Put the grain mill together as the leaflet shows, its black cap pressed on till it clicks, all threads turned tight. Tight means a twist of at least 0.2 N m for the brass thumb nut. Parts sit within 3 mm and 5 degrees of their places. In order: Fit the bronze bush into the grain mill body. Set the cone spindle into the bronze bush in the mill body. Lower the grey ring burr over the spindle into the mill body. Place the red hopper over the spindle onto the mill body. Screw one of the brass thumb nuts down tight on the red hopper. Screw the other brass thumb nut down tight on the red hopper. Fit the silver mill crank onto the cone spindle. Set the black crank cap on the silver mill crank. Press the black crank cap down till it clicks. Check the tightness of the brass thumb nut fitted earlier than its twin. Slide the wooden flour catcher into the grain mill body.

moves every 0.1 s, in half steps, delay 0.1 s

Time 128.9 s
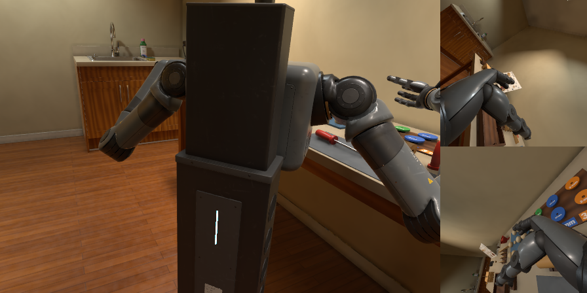C521 R648530492448485584576538553096t517487622i529606624m506607625r482607621e614579377 L497518565590486541542505410096t517513622i529394624m506393625r482393621e424582467

hold
Lm500502500
Lm500519499r501511502
Lm500544486r504542495
Li500501500m500554464r505563468
Lm500540458r503550450
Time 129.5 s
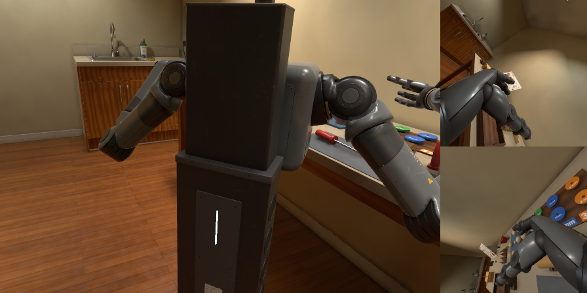C521 R648530492448485584576538553096t517487622i529606624m506607625r482607621e614579377 L497518565590486541542505410075t517513622i529395624m506447599r487450602e424582467

Lm500517470r501522458
hold
Lm500502494r500501493
Lm500500496r500500495
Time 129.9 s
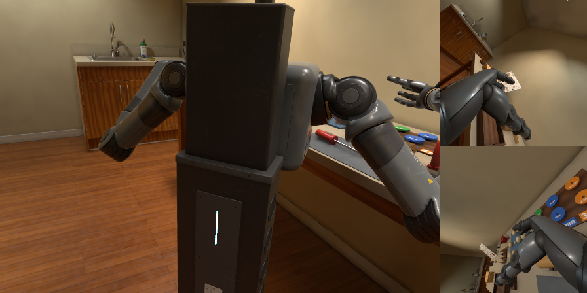C521 R648530492448485584576538553096t517487622i529606624m506607625r482607621e614579377 L497518565590486541542505410071t517513622i529395624m506456578r487461571e424582467

R500496500498504492500 Lm500500497r500499496
R500492500493512480500
R498486503488518465500
R498480511482524452500
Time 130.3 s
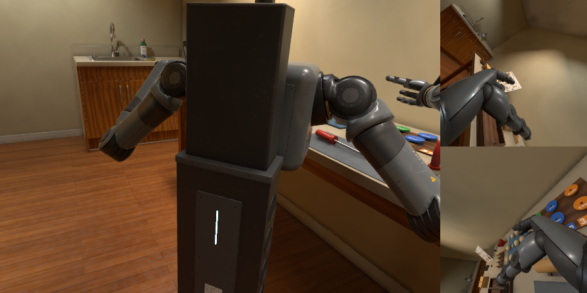C521 R648528493456500590587526543096t517487622i529606623m506607625r482607621e615575375 L497518565590486541542505410071t517513622i529395624m506456575r487460567e424582467

R501480519479526446500
R501482526477526445500
R504482533474526445500
R508484537471526446500
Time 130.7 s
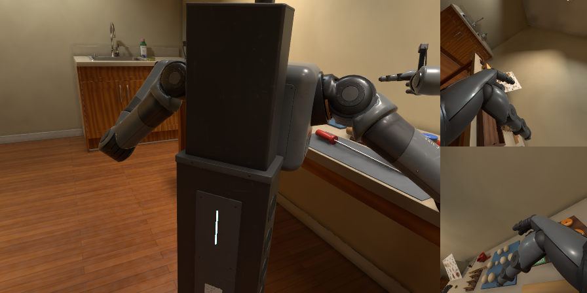C521 R649526498477528593597497525096t517487622i529606623m506607625r482607621e626560373 L497518565590486541542505410071t517513622i529395624m506456575r487460567e424582467

R512486542470524448500
R514486548469524447500
R517486550466524448500
R521488552465524449500
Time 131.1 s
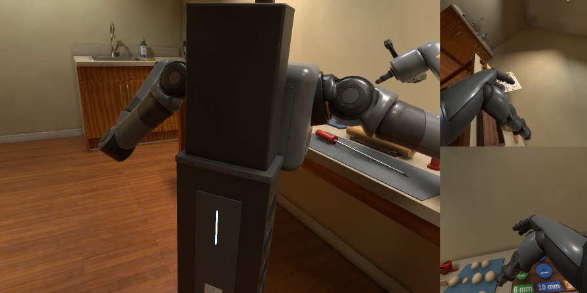C521 R654523509513555583591460512096t517487622i529606623m506607625r482607621e640540382 L497518565590486541542505410071t517513622i529395624m506456575r487460567e424582467

R525490549465522449500
R528488547465522449500
R528490535475520455500
R526492522491514467500
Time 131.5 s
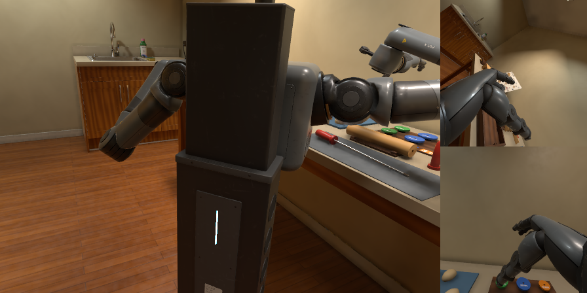C521 R661521518545560566574433511096t517487622i529606623m506607625r482607621e644512395 L497518565590486541542505410071t517513622i529395624m506456575r487460567e424582467

R519496511499506481500
hold
R503500499
R500500500500500500500
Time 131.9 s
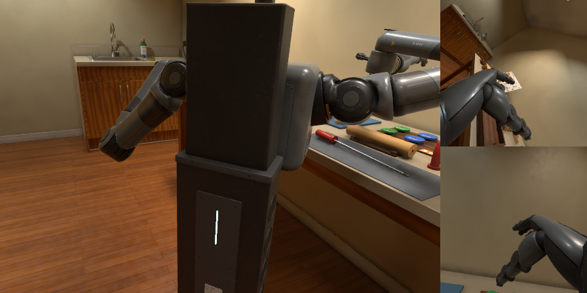C521 R664520518549557565570429509096t517487622i529606623m506607625r482607621e643507397 L497518565590486541542505410071t517513622i529395624m506456575r487460567e424582467

hold
R499496502 L500496500
R500486500e499482502 L500486500e500486500
R500472500e500468500 L500472500e499470497
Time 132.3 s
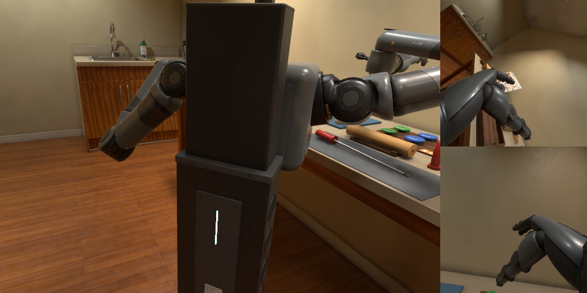C521 R664519518549557565570429509096t517487622i529606623m506607625r482607621e643506398 L497516565590486541542505410071t517513622i529395624m506456575r487460567e424581467

R498460499e500460500 L498460499e500460500
R498450499e500462500 L500450500e500460507
R501450498e500460500 L500446500e501458510
R500454500e500456500 L500452500e501456503
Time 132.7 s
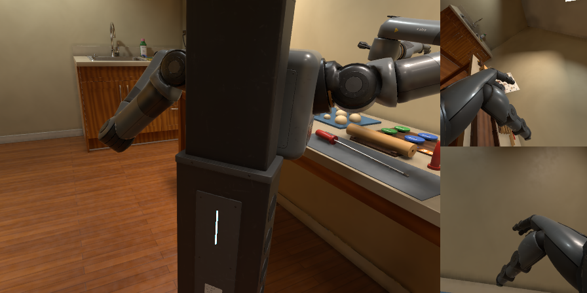C521 R663507518549557565570429509096t517487622i529606623m506607625r482607621e643497398 L497505565590486541542505410071t517513622i529395624m506456575r487460567e424572468

R500460500e500456500 L501460498e499456497
R500456500e500458500 L501458498e498458499
R500456500e500458500 L500458500e500458500
R500460500e500458500 L500460500e501460498
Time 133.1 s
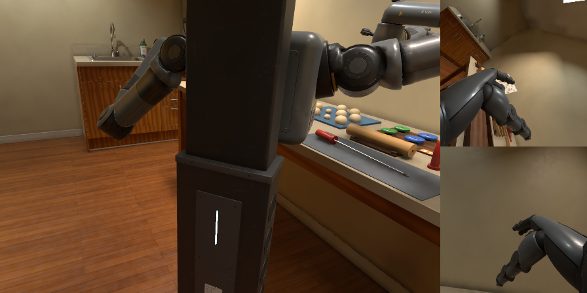C521 R663498518549558565570429509096t517487622i529606623m506607625r482607621e643487398 L497496565590486541542505410071t517513622i529395624m506456575r487460567e424562468

R500462500e500458500 L500460500e501460498
R500458500e500458500 L500458500e500458500
R500458500e500458500 L500460500e498458499
R500462500e500460500 L500462500e499460497
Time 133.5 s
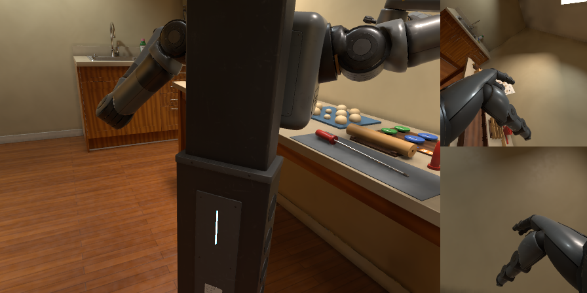C521 R663490518549558565570429509096t517487622i529606623m506607625r482607621e643478398 L497488565590486541542505410071t517513622i529395624m506456575r487460567e424553468

R500470500e500460500 L500470500e501462491
R500482500e500470500 L500482500e502472489
hold
hold
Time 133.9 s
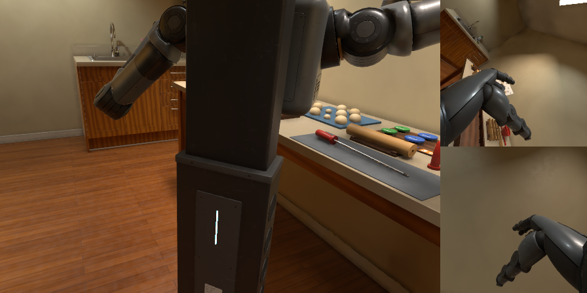C521 R663486518549558565570429509096t517487622i529606623m506607625r482607621e643472398 L497484565590486541542505410071t517513622i529395624m506456575r487460567e424547466

hold
R500498500
hold
L503500502495504504500t500495501i499510501
L513502505485512510500t500490502i499515501
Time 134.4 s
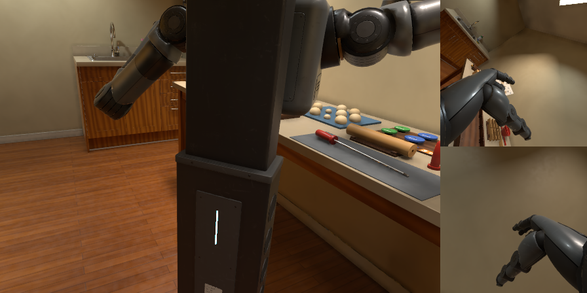C521 R663486518549557565570429509096t517487622i529606623m506607625r482607621e643472398 L497484565590486541542505409070t517513622i529396624m506456575r487460567e423547467

L531514514475520518500t500489501i499515496
L559534523472526528500t500489499i499513489
L581550529474526536500t500489494i499513486
L589556529478524538500t500487487i499511490
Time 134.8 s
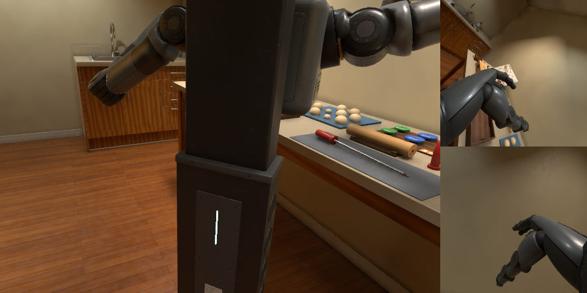C521 R663486518549557565570429509096t517487622i529606623m506607625r482607621e643472398 L509491569596511524525493404042t517496622i527420614m506456575r487460567e416533482

L589558527482522538500t500488486i500503495
L590558525484520539500t500490490i500502498
L590558525487518539500t500497499i500504498m500500499r500500499
L590558525490516541500t500501499i500502500r500500499e548450600
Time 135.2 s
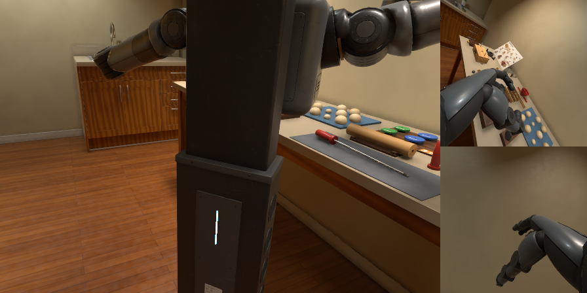C521 R663486518549557565570429509096t517487622i529606623m506607625r482607621e643472398 L526503573592537509514487402027t517483609i527425609m506456575r487460567e418517503

L591558523494516543500t500498498i500501500r500501500e570474599
L596560522494516543500t501490496i500506498m500500498r500500499e588488598
L596558519496514542500t500501499i500499500m500500501r500500501e601496589
L599558516497514545500t500501501m500500501
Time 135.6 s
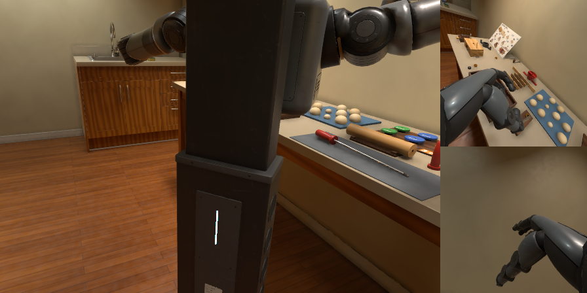C521 R663486518549558565570429509096t517487622i529606623m506607625r482607621e643472398 L545517578577564496508484402019t518478607i526430607m506456574r487460566e436513523

L599560514499514546500r500500501
L599562514502512548500
L597566513504510549500
L593570511505508547500
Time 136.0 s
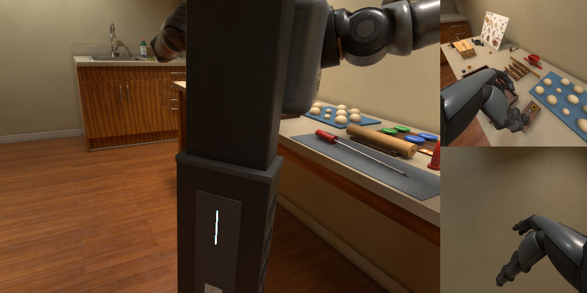C521 R663486518549558565570429509096t517487622i529606623m506607625r482607621e643472398 L564531582550586489504485401024t517481608i526426609m506456575r487460567e462510536

L587578509508504546500
L578584509509500545500
L568592507511496541500e623500491
L554600506512494535500e612514480
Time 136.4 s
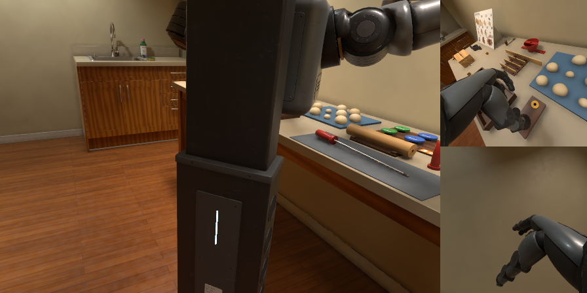C521 R664486518549558565570429509096t517487622i529606623m506607625r482607621e643472398 L580549585518598492506490401024t517481608i526426609m506456575r487460567e490507538

L539596504512492528500
L524574502510494518500
L512546500508496507500
L505520499503498502500
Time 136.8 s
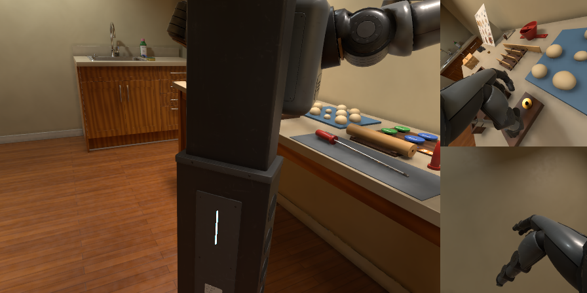C521 R664486518549558565570429509096t517487622i529606623m506607625r482607621e643472398 L586567587500600499512499401024t517481608i526426609m506456575r487460567e504510534

hold
L501500498
hold
hold
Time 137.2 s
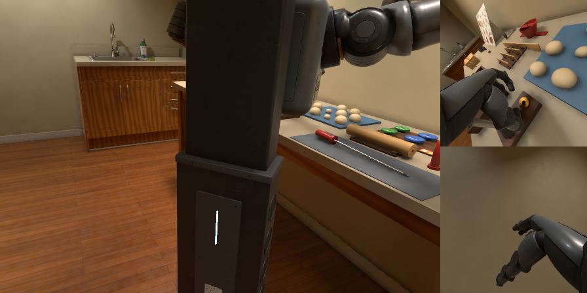C521 R664486518549558565570429509096t517487622i529606623m506607625r482607621e643472398 L586569587500600500513500401024t517481608i526426609m506456575r487460567e504510534

L502504501
L502506501e503494499
L503510499e504490500
L502510501e504492500
L502512501e503496499
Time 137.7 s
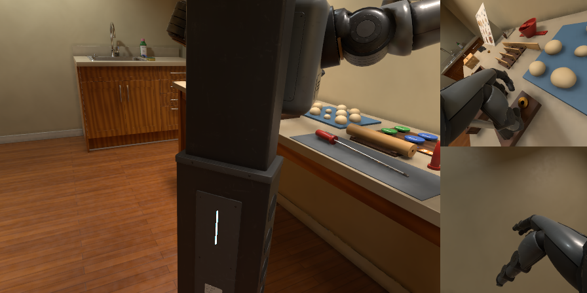C521 R663486518549558565570429509096t517487622i529606623m506607625r482607621e643472398 L586570587500600500513500401024t517481608i526426609m506456575r487460567e505509533

L502510501e501498498
L502510501501500498500e503500499
L502510501
L502510501
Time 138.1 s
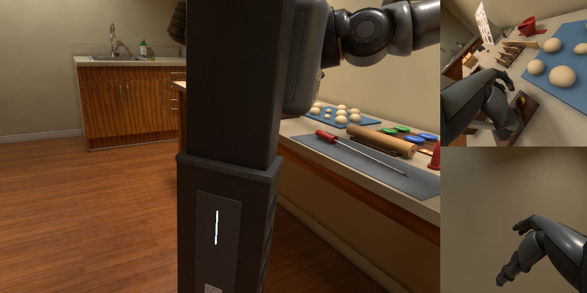C521 R663486518549557565570429509096t517487622i529606623m506607625r482607621e643472398 L587573587500600500513500401024t517481608i526426609m506456575r487460567e506509533

L502510501
L500510500
L500512500
L500512500
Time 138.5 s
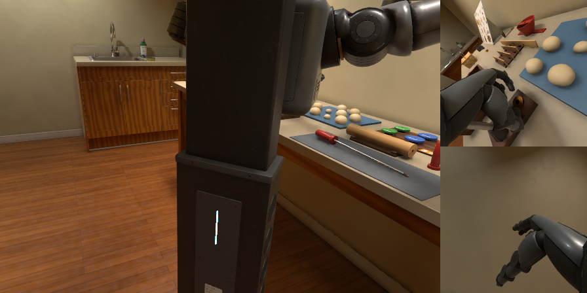C521 R664486518549557565570429509096t517487622i529606623m506607625r482607621e643472398 L587575587501600500513500401024t517481608i526426609m506456575r487460567e507510533

L500512500
L500510500
L498510499
L498510499
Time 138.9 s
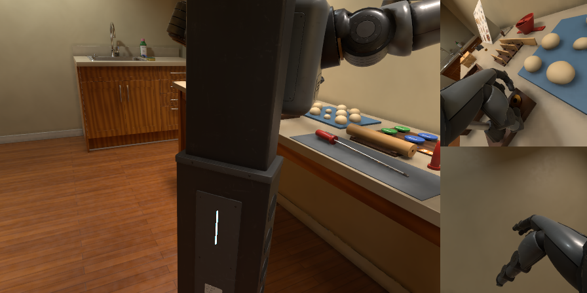C521 R664486518549558565570429509096t517487622i529606623m506607625r482607621e643472398 L587578587500600500513500401024t517481608i526426609m506456575r487460567e507511532

L500508500
L500506500
L500506500
L500506500
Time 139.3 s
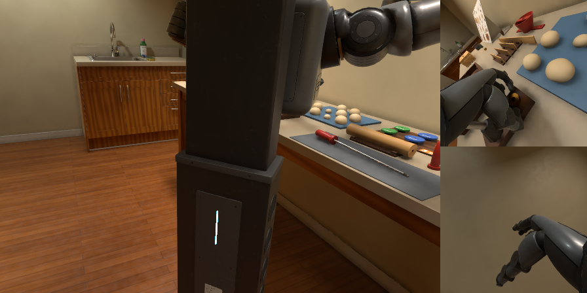C521 R663486518549557565570429509096t517487622i529606623m506607625r482607621e643472398 L587579587501600500513500401024t517481608i526426609m506456575r487460567e508512532

L500500500
Lt500501500
hold
hold
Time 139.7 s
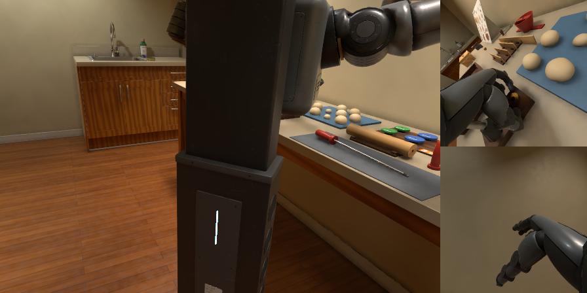C521 R663486518549557565570429509096t517487622i529606623m506607625r482607621e643472398 L587579587501600500513500401024t517482608i526426609m506456575r487460567e508512532

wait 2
Lt500498500i500502500
L497500501t500495500i500505500
L496500502
L496502502i500505500
Lt500498500i500505500
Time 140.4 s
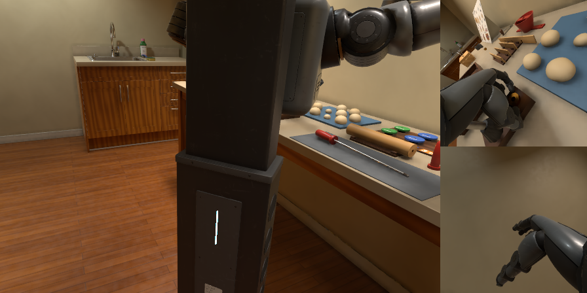C521 R663486518549557565570429509096t517487622i529606623m506607625r482607621e643472398 L587579587501600500513500401018t517478608i526431609m506456575r487460567e507512532

Lt500498500i500505500
L500502500t500497500i500505500
L500504500t500497500i500500501
Lt500499500i500501500r500500499
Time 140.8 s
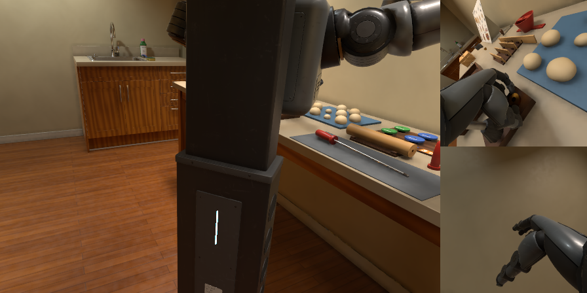C521 R663486518549557565570429509096t517487622i529606623m506607625r482607621e643472398 L587579587501600500513500401014t517476608i526435609m506456575r487460567e507512532

L500506500t501497499i500504498m500500497r500500497
Lt501495498i500506497
Lm500500497r500500497
Lt500494499i499507498m500500497r500500497
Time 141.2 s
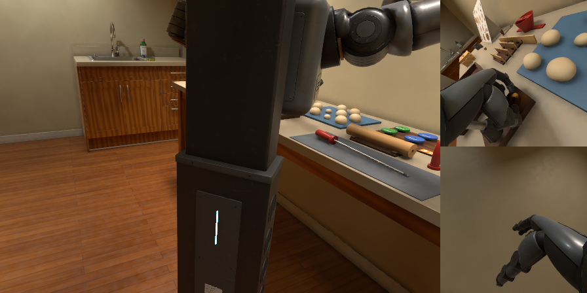C521 R663486518549557565570429509096t517487622i529606623m506607625r482607621e643472398 L587580587501600501513500401012t518474607i526435608m506456572r487460564e507512532

Lt500495499m500500497r500500497
Lm500500497r500500497
L500500500
L500496500m500500497r500500497
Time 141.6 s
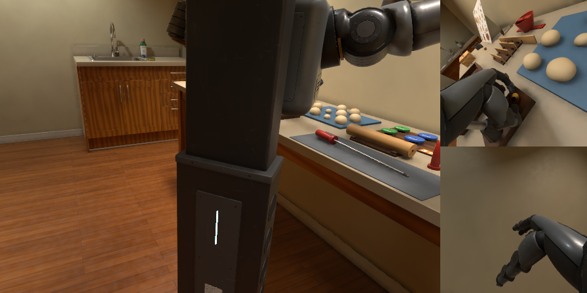C521 R663486518549557565570429509096t517487622i529606623m506607625r482607621e643472398 L587579587501600500513500401012t517474607i526435609m506456568r487460560e507512532

L499492502
L500482500m500500497r500499498
L500470500
L499456502500502500500
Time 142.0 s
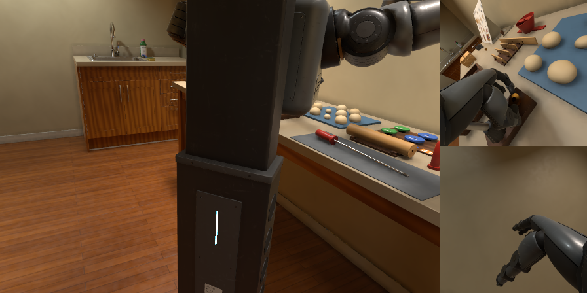C521 R664486518549557565570429509096t517487622i529606623m506607625r482607621e643472398 L587575588501600500513500401012t517474608i526436609m506456565r487459558e507510533

L496442507m500499498r500499499
L487432527497504501500
L475430546497506501500
L450442554497506501500
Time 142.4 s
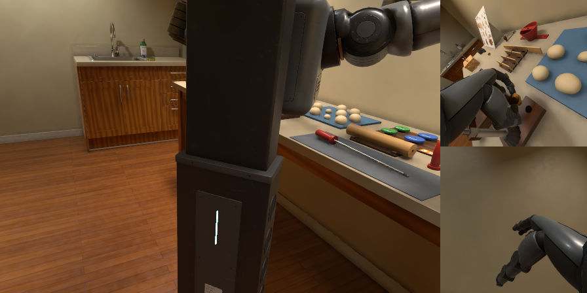C521 R664486518549557565570429509096t517487622i529606623m506607625r482607621e643472398 L583560594500600499510499400012t517474608i526436609m506455563r487458557e503504535

L427460550
L412470532500498500500
L405474507e403498515
L404472486500496500500e402500510
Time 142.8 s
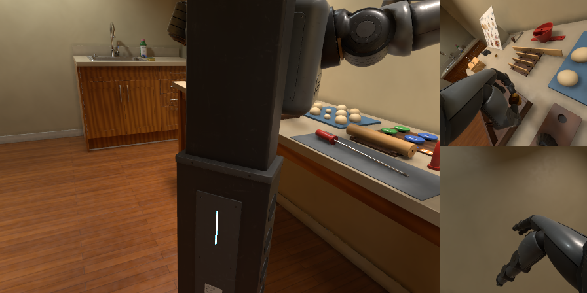C521 R663486519549558565570429509096t517487622i529606623m506607625r482607621e643472398 L566555600500600499510499400012t517474608i526436609m506455563r487458557e486501540

L409470470499494502500
L414466457499494502500
L421464449500494500500
L427460443500492500500
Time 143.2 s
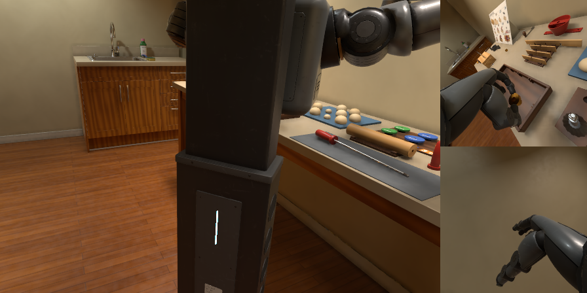C521 R663486518549557565570429509096t517487622i529606623m506607625r482607621e643472398 L545546590501600500515500401012t517474608i526436609m506455563r487458557e465498539

L435454441499490502500
L454456452499490502500
L475464467499492502500
L491478481
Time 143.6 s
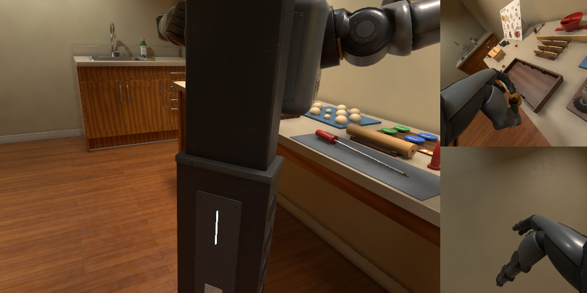C521 R663486518549557565570429509096t517487622i529606623m506607625r482607621e643472398 L537538581500600500521500402012t517474608i526436609m506455563r487458557e455493536

hold
hold
hold
hold
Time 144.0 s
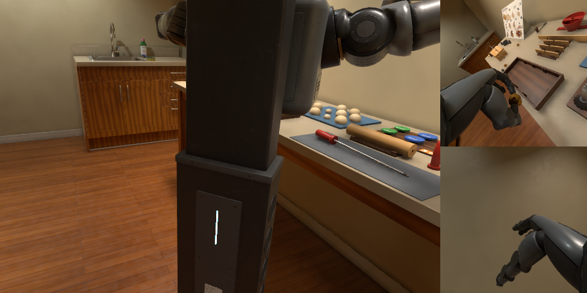C521 R663486518549557565570429509096t517487622i529606623m506607625r482607621e643472398 L537538580500600500521500402012t517474608i526436609m506455563r487458557e455493536

B501500504
B503500512
B506500523
R497500505 L498502503 B509500534
L495502504 B512500543
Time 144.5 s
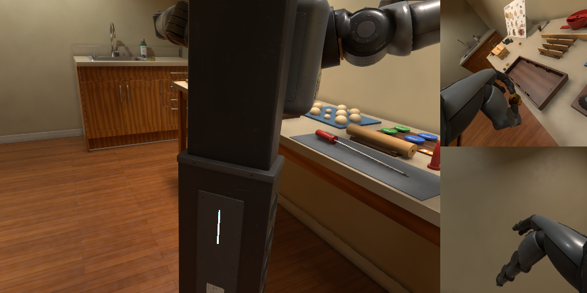C521 R660486526546557568570429512096t517487622i529606623m506607625r482607621e646472407 L531537582500600500525500403012t517474608i526436609m506455563r487458557e449493534

B514501550
R499500502 B516501557
B518501563
B520501568
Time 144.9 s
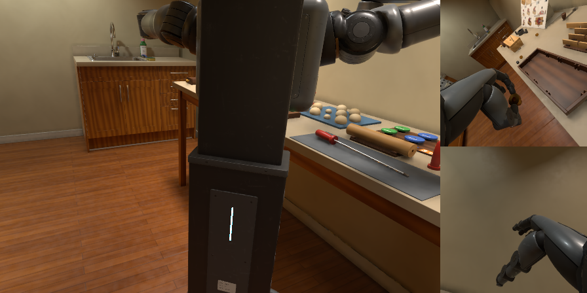C521 R644486553535557574567429523096t517487622i529606623m506607625r482607621e649472435 L508538588500600500540500408012t517474608i526436609m506455563r487458557e434493527

R496500502 L497500501500498500500 B521501573
R496500502 B522502577
B522502581
Lt502495498i499508496r500499500 B523502582
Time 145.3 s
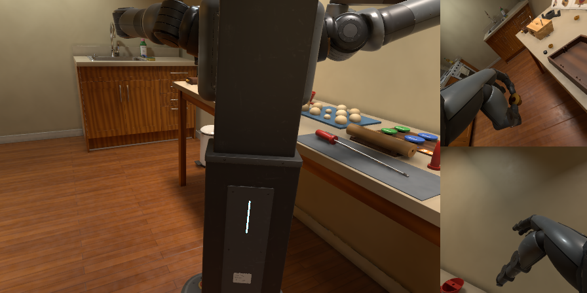C521 R615486587518558580560429537096t517487622i529606623m506607625r482607621e646471473 L474538590500600500560500420012t517474608i526436609m506455563r487458557e416492514

B523502581
L498500499 B523502579
B522502578
B521502573
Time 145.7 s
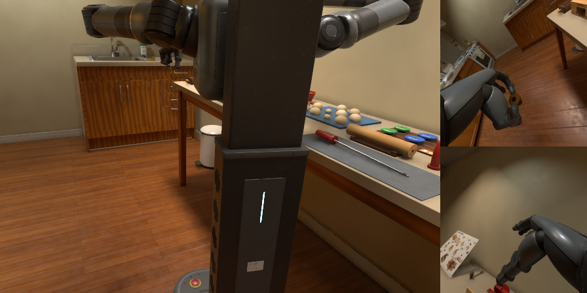C521 R576486615498558582549429551096t517487622i529606623m506607625r482607621e633471512 L438538584500600500578500437012t517474608i526436609m506455563r486457557e400492495

B520502570
B519502565
B516501557
L503498499 B514501549
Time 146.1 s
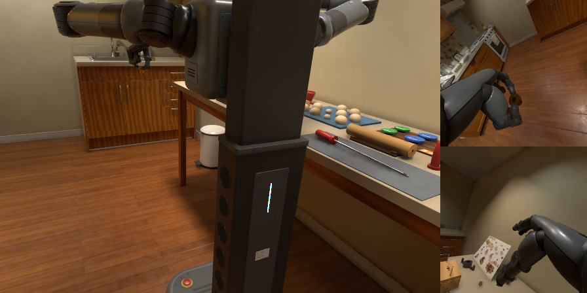C521 R538486630481558580537429560096t517487622i529606623m506607625r482607621e616471540 L409538571500600500589500455012t518474608i526436609m506455563r486457557e391493478

B512501543
R505498499 B510501535
L502498501 B508501526
B505501516
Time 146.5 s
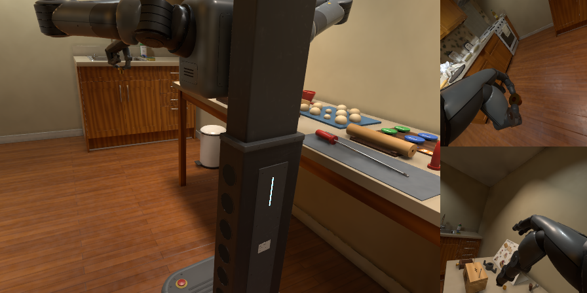C521 R515486636472558577530429564096t517487622i529606623m506607625r482607621e605472555 L394538561500600500594500466012t518474608i526436609m506455563r486457557e388493468

R505500499 L503498502 B502501507
B503501501
B508501499
B515501498
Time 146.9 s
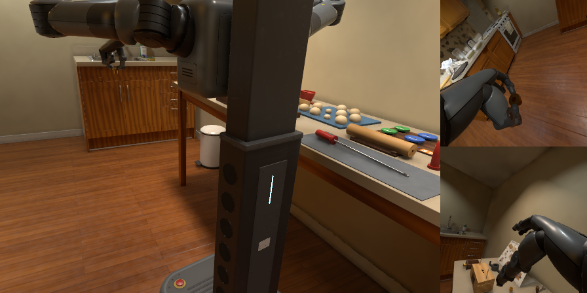C521 R511486637470557576529429565096t517487622i529606623m506607625r482607621e603472557 L392537561500600500595500468012t518474608i526436609m506455563r486457557e387493468

L495504504500502500500 B522501496
B529500493
B535500490
B540500488
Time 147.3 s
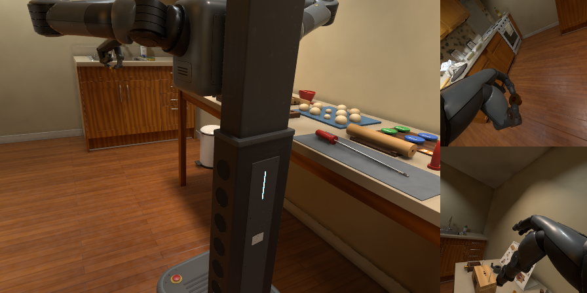C521 R505486645470557576528429565096t517487622i529606623m506607625r482607621e597472566 L386538569500600500594500467012t518474608i526436609m506455563r486457557e380493478

B546500489
B550499487
B555499487
B559499487
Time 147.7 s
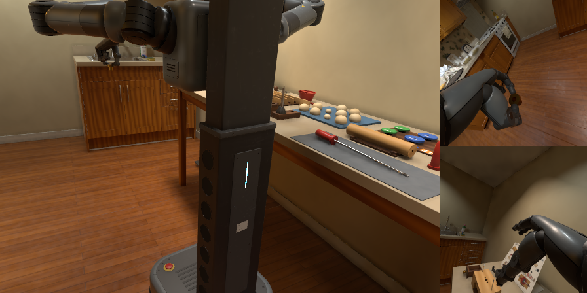C521 R498486662472557577530429564096t517487622i529606623m506607625r482607621e587472582 L377537589500600500593500464012t518474608i526436609m506455563r486457557e368493499

B563499488
B565498487
B569498488
L500500500 B570498489
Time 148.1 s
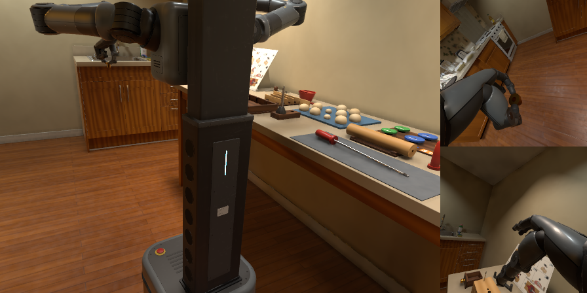C521 R488486685474557578532429563096t517487622i529606623m506607625r482607621e574472603 L365537616500600500592500461012t518474608i526436609m506455563r486457557e352493527

B571498491
B572498491
B571499492
B569499492
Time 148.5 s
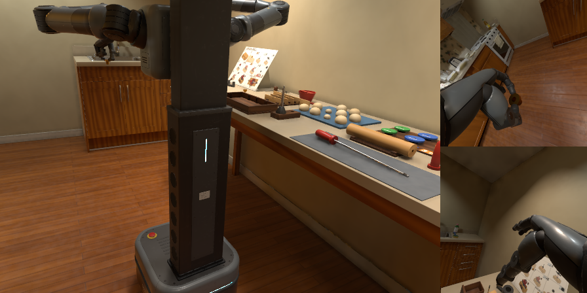C521 R477486712477558578534429562096t517487622i529606623m506607625r482607621e561472627 L352538647500600500591500458012t518474608i526436609m506455563r486457557e337493558

B568499491
B566499491
B563499492
B561499493
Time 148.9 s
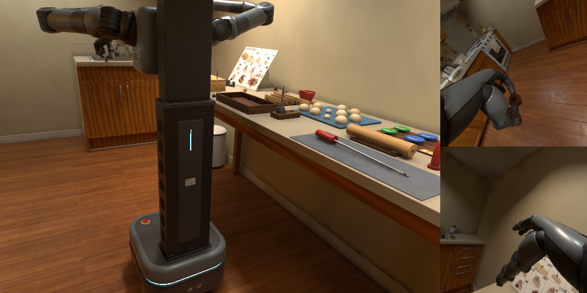C521 R466486740479558579536429561096t517487622i529606623m506607625r482607621e549472649 L339538679500600500590500456012t518474608i526436609m506455563r486457557e323493587

B557499493
B552499494
B548499494
B542499496
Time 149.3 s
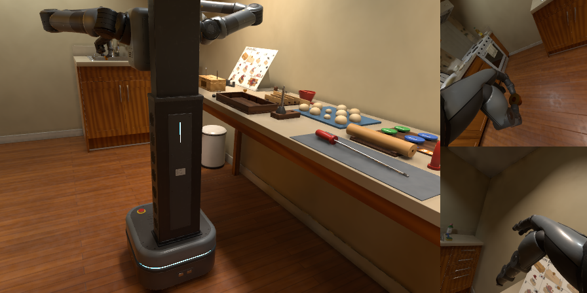C521 R460486758481558580537429560096t517487622i529606623m506607625r482607621e540472667 L332538700500600500589500454012t518474608i526436609m506455563r486457557e313493611

B537499497
B531499497
B525500498
B518500499
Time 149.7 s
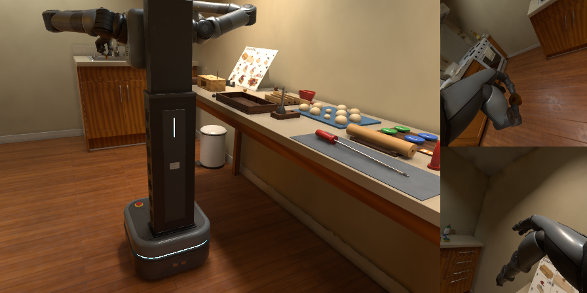C521 R456486772482558580538429560096t517487622i529606623m506607625r482607621e534472679 L327538715500600500588500452012t518474608i526436609m506455563r486457557e307493625

B511500500
B505500498
B501500495
B499500487
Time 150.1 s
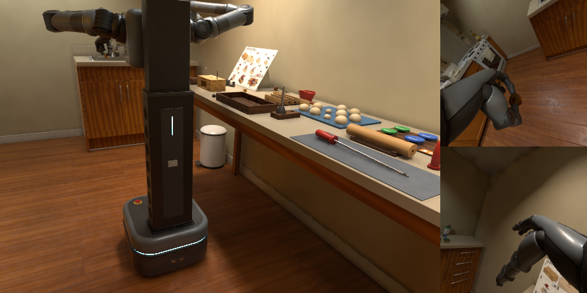C521 R454486775482558580538429559096t517487622i529606623m506607625r482607621e533472681 L325538719500600500588500452012t518474608i526436609m506455563r486457557e305493627

B500500477
B500500468
R503502502 L502500504 B500500460
B500500454
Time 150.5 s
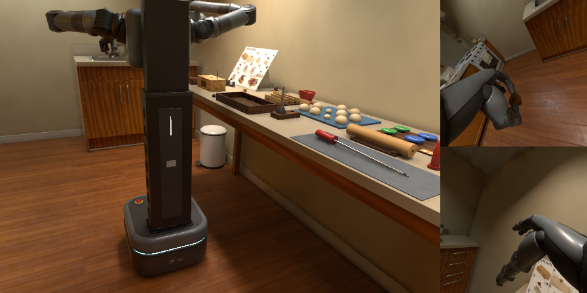C521 R468486772489558581543429556096t517487622i529606623m506607625r482607621e539473672 L335538727500600500584500445012t518474608i526436609m506455563r486457557e308493638

R504498498 L503498499 B500500447
L503498499 B500500442
B500500436
B500500431
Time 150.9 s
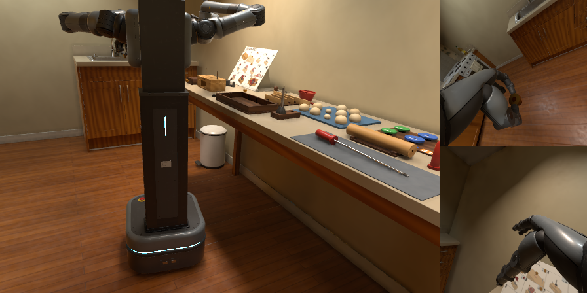C521 R493486765501557582551429549096t517487622i529606623m506607625r482607621e549473653 L354538740500600500575500433012t518474608i526436609m506455563r486457557e315493659

R503500499 B500500426
B500500422
L503498499 B500500419
B500499417
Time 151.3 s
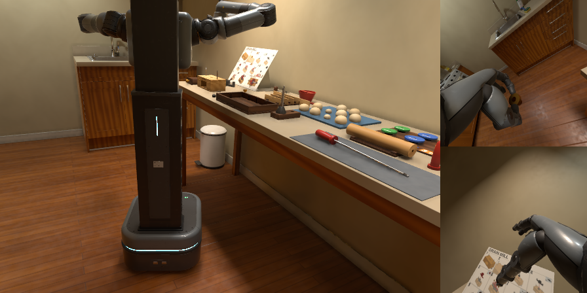C521 R527486748519558579561429536096t517487622i529606623m506607625r482607621e557474625 L386538755500600500558500418012t518474608i526436609m506455563r486457557e331493685

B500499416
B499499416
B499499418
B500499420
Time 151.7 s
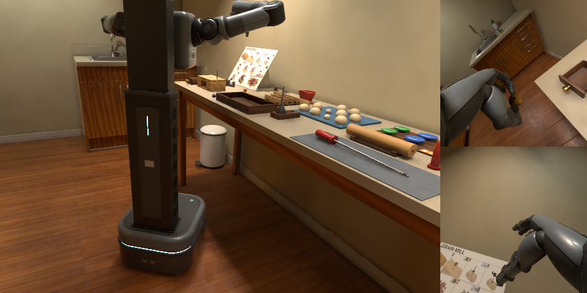C521 R559486720538558572568429520096t517487622i529606623m506607625r482607621e558474593 L425538761500600500536500407012t518474608i526436609m506455563r486457557e353493707

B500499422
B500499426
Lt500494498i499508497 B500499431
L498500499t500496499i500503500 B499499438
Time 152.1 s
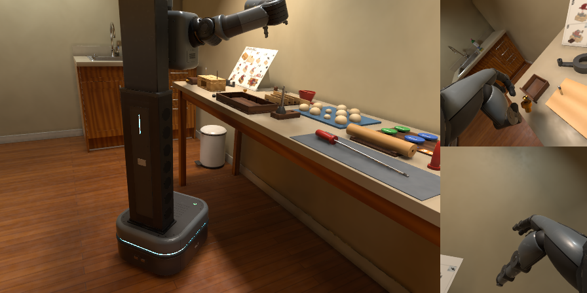C521 R584486684555558560571429502096t517487622i529606623m506607625r482607621e552474565 L465538758500600500511500401003t518469606i525443605m506455563r486457557e378493723

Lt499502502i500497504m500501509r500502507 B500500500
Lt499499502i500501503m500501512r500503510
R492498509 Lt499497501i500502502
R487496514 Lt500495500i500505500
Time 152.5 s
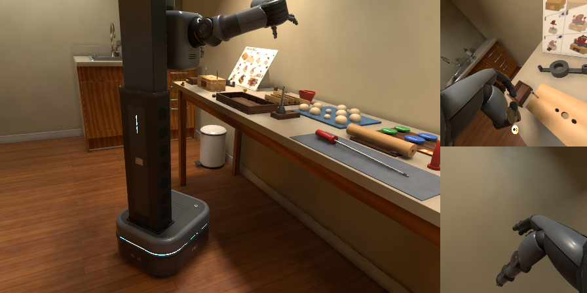C521 R584486684555557561571430503096t517487622i529606623m506607625r482607621e552473567 L464537758499600501512501401002t517468608i525443609m506456573r487460565e377493722

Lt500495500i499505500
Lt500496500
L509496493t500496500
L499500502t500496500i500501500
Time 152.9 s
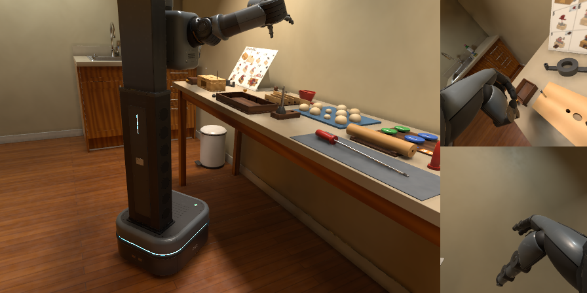C521 R585486683555558560571429502096t517487622i529606623m506607625r482607621e552474565 L465537758500600500511500401000t517462608i524449609m506456575r487460567e378493723

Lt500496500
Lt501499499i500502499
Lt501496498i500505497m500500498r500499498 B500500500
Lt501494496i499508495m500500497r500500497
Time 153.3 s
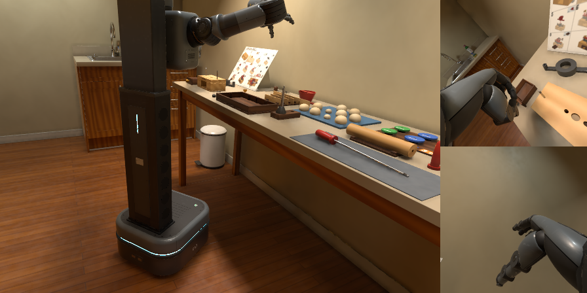C521 R584486684556557560571429502096t517487622i529606623m506607625r482607621e552474565 L464538758500600500511500401000t517460608i524449609m506456575r487460566e378493723

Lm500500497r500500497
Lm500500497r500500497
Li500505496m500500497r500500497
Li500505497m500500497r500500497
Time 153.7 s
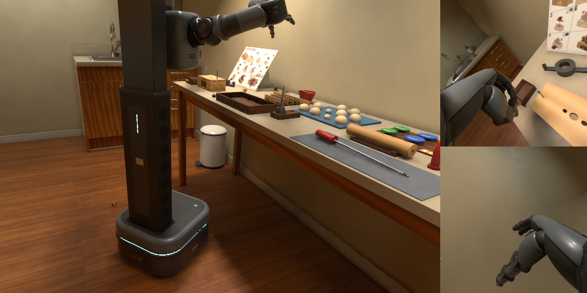C521 R584486683556557560571429502096t517487622i529606623m506607625r482607621e552474565 L465538758500600500511500401000t516460607i524451608m506456571r487460562e379493723

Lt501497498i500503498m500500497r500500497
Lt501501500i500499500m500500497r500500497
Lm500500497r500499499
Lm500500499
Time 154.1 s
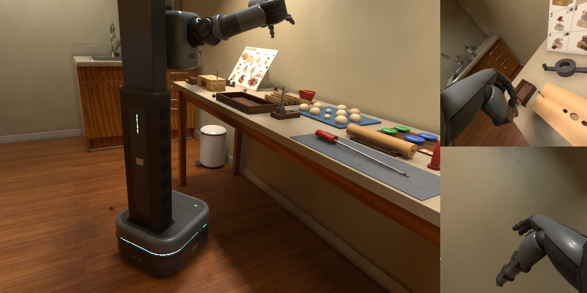C521 R584486683556558560571429502096t517487622i529606623m506607625r482607621e552474565 L465537758500600500511500401000t517461607i524450608m506456567r487460559e379493723

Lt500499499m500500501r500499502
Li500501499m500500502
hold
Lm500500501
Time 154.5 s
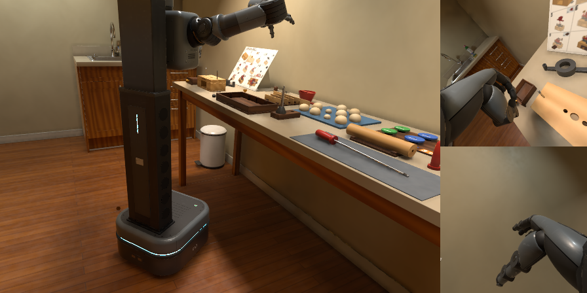C521 R584486683556558560571429502096t517487622i529606623m506607625r482607621e552474565 L465538758500600500511500401000t516461606i524449608m506456568r487458560e379493723

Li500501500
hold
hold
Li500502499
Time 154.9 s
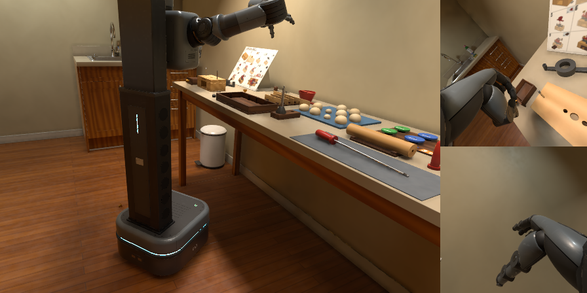C521 R584486684556557560571429502096t517487622i529606623m506607625r482607621e552474565 L465538758500600500511500401000t516461606i524449608m506456568r487458561e379493723

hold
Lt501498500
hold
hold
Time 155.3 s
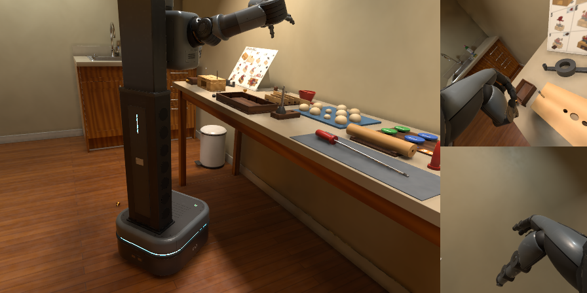C521 R584486683556557560571429502096t517487622i529606623m506607625r482607621e552474565 L465538758500600500511500401000t517461607i524450608m506456568r487458561e379493723

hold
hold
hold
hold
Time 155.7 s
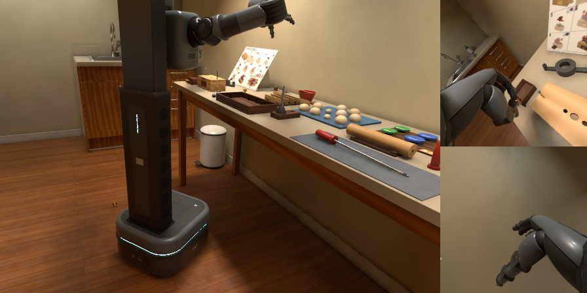C521 R584486683556557560571429502096t517487622i529606623m506607625r482607621e552474565 L465538758500600500511500401000t517461607i524450608m506456568r487458561e379493723

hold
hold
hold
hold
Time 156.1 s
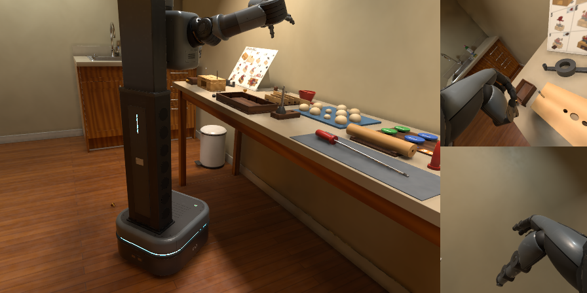C521 R584486683556557560571429502096t517487622i529606623m506607625r482607621e552474565 L465538758500600500511500401000t517461607i524450608m506456568r487458561e379493723

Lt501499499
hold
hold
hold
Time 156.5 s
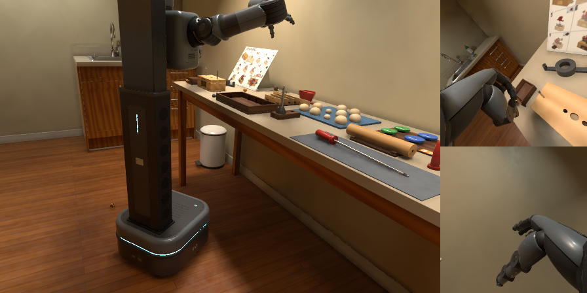C521 R584486683556557560571429502096t517487622i529606623m506607625r482607621e552474565 L465538758500600500511500401000t517461607i524450608m506456568r487458561e379493723

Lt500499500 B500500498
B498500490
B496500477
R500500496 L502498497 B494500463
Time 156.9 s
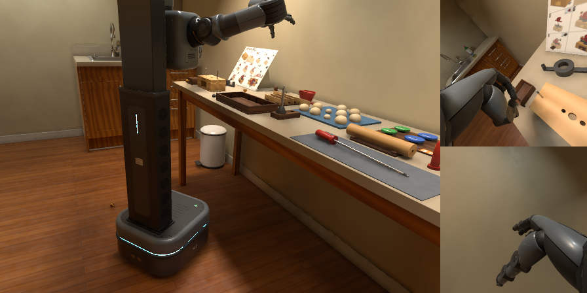C521 R586486679557558558571429501096t517487622i529606623m506607625r482607621e550473561 L468538757500600500508500400000t516461607i524450608m506456568r487458561e381493723

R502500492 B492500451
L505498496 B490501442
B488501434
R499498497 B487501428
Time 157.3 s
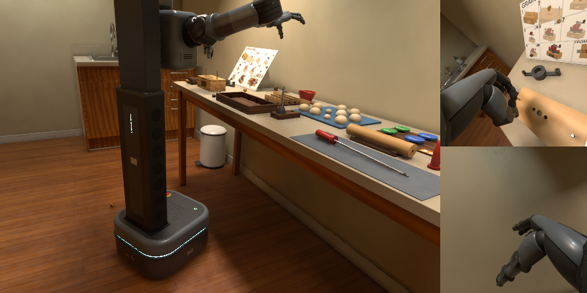C521 R594486649566558548570429489096t517487622i529606623m506607625r482607621e539474539 L491538745500600500492500400000t516461607i524450608m506456568r487458561e399493727

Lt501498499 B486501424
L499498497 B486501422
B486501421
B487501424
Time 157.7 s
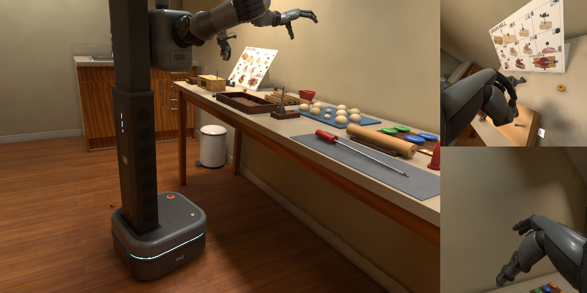C521 R596486606575558532565429473096t517487622i529606623m506607625r482607621e518475511 L518537723500600500469500405000t517461607i524450608m506456568r487458561e424493726

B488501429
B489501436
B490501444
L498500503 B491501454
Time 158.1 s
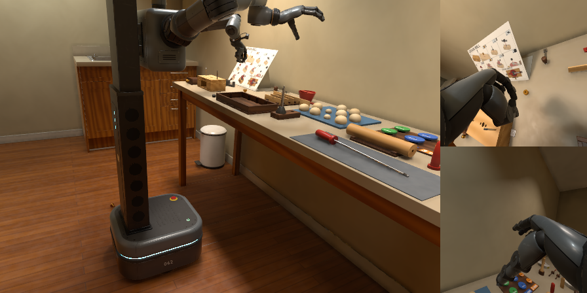C521 R590486569580558517559429461096t517487622i529606623m506607625r482607621e494475492 L536537700500600500451500413000t517461607i524450608m506456568r487458561e446493721

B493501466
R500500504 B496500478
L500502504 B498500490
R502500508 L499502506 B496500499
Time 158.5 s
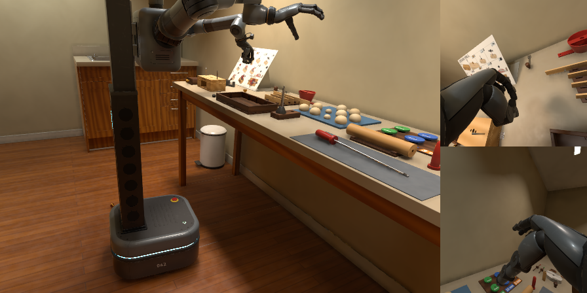C521 R585486556581557511556429456096t517487622i529606623m506607625r482607621e485474486 L542537690500600500445500417000t517461607i524450608m506456568r487458561e453493718

L500502504 B488500505
B478500509
B468500511
R490494494 B459500514
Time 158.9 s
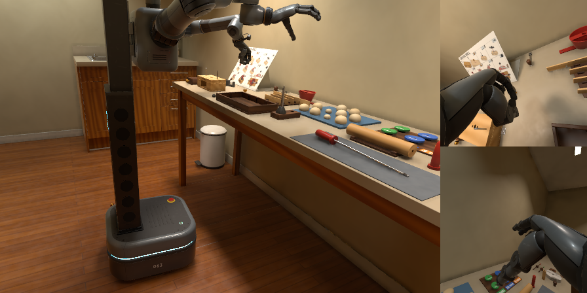C521 R579486557581558512557429458096t517487622i529606623m506607625r482607621e479474484 L532538690499600500446500416000t517461607i524450608m506456568r487458561e442493716

B451500516
B444499519
B439499521
R496496500 B436499522
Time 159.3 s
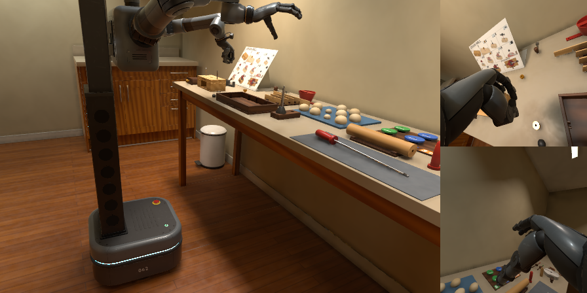C521 R556486556580558517559429461096t517487622i529606623m506607625r482607621e463474479 L501538686500600500452500413000t517461607i524450608m506456568r487458561e414493708

L497498501 B432499521
R497498498 B433499522
B433499522
B435499521
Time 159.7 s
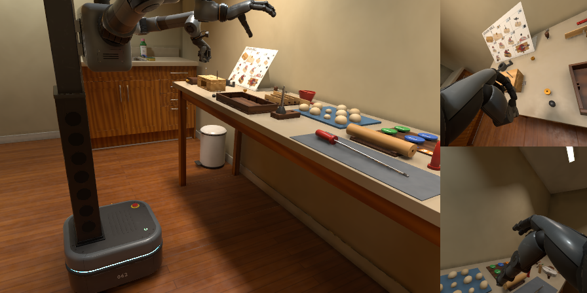C521 R533486554579557522561429465096t517487622i529606623m506607625r482607621e444473471 L471537680500600500457500410000t517461607i524450608m506456568r487458561e380492696

B438499520
B443499519
R501502498 L503502499 B449499517
B458499513
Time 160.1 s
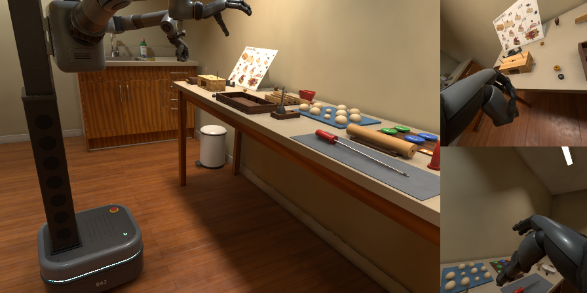C521 R510486550578557527563429468096t517487622i529606623m506607625r482607621e428474463 L440537673500600500462500407000t517461607i524450608m506456568r487458561e351493684

B466499510
B476500506
B486500503
R505502503
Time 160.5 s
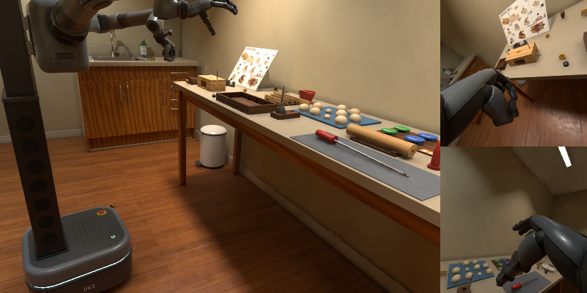C521 R502486548577557528564429470096t517487622i529606623m506607625r482607621e420474458 L431537670500600500464500407000t517461607i524450608m506456568r487458561e338493678

hold
hold
hold
hold
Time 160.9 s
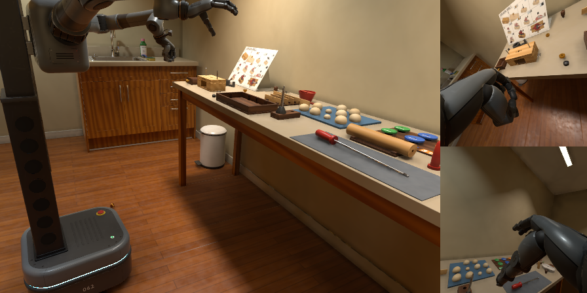C521 R504486549577558528564429470096t517487622i529606623m506607625r482607621e420474458 L431538670500600500464500407000t517461607i524450608m506456568r487458561e338493678

hold
Lt500500501i500499501m500501502
Lt500509510i501484514m500503515r500501501
Lt498528516i503462518m500484542r500501503
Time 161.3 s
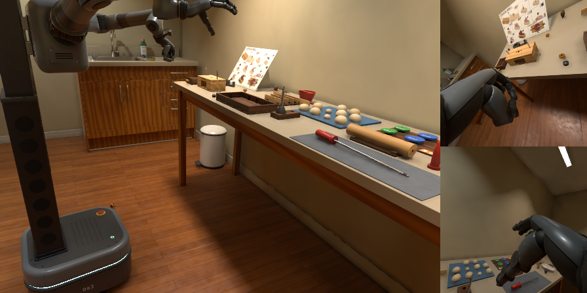C521 R503486549577558528564429470096t517487622i529606623m506607625r482607621e420474458 L431538670500600500464500407000t516463610i524446614m506458573r487459561e338493678

Lt500545513i504454512m500450551r500501505
Lt501538505i504462500m500439536r500500505
Lt502523500m500454513r500500503
Lt501510499m500479501
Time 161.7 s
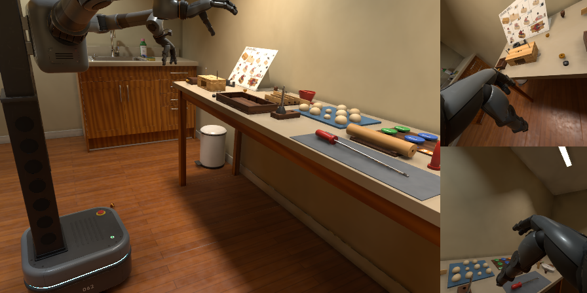C521 R503486549577557528564429470096t517487622i529606623m506607625r482607621e420474458 L431538670500600500464500407096t517509623i529396624m506398625r487460566e338493678

Lt500505499m500492499
Lt500503499
R499500502
L497500501t500499500i500501500m500501500
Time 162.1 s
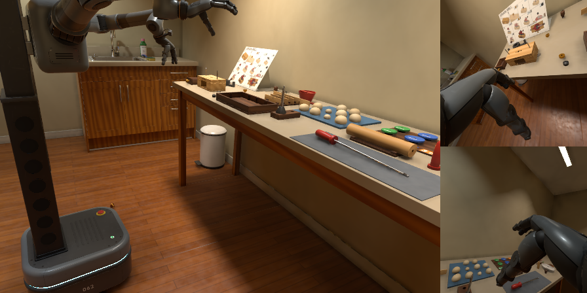C521 R503486549577557528564429470096t517487622i529606623m506607625r482607621e420473459 L431538670500600500464500407096t517513622i529396624m506393624r487460566e338493678

L481504505494498494500t500494502i499506501m500507500
L459508511485494489500t500488502i499510500m500513500
L429514519483494485500t500486501i499508499m500512500
L402520524483494481500t500490500m500512500
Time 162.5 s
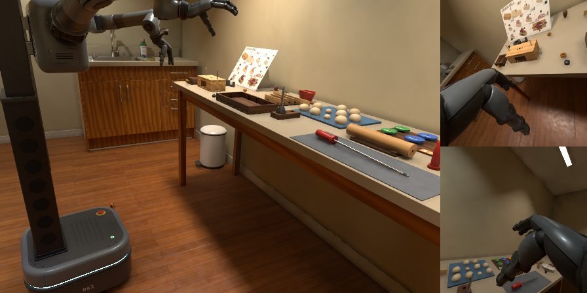C521 R503486549577558528564429470096t517487622i529606623m506607625r482607621e420473459 L423539672507599493467495406079t517501624i528408626m506405624r487460566e326493680

L390526526484494479500t500491499i499506499m500512500
L388530525489494480500t500489500i499511500m500512500
L393534525491494481500t500495500i500503500m500501500
R502500497 L395536524490494482500t500499500i500501500m500501500
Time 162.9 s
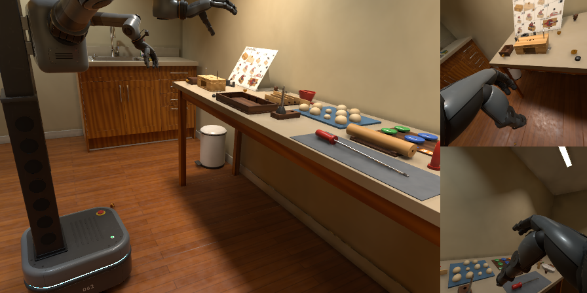C521 R503486549577557528564429470096t517487622i529606623m506607625r482607621e420473459 L400546677523596485470492405057t517490624i527417625m506417624r487460566e294482674

L398536524490496482500t500496500i500503500m500503500
L397538525492496482500t500497500i500503500m500503500
L395540529492496482500t499500500i500501500m500501500
L398542528492494482500t499500500i500501500m500501500
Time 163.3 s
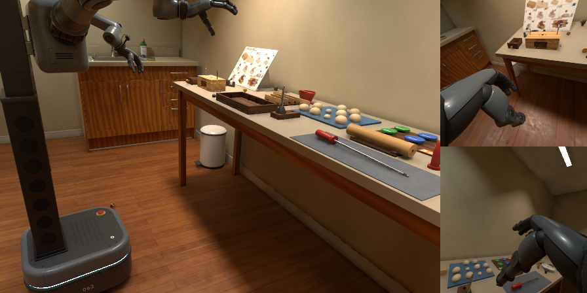C521 R503486549577557528564429470096t517487622i529606623m506607625r482607621e420474458 L377554682536591480472490405054t517488624i527418625m506418624r487460566e279461657

L402544528495494481500t500495500i500503500m500503500r500500499
L399546529495496481500t500498500i500502500m500502500r500500501
L399548529495496481500t501496500i500502500m500502500r500501500
R499500502 L400550527495496481500t500501500i500501500m500499500r500500501
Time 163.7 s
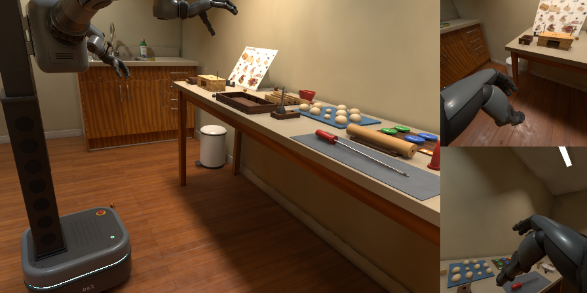C521 R503486549577558528564429470096t517487622i529606623m506607625r482607621e420474458 L353565689552583478474490404048t517485624i527420625m506421624r487460567e274456649

L403552527495496481500i500500499m500499500e460540488
L399558526497496482500i500499500e476538502
L401560526497496482500i500499500e490540517
L404562525497496482500
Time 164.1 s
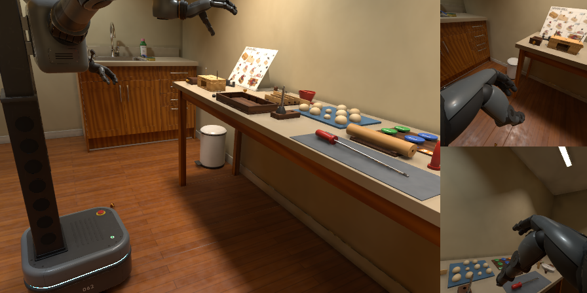C521 R503486549577557528564429470096t517487622i529606623m506607625r482607621e420473459 L335575694562575477475491404050t517486624i527420625m506420624r487460567e268465649

L404564525497496482500
R501500498 L406564526498498483500e548548572
L408564527500498484500e562566580
L409570525500496484500e557594573
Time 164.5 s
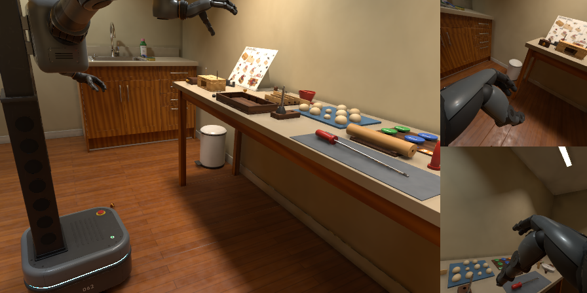C521 R503486549577557528564429470096t517487622i529606623m506607625r482607621e420474458 L315589700572566477475493403050t517486624i527420625m506420624r487460567e277476663

L413572526501498482500e538618550
Re500500500 L413574521502498480500e520636526
R497500501 L426564515503498483500
L448546509504498489500
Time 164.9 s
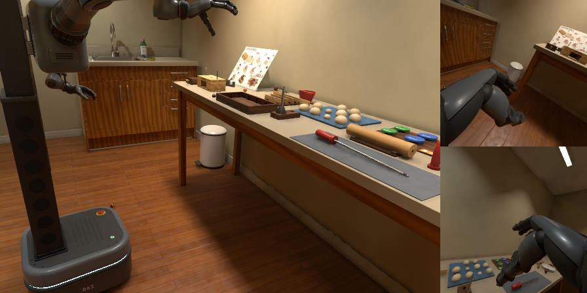C521 R503486549577557528564429470096t517487622i529606623m506607625r482607621e420474458 L297603704580556477474498403050t517486624i527420625m506420624r487460567e283503670

L472526504
hold
hold
R501500498 L502500501500500500500
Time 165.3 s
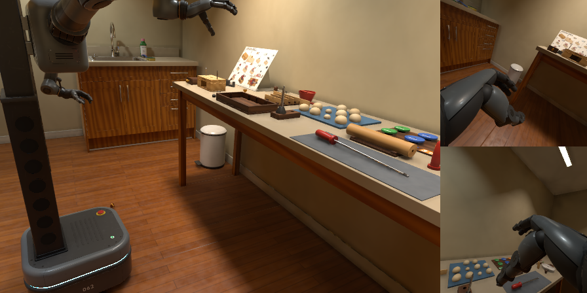C521 R503486549577558528564429470096t517487622i529606623m506607625r482607621e420473459 L294606705581555479475500403050t517486624i527420625m506420624r487460567e283509669

hold
hold
hold
R501502498 L500500500
R501506498e500508500 L500506500e500506500
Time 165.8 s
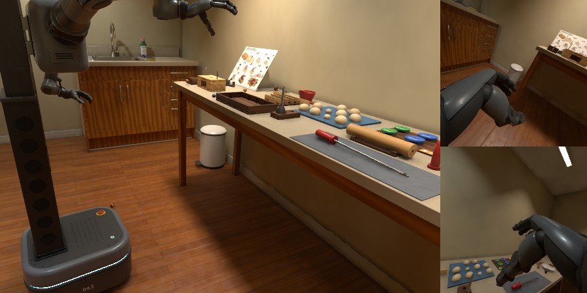C521 R503486549577557528564429470096t517487622i529606623m506607625r482607621e420474458 L294606705581554478474500403050t517486624i527420625m506420624r487460567e283510669

R500514500e500514500 L500514500e500514500
R500520500e500522500 L500520500e500520500
R500526500e500528500 L500526500e500526500
R500532500e500534500 L500532500e500532500
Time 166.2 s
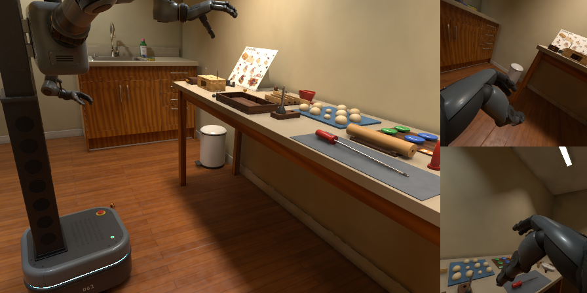C521 R503490549577558528564429470096t517487622i529606623m506607625r482607621e420478458 L294611705581554478474500403050t517486624i527420625m506420624r487460567e283514669

R500538500e500538500 L500538500e500540500
R500544500e500538500 L500544500e500544500
R500550500e500540500 L500550500e501552498
R500548500e500540500 L500548500e501548498
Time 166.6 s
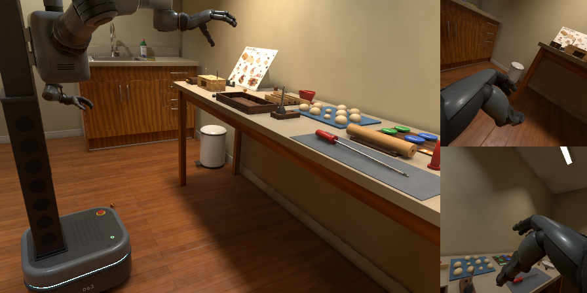C521 R503499549577558528564429470096t517487622i529606623m506607625r482607621e420486458 L294619705581554478474500403050t517486624i527420625m506420624r487460567e283524668

R499542502e501538503 L498544499e500544500
R499544502e501540503 L500542500e500542500
R500542500e500544500 L500540500e500540500
R500542500e500542500 L500542500e500542500
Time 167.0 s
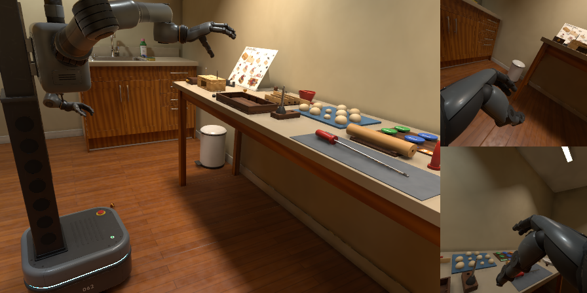C521 R503509549577557528564429470096t517487622i529606623m506607625r482607621e420495459 L294629705581554478474500403050t517486624i527420625m506420624r487460567e283534668

R500542500e500542500 L500540500e500542500
R501540498e501544498 L503540499e500540500
R501538498e499540497 L502538501e500538500
R500538500e498538499 L500538500e500538500
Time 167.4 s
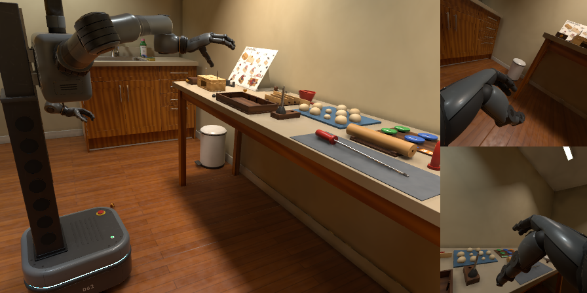C521 R503518549577557528564429470096t517487622i529606623m506607625r482607621e420504458 L294638705581554478474500403050t517486624i527420625m506420624r487460567e283542668

R498542499e500540500 L500540500e500542500
R500536500e500538500 L500538500e500538500
R500536500e500538500 L500536500e500536500
R500538500e500538500 L500536500e500536500
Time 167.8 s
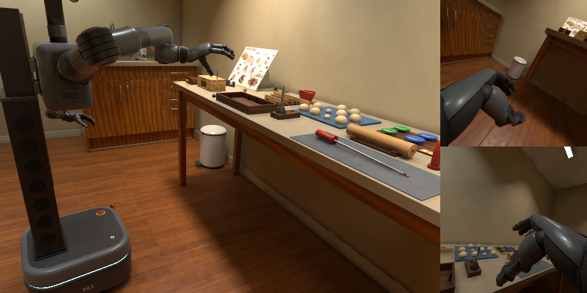C521 R503526549577557528564429470096t517487622i529606623m506607625r482607621e420513458 L294646705581554478474500403050t517486624i527420625m506420624r487460567e283551668

R500538500e500538500 L500538500e500540500
R500534500e500538500 L500536500e500536500
R500536500e500538500 L500536500e500536500
R500538500e500538500 L500538500e500538500
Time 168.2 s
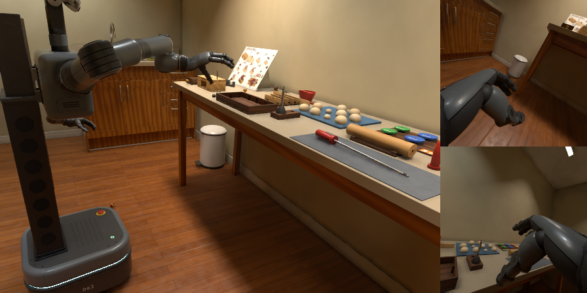C521 R503534549577557528564429470096t517487622i529606623m506607625r482607621e420521458 L294654705581554478474500403050t517486624i527420625m506420624r487460567e283559668

R500540500e500538500 L501540498e500540500
R500536500e498538499 L500536500e500536500
R500540500e498538499 L500538500e500540500
R500540500e500540500 L500540500e500540500
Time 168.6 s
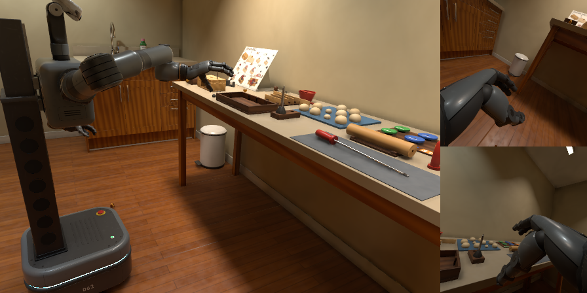C521 R503542549577557528564429470096t517487622i529606623m506607625r482607621e420529458 L294663705581554478474500403050t517486624i527420625m506420624r487460567e283567668

R500540500e500542500 L500540500e500540500
R500542500e500542500 L500542500e500542500
R500540500e500542500 L500540500e500542500
R500540500e500542500 L500542500e500542500
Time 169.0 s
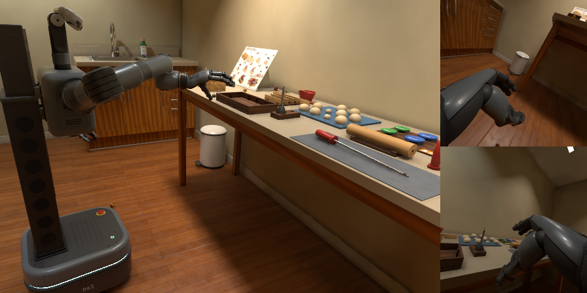C521 R503553549577558528564429470096t517487622i529606623m506607625r482607621e420539459 L294673705581554478474500403050t517486624i527420625m506420624r487460567e283577668

R500542500e498542499 L500542500e498542499
R501544498e498544499 L498542499e500542500
R500544500e500544500 L500544500e500544500
R500542500e500544500 L502542501e500544500
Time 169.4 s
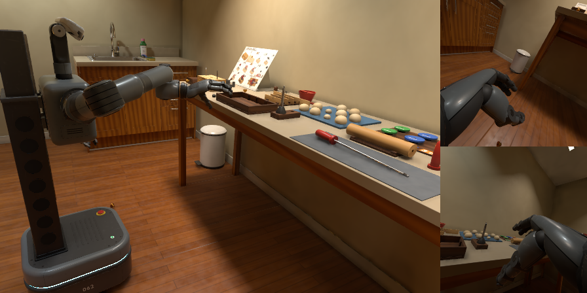C521 R503562549577558528564429470096t517487622i529606623m506607625r482607621e420548459 L294682705581554478474500403050t517486624i527420625m506420624r487460567e283586668

R500542500e500544500 L500542500e500544500
R498544499e500542500 L500542500e500542500
R500542500e500540500 L500542500e500542500
R500540500e500542500 L500542500e500542500
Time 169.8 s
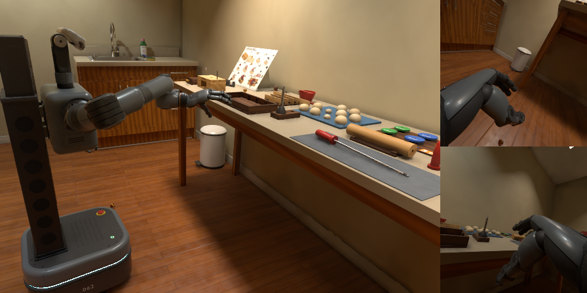C521 R503570549577557528564429470096t517487622i529606623m506607625r482607621e420557459 L294690705581554478474500403050t517486624i527420625m506420624r487460567e283595668

R500540500e500542500 L500540500e500540500
R500540500e500542500 L500540500e500540500
R500540500e500542500 L500538500e500538500
R500536500e498542499 L500534500e499534502
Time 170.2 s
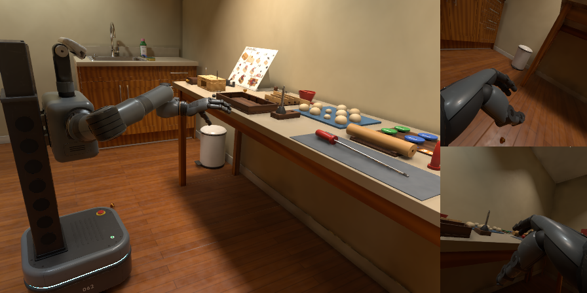C521 R503580549577558528564429470096t517487622i529606623m506607625r482607621e420566459 L294700705581554478474500403050t517486624i527420625m506420624r487460567e283604668

R500530500e498542499 L500530500e499528502
R501524498e500532500 L498524499e499524502
R501514498e500520500 L498516499
R500510500e502510501 L500510500
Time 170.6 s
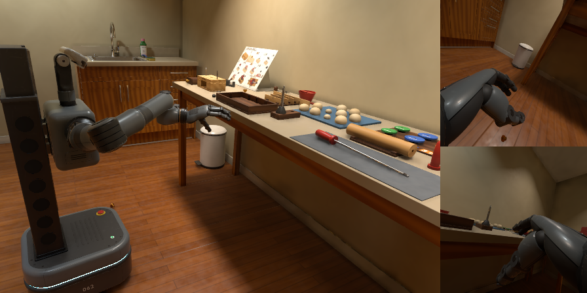C521 R503585549577557528564429470096t517487622i529606623m506607625r482607621e420573458 L294705705581554478474500403050t517486624i527420625m506420624r487460567e283609669

Re502504501
R500502500
L500502500
hold
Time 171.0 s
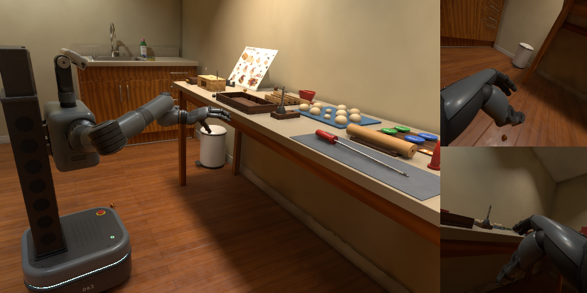C521 R503586549577557528564429470096t517487622i529606623m506607625r482607621e420574458 L294706705581554478474500403050t517486624i527420625m506420624r487460567e283609669

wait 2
R500506500 L500506500
R500514500e500512500 L500514500e500516500
R500524500e498526499 L500524500e500524500
R500532500e498536499 L500532500e499532502
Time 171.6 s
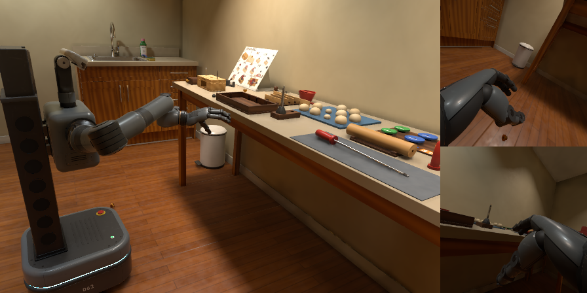C521 R503588549577558528564429470096t517487622i529606623m506607625r482607621e420576458 L294709705581554478474500403050t517486624i527420625m506420624r487460567e283613669

R500540500e500540500 L500540500e500540500
R500548500e500542500 L500548500e501548498
R500552500e500542500 L500552500e499554497
R500550500e500542500 L500550500e499550497
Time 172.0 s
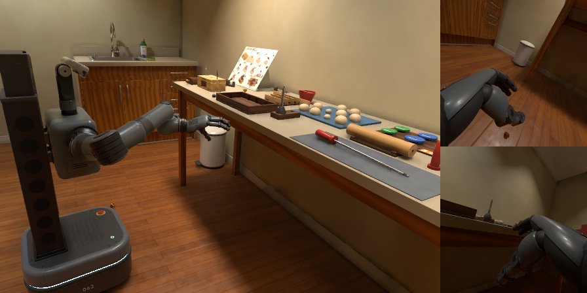C521 R503598549577558528564429470096t517487622i529606623m506607625r482607621e420585458 L294718705581554478474500403050t517486624i527420625m506420624r487460567e283623668

R500544500e500542500 L500544500e500544500
R500546500e500542500 L500544500e500544500
R500542500e500542500 L500540500e500542500
R500540500e500542500 L501542498e500542500
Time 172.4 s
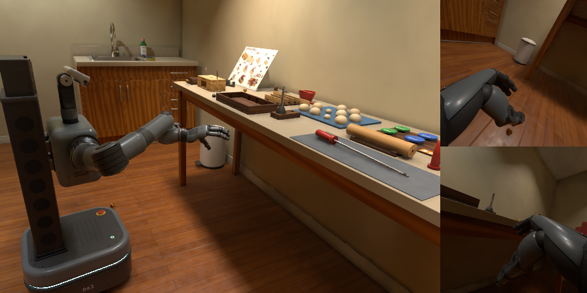C521 R503608549577557528564429470096t517487622i529606623m506607625r482607621e420595459 L294728705581554478474500403050t517486624i527420625m506420624r487460567e283633668

R500538500e500542500 L500538500e500538500
R500542500e500542500 L500542500e500542500
R500540500e500542500 L500540500e500540500
R498542499e500542500 L500542500e500542500
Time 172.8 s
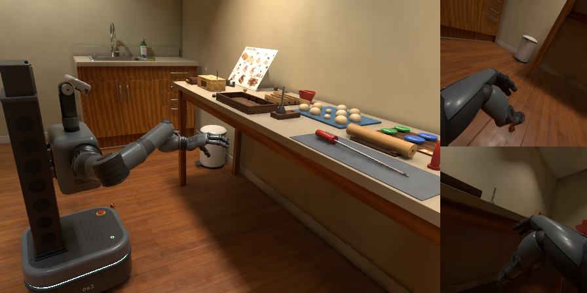C521 R503618549577558528564429470096t517487622i529606623m506607625r482607621e420604459 L294738705581554478474500403050t517486624i527420625m506420624r487460567e283642668

R500540500e500540500 L500540500e500540500
R500540500e500540500 L500540500e500542500
R500540500e500540500 L500540500e500540500
R500540500e500540500 L500540500e500540500
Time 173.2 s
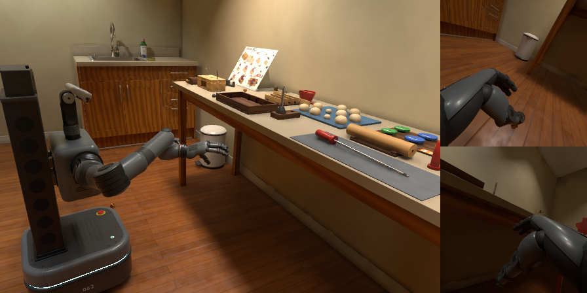C521 R503626549577558528564429470096t517487622i529606623m506607625r482607621e420613458 L294746705581554478474500403050t517486624i527420625m506420624r487460567e283651668

R500542500e500540500 L500540500e500540500
R500540500e500540500 L500540500e500540500
R500538500e500540500 L500540500e500540500
R500540500e500540500 L500540500e500540500
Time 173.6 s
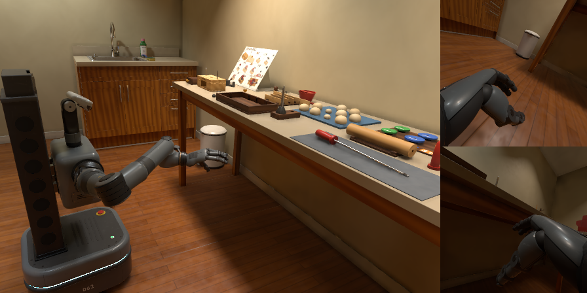C521 R503635549577557528564429470096t517487622i529606623m506607625r482607621e420621459 L294756705581554478474500403050t517486624i527420625m506420624r487460567e283659668

R500538500e500540500 L500538500e500538500
R500538500e500540500 L500536500e500538500
R500540500e500540500 L500540500e500540500
R500538500e498540499 L500538500e500538500
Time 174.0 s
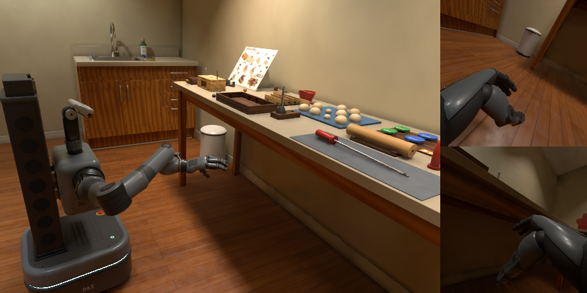C521 R503643549577557528564429470096t517487622i529606623m506607625r482607621e420630459 L294763705581554478474500403050t517486624i527420625m506420624r487460567e283668668

R500532500e498542499 L500532500e499532502
R501524498e498538499 L500524500e501522503
R501514498e500524500 L500516500
R500506500
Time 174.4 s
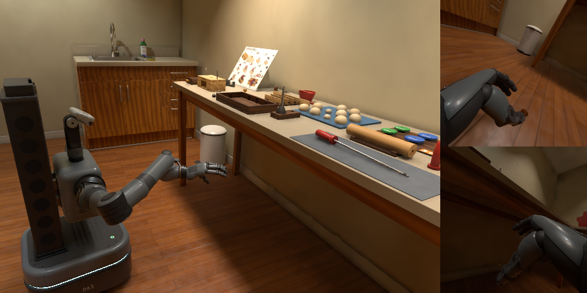C521 R503649549577558528564429470096t517487622i529606623m506607625r482607621e420638458 L294770705581554478474500403050t517486624i527420625m506420624r487460567e283673669

hold
hold
hold
L502502501
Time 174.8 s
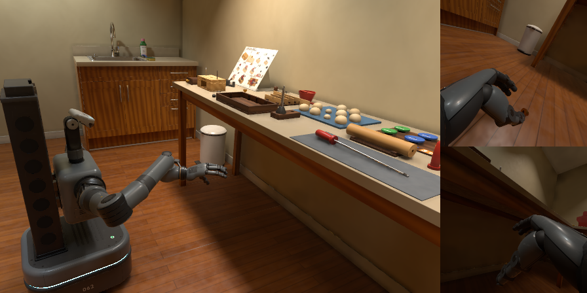C521 R503650549577557528564429470096t517487622i529606623m506607625r482607621e420637458 L294770705581554478474500403050t517486624i527420625m506420624r487460567e283673669

L514516504500504500500
L527530509500506500500
L532538512500508500500
L532538512502508501500
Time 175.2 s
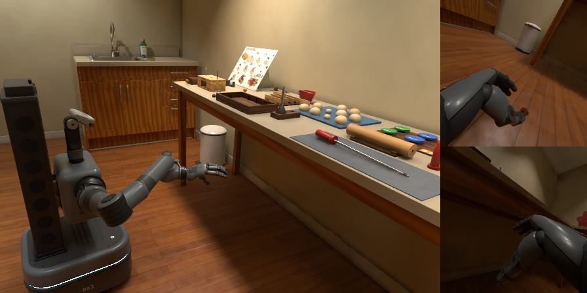C521 R503650549577558528564429470096t517487622i529606623m506607625r482607621e420637458 L298775707580554475470500404050t517486624i527420625m506420624r487460567e285679669

L532538512502508501500
L531536511500506500500
L518522506
hold
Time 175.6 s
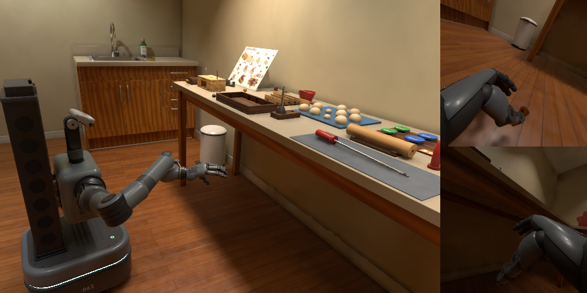C521 R503650549577558528564429470096t517487622i529606623m506607625r482607621e420637458 L304782709579554471466500406050t517486624i527420625m506420624r487460567e288687667

hold
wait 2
L502502501
L503504499501502498500
L506506497
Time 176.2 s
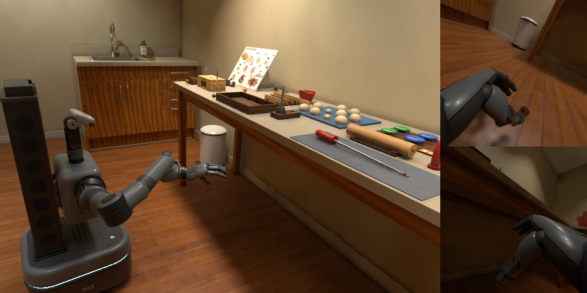C521 R503650549577558528564429470096t517487622i529606623m506607625r482607621e420637458 L305783709579554472466500406050t517486624i527420625m506420624r487460567e288688667

L509506496
L510506499498502499500
L510506499
L509506496
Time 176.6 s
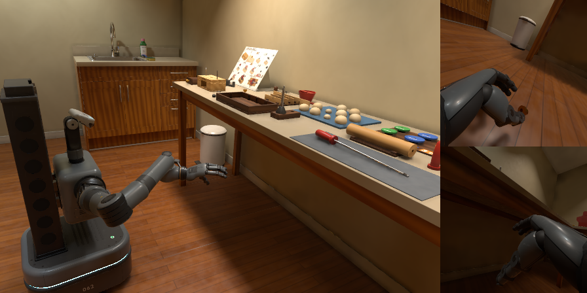C521 R503650549577557528564429470096t517487622i529606623m506607625r482607621e420637458 L306784708579554470465500406050t517486624i527420625m506420624r487460567e289689666

L509506496501500498500
L508508498499502497500
L508508498
L508506498
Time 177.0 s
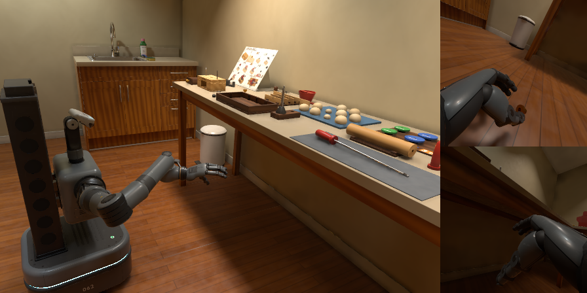C521 R503650549577557528564429470096t517487622i529606623m506607625r482607621e420637458 L308785708579552469464500407050t517486624i527420625m506420624r487460567e290691666

L509506496
L509506496501502498500
L509506496
L508508498498502499500
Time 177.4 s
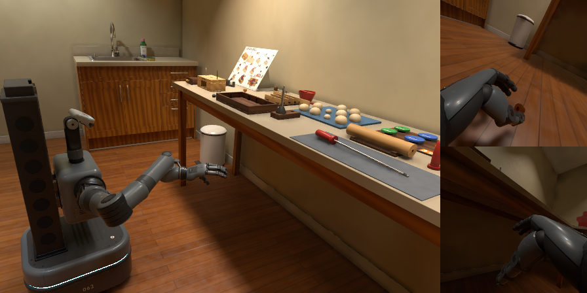C521 R503650549577557528564429470096t517487622i529606623m506607625r482607621e420637458 L310787707579552469463501407050t517486624i527420625m506420624r487460567e290693665

L510506499
L509506496
L509506496501502498500
L508508498499502497500
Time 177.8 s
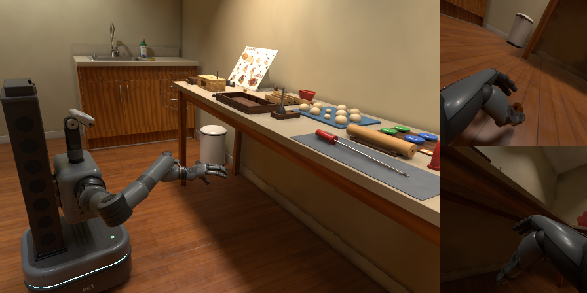C521 R503650549577557528564429470096t517487622i529606623m506607625r482607621e420637458 L312788706579551468462500407050t517486624i527420625m506420624r487460567e291694665

L508508498
L508506498
L508506498
L505508499500502500500
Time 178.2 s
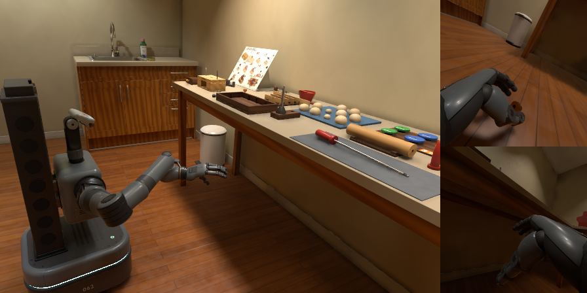C521 R503650549577557528564429470096t517487622i529606623m506607625r482607621e420637458 L314790706580550467462500408050t517486624i527420625m506420624r487460567e292696664

L503508499
L501508498
L503508499
L504510498
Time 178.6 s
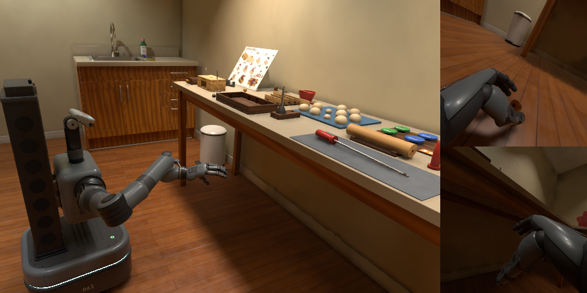C521 R503650549577557528564429470096t517487622i529606623m506607625r482607621e420637458 L315791705579550466461500408050t517486624i527420625m506420624r487460567e293699663

L501508498
L500506500
L500506500
hold
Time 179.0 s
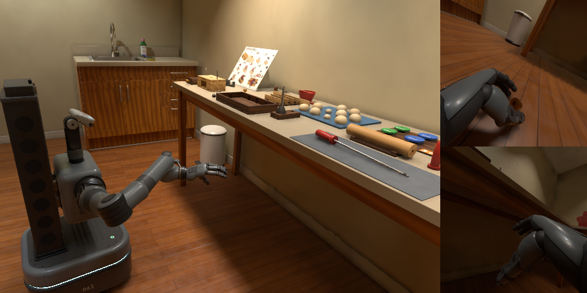C521 R503650549577557528564429470096t517487622i529606623m506607625r482607621e420637458 L315793705579550466461500408050t517486624i527420625m506420624r487460567e293701661

L500504500
L500504500
L500506500
L500504500
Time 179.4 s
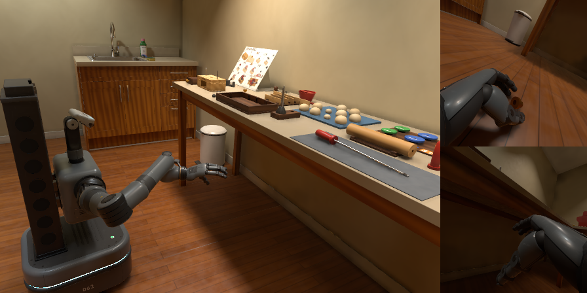C521 R503650549577557528564429470096t517487622i529606623m506607625r482607621e420637458 L315794705579550466461500408050t517486624i527420625m506420624r487460567e293702660

L500500500
Lr500500499
hold
hold
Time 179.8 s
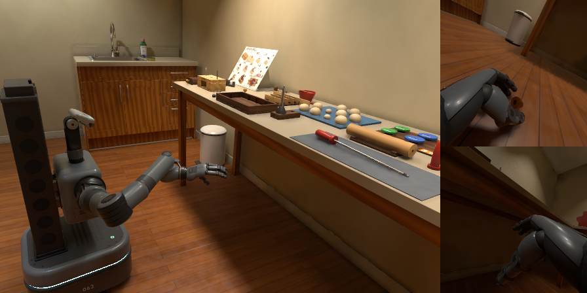C521 R503650549577557528564429470096t517487622i529606623m506607625r482607621e420637458 L315794705579550466461500408050t517486624i527420625m506420624r487460566e293702660

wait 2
L500502500505502496500t500498500i500502500m500501500
L503502499509506493500t500495500i500505500m500505500
L509500496511510493500
L505498496511508493500t500496500i500504500m500505500
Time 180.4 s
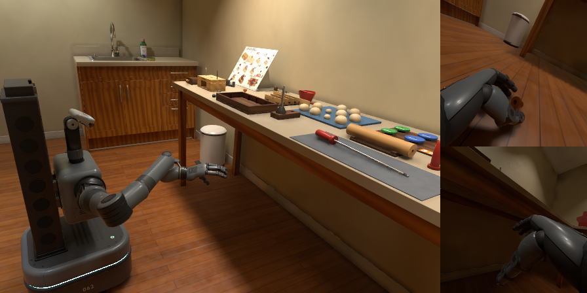C521 R503650549577557528564429470096t517487622i529606623m506607625r482607621e420637458 L316794705580550466458505409044t517484624i526423625m506423624r487460566e293708655

L498500496t500496500m500501500e505540459
L497500498t501492499i500504500m500503500r500500498e505516484
Lt500499500i500501500m500501500r500500501e503500499
Lt500502500r500500501
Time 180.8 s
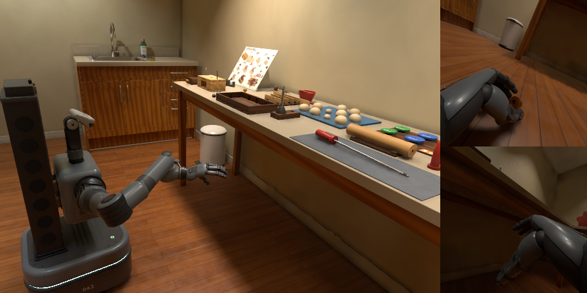C521 R503650549577558528564429470096t517487622i529606623m506607625r482607621e420637458 L315794705580549466456510411034t517477623i526427625m506426624r487460565e294713650

Lm500499500
hold
hold
R500502500 L500502500
R500504500 L500504500
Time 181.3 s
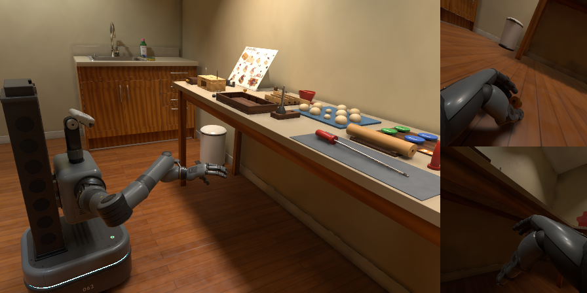C521 R503650549577557528564429470096t517487622i529606623m506607625r482607621e420637458 L316794705580549466456510411038t517480624i526426625m506426624r487460567e294714650

R500504500
hold
hold
hold
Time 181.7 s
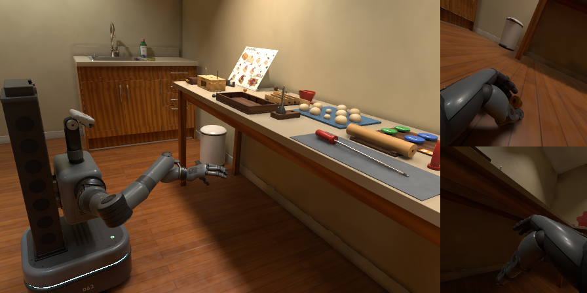C521 R503650549577557528564429470096t517487622i529606623m506607625r482607621e420638458 L316794705580549466456510411038t517480624i526426625m506426624r487460567e294714650

Lt500498500i500501500m500501500
Lt500495500i500505500m500505500
Lt500495500
Lt500495500i500505500m500505500
Lt500496500i500505500m500505500
Lt500496500i500505500m500505500
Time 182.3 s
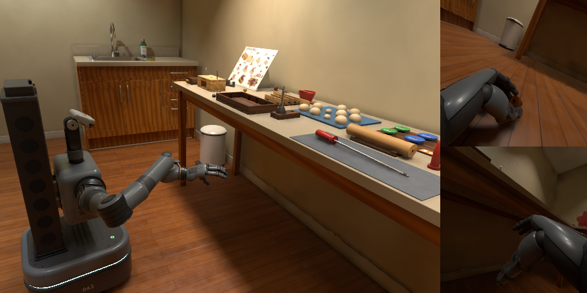C521 R503650549577557528564429470096t517487622i529606623m506607625r482607621e420638458 L316794705580549466456510411025t517474624i525433625m506432625r487460567e294714650

Lt500496500i500505500m500505500
Lt500501500i500501500m500505500
Lt500498499i500501499m500501499
Lt500493498i500503499m500502498r500500498
Lt501489498i500504499m500503498r500500497
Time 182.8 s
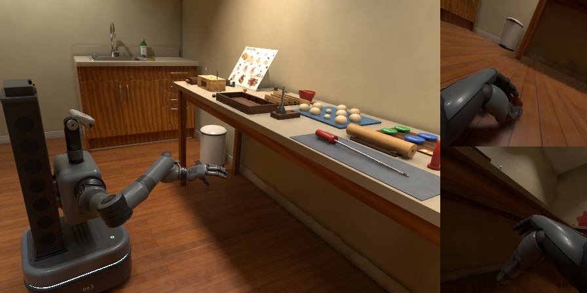C521 R503650549577557528564429470096t517487622i529606623m506607625r482607621e420638458 L316794705580549466456510411022t517474624i525435624m506434625r487460567e294714650

Lt501492498
Lt501495499i500503499r500500497
Lr500500497
Lr500500497
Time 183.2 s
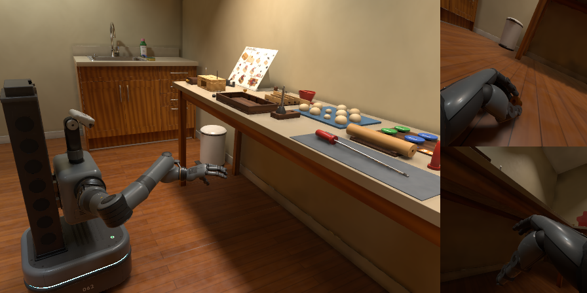C521 R503650549577557528564429470096t517487622i529606623m506607625r482607621e420638458 L316794705580549466456510411021t517472623i525435624m506434624r487460563e294714650

Lt500493499i500504499r500500497
Lt501488497i499507498m500506498e496486514
L500498500r500499498
L500494500t501489497r500499498
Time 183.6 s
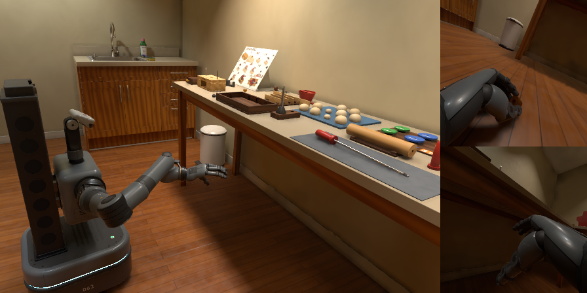C521 R503650549577558528564429470096t517487622i529606623m506607625r482607621e420638458 L316794705580549466456510411020t517471623i525435624m506434624r487459559e293712652

L500490500r500499498
L500488500r500499498
L500490500
L500488500
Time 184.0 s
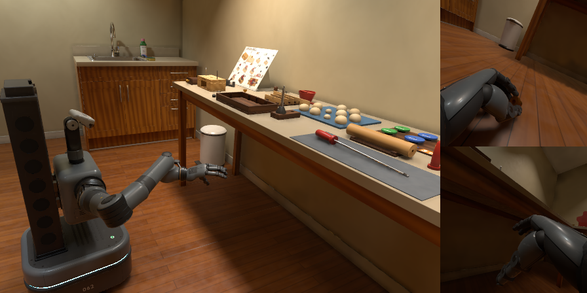C521 R503650549577557528564429470096t517487622i529606623m506607625r482607621e420638458 L316793705580549466456510411020t517471623i525436624m506434624r487458557e292706657

L501482498
L503476495
L506472494
L505470491
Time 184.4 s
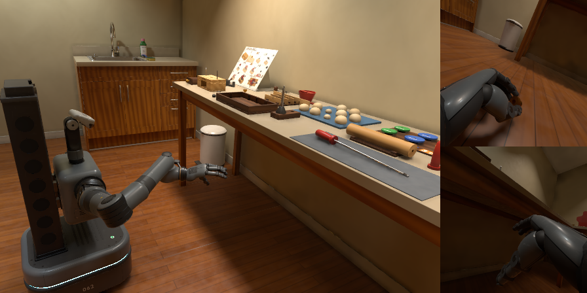C521 R503650549577557528564429470096t517487622i529606623m506607625r482607621e420638458 L316789704580549466456510411020t517471623i525436624m506435624r486458557e290697663

L505468491
L502476492
L502482497t502488497m500506498r500499500
L501490498t502486496i499508498m500507498
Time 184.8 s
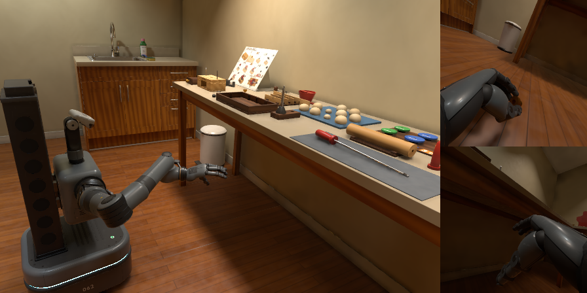C521 R503650549577557528564429470096t517487622i529606623m506607625r482607621e420638458 L317783702580549466456510411020t517471623i525436624m506435624r486458557e288688667

Lt502484495m500508497
Li499509498
Lt502484495
hold
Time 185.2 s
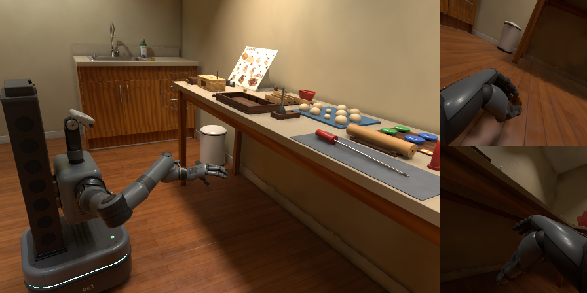C521 R503650549577557528564429470096t517487622i529606623m506607625r482607621e420638458 L317782702580549466456510411019t517471623i525436625m506435624r486457557e288688667

hold
L500498500
R500494500 L500494500
R500488500e500488500 L500488500e502488501
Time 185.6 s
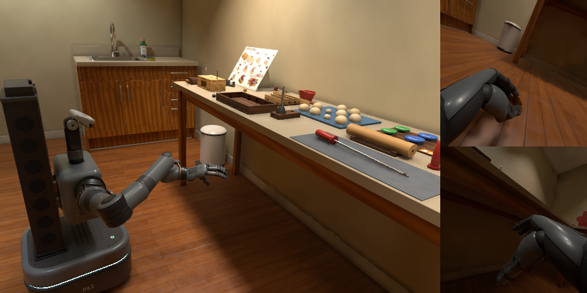C521 R503650549577558528564429470096t517487622i529606623m506607625r482607621e420638458 L317782702580549466456510411019t517471623i525436625m506435624r486457557e288687667

R500482500e500478500 L500482500e503482499
R500476500e500472500 L502476501e501476498
R500472500e500468500 L500470500e501470498
R500464500e500462500 L500462500t502486496e500462500
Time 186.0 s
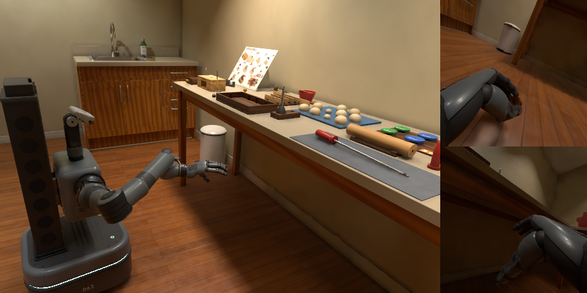C521 R503645549577558528564429470096t517487622i529606623m506607625r482607621e420632459 L317776702580549466456510411019t517471623i525436625m506435624r486457557e288682667

R500458500e500462500 L500456500t501490497i499507498m500505498e499456502
R500452500e500464500 L500452500e498450503
R500452500e498462499 L500452500i500506498e498450503
R498460499e498462499 L500462500e500460500
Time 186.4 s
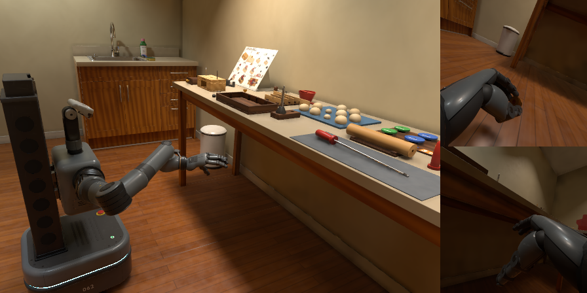C521 R503635549577557528564429470096t517487622i529606623m506607625r482607621e420624459 L317766702580549466456510411020t517472623i525436625m506435624r486457557e288672668

R500466500e500464500 L500466500e501466498
R500464500e501464498 L500464500e501464498
R500460500e500460500 L500460500e500460500
R500460500e500462500 L500460500e500458500
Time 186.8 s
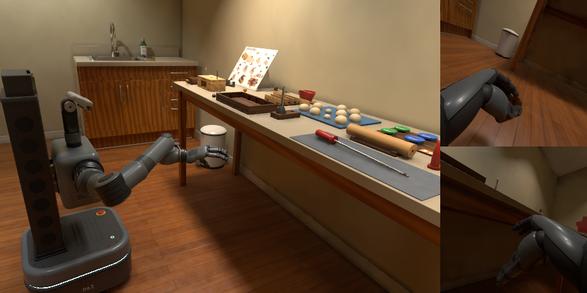C521 R503627549577557528564429470096t517487622i529606623m506607625r482607621e420616458 L317758702580549466456510411020t517472623i525436624m506435624r486457557e288664668

R500462500e500464500 L500462500e500460500
R501464498e500464500 L500464500e500464500
R500464500e500464500 L500462500e500462500
R500464500e500464500 L500462500e500462500
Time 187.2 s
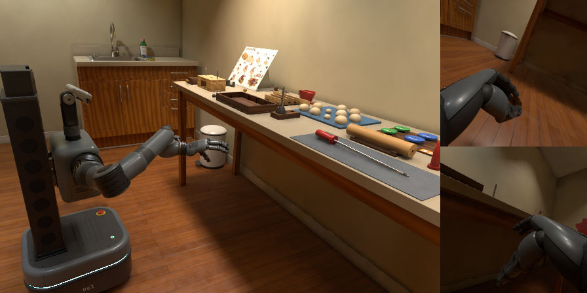C521 R503618549577558528564429470096t517487622i529606623m506607625r482607621e420608459 L317750702580549466456510411020t517472623i525436624m506435624r486457557e288655668

R500466500e500464500 L500466500e501466498
R500466500e500462500 L500466500e501466498
R500462500e500462500 L500464500e500462500
R498466499e500464500 L500464500e500464500
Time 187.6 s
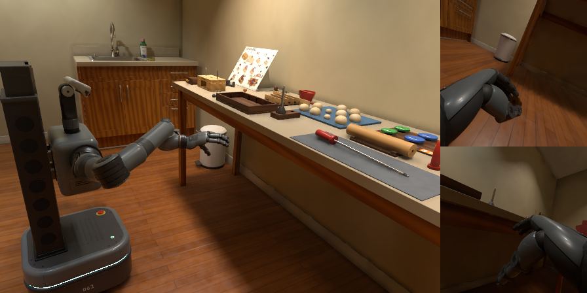C521 R503610549577557528564429470096t517487622i529606623m506607625r482607621e420600459 L317742702580549466456510411020t517472623i525436624m506435624r486457557e288648668

R500466500e501464498 L500464500e500464500
R500462500e500464500 L500462500e500462500
R500464500e500464500 L500464500e500464500
R500464500e500464500 L500464500e500462500
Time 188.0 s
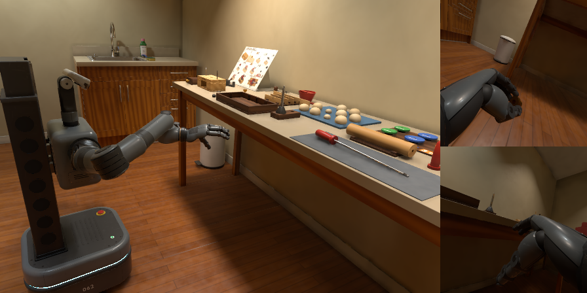C521 R503602549577558528564429470096t517487622i529606623m506607625r482607621e420592459 L317734702580549466456510411020t517472623i525436624m506435624r486457557e288640668

R500464500e500464500 L500464500e500464500
R501464498e501464498 L500462500e502462501
R501462498e501462498 L500462500e502462501
R500460500e500462500 L500460500e500462500
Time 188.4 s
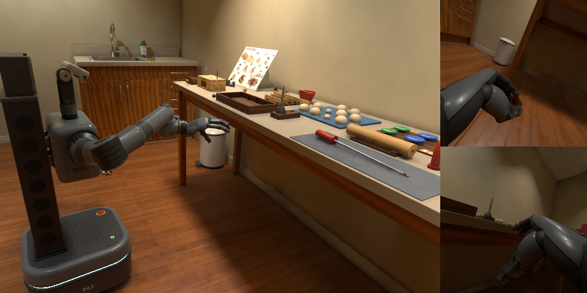C521 R503595549577557528564429470096t517487622i529606623m506607625r482607621e420584458 L317726702580549466456510411020t517472623i525436624m506435624r486457557e288632668

R498462499e500462500 L498462499e500462500
R500462500e500460500 L500462500e500460500
R500462500e500462500 L500462500e500460500
R500464500e500464500 L500464500e500464500
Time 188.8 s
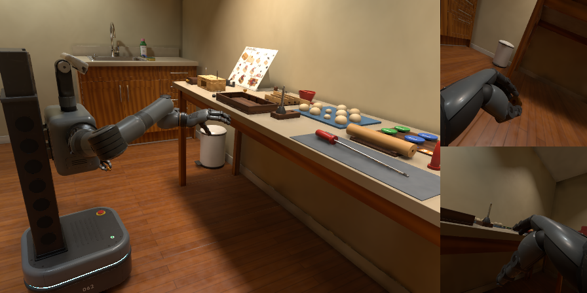C521 R503585549577558528564429470096t517487622i529606623m506607625r482607621e420576458 L317717702580549466456510411020t517472623i525436624m506435624r486457557e288623668

R500466500e500464500 L500464500e501466498
R500462500e500462500 L500462500e500462500
R500460500e500464500 L500462500e500460500
R500464500e500464500 L500462500e500462500
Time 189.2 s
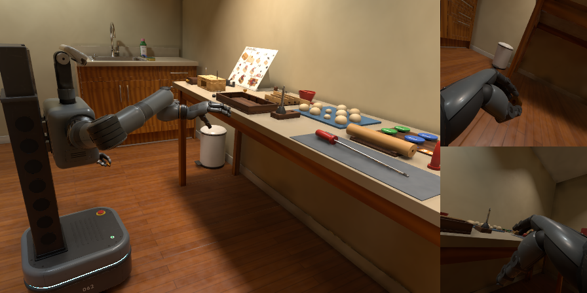C521 R503577549577557528564429470096t517487622i529606623m506607625r482607621e420568458 L317709702580549466456510411020t517472623i525436624m506435624r486457557e288615668

R500466500e500464500 L500464500e501464498
R500464500e500462500 L500462500e501464498
R500458500e500460500 L500460500e500460500
R500458500e500460500 L500460500t502488497e500460500
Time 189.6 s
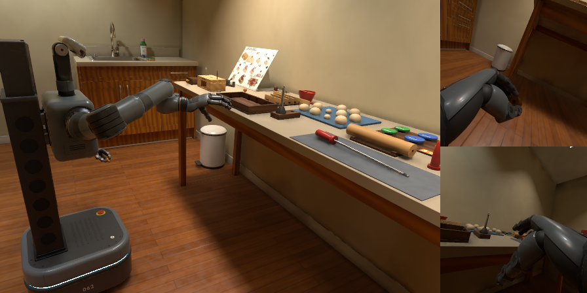C521 R503569549577557528564429470096t517487622i529606623m506607625r482607621e420559459 L317701702580549466456510411020t517472623i525436624m506435624r486457557e288607668

R498460499e500460500 L500460500e500460500
R500462500e500460500 L500462500e500462500
R501464498e500462500 L500462500e500462500
R501464498e500462500 L500462500e500462500
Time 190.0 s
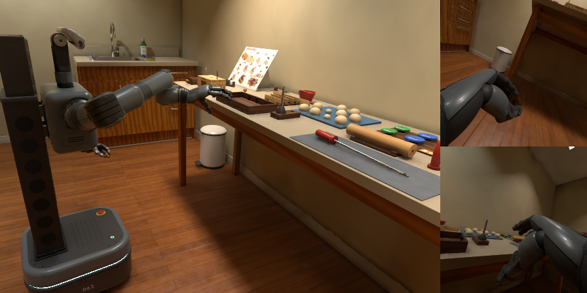C521 R503561549577558528564429470096t517487622i529606623m506607625r482607621e420551458 L317692702580549466456510411020t517472623i525436624m506435624r486457557e288599668

R500460500e500462500 L500460500e500460500
R500460500e500462500 L498462499e500462500
R500466500e500462500 L500466500e501466498
R500474500e500462500 L500472500e502474497
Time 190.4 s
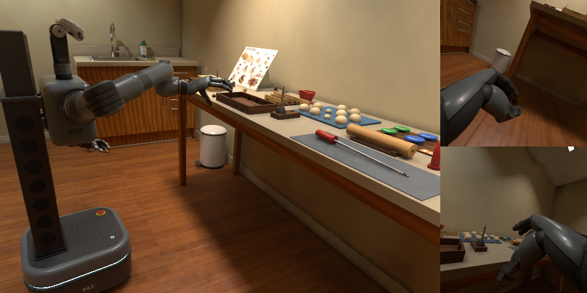C521 R503554549577558528564429470096t517487622i529606623m506607625r482607621e420543458 L317685702580549466456510411020t517472623i525436624m506435624r486457557e288591668

R500480500e500468500 L500480500e503482495
R500486500e500480500 L500486500e502488497
Re502492501 L500492500
hold
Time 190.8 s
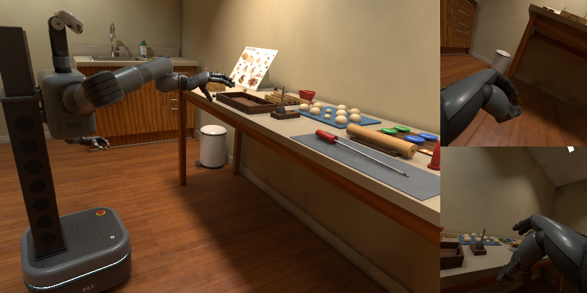C521 R503551549577558528564429470096t517487622i529606623m506607625r482607621e420538459 L317682702580549466456510411020t517472623i525436624m506435624r486457557e289588667

hold
hold
hold
R500496500 L500496500
R500488500e498490499 L500488500e499488502
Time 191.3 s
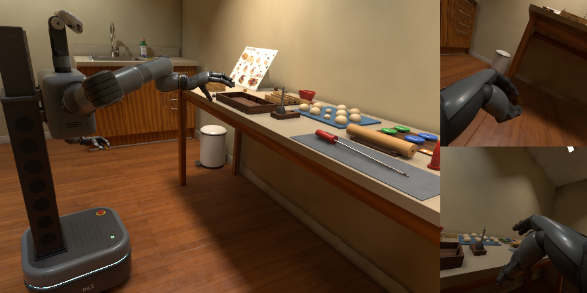C521 R503550549577557528564429470096t517487622i529606623m506607625r482607621e420538459 L317682702580549466456510411020t517472623i525436624m506435624r486457557e288588667

R498480499e498480499 L500480500e500478500
R498472499e500470500 L499470502e500472500
R500464500e500464500 L500464500e500464500
R500456500e500464500 L500456500e499454502
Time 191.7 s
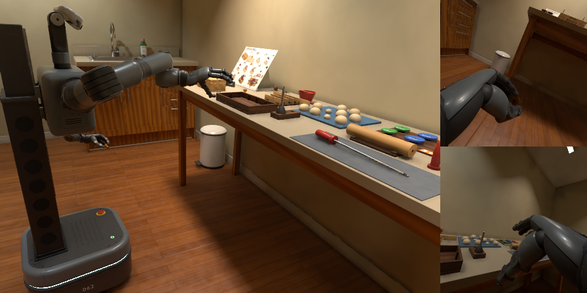C521 R503544549577557528564429470096t517487622i529606623m506607625r482607621e420532459 L317676702580549466456510411020t517472623i525436624m506435624r486457557e288582667

R500450500e501462498 L500450500e498448503
R501454498e500460500 L500452500e499450502
R501458498e500460500 L500458500e500458500
R500462500e500460500 L500460500e500460500
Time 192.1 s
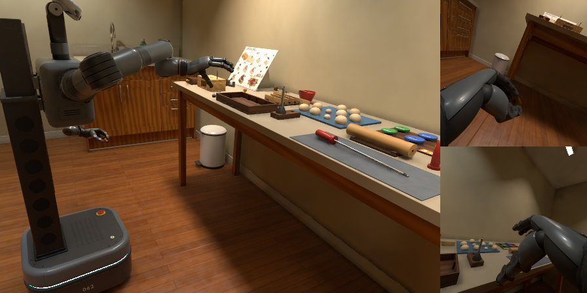C521 R503533549577558528564429470096t517487622i529606623m506607625r482607621e420524458 L317665702580549466456510411020t517472623i525436624m506435624r486457557e288571668

R499458502e500460500 L500460500e500458500
R500460500e500460500 L500460500e500460500
R500460500e500460500 L500458500e500458500
R500460500e500460500 L500460500e500460500
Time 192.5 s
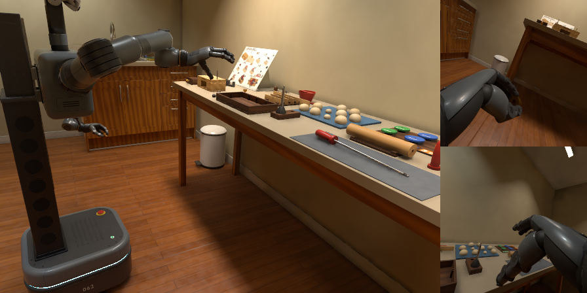C521 R503525549577558528564429470096t517487622i529606623m506607625r482607621e420515458 L317657702580549466456510411020t517472623i525436624m506435624r486457557e288562668

R498462499e500462500 L500462500e500462500
R500462500e500462500 L500462500e500462500
R500462500e500464500 L500462500e500462500
R501462498e500464500 L500462500e500462500
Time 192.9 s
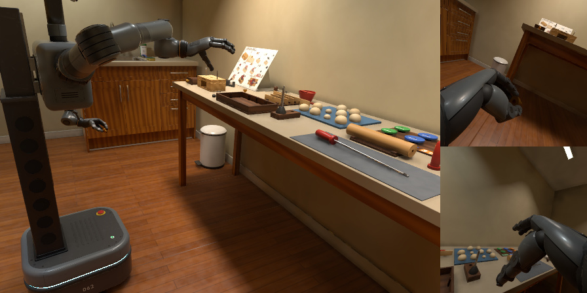C521 R503516549577558528564429470096t517487622i529606623m506607625r482607621e420507459 L317648702580549466456510411020t517472623i525436624m506435624r486457557e288554668

R501462498e500462500 L500462500e500462500
R500464500e500462500 L500464500e500464500
R500468500e500464500 L498468499e501468498
R500464500e500464500 L500462500e500462500
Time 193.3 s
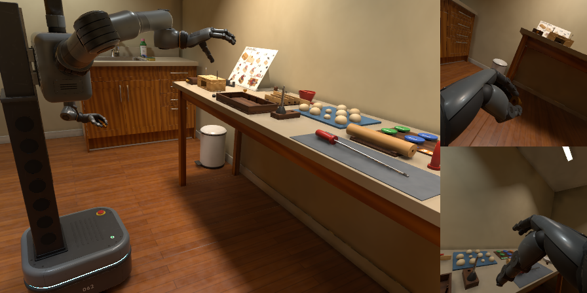C521 R503509549577557528564429470096t517487622i529606623m506607625r482607621e420499458 L317641702580549466456510411020t517472623i525436624m506435624r486457557e288547668

R498462499e500464500 L500462500e500460500
R498464499e500464500 L500464500e500464500
R500464500e500464500 L498464499e500464500
R500464500e502464501 L500464500e500464500
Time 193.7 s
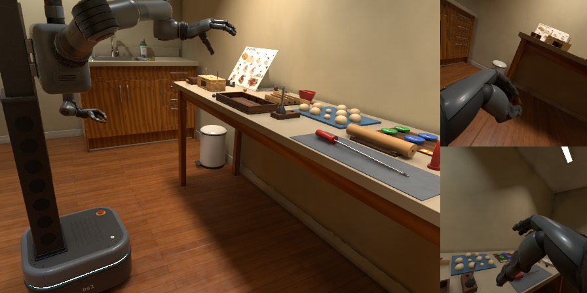C521 R503501549577558528564429470096t517487622i529606623m506607625r482607621e420491458 L317633702580549466456510411020t517472623i525436624m506435624r486457557e288538668

R500464500e500464500 L502462501e500462500
R500464500e500464500 L500464500e500464500
R501464498e500464500 L500464500e500464500
R500466500e500464500 L501466498e501466498
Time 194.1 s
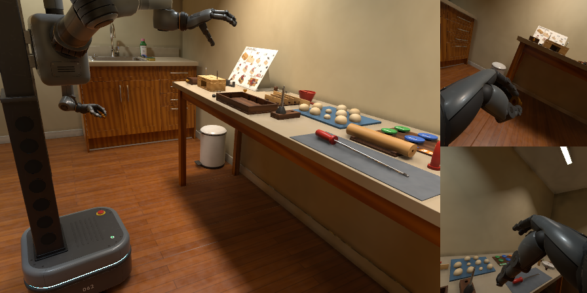C521 R503492549577558528564429470096t517487622i529606623m506607625r482607621e420483458 L317624702580549466456510411020t517472623i525436624m506435624r486457557e288531668

R500464500e500462500 L500464500e501464498
R500466500e500462500 L500466500e501468498
R500476500e500462500 L500474500e503476495
R500484500e500474500 L500484500e502486497
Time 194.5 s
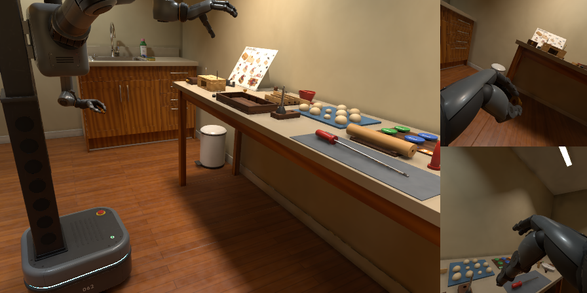C521 R503487549577557528564429470096t517487622i529606623m506607625r482607621e420475459 L317618702580549466456510411020t517472623i525436624m506435624r486457557e288524667

Re500490500 Le501494498
L500498500
hold
hold
B501500499
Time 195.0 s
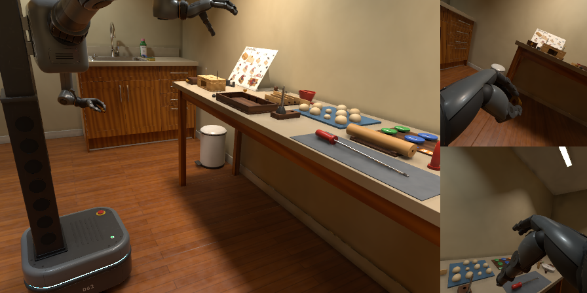C521 R503486549577558528564429470096t517487622i529606623m506607625r482607621e420473459 L317618702580549466456510411020t517472623i525436624m506435624r486457557e288524667

Lt501489497i500507498m500504499 B508500492
B520500480
R506502501 B535499464
L510500503 B547498450
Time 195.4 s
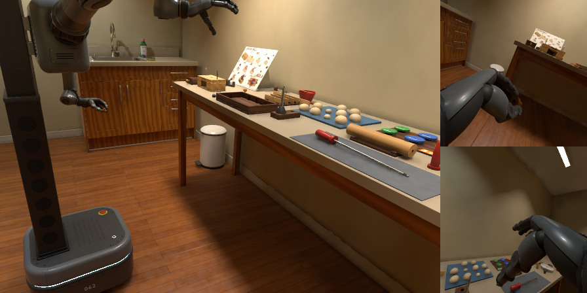C521 R506485546578557525562429467096t517487622i529606623m506607625r482607621e422474459 L326617705579549463453510412020t517472623i525436624m506435624r486457557e301523674

R513506501 Lt501488497 B555497442
L507500500t501489498 B559496440
R500500496 B559496442
Lt502489497 B555497447
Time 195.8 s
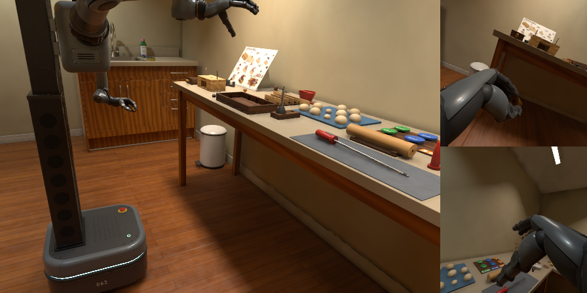C521 R526486527581558511556429457096t517487622i529606623m506607625r482607621e426474456 L376618716571549450438510422020t516472623i525436624m506435624r486457557e346523689

B548498455
B536498465
L494498499 B523499478
R489494498 L491496499 B511499494
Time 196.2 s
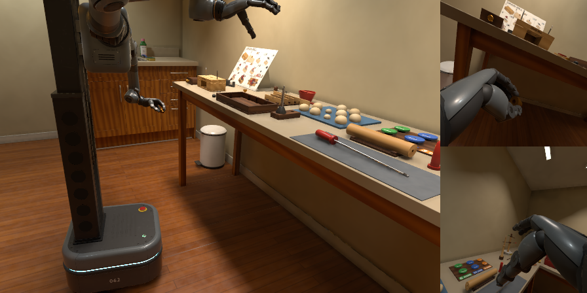C521 R539487512582558501551429450096t517487622i529606623m506607625r482607621e429474454 L414618718564549441428510431020t517472623i525436624m506435624r486457557e376523695

R490494501 L488496500t502488497m500505498 B508500510
Lt502489497 B516500523
R503500506 B529500537
Lm500504499 B541501549
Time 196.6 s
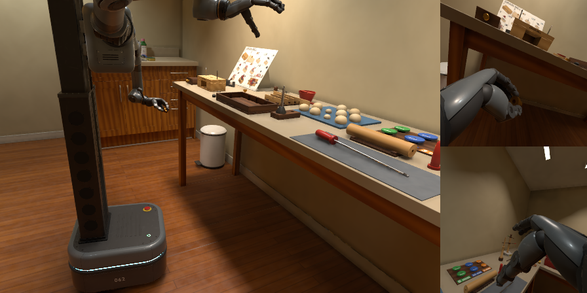C521 R543485519582557504551429452096t517487622i529606623m506607625r482607621e443473459 L412617721567549443431511428020t517472623i525436624m506435624r486457557e376523697

L508504502 B551502561
R506502506 L501502503 B558503571
B561504576
L496502502 B563505578
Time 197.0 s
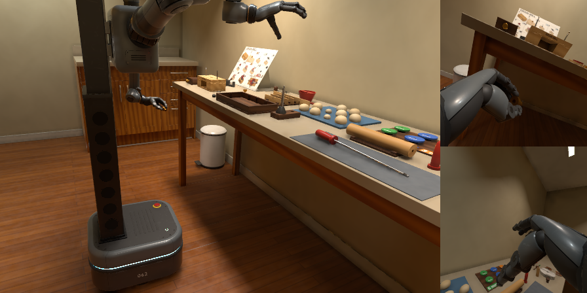C521 R573486558580558518560429462096t517487622i529606623m506607625r482607621e486472483 L407617732575549456445510417020t517472623i525436624m506435625r486457557e374523702

L497502501 B562505576
B560505572
B554504563
B548503554
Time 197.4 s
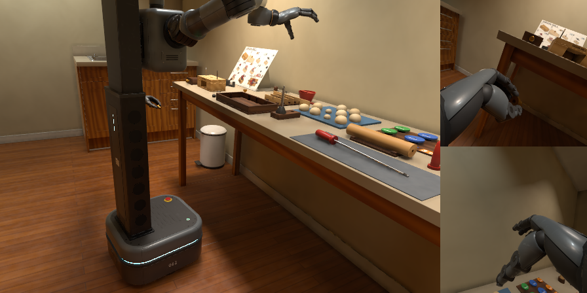C521 R596486612573558536567429477096t517487622i529606623m506607625r482607621e527472517 L394618744583549474465510407020t517472623i525436624m506435625r486457557e369524707

L498498499 B538502542
R495496493 B527502531
B515501517
R497496489 L501496498
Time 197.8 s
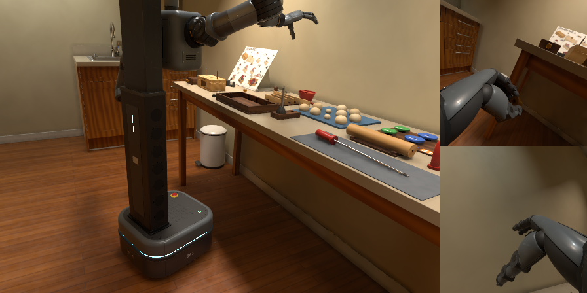C521 R604486643569558544569429485096t517487622i529606623m506607625r482607621e543473536 L387618749586549484477510403020t517472623i525436624m506435625r486457557e367523709

hold
R497498494 L499498497
hold
hold
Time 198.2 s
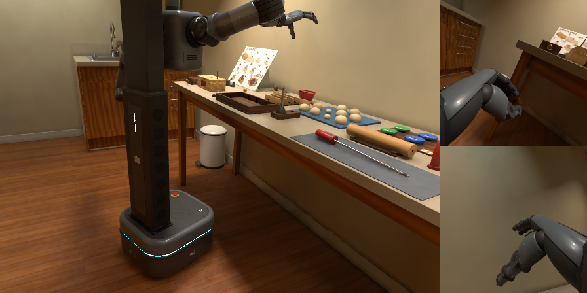C521 R603486641569557544569429484096t517487622i529606623m506607625r482607621e543473535 L388617749586549484477510403020t517472623i525436624m506435625r486457557e368523709

hold
hold
hold
hold
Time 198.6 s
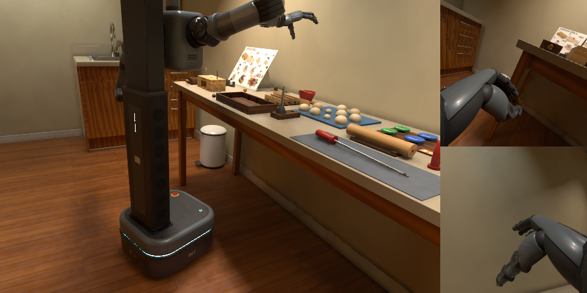C521 R603486642569557544569429485096t517487622i529606623m506607625r482607621e543473535 L388618750586549484477510403020t517472623i525436624m506435625r486457557e368523709

hold
L510478499502500504500
L525454494504500509500
L541432489505502512500t501488497m500505498
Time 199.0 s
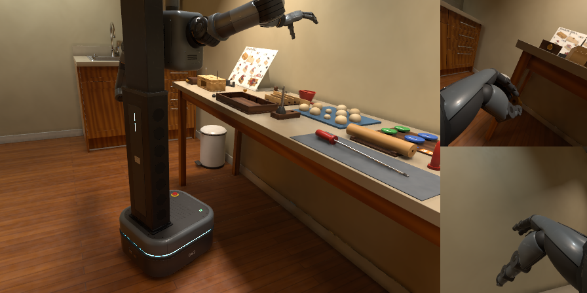C521 R603486642569557544569429485096t517487622i529606623m506607625r482607621e543473535 L389615750585551485477511403020t517472623i525436624m506435625r486457557e366515711

L556418487505504515500t501486497i500508498m500506498
L566414486505504515500t501485496i499509497m500507497
L571416486504506516500t502484495
L573420487505506519500
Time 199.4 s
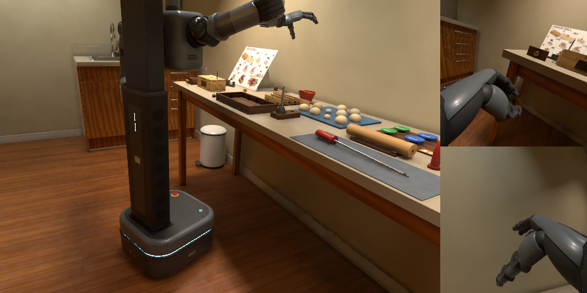C521 R604486642569557544569429485096t517487622i529606623m506607625r482607621e543473535 L402598747579560486474511404019t516471623i525436624m506435624r486457557e362489711

L574422488505506519500
L579424488505506519500
L580428489506506522500
L584432491505508524500
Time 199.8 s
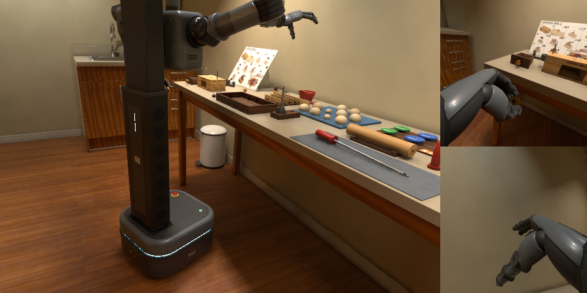C521 R603486642569557544569429485096t517487622i529606623m506607625r482607621e543473535 L420581744566574486469511406019t516471623i525436624m506435624r486457557e358472701

L587434493506508525500
L589438494507506527500
L589442494507506527500
L593446496509508528500
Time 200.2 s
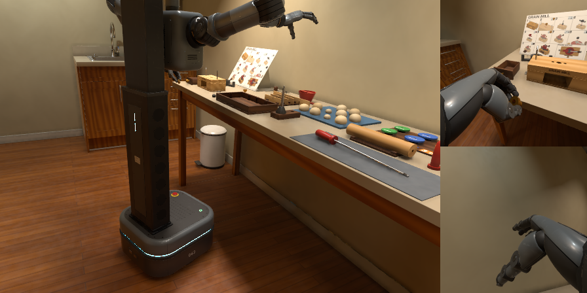C521 R603486642569557544569429485096t517487622i529606623m506607625r482607621e543473535 L437569743552585487463509408019t516471623i525436624m506435624r486457557e357465695

L597452497510508531500
L599460498509508533500
L599464500510508534500
L603470502511510532500
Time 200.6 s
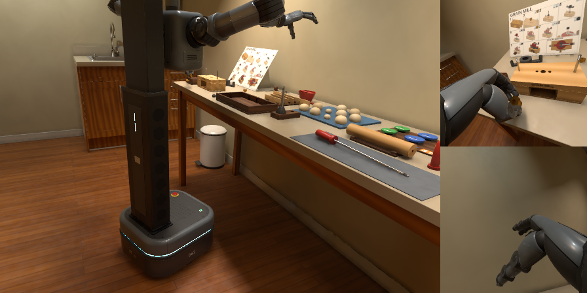C521 R603486642569557544569429485096t517487622i529606623m506607625r482607621e543473535 L460559742527596491455505411019t517471623i525436624m506435624r486457557e361471704

L604478505512508530500
L604492505511508529500
L603500507510508527500
L580508505508506518500
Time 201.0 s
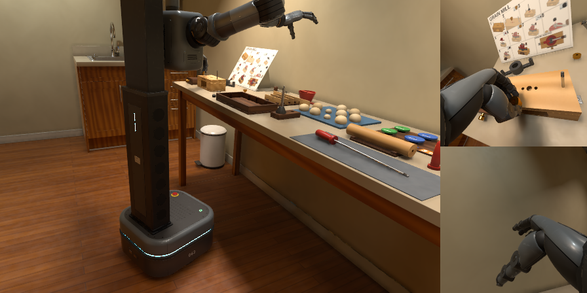C521 R603486642569557544569429485096t517487622i529606623m506607625r482607621e543473535 L479556744507600497449501414019t517471623i525436624m506435624r486457557e381482722

L554510504506504510500
L524508502t502487497i500508498m500506499
L504502500502500501500t502489497i500507498m500505499
hold
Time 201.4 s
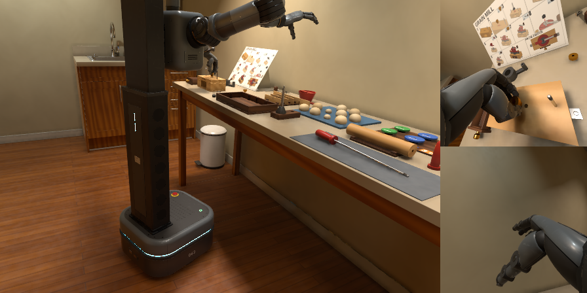C521 R604486642569558544569429485096t517487622i529606623m506607625r482607621e543473535 L489558745500600500447500415020t517472623i525436624m506435625r486457557e390485726

hold
L500500500499500502500t502488497m500505498
L502502501498500508500t502487497m500506498
L501502503494502515500i500508498
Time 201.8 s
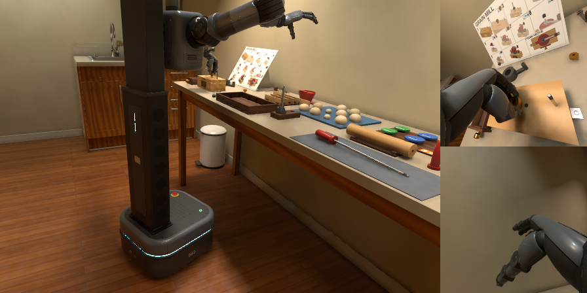C521 R604486642569558544569429485096t517487622i529606623m506607625r482607621e543473535 L489558745499600500447499415020t517472623i525436624m506435625r486457557e391485727

L501504505491502523500
L501506505492502525500
L502506504494502518500
L502504501
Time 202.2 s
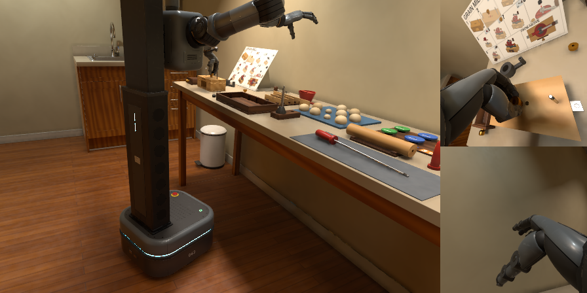C521 R604486642569558544569429485096t517487622i529606623m506607625r482607621e543473535 L489559746482598494447485417020t517472623i525436624m506435625r486457557e397487729

L498502499
L497502501
L498504499
L500506500
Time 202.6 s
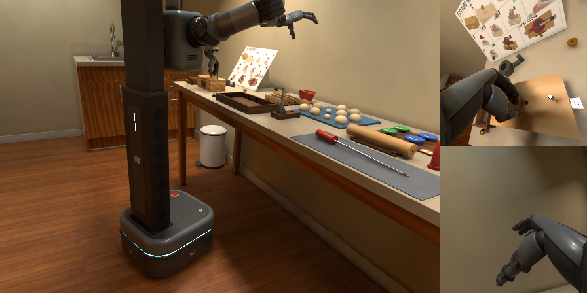C521 R603486642569557544569429485096t517487622i529606623m506607625r482607621e543473535 L489560746482598494447485417020t517472623i525436624m506435625r486457557e397487729

L500506500
L500500500t501483495i499509497m500507497 B500500500
Lt501482495i499510497
hold
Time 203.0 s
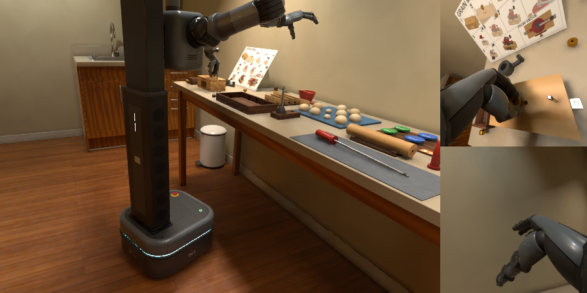C521 R603486642569557544569429485096t517487622i529606623m506607625r482607621e543473535 L489560746482598494447485417019t517471623i525436624m506435624r486457557e398487729

Lt502482495
hold
hold
Lt502484495
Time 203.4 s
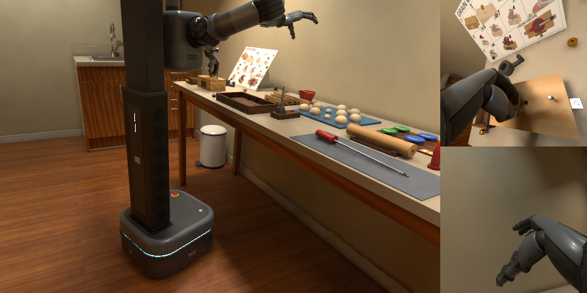C521 R604486642569557544569429485096t517487622i529606623m506607625r482607621e543473535 L489560746482598494447485417019t517471623i525436624m506435624r486457557e398487729

L499500502t502487496i500508497m500506498
hold
L501500503
L501500503
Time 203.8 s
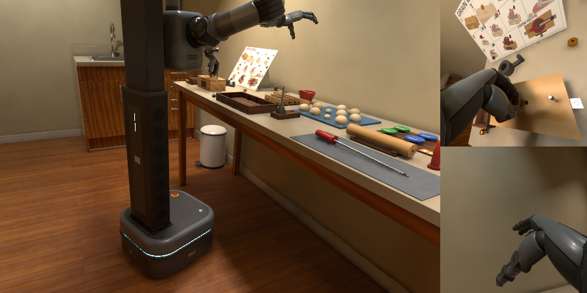C521 R603486642569557544569429485096t517487622i529606623m506607625r482607621e543473535 L489560746482598494447485417020t517472623i525436624m506435624r486457557e398487729

L501500503
L502500504
L502502504
hold
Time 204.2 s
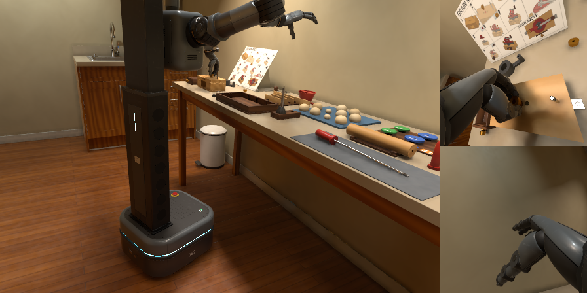C521 R603486642569557544569429485096t517487622i529606623m506607625r482607621e543473535 L489560746482598493447485417020t517472623i525436624m506435624r486457557e398487729

L501500503
L501500503
Lt502485496i500507498
Lt502483495i500508498m500506497
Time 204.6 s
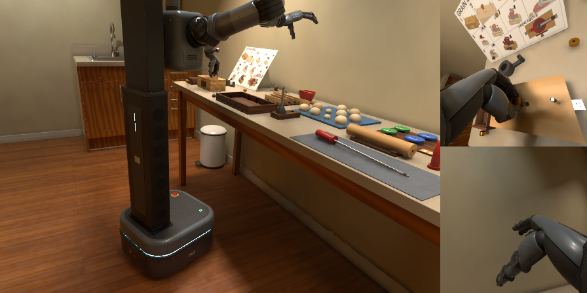C521 R603486641569557544569429485096t517487622i529606623m506607625r482607621e543473535 L489560747482598493447484417020t517472623i525437624m506436624r486457557e398487729

Lt502480494i499509497m500507497
Lt502479494i499510497m500508497
hold
hold
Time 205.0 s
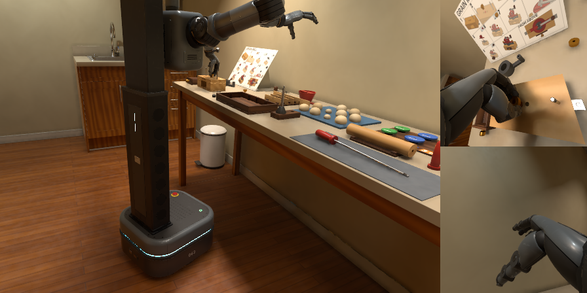C521 R603486641569557544569429485096t517487622i529606623m506607625r482607621e543473535 L489560747482598493447484417019t517472623i525437624m506436624r486457557e398487729

hold
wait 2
L500500500503500499500
L498500499506500497500
L497502498510500494500
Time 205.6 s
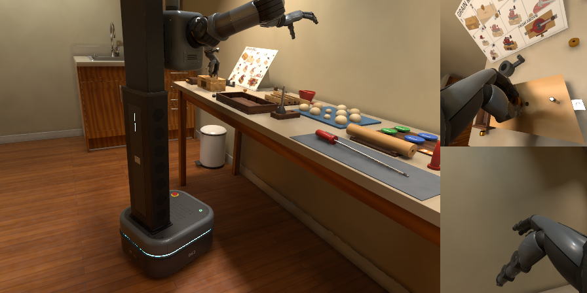C521 R603486642569557544569429485096t517487622i529606623m506607625r482607621e543473535 L489560746483598495447487416019t516472623i525437624m506436624r486457557e398487729

L496502495514498492500t503482495i499509498m500507497
L496504495515498490500t503480494i499510497m500508497
L496506495515500490500t503484495i500508497m500507497
L496506495514500492500t502487497i500507498m500506498
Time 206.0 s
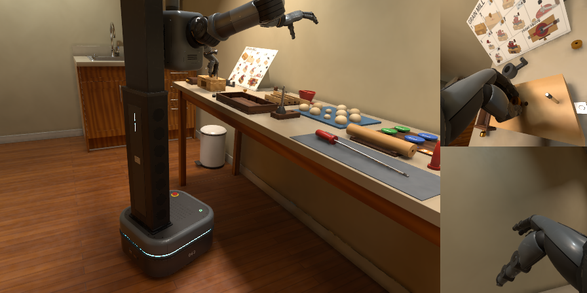C521 R604486642569557544569429485096t517487622i529606623m506607625r482607621e543473535 L489561746490599507447501415019t517472623i525436624m506435624r486457557e395487728

L498504496511500493500t502486496
L499504497507500495500t501486496
L500504500
L500506500
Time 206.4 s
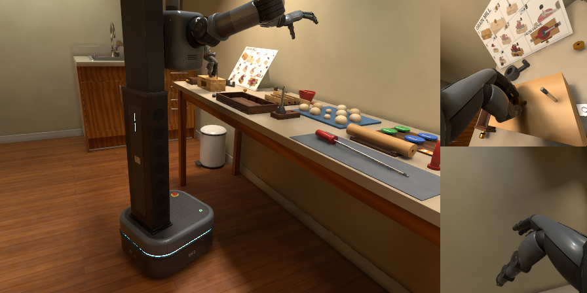C521 R603486642569557544569429485096t517487622i529606623m506607625r482607621e543473535 L488562745493599512447506415020t517472623i525436624m506435625r486457557e394487728

L500508500
L500510500t502484495i499509497m500507497
L499500502t502481494i499511496m500509496
Lt503480494
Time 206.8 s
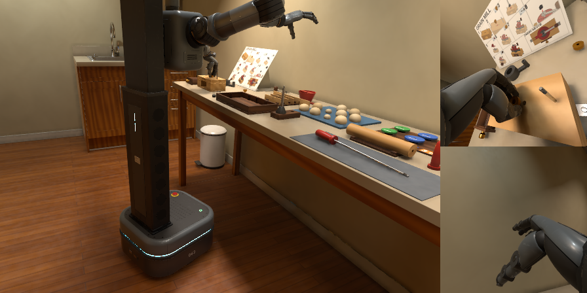C521 R603486642569557544569429485096t517487622i529606623m506607625r482607621e543473535 L488562745493599512447506415019t517471623i525436624m506435624r486457557e394487728

hold
hold
hold
hold
Lt502484496i500508498m500507498r500500499
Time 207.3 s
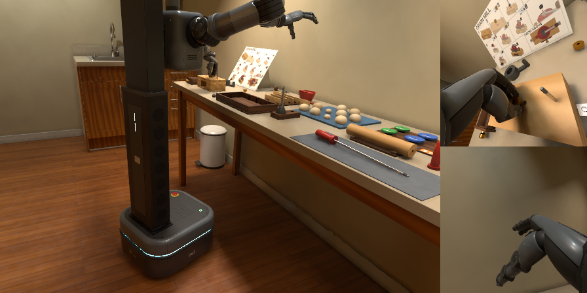C521 R603486642569557544569429485096t517487622i529606623m506607625r482607621e543473535 L488562745493599512447506415019t517471623i525436624m506435624r486457557e394487728

L500502500t502487497m500506498
L500506500i500507498
L500508500t502485496i500508498m500507497
L500500500t503482494i499510497m500508496r500500501
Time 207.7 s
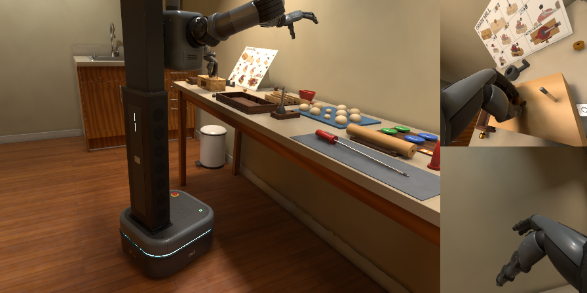C521 R603486641569557544569429485096t517487622i529606623m506607625r482607621e543473535 L488562745493599512447506415019t516471623i525436624m506435625r486457556e394487728

hold
Lt503482495
Lm500508497
hold
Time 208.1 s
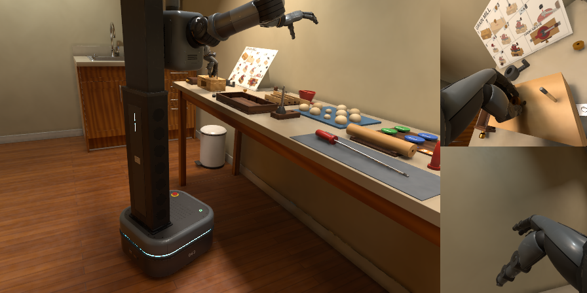C521 R603486642569557544569429485096t517487622i529606623m506607625r482607621e543473535 L488562745493599512447506415019t517471623i525436624m506435624r486457557e394487728

hold
Lt501489497i500506498m500505498
Lt500498500i500501500m500501500
Lt500501500i500499500m500499500
Lt500501500i500499500m500499500
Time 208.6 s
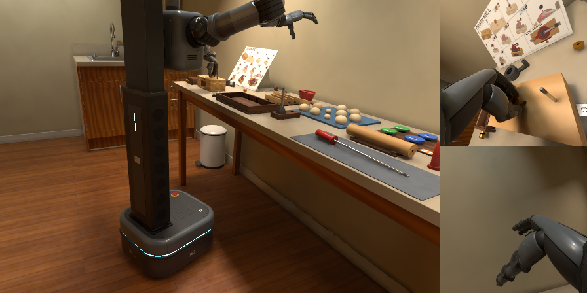C521 R603486642569557544569429485096t517487622i529606623m506607625r482607621e543473535 L489562745493599512447506415021t517472624i525435624m506434624r486457557e394487728

Lt500502500i500498500m500498500
Lt500502500i500498500m500498500
Lt500508500i501492500m500493500r500501503
Lt500509500i501493500r500502506
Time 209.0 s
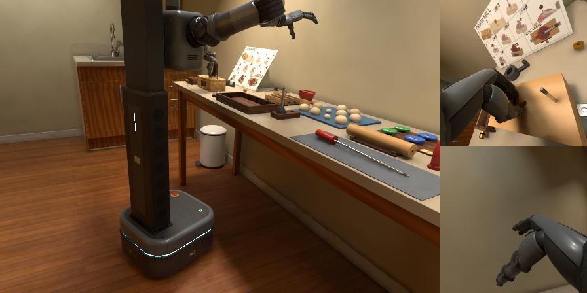C521 R604486642569557544569429485096t517487622i529606623m506607625r482607621e543473535 L489562745493599512447506415028t517475623i526431625m506430625r486457557e394487728

Lt500509500r500502507
Lt500507500r500502506
Lr500501504
hold
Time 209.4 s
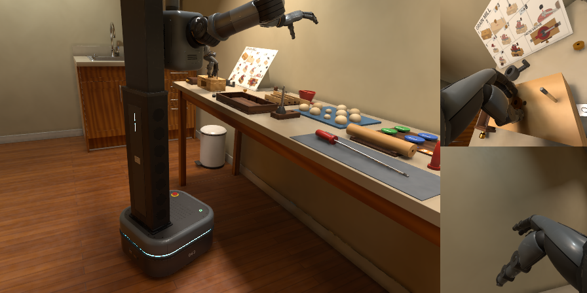C521 R603486642569557544569429485096t517487622i529606623m506607625r482607621e543473535 L489562745493599512447506415040t517482623i526426625m506426625r487460565e394487728

L500492500t500502500
L498472499t500501500
L500454500t500498500
L500448500t500497500
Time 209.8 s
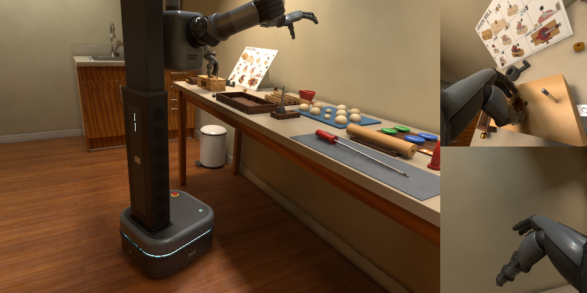C521 R604486642569558544569429485096t517487622i529606623m506607625r482607621e543473535 L488556745493599512447506415041t517484623i526426625m506426625r487460566e393485727

L498456499t500497500
L500476500
L499494502
hold
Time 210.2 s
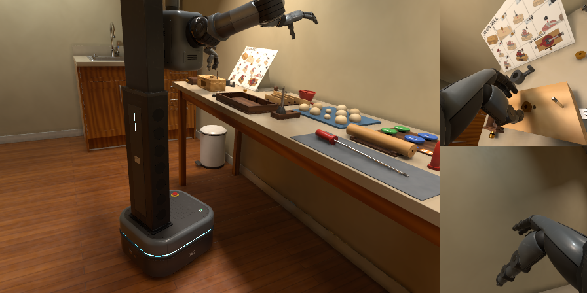C521 R603486642569557544569429485096t517487622i529606623m506607625r482607621e543473535 L488550745493599512447506415039t517481623i526426625m506426625r487460566e392483727

hold
hold
Rr500495501
Rr502473499
Rr505441478
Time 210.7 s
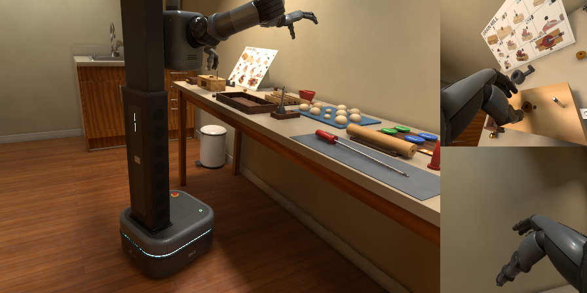C521 R603486642569557544569429485096t517487622i529606623m506607625r484587621e543473535 L488550745493599512447506415039t517481623i526426625m506426625r487460566e392483727

Rr504443453
Rr502467449
hold
hold
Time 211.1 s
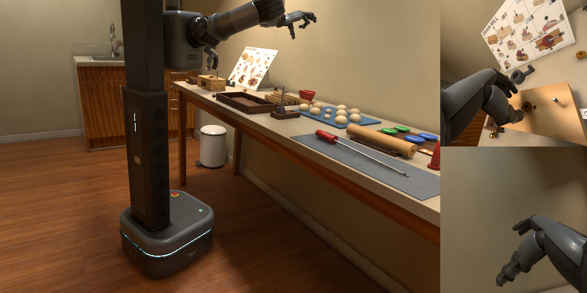C521 R603486642569557544569429485096t517487622i529606623m506607625r487540569e543473535 L488550745493599512447506415039t517481623i526426625m506426625r487460566e392483727

hold
R499478497510506492500t500504501i500496501m500496500 L497478501503498495500
R497460494520514486500t500510502i499491501m500490500 L493452505504494489500
R495466485527530490500t500513502i499488501m500488500 L486428512509488480500
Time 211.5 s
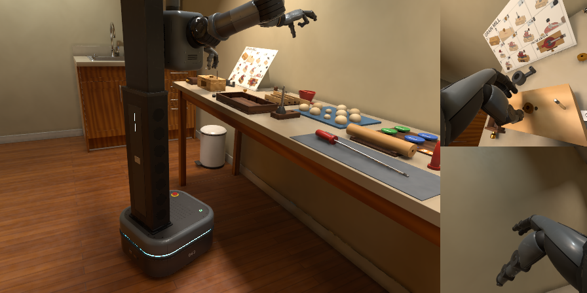C521 R604481641574551545564427476094t517491623i529601625m506602625r487540567e543471536 L488545746497599513449510414039t517481623i526426625m506426625r487460566e389481726

R494482478531546495500t500512501i499488500m500488500 L477416519514484471500
R493500473530556504500i499489500m500488500 L469412528517480466500
R491516472529558514500i499489500m500488500 L466416534519480464500
R492526470527558521500t500504498i499489500m500488500e498456582 L465420535520480465500
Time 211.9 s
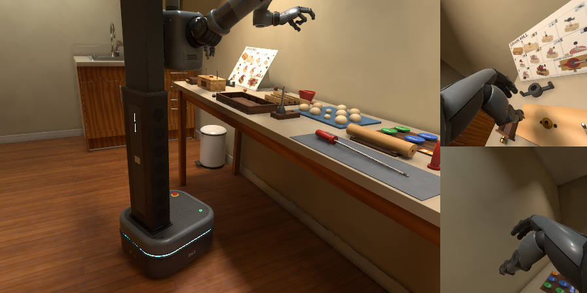C521 R602480635586545525550438439066t517503624i527585625m506586625r487540567e540451554 L483527752517595526466531411039t517481623i526426625m506426625r487460566e378475719

R492532465527556525500t500508499i499489500m500488500 L465420535525478466500
R492534463527554530500t500511500i500495500m500495500 L466422534526478467500
R492532463528552531500t500512500i500495500m500495500 L465424535525480469500
R492534463529552533500t500502500i500498500m500498500 L462424538527480470500
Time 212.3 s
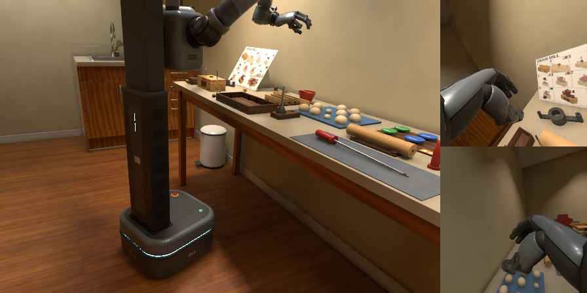C521 R600488626581559502529462412045t517514624i526576625m506576625r487540567e541448565 L476509760534581547491553416039t517481623i526426625m506426625r487460566e368470711

R492534463529550533500t500509499i499492499m500492499r500501498 L462424541526480471500
R490534462528550531500t500502500i500499500m500498500r500501500e501500510 L465424540526480476500
R491536460528550531500t500504500e497496505 L467426536525482477500
R491534460530548532500i500502500r500500501e500500496 L475440527519488483500
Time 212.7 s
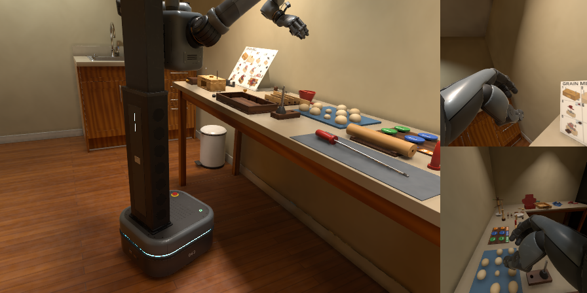C521 R598496618563577489499487401037t517519623i526572625m506572624r487541566e542449567 L468492769540563567514568428039t517481623i526426625m506426625r487460566e364468706

R489534459531548530500e504506486 L482458519512492491500
R488534458531550530500e505510480 L492478509
R489536456531552530500e507516472
R489536456530550527500e508522463
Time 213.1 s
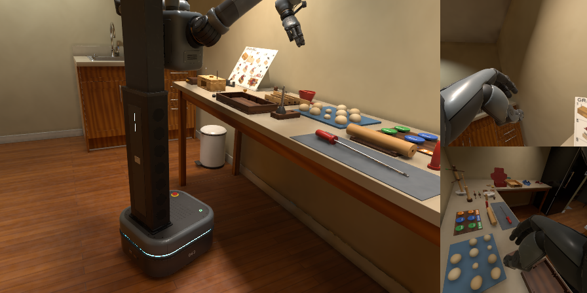C521 R594505608537592491459508409036t517520623i526573624m506573625r487541567e543451563 L466486772540558571519571432039t517481623i526426625m506426625r487460566e363468705

R486536457530550524500e509528457
R484534456530554524500 L500500500
R484534456530554524500
R484536456527554521500
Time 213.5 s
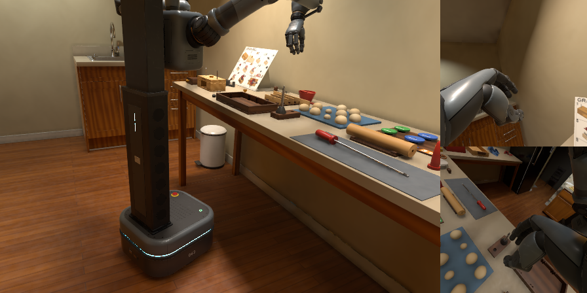C521 R590512600521598500429515432036t517520623i526573624m506573625r487541567e545458552 L466486772540558571519571432039t517481623i526426625m506426625r487460566e364468705

R483536458526556520500
R480534458524558519500
R479534460522558518500
R480534463519560516500
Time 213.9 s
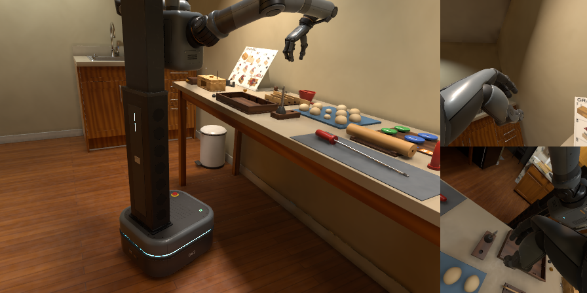C521 R586520591509599512405513471036t517520623i526573624m506573625r487541567e543472537 L466486772540558571519571432039t517481623i526426625m506426625r487460566e364468705

R480532463517562515500
R479532465512562514500e466580439
R480532467509562512500
R478532471505562512500
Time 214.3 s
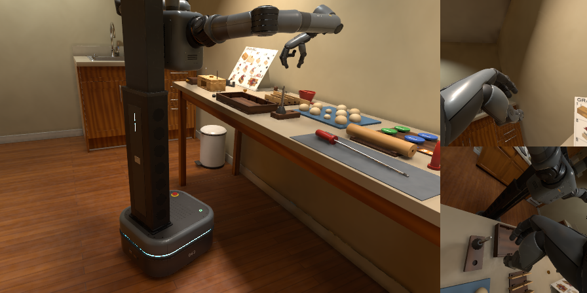C521 R581528583507598519403502525036t517520623i526573624m506573625r487541567e536489523 L466486772540558571519571432039t517481623i526426625m506426625r487460566e364468705

R478532473503564511500
R480532479498564511500
R481532484493564512500
R485532494488562512500
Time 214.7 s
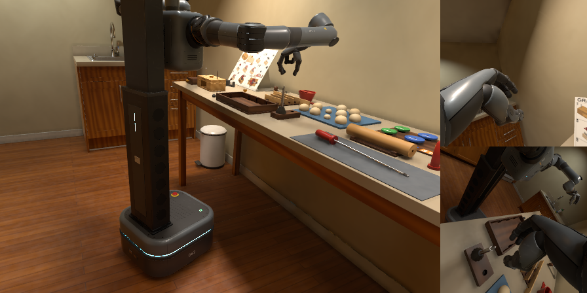C521 R577534579506599514422496562036t517520623i526573624m506573625r487541567e525501515 L466486772540558571519571432039t517481623i526426625m506426625r487460566e364468705

R487532502484560511500e467502481
R490526508484546511500e483492490
R494518510488530509500e497502498
R499510506493514505500e499512502
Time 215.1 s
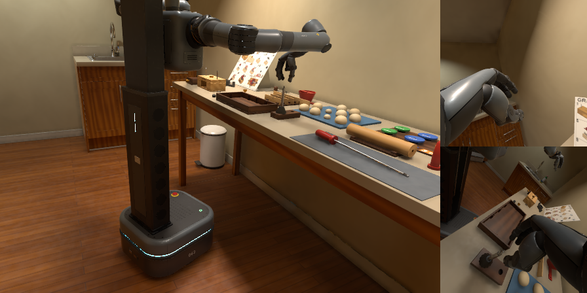C521 R575540580501600501448500586036t517520623i526573624m506573625r487541567e520501512 L466486772540558571519571432039t517481623i526426625m506426625r487460566e364468705

Re502506501
R500500500500500500500
hold
hold
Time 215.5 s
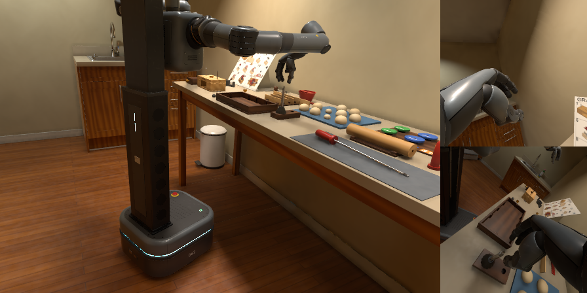C521 R574540580500600500450500587036t517520623i526573624m506573625r487541567e520502512 L466486772540558571519571432039t517481623i526426625m506426625r487460566e363469705

hold
R500510496
R500520493
R498530492
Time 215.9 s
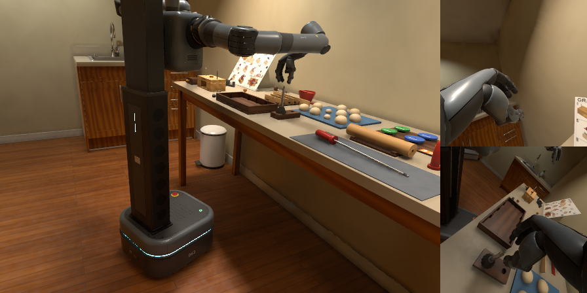C521 R574543579500600500450500587036t517520623i526573624m506573625r487541567e520503512 L466486772540558571519571432039t517481623i526426625m506426625r487460566e363468705

R498534492
R499532495
R499530497
R500528500
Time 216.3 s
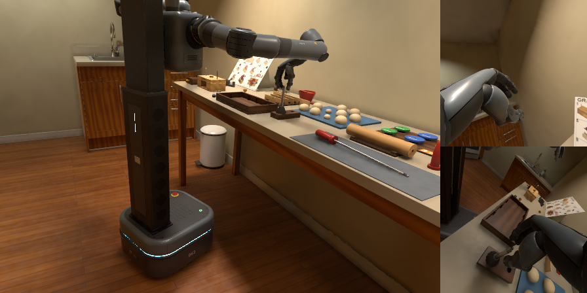C521 R574550578500600500450500587036t517520623i526573624m506573625r487541567e519504511 L466486772540558571519571432039t517481623i526426625m506426625r487460566e363468705

R500526500
R500526500
R500526500
R500520500
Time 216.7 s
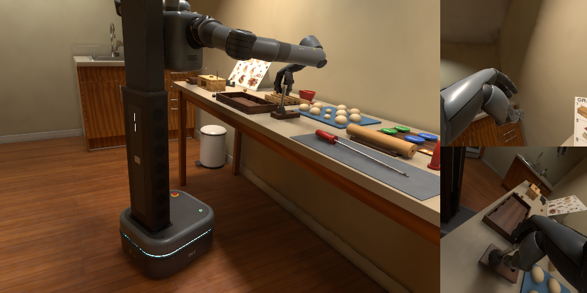C521 R574556578500600500450500586036t517520623i526573624m506573625r487541567e519506512 L466486772540558571519571432039t517481623i526426625m506426625r487460566e363468705

R500514500
hold
hold
hold
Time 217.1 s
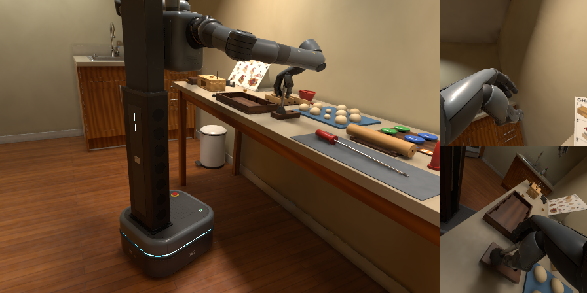C521 R574557578500600500450500587036t517520623i526573624m506573625r487541567e519506512 L466486772540558571519571432039t517481623i526426625m506426625r487460566e363468705

Rt500505500i500496500m500495500
hold
Rt500505500i500496500m500495500
Rt500504500i500496500m500495500
Rt500504500i500496500m500495500
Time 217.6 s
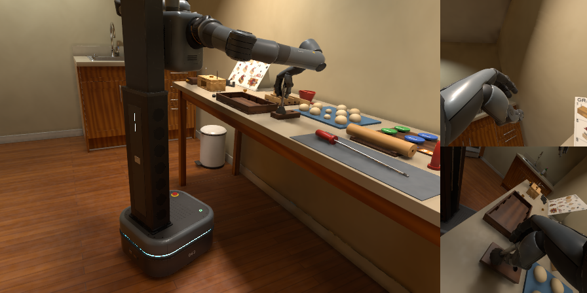C521 R574557578500600500450500587025t517526623i525568624m506566625r487541567e519506512 L466486772540558571519571432039t517481623i526426625m506426625r487460566e363468705

Rt500504500i500496500m500495500
Rt500504500i500496500m500495500
Rt500504500i500496500m500495500
Rt499504500i500496500m500495500
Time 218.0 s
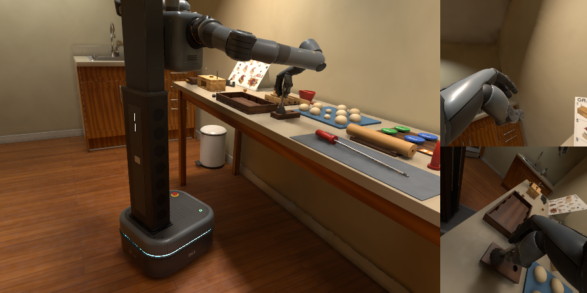C521 R574557578500600500450500587014t517531624i525563625m506560625r487541567e519506512 L466486772540558571519571432039t517481623i526426625m506426625r487460566e363468705

Rt499504500i500495500m500495500
Rt500504500i500495500m500495500
Rt500499500i500495500m500494500
R500500500t500499500i500495500
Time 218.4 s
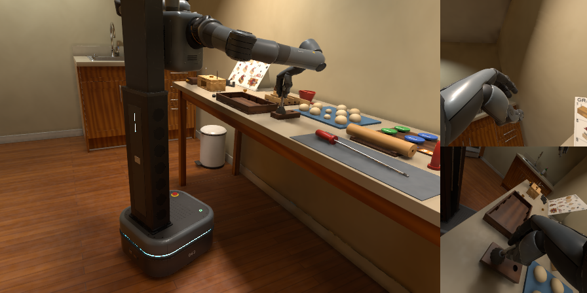C521 R574557578500600500450500587006t517532624i524557625m506553625r487541567e519506512 L466486772540558571519571432039t517481623i526426625m506426625r487460566e363468705

Rt500503499i500499499m500499499
Rt502515496i500496498m500496497r500500498
Rt503526490i499491495m500491494r500500497
Rt504531486i499485494m500488493r500500497
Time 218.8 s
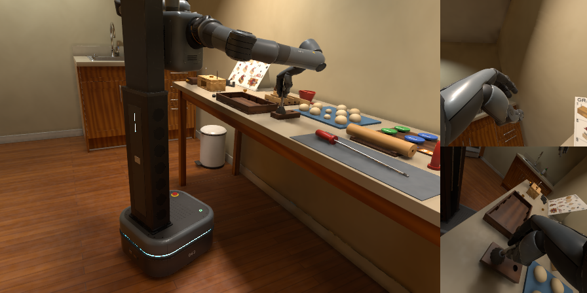C521 R574557578500600500450500587000t517537623i524557624m506550623r487541565e519506512 L466486772540558571519571432039t517481623i526426625m506426625r487460566e363468705

Rt504528487i499483493r500500497
Rt504525488i498481492m500495497r500500497
Rt504525489i498480492m500495498r500500497
Rt504526488r500500497
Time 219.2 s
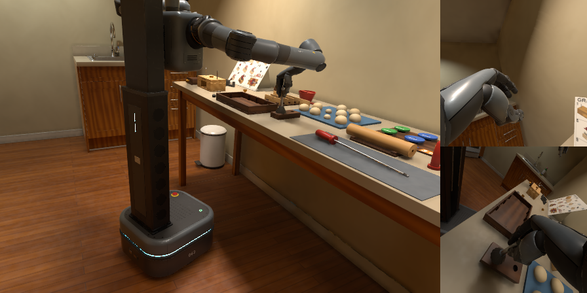C521 R574557578500600500450500587000t516539622i524558625m506546621r487541561e519506512 L466486772540558571519571432039t517481623i526426625m506426625r487460566e363468705

Ri498479491
Rr500501497
Rt502514495i499489496m500497499r500500499
Rt500501500i500500501m500500499r500500501
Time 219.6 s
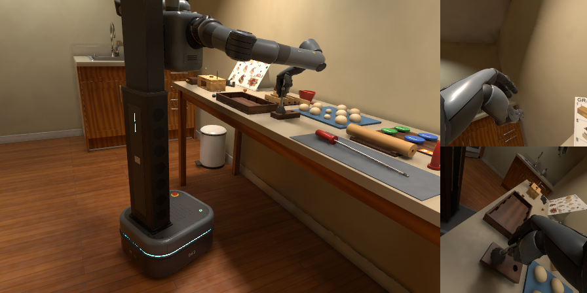C521 R574557578500600500450500587000t516539622i524558625m506546622r487541558e519506512 L466486772540558571519571432039t517481623i526426625m506426625r487460566e363468705

Rt500499500i500501500m500501500
Rt500499500i500501500m500502500
Rt500499499i500501499m500503500r500500501
Rt500498499i500502499m500504500
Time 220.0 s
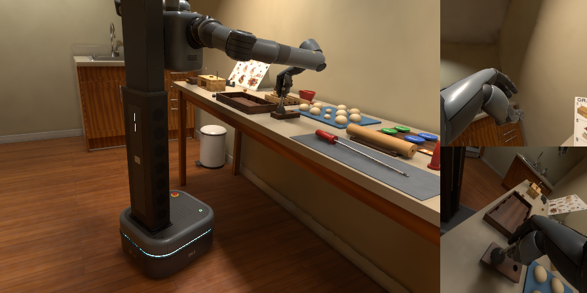C521 R574557578500600500450500587002t517536623i525561625m506548621r487541560e519506512 L466486772540558571519571432039t517481623i526426625m506426625r487460566e363468705

Rt500491500i501507499m500513501r500499503
Rt500490501m500517503r500499504
Rt500491501i500503500m500518503r500500505
Rt500499501i500499500m500507502
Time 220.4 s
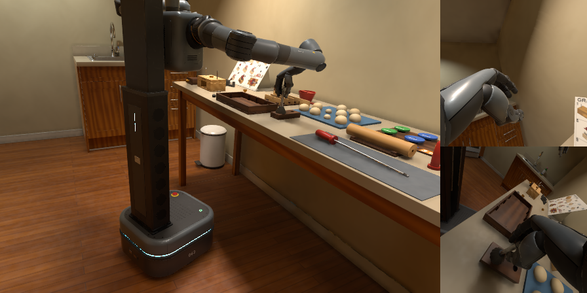C521 R574557578500600500450500587023t517526623i525567625m506565624r487540564e519506512 L466486772540558571519571432039t517481623i526426625m506426625r487460566e363468705

Rm500500501r500500502
Rt500503500r500500501
R498500499
R497500498t500501500
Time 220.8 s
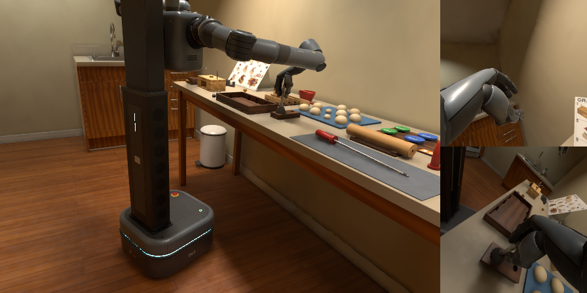C521 R574557578500600500450500587020t517528623i525565625m506565625r487540566e518506512 L466486772540558571519571432039t517481623i526426625m506426625r487460566e363468705

R497500498
hold
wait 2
Rt500505500i500496500m500494500
hold
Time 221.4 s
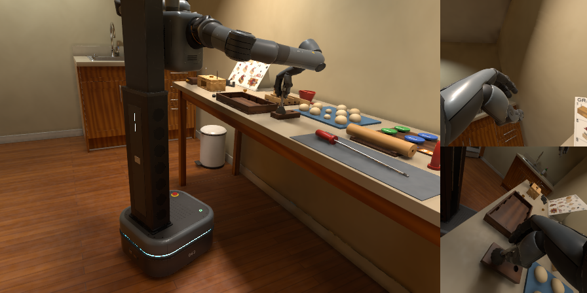C521 R574557577500600500450500587019t517529624i525565625m506565625r487540566e518506511 L466486772540558571519571432039t517481623i526426625m506426625r487460566e363468705

Rt500505500i500495500m500494500
Rt500505500i500495500m500494500
Rt501500500i500495500m500494500
Rt500499500i500495500m500494500
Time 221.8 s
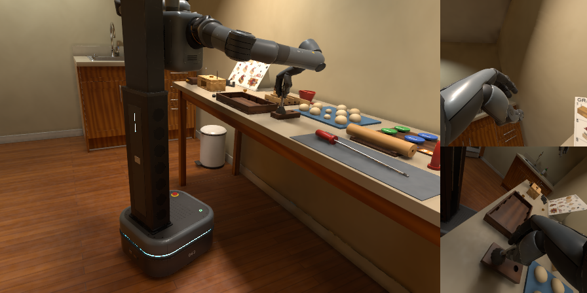C521 R574557577500600500450500587007t517534624i525559625m506557625r487540566e518506511 L466486772540558571519571432039t517481623i526426625m506426625r487460566e363468705

Ri500495500m500499499
Ri500495500
Rt501513496i500496498m500493497r500500499
Rt502522492i499492496m500488495r500500497
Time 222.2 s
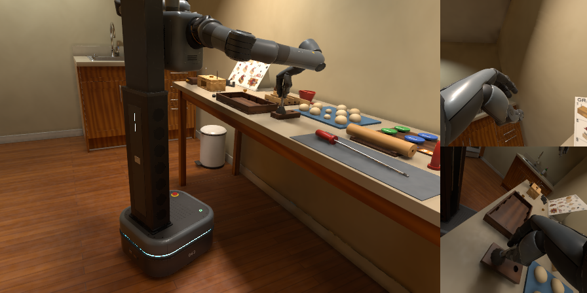C521 R574557578500600500450500587004t517533624i524554625m506554625r487540566e518506511 L466486772540558571519571432039t517481623i526426625m506426625r487460566e363468705

Rt503523491i499492495m500488494
Rm500488494r500500497
Rt502521492r500500497
hold
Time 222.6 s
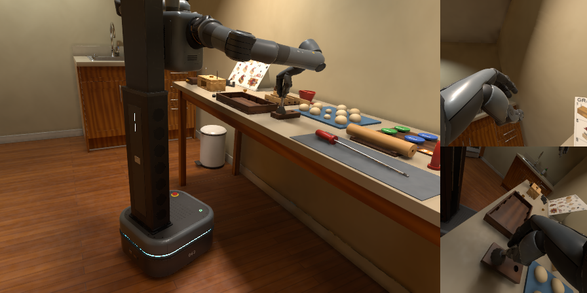C521 R574557577500600500450500587001t517536623i524553623m506553625r487540563e518506511 L466486772540558571519571432039t517481623i526426625m506426625r487460566e363468705

Rr500500497
R497496498
R495492497i499492497r500501497
R495482497t502522492i499491497m500487493
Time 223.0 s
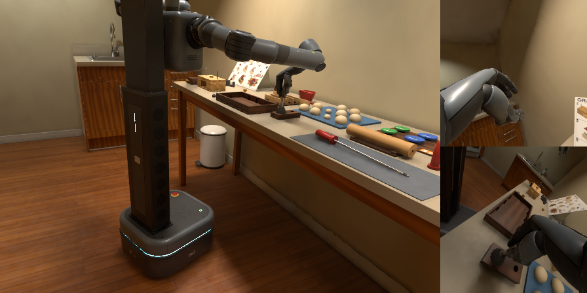C521 R573557577500600500450500587001t517536623i524553623m506554625r487541559e517506511 L466486772540558571519571432039t517481623i526426625m506426625r487460566e363468705

R497472498t502524490i499489496m500485492r500501498
R499462502502498501500t502527489i499488495m500484491r500501499
R502452504503494499500t503528487i499487494m500483490r500501499
R521452519505490499500
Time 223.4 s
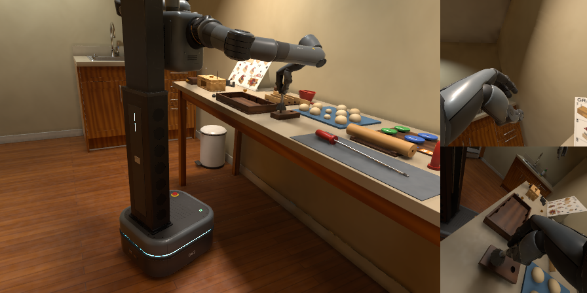C521 R573551577500600501449499586000t517537623i524553624m506554625r487542557e518505511 L466486772540558571519571432039t517481623i526426625m506426625r487460566e363468705

R549460547507486500500
R564472572509484501500
R562486588506486501500
R548494593504490500500
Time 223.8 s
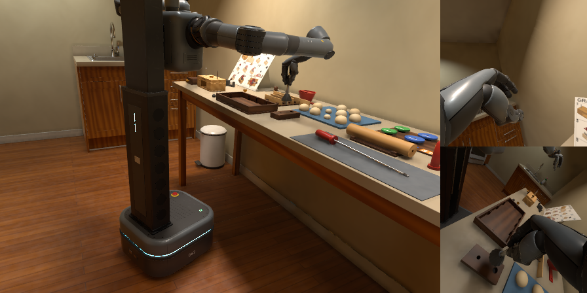C521 R583544588499600506440495580000t517537623i524553624m506554625r486542557e534498521 L466486772540558571519571432039t517481623i526426625m506426625r487460566e363468705

R532494591505494499500e560462556
R520494584
R512494582504498498500
R508496581503498499500e537526540
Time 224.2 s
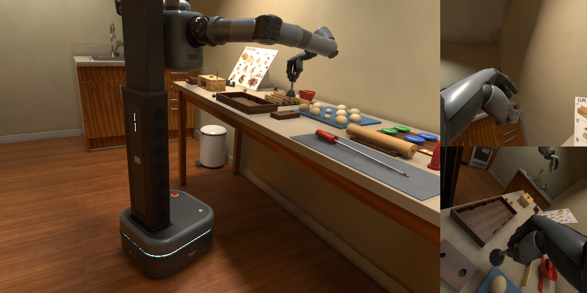C521 R590543608499600508437493577000t517537623i524553624m506554625r486542557e545491533 L466486772540558571519571432039t517481623i526426625m506426625r487460566e364467705

R500496591e540550547
R491494602503498499500
R483488608
R473484609504500500500
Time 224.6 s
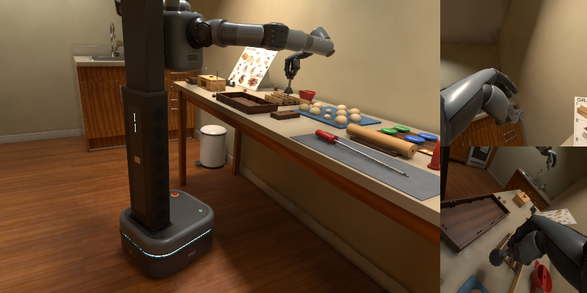C521 R589542631499600509435492576000t517537623i524553624m506554625r486542557e554501544 L466486772540558571519571432039t517481623i526426625m506426625r487460566e364468705

R467484604t502527488
R461484602
R456484602
R453482600
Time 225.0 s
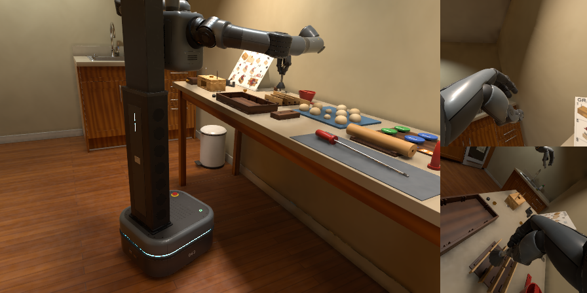C521 R582540651498599510435491576000t517537623i524553624m506554625r486542557e560506558 L466486772540558571519571432039t517481623i526426625m506426625r487460566e364468705

R449482595503502499500
R444482595
R442482591502502501500
R439480587
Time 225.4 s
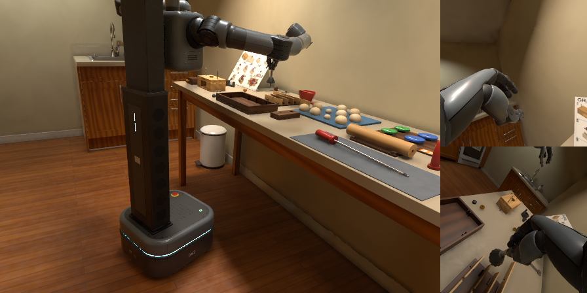C521 R571536672498599510436491576000t517537623i524553624m506554625r486542557e563508573 L466486772540558571519571432039t517481623i526426625m506426625r487460566e364468705

R436480585502502501500
R433480586502504501500
R433482583
R428482583502502501500
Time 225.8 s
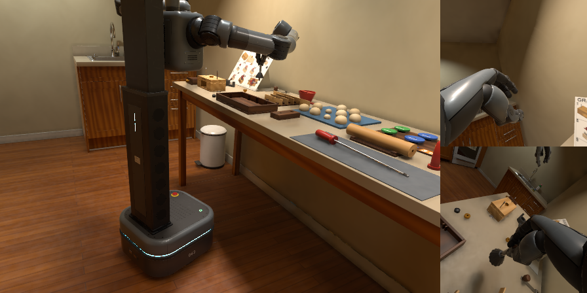C521 R557533691498599510437491577000t517537623i524553624m506554625r486542557e563508589 L466486772540558571519571432039t517481623i526426625m506426625r487460566e364468705

R426484579502504501500
R424484578502504501500
R423484576502504501500
R422484575500504500500
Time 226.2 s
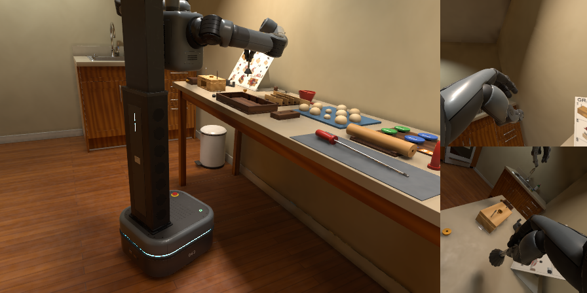C521 R539530711497599510440490579000t517537623i524553624m506554625r486542557e560506605 L466486772540558571519571432039t517481623i526426625m506426625r487460566e364468705

R418486573500504500500e471492573
R416488572502506501500
R416490569502506501500t501527488m500482489 L498500499
R413492565500506500500
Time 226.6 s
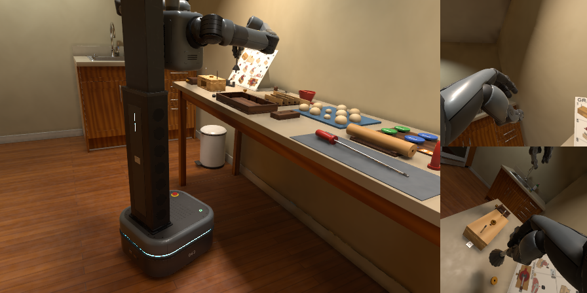C521 R523528725497600509442491581000t517537623i524553624m506554625r486542557e553503621 L466486773540558571519571432039t517481623i526426625m506426625r487460566e364468705

R410496563499506502500
R409502560499508502500
R408510555499508502500
R405518547499510502500e445498554
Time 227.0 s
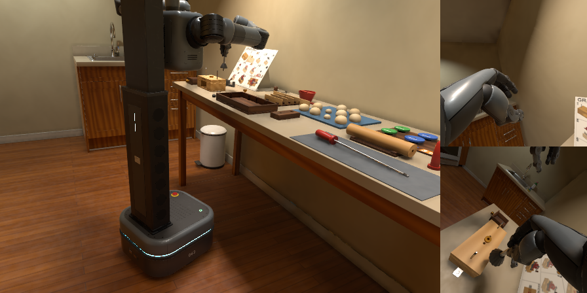C521 R504528739497600508447492584000t517537623i524553624m506554625r486542557e542499635 L466486772540558571519571432039t517481623i526426625m506426625r487460566e363468705

R415526534499510502500e452512539
R438526519502510501500e471508522
R464520507502506501500
R488508500
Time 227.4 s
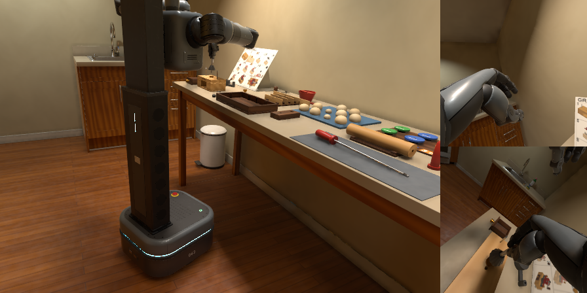C521 R487534746497600507452492588000t517537623i524553624m506554625r486542557e535501641 L465486773540558571519571432039t517481623i526426625m506426625r487460566e363468705

R499502497
hold
hold
R500496500498500499500
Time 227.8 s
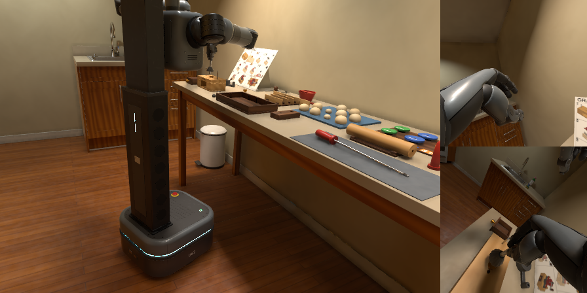C521 R486535745496600507453492588000t517537623i524553624m506554625r486542557e535501641 L466486772540558571519571432039t517481623i526426625m506426625r487460566e363468705

R501498503494500499500
R503502506489500498500
R502504508485500498500
R503504511483500497500
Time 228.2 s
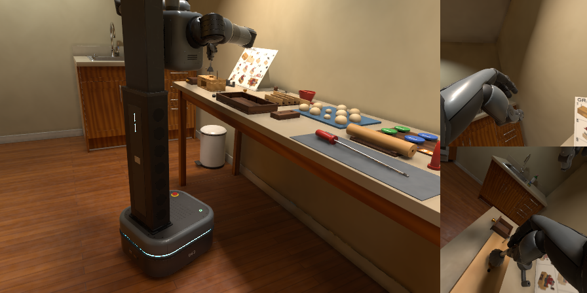C521 R487536746497600501453498588000t517537623i524553624m506554625r486542557e530499644 L466486772540558571519571432039t517481623i526426625m506426625r487460566e363468705

R503504511484500495500t502527488i499489495
R503504511484500495500
R501504505488500497500
R501502503494500499500
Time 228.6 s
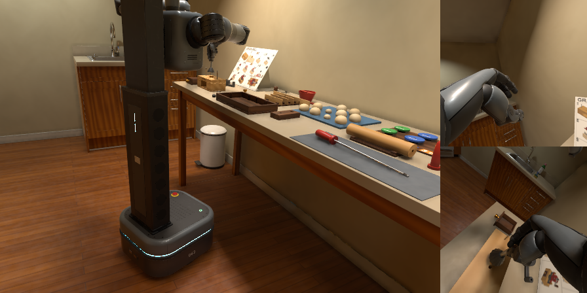C521 R488537748500599488453511587000t517537623i524553624m506554625r486542557e522496649 L465486773540558571519571432039t517481623i526426625m506426625r487460566e363468705

R502502501497500498500
R502502501
R498502499
R498502499
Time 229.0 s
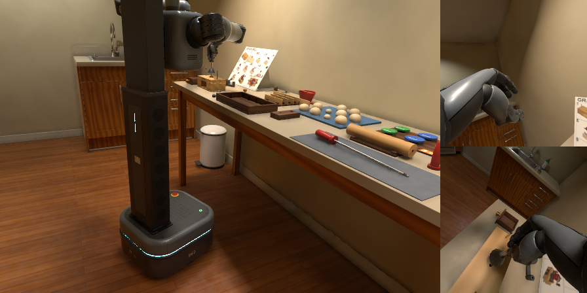C521 R488538749501599486453512587000t517537623i524553624m506554625r486542557e520496650 L466486772540558571519571432039t517481623i526426625m506426625r487460566e363468705

R500502500
R500502500
R501498498m500481488
hold
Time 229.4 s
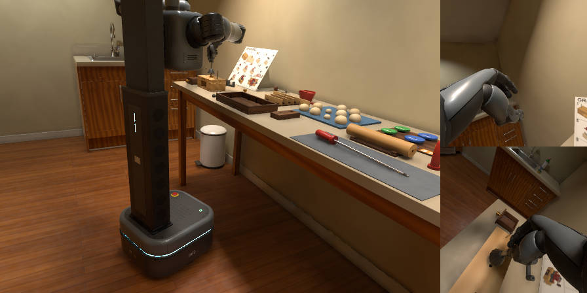C521 R488539749501599487453512587000t517537623i524553624m506554625r486542557e520496650 L466486772540558571519571432039t517481623i526426625m506426625r487460566e363468705

hold
hold
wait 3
R498496499
R497496501502500501500
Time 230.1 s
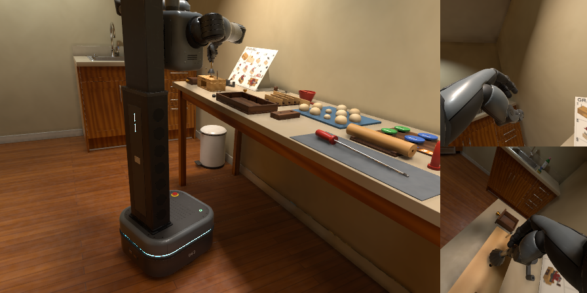C521 R488539749501599486453512587000t517537623i524553624m506554625r486542557e520496650 L466486772540558571519571432039t517481623i526426625m506426625r487460566e363468705

hold
R499498502
R501498503
R500498504
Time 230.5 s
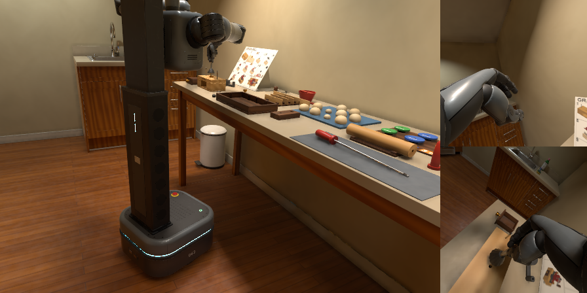C521 R488539749500599487453511587000t517537623i524553624m506554625r486542557e519496650 L466486772540558571519571432039t517481623i526426625m506426625r487460566e363468705

hold
R499498502
R500498500502500501500
R500498496506500501500
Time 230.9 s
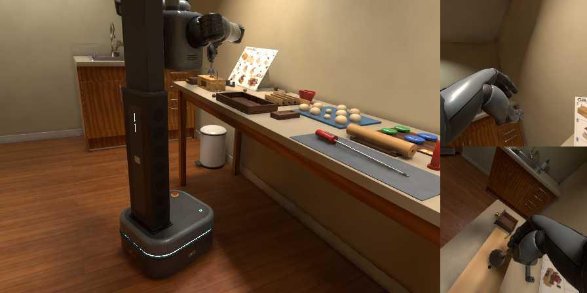C521 R487539750500599488453510587000t517537623i524553624m506554625r486542557e519496651 L466486772540558571519571432039t517481623i526426625m506426625r487460566e363468705

R501498491509500501500
R502500489508500502500
R502500489508500502500
R502500489509500501500
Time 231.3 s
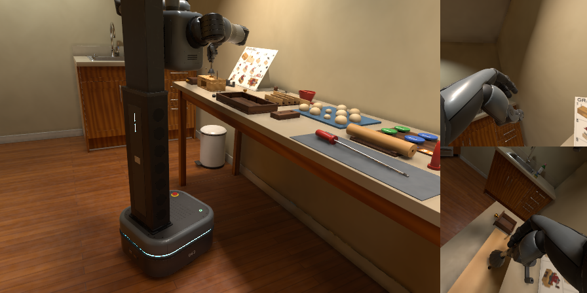C521 R488539748499600494453505588000t517537623i524553624m506554625r486542557e525498647 L466486772540558571519571432039t517481623i526426625m506426625r487460566e363468705

R500498488509500501500
R501498487508500502500
R500498488508500502500
R502498489508500502500
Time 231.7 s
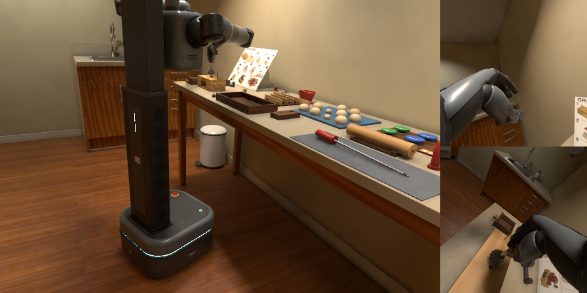C521 R488539746498600500453499588000t517537623i524553624m506554625r486542557e531501644 L466486772540558571519571432039t517481623i526426625m506426625r487460566e363468705

R501498491506500501500
R500500493504500500500
R500502493504500500500
R500502493504500500500
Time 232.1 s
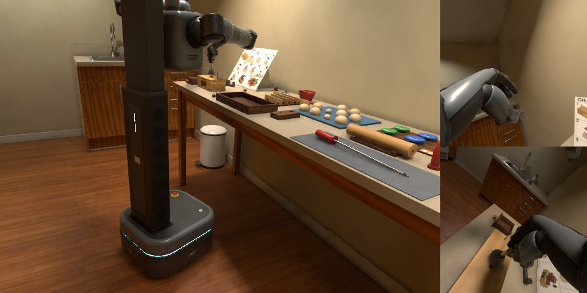C521 R488540745498600505453495588000t517537623i524553624m506554625r486542557e535502641 L466486773540558571519571432039t517481623i526426625m506426625r487460566e363468705

R500504496
R502504497
R499506497
R499506497
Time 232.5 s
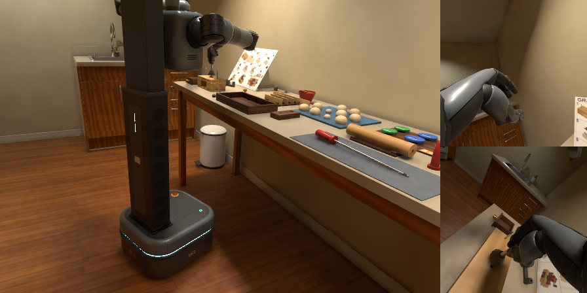C521 R488541744498600506453494588000t517537623i524553624m506554625r486542557e535503640 L466486772540558571519571432039t517481623i526426625m506426625r487460566e363468705

R498506499t502526488m500480487
R500504500
R501504498
R499504497
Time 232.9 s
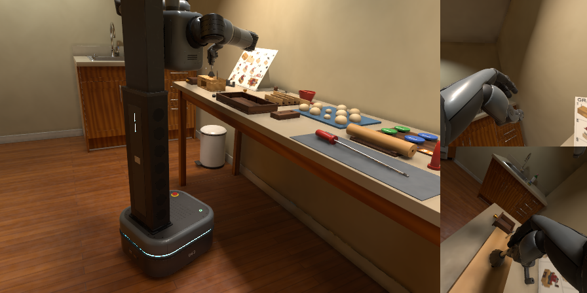C521 R488543744498600506453494588000t517537623i524553624m506554625r486542557e535504640 L466486772540558571519571432039t517481623i526426625m506426625r487460566e363468705

R499504497
R500506500
R500498500
hold
hold
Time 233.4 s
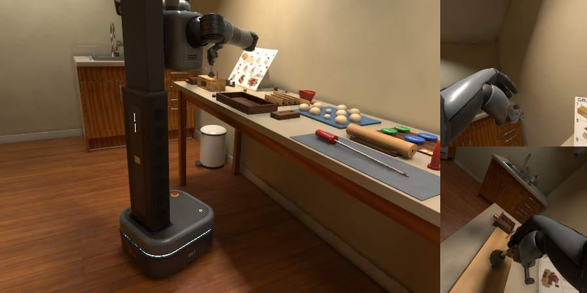C521 R488543744498600506453494588000t517536623i524553624m506554625r486542557e535504640 L466486772540558571519571432039t517481623i526426625m506426625r487460566e363468705

hold
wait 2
Rt502525490i499490496m500482489
R500500500t501513496i500495498m500491495
Rt500499500i500500499m500499500
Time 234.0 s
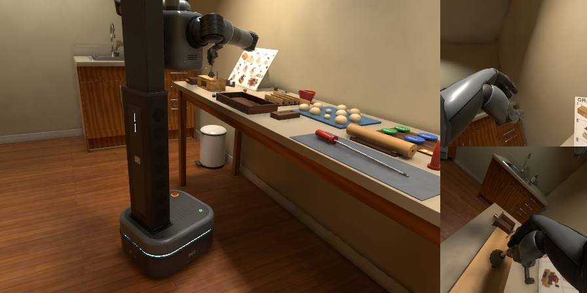C521 R488543744498600506453494588001t517536623i524553624m506554625r486542557e535504640 L466486772540558571519571432039t517481623i526426625m506426625r487460566e363468705

Ri500501500m500501500
Rt500499500i500502500m500502500
Rt500499499i500502500m500502499
Rt500497500i500503500m500503500
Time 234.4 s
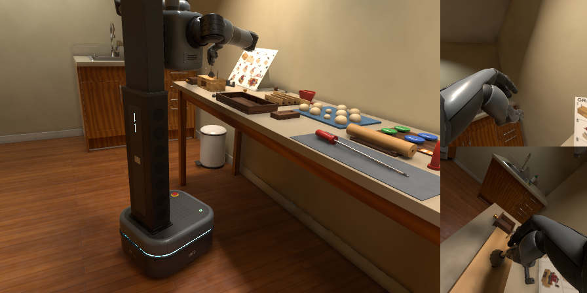C521 R488543744498600506453494588006t517534623i524556624m506556625r486542557e535504640 L466486772540558571519571432039t517481623i526426625m506426625r487460566e363468705

Rt500491500i501510500m500512499r500499504
Rt500488500i501516500m500516499r500499505
Rt500493501i501511501m500511500r500499505
Rt500497500m500504500r500499505
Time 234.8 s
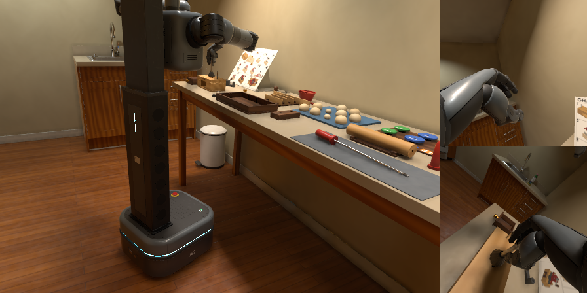C521 R488543744498600506453494588031t517523624i526570624m506571624r487541562e535504640 L466486772540558571519571432039t517481623i526426625m506426625r487460566e363468705

Rr500499505
Rm500499500
hold
Rr500500501
hold
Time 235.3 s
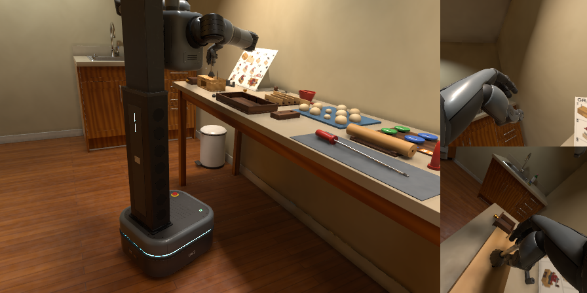C521 R488543744498600506453494588030t517523623i526570625m506570624r487540567e535504640 L466486772540558571519571432039t517481623i526426625m506426625r487460566e363468705

hold
R501480498
R501450498
R500428500
R500424500
R500444500
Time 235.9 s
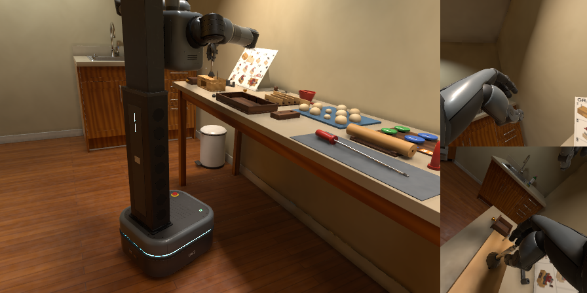C521 R488530744498600506453494588030t517523623i526570625m506570624r487540567e535498641 L466486772540558571519571432039t517481623i526426625m506426625r487460566e363468705

hold
hold
hold
R500500500
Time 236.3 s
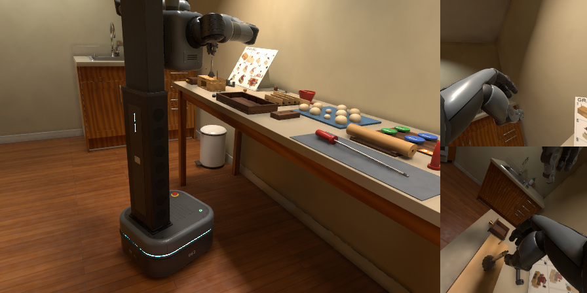C521 R488527744498600506453494588030t517523623i526570625m506570624r487540567e535496641 L466486772540558571519571432039t517481623i526426625m506426625r487460566e363468705

R502496497503498499500 L501504498497502501500t500503500i500496500m500496500
R509482484510492494500 L506520501490508501500t500509500i501490500m500490500
R522470471516488489500 L516540505480514502500t500514500i501486500m500486500
R544466449520488489500 L528564507472520504500t500517500i502484500m500484500
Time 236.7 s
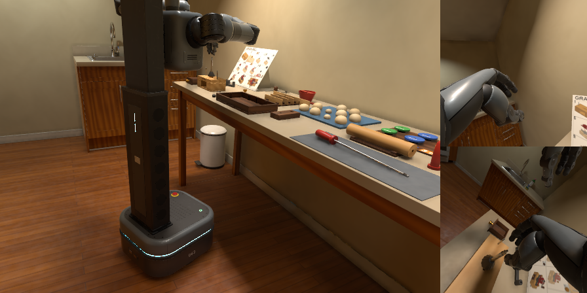C521 R490524742500599511449491586030t517523623i526570625m506570624r487540567e540496638 L467489773542561567516567428051t517487623i527419625m506419625r487460566e363468705

R562472430521492492500 L536580510467524504500t500515501i502484500m500483500
R572480421520498498500 L543584514469524505500t500516499i501487500m500484500
R574488421518502501500 L545586517469524505500
R574490421516506505500 L545584522468524507500i500496500
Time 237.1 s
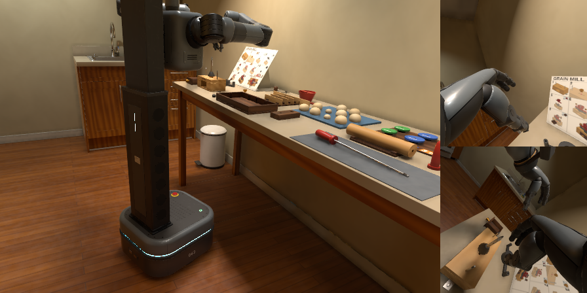C521 R503518728505596527445480581030t517523623i526570625m506570624r487540567e555499618 L475507775549576543500549413092t517507623i529399625m506398625r487460566e367471710

R573492422515508506500 L544584524470524508500t500503499i500497499
R572494421514510508500 L548582526473524507500
R574494421514512508500 L549582527474522508500
R576494422515514511500 L552582530474520508500
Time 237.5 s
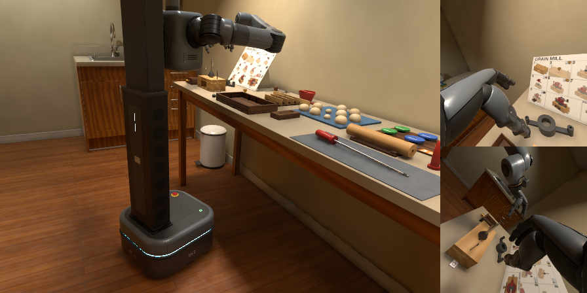C521 R521516710503592539453466582030t517523623i526570625m506570624r487540567e563504593 L486528780549586513479526406096t517511622i529399625m506395625r487460566e376478719

R576494422515516514500 L551582532476520509500e562544541
R575494423516518516500 L550582534479520508500e565548536
R573492422518520517500 L550582534482518508500e568556531
R575492423518524517500 L547584535484516507500e573562526
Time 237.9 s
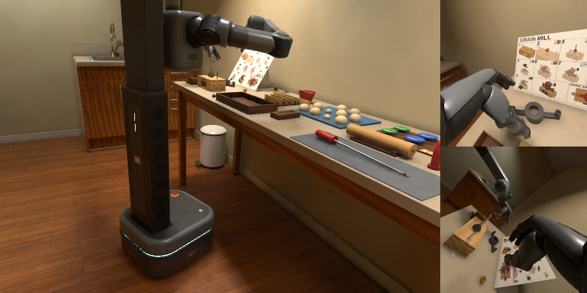C521 R535515695499587549466453582030t517523623i526570625m506570624r487540567e562507566 L496544785544589493466509406096t517511622i529399625m506395625r487460566e390489727

R574492425518526520500 L545578531488512505500
R576490426520528521500e453512394 L534562525494508503500
R577488424524532523500e444522402 L523544516496506502500
R575484428525536524500e440526412 L509520508
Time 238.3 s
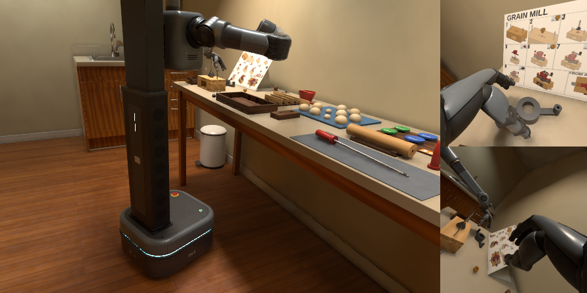C521 R551512680498578562490438578030t517523623i526570625m506570624r487540567e552509543 L504559791540590482458500409096t517511622i529399625m506395625r487460566e403500730

R577482427525540524500
R574478430528546523500
R574476432528552523500
R568472443526552522500e461400444
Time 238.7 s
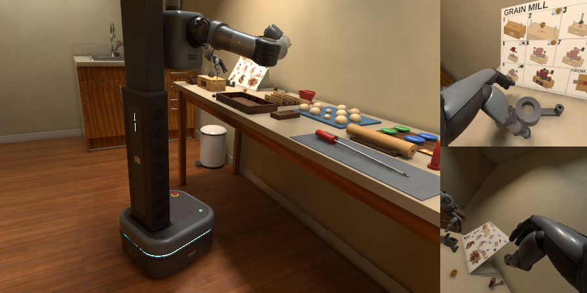C521 R567507664508565576525425561030t517523623i526570625m506570624r487540567e539507527 L505561791540590481457500410096t517511622i529399625m506395625r487460566e404501730

R563470451526554520500e471398467 Le498502499
R561470459522558518500
R562466462519560516500
R563464463515564514500
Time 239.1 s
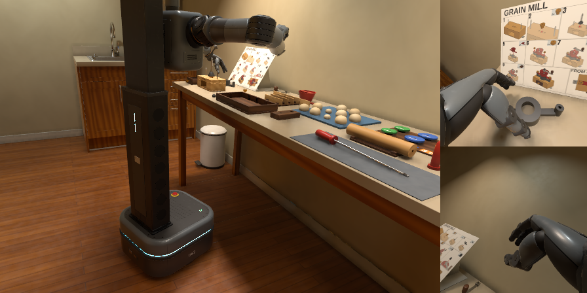C521 R583499653535553578557422527030t517523623i526570625m506570624r487540567e535488523 L505561792540590481457500410096t517511622i529399625m506395625r487460566e404501730

R565462464512566512500
R567458465505568512500
R569458469498566511500
R559464474493552508500 L500500500
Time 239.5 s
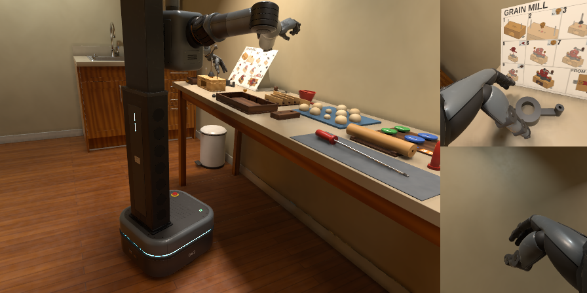C521 R597490646562554557569427494030t517523623i526570625m506570624r487540567e541478531 L505561791540590481457500410096t517511622i529399625m506395625r487460566e404501730

R544474480494536506500
R525484485496520502500
hold
R502498497500502500500
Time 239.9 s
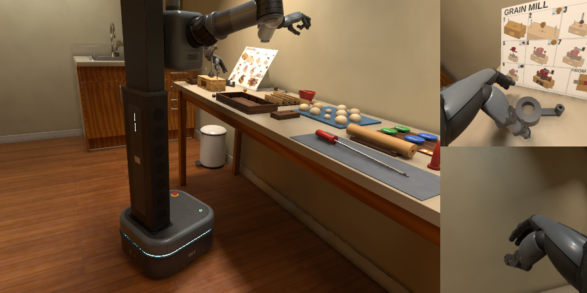C521 R603487642569557545569429485030t517523623i526570625m506570624r487540567e543474535 L505561791540590481457500410096t517511622i529398625m506395625r487460566e404501730

hold
L500502500
L503512499
R501500498 L508522498500502500500
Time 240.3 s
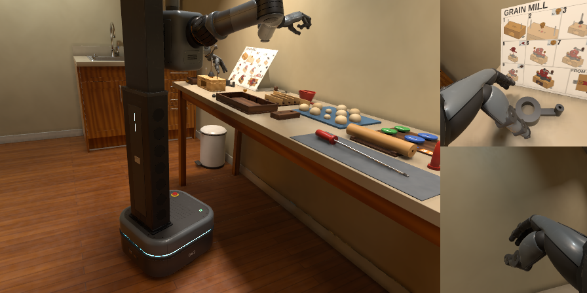C521 R603487642569557545569429485030t517523623i526570625m506570624r487540567e543473535 L505561791540590481457500410096t517511622i529398625m506395625r487460566e404502730

L511532497
L513538498500502500500
L512536495
L512528495
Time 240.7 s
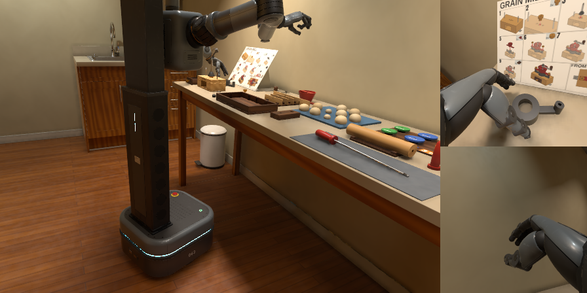C521 R603487642569557545569429485030t517523623i526570625m506570624r487540567e543474535 L507568791539590480456500410096t517511622i529398625m506395625r487460566e407506729

L510526494
L510526494
L511526493
L510524494
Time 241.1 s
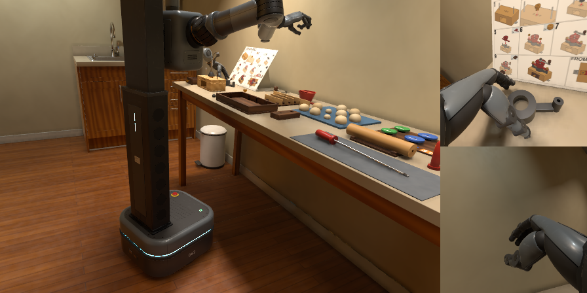C521 R603487642569557545569429485030t517523623i526570625m506570624r487540567e543474535 L510575789539590481456500410096t517511622i529398625m506395625r487460566e410509729

L509518496
L506512497
hold
hold
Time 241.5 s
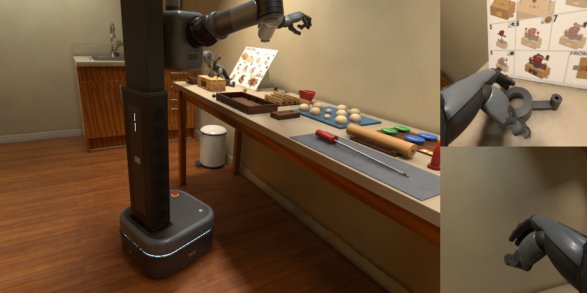C521 R604487642569557545569429485030t517523623i526570625m506570624r487540567e543474535 L511578789539590481456500410096t517511622i529398625m506395625r487460566e412511728

hold
Lt500490502i500503500m500504500
L500500500
Li500503500m500504500
Lt500496500i500499499m500504500
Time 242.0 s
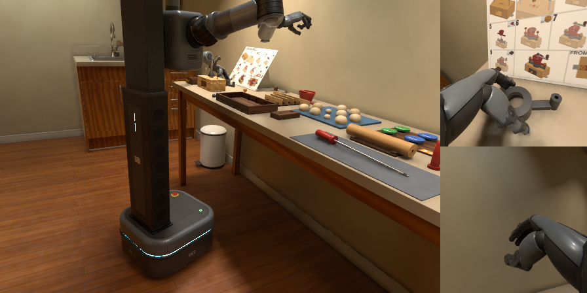C521 R603487642569557545569429485030t517523623i526570625m506570624r487540567e543474535 L511578789539590481456500410085t517503624i528404626m506399625r487460566e412511728

Lt500497500i500498498m500504500
Lt500497500m500505500
Lt500497500i500498498m500505500
Lt500497500i500501499m500505500
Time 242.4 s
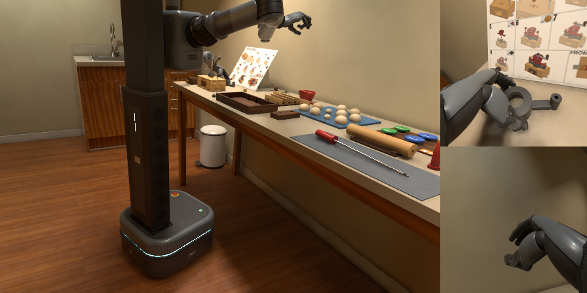C521 R603487642569557545569429485030t517523623i526570625m506570624r487540567e543474535 L511578789539590481456500410079t517499624i528404625m506404625r487460566e412511728

Lt500497500i500504500m500505500
Lt500500499i500505500m500505500
Lt500502500i500505500m500505500
Lt500502500i500505500m500505500
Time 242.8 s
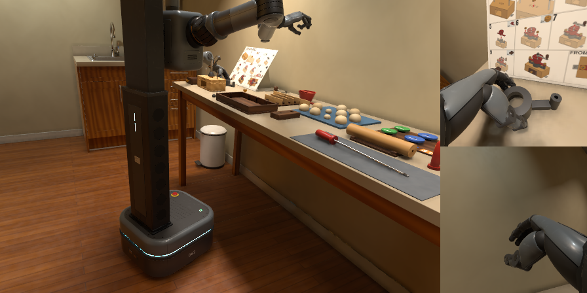C521 R603487642569557545569429485030t517523623i526570625m506570624r487540567e543474535 L511578789539590481456500410072t517498623i528409625m506411625r487460566e412511728

Li500505500m500505500
Li500505500m500505500
Li500505500m500500499
Li500505500m500499500
Li500501500m500501500
Lt500492501i500504500m500505500
Lt501480500i499509499m500510498r500500497
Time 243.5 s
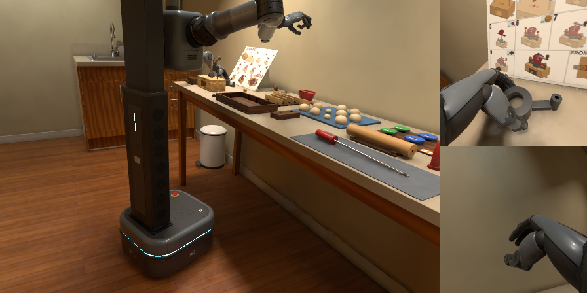C521 R604487642569557545569429485030t517523623i526570625m506570624r487540567e543474535 L511578789539590481456500410067t517498624i527415625m506415625r487460566e412511728

Lt502469498i499515499m500515497
Lt502468497i499516499m500516497r500500497
Lt502468496i499517498m500517496r500500497
Lr500500497
Lr500500497
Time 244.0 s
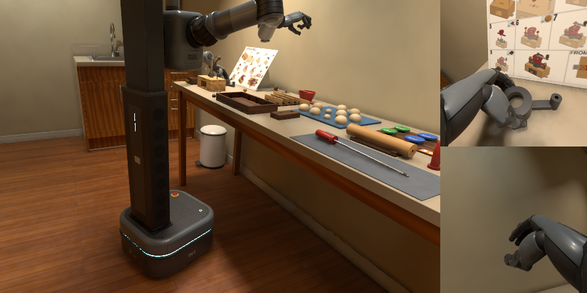C521 R603487642569557545569429485030t517523623i526570625m506570624r487540567e543474535 L511578789539590481456500410063t516495624i527416625m506416624r487460562e412511728

Lr500500497
L500496500
L500488500
L500478500m500516497r500499499
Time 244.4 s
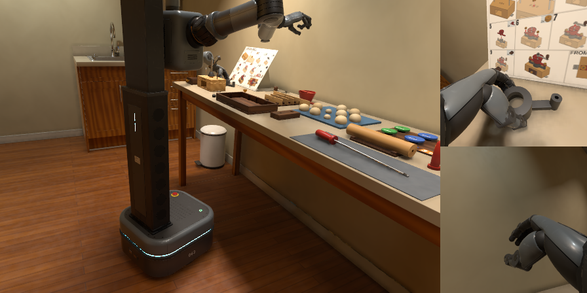C521 R604487642569557545569429485030t517523623i526570625m506570624r487540567e543474535 L511578789539590480456499410063t516496624i527416625m506416624r487460558e412511728

L500464500
L493442491498500499500
L484414476495500501500t505468497r500499499
L476398463495502501500
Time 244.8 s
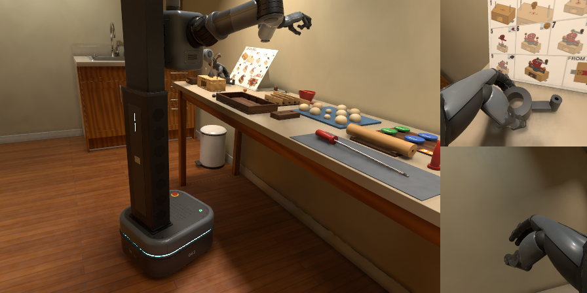C521 R604487643569557544569429485030t517523623i526570625m506570624r487540567e543474535 L511570788539590480456499410063t515495624i527416625m506416625r487459558e407504730

R498498496 L470398452495504501500
L467406446495506501500
L468406444497508501500
L468408444497510501500e445446484
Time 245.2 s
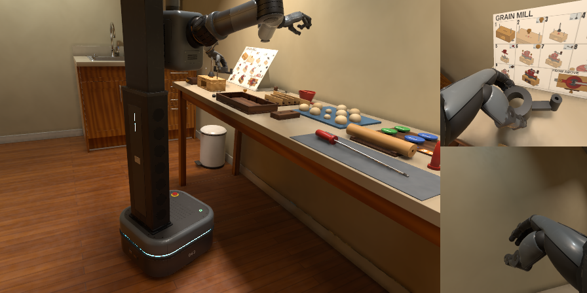C521 R604487643569557545569429485030t517523623i526570625m506570624r487540567e543473535 L504548776537590475453495412063t516496624i527416625m506416625r487458557e395492728

L467406441497510501500
L468406440498514499500
L469410438501516498500
L467424430504520498500
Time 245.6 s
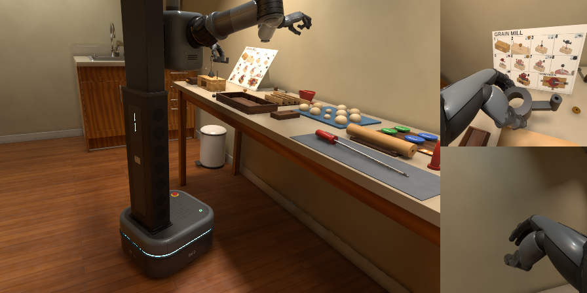C521 R604487643569557545569429485030t517523623i526570625m506570624r487540567e543474535 L497530763535589472445495416063t516496624i527416625m506416625r487458557e384483724

L461444419505522496500
L462468422504518498500
L469484438504512498500
L481494461503508499500
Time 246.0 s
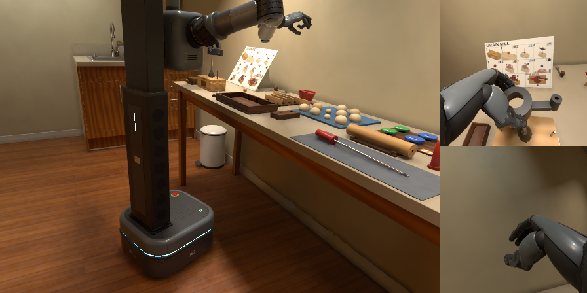C521 R603487642569557545569429485030t517523623i526570625m506570624r487540567e543474535 L490522748533590472435500424063t516496624i527417625m506416625r487458557e373477717

L491498483
hold
L500496500498500499500
hold
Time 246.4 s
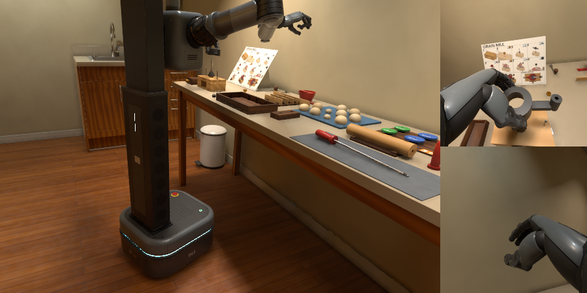C521 R604487643569557544569429485030t517523623i526570625m506570624r487540567e543474535 L489523746533590471434500425063t516496624i527417625m506416625r487458557e372476716

hold
Lt505468496r500499499
hold
L498494499
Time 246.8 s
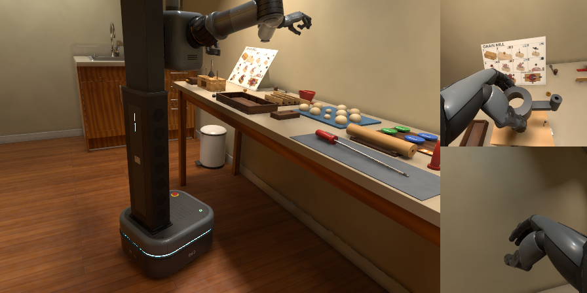C521 R604487642569557545569429485030t517523623i526570625m506570624r487540567e543474535 L489522746533590471434500425063t517496624i527416625m506417625r486457556e372476716

hold
hold
hold
L496500500500502500500
L494506503
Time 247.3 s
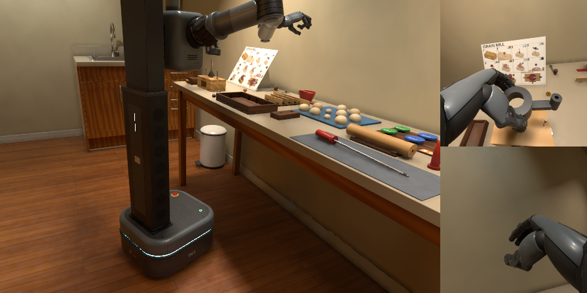C521 R604487642569557545569429485030t517523623i526570625m506570624r487540567e543474535 L489523746533590471434500425063t517496624i527416625m506417625r486457556e372476715

L491514507499502497500
L491522507499502497500
L494536503498502499500
L497546501
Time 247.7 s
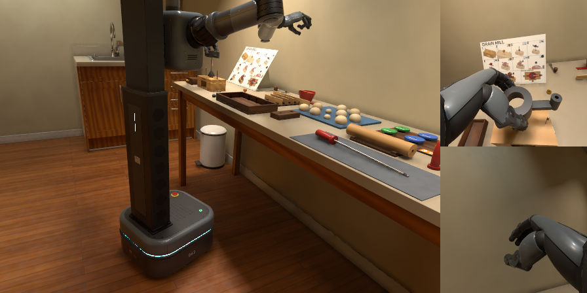C521 R603487643569557545569429485030t517523623i526570625m506570624r487540567e543474535 L487530747533589469432500426063t517496624i527416625m506417625r486457556e371477715

L498552499
L500548500
L498538499
L498524499
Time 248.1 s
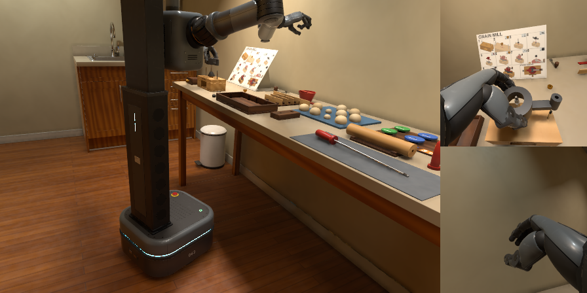C521 R604487643569557545569429485030t517523623i526570625m506570624r487540567e543474535 L487541747533589469432500426063t517496624i527416625m506417625r486457556e372481717

L499510497
hold
hold
hold
Lt502468497
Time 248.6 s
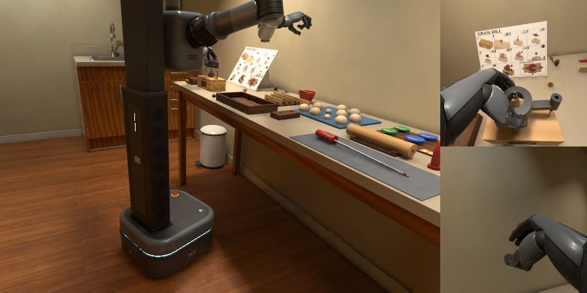C521 R604487643569557545569429485030t517523623i526570625m506570624r487540567e543474535 L487542747533589469432500426063t517496624i527416625m506417625r486457556e372481717

L500496500
L500500500
L500502500
L500504500
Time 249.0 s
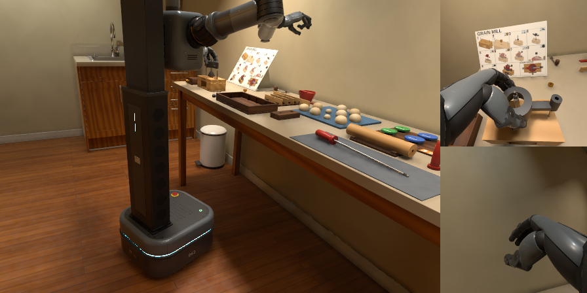C521 R604487643569557545569429485030t517523623i526570625m506570624r487540567e543474535 L487543747533589469432500426063t516496624i527417624m506417625r486457556e373482717

L500504500
L499504497
L499500497
L499500497t505468497
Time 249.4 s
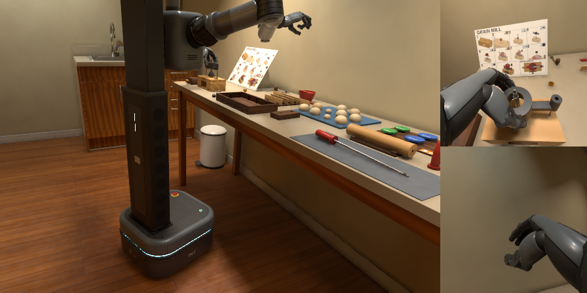C521 R604487643569557545569429485030t517523623i526570625m506570624r487540567e543474535 L488545747533589469432500426063t516496624i527417624m506417625r486457556e373482718

hold
L498500499
L498502499
L498506499
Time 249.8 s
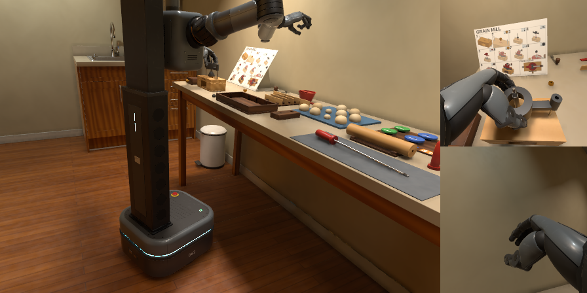C521 R604487643569557545569429485030t517523623i526570625m506570624r487540567e543474535 L487546747533589469432500426063t517496624i527417624m506417625r486457556e373483718

L500506500
L500506500
L498504499
L498504499
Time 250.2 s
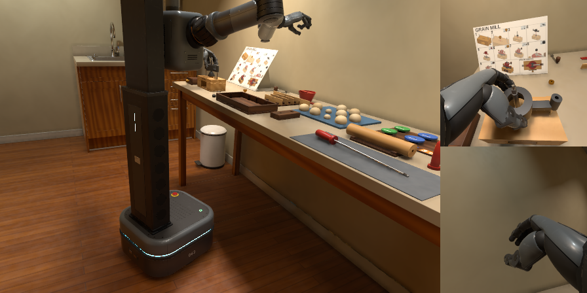C521 R604487643569557545569429485030t517523623i526570625m506570624r487540567e543474535 L488548747533589469432500426063t517496624i527417624m506417625r486457556e373484718

L498504499e502498501
L498506499e502496501
L500506500e502496501
L500506500
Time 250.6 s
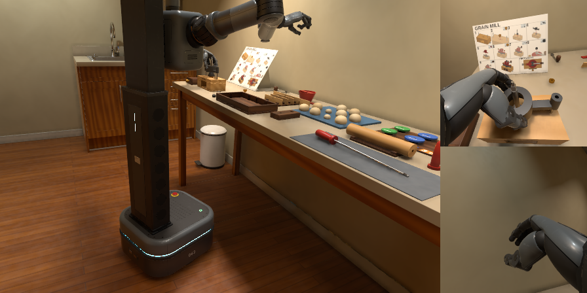C521 R604487642569557544569429485030t517523623i526570625m506570624r487540567e543474535 L488551747533589469432500426063t517496624i527417624m506417625r486457556e374484719

L498504499
L498504499
L498506499
L498506499
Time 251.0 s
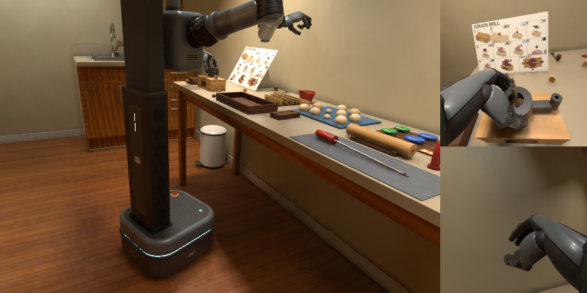C521 R604487643569557545569429485030t517523623i526570625m506570624r487540567e543474535 L488553747533589469432500426063t517496624i527417624m506417625r486457556e374484719

L498506499
L500506500
L500506500t502468497
L498506499
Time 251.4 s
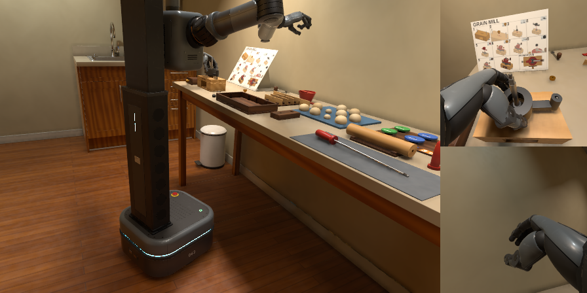C521 R604487643569557545569429485030t517523623i526570625m506570624r487540567e543474535 L488555747533589469432500426063t517496624i527417624m506417625r486457556e375485720

L498506499
L498506499
L498506499
L500504500
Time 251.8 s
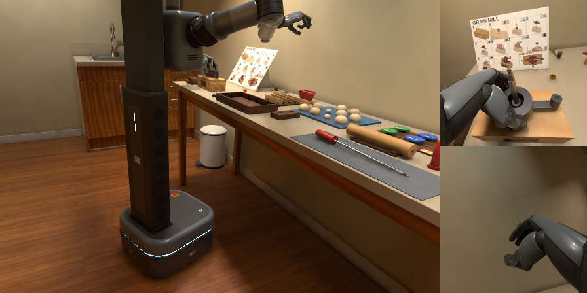C521 R604487642569557545569429485030t517523623i526570625m506570624r487540567e543474535 L488558747533589469432500426063t517496624i527417624m506417625r486457556e375486720

L499502502
L497500501
L498498499
L500498500
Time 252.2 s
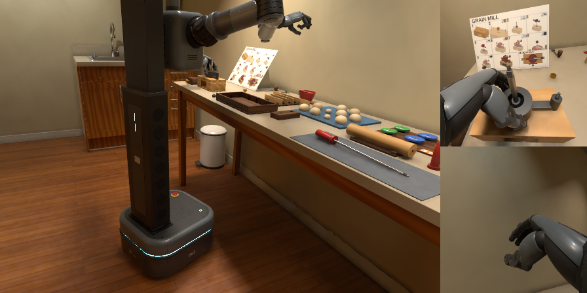C521 R604487642569557545569429485030t517523623i526570625m506570624r487540567e543474535 L488559747533589469432500426063t517496624i527417624m506417625r486457556e375487720

L500500500
hold
L500496500
hold
L498496499
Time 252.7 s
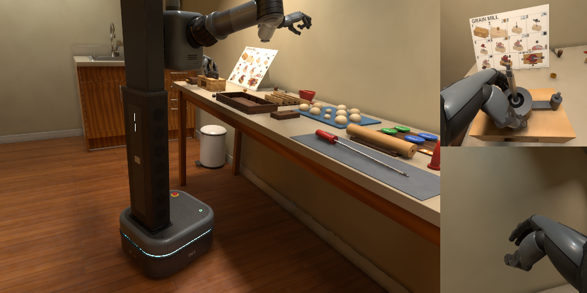C521 R604487642569557545569429485030t517523623i526570625m506570624r487540567e543474535 L488559747533589470432500426063t517496624i527417624m506417625r486457556e376487720

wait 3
Lt502469497i499515499m500515497
L500500500t501485500i500507500m500507499
Lt500501500i500500499m500500501
L498500499500500500500i500499500m500499500
L498500499t500501500i500498500m500498500
Lt500501500i500498500m500498499
Lt500503500i500497500m500497500
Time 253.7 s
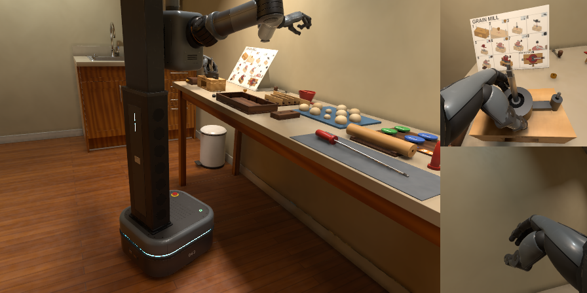C521 R603487642569557545569429485030t517523623i526570625m506570624r487540567e543474535 L488559747534589470432500426069t516499624i527414624m506414625r486457556e375487720

Lt500508500i501489500m500488500r500502504
L500500500t500510499i501486500m500485500r500501505
Lt501506499i501489500r500501505
Lt501501500r500501506
Lr500501505
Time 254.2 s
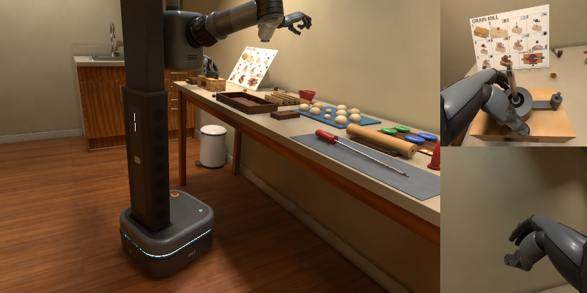C521 R603487642569557545569429485030t517523623i526570625m506570624r487540567e543474535 L488559747533589470432500426093t517509623i529399624m506399625r487459562e375487720

Lr500501504
hold
hold
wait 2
L494484506
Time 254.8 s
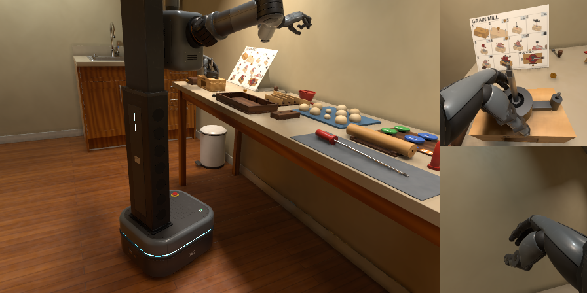C521 R603487642569557545569429485030t517523623i526570625m506570624r487540567e543474535 L487559747533589470432500426093t517508623i529399625m506399625r487460566e375487720

L485462514
L478446517
L478442517
L479442520
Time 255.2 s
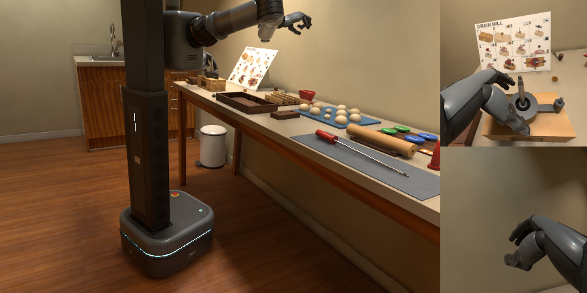C521 R603487642569557545569429484030t517523623i526570625m506570624r487540567e543474535 L483547751533589470432500426093t517508623i529399625m506399625r487460566e372483717

L479442520
L485458514
L493480505
hold
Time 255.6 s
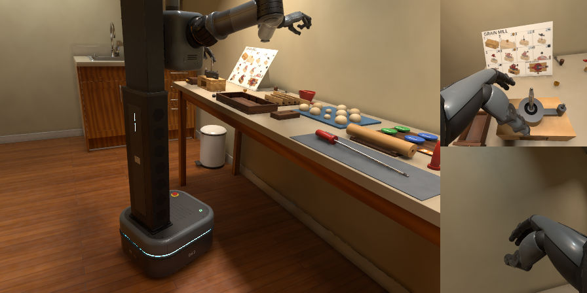C521 R603487642569557545569429485030t517523623i526570625m506570624r487540567e543474535 L480540753533589470432500426093t517508623i529399625m506399625r487460566e369479715

hold
L502502501
hold
R500500500501498503500t500498500i500502500m500502500
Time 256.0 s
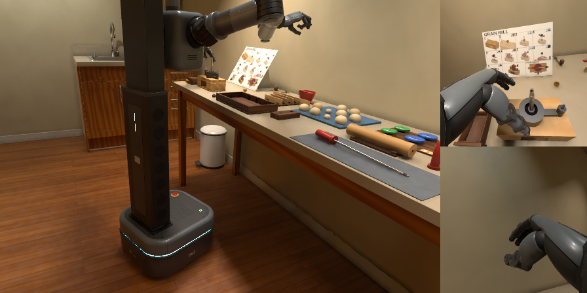C521 R603487642569557545569429485030t517523623i526570625m506570624r487540567e543474535 L481540754533589470432500426093t517508623i529399625m506399625r487460566e369479715

R504496498505490512500
R506496494511480520500
R512510491519468527500
R519530491523458532500
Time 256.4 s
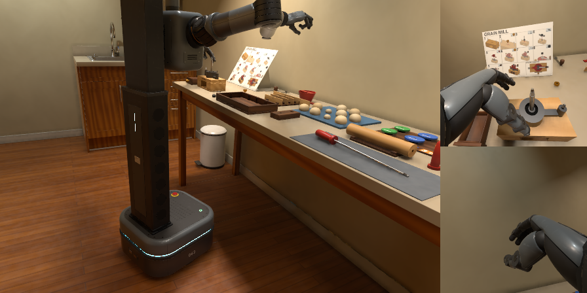C521 R604487642553562558580440490034t517522623i526572625m506572624r487540567e540481529 L480540754534589470432500426093t517508623i529399625m506399625r487460566e369479715

R527558493521452531500
R532582498514452524500 L500500500
R530598504504458516500
R527602509496466511500
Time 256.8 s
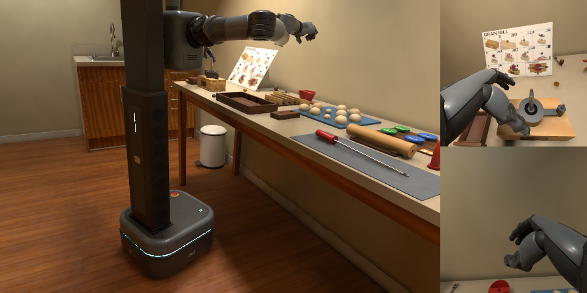C521 R609503642519561577589456514034t517521623i526572625m506572624r487540567e536491523 L481540753533589470432500426093t517508623i529399625m506399625r487460566e369479715

R525602517489472507500
R523596525483478506500
R518578525482486503500
R515560522481492501500
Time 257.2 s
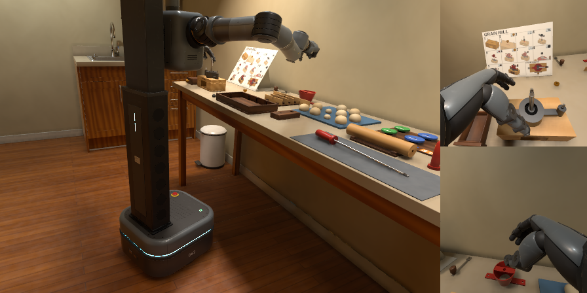C521 R613524647503570572587463533034t517521623i526572625m506572624r487540567e543490530 L481540754533589470432500426093t517508623i529399625m506399625r487460566e369479715

R513554521481494501500
R516546521481496501500
R516540521481500501500
R513536521479500500500e525502533
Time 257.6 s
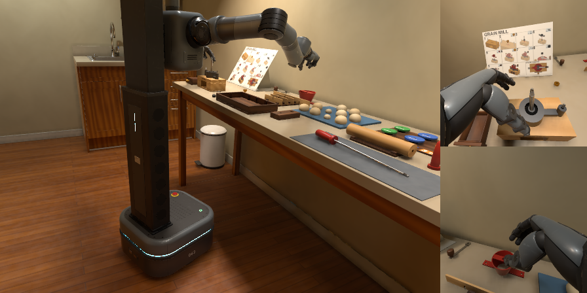C521 R616534652500579562586468541034t517521623i526572625m506572624r487540567e549487538 L480540754533589470432500426093t517508623i529399625m506399625r487460566e369479715

R509536524479498500500
R510540527478500501500
R521550543467502501500
R528566563452504502500
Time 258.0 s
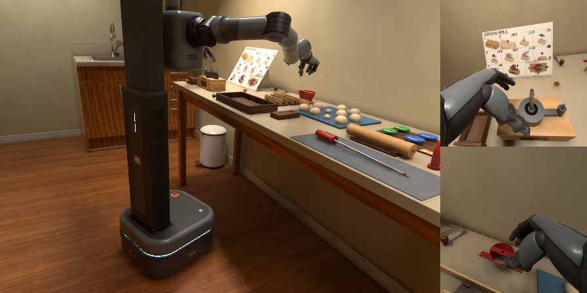C521 R619544658499589546586477546034t517521623i526572625m506572624r487540567e555491546 L480540753534589470432500426093t517508623i529399625m506399625r487460566e369479715

R535568579442506501500
R539564581440508500500
R532546565452508499500
R523528544466506499500
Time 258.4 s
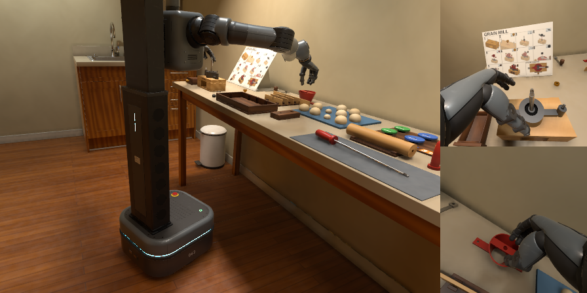C521 R627559674499600505588499547034t517521623i526572625m506572624r487540567e564502576 L481540754533589470432500426093t517508623i529399625m506399625r487460566e369479715

R513510517483504497500
hold
R502500497
hold
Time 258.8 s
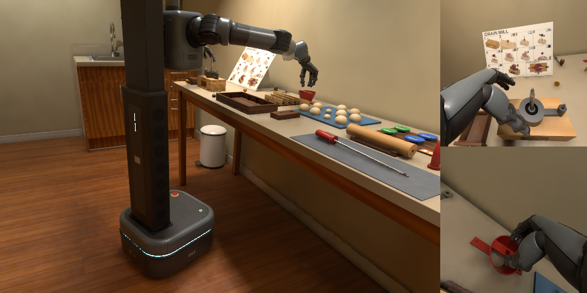C521 R628559675500600500589500546034t517521623i526572625m506572624r487540567e564503582 L480540753534589470432500426093t517508623i529399625m506399625r487460566e369479715

hold
hold
R506516497500498500500
R514532492
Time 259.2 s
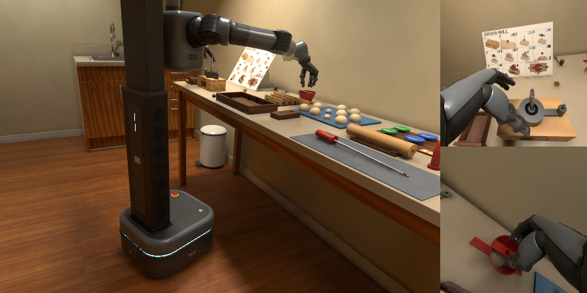C521 R629561675500600500588500547034t517521623i526572625m506572624r487540567e564504582 L480540754534589470432500426093t517508623i529399625m506399625r487460566e369479715

R513536494500498500500
R506532497
R503528499
R500524500
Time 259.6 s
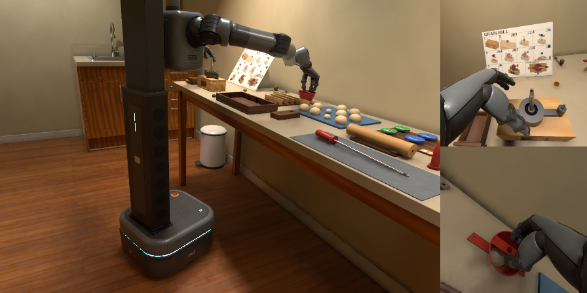C521 R631568674500600500588500547034t517521623i526572625m506572624r487540567e564507583 L481540754533589470432500426093t517508623i529399625m506399625r487460566e369479715

R500514500
hold
R501500498
hold
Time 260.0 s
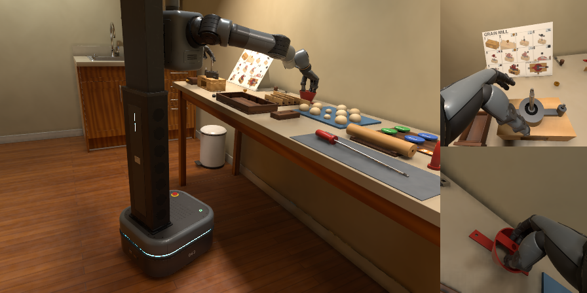C521 R630570674500600500588500547034t517521623i526572625m506572624r487540567e563508584 L480540754533589470432500426093t517508623i529399625m506399625r487460566e369479715

Rt500501500i500498500m500499500
R500500500t500505500i500495500m500495500
Ri500495500
Ri499495500m500495500
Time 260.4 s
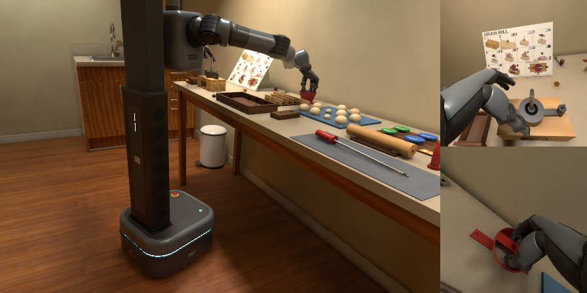C521 R630570674500600500588500547026t517525623i525568625m506568624r487540567e563508584 L480540754533589470432500426093t517508623i529399625m506399625r487460566e369479715

Rt500503500i499494500m500495500
Rt500503500i499494500m500495500
Rt500503500i499494500m500495500
Rt500499500i500498499m500499500
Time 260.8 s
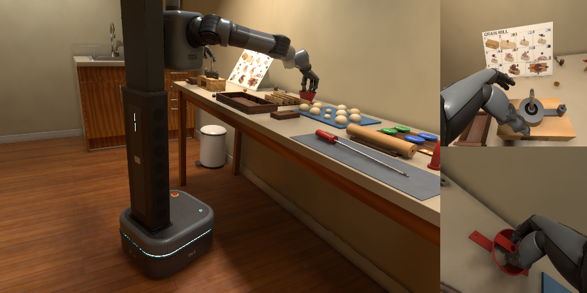C521 R630570674500600500588500547019t517527623i525563625m506563625r487540567e563508584 L480540754533589470432500426093t517508623i529399625m506399625r487460566e369479715

Rt500506499i500496499m500498499r500500499
Rt501514496i499493497m500495497r500500497
Rt502520494i499490497m500492496
Rr500500497
Ri499490497m500492497r500500497
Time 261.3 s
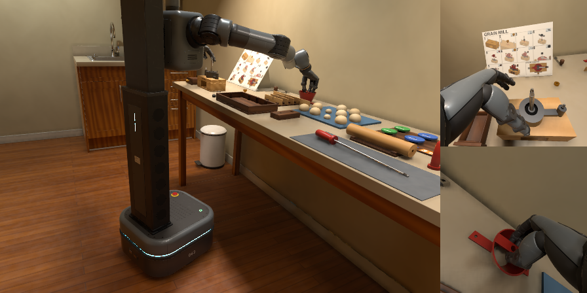C521 R630570674500600500588500547017t517529623i525562625m506562624r487540564e563508584 L481540754533589470432500426093t517508623i529399625m506399625r487460566e369479715

Rt502518495r500500497
Rr500500497
hold
Rr500501497
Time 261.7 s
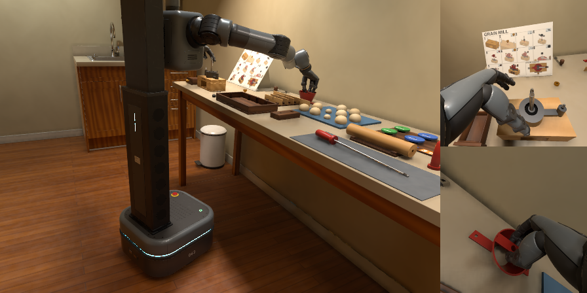C521 R630570674500600500588500547016t517529623i525562625m506562624r487540560e563508584 L480540754533589470432500426093t517508623i529399625m506399625r487460566e369479715

R500496500
R500490500
R500482500r500501499
R500472500
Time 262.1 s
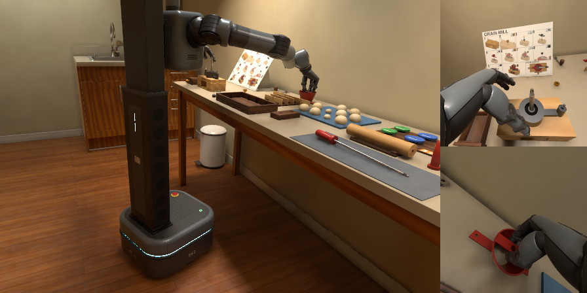C521 R631568674500600500588500547016t517529623i525562625m506562624r487542558e564507583 L481540754533589470432500426093t517508623i529399625m506399625r487460566e369479715

R496454500498502499500
R485426498499506497500
R473406498499512497500
R464400495498518499500e505456487
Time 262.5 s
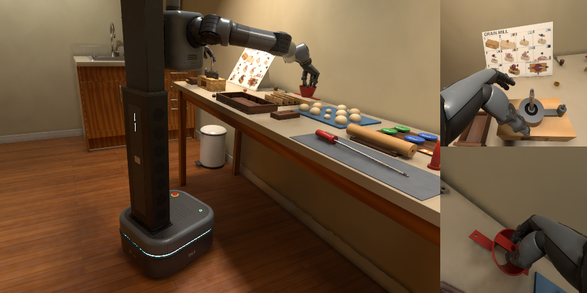C521 R629557674501600500590499545016t517529623i525562625m506562624r487542557e564502581 L481540754533589470432500426093t517508623i529399625m506399625r487460566e369479715

R455402494498520499500e502456485
R452404495498522499500e502460492
R450406494500522500500
R450406494499522502500
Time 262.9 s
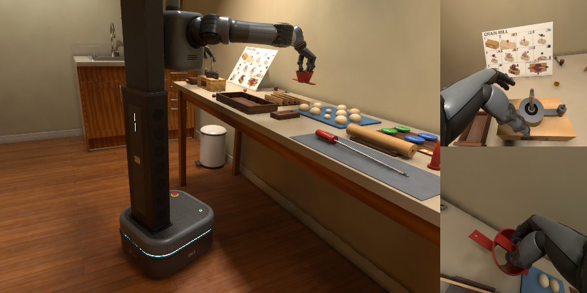C521 R619536673502600499595498530016t517529623i525562625m506562624r487542557e565493578 L481540754533589470432500426093t517508623i529399625m506399625r487460566e369480715

R449406496499520502500
R447406499502518501500
R450416498501516503500
R462436498501510503500
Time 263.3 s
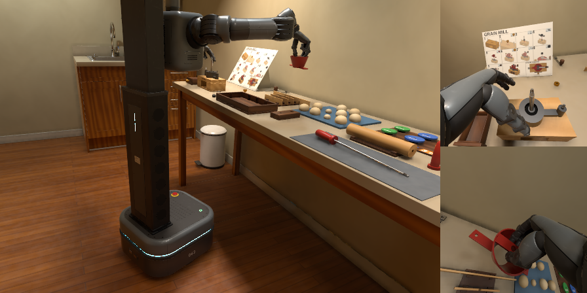C521 R608516672501600500599499516016t517529623i525562625m506562624r487542557e564487579 L481540754533589470432500426093t517508623i529399625m506399625r487460566e369480715

R474460501
R488482500499502502500
hold
hold
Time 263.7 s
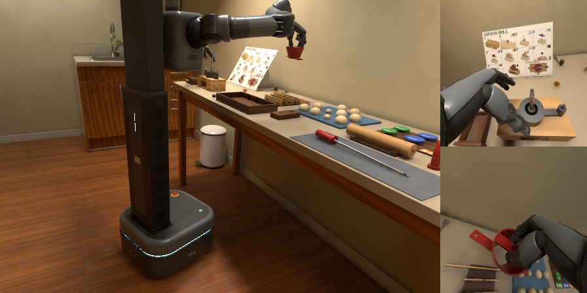C521 R604509672500600500599500513016t517529623i525562625m506562624r487542557e564486581 L480540754533589470432500426093t517508623i529399625m506399625r487460566e369480715

hold
B498500501
B490500503
B477500508
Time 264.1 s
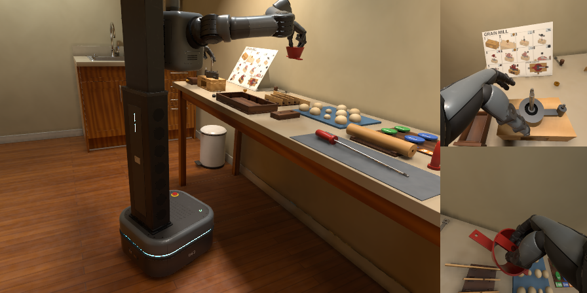C521 R603510672500600499599500513016t517529623i525562625m506562624r487542557e563485580 L480540753533589470432500426093t517508623i529399625m506399625r487460566e368480713

B464500513
B452499517
B444499519
B439499520
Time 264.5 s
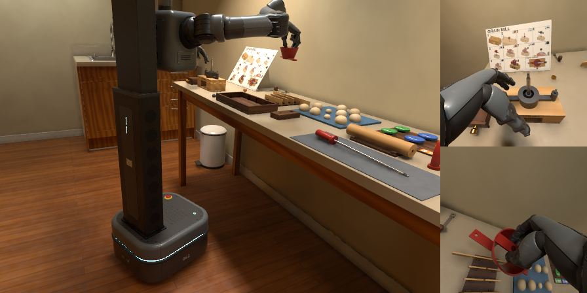C521 R586510665500600499598500518016t517529623i525562625m506562624r487542557e551486571 L459540740535589471436500423093t517508623i529399625m506399625r487460566e350480695

R498498499 L498498499 B438499520
R502500501 B440499520
Re499492497 B444499519
B452499515
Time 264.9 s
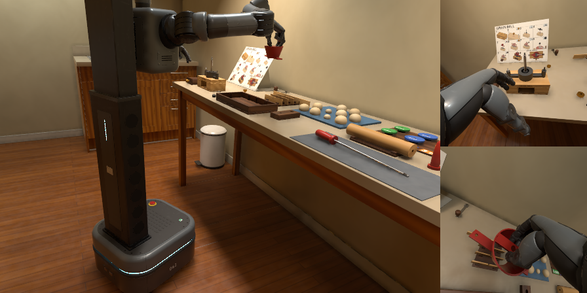C521 R567509655500600500597500523016t517529623i525562625m506562624r487542557e536485559 L436540724536589473440500420093t517508623i529399625m506399625r487460566e327479671

R502500501 B462499512
B475500507
L507504504 B489500503
B498500505
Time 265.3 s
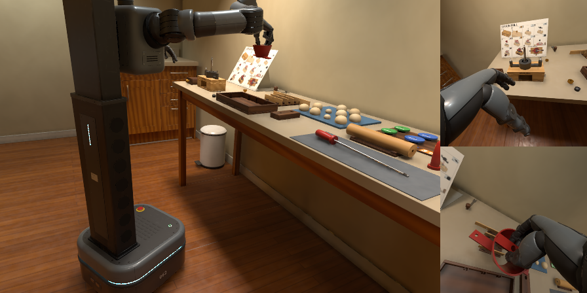C521 R555509648500600500596500526016t517529623i525562625m506562624r487542557e529485552 L422539712538589475443501418093t517508623i529399625m506399625r487460566e317479659

B501500516
B500500532
R493494500 L491498499 B500500547
R488492500 B500500558
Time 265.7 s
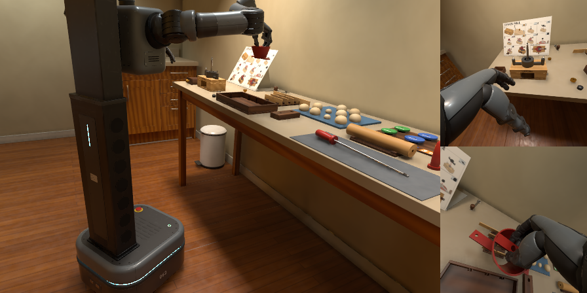C521 R551510658500600499595501532016t517529623i525562625m506562624r487542557e529485563 L414540714538589477448500415093t517508623i529399625m506399625r487460566e310479652

B500500565
Rt503519494r500501499 B499500571
R502500501 L500500500 B500500574
B500500575
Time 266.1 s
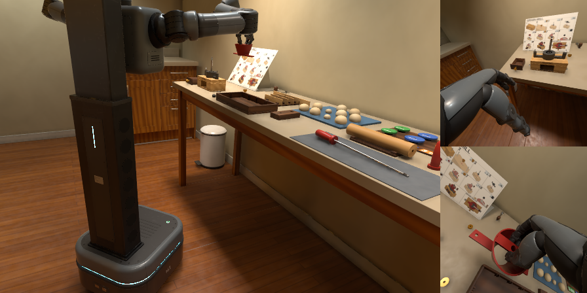C521 R527510686500600499587500550016t517529623i525562625m506562624r486543557e525485590 L382540714543589485466500406093t517508623i529399625m506399625r487460566e292479631

B500500574
B500500570
B500500562
B500500551
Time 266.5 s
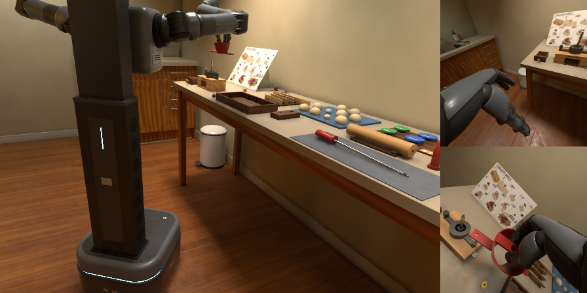C521 R496509710500600499574500568016t517529623i525562625m506562624r486543556e516485616 L348540706545589494487500401093t517508623i529399625m506399625r487460566e279479607

R504498498 B500500538
R504498498502500501500 L505498499 B500500526
R504498498 B500500512
R506498497 L504498500
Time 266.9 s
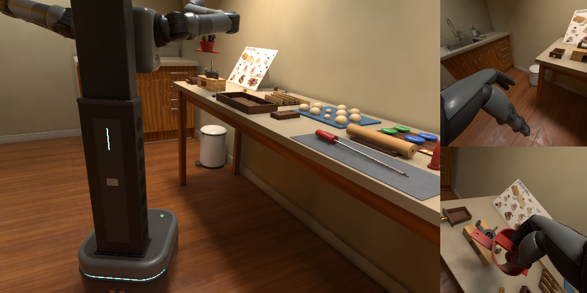C521 R479509720500600500566500575016t517529623i525562625m506562624r486543556e511485625 L333540699545589499498500400093t517508623i529399625m506399625r487460566e276479597

hold
R503500499 L502500501
hold
hold
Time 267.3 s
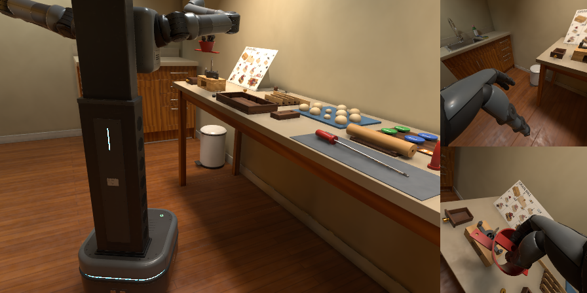C521 R481509719500600500566500575016t517529623i525562625m506562624r486543556e511485624 L334540700545589499498500400093t517508623i529399625m506399625r487460566e276479597

hold
hold
hold
R508500535500516500500
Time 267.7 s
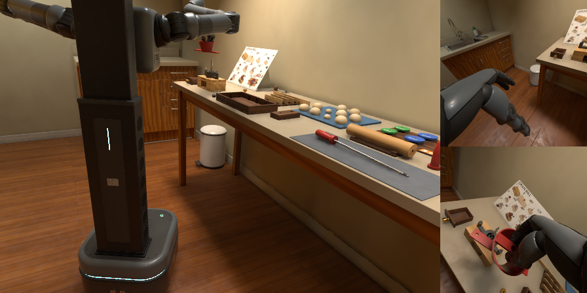C521 R481509719500600500566500575016t517529623i525562625m506562624r486543556e511485624 L334540700545589499498500400093t517508623i529399625m506399625r487460566e276479597

R517502570500534500500
R520506584500538500500
R523510583500534500500
R527518581500528500500
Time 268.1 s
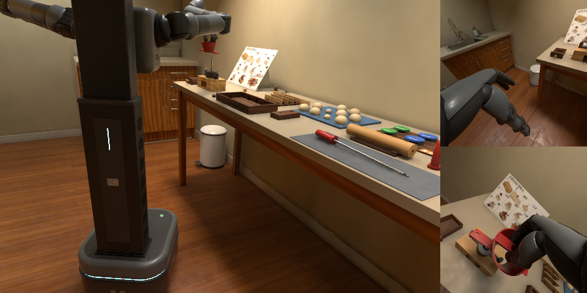C521 R485511736499600499583501556016t517529623i525562625m506562624r486543556e497486638 L334540700545589499498500400093t517508623i529399625m506399625r487460566e276479597

R527522569503522499500
R517514542503514499500
hold
R503496499t501516495
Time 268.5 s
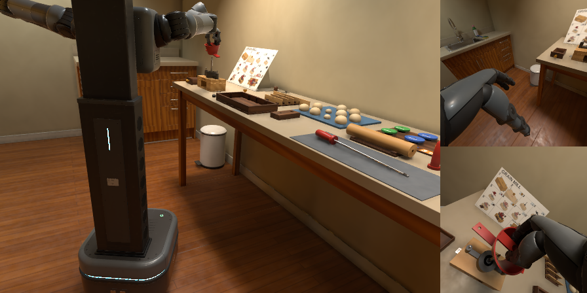C521 R488515746499600499588501547014t518531623i525561625m506562624r486543556e484486645 L334540700545589499498500400093t517508623i529399625m506399625r487460566e276479597

L501498498
R501498498501500498500
R499500502498500499500
R496500502495498501500
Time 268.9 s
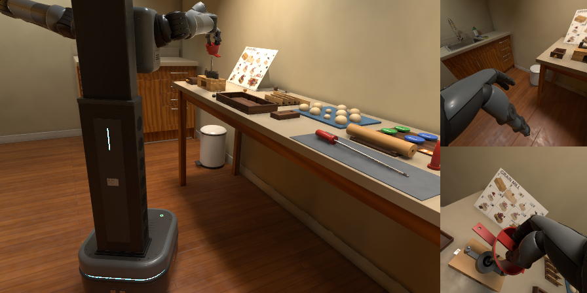C521 R489515745500600499588501547014t517531623i525561625m506562624r486543556e484486645 L334540700545589499498500400093t517508623i529399625m506399625r487460566e276480597

R497500501491498504500 L498500499
R501500498490498506500
R501502498488498505500
R500500500488496505500
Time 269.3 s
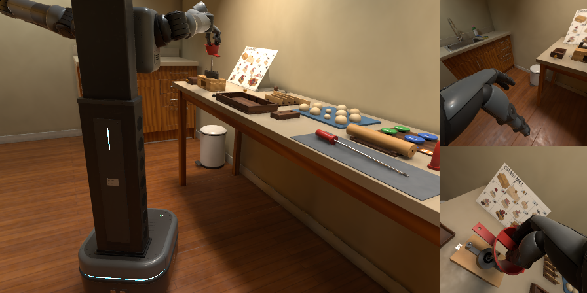C521 R489515745496599490587508548014t517531623i525561625m506562624r486543556e478485648 L334540700545589499498500400093t517508623i529399625m506399625r487460566e276479597

R499502502488496505500
R500502500489498503500
R497504498492498502500e446486510
R498500499
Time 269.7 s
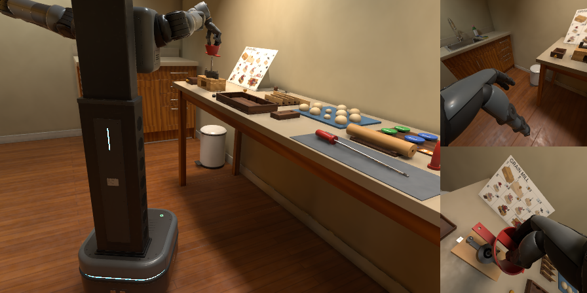C521 R488516745494598483586514549014t517531623i525561625m506562624r486543556e466482650 L334540700545589499498500400093t517508623i529399625m506399625r487460566e276479597

R503504499
R503518499e516504500
R504526500e527508497
R503526499e525510501
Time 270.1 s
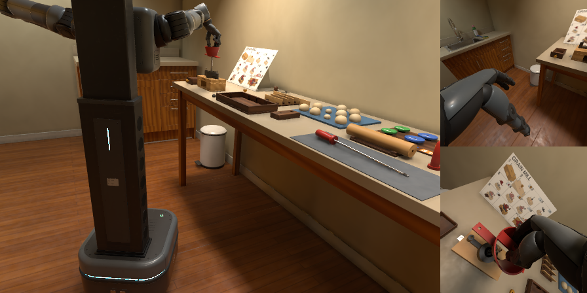C521 R489519745494598483586514549014t517531623i525561625m506562624r486543556e468483650 L334540700545589499498500400093t517508623i529399625m506399625r487460566e276480597

R500528500
R500526500
R500526500
R500524500499500502500
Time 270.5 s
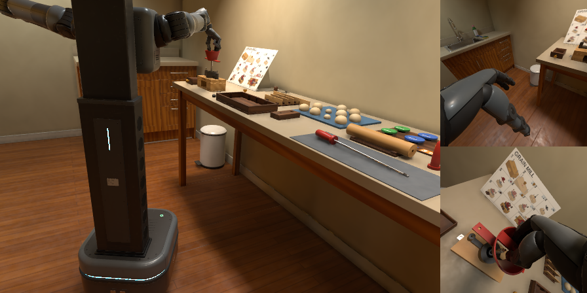C521 R489526746494598483586514549014t517531623i525561625m506562624r486543556e471486650 L334540700545589499498500400093t517508623i529399625m506399625r487460566e276480597

R500520500
R500514500
hold
hold
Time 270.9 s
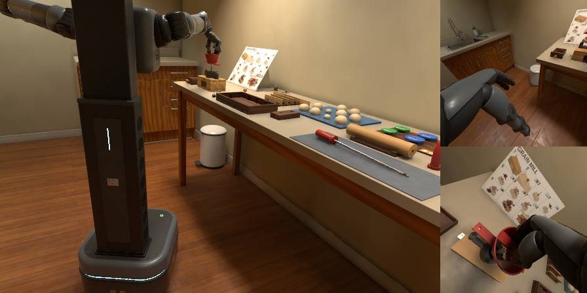C521 R489529746493598482586515549014t517531623i525561625m506562624r486543556e471488650 L334540700545589499498500400093t517508623i529399625m506399625r487460566e276480597

hold
hold
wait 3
R500496496t500516495
R501498491 B503500500
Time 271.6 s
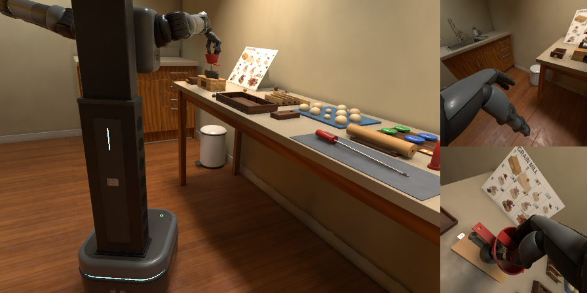C521 R489529745493598483586515549014t517531623i525561625m506562624r486543556e472488650 L334540700545589499498500400093t517508623i529399625m506399625r487460566e276480597

R501498487 B506500500
R500500484 B509500499
R499500481 B510500499
R499498474 B512500500
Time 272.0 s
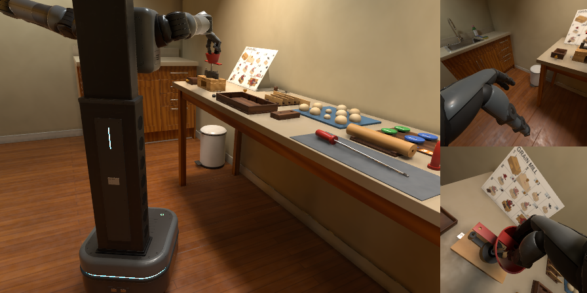C521 R489529745493598483586515549010t515534622i525560624m506561624r486543556e482487650 L334540704545589499498500400093t517508623i529399625m506399625r487460566e276480601

R499498469t503513496i499490497m500493497 B514500500
R499498469 B515500500
R498500471500500500500 B515500500
R499498474t503514496i499490497m500492497 B513500500
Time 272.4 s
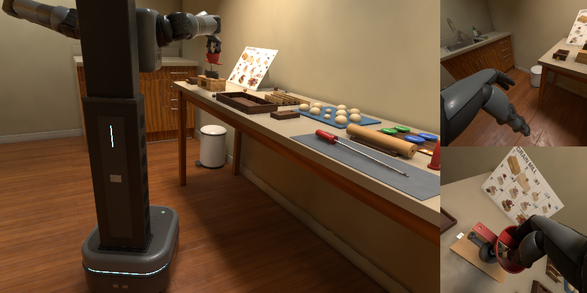C521 R489529745493598483586514549005t516536621i524557624m506557622r486543556e492488651 L334540711545589499497500400093t517508623i529399625m506399625r487460566e276480607

R499498474i499491497 B512500500
R498496476t503513496m500495499 B511500500
R499496481 B509500500
R499498490t503514495i499491497 B506500500
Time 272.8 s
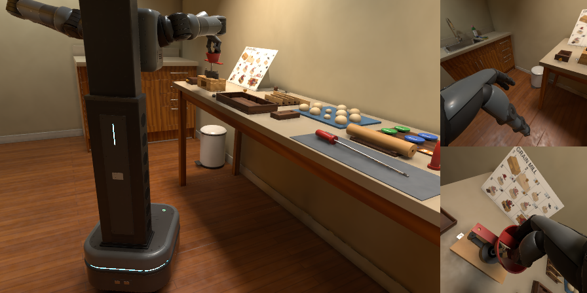C521 R489529745493598483586514549003t516536622i524557624m506555623r486543556e497488653 L335540714545589499497500400093t517508623i529399625m506399625r487460566e276480612

R499498495
hold
R500496496
hold
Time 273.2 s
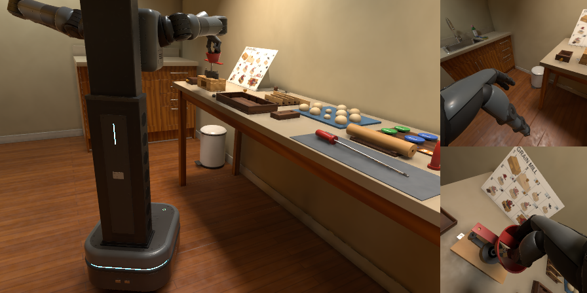C521 R489529745493598483586514549003t516537622i524556624m506555623r486543556e498488653 L335540715545589499497500400093t517508623i529399625m506399625r487460566e277480612

hold
hold
Rt502509497i500493498
Rt500502500i500498500m500499500
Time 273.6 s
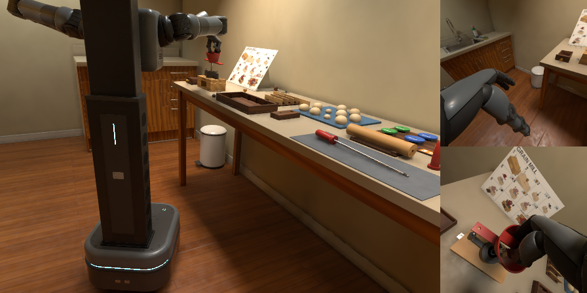C521 R489529745493598483586515549002t516537622i524556624m506555623r486543556e498488653 L335540715545589499497500400093t517508623i529399625m506399625r487460566e277480612

Rt500499500i500501500m500501500
Rt500499500i500501500m500502500
Rt500499499i500501499
hold
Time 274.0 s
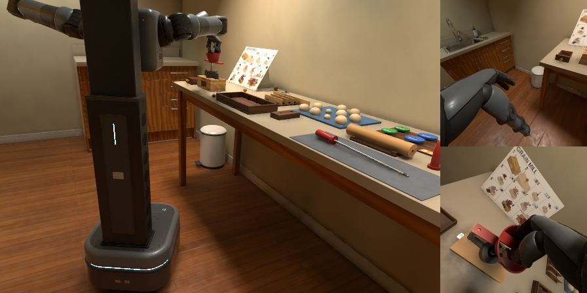C521 R489529745493598483586515549007t516534622i525559624m506557623r486543556e498488653 L335540715545589499497500400093t517508623i529399625m506399625r487460566e277480612

hold
Rm500500499
Ri500499500
R499498497503500499500t500501500
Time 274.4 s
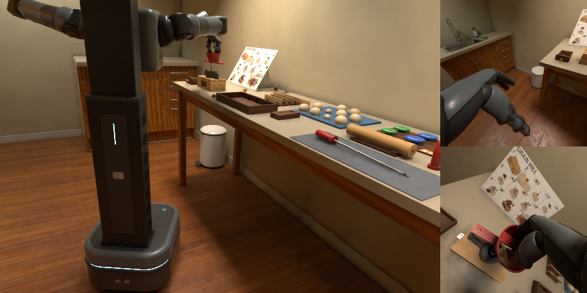C521 R489529745493598483586515549008t516534621i525560624m506558623r486543556e498488653 L335540715545589499497500400093t517508623i529399625m506399625r487460566e276480612

R499498497504500498500
R501496498506502497500
R501494498508502498500
R498494499508502498500i500498500
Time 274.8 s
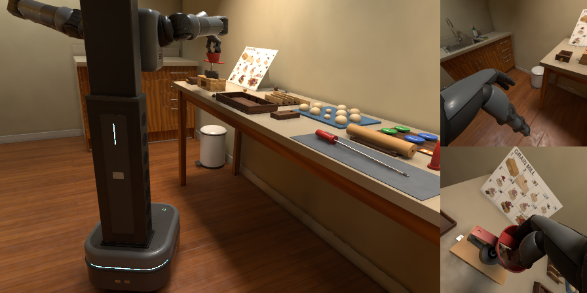C521 R489529745495599488587510549008t516534621i525560624m506558623r486543556e500488652 L335540715545589499497500400093t517508623i529399625m506399625r487460566e276480612

R498494499506502497500m500499500
R498494499506500497500
R499496497507500495500t501501500
R499496497507502495500t501502500
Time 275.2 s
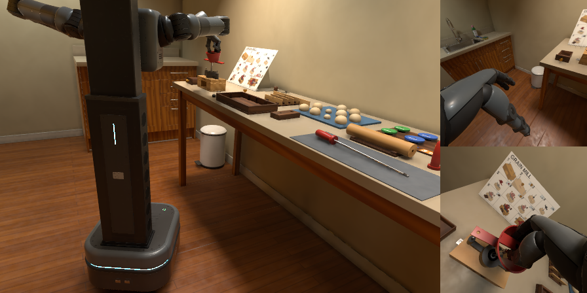C521 R489528745497600493587506549007t516534622i525559624m506558623r486543556e501488650 L335540715545589499497500400093t517508623i529399625m506399625r487460566e276480612

R499496497508502498500
R498496499508502498500i500498499m500499499
R498496499506502497500
R499496497504500498500t501502500
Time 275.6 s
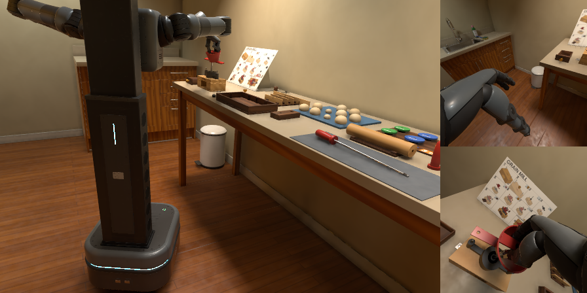C521 R489528745499600498588501548007t516535622i525558624m506557623r486543556e503488649 L335540715545589499497500400093t517508623i529399625m506399625r487460566e276480612

R499496497503500499500i500499499
R498496499503500499500t500503500
hold
hold
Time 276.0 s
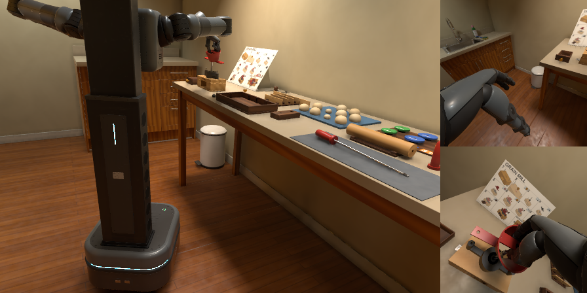C521 R489527745500600500588500548006t516536622i525558623m506557623r486543556e503488649 L335540715545589499497500400093t517508623i529399625m506399625r487460566e276480612

Rt500502499
Ri500499500
hold
hold
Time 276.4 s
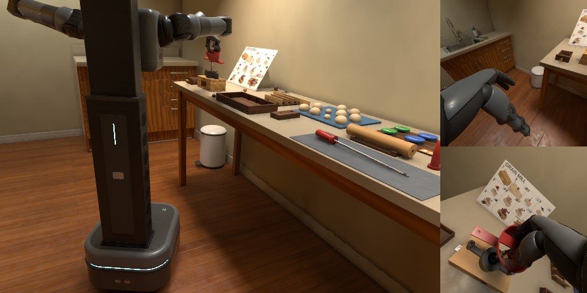C521 R489527745500600500588500548006t516536622i525559623m506558623r486543556e503488649 L335540715545589499497500400093t517508623i529399625m506399625r487460566e276480612

Ri500499500
hold
R498494499496500502500m500498500
R497488498493500505500t500502499
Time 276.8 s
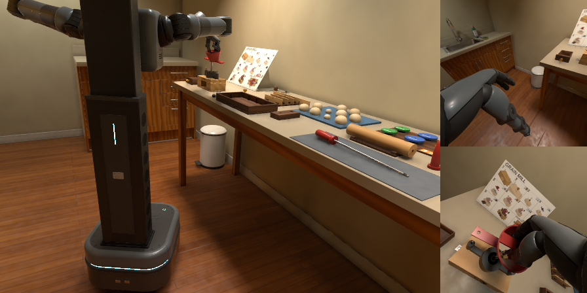C521 R488527745499600498588502548006t516536622i525559624m506557623r486543556e503488649 L335540715545589499497500400093t517508623i529399625m506399625r487460566e276480612

R494482499491500507500
R493478500489500507500
R493472500488500509500
R495466501488500509500t501502499
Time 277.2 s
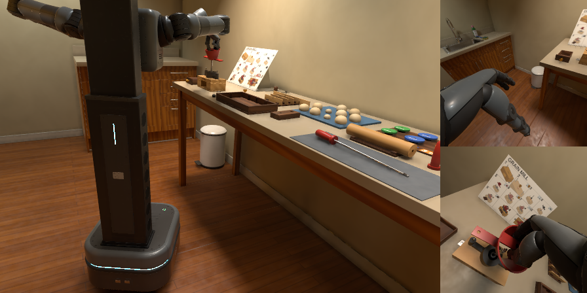C521 R487523745493599491587510547006t516535622i525559624m506557623r486543556e499486651 L335540715545589499498500400093t517508623i529399625m506399625r487460566e277480612

R500464500489500507500
R504460500490500508500m500499499
R516462496492500509500t500502499m500500499
R530468488494500506500
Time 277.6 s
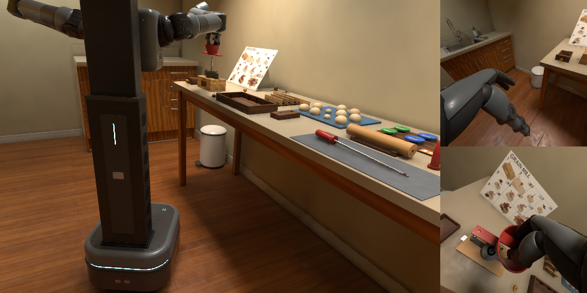C521 R488515745487598483586520546006t517536621i525559624m506557623r486543556e496483654 L335540715545589499498500400093t517508623i529399625m506399625r487460566e277480612

R554480476
R573490466e544490468
R582496462e548492461
R581498461i500499500e546496457
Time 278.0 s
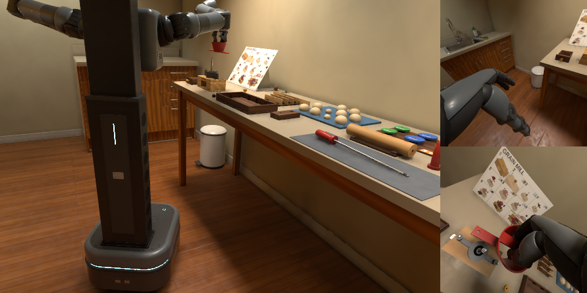C521 R502512739486597482586521546006t516536621i525559624m506557622r486543556e504481647 L335540715545589499497500400093t517508623i529399625m506399625r487460566e276480612

R577500459e544498456
R570506455t500502500m500499500
R561520448
R553532441
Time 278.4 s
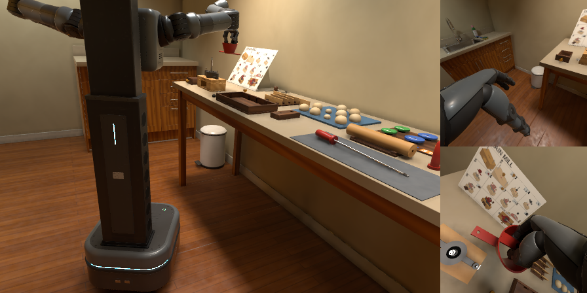C521 R517515729486597482586521546006t516536621i525559624m506557623r486543556e514482636 L335540715545589499497500400093t517508623i529399625m506399625r487460566e277480612

R550538439
R548542438
R544542437
R541544443
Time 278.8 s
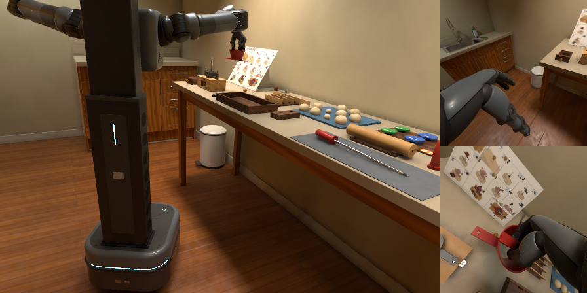C521 R529525714486597483586520546006t516536622i525559624m506557623r486543556e522482621 L335540715545589499497500400093t517508623i529399625m506399625r487460566e276480612

R529552459499500502500i500498499
R520562474t500503499
R509570489
R502572497
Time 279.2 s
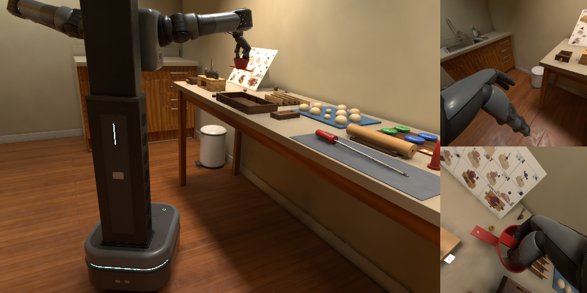C521 R533537709485597482586521546005t516536621i525558623m506557623r486543556e525482614 L335540715545589499497500400093t517508623i529399625m506399625r487460566e277480612

R498576499i500499500
R500576500e499516509
R500574500e499518509
R500574500e499520509
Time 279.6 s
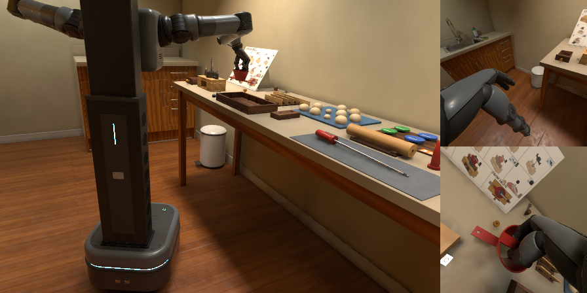C521 R533556709485597482586522546005t516536621i525559624m506557623r486543556e525487615 L335540715545589499498500400093t517508623i529399625m506399625r487460566e276480612

R500570500t501503499
R500560500
R498542499
R498528499
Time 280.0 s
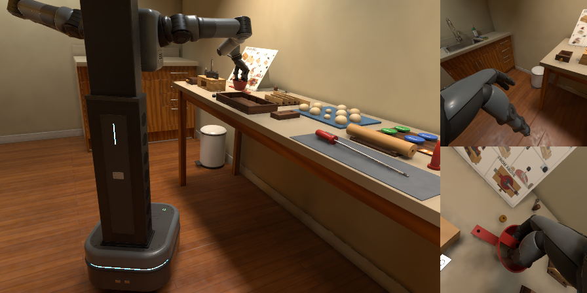C521 R532568709485597482586522546005t516536621i525559624m506557623r486543556e525491617 L335540715545589499498500400093t517508623i529399625m506399625r487460566e277480612

R498520499
R501514498
R500508500
R500504500
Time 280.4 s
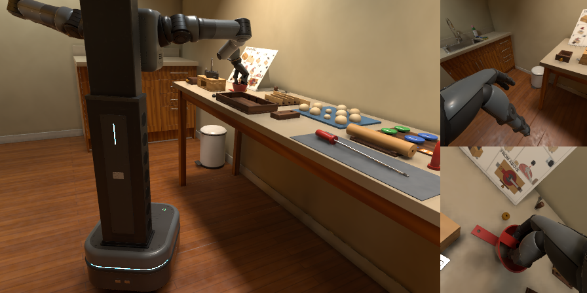C521 R533571709485597482586521546005t516536621i525559624m506557623r486543556e525493618 L335540715545589499498500400093t517508623i529399625m506399625r487460566e277480612

hold
hold
hold
R500500500t500496500i501506500m500508501r500499502
R500504500t500489501i501511500m500515501r500498506
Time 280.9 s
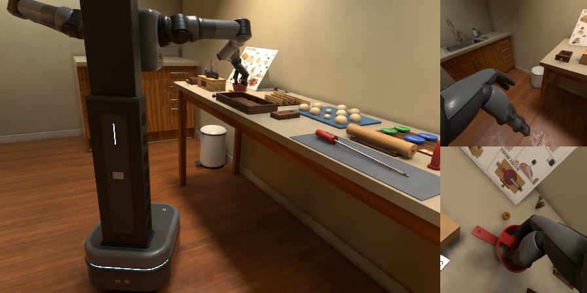C521 R533572709485597482586521546007t517536621i525560624m506559623r486543557e524493618 L335540715545589499497500400093t517508623i529399625m506399625r487460566e276480612

Rt501487502i501512500m500516501r500497506
Rt500491502i501507501m500512501r500498506
Rt500494502i500502501m500508501r500499505
R500502500500500500500t500492502m500507501
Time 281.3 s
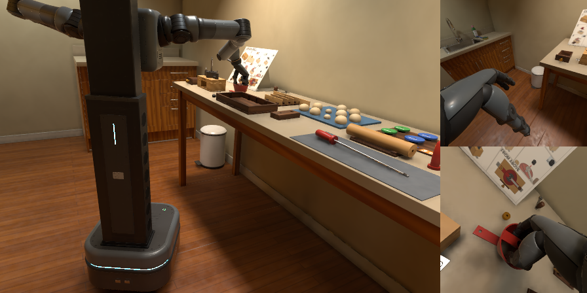C521 R533572709486597482586521546026t517529622i526572625m506571624r487540565e524493618 L334540715545589499497500400093t517508623i529399625m506399625r487460566e276480612

R503498499505496496500t500491502
R504496498509492493500t500490501m500506501
R504494498511490493500t500490501
R504492498514490492500t500490501m500504501
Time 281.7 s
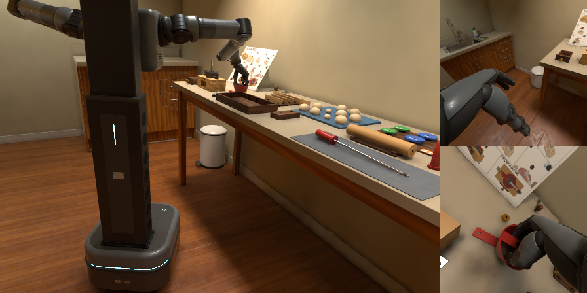C521 R533571709491599487585514551030t517525623i526571625m506574625r487540566e525492615 L335540715545589499497500400093t517508623i529399625m506399625r487460566e277480612

R504492498514490492500t500491501m500502501
R504492498511492493500
R504492498511492493500m500500501
R503494499511490493500t500504499i500498499m500499499
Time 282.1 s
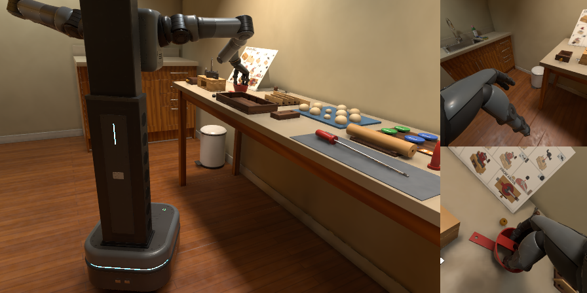C521 R534569709498600496582504558038t517518624i526571625m506575626r487540566e527489610 L335540715545589499497500400093t517508623i529399625m506399625r487460566e276480612

R503496499507494495500t500512498i500496499m500495498r500501498
Rt501518497i499493499m500493498r500500497
Rt501518496i499493499m500492498r500500497
Rt500494501i500504501m500501501r500500502
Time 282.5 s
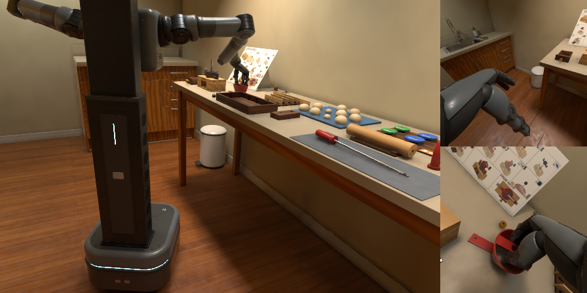C521 R535569709500600500580500560019t517532622i525566624m506568624r487540563e527489609 L335540715545589499497500400093t517508623i529399625m506399625r487460566e277480612

Rt500490502i501506501
Rt500489502r500500503
R501500498500496500500i500503500m500502500
R504500498500490500500t500498500
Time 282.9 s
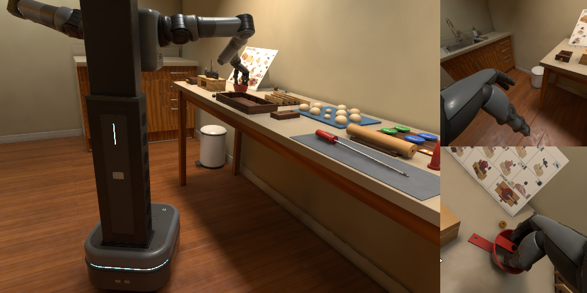C521 R535569709500600500580500561034t517521624i526572625m506571625r487540567e527488608 L335540715545589499497500400093t517508623i529399625m506399625r487460566e276480612

R506500497502486501500
R506500497502484501500
R505500499500486500500t500501500
hold
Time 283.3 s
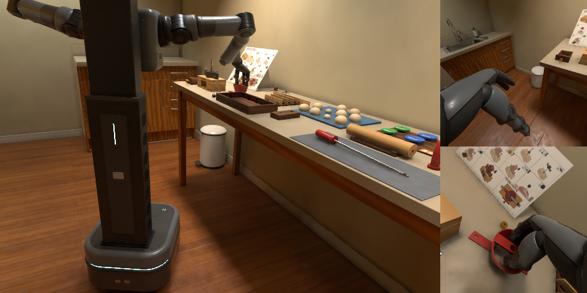C521 R536569708500600500573500569034t517521624i526572625m506572624r487540567e527487606 L335540715545589499497500400093t517508623i529399625m506399625r487460566e276480612

hold
hold
hold
hold
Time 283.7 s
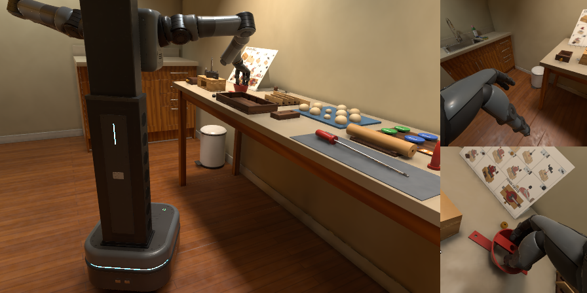C521 R536569709500600500572500569034t517522624i526572625m506572625r487540567e527487606 L335540715545589499497500400093t517508623i529399625m506399625r487460566e276480612

R500502500m500501501
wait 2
Rm500501500
hold
Rt500504500i500497500m500497500
Rt500506500i500495500m500495500
Rt500506500i500495500m500494500
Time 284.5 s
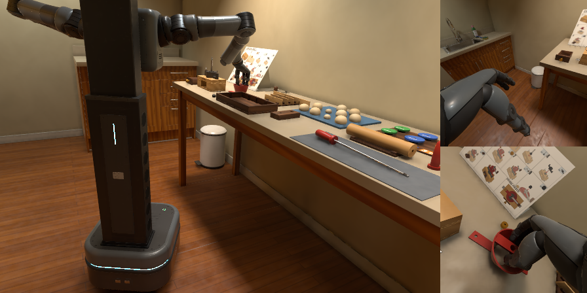C521 R536569709500600500572500569028t517525624i526570625m506569625r487540567e527487606 L335540715545589499497500400093t517508623i529399625m506399625r487460566e276480612

Rt500505500i500495500m500494500
Rt500505500i500495500m500494500
Rt500505500i500495500m500499500
Rt500500499m500500499
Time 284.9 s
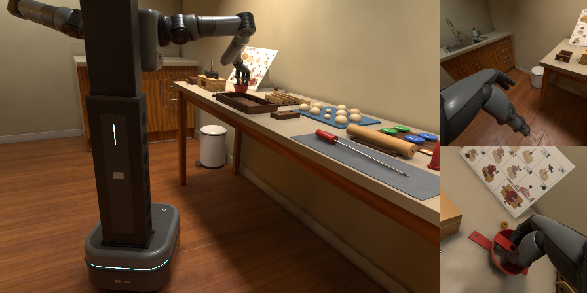C521 R536569709500600500572500569019t517529624i525565625m506565626r487540567e527487606 L335540715545589499497500400093t517508623i529399625m506399625r487460566e276480612

Rt500508498i500497499m500495498r500500499
Rt501516495i499493497m500491496r500500497
Rt502522493i499491497m500489496
R500500500r500500497
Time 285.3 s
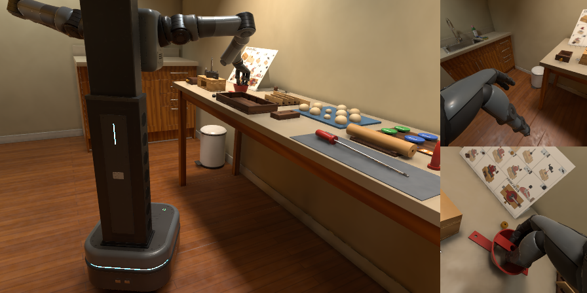C521 R536569709500600500572500569017t517530624i525564624m506563624r487540564e527487606 L335540715545589499497500400093t517508623i529399625m506399625r487460566e276480612

Rt502520493r500500497
Rr500500497
Rr500500497
hold
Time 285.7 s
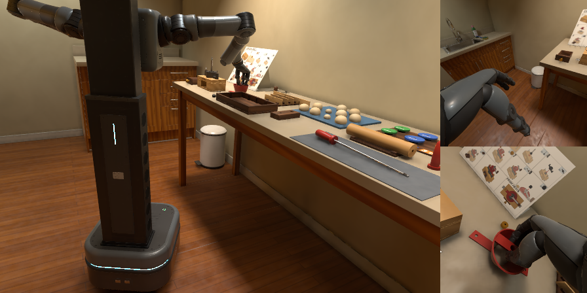C521 R536569709500600500572500569016t517531623i525564625m506563625r487540561e527487606 L335540715545589499497500400093t517508623i529399625m506399625r487460566e276480612

R500498500t502519494r500501497
R500492500
R500484500
R500470500i499490497r500501499
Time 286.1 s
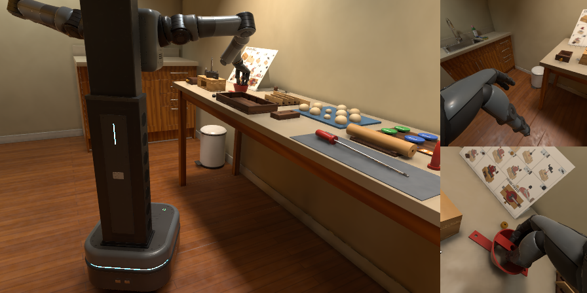C521 R536568709500600500572500569017t517531623i525564625m506564625r487541558e527487606 L335540715545589499497500400093t517508623i529399625m506399625r487460566e276480612

R497458501
R496436502500502500500
R496418502500506500500
R495404504500508500500
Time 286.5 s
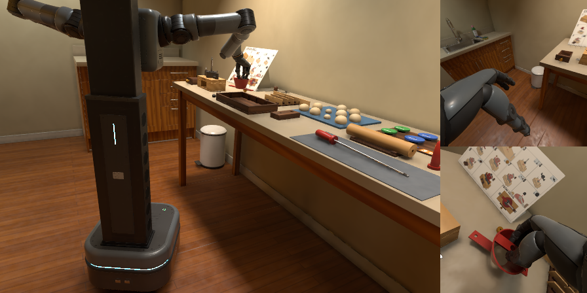C521 R536555709500600500574500568016t517531623i525564625m506564625r487542557e527482604 L335540715545589499497500400093t517508623i529399625m506399625r487460566e276480612

R494400503500506500500
R495400504500506500500
R494402506500508500500
R485408514500508500500
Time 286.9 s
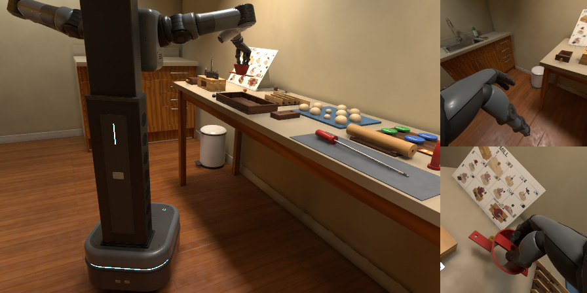C521 R535533710500600501577500563016t517531623i525564625m506564625r487542557e526478602 L335540715545589499497500400093t517508623i529399625m506399625r487460566e277480612

R473420526498506499500
R458432540498508499500e492508553
R446442552500508500500e486512571
R440446560500508500500e480512578
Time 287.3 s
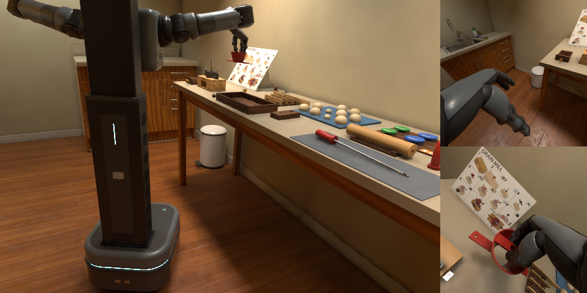C521 R526518718500600500581500559016t517531623i525564625m506564625r487542557e524479613 L335540715545589499497500400093t517508623i529399625m506399625r487460566e277480612

R438448559500510500500
R437456556500510500500
R435464552501508498500
R431478547501506498500
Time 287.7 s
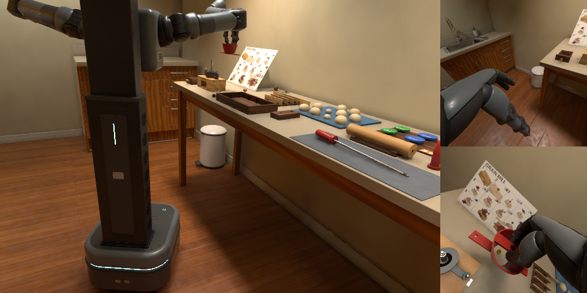C521 R513509731500600500585500553016t517531623i525564625m506564625r487542557e517481631 L335540715545589499498500400093t517508623i529399625m506399625r487460566e276480612

R427492545502506501500
R427500545502506501500
R428502544500506500500
R435506536e454498547
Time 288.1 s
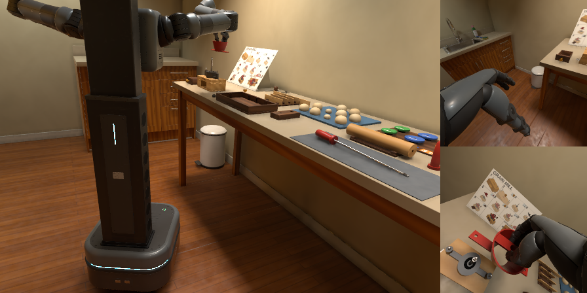C521 R495509742500600500587500549016t517531623i525564625m506564625r487542557e507483644 L335540715545589499498500400093t517508623i529399625m506399625r487460566e277480612

R445508530501504498500
R466512519
R483518509
R496518502
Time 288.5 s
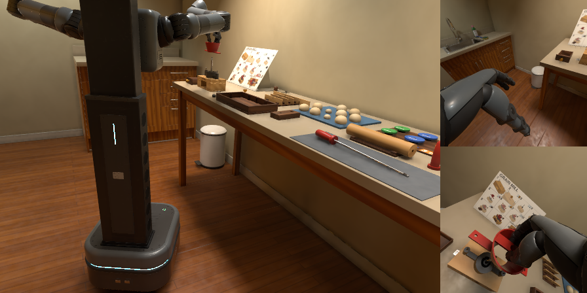C521 R488512745501600500588499548016t517531623i525564625m506564625r487542557e501484650 L334540715545589499498500400093t517508623i529399625m506399625r487460566e277480612

R501512498
R501506498
hold
hold
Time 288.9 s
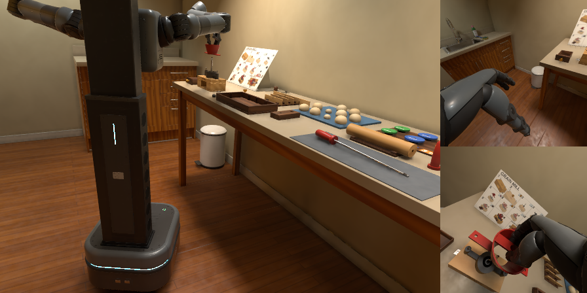C521 R488513745500600500588499548016t517531623i525564625m506564625r487542557e501484650 L335540715545589499497500400093t517508623i529399625m506399625r487460566e277480612

hold
hold
hold
R499496497
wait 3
R498510499500502500500
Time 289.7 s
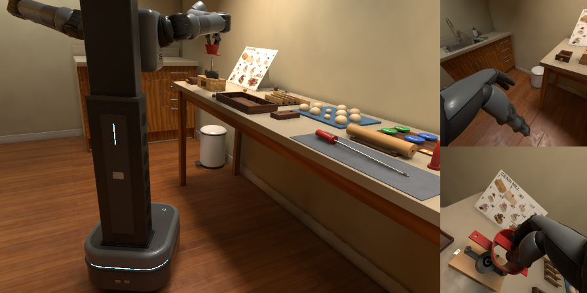C521 R488513745500600500588499548016t517531623i525564625m506564625r487542557e501484650 L335540715545589499497500400093t517508623i529399625m506399625r487460566e277480612

R498522499
R498538499500502500500
R498548499
R498556499t503519494r500501499
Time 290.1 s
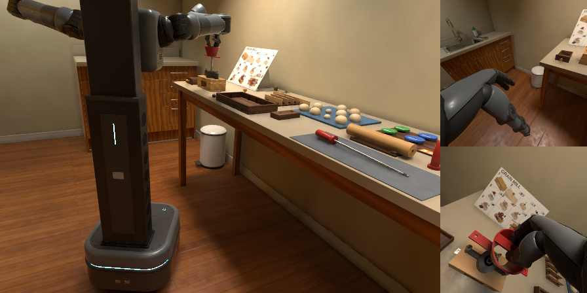C521 R488521745500600500589500546016t517531623i525564625m506564625r487542557e502488649 L335540715545589499497500400093t517508623i529399625m506399625r487460566e277480612

R500552500
R501532498
hold
hold
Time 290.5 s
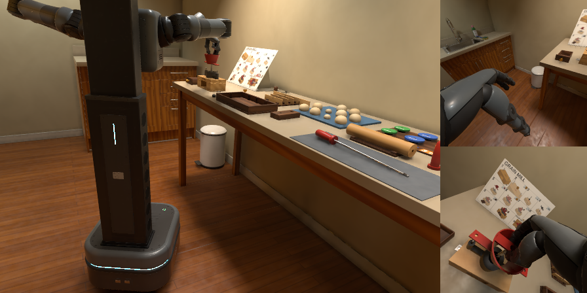C521 R488529745500600500589500546016t518530623i525564625m506563625r486543556e503491649 L335540715545589499497500400093t517508623i529399625m506399625r487460566e277480612

R498496499
hold
R500500500
R500502500
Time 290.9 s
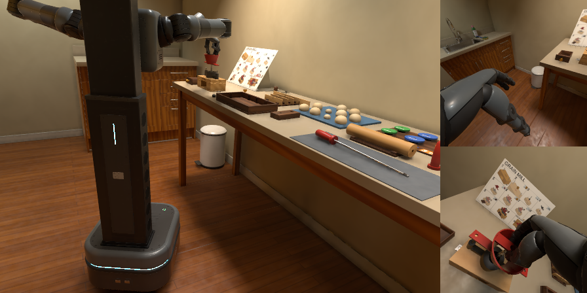C521 R488529745500600500589500546016t518530623i525564625m506563625r486543556e503491649 L335540715545589499498500400093t517508623i529399625m506399625r487460566e277480612

R501506498
R501508498499498502500
R501510498
R500510500500498500500
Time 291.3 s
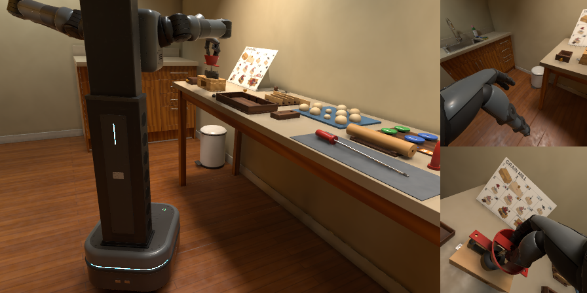C521 R488531745500600500588500547016t518530623i525564625m506563625r486543556e503492649 L335540715545589499497500400093t517508623i529399625m506399625r487460566e277480612

R498508499
R498506499e505496496
R500504500
R501502498
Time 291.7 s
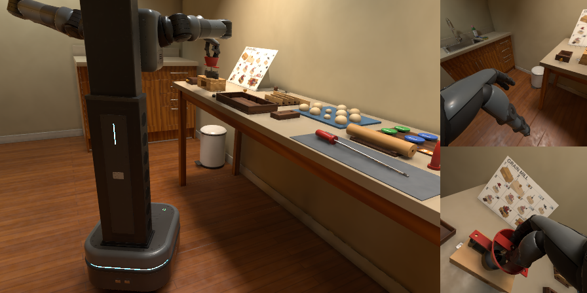C521 R488533745500600500588500548016t518530623i525564625m506563625r486543556e503492649 L335540715545589499497500400093t517508623i529399625m506399625r487460566e277480612

hold
R500502500
R500504500
R498508499
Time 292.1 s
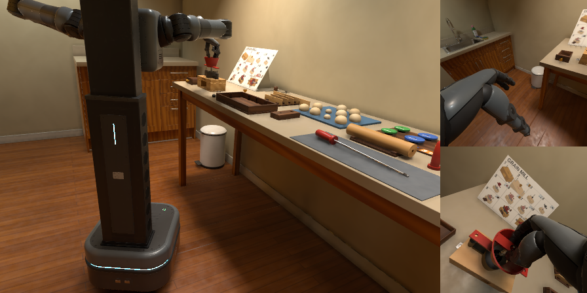C521 R488534745500600500588500548016t518530623i525564625m506563625r486543556e503492649 L335540715545589499497500400093t517508623i529399625m506399625r487460566e277480612

R498508499
R500506500
R500504500
hold
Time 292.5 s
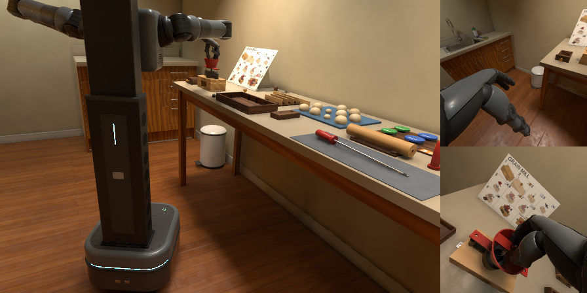C521 R488536745500600500588500548016t518530623i525564625m506563625r486543556e504493649 L335540715545589499497500400093t517508623i529399625m506399625r487460566e277480612

R499502497
R499504497
R500506500
R500508500t501519494m500491497
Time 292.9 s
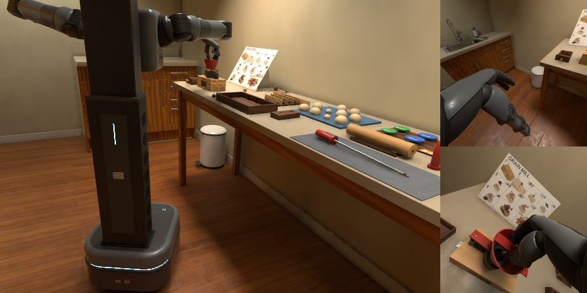C521 R488536745500600500588500548016t518530623i525564625m506563625r486543556e504493649 L335540715545589499497500400093t517508623i529399625m506399625r487460566e277480612

R500498500
hold
hold
hold
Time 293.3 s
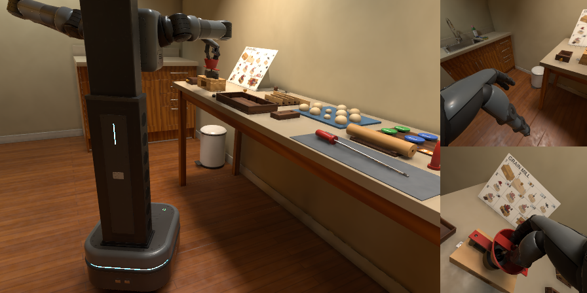C521 R488536745500600500588500548016t517531623i525564625m506564625r486543556e504493649 L335540715545589499497500400093t517508623i529399625m506399625r487460566e277480612

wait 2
R501500498
hold
R501502498
R500502500
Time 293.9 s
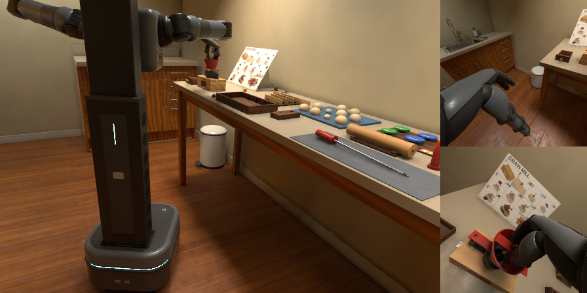C521 R488536745500600500588500548016t517531623i525564625m506564625r486543556e504493648 L335540715545589499497500400093t517508623i529399625m506399625r487460566e277480612

hold
R497502501
hold
R498502499
R499502497
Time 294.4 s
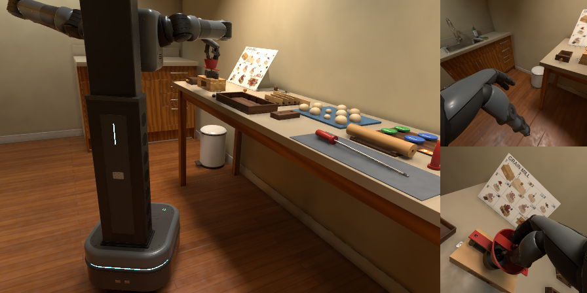C521 R488536745500600500588500548016t517531623i525564625m506564625r486543556e504493649 L335540715545589499497500400093t517508623i529399625m506399625r487460566e276480612

R502502497
hold
R504502500
hold
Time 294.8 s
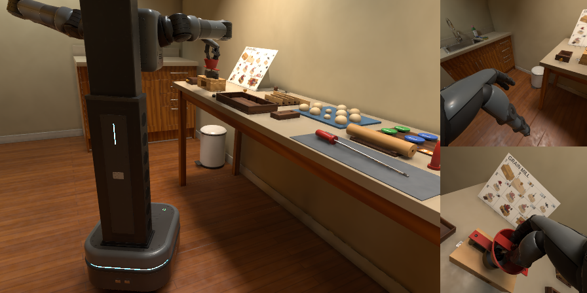C521 R488536745500600500588500548016t517531623i525564625m506564625r486543556e504493648 L335540715545589499497500400093t517508623i529399625m506399625r487460566e277480612

hold
hold
R499502502
hold
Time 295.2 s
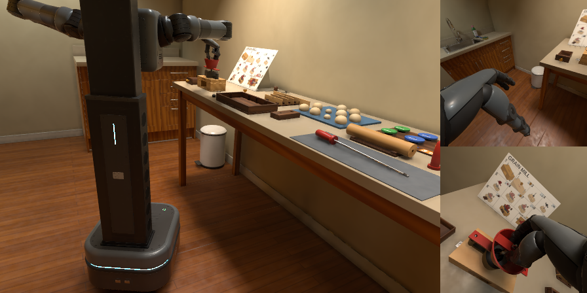C521 R488536745500600500588500548016t517531623i525564625m506564625r486543556e504493648 L335540715545589499497500400093t517508623i529399625m506399625r487460566e277480612

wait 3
R500504500
R500506500
R500508500500498500500
R500512500
R500500500500500500500
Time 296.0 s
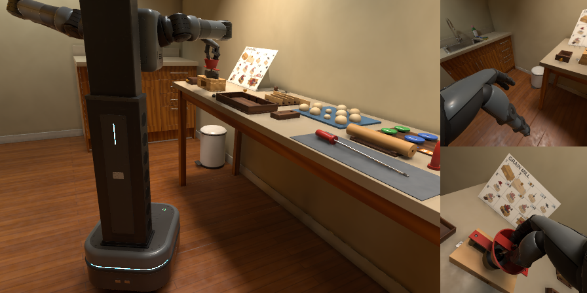C521 R488536745500600501588500548016t517531623i525564625m506563625r486543556e504494648 L334540715545589499497500400093t517508623i529399625m506399625r487460566e276480612

hold
hold
hold
R500500500
Rt503519494i499489496
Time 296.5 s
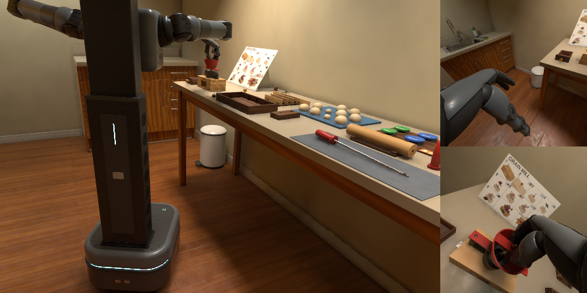C521 R488536745500600500588500548016t517531623i525564625m506564625r486543556e504494648 L335540715545589499497500400093t517508623i529399625m506399625r487460566e277480612

R500498500
R500496500
R500492500
R500490500
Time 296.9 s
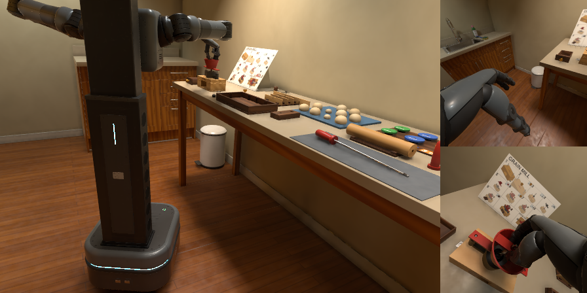C521 R488536745500600500588500548016t517530623i525564624m506563625r486543556e504493648 L335540715545589499497500400093t517508623i529399625m506399625r487460566e277480612

R500490500
hold
hold
hold
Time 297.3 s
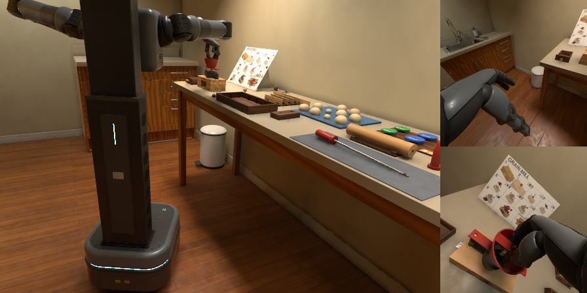C521 R488535745500600500588500548016t517530623i525564624m506563625r486543556e504493648 L335540715545589499498500400093t517508623i529399625m506399625r487460566e276480612

hold
R500500500500496500500
R500502500
R500502500
R498502499
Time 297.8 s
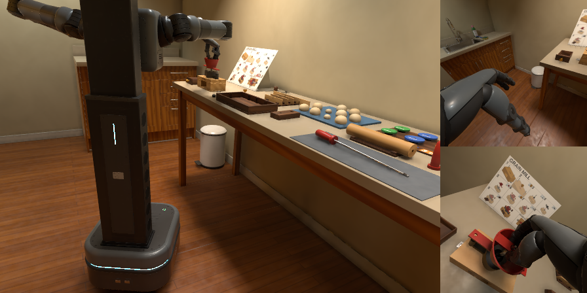C521 R488535745500600500587500550016t517530623i525564624m506563625r486543556e504493648 L335540715545589499498500400093t517508623i529399625m506399625r487460566e277480612

R498504499
hold
R501502498
R501506498
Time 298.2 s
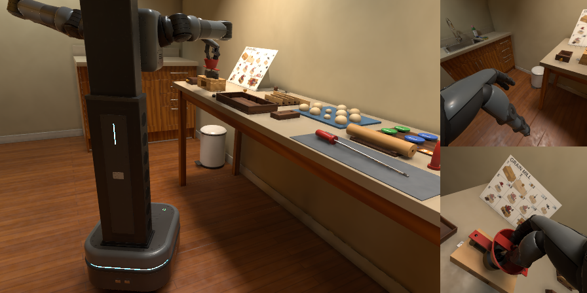C521 R488536745500600500587500550016t517530623i525564624m506563625r486543556e504494648 L335540715545589499497500400093t517508623i529399625m506399625r487460566e277480612

R500498500
hold
hold
hold
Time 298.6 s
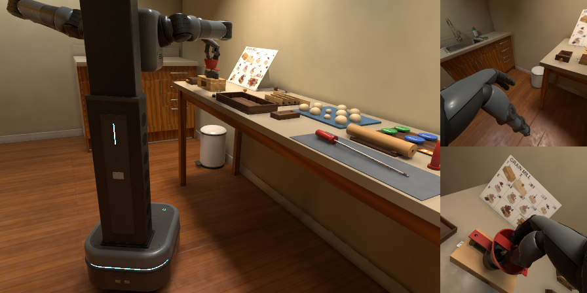C521 R488536745500600500587500550016t517530624i525563624m506563625r486543556e504494648 L335540715545589499497500400093t517508623i529399625m506399625r487460566e277480612

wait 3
R501500498
hold
hold
R502500501
R499500502
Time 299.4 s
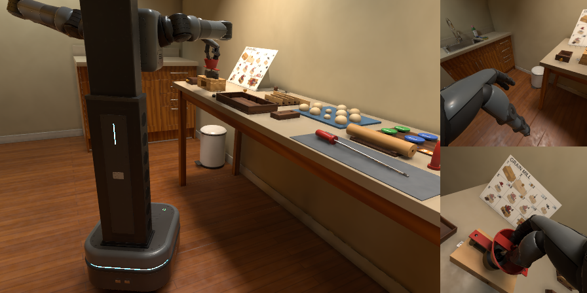C521 R488536745500600500587500550016t517530624i525563624m506563625r486543556e504494648 L335540715545589499497500400093t517508623i529399625m506399625r487460566e277480612

R497500501
hold
R498498496
hold
R501498498
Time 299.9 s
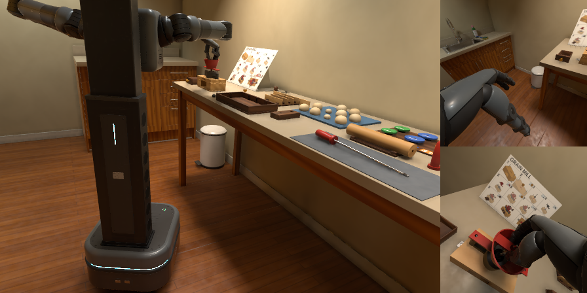C521 R488536745500600500587500550016t517530624i525563624m506563625r486543556e504494648 L335540715545589499497500400093t517508623i529399625m506399625r487460566e277480612

R503500499
R504500498
R503498499
R502496501
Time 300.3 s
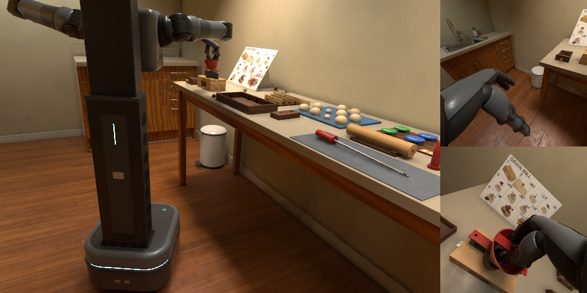C521 R488537745500600500587500550016t517530624i525563624m506563625r486543556e504494648 L335540715545589499497500400093t517508623i529399625m506399625r487460566e277480612

hold
R500498500
R499498502
hold
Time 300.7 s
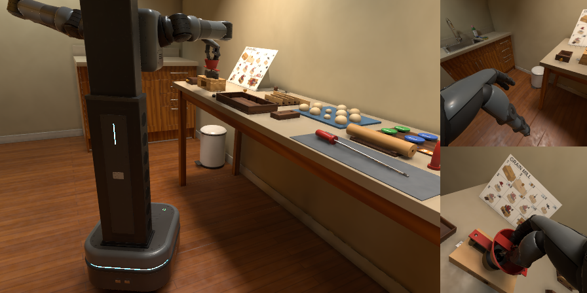C521 R488537745500600500587500550016t517530624i525563624m506563625r486543556e504494648 L335540715545589499497500400093t517508623i529399625m506399625r487460566e277480612

R497498501
R496498500
hold
R496498500
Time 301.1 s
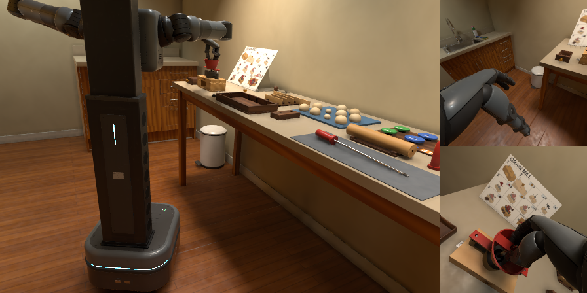C521 R488537745500600500587500550016t517530624i525563624m506563625r486543556e504494648 L335540715545589499497500400093t517508623i529399625m506399625r487460566e277480612

hold
R496500500
hold
R497498498
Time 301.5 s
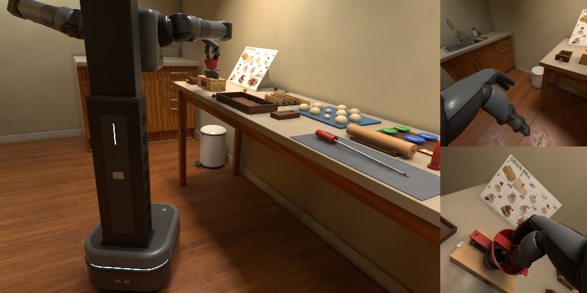C521 R488537745500600500587500550016t517530624i525564624m506563625r486543556e504494648 L335540715545589499497500400093t517508623i529399625m506399625r487460566e277480612

R499498497
R503498499
hold
hold
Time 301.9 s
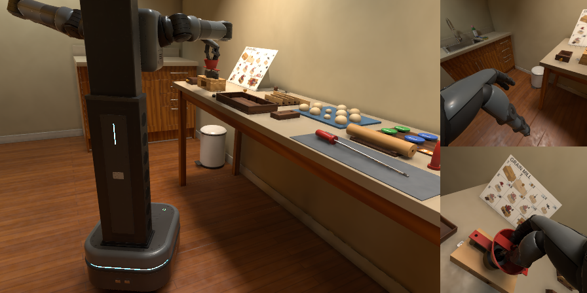C521 R488536745500600500587500550016t517530624i525563624m506563625r486543556e504494648 L335540715545589499497500400093t517508623i529399625m506399625r487460566e277480612

hold
R500500500
hold
R500504500498500499500t501519494i499490497m500491496
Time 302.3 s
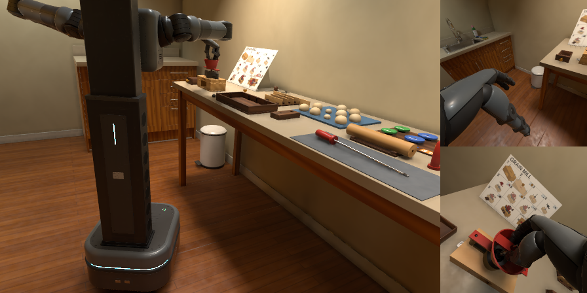C521 R488537745500600500587500550016t517530624i525563624m506563625r486543556e504494648 L335540715545589499498500400093t517508623i529399625m506399625r487460566e276480612

R500508500
R498510499
R500498500
hold
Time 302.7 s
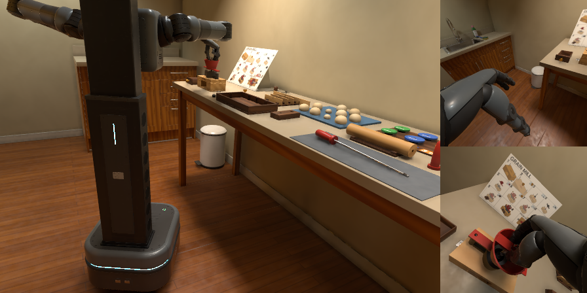C521 R488537745501600500587500550016t516530623i525563624m506563625r486543556e504494648 L335540715545589499497500400093t517508623i529399625m506399625r487460566e277480612

hold
hold
hold
hold
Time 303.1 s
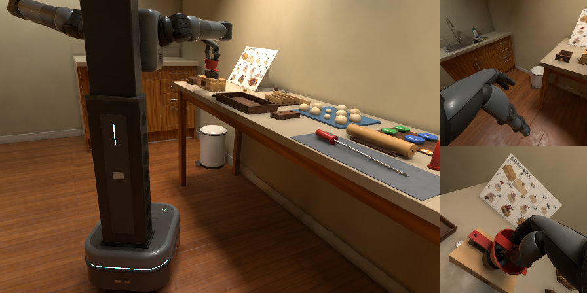C521 R488537745501600499587500550016t516530623i525563624m506563625r486543556e504494648 L335540715545589499497500400093t517508623i529399625m506399625r487460566e277480612

hold
R498502499
R497504501
R497508501503500499500t503519494m500490496
R497512501
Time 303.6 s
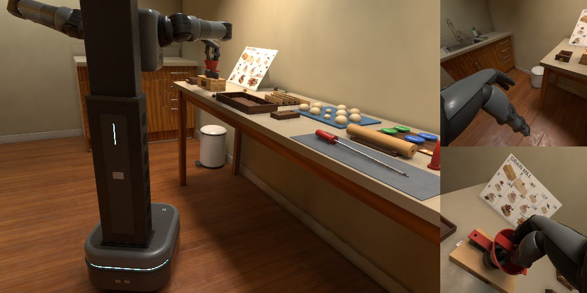C521 R488537745501600500587499550016t516530623i525563624m506563625r486543556e504495648 L335540715545589499497500400093t517508623i529399625m506399625r487460566e277480612

R499498502500500500500
R501496503
hold
hold
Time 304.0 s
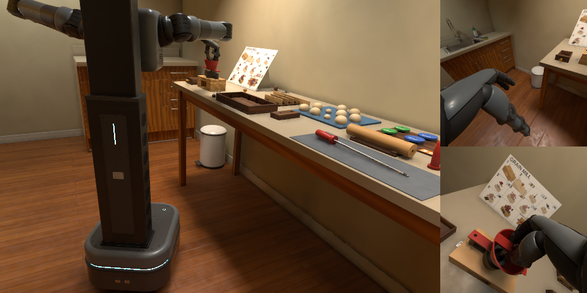C521 R488537745501600500587499549016t516530623i525563624m506563625r486543556e504495648 L335540715545589499497500400093t517508623i529399625m506399625r487460566e277480612

hold
hold
R497494501
R496488502
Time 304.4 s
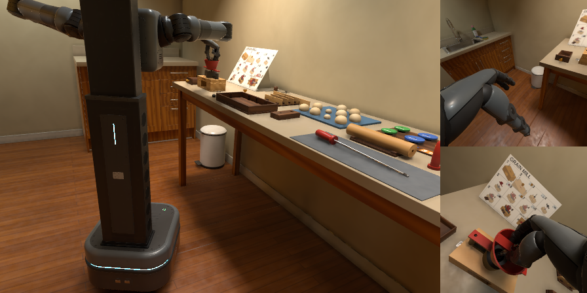C521 R488537745501600500587499550016t516530623i525563624m506563625r486543556e504495648 L335540715545589499497500400093t517508623i529399625m506399625r487460566e277480612

R498484503
R499484502499500502500
R498488499
hold
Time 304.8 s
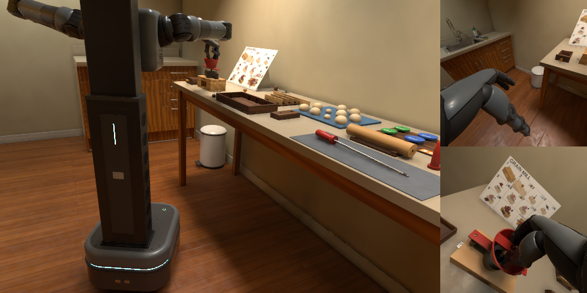C521 R488535746500600500587500550016t517530623i525563624m506563625r486543556e503494649 L335540715545589499498500400093t517508623i529399625m506399625r487460566e276480612

hold
Rt504519494
hold
R501500498
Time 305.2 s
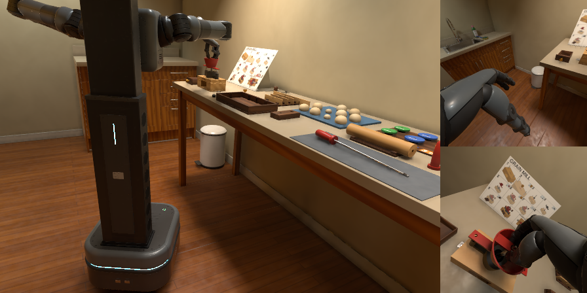C521 R488535745500600500587500550016t518530624i525564624m506563625r486543556e503494649 L335540715545589499498500400093t517508623i529399625m506399625r487460566e276480612

R503502499499502497500
R503504499
R501504498
R501504498
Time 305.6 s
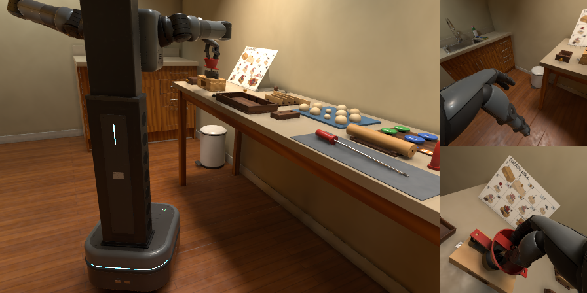C521 R488535745501600499587499549016t519530624i525564624m506563625r486543556e503494649 L335540715545589499498500400093t517508623i529399625m506399625r487460566e276480612

R501502498
R501502498t501519494
R501502498
R500506500
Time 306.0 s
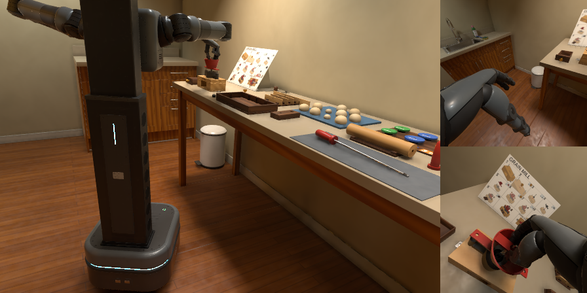C521 R488536745501600499587499549016t518530624i525564624m506563625r486543556e503495649 L335540715545589499497500400093t517508623i529399625m506399625r487460566e277480612

R500508500
R500498500
hold
hold
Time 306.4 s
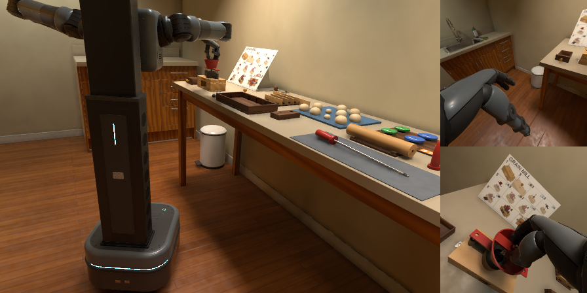C521 R488536745501600499587499549016t518530624i525564624m506563625r486543556e503495649 L335540715545589499497500400093t517508623i529399625m506399625r487460566e277480612

hold
hold
hold
hold
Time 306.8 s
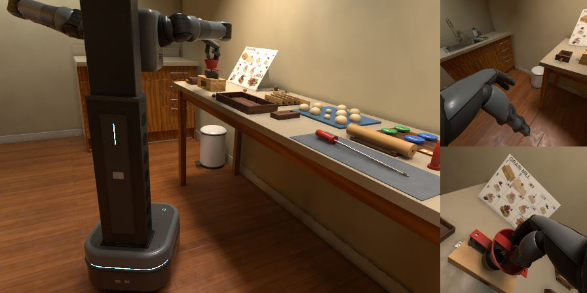C521 R488536745501600499587499549016t518530624i525564624m506563625r486543556e503495649 L335540715545589499497500400093t517508623i529399625m506399625r487460566e277480612

R500500500
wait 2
R498502499
Rt500519494m500492497
R498500499
hold
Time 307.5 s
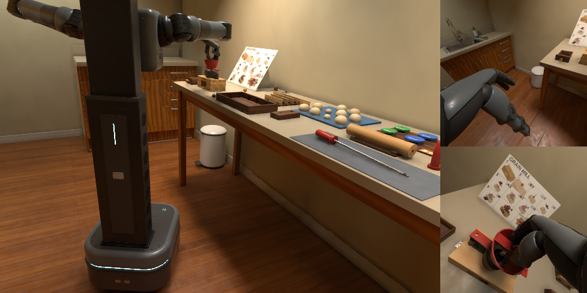C521 R488537745501600499587499549016t517530624i525564624m506563625r486543556e503495649 L335540715545589499497500400093t517508623i529399625m506399625r487460566e277480612

R501498498
hold
R502498497
hold
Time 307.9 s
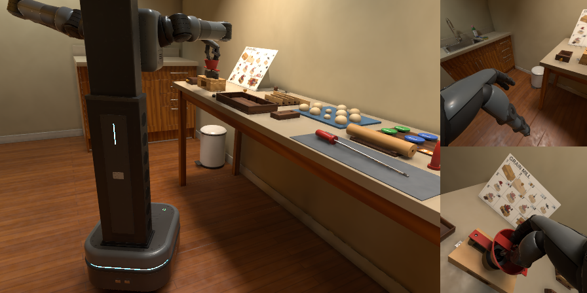C521 R488537745501600499587499549016t517530623i525564624m506563625r486543556e504495649 L335540715545589499497500400093t517508623i529399625m506399625r487460566e277480612

R503498499
R502498501
R502498501
hold
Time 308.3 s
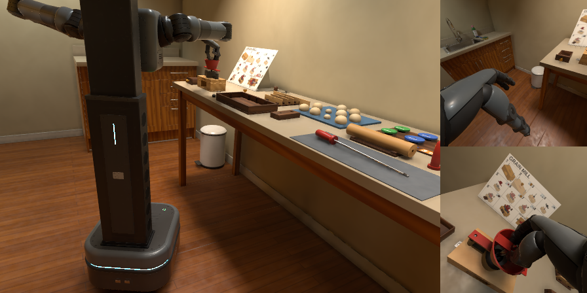C521 R489537745501600499587499549016t516530623i525563624m506563625r486543556e504495649 L335540715545589499498500400093t517508623i529399625m506399625r487460566e277480612

R499498502
hold
R497498501
Rt503519494m500490496
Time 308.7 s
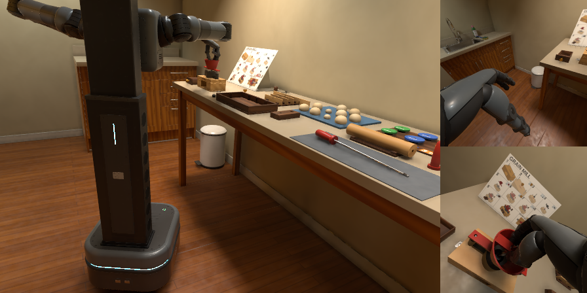C521 R488537745501600499587499549016t516530623i525563624m506563625r486543556e503495649 L335540715545589499497500400093t517508623i529399625m506399625r487460566e277480612

R497498501
R496498500
hold
hold
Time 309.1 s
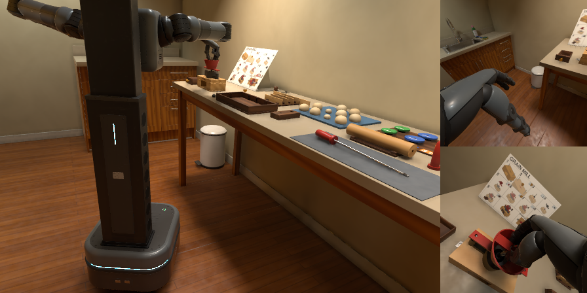C521 R488537745501600499587499549016t517530624i525564624m506563625r486543556e503495649 L335540715545589499497500400093t517508623i529399625m506399625r487460566e277480612

R499498497
hold
R501498498
R503498499
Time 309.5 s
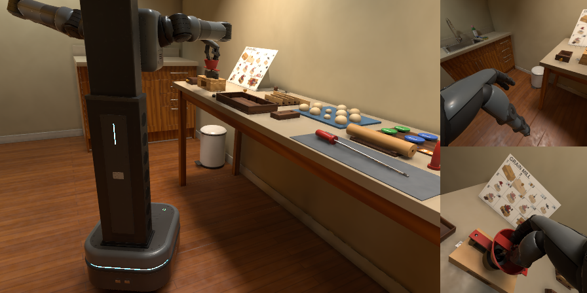C521 R488537745501600499587499549016t517530624i525564624m506563625r486543556e503495649 L335540715545589499497500400093t517508623i529399625m506399625r487460566e277480612

hold
R501498498
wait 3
R500500500
R500504500
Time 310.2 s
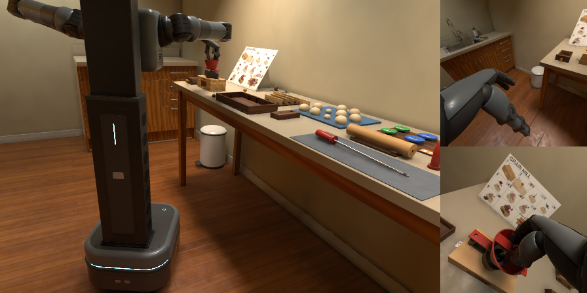C521 R488537745501600499587499549016t517530624i525563624m506563625r486543556e503495649 L335540715545589499498500400093t517508623i529399625m506399625r487460566e276480612

R499508497501502498500
R501508498
R500508500
R500508500
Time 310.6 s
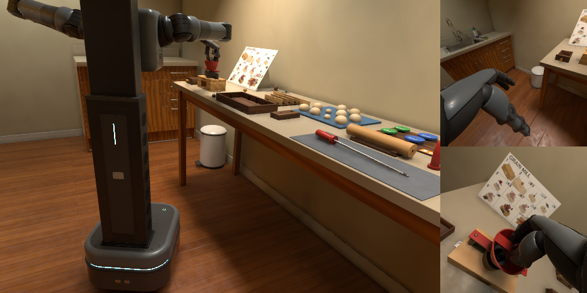C521 R488539745502600500588498548016t517530624i525564624m506563625r486543556e503496649 L335540715545589499498500400093t517508623i529399625m506399625r487460566e277480612

R501508498
R501504498
R501502498
R501504498
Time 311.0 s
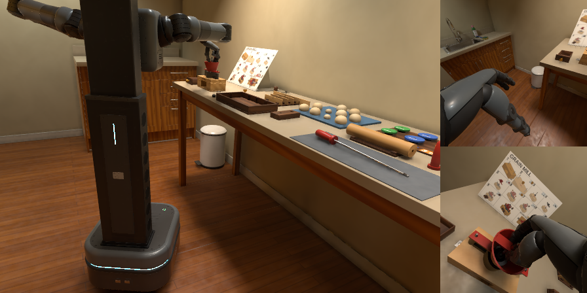C521 R488540745502600500588498548016t517530624i525563624m506563625r486543556e503496649 L335540715545589499498500400093t517508623i529399625m506399625r487460566e276480612

R500498500
hold
R501498498
hold
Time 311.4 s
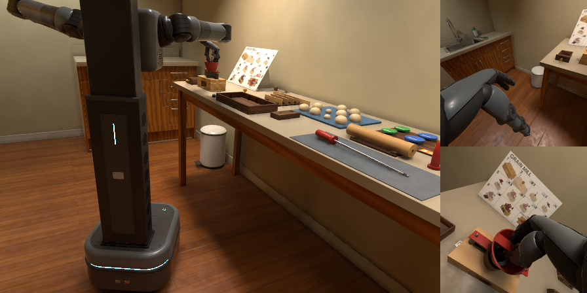C521 R488540745502600500588498548016t517530624i525563624m506563625r486543556e503497649 L335540715545589499498500400093t517508623i529399625m506399625r487460566e276480612

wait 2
Rt501514496i500493498m500493497
Rt500505499i500498499m500498499
Rt500499500i500501500m500501500
Rt500499500i500501500m500501500
Rt500498500i500502500m500502500
Rt500498500i500502500m500502500
Rt500495500i501505500m500506500r500499502
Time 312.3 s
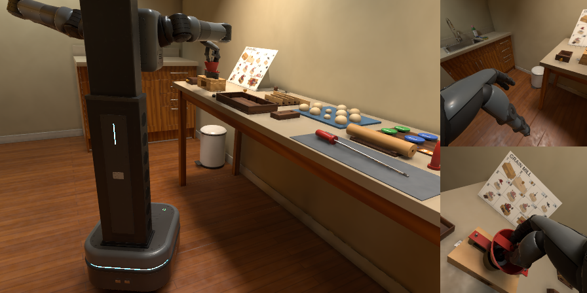C521 R488540745502600500588498548022t517527624i525566624m506565625r486543556e503496649 L335540715545589499497500400093t517508623i529399625m506399625r487460566e277480612

Rt500495500r500499505
Rr500499505
Rr500499505
Rr500499505
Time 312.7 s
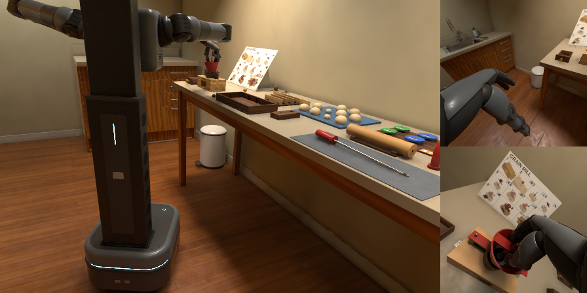C521 R488540745502600500588498548031t517523624i526570624m506570625r487542561e503496649 L335540715545589499497500400093t517508623i529399625m506399625r487460566e277480612

Rm500501499r500499504
R500496500r500499503
R500472500
R500444500
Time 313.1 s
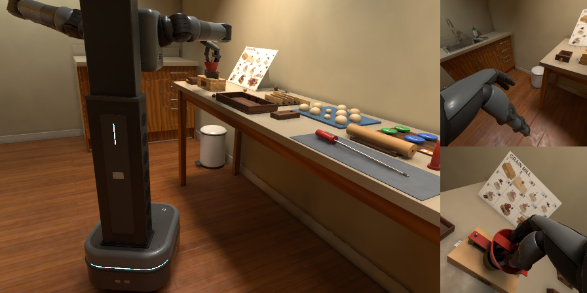C521 R488539745502600500588498548032t517522624i526571624m506571624r487540566e503496649 L335540715545589499497500400093t517508623i529399625m506399625r487460566e277480612

R501430498
R501434498
R500460500
hold
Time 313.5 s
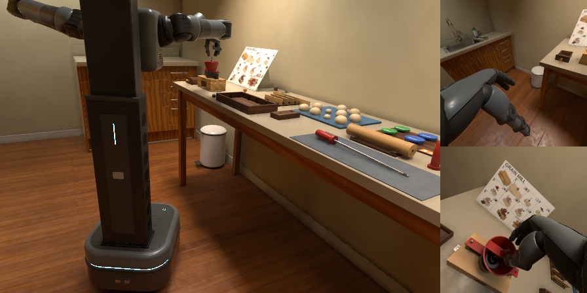C521 R489525745502600500588498548032t517522624i526571624m506571624r487540566e503491649 L335540715545589499497500400093t517508623i529399625m506399625r487460566e277480612

R500502500
hold
hold
hold
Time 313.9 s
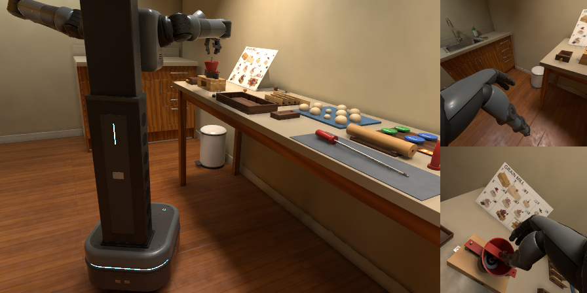C521 R488525745502600500588498548032t517522624i526571624m506571624r487540566e503491649 L335540715545589499497500400093t517508623i529399625m506399625r487460566e277480612

hold
L502498501499498497500
L505496503499496495500
L510496503499492490500
L515494506498488487500
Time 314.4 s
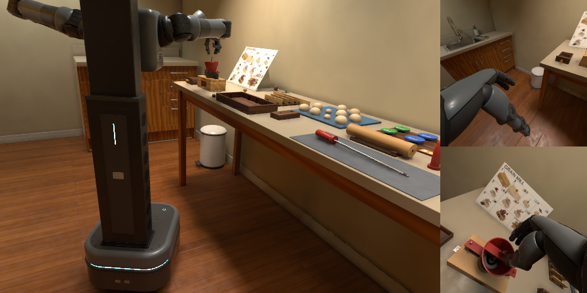C521 R488525745502600500588498548032t517522624i526571624m506571624r487540566e503491649 L336539716550587500502499400093t517508623i529399625m506399625r487460566e276480613

L517490507497486482500
L520486509497482477500
L524486510495478474500
L526484511492478470500
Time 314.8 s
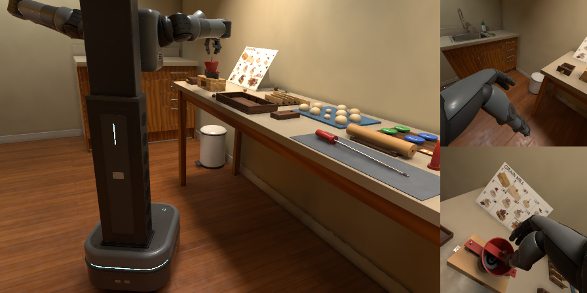C521 R488525745502600500588498548032t517522624i526571624m506571624r487540566e503491649 L341537718562578505514496401093t517508623i529399625m506399625r487460566e277480613

L527480513492476465500
L528478516491472460500e498514503
L528476516489470456500e498514503
L526472515487468451500e500512504
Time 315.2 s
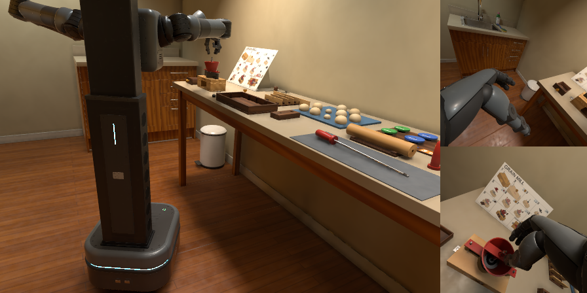C521 R488525745502600500588498548032t517522624i526571624m506571624r487540566e503491649 L347531721580558515530482406093t517508623i529399625m506399625r487460566e276483614

L525468517487466446500e497512501
L523468516485466443500e500514504
L518466517481464438500e500514504
L513464517480464435500e500518504
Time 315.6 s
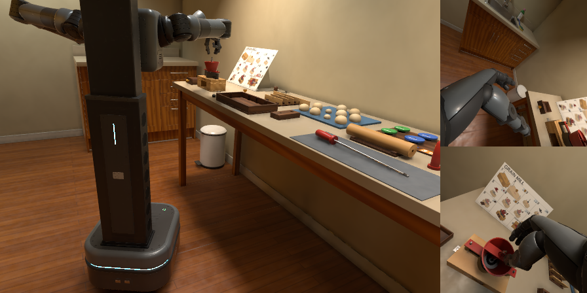C521 R488525745502600500588498548032t517522624i526571624m506571624r487540566e503491649 L352523726591523533540456420093t517508623i529399625m506399625r487460566e276485615

L509466517479466430500
L503466515479466425500
L498466515477464421500
L493468512475466420500e501514503
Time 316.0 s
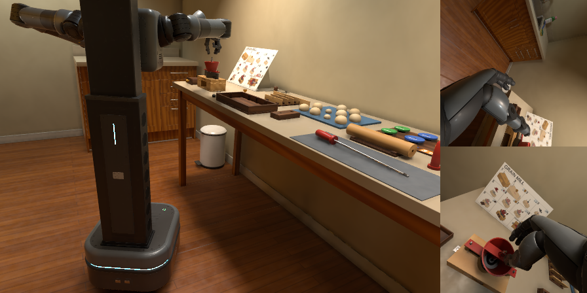C521 R488525745502600500588498548032t517522624i526571624m506571624r487540566e503491649 L353513731577477559522422441093t517508623i529399625m506399625r487460566e276490615

L487474511475468416500e499514502
L482478510475468411500e499522502
L477482507475470409500e498522499
L473488503476472407500e498524496
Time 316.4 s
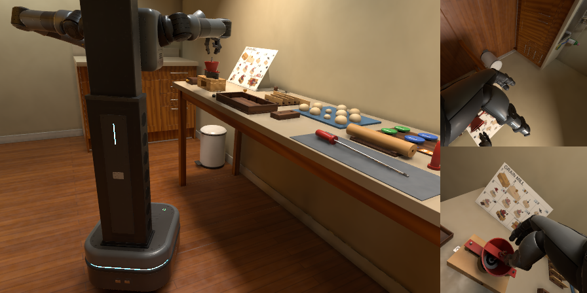C521 R488525745502600500588498548032t517522624i526571624m506571624r487540566e503491649 L347507733535451580477413457093t517508623i529399625m506399625r487460566e275494615

L472490500477474405500e498520496
L472498497476476402500e498522499
L471502494479476402500e499522497
L472506493481476401500e498522492
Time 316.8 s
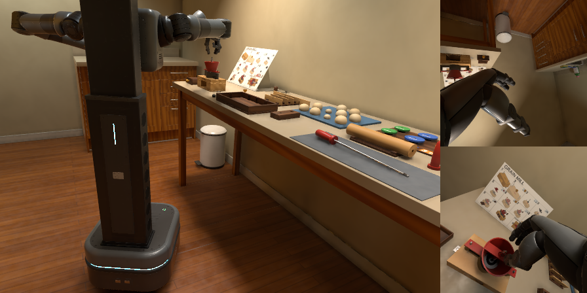C521 R488525745502600500588498548032t517522624i526571624m506571624r487540566e503492649 L340507733489456589433437461093t517508623i529399625m506399625r487460566e275498614

R500498500 L471508490485478403500e500520496
L473510487487480404500e499520490
L476512486488480405500e499524490
L476512486493480405500e499524490
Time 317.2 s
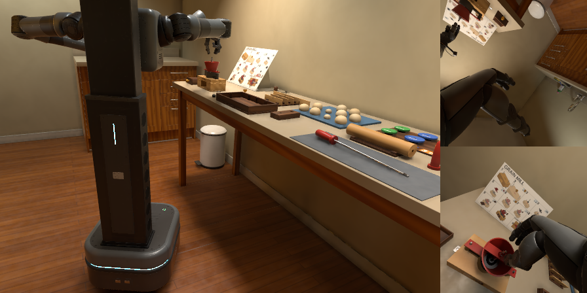C521 R488525745502600500588498548032t517522624i526571624m506571624r487540566e503491649 L333510731453488587413491452093t517508623i529399625m506399625r487460566e275503613

L479512485495482409500e501522491
L480512483497482410500e501516491
L480510483500482412500e501514491
L481508482504482414500e502520489
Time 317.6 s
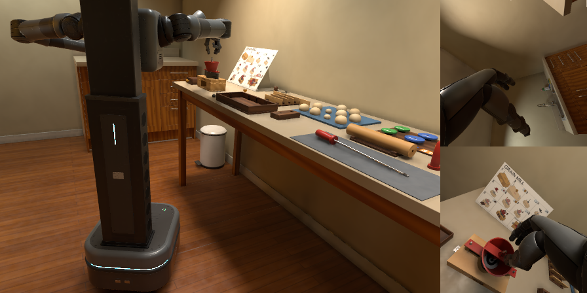C521 R488525745502600500588498548032t517522624i526571624m506571624r487540566e503491649 L328514727446526580433545440093t517508623i529399625m506399625r487460566e275506610

L482506483505482420500e502522489
L481506484507482425500e501514491
L481506484509482429500e501512491
L481504484511482434500e500516488
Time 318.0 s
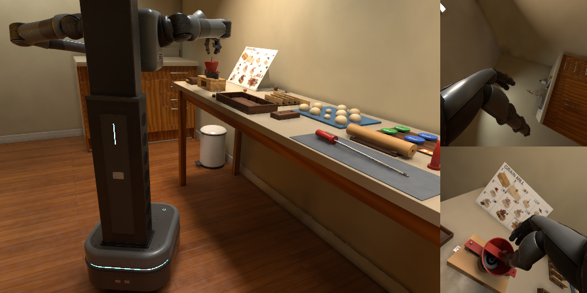C521 R488525745502600500588498548032t517522624i526571624m506571624r487540566e503491649 L324516723458550576478575438093t517508623i529399625m506399625r487460566e275510608

L483502485510484439500e502516489
L483500485512484444500e501512491
L483500485511484449500e501512491
L482500487511484453500e499510490
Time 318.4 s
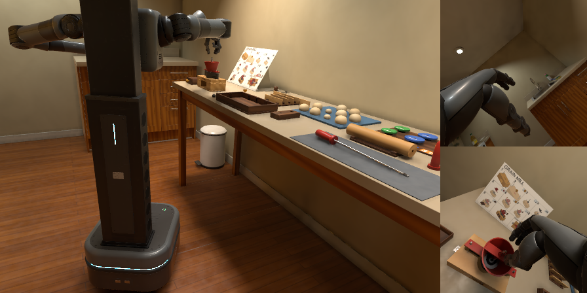C521 R488525745502600500588498548032t517522624i526571624m506571624r487540566e503491649 L320517720474559576523581446093t517508623i529399625m506399625r487460566e275513605

L484500488511486458500e499508490
L485500489510488464500e501508494
L487500490510490471500e501506494
L489498491510490476500e500504496
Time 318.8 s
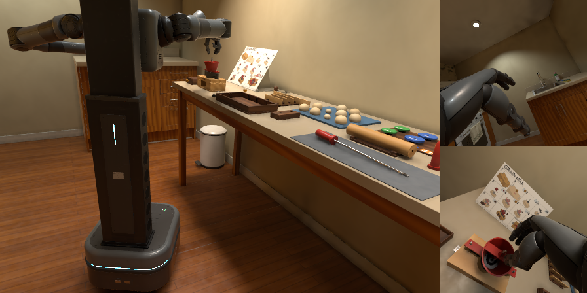C521 R488525745502600500588498548032t517522624i526571624m506571624r487540566e503491649 L318517718483559579546576454093t517508623i529399625m506399625r487460566e275514603

L491498492507492481500e500504496
L492500493505494484500e501502498
L496500495503496490500
L498500499500498496500
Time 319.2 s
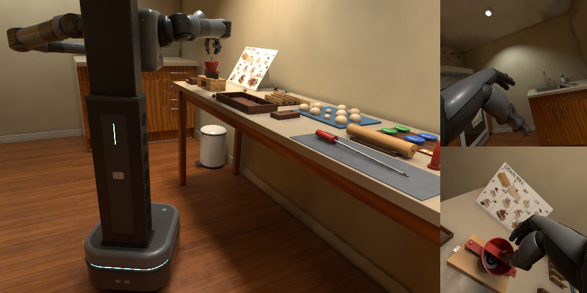C521 R488525745502600500588498548032t517522624i526571624m506571624r487540566e503491649 L316517716486557581557571459093t517508623i529399625m506399625r487460566e275515603

hold
hold
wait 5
R502478492506496497500
R504456481516490493500
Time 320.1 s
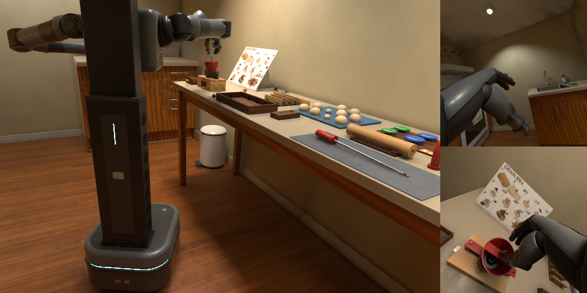C521 R489524745503600502587497549032t517522624i526571624m506571624r487540566e504491648 L316517717486558580558571459093t517508623i529399625m506399625r487460566e275515603

R510440459528486488500e555474442
R517430440538484483500 L499498497
R519430428545482482500
R521434424548482482500
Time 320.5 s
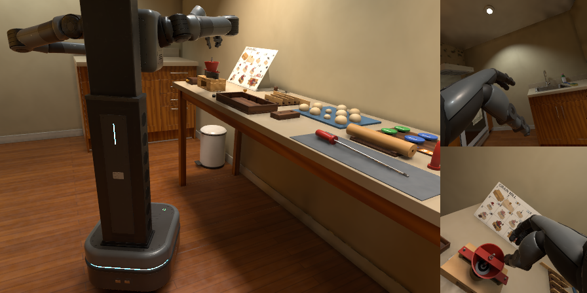C521 R491511736512596525580476554032t517522624i526571624m506571624r487540566e517486631 L316517717486558580558571459093t517508623i529399625m506399625r487460566e275515603

R521440424551486481500
R523440425552488482500
R524440428552488482500
R523440433550490483500
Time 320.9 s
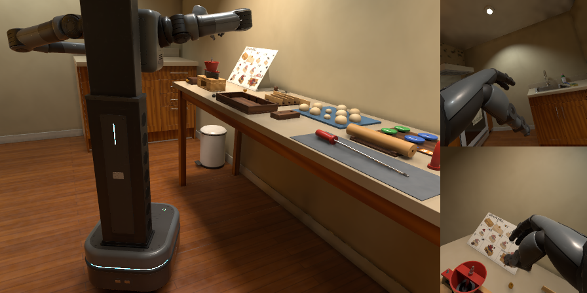C521 R497497721520577560569445547032t517522624i526571624m506571624r487540566e526477604 L316517717486558580558571459093t517508623i529399625m506399625r487460566e275515603

R519454448538494487500
R513468466523496493500
R508484486511498497500
hold
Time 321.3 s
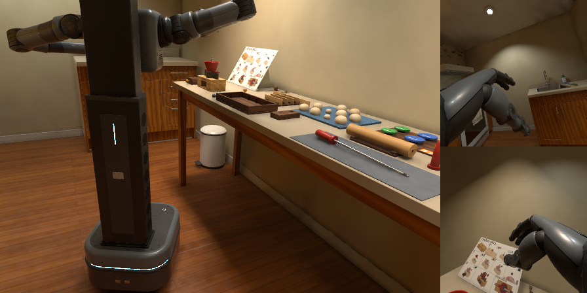C521 R501487711522558579562429534032t517522624i526571624m506571624r487540566e524469589 L316517716486558580558571459093t517508623i529399625m506399625r487460566e275515603

hold
hold
hold
hold
B503500501
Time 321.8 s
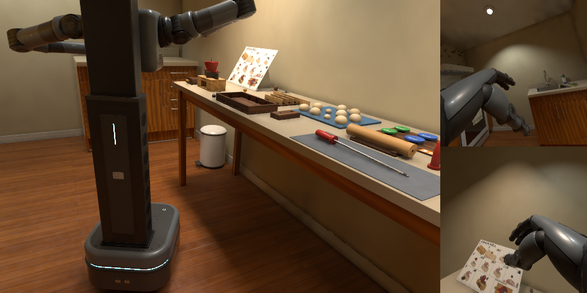C521 R501487712522558579562430534032t517522624i526571624m506571624r487540566e524469590 L316517717486558580558571459093t517508623i529399625m506399625r487460566e275515603

B512500503
B525500507
L500504507500500500500 B537500512
B548501516
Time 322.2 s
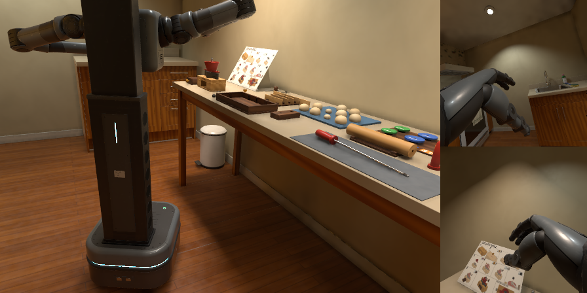C521 R499486718521557579562429534032t517522624i526571624m506571624r487540566e524469601 L315516721485557581558571460093t517508623i529399625m506399625r487460566e275515610

L499506509 B556501518
B561501518
B564501517
B563501518
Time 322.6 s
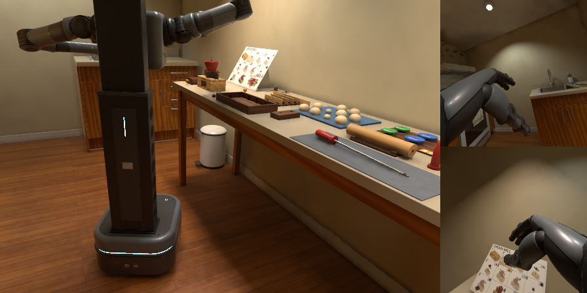C521 R492487750517558580560430538032t517522624i526571624m506571624r487540566e522469634 L307517743481557580560571463093t517508623i529399625m506399625r487460566e274515629

B558501517
B552501515
B544501513
B534501509
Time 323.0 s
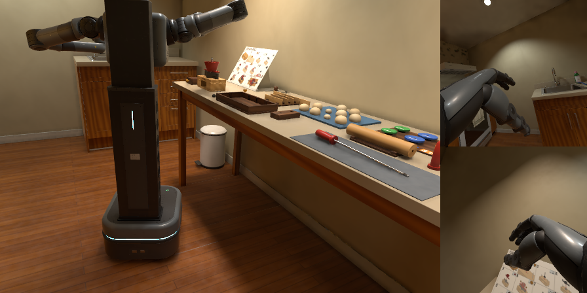C521 R483487780513558580558430541032t517522624i526571624m506571624r487540566e520469663 L299517763477558578562571466093t517508623i529399625m506399625r487460566e271515646

B520500505
B508500500
B501500493
B499500483
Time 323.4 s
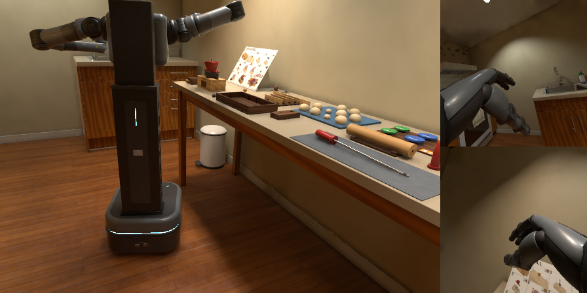C521 R480487788512558581557430542032t517522624i526571624m506571624r487540566e519469669 L297517769476558578562571467093t517508623i529399625m506399625r487460566e271515651

B499500470
R502504504 L501500505 B500500458
R505504503500502500500 L503500506 B500500449
L503500502 B500500441
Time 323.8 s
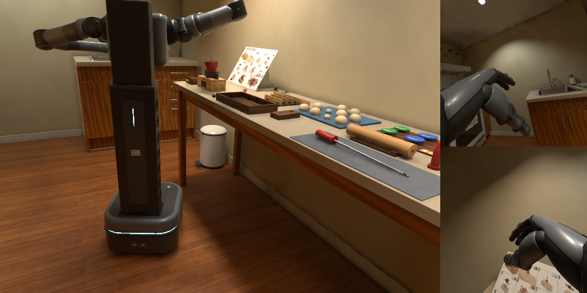C521 R495487779520558579561429536032t517522624i526571624m506571624r487540566e522469655 L310517778484557580559571461093t517508623i529399625m506399625r487460566e273516665

B500500434
R500498496 L502498497 B500500428
B500500424
R500500500 B500500421
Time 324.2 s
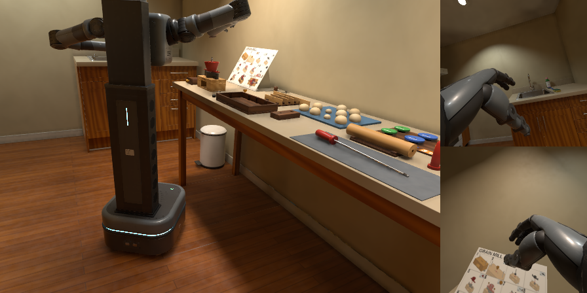C521 R521487756536558573567429522032t517522624i526571624m506571624r487540566e523469628 L340517793500557582550571450093t517508623i529399625m506399625r487460566e282516691

B500500419
B500500422
B500500425
B499500429
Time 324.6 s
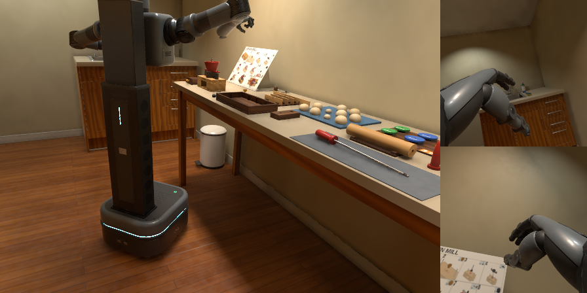C521 R548487719554558561571429504032t517522624i526571624m506571624r487540566e517469599 L383517802521557579535571439093t517508623i529399625m506399625r487460566e298516717

B499500436
B500500444
B500500453
B500500462
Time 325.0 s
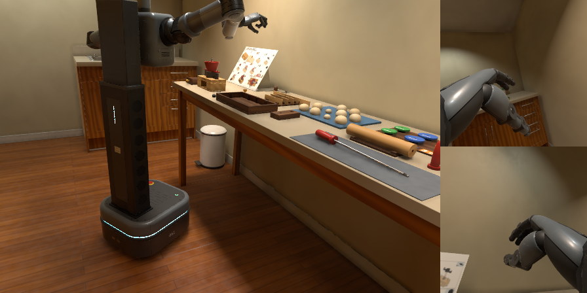C521 R559487694563558552570429493032t517522624i526571624m506571624r487540566e508469579 L410517802534557575525571434093t517508623i529399625m506399625r487460566e313516733

R499500502 L497500501 B500500473
R498500503 B500500485
L495500501
R498498503
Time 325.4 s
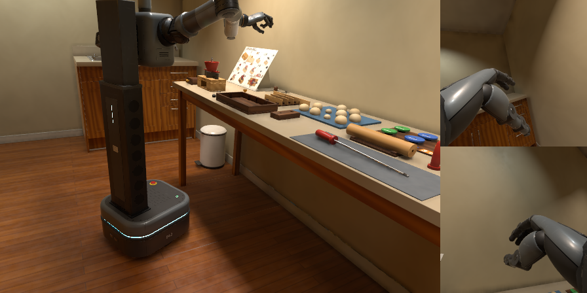C521 R563487683567558547570429488032t517522624i526571624m506571624r487540566e506469573 L421517801539557572520571433093t517508623i529399625m506399625r487460566e318516737

hold
R500500500500498500500
hold
R501500498500500500500 L501500498
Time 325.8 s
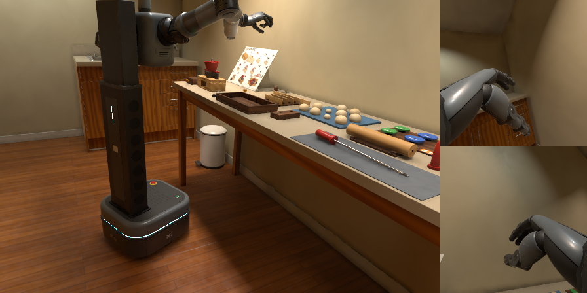C521 R563487684566558548570429488032t517522624i526571624m506571624r487540566e505469573 L420517802539557572520571432093t517508623i529399625m506399625r487460566e318515737

hold
hold
L506498490501514494500t500498500i500502500m500502500
L517494475502528489500t500493500i499508500m500507500
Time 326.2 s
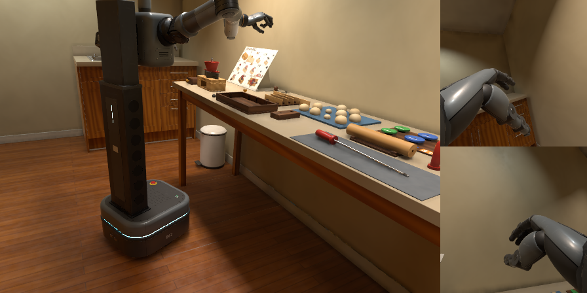C521 R563487684566558548570429488032t517522624i526571624m506571624r487540566e506469574 L421517801540557572520571432092t517508623i529399625m506399625r487460566e317515736

L536498451502536489500t500488500i499512500m500512500e475492476
L552504431501542491500t500489500i499512500m500512500e487498483
L563508421500542496500t500489500i499512500m500512500e493504491
L564510422500538500500t500488500i499512500m500512500e503506502
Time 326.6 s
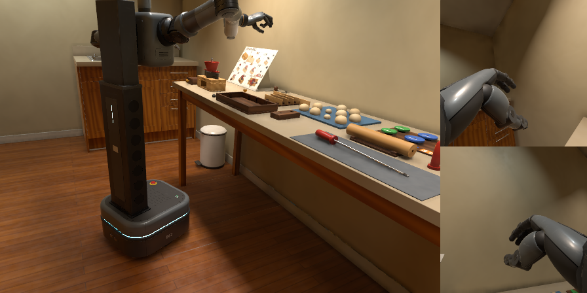C521 R562487684566558548570429488032t517522624i526571624m506571624r487540566e506469574 L430517789562553557505570429067t517495624i527413625m506412625r487460566e313515732

L564512422499536502500t500488500i499510500m500511500e510506511
L563514421500536504500i500505500m500505500e515510514
L564516419501538505500t500498500i500503500m500504500e519508518
L564516419502538508500t500502500i500501500m500501500e522508522
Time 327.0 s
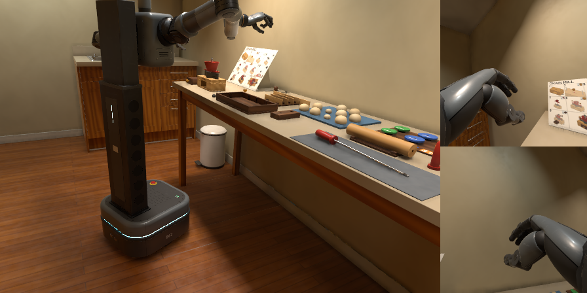C521 R563487684566558548570429488032t517522624i526571624m506571624r487540566e506469574 L444520771574555539485570430043t517483624i526424625m506423625r487460566e317517735

L564518419503536511500t500495499i500504499m500504499e530510527
L563518421503536511500t500498500i500501500m500501500e536510530
L564520419504538514500t500495500i500502500m500503500e541508533
L564522419504540516500t499501500i500498500m500499500e546506536
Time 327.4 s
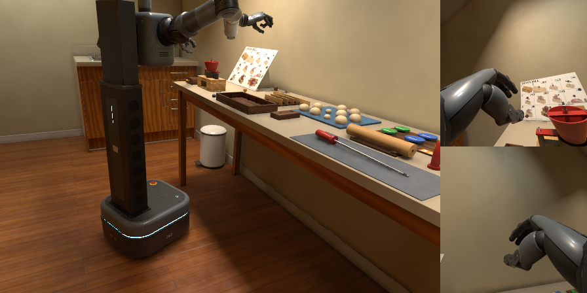C521 R563487684566558548570429488032t517522624i526571624m506571624r487540566e506469574 L460525751577561517459569441038t517481624i526426625m506426624r487460566e324519741

L562522418508540518500m500499500e556500540
L562524418509540519500e563494544
L563524416510542522500e574484548
L562526418512542523500e581476548
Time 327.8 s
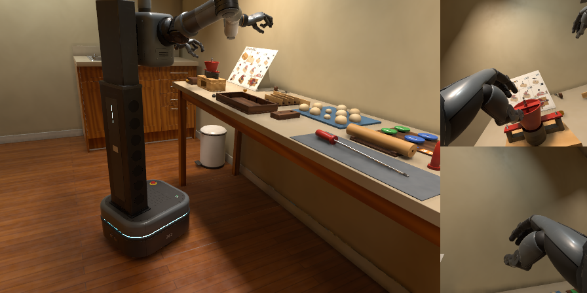C521 R563487684566558548570429488032t517522624i526571624m506571624r487540566e506469574 L472530735572570501437566458040t517482623i526425624m506425624r487460566e338519750

L559530419515544525500e588462547
L560534417518546529500
L557538418520546530500
L557542418521548531500
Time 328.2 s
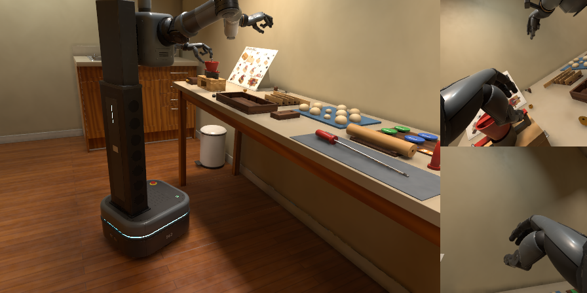C521 R563487684566558548570429488032t517522624i526571624m506571624r487540566e506469574 L484537717555583489417554489041t516482623i526425624m506425624r487460566e360510760

L555548418524548535500
L551554421527548537500
L547562423528546535500e648386478
L544568429526542534500e649390451
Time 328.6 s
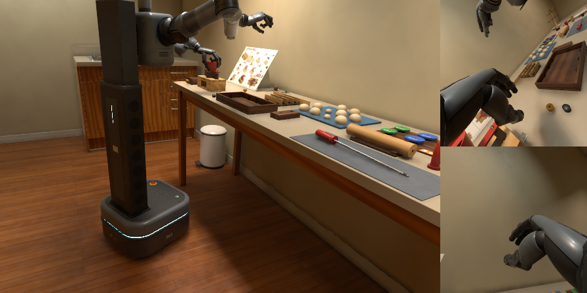C521 R563487684566558548570429488032t517522624i526571624m506571624r487540566e506469574 L496550697525596491410527533041t516482623i526425624m506425624r487460566e390489760

L544574437520532533500
L540574444515524530500
L531560458510514522500
L522542471505504515500
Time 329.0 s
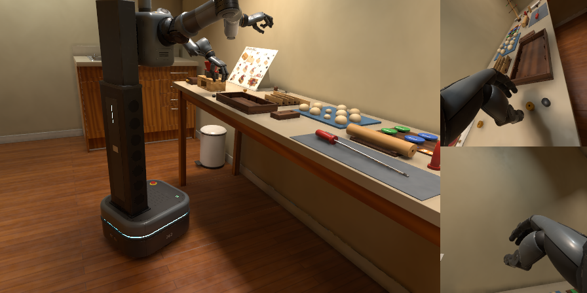C521 R563487683566558548570429488032t517522624i526571624m506571624r487540566e506469574 L503564686505600499414505551041t516482623i526425624m506425624r487460566e417475744

L510520487500500507500
hold
hold
L498500499
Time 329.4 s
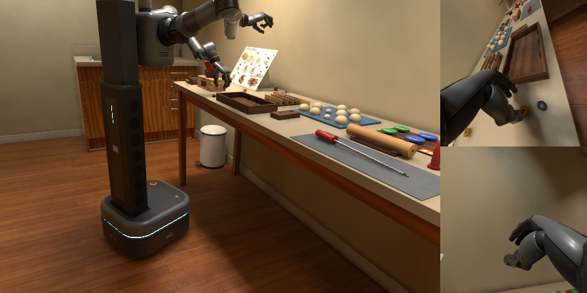C521 R563487684566558548570429488032t517522624i526571624m506571624r487540566e506469574 L505568684500600500415500552041t516482623i526425624m506425624r487460566e420475740

hold
hold
hold
L499502502
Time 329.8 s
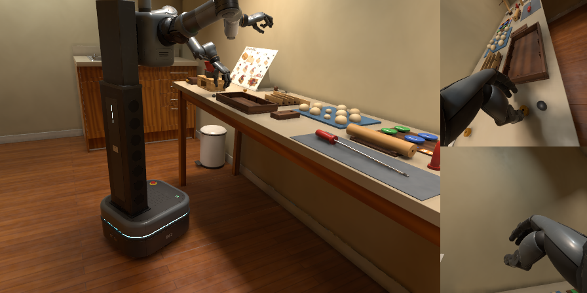C521 R563487684566558548570429488032t517522624i526571624m506571624r487540566e506469574 L505568684500600500415500552041t516482623i526425624m506425624r487460566e420475741

L501504503
L501508503
L501510503
L498510503
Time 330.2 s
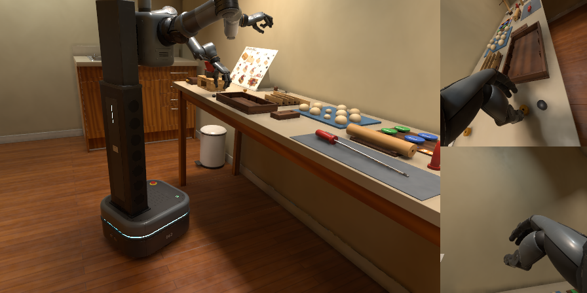C521 R563487684566558548570429488032t517522624i526571624m506571624r487540566e506469574 L505569684500600500415500552041t516482623i526425624m506425624r487460566e421477741

L498510503
L500510504
L500510504
L500510504
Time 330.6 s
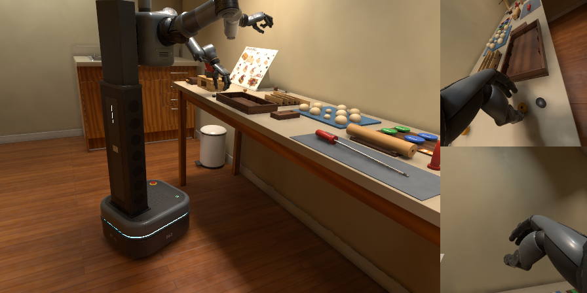C521 R563487684566558548570429488032t517522624i526571624m506571624r487540566e506469573 L505571685500600500415500552041t516482623i526425624m506425624r487460566e421478741

L500508504
L500508504
L501510503
L499510502
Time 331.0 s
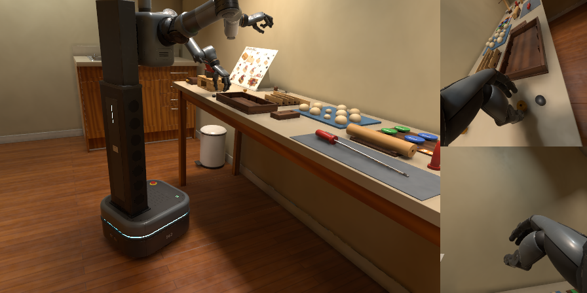C521 R563487684566558548570429488032t517522624i526571624m506571624r487540566e506469573 L505574686500600500415500552041t516482623i526425624m506425624r487460566e421480742

L499510502
L500512500
L500512500
L500510500
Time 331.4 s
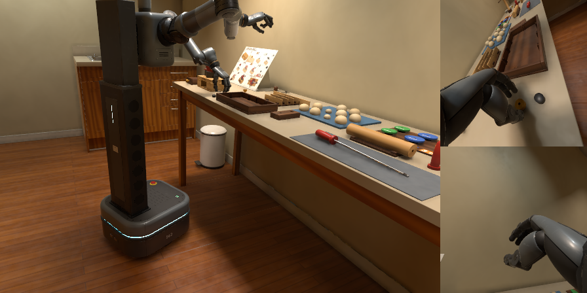C521 R563487684566558548570429488032t517522624i526571624m506571624r487540566e506469573 L505576686500600500415500552041t516482623i526425624m506425624r487460566e421483742

L500510500
L500510500
L500510500
L500510500
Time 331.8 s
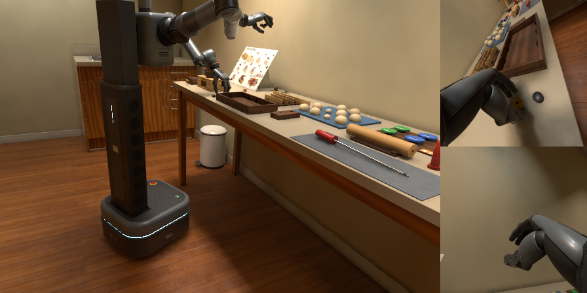C521 R563487684566558548570429488032t517522624i526571624m506571624r487540566e506469573 L505579686500600500415500552041t516482623i526425624m506425624r487460566e421485742

L498508499
L498508499
L498506499e505502496
L500506500
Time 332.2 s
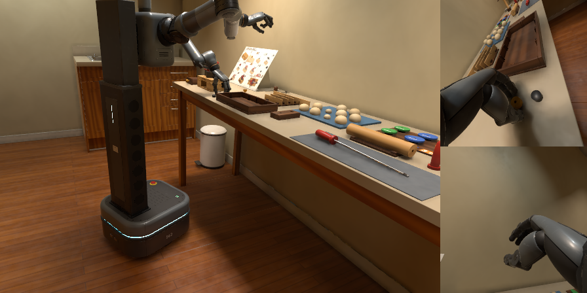C521 R563487684566558548570429488032t517522624i526571624m506571624r487540566e506469574 L505580686500600500415500552041t516482623i526425624m506425624r487460566e421486742

L500506500
L500500500
Lt501499500
hold
hold
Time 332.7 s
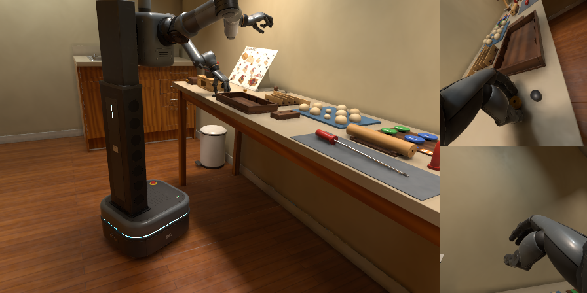C521 R563487684566558548570429488032t517522624i526571624m506571624r487540566e506469574 L505581686500600500415500552040t517482623i526425624m506425624r487460566e421486742

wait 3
L497496501t500494500i500505500m500506500
L497494501t500488500i499511500m500511500
Lt500489500i499511500m500512500
Lt500499500i500502500m500501500
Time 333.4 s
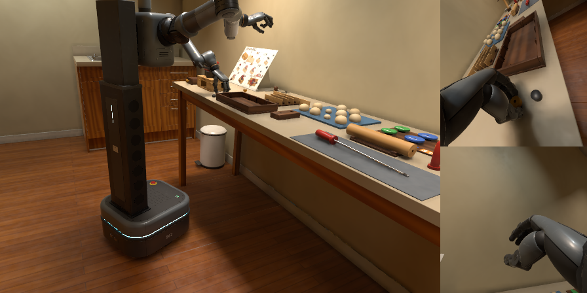C521 R563487684566558548570429488032t517522624i526571624m506571624r487540566e506469573 L505580686500600500415500552022t517472624i525434624m506435625r487460566e421485742

Lt500495499i500501500m500502499r500500499
Lt501489497i500504499m500504498r500500497
hold
Lt501494498m500503499r500500497
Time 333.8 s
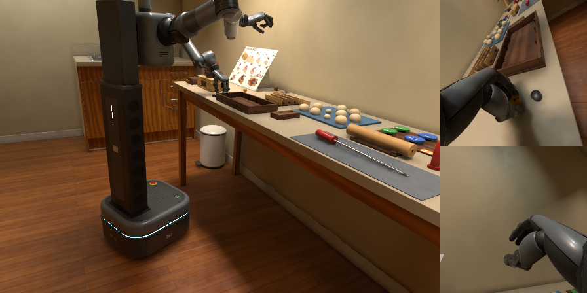C521 R563487684566558548570429488032t517522624i526571624m506571624r487540566e506469573 L505580686500600500415500552018t517469623i525433625m506436624r487460564e421485742

Lt501493498i500506498m500503499r500500497
Lr500500497
Lm500504499r500500497
Lt501492498i500505499r500500497
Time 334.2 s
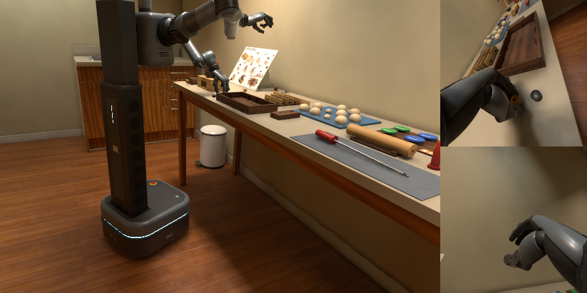C521 R563487684566558548570429488032t517522624i526571624m506571624r487540566e506469573 L505580686500600500415500552018t517470623i525434624m506437624r487460560e421485742

hold
hold
L500492500r500499499
L500484500500498500500
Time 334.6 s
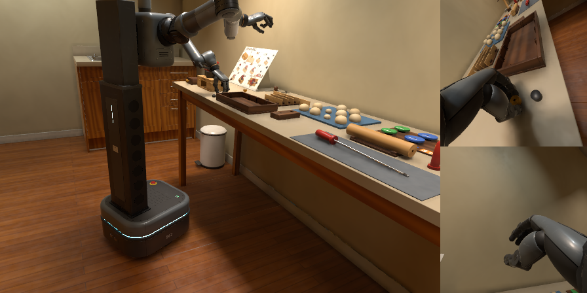C521 R563487684566558548570429488032t517522624i526571624m506571624r487540566e506469573 L505579686500600500415500552018t517470623i525434624m506437624r487459558e421485742

L499478502500488500500
L496472502500476500500r500499499
L495464509500458500500
L494456515498442499500t501490498i500506499r500499499
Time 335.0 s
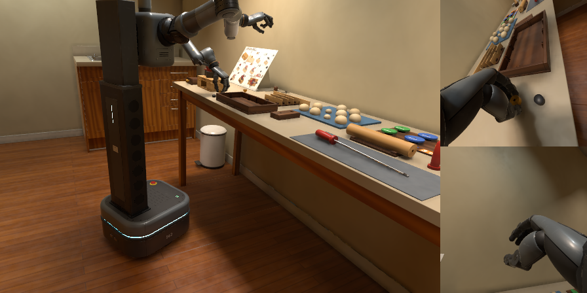C521 R563487684566558548570429488032t517522624i526571624m506571624r487540566e506469573 L504574687500600500407500536018t517470623i525434624m506437624r487458557e417487746

L487444527498436499500t501489497i499507498m500505498
L482434538498436499500t501487497r500499500e469482521
L476424549498436499500i499508498m500506498e469464517
L471420557500438500500e465454516
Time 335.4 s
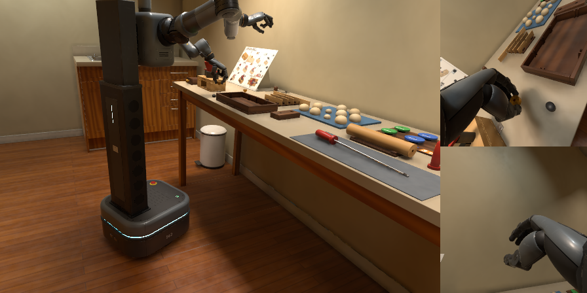C521 R563487684566558548570429488032t517522624i526571624m506571624r487540566e506469573 L501560695502600498401501488017t516469623i525435624m506437624r486457557e410486751

L468422562499444502500t502487496
L466424566499450502500
L466428570499452502500
L464432574499454502500e455456509
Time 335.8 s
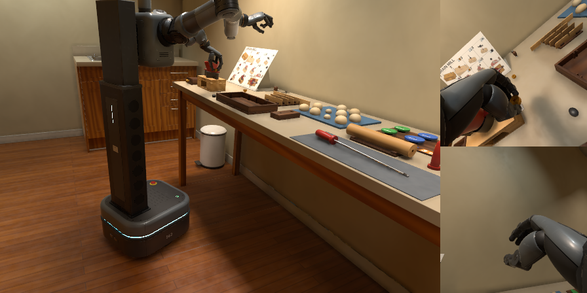C521 R563487684566558548570429488032t517522624i526571624m506571624r487540566e505470573 L494543709503600497413501450017t516469623i525434624m506437624r486457557e401477754

L462436577501456503500e451456508
L461442582501458503500e449464507
L460452583498460503500e448470506
L460458588498460503500
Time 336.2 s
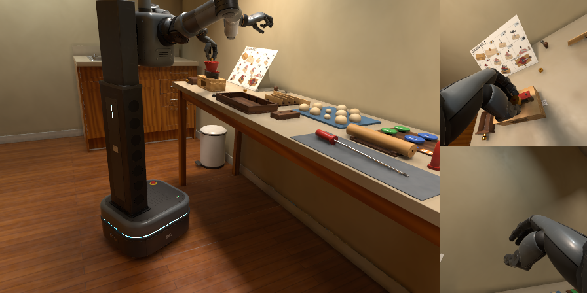C521 R563487684566558548570429488032t517522624i526571624m506571624r487540566e506469573 L484529729503600497437499423017t516469623i525434624m506437624r486457557e389470756

L460470592501462503500
L460484595501462503500
L463508594501464503500t502489497m500505498
L470530591501466503500t502491498i499506499e475510506
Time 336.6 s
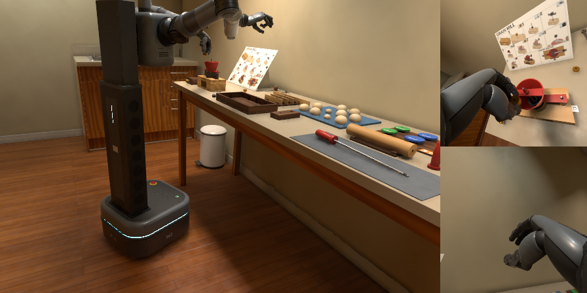C521 R563487684566558548570429488032t517522624i526571624m506571624r487540566e506469573 L476528749502600498461499408017t517469623i525434625m506437624r486457557e379469758

L483556576502472504500t502492498m500504499
L498574559503478502500
L512568530503488502500t501490497
L517548507503494502500t501489497i499507498m500505498
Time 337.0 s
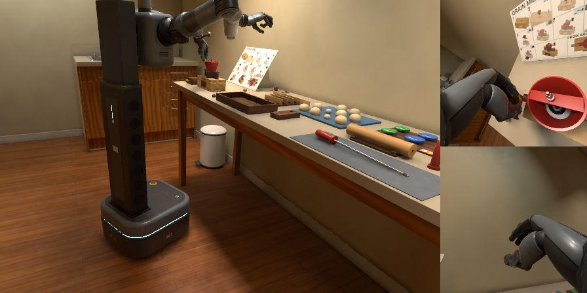C521 R563487684566558548570429488032t517522624i526571624m506571624r487540566e506469574 L476542760500600500474500404017t517470623i525434625m506437624r486457557e381475759

L511524497t501487496i499508497m500506497
L504508498t501491498i500506498m500504498
hold
hold
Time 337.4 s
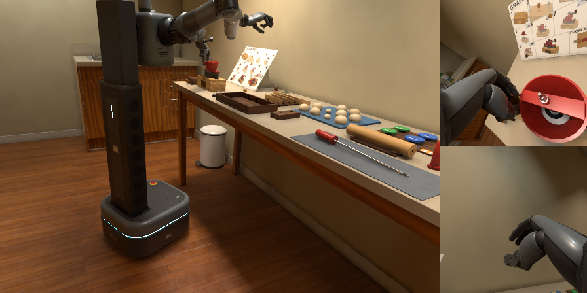C521 R563487684566558548570429488032t517522624i526571624m506571624r487540566e506469573 L477544760500600501474501403017t517470623i525435624m506438624r486457557e384477759

L504500509
L508500518
L508502521
L505502519e501494498
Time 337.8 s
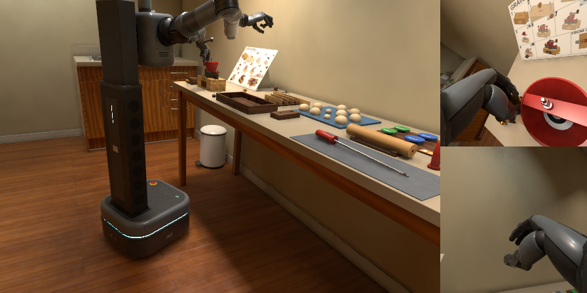C521 R563487684566558548570429488032t517522624i526571624m506571624r487540566e506469573 L478545763500600500474500403017t517470623i525435624m506438624r486457557e384477759

L502500513e501494498
hold
hold
hold
L500502500
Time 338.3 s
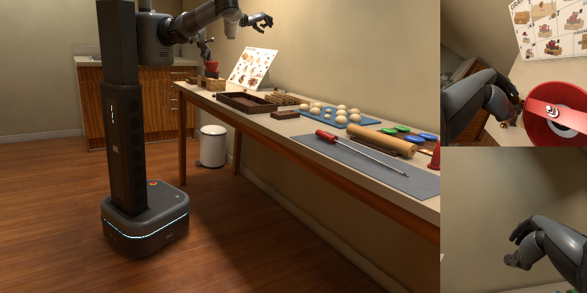C521 R563487684566558548570429488032t517522624i526571624m506571624r487540566e506469573 L478544764500600501474500403017t517470623i525435624m506438624r486457557e384476759

L500504500
L500506500
L501508498
L501508498
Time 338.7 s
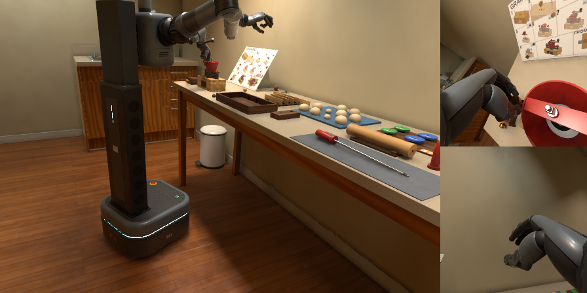C521 R563487684566558548570429488032t517522624i526571624m506571624r487540566e506469574 L478546764500600501474500403017t517470623i525435624m506438624r486457557e385477759

L500504500
L499504502
L499504502
L498506499
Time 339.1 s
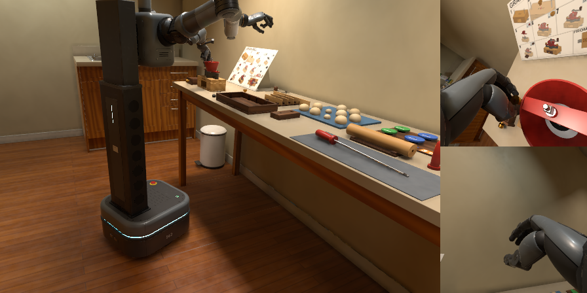C521 R563487684566558548570429488032t517522624i526571624m506571624r487540566e506469573 L478547764500600501474500403017t517470623i525435624m506438624r486457557e385478759

L498506499
L500506500
L500506500
L500504500
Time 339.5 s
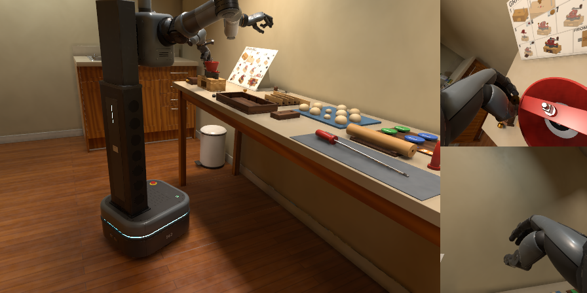C521 R563487684566558548570429488032t517522624i526571624m506571624r487540566e506469573 L478548764500600501474500403017t517470623i525435624m506438624r486457557e385478759

L500504500
L500504500
L498504499
L500502500t501490497
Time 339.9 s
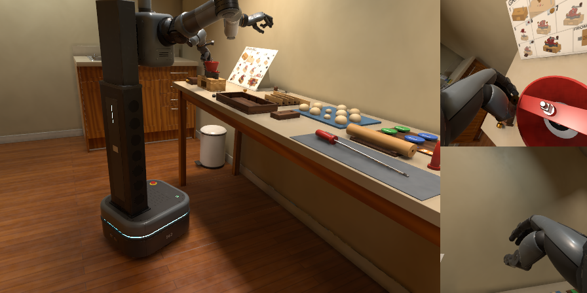C521 R563487684566558548570429488032t517522624i526571624m506571624r487540566e506469573 L478549764500600501474501403017t517470623i525435624m506438624r486457557e385479759

Lm500503499
L500500500
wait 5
L498500499500538500500
L497500501498576499500
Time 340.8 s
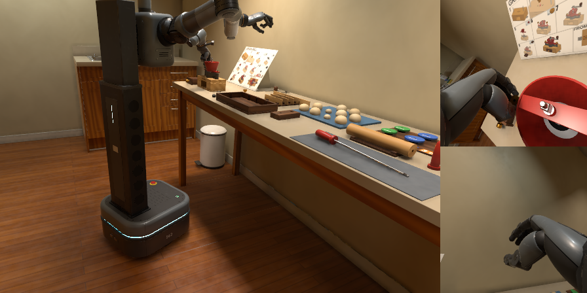C521 R563487684566558548570429488032t517522624i526571624m506571624r487540566e506469573 L478549764500600501471501404017t517470623i525435624m506438624r486457557e382479760

L497500501498590499500m500504499e427498506
L499500502500590500500t502489497i500507498m500505498
L500500500500592500500t501487496i499508498
L500500500497590501500m500506498e468482495
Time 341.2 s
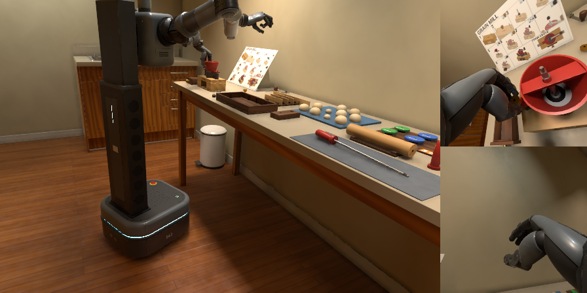C521 R563487684566558548570429488032t517522624i526571624m506571624r487540566e506469573 L478549765499600501418500442017t517470623i525434624m506438624r486457557e369478761

L500500500497582501500e491468492
L499500502500572500500
L500500500501558498500
L498498499501532498500
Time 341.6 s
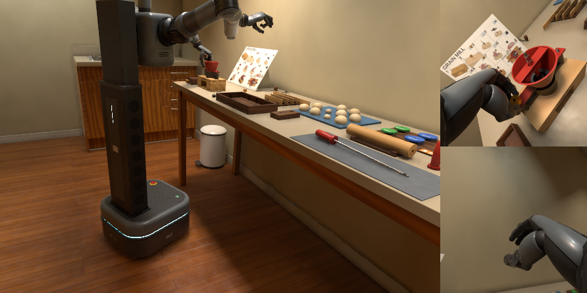C521 R563487684566558548570429488032t517522624i526571624m506571624r487540566e506469573 L478549765500600500400500497017t517469623i525435624m506438624r486457557e369475760

L498498499500510500500t501488497m500504498
Lt501491498i500506499m500504499
Lm500503499
hold
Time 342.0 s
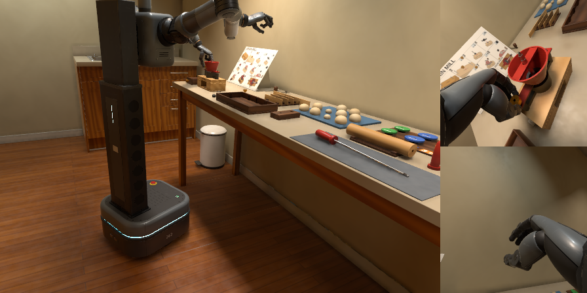C521 R563487684566558548570429488032t517522624i526571624m506571624r487540566e506469573 L478549765500600500400500506017t517470623i525435625m506438624r486457557e369475760

Lt501492498i500505499
L501502498t500496499i500502499m500502499
L502504497500498500500t500501500i500499500m500499500
L502504497499478502500t500501500
L502504497499450502500t500501500i500498500m500498500e495506501
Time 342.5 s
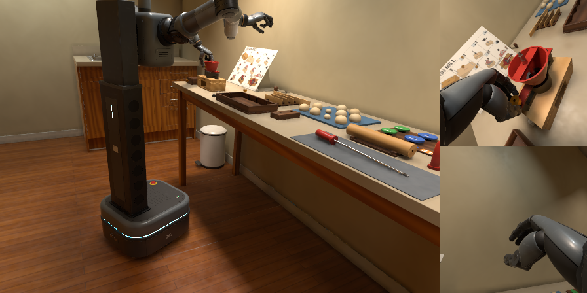C521 R563487684566558548570429488032t517522624i526571624m506571624r487540566e506469574 L478550765499600500400499494021t516472623i525433625m506436624r486457557e369475760

L503502499500434500500t500502500i500497500m500497500
L502500501501428498500t500504500i500496500m500495500
L503498502501444498500
L510498503501474498500
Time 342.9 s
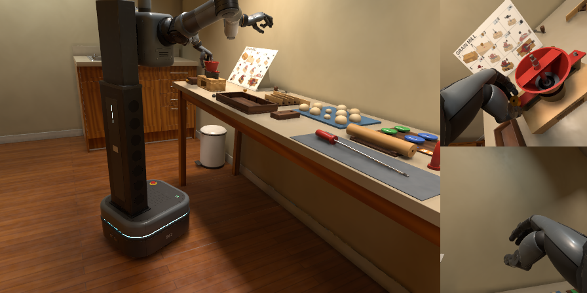C521 R563487684566558548570429488032t517522624i526571624m506571624r487540566e506469574 L479550765500600500411500454028t516475623i526430625m506432624r486457557e370478760

L510500511m500498500r500502504
L503500523m500499500
L504500528r500501503
L512500528500500500500t501495499
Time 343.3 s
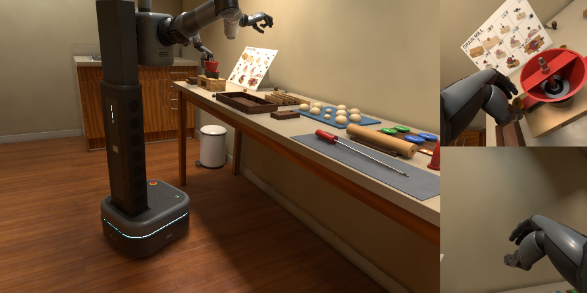C521 R562487684566558548570429488032t517522624i526571624m506571624r487540566e506469574 L480550769500600500413500451034t516480624i526429625m506430624r487459560e371478761

L521498519t501494499
L529498510t501493499
L532498498t502492499
L530498485t504492499
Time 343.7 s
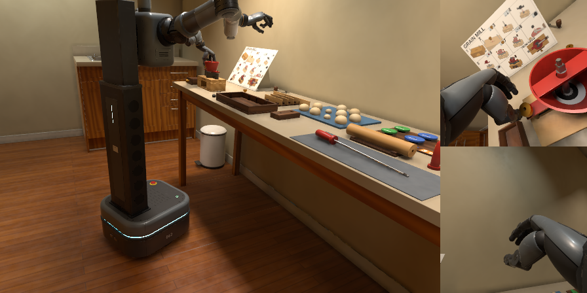C521 R562487684566558548570429488032t517522624i526571624m506571624r487540566e506469574 L484550772500600500413500451031t513477623i526429625m506430624r487459561e375479761

L522498474
L514500464t506498500
L500502465t505503501
L487502471t504506502
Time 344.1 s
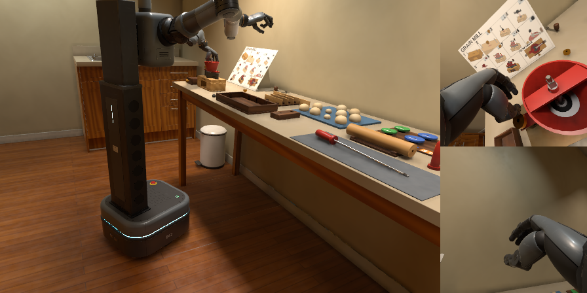C521 R563487683566558548570429488032t517522624i526571624m506571624r487540566e506469573 L488550766500600500412500452023t519469622i526429625m506430624r487459561e378479761

L476502481t501507502
L471500490t500506501
L471500502t498505500e475490499
R499500502 L474500513t497504500
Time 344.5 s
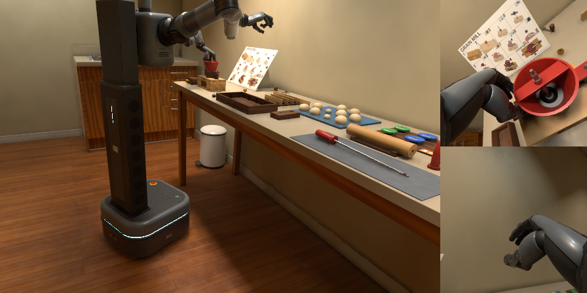C521 R563487683566558548570429488032t517522624i526571624m506571624r487540566e505469573 L483550764500600500413500451029t521475623i526429625m506430624r487459561e373478761

L481500521t496503500
L488500528t495501500
R500498500 L501500531
R500500500 L514500527t497497500
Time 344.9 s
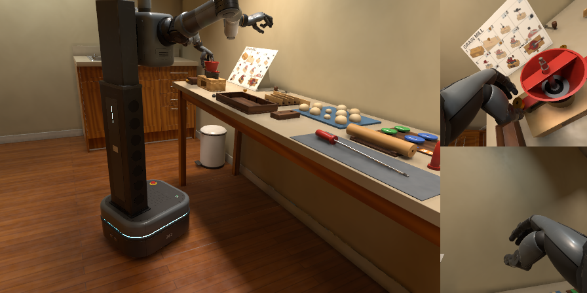C521 R562487684566558548570429488032t517522624i526571624m506571624r487540566e506469574 L480550769500600500413500451034t516480624i526429625m506430624r487459561e370478761

L525500517
L528500507t500496500
L528498496t502495499
L527500486t503495499
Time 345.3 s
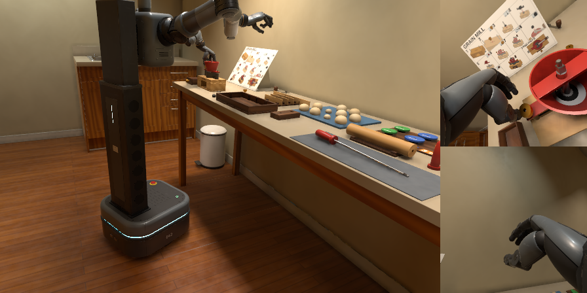C521 R562487684566558548570429488032t517522624i526571624m506571624r487540566e506469574 L484550772500600500413500451032t512478624i526429625m506430624r487459561e375479761

R502500497 L522498474t505495499
L514500464t507497500
L502502462t507502501
L487502467t506506502e494494499
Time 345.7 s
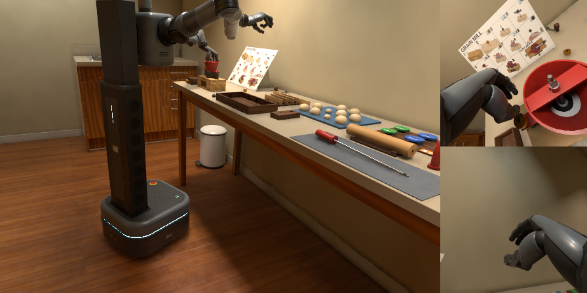C521 R563487683566558548570429488032t517522624i526571624m506571624r487540566e505469573 L488550766500600500412500452023t517469622i526429625m506430624r487459561e378479761

R495496501 L474502480t503507502
R495496504 L470500492t500506501r500500501
L470502503t498504500r500500502
R501502503 L474502513t496503500
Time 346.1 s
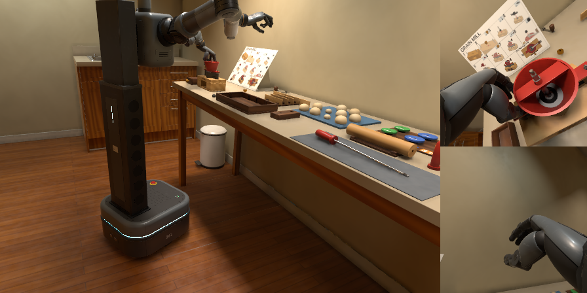C521 R563487683566558548570429488032t517522624i526571624m506571624r487540566e505469573 L482550764500600500413500452030t521477623i526429625m506430624r487459562e373478761

L482500519t496501500
L488500528t495500500
L501500531t495499500
R500500500 L513500529t496497500
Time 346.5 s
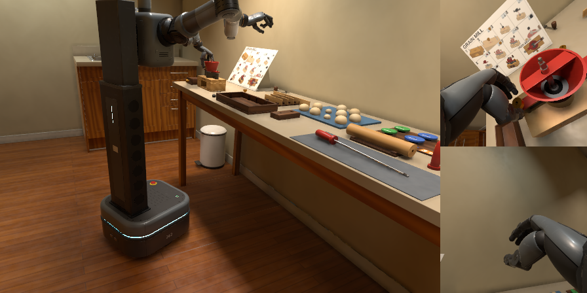C521 R562487684566558548570429488032t517522624i526571624m506571624r487540566e506470574 L480550769500600500413500451033t516479624i526429625m506430624r487459562e370478761

L524498519t499496500
L530498508
L530498497t502496499
L527498486t503496499
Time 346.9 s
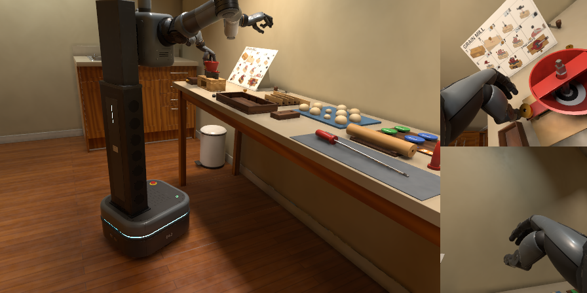C521 R563487684566558548570429488032t517522624i526571624m506571624r487540566e506469574 L485550772500600500413500451031t512477624i526429625m506430624r487459562e375479761

L520500482t505497499
R500500496 Lt506499500
L503500490t506502501
R499498497 Lt505504502
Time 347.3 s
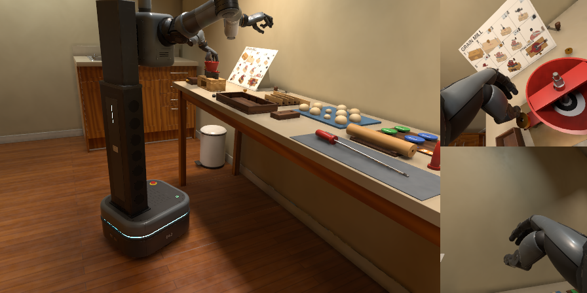C521 R563487683566558548570429488032t517522624i526571624m506571624r487540566e505469573 L488550770500600500412500452025t516471622i526429625m506430624r487459562e378479761

R499498502 L498502496t504505502
L497502494t503506501e501492498
L499502481t502507501
L497502470t501508501
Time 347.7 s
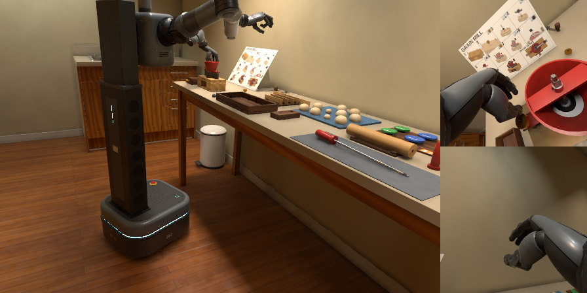C521 R563487684566558548570429488032t517522624i526571624m506571624r487540566e505469573 L488549769500600500413500452025t519471623i526429625m506430624r487459562e378478760

L486502469t500509501
L476502477t499509501
L469504489t498509501
L469502501t497506501
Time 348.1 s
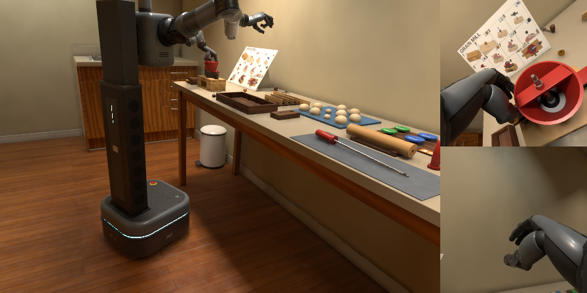C521 R563487683566558548570429488032t517522624i526571624m506571624r487540566e505469573 L483550764500600501413500452035t519481624i526429625m506430624r487459562e375478760

L473502510t498501500
L481500517t498498500
L490500522t499495499r500501502
L499498525
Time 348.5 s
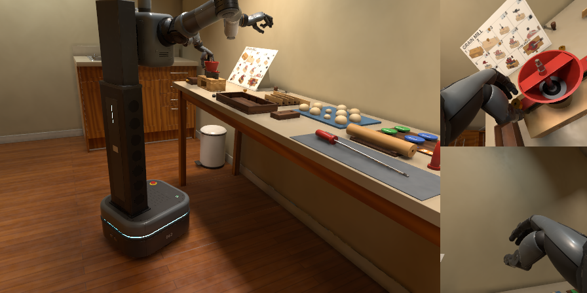C521 R563487684566558548570429488032t517522624i526571624m506571624r487540566e506469574 L480550768500600500413500451034t517480624i526429625m506430624r487459564e371478760

L510500527t500495499
L520500521r500500501
L528500512t500493499
L532498500t501492499
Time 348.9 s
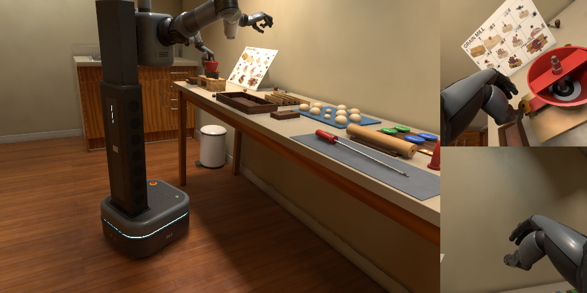C521 R562487684566558548570429488032t517522624i526571624m506571624r487540566e506469574 L483550772500600500413500451033t514479623i526429625m506430624r487460565e373479761

L530498488t503492500
R502500497 L526498476t505493500e524496498
L516500465t506497500
L502502464t506502501
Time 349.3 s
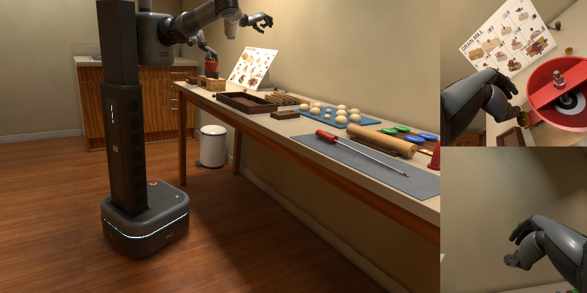C521 R563487684566558548570429488032t517522624i526571624m506571624r487540566e505469573 L488549769500600500413500452023t516469622i526429625m506430624r487460565e378478760

R498500499 L488502470t504505501
L477502480t502506501
L473500491t499505500
L472502500t497506501
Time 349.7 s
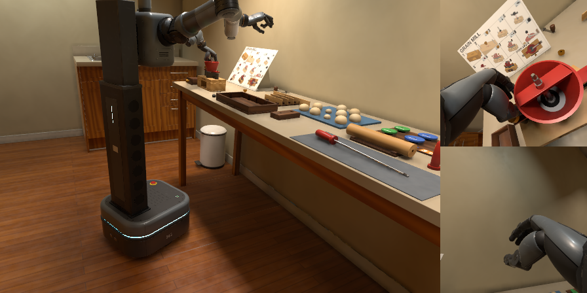C521 R563487683566558548570429488032t517522624i526571624m506571624r487540566e505469573 L484550763500600500412500452028t521474623i526429625m506430624r487460565e375478761

R499498502 L473500510t496505500
L477500519t495504500
L486500529t495502500
L498500531t496499500
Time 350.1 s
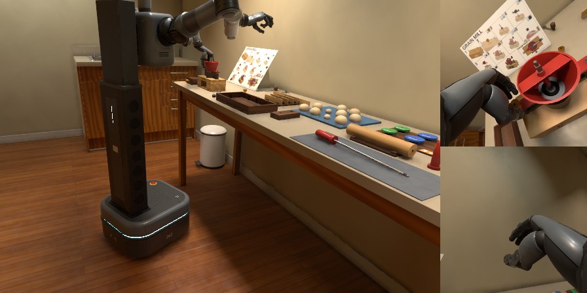C521 R563487684566558548570429488032t517522624i526571624m506571624r487540566e506469574 L480550767500600500413500451033t517479624i526429625m506430624r487460565e370478761

R500502500 L512500528t498498500
L522500518
L528500507t501498500
L529498498t503496500e529496498
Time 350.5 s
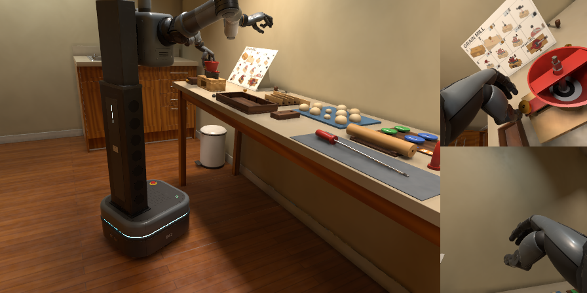C521 R562487684566558548570429488032t517522624i526571624m506571624r487540566e506469574 L484550772500600500413500451034t513480624i526429625m506430624r487460565e373479761

L528498488
R502500497 L522500478t504496500
L516500468t507496500
L507498460t509498500
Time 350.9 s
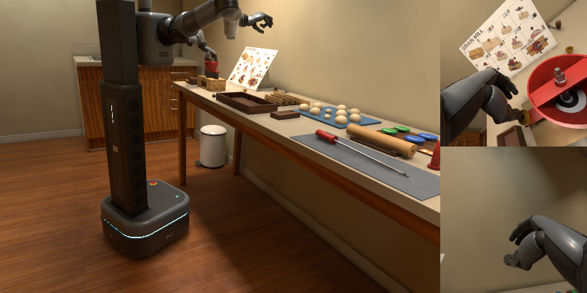C521 R563487684566558548570429489032t517522624i526571624m506571624r487540566e505469573 L487550770500600501413500452025t513471623i526429625m506430624r487460565e378478760

L492500463t508504501
L478502473t504507501
R495498504 L471500490t500505501
R497498505 L471500502t497502500i500501500r500500501
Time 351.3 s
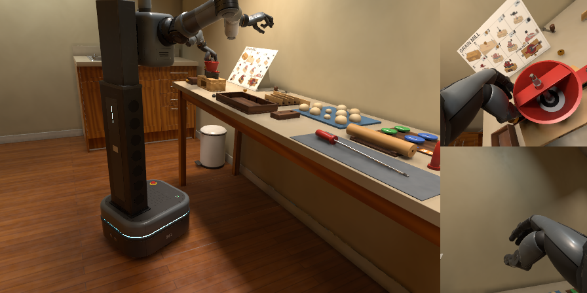C521 R563487683566558548570429488032t517522624i526571624m506571624r487540566e505469573 L483550763500600501412500452030t520476624i526429625m506430624r487460565e375478761

R500500504 L472502512t496501500
L480500518r500500501
L487500527t495500500
L498500531
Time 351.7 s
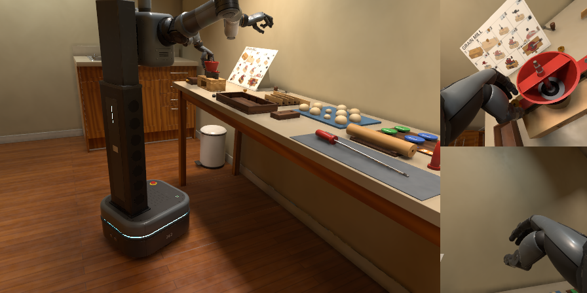C521 R563487683566558548570429488032t517522624i526571624m506571624r487540566e506469574 L480550767500600500413500451033t517479624i526430625m506430624r487460566e371478761

R499500502 L510500531t496497499
L524500523e522496499
L531500511t500496499
L531498499
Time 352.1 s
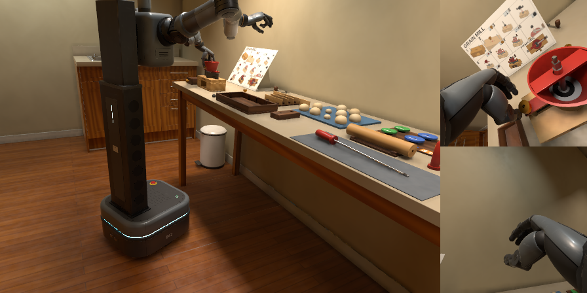C521 R562487684566558548570429488032t517522624i526571624m506571624r487540566e506470574 L483550772500600500413500451031t513478623i526430625m506430624r487460566e374478760

L526498487t503496500
R499500497 L521498484t504498500
Lt506499501
R502500497
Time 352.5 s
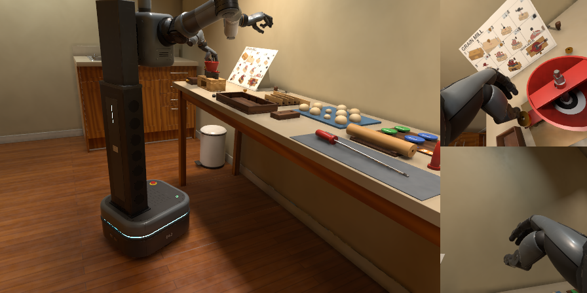C521 R563487684566558548570429488032t517522624i526571624m506571624r487540566e505469573 L487550770500600500413500452025t515472623i526430625m506430624r487460566e378478760

R501498498 Lt505503501
Lt504504501
L498502496t503506501
L498502487
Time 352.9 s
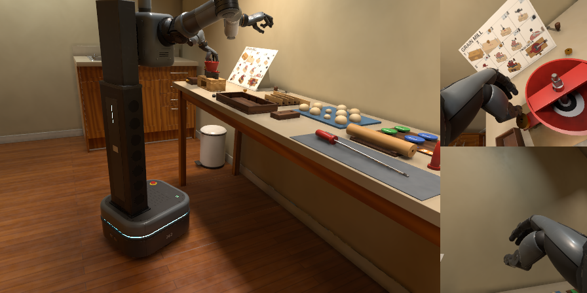C521 R563487684566558548570429488032t517522624i526571624m506571624r487540566e505469573 L488549770500600500413500452025t518472623i526430625m506430624r487460566e378478760

L500502477t501507501
L495502469t501509501
L485502470
L474502480t499509501
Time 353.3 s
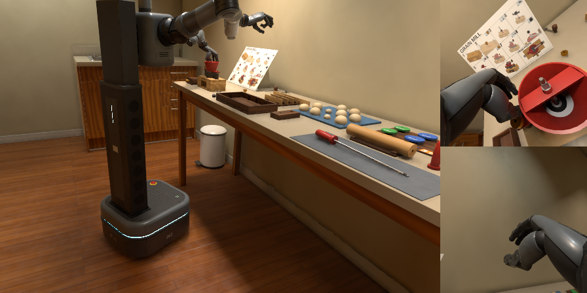C521 R563487683566558548570429488032t517522624i526571624m506571624r487540566e505469573 L486550764500600501412500452030t520477624i526430625m506430624r487460566e377478760

L467502492t498508501
L470502503t497500500
L476502514t497497500
L484500519t499496499
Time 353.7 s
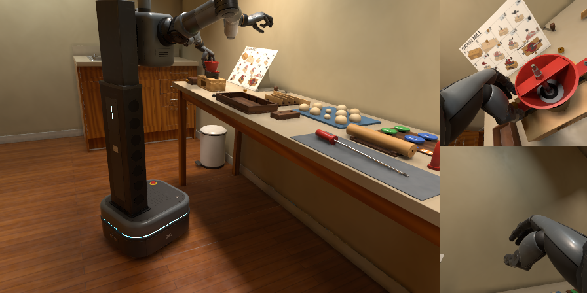C521 R563487684566558548570429488032t517522624i526571624m506571624r487540566e505469573 L480550765500600500413500451033t517480624i526430625m506430624r487460566e372478761

L492498525t499496499e494494499
L504500525t500496499e505492499
L515498525
L524498519t500494500
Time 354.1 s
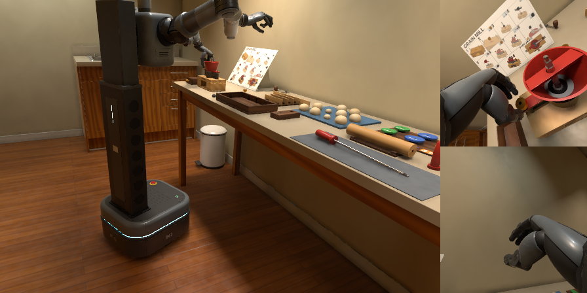C521 R562487684566558548570429488032t517522624i526571624m506571624r487540566e506469574 L481550770500600500413500451033t516480624i526430625m506430624r487460566e372477760

R502502501 L530500508t501494500
L530500497t502493499
L528500484t503493499
R502500497 L522498474t505495499
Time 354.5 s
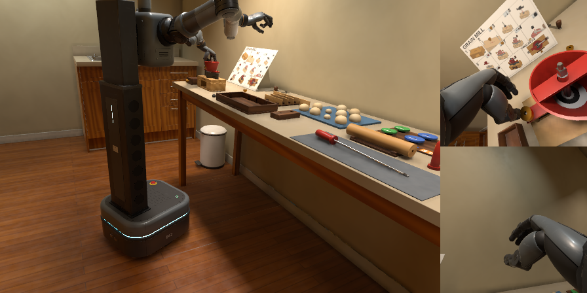C521 R563487684566558548570429488032t517522624i526571624m506571624r487540566e506469574 L487550771500600500413500451025t514472622i526430625m506430624r487460566e377478760

L514500464t505499500
L500502465t505503501
L485502470t503505502
L475500483t501505501
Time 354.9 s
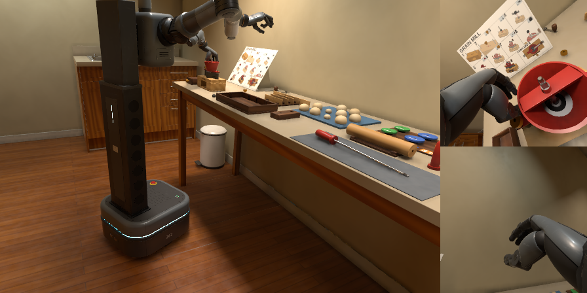C521 R563487683566558548570429488032t517522624i526571624m506571624r487540566e505469573 L487550765500600501412500452024t520471623i526430625m506430624r487460566e377478760

L470502492t500506501
R498500503 L470500503t499505501
L473500514t497505501
L482500522t496504500
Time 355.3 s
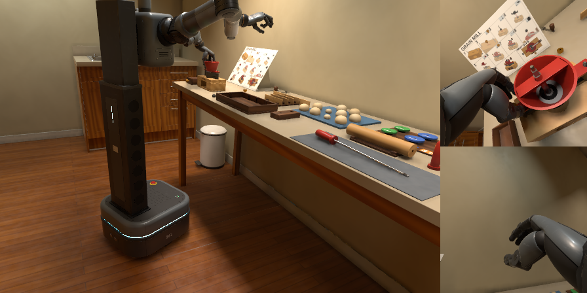C521 R563487683566558548570429488032t517522624i526571624m506571624r487540566e506469574 L481550764500600500413500451031t521478624i526430625m506430624r487460566e372478761

L490500529t495501500
R500500500 L504500528e505494499
L515500525t498497499e514496499
L524498514t500497499e523500500
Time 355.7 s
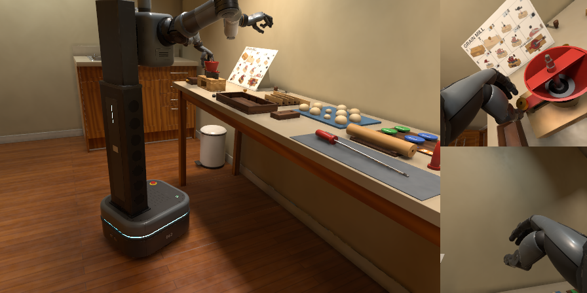C521 R563487684566558548570429488032t517522624i526571624m506571624r487540566e506469574 L481550770500600500413500451034t515481624i526430625m506430624r487460566e372478760

L529498506t501495499e528504500
L528498496e526502499
R501500498 L528498484t504493500e526502499
L524498475t506493500e522500499
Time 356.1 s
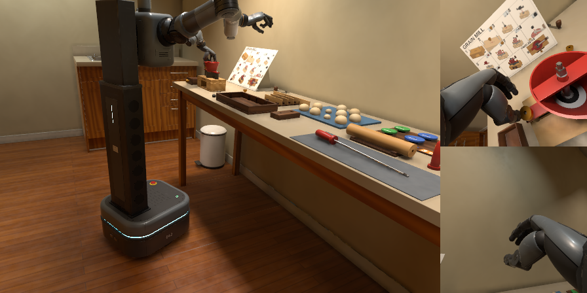C521 R562487684566558548570429488032t517522624i526571624m506571624r487540566e505469574 L486550771500600500413500451031t511478623i526430625m506430624r487460566e377478760

L516500465t508495500
L499502462t507501500
L485502466t505504501
L473500482t501505501
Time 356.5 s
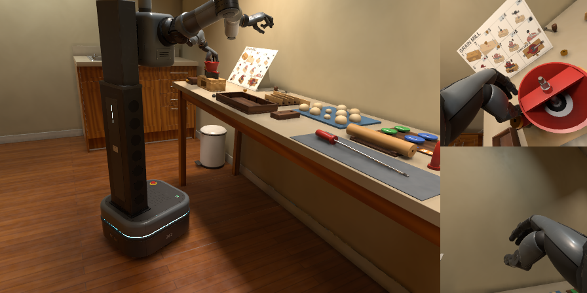C521 R563487683566558548570429488032t517522624i526571624m506571624r487540566e505469573 L486550764500600501412500452026t520473623i526430625m506430624r487460566e378478760

R496498502 L471500494t499504501
L475500504t497503500
R501500503 L474500513t496503500
L477502512t495503500
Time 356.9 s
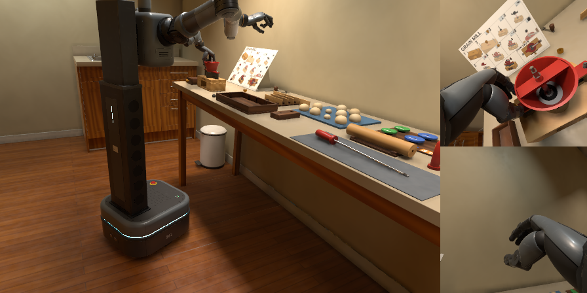C521 R563487683566558548570429488032t517522624i526571624m506571624r487540566e505469573 L481550764500600500413500451031t519477624i526430625m506430624r487460566e372478761

L480504507500498500500t494502500
L490504501500478500500t497500500
L498502499500450500500t500499500
L502500497500434500500r500500501e539502500
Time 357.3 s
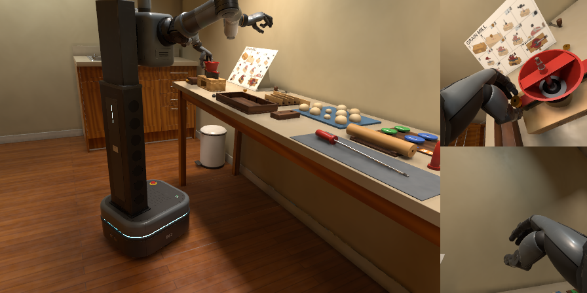C521 R562487684566558548570429488032t517522624i526571624m506571624r487540566e506469574 L478550765500600500427500431031t515477624i526430625m506430624r487460566e372479761

L501500498500430500500t502499500
L500500500500430500500
L500500500499430502500e560502493
L500500500502450501500
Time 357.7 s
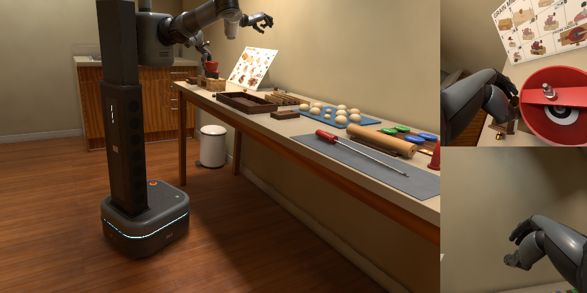C521 R563487684566558548570429488032t517522624i526571624m506571624r487540566e506469574 L479550765500600500466500406030t517477624i526430625m506430624r487460567e383479760

L500498500502480501500
L500500500
hold
hold
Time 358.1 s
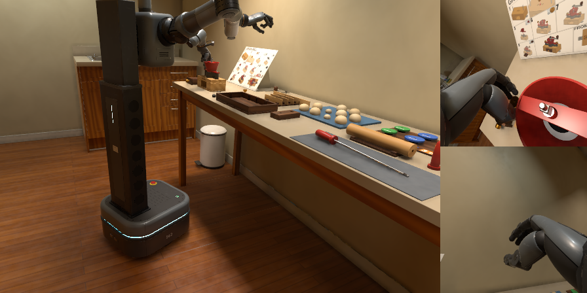C521 R563487684566558548570429488032t517522624i526571624m506571624r487540566e506469574 L479550765500600500474500403030t517477624i526430625m506430624r487460567e385479760

L500500500
R501500498 Lt500496500i500504500m500503500
Lt500495500i499506500m500504500
Lt500495500m500504500
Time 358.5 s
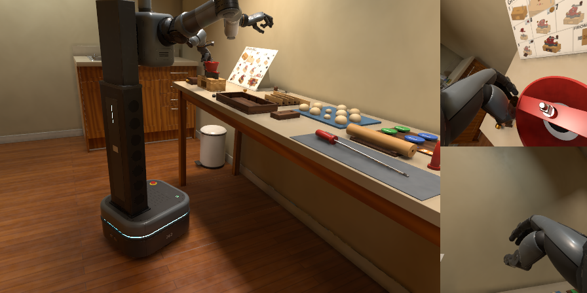C521 R563487684566558548570429488032t517522624i526571624m506571624r487540566e506469573 L479550765500600500474500403024t517474624i525434625m506433624r487460567e385479760

Lt500496500i499506500m500504500
Lt500501500i499506500m500504500
Li500501499m500504500
Li500500499m500505500
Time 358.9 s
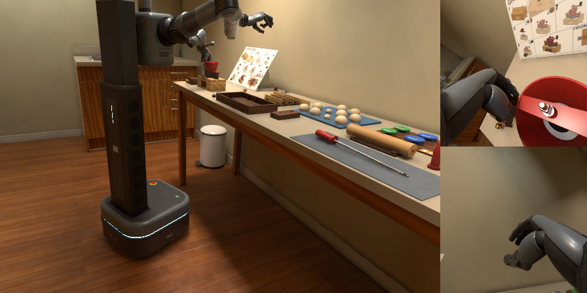C521 R563487684566558548570429488032t517522624i526571624m506571624r487540566e506469573 L479550765500600500474500403021t517475624i525437625m506438625r487460567e385479760

Lt500497499i500502499m500501500
Lt501486497i499509498m500504498r500500498
Lt502479494i499513497m500508496r500500497
Lt502477493i499514496m500509496r500500497
Lm500509496r500500497
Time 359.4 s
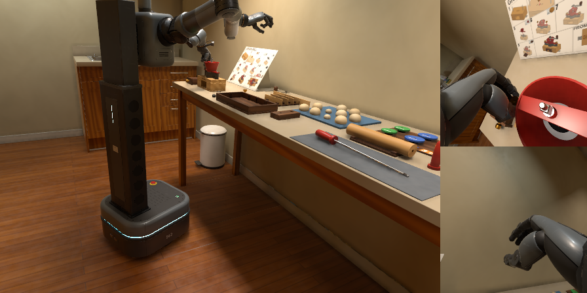C521 R563487684566558548570429488032t517522624i526571624m506571624r487540566e506469573 L479550765500600500474500403016t517472623i525438625m506439624r487460564e385479760

Lm500509496r500500497
Lr500500497
Lr500500497
L500500500500504500500
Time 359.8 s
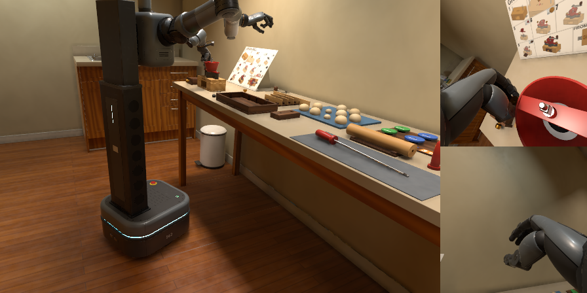C521 R563487684566558548570429488032t517522624i526571624m506571624r487540566e506469573 L479550765500600500474500403016t517472623i525438625m506439624r487460560e385479760

L500500500500514500500r500499497
L500500500500524500500t502478493i499514495
L498500499500530500500t502476492m500510495r500499498
L498500499500530500500r500499499e476494502
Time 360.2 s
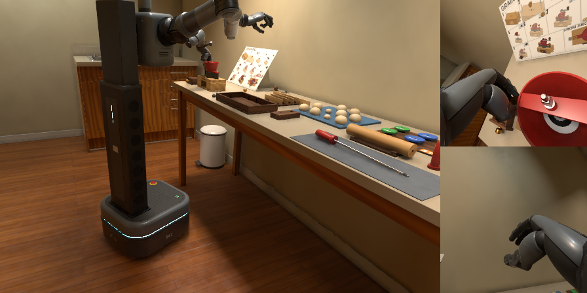C521 R563487684566558548570429488032t517522624i526571624m506571624r487540566e506469574 L479550765500600501459501409016t517471623i525439625m506439624r487459557e382480760

L500500500500530500500t502473490i499516494m500511495r500499499
L500498500500530500500t502470488i499518493m500513494r500499499
L500498500500532500500
L500500500500532500500
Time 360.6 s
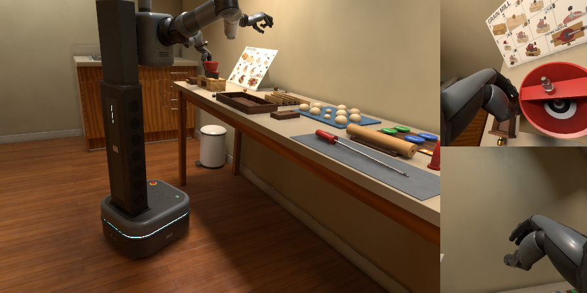C521 R563487684566558548570429488032t517522624i526571624m506571624r487540566e506469573 L479550765500600501440500420016t518471623i525439625m506440624r486457556e377479761

L500498500500530500500
L500498500500530500500
L500500500498530499500
L500500500498530499500e485492498
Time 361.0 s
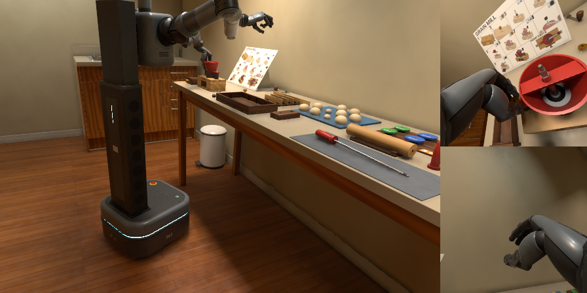C521 R563487684566558548570429488032t517522624i526571624m506571624r487540566e506469573 L479550765500600500422500437016t519471623i525439625m506440624r486457556e372479761

L500498500500532500500
L501498498500532500500
L501500498500530500500t498471488m500512494
L498498499500530500500
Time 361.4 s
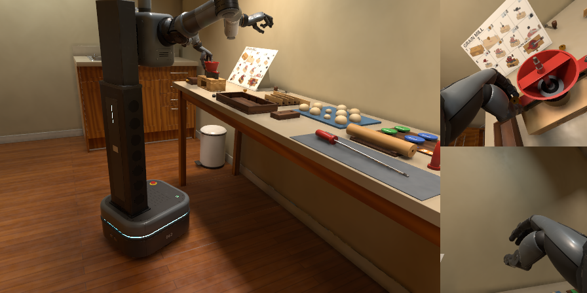C521 R563487684566558548570429488032t517522624i526571624m506571624r487540566e506469573 L479550765500600500411500454015t520471623i525438625m506440624r486457556e370478760

L498498499500532500500
L501500498500532500500
L500498500500530500500
L498498499500530500500
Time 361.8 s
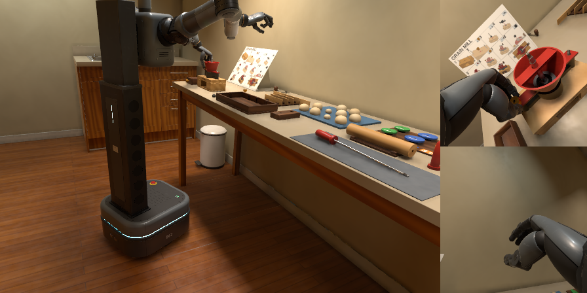C521 R563487684566558548570429488032t517522624i526571624m506571624r487540566e505469573 L479550765500600500403500475015t520471623i525438625m506440624r486457556e368477760

L500500500500532500500e506486497
L501498498500530500500t496471489
L498498499502522501500
L498500499502516501500
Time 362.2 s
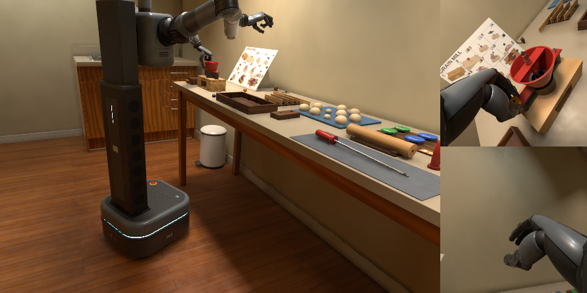C521 R563487684566558548570429488032t517522624i526571624m506571624r487540566e506469573 L479550765500600500400500494016t520471623i525438625m506440624r486457556e369475760

L498500499500512500500
L498500499500512500500
L499500497499512502500
L500500496499510502500
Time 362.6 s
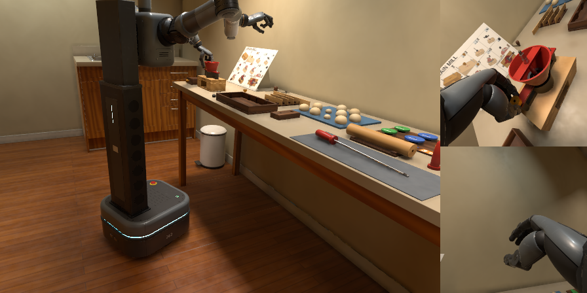C521 R563487684566558548570429488032t517522624i526571624m506571624r487540566e505469573 L479550765500600500400500502014t514470623i525437625m506441623r486457556e370475760

L500498496500506500500
Li498520492m500509495
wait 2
Lt502481494i499513496m500506498
Lt500495499i500503499m500501499
Lt500501500i500499500m500499500
Lt500501500i500499500m500499500
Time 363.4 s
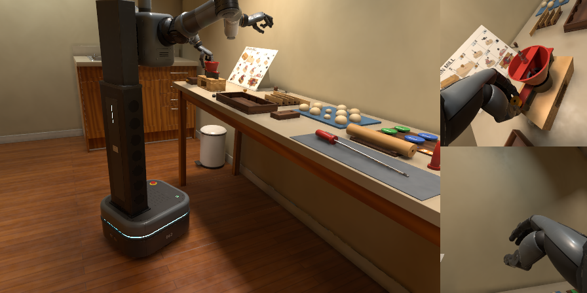C521 R563487684566558548570429488032t517522624i526571624m506571624r487540566e506469573 L479550765500600500400500504017t514472623i525436625m506440624r486457556e370475760

Lt500501500i500498500m500498500
Lt500502500i500498500m500498500
Lt501506500i501493500m500493500r500501502
L498500499t502506499i501495499m500491500r500502506
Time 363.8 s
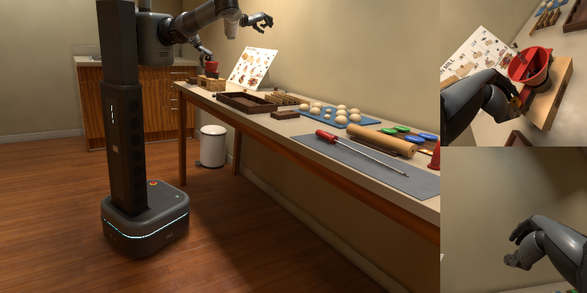C521 R563487684566558548570429488032t517522624i526571624m506571624r487540566e505469573 L479550765500600500400500505024t514475623i525433625m506436624r486458557e370475760

Lt502502500r500503507
Lm500497501r500501506
Lt501498501r500500504
Lr500500503
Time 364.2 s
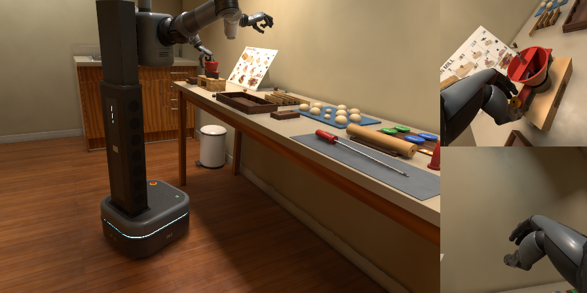C521 R563487684566558548570429488032t517522624i526571624m506571624r487540566e505469573 L479550765500600500400500505031t516477624i526430624m506430625r487460565e370475760

L499500502500492500500t501499500r500500502
L500502500500468500500e493504500
L500500500500444500500e485526505
L498500499500430500500e493538508
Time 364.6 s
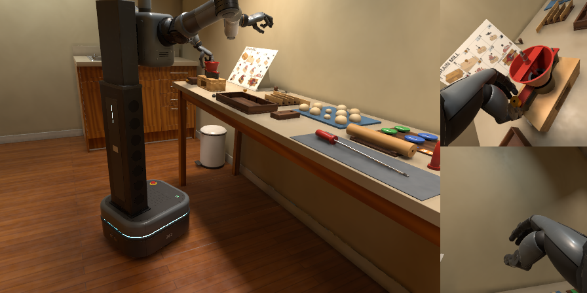C521 R563487684566558548570429488032t517522624i526571624m506571624r487540566e505469573 L479551765499600500401499483030t517476624i526429624m506430625r487460566e368478760

L500498500500418500500
L503498499501412498500
L504498500501410498500
L502500501500410500500e561508499
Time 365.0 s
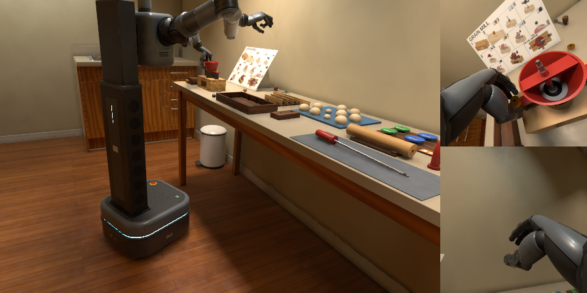C521 R563487684566558548570429488032t517522624i526571624m506571624r487540566e506469574 L479550765500600500431500427030t517476624i526429624m506430625r487460566e373483761

L500500500500410500500
L500500500502430501500
L500500500502466501500
hold
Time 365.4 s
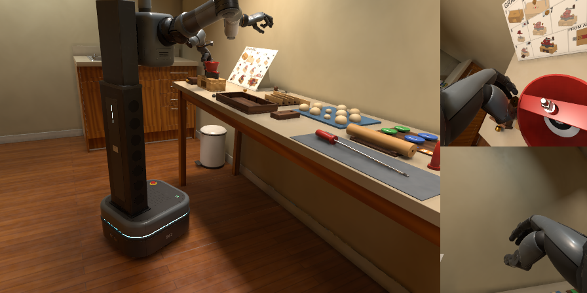C521 R563487684566558548570429488032t517522624i526571624m506571624r487540566e506469573 L479550765500600501473501404030t517476624i526429624m506430625r487460566e384484761

hold
Lt500497500i500502500m500503500
Lt500495500i500504500m500505500
Li500504500m500505500
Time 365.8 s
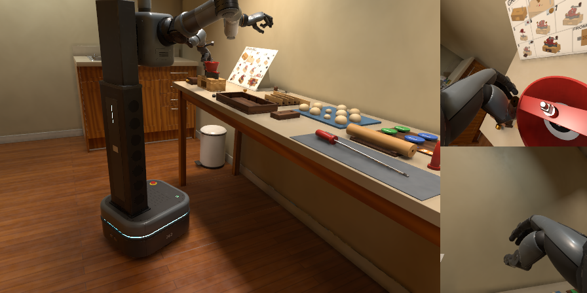C521 R563487684566558548570429488032t517522624i526571624m506571624r487540566e506469574 L479550765500600501473501404026t517474624i525431624m506432625r487460566e384484760

Lt500496500i500504500m500505500
Lt500501500i500504500m500505500
Li500504500m500505500
Li500505500m500501500
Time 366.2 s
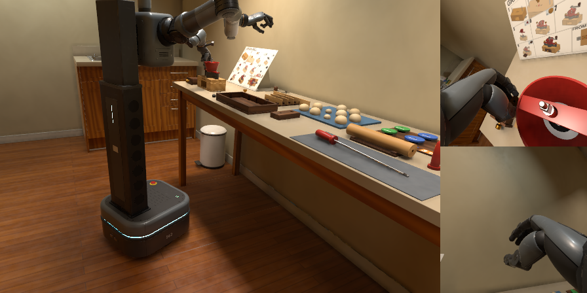C521 R563487684566558548570429488032t517522624i526571624m506571624r487540566e506469574 L479550765500600501473501404021t516474624i525436625m506438625r487460566e384484760

Lt501492498i500502499m500503498
Lt502480494i500506497m500508496r500500498
Lt503472490i499511496m500512494r500500497
Lt503474491r500500497
Li499512496m500512495r500500497
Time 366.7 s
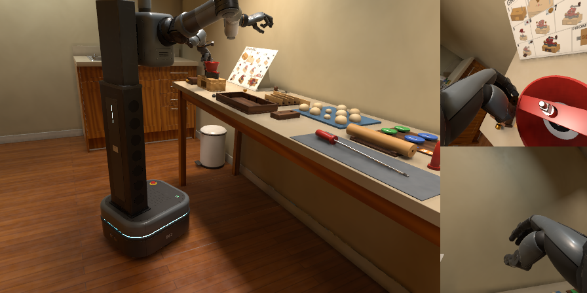C521 R563487684566558548570429488032t517522624i526571624m506571624r487540566e506469573 L479550765500600501473501404016t516471623i525437624m506439624r487460564e384484760

Lt503474491r500500497
Li499512496r500500497
Lt503473490m500512494r500500497
L499500502500502500500t503472490i499513496m500513494
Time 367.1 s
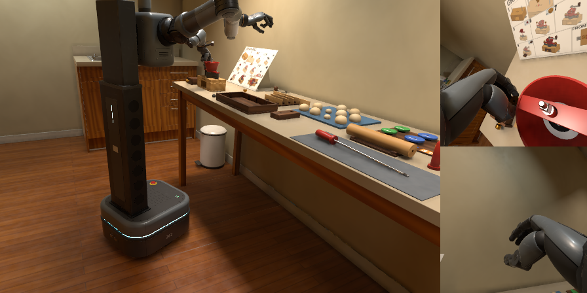C521 R563487684566558548570429488032t517522624i526571624m506571624r487540566e506469573 L479550765500600501473501404016t516471623i525437624m506439624r487460560e384484760

L499500502500512500500t504472489i499513495r500499498
L500500500500524500500t504471489r500499498
L500500500500528500500e478490501
L502500501500530500500
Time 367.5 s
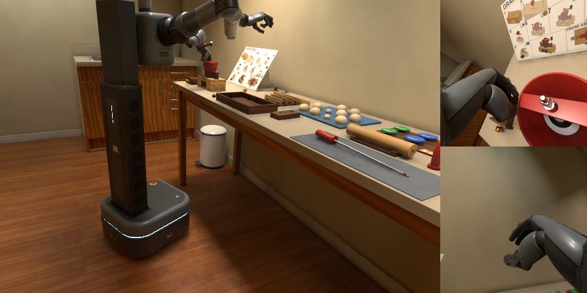C521 R563487684566558548570429488032t517522624i526571624m506571624r487540566e506469573 L478550765500600501460501408015t519470623i525437624m506440624r487459557e381483761

L502500501500532500500t501472489i499514495r500499499
L503500499500532500500
L503500499498530499500t498472489m500511495r500499499
L503498499498530499500
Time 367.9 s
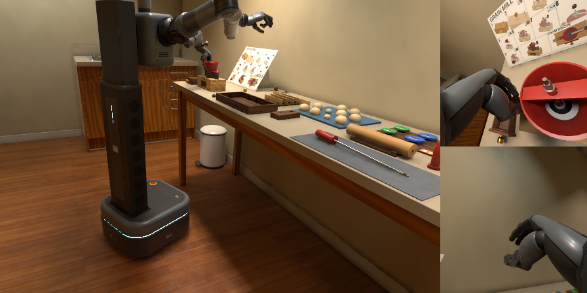C521 R563487684566558548570429488032t517522624i526571624m506571624r487540566e505470574 L478550765500600500441500419015t522470623i525437624m506441624r486458556e376483761

L504498498500524500500t495472489m500510495
L504500498500516500500
L504500498500514500500
L503500499500512500500t493472488
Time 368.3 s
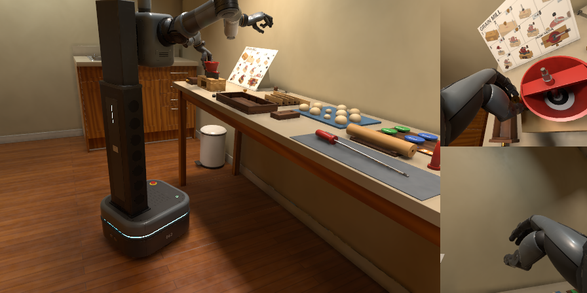C521 R563487684566558548570429488032t517522624i526571624m506571624r487540566e506470574 L478550765500600500432500427015t522470623i525437624m506441624r486457556e373483761

L503500499500512500500
L501500498500512500500
L500500500500512500500
L500500500500512500500t493472489m500513494
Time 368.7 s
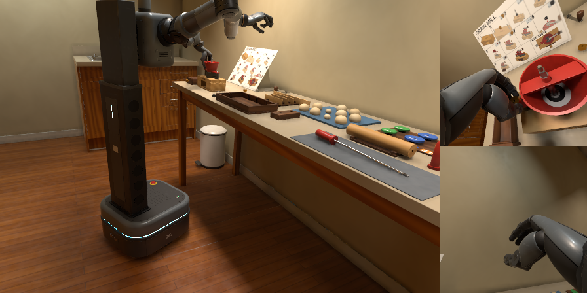C521 R563487683566558548570429488032t517522624i526571624m506571624r487540566e505470573 L479550765500600501426500433015t521470623i525437624m506440624r486457556e372483761

L499500502500512500500
L499500502498512499500
L499500502500512500500t492472488
L499500502500512500500
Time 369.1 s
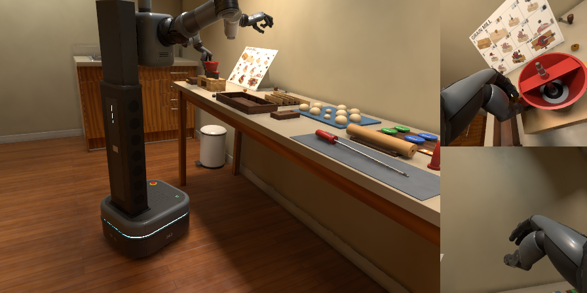C521 R563487683566558548570429488032t517522624i526571624m506571624r487540566e505470573 L479550764500600500421500439015t520470623i525437624m506439624r486457556e371483761

L499500502500512500500
L501500503500512500500e498494499
L501500503500512500500
L501498498500512500500t502473490m500511495
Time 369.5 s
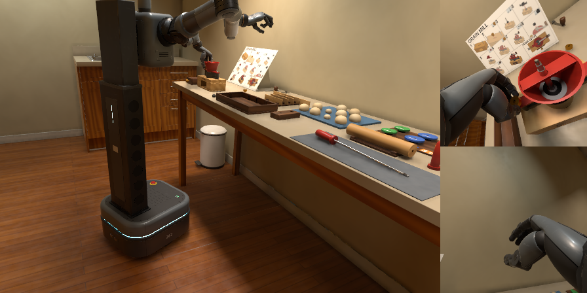C521 R563487684566558548570429488032t517522624i526571624m506571624r487540566e506469573 L479550765500600501417500444014t510469622i525437624m506441624r486457556e370482761

L501500498500510500500
L501500498500512500500
L501498498500520500500t504473490
L501500498500528500500
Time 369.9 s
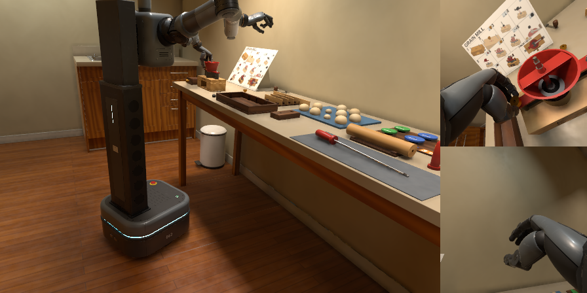C521 R563487684566558548570429488032t517522624i526571624m506571624r487540566e506469574 L478550765500600501412500453015t511470622i525436624m506441624r486457556e368482761

L501500498498532499500
L501500498498532499500t504473490i499516495
L503500495499532502500
L502498492499532502500t510475491i498520494m500510496e504486498
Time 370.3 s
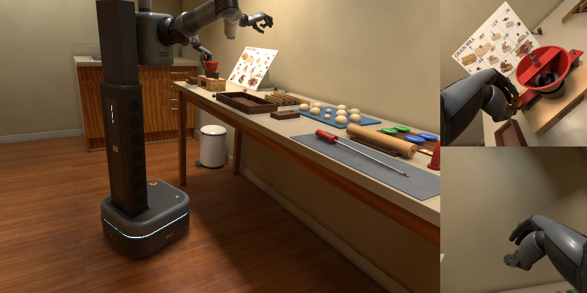C521 R563487684566558548570429488032t517522624i526571624m506571624r487540566e506469574 L478551766501600500404501472010t508466621i525436624m506444623r486457556e367481761

L501498491500530500500e504486498
L501500491500530500500t510474490i498520493m500508496
L501500491499532502500
L502500489499530502500
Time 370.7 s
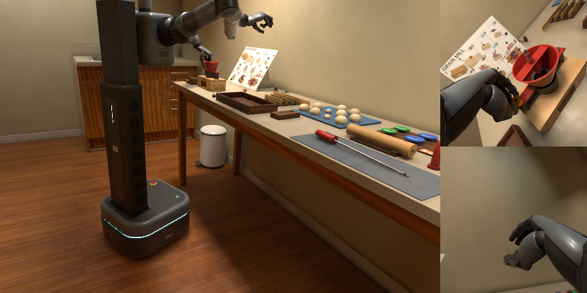C521 R563487684566558548570429488032t517522624i526571624m506571624r487540566e506469574 L479550766500600500400500496010t512468622i525436625m506446623r486457556e368479761

L502500489499518502500
Lt507472489i498521492m500505498
hold
L500500488500502500500
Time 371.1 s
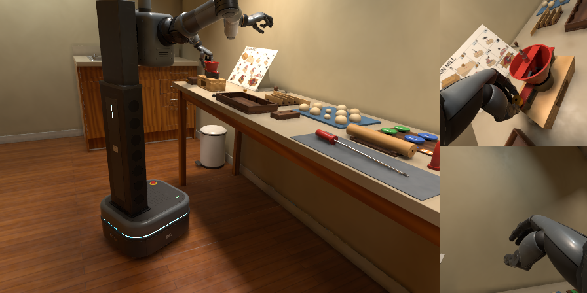C521 R563487684566558548570429488032t517522624i526571624m506571624r487540566e506469574 L479550766500600500400500504010t514468623i525436625m506447623r486457556e368479761

hold
Lt508471489m500504498
L499498497500500500500
hold
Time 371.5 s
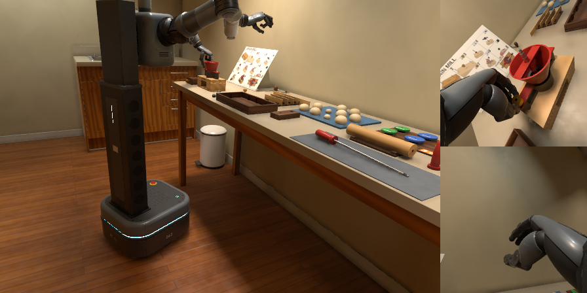C521 R563487684566558548570429488032t517522624i526571624m506571624r487540566e505469573 L479550766501600501400501504010t515468623i525435625m506447623r486457556e368479761

hold
Li498523491m500502499
L500500500500500500500
hold
hold
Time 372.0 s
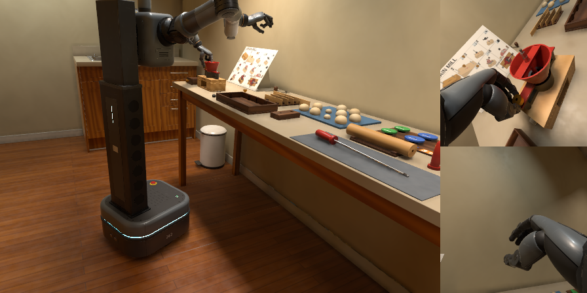C521 R563487683566558548570429488032t517522624i526571624m506571624r487540566e505469573 L478550766501600501400501504010t515468623i525435625m506448623r486457556e368479761

hold
L500500500
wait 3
Lt507472488i498524490m500501499
Lt504484495i499514496m500501500
Lt500498500i500501500m500501500
Lt500501500i500499500m500499500
Lt500501500i500499500m500498500
Lt500501500i500499500m500497500
Lt500502500i500498500m500497500
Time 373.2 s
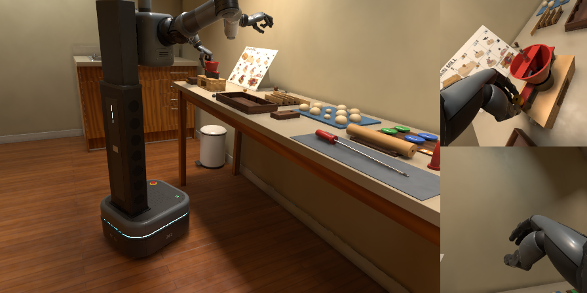C521 R563487684566558548570429488032t517522624i526571624m506571624r487540566e506469573 L478550767501600501400501504015t515470623i525432626m506446623r486457556e368479761

Lt501508500i501493499m500486501r500501503
Li501494499m500486501r500502506
Lt501504500i500498499r500503507
Lt501501500i500503500m500496501r500501506
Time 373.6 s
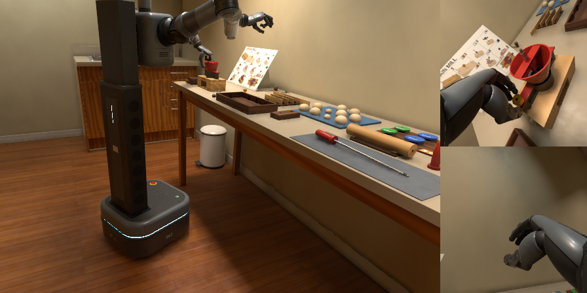C521 R563487684566558548570429488032t517522624i526571624m506571624r487540566e506469573 L478550767501600501400501504031t516477623i526427625m506432624r487460562e368479761

Lr500500504
Lr500499503
L501500498499488502500r500500502
L501502491498460503500e492514502
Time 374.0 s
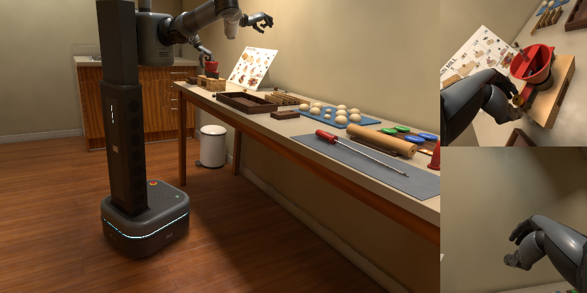C521 R563487684566558548570429488032t517522624i526571624m506571624r487540566e506469573 L478550766500600501400500496030t517477623i526430625m506430625r487460566e368479761

L501502487499438502500e490538506
L500500493501422498500e501542505
L501498498501414498500
L503498499501410498500m500499500
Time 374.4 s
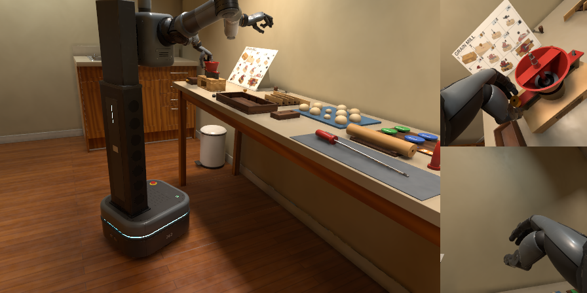C521 R563487684566558548570429488032t517522624i526571624m506571624r487540566e505469573 L478550765499600500414500449030t517477623i526430625m506430625r487460567e368486762

L503500499501408498500
L502502501500410500500e567506497
L501500503500414500500
L500498500502444501500
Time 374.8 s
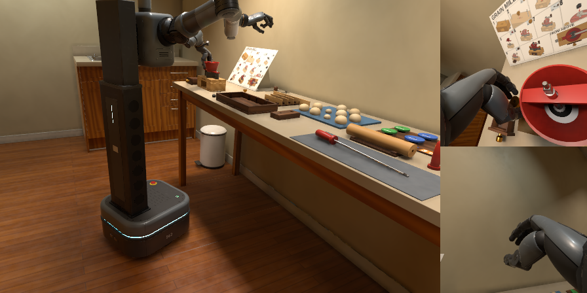C521 R563487684566558548570429488032t517522624i526571624m506571624r487540566e506469574 L479550765501600500465500406031t517477623i526430625m506430625r487460567e381489761

hold
hold
L497502501499500502500
hold
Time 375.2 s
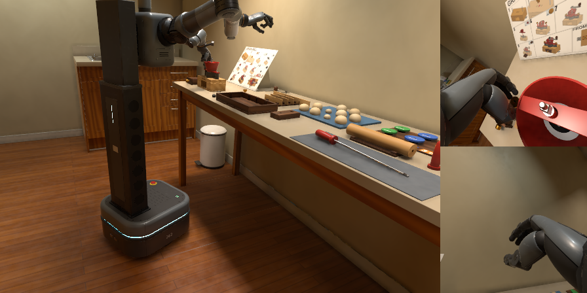C521 R563487684566558548570429488032t517522624i526571624m506571624r487540566e506469573 L479550765500600501473501404031t517477623i526430625m506430625r487460567e384489761

L500500500t500498500i500503500m500502500
Lt500495500i499506500m500505500
Li499506500m500505500
Lt500496500i499506500m500505500
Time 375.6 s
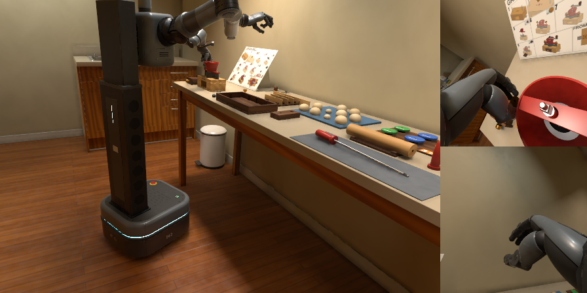C521 R563487684566558548570429488032t517522624i526571624m506571624r487540566e506469573 L479550765500600500473500404023t517474624i525435625m506434625r487460567e384489761

Lt500501500i499506500m500505500
L500500500i500502499m500505500
Lm500505500
Lm500505500
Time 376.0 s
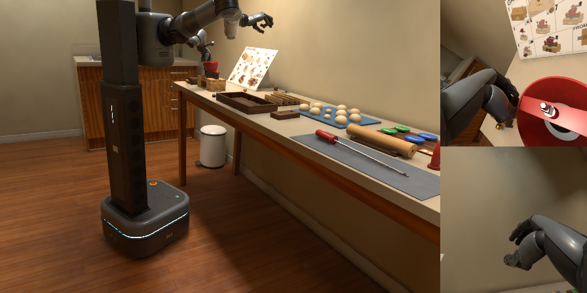C521 R563487684566558548570429488032t517522624i526571624m506571624r487540566e506469573 L479550765500600500473500404020t517475624i525437625m506439625r487460567e384489761

Lt500495499i500503499m500502499
Lt501484496i499509498m500506497r500500498
Lt503473491i499514495m500511493r500500497
Lt504470489i499517494m500514493r500500497
Lm500514493r500500497
Lr500500497
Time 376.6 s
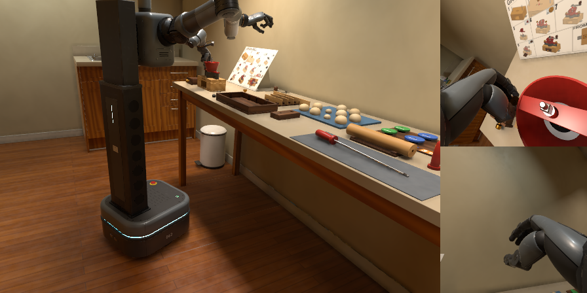C521 R563487684566558548570429488032t517522624i526571624m506571624r487540566e506469573 L479551765500600500473500404015t516471623i525438625m506441624r487460563e384489761

Lr500500497
Lm500513494r500500497
hold
Li499517494r500499497
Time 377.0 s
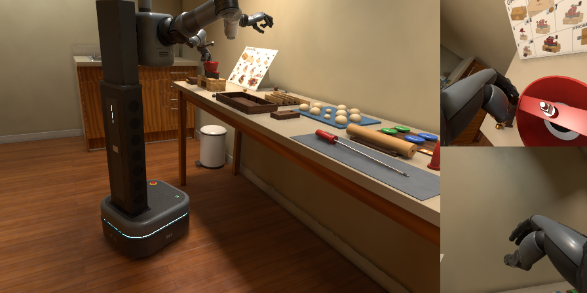C521 R563487684566558548570429488032t517522624i526571624m506571624r487540566e506469573 L479550765500600500473500404015t516471623i525438625m506441624r487460559e384489761

L500498500500510500500
L500498500500524500500
L500498500500530500500r500499499
L500498500500530500500t503473490i499516494m500512494
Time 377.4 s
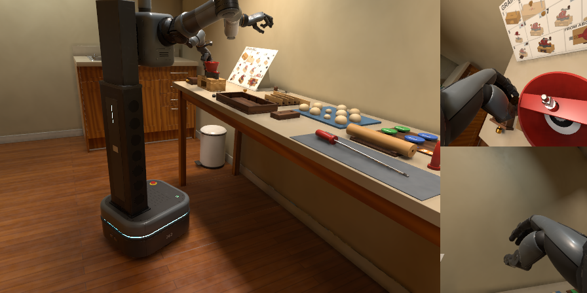C521 R563487684566558548570429488032t517522624i526571624m506571624r487540566e506469573 L479550765499600500458500409015t517472623i525438625m506442624r487458557e380489761

L501498498500530500500t502480494i499513496m500508497r500499499
L501498498500530500500r500499499
L501500498498530499500m500508496e477490500
L499500497498530499500
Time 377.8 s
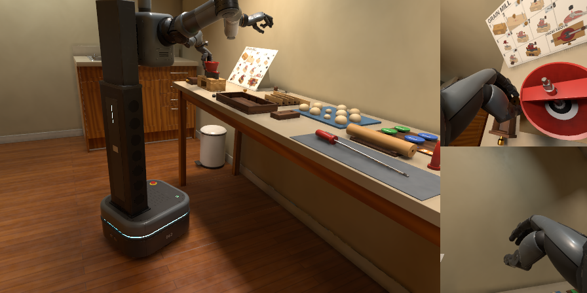C521 R563487684566558548570429488032t517522624i526571624m506571624r487540566e505470573 L479550765500600500441500420016t518472623i525438625m506442624r486457556e375488762

L499498497500530500500
L501500498500530500500t501478493i499514495m500509496
L501500498500530500500t501475491i499516494m500510495
L499498497500530500500t500480493i499513495m500508496
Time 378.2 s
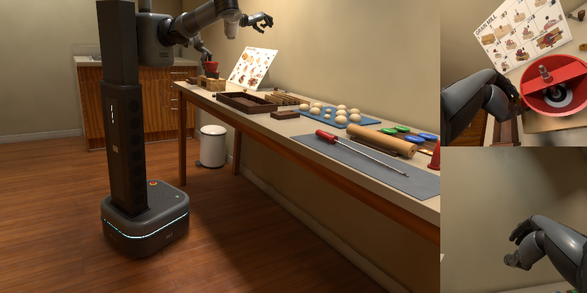C521 R563487684566558548570429488032t517522624i526571624m506571624r487540566e505470573 L479550765500600501422500437015t518471623i525438625m506442624r486457556e371487762

L499498497500530500500t500478493i499514495m500509496
L501498498498530499500t500476491i499516494m500510495
L501498498498530499500t499473490i499517494m500511495
L500498496500530500500t499471489i499518493m500511494
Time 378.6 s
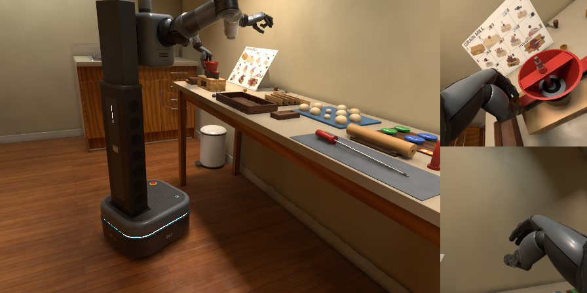C521 R563487684566558548570429488032t517522624i526571624m506571624r487540566e505470573 L479550765500600500412500453015t521471623i525437625m506443624r486457556e367487762

L500498496500530500500t497472489e494488499
L503498495500530500500m500510495
R500500496 L503498495500526500500
L503498495500518500500t493472489i498519493
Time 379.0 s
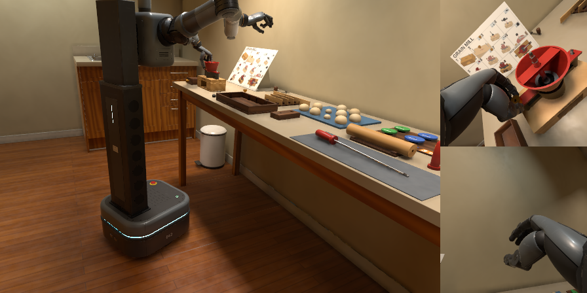C521 R563487684566558548570429488032t517522624i526571624m506571624r487540566e505469573 L478551766500600500404500472013t524470623i525437625m506444623r486457556e366485761

L504498493500514500500
L502498492500512500500t491473489m500508496
L501500498500498500500
Lt490472488m500507496
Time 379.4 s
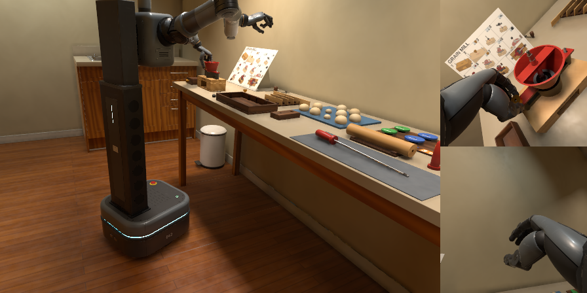C521 R563487684566558548570429488032t517522624i526571624m506571624r487540566e505469573 L478551766500600500403500474011t513469622i525437625m506446623r486457556e366485761

Lt499474490i498520492m500506497
hold
Lt505475491
L501500498500500500500
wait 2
L501500498t506474490i498520492
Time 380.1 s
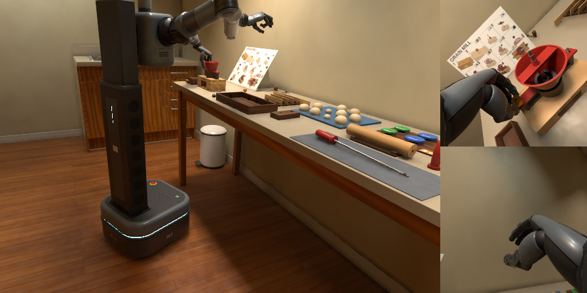C521 R563487683566558548570429488032t517522624i526571624m506571624r487540566e505469573 L478551766500600500403500474015t512471623i525435625m506445623r486457556e366485761

Lt505479493i499516494m500504498
Lt501492498i500506498m500501499
Lt499500500i500499500m500499500
Lt499501500i500499500m500499500
Lt499501500i500499500m500498500
Lt500502500i500498500m500497500
Lt501505500i500495500m500493501r500500501
Lt503507500i501494500m500485501r500501505
Lt503504501i500497500m500485501r500502507
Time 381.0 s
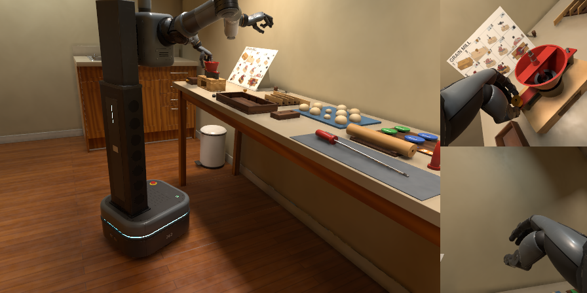C521 R563487683566558548570429488032t517522624i526571624m506571624r487540566e505469573 L479551766500600500403500474023t513475623i525432625m506439624r486457557e366485761

Lt503501501m500492501r500502507
Lm500499501r500501505
Lm500502500r500500503
L500500500500496500500r500500502
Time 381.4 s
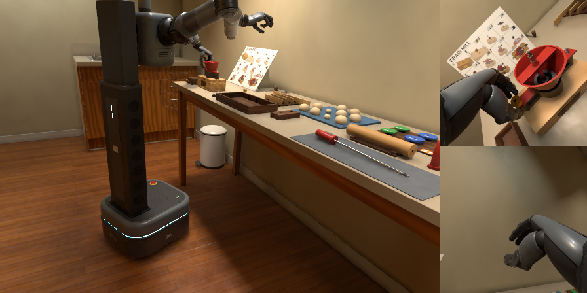C521 R563487683566558548570429488032t517522624i526571624m506571624r487540566e505469573 L479551766500600500403500474031t516477624i526430625m506429625r487460565e366485761

L500498500500474500500
L499498497500448500500
L499500497500434500500
L500500500500432500500t501500500
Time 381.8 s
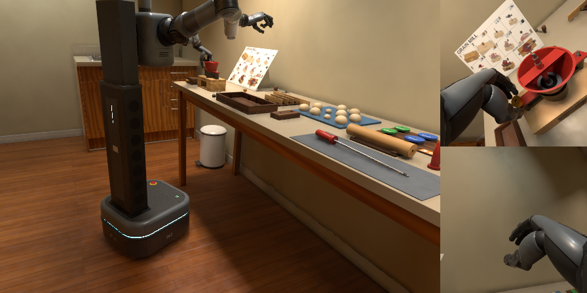C521 R563487683566558548570429488032t517522624i526571624m506571624r487540566e505469573 L478550765500600500413500450031t516477624i526430625m506430624r487460566e368487762

L502500501500430500500e544504500
L500500500502430501500
L500500500502432501500
L500500500500434500500
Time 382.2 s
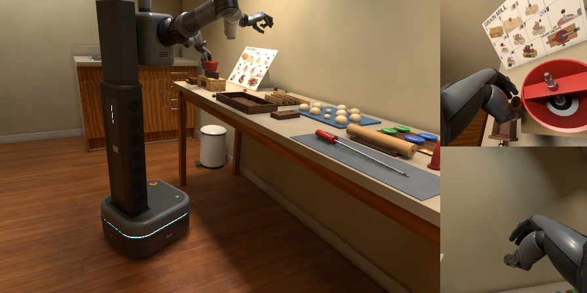C521 R563487683566558548570429488032t517522624i526571624m506571624r487540566e505469573 L478551766500600500456500410031t517477624i526430625m506430624r487460566e378489762

L500498500500458500500
L500498500502484501500t500499500
L500500500
hold
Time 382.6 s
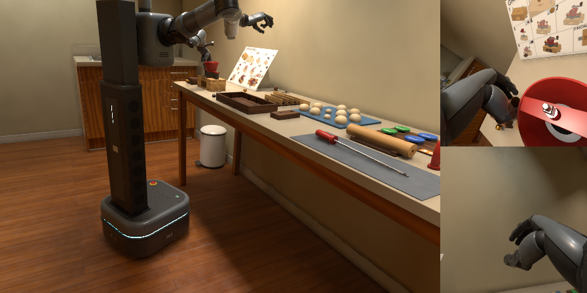C521 R563487683566558548570429488032t517522624i526571624m506571624r487540566e505469573 L479550766500600501474501404031t517477624i526430625m506430624r487460566e383490761

Li500504500m500502500
Li499506500m500505500
Li499506500
Li499507500m500505500
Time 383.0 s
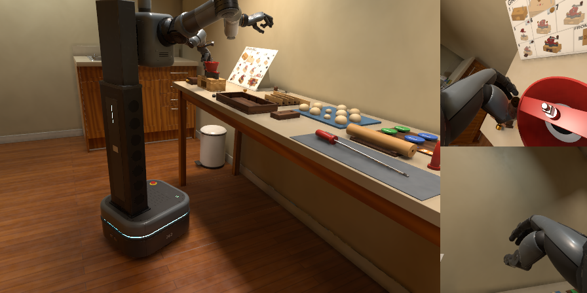C521 R563487683566558548570429488032t517522624i526571624m506571624r487540566e505469573 L479550766500600501474501404027t517477624i525434625m506433624r487460566e383490761

Li499507500m500505500
Li499507500m500505500
Li500502499m500505500
Lm500505500
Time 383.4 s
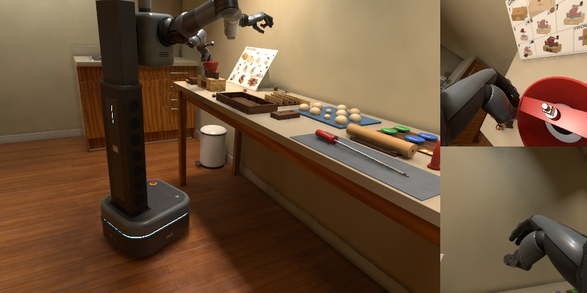C521 R563487683566558548570429488032t517522624i526571624m506571624r487540566e505469573 L479550766500600501473501404021t517477624i525440626m506440625r487460566e383490761

Lm500505500
Lt500493499i500504499m500501499
Lt501482496i499510497m500506497r500500498
Lt502475493i499514496m500509495r500500497
Li499513495m500510495
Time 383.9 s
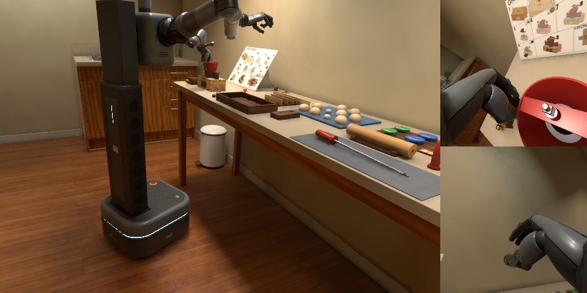C521 R563487683566558548570429488032t517522624i526571624m506571624r487540566e505469573 L479551766500600501473501404017t516475624i525440625m506442624r487460564e383490761

Li499514495m500510495r500500497
Lr500500497
Lt503476493
Lr500500497
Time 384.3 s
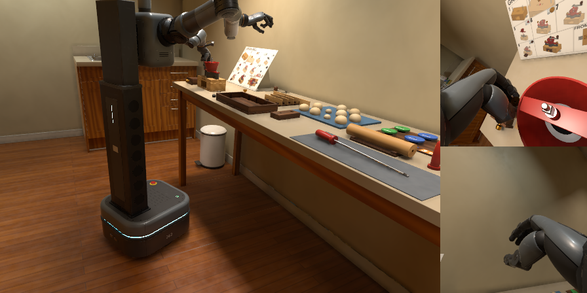C521 R563487683566558548570429488032t517522624i526571624m506571624r487540566e505469573 L479551766500600501474501404017t517475624i525440625m506443624r487460561e383490761

hold
L500500500500508500500
L500500500500520500500m500509496r500499498
L500500500500526500500
L500500500498526499500t502473491i499516494m500510495e481490501
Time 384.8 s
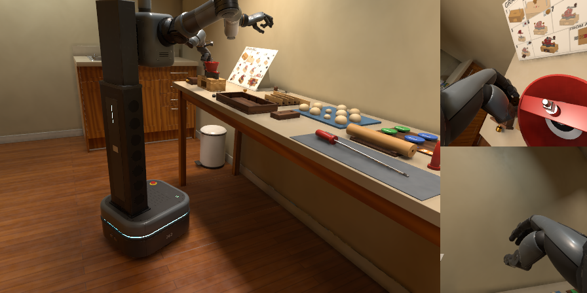C521 R563487683566558548570429488032t517522624i526571624m506571624r487540566e505469573 L478551766500600501462501407016t517475624i525440625m506443624r487459558e380490761

L500500500498524499500t502471489i499517493m500511494r500499499
L501498498500526500500t503468488i498519492m500512494
L501498498500526500500t503475492i499516494m500508496r500499499
L501498498500526500500i499517493
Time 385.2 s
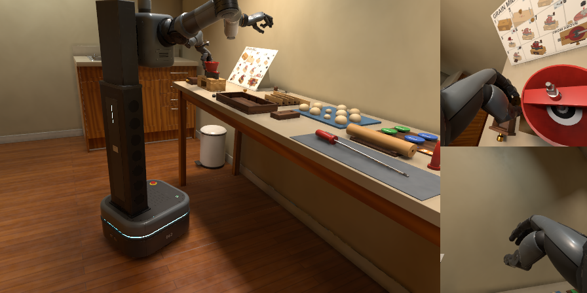C521 R563487684566558548570429488032t517522624i526571624m506571624r487540566e505470573 L478551766500600501448500415014t517473623i525440625m506445623r487458557e376488762

L502498497500526500500t503472491i498519493m500508496
L502498497500526500500t502469489i498520492m500509495
L502498497500526500500i498521492
L502500497500526500500t501470489i498522491
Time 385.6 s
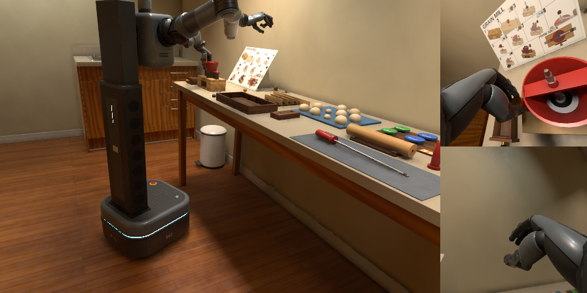C521 R563487684566558548570429488032t517522624i526571624m506571624r487540566e505470573 L478551766500600501431500428014t519472623i525438626m506446623r486457556e372488762

L502500497500526500500
L502498497499526502500
L502498497497520501500
L503498495498514499500t498471488m500507496
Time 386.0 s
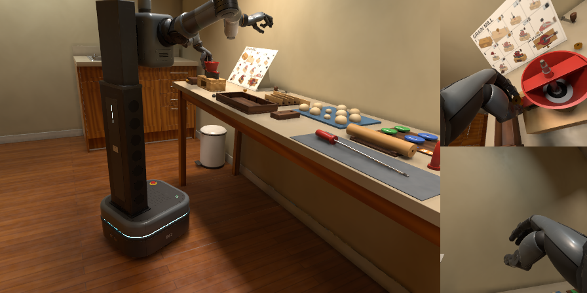C521 R563487684566558548570429488032t517522624i526571624m506571624r487540566e505470573 L478551766499600501421500439013t520472624i525438626m506447623r486457556e369488762

L503498495500510500500
L503498495500510500500m500505497
L503498495500512500500e496492500
L503498495500512500500
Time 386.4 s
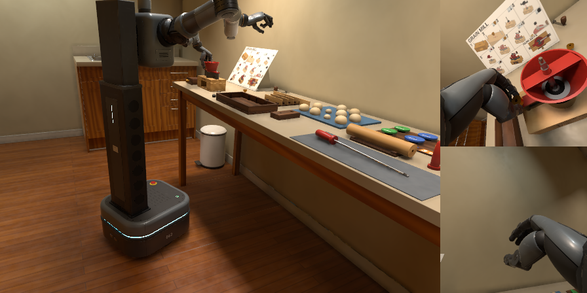C521 R563487684566558548570429488032t517522624i526571624m506571624r487540566e505470573 L478551766500600500417500444013t521472623i525438626m506448622r486457556e368487762

L503498495500510500500t496471489i498524490m500505498
L500498496500510500500
L500498496500512500500
L502498497499512502500
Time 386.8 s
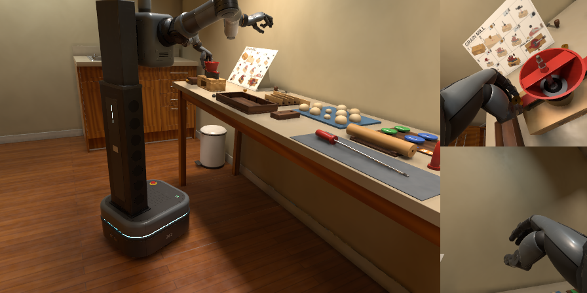C521 R563487684566558548570429488032t517522624i526571624m506571624r487540566e505470573 L478551766500600501413501451014t521472623i525437626m506448623r486457556e367487762

L502498497499510502500
L502498497500510500500t495471489m500504498
L500498496500516500500
L500498496500522500500
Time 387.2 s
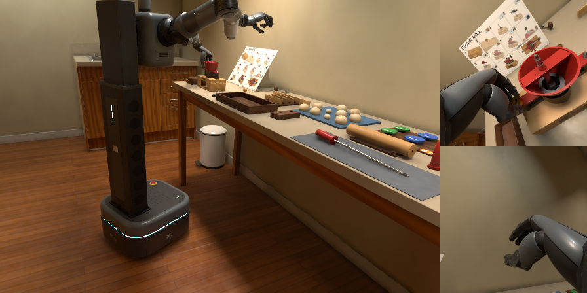C521 R563487684566558548570429488032t517522624i526571624m506571624r487540566e505470573 L478551766500600501409500458010t513469622i525437626m506449623r486457556e367486762

L501500494500516500500t503475491i498526489
L501498494
hold
L501498494497502501500t506476491
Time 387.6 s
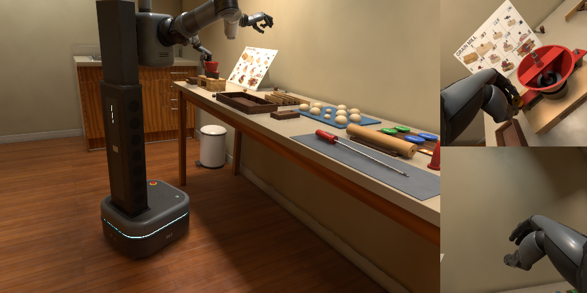C521 R563487684566558548570429488032t517522624i526571624m506571624r487540566e505469573 L478551766500600501407501464009t511469622i525437626m506450622r486457556e366486762

hold
hold
L499498497500500500500t507475491m500501499
hold
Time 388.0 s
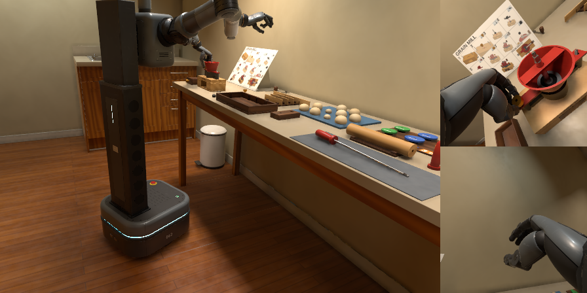C521 R563487684566558548570429488032t517522624i526571624m506571624r487540566e505469573 L478551766500600500407500464009t512469622i525437626m506450622r486457556e366486762

hold
hold
L498500499500500500500
Lt508475490i498527488
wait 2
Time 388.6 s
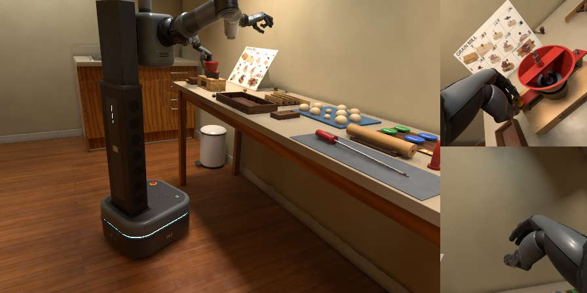C521 R563487684566558548570429488032t517522624i526571624m506571624r487540566e505469573 L478551767501600501407501464010t514470622i525437626m506450622r486457556e366486762

hold
Lt504487496i499514495m500500501
Lt499500500i500501500m500500501
Lt500501500i500499500m500499500
Lt500501500i500499500m500498499
L501500498t500502500i500499500m500497500
Lt500502500i500498500m500497500
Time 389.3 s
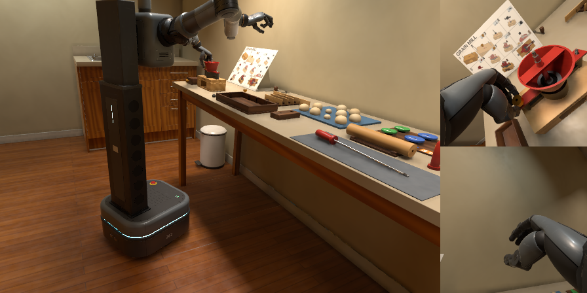C521 R563487683566558548570429488032t517522624i526571624m506571624r487540566e505469573 L478551766501600500407501464015t513472622i525434626m506447622r486457556e366486762

Lt502509501i501492499m500486501r500501504
Lt503509501i501493499m500483501r500501505
Lt503505501i500496499m500483502r500501505
Lt502499500i500500499m500492501r500501505
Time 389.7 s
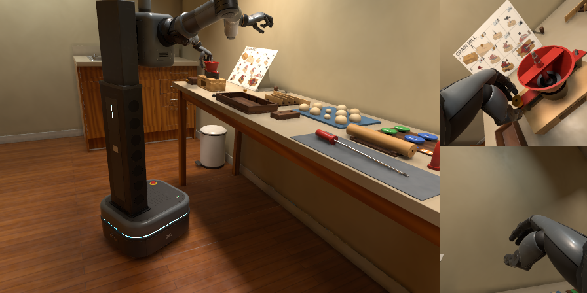C521 R563487683566558548570429488032t517522624i526571624m506571624r487540566e505469573 L478550766500600500407501464035t516480623i526428625m506429624r487459562e366486762

Lm500498501r500501505
Lr500501504
hold
hold
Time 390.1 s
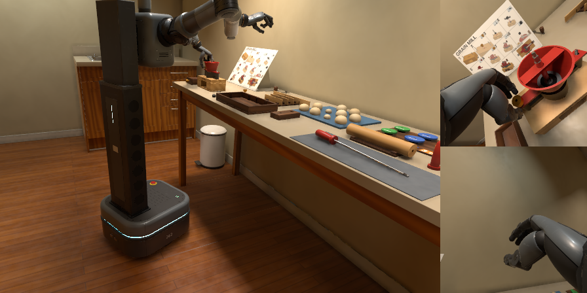C521 R563487683566558548570429488032t517522624i526571624m506571624r487540566e505469573 L478550766500600500407501464033t517478623i526429625m506429625r487460566e366486762

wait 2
L499484497
L500456496499502502500
L501436494
L500430496
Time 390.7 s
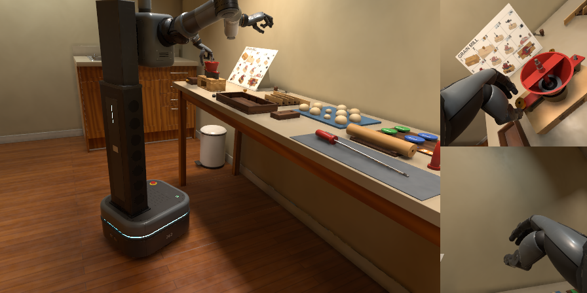C521 R563487683566558548570429488032t517522624i526571624m506571624r487540566e505469573 L479542766500600500406500465033t517478623i526428625m506429625r487460566e366483761

L501446498
L500474500
hold
hold
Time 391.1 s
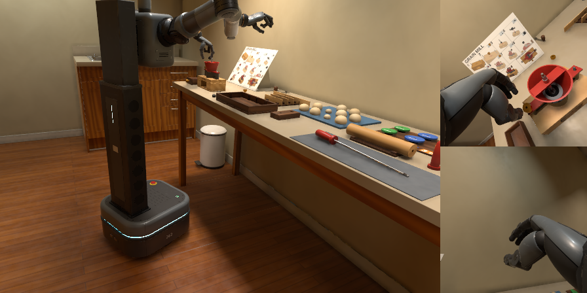C521 R563487683566558548570429488032t517522624i526571624m506571624r487540566e505470573 L479535765500600500406500465033t517478623i526428625m506429625r487460566e365480761

hold
R497520510493492505500t500496500i500504501m500504501 L485494510506490494500
R494544522487484511500i500504501 L468486523511478485500
R492568533481476517500i500503500m500503500 L446484538512466472500
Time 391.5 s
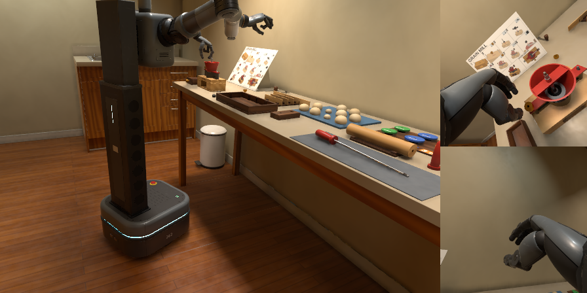C521 R562494687559564549574433498038t517519624i526574625m506575625r487540566e506470574 L475533769507600506411509455033t517478623i526428625m506429625r487460566e360480760

R490586541476472521500 L431482547511460465500
R487594546472470523500 L421482551512458460500e398508468
R486594547471468522500i500501500 L421482551514456460500e406504463
R488594548470468520500 L422482547514458460500
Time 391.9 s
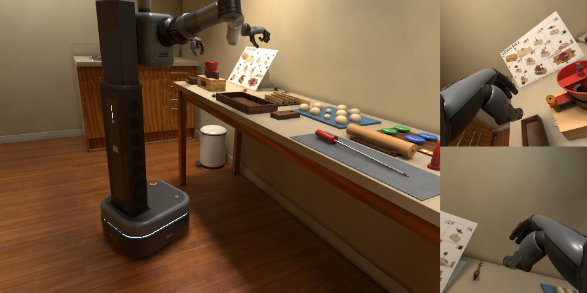C521 R558515697536582544581449529040t517519624i526575625m506575624r487540566e511475577 L458529780531592522436537432033t517478623i526428625m506429625r487460566e340482754

R487594550470468520500 L421482544516458461500
R485592554468468519500 L420482546517456463500
R484588555468468516500 L418480545519456464500
R482588559469468514500 L418480545520456465500
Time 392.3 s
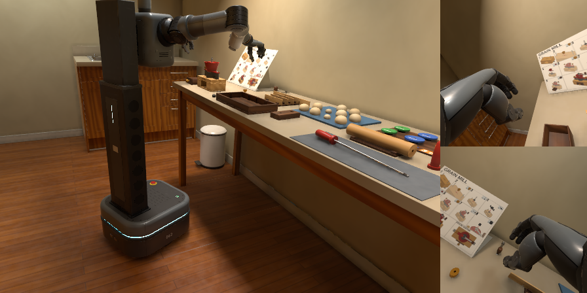C521 R555533707517593531577467555040t517518624i526575625m506575624r487540566e519485587 L443525789543579543468558425033t517478623i526428625m506429625r487460566e327481745

R483588560470470512500e534542573 L419480543519456467500
R482588562471470511500e529536582 L419478543518456469500
R481586563472472509500 L421480540514456471500
R480588565475474506500 L435484532510464478500
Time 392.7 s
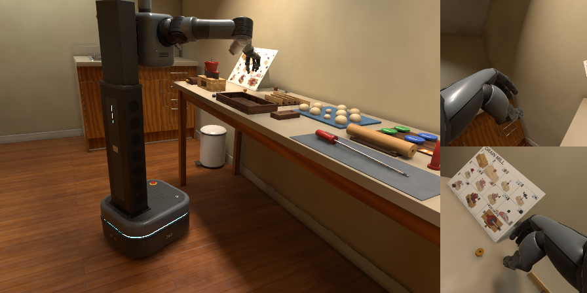C521 R550553719504599512564488576040t517518624i526575625m506575624r487540566e526494605 L426519798543562566508570429033t517478623i526428625m506429625r487460566e323480741

R482584562479478504500 L455490522506474485500
R486566547486484504500 L476496514501486494500
R491544532492490502500
R496522514 L498498499500498500500
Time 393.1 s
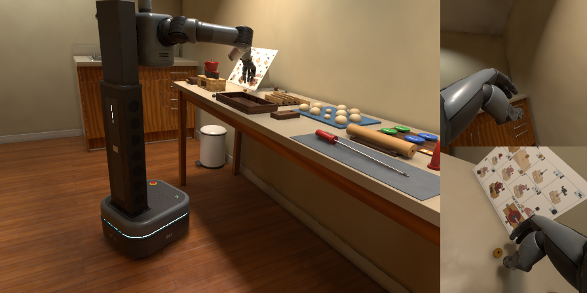C521 R547568730500600500553500585040t517518624i526575625m506575624r487540566e527501619 L420518802539557572520571433033t517478623i526428625m506429625r487460566e322480741

hold
R500498500
hold
hold
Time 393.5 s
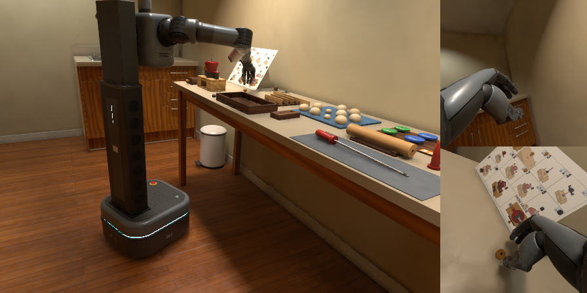C521 R547568731500600500553500585040t517518624i526575625m506575624r487540566e527502620 L420518802538557573521571433033t517478623i526428625m506429625r487460566e322480741

hold
R501502498
R501504498
R498506499
R497508501
R497510501
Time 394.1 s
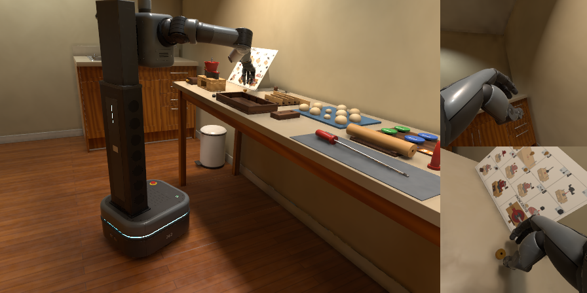C521 R547569731500600500553500585040t517518624i526575625m506575624r487540566e527503620 L420517802538557573521571433033t517478623i526428625m506429625r487460566e322480741

R498510499
R498510499
R498510499
R498512499
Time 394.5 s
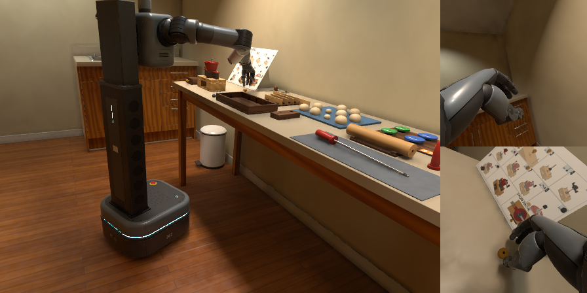C521 R546571730500600500553500585040t517518624i526575625m506575624r487540566e527504620 L420518802538557573521571433033t517478623i526428625m506429625r487460566e322480741

R497512501
R497510501499500502500
R498510499
R498510499
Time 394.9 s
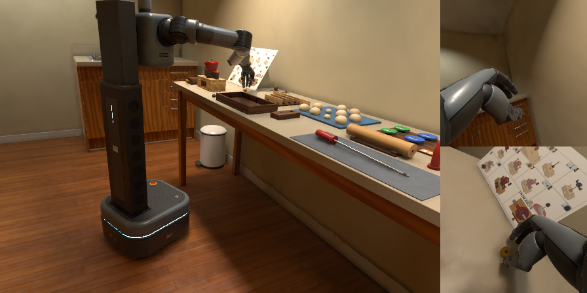C521 R546574731500600500553501585040t517518624i526575625m506575624r487540566e527505621 L420518802538557573521571433033t517478623i526428625m506429625r487460566e322480741

R500512500
R500512500e500500504
R501510498
R500510500
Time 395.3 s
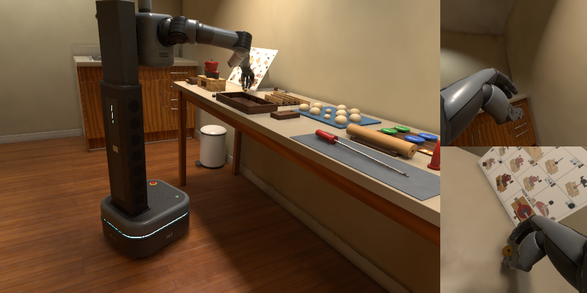C521 R546576730500600500553501585040t517518624i526575625m506575624r487540566e526505621 L420517802538557573521571433033t517478623i526428625m506429625r487460566e322480741

R500512500
R500510500
R500510500
R500510500
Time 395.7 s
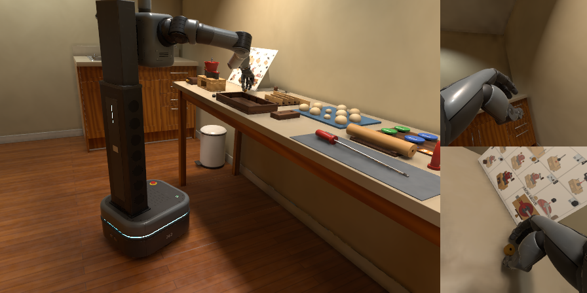C521 R546579730499600500553501585040t517518624i526575625m506575624r487540566e526507622 L420518802538557573521571433033t517478623i526428625m506429625r487460566e322480741

R500508500
R500508500
R500508500
R500500500
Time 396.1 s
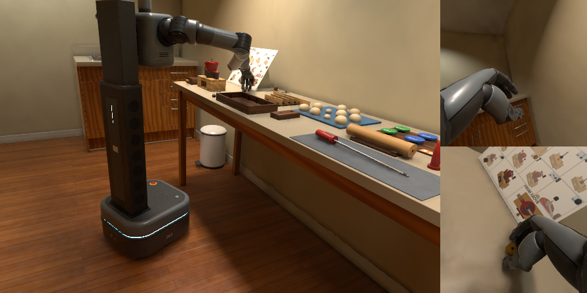C521 R546580731500600500553500585040t517518624i526575625m506575624r487540566e526508622 L420517802538557573521571433033t517478623i526428625m506429625r487460566e322480741

hold
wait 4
Rt500501500i500499500
R499496497t500507500i499493500m500494500
R498494496t500512500i499488500m500489500
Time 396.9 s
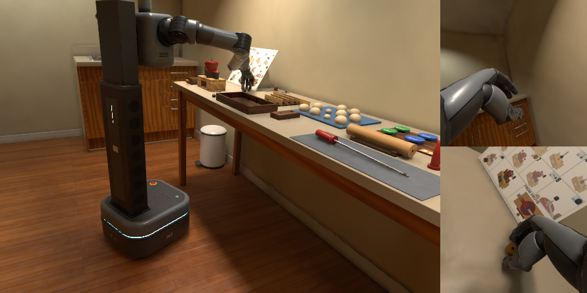C521 R546580731500600500553501585039t517519624i526574625m506575624r487540566e526508622 L420518802538557573521571433033t517478623i526428625m506429625r487460566e322480741

R498494499t500512500i499488500m500488500
Rt500505500i499494500m500495500
Rt500498499i500499499m500496500
Rt501506498i500495498m500499499
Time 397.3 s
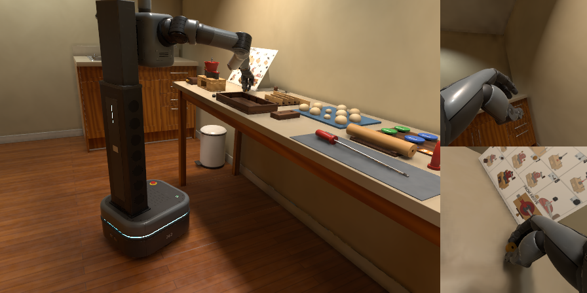C521 R546579730500600500553501585020t517528624i525565625m506564625r487540566e526507622 L420517802538557573521571433033t517478623i526428625m506429625r487460566e322480741

Rt501513496i499493498m500496498r500500497
Rt501516496i499492498m500496498
Rt501514496r500500497
R500500500t502510498i499493499m500497499r500500497
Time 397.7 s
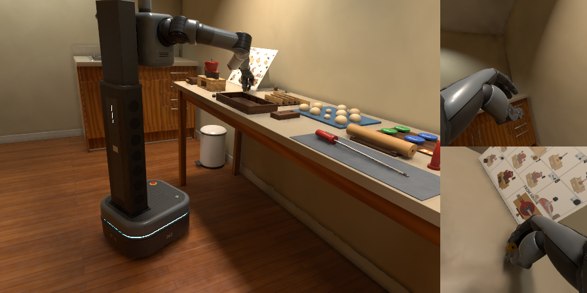C521 R546579730500600500553501585017t516529623i525564625m506563624r487540564e526507622 L420518802538557573521571433033t517478623i526428625m506429625r487460566e322480741

Ri499493498r500500497
Rr500500497
Rr500500497
hold
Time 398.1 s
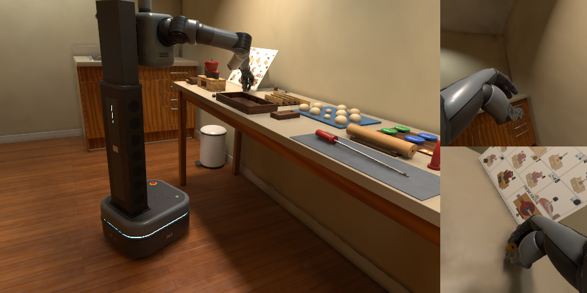C521 R546580730500600500553501585018t516529623i525564625m506563624r487540560e526507622 L420518802538557573521571433033t517478623i526428625m506429625r487460566e322480741

Le504492505
R500494500r500501498
R500486500
R497474498500494500500
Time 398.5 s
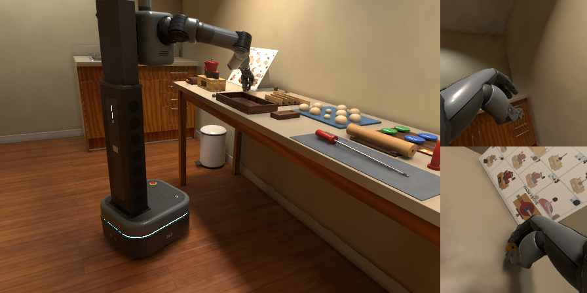C521 R546579730499600500553501585018t516529623i525564625m506563624r487541558e526506622 L420518802538557573521571433033t517478623i526428625m506429625r487460566e323479742

R491458499499484502500r500502499
R471444502496474502500
R451432501496468502500t502511497m500496498
R433432500496474502500t502512497
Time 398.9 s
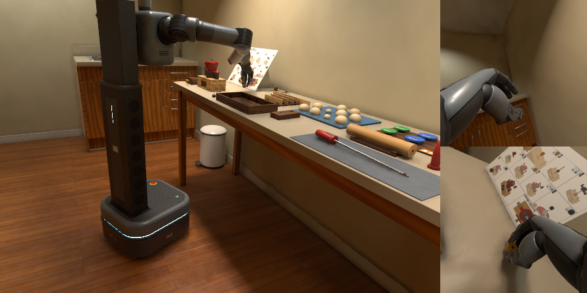C521 R541569731499600498541502591018t516529623i525564625m506563624r486543556e527499620 L420518802538557573521571433033t517478623i526428625m506429625r487460566e323479742

R427436499499484502500t503514496i499492497m500495498
R425438498500492500500t503515495i499491497e502470492
R423440497t503515496e499468497
R421444496500506500500
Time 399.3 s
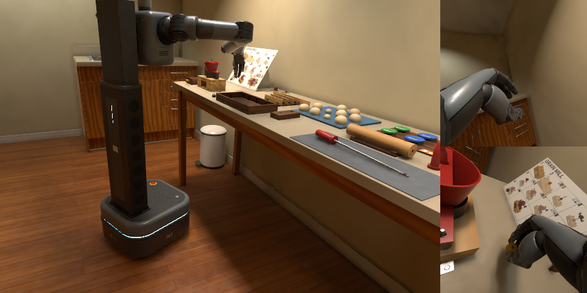C521 R525555730499600498530503595017t517530623i525564625m506563624r486543556e527492618 L420518802538557573521571433033t517478623i526428625m506429625r487460566e323479742

R420452495500512500500
R415460492503520499500
R413472491504524498500
R429486491504522498500
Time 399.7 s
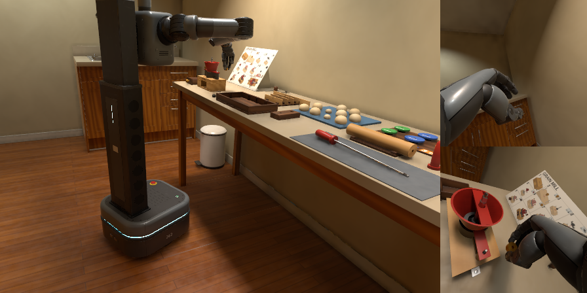C521 R505545728500600499543501590017t517530623i525564625m506563624r486543556e527491620 L420518802538557573521571433033t517478623i526428625m506429625r487460566e323479742

R450498494501516498500
R476502498500510500500
R493500500t501512497i499492498m500496499
Rt501511497i499493498m500497499
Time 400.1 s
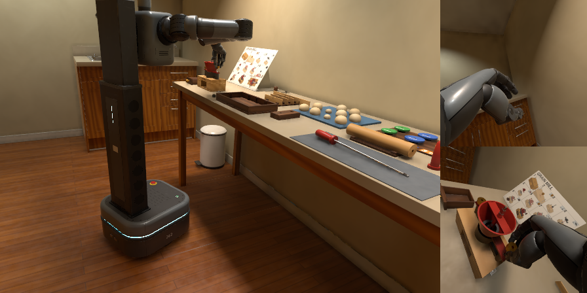C521 R498544728500600500551499586017t517530623i525564625m506563624r486543556e527492623 L420518802538557572521571433033t517478623i526428625m506429625r487460566e323479742

Rt501510497
R500500500
R499502497
R500506496
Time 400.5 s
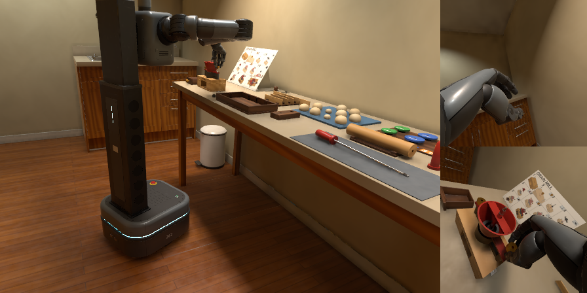C521 R498545727500600500550500586018t517529623i525564625m506563624r486543556e527492623 L420518802538557573521571433033t517478623i526428625m506429625r487460566e323479742

R501506494
R501506494
R500506496
R500508496
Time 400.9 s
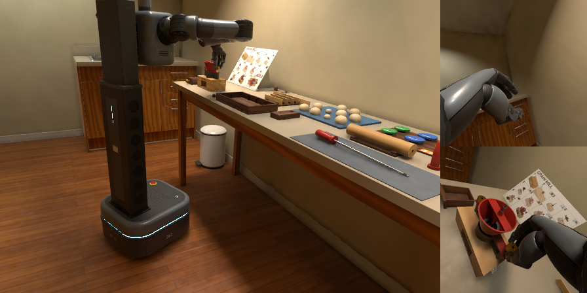C521 R498546726500600500550500586018t517529623i525564625m506563624r486543556e527493622 L420518802538557573521571433033t517478623i526428625m506429625r487460566e323479742

R499506497
R499504497
R500504500
R500504500
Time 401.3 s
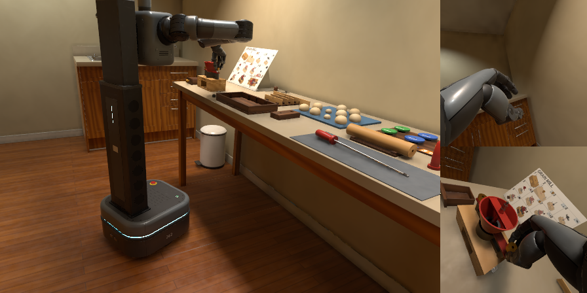C521 R498547726500600500550500586018t517529623i525564625m506563624r486543556e527493622 L420518802538557573521571433033t517478623i526428625m506429625r487460566e323479742

R500500500
Rt502511497
hold
hold
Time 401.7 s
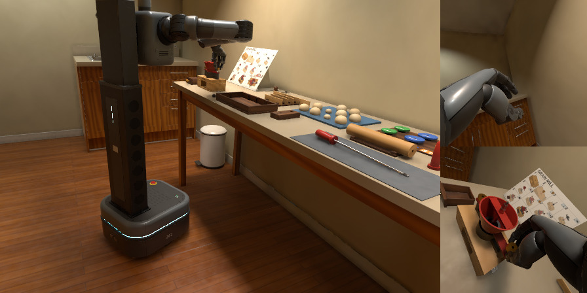C521 R498547726500600500550500586017t517529623i525564625m506563624r486543556e527494622 L420518802538557573521571433033t517478623i526428625m506429625r487460566e323479742

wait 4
R500502500
hold
hold
R498502499t503512497i499492498
Rt502510498i499493498
Rt502512497i499492498
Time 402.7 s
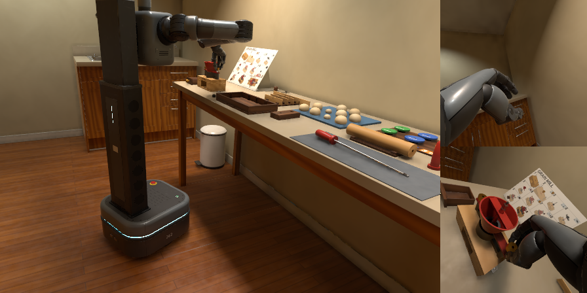C521 R498547726500600500550499586018t517529623i525564625m506563624r486543556e527494622 L420518802538557573521571433033t517478623i526428625m506429625r487460566e323479742

R501502498t502513497i499491498m500496499
Rt502515496i499490497m500495498
R503502499
hold
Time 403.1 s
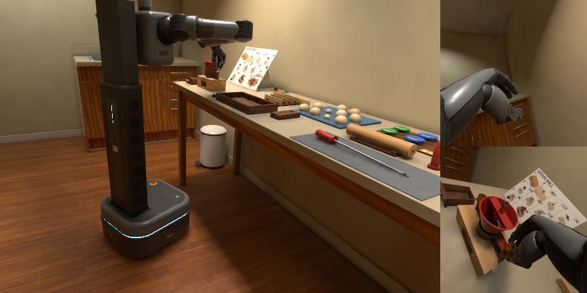C521 R498547726500600500550499586017t517530623i525563625m506563624r486543556e527494622 L419518802538557573521571433033t517478623i526428625m506429625r487460566e323479742

R503502502
hold
R500502500t502512497i499492498m500496499
R498500499t502510497i499493498m500497499
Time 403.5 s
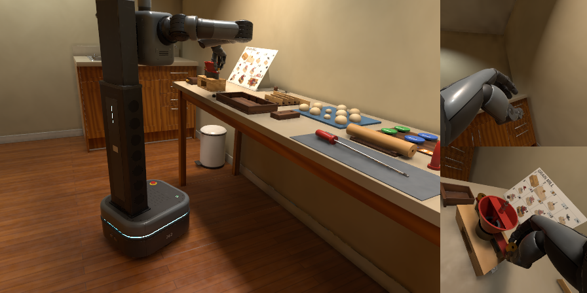C521 R499548726500600500550500586017t517529623i525564625m506563624r486543556e527494622 L420518802538557572521571433033t517478623i526428625m506429625r487460566e323479742

hold
Rt502510498
hold
hold
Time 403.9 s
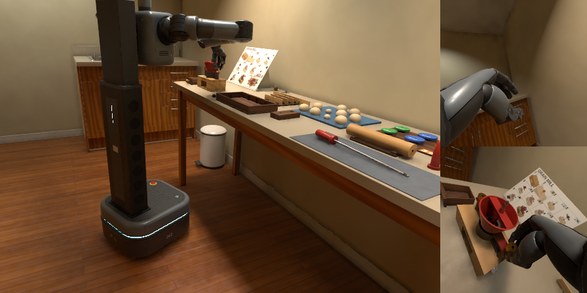C521 R499548726500600500550500586018t517529624i525564625m506563624r486543556e527494622 L420518802538557573521571433033t517478623i526428625m506429625r487460566e323479742

R498500499
R498502499
R498504499
R500504500
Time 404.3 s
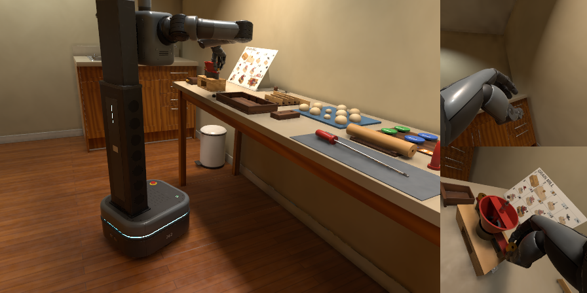C521 R498548726500600500550500586018t517529624i525564625m506563624r486543556e527494622 L420518802538557573521571433033t517478623i526428625m506429625r487460566e323479742

R500506500
hold
R498504499
R500498500t501511497i499492498
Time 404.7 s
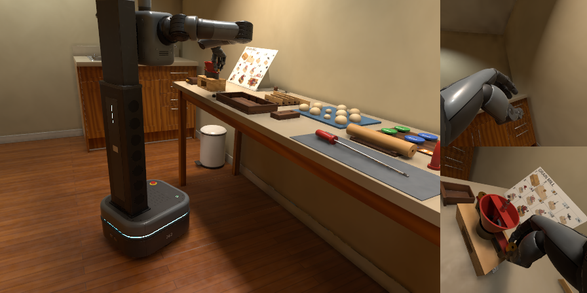C521 R499549726500600500550500586017t517529624i525564625m506563624r486543556e527495622 L420518802538557572521571433033t517478623i526428625m506429625r487460566e323479742

R498498499t501510497m500497499
hold
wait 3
R498498499500538500500
R500498500500576500500t501511497m500496499
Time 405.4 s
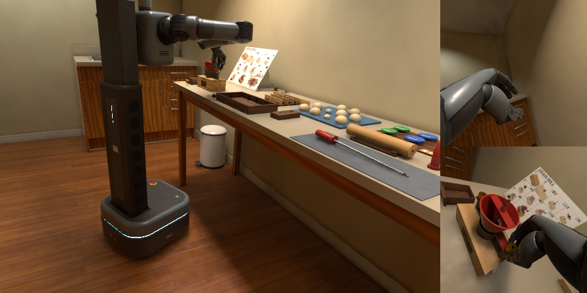C521 R499549726500600500554500584017t517530623i525564625m506563624r486543556e527496625 L420518802538557573521571433033t517478623i526428625m506429625r487460566e323479742

R500498500501588498500t502512497i499490497
R500498500501590498500t502514496m500495498e481516584
R502498501500592500500e476492588
R502498501500592500500e473464586
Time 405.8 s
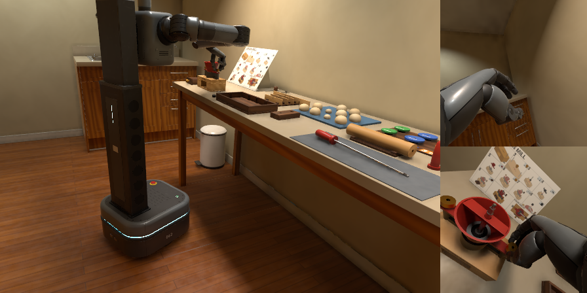C521 R498549726500600501594500534017t516530623i525564625m506563624r486543556e523498642 L420518802538557573521571433033t517478623i526428625m506429625r487460566e323479742

R503498499498592499500e470444580 Le502498501
R503498499498584499500e469438565
R501498498498554499500
hold
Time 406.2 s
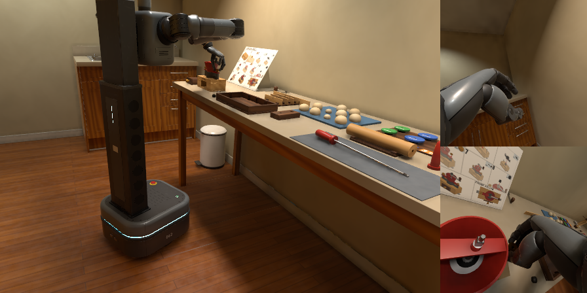C521 R498549727501600500595499470017t516530623i525563625m506563624r486543556e518488655 L419518802538557572521571433033t517478623i526428625m506429625r487460566e323479742

Rt503512497i499492498m500496499
Rt503511497i499493498m500497499
R501498498501500498500t502509498i500494498m500498499e501494498
R503500499t500503499i500498499m500499499e501488498
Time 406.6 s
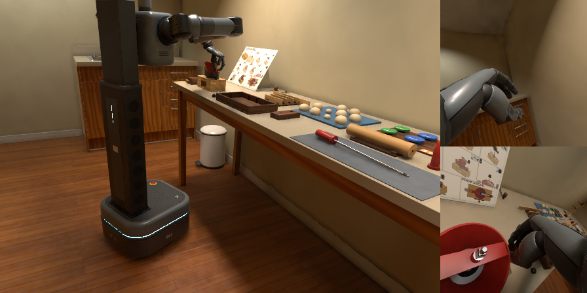C521 R498549726500600500595500469017t517529624i525563625m506563624r486543556e517488655 L420517802538557573521571433033t517478623i526428625m506429625r487460566e323479742

R504502498500492500500t499500500i500501500m500501500e500480496
R504502498499456502500t500499500i500502500m500502500e512476472
R503502499499416502500t500499500i500502500m500503500
R501500498500396500500t500499499i500503500m500503500
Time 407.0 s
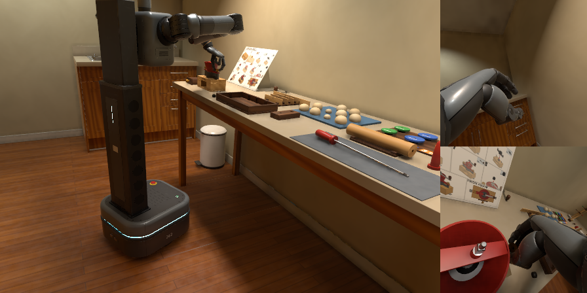C521 R499549727500600500600500500022t517526624i525565625m506565624r486543556e520484650 L419518802538557572521571433033t517478623i526428625m506429625r487460566e322479742

R502500497500398500500t499497499i501506500m500504500r500499502e532486414
R504500500500436500500m500504501r500499505
R508500507500476500500t500497500i500503500r500498506
R503502518r500498506
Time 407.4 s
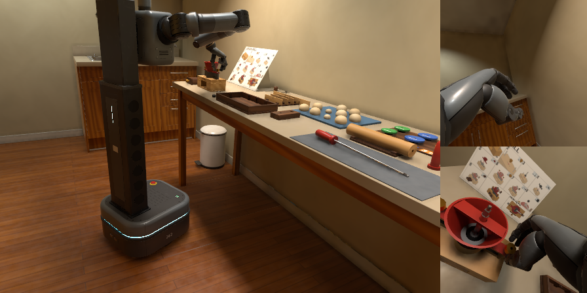C521 R500549726501600500589499546030t516523623i526570625m506569624r487542560e524482638 L420517801538557573521571433033t517478623i526428625m506429625r487460566e323479742

R501500526r500499505
R508500526t501503500
R517498522t501504500r500500502
R527498513t501507500
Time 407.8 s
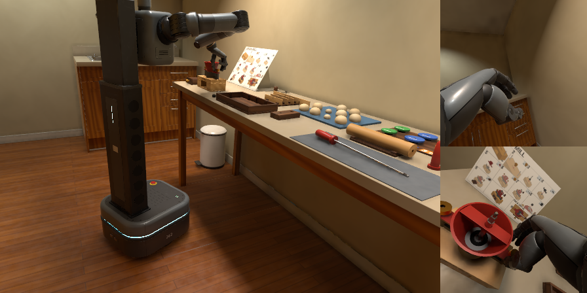C521 R501549731501600500589500546036t517517624i526570625m506569625r487540566e523483641 L419518802538557573521571433033t517478623i526428625m506429625r487460566e323479742

R532500505t500509500r500500501
R534500494t499510499
R529502482t496509499
R521502468t494507499e507490469 L505498496
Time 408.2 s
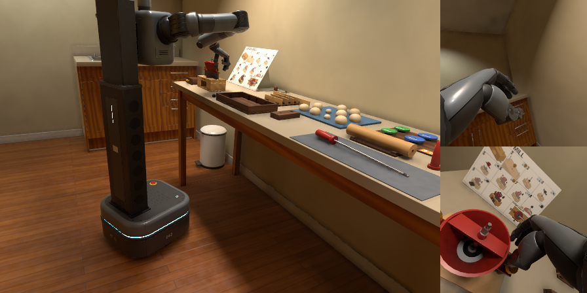C521 R506549733501600500589499546029t522524624i526570625m506569625r487540567e524483639 L419518802538557572521571433033t517478623i526428625m506429625r487460566e323479742

R508502463t493502499
R494502466t494496500
R483502474500498500500t496493500
R473500487t499494501 L496500502
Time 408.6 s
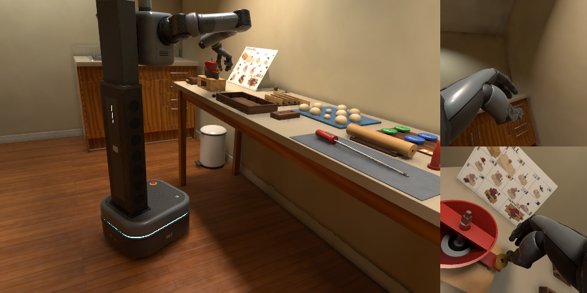C521 R507549726501600500589499546024t515529623i526570625m506570625r487540567e525482633 L420517801538557572521571433033t517478623i526428625m506429625r487460566e323479742

R472500497t501494501
R474500508t502496501 L497500501
R476500516t503496501
R483500525
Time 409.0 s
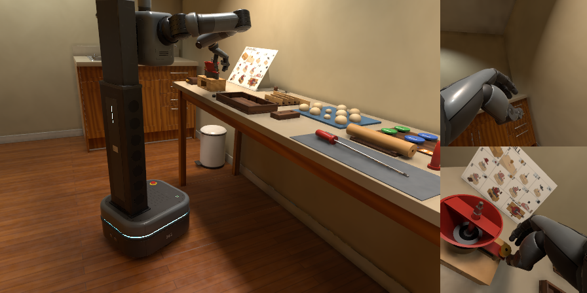C521 R501549726501600500589499547032t513521624i526570625m506570625r487540567e524482637 L420517801538557573521571433033t517478623i526428625m506429625r487460566e323479742

R492500530t504500500
R506500529t503502500
R519498523t503504499 L503500499
R526498511
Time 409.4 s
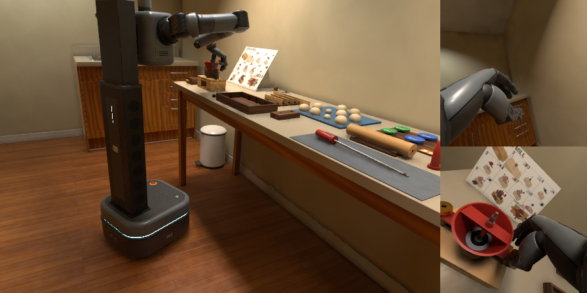C521 R501549732501600500589500547034t518519624i526570625m506570625r487540567e523483641 L419518802538557573521571433033t517478623i526428625m506429625r487460566e322479742

R528500503t500505499
R530500492t498506499e503490483
R529500482t496507499e507488472 L503500499
R522500471
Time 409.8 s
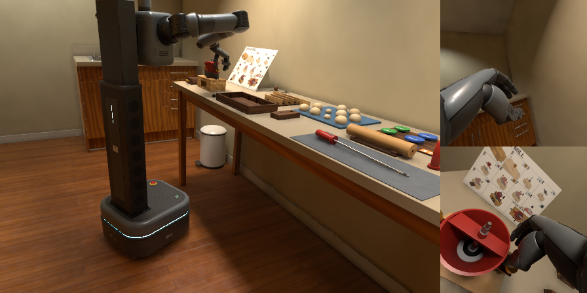C521 R506549733501600501589499546028t523525623i526570625m506570625r487540567e524482639 L419518802538557572521571433033t517478623i526428625m506429625r487460566e322479741

R510504464t493501500 L505498496
R496504463t493497501
R482504471t494494501
R471502486t496492501 L495500501
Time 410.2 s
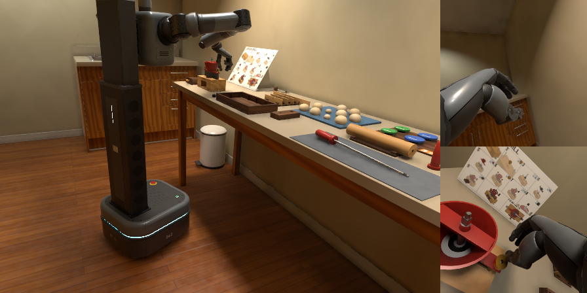C521 R507549726500600501589499546026t515528623i526570625m506570625r487540567e525481633 L420517801538557573521571433033t517478623i526428625m506429625r487460566e323479742

R470500496t499494501
R473500507t501495501
R478502515t503497501 L500500500
R484500523
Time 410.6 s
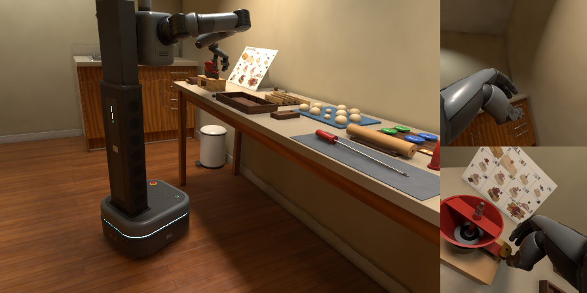C521 R501549727501600500589499547033t514521624i526570625m506570625r487540567e524482637 L420518802538557573521571433033t517478623i526428625m506429625r487460566e323479742

R494500526t503501500
R508498526t503503500 L500500500
R519500523
R527500513t502505499
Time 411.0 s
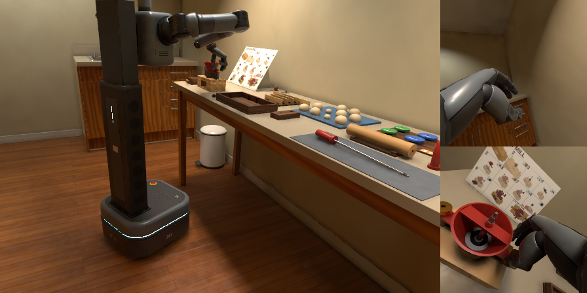C521 R501549731500600500588500547035t517518624i526570625m506570625r487540567e523483641 L419518802538557573521571433033t517478623i526428625m506429625r487460566e322479742

R530500504t501507499
R532500493t499509498e506494482
R528500484t497508499e505494480
R520502482e505494480 L504498498
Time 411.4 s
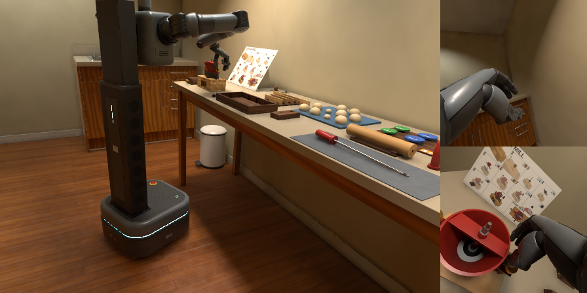C521 R506549733501600500589499546027t522526623i526570625m506570625r487540567e524482639 L419518802538557573521571433033t517478623i526428625m506429625r487460566e323479742

R509504484t493501500
Rt494498500
R499502497t495496500
Rt496494500 L497500501
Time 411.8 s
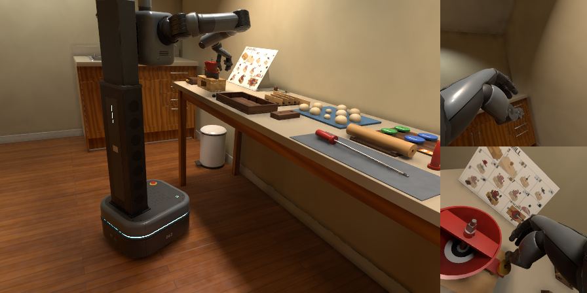C521 R508549731500600500589499546023t516530622i526570625m506570625r487540567e524482637 L420517802538557572521571433033t517478623i526428625m506429625r487460566e323479742

R499502490t497493501
R500502477t498492501
R492502470t499490501
R482502471t500490501
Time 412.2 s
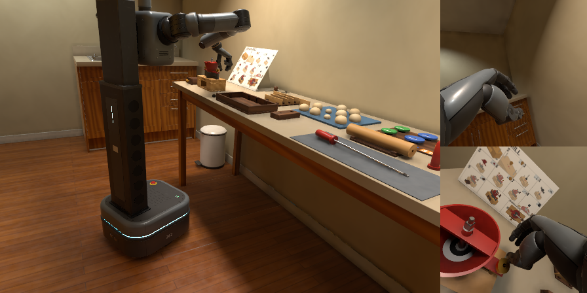C521 R508549728501600500589499546025t514528622i526570625m506570625r487540567e525482634 L420518802538557572521571433033t517478623i526428625m506429625r487460566e323479742

R474502480t501490502
R470500492t502492502
R472500504t502499501
R476500514t502505500
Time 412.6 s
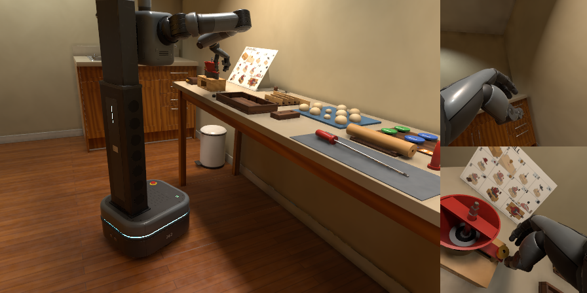C521 R503549725501600500589499546036t515517624i526570625m506570625r487540567e525482635 L420517802538557573521571433033t517478623i526428625m506429625r487460566e323479742

R483500520
R495500525t501504499
R505500526t501505499
R515500525
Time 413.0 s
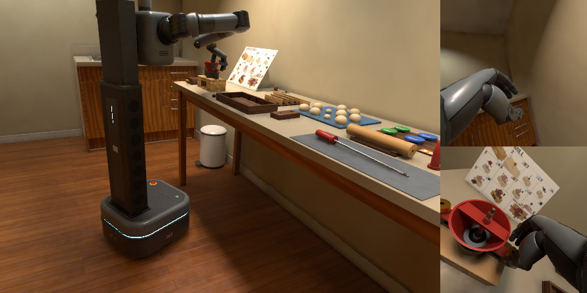C521 R500549730500600500588500547034t516519624i526570625m506570625r487540567e523483641 L419517802538557573521571433033t517478623i526428625m506429625r487460566e323479742

R525498517t501507499e499494502
R531500507t501508499
R534500494t499509498
R531500483t497508498
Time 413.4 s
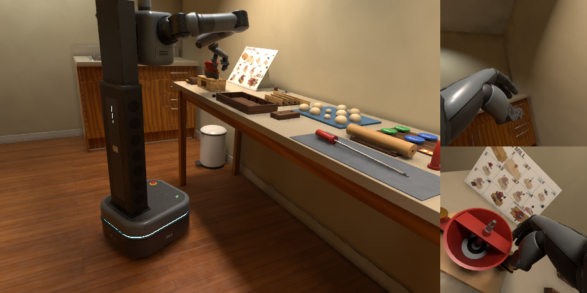C521 R504549733500600500589500547031t521522624i526570625m506570625r487540567e523482640 L419518802538557573521571433033t517478623i526428625m506429625r487460566e323479742

R523500472t495505499
R511502465t495500500 L502498497
R497502466t495497501
R484502476t497495501 L498500499
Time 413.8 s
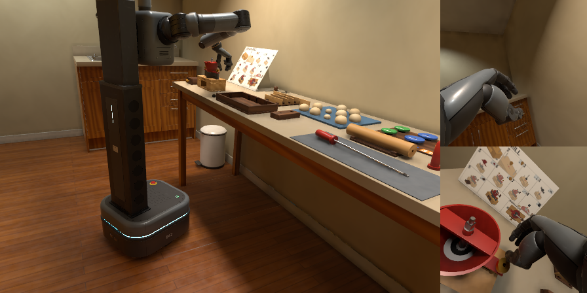C521 R508549727500600500589499546023t516530622i526570625m506570625r487540567e525482634 L420517802538557572521571433033t517478623i526428625m506429625r487460566e323479742

R476502486t499494501
R474500494t500495501
R472500504t501495501
R472498516t503495501e493496528 L497500501
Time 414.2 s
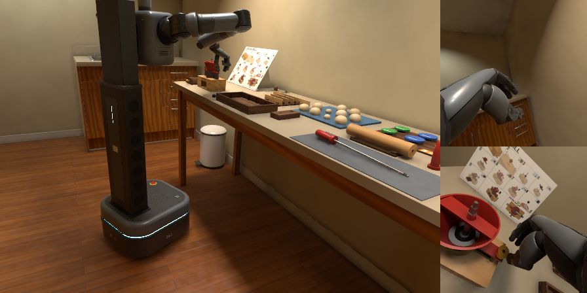C521 R503550725500600500589499546028t513525623i526570625m506570625r487540567e525483635 L420518802538557572521571433033t517478623i526428625m506429625r487460566e323479742

R481498524
R493498528t504500500
R507500527 L502500501
R516500524t502503500
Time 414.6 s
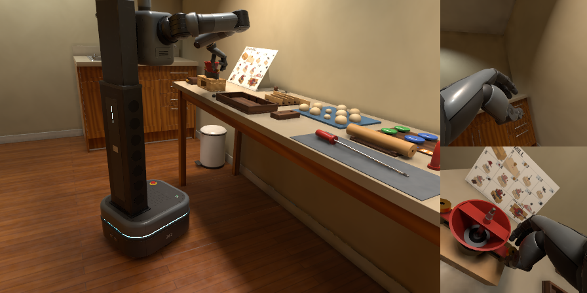C521 R500549730501600500588499547034t517520624i526570625m506570625r487540567e523482641 L419518802538557573521571433033t517478623i526428625m506429625r487460566e323479742

R524500514t501504500
R529500506t500507500
R533500496t499508499
R530500485t497509499
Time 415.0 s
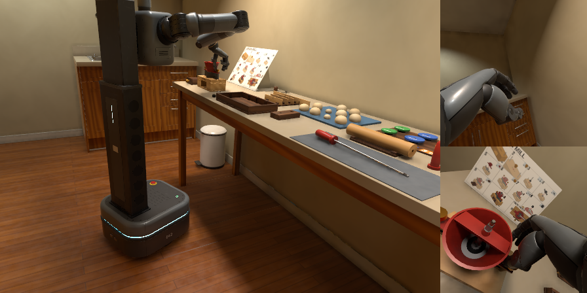C521 R504549733500600500589500547034t521520625i526570625m506570625r487540567e523483640 L419518802538557573521571433033t517478623i526428625m506429625r487460566e322479742

R525502473 L505498496
R515502462
R499502462t493499499
R485502470t494496500e502492485
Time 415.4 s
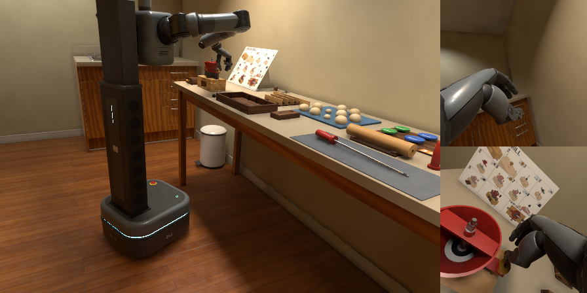C521 R508549728501600501589499546022t519531623i526570625m506570625r487540567e525482634 L420517802538557572521571433033t517478623i526428625m506429625r487460566e323479742

R474502485t495493500 L495500501
R470500496t500495501
R472500504t502495501 L499502502
R476500514t504497501
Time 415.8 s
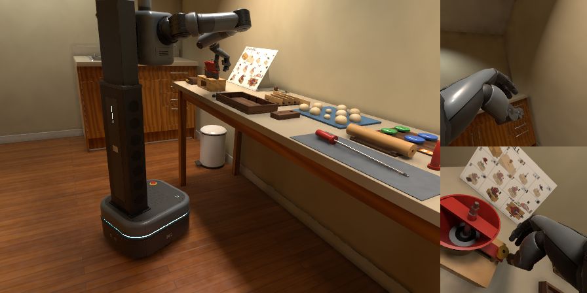C521 R503549725501600500589499546028t513525623i526570625m506570625r487540567e525482635 L420517802538557572521571433033t517478623i526428625m506429625r487460566e323479742

R482500522t505498501
R490500529
R505498531t504502500
R517500526t502503500
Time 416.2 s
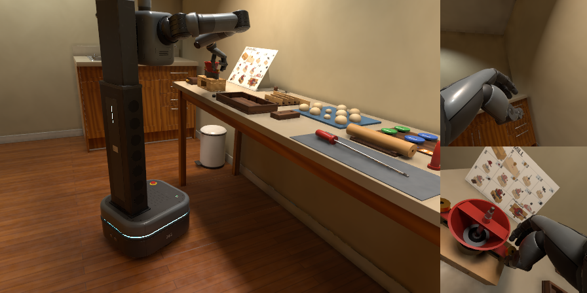C521 R500549731501600500588500547034t518520624i526570625m506570625r487540567e523483641 L419518802538557573521571433033t517478623i526428625m506429625r487460566e323479742

R526500515t501504499
R530500504t500504499
R529498494t499505499
R528500484t496505499 L503500499
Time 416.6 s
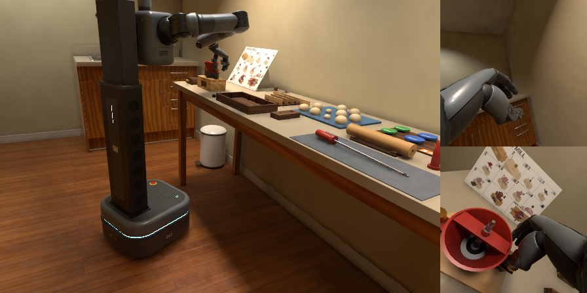C521 R505549733500600500589499547031t523522624i526570625m506570625r487540567e524483640 L419518802538557573521571433033t517478623i526428625m506429625r487460566e322479742

R520502482
Rt493501500
R502502492t494498500
Rt495496501
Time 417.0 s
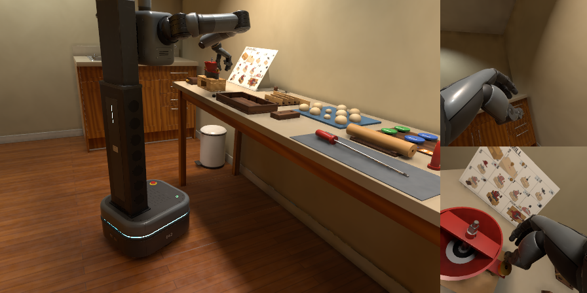C521 R508549731501600501589499546025t518529623i526570625m506570625r487540567e524483637 L420518802538557573521571433033t517478623i526428625m506429625r487460566e323479742

R497502498t496495501 L497500501
R497502489t497494501e501490491
R498502476t498493501e502492485
R492502470t499491501e505496480
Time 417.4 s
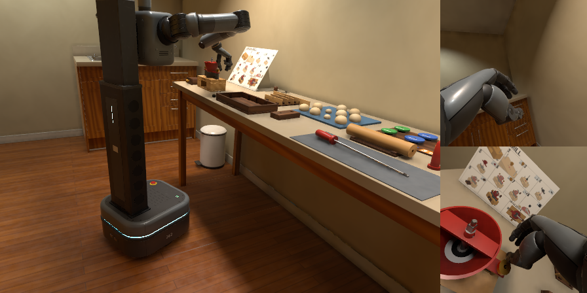C521 R508549730501600500589499546024t515529623i526570625m506570625r487540567e524482635 L420518802538557572521571433033t517478623i526428625m506429625r487460566e323479742

R484502472t500490501
R474502480t500490501
R470502492t501492501
R472500504t502498501
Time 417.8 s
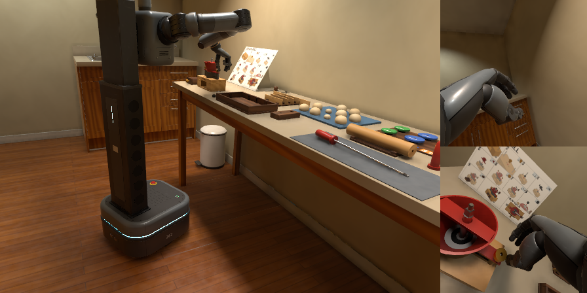C521 R504549725501600500589499546034t514519624i526570625m506570625r487540567e525482634 L420518802538557573521571433033t517478623i526428625m506429625r487460566e323479742

R476500514t502503500
R485500521t502504500
R494500526t501504499
R505500526t501505499
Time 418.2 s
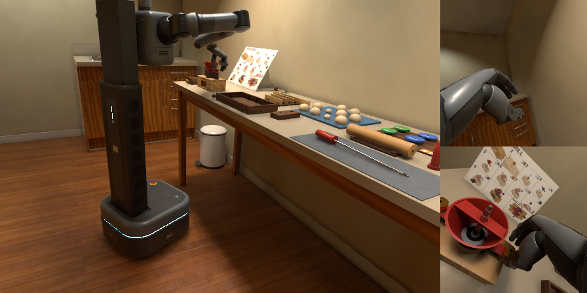C521 R500549728500600500588500547034t516519624i526570625m506570625r487540567e524483640 L420518802538557573521571433033t517478623i526428625m506429625r487460566e323479742

R515500522 L500500500
R525498517t501507499
R533500508t501509499
R534500494t499510499
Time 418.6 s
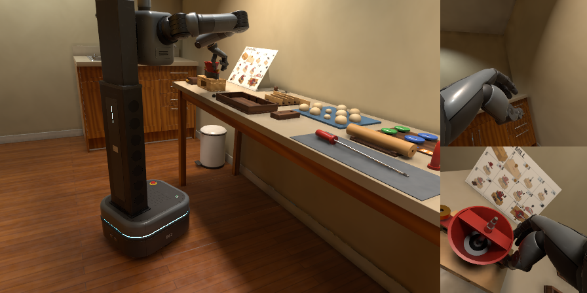C521 R502549733500600500588500547034t519519624i526570625m506570625r487540567e523483641 L419518802538557573521571433033t517478623i526428625m506429625r487460566e323479742

R531500483
R522502471t495504499e506488471 L504498498
R510502467t495500500e507488469
R495500469t496497500
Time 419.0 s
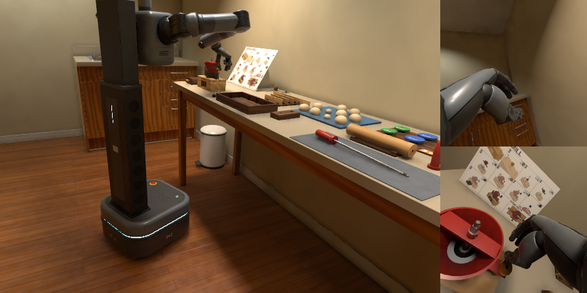C521 R508549730500600500589499546023t518530622i526570625m506570625r487540567e525481635 L420518802538557572521571433033t517478623i526428625m506429625r487460566e323479742

R484500476t497495501 L496498500
R478502487t500495501 L497502501
R471502494t502494501
R472500504t503495501 L500500500
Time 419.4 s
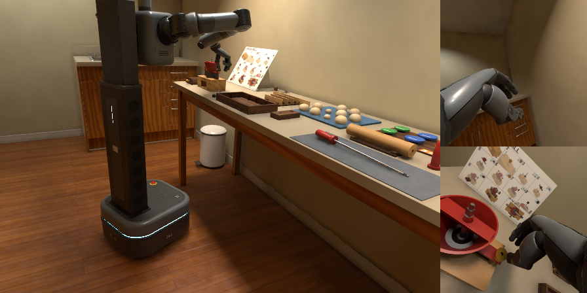C521 R505549725501600500589499546027t514526623i526570625m506570625r487540567e525482634 L420518802538557572521571433033t517478623i526428625m506429625r487460566e323479742

R475498515t503495501 L497500501
R481498524t504497501
R490498529t504500500
R506500529
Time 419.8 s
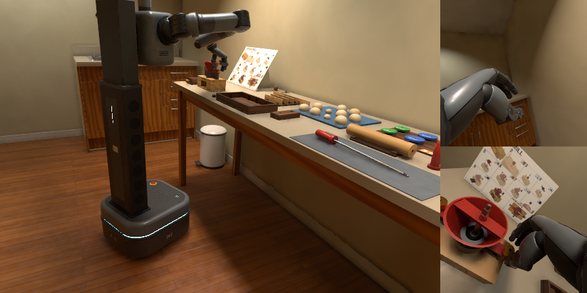C521 R500549729501600500588500547034t517520624i526570625m506570625r487540567e524482639 L419518802538557573521571433033t517478623i526428625m506429625r487460566e322479742

R516500524t502503499 L503500499
R524500514
R529500506t499505499
R531500495t498507499
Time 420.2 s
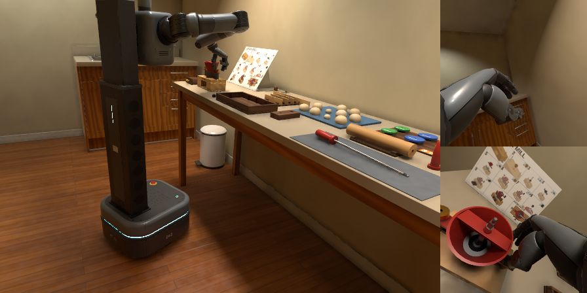C521 R503549733500600500588500547034t521519624i526570625m506570625r487540567e523483641 L419518802538557573521571433033t517478623i526428625m506429625r487460566e322479742

R530500485t496507499 L503498499
R523500472t495507499e506488471 L504498498
R512502463t493503500e507490469
R498502464t493498500 L503496495
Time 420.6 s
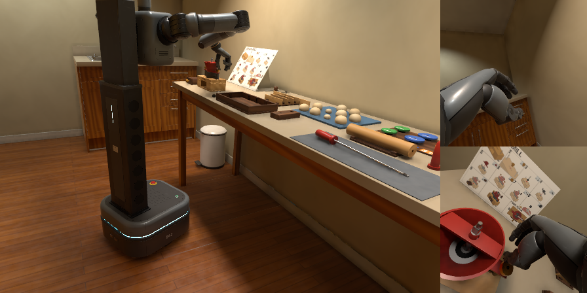C521 R508549729501600501589499546023t520531622i526570625m506570625r487540567e524482636 L420518802538557572521571433033t517478623i526428625m506429625r487460566e323479742

R485502470t493495501 L499498497
R474502485t496494501 L495502501
R473502495t499495501
R474500505t502497501
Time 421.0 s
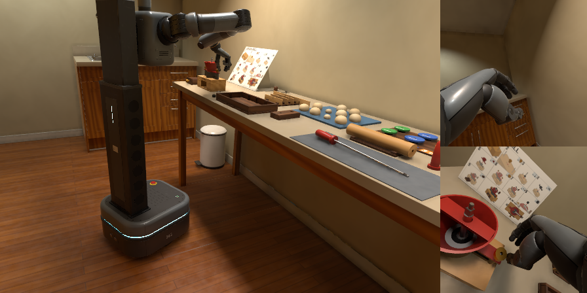C521 R504549725501600500589499546028t513525623i526570625m506570625r487540567e525482634 L420518802538557572521571433033t517478623i526428625m506429625r487460566e323479742

R474500513t504497501
R478500510t504499500
R485502503500498500500t505501500
R492504498500476500500t502501500
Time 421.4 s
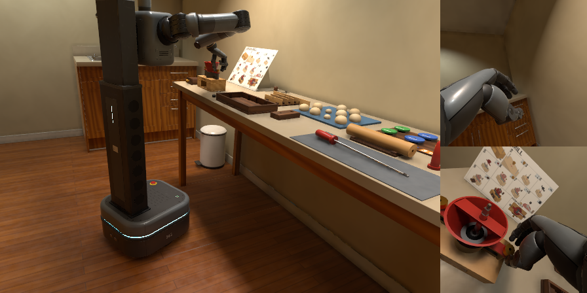C521 R499550727501600500588499547031t517523624i526570625m506570625r487540567e524483638 L419518802538557573521571433033t517478623i526428625m506429625r487460566e323479742

R498502496500446500500t500501500e510492450
R500500496500430500500 L502498497
R502500497500428500500
R500500500500450500500
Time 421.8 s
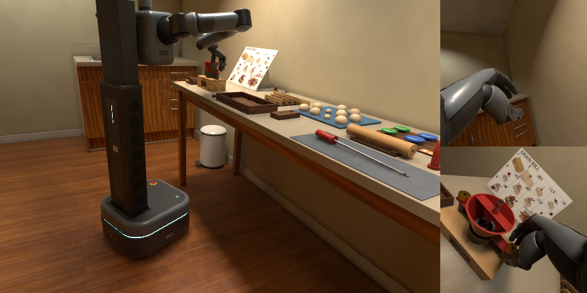C521 R499550726501600500563499577030t517523624i526570625m506570625r487540567e526481626 L420517801538557573521571433033t517478623i526428625m506429625r487460566e323479742

R499498502502480501500
hold
R500500500500500500500
Rt500502500i500498500m500498500
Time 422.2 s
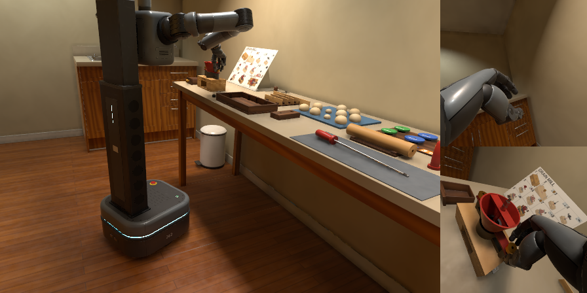C521 R499550726501600501550499586030t517523624i526570625m506570625r487540567e526481624 L419518802538557572521571433033t517478623i526428625m506429625r487460566e323479742

Rt500506500i500495500m500495500
Rm500495500
Rt500505500i500495500m500495500
Rt500500499i500495500m500495500
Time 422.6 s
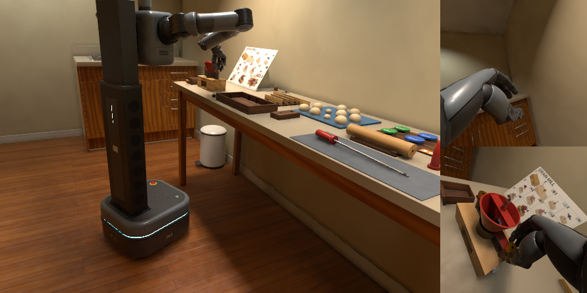C521 R499550726501600501551499586021t517528624i525566625m506565625r487540567e526481624 L420518802538557573521571433033t517478623i526428625m506429625r487460566e323479742

Ri500499500m500495500
Rt500504499i500498499m500499499
Rt501517496i499492498m500495497r500500498
Rt503527491i499487496m500490495r500500497
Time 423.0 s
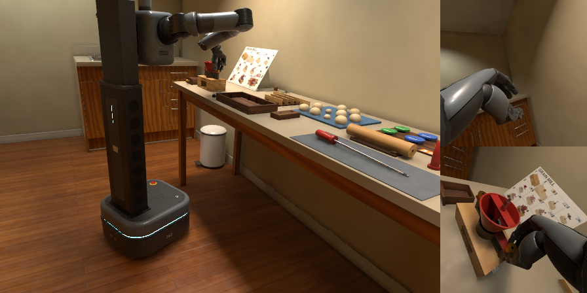C521 R499550726501600501551499586017t516529623i525564625m506562624r487540566e526481624 L420518802538557573521571433033t517478623i526428625m506429625r487460566e323479742

Rt503523493i499488497m500491496r500500497
Ri499488496m500491496r500500497
Rr500500497
Rr500500497
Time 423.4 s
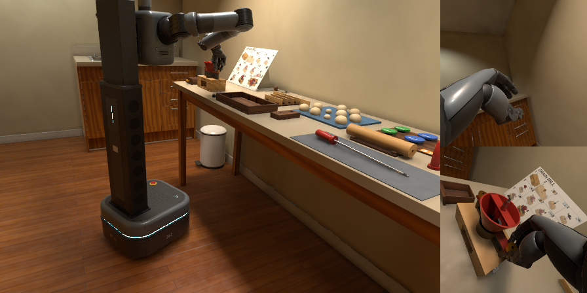C521 R499550726501600501551499586016t516530623i525564625m506561624r487540562e526481624 L420518802538557573521571433033t517478623i526428625m506429625r487460566e323479742

hold
Rr500500497
hold
R500500500500508500500
R500500500500520500500r500501498
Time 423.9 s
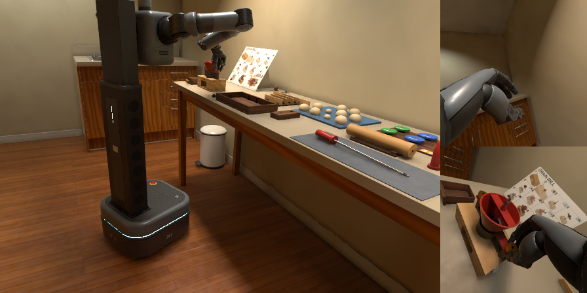C521 R499550726501600501552499585016t516530623i525564625m506561624r487540558e526481625 L420518802538557573521571433033t517478623i526428625m506429625r487460566e323479742

R500500500500528500500e496494523
R500500500500530500500
R500500500500530500500t504521493r500502499
R502500501500530500500
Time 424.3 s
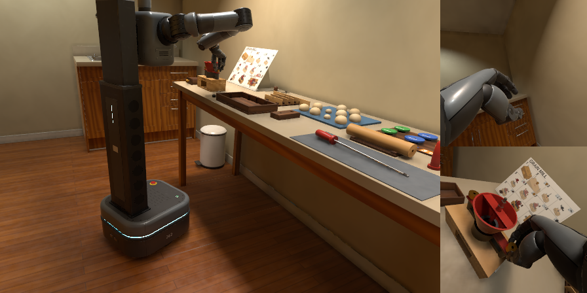C521 R499550726501600501567499574016t516530623i525564625m506561624r487541557e526481629 L419518802538557573521571433033t517478623i526428625m506429625r487460566e322479742

R502500501500530500500t505523492i499488496m500490496
R500500500500530500500
R500500500500530500500t505525492i499487496
R502500501500530500500t505527490i499485495m500489495
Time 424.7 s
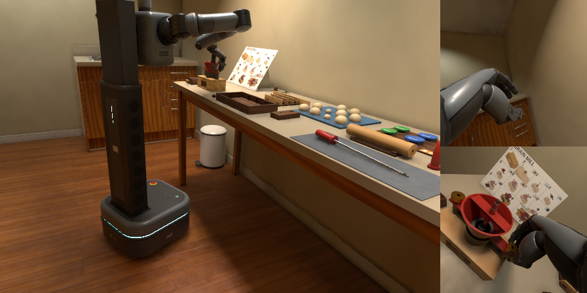C521 R499550726500600501582499557016t516530623i525564625m506561624r486543556e525482635 L419517802538557573521571433033t517478623i526428625m506429625r487460566e322479742

R502500501500530500500
R502500501498530499500t505530488i499484494m500488494
R502500501498530499500
R502500501500530500500e489496531
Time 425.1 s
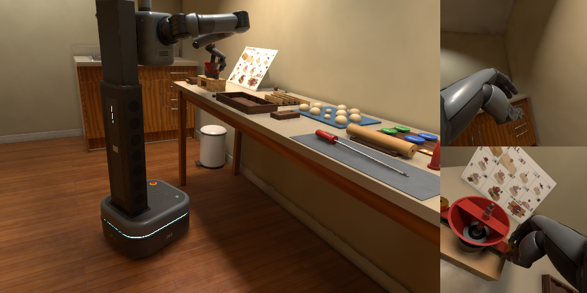C521 R499550726501600500593499537015t516530623i525563625m506561624r486543556e523484641 L419518802538557573521571433033t517478623i526428625m506429625r487460566e322479742

R502498501500530500500
R502498501500530500500
R502500501500530500500
R502500501500530500500
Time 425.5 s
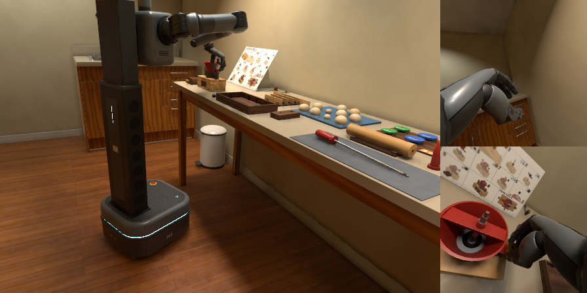C521 R498550726500600500599500513015t515530623i525563624m506561624r486543556e521484647 L419518802538557573521571433033t517478623i526428625m506429625r487460566e323479742

R502498501500530500500
R502498501500530500500e489496523
R502500501501530498500e485480526
R502500501501530498500t507531487e482472527
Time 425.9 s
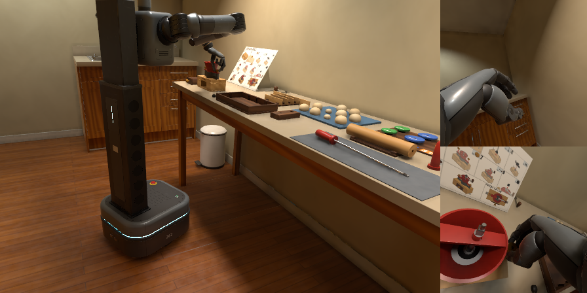C521 R498550726500600500600500493015t515530623i525563624m506561624r486543556e519483652 L419518802538557573521571433033t517478623i526428625m506429625r487460566e323479742

R502498501500530500500e484476523
R503498499500530500500e482474522
R503500499500524500500
hold
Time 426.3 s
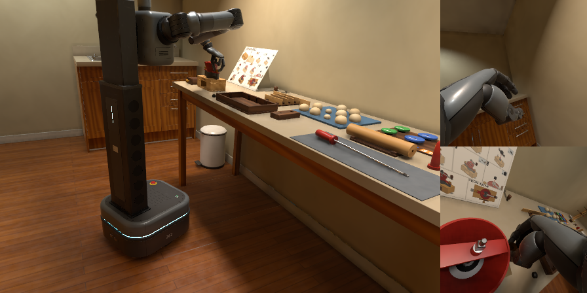C521 R498550726501600501596499472015t515530623i525563624m506561624r486543556e515478656 L419518802538557573521571433033t517478623i526428625m506429625r487460566e323479742

Re495490504
Rt508530487
hold
hold
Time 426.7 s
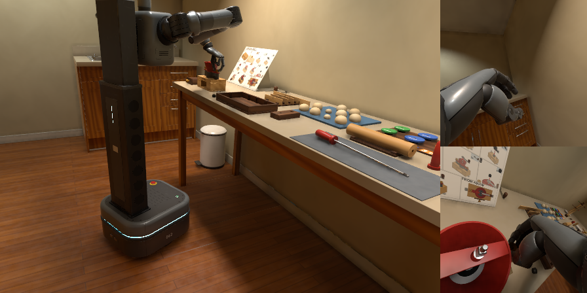C521 R498550726501600500595500469015t516530623i525563624m506561624r486543556e515477657 L419517802538557573521571433033t517478623i526428625m506429625r487460566e323479742

hold
hold
hold
hold
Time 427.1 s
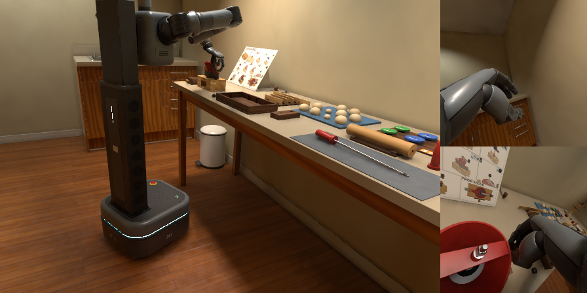C521 R498550726501600500595500469015t516530623i525563624m506561624r486543556e515477657 L419518802538557573521571433033t517478623i526428625m506429625r487460566e323479742

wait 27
Rt505520493i499489496m500492497
Rt501505499i500497499m500498499
Rt500499500i500501500m500501500
Rt500499500i500502500m500502500
Rt500499500i500502500m500502500
Rt500499500i500503500m500503500
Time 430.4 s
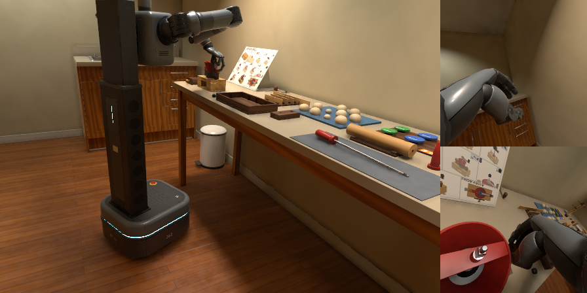C521 R499550726501600500595500469021t516526624i525566624m506563624r486543556e515477657 L419518802538557573521571433033t517478623i526428625m506429625r487460566e323479742

Rt501496499i500505500m500506500r500499503
Rm500506500r500499505
R500500500t501497500r500499505
Rt500499500r500499505
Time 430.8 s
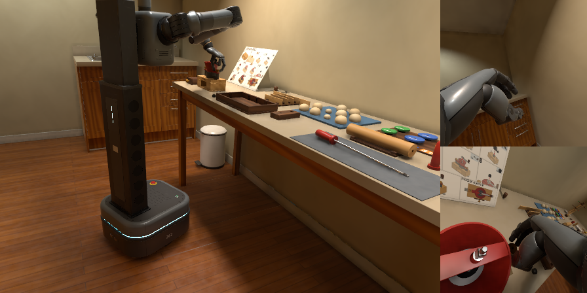C521 R499550726501600500595500469030t517523623i526570624m506569624r487542561e515477657 L420518802538557572521571433033t517478623i526428625m506429625r487460566e323479742

Rt500500501r500499505
R502500501r500499504
R502500501500490500500r500499503
R502500501500456500500t500501500m500501501
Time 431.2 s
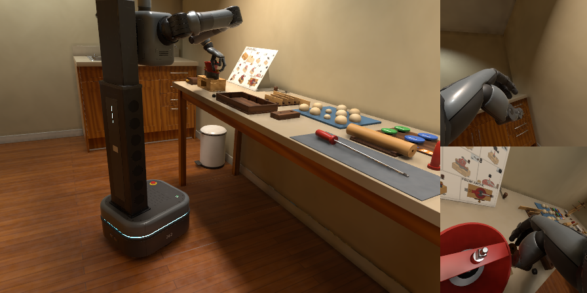C521 R499550727501600500596499472030t517523624i526570624m506569624r487540566e515477656 L420518802538557572521571433033t517478623i526428625m506429625r487460566e323479742

R500500500500424500500
R499498497500412500500
R499500497500410500500e526484427
R498500499499408502500
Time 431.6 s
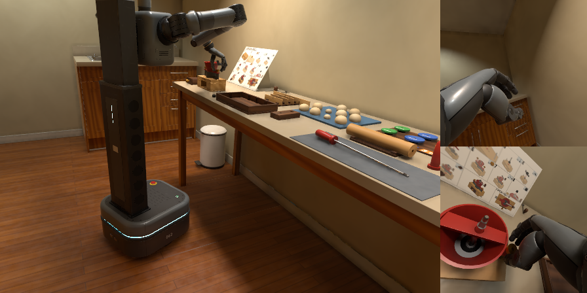C521 R499550727501600500595499532030t517523624i526570624m506571625r487540567e521474644 L420518801538557573521571433033t517478623i526428625m506429625r487460566e323479742

R497500501499408502500
R498500499500410500500
R501500498502422501500e510494432
R501498498502454501500
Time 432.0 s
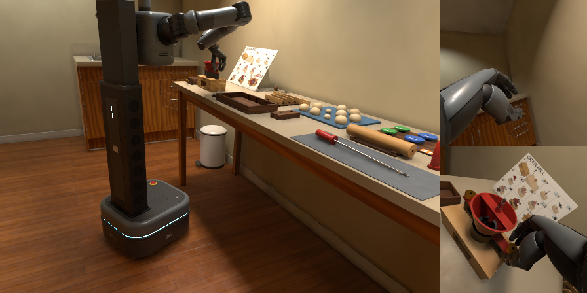C521 R499550726501600500553499585030t517523624i526570624m506571625r487540567e524474628 L420517801538557572521571433033t517478623i526428625m506429625r487460566e323479742

hold
hold
hold
hold
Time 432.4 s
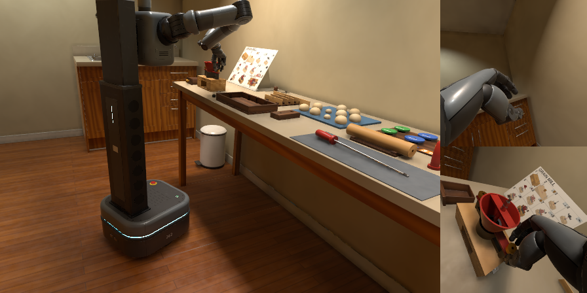C521 R499550727501600500551499586030t517523624i526570624m506571625r487540567e524473626 L419518802538557572521571433033t517478623i526428625m506429625r487460566e323479742

R501500498500500500500
R503502499
hold
hold
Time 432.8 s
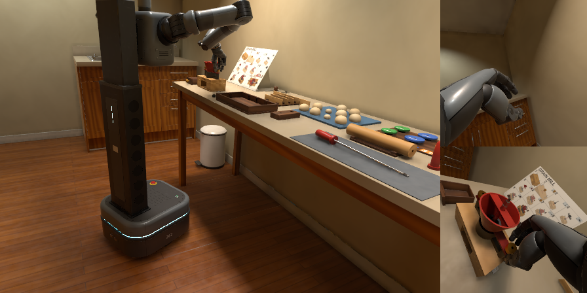C521 R499550727501600500551499586030t517523624i526570624m506571625r487540567e524473626 L420518802538557573521571433033t517478623i526428625m506429625r487460566e323479742

hold
hold
Rt500504500i500497500m500495500
Rt500505500i500496500m500494500
Rt500505500i500496500m500494499
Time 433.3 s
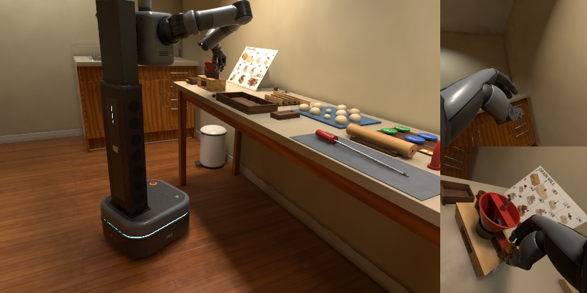C521 R499550727501600500551499586024t517526624i525567624m506566625r487540567e524473626 L420518802538557573521571433033t517478623i526428625m506429625r487460566e323479742

Rt500499500i500496500m500494500
Ri500496500m500495500
Ri500496500m500495500
Ri500495500m500500499
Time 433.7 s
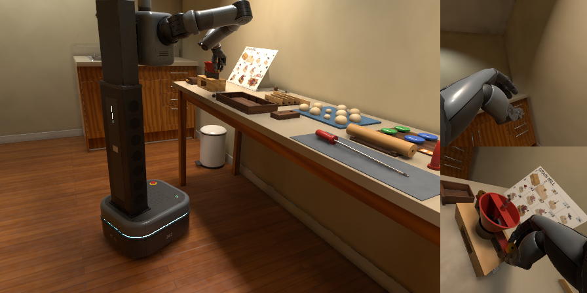C521 R499550727501600500551499586021t517524624i525562625m506561625r487540567e524473626 L420518802538557572521571433033t517478623i526428625m506429625r487460566e323479742

Rt500503499i500499500m500498499
Rt501515496i500495498m500493497r500500499
Rt502522494i499492497m500490496r500500497
Ri499491497m500490496
Rt502522494i499490497m500490496r500500497
Ri499489496m500489495r500500497
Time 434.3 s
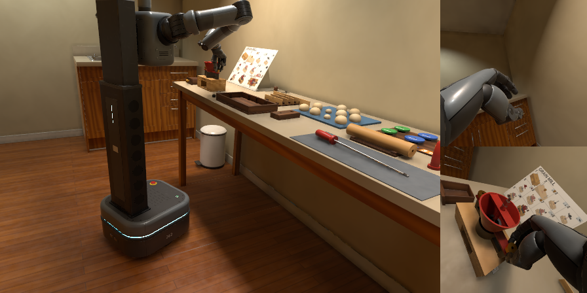C521 R499550727501600500551499586017t517527623i525562624m506560624r487540564e524474626 L420518802538557573521571433033t517478623i526428625m506429625r487460566e323479742

Rt503522493r500500497
Rt503523493r500500497
Rt503523492m500489495r500500497
Rt503524492i499488496
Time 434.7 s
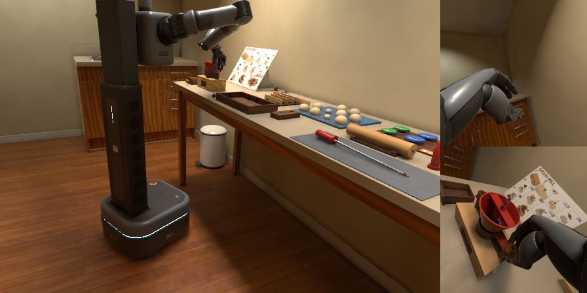C521 R499550727501600500551499586016t516528623i525562624m506559624r487540560e524473626 L420518802538557573521571433033t517478623i526428625m506429625r487460566e323479742

R499498502t503525492m500488495r500501498
hold
Rt504526490i499487495m500488494r500501499
Rt504530489i499486495m500486493r500501499
Rr500501499
Rr500501499
R499498502500508500500
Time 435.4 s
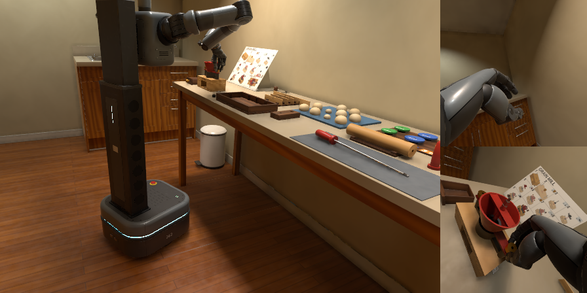C521 R499550727501600500551499586016t516528623i525562624m506559624r487542557e524473626 L420518802538557573521571433033t517478623i526428625m506429625r487460566e323479742

R499498502500520500500
R499498502500528500500
R499498502500532500500
R500498500500532500500
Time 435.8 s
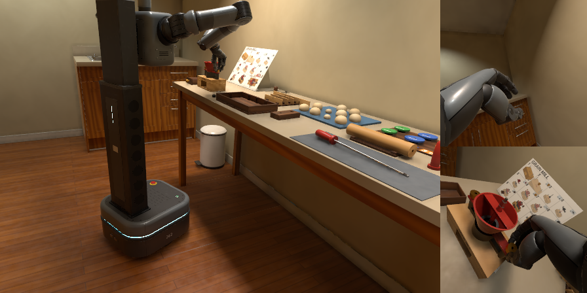C521 R499550727500600500568500573015t514528623i525561624m506559624r486542556e524474630 L420518802538557573521571433033t517478623i526428625m506429625r487460566e323479742

R500498500500530500500
R500498500500530500500t508529489
R501498498501530498500
R501498498501530498500
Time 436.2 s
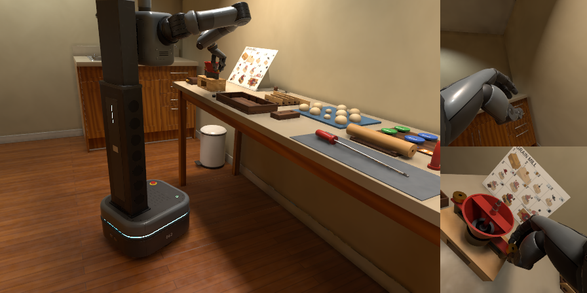C521 R499550727501600500581499559015t513528623i525561624m506559624r486542556e523475636 L419518802538557573521571433033t517478623i526428625m506429625r487460566e322479742

R500498500500530500500t509530489e493498528
R501498498500532500500
R501498498500532500500
R501498498500530500500
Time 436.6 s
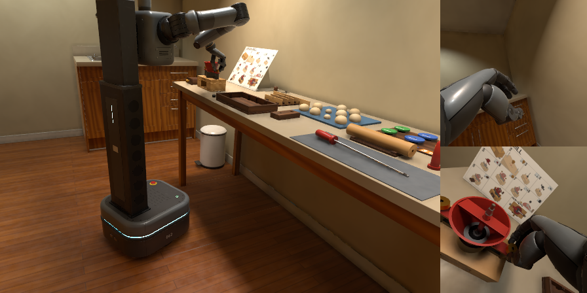C521 R499550727501600500592499539015t514528623i525561624m506559624r486542556e522475642 L419518802538557573521571433033t517478623i526428625m506429625r487460566e323479742

R501498498500530500500
R501498498500530500500t510530489e489498526
R501498498500530500500
R499498497500532500500
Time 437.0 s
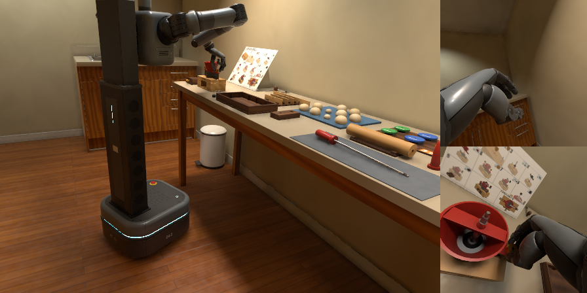C521 R499550727500600500599500515015t515528623i525560624m506559624r486542556e520475647 L419518802538557572521571433033t517478623i526428625m506429625r487460566e323479742

R499498497500532500500
R499498497500530500500
R499498497500530500500
R499498497500526500500
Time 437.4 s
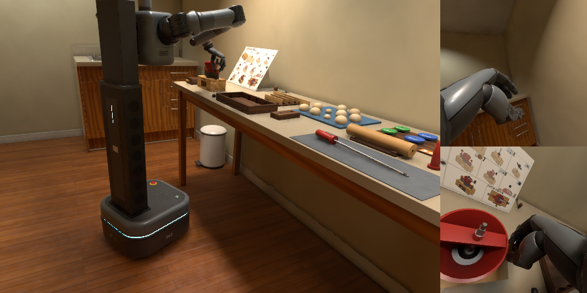C521 R499550727500600501600500496015t515528623i525560624m506560625r486542556e518477651 L420518802538557572521571433033t517478623i526428625m506429625r487460566e323479742

R499498497500518500500
R499498497500512500500
R499498497500510500500
R499498497500512500500e496496507
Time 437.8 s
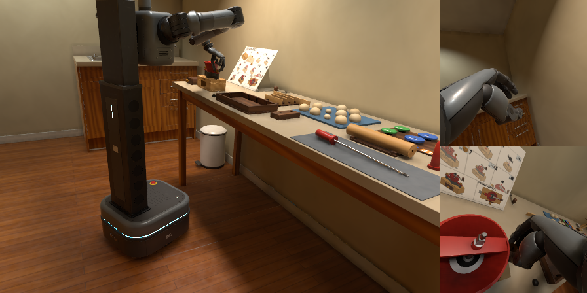C521 R499550727500600500599500486015t515528623i525560624m506560625r486542556e517478653 L420518802538557572521571433033t517478623i526428625m506429625r487460566e323479742

R499498497500512500500
R499498497500512500500
R499498497500512500500t511529489i499487495
R500498496500512500500
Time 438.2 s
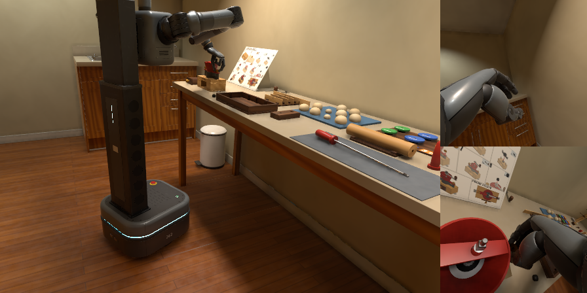C521 R499550727500600500598500478015t514528623i525561624m506560625r486542556e516477655 L420518802538557572521571433033t517478623i526428625m506429625r487460566e323479742

R499498497500512500500
R499498497500512500500
R499498497500510500500
R499498497500508500500
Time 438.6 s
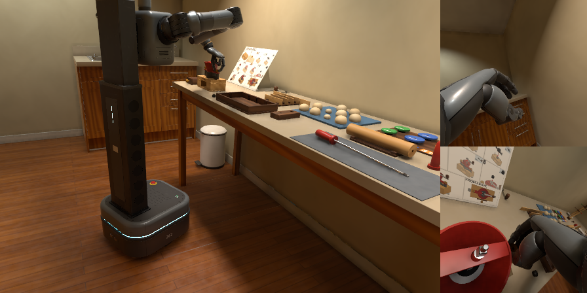C521 R499550727500600500596500471016t515528623i525561624m506560625r486542556e516478656 L420518802538557572521571433033t517478623i526428625m506429625r487460566e323479742

hold
R499498497
hold
Rt508526491i499487495m500488494
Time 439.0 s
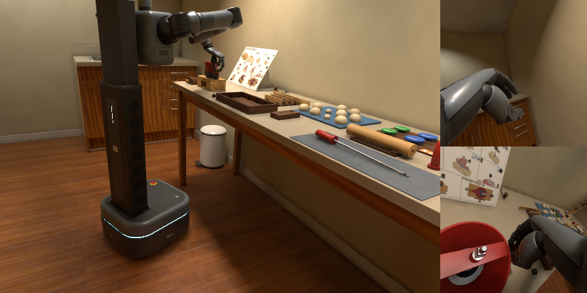C521 R499550726500600500595500470015t517528623i525561624m506559624r486542556e515478656 L420518802538557572521571433033t517478623i526428625m506429625r487460566e323479742

Rt504513497i499494498m500495498
Rt499500500i500501500m500501500
Rt500499500m500501500
Rt500499500i500502500m500502500
Rt501499500i500502500m500502500
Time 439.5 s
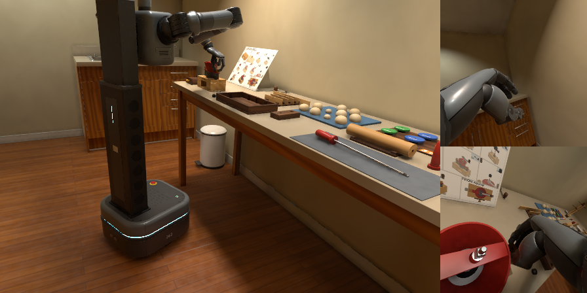C521 R499550726500600500595500469021t516525624i525564624m506562625r486542556e515478656 L420518802538557573521571433033t517478623i526428625m506429625r487460566e323479742

Rt501497500i500504500m500504500
Rt501495499i501506500m500508499r500499504
Rt501497500m500507500r500498506
Rt501500500m500505500r500498508
Rt500502500
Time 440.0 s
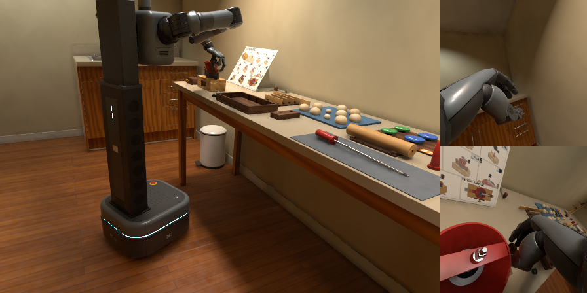C521 R499550726500600500595500469031t517522624i526570624m506569624r487540562e515478656 L420518802538557573521571433033t517478623i526428625m506429625r487460566e323479742

R500500500r500500504
R499500502
R499500502500474500500
R499500502500438500500e518484462
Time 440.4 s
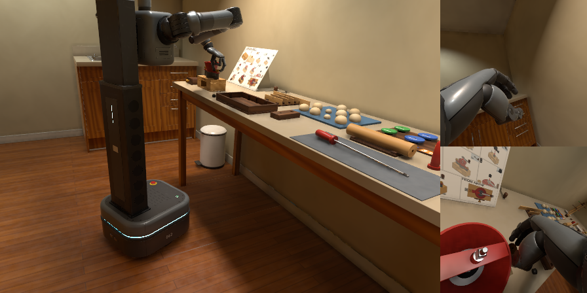C521 R499550727500600500597500476030t517523623i526570624m506570624r487540566e516478655 L419518802538557572521571433033t517478623i526428625m506429625r487460566e323479742

R501500498500416500500
R499500497500410500500
R499500497500410500500e526488425 L501498498
R500500500500410500500
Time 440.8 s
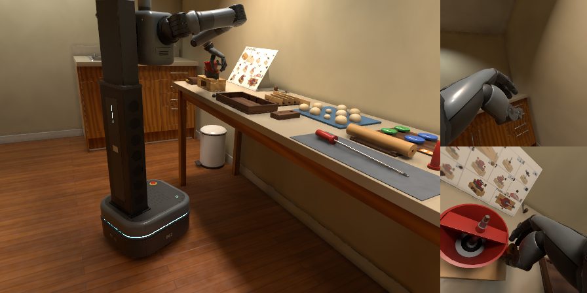C521 R499550727501600500592499540030t517523623i526570624m506570624r487540566e521475642 L420517801538557573521571433033t517478623i526428625m506429625r487460566e323479742

R497500501500410500500
R498500499499412502500e515496423
R501500498501436503500
R501498498502472501500
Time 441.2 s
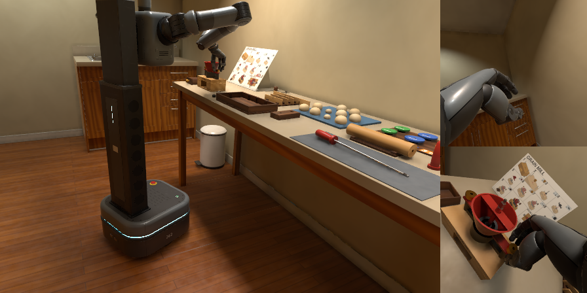C521 R499550727501600500556500583030t517523623i526570624m506570624r487540566e524474627 L420517802538557572521571433033t517478623i526428625m506429625r487460566e323479742

hold
hold
hold
hold
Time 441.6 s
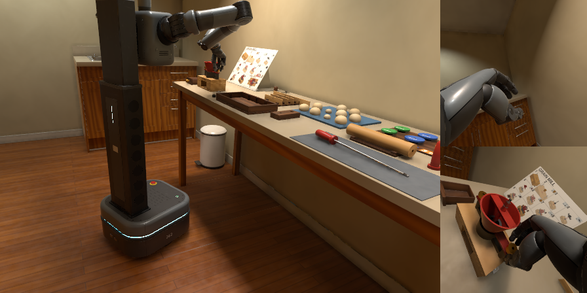C521 R498550727501600500551499586030t517523623i526570624m506570624r487540566e525474626 L419518802538557572521571433033t517478623i526428625m506429625r487460566e323479742

hold
R501502498
hold
hold
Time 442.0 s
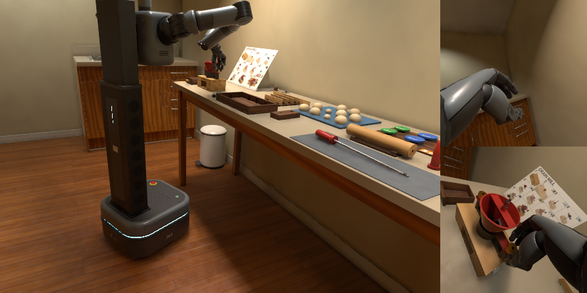C521 R499550727501600500551499586030t517523623i526570624m506570624r487540566e525474626 L420517802538557573521571433033t517478623i526428625m506429625r487460566e323479742

hold
Rm500499500
Rt500504500i500496500m500495500
hold
Rt500504500i500496500m500495500
Rt500504500i500496500m500495500
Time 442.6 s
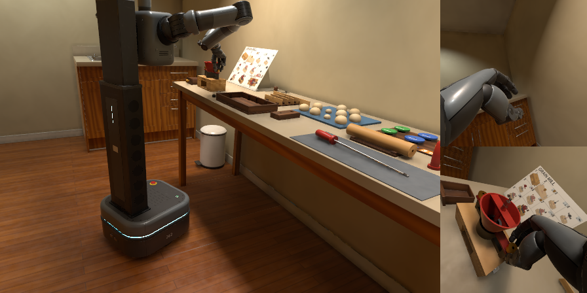C521 R499550727501600500551500586023t517526623i525567624m506566625r487540566e525474626 L420518802538557573521571433033t517478623i526428625m506429625r487460566e323479742

Rt500499500i500496500m500495500
Rt500498500i500496500m500499500
Rt500502500i500499500m500498499
R500500500t501515496i500495498m500493497r500500499
Rt503526492i499489496m500488495r500500497
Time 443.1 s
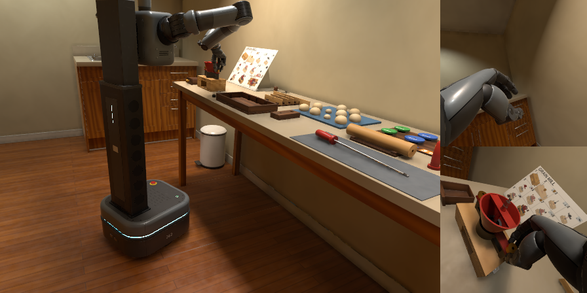C521 R499550727501600500551500586018t517528623i525562624m506562624r487540566e525474626 L420518802538557573521571433033t517478623i526428625m506429625r487460566e323479742

Rt503530489i499486495m500486493
Rt502521493i499491497m500489495r500500497
Rr500500497
Rr500500497
Rr500500497
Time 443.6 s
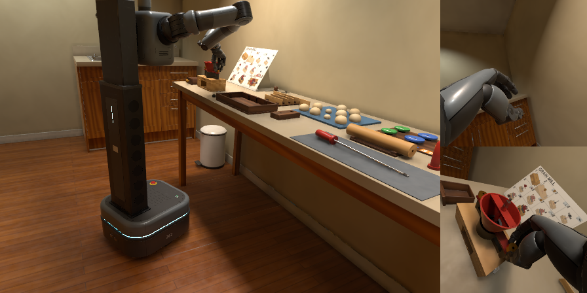C521 R499550727501600500551500586016t517529623i525562624m506562624r487540562e525474626 L420518802538557573521571433033t517478623i526428625m506429625r487460566e323479742

hold
R500498500500508500500r500501497
R502498501500522500500
R502500501500528500500
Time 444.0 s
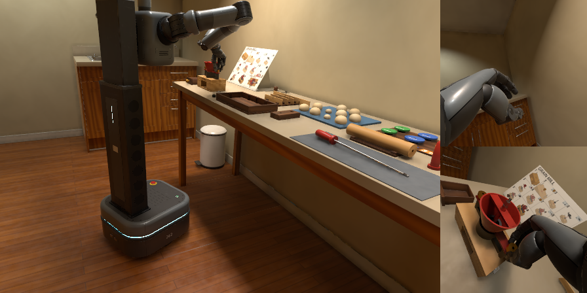C521 R499550727500600500555500583016t517529623i525562624m506562624r487541558e524474628 L420517802538557573521571433033t517478623i526428625m506429625r487460566e323479742

R503498499500530500500m500490496r500501499
R501498498500530500500t503523492i499491497m500489495
R503498499501530498500t505526491i499490496m500486494r500501499e494496526
R503498499500530500500t507528489i499488496m500485493
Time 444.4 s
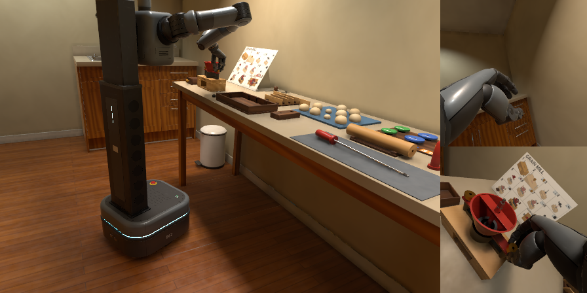C521 R498550727500600501574499567016t513529623i525561624m506562624r486542557e524475633 L419518802538557572521571433033t517478623i526428625m506429625r487460566e323479742

R503498499500530500500t508529489
R503498499500530500500
R504498498500530500500t510529489
R504498498500526500500
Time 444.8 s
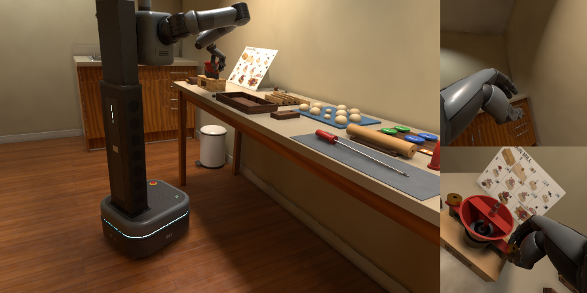C521 R498550727500600501585500552015t511529623i525560624m506562624r486543556e523475639 L419518802538557572521571433033t517478623i526428625m506429625r487460566e323479742

R502498497498518499500
R503498495498514499500
R505498496500512500500t513529489m500484493
R505498496500512500500
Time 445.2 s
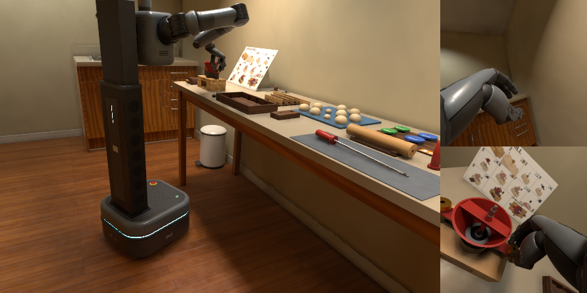C521 R498550727500600500591500541015t511529623i525559623m506562625r486543556e522475641 L419518802538557572521571433033t517478623i526428625m506429625r487460566e323479742

R503498495500512500500
R503500495500512500500e494492510
R503500495500514500500
R504498493500514500500t513530488i499491496m500484492
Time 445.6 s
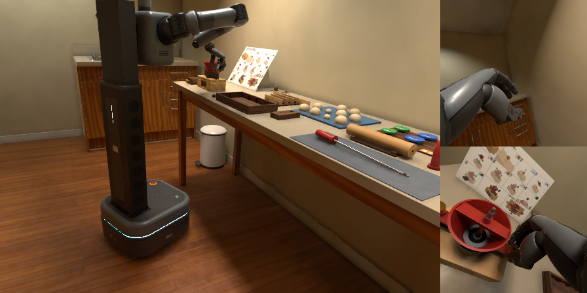C521 R498550727500600501594499534015t512529623i525559623m506563625r486543556e521475644 L419518802538557572521571433033t517478623i526428625m506429625r487460566e323479742

R506498494498512499500
R506500494498512499500
R503498495500512500500
R503498495500514500500t514530488
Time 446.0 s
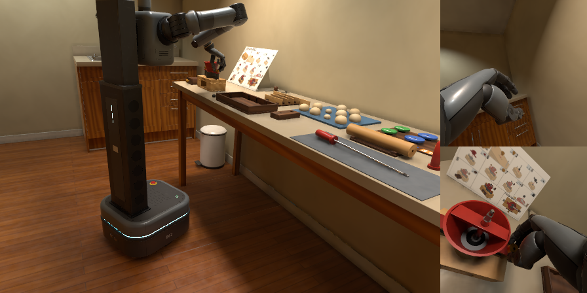C521 R498550727501600500596499528015t513529623i525560623m506563625r486543556e520475645 L419518802538557572521571433033t517478623i526428625m506429625r487460566e323479742

R506498494500514500500
R506498494500512500500
R503498495500512500500
R501500498500498500500
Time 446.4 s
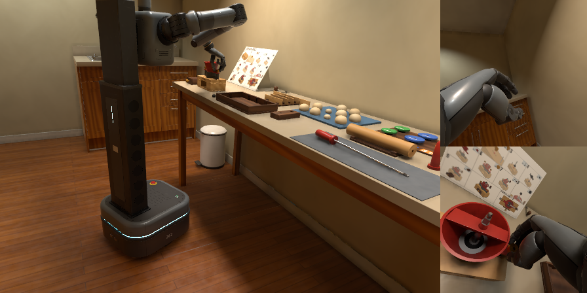C521 R498550727500600500598499521016t515529623i525560623m506563624r486543556e520475647 L419518802538557572521571433033t517478623i526428625m506429625r487460566e323479742

R500500496t506528488i499489496m500481491
Rt500525490i499490497m500481491
hold
Rt498525490
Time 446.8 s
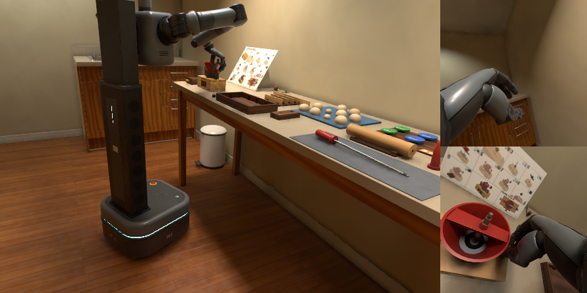C521 R498550728501600501597499523010t525534622i525558623m506562624r486543556e520475646 L420518802538557572521571433033t517478623i526428625m506429625r487460566e323479742

R499498497500500500500
hold
Rt497525490
R499500497
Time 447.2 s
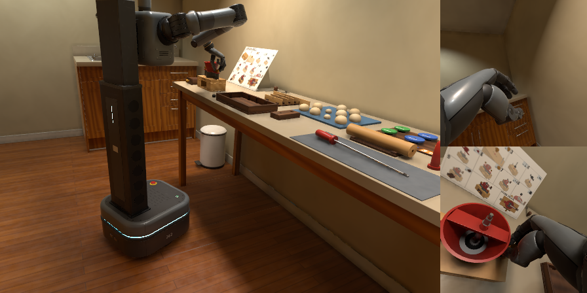C521 R498550728501600501597499523010t523533623i524557623m506562624r486543556e520475647 L420518802538557572521571433033t517478623i526428625m506429625r487460566e323479742

Rt498518493i499493497m500486494
Rt500506498i500498499m500496498
Rt501500500i500501500m500501500
Rt501499500i500501500m500501500
Rt500499500i500502500m500501500
Rt500498500i500502500m500502500
Rt498493500i501507500m500506499r500499502
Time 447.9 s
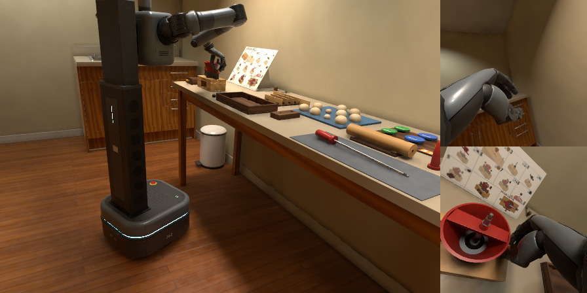C521 R498550728501600501597499523016t524531623i525561624m506565625r486543556e520476647 L420518802538557572521571433033t517478623i526428625m506429625r487460566e323479742

Rt495492500i501510500m500507499r500499505
Rt494494501i501509501m500503500r500500506
Ri500504501r500499506
Rt497500501r500499505
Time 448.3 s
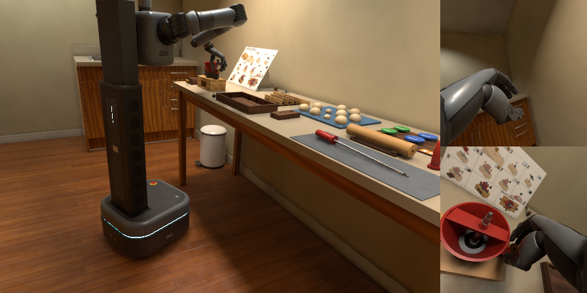C521 R498550727501600501597499523031t519523624i526571624m506571624r487542563e520476647 L420518802538557573521571433033t517478623i526428625m506429625r487460566e323479742

R501498494i500499500r500499504
R503498490500490500500
R502500492500452500500
R500500496499412502500e521492420
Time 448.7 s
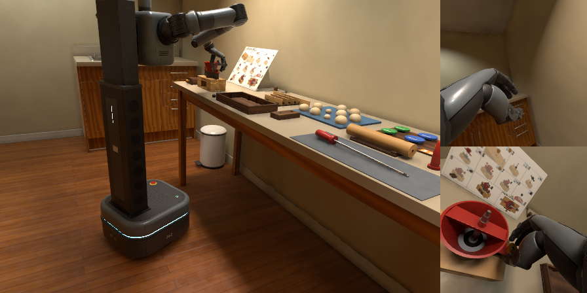C521 R499550727501600500593499537030t517524624i526570625m506570625r487541566e522475642 L419518802538557572521571433033t517478623i526428625m506429625r487460566e323479742

R499500497499394502500
R498498499500402500500
R498498499503440499500
hold
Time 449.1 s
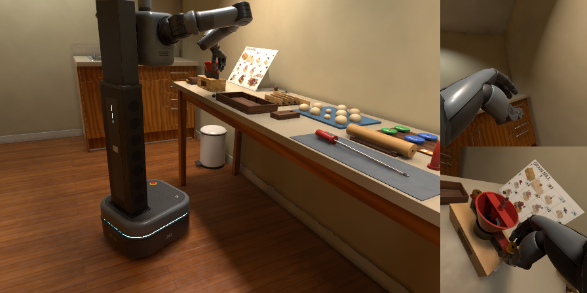C521 R499550726501600501551499586030t517524624i526570625m506570625r487541566e525475626 L420517801538557573521571433033t517478623i526428625m506429625r487460566e323479742

R499500502
R501500503500500500500
hold
Rt500505499i500497500m500497500
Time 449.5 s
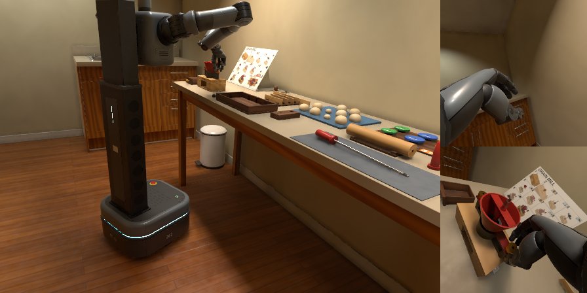C521 R499550726501600501551499586029t517524624i526570625m506570625r487541566e525475625 L420518802538557573521571433033t517478623i526428625m506429625r487460566e323479742

Rt500507499i500496500m500495500
Ri500496500m500495500
Rt500499500i500495500m500495500
Rt500498500i500495500m500495500
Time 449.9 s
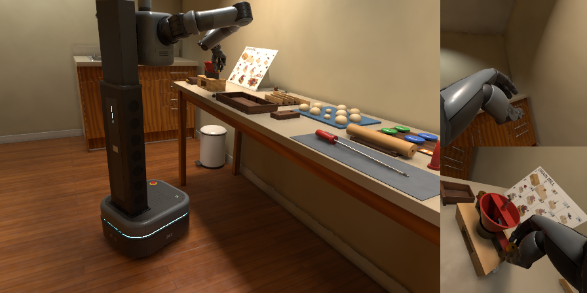C521 R499550726501600501551499586021t517527624i525565625m506564625r487541566e525475625 L419517802538557573521571433033t517478623i526428625m506429625r487460566e323479742

Ri500501500m500495500
Ri500501500m500495500
R499500497t501507499i500496499m500497499
Rt501517496i499490498m500494497r500500497
Rt501515496i499492498
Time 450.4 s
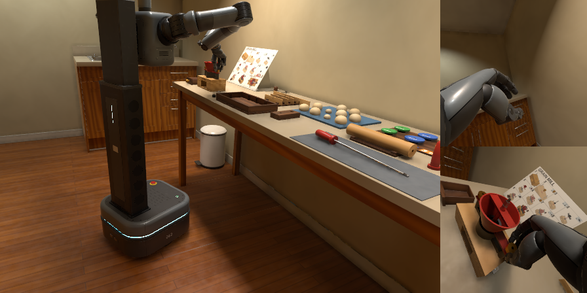C521 R499550726501600501551499586018t517528623i525564625m506561625r487541566e525475625 L420518802538557573521571433033t517478623i526428625m506429625r487460566e323479742

Rt501516495i499491497m500492496r500500497
Rt502518494i499489496m500491495r500500497
Rt503519494i499488496m500490495r500500497
Rr500500497
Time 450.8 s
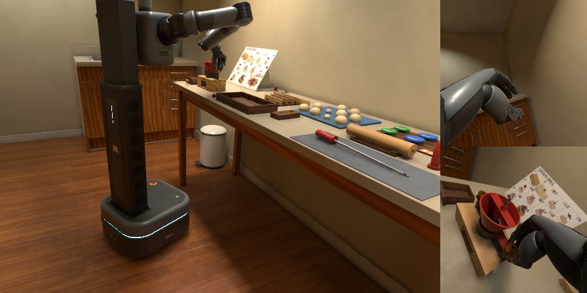C521 R499550726501600501551499586016t516529623i525563624m506561624r487541561e525475625 L420518802538557572521571433033t517478623i526428625m506429625r487460566e323479742

R498498499r500500497
hold
Rt503521493r500501498
R498498499500502500500t503519494r500501498
R498498499500510500500
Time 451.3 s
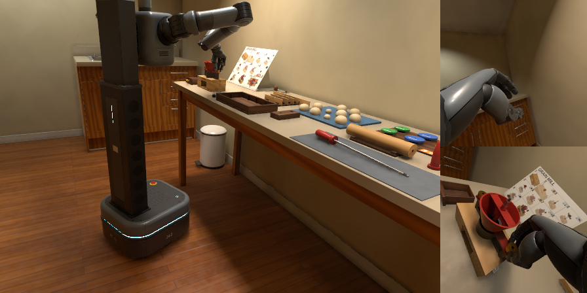C521 R499550726501600501551499586016t516530623i525563624m506561624r487541558e525475625 L420518802538557572521571433033t517478623i526428625m506429625r487460566e323479742

R498498499500518500500t503521493i499488496r500501499e498494515
R498498499500522500500t504524492i499486496m500489495
R498498499500522500500t505526490i499485495m500487494
R499498497500524500500t506528489m500486493
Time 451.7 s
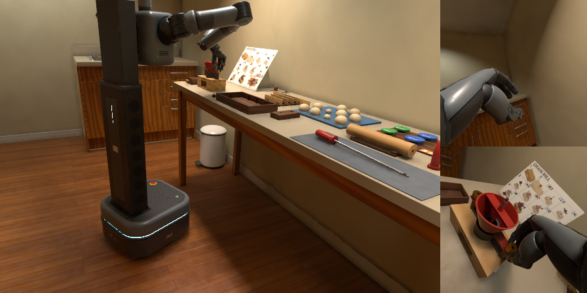C521 R499550726500600501563499578016t514530623i525563624m506561624r486542557e524475629 L420518802538557573521571433033t517478623i526428625m506429625r487460566e323479742

R499500497500524500500
R499500497500522500500t508528489m500485493
R499498497498522499500
R501498498498524499500
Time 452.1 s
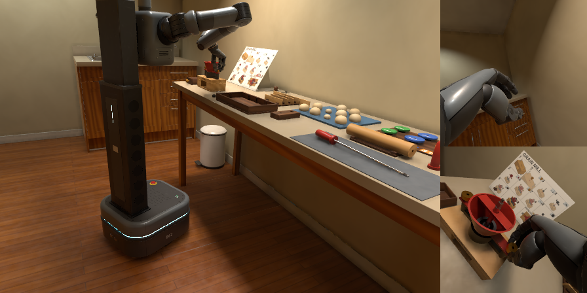C521 R498550726500600501573499568015t512530623i525562624m506562625r486542557e524475633 L420518802538557572521571433033t517478623i526428625m506429625r487460566e323479742

R501498498500522500500t511527489i499485494
R499498497500514500500
hold
hold
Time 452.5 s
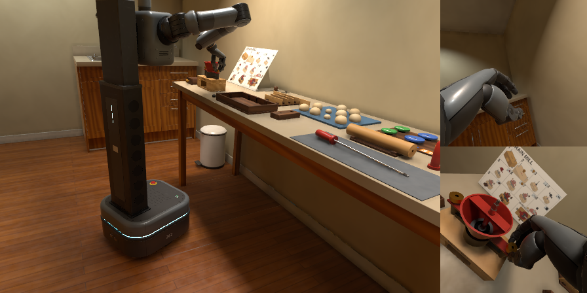C521 R499550726501600501581499559015t513530623i525563624m506561624r486542557e523475635 L420518802538557572521571433033t517478623i526428625m506429625r487460566e323479742

R500498500500512500500t512528489e496492511
R500498500500522500500
R498498499500524500500
R501498498500524500500
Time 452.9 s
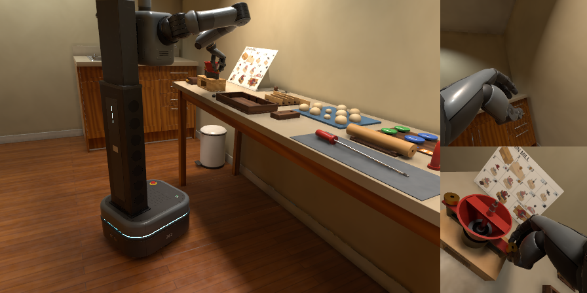C521 R498550726501600501586499551015t517530623i525563624m506561624r486542557e522475638 L420518802538557572521571433033t517478623i526428625m506429625r487460566e323479742

R501498498500524500500
R500498496500526500500
R500498496500526500500
R502500497500524500500
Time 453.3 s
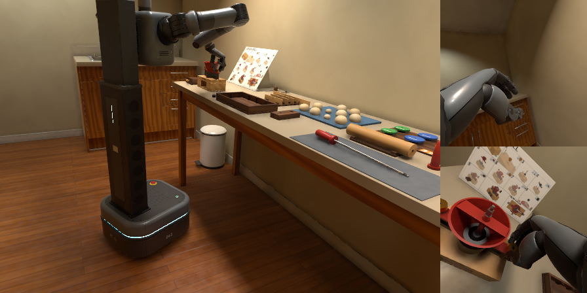C521 R498550727500600501594499534015t516530623i525562624m506562625r486542557e521476643 L419518802538557572521571433033t517478623i526428625m506429625r487460566e323479742

R500498496500516500500
R502498492 L502498497
hold
hold
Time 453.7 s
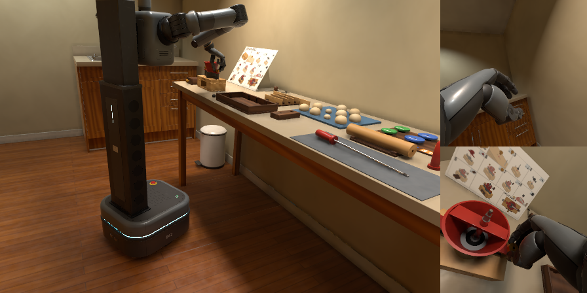C521 R498550727500600501596499528015t515530623i525561624m506563625r486542557e521476644 L420518802538557572521571433033t517478623i526428625m506429625r487460566e323479742

hold
R500498496500500500500
hold
R500498496
hold
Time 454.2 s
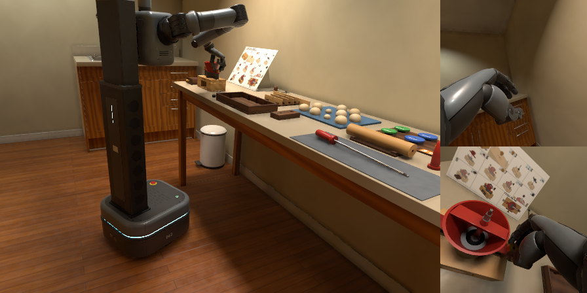C521 R498550727500600501596499529016t515530623i525562624m506563625r486542557e521476644 L420518802538557572521571433033t517478623i526428625m506429625r487460566e323479742

Rt506517495i499492498m500490496
Rt501503500i500499500m500498500
Rt500499500i500501500m500501500
R500500496t500499500i500501500m500501500 L499498497
R499500497t501499499i500501499m500502499
Rt501498499i500501499m500502499
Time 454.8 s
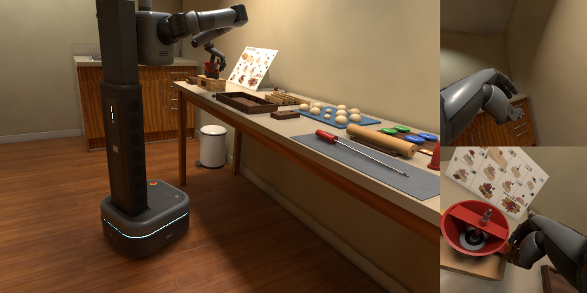C521 R498550727500600501596499528020t515528623i525565625m506565625r486542557e521476644 L420518802538557572521571433033t517478623i526428625m506429625r487460566e323479742

Rt501494500i501506500m500507500r500499503 L498500499
Ri501507500m500506500r500499505
Rt501497501r500499505
Ri500501501m500501500r500499506
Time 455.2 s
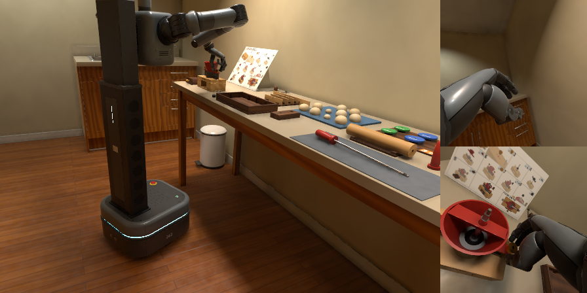C521 R498550726500600501596499528032t516522623i526572624m506571625r487541561e521476644 L420518802538557572521571433033t517478623i526428625m506429625r487460566e323479742

Rr500499505
Ri500499500
hold
Rr500500501
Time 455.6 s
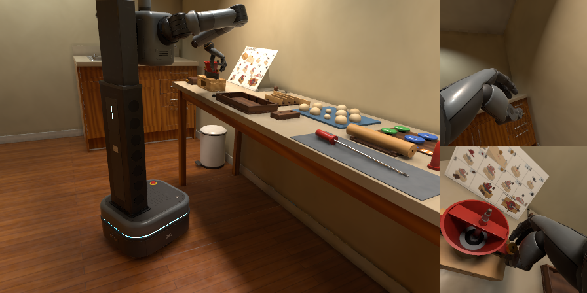C521 R498550727500600501596499528032t517523623i526571624m506571625r487540566e521476644 L420518802538557573521571433033t517478623i526428625m506429625r487460566e323479742

R500488500500502500500
R501462498
R503440495500502500500 L503500499
R503432495
R501442498 L500498500
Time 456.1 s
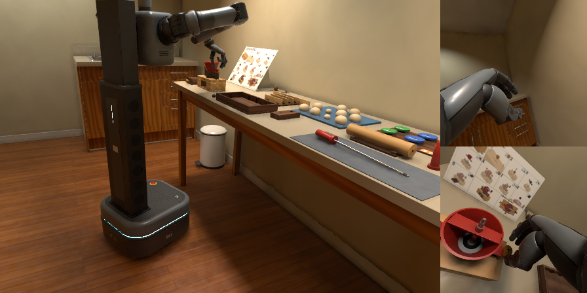C521 R499541726500600501596500527032t517523623i526571624m506571625r487540567e521472642 L420518802538557572521571433033t517478623i526428625m506429625r487460566e323479742

R500468500
hold
L500500500
hold
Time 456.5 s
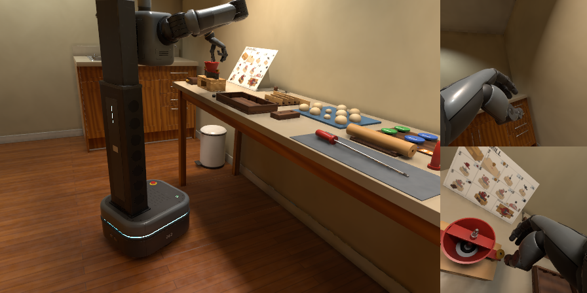C521 R499535726500600501596500527032t517523623i526571624m506571625r487540567e520470641 L420517802538557573521571433033t517478623i526428625m506429625r487460566e323479742

hold
R523500497505502503500t500498500i500502500m500502500e505496480
R548502498509504508500t500494500i501506500m500506500
R576512496511502509500
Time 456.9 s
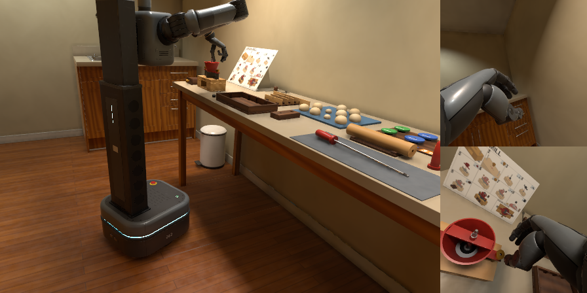C521 R502535726499600503597500526034t517522623i526572624m506572625r487540567e522470637 L419518802538557572521571433033t517478623i526428625m506429625r487460566e323479742

R594524495508498507500
R600528496504496505500
R600528499503496502500
R599526500504494500500e506512471
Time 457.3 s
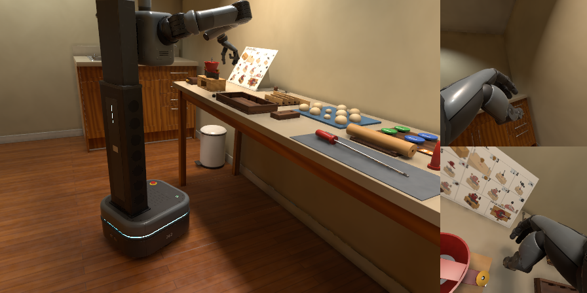C521 R522540726494599508596504527044t517517623i526577624m506577625r487540567e525475626 L420517801538557573521571433033t517478623i526428625m506429625r487460566e323479742

R599526500503494499500
R600524499501492498500
R600526499500492500500
R602526500498492499500
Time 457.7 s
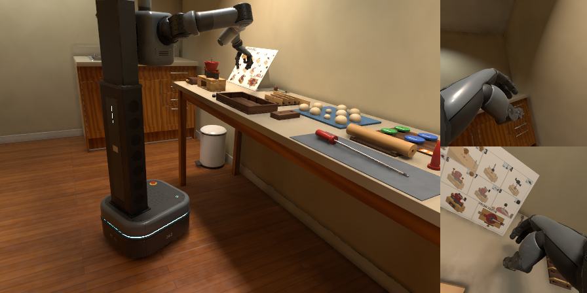C521 R546546726493599508594504533044t517517623i526577624m506577625r487540567e526478623 L420517802538557572521571433033t517478623i526428625m506429625r487460566e323479742

R603526502499492497500
R599526505500490496500e502514517
R599526505498490496500
R596526506496490495500
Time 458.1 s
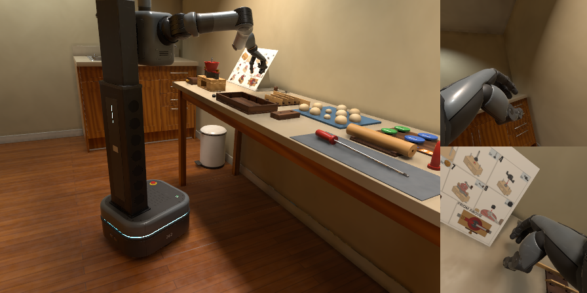C521 R566551726494600507592503539044t517517623i526577624m506577625r487540567e526481626 L420517802538557572521571433033t517478623i526428625m506429625r487460566e323479742

R595532507496490495500
R594536509495490493500
R590538509495492493500
R569534508494494494500
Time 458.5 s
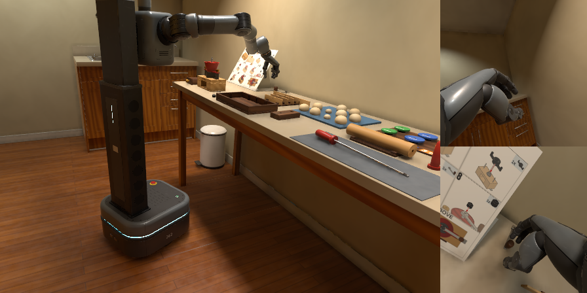C521 R587558727498600502589501546044t517517623i526577624m506577625r487540567e525489637 L420517802538557572521571433033t517478623i526428625m506429625r487460566e323479742

R547526507496494495500
R520514505
R505504503
hold
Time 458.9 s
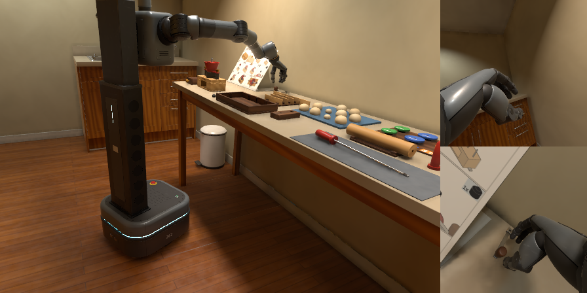C521 R596563728500600500587500549044t517517623i526577624m506577625r487540567e523494643 L420517802538557573521571433033t517478623i526428625m506429625r487460566e323479742

hold
hold
hold
R499498502
R499498502
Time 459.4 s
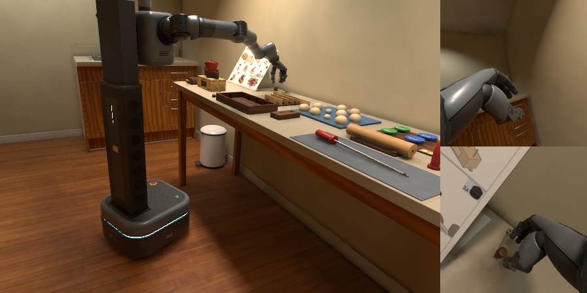C521 R596563728500600500587500549044t517517623i526577624m506577625r487540567e523494643 L420517802538557573521571433033t517478623i526428625m506429625r487460566e323479742

hold
hold
R498520503
R495540504
R496544502500502500500
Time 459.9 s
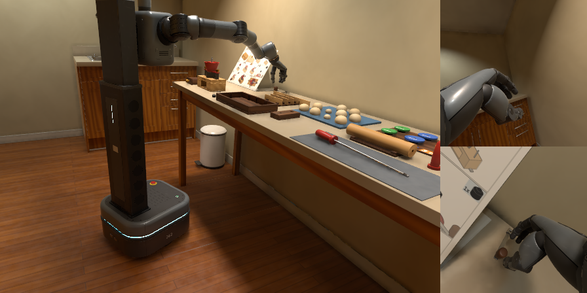C521 R595566729500600500587500549044t517517623i526577624m506577625r487540567e522497644 L420517802538557573521571433033t517478623i526428625m506429625r487460566e323479742

R499536502
R500532500e495514513
R499526502
R500514500
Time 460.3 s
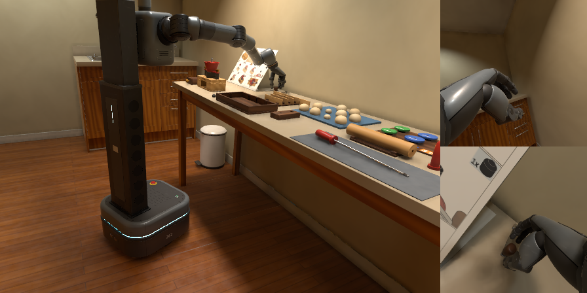C521 R595574729500600500588500548044t517517623i526577624m506577625r487540567e521500647 L420517802538557573521571433033t517478623i526428625m506429625r487460566e323479742

hold
hold
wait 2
Rt500504500i500498500m500497500
Rt500506500i500495500m500495500
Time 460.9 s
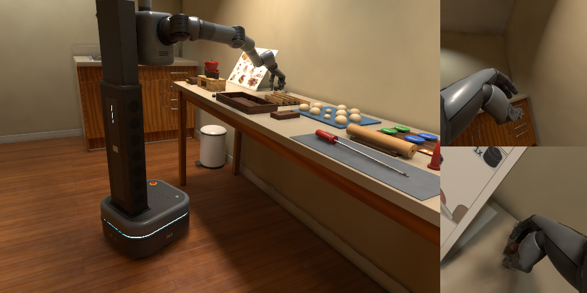C521 R595575729500600500588500548044t517517623i526577624m506577625r487540567e521501647 L420517802538557573521571433033t517478623i526428625m506429625r487460566e323479742

Rm500495500
Rt500504500i500496500m500495500
Rt500504500i500496500m500495500
Ri500496500m500495500
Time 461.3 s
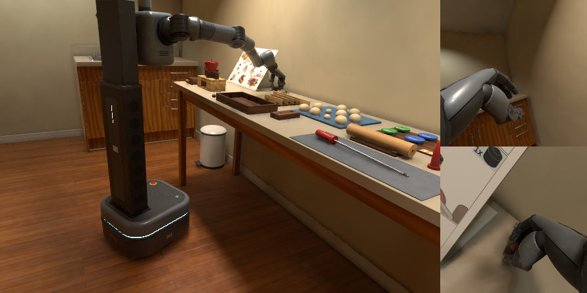C521 R595575729500600500588500548030t517524624i526571624m506570625r487540567e521501647 L420517802538557573521571433033t517478623i526428625m506429625r487460566e323479742

Rt500504500i500496500m500495500
Rt500504500i500496500m500495500
Rt500504500i500496500m500495500
Rt500504500i500496500m500495500
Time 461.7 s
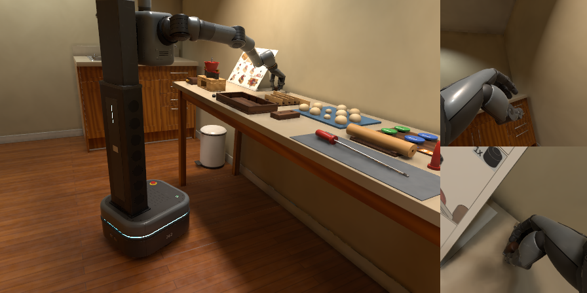C521 R595575729500600500588500548021t517528624i525566624m506564625r487540567e521501647 L420517802538557573521571433033t517478623i526428625m506429625r487460566e323479742

Rt500499500i500496500m500500499
Rt500501500i500501500m500498499
Rt501513496i500496498m500493497r500500499
Rt502524492i499491497m500488496r500500497
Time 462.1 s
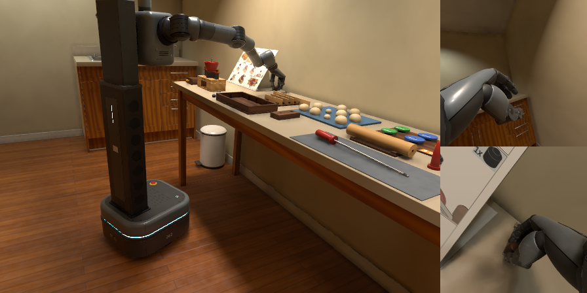C521 R595575729500600500588500548018t517529623i525564624m506563624r487540566e521501647 L420517802538557573521571433033t517478623i526428625m506429625r487460566e323479742

Rt503528490i499487496m500487495
Rm500487494r500500497
Ri499487496m500487494r500500497
Rt503527490r500500497
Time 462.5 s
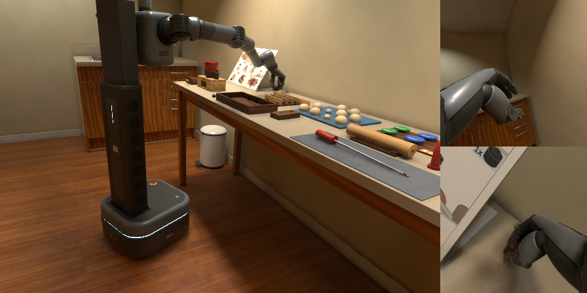C521 R595575729500600500588500548016t517530623i525564624m506562624r487540563e521501647 L420517802538557573521571433033t517478623i526428625m506429625r487460566e323479742

Rt503528489m500486494r500500497
Ri499486496r500500497
R500492500t503529488i499486495
R500486500m500485493r500501498
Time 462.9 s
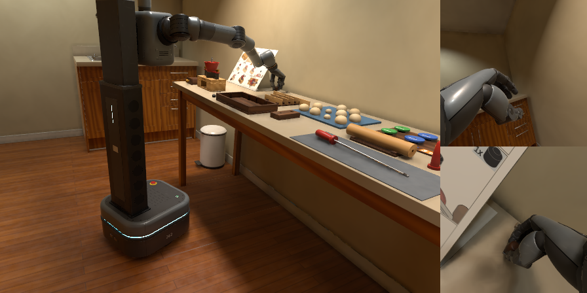C521 R595575729500600500588500548016t517530623i525564624m506562625r487540559e521500647 L420517802538557573521571433033t517478623i526428625m506429625r487460566e323479742

R500476500
R498468499500498500500
R491450495500490500500t504528489i499485495r500501499
R479440488500480500500
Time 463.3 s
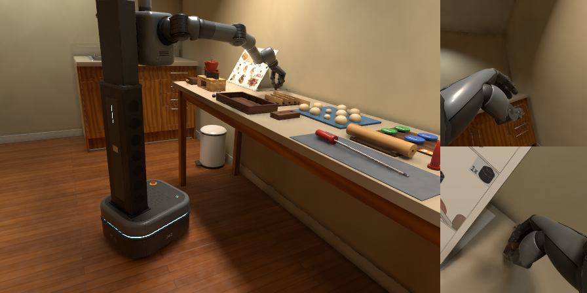C521 R594568729500600500586500551016t516531623i525564624m506562625r487542558e523496643 L420518802538557572521571433033t517478623i526428625m506429625r487460566e323479742

R462434478500472500500
R447438471500466500500e516442421
R437444470502464501500
R431450471502464501500
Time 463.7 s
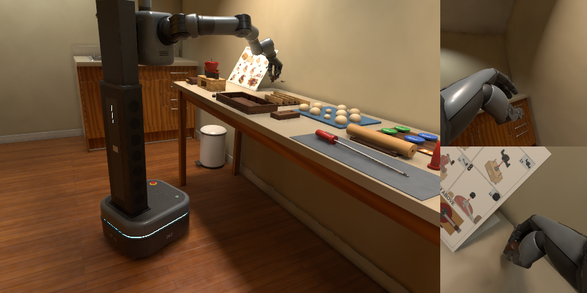C521 R582553723501600501570499572016t517531623i525564624m506562625r487542557e526485627 L420517802538557573521571433033t517478623i526428625m506429625r487460566e323479742

R427454474500464500500
R425456477499464502500
R422458480499462502500
R420460483499462502500
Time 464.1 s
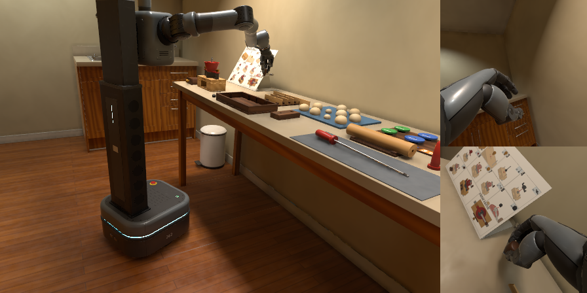C521 R568545718501600501551499586016t517531623i525564624m506562625r487542557e526478613 L420518802538557573521571433033t517478623i526428625m506429625r487460566e323479742

R416462485499464502500
R413462491499464502500e489474468
R412464495499462502500
R411464497499462502500
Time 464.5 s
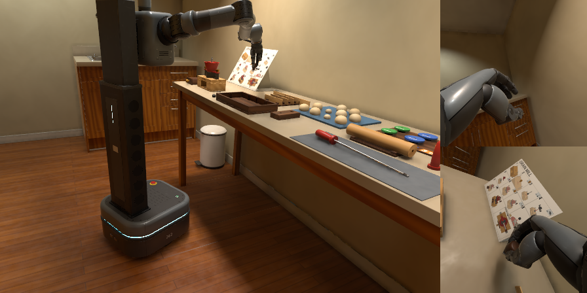C521 R550537716501600500526499597016t517531623i525564624m506562625r487542557e523473605 L420517802538557573521571433033t517478623i526428625m506429625r487460566e323479742

R411466501500464500500
R410466503500464500500
R408468506499464502500
R408468511499464502500
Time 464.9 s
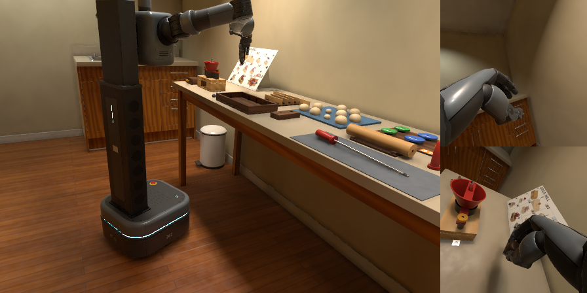C521 R531530716501600501499500600016t517531623i525564624m506562625r487542557e522471603 L420517802538557573521571433033t517478623i526428625m506429625r487460566e323479742

R408470515499462502500
R407472517499462502500e500486523
R406472519499464502500e502486529
R411472517499466502500e502490532
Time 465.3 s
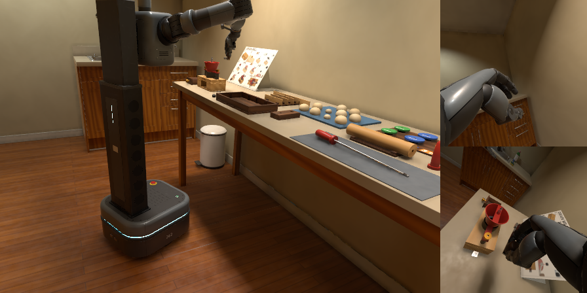C521 R508523720501600500469500595016t517531623i525564624m506562625r487542557e522469608 L420517802538557573521571433033t517478623i526428625m506429625r487460566e323479742

R430478512501474503500e502494529
R451486508499480502500e502496517
R475494504
hold
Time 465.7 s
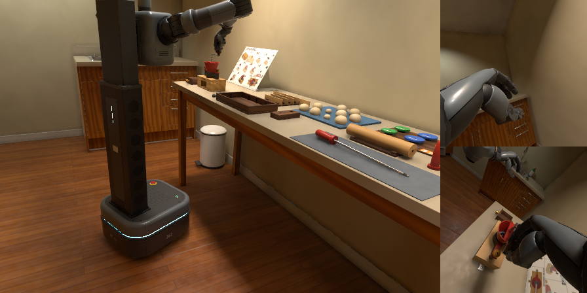C521 R499521722500600500457500591016t517531623i525564624m506562625r487542557e523468612 L420518802538557573521571433033t517478623i526428625m506429625r487460566e323479742

R500498500502500501500
hold
R501500498
R501504498501500503500
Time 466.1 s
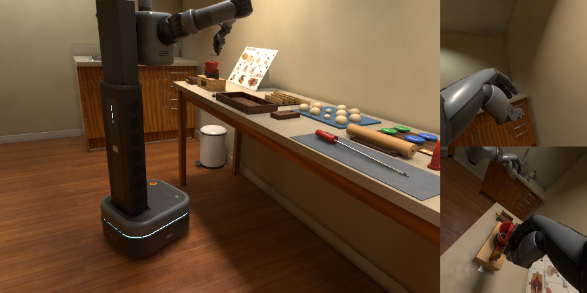C521 R499521722500600500457500590016t517531623i525564624m506562625r487542557e523468612 L420517802538557573521571433033t517478623i526428625m506429625r487460566e323479742

R500506500502502504500
R502508501502502504500
R500510500501502505500
R500508500
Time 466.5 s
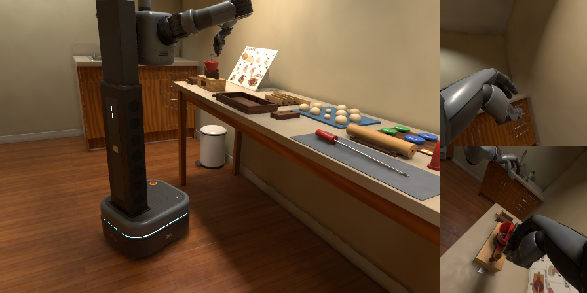C521 R499522722497600502459497591016t517531623i525564624m506562625r487542557e523469611 L420517802538557573521571433033t517478623i526428625m506429625r487460566e323479742

R500506500
R500506500
R498506499
R498506499
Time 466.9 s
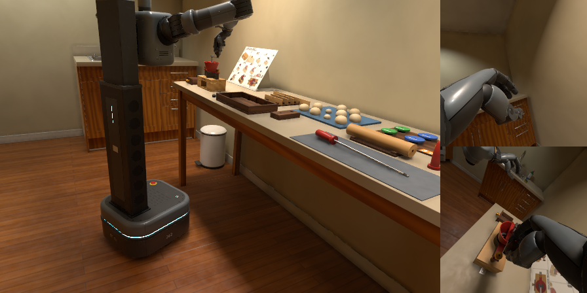C521 R499524722496600502459497591016t517531623i525564624m506562625r487542557e523469611 L420517802538557573521571433033t517478623i526428625m506429625r487460566e323479742

R500506500
R500506500
R501506498
R501506498
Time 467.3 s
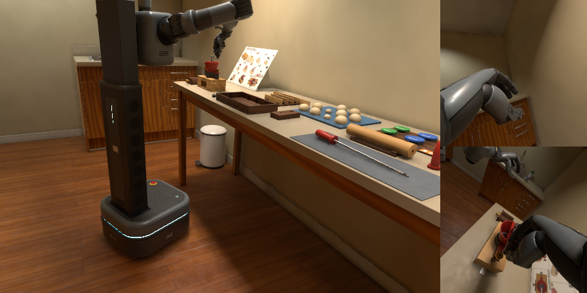C521 R499525722496600502459497591016t517531623i525564624m506562625r487542557e523470611 L420517802538557573521571433033t517478623i526428625m506429625r487460566e323479742

R500506500
R500506500
R500506500
R500506500
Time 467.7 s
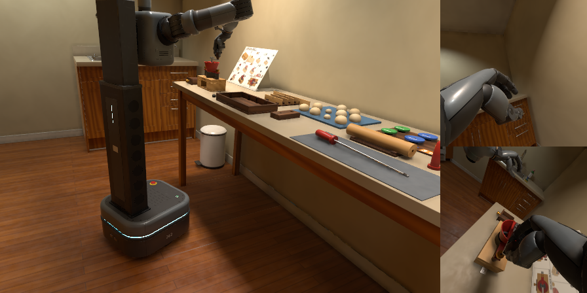C521 R499527722496600502459497591016t517531623i525564624m506562625r487542557e523470612 L420517802538557573521571433033t517478623i526428625m506429625r487460566e323479742

R500506500
R500506500
R500506500
R500506500
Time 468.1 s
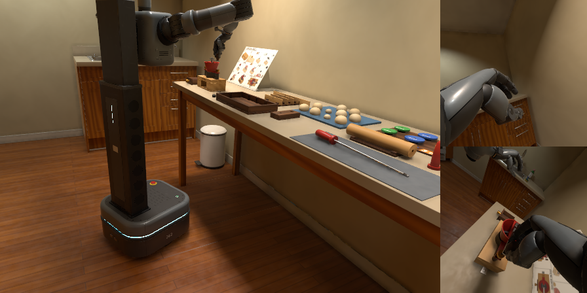C521 R499528722496600502459497591016t517531623i525564624m506562625r487542557e524471612 L420517802538557573521571433033t517478623i526428625m506429625r487460566e323479742

R500506500
hold
R500500500
R500498500
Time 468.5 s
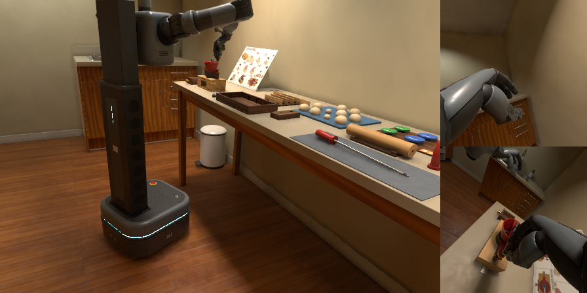C521 R499529722496600502459497591016t517530623i525564624m506562625r487542557e524471612 L420517802538557573521571433033t517478623i526428625m506429625r487460566e323479742

hold
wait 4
R503500502498494499500
R509500505498488499500
R512502507500486500500
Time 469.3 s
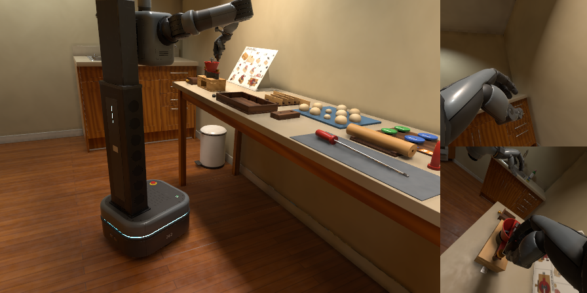C521 R500529723497600501454497589016t517530623i525564624m506562625r487542557e524472613 L420517802538557573521571433033t517478623i526428625m506429625r487460566e323479742

R510502506500488500500
R505500503500492500500
R502500501
hold
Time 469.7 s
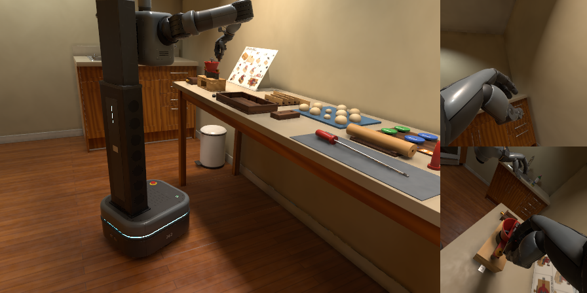C521 R501529723496600501449497586016t517530623i525564624m506562625r487542557e524473615 L420517802538557573521571433033t517478623i526428625m506429625r487460566e323479742

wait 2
Rt504524491i499487495m500488494r500501499
Rt502510497i500494498m500495498r500501500
Rt500499500i500501500m500501500r500499500
Rr500499501
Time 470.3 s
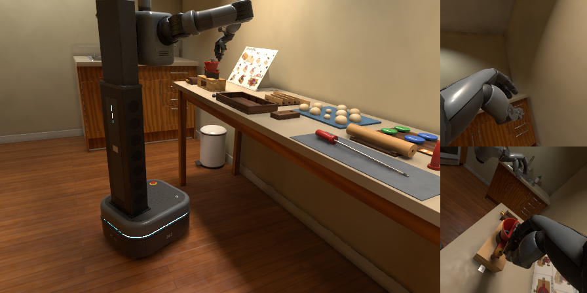C521 R501529723496600501449497586018t517529623i525564624m506563625r486543557e524473615 L420517802538557573521571433033t517478623i526428625m506429625r487460566e323479742

Rt500499500i500502500m500502500
Rt500499500i500502500m500502500
Rt500496500i500505500m500505500
Rt500490500i501510500m500510500r500499504
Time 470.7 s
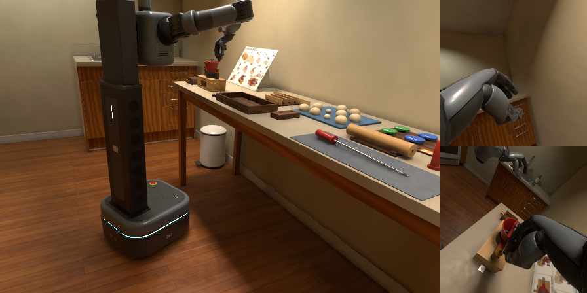C521 R501529723496600501449497586027t517525624i526569624m506567625r487542558e524473615 L420517802538557573521571433033t517478623i526428625m506429625r487460566e323479742

Ri501508500m500509500r500498506
Rt500495500i500504500r500498506
Rr500500505
hold
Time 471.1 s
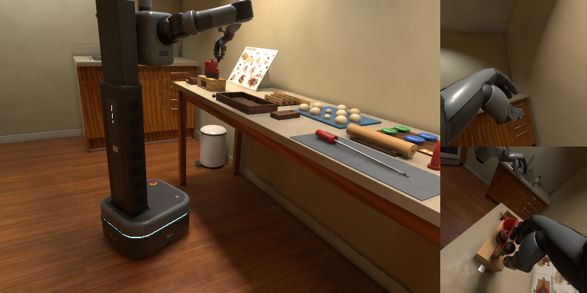C521 R501529723496600501449497586040t517518624i526575624m506575625r487540565e524473615 L420517802538557573521571433033t517478623i526428625m506429625r487460566e323479742

Rr500500502
hold
Rr500500501
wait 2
R500482500
R500460500
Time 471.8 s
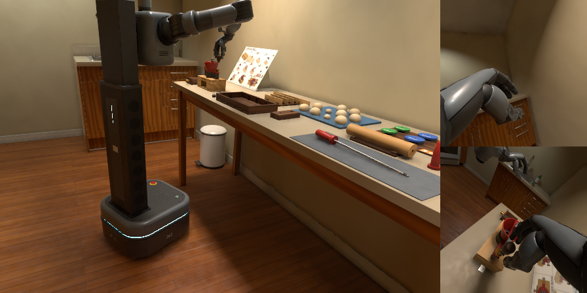C521 R501528723496600501449497586040t517518624i526575624m506575625r487540567e524472615 L420517802538557573521571433033t517478623i526428625m506429625r487460566e323479742

R500448500
R498448499
R498466499
hold
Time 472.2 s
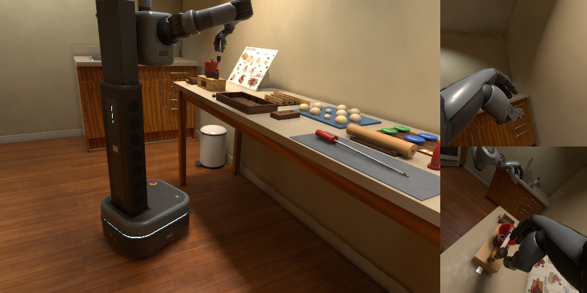C521 R501518723496600501449497586040t517518624i526575624m506575625r487540567e524470614 L420517802538557573521571433033t517478623i526428625m506429625r487460566e323479742

hold
hold
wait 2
R501500498
R501500498
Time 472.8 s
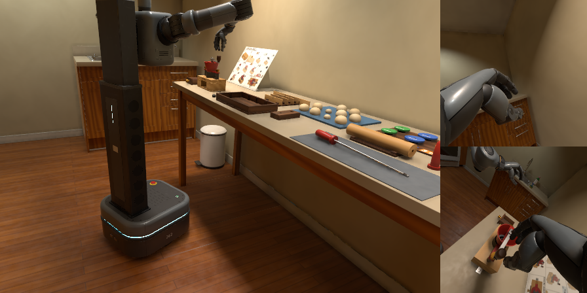C521 R501518723496600501449497586040t517518624i526575624m506575625r487540567e524470614 L420517802538557573521571433033t517478623i526428625m506429625r487460566e323479742

hold
hold
R505486499498514499500 L504498493500516500500t500502500i500499500m500498500
R514474496497530498500 L508502482500532500500
R528468491501546498500e488476465 L518520457500544504500i500499500
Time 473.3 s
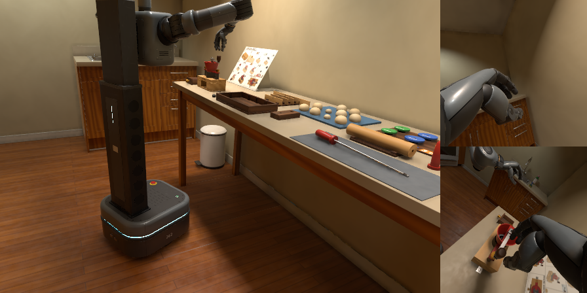C521 R502516723497600500456498590040t517518624i526575624m506575625r487540567e523468612 L421517801544557569515571431034t517478623i526428625m506428625r487460566e320476738

R546470485508558498500 L530540437499550509500
R559476482515562497500 L539554426498550511500
R568484479522562499500 L545558424498546511500
R569490478524560498500 L546558425499542513500
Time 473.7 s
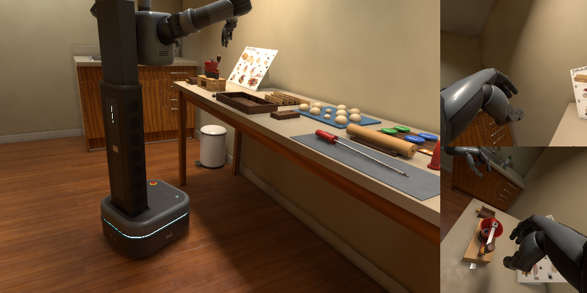C521 R513510720500600509497491600040t517518624i526575624m506575625r487540567e520466600 L428527786561561550486571431036t517479623i526427625m506427625r487460566e318475736

R566496474528558496500 L546556425499538513500
R564500470533556491500 L545556424501536514500
R563502467536554491500 L546554422503536515500
R560504465537552489500 L546552422503534515500
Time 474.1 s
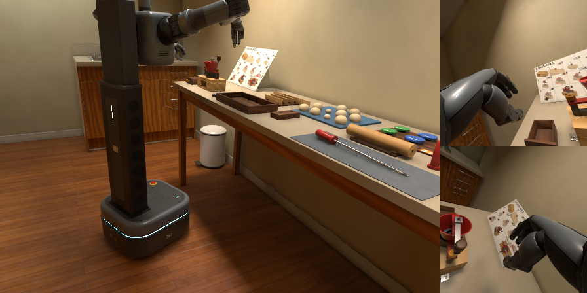C521 R528510715511595528537469588040t517518624i526575624m506575625r487540567e516470587 L438539769566568533460568439036t517479623i526427625m506427625r487460566e321482741

R559508463538552487500 L546550422502534517500
R558512460539552486500 L548548422503534518500e528538531
R556516456540550487500 L549546420504534516500
R553518452540550487500 L550542418506532517500
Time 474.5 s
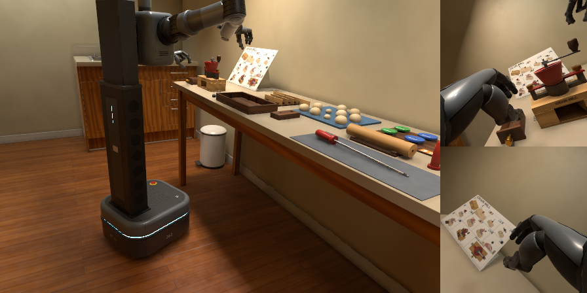C521 R541511707534583545561444556040t517518624i526575624m506575625r487540567e513473581 L449551752563575518438563453036t517479623i526427625m506427625r487460566e327491748

R552518447540550487500 L550540415507532520500
R548520438541548489500 L550538415507534520500
R543520430541548494500 L552536415507534520500e570534534
R532516438533536499500 L552530415508534521500e584522535
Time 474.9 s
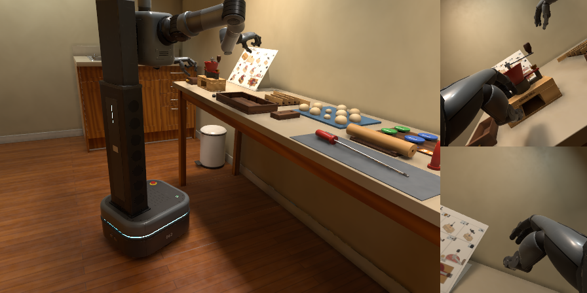C521 R554515692560562551569428506040t517518624i526575624m506575625r487540567e514477581 L461561731553584506418553477036t517479623i526427625m506427625r487460566e339501755

R524510451522524501500 L553526413510534522500e595510535
R513506473512512503500 L554522409509536524500e614496532
R505502491 L555514410511536525500
L555508410514538524500
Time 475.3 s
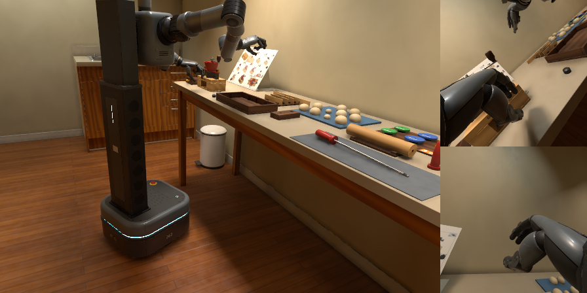C521 R557516686565557551570429491040t517518624i526575624m506575625r487540567e513477579 L473566711538592500408538504036t517479623i526427625m506427625r487460566e364501761

L557502411514538524500e643440501
L559496412513540526500e653412481
L562490411510540527500
L569492418507538527500
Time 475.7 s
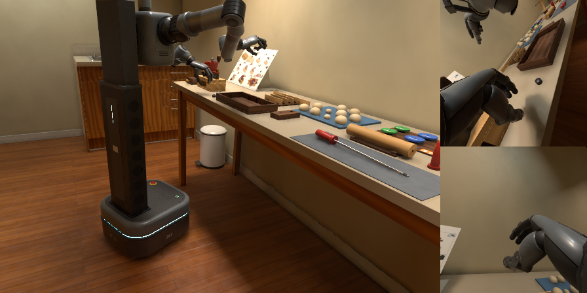C521 R557516686565557551570429491040t517518624i526575624m506575625r487540567e514477580 L483566694523597500407522531036t517479623i526427625m506427625r487460566e396484758

L571500426503536527500
L558510448500524521500
L539518469497510512500
L518514490497504505500
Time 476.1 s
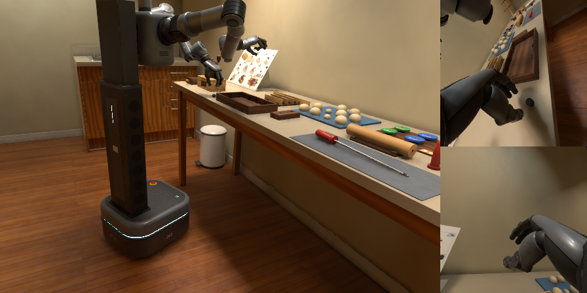C521 R557516685565557551570429491040t517518624i526575624m506575625r487540567e514477580 L497567680505600499414505551036t517479623i526427625m506427625r487460566e418470741

R496498502
hold
hold
L501500498
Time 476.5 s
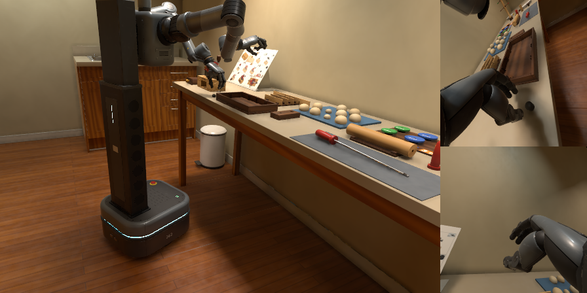C521 R557516686565557551570429491040t517518624i526575624m506575625r487540567e513477579 L498569680504600498415505552036t517479623i526427625m506427625r487460566e419470740

L499502497
L497506498
L497508498
L498508496
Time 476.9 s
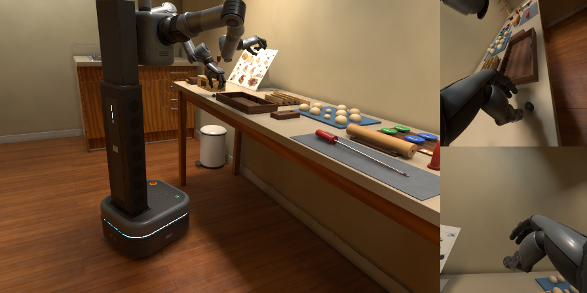C521 R557516686565557551570429491040t517518624i526575624m506575625r487540567e513477579 L498570679504600498415505552036t517479623i526427625m506427625r487460566e419472741

L498508496
L498510496498498499500
L498510496
L498510496
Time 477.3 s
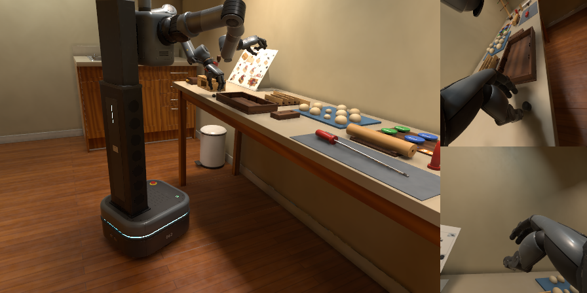C521 R557516686565557551570429491040t517518624i526575624m506575625r487540567e513477579 L497572678505600497414506551036t517479623i526427625m506427625r487460566e419475742

L498510496
L498510496
L498510496
L497510498
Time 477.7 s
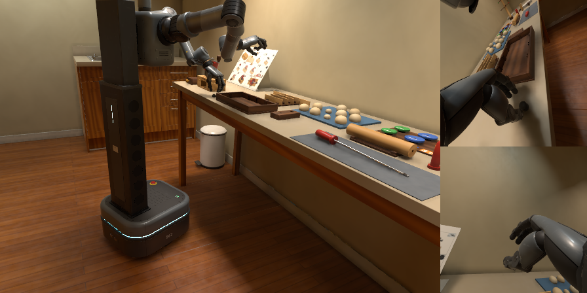C521 R557516686565557551570429491040t517518624i526575624m506575625r487540567e513477579 L497574677505600497414506551036t517479623i526427625m506427625r487460566e419478743

L498510499
L500510500
L500512500
L498512499
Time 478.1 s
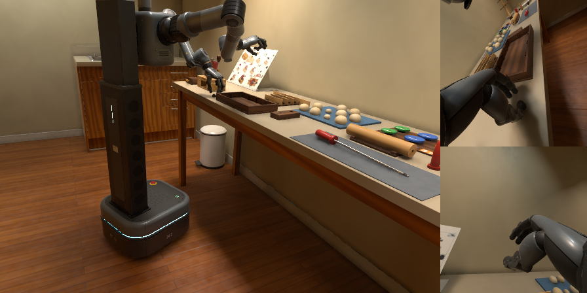C521 R557516686565557551570429491040t517518624i526575624m506575625r487540567e513477579 L497577677505600497414506551036t517479623i526427625m506427625r487460566e419481743

L498512499
L500510500
L500510500
L500510500
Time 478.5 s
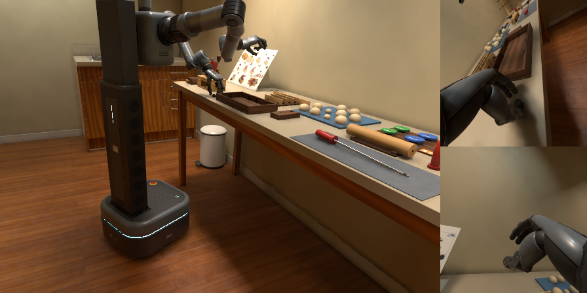C521 R557516686565557551570429491040t517518624i526575624m506575625r487540567e513477579 L496579677505600497414506551036t517479623i526427625m506427625r487460566e420483743

L500508500
L500506500
L500506500
L500500500
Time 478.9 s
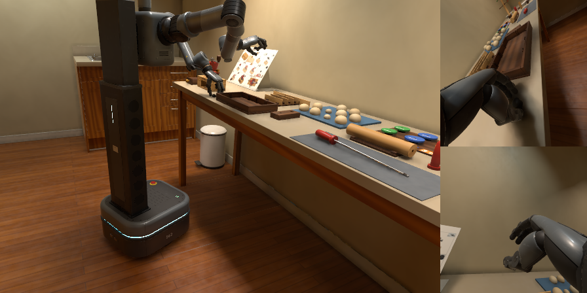C521 R557516686565557551570429491040t517518624i526575624m506575625r487540567e513477579 L497580677505600497414506551036t517480623i526427625m506427625r487460566e420485743

hold
hold
hold
Lt500500501
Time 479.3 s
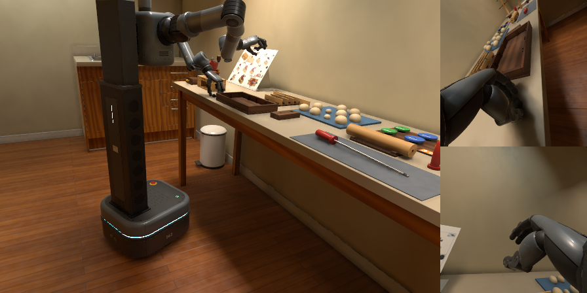C521 R557516686565557551570429491040t517518624i526575624m506575625r487540567e513477579 L497580677505600497414505551036t517479624i526427625m506427625r487460566e420484743

hold
Lt500499500i500501500m500501500
L496500502t500494500i500505500m500505500
hold
L496500502t500495500i500505500m500505500
Lt500495500i500505500m500505500
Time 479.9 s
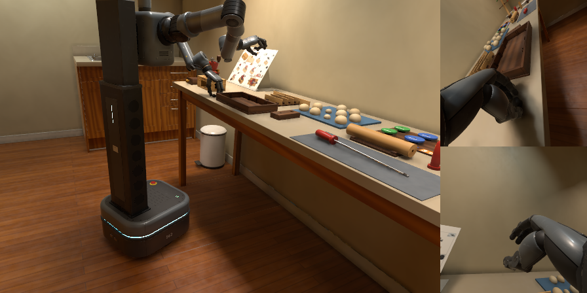C521 R557516686565557551570429491040t517518624i526575624m506575625r487540567e513477579 L496580678505600497414506551025t517474624i525433625m506432625r487460566e419484744

Lt500496500i500505500m500505500
Lt500496500i500505500m500505500
Lt500495500i500505500m500505500
Lt500500499i500500499m500505500
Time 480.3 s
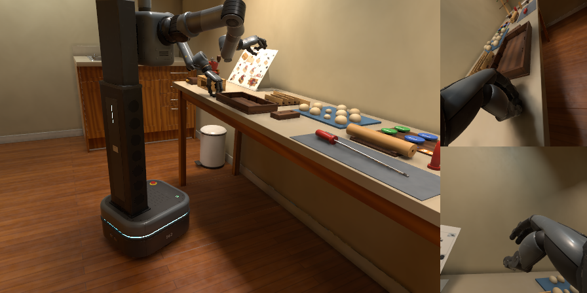C521 R557516686565557551570429491040t517518624i526575624m506575625r487540567e513477579 L496580678505600497414506551016t516471624i525437625m506439625r487460566e419485744

Li500499500m500505500
Lm500506500
Lt501490498i500505499m500502498
Lt502481495i499509497m500505496r500500497
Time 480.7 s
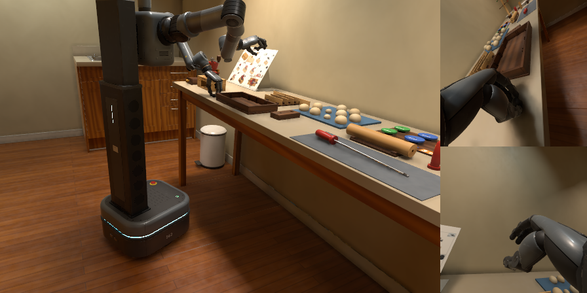C521 R557516686565557551570429491040t517518624i526575624m506575625r487540567e513477579 L496580678505600497414506551015t517471623i525437625m506442625r487460566e419485744

hold
Lt501482495i499509497m500507497r500500497
Li499510497r500500497
L500496500t502483495r500500497
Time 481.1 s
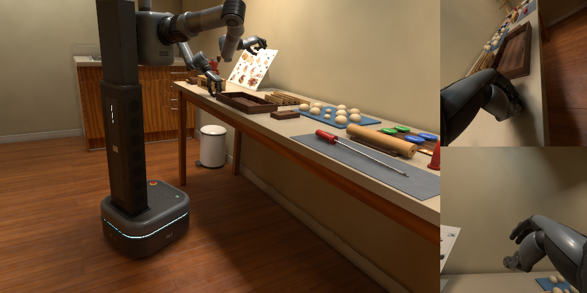C521 R557516686565557551570429491040t517518624i526575624m506575625r487540567e513477579 L496580678505600497414506551013t516468623i525437625m506441624r487460562e419485744

L500488500r500500497
L499468502500492500500t503482494i499511497m500508496r500500497
L497446505502482501500
L493426517503474502500t502481493r500499498
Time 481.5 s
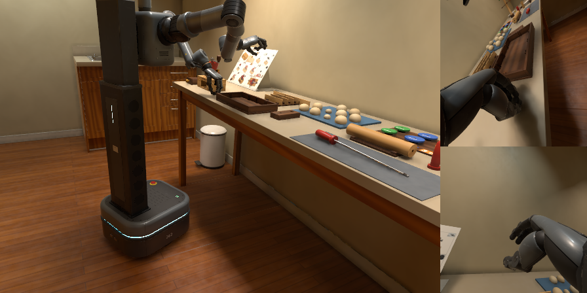C521 R557516686565557551570429491040t517518624i526575624m506575625r487540567e513477579 L496574678504600498411505545013t516468623i525437625m506441624r487460559e418479744

L488408528505470503500t502479493i499512496m500509496
L486400540505470503500t503477491i499514495m500510495r500499499e460396488
L483402548503476502500t503476491m500511495r500499499e449394484
L482406554503482502500r500499499e440398479
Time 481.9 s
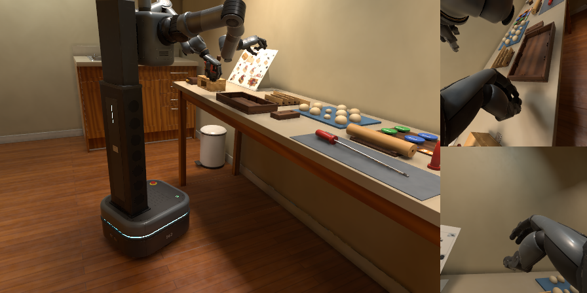C521 R557516686565557551570429491040t517518624i526575624m506575625r487540567e513477579 L493553687503600501404503526012t516468623i525437625m506441624r487458557e409459743

L482408559503486502500r500499499e436402472
L483412564502488501500i499514495e432406462
L485414570502490501500e433408449
L485422577e436422446
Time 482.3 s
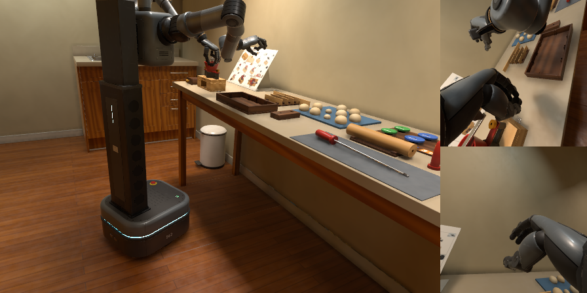C521 R557516686565557551570429491040t517518624i526575624m506575625r487540567e513477579 L489534700503600503401502517012t516468623i525437625m506442624r486458556e394439736

L486424582502498501500e434456475
L486432587e434498517
L485442593501504503500e438530547
L489460602499512502500e449554563
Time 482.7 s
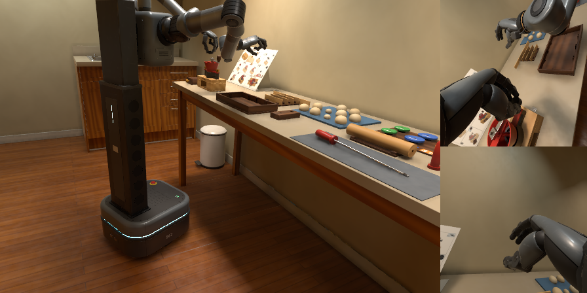C521 R557516685565557551570429491040t517518624i526575624m506575625r487540567e513477579 L486519719503600503401502517012t516468623i525437625m506442624r486457556e379436737

L493478607498518499500e463568564
L502506603497528498500e486580564
L513534596497540498500e513592561
L520548569497542498500e530586548
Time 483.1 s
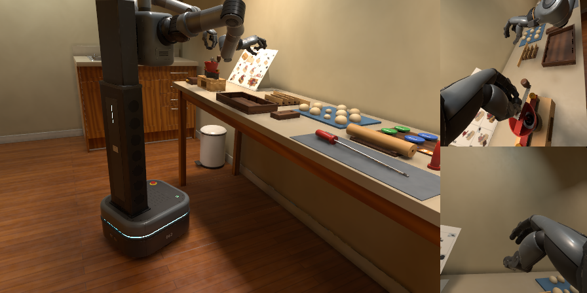C521 R557516686565557551570429491040t517518624i526575624m506575625r487540567e513477579 L486519741504600500407504536012t516468623i525437625m506442624r486457556e376453751

L519548539497536498500e533568531
L512530514498522496500e523538516
hold
hold
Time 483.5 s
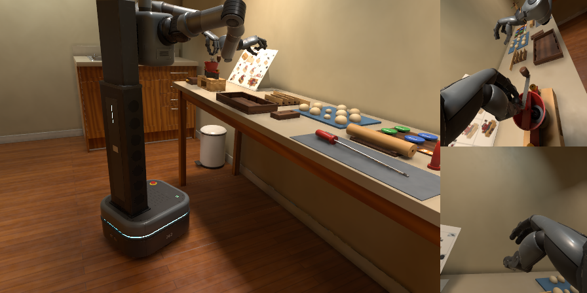C521 R557516686565557551570429491040t517518624i526575624m506575625r487540567e513477579 L489526746505600497415506552012t516468623i525437625m506442624r486457556e380463756

L499498497502500501500
L500500500
hold
L501502503
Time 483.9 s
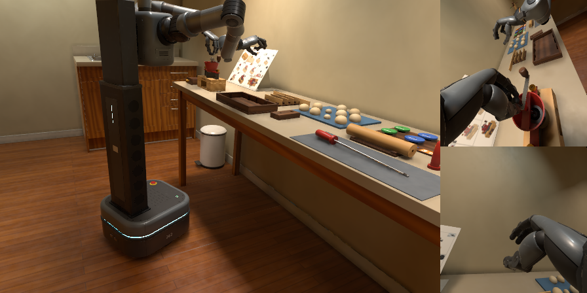C521 R557516686565557551570429491040t517518624i526575624m506575625r487540567e513477579 L489526746505600497415505552012t516468623i525437625m506442624r486457556e381463755

L499504502
L499506502
L501508503
L501508503
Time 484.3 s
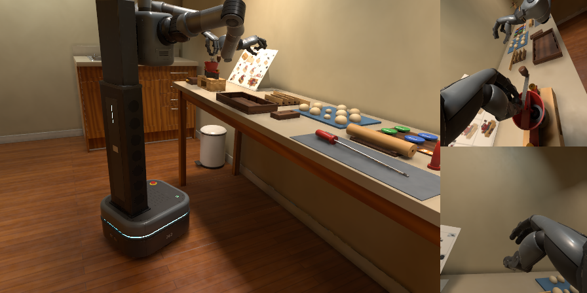C521 R557516686565557551570429491040t517518624i526575624m506575625r487540567e513477579 L489528746505600497415505552012t516468623i525437625m506442624r486457556e381463756

L501508503
L499506502
Lt504476491i499515495m500510496
L498504499
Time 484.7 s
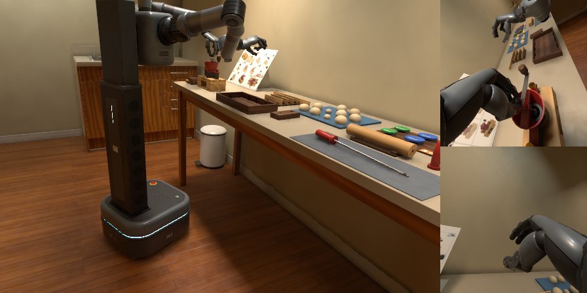C521 R557516686565557551570429491040t517518624i526575624m506575625r487540567e513477579 L489529747505600497415505552012t516468623i525437625m506442624r486457556e381464756

L500506500
L500500500
hold
hold
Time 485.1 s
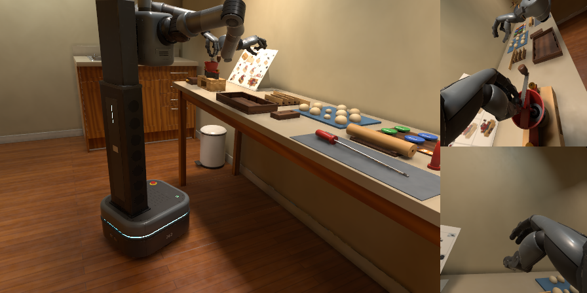C521 R557516686565557551570429491040t517518624i526575624m506575625r487540567e513477579 L489529747505600497415505552012t516468623i525437625m506442624r486457556e381464756

hold
hold
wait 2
L500502500
L500504500
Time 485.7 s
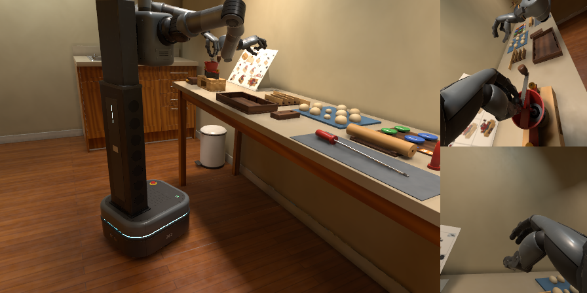C521 R557516686565557551570429491040t517518624i526575624m506575625r487540567e513477579 L489529747505600497415505552012t516468623i525437625m506442624r486457556e381464756

L500506500
L500508500
hold
hold
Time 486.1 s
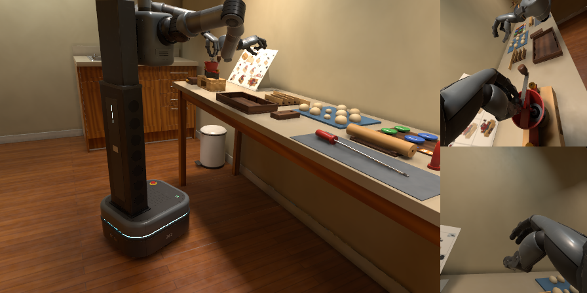C521 R557516686565557551570429491040t517518624i526575624m506575625r487540567e513477579 L489529747505600497415506552012t516468623i525437625m506442624r486457556e381464756

hold
L500504500
hold
L500504500
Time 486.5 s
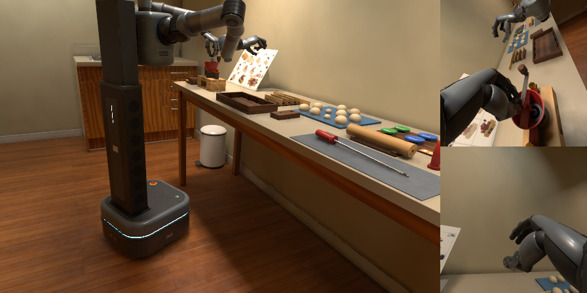C521 R557516686565557551570429491040t517518624i526575624m506575625r487540567e513477579 L489529747505600497415506552012t516468623i525437625m506442624r486457556e381464756

L498502499
hold
L497500501
L498500503
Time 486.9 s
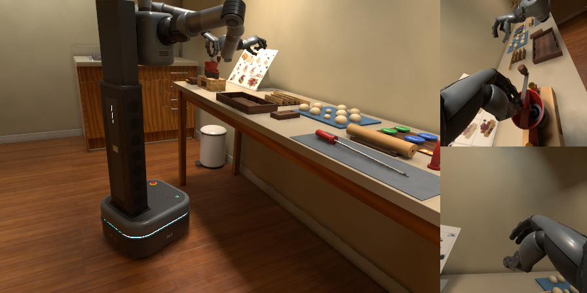C521 R557516686565557551570429491040t517518624i526575624m506575625r487540567e513477579 L488529747505600497415505552012t516468623i525437625m506442624r486457556e381464756

L501502503
L502504501
L500506500
hold
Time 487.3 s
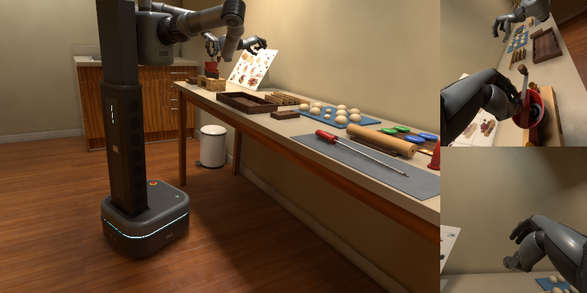C521 R557516686565557551570429491040t517518624i526575624m506575625r487540567e513477579 L489529747505600497415506552012t516468623i525437625m506442624r486457556e381464756

L500508500
hold
L501504503
L500504500
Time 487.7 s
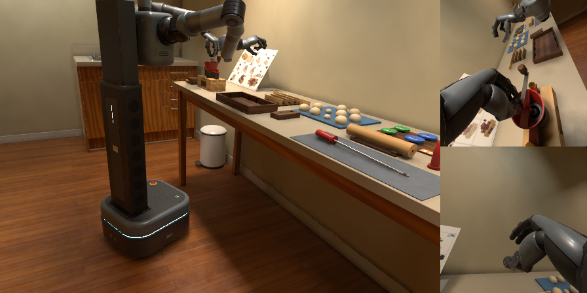C521 R557516686565557551570429491040t517518624i526575624m506575625r487540567e513477579 L489529747505600497415506552012t516468623i525437625m506442624r486457556e381465756

L501506498
L500508500
hold
hold
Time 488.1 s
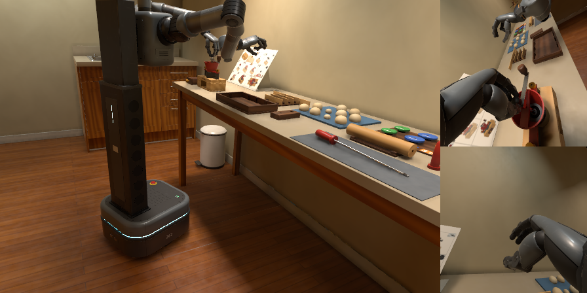C521 R557516686565557551570429491040t517518624i526575624m506575625r487540567e513477579 L489529747505600497415506552012t516468623i525437625m506442624r486457556e381465756

hold
L503506502
L504506500
L503504499
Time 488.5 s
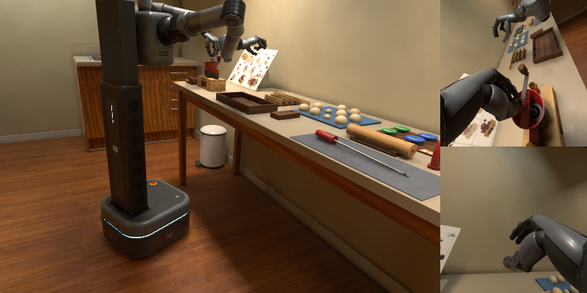C521 R557516686565557551570429491040t517518624i526575624m506575625r487540567e513477579 L489529747505600497415506552012t516468623i525437625m506442624r486457556e382465756

L500502496
hold
hold
L499500497
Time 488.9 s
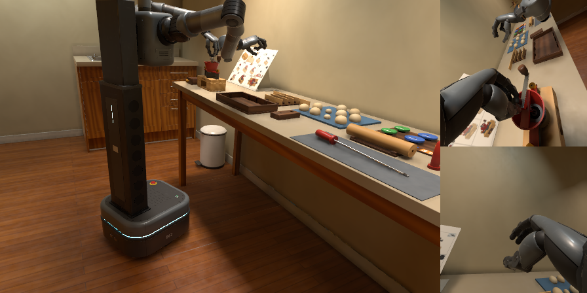C521 R557516686565557551570429491040t517518624i526575624m506575625r487540567e513477579 L489529747505600497415505552012t516468623i525437625m506442624r486457556e381465756

L498502496
L499504497
L500504500
L500506500
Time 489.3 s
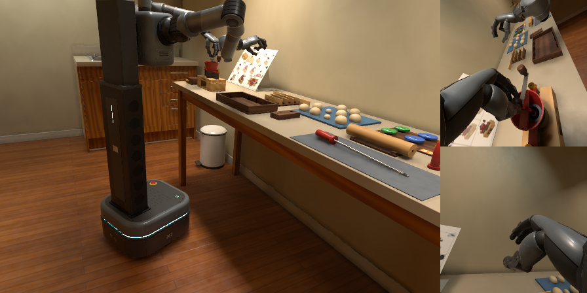C521 R557516686565557551570429491040t517518624i526575624m506575625r487540567e513477579 L489530746505600497415505552012t516468623i525437625m506442624r486457556e381465756

L500506500
L500506500
L500506500
L500508500
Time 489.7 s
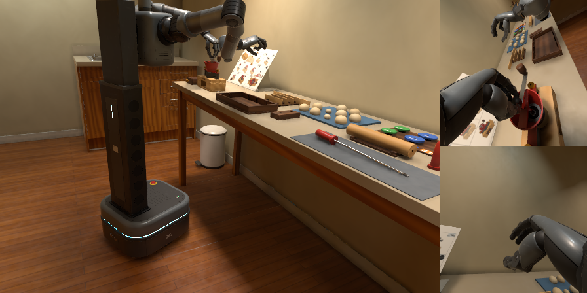C521 R557516686565557551570429491040t517518624i526575624m506575625r487540567e513477579 L489531746505600497415505552012t516468623i525437625m506442624r486457556e381465756

L500510500
L500510500
L500512500
hold
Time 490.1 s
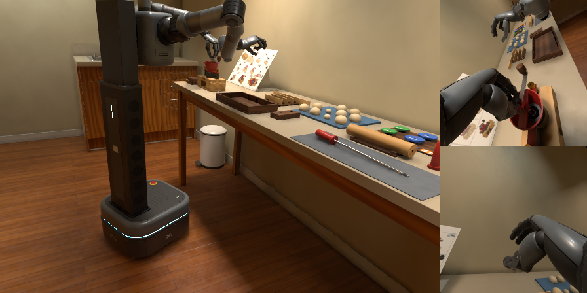C521 R557516686565557551570429491040t517518624i526575624m506575625r487540567e513477579 L489531746505600497415506552012t516468623i525437625m506442624r486457556e382465756

L499510502
hold
hold
L502500501500500500500
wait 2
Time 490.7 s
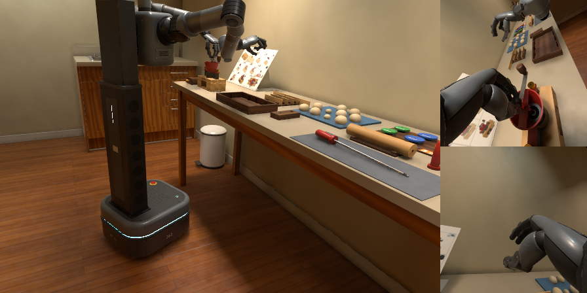C521 R557516686565557551570429491040t517518624i526575624m506575625r487540567e513477579 L489531746505600497415506552012t516468623i525437625m506442624r486457556e381465756

hold
hold
Lt504479493i499514495m500508497
Lt502490497i499507498m500504498
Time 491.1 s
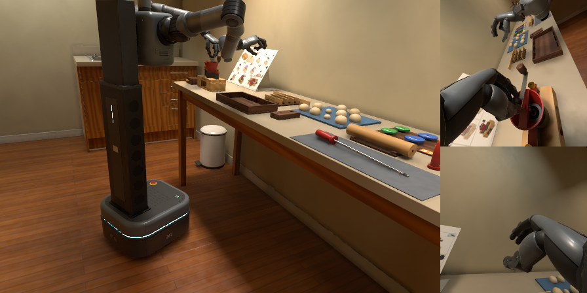C521 R557516686565557551570429491040t517518624i526575624m506575625r487540567e513477579 L489531746505600497415506552012t516468623i525437625m506442624r486457556e381465756

Lt500501500i500499500m500500499
Lm500499500
Lt500501500i500498500m500498500
Lt500501500i500498500m500498500
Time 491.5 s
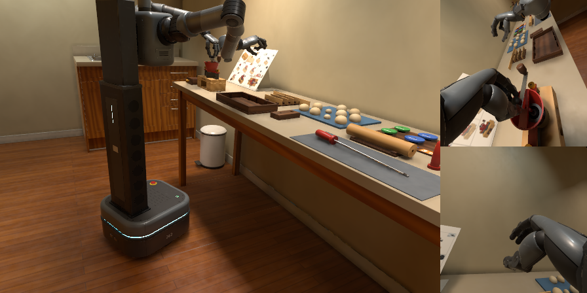C521 R557516686565557551570429491040t517518624i526575624m506575625r487540567e513477579 L489531746505600497415506552016t517470623i525435625m506440624r486457556e381465756

L500502500t500503500i500496500m500496500
Lt500510500i501491500m500488500r500501504
Lt500514500i501487500m500484501r500502506
Lt500516500i501484500m500482501r500502507
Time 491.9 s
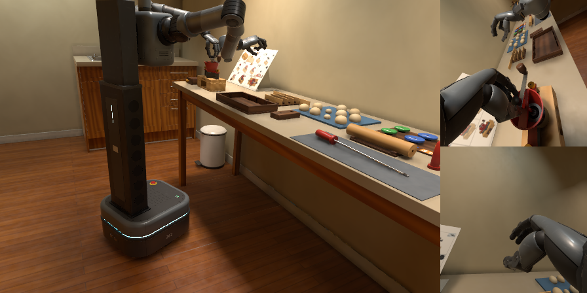C521 R557516686565557551570429491040t517518624i526575624m506575625r487540567e513477579 L489531746505600497415506552030t517477624i526429625m506432624r487458559e381466756

Lt500517500i502484500m500482500r500501506
Lt500517500i502483500m500482500r500500504
Li501490500
Lr500500501
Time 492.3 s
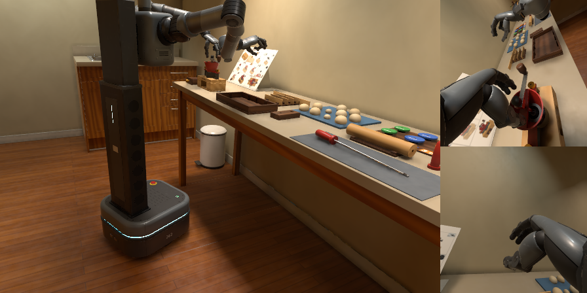C521 R557516686565557551570429491040t517518624i526575624m506575625r487540567e513477579 L489531746505600497415506552073t516497624i528407625m506409625r487460566e381466756

hold
hold
hold
L500484500
L500464500
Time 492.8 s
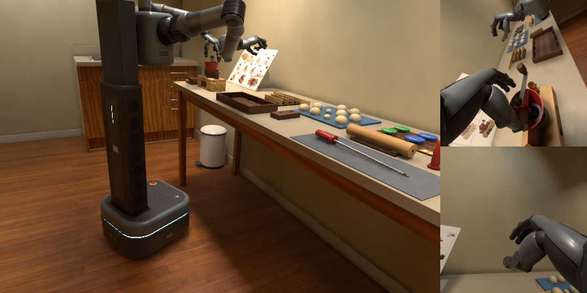C521 R557516686565557551570429491040t517518624i526575624m506575625r487540567e513477579 L489530746505600497415506552079t516501624i528406625m506405625r487460566e381465756

L500450500
L498448499
L498462499
Le500490496
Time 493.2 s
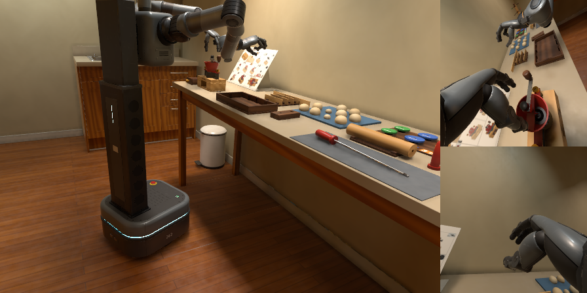C521 R557516686565557551570429491040t517518624i526575624m506575625r487540567e513477579 L489520746505600497415506552079t516501624i528406625m506405625r487460566e380463756

hold
hold
hold
hold
Lt502500500i500499499
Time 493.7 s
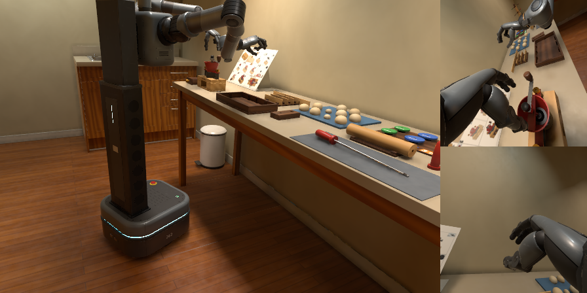C521 R557516686565557551570429491040t517518624i526575624m506575625r487540567e513477579 L489520746505600497415506552079t516501624i528406625m506405625r487460566e380462755

Lt522490501i501488497m500494500r500500503
L500500500t549462493i503473490m500480499r500498522
Lt555436476i504463481m500457488r498466550
Lt530421458i504468478m500453479r493414539
Lt496432458m500467480r491400503
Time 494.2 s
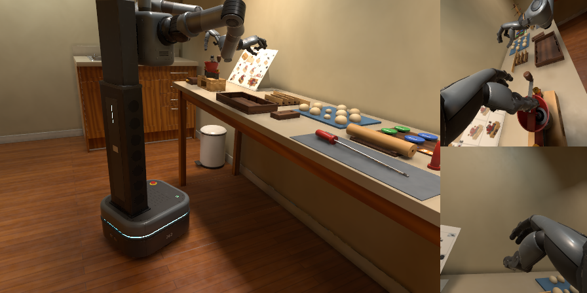C521 R557516686565557551570429491040t517518624i526575624m506575625r487540567e513477579 L489520746505600497415506552066t575454610i531372611m506372619r486444609e380462755

Lt482459474
Lt483482490i500497496m500497497r498483489
Lt492499502i498512512m500513510r500500499
Lt494515510i495543527m500554521r504535518
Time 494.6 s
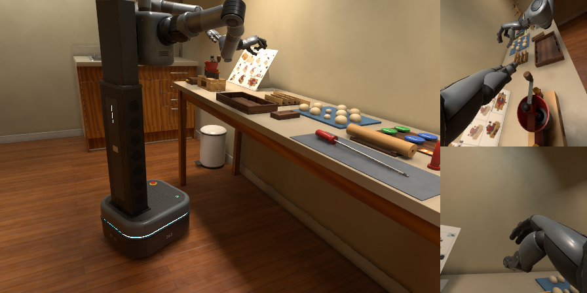C521 R557516686565557551570429491040t517518624i526575624m506575625r487540567e513477579 L489520746505600497415506552026t561400576i533362602m506353607r479362604e380462755

Lt487530513i492575526m500593497r507579506
Lt476541507i493573512m500585462r507589472
Lt470540497m500547456r504559448
Lt476528493
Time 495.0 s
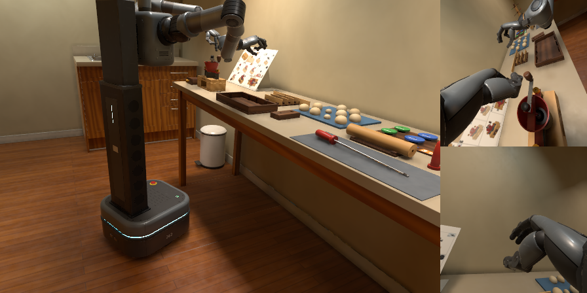C521 R557516686565557551570429491040t517518624i526575624m506575625r487540567e513477579 L489520746505600497415506552000t538440587i524444627m506454586r487457584e380462755

Lt487515496
Lt491506495i500498500m500501494r500500495
L500500500498500499500i500497501
L498502503494500494500t492503495
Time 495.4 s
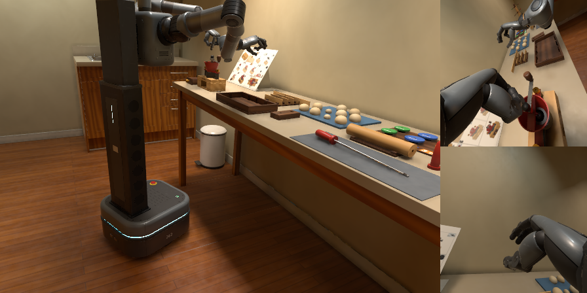C521 R557516686565557551570429491040t517518624i526575624m506575625r487540567e513477579 L489520746505600497415506552000t534454586i523460621m506456577r487460567e380462755

L497504505488500488500t493503496i501493503
L495506509482500483500t493503497
L494508510480500479500t493503496i501491504
L495510509478500478500t493503497
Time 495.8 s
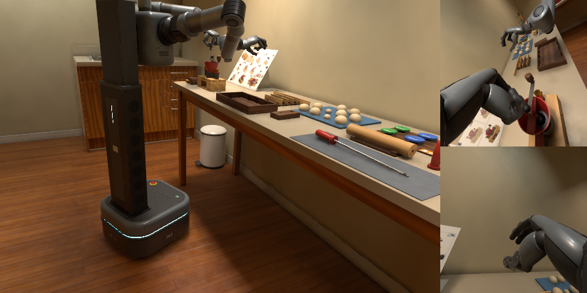C521 R557516686565557551570429491040t517518624i526575624m506575625r487540567e513477579 L489521747515598487416519551000t534456586i523463619m506456575r487460566e375469758

L496512507482500480500t494503496i501490504
L497518505488500488500t494504496
L499518502t494504497i501489504e496528507
L501516498t494504496i501488505
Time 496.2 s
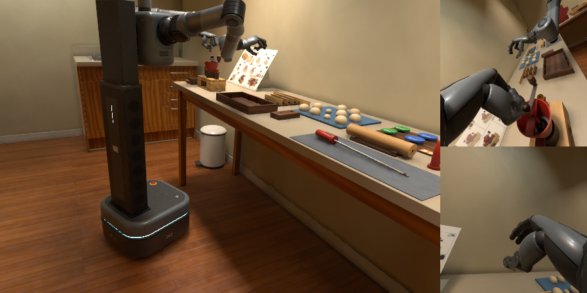C521 R557516686565557551570429491040t517518624i526575624m506575625r487540567e513477579 L488524749526594477419534548000t535457585i523464619m506456575r487460566e372476760

L501512498i501487505
Lt495504497
Lt495504496i501486506
hold
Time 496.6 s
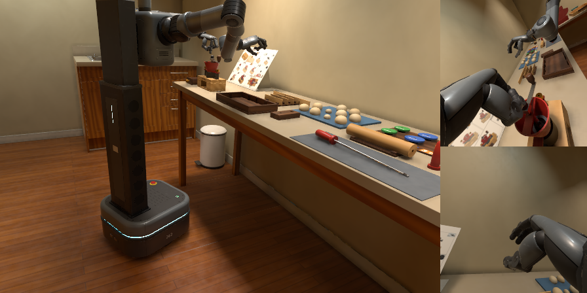C521 R557516686565557551570429491040t517518624i526575624m506575625r487540567e513477579 L489526748526594477419534548000t534459584i523462620m506456575r487460566e372478761

Lt496502497
Lt498502499i500495501
L500502500t498500498i500497501
L500504500i500498500
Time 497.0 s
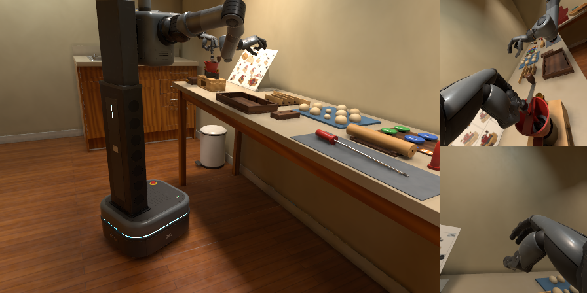C521 R557516686565557551570429491040t517518624i526575624m506575625r487540567e513477579 L489526748526594477419534548000t529459582i524452624m506456575r487460566e372478761

L500508500t498499499
L498508499t498498499i500499500
L498508499t498499499i500497501
L500508500
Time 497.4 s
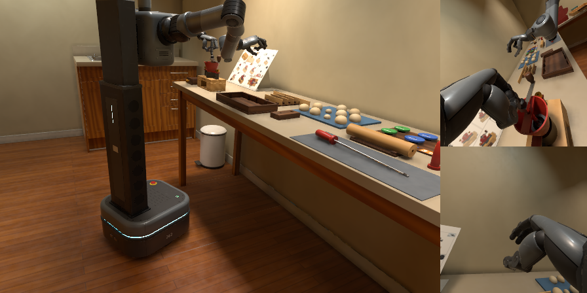C521 R557516686565557551570429491040t517518624i526575624m506575625r487540567e513477579 L488528748526594477419534548000t526459581i523454623m506456575r487460566e372478761

L500510500t500499499
L500512500
L500516500t500499498
L500520500t500499498
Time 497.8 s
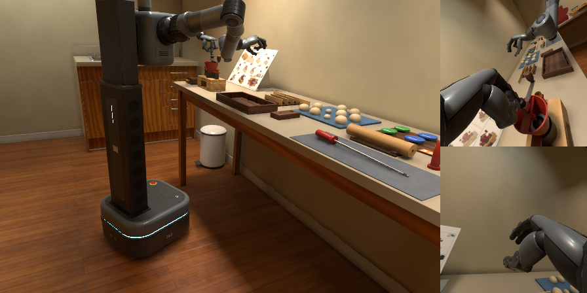C521 R557516686565557551570429491040t517518624i526575624m506575625r487540567e513477579 L488528748527594477419535548000t526458581i523453624m506456575r487460566e372479761

L500524500
L500526500t500499498
L501528498
L503532499501500503500
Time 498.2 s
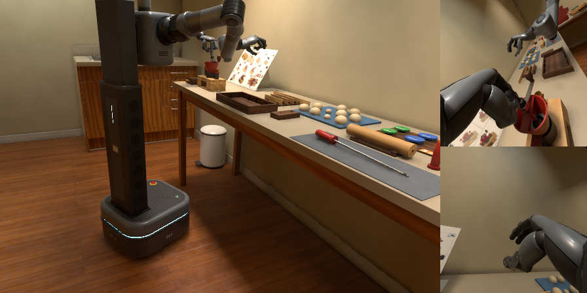C521 R556516685565557551570429491040t517518624i526575624m506575625r487540567e514477580 L488528748527593477419535548000t526458581i524452624m506456575r487460566e372479761

L503536499
L501540498
L503544499
L503504502501500503500i500498501
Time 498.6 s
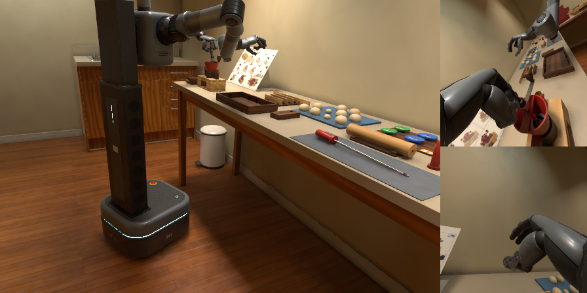C521 R556516685565557551570429491040t517518624i526575624m506575625r487540567e514477580 L488528748528593477420536547000t526458581i524452624m506456575r487460566e372480761

hold
Li500499500
Lt498499499i500499500
L500506500i500501500
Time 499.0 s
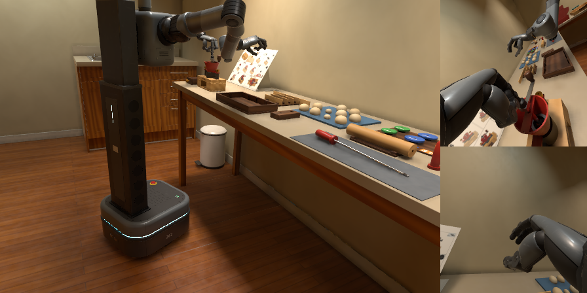C521 R557516685565557551570429491040t517518624i526575624m506575625r487540567e513477579 L489528748527594478419535547000t525457581i524452624m506456575r487460566e371480761

Li500497501
L501496498501500503500t499499500i500498501
R502502501 L501472498500502504500i500501500
L501448498
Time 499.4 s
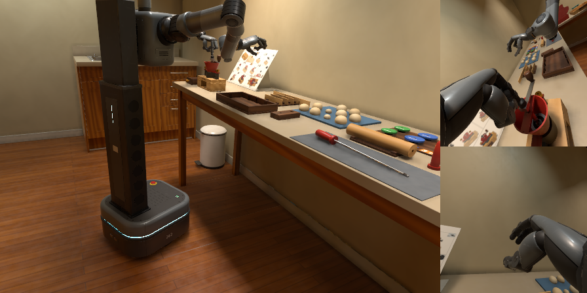C521 R557516686565557551570429491040t517518624i526575624m506575625r487540567e513477579 L489526748526594477419534548000t524456581i524450625m506456575r487460566e372478761

L499438497e497470494
L499448497
L500470500499500502500
hold
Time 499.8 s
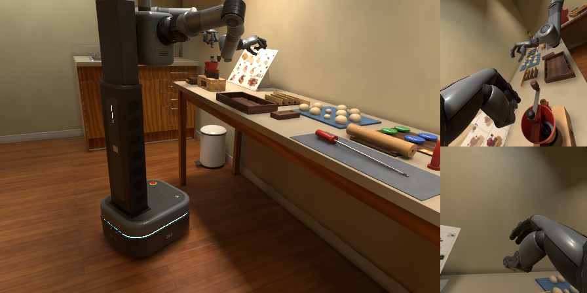C521 R557516686565557551570429491040t517518624i526575624m506575625r487540567e513477580 L489515748525594477419533548000t524456581i524452624m506456575r487460566e372474760

hold
hold
hold
hold
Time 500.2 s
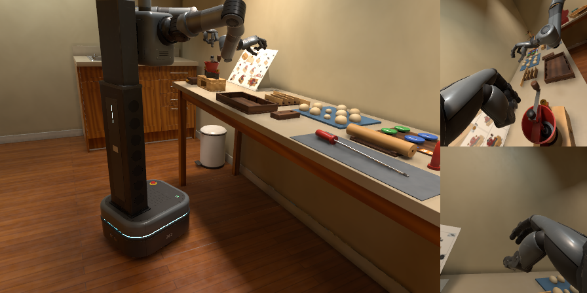C521 R557516686565557551570429491040t517518624i526575624m506575625r487540567e514477580 L489516748525594477419533548000t524456581i524452624m506456575r487460566e372474760

Lt500500505i500495502m500500503
Lt498505523i502477504m500498517
Lt495526540i504457503m500479539
Lt494550535i505450498m500455544
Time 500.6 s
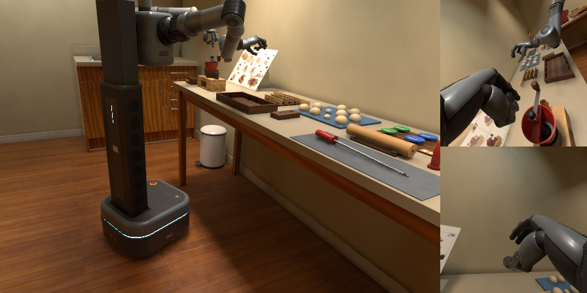C521 R557516686565557551570429491040t517518624i526575624m506575625r487540567e514477580 L489516748525594477419533548003t522462605i525431629m506453596r487460566e372474760

Lt495550517m500446530
Lt498531501i502482495m500463511
Lt500513498m500477500
Lt500505499
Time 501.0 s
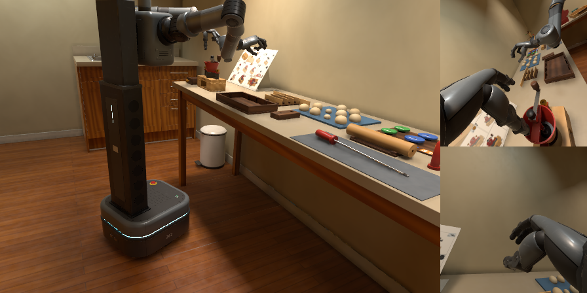C521 R557516686565557551570429491040t517518624i526575624m506575625r487540567e514477580 L489516748525594477419533548096t517510622i529397624m506399626r487460566e372474760

hold
hold
L499494502500488507500t500498501i500499500m500501500
L499488506499474518500t500493502i500505500m500507500
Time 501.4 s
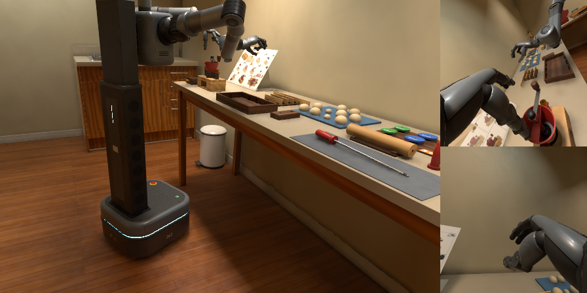C521 R557516686565557551570429491040t517518624i526575624m506575625r487540567e514477580 L489515749522595478415530543096t517511622i529398625m506394625r487460566e372473760

L496488511502460524500t500488502i499510500m500512500
L492492518504448528500t500489501i499511500m500512500
L488498521505442526500t500489500i499510500m500512500e490426469
L488506525506440525500t500491500i499511500m500512500e498426464
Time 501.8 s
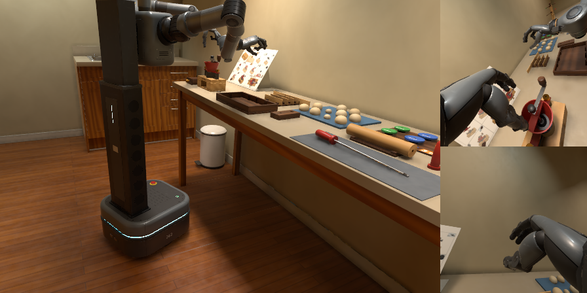C521 R557516686565557551570429491040t517518624i526575624m506575625r487540567e514477580 L487514752511598485402513512073t517498624i527410625m506408625r487460566e370459755

L487512527509440524500t500490500i499510500m500512500
L488516525510440522500t500489500i499510500m500512500
L489522523509440519500t500491500m500511500
L489526523510438518500t500491500i500505500m500505500
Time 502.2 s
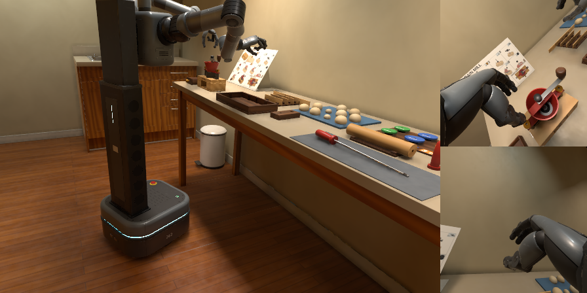C521 R557516686565557551570429491040t517518624i526575624m506575625r487540567e513477580 L483517758499600494405497469047t517486624i526423625m506423625r487460566e373447748

L489530523510438515500t500502500m500501500
L490536522509438512500t500494499i499507499m500505499r500500499e544476477
L491542520507436509500t500499500i500502500m500502500r500500501e549482480
L490544517507436504500t500495499i500503499m500502499r500500501e551492484
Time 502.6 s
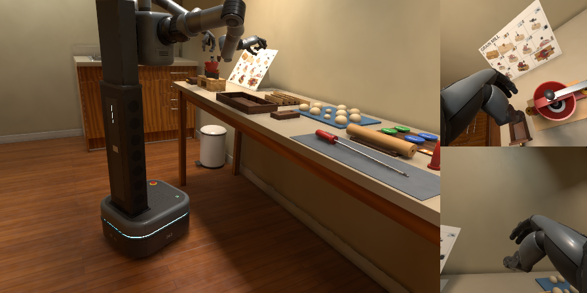C521 R557516686565557551570429491040t517518624i526575624m506575625r487540567e514477580 L481525763492600497430492429037t517481624i526428625m506428624r487460566e382442743

L490550513508436498500t501485497i500506498m500506498r500500498e548500489
L491552511507440492500t500498500i500499500m500499500r500500499e546506492
L493546508504452489500m500498501r500500501
L496534507504468489500r500500501
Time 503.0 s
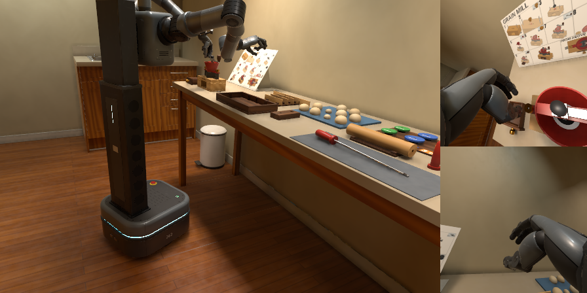C521 R557516686565557551570429491040t517518624i526575624m506575625r487540567e514477580 L479535766497600499466498406032t517476623i526429624m506428624r487460566e391443741

L499518502504484493500
hold
L498500499
hold
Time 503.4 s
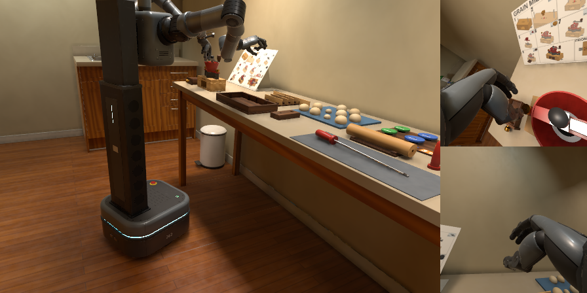C521 R557516686565557551570429491040t517518624i526575624m506575625r487540567e514477580 L479537766500600501473501404035t517479624i526427625m506427624r487460566e392444741

hold
hold
L500506500
L500512500
L499518497
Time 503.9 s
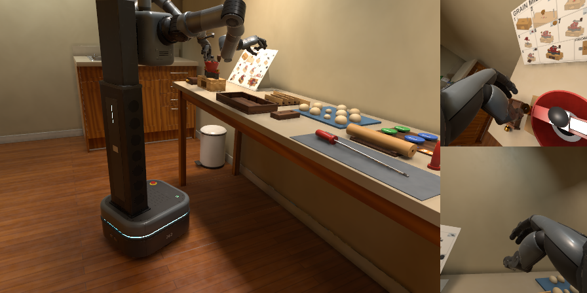C521 R557516686565557551570429491040t517518624i526575624m506575625r487540567e514477580 L479539766500600501473501404035t517479624i526427625m506427624r487460566e393445742

L499520497e503516511
L499522497e500522516
L499522497497500501500e500522516
L501520498
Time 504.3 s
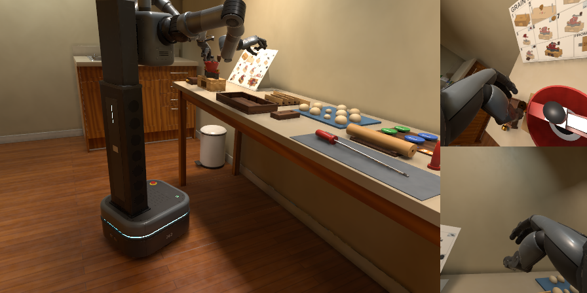C521 R557516686565557551570429491040t517518624i526575624m506575625r487540567e513477579 L479543765500600500473500404035t517479624i526427625m506427624r487460566e393449744

L501522498
L499522497500502500500
L499522497
L499518497
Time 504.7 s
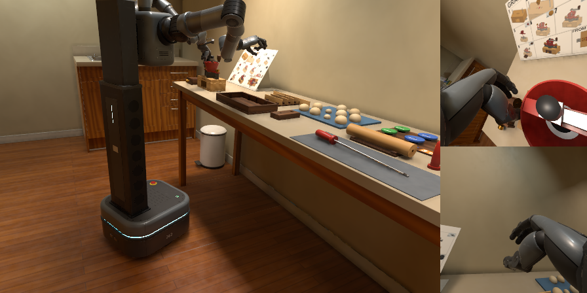C521 R557516686565557551570429491040t517518624i526575624m506575625r487540567e513477580 L479548765499600500472499404035t517479624i526427625m506427624r487460566e395451746

L500512500
hold
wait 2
Lt500494500i500505500m500505500
hold
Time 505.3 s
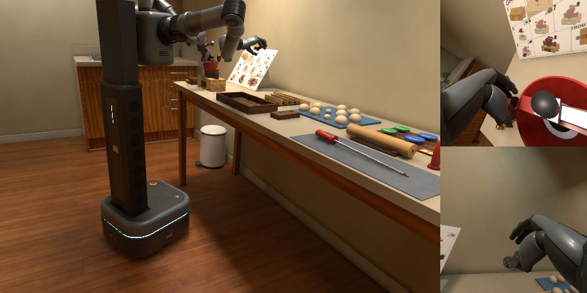C521 R557516686565557551570429491040t517518624i526575624m506575625r487540567e513477580 L479550765499600500472499404035t517479624i526428625m506427624r487460566e395452746

Lt500494500i500505500m500505500
Lt500495500i500505500m500505500
Lt500501500i500505500m500505500
Li500505500m500505500
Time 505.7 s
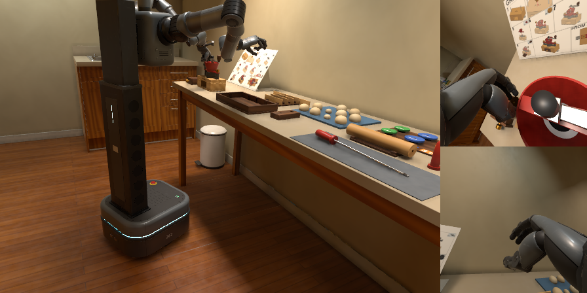C521 R557516686565557551570429491040t517518624i526575624m506575625r487540567e513477580 L479550765499600500472499404022t517474624i525435625m506435624r487460566e395452746

Li500505500m500505500
Li500501500m500505500
Lt500498500i500501500m500501500
Lt501486497i500506498m500504498r500500499
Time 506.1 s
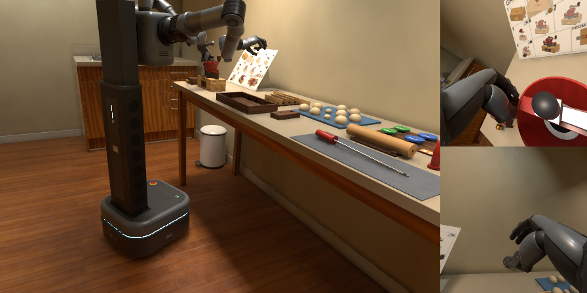C521 R557516686565557551570429491040t517518624i526575624m506575625r487540567e514477580 L479550765499600500472499404018t517473624i525438625m506439625r487460566e395452746

Lt502477493i499511496m500508495r500500497
Lt502477493i499512496m500510495
Lt502477493i499513496m500511495r500500497
Lr500500497
Lt502477492r500500497
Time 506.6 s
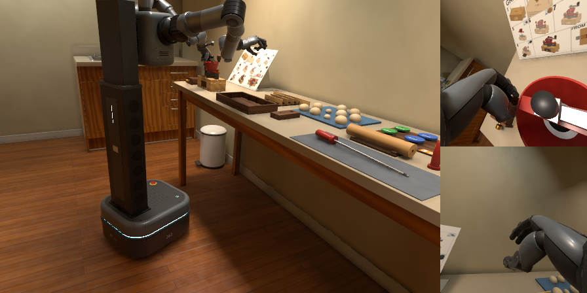C521 R557516686565557551570429491040t517518624i526575624m506575625r487540567e513477580 L479550765499600500472500404017t517472624i525439625m506439624r487460562e395452746

Lr500500497
L498500499
Lt502474491i499514495m500512495r500499497
Lt502471490i499516494m500514494
L498500499500506500500t502470488m500515493
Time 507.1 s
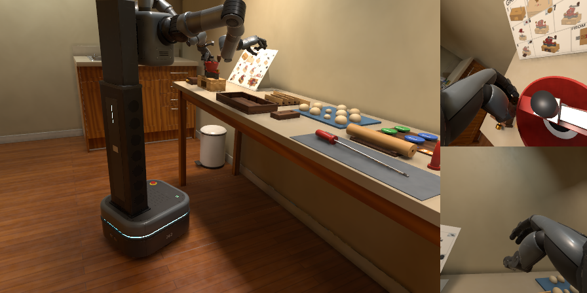C521 R557516686565557551570429491040t517518624i526575624m506575625r487540567e514477579 L479550765500600500472500404016t517472623i525439625m506439624r487459558e395452746

L498500499500514500500r500499499
L498500499500520500500i499517493
L498500499500522500500r500499499e475514518
L500500500498522499500
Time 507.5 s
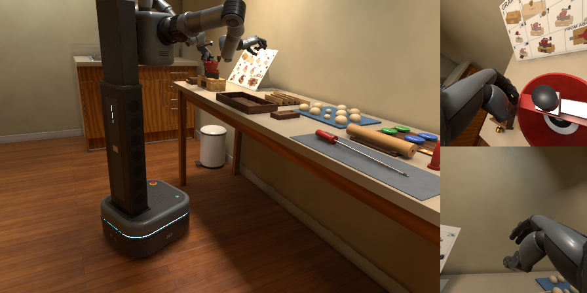C521 R557516686565557551570429491040t517518624i526575624m506575625r487540567e513477580 L479550765499600500460500408016t518471623i525439625m506439624r486458557e392453748

L500500500498522499500
L498500499500522500500
L500500500500522500500
L501500498500522500500
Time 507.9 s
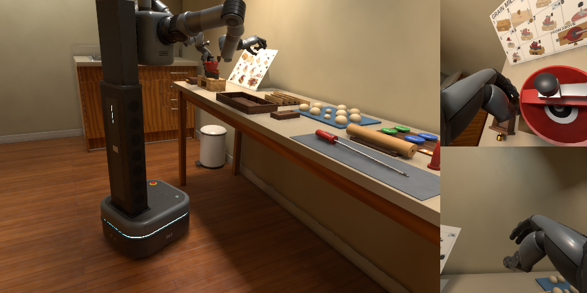C521 R557516686565557551570429491040t517518624i526575624m506575625r487540567e514477580 L479550765499600500446500416016t518472623i525438625m506441624r486457556e388454750

L501500498500522500500
L502500497498522499500t502471489m500512494
L502498497498524499500e473518514
L502498497500518500500
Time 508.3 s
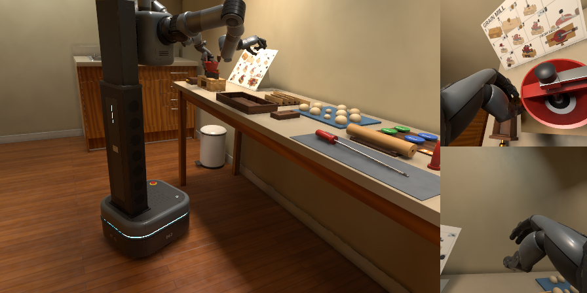C521 R557516686565557551570429491040t517518624i526575624m506575625r487540567e514477580 L479550765500600500435500424015t518471623i525437625m506442624r486457556e383456752

L503498495500510500500e489512507
L503498495t501471489i498520493m500509496
hold
hold
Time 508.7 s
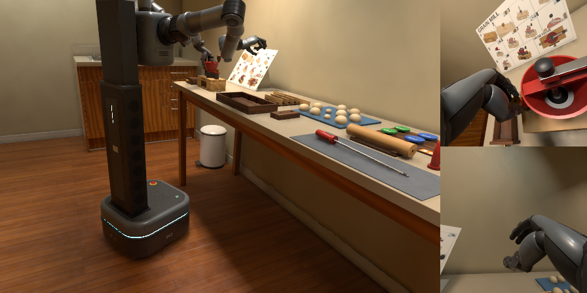C521 R557516686565557551570429491040t517518624i526575624m506575625r487540567e514477580 L479550765500600500431500428015t518471623i525437625m506443624r486457556e382458753

L503500495500510500500
L503500495500516500500
L504498493498520499500
L506498494498520499500
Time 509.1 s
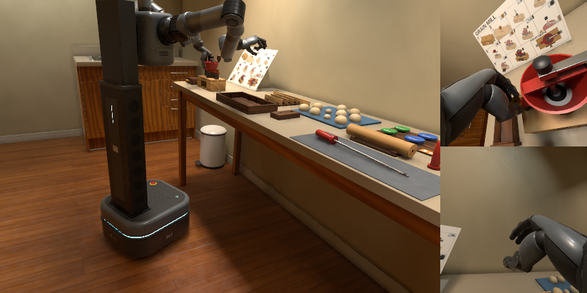C521 R557516686565557551570429491040t517518624i526575624m506575625r487540567e513477579 L479550765500600500424500434015t519471623i525437625m506443624r486457556e380458753

L506498494500520500500
L506498494500520500500
L506498494500520500500t498471489i498520492
L507498492500520500500
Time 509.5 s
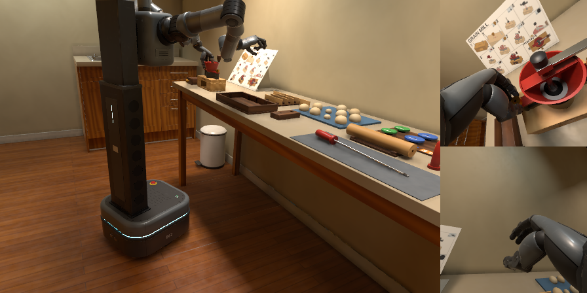C521 R557516686565557551570429491040t517518624i526575624m506575625r487540567e513477579 L479550765500600500416500446014t520471623i525437625m506443624r486457556e378459754

L507498492498514499500
hold
hold
hold
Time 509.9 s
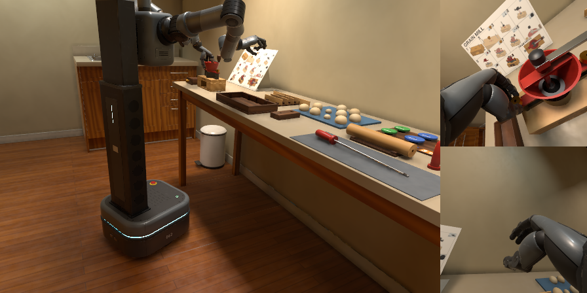C521 R557516686565557551570429491040t517518624i526575624m506575625r487540567e513477580 L479550765500600500414500449014t520471623i525437625m506443623r486457556e378459754

Lt496471489m500507496
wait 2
L507498492500510500500
L507498492500518500500
L508498491500522500500e496504502
L508498491500522500500t495471489e495506504
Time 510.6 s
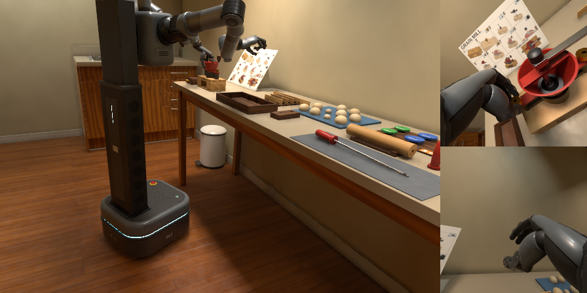C521 R557516686565557551570429491040t517518624i526575624m506575625r487540567e513477580 L479550765500600500410500457014t520471623i525437625m506444623r486457556e377459754

L508498491500522500500
L508498491500522500500
Lt502473489i498521491m500505497
L508496486498508499500
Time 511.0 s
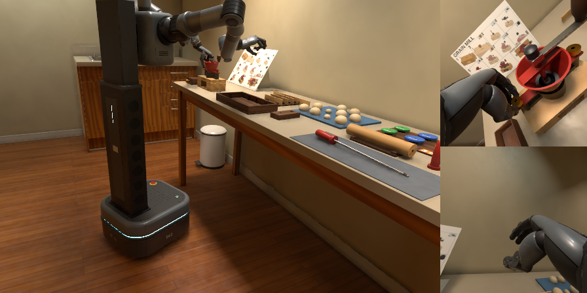C521 R557516686565557551570429491040t517518624i526575624m506575625r487540567e514477580 L479550766499600500405499468011t510469622i525438625m506446622r486457556e377459754

Lt507474490m500503498
hold
L508496486500502500500
hold
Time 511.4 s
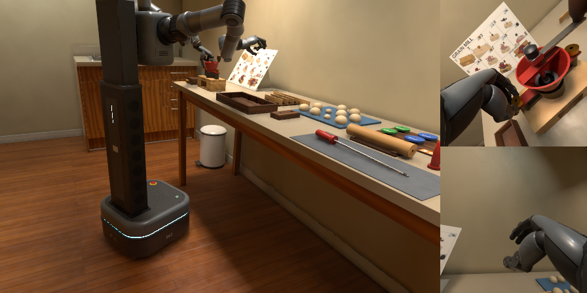C521 R557516686565557551570429491040t517518624i526575624m506575625r487540567e514477580 L479550766500600500405500468011t511469622i525437625m506446622r486457556e377459754

Lt508474490i498521492m500503499
L502498497500500500500
hold
Lt508473490i498522491m500502499
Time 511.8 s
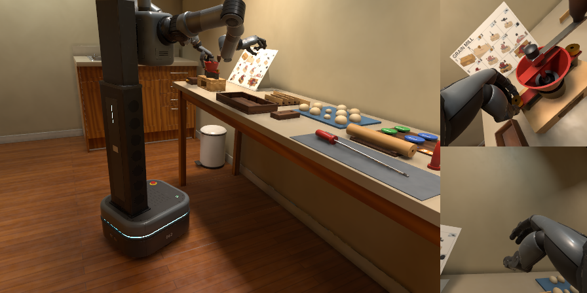C521 R557516686565557551570429491040t517518624i526575624m506575625r487540567e513477579 L479550766500600500405500468011t513469623i525437625m506446622r486457556e376459754

hold
L500500500500500500500
hold
hold
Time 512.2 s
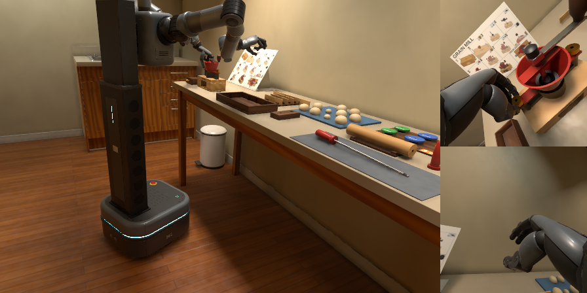C521 R557516686565557551570429491040t517518624i526575624m506575625r487540567e513477579 L479550766500600500405500468011t513469623i525437625m506446622r486457556e376459754

Lt509473489i498523490
L500500500 B500500500
hold
hold
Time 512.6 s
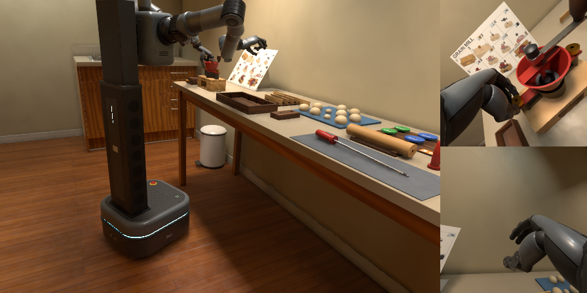C521 R557516686565557551570429491040t517518624i526575624m506575625r487540567e513477579 L478550766500600500405500468012t514469623i525436625m506446623r486457556e376459754

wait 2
Lt505485496i499513496m500501500
Lt500499500i500501500m500501500
Lt500501500i500499500m500499500
Lt500501500i500499500m500498500
Lt501501500i500498500m500497500
Lt501502500i500498500m500497500
Lt502507500i501493499m500486501r500501503
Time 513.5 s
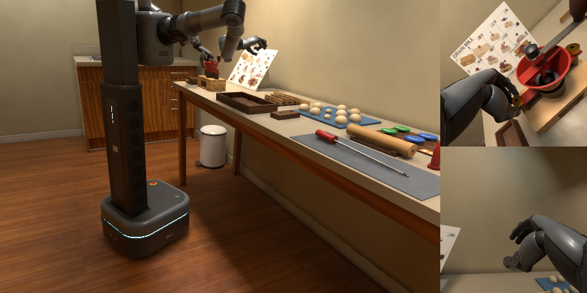C521 R557516686565557551570429491040t517518624i526575624m506575625r487540567e513477579 L479550766500600500405500468018t514473623i525433625m506443623r486457557e376459754

Lt502510500i501492499m500483501r500502506
Lt502506500i501495499m500485501r500502507
Li500498500m500494501r500501506
Lr500500504
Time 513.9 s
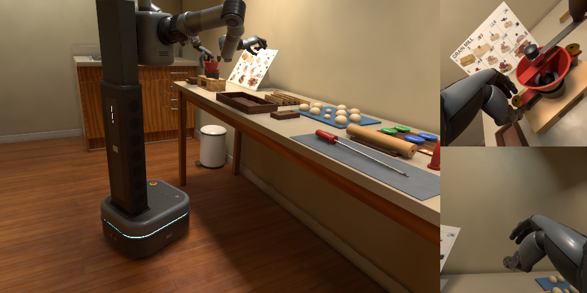C521 R557516685565557551570429491040t517518624i526575624m506575625r487540567e513477579 L479550766500600500405500468037t516480623i526427624m506427624r487460564e376459754

hold
hold
Lr500500501
L502498497
L506496490500502500500
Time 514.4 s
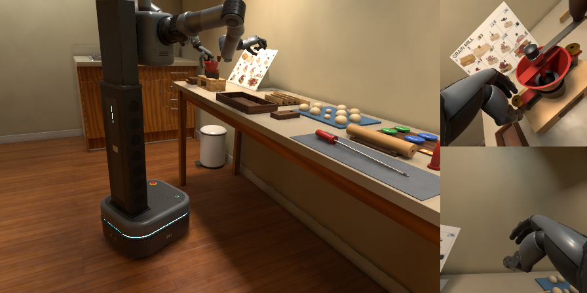C521 R557516686565557551570429491040t517518624i526575624m506575625r487540567e513477579 L479550765500600500405500468037t516480623i526426625m506427625r487460566e376459754

L507494483
L504494489
L501484494
L499462497
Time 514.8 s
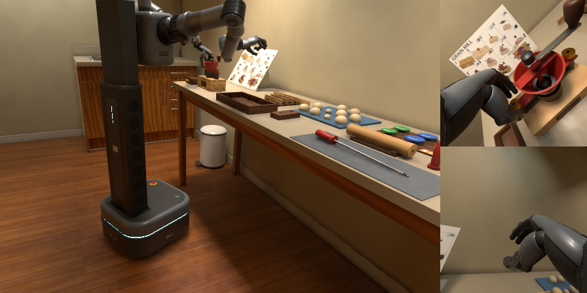C521 R557516686565557551570429491040t517518624i526575624m506575625r487540567e513477579 L480547763500600500405500469037t516480623i526426625m506427625r487459567e377458754

L500444500
L500438500
L500444500e491468481
L500456500
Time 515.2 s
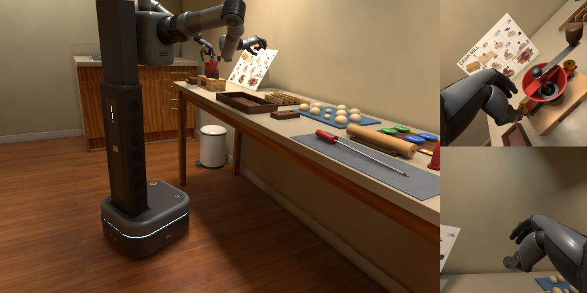C521 R557516685565557551570429491040t517518624i526575624m506575625r487540567e513477579 L480535763500600500405500469037t516480623i526426625m506427625r487459567e374451750

L500474500
L499490502499500502500
hold
hold
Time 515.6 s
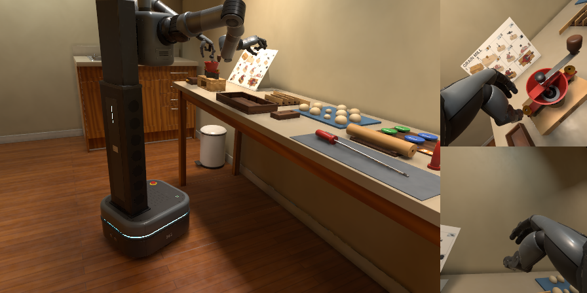C521 R557516686565557551570429491040t517518624i526575624m506575625r487540567e513477579 L480532764499600500405499469037t516480623i526426625m506427625r487459567e374450749

L501498498
L495496501500508500500t501506500i501495500m500494500
L484492507497520501500t501511500i501489500m500488500
L470494515496536502500t500516500i501485500m500484500
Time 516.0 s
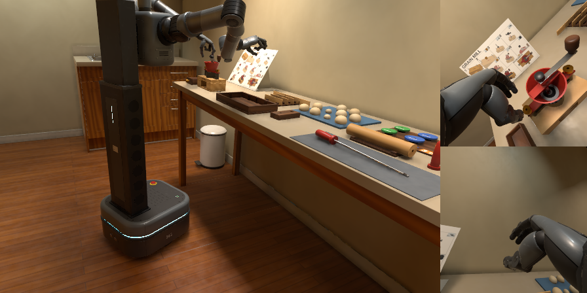C521 R557516685565557551570429491040t517518624i526575624m506575625r487540567e513477579 L478531764499600499402498479053t517487623i527419625m506418625r487459567e372450750

L456502523496552502500t500517500i502483500m500483500e452554530
L448514530497560501500t500517500i501485500m500483500
L447524536498564499500t500517499i502484499m500483500
L454532535498566499500
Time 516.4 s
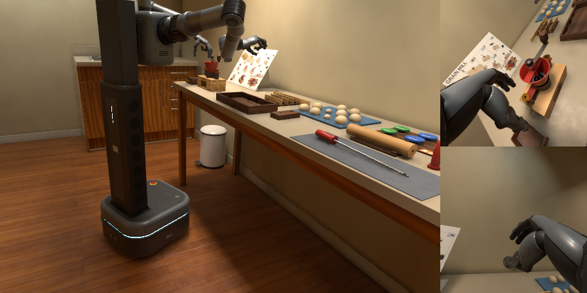C521 R557516686565557551570429491040t517518624i526575624m506575625r487540567e513477579 L467535771498600498403498523096t517510623i529396624m506396625r487459567e363463756

L459540534498564499500
L464548534498566499500e522550518
L467554536499564497500
L474562536499564497500
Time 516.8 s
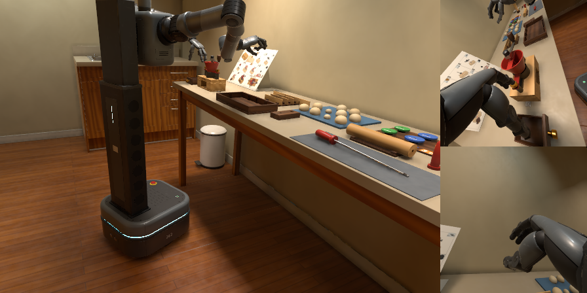C521 R557516685565557551570429491040t517518624i526575624m506575625r487540567e513477579 L460544778498600498421500561096t517513622i529396624m506393625r487459567e366474760

L478574538501564498500
L484574535502556497500
L489560526502538497500e546536501
L494538515503522499500e531520499
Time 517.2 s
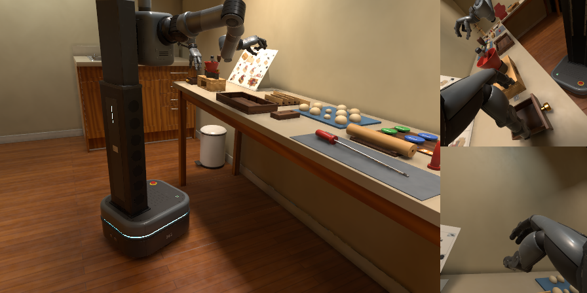C521 R557516686565557550570429491040t517518624i526575624m506575625r487540567e513477579 L456559785500600499451501587096t517513622i529396624m506393625r487459567e378486762

L496514507503510499500
L497504501
hold
hold
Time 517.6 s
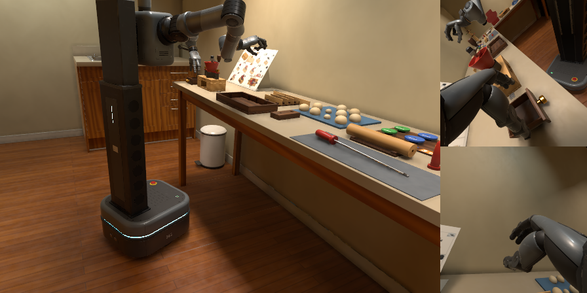C521 R557516685565557551570429491040t517518624i526575624m506575625r487540567e513477579 L455561785501600500455501589096t517513622i529396624m506393625r487459567e379488762

L501510503500498500500
L501522503502496501500
L501534503501496503500
L501538503499496502500
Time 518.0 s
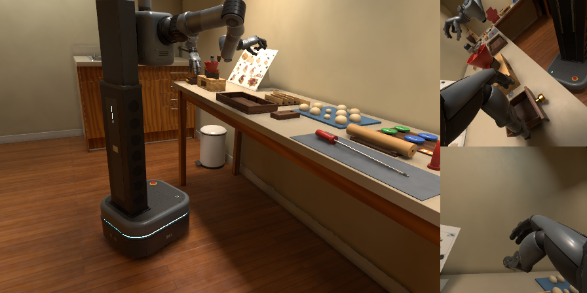C521 R557516686565557551570429491040t517518624i526575624m506575625r487540567e513477579 L455567786499600500453500588096t517513622i529396624m506393625r487459567e380490762

L501536503500498500500
L499530502
L500528500
L500526500e510508499
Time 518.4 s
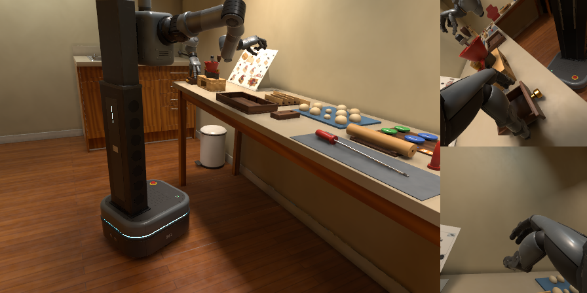C521 R557516686565557551570429491040t517518624i526575624m506575625r487540567e513477579 L455573786500600500453500588096t517513622i529396624m506393625r487459567e382494761

L500520500
L500512500
L500506500
hold
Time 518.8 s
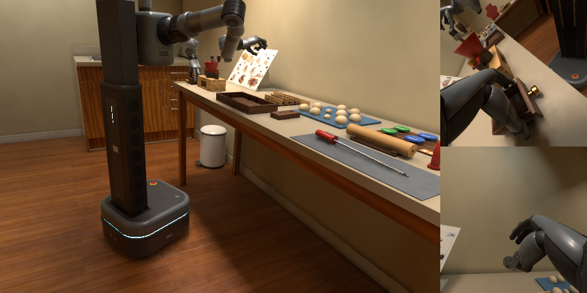C521 R557516686565557551570429491040t517518624i526575624m506575625r487540567e513477579 L455576787499600500453500588096t517513622i529396624m506393625r487459567e383495761

hold
Lt500493502i500501501m500502500
Lt500489502i500505501m500505500
hold
Li499505500m500504500
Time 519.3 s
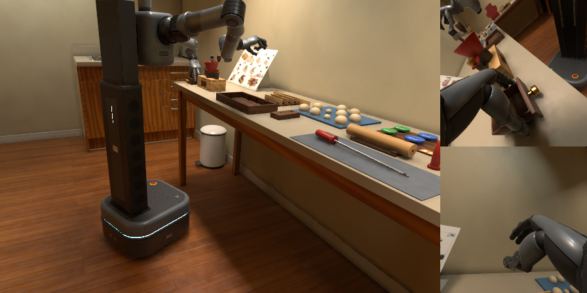C521 R557516686565557551570429491040t517518624i526575624m506575625r487540567e513477579 L455576787500600500453500588088t517503624i528400625m506397625r487459567e383495761

Lt500497500i500504500m500504500
Lt500497500i500504500m500504500
Lt500497500i500504500m500505500
Lt500497500i500504500m500505500
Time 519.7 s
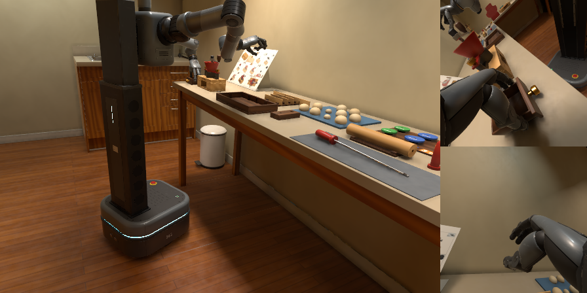C521 R557516686565557551570429491040t517518624i526575624m506575625r487540567e513477579 L455576787500600500453500588081t517500624i528405625m506401625r487459567e383495761

Lt500501500i500499500m500505500
Lm500505500
Lt500498500i500502500m500501500
Lt500483501i499509501m500505500r500500498
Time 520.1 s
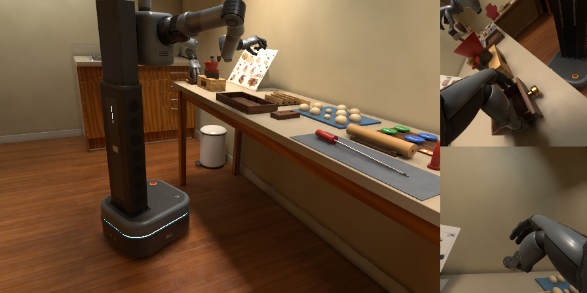C521 R557516686565557551570429491040t517518624i526575624m506575625r487540567e513477579 L455576787500600500453500588079t517501624i528404625m506406625r487459567e383495761

Lt501470499i499514501m500511499r500500497
Lt502466497i499516500m500515498
Lm500516498r500500497
Li499517500r500500497
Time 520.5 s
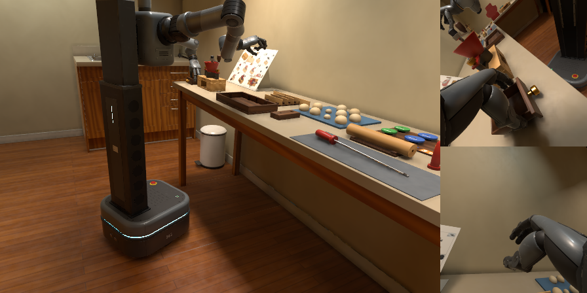C521 R557516686565557551570429491040t517518624i526575624m506575625r487540567e513477579 L455576787500600500453500588074t516497624i528407625m506406624r487459563e383495761

Lr500500497
Lr500500497
hold
Lr500499497
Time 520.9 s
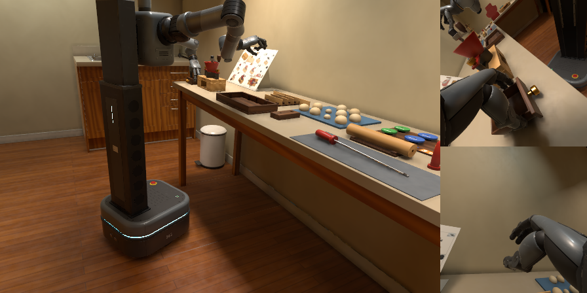C521 R557516686565557551570429491040t517518624i526575624m506575625r487540567e513477579 L455576787500600500453500588074t516497624i528407625m506406624r487459559e383495761

L500494500
L501488498
L490474489498498503500t503468497r500499499
L475462479494494506500
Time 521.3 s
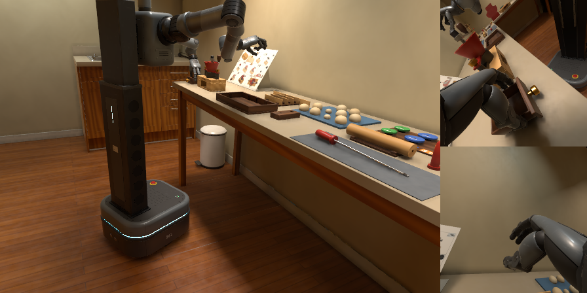C521 R557516686565557551570429491040t517518624i526575624m506575625r487540567e513477579 L454572785498600499452500587074t516497624i528407625m506406624r487458557e381493762

L457460459492494509500
L443470434491498511500e436462502
L449478417493502512500e445460498
L463482404493504512500e458468496
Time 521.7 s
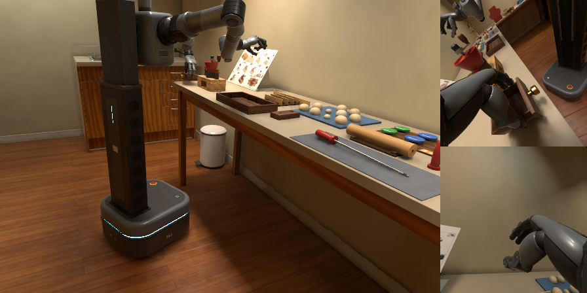C521 R557516686565557551570429491040t517518624i526575624m506575625r487540567e513477579 L445566773491599494450501587074t516497624i528407625m506406624r486458557e369485762

L483488399493506512500e479478497
L499492400493508512500e497486498
L515496400494510510500e516494500
L530502402495510509500e538498502
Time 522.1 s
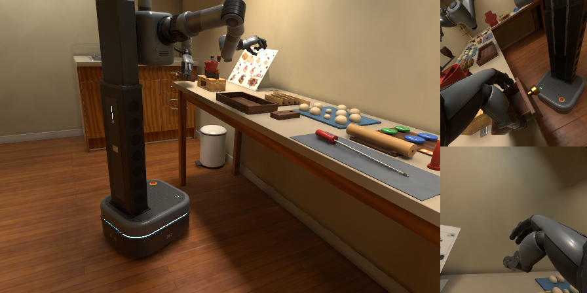C521 R557516686565557551570429491040t517518624i526575624m506575625r487540567e513477579 L444565751483598491455500589074t516497624i528407625m506406624r486458557e367481761

L544510405496510507500e555504502
L554518416499512506500e567514500
L547524435500510504500e564518498
L536522458500508500500e549514496
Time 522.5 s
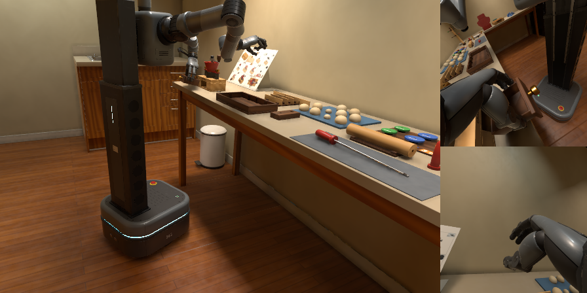C521 R557516685565557550570429491040t517518624i526575624m506575625r487540567e513477579 L455569732477597491463499593074t516497624i528407625m506406624r486458557e380484761

L520514482
L506504494t504468497
L498500499
hold
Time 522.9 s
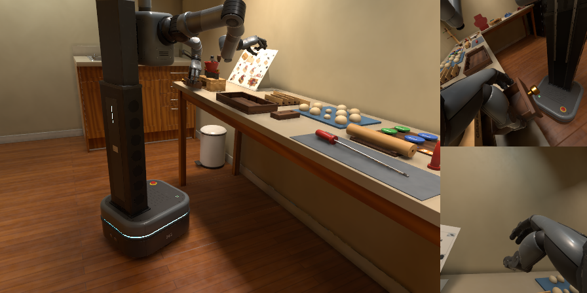C521 R557516686565557551570429491040t517518624i526575624m506575625r487540567e513477579 L456570730477597492464500593074t517497624i528407625m506406624r486458557e384485761

hold
hold
L502500501
L503500502
L505500503501500498500
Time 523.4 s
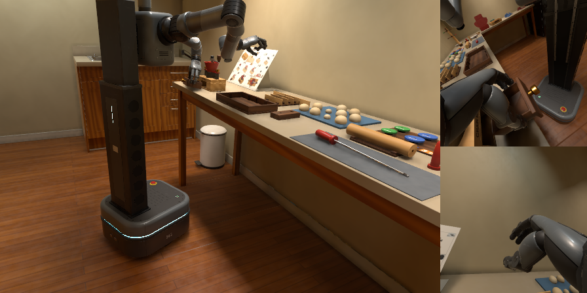C521 R557516686565557551570429491040t517518624i526575624m506575625r487540567e513477579 L457570730477597492464500593074t517497624i528407625m506407624r486458557e384485761

L507500504500500496500
L509500505500500496500
L509500505500498496500
L509500505
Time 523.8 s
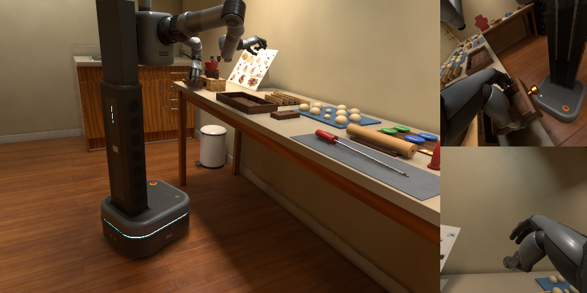C521 R557516686565557551570429491040t517518624i526575624m506575625r487540567e513477579 L459571732481598492464500593074t517497624i528407625m506407624r486458557e384486761

L509500505501500498500
L511500504
L511498504
L508498507
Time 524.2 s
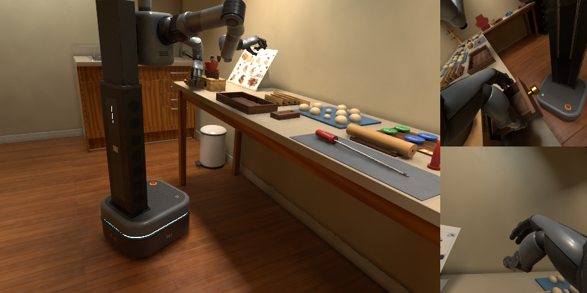C521 R557516686565557551570429491040t517518624i526575624m506575625r487540567e513477579 L461571733481598492464500593074t517497624i528407625m506407624r486458557e385486761

L502498508
L499500506
L499498506500498500500
L500498504500494500500
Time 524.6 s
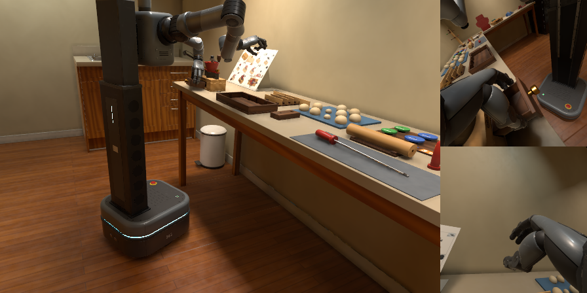C521 R557516686565557551570429491040t517518624i526575624m506575625r487540567e513477579 L461571734481598492464500593074t517497624i528407625m506407624r486458557e385487761

L505498499500488500500
L507498495500484500500
L507498495500484500500
L505498496500488500500e500492500
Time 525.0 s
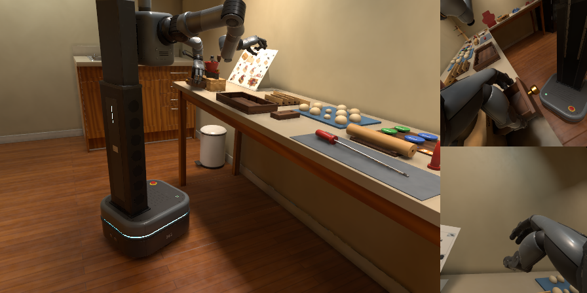C521 R557516686565557551570429491040t517518624i526575624m506575625r487540567e513477579 L462570733482598490453500588074t517497624i528407625m506406624r486458557e384486761

L504494498
L503490499
L502492501500502500500
L503494502t501468497m500516499
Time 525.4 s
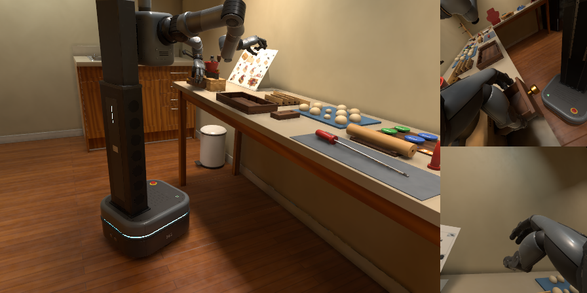C521 R557516686565557551570429491040t517518624i526575624m506575625r487540567e513477579 L463569733482598490453500588074t518497624i528407625m506407624r486458557e384485761

L508494502
L510498503501500498500
L508502502504500493500
L504506500504500489500
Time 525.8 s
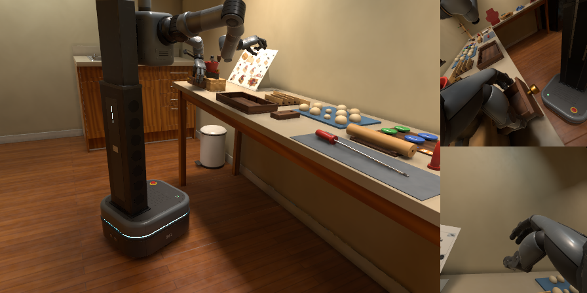C521 R557516686565557551570429491040t517518624i526575624m506575625r487540567e513477579 L465569734483598491453500588074t517497624i528407625m506406625r486458557e385485761

L503506499505500487500
L504506500507500488500
L504506500507500488500
L503508502505500487500
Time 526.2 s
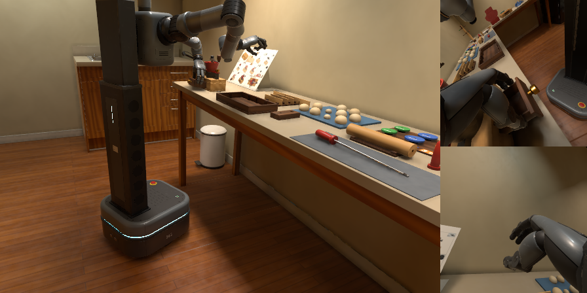C521 R557516686565557551570429491040t517518624i526575624m506575625r487540567e513477579 L466571734492600496453500588074t516497624i528407625m506406625r486458557e382485761

L503508502505500487500
L503506502506500490500
L505504503e503496499
L509502505e510500499
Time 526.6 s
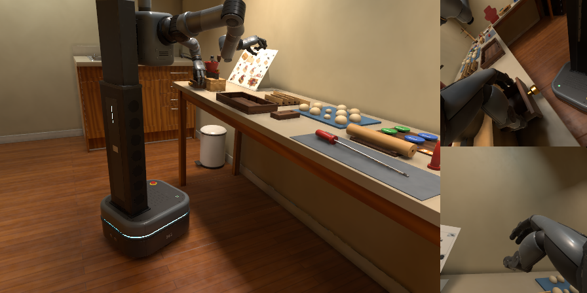C521 R557516686565557551570429491040t517518624i526575624m506575625r487540567e513477579 L467573735499600499453500588074t516497624i528407625m506406625r486458557e381485761

L508502502e510500499
L504502500
L502500501
hold
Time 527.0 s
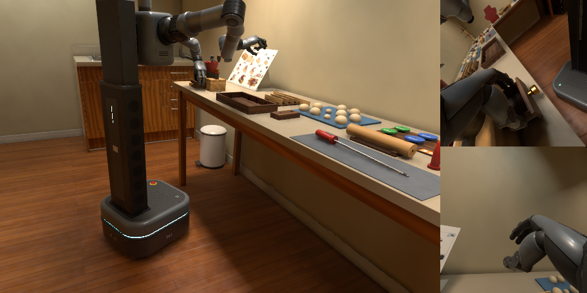C521 R557516685565557551570429491040t517518624i526575624m506575625r487540567e513477579 L468573735499600500453500588074t516497624i528407625m506406625r486458557e382485761

hold
Lt503473499i499515501m500514499
Lt501489501i500506501m500506500
Lt500501500i500499500m500499500
hold
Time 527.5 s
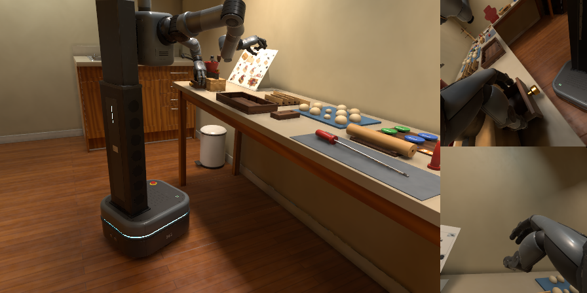C521 R557516685565557551570429491040t517518624i526575624m506575625r487540567e513477579 L468573735499600500453500588077t516499624i528406625m506405625r486458557e382485761

Lt500501500i500498500m500498500
Lt500501500i500498500m500498500
Lt500504500i500496500m500495500
Lt500510499i501494500m500490500r500502503
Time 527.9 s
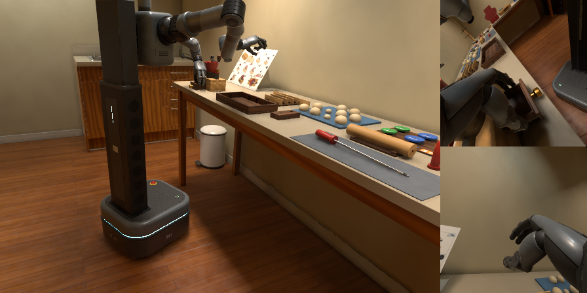C521 R557516685565557551570429491040t517518624i526575624m506575625r487540567e513477579 L468573735499600500453500588082t516501624i528403625m506402625r486458557e382485761

Lt501510499m500492500r500502508
Li500496500
Li500497499r500500507
Lr500500507
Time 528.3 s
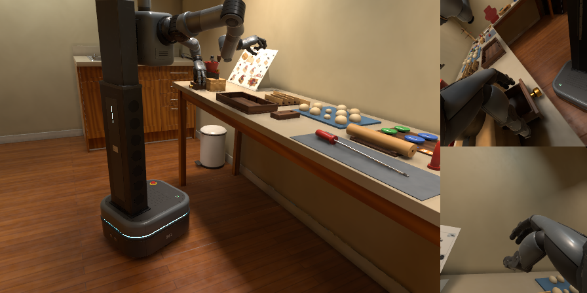C521 R557516686565557551570429491040t517518624i526575624m506575625r487540567e513477579 L468573735500600500453500588096t517511623i529397625m506395625r487460564e382485761

Lr500499507
Lr500498506
Lr500498504
Lr500499503
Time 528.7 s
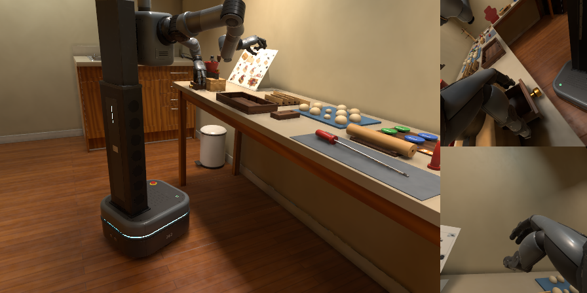C521 R557516686565557551570429491040t517518624i526575624m506575625r487540567e513477579 L468573735500600499453500588096t517511622i529399625m506395625r487460571e381485761

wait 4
Lr500499500
Lr500499499
Lr500499499
Lr500499498
Lr500499498
Lr500499497
hold
Lr500500498
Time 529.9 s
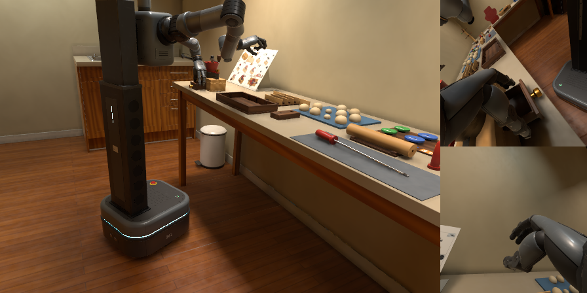C521 R557516685565557551570429491040t517518624i526575624m506575625r487540567e513477579 L468573735500600499453500589096t517511622i529399625m506395625r487458567e382485761

Lr500501499
Lr500501499
Lr500501499
Lr500501499
hold
Lr500501500
hold
Lr500501500
hold
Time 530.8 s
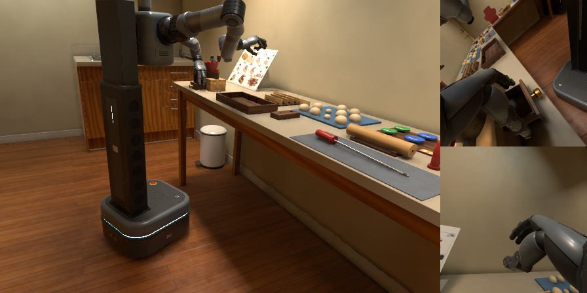C521 R557516685565557551570429491040t517518624i526575624m506575625r487540567e513477579 L468573735500600500454500589096t517511622i529399625m506395625r487459567e382485761

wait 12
Lr500499500
hold
hold
hold
Lr500501500
hold
L499492502
L496478500500498500500
L493468496
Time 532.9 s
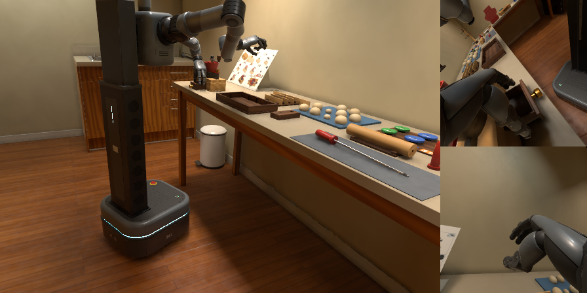C521 R557516686565557551570429491040t517518624i526575624m506575625r487540567e513477579 L468570735500600500453500588096t517511622i529399625m506395625r487460567e380484761

L490466497500500500500
L493476496
L498490499
hold
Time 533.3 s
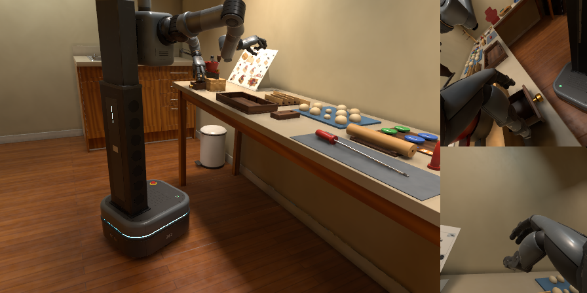C521 R557516685565557551570429491040t517518624i526575624m506575625r487540567e513477579 L466565734500600500453500588096t517511622i529399625m506395625r487460567e378481761

hold
L484502491504502493500t500494501i500499500m500501500
L464502481507504483500t500489501i500505500m500506500
L446502473511508477500t500485501i499511500m500511500e432480497
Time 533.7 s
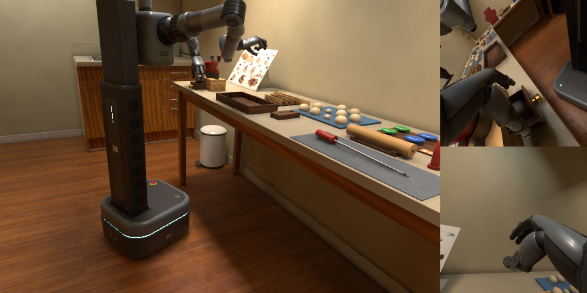C521 R557517686565557551570429491040t517518624i526575624m506575625r487540567e513477579 L464566733505600502454500589090t517505623i528400625m506397625r487460567e373480761

L436506467514510471500t500488500i499510499m500511499e419476492
L447514471515510467500t500489500i499509499m500511500e427488490
L464526479512510468500t500488500i499510500m500512500
L481538489512510468500t500492500i499511500m500512500
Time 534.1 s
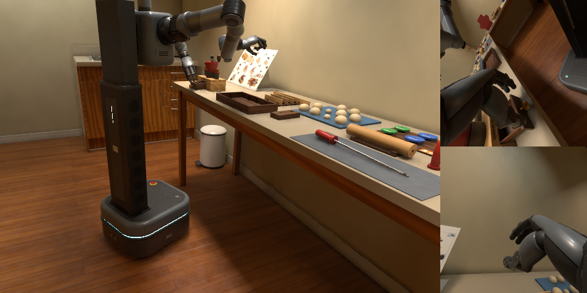C521 R557516685565557551570429491040t517518624i526575624m506575625r487540567e513477579 L453569727529595512461500592060t517489624i527414625m506412625r487460567e358478759

L495546497512508468500t500495500i500505500m500511500
L505538503510506476500i500504500m500505500
L514524508506504485500m500501500
L522512513t500488499i499507500m500504499r500499498
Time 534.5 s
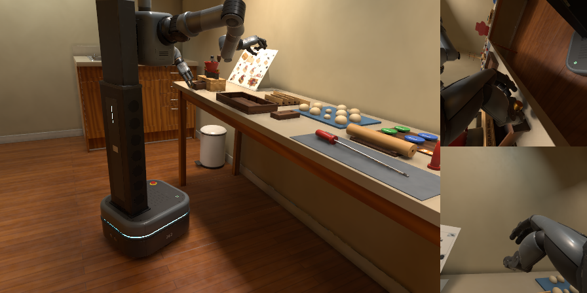C521 R557516686565557551570429491040t517518624i526575624m506575625r487540567e513477579 L454576728546587517466500594047t517485624i526421625m506421625r487460567e356482760

L529504514501500498500t500499500i500501500m500502500r500499500
L532500516m500501500r500500501
L534500517
L532500516t499503500m500499500e527508505
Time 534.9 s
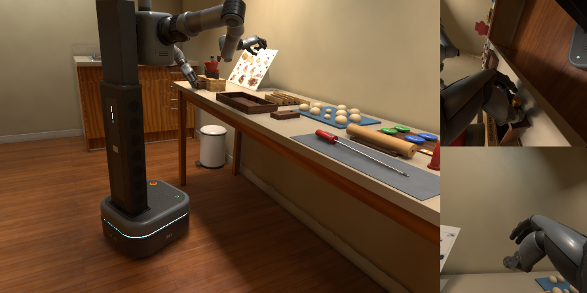C521 R557516685565557551570429491040t517518624i526575624m506575625r487540567e513477579 L461577731547587517466500594043t517483624i526423625m506423624r487460567e360485761

L532500516e523508504
L534498517e526510504
L530500515e521510503
L525500512e520510502
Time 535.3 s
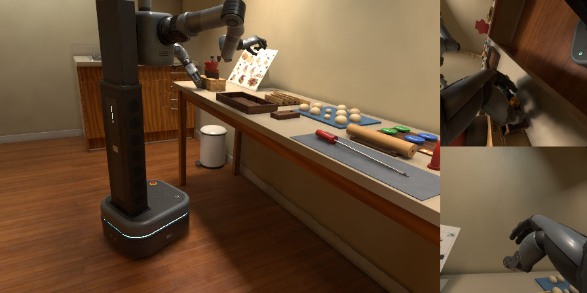C521 R557516686565557551570429491040t517518624i526575624m506575625r487540567e513477579 L468577735547587517466500594045t517484624i526423625m506422624r487460567e366487762

L516500509e511510502
L509500505e502504501
Le500498500
L500500500
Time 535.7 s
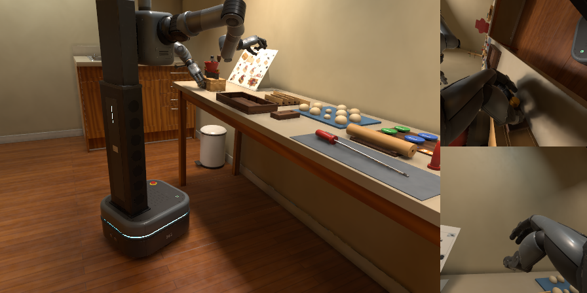C521 R557517686565557551570429491040t517518624i526575624m506575625r487540567e514477579 L470577736547587517466500594045t517484624i526423625m506422624r487460567e367488762

hold
hold
L500500500
L502500501
L505500503
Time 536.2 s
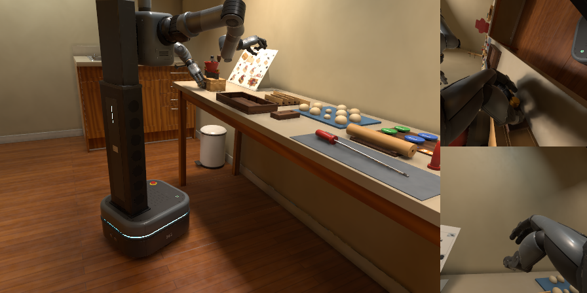C521 R557516686565557551570429491040t517518624i526575624m506575625r487540567e513477579 L471577736547587517466500594045t517484624i526423625m506422624r487460567e367488762

L507500504
L509498505
L510498506
L500500500500500500500
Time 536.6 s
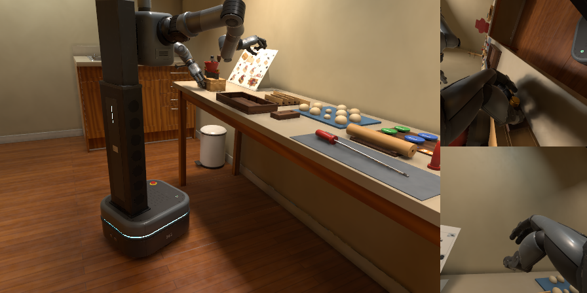C521 R557516685565557551570429491040t517518624i526575624m506575625r487540567e513477579 L471577736546587517466500594045t518484624i526423625m506422624r487460567e368489762

L500500500
hold
hold
hold
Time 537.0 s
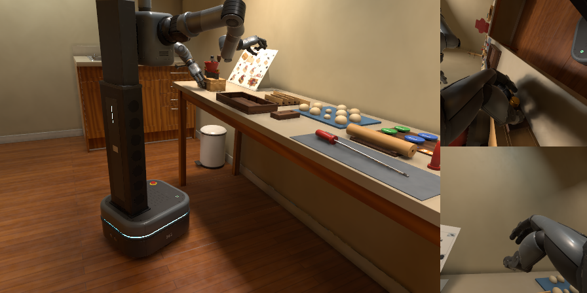C521 R557516686565557551570429491040t517518624i526575624m506575625r487540567e513477579 L471577736546587517466500594045t517484624i526423625m506422624r487460567e368488762

hold
L497496498499500497500t499503500i500498500m500498501
L489490496t499509500i501492500m500492501
L480488491t499515500i501487500m500487500
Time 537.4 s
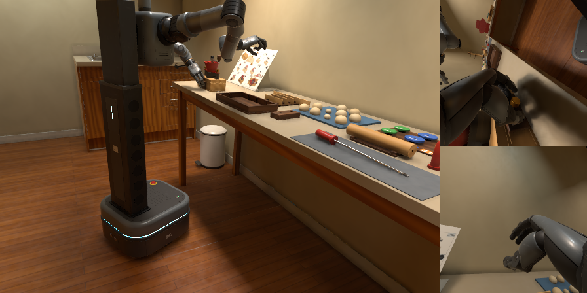C521 R557516686565557551570429491040t517518624i526575624m506575625r487540567e513477579 L470575736547586517466500594056t516490624i527417625m506417625r487460567e366488762

L477482489500498500500t500515500i501486500m500486500
L473462495496484502500
L472442504490468506500t501504500
L476440521482452503500e456440481
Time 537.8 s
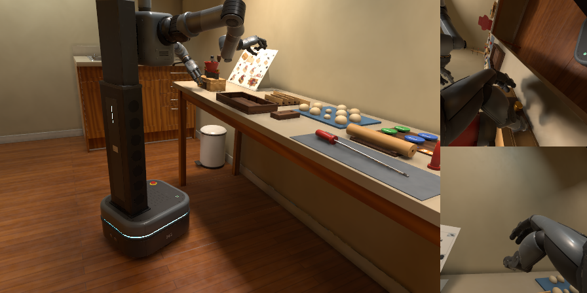C521 R557516686565557551570429491040t517518624i526575624m506575625r487540567e513477579 L464568735544588519455503589080t517502624i528406625m506406625r487460567e359480760

L481448540476442502500i500499500
L483454553472438497500
L483464557471438494500
L481470561470440492500
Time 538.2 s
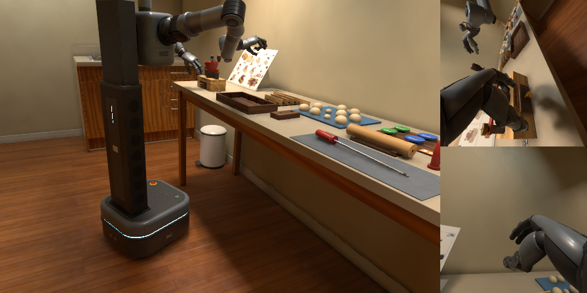C521 R557516685565557551570429491040t517518624i526575624m506575625r487540567e513477579 L460558745536591520421519559080t517502624i528405625m506405625r487460567e346478756

L481472563472442488500
L480474562476446486500
L477476559479450485500
L477478559480452483500
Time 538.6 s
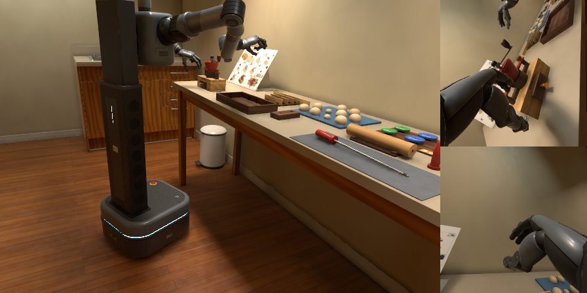C521 R557516686565557551570429491040t517518624i526575624m506575625r487540567e513477579 L456552758537591517408534519080t517502624i528405625m506405625r487460567e331489750

L477478556482454483500
L475478555483454481500
L472476560483450478500
L467472564484446476500
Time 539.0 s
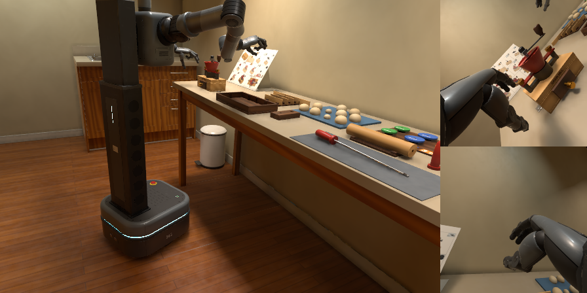C521 R557516686565557551570429491040t517518624i526575624m506575625r487540567e513477579 L451547769543588519413547483080t517502624i528405625m506405625r487460567e322500744

L461468570484442472500
L456464571486438469500
L450462573491436467500e483596450
L447460571494436466500e496598451
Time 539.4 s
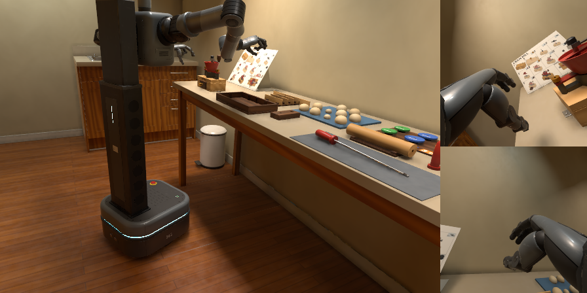C521 R557516686565557551570429491040t517518624i526575624m506575625r487540567e513477579 L443539783552580531441559446080t517502624i528405625m506405625r487460567e316517734

L444458567496436467500
L440454562499436467500
L437450556503436467500
L433446547505436468500e541566482
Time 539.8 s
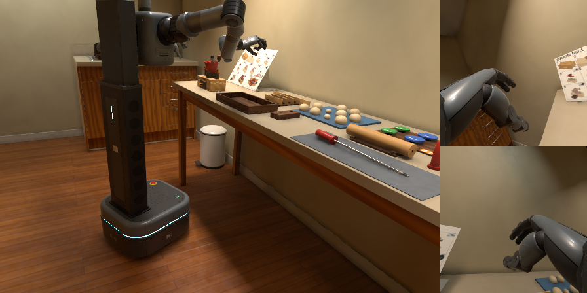C521 R557516686565557551570429491040t517518624i526575624m506575625r487540567e513477579 L429526798549565558493569428080t517502624i528405625m506405625r487460567e320536726

L439446534506444474500
L451456516506458482500
L466470506502472489500
L483488502500486496500
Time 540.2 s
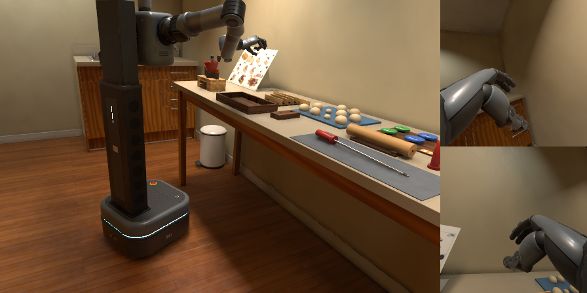C521 R557516686565557551570429491040t517518624i526575624m506575625r487540567e513477579 L420517801540557572520571432080t517502624i528405625m506405625r487460567e327543725

hold
hold
hold
hold
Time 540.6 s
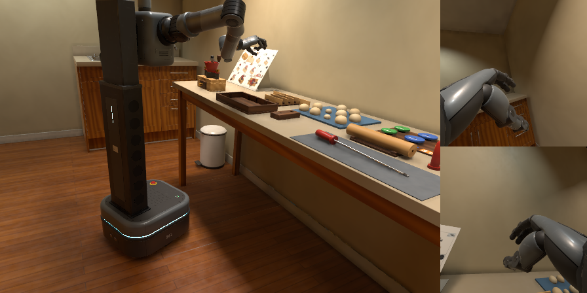C521 R557516686565557551570429491040t517518624i526575624m506575625r487540567e513477579 L420517802539557572521571433080t517502624i528405625m506405625r487460567e327543725

hold
hold
hold
hold
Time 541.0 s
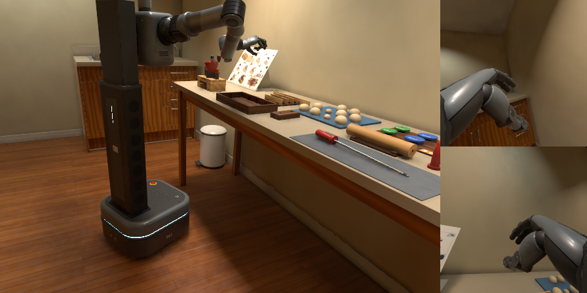C521 R557516686565557551570429491040t517518624i526575624m506575625r487540567e513477579 L420517802539557572521571432080t517502624i528405625m506405625r487460567e327543725

hold
hold
hold
hold
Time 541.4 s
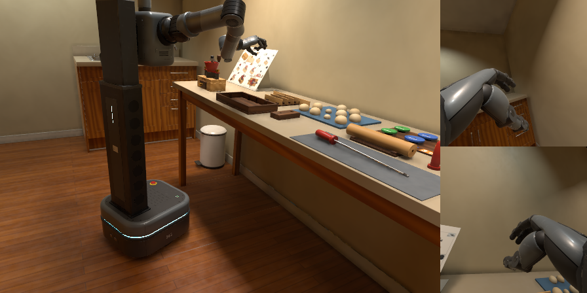C521 R557516686565557551570429491040t517518624i526575624m506575625r487540567e513477579 L420517802539557572521571432080t517502624i528405625m506405625r487460567e327543725

done
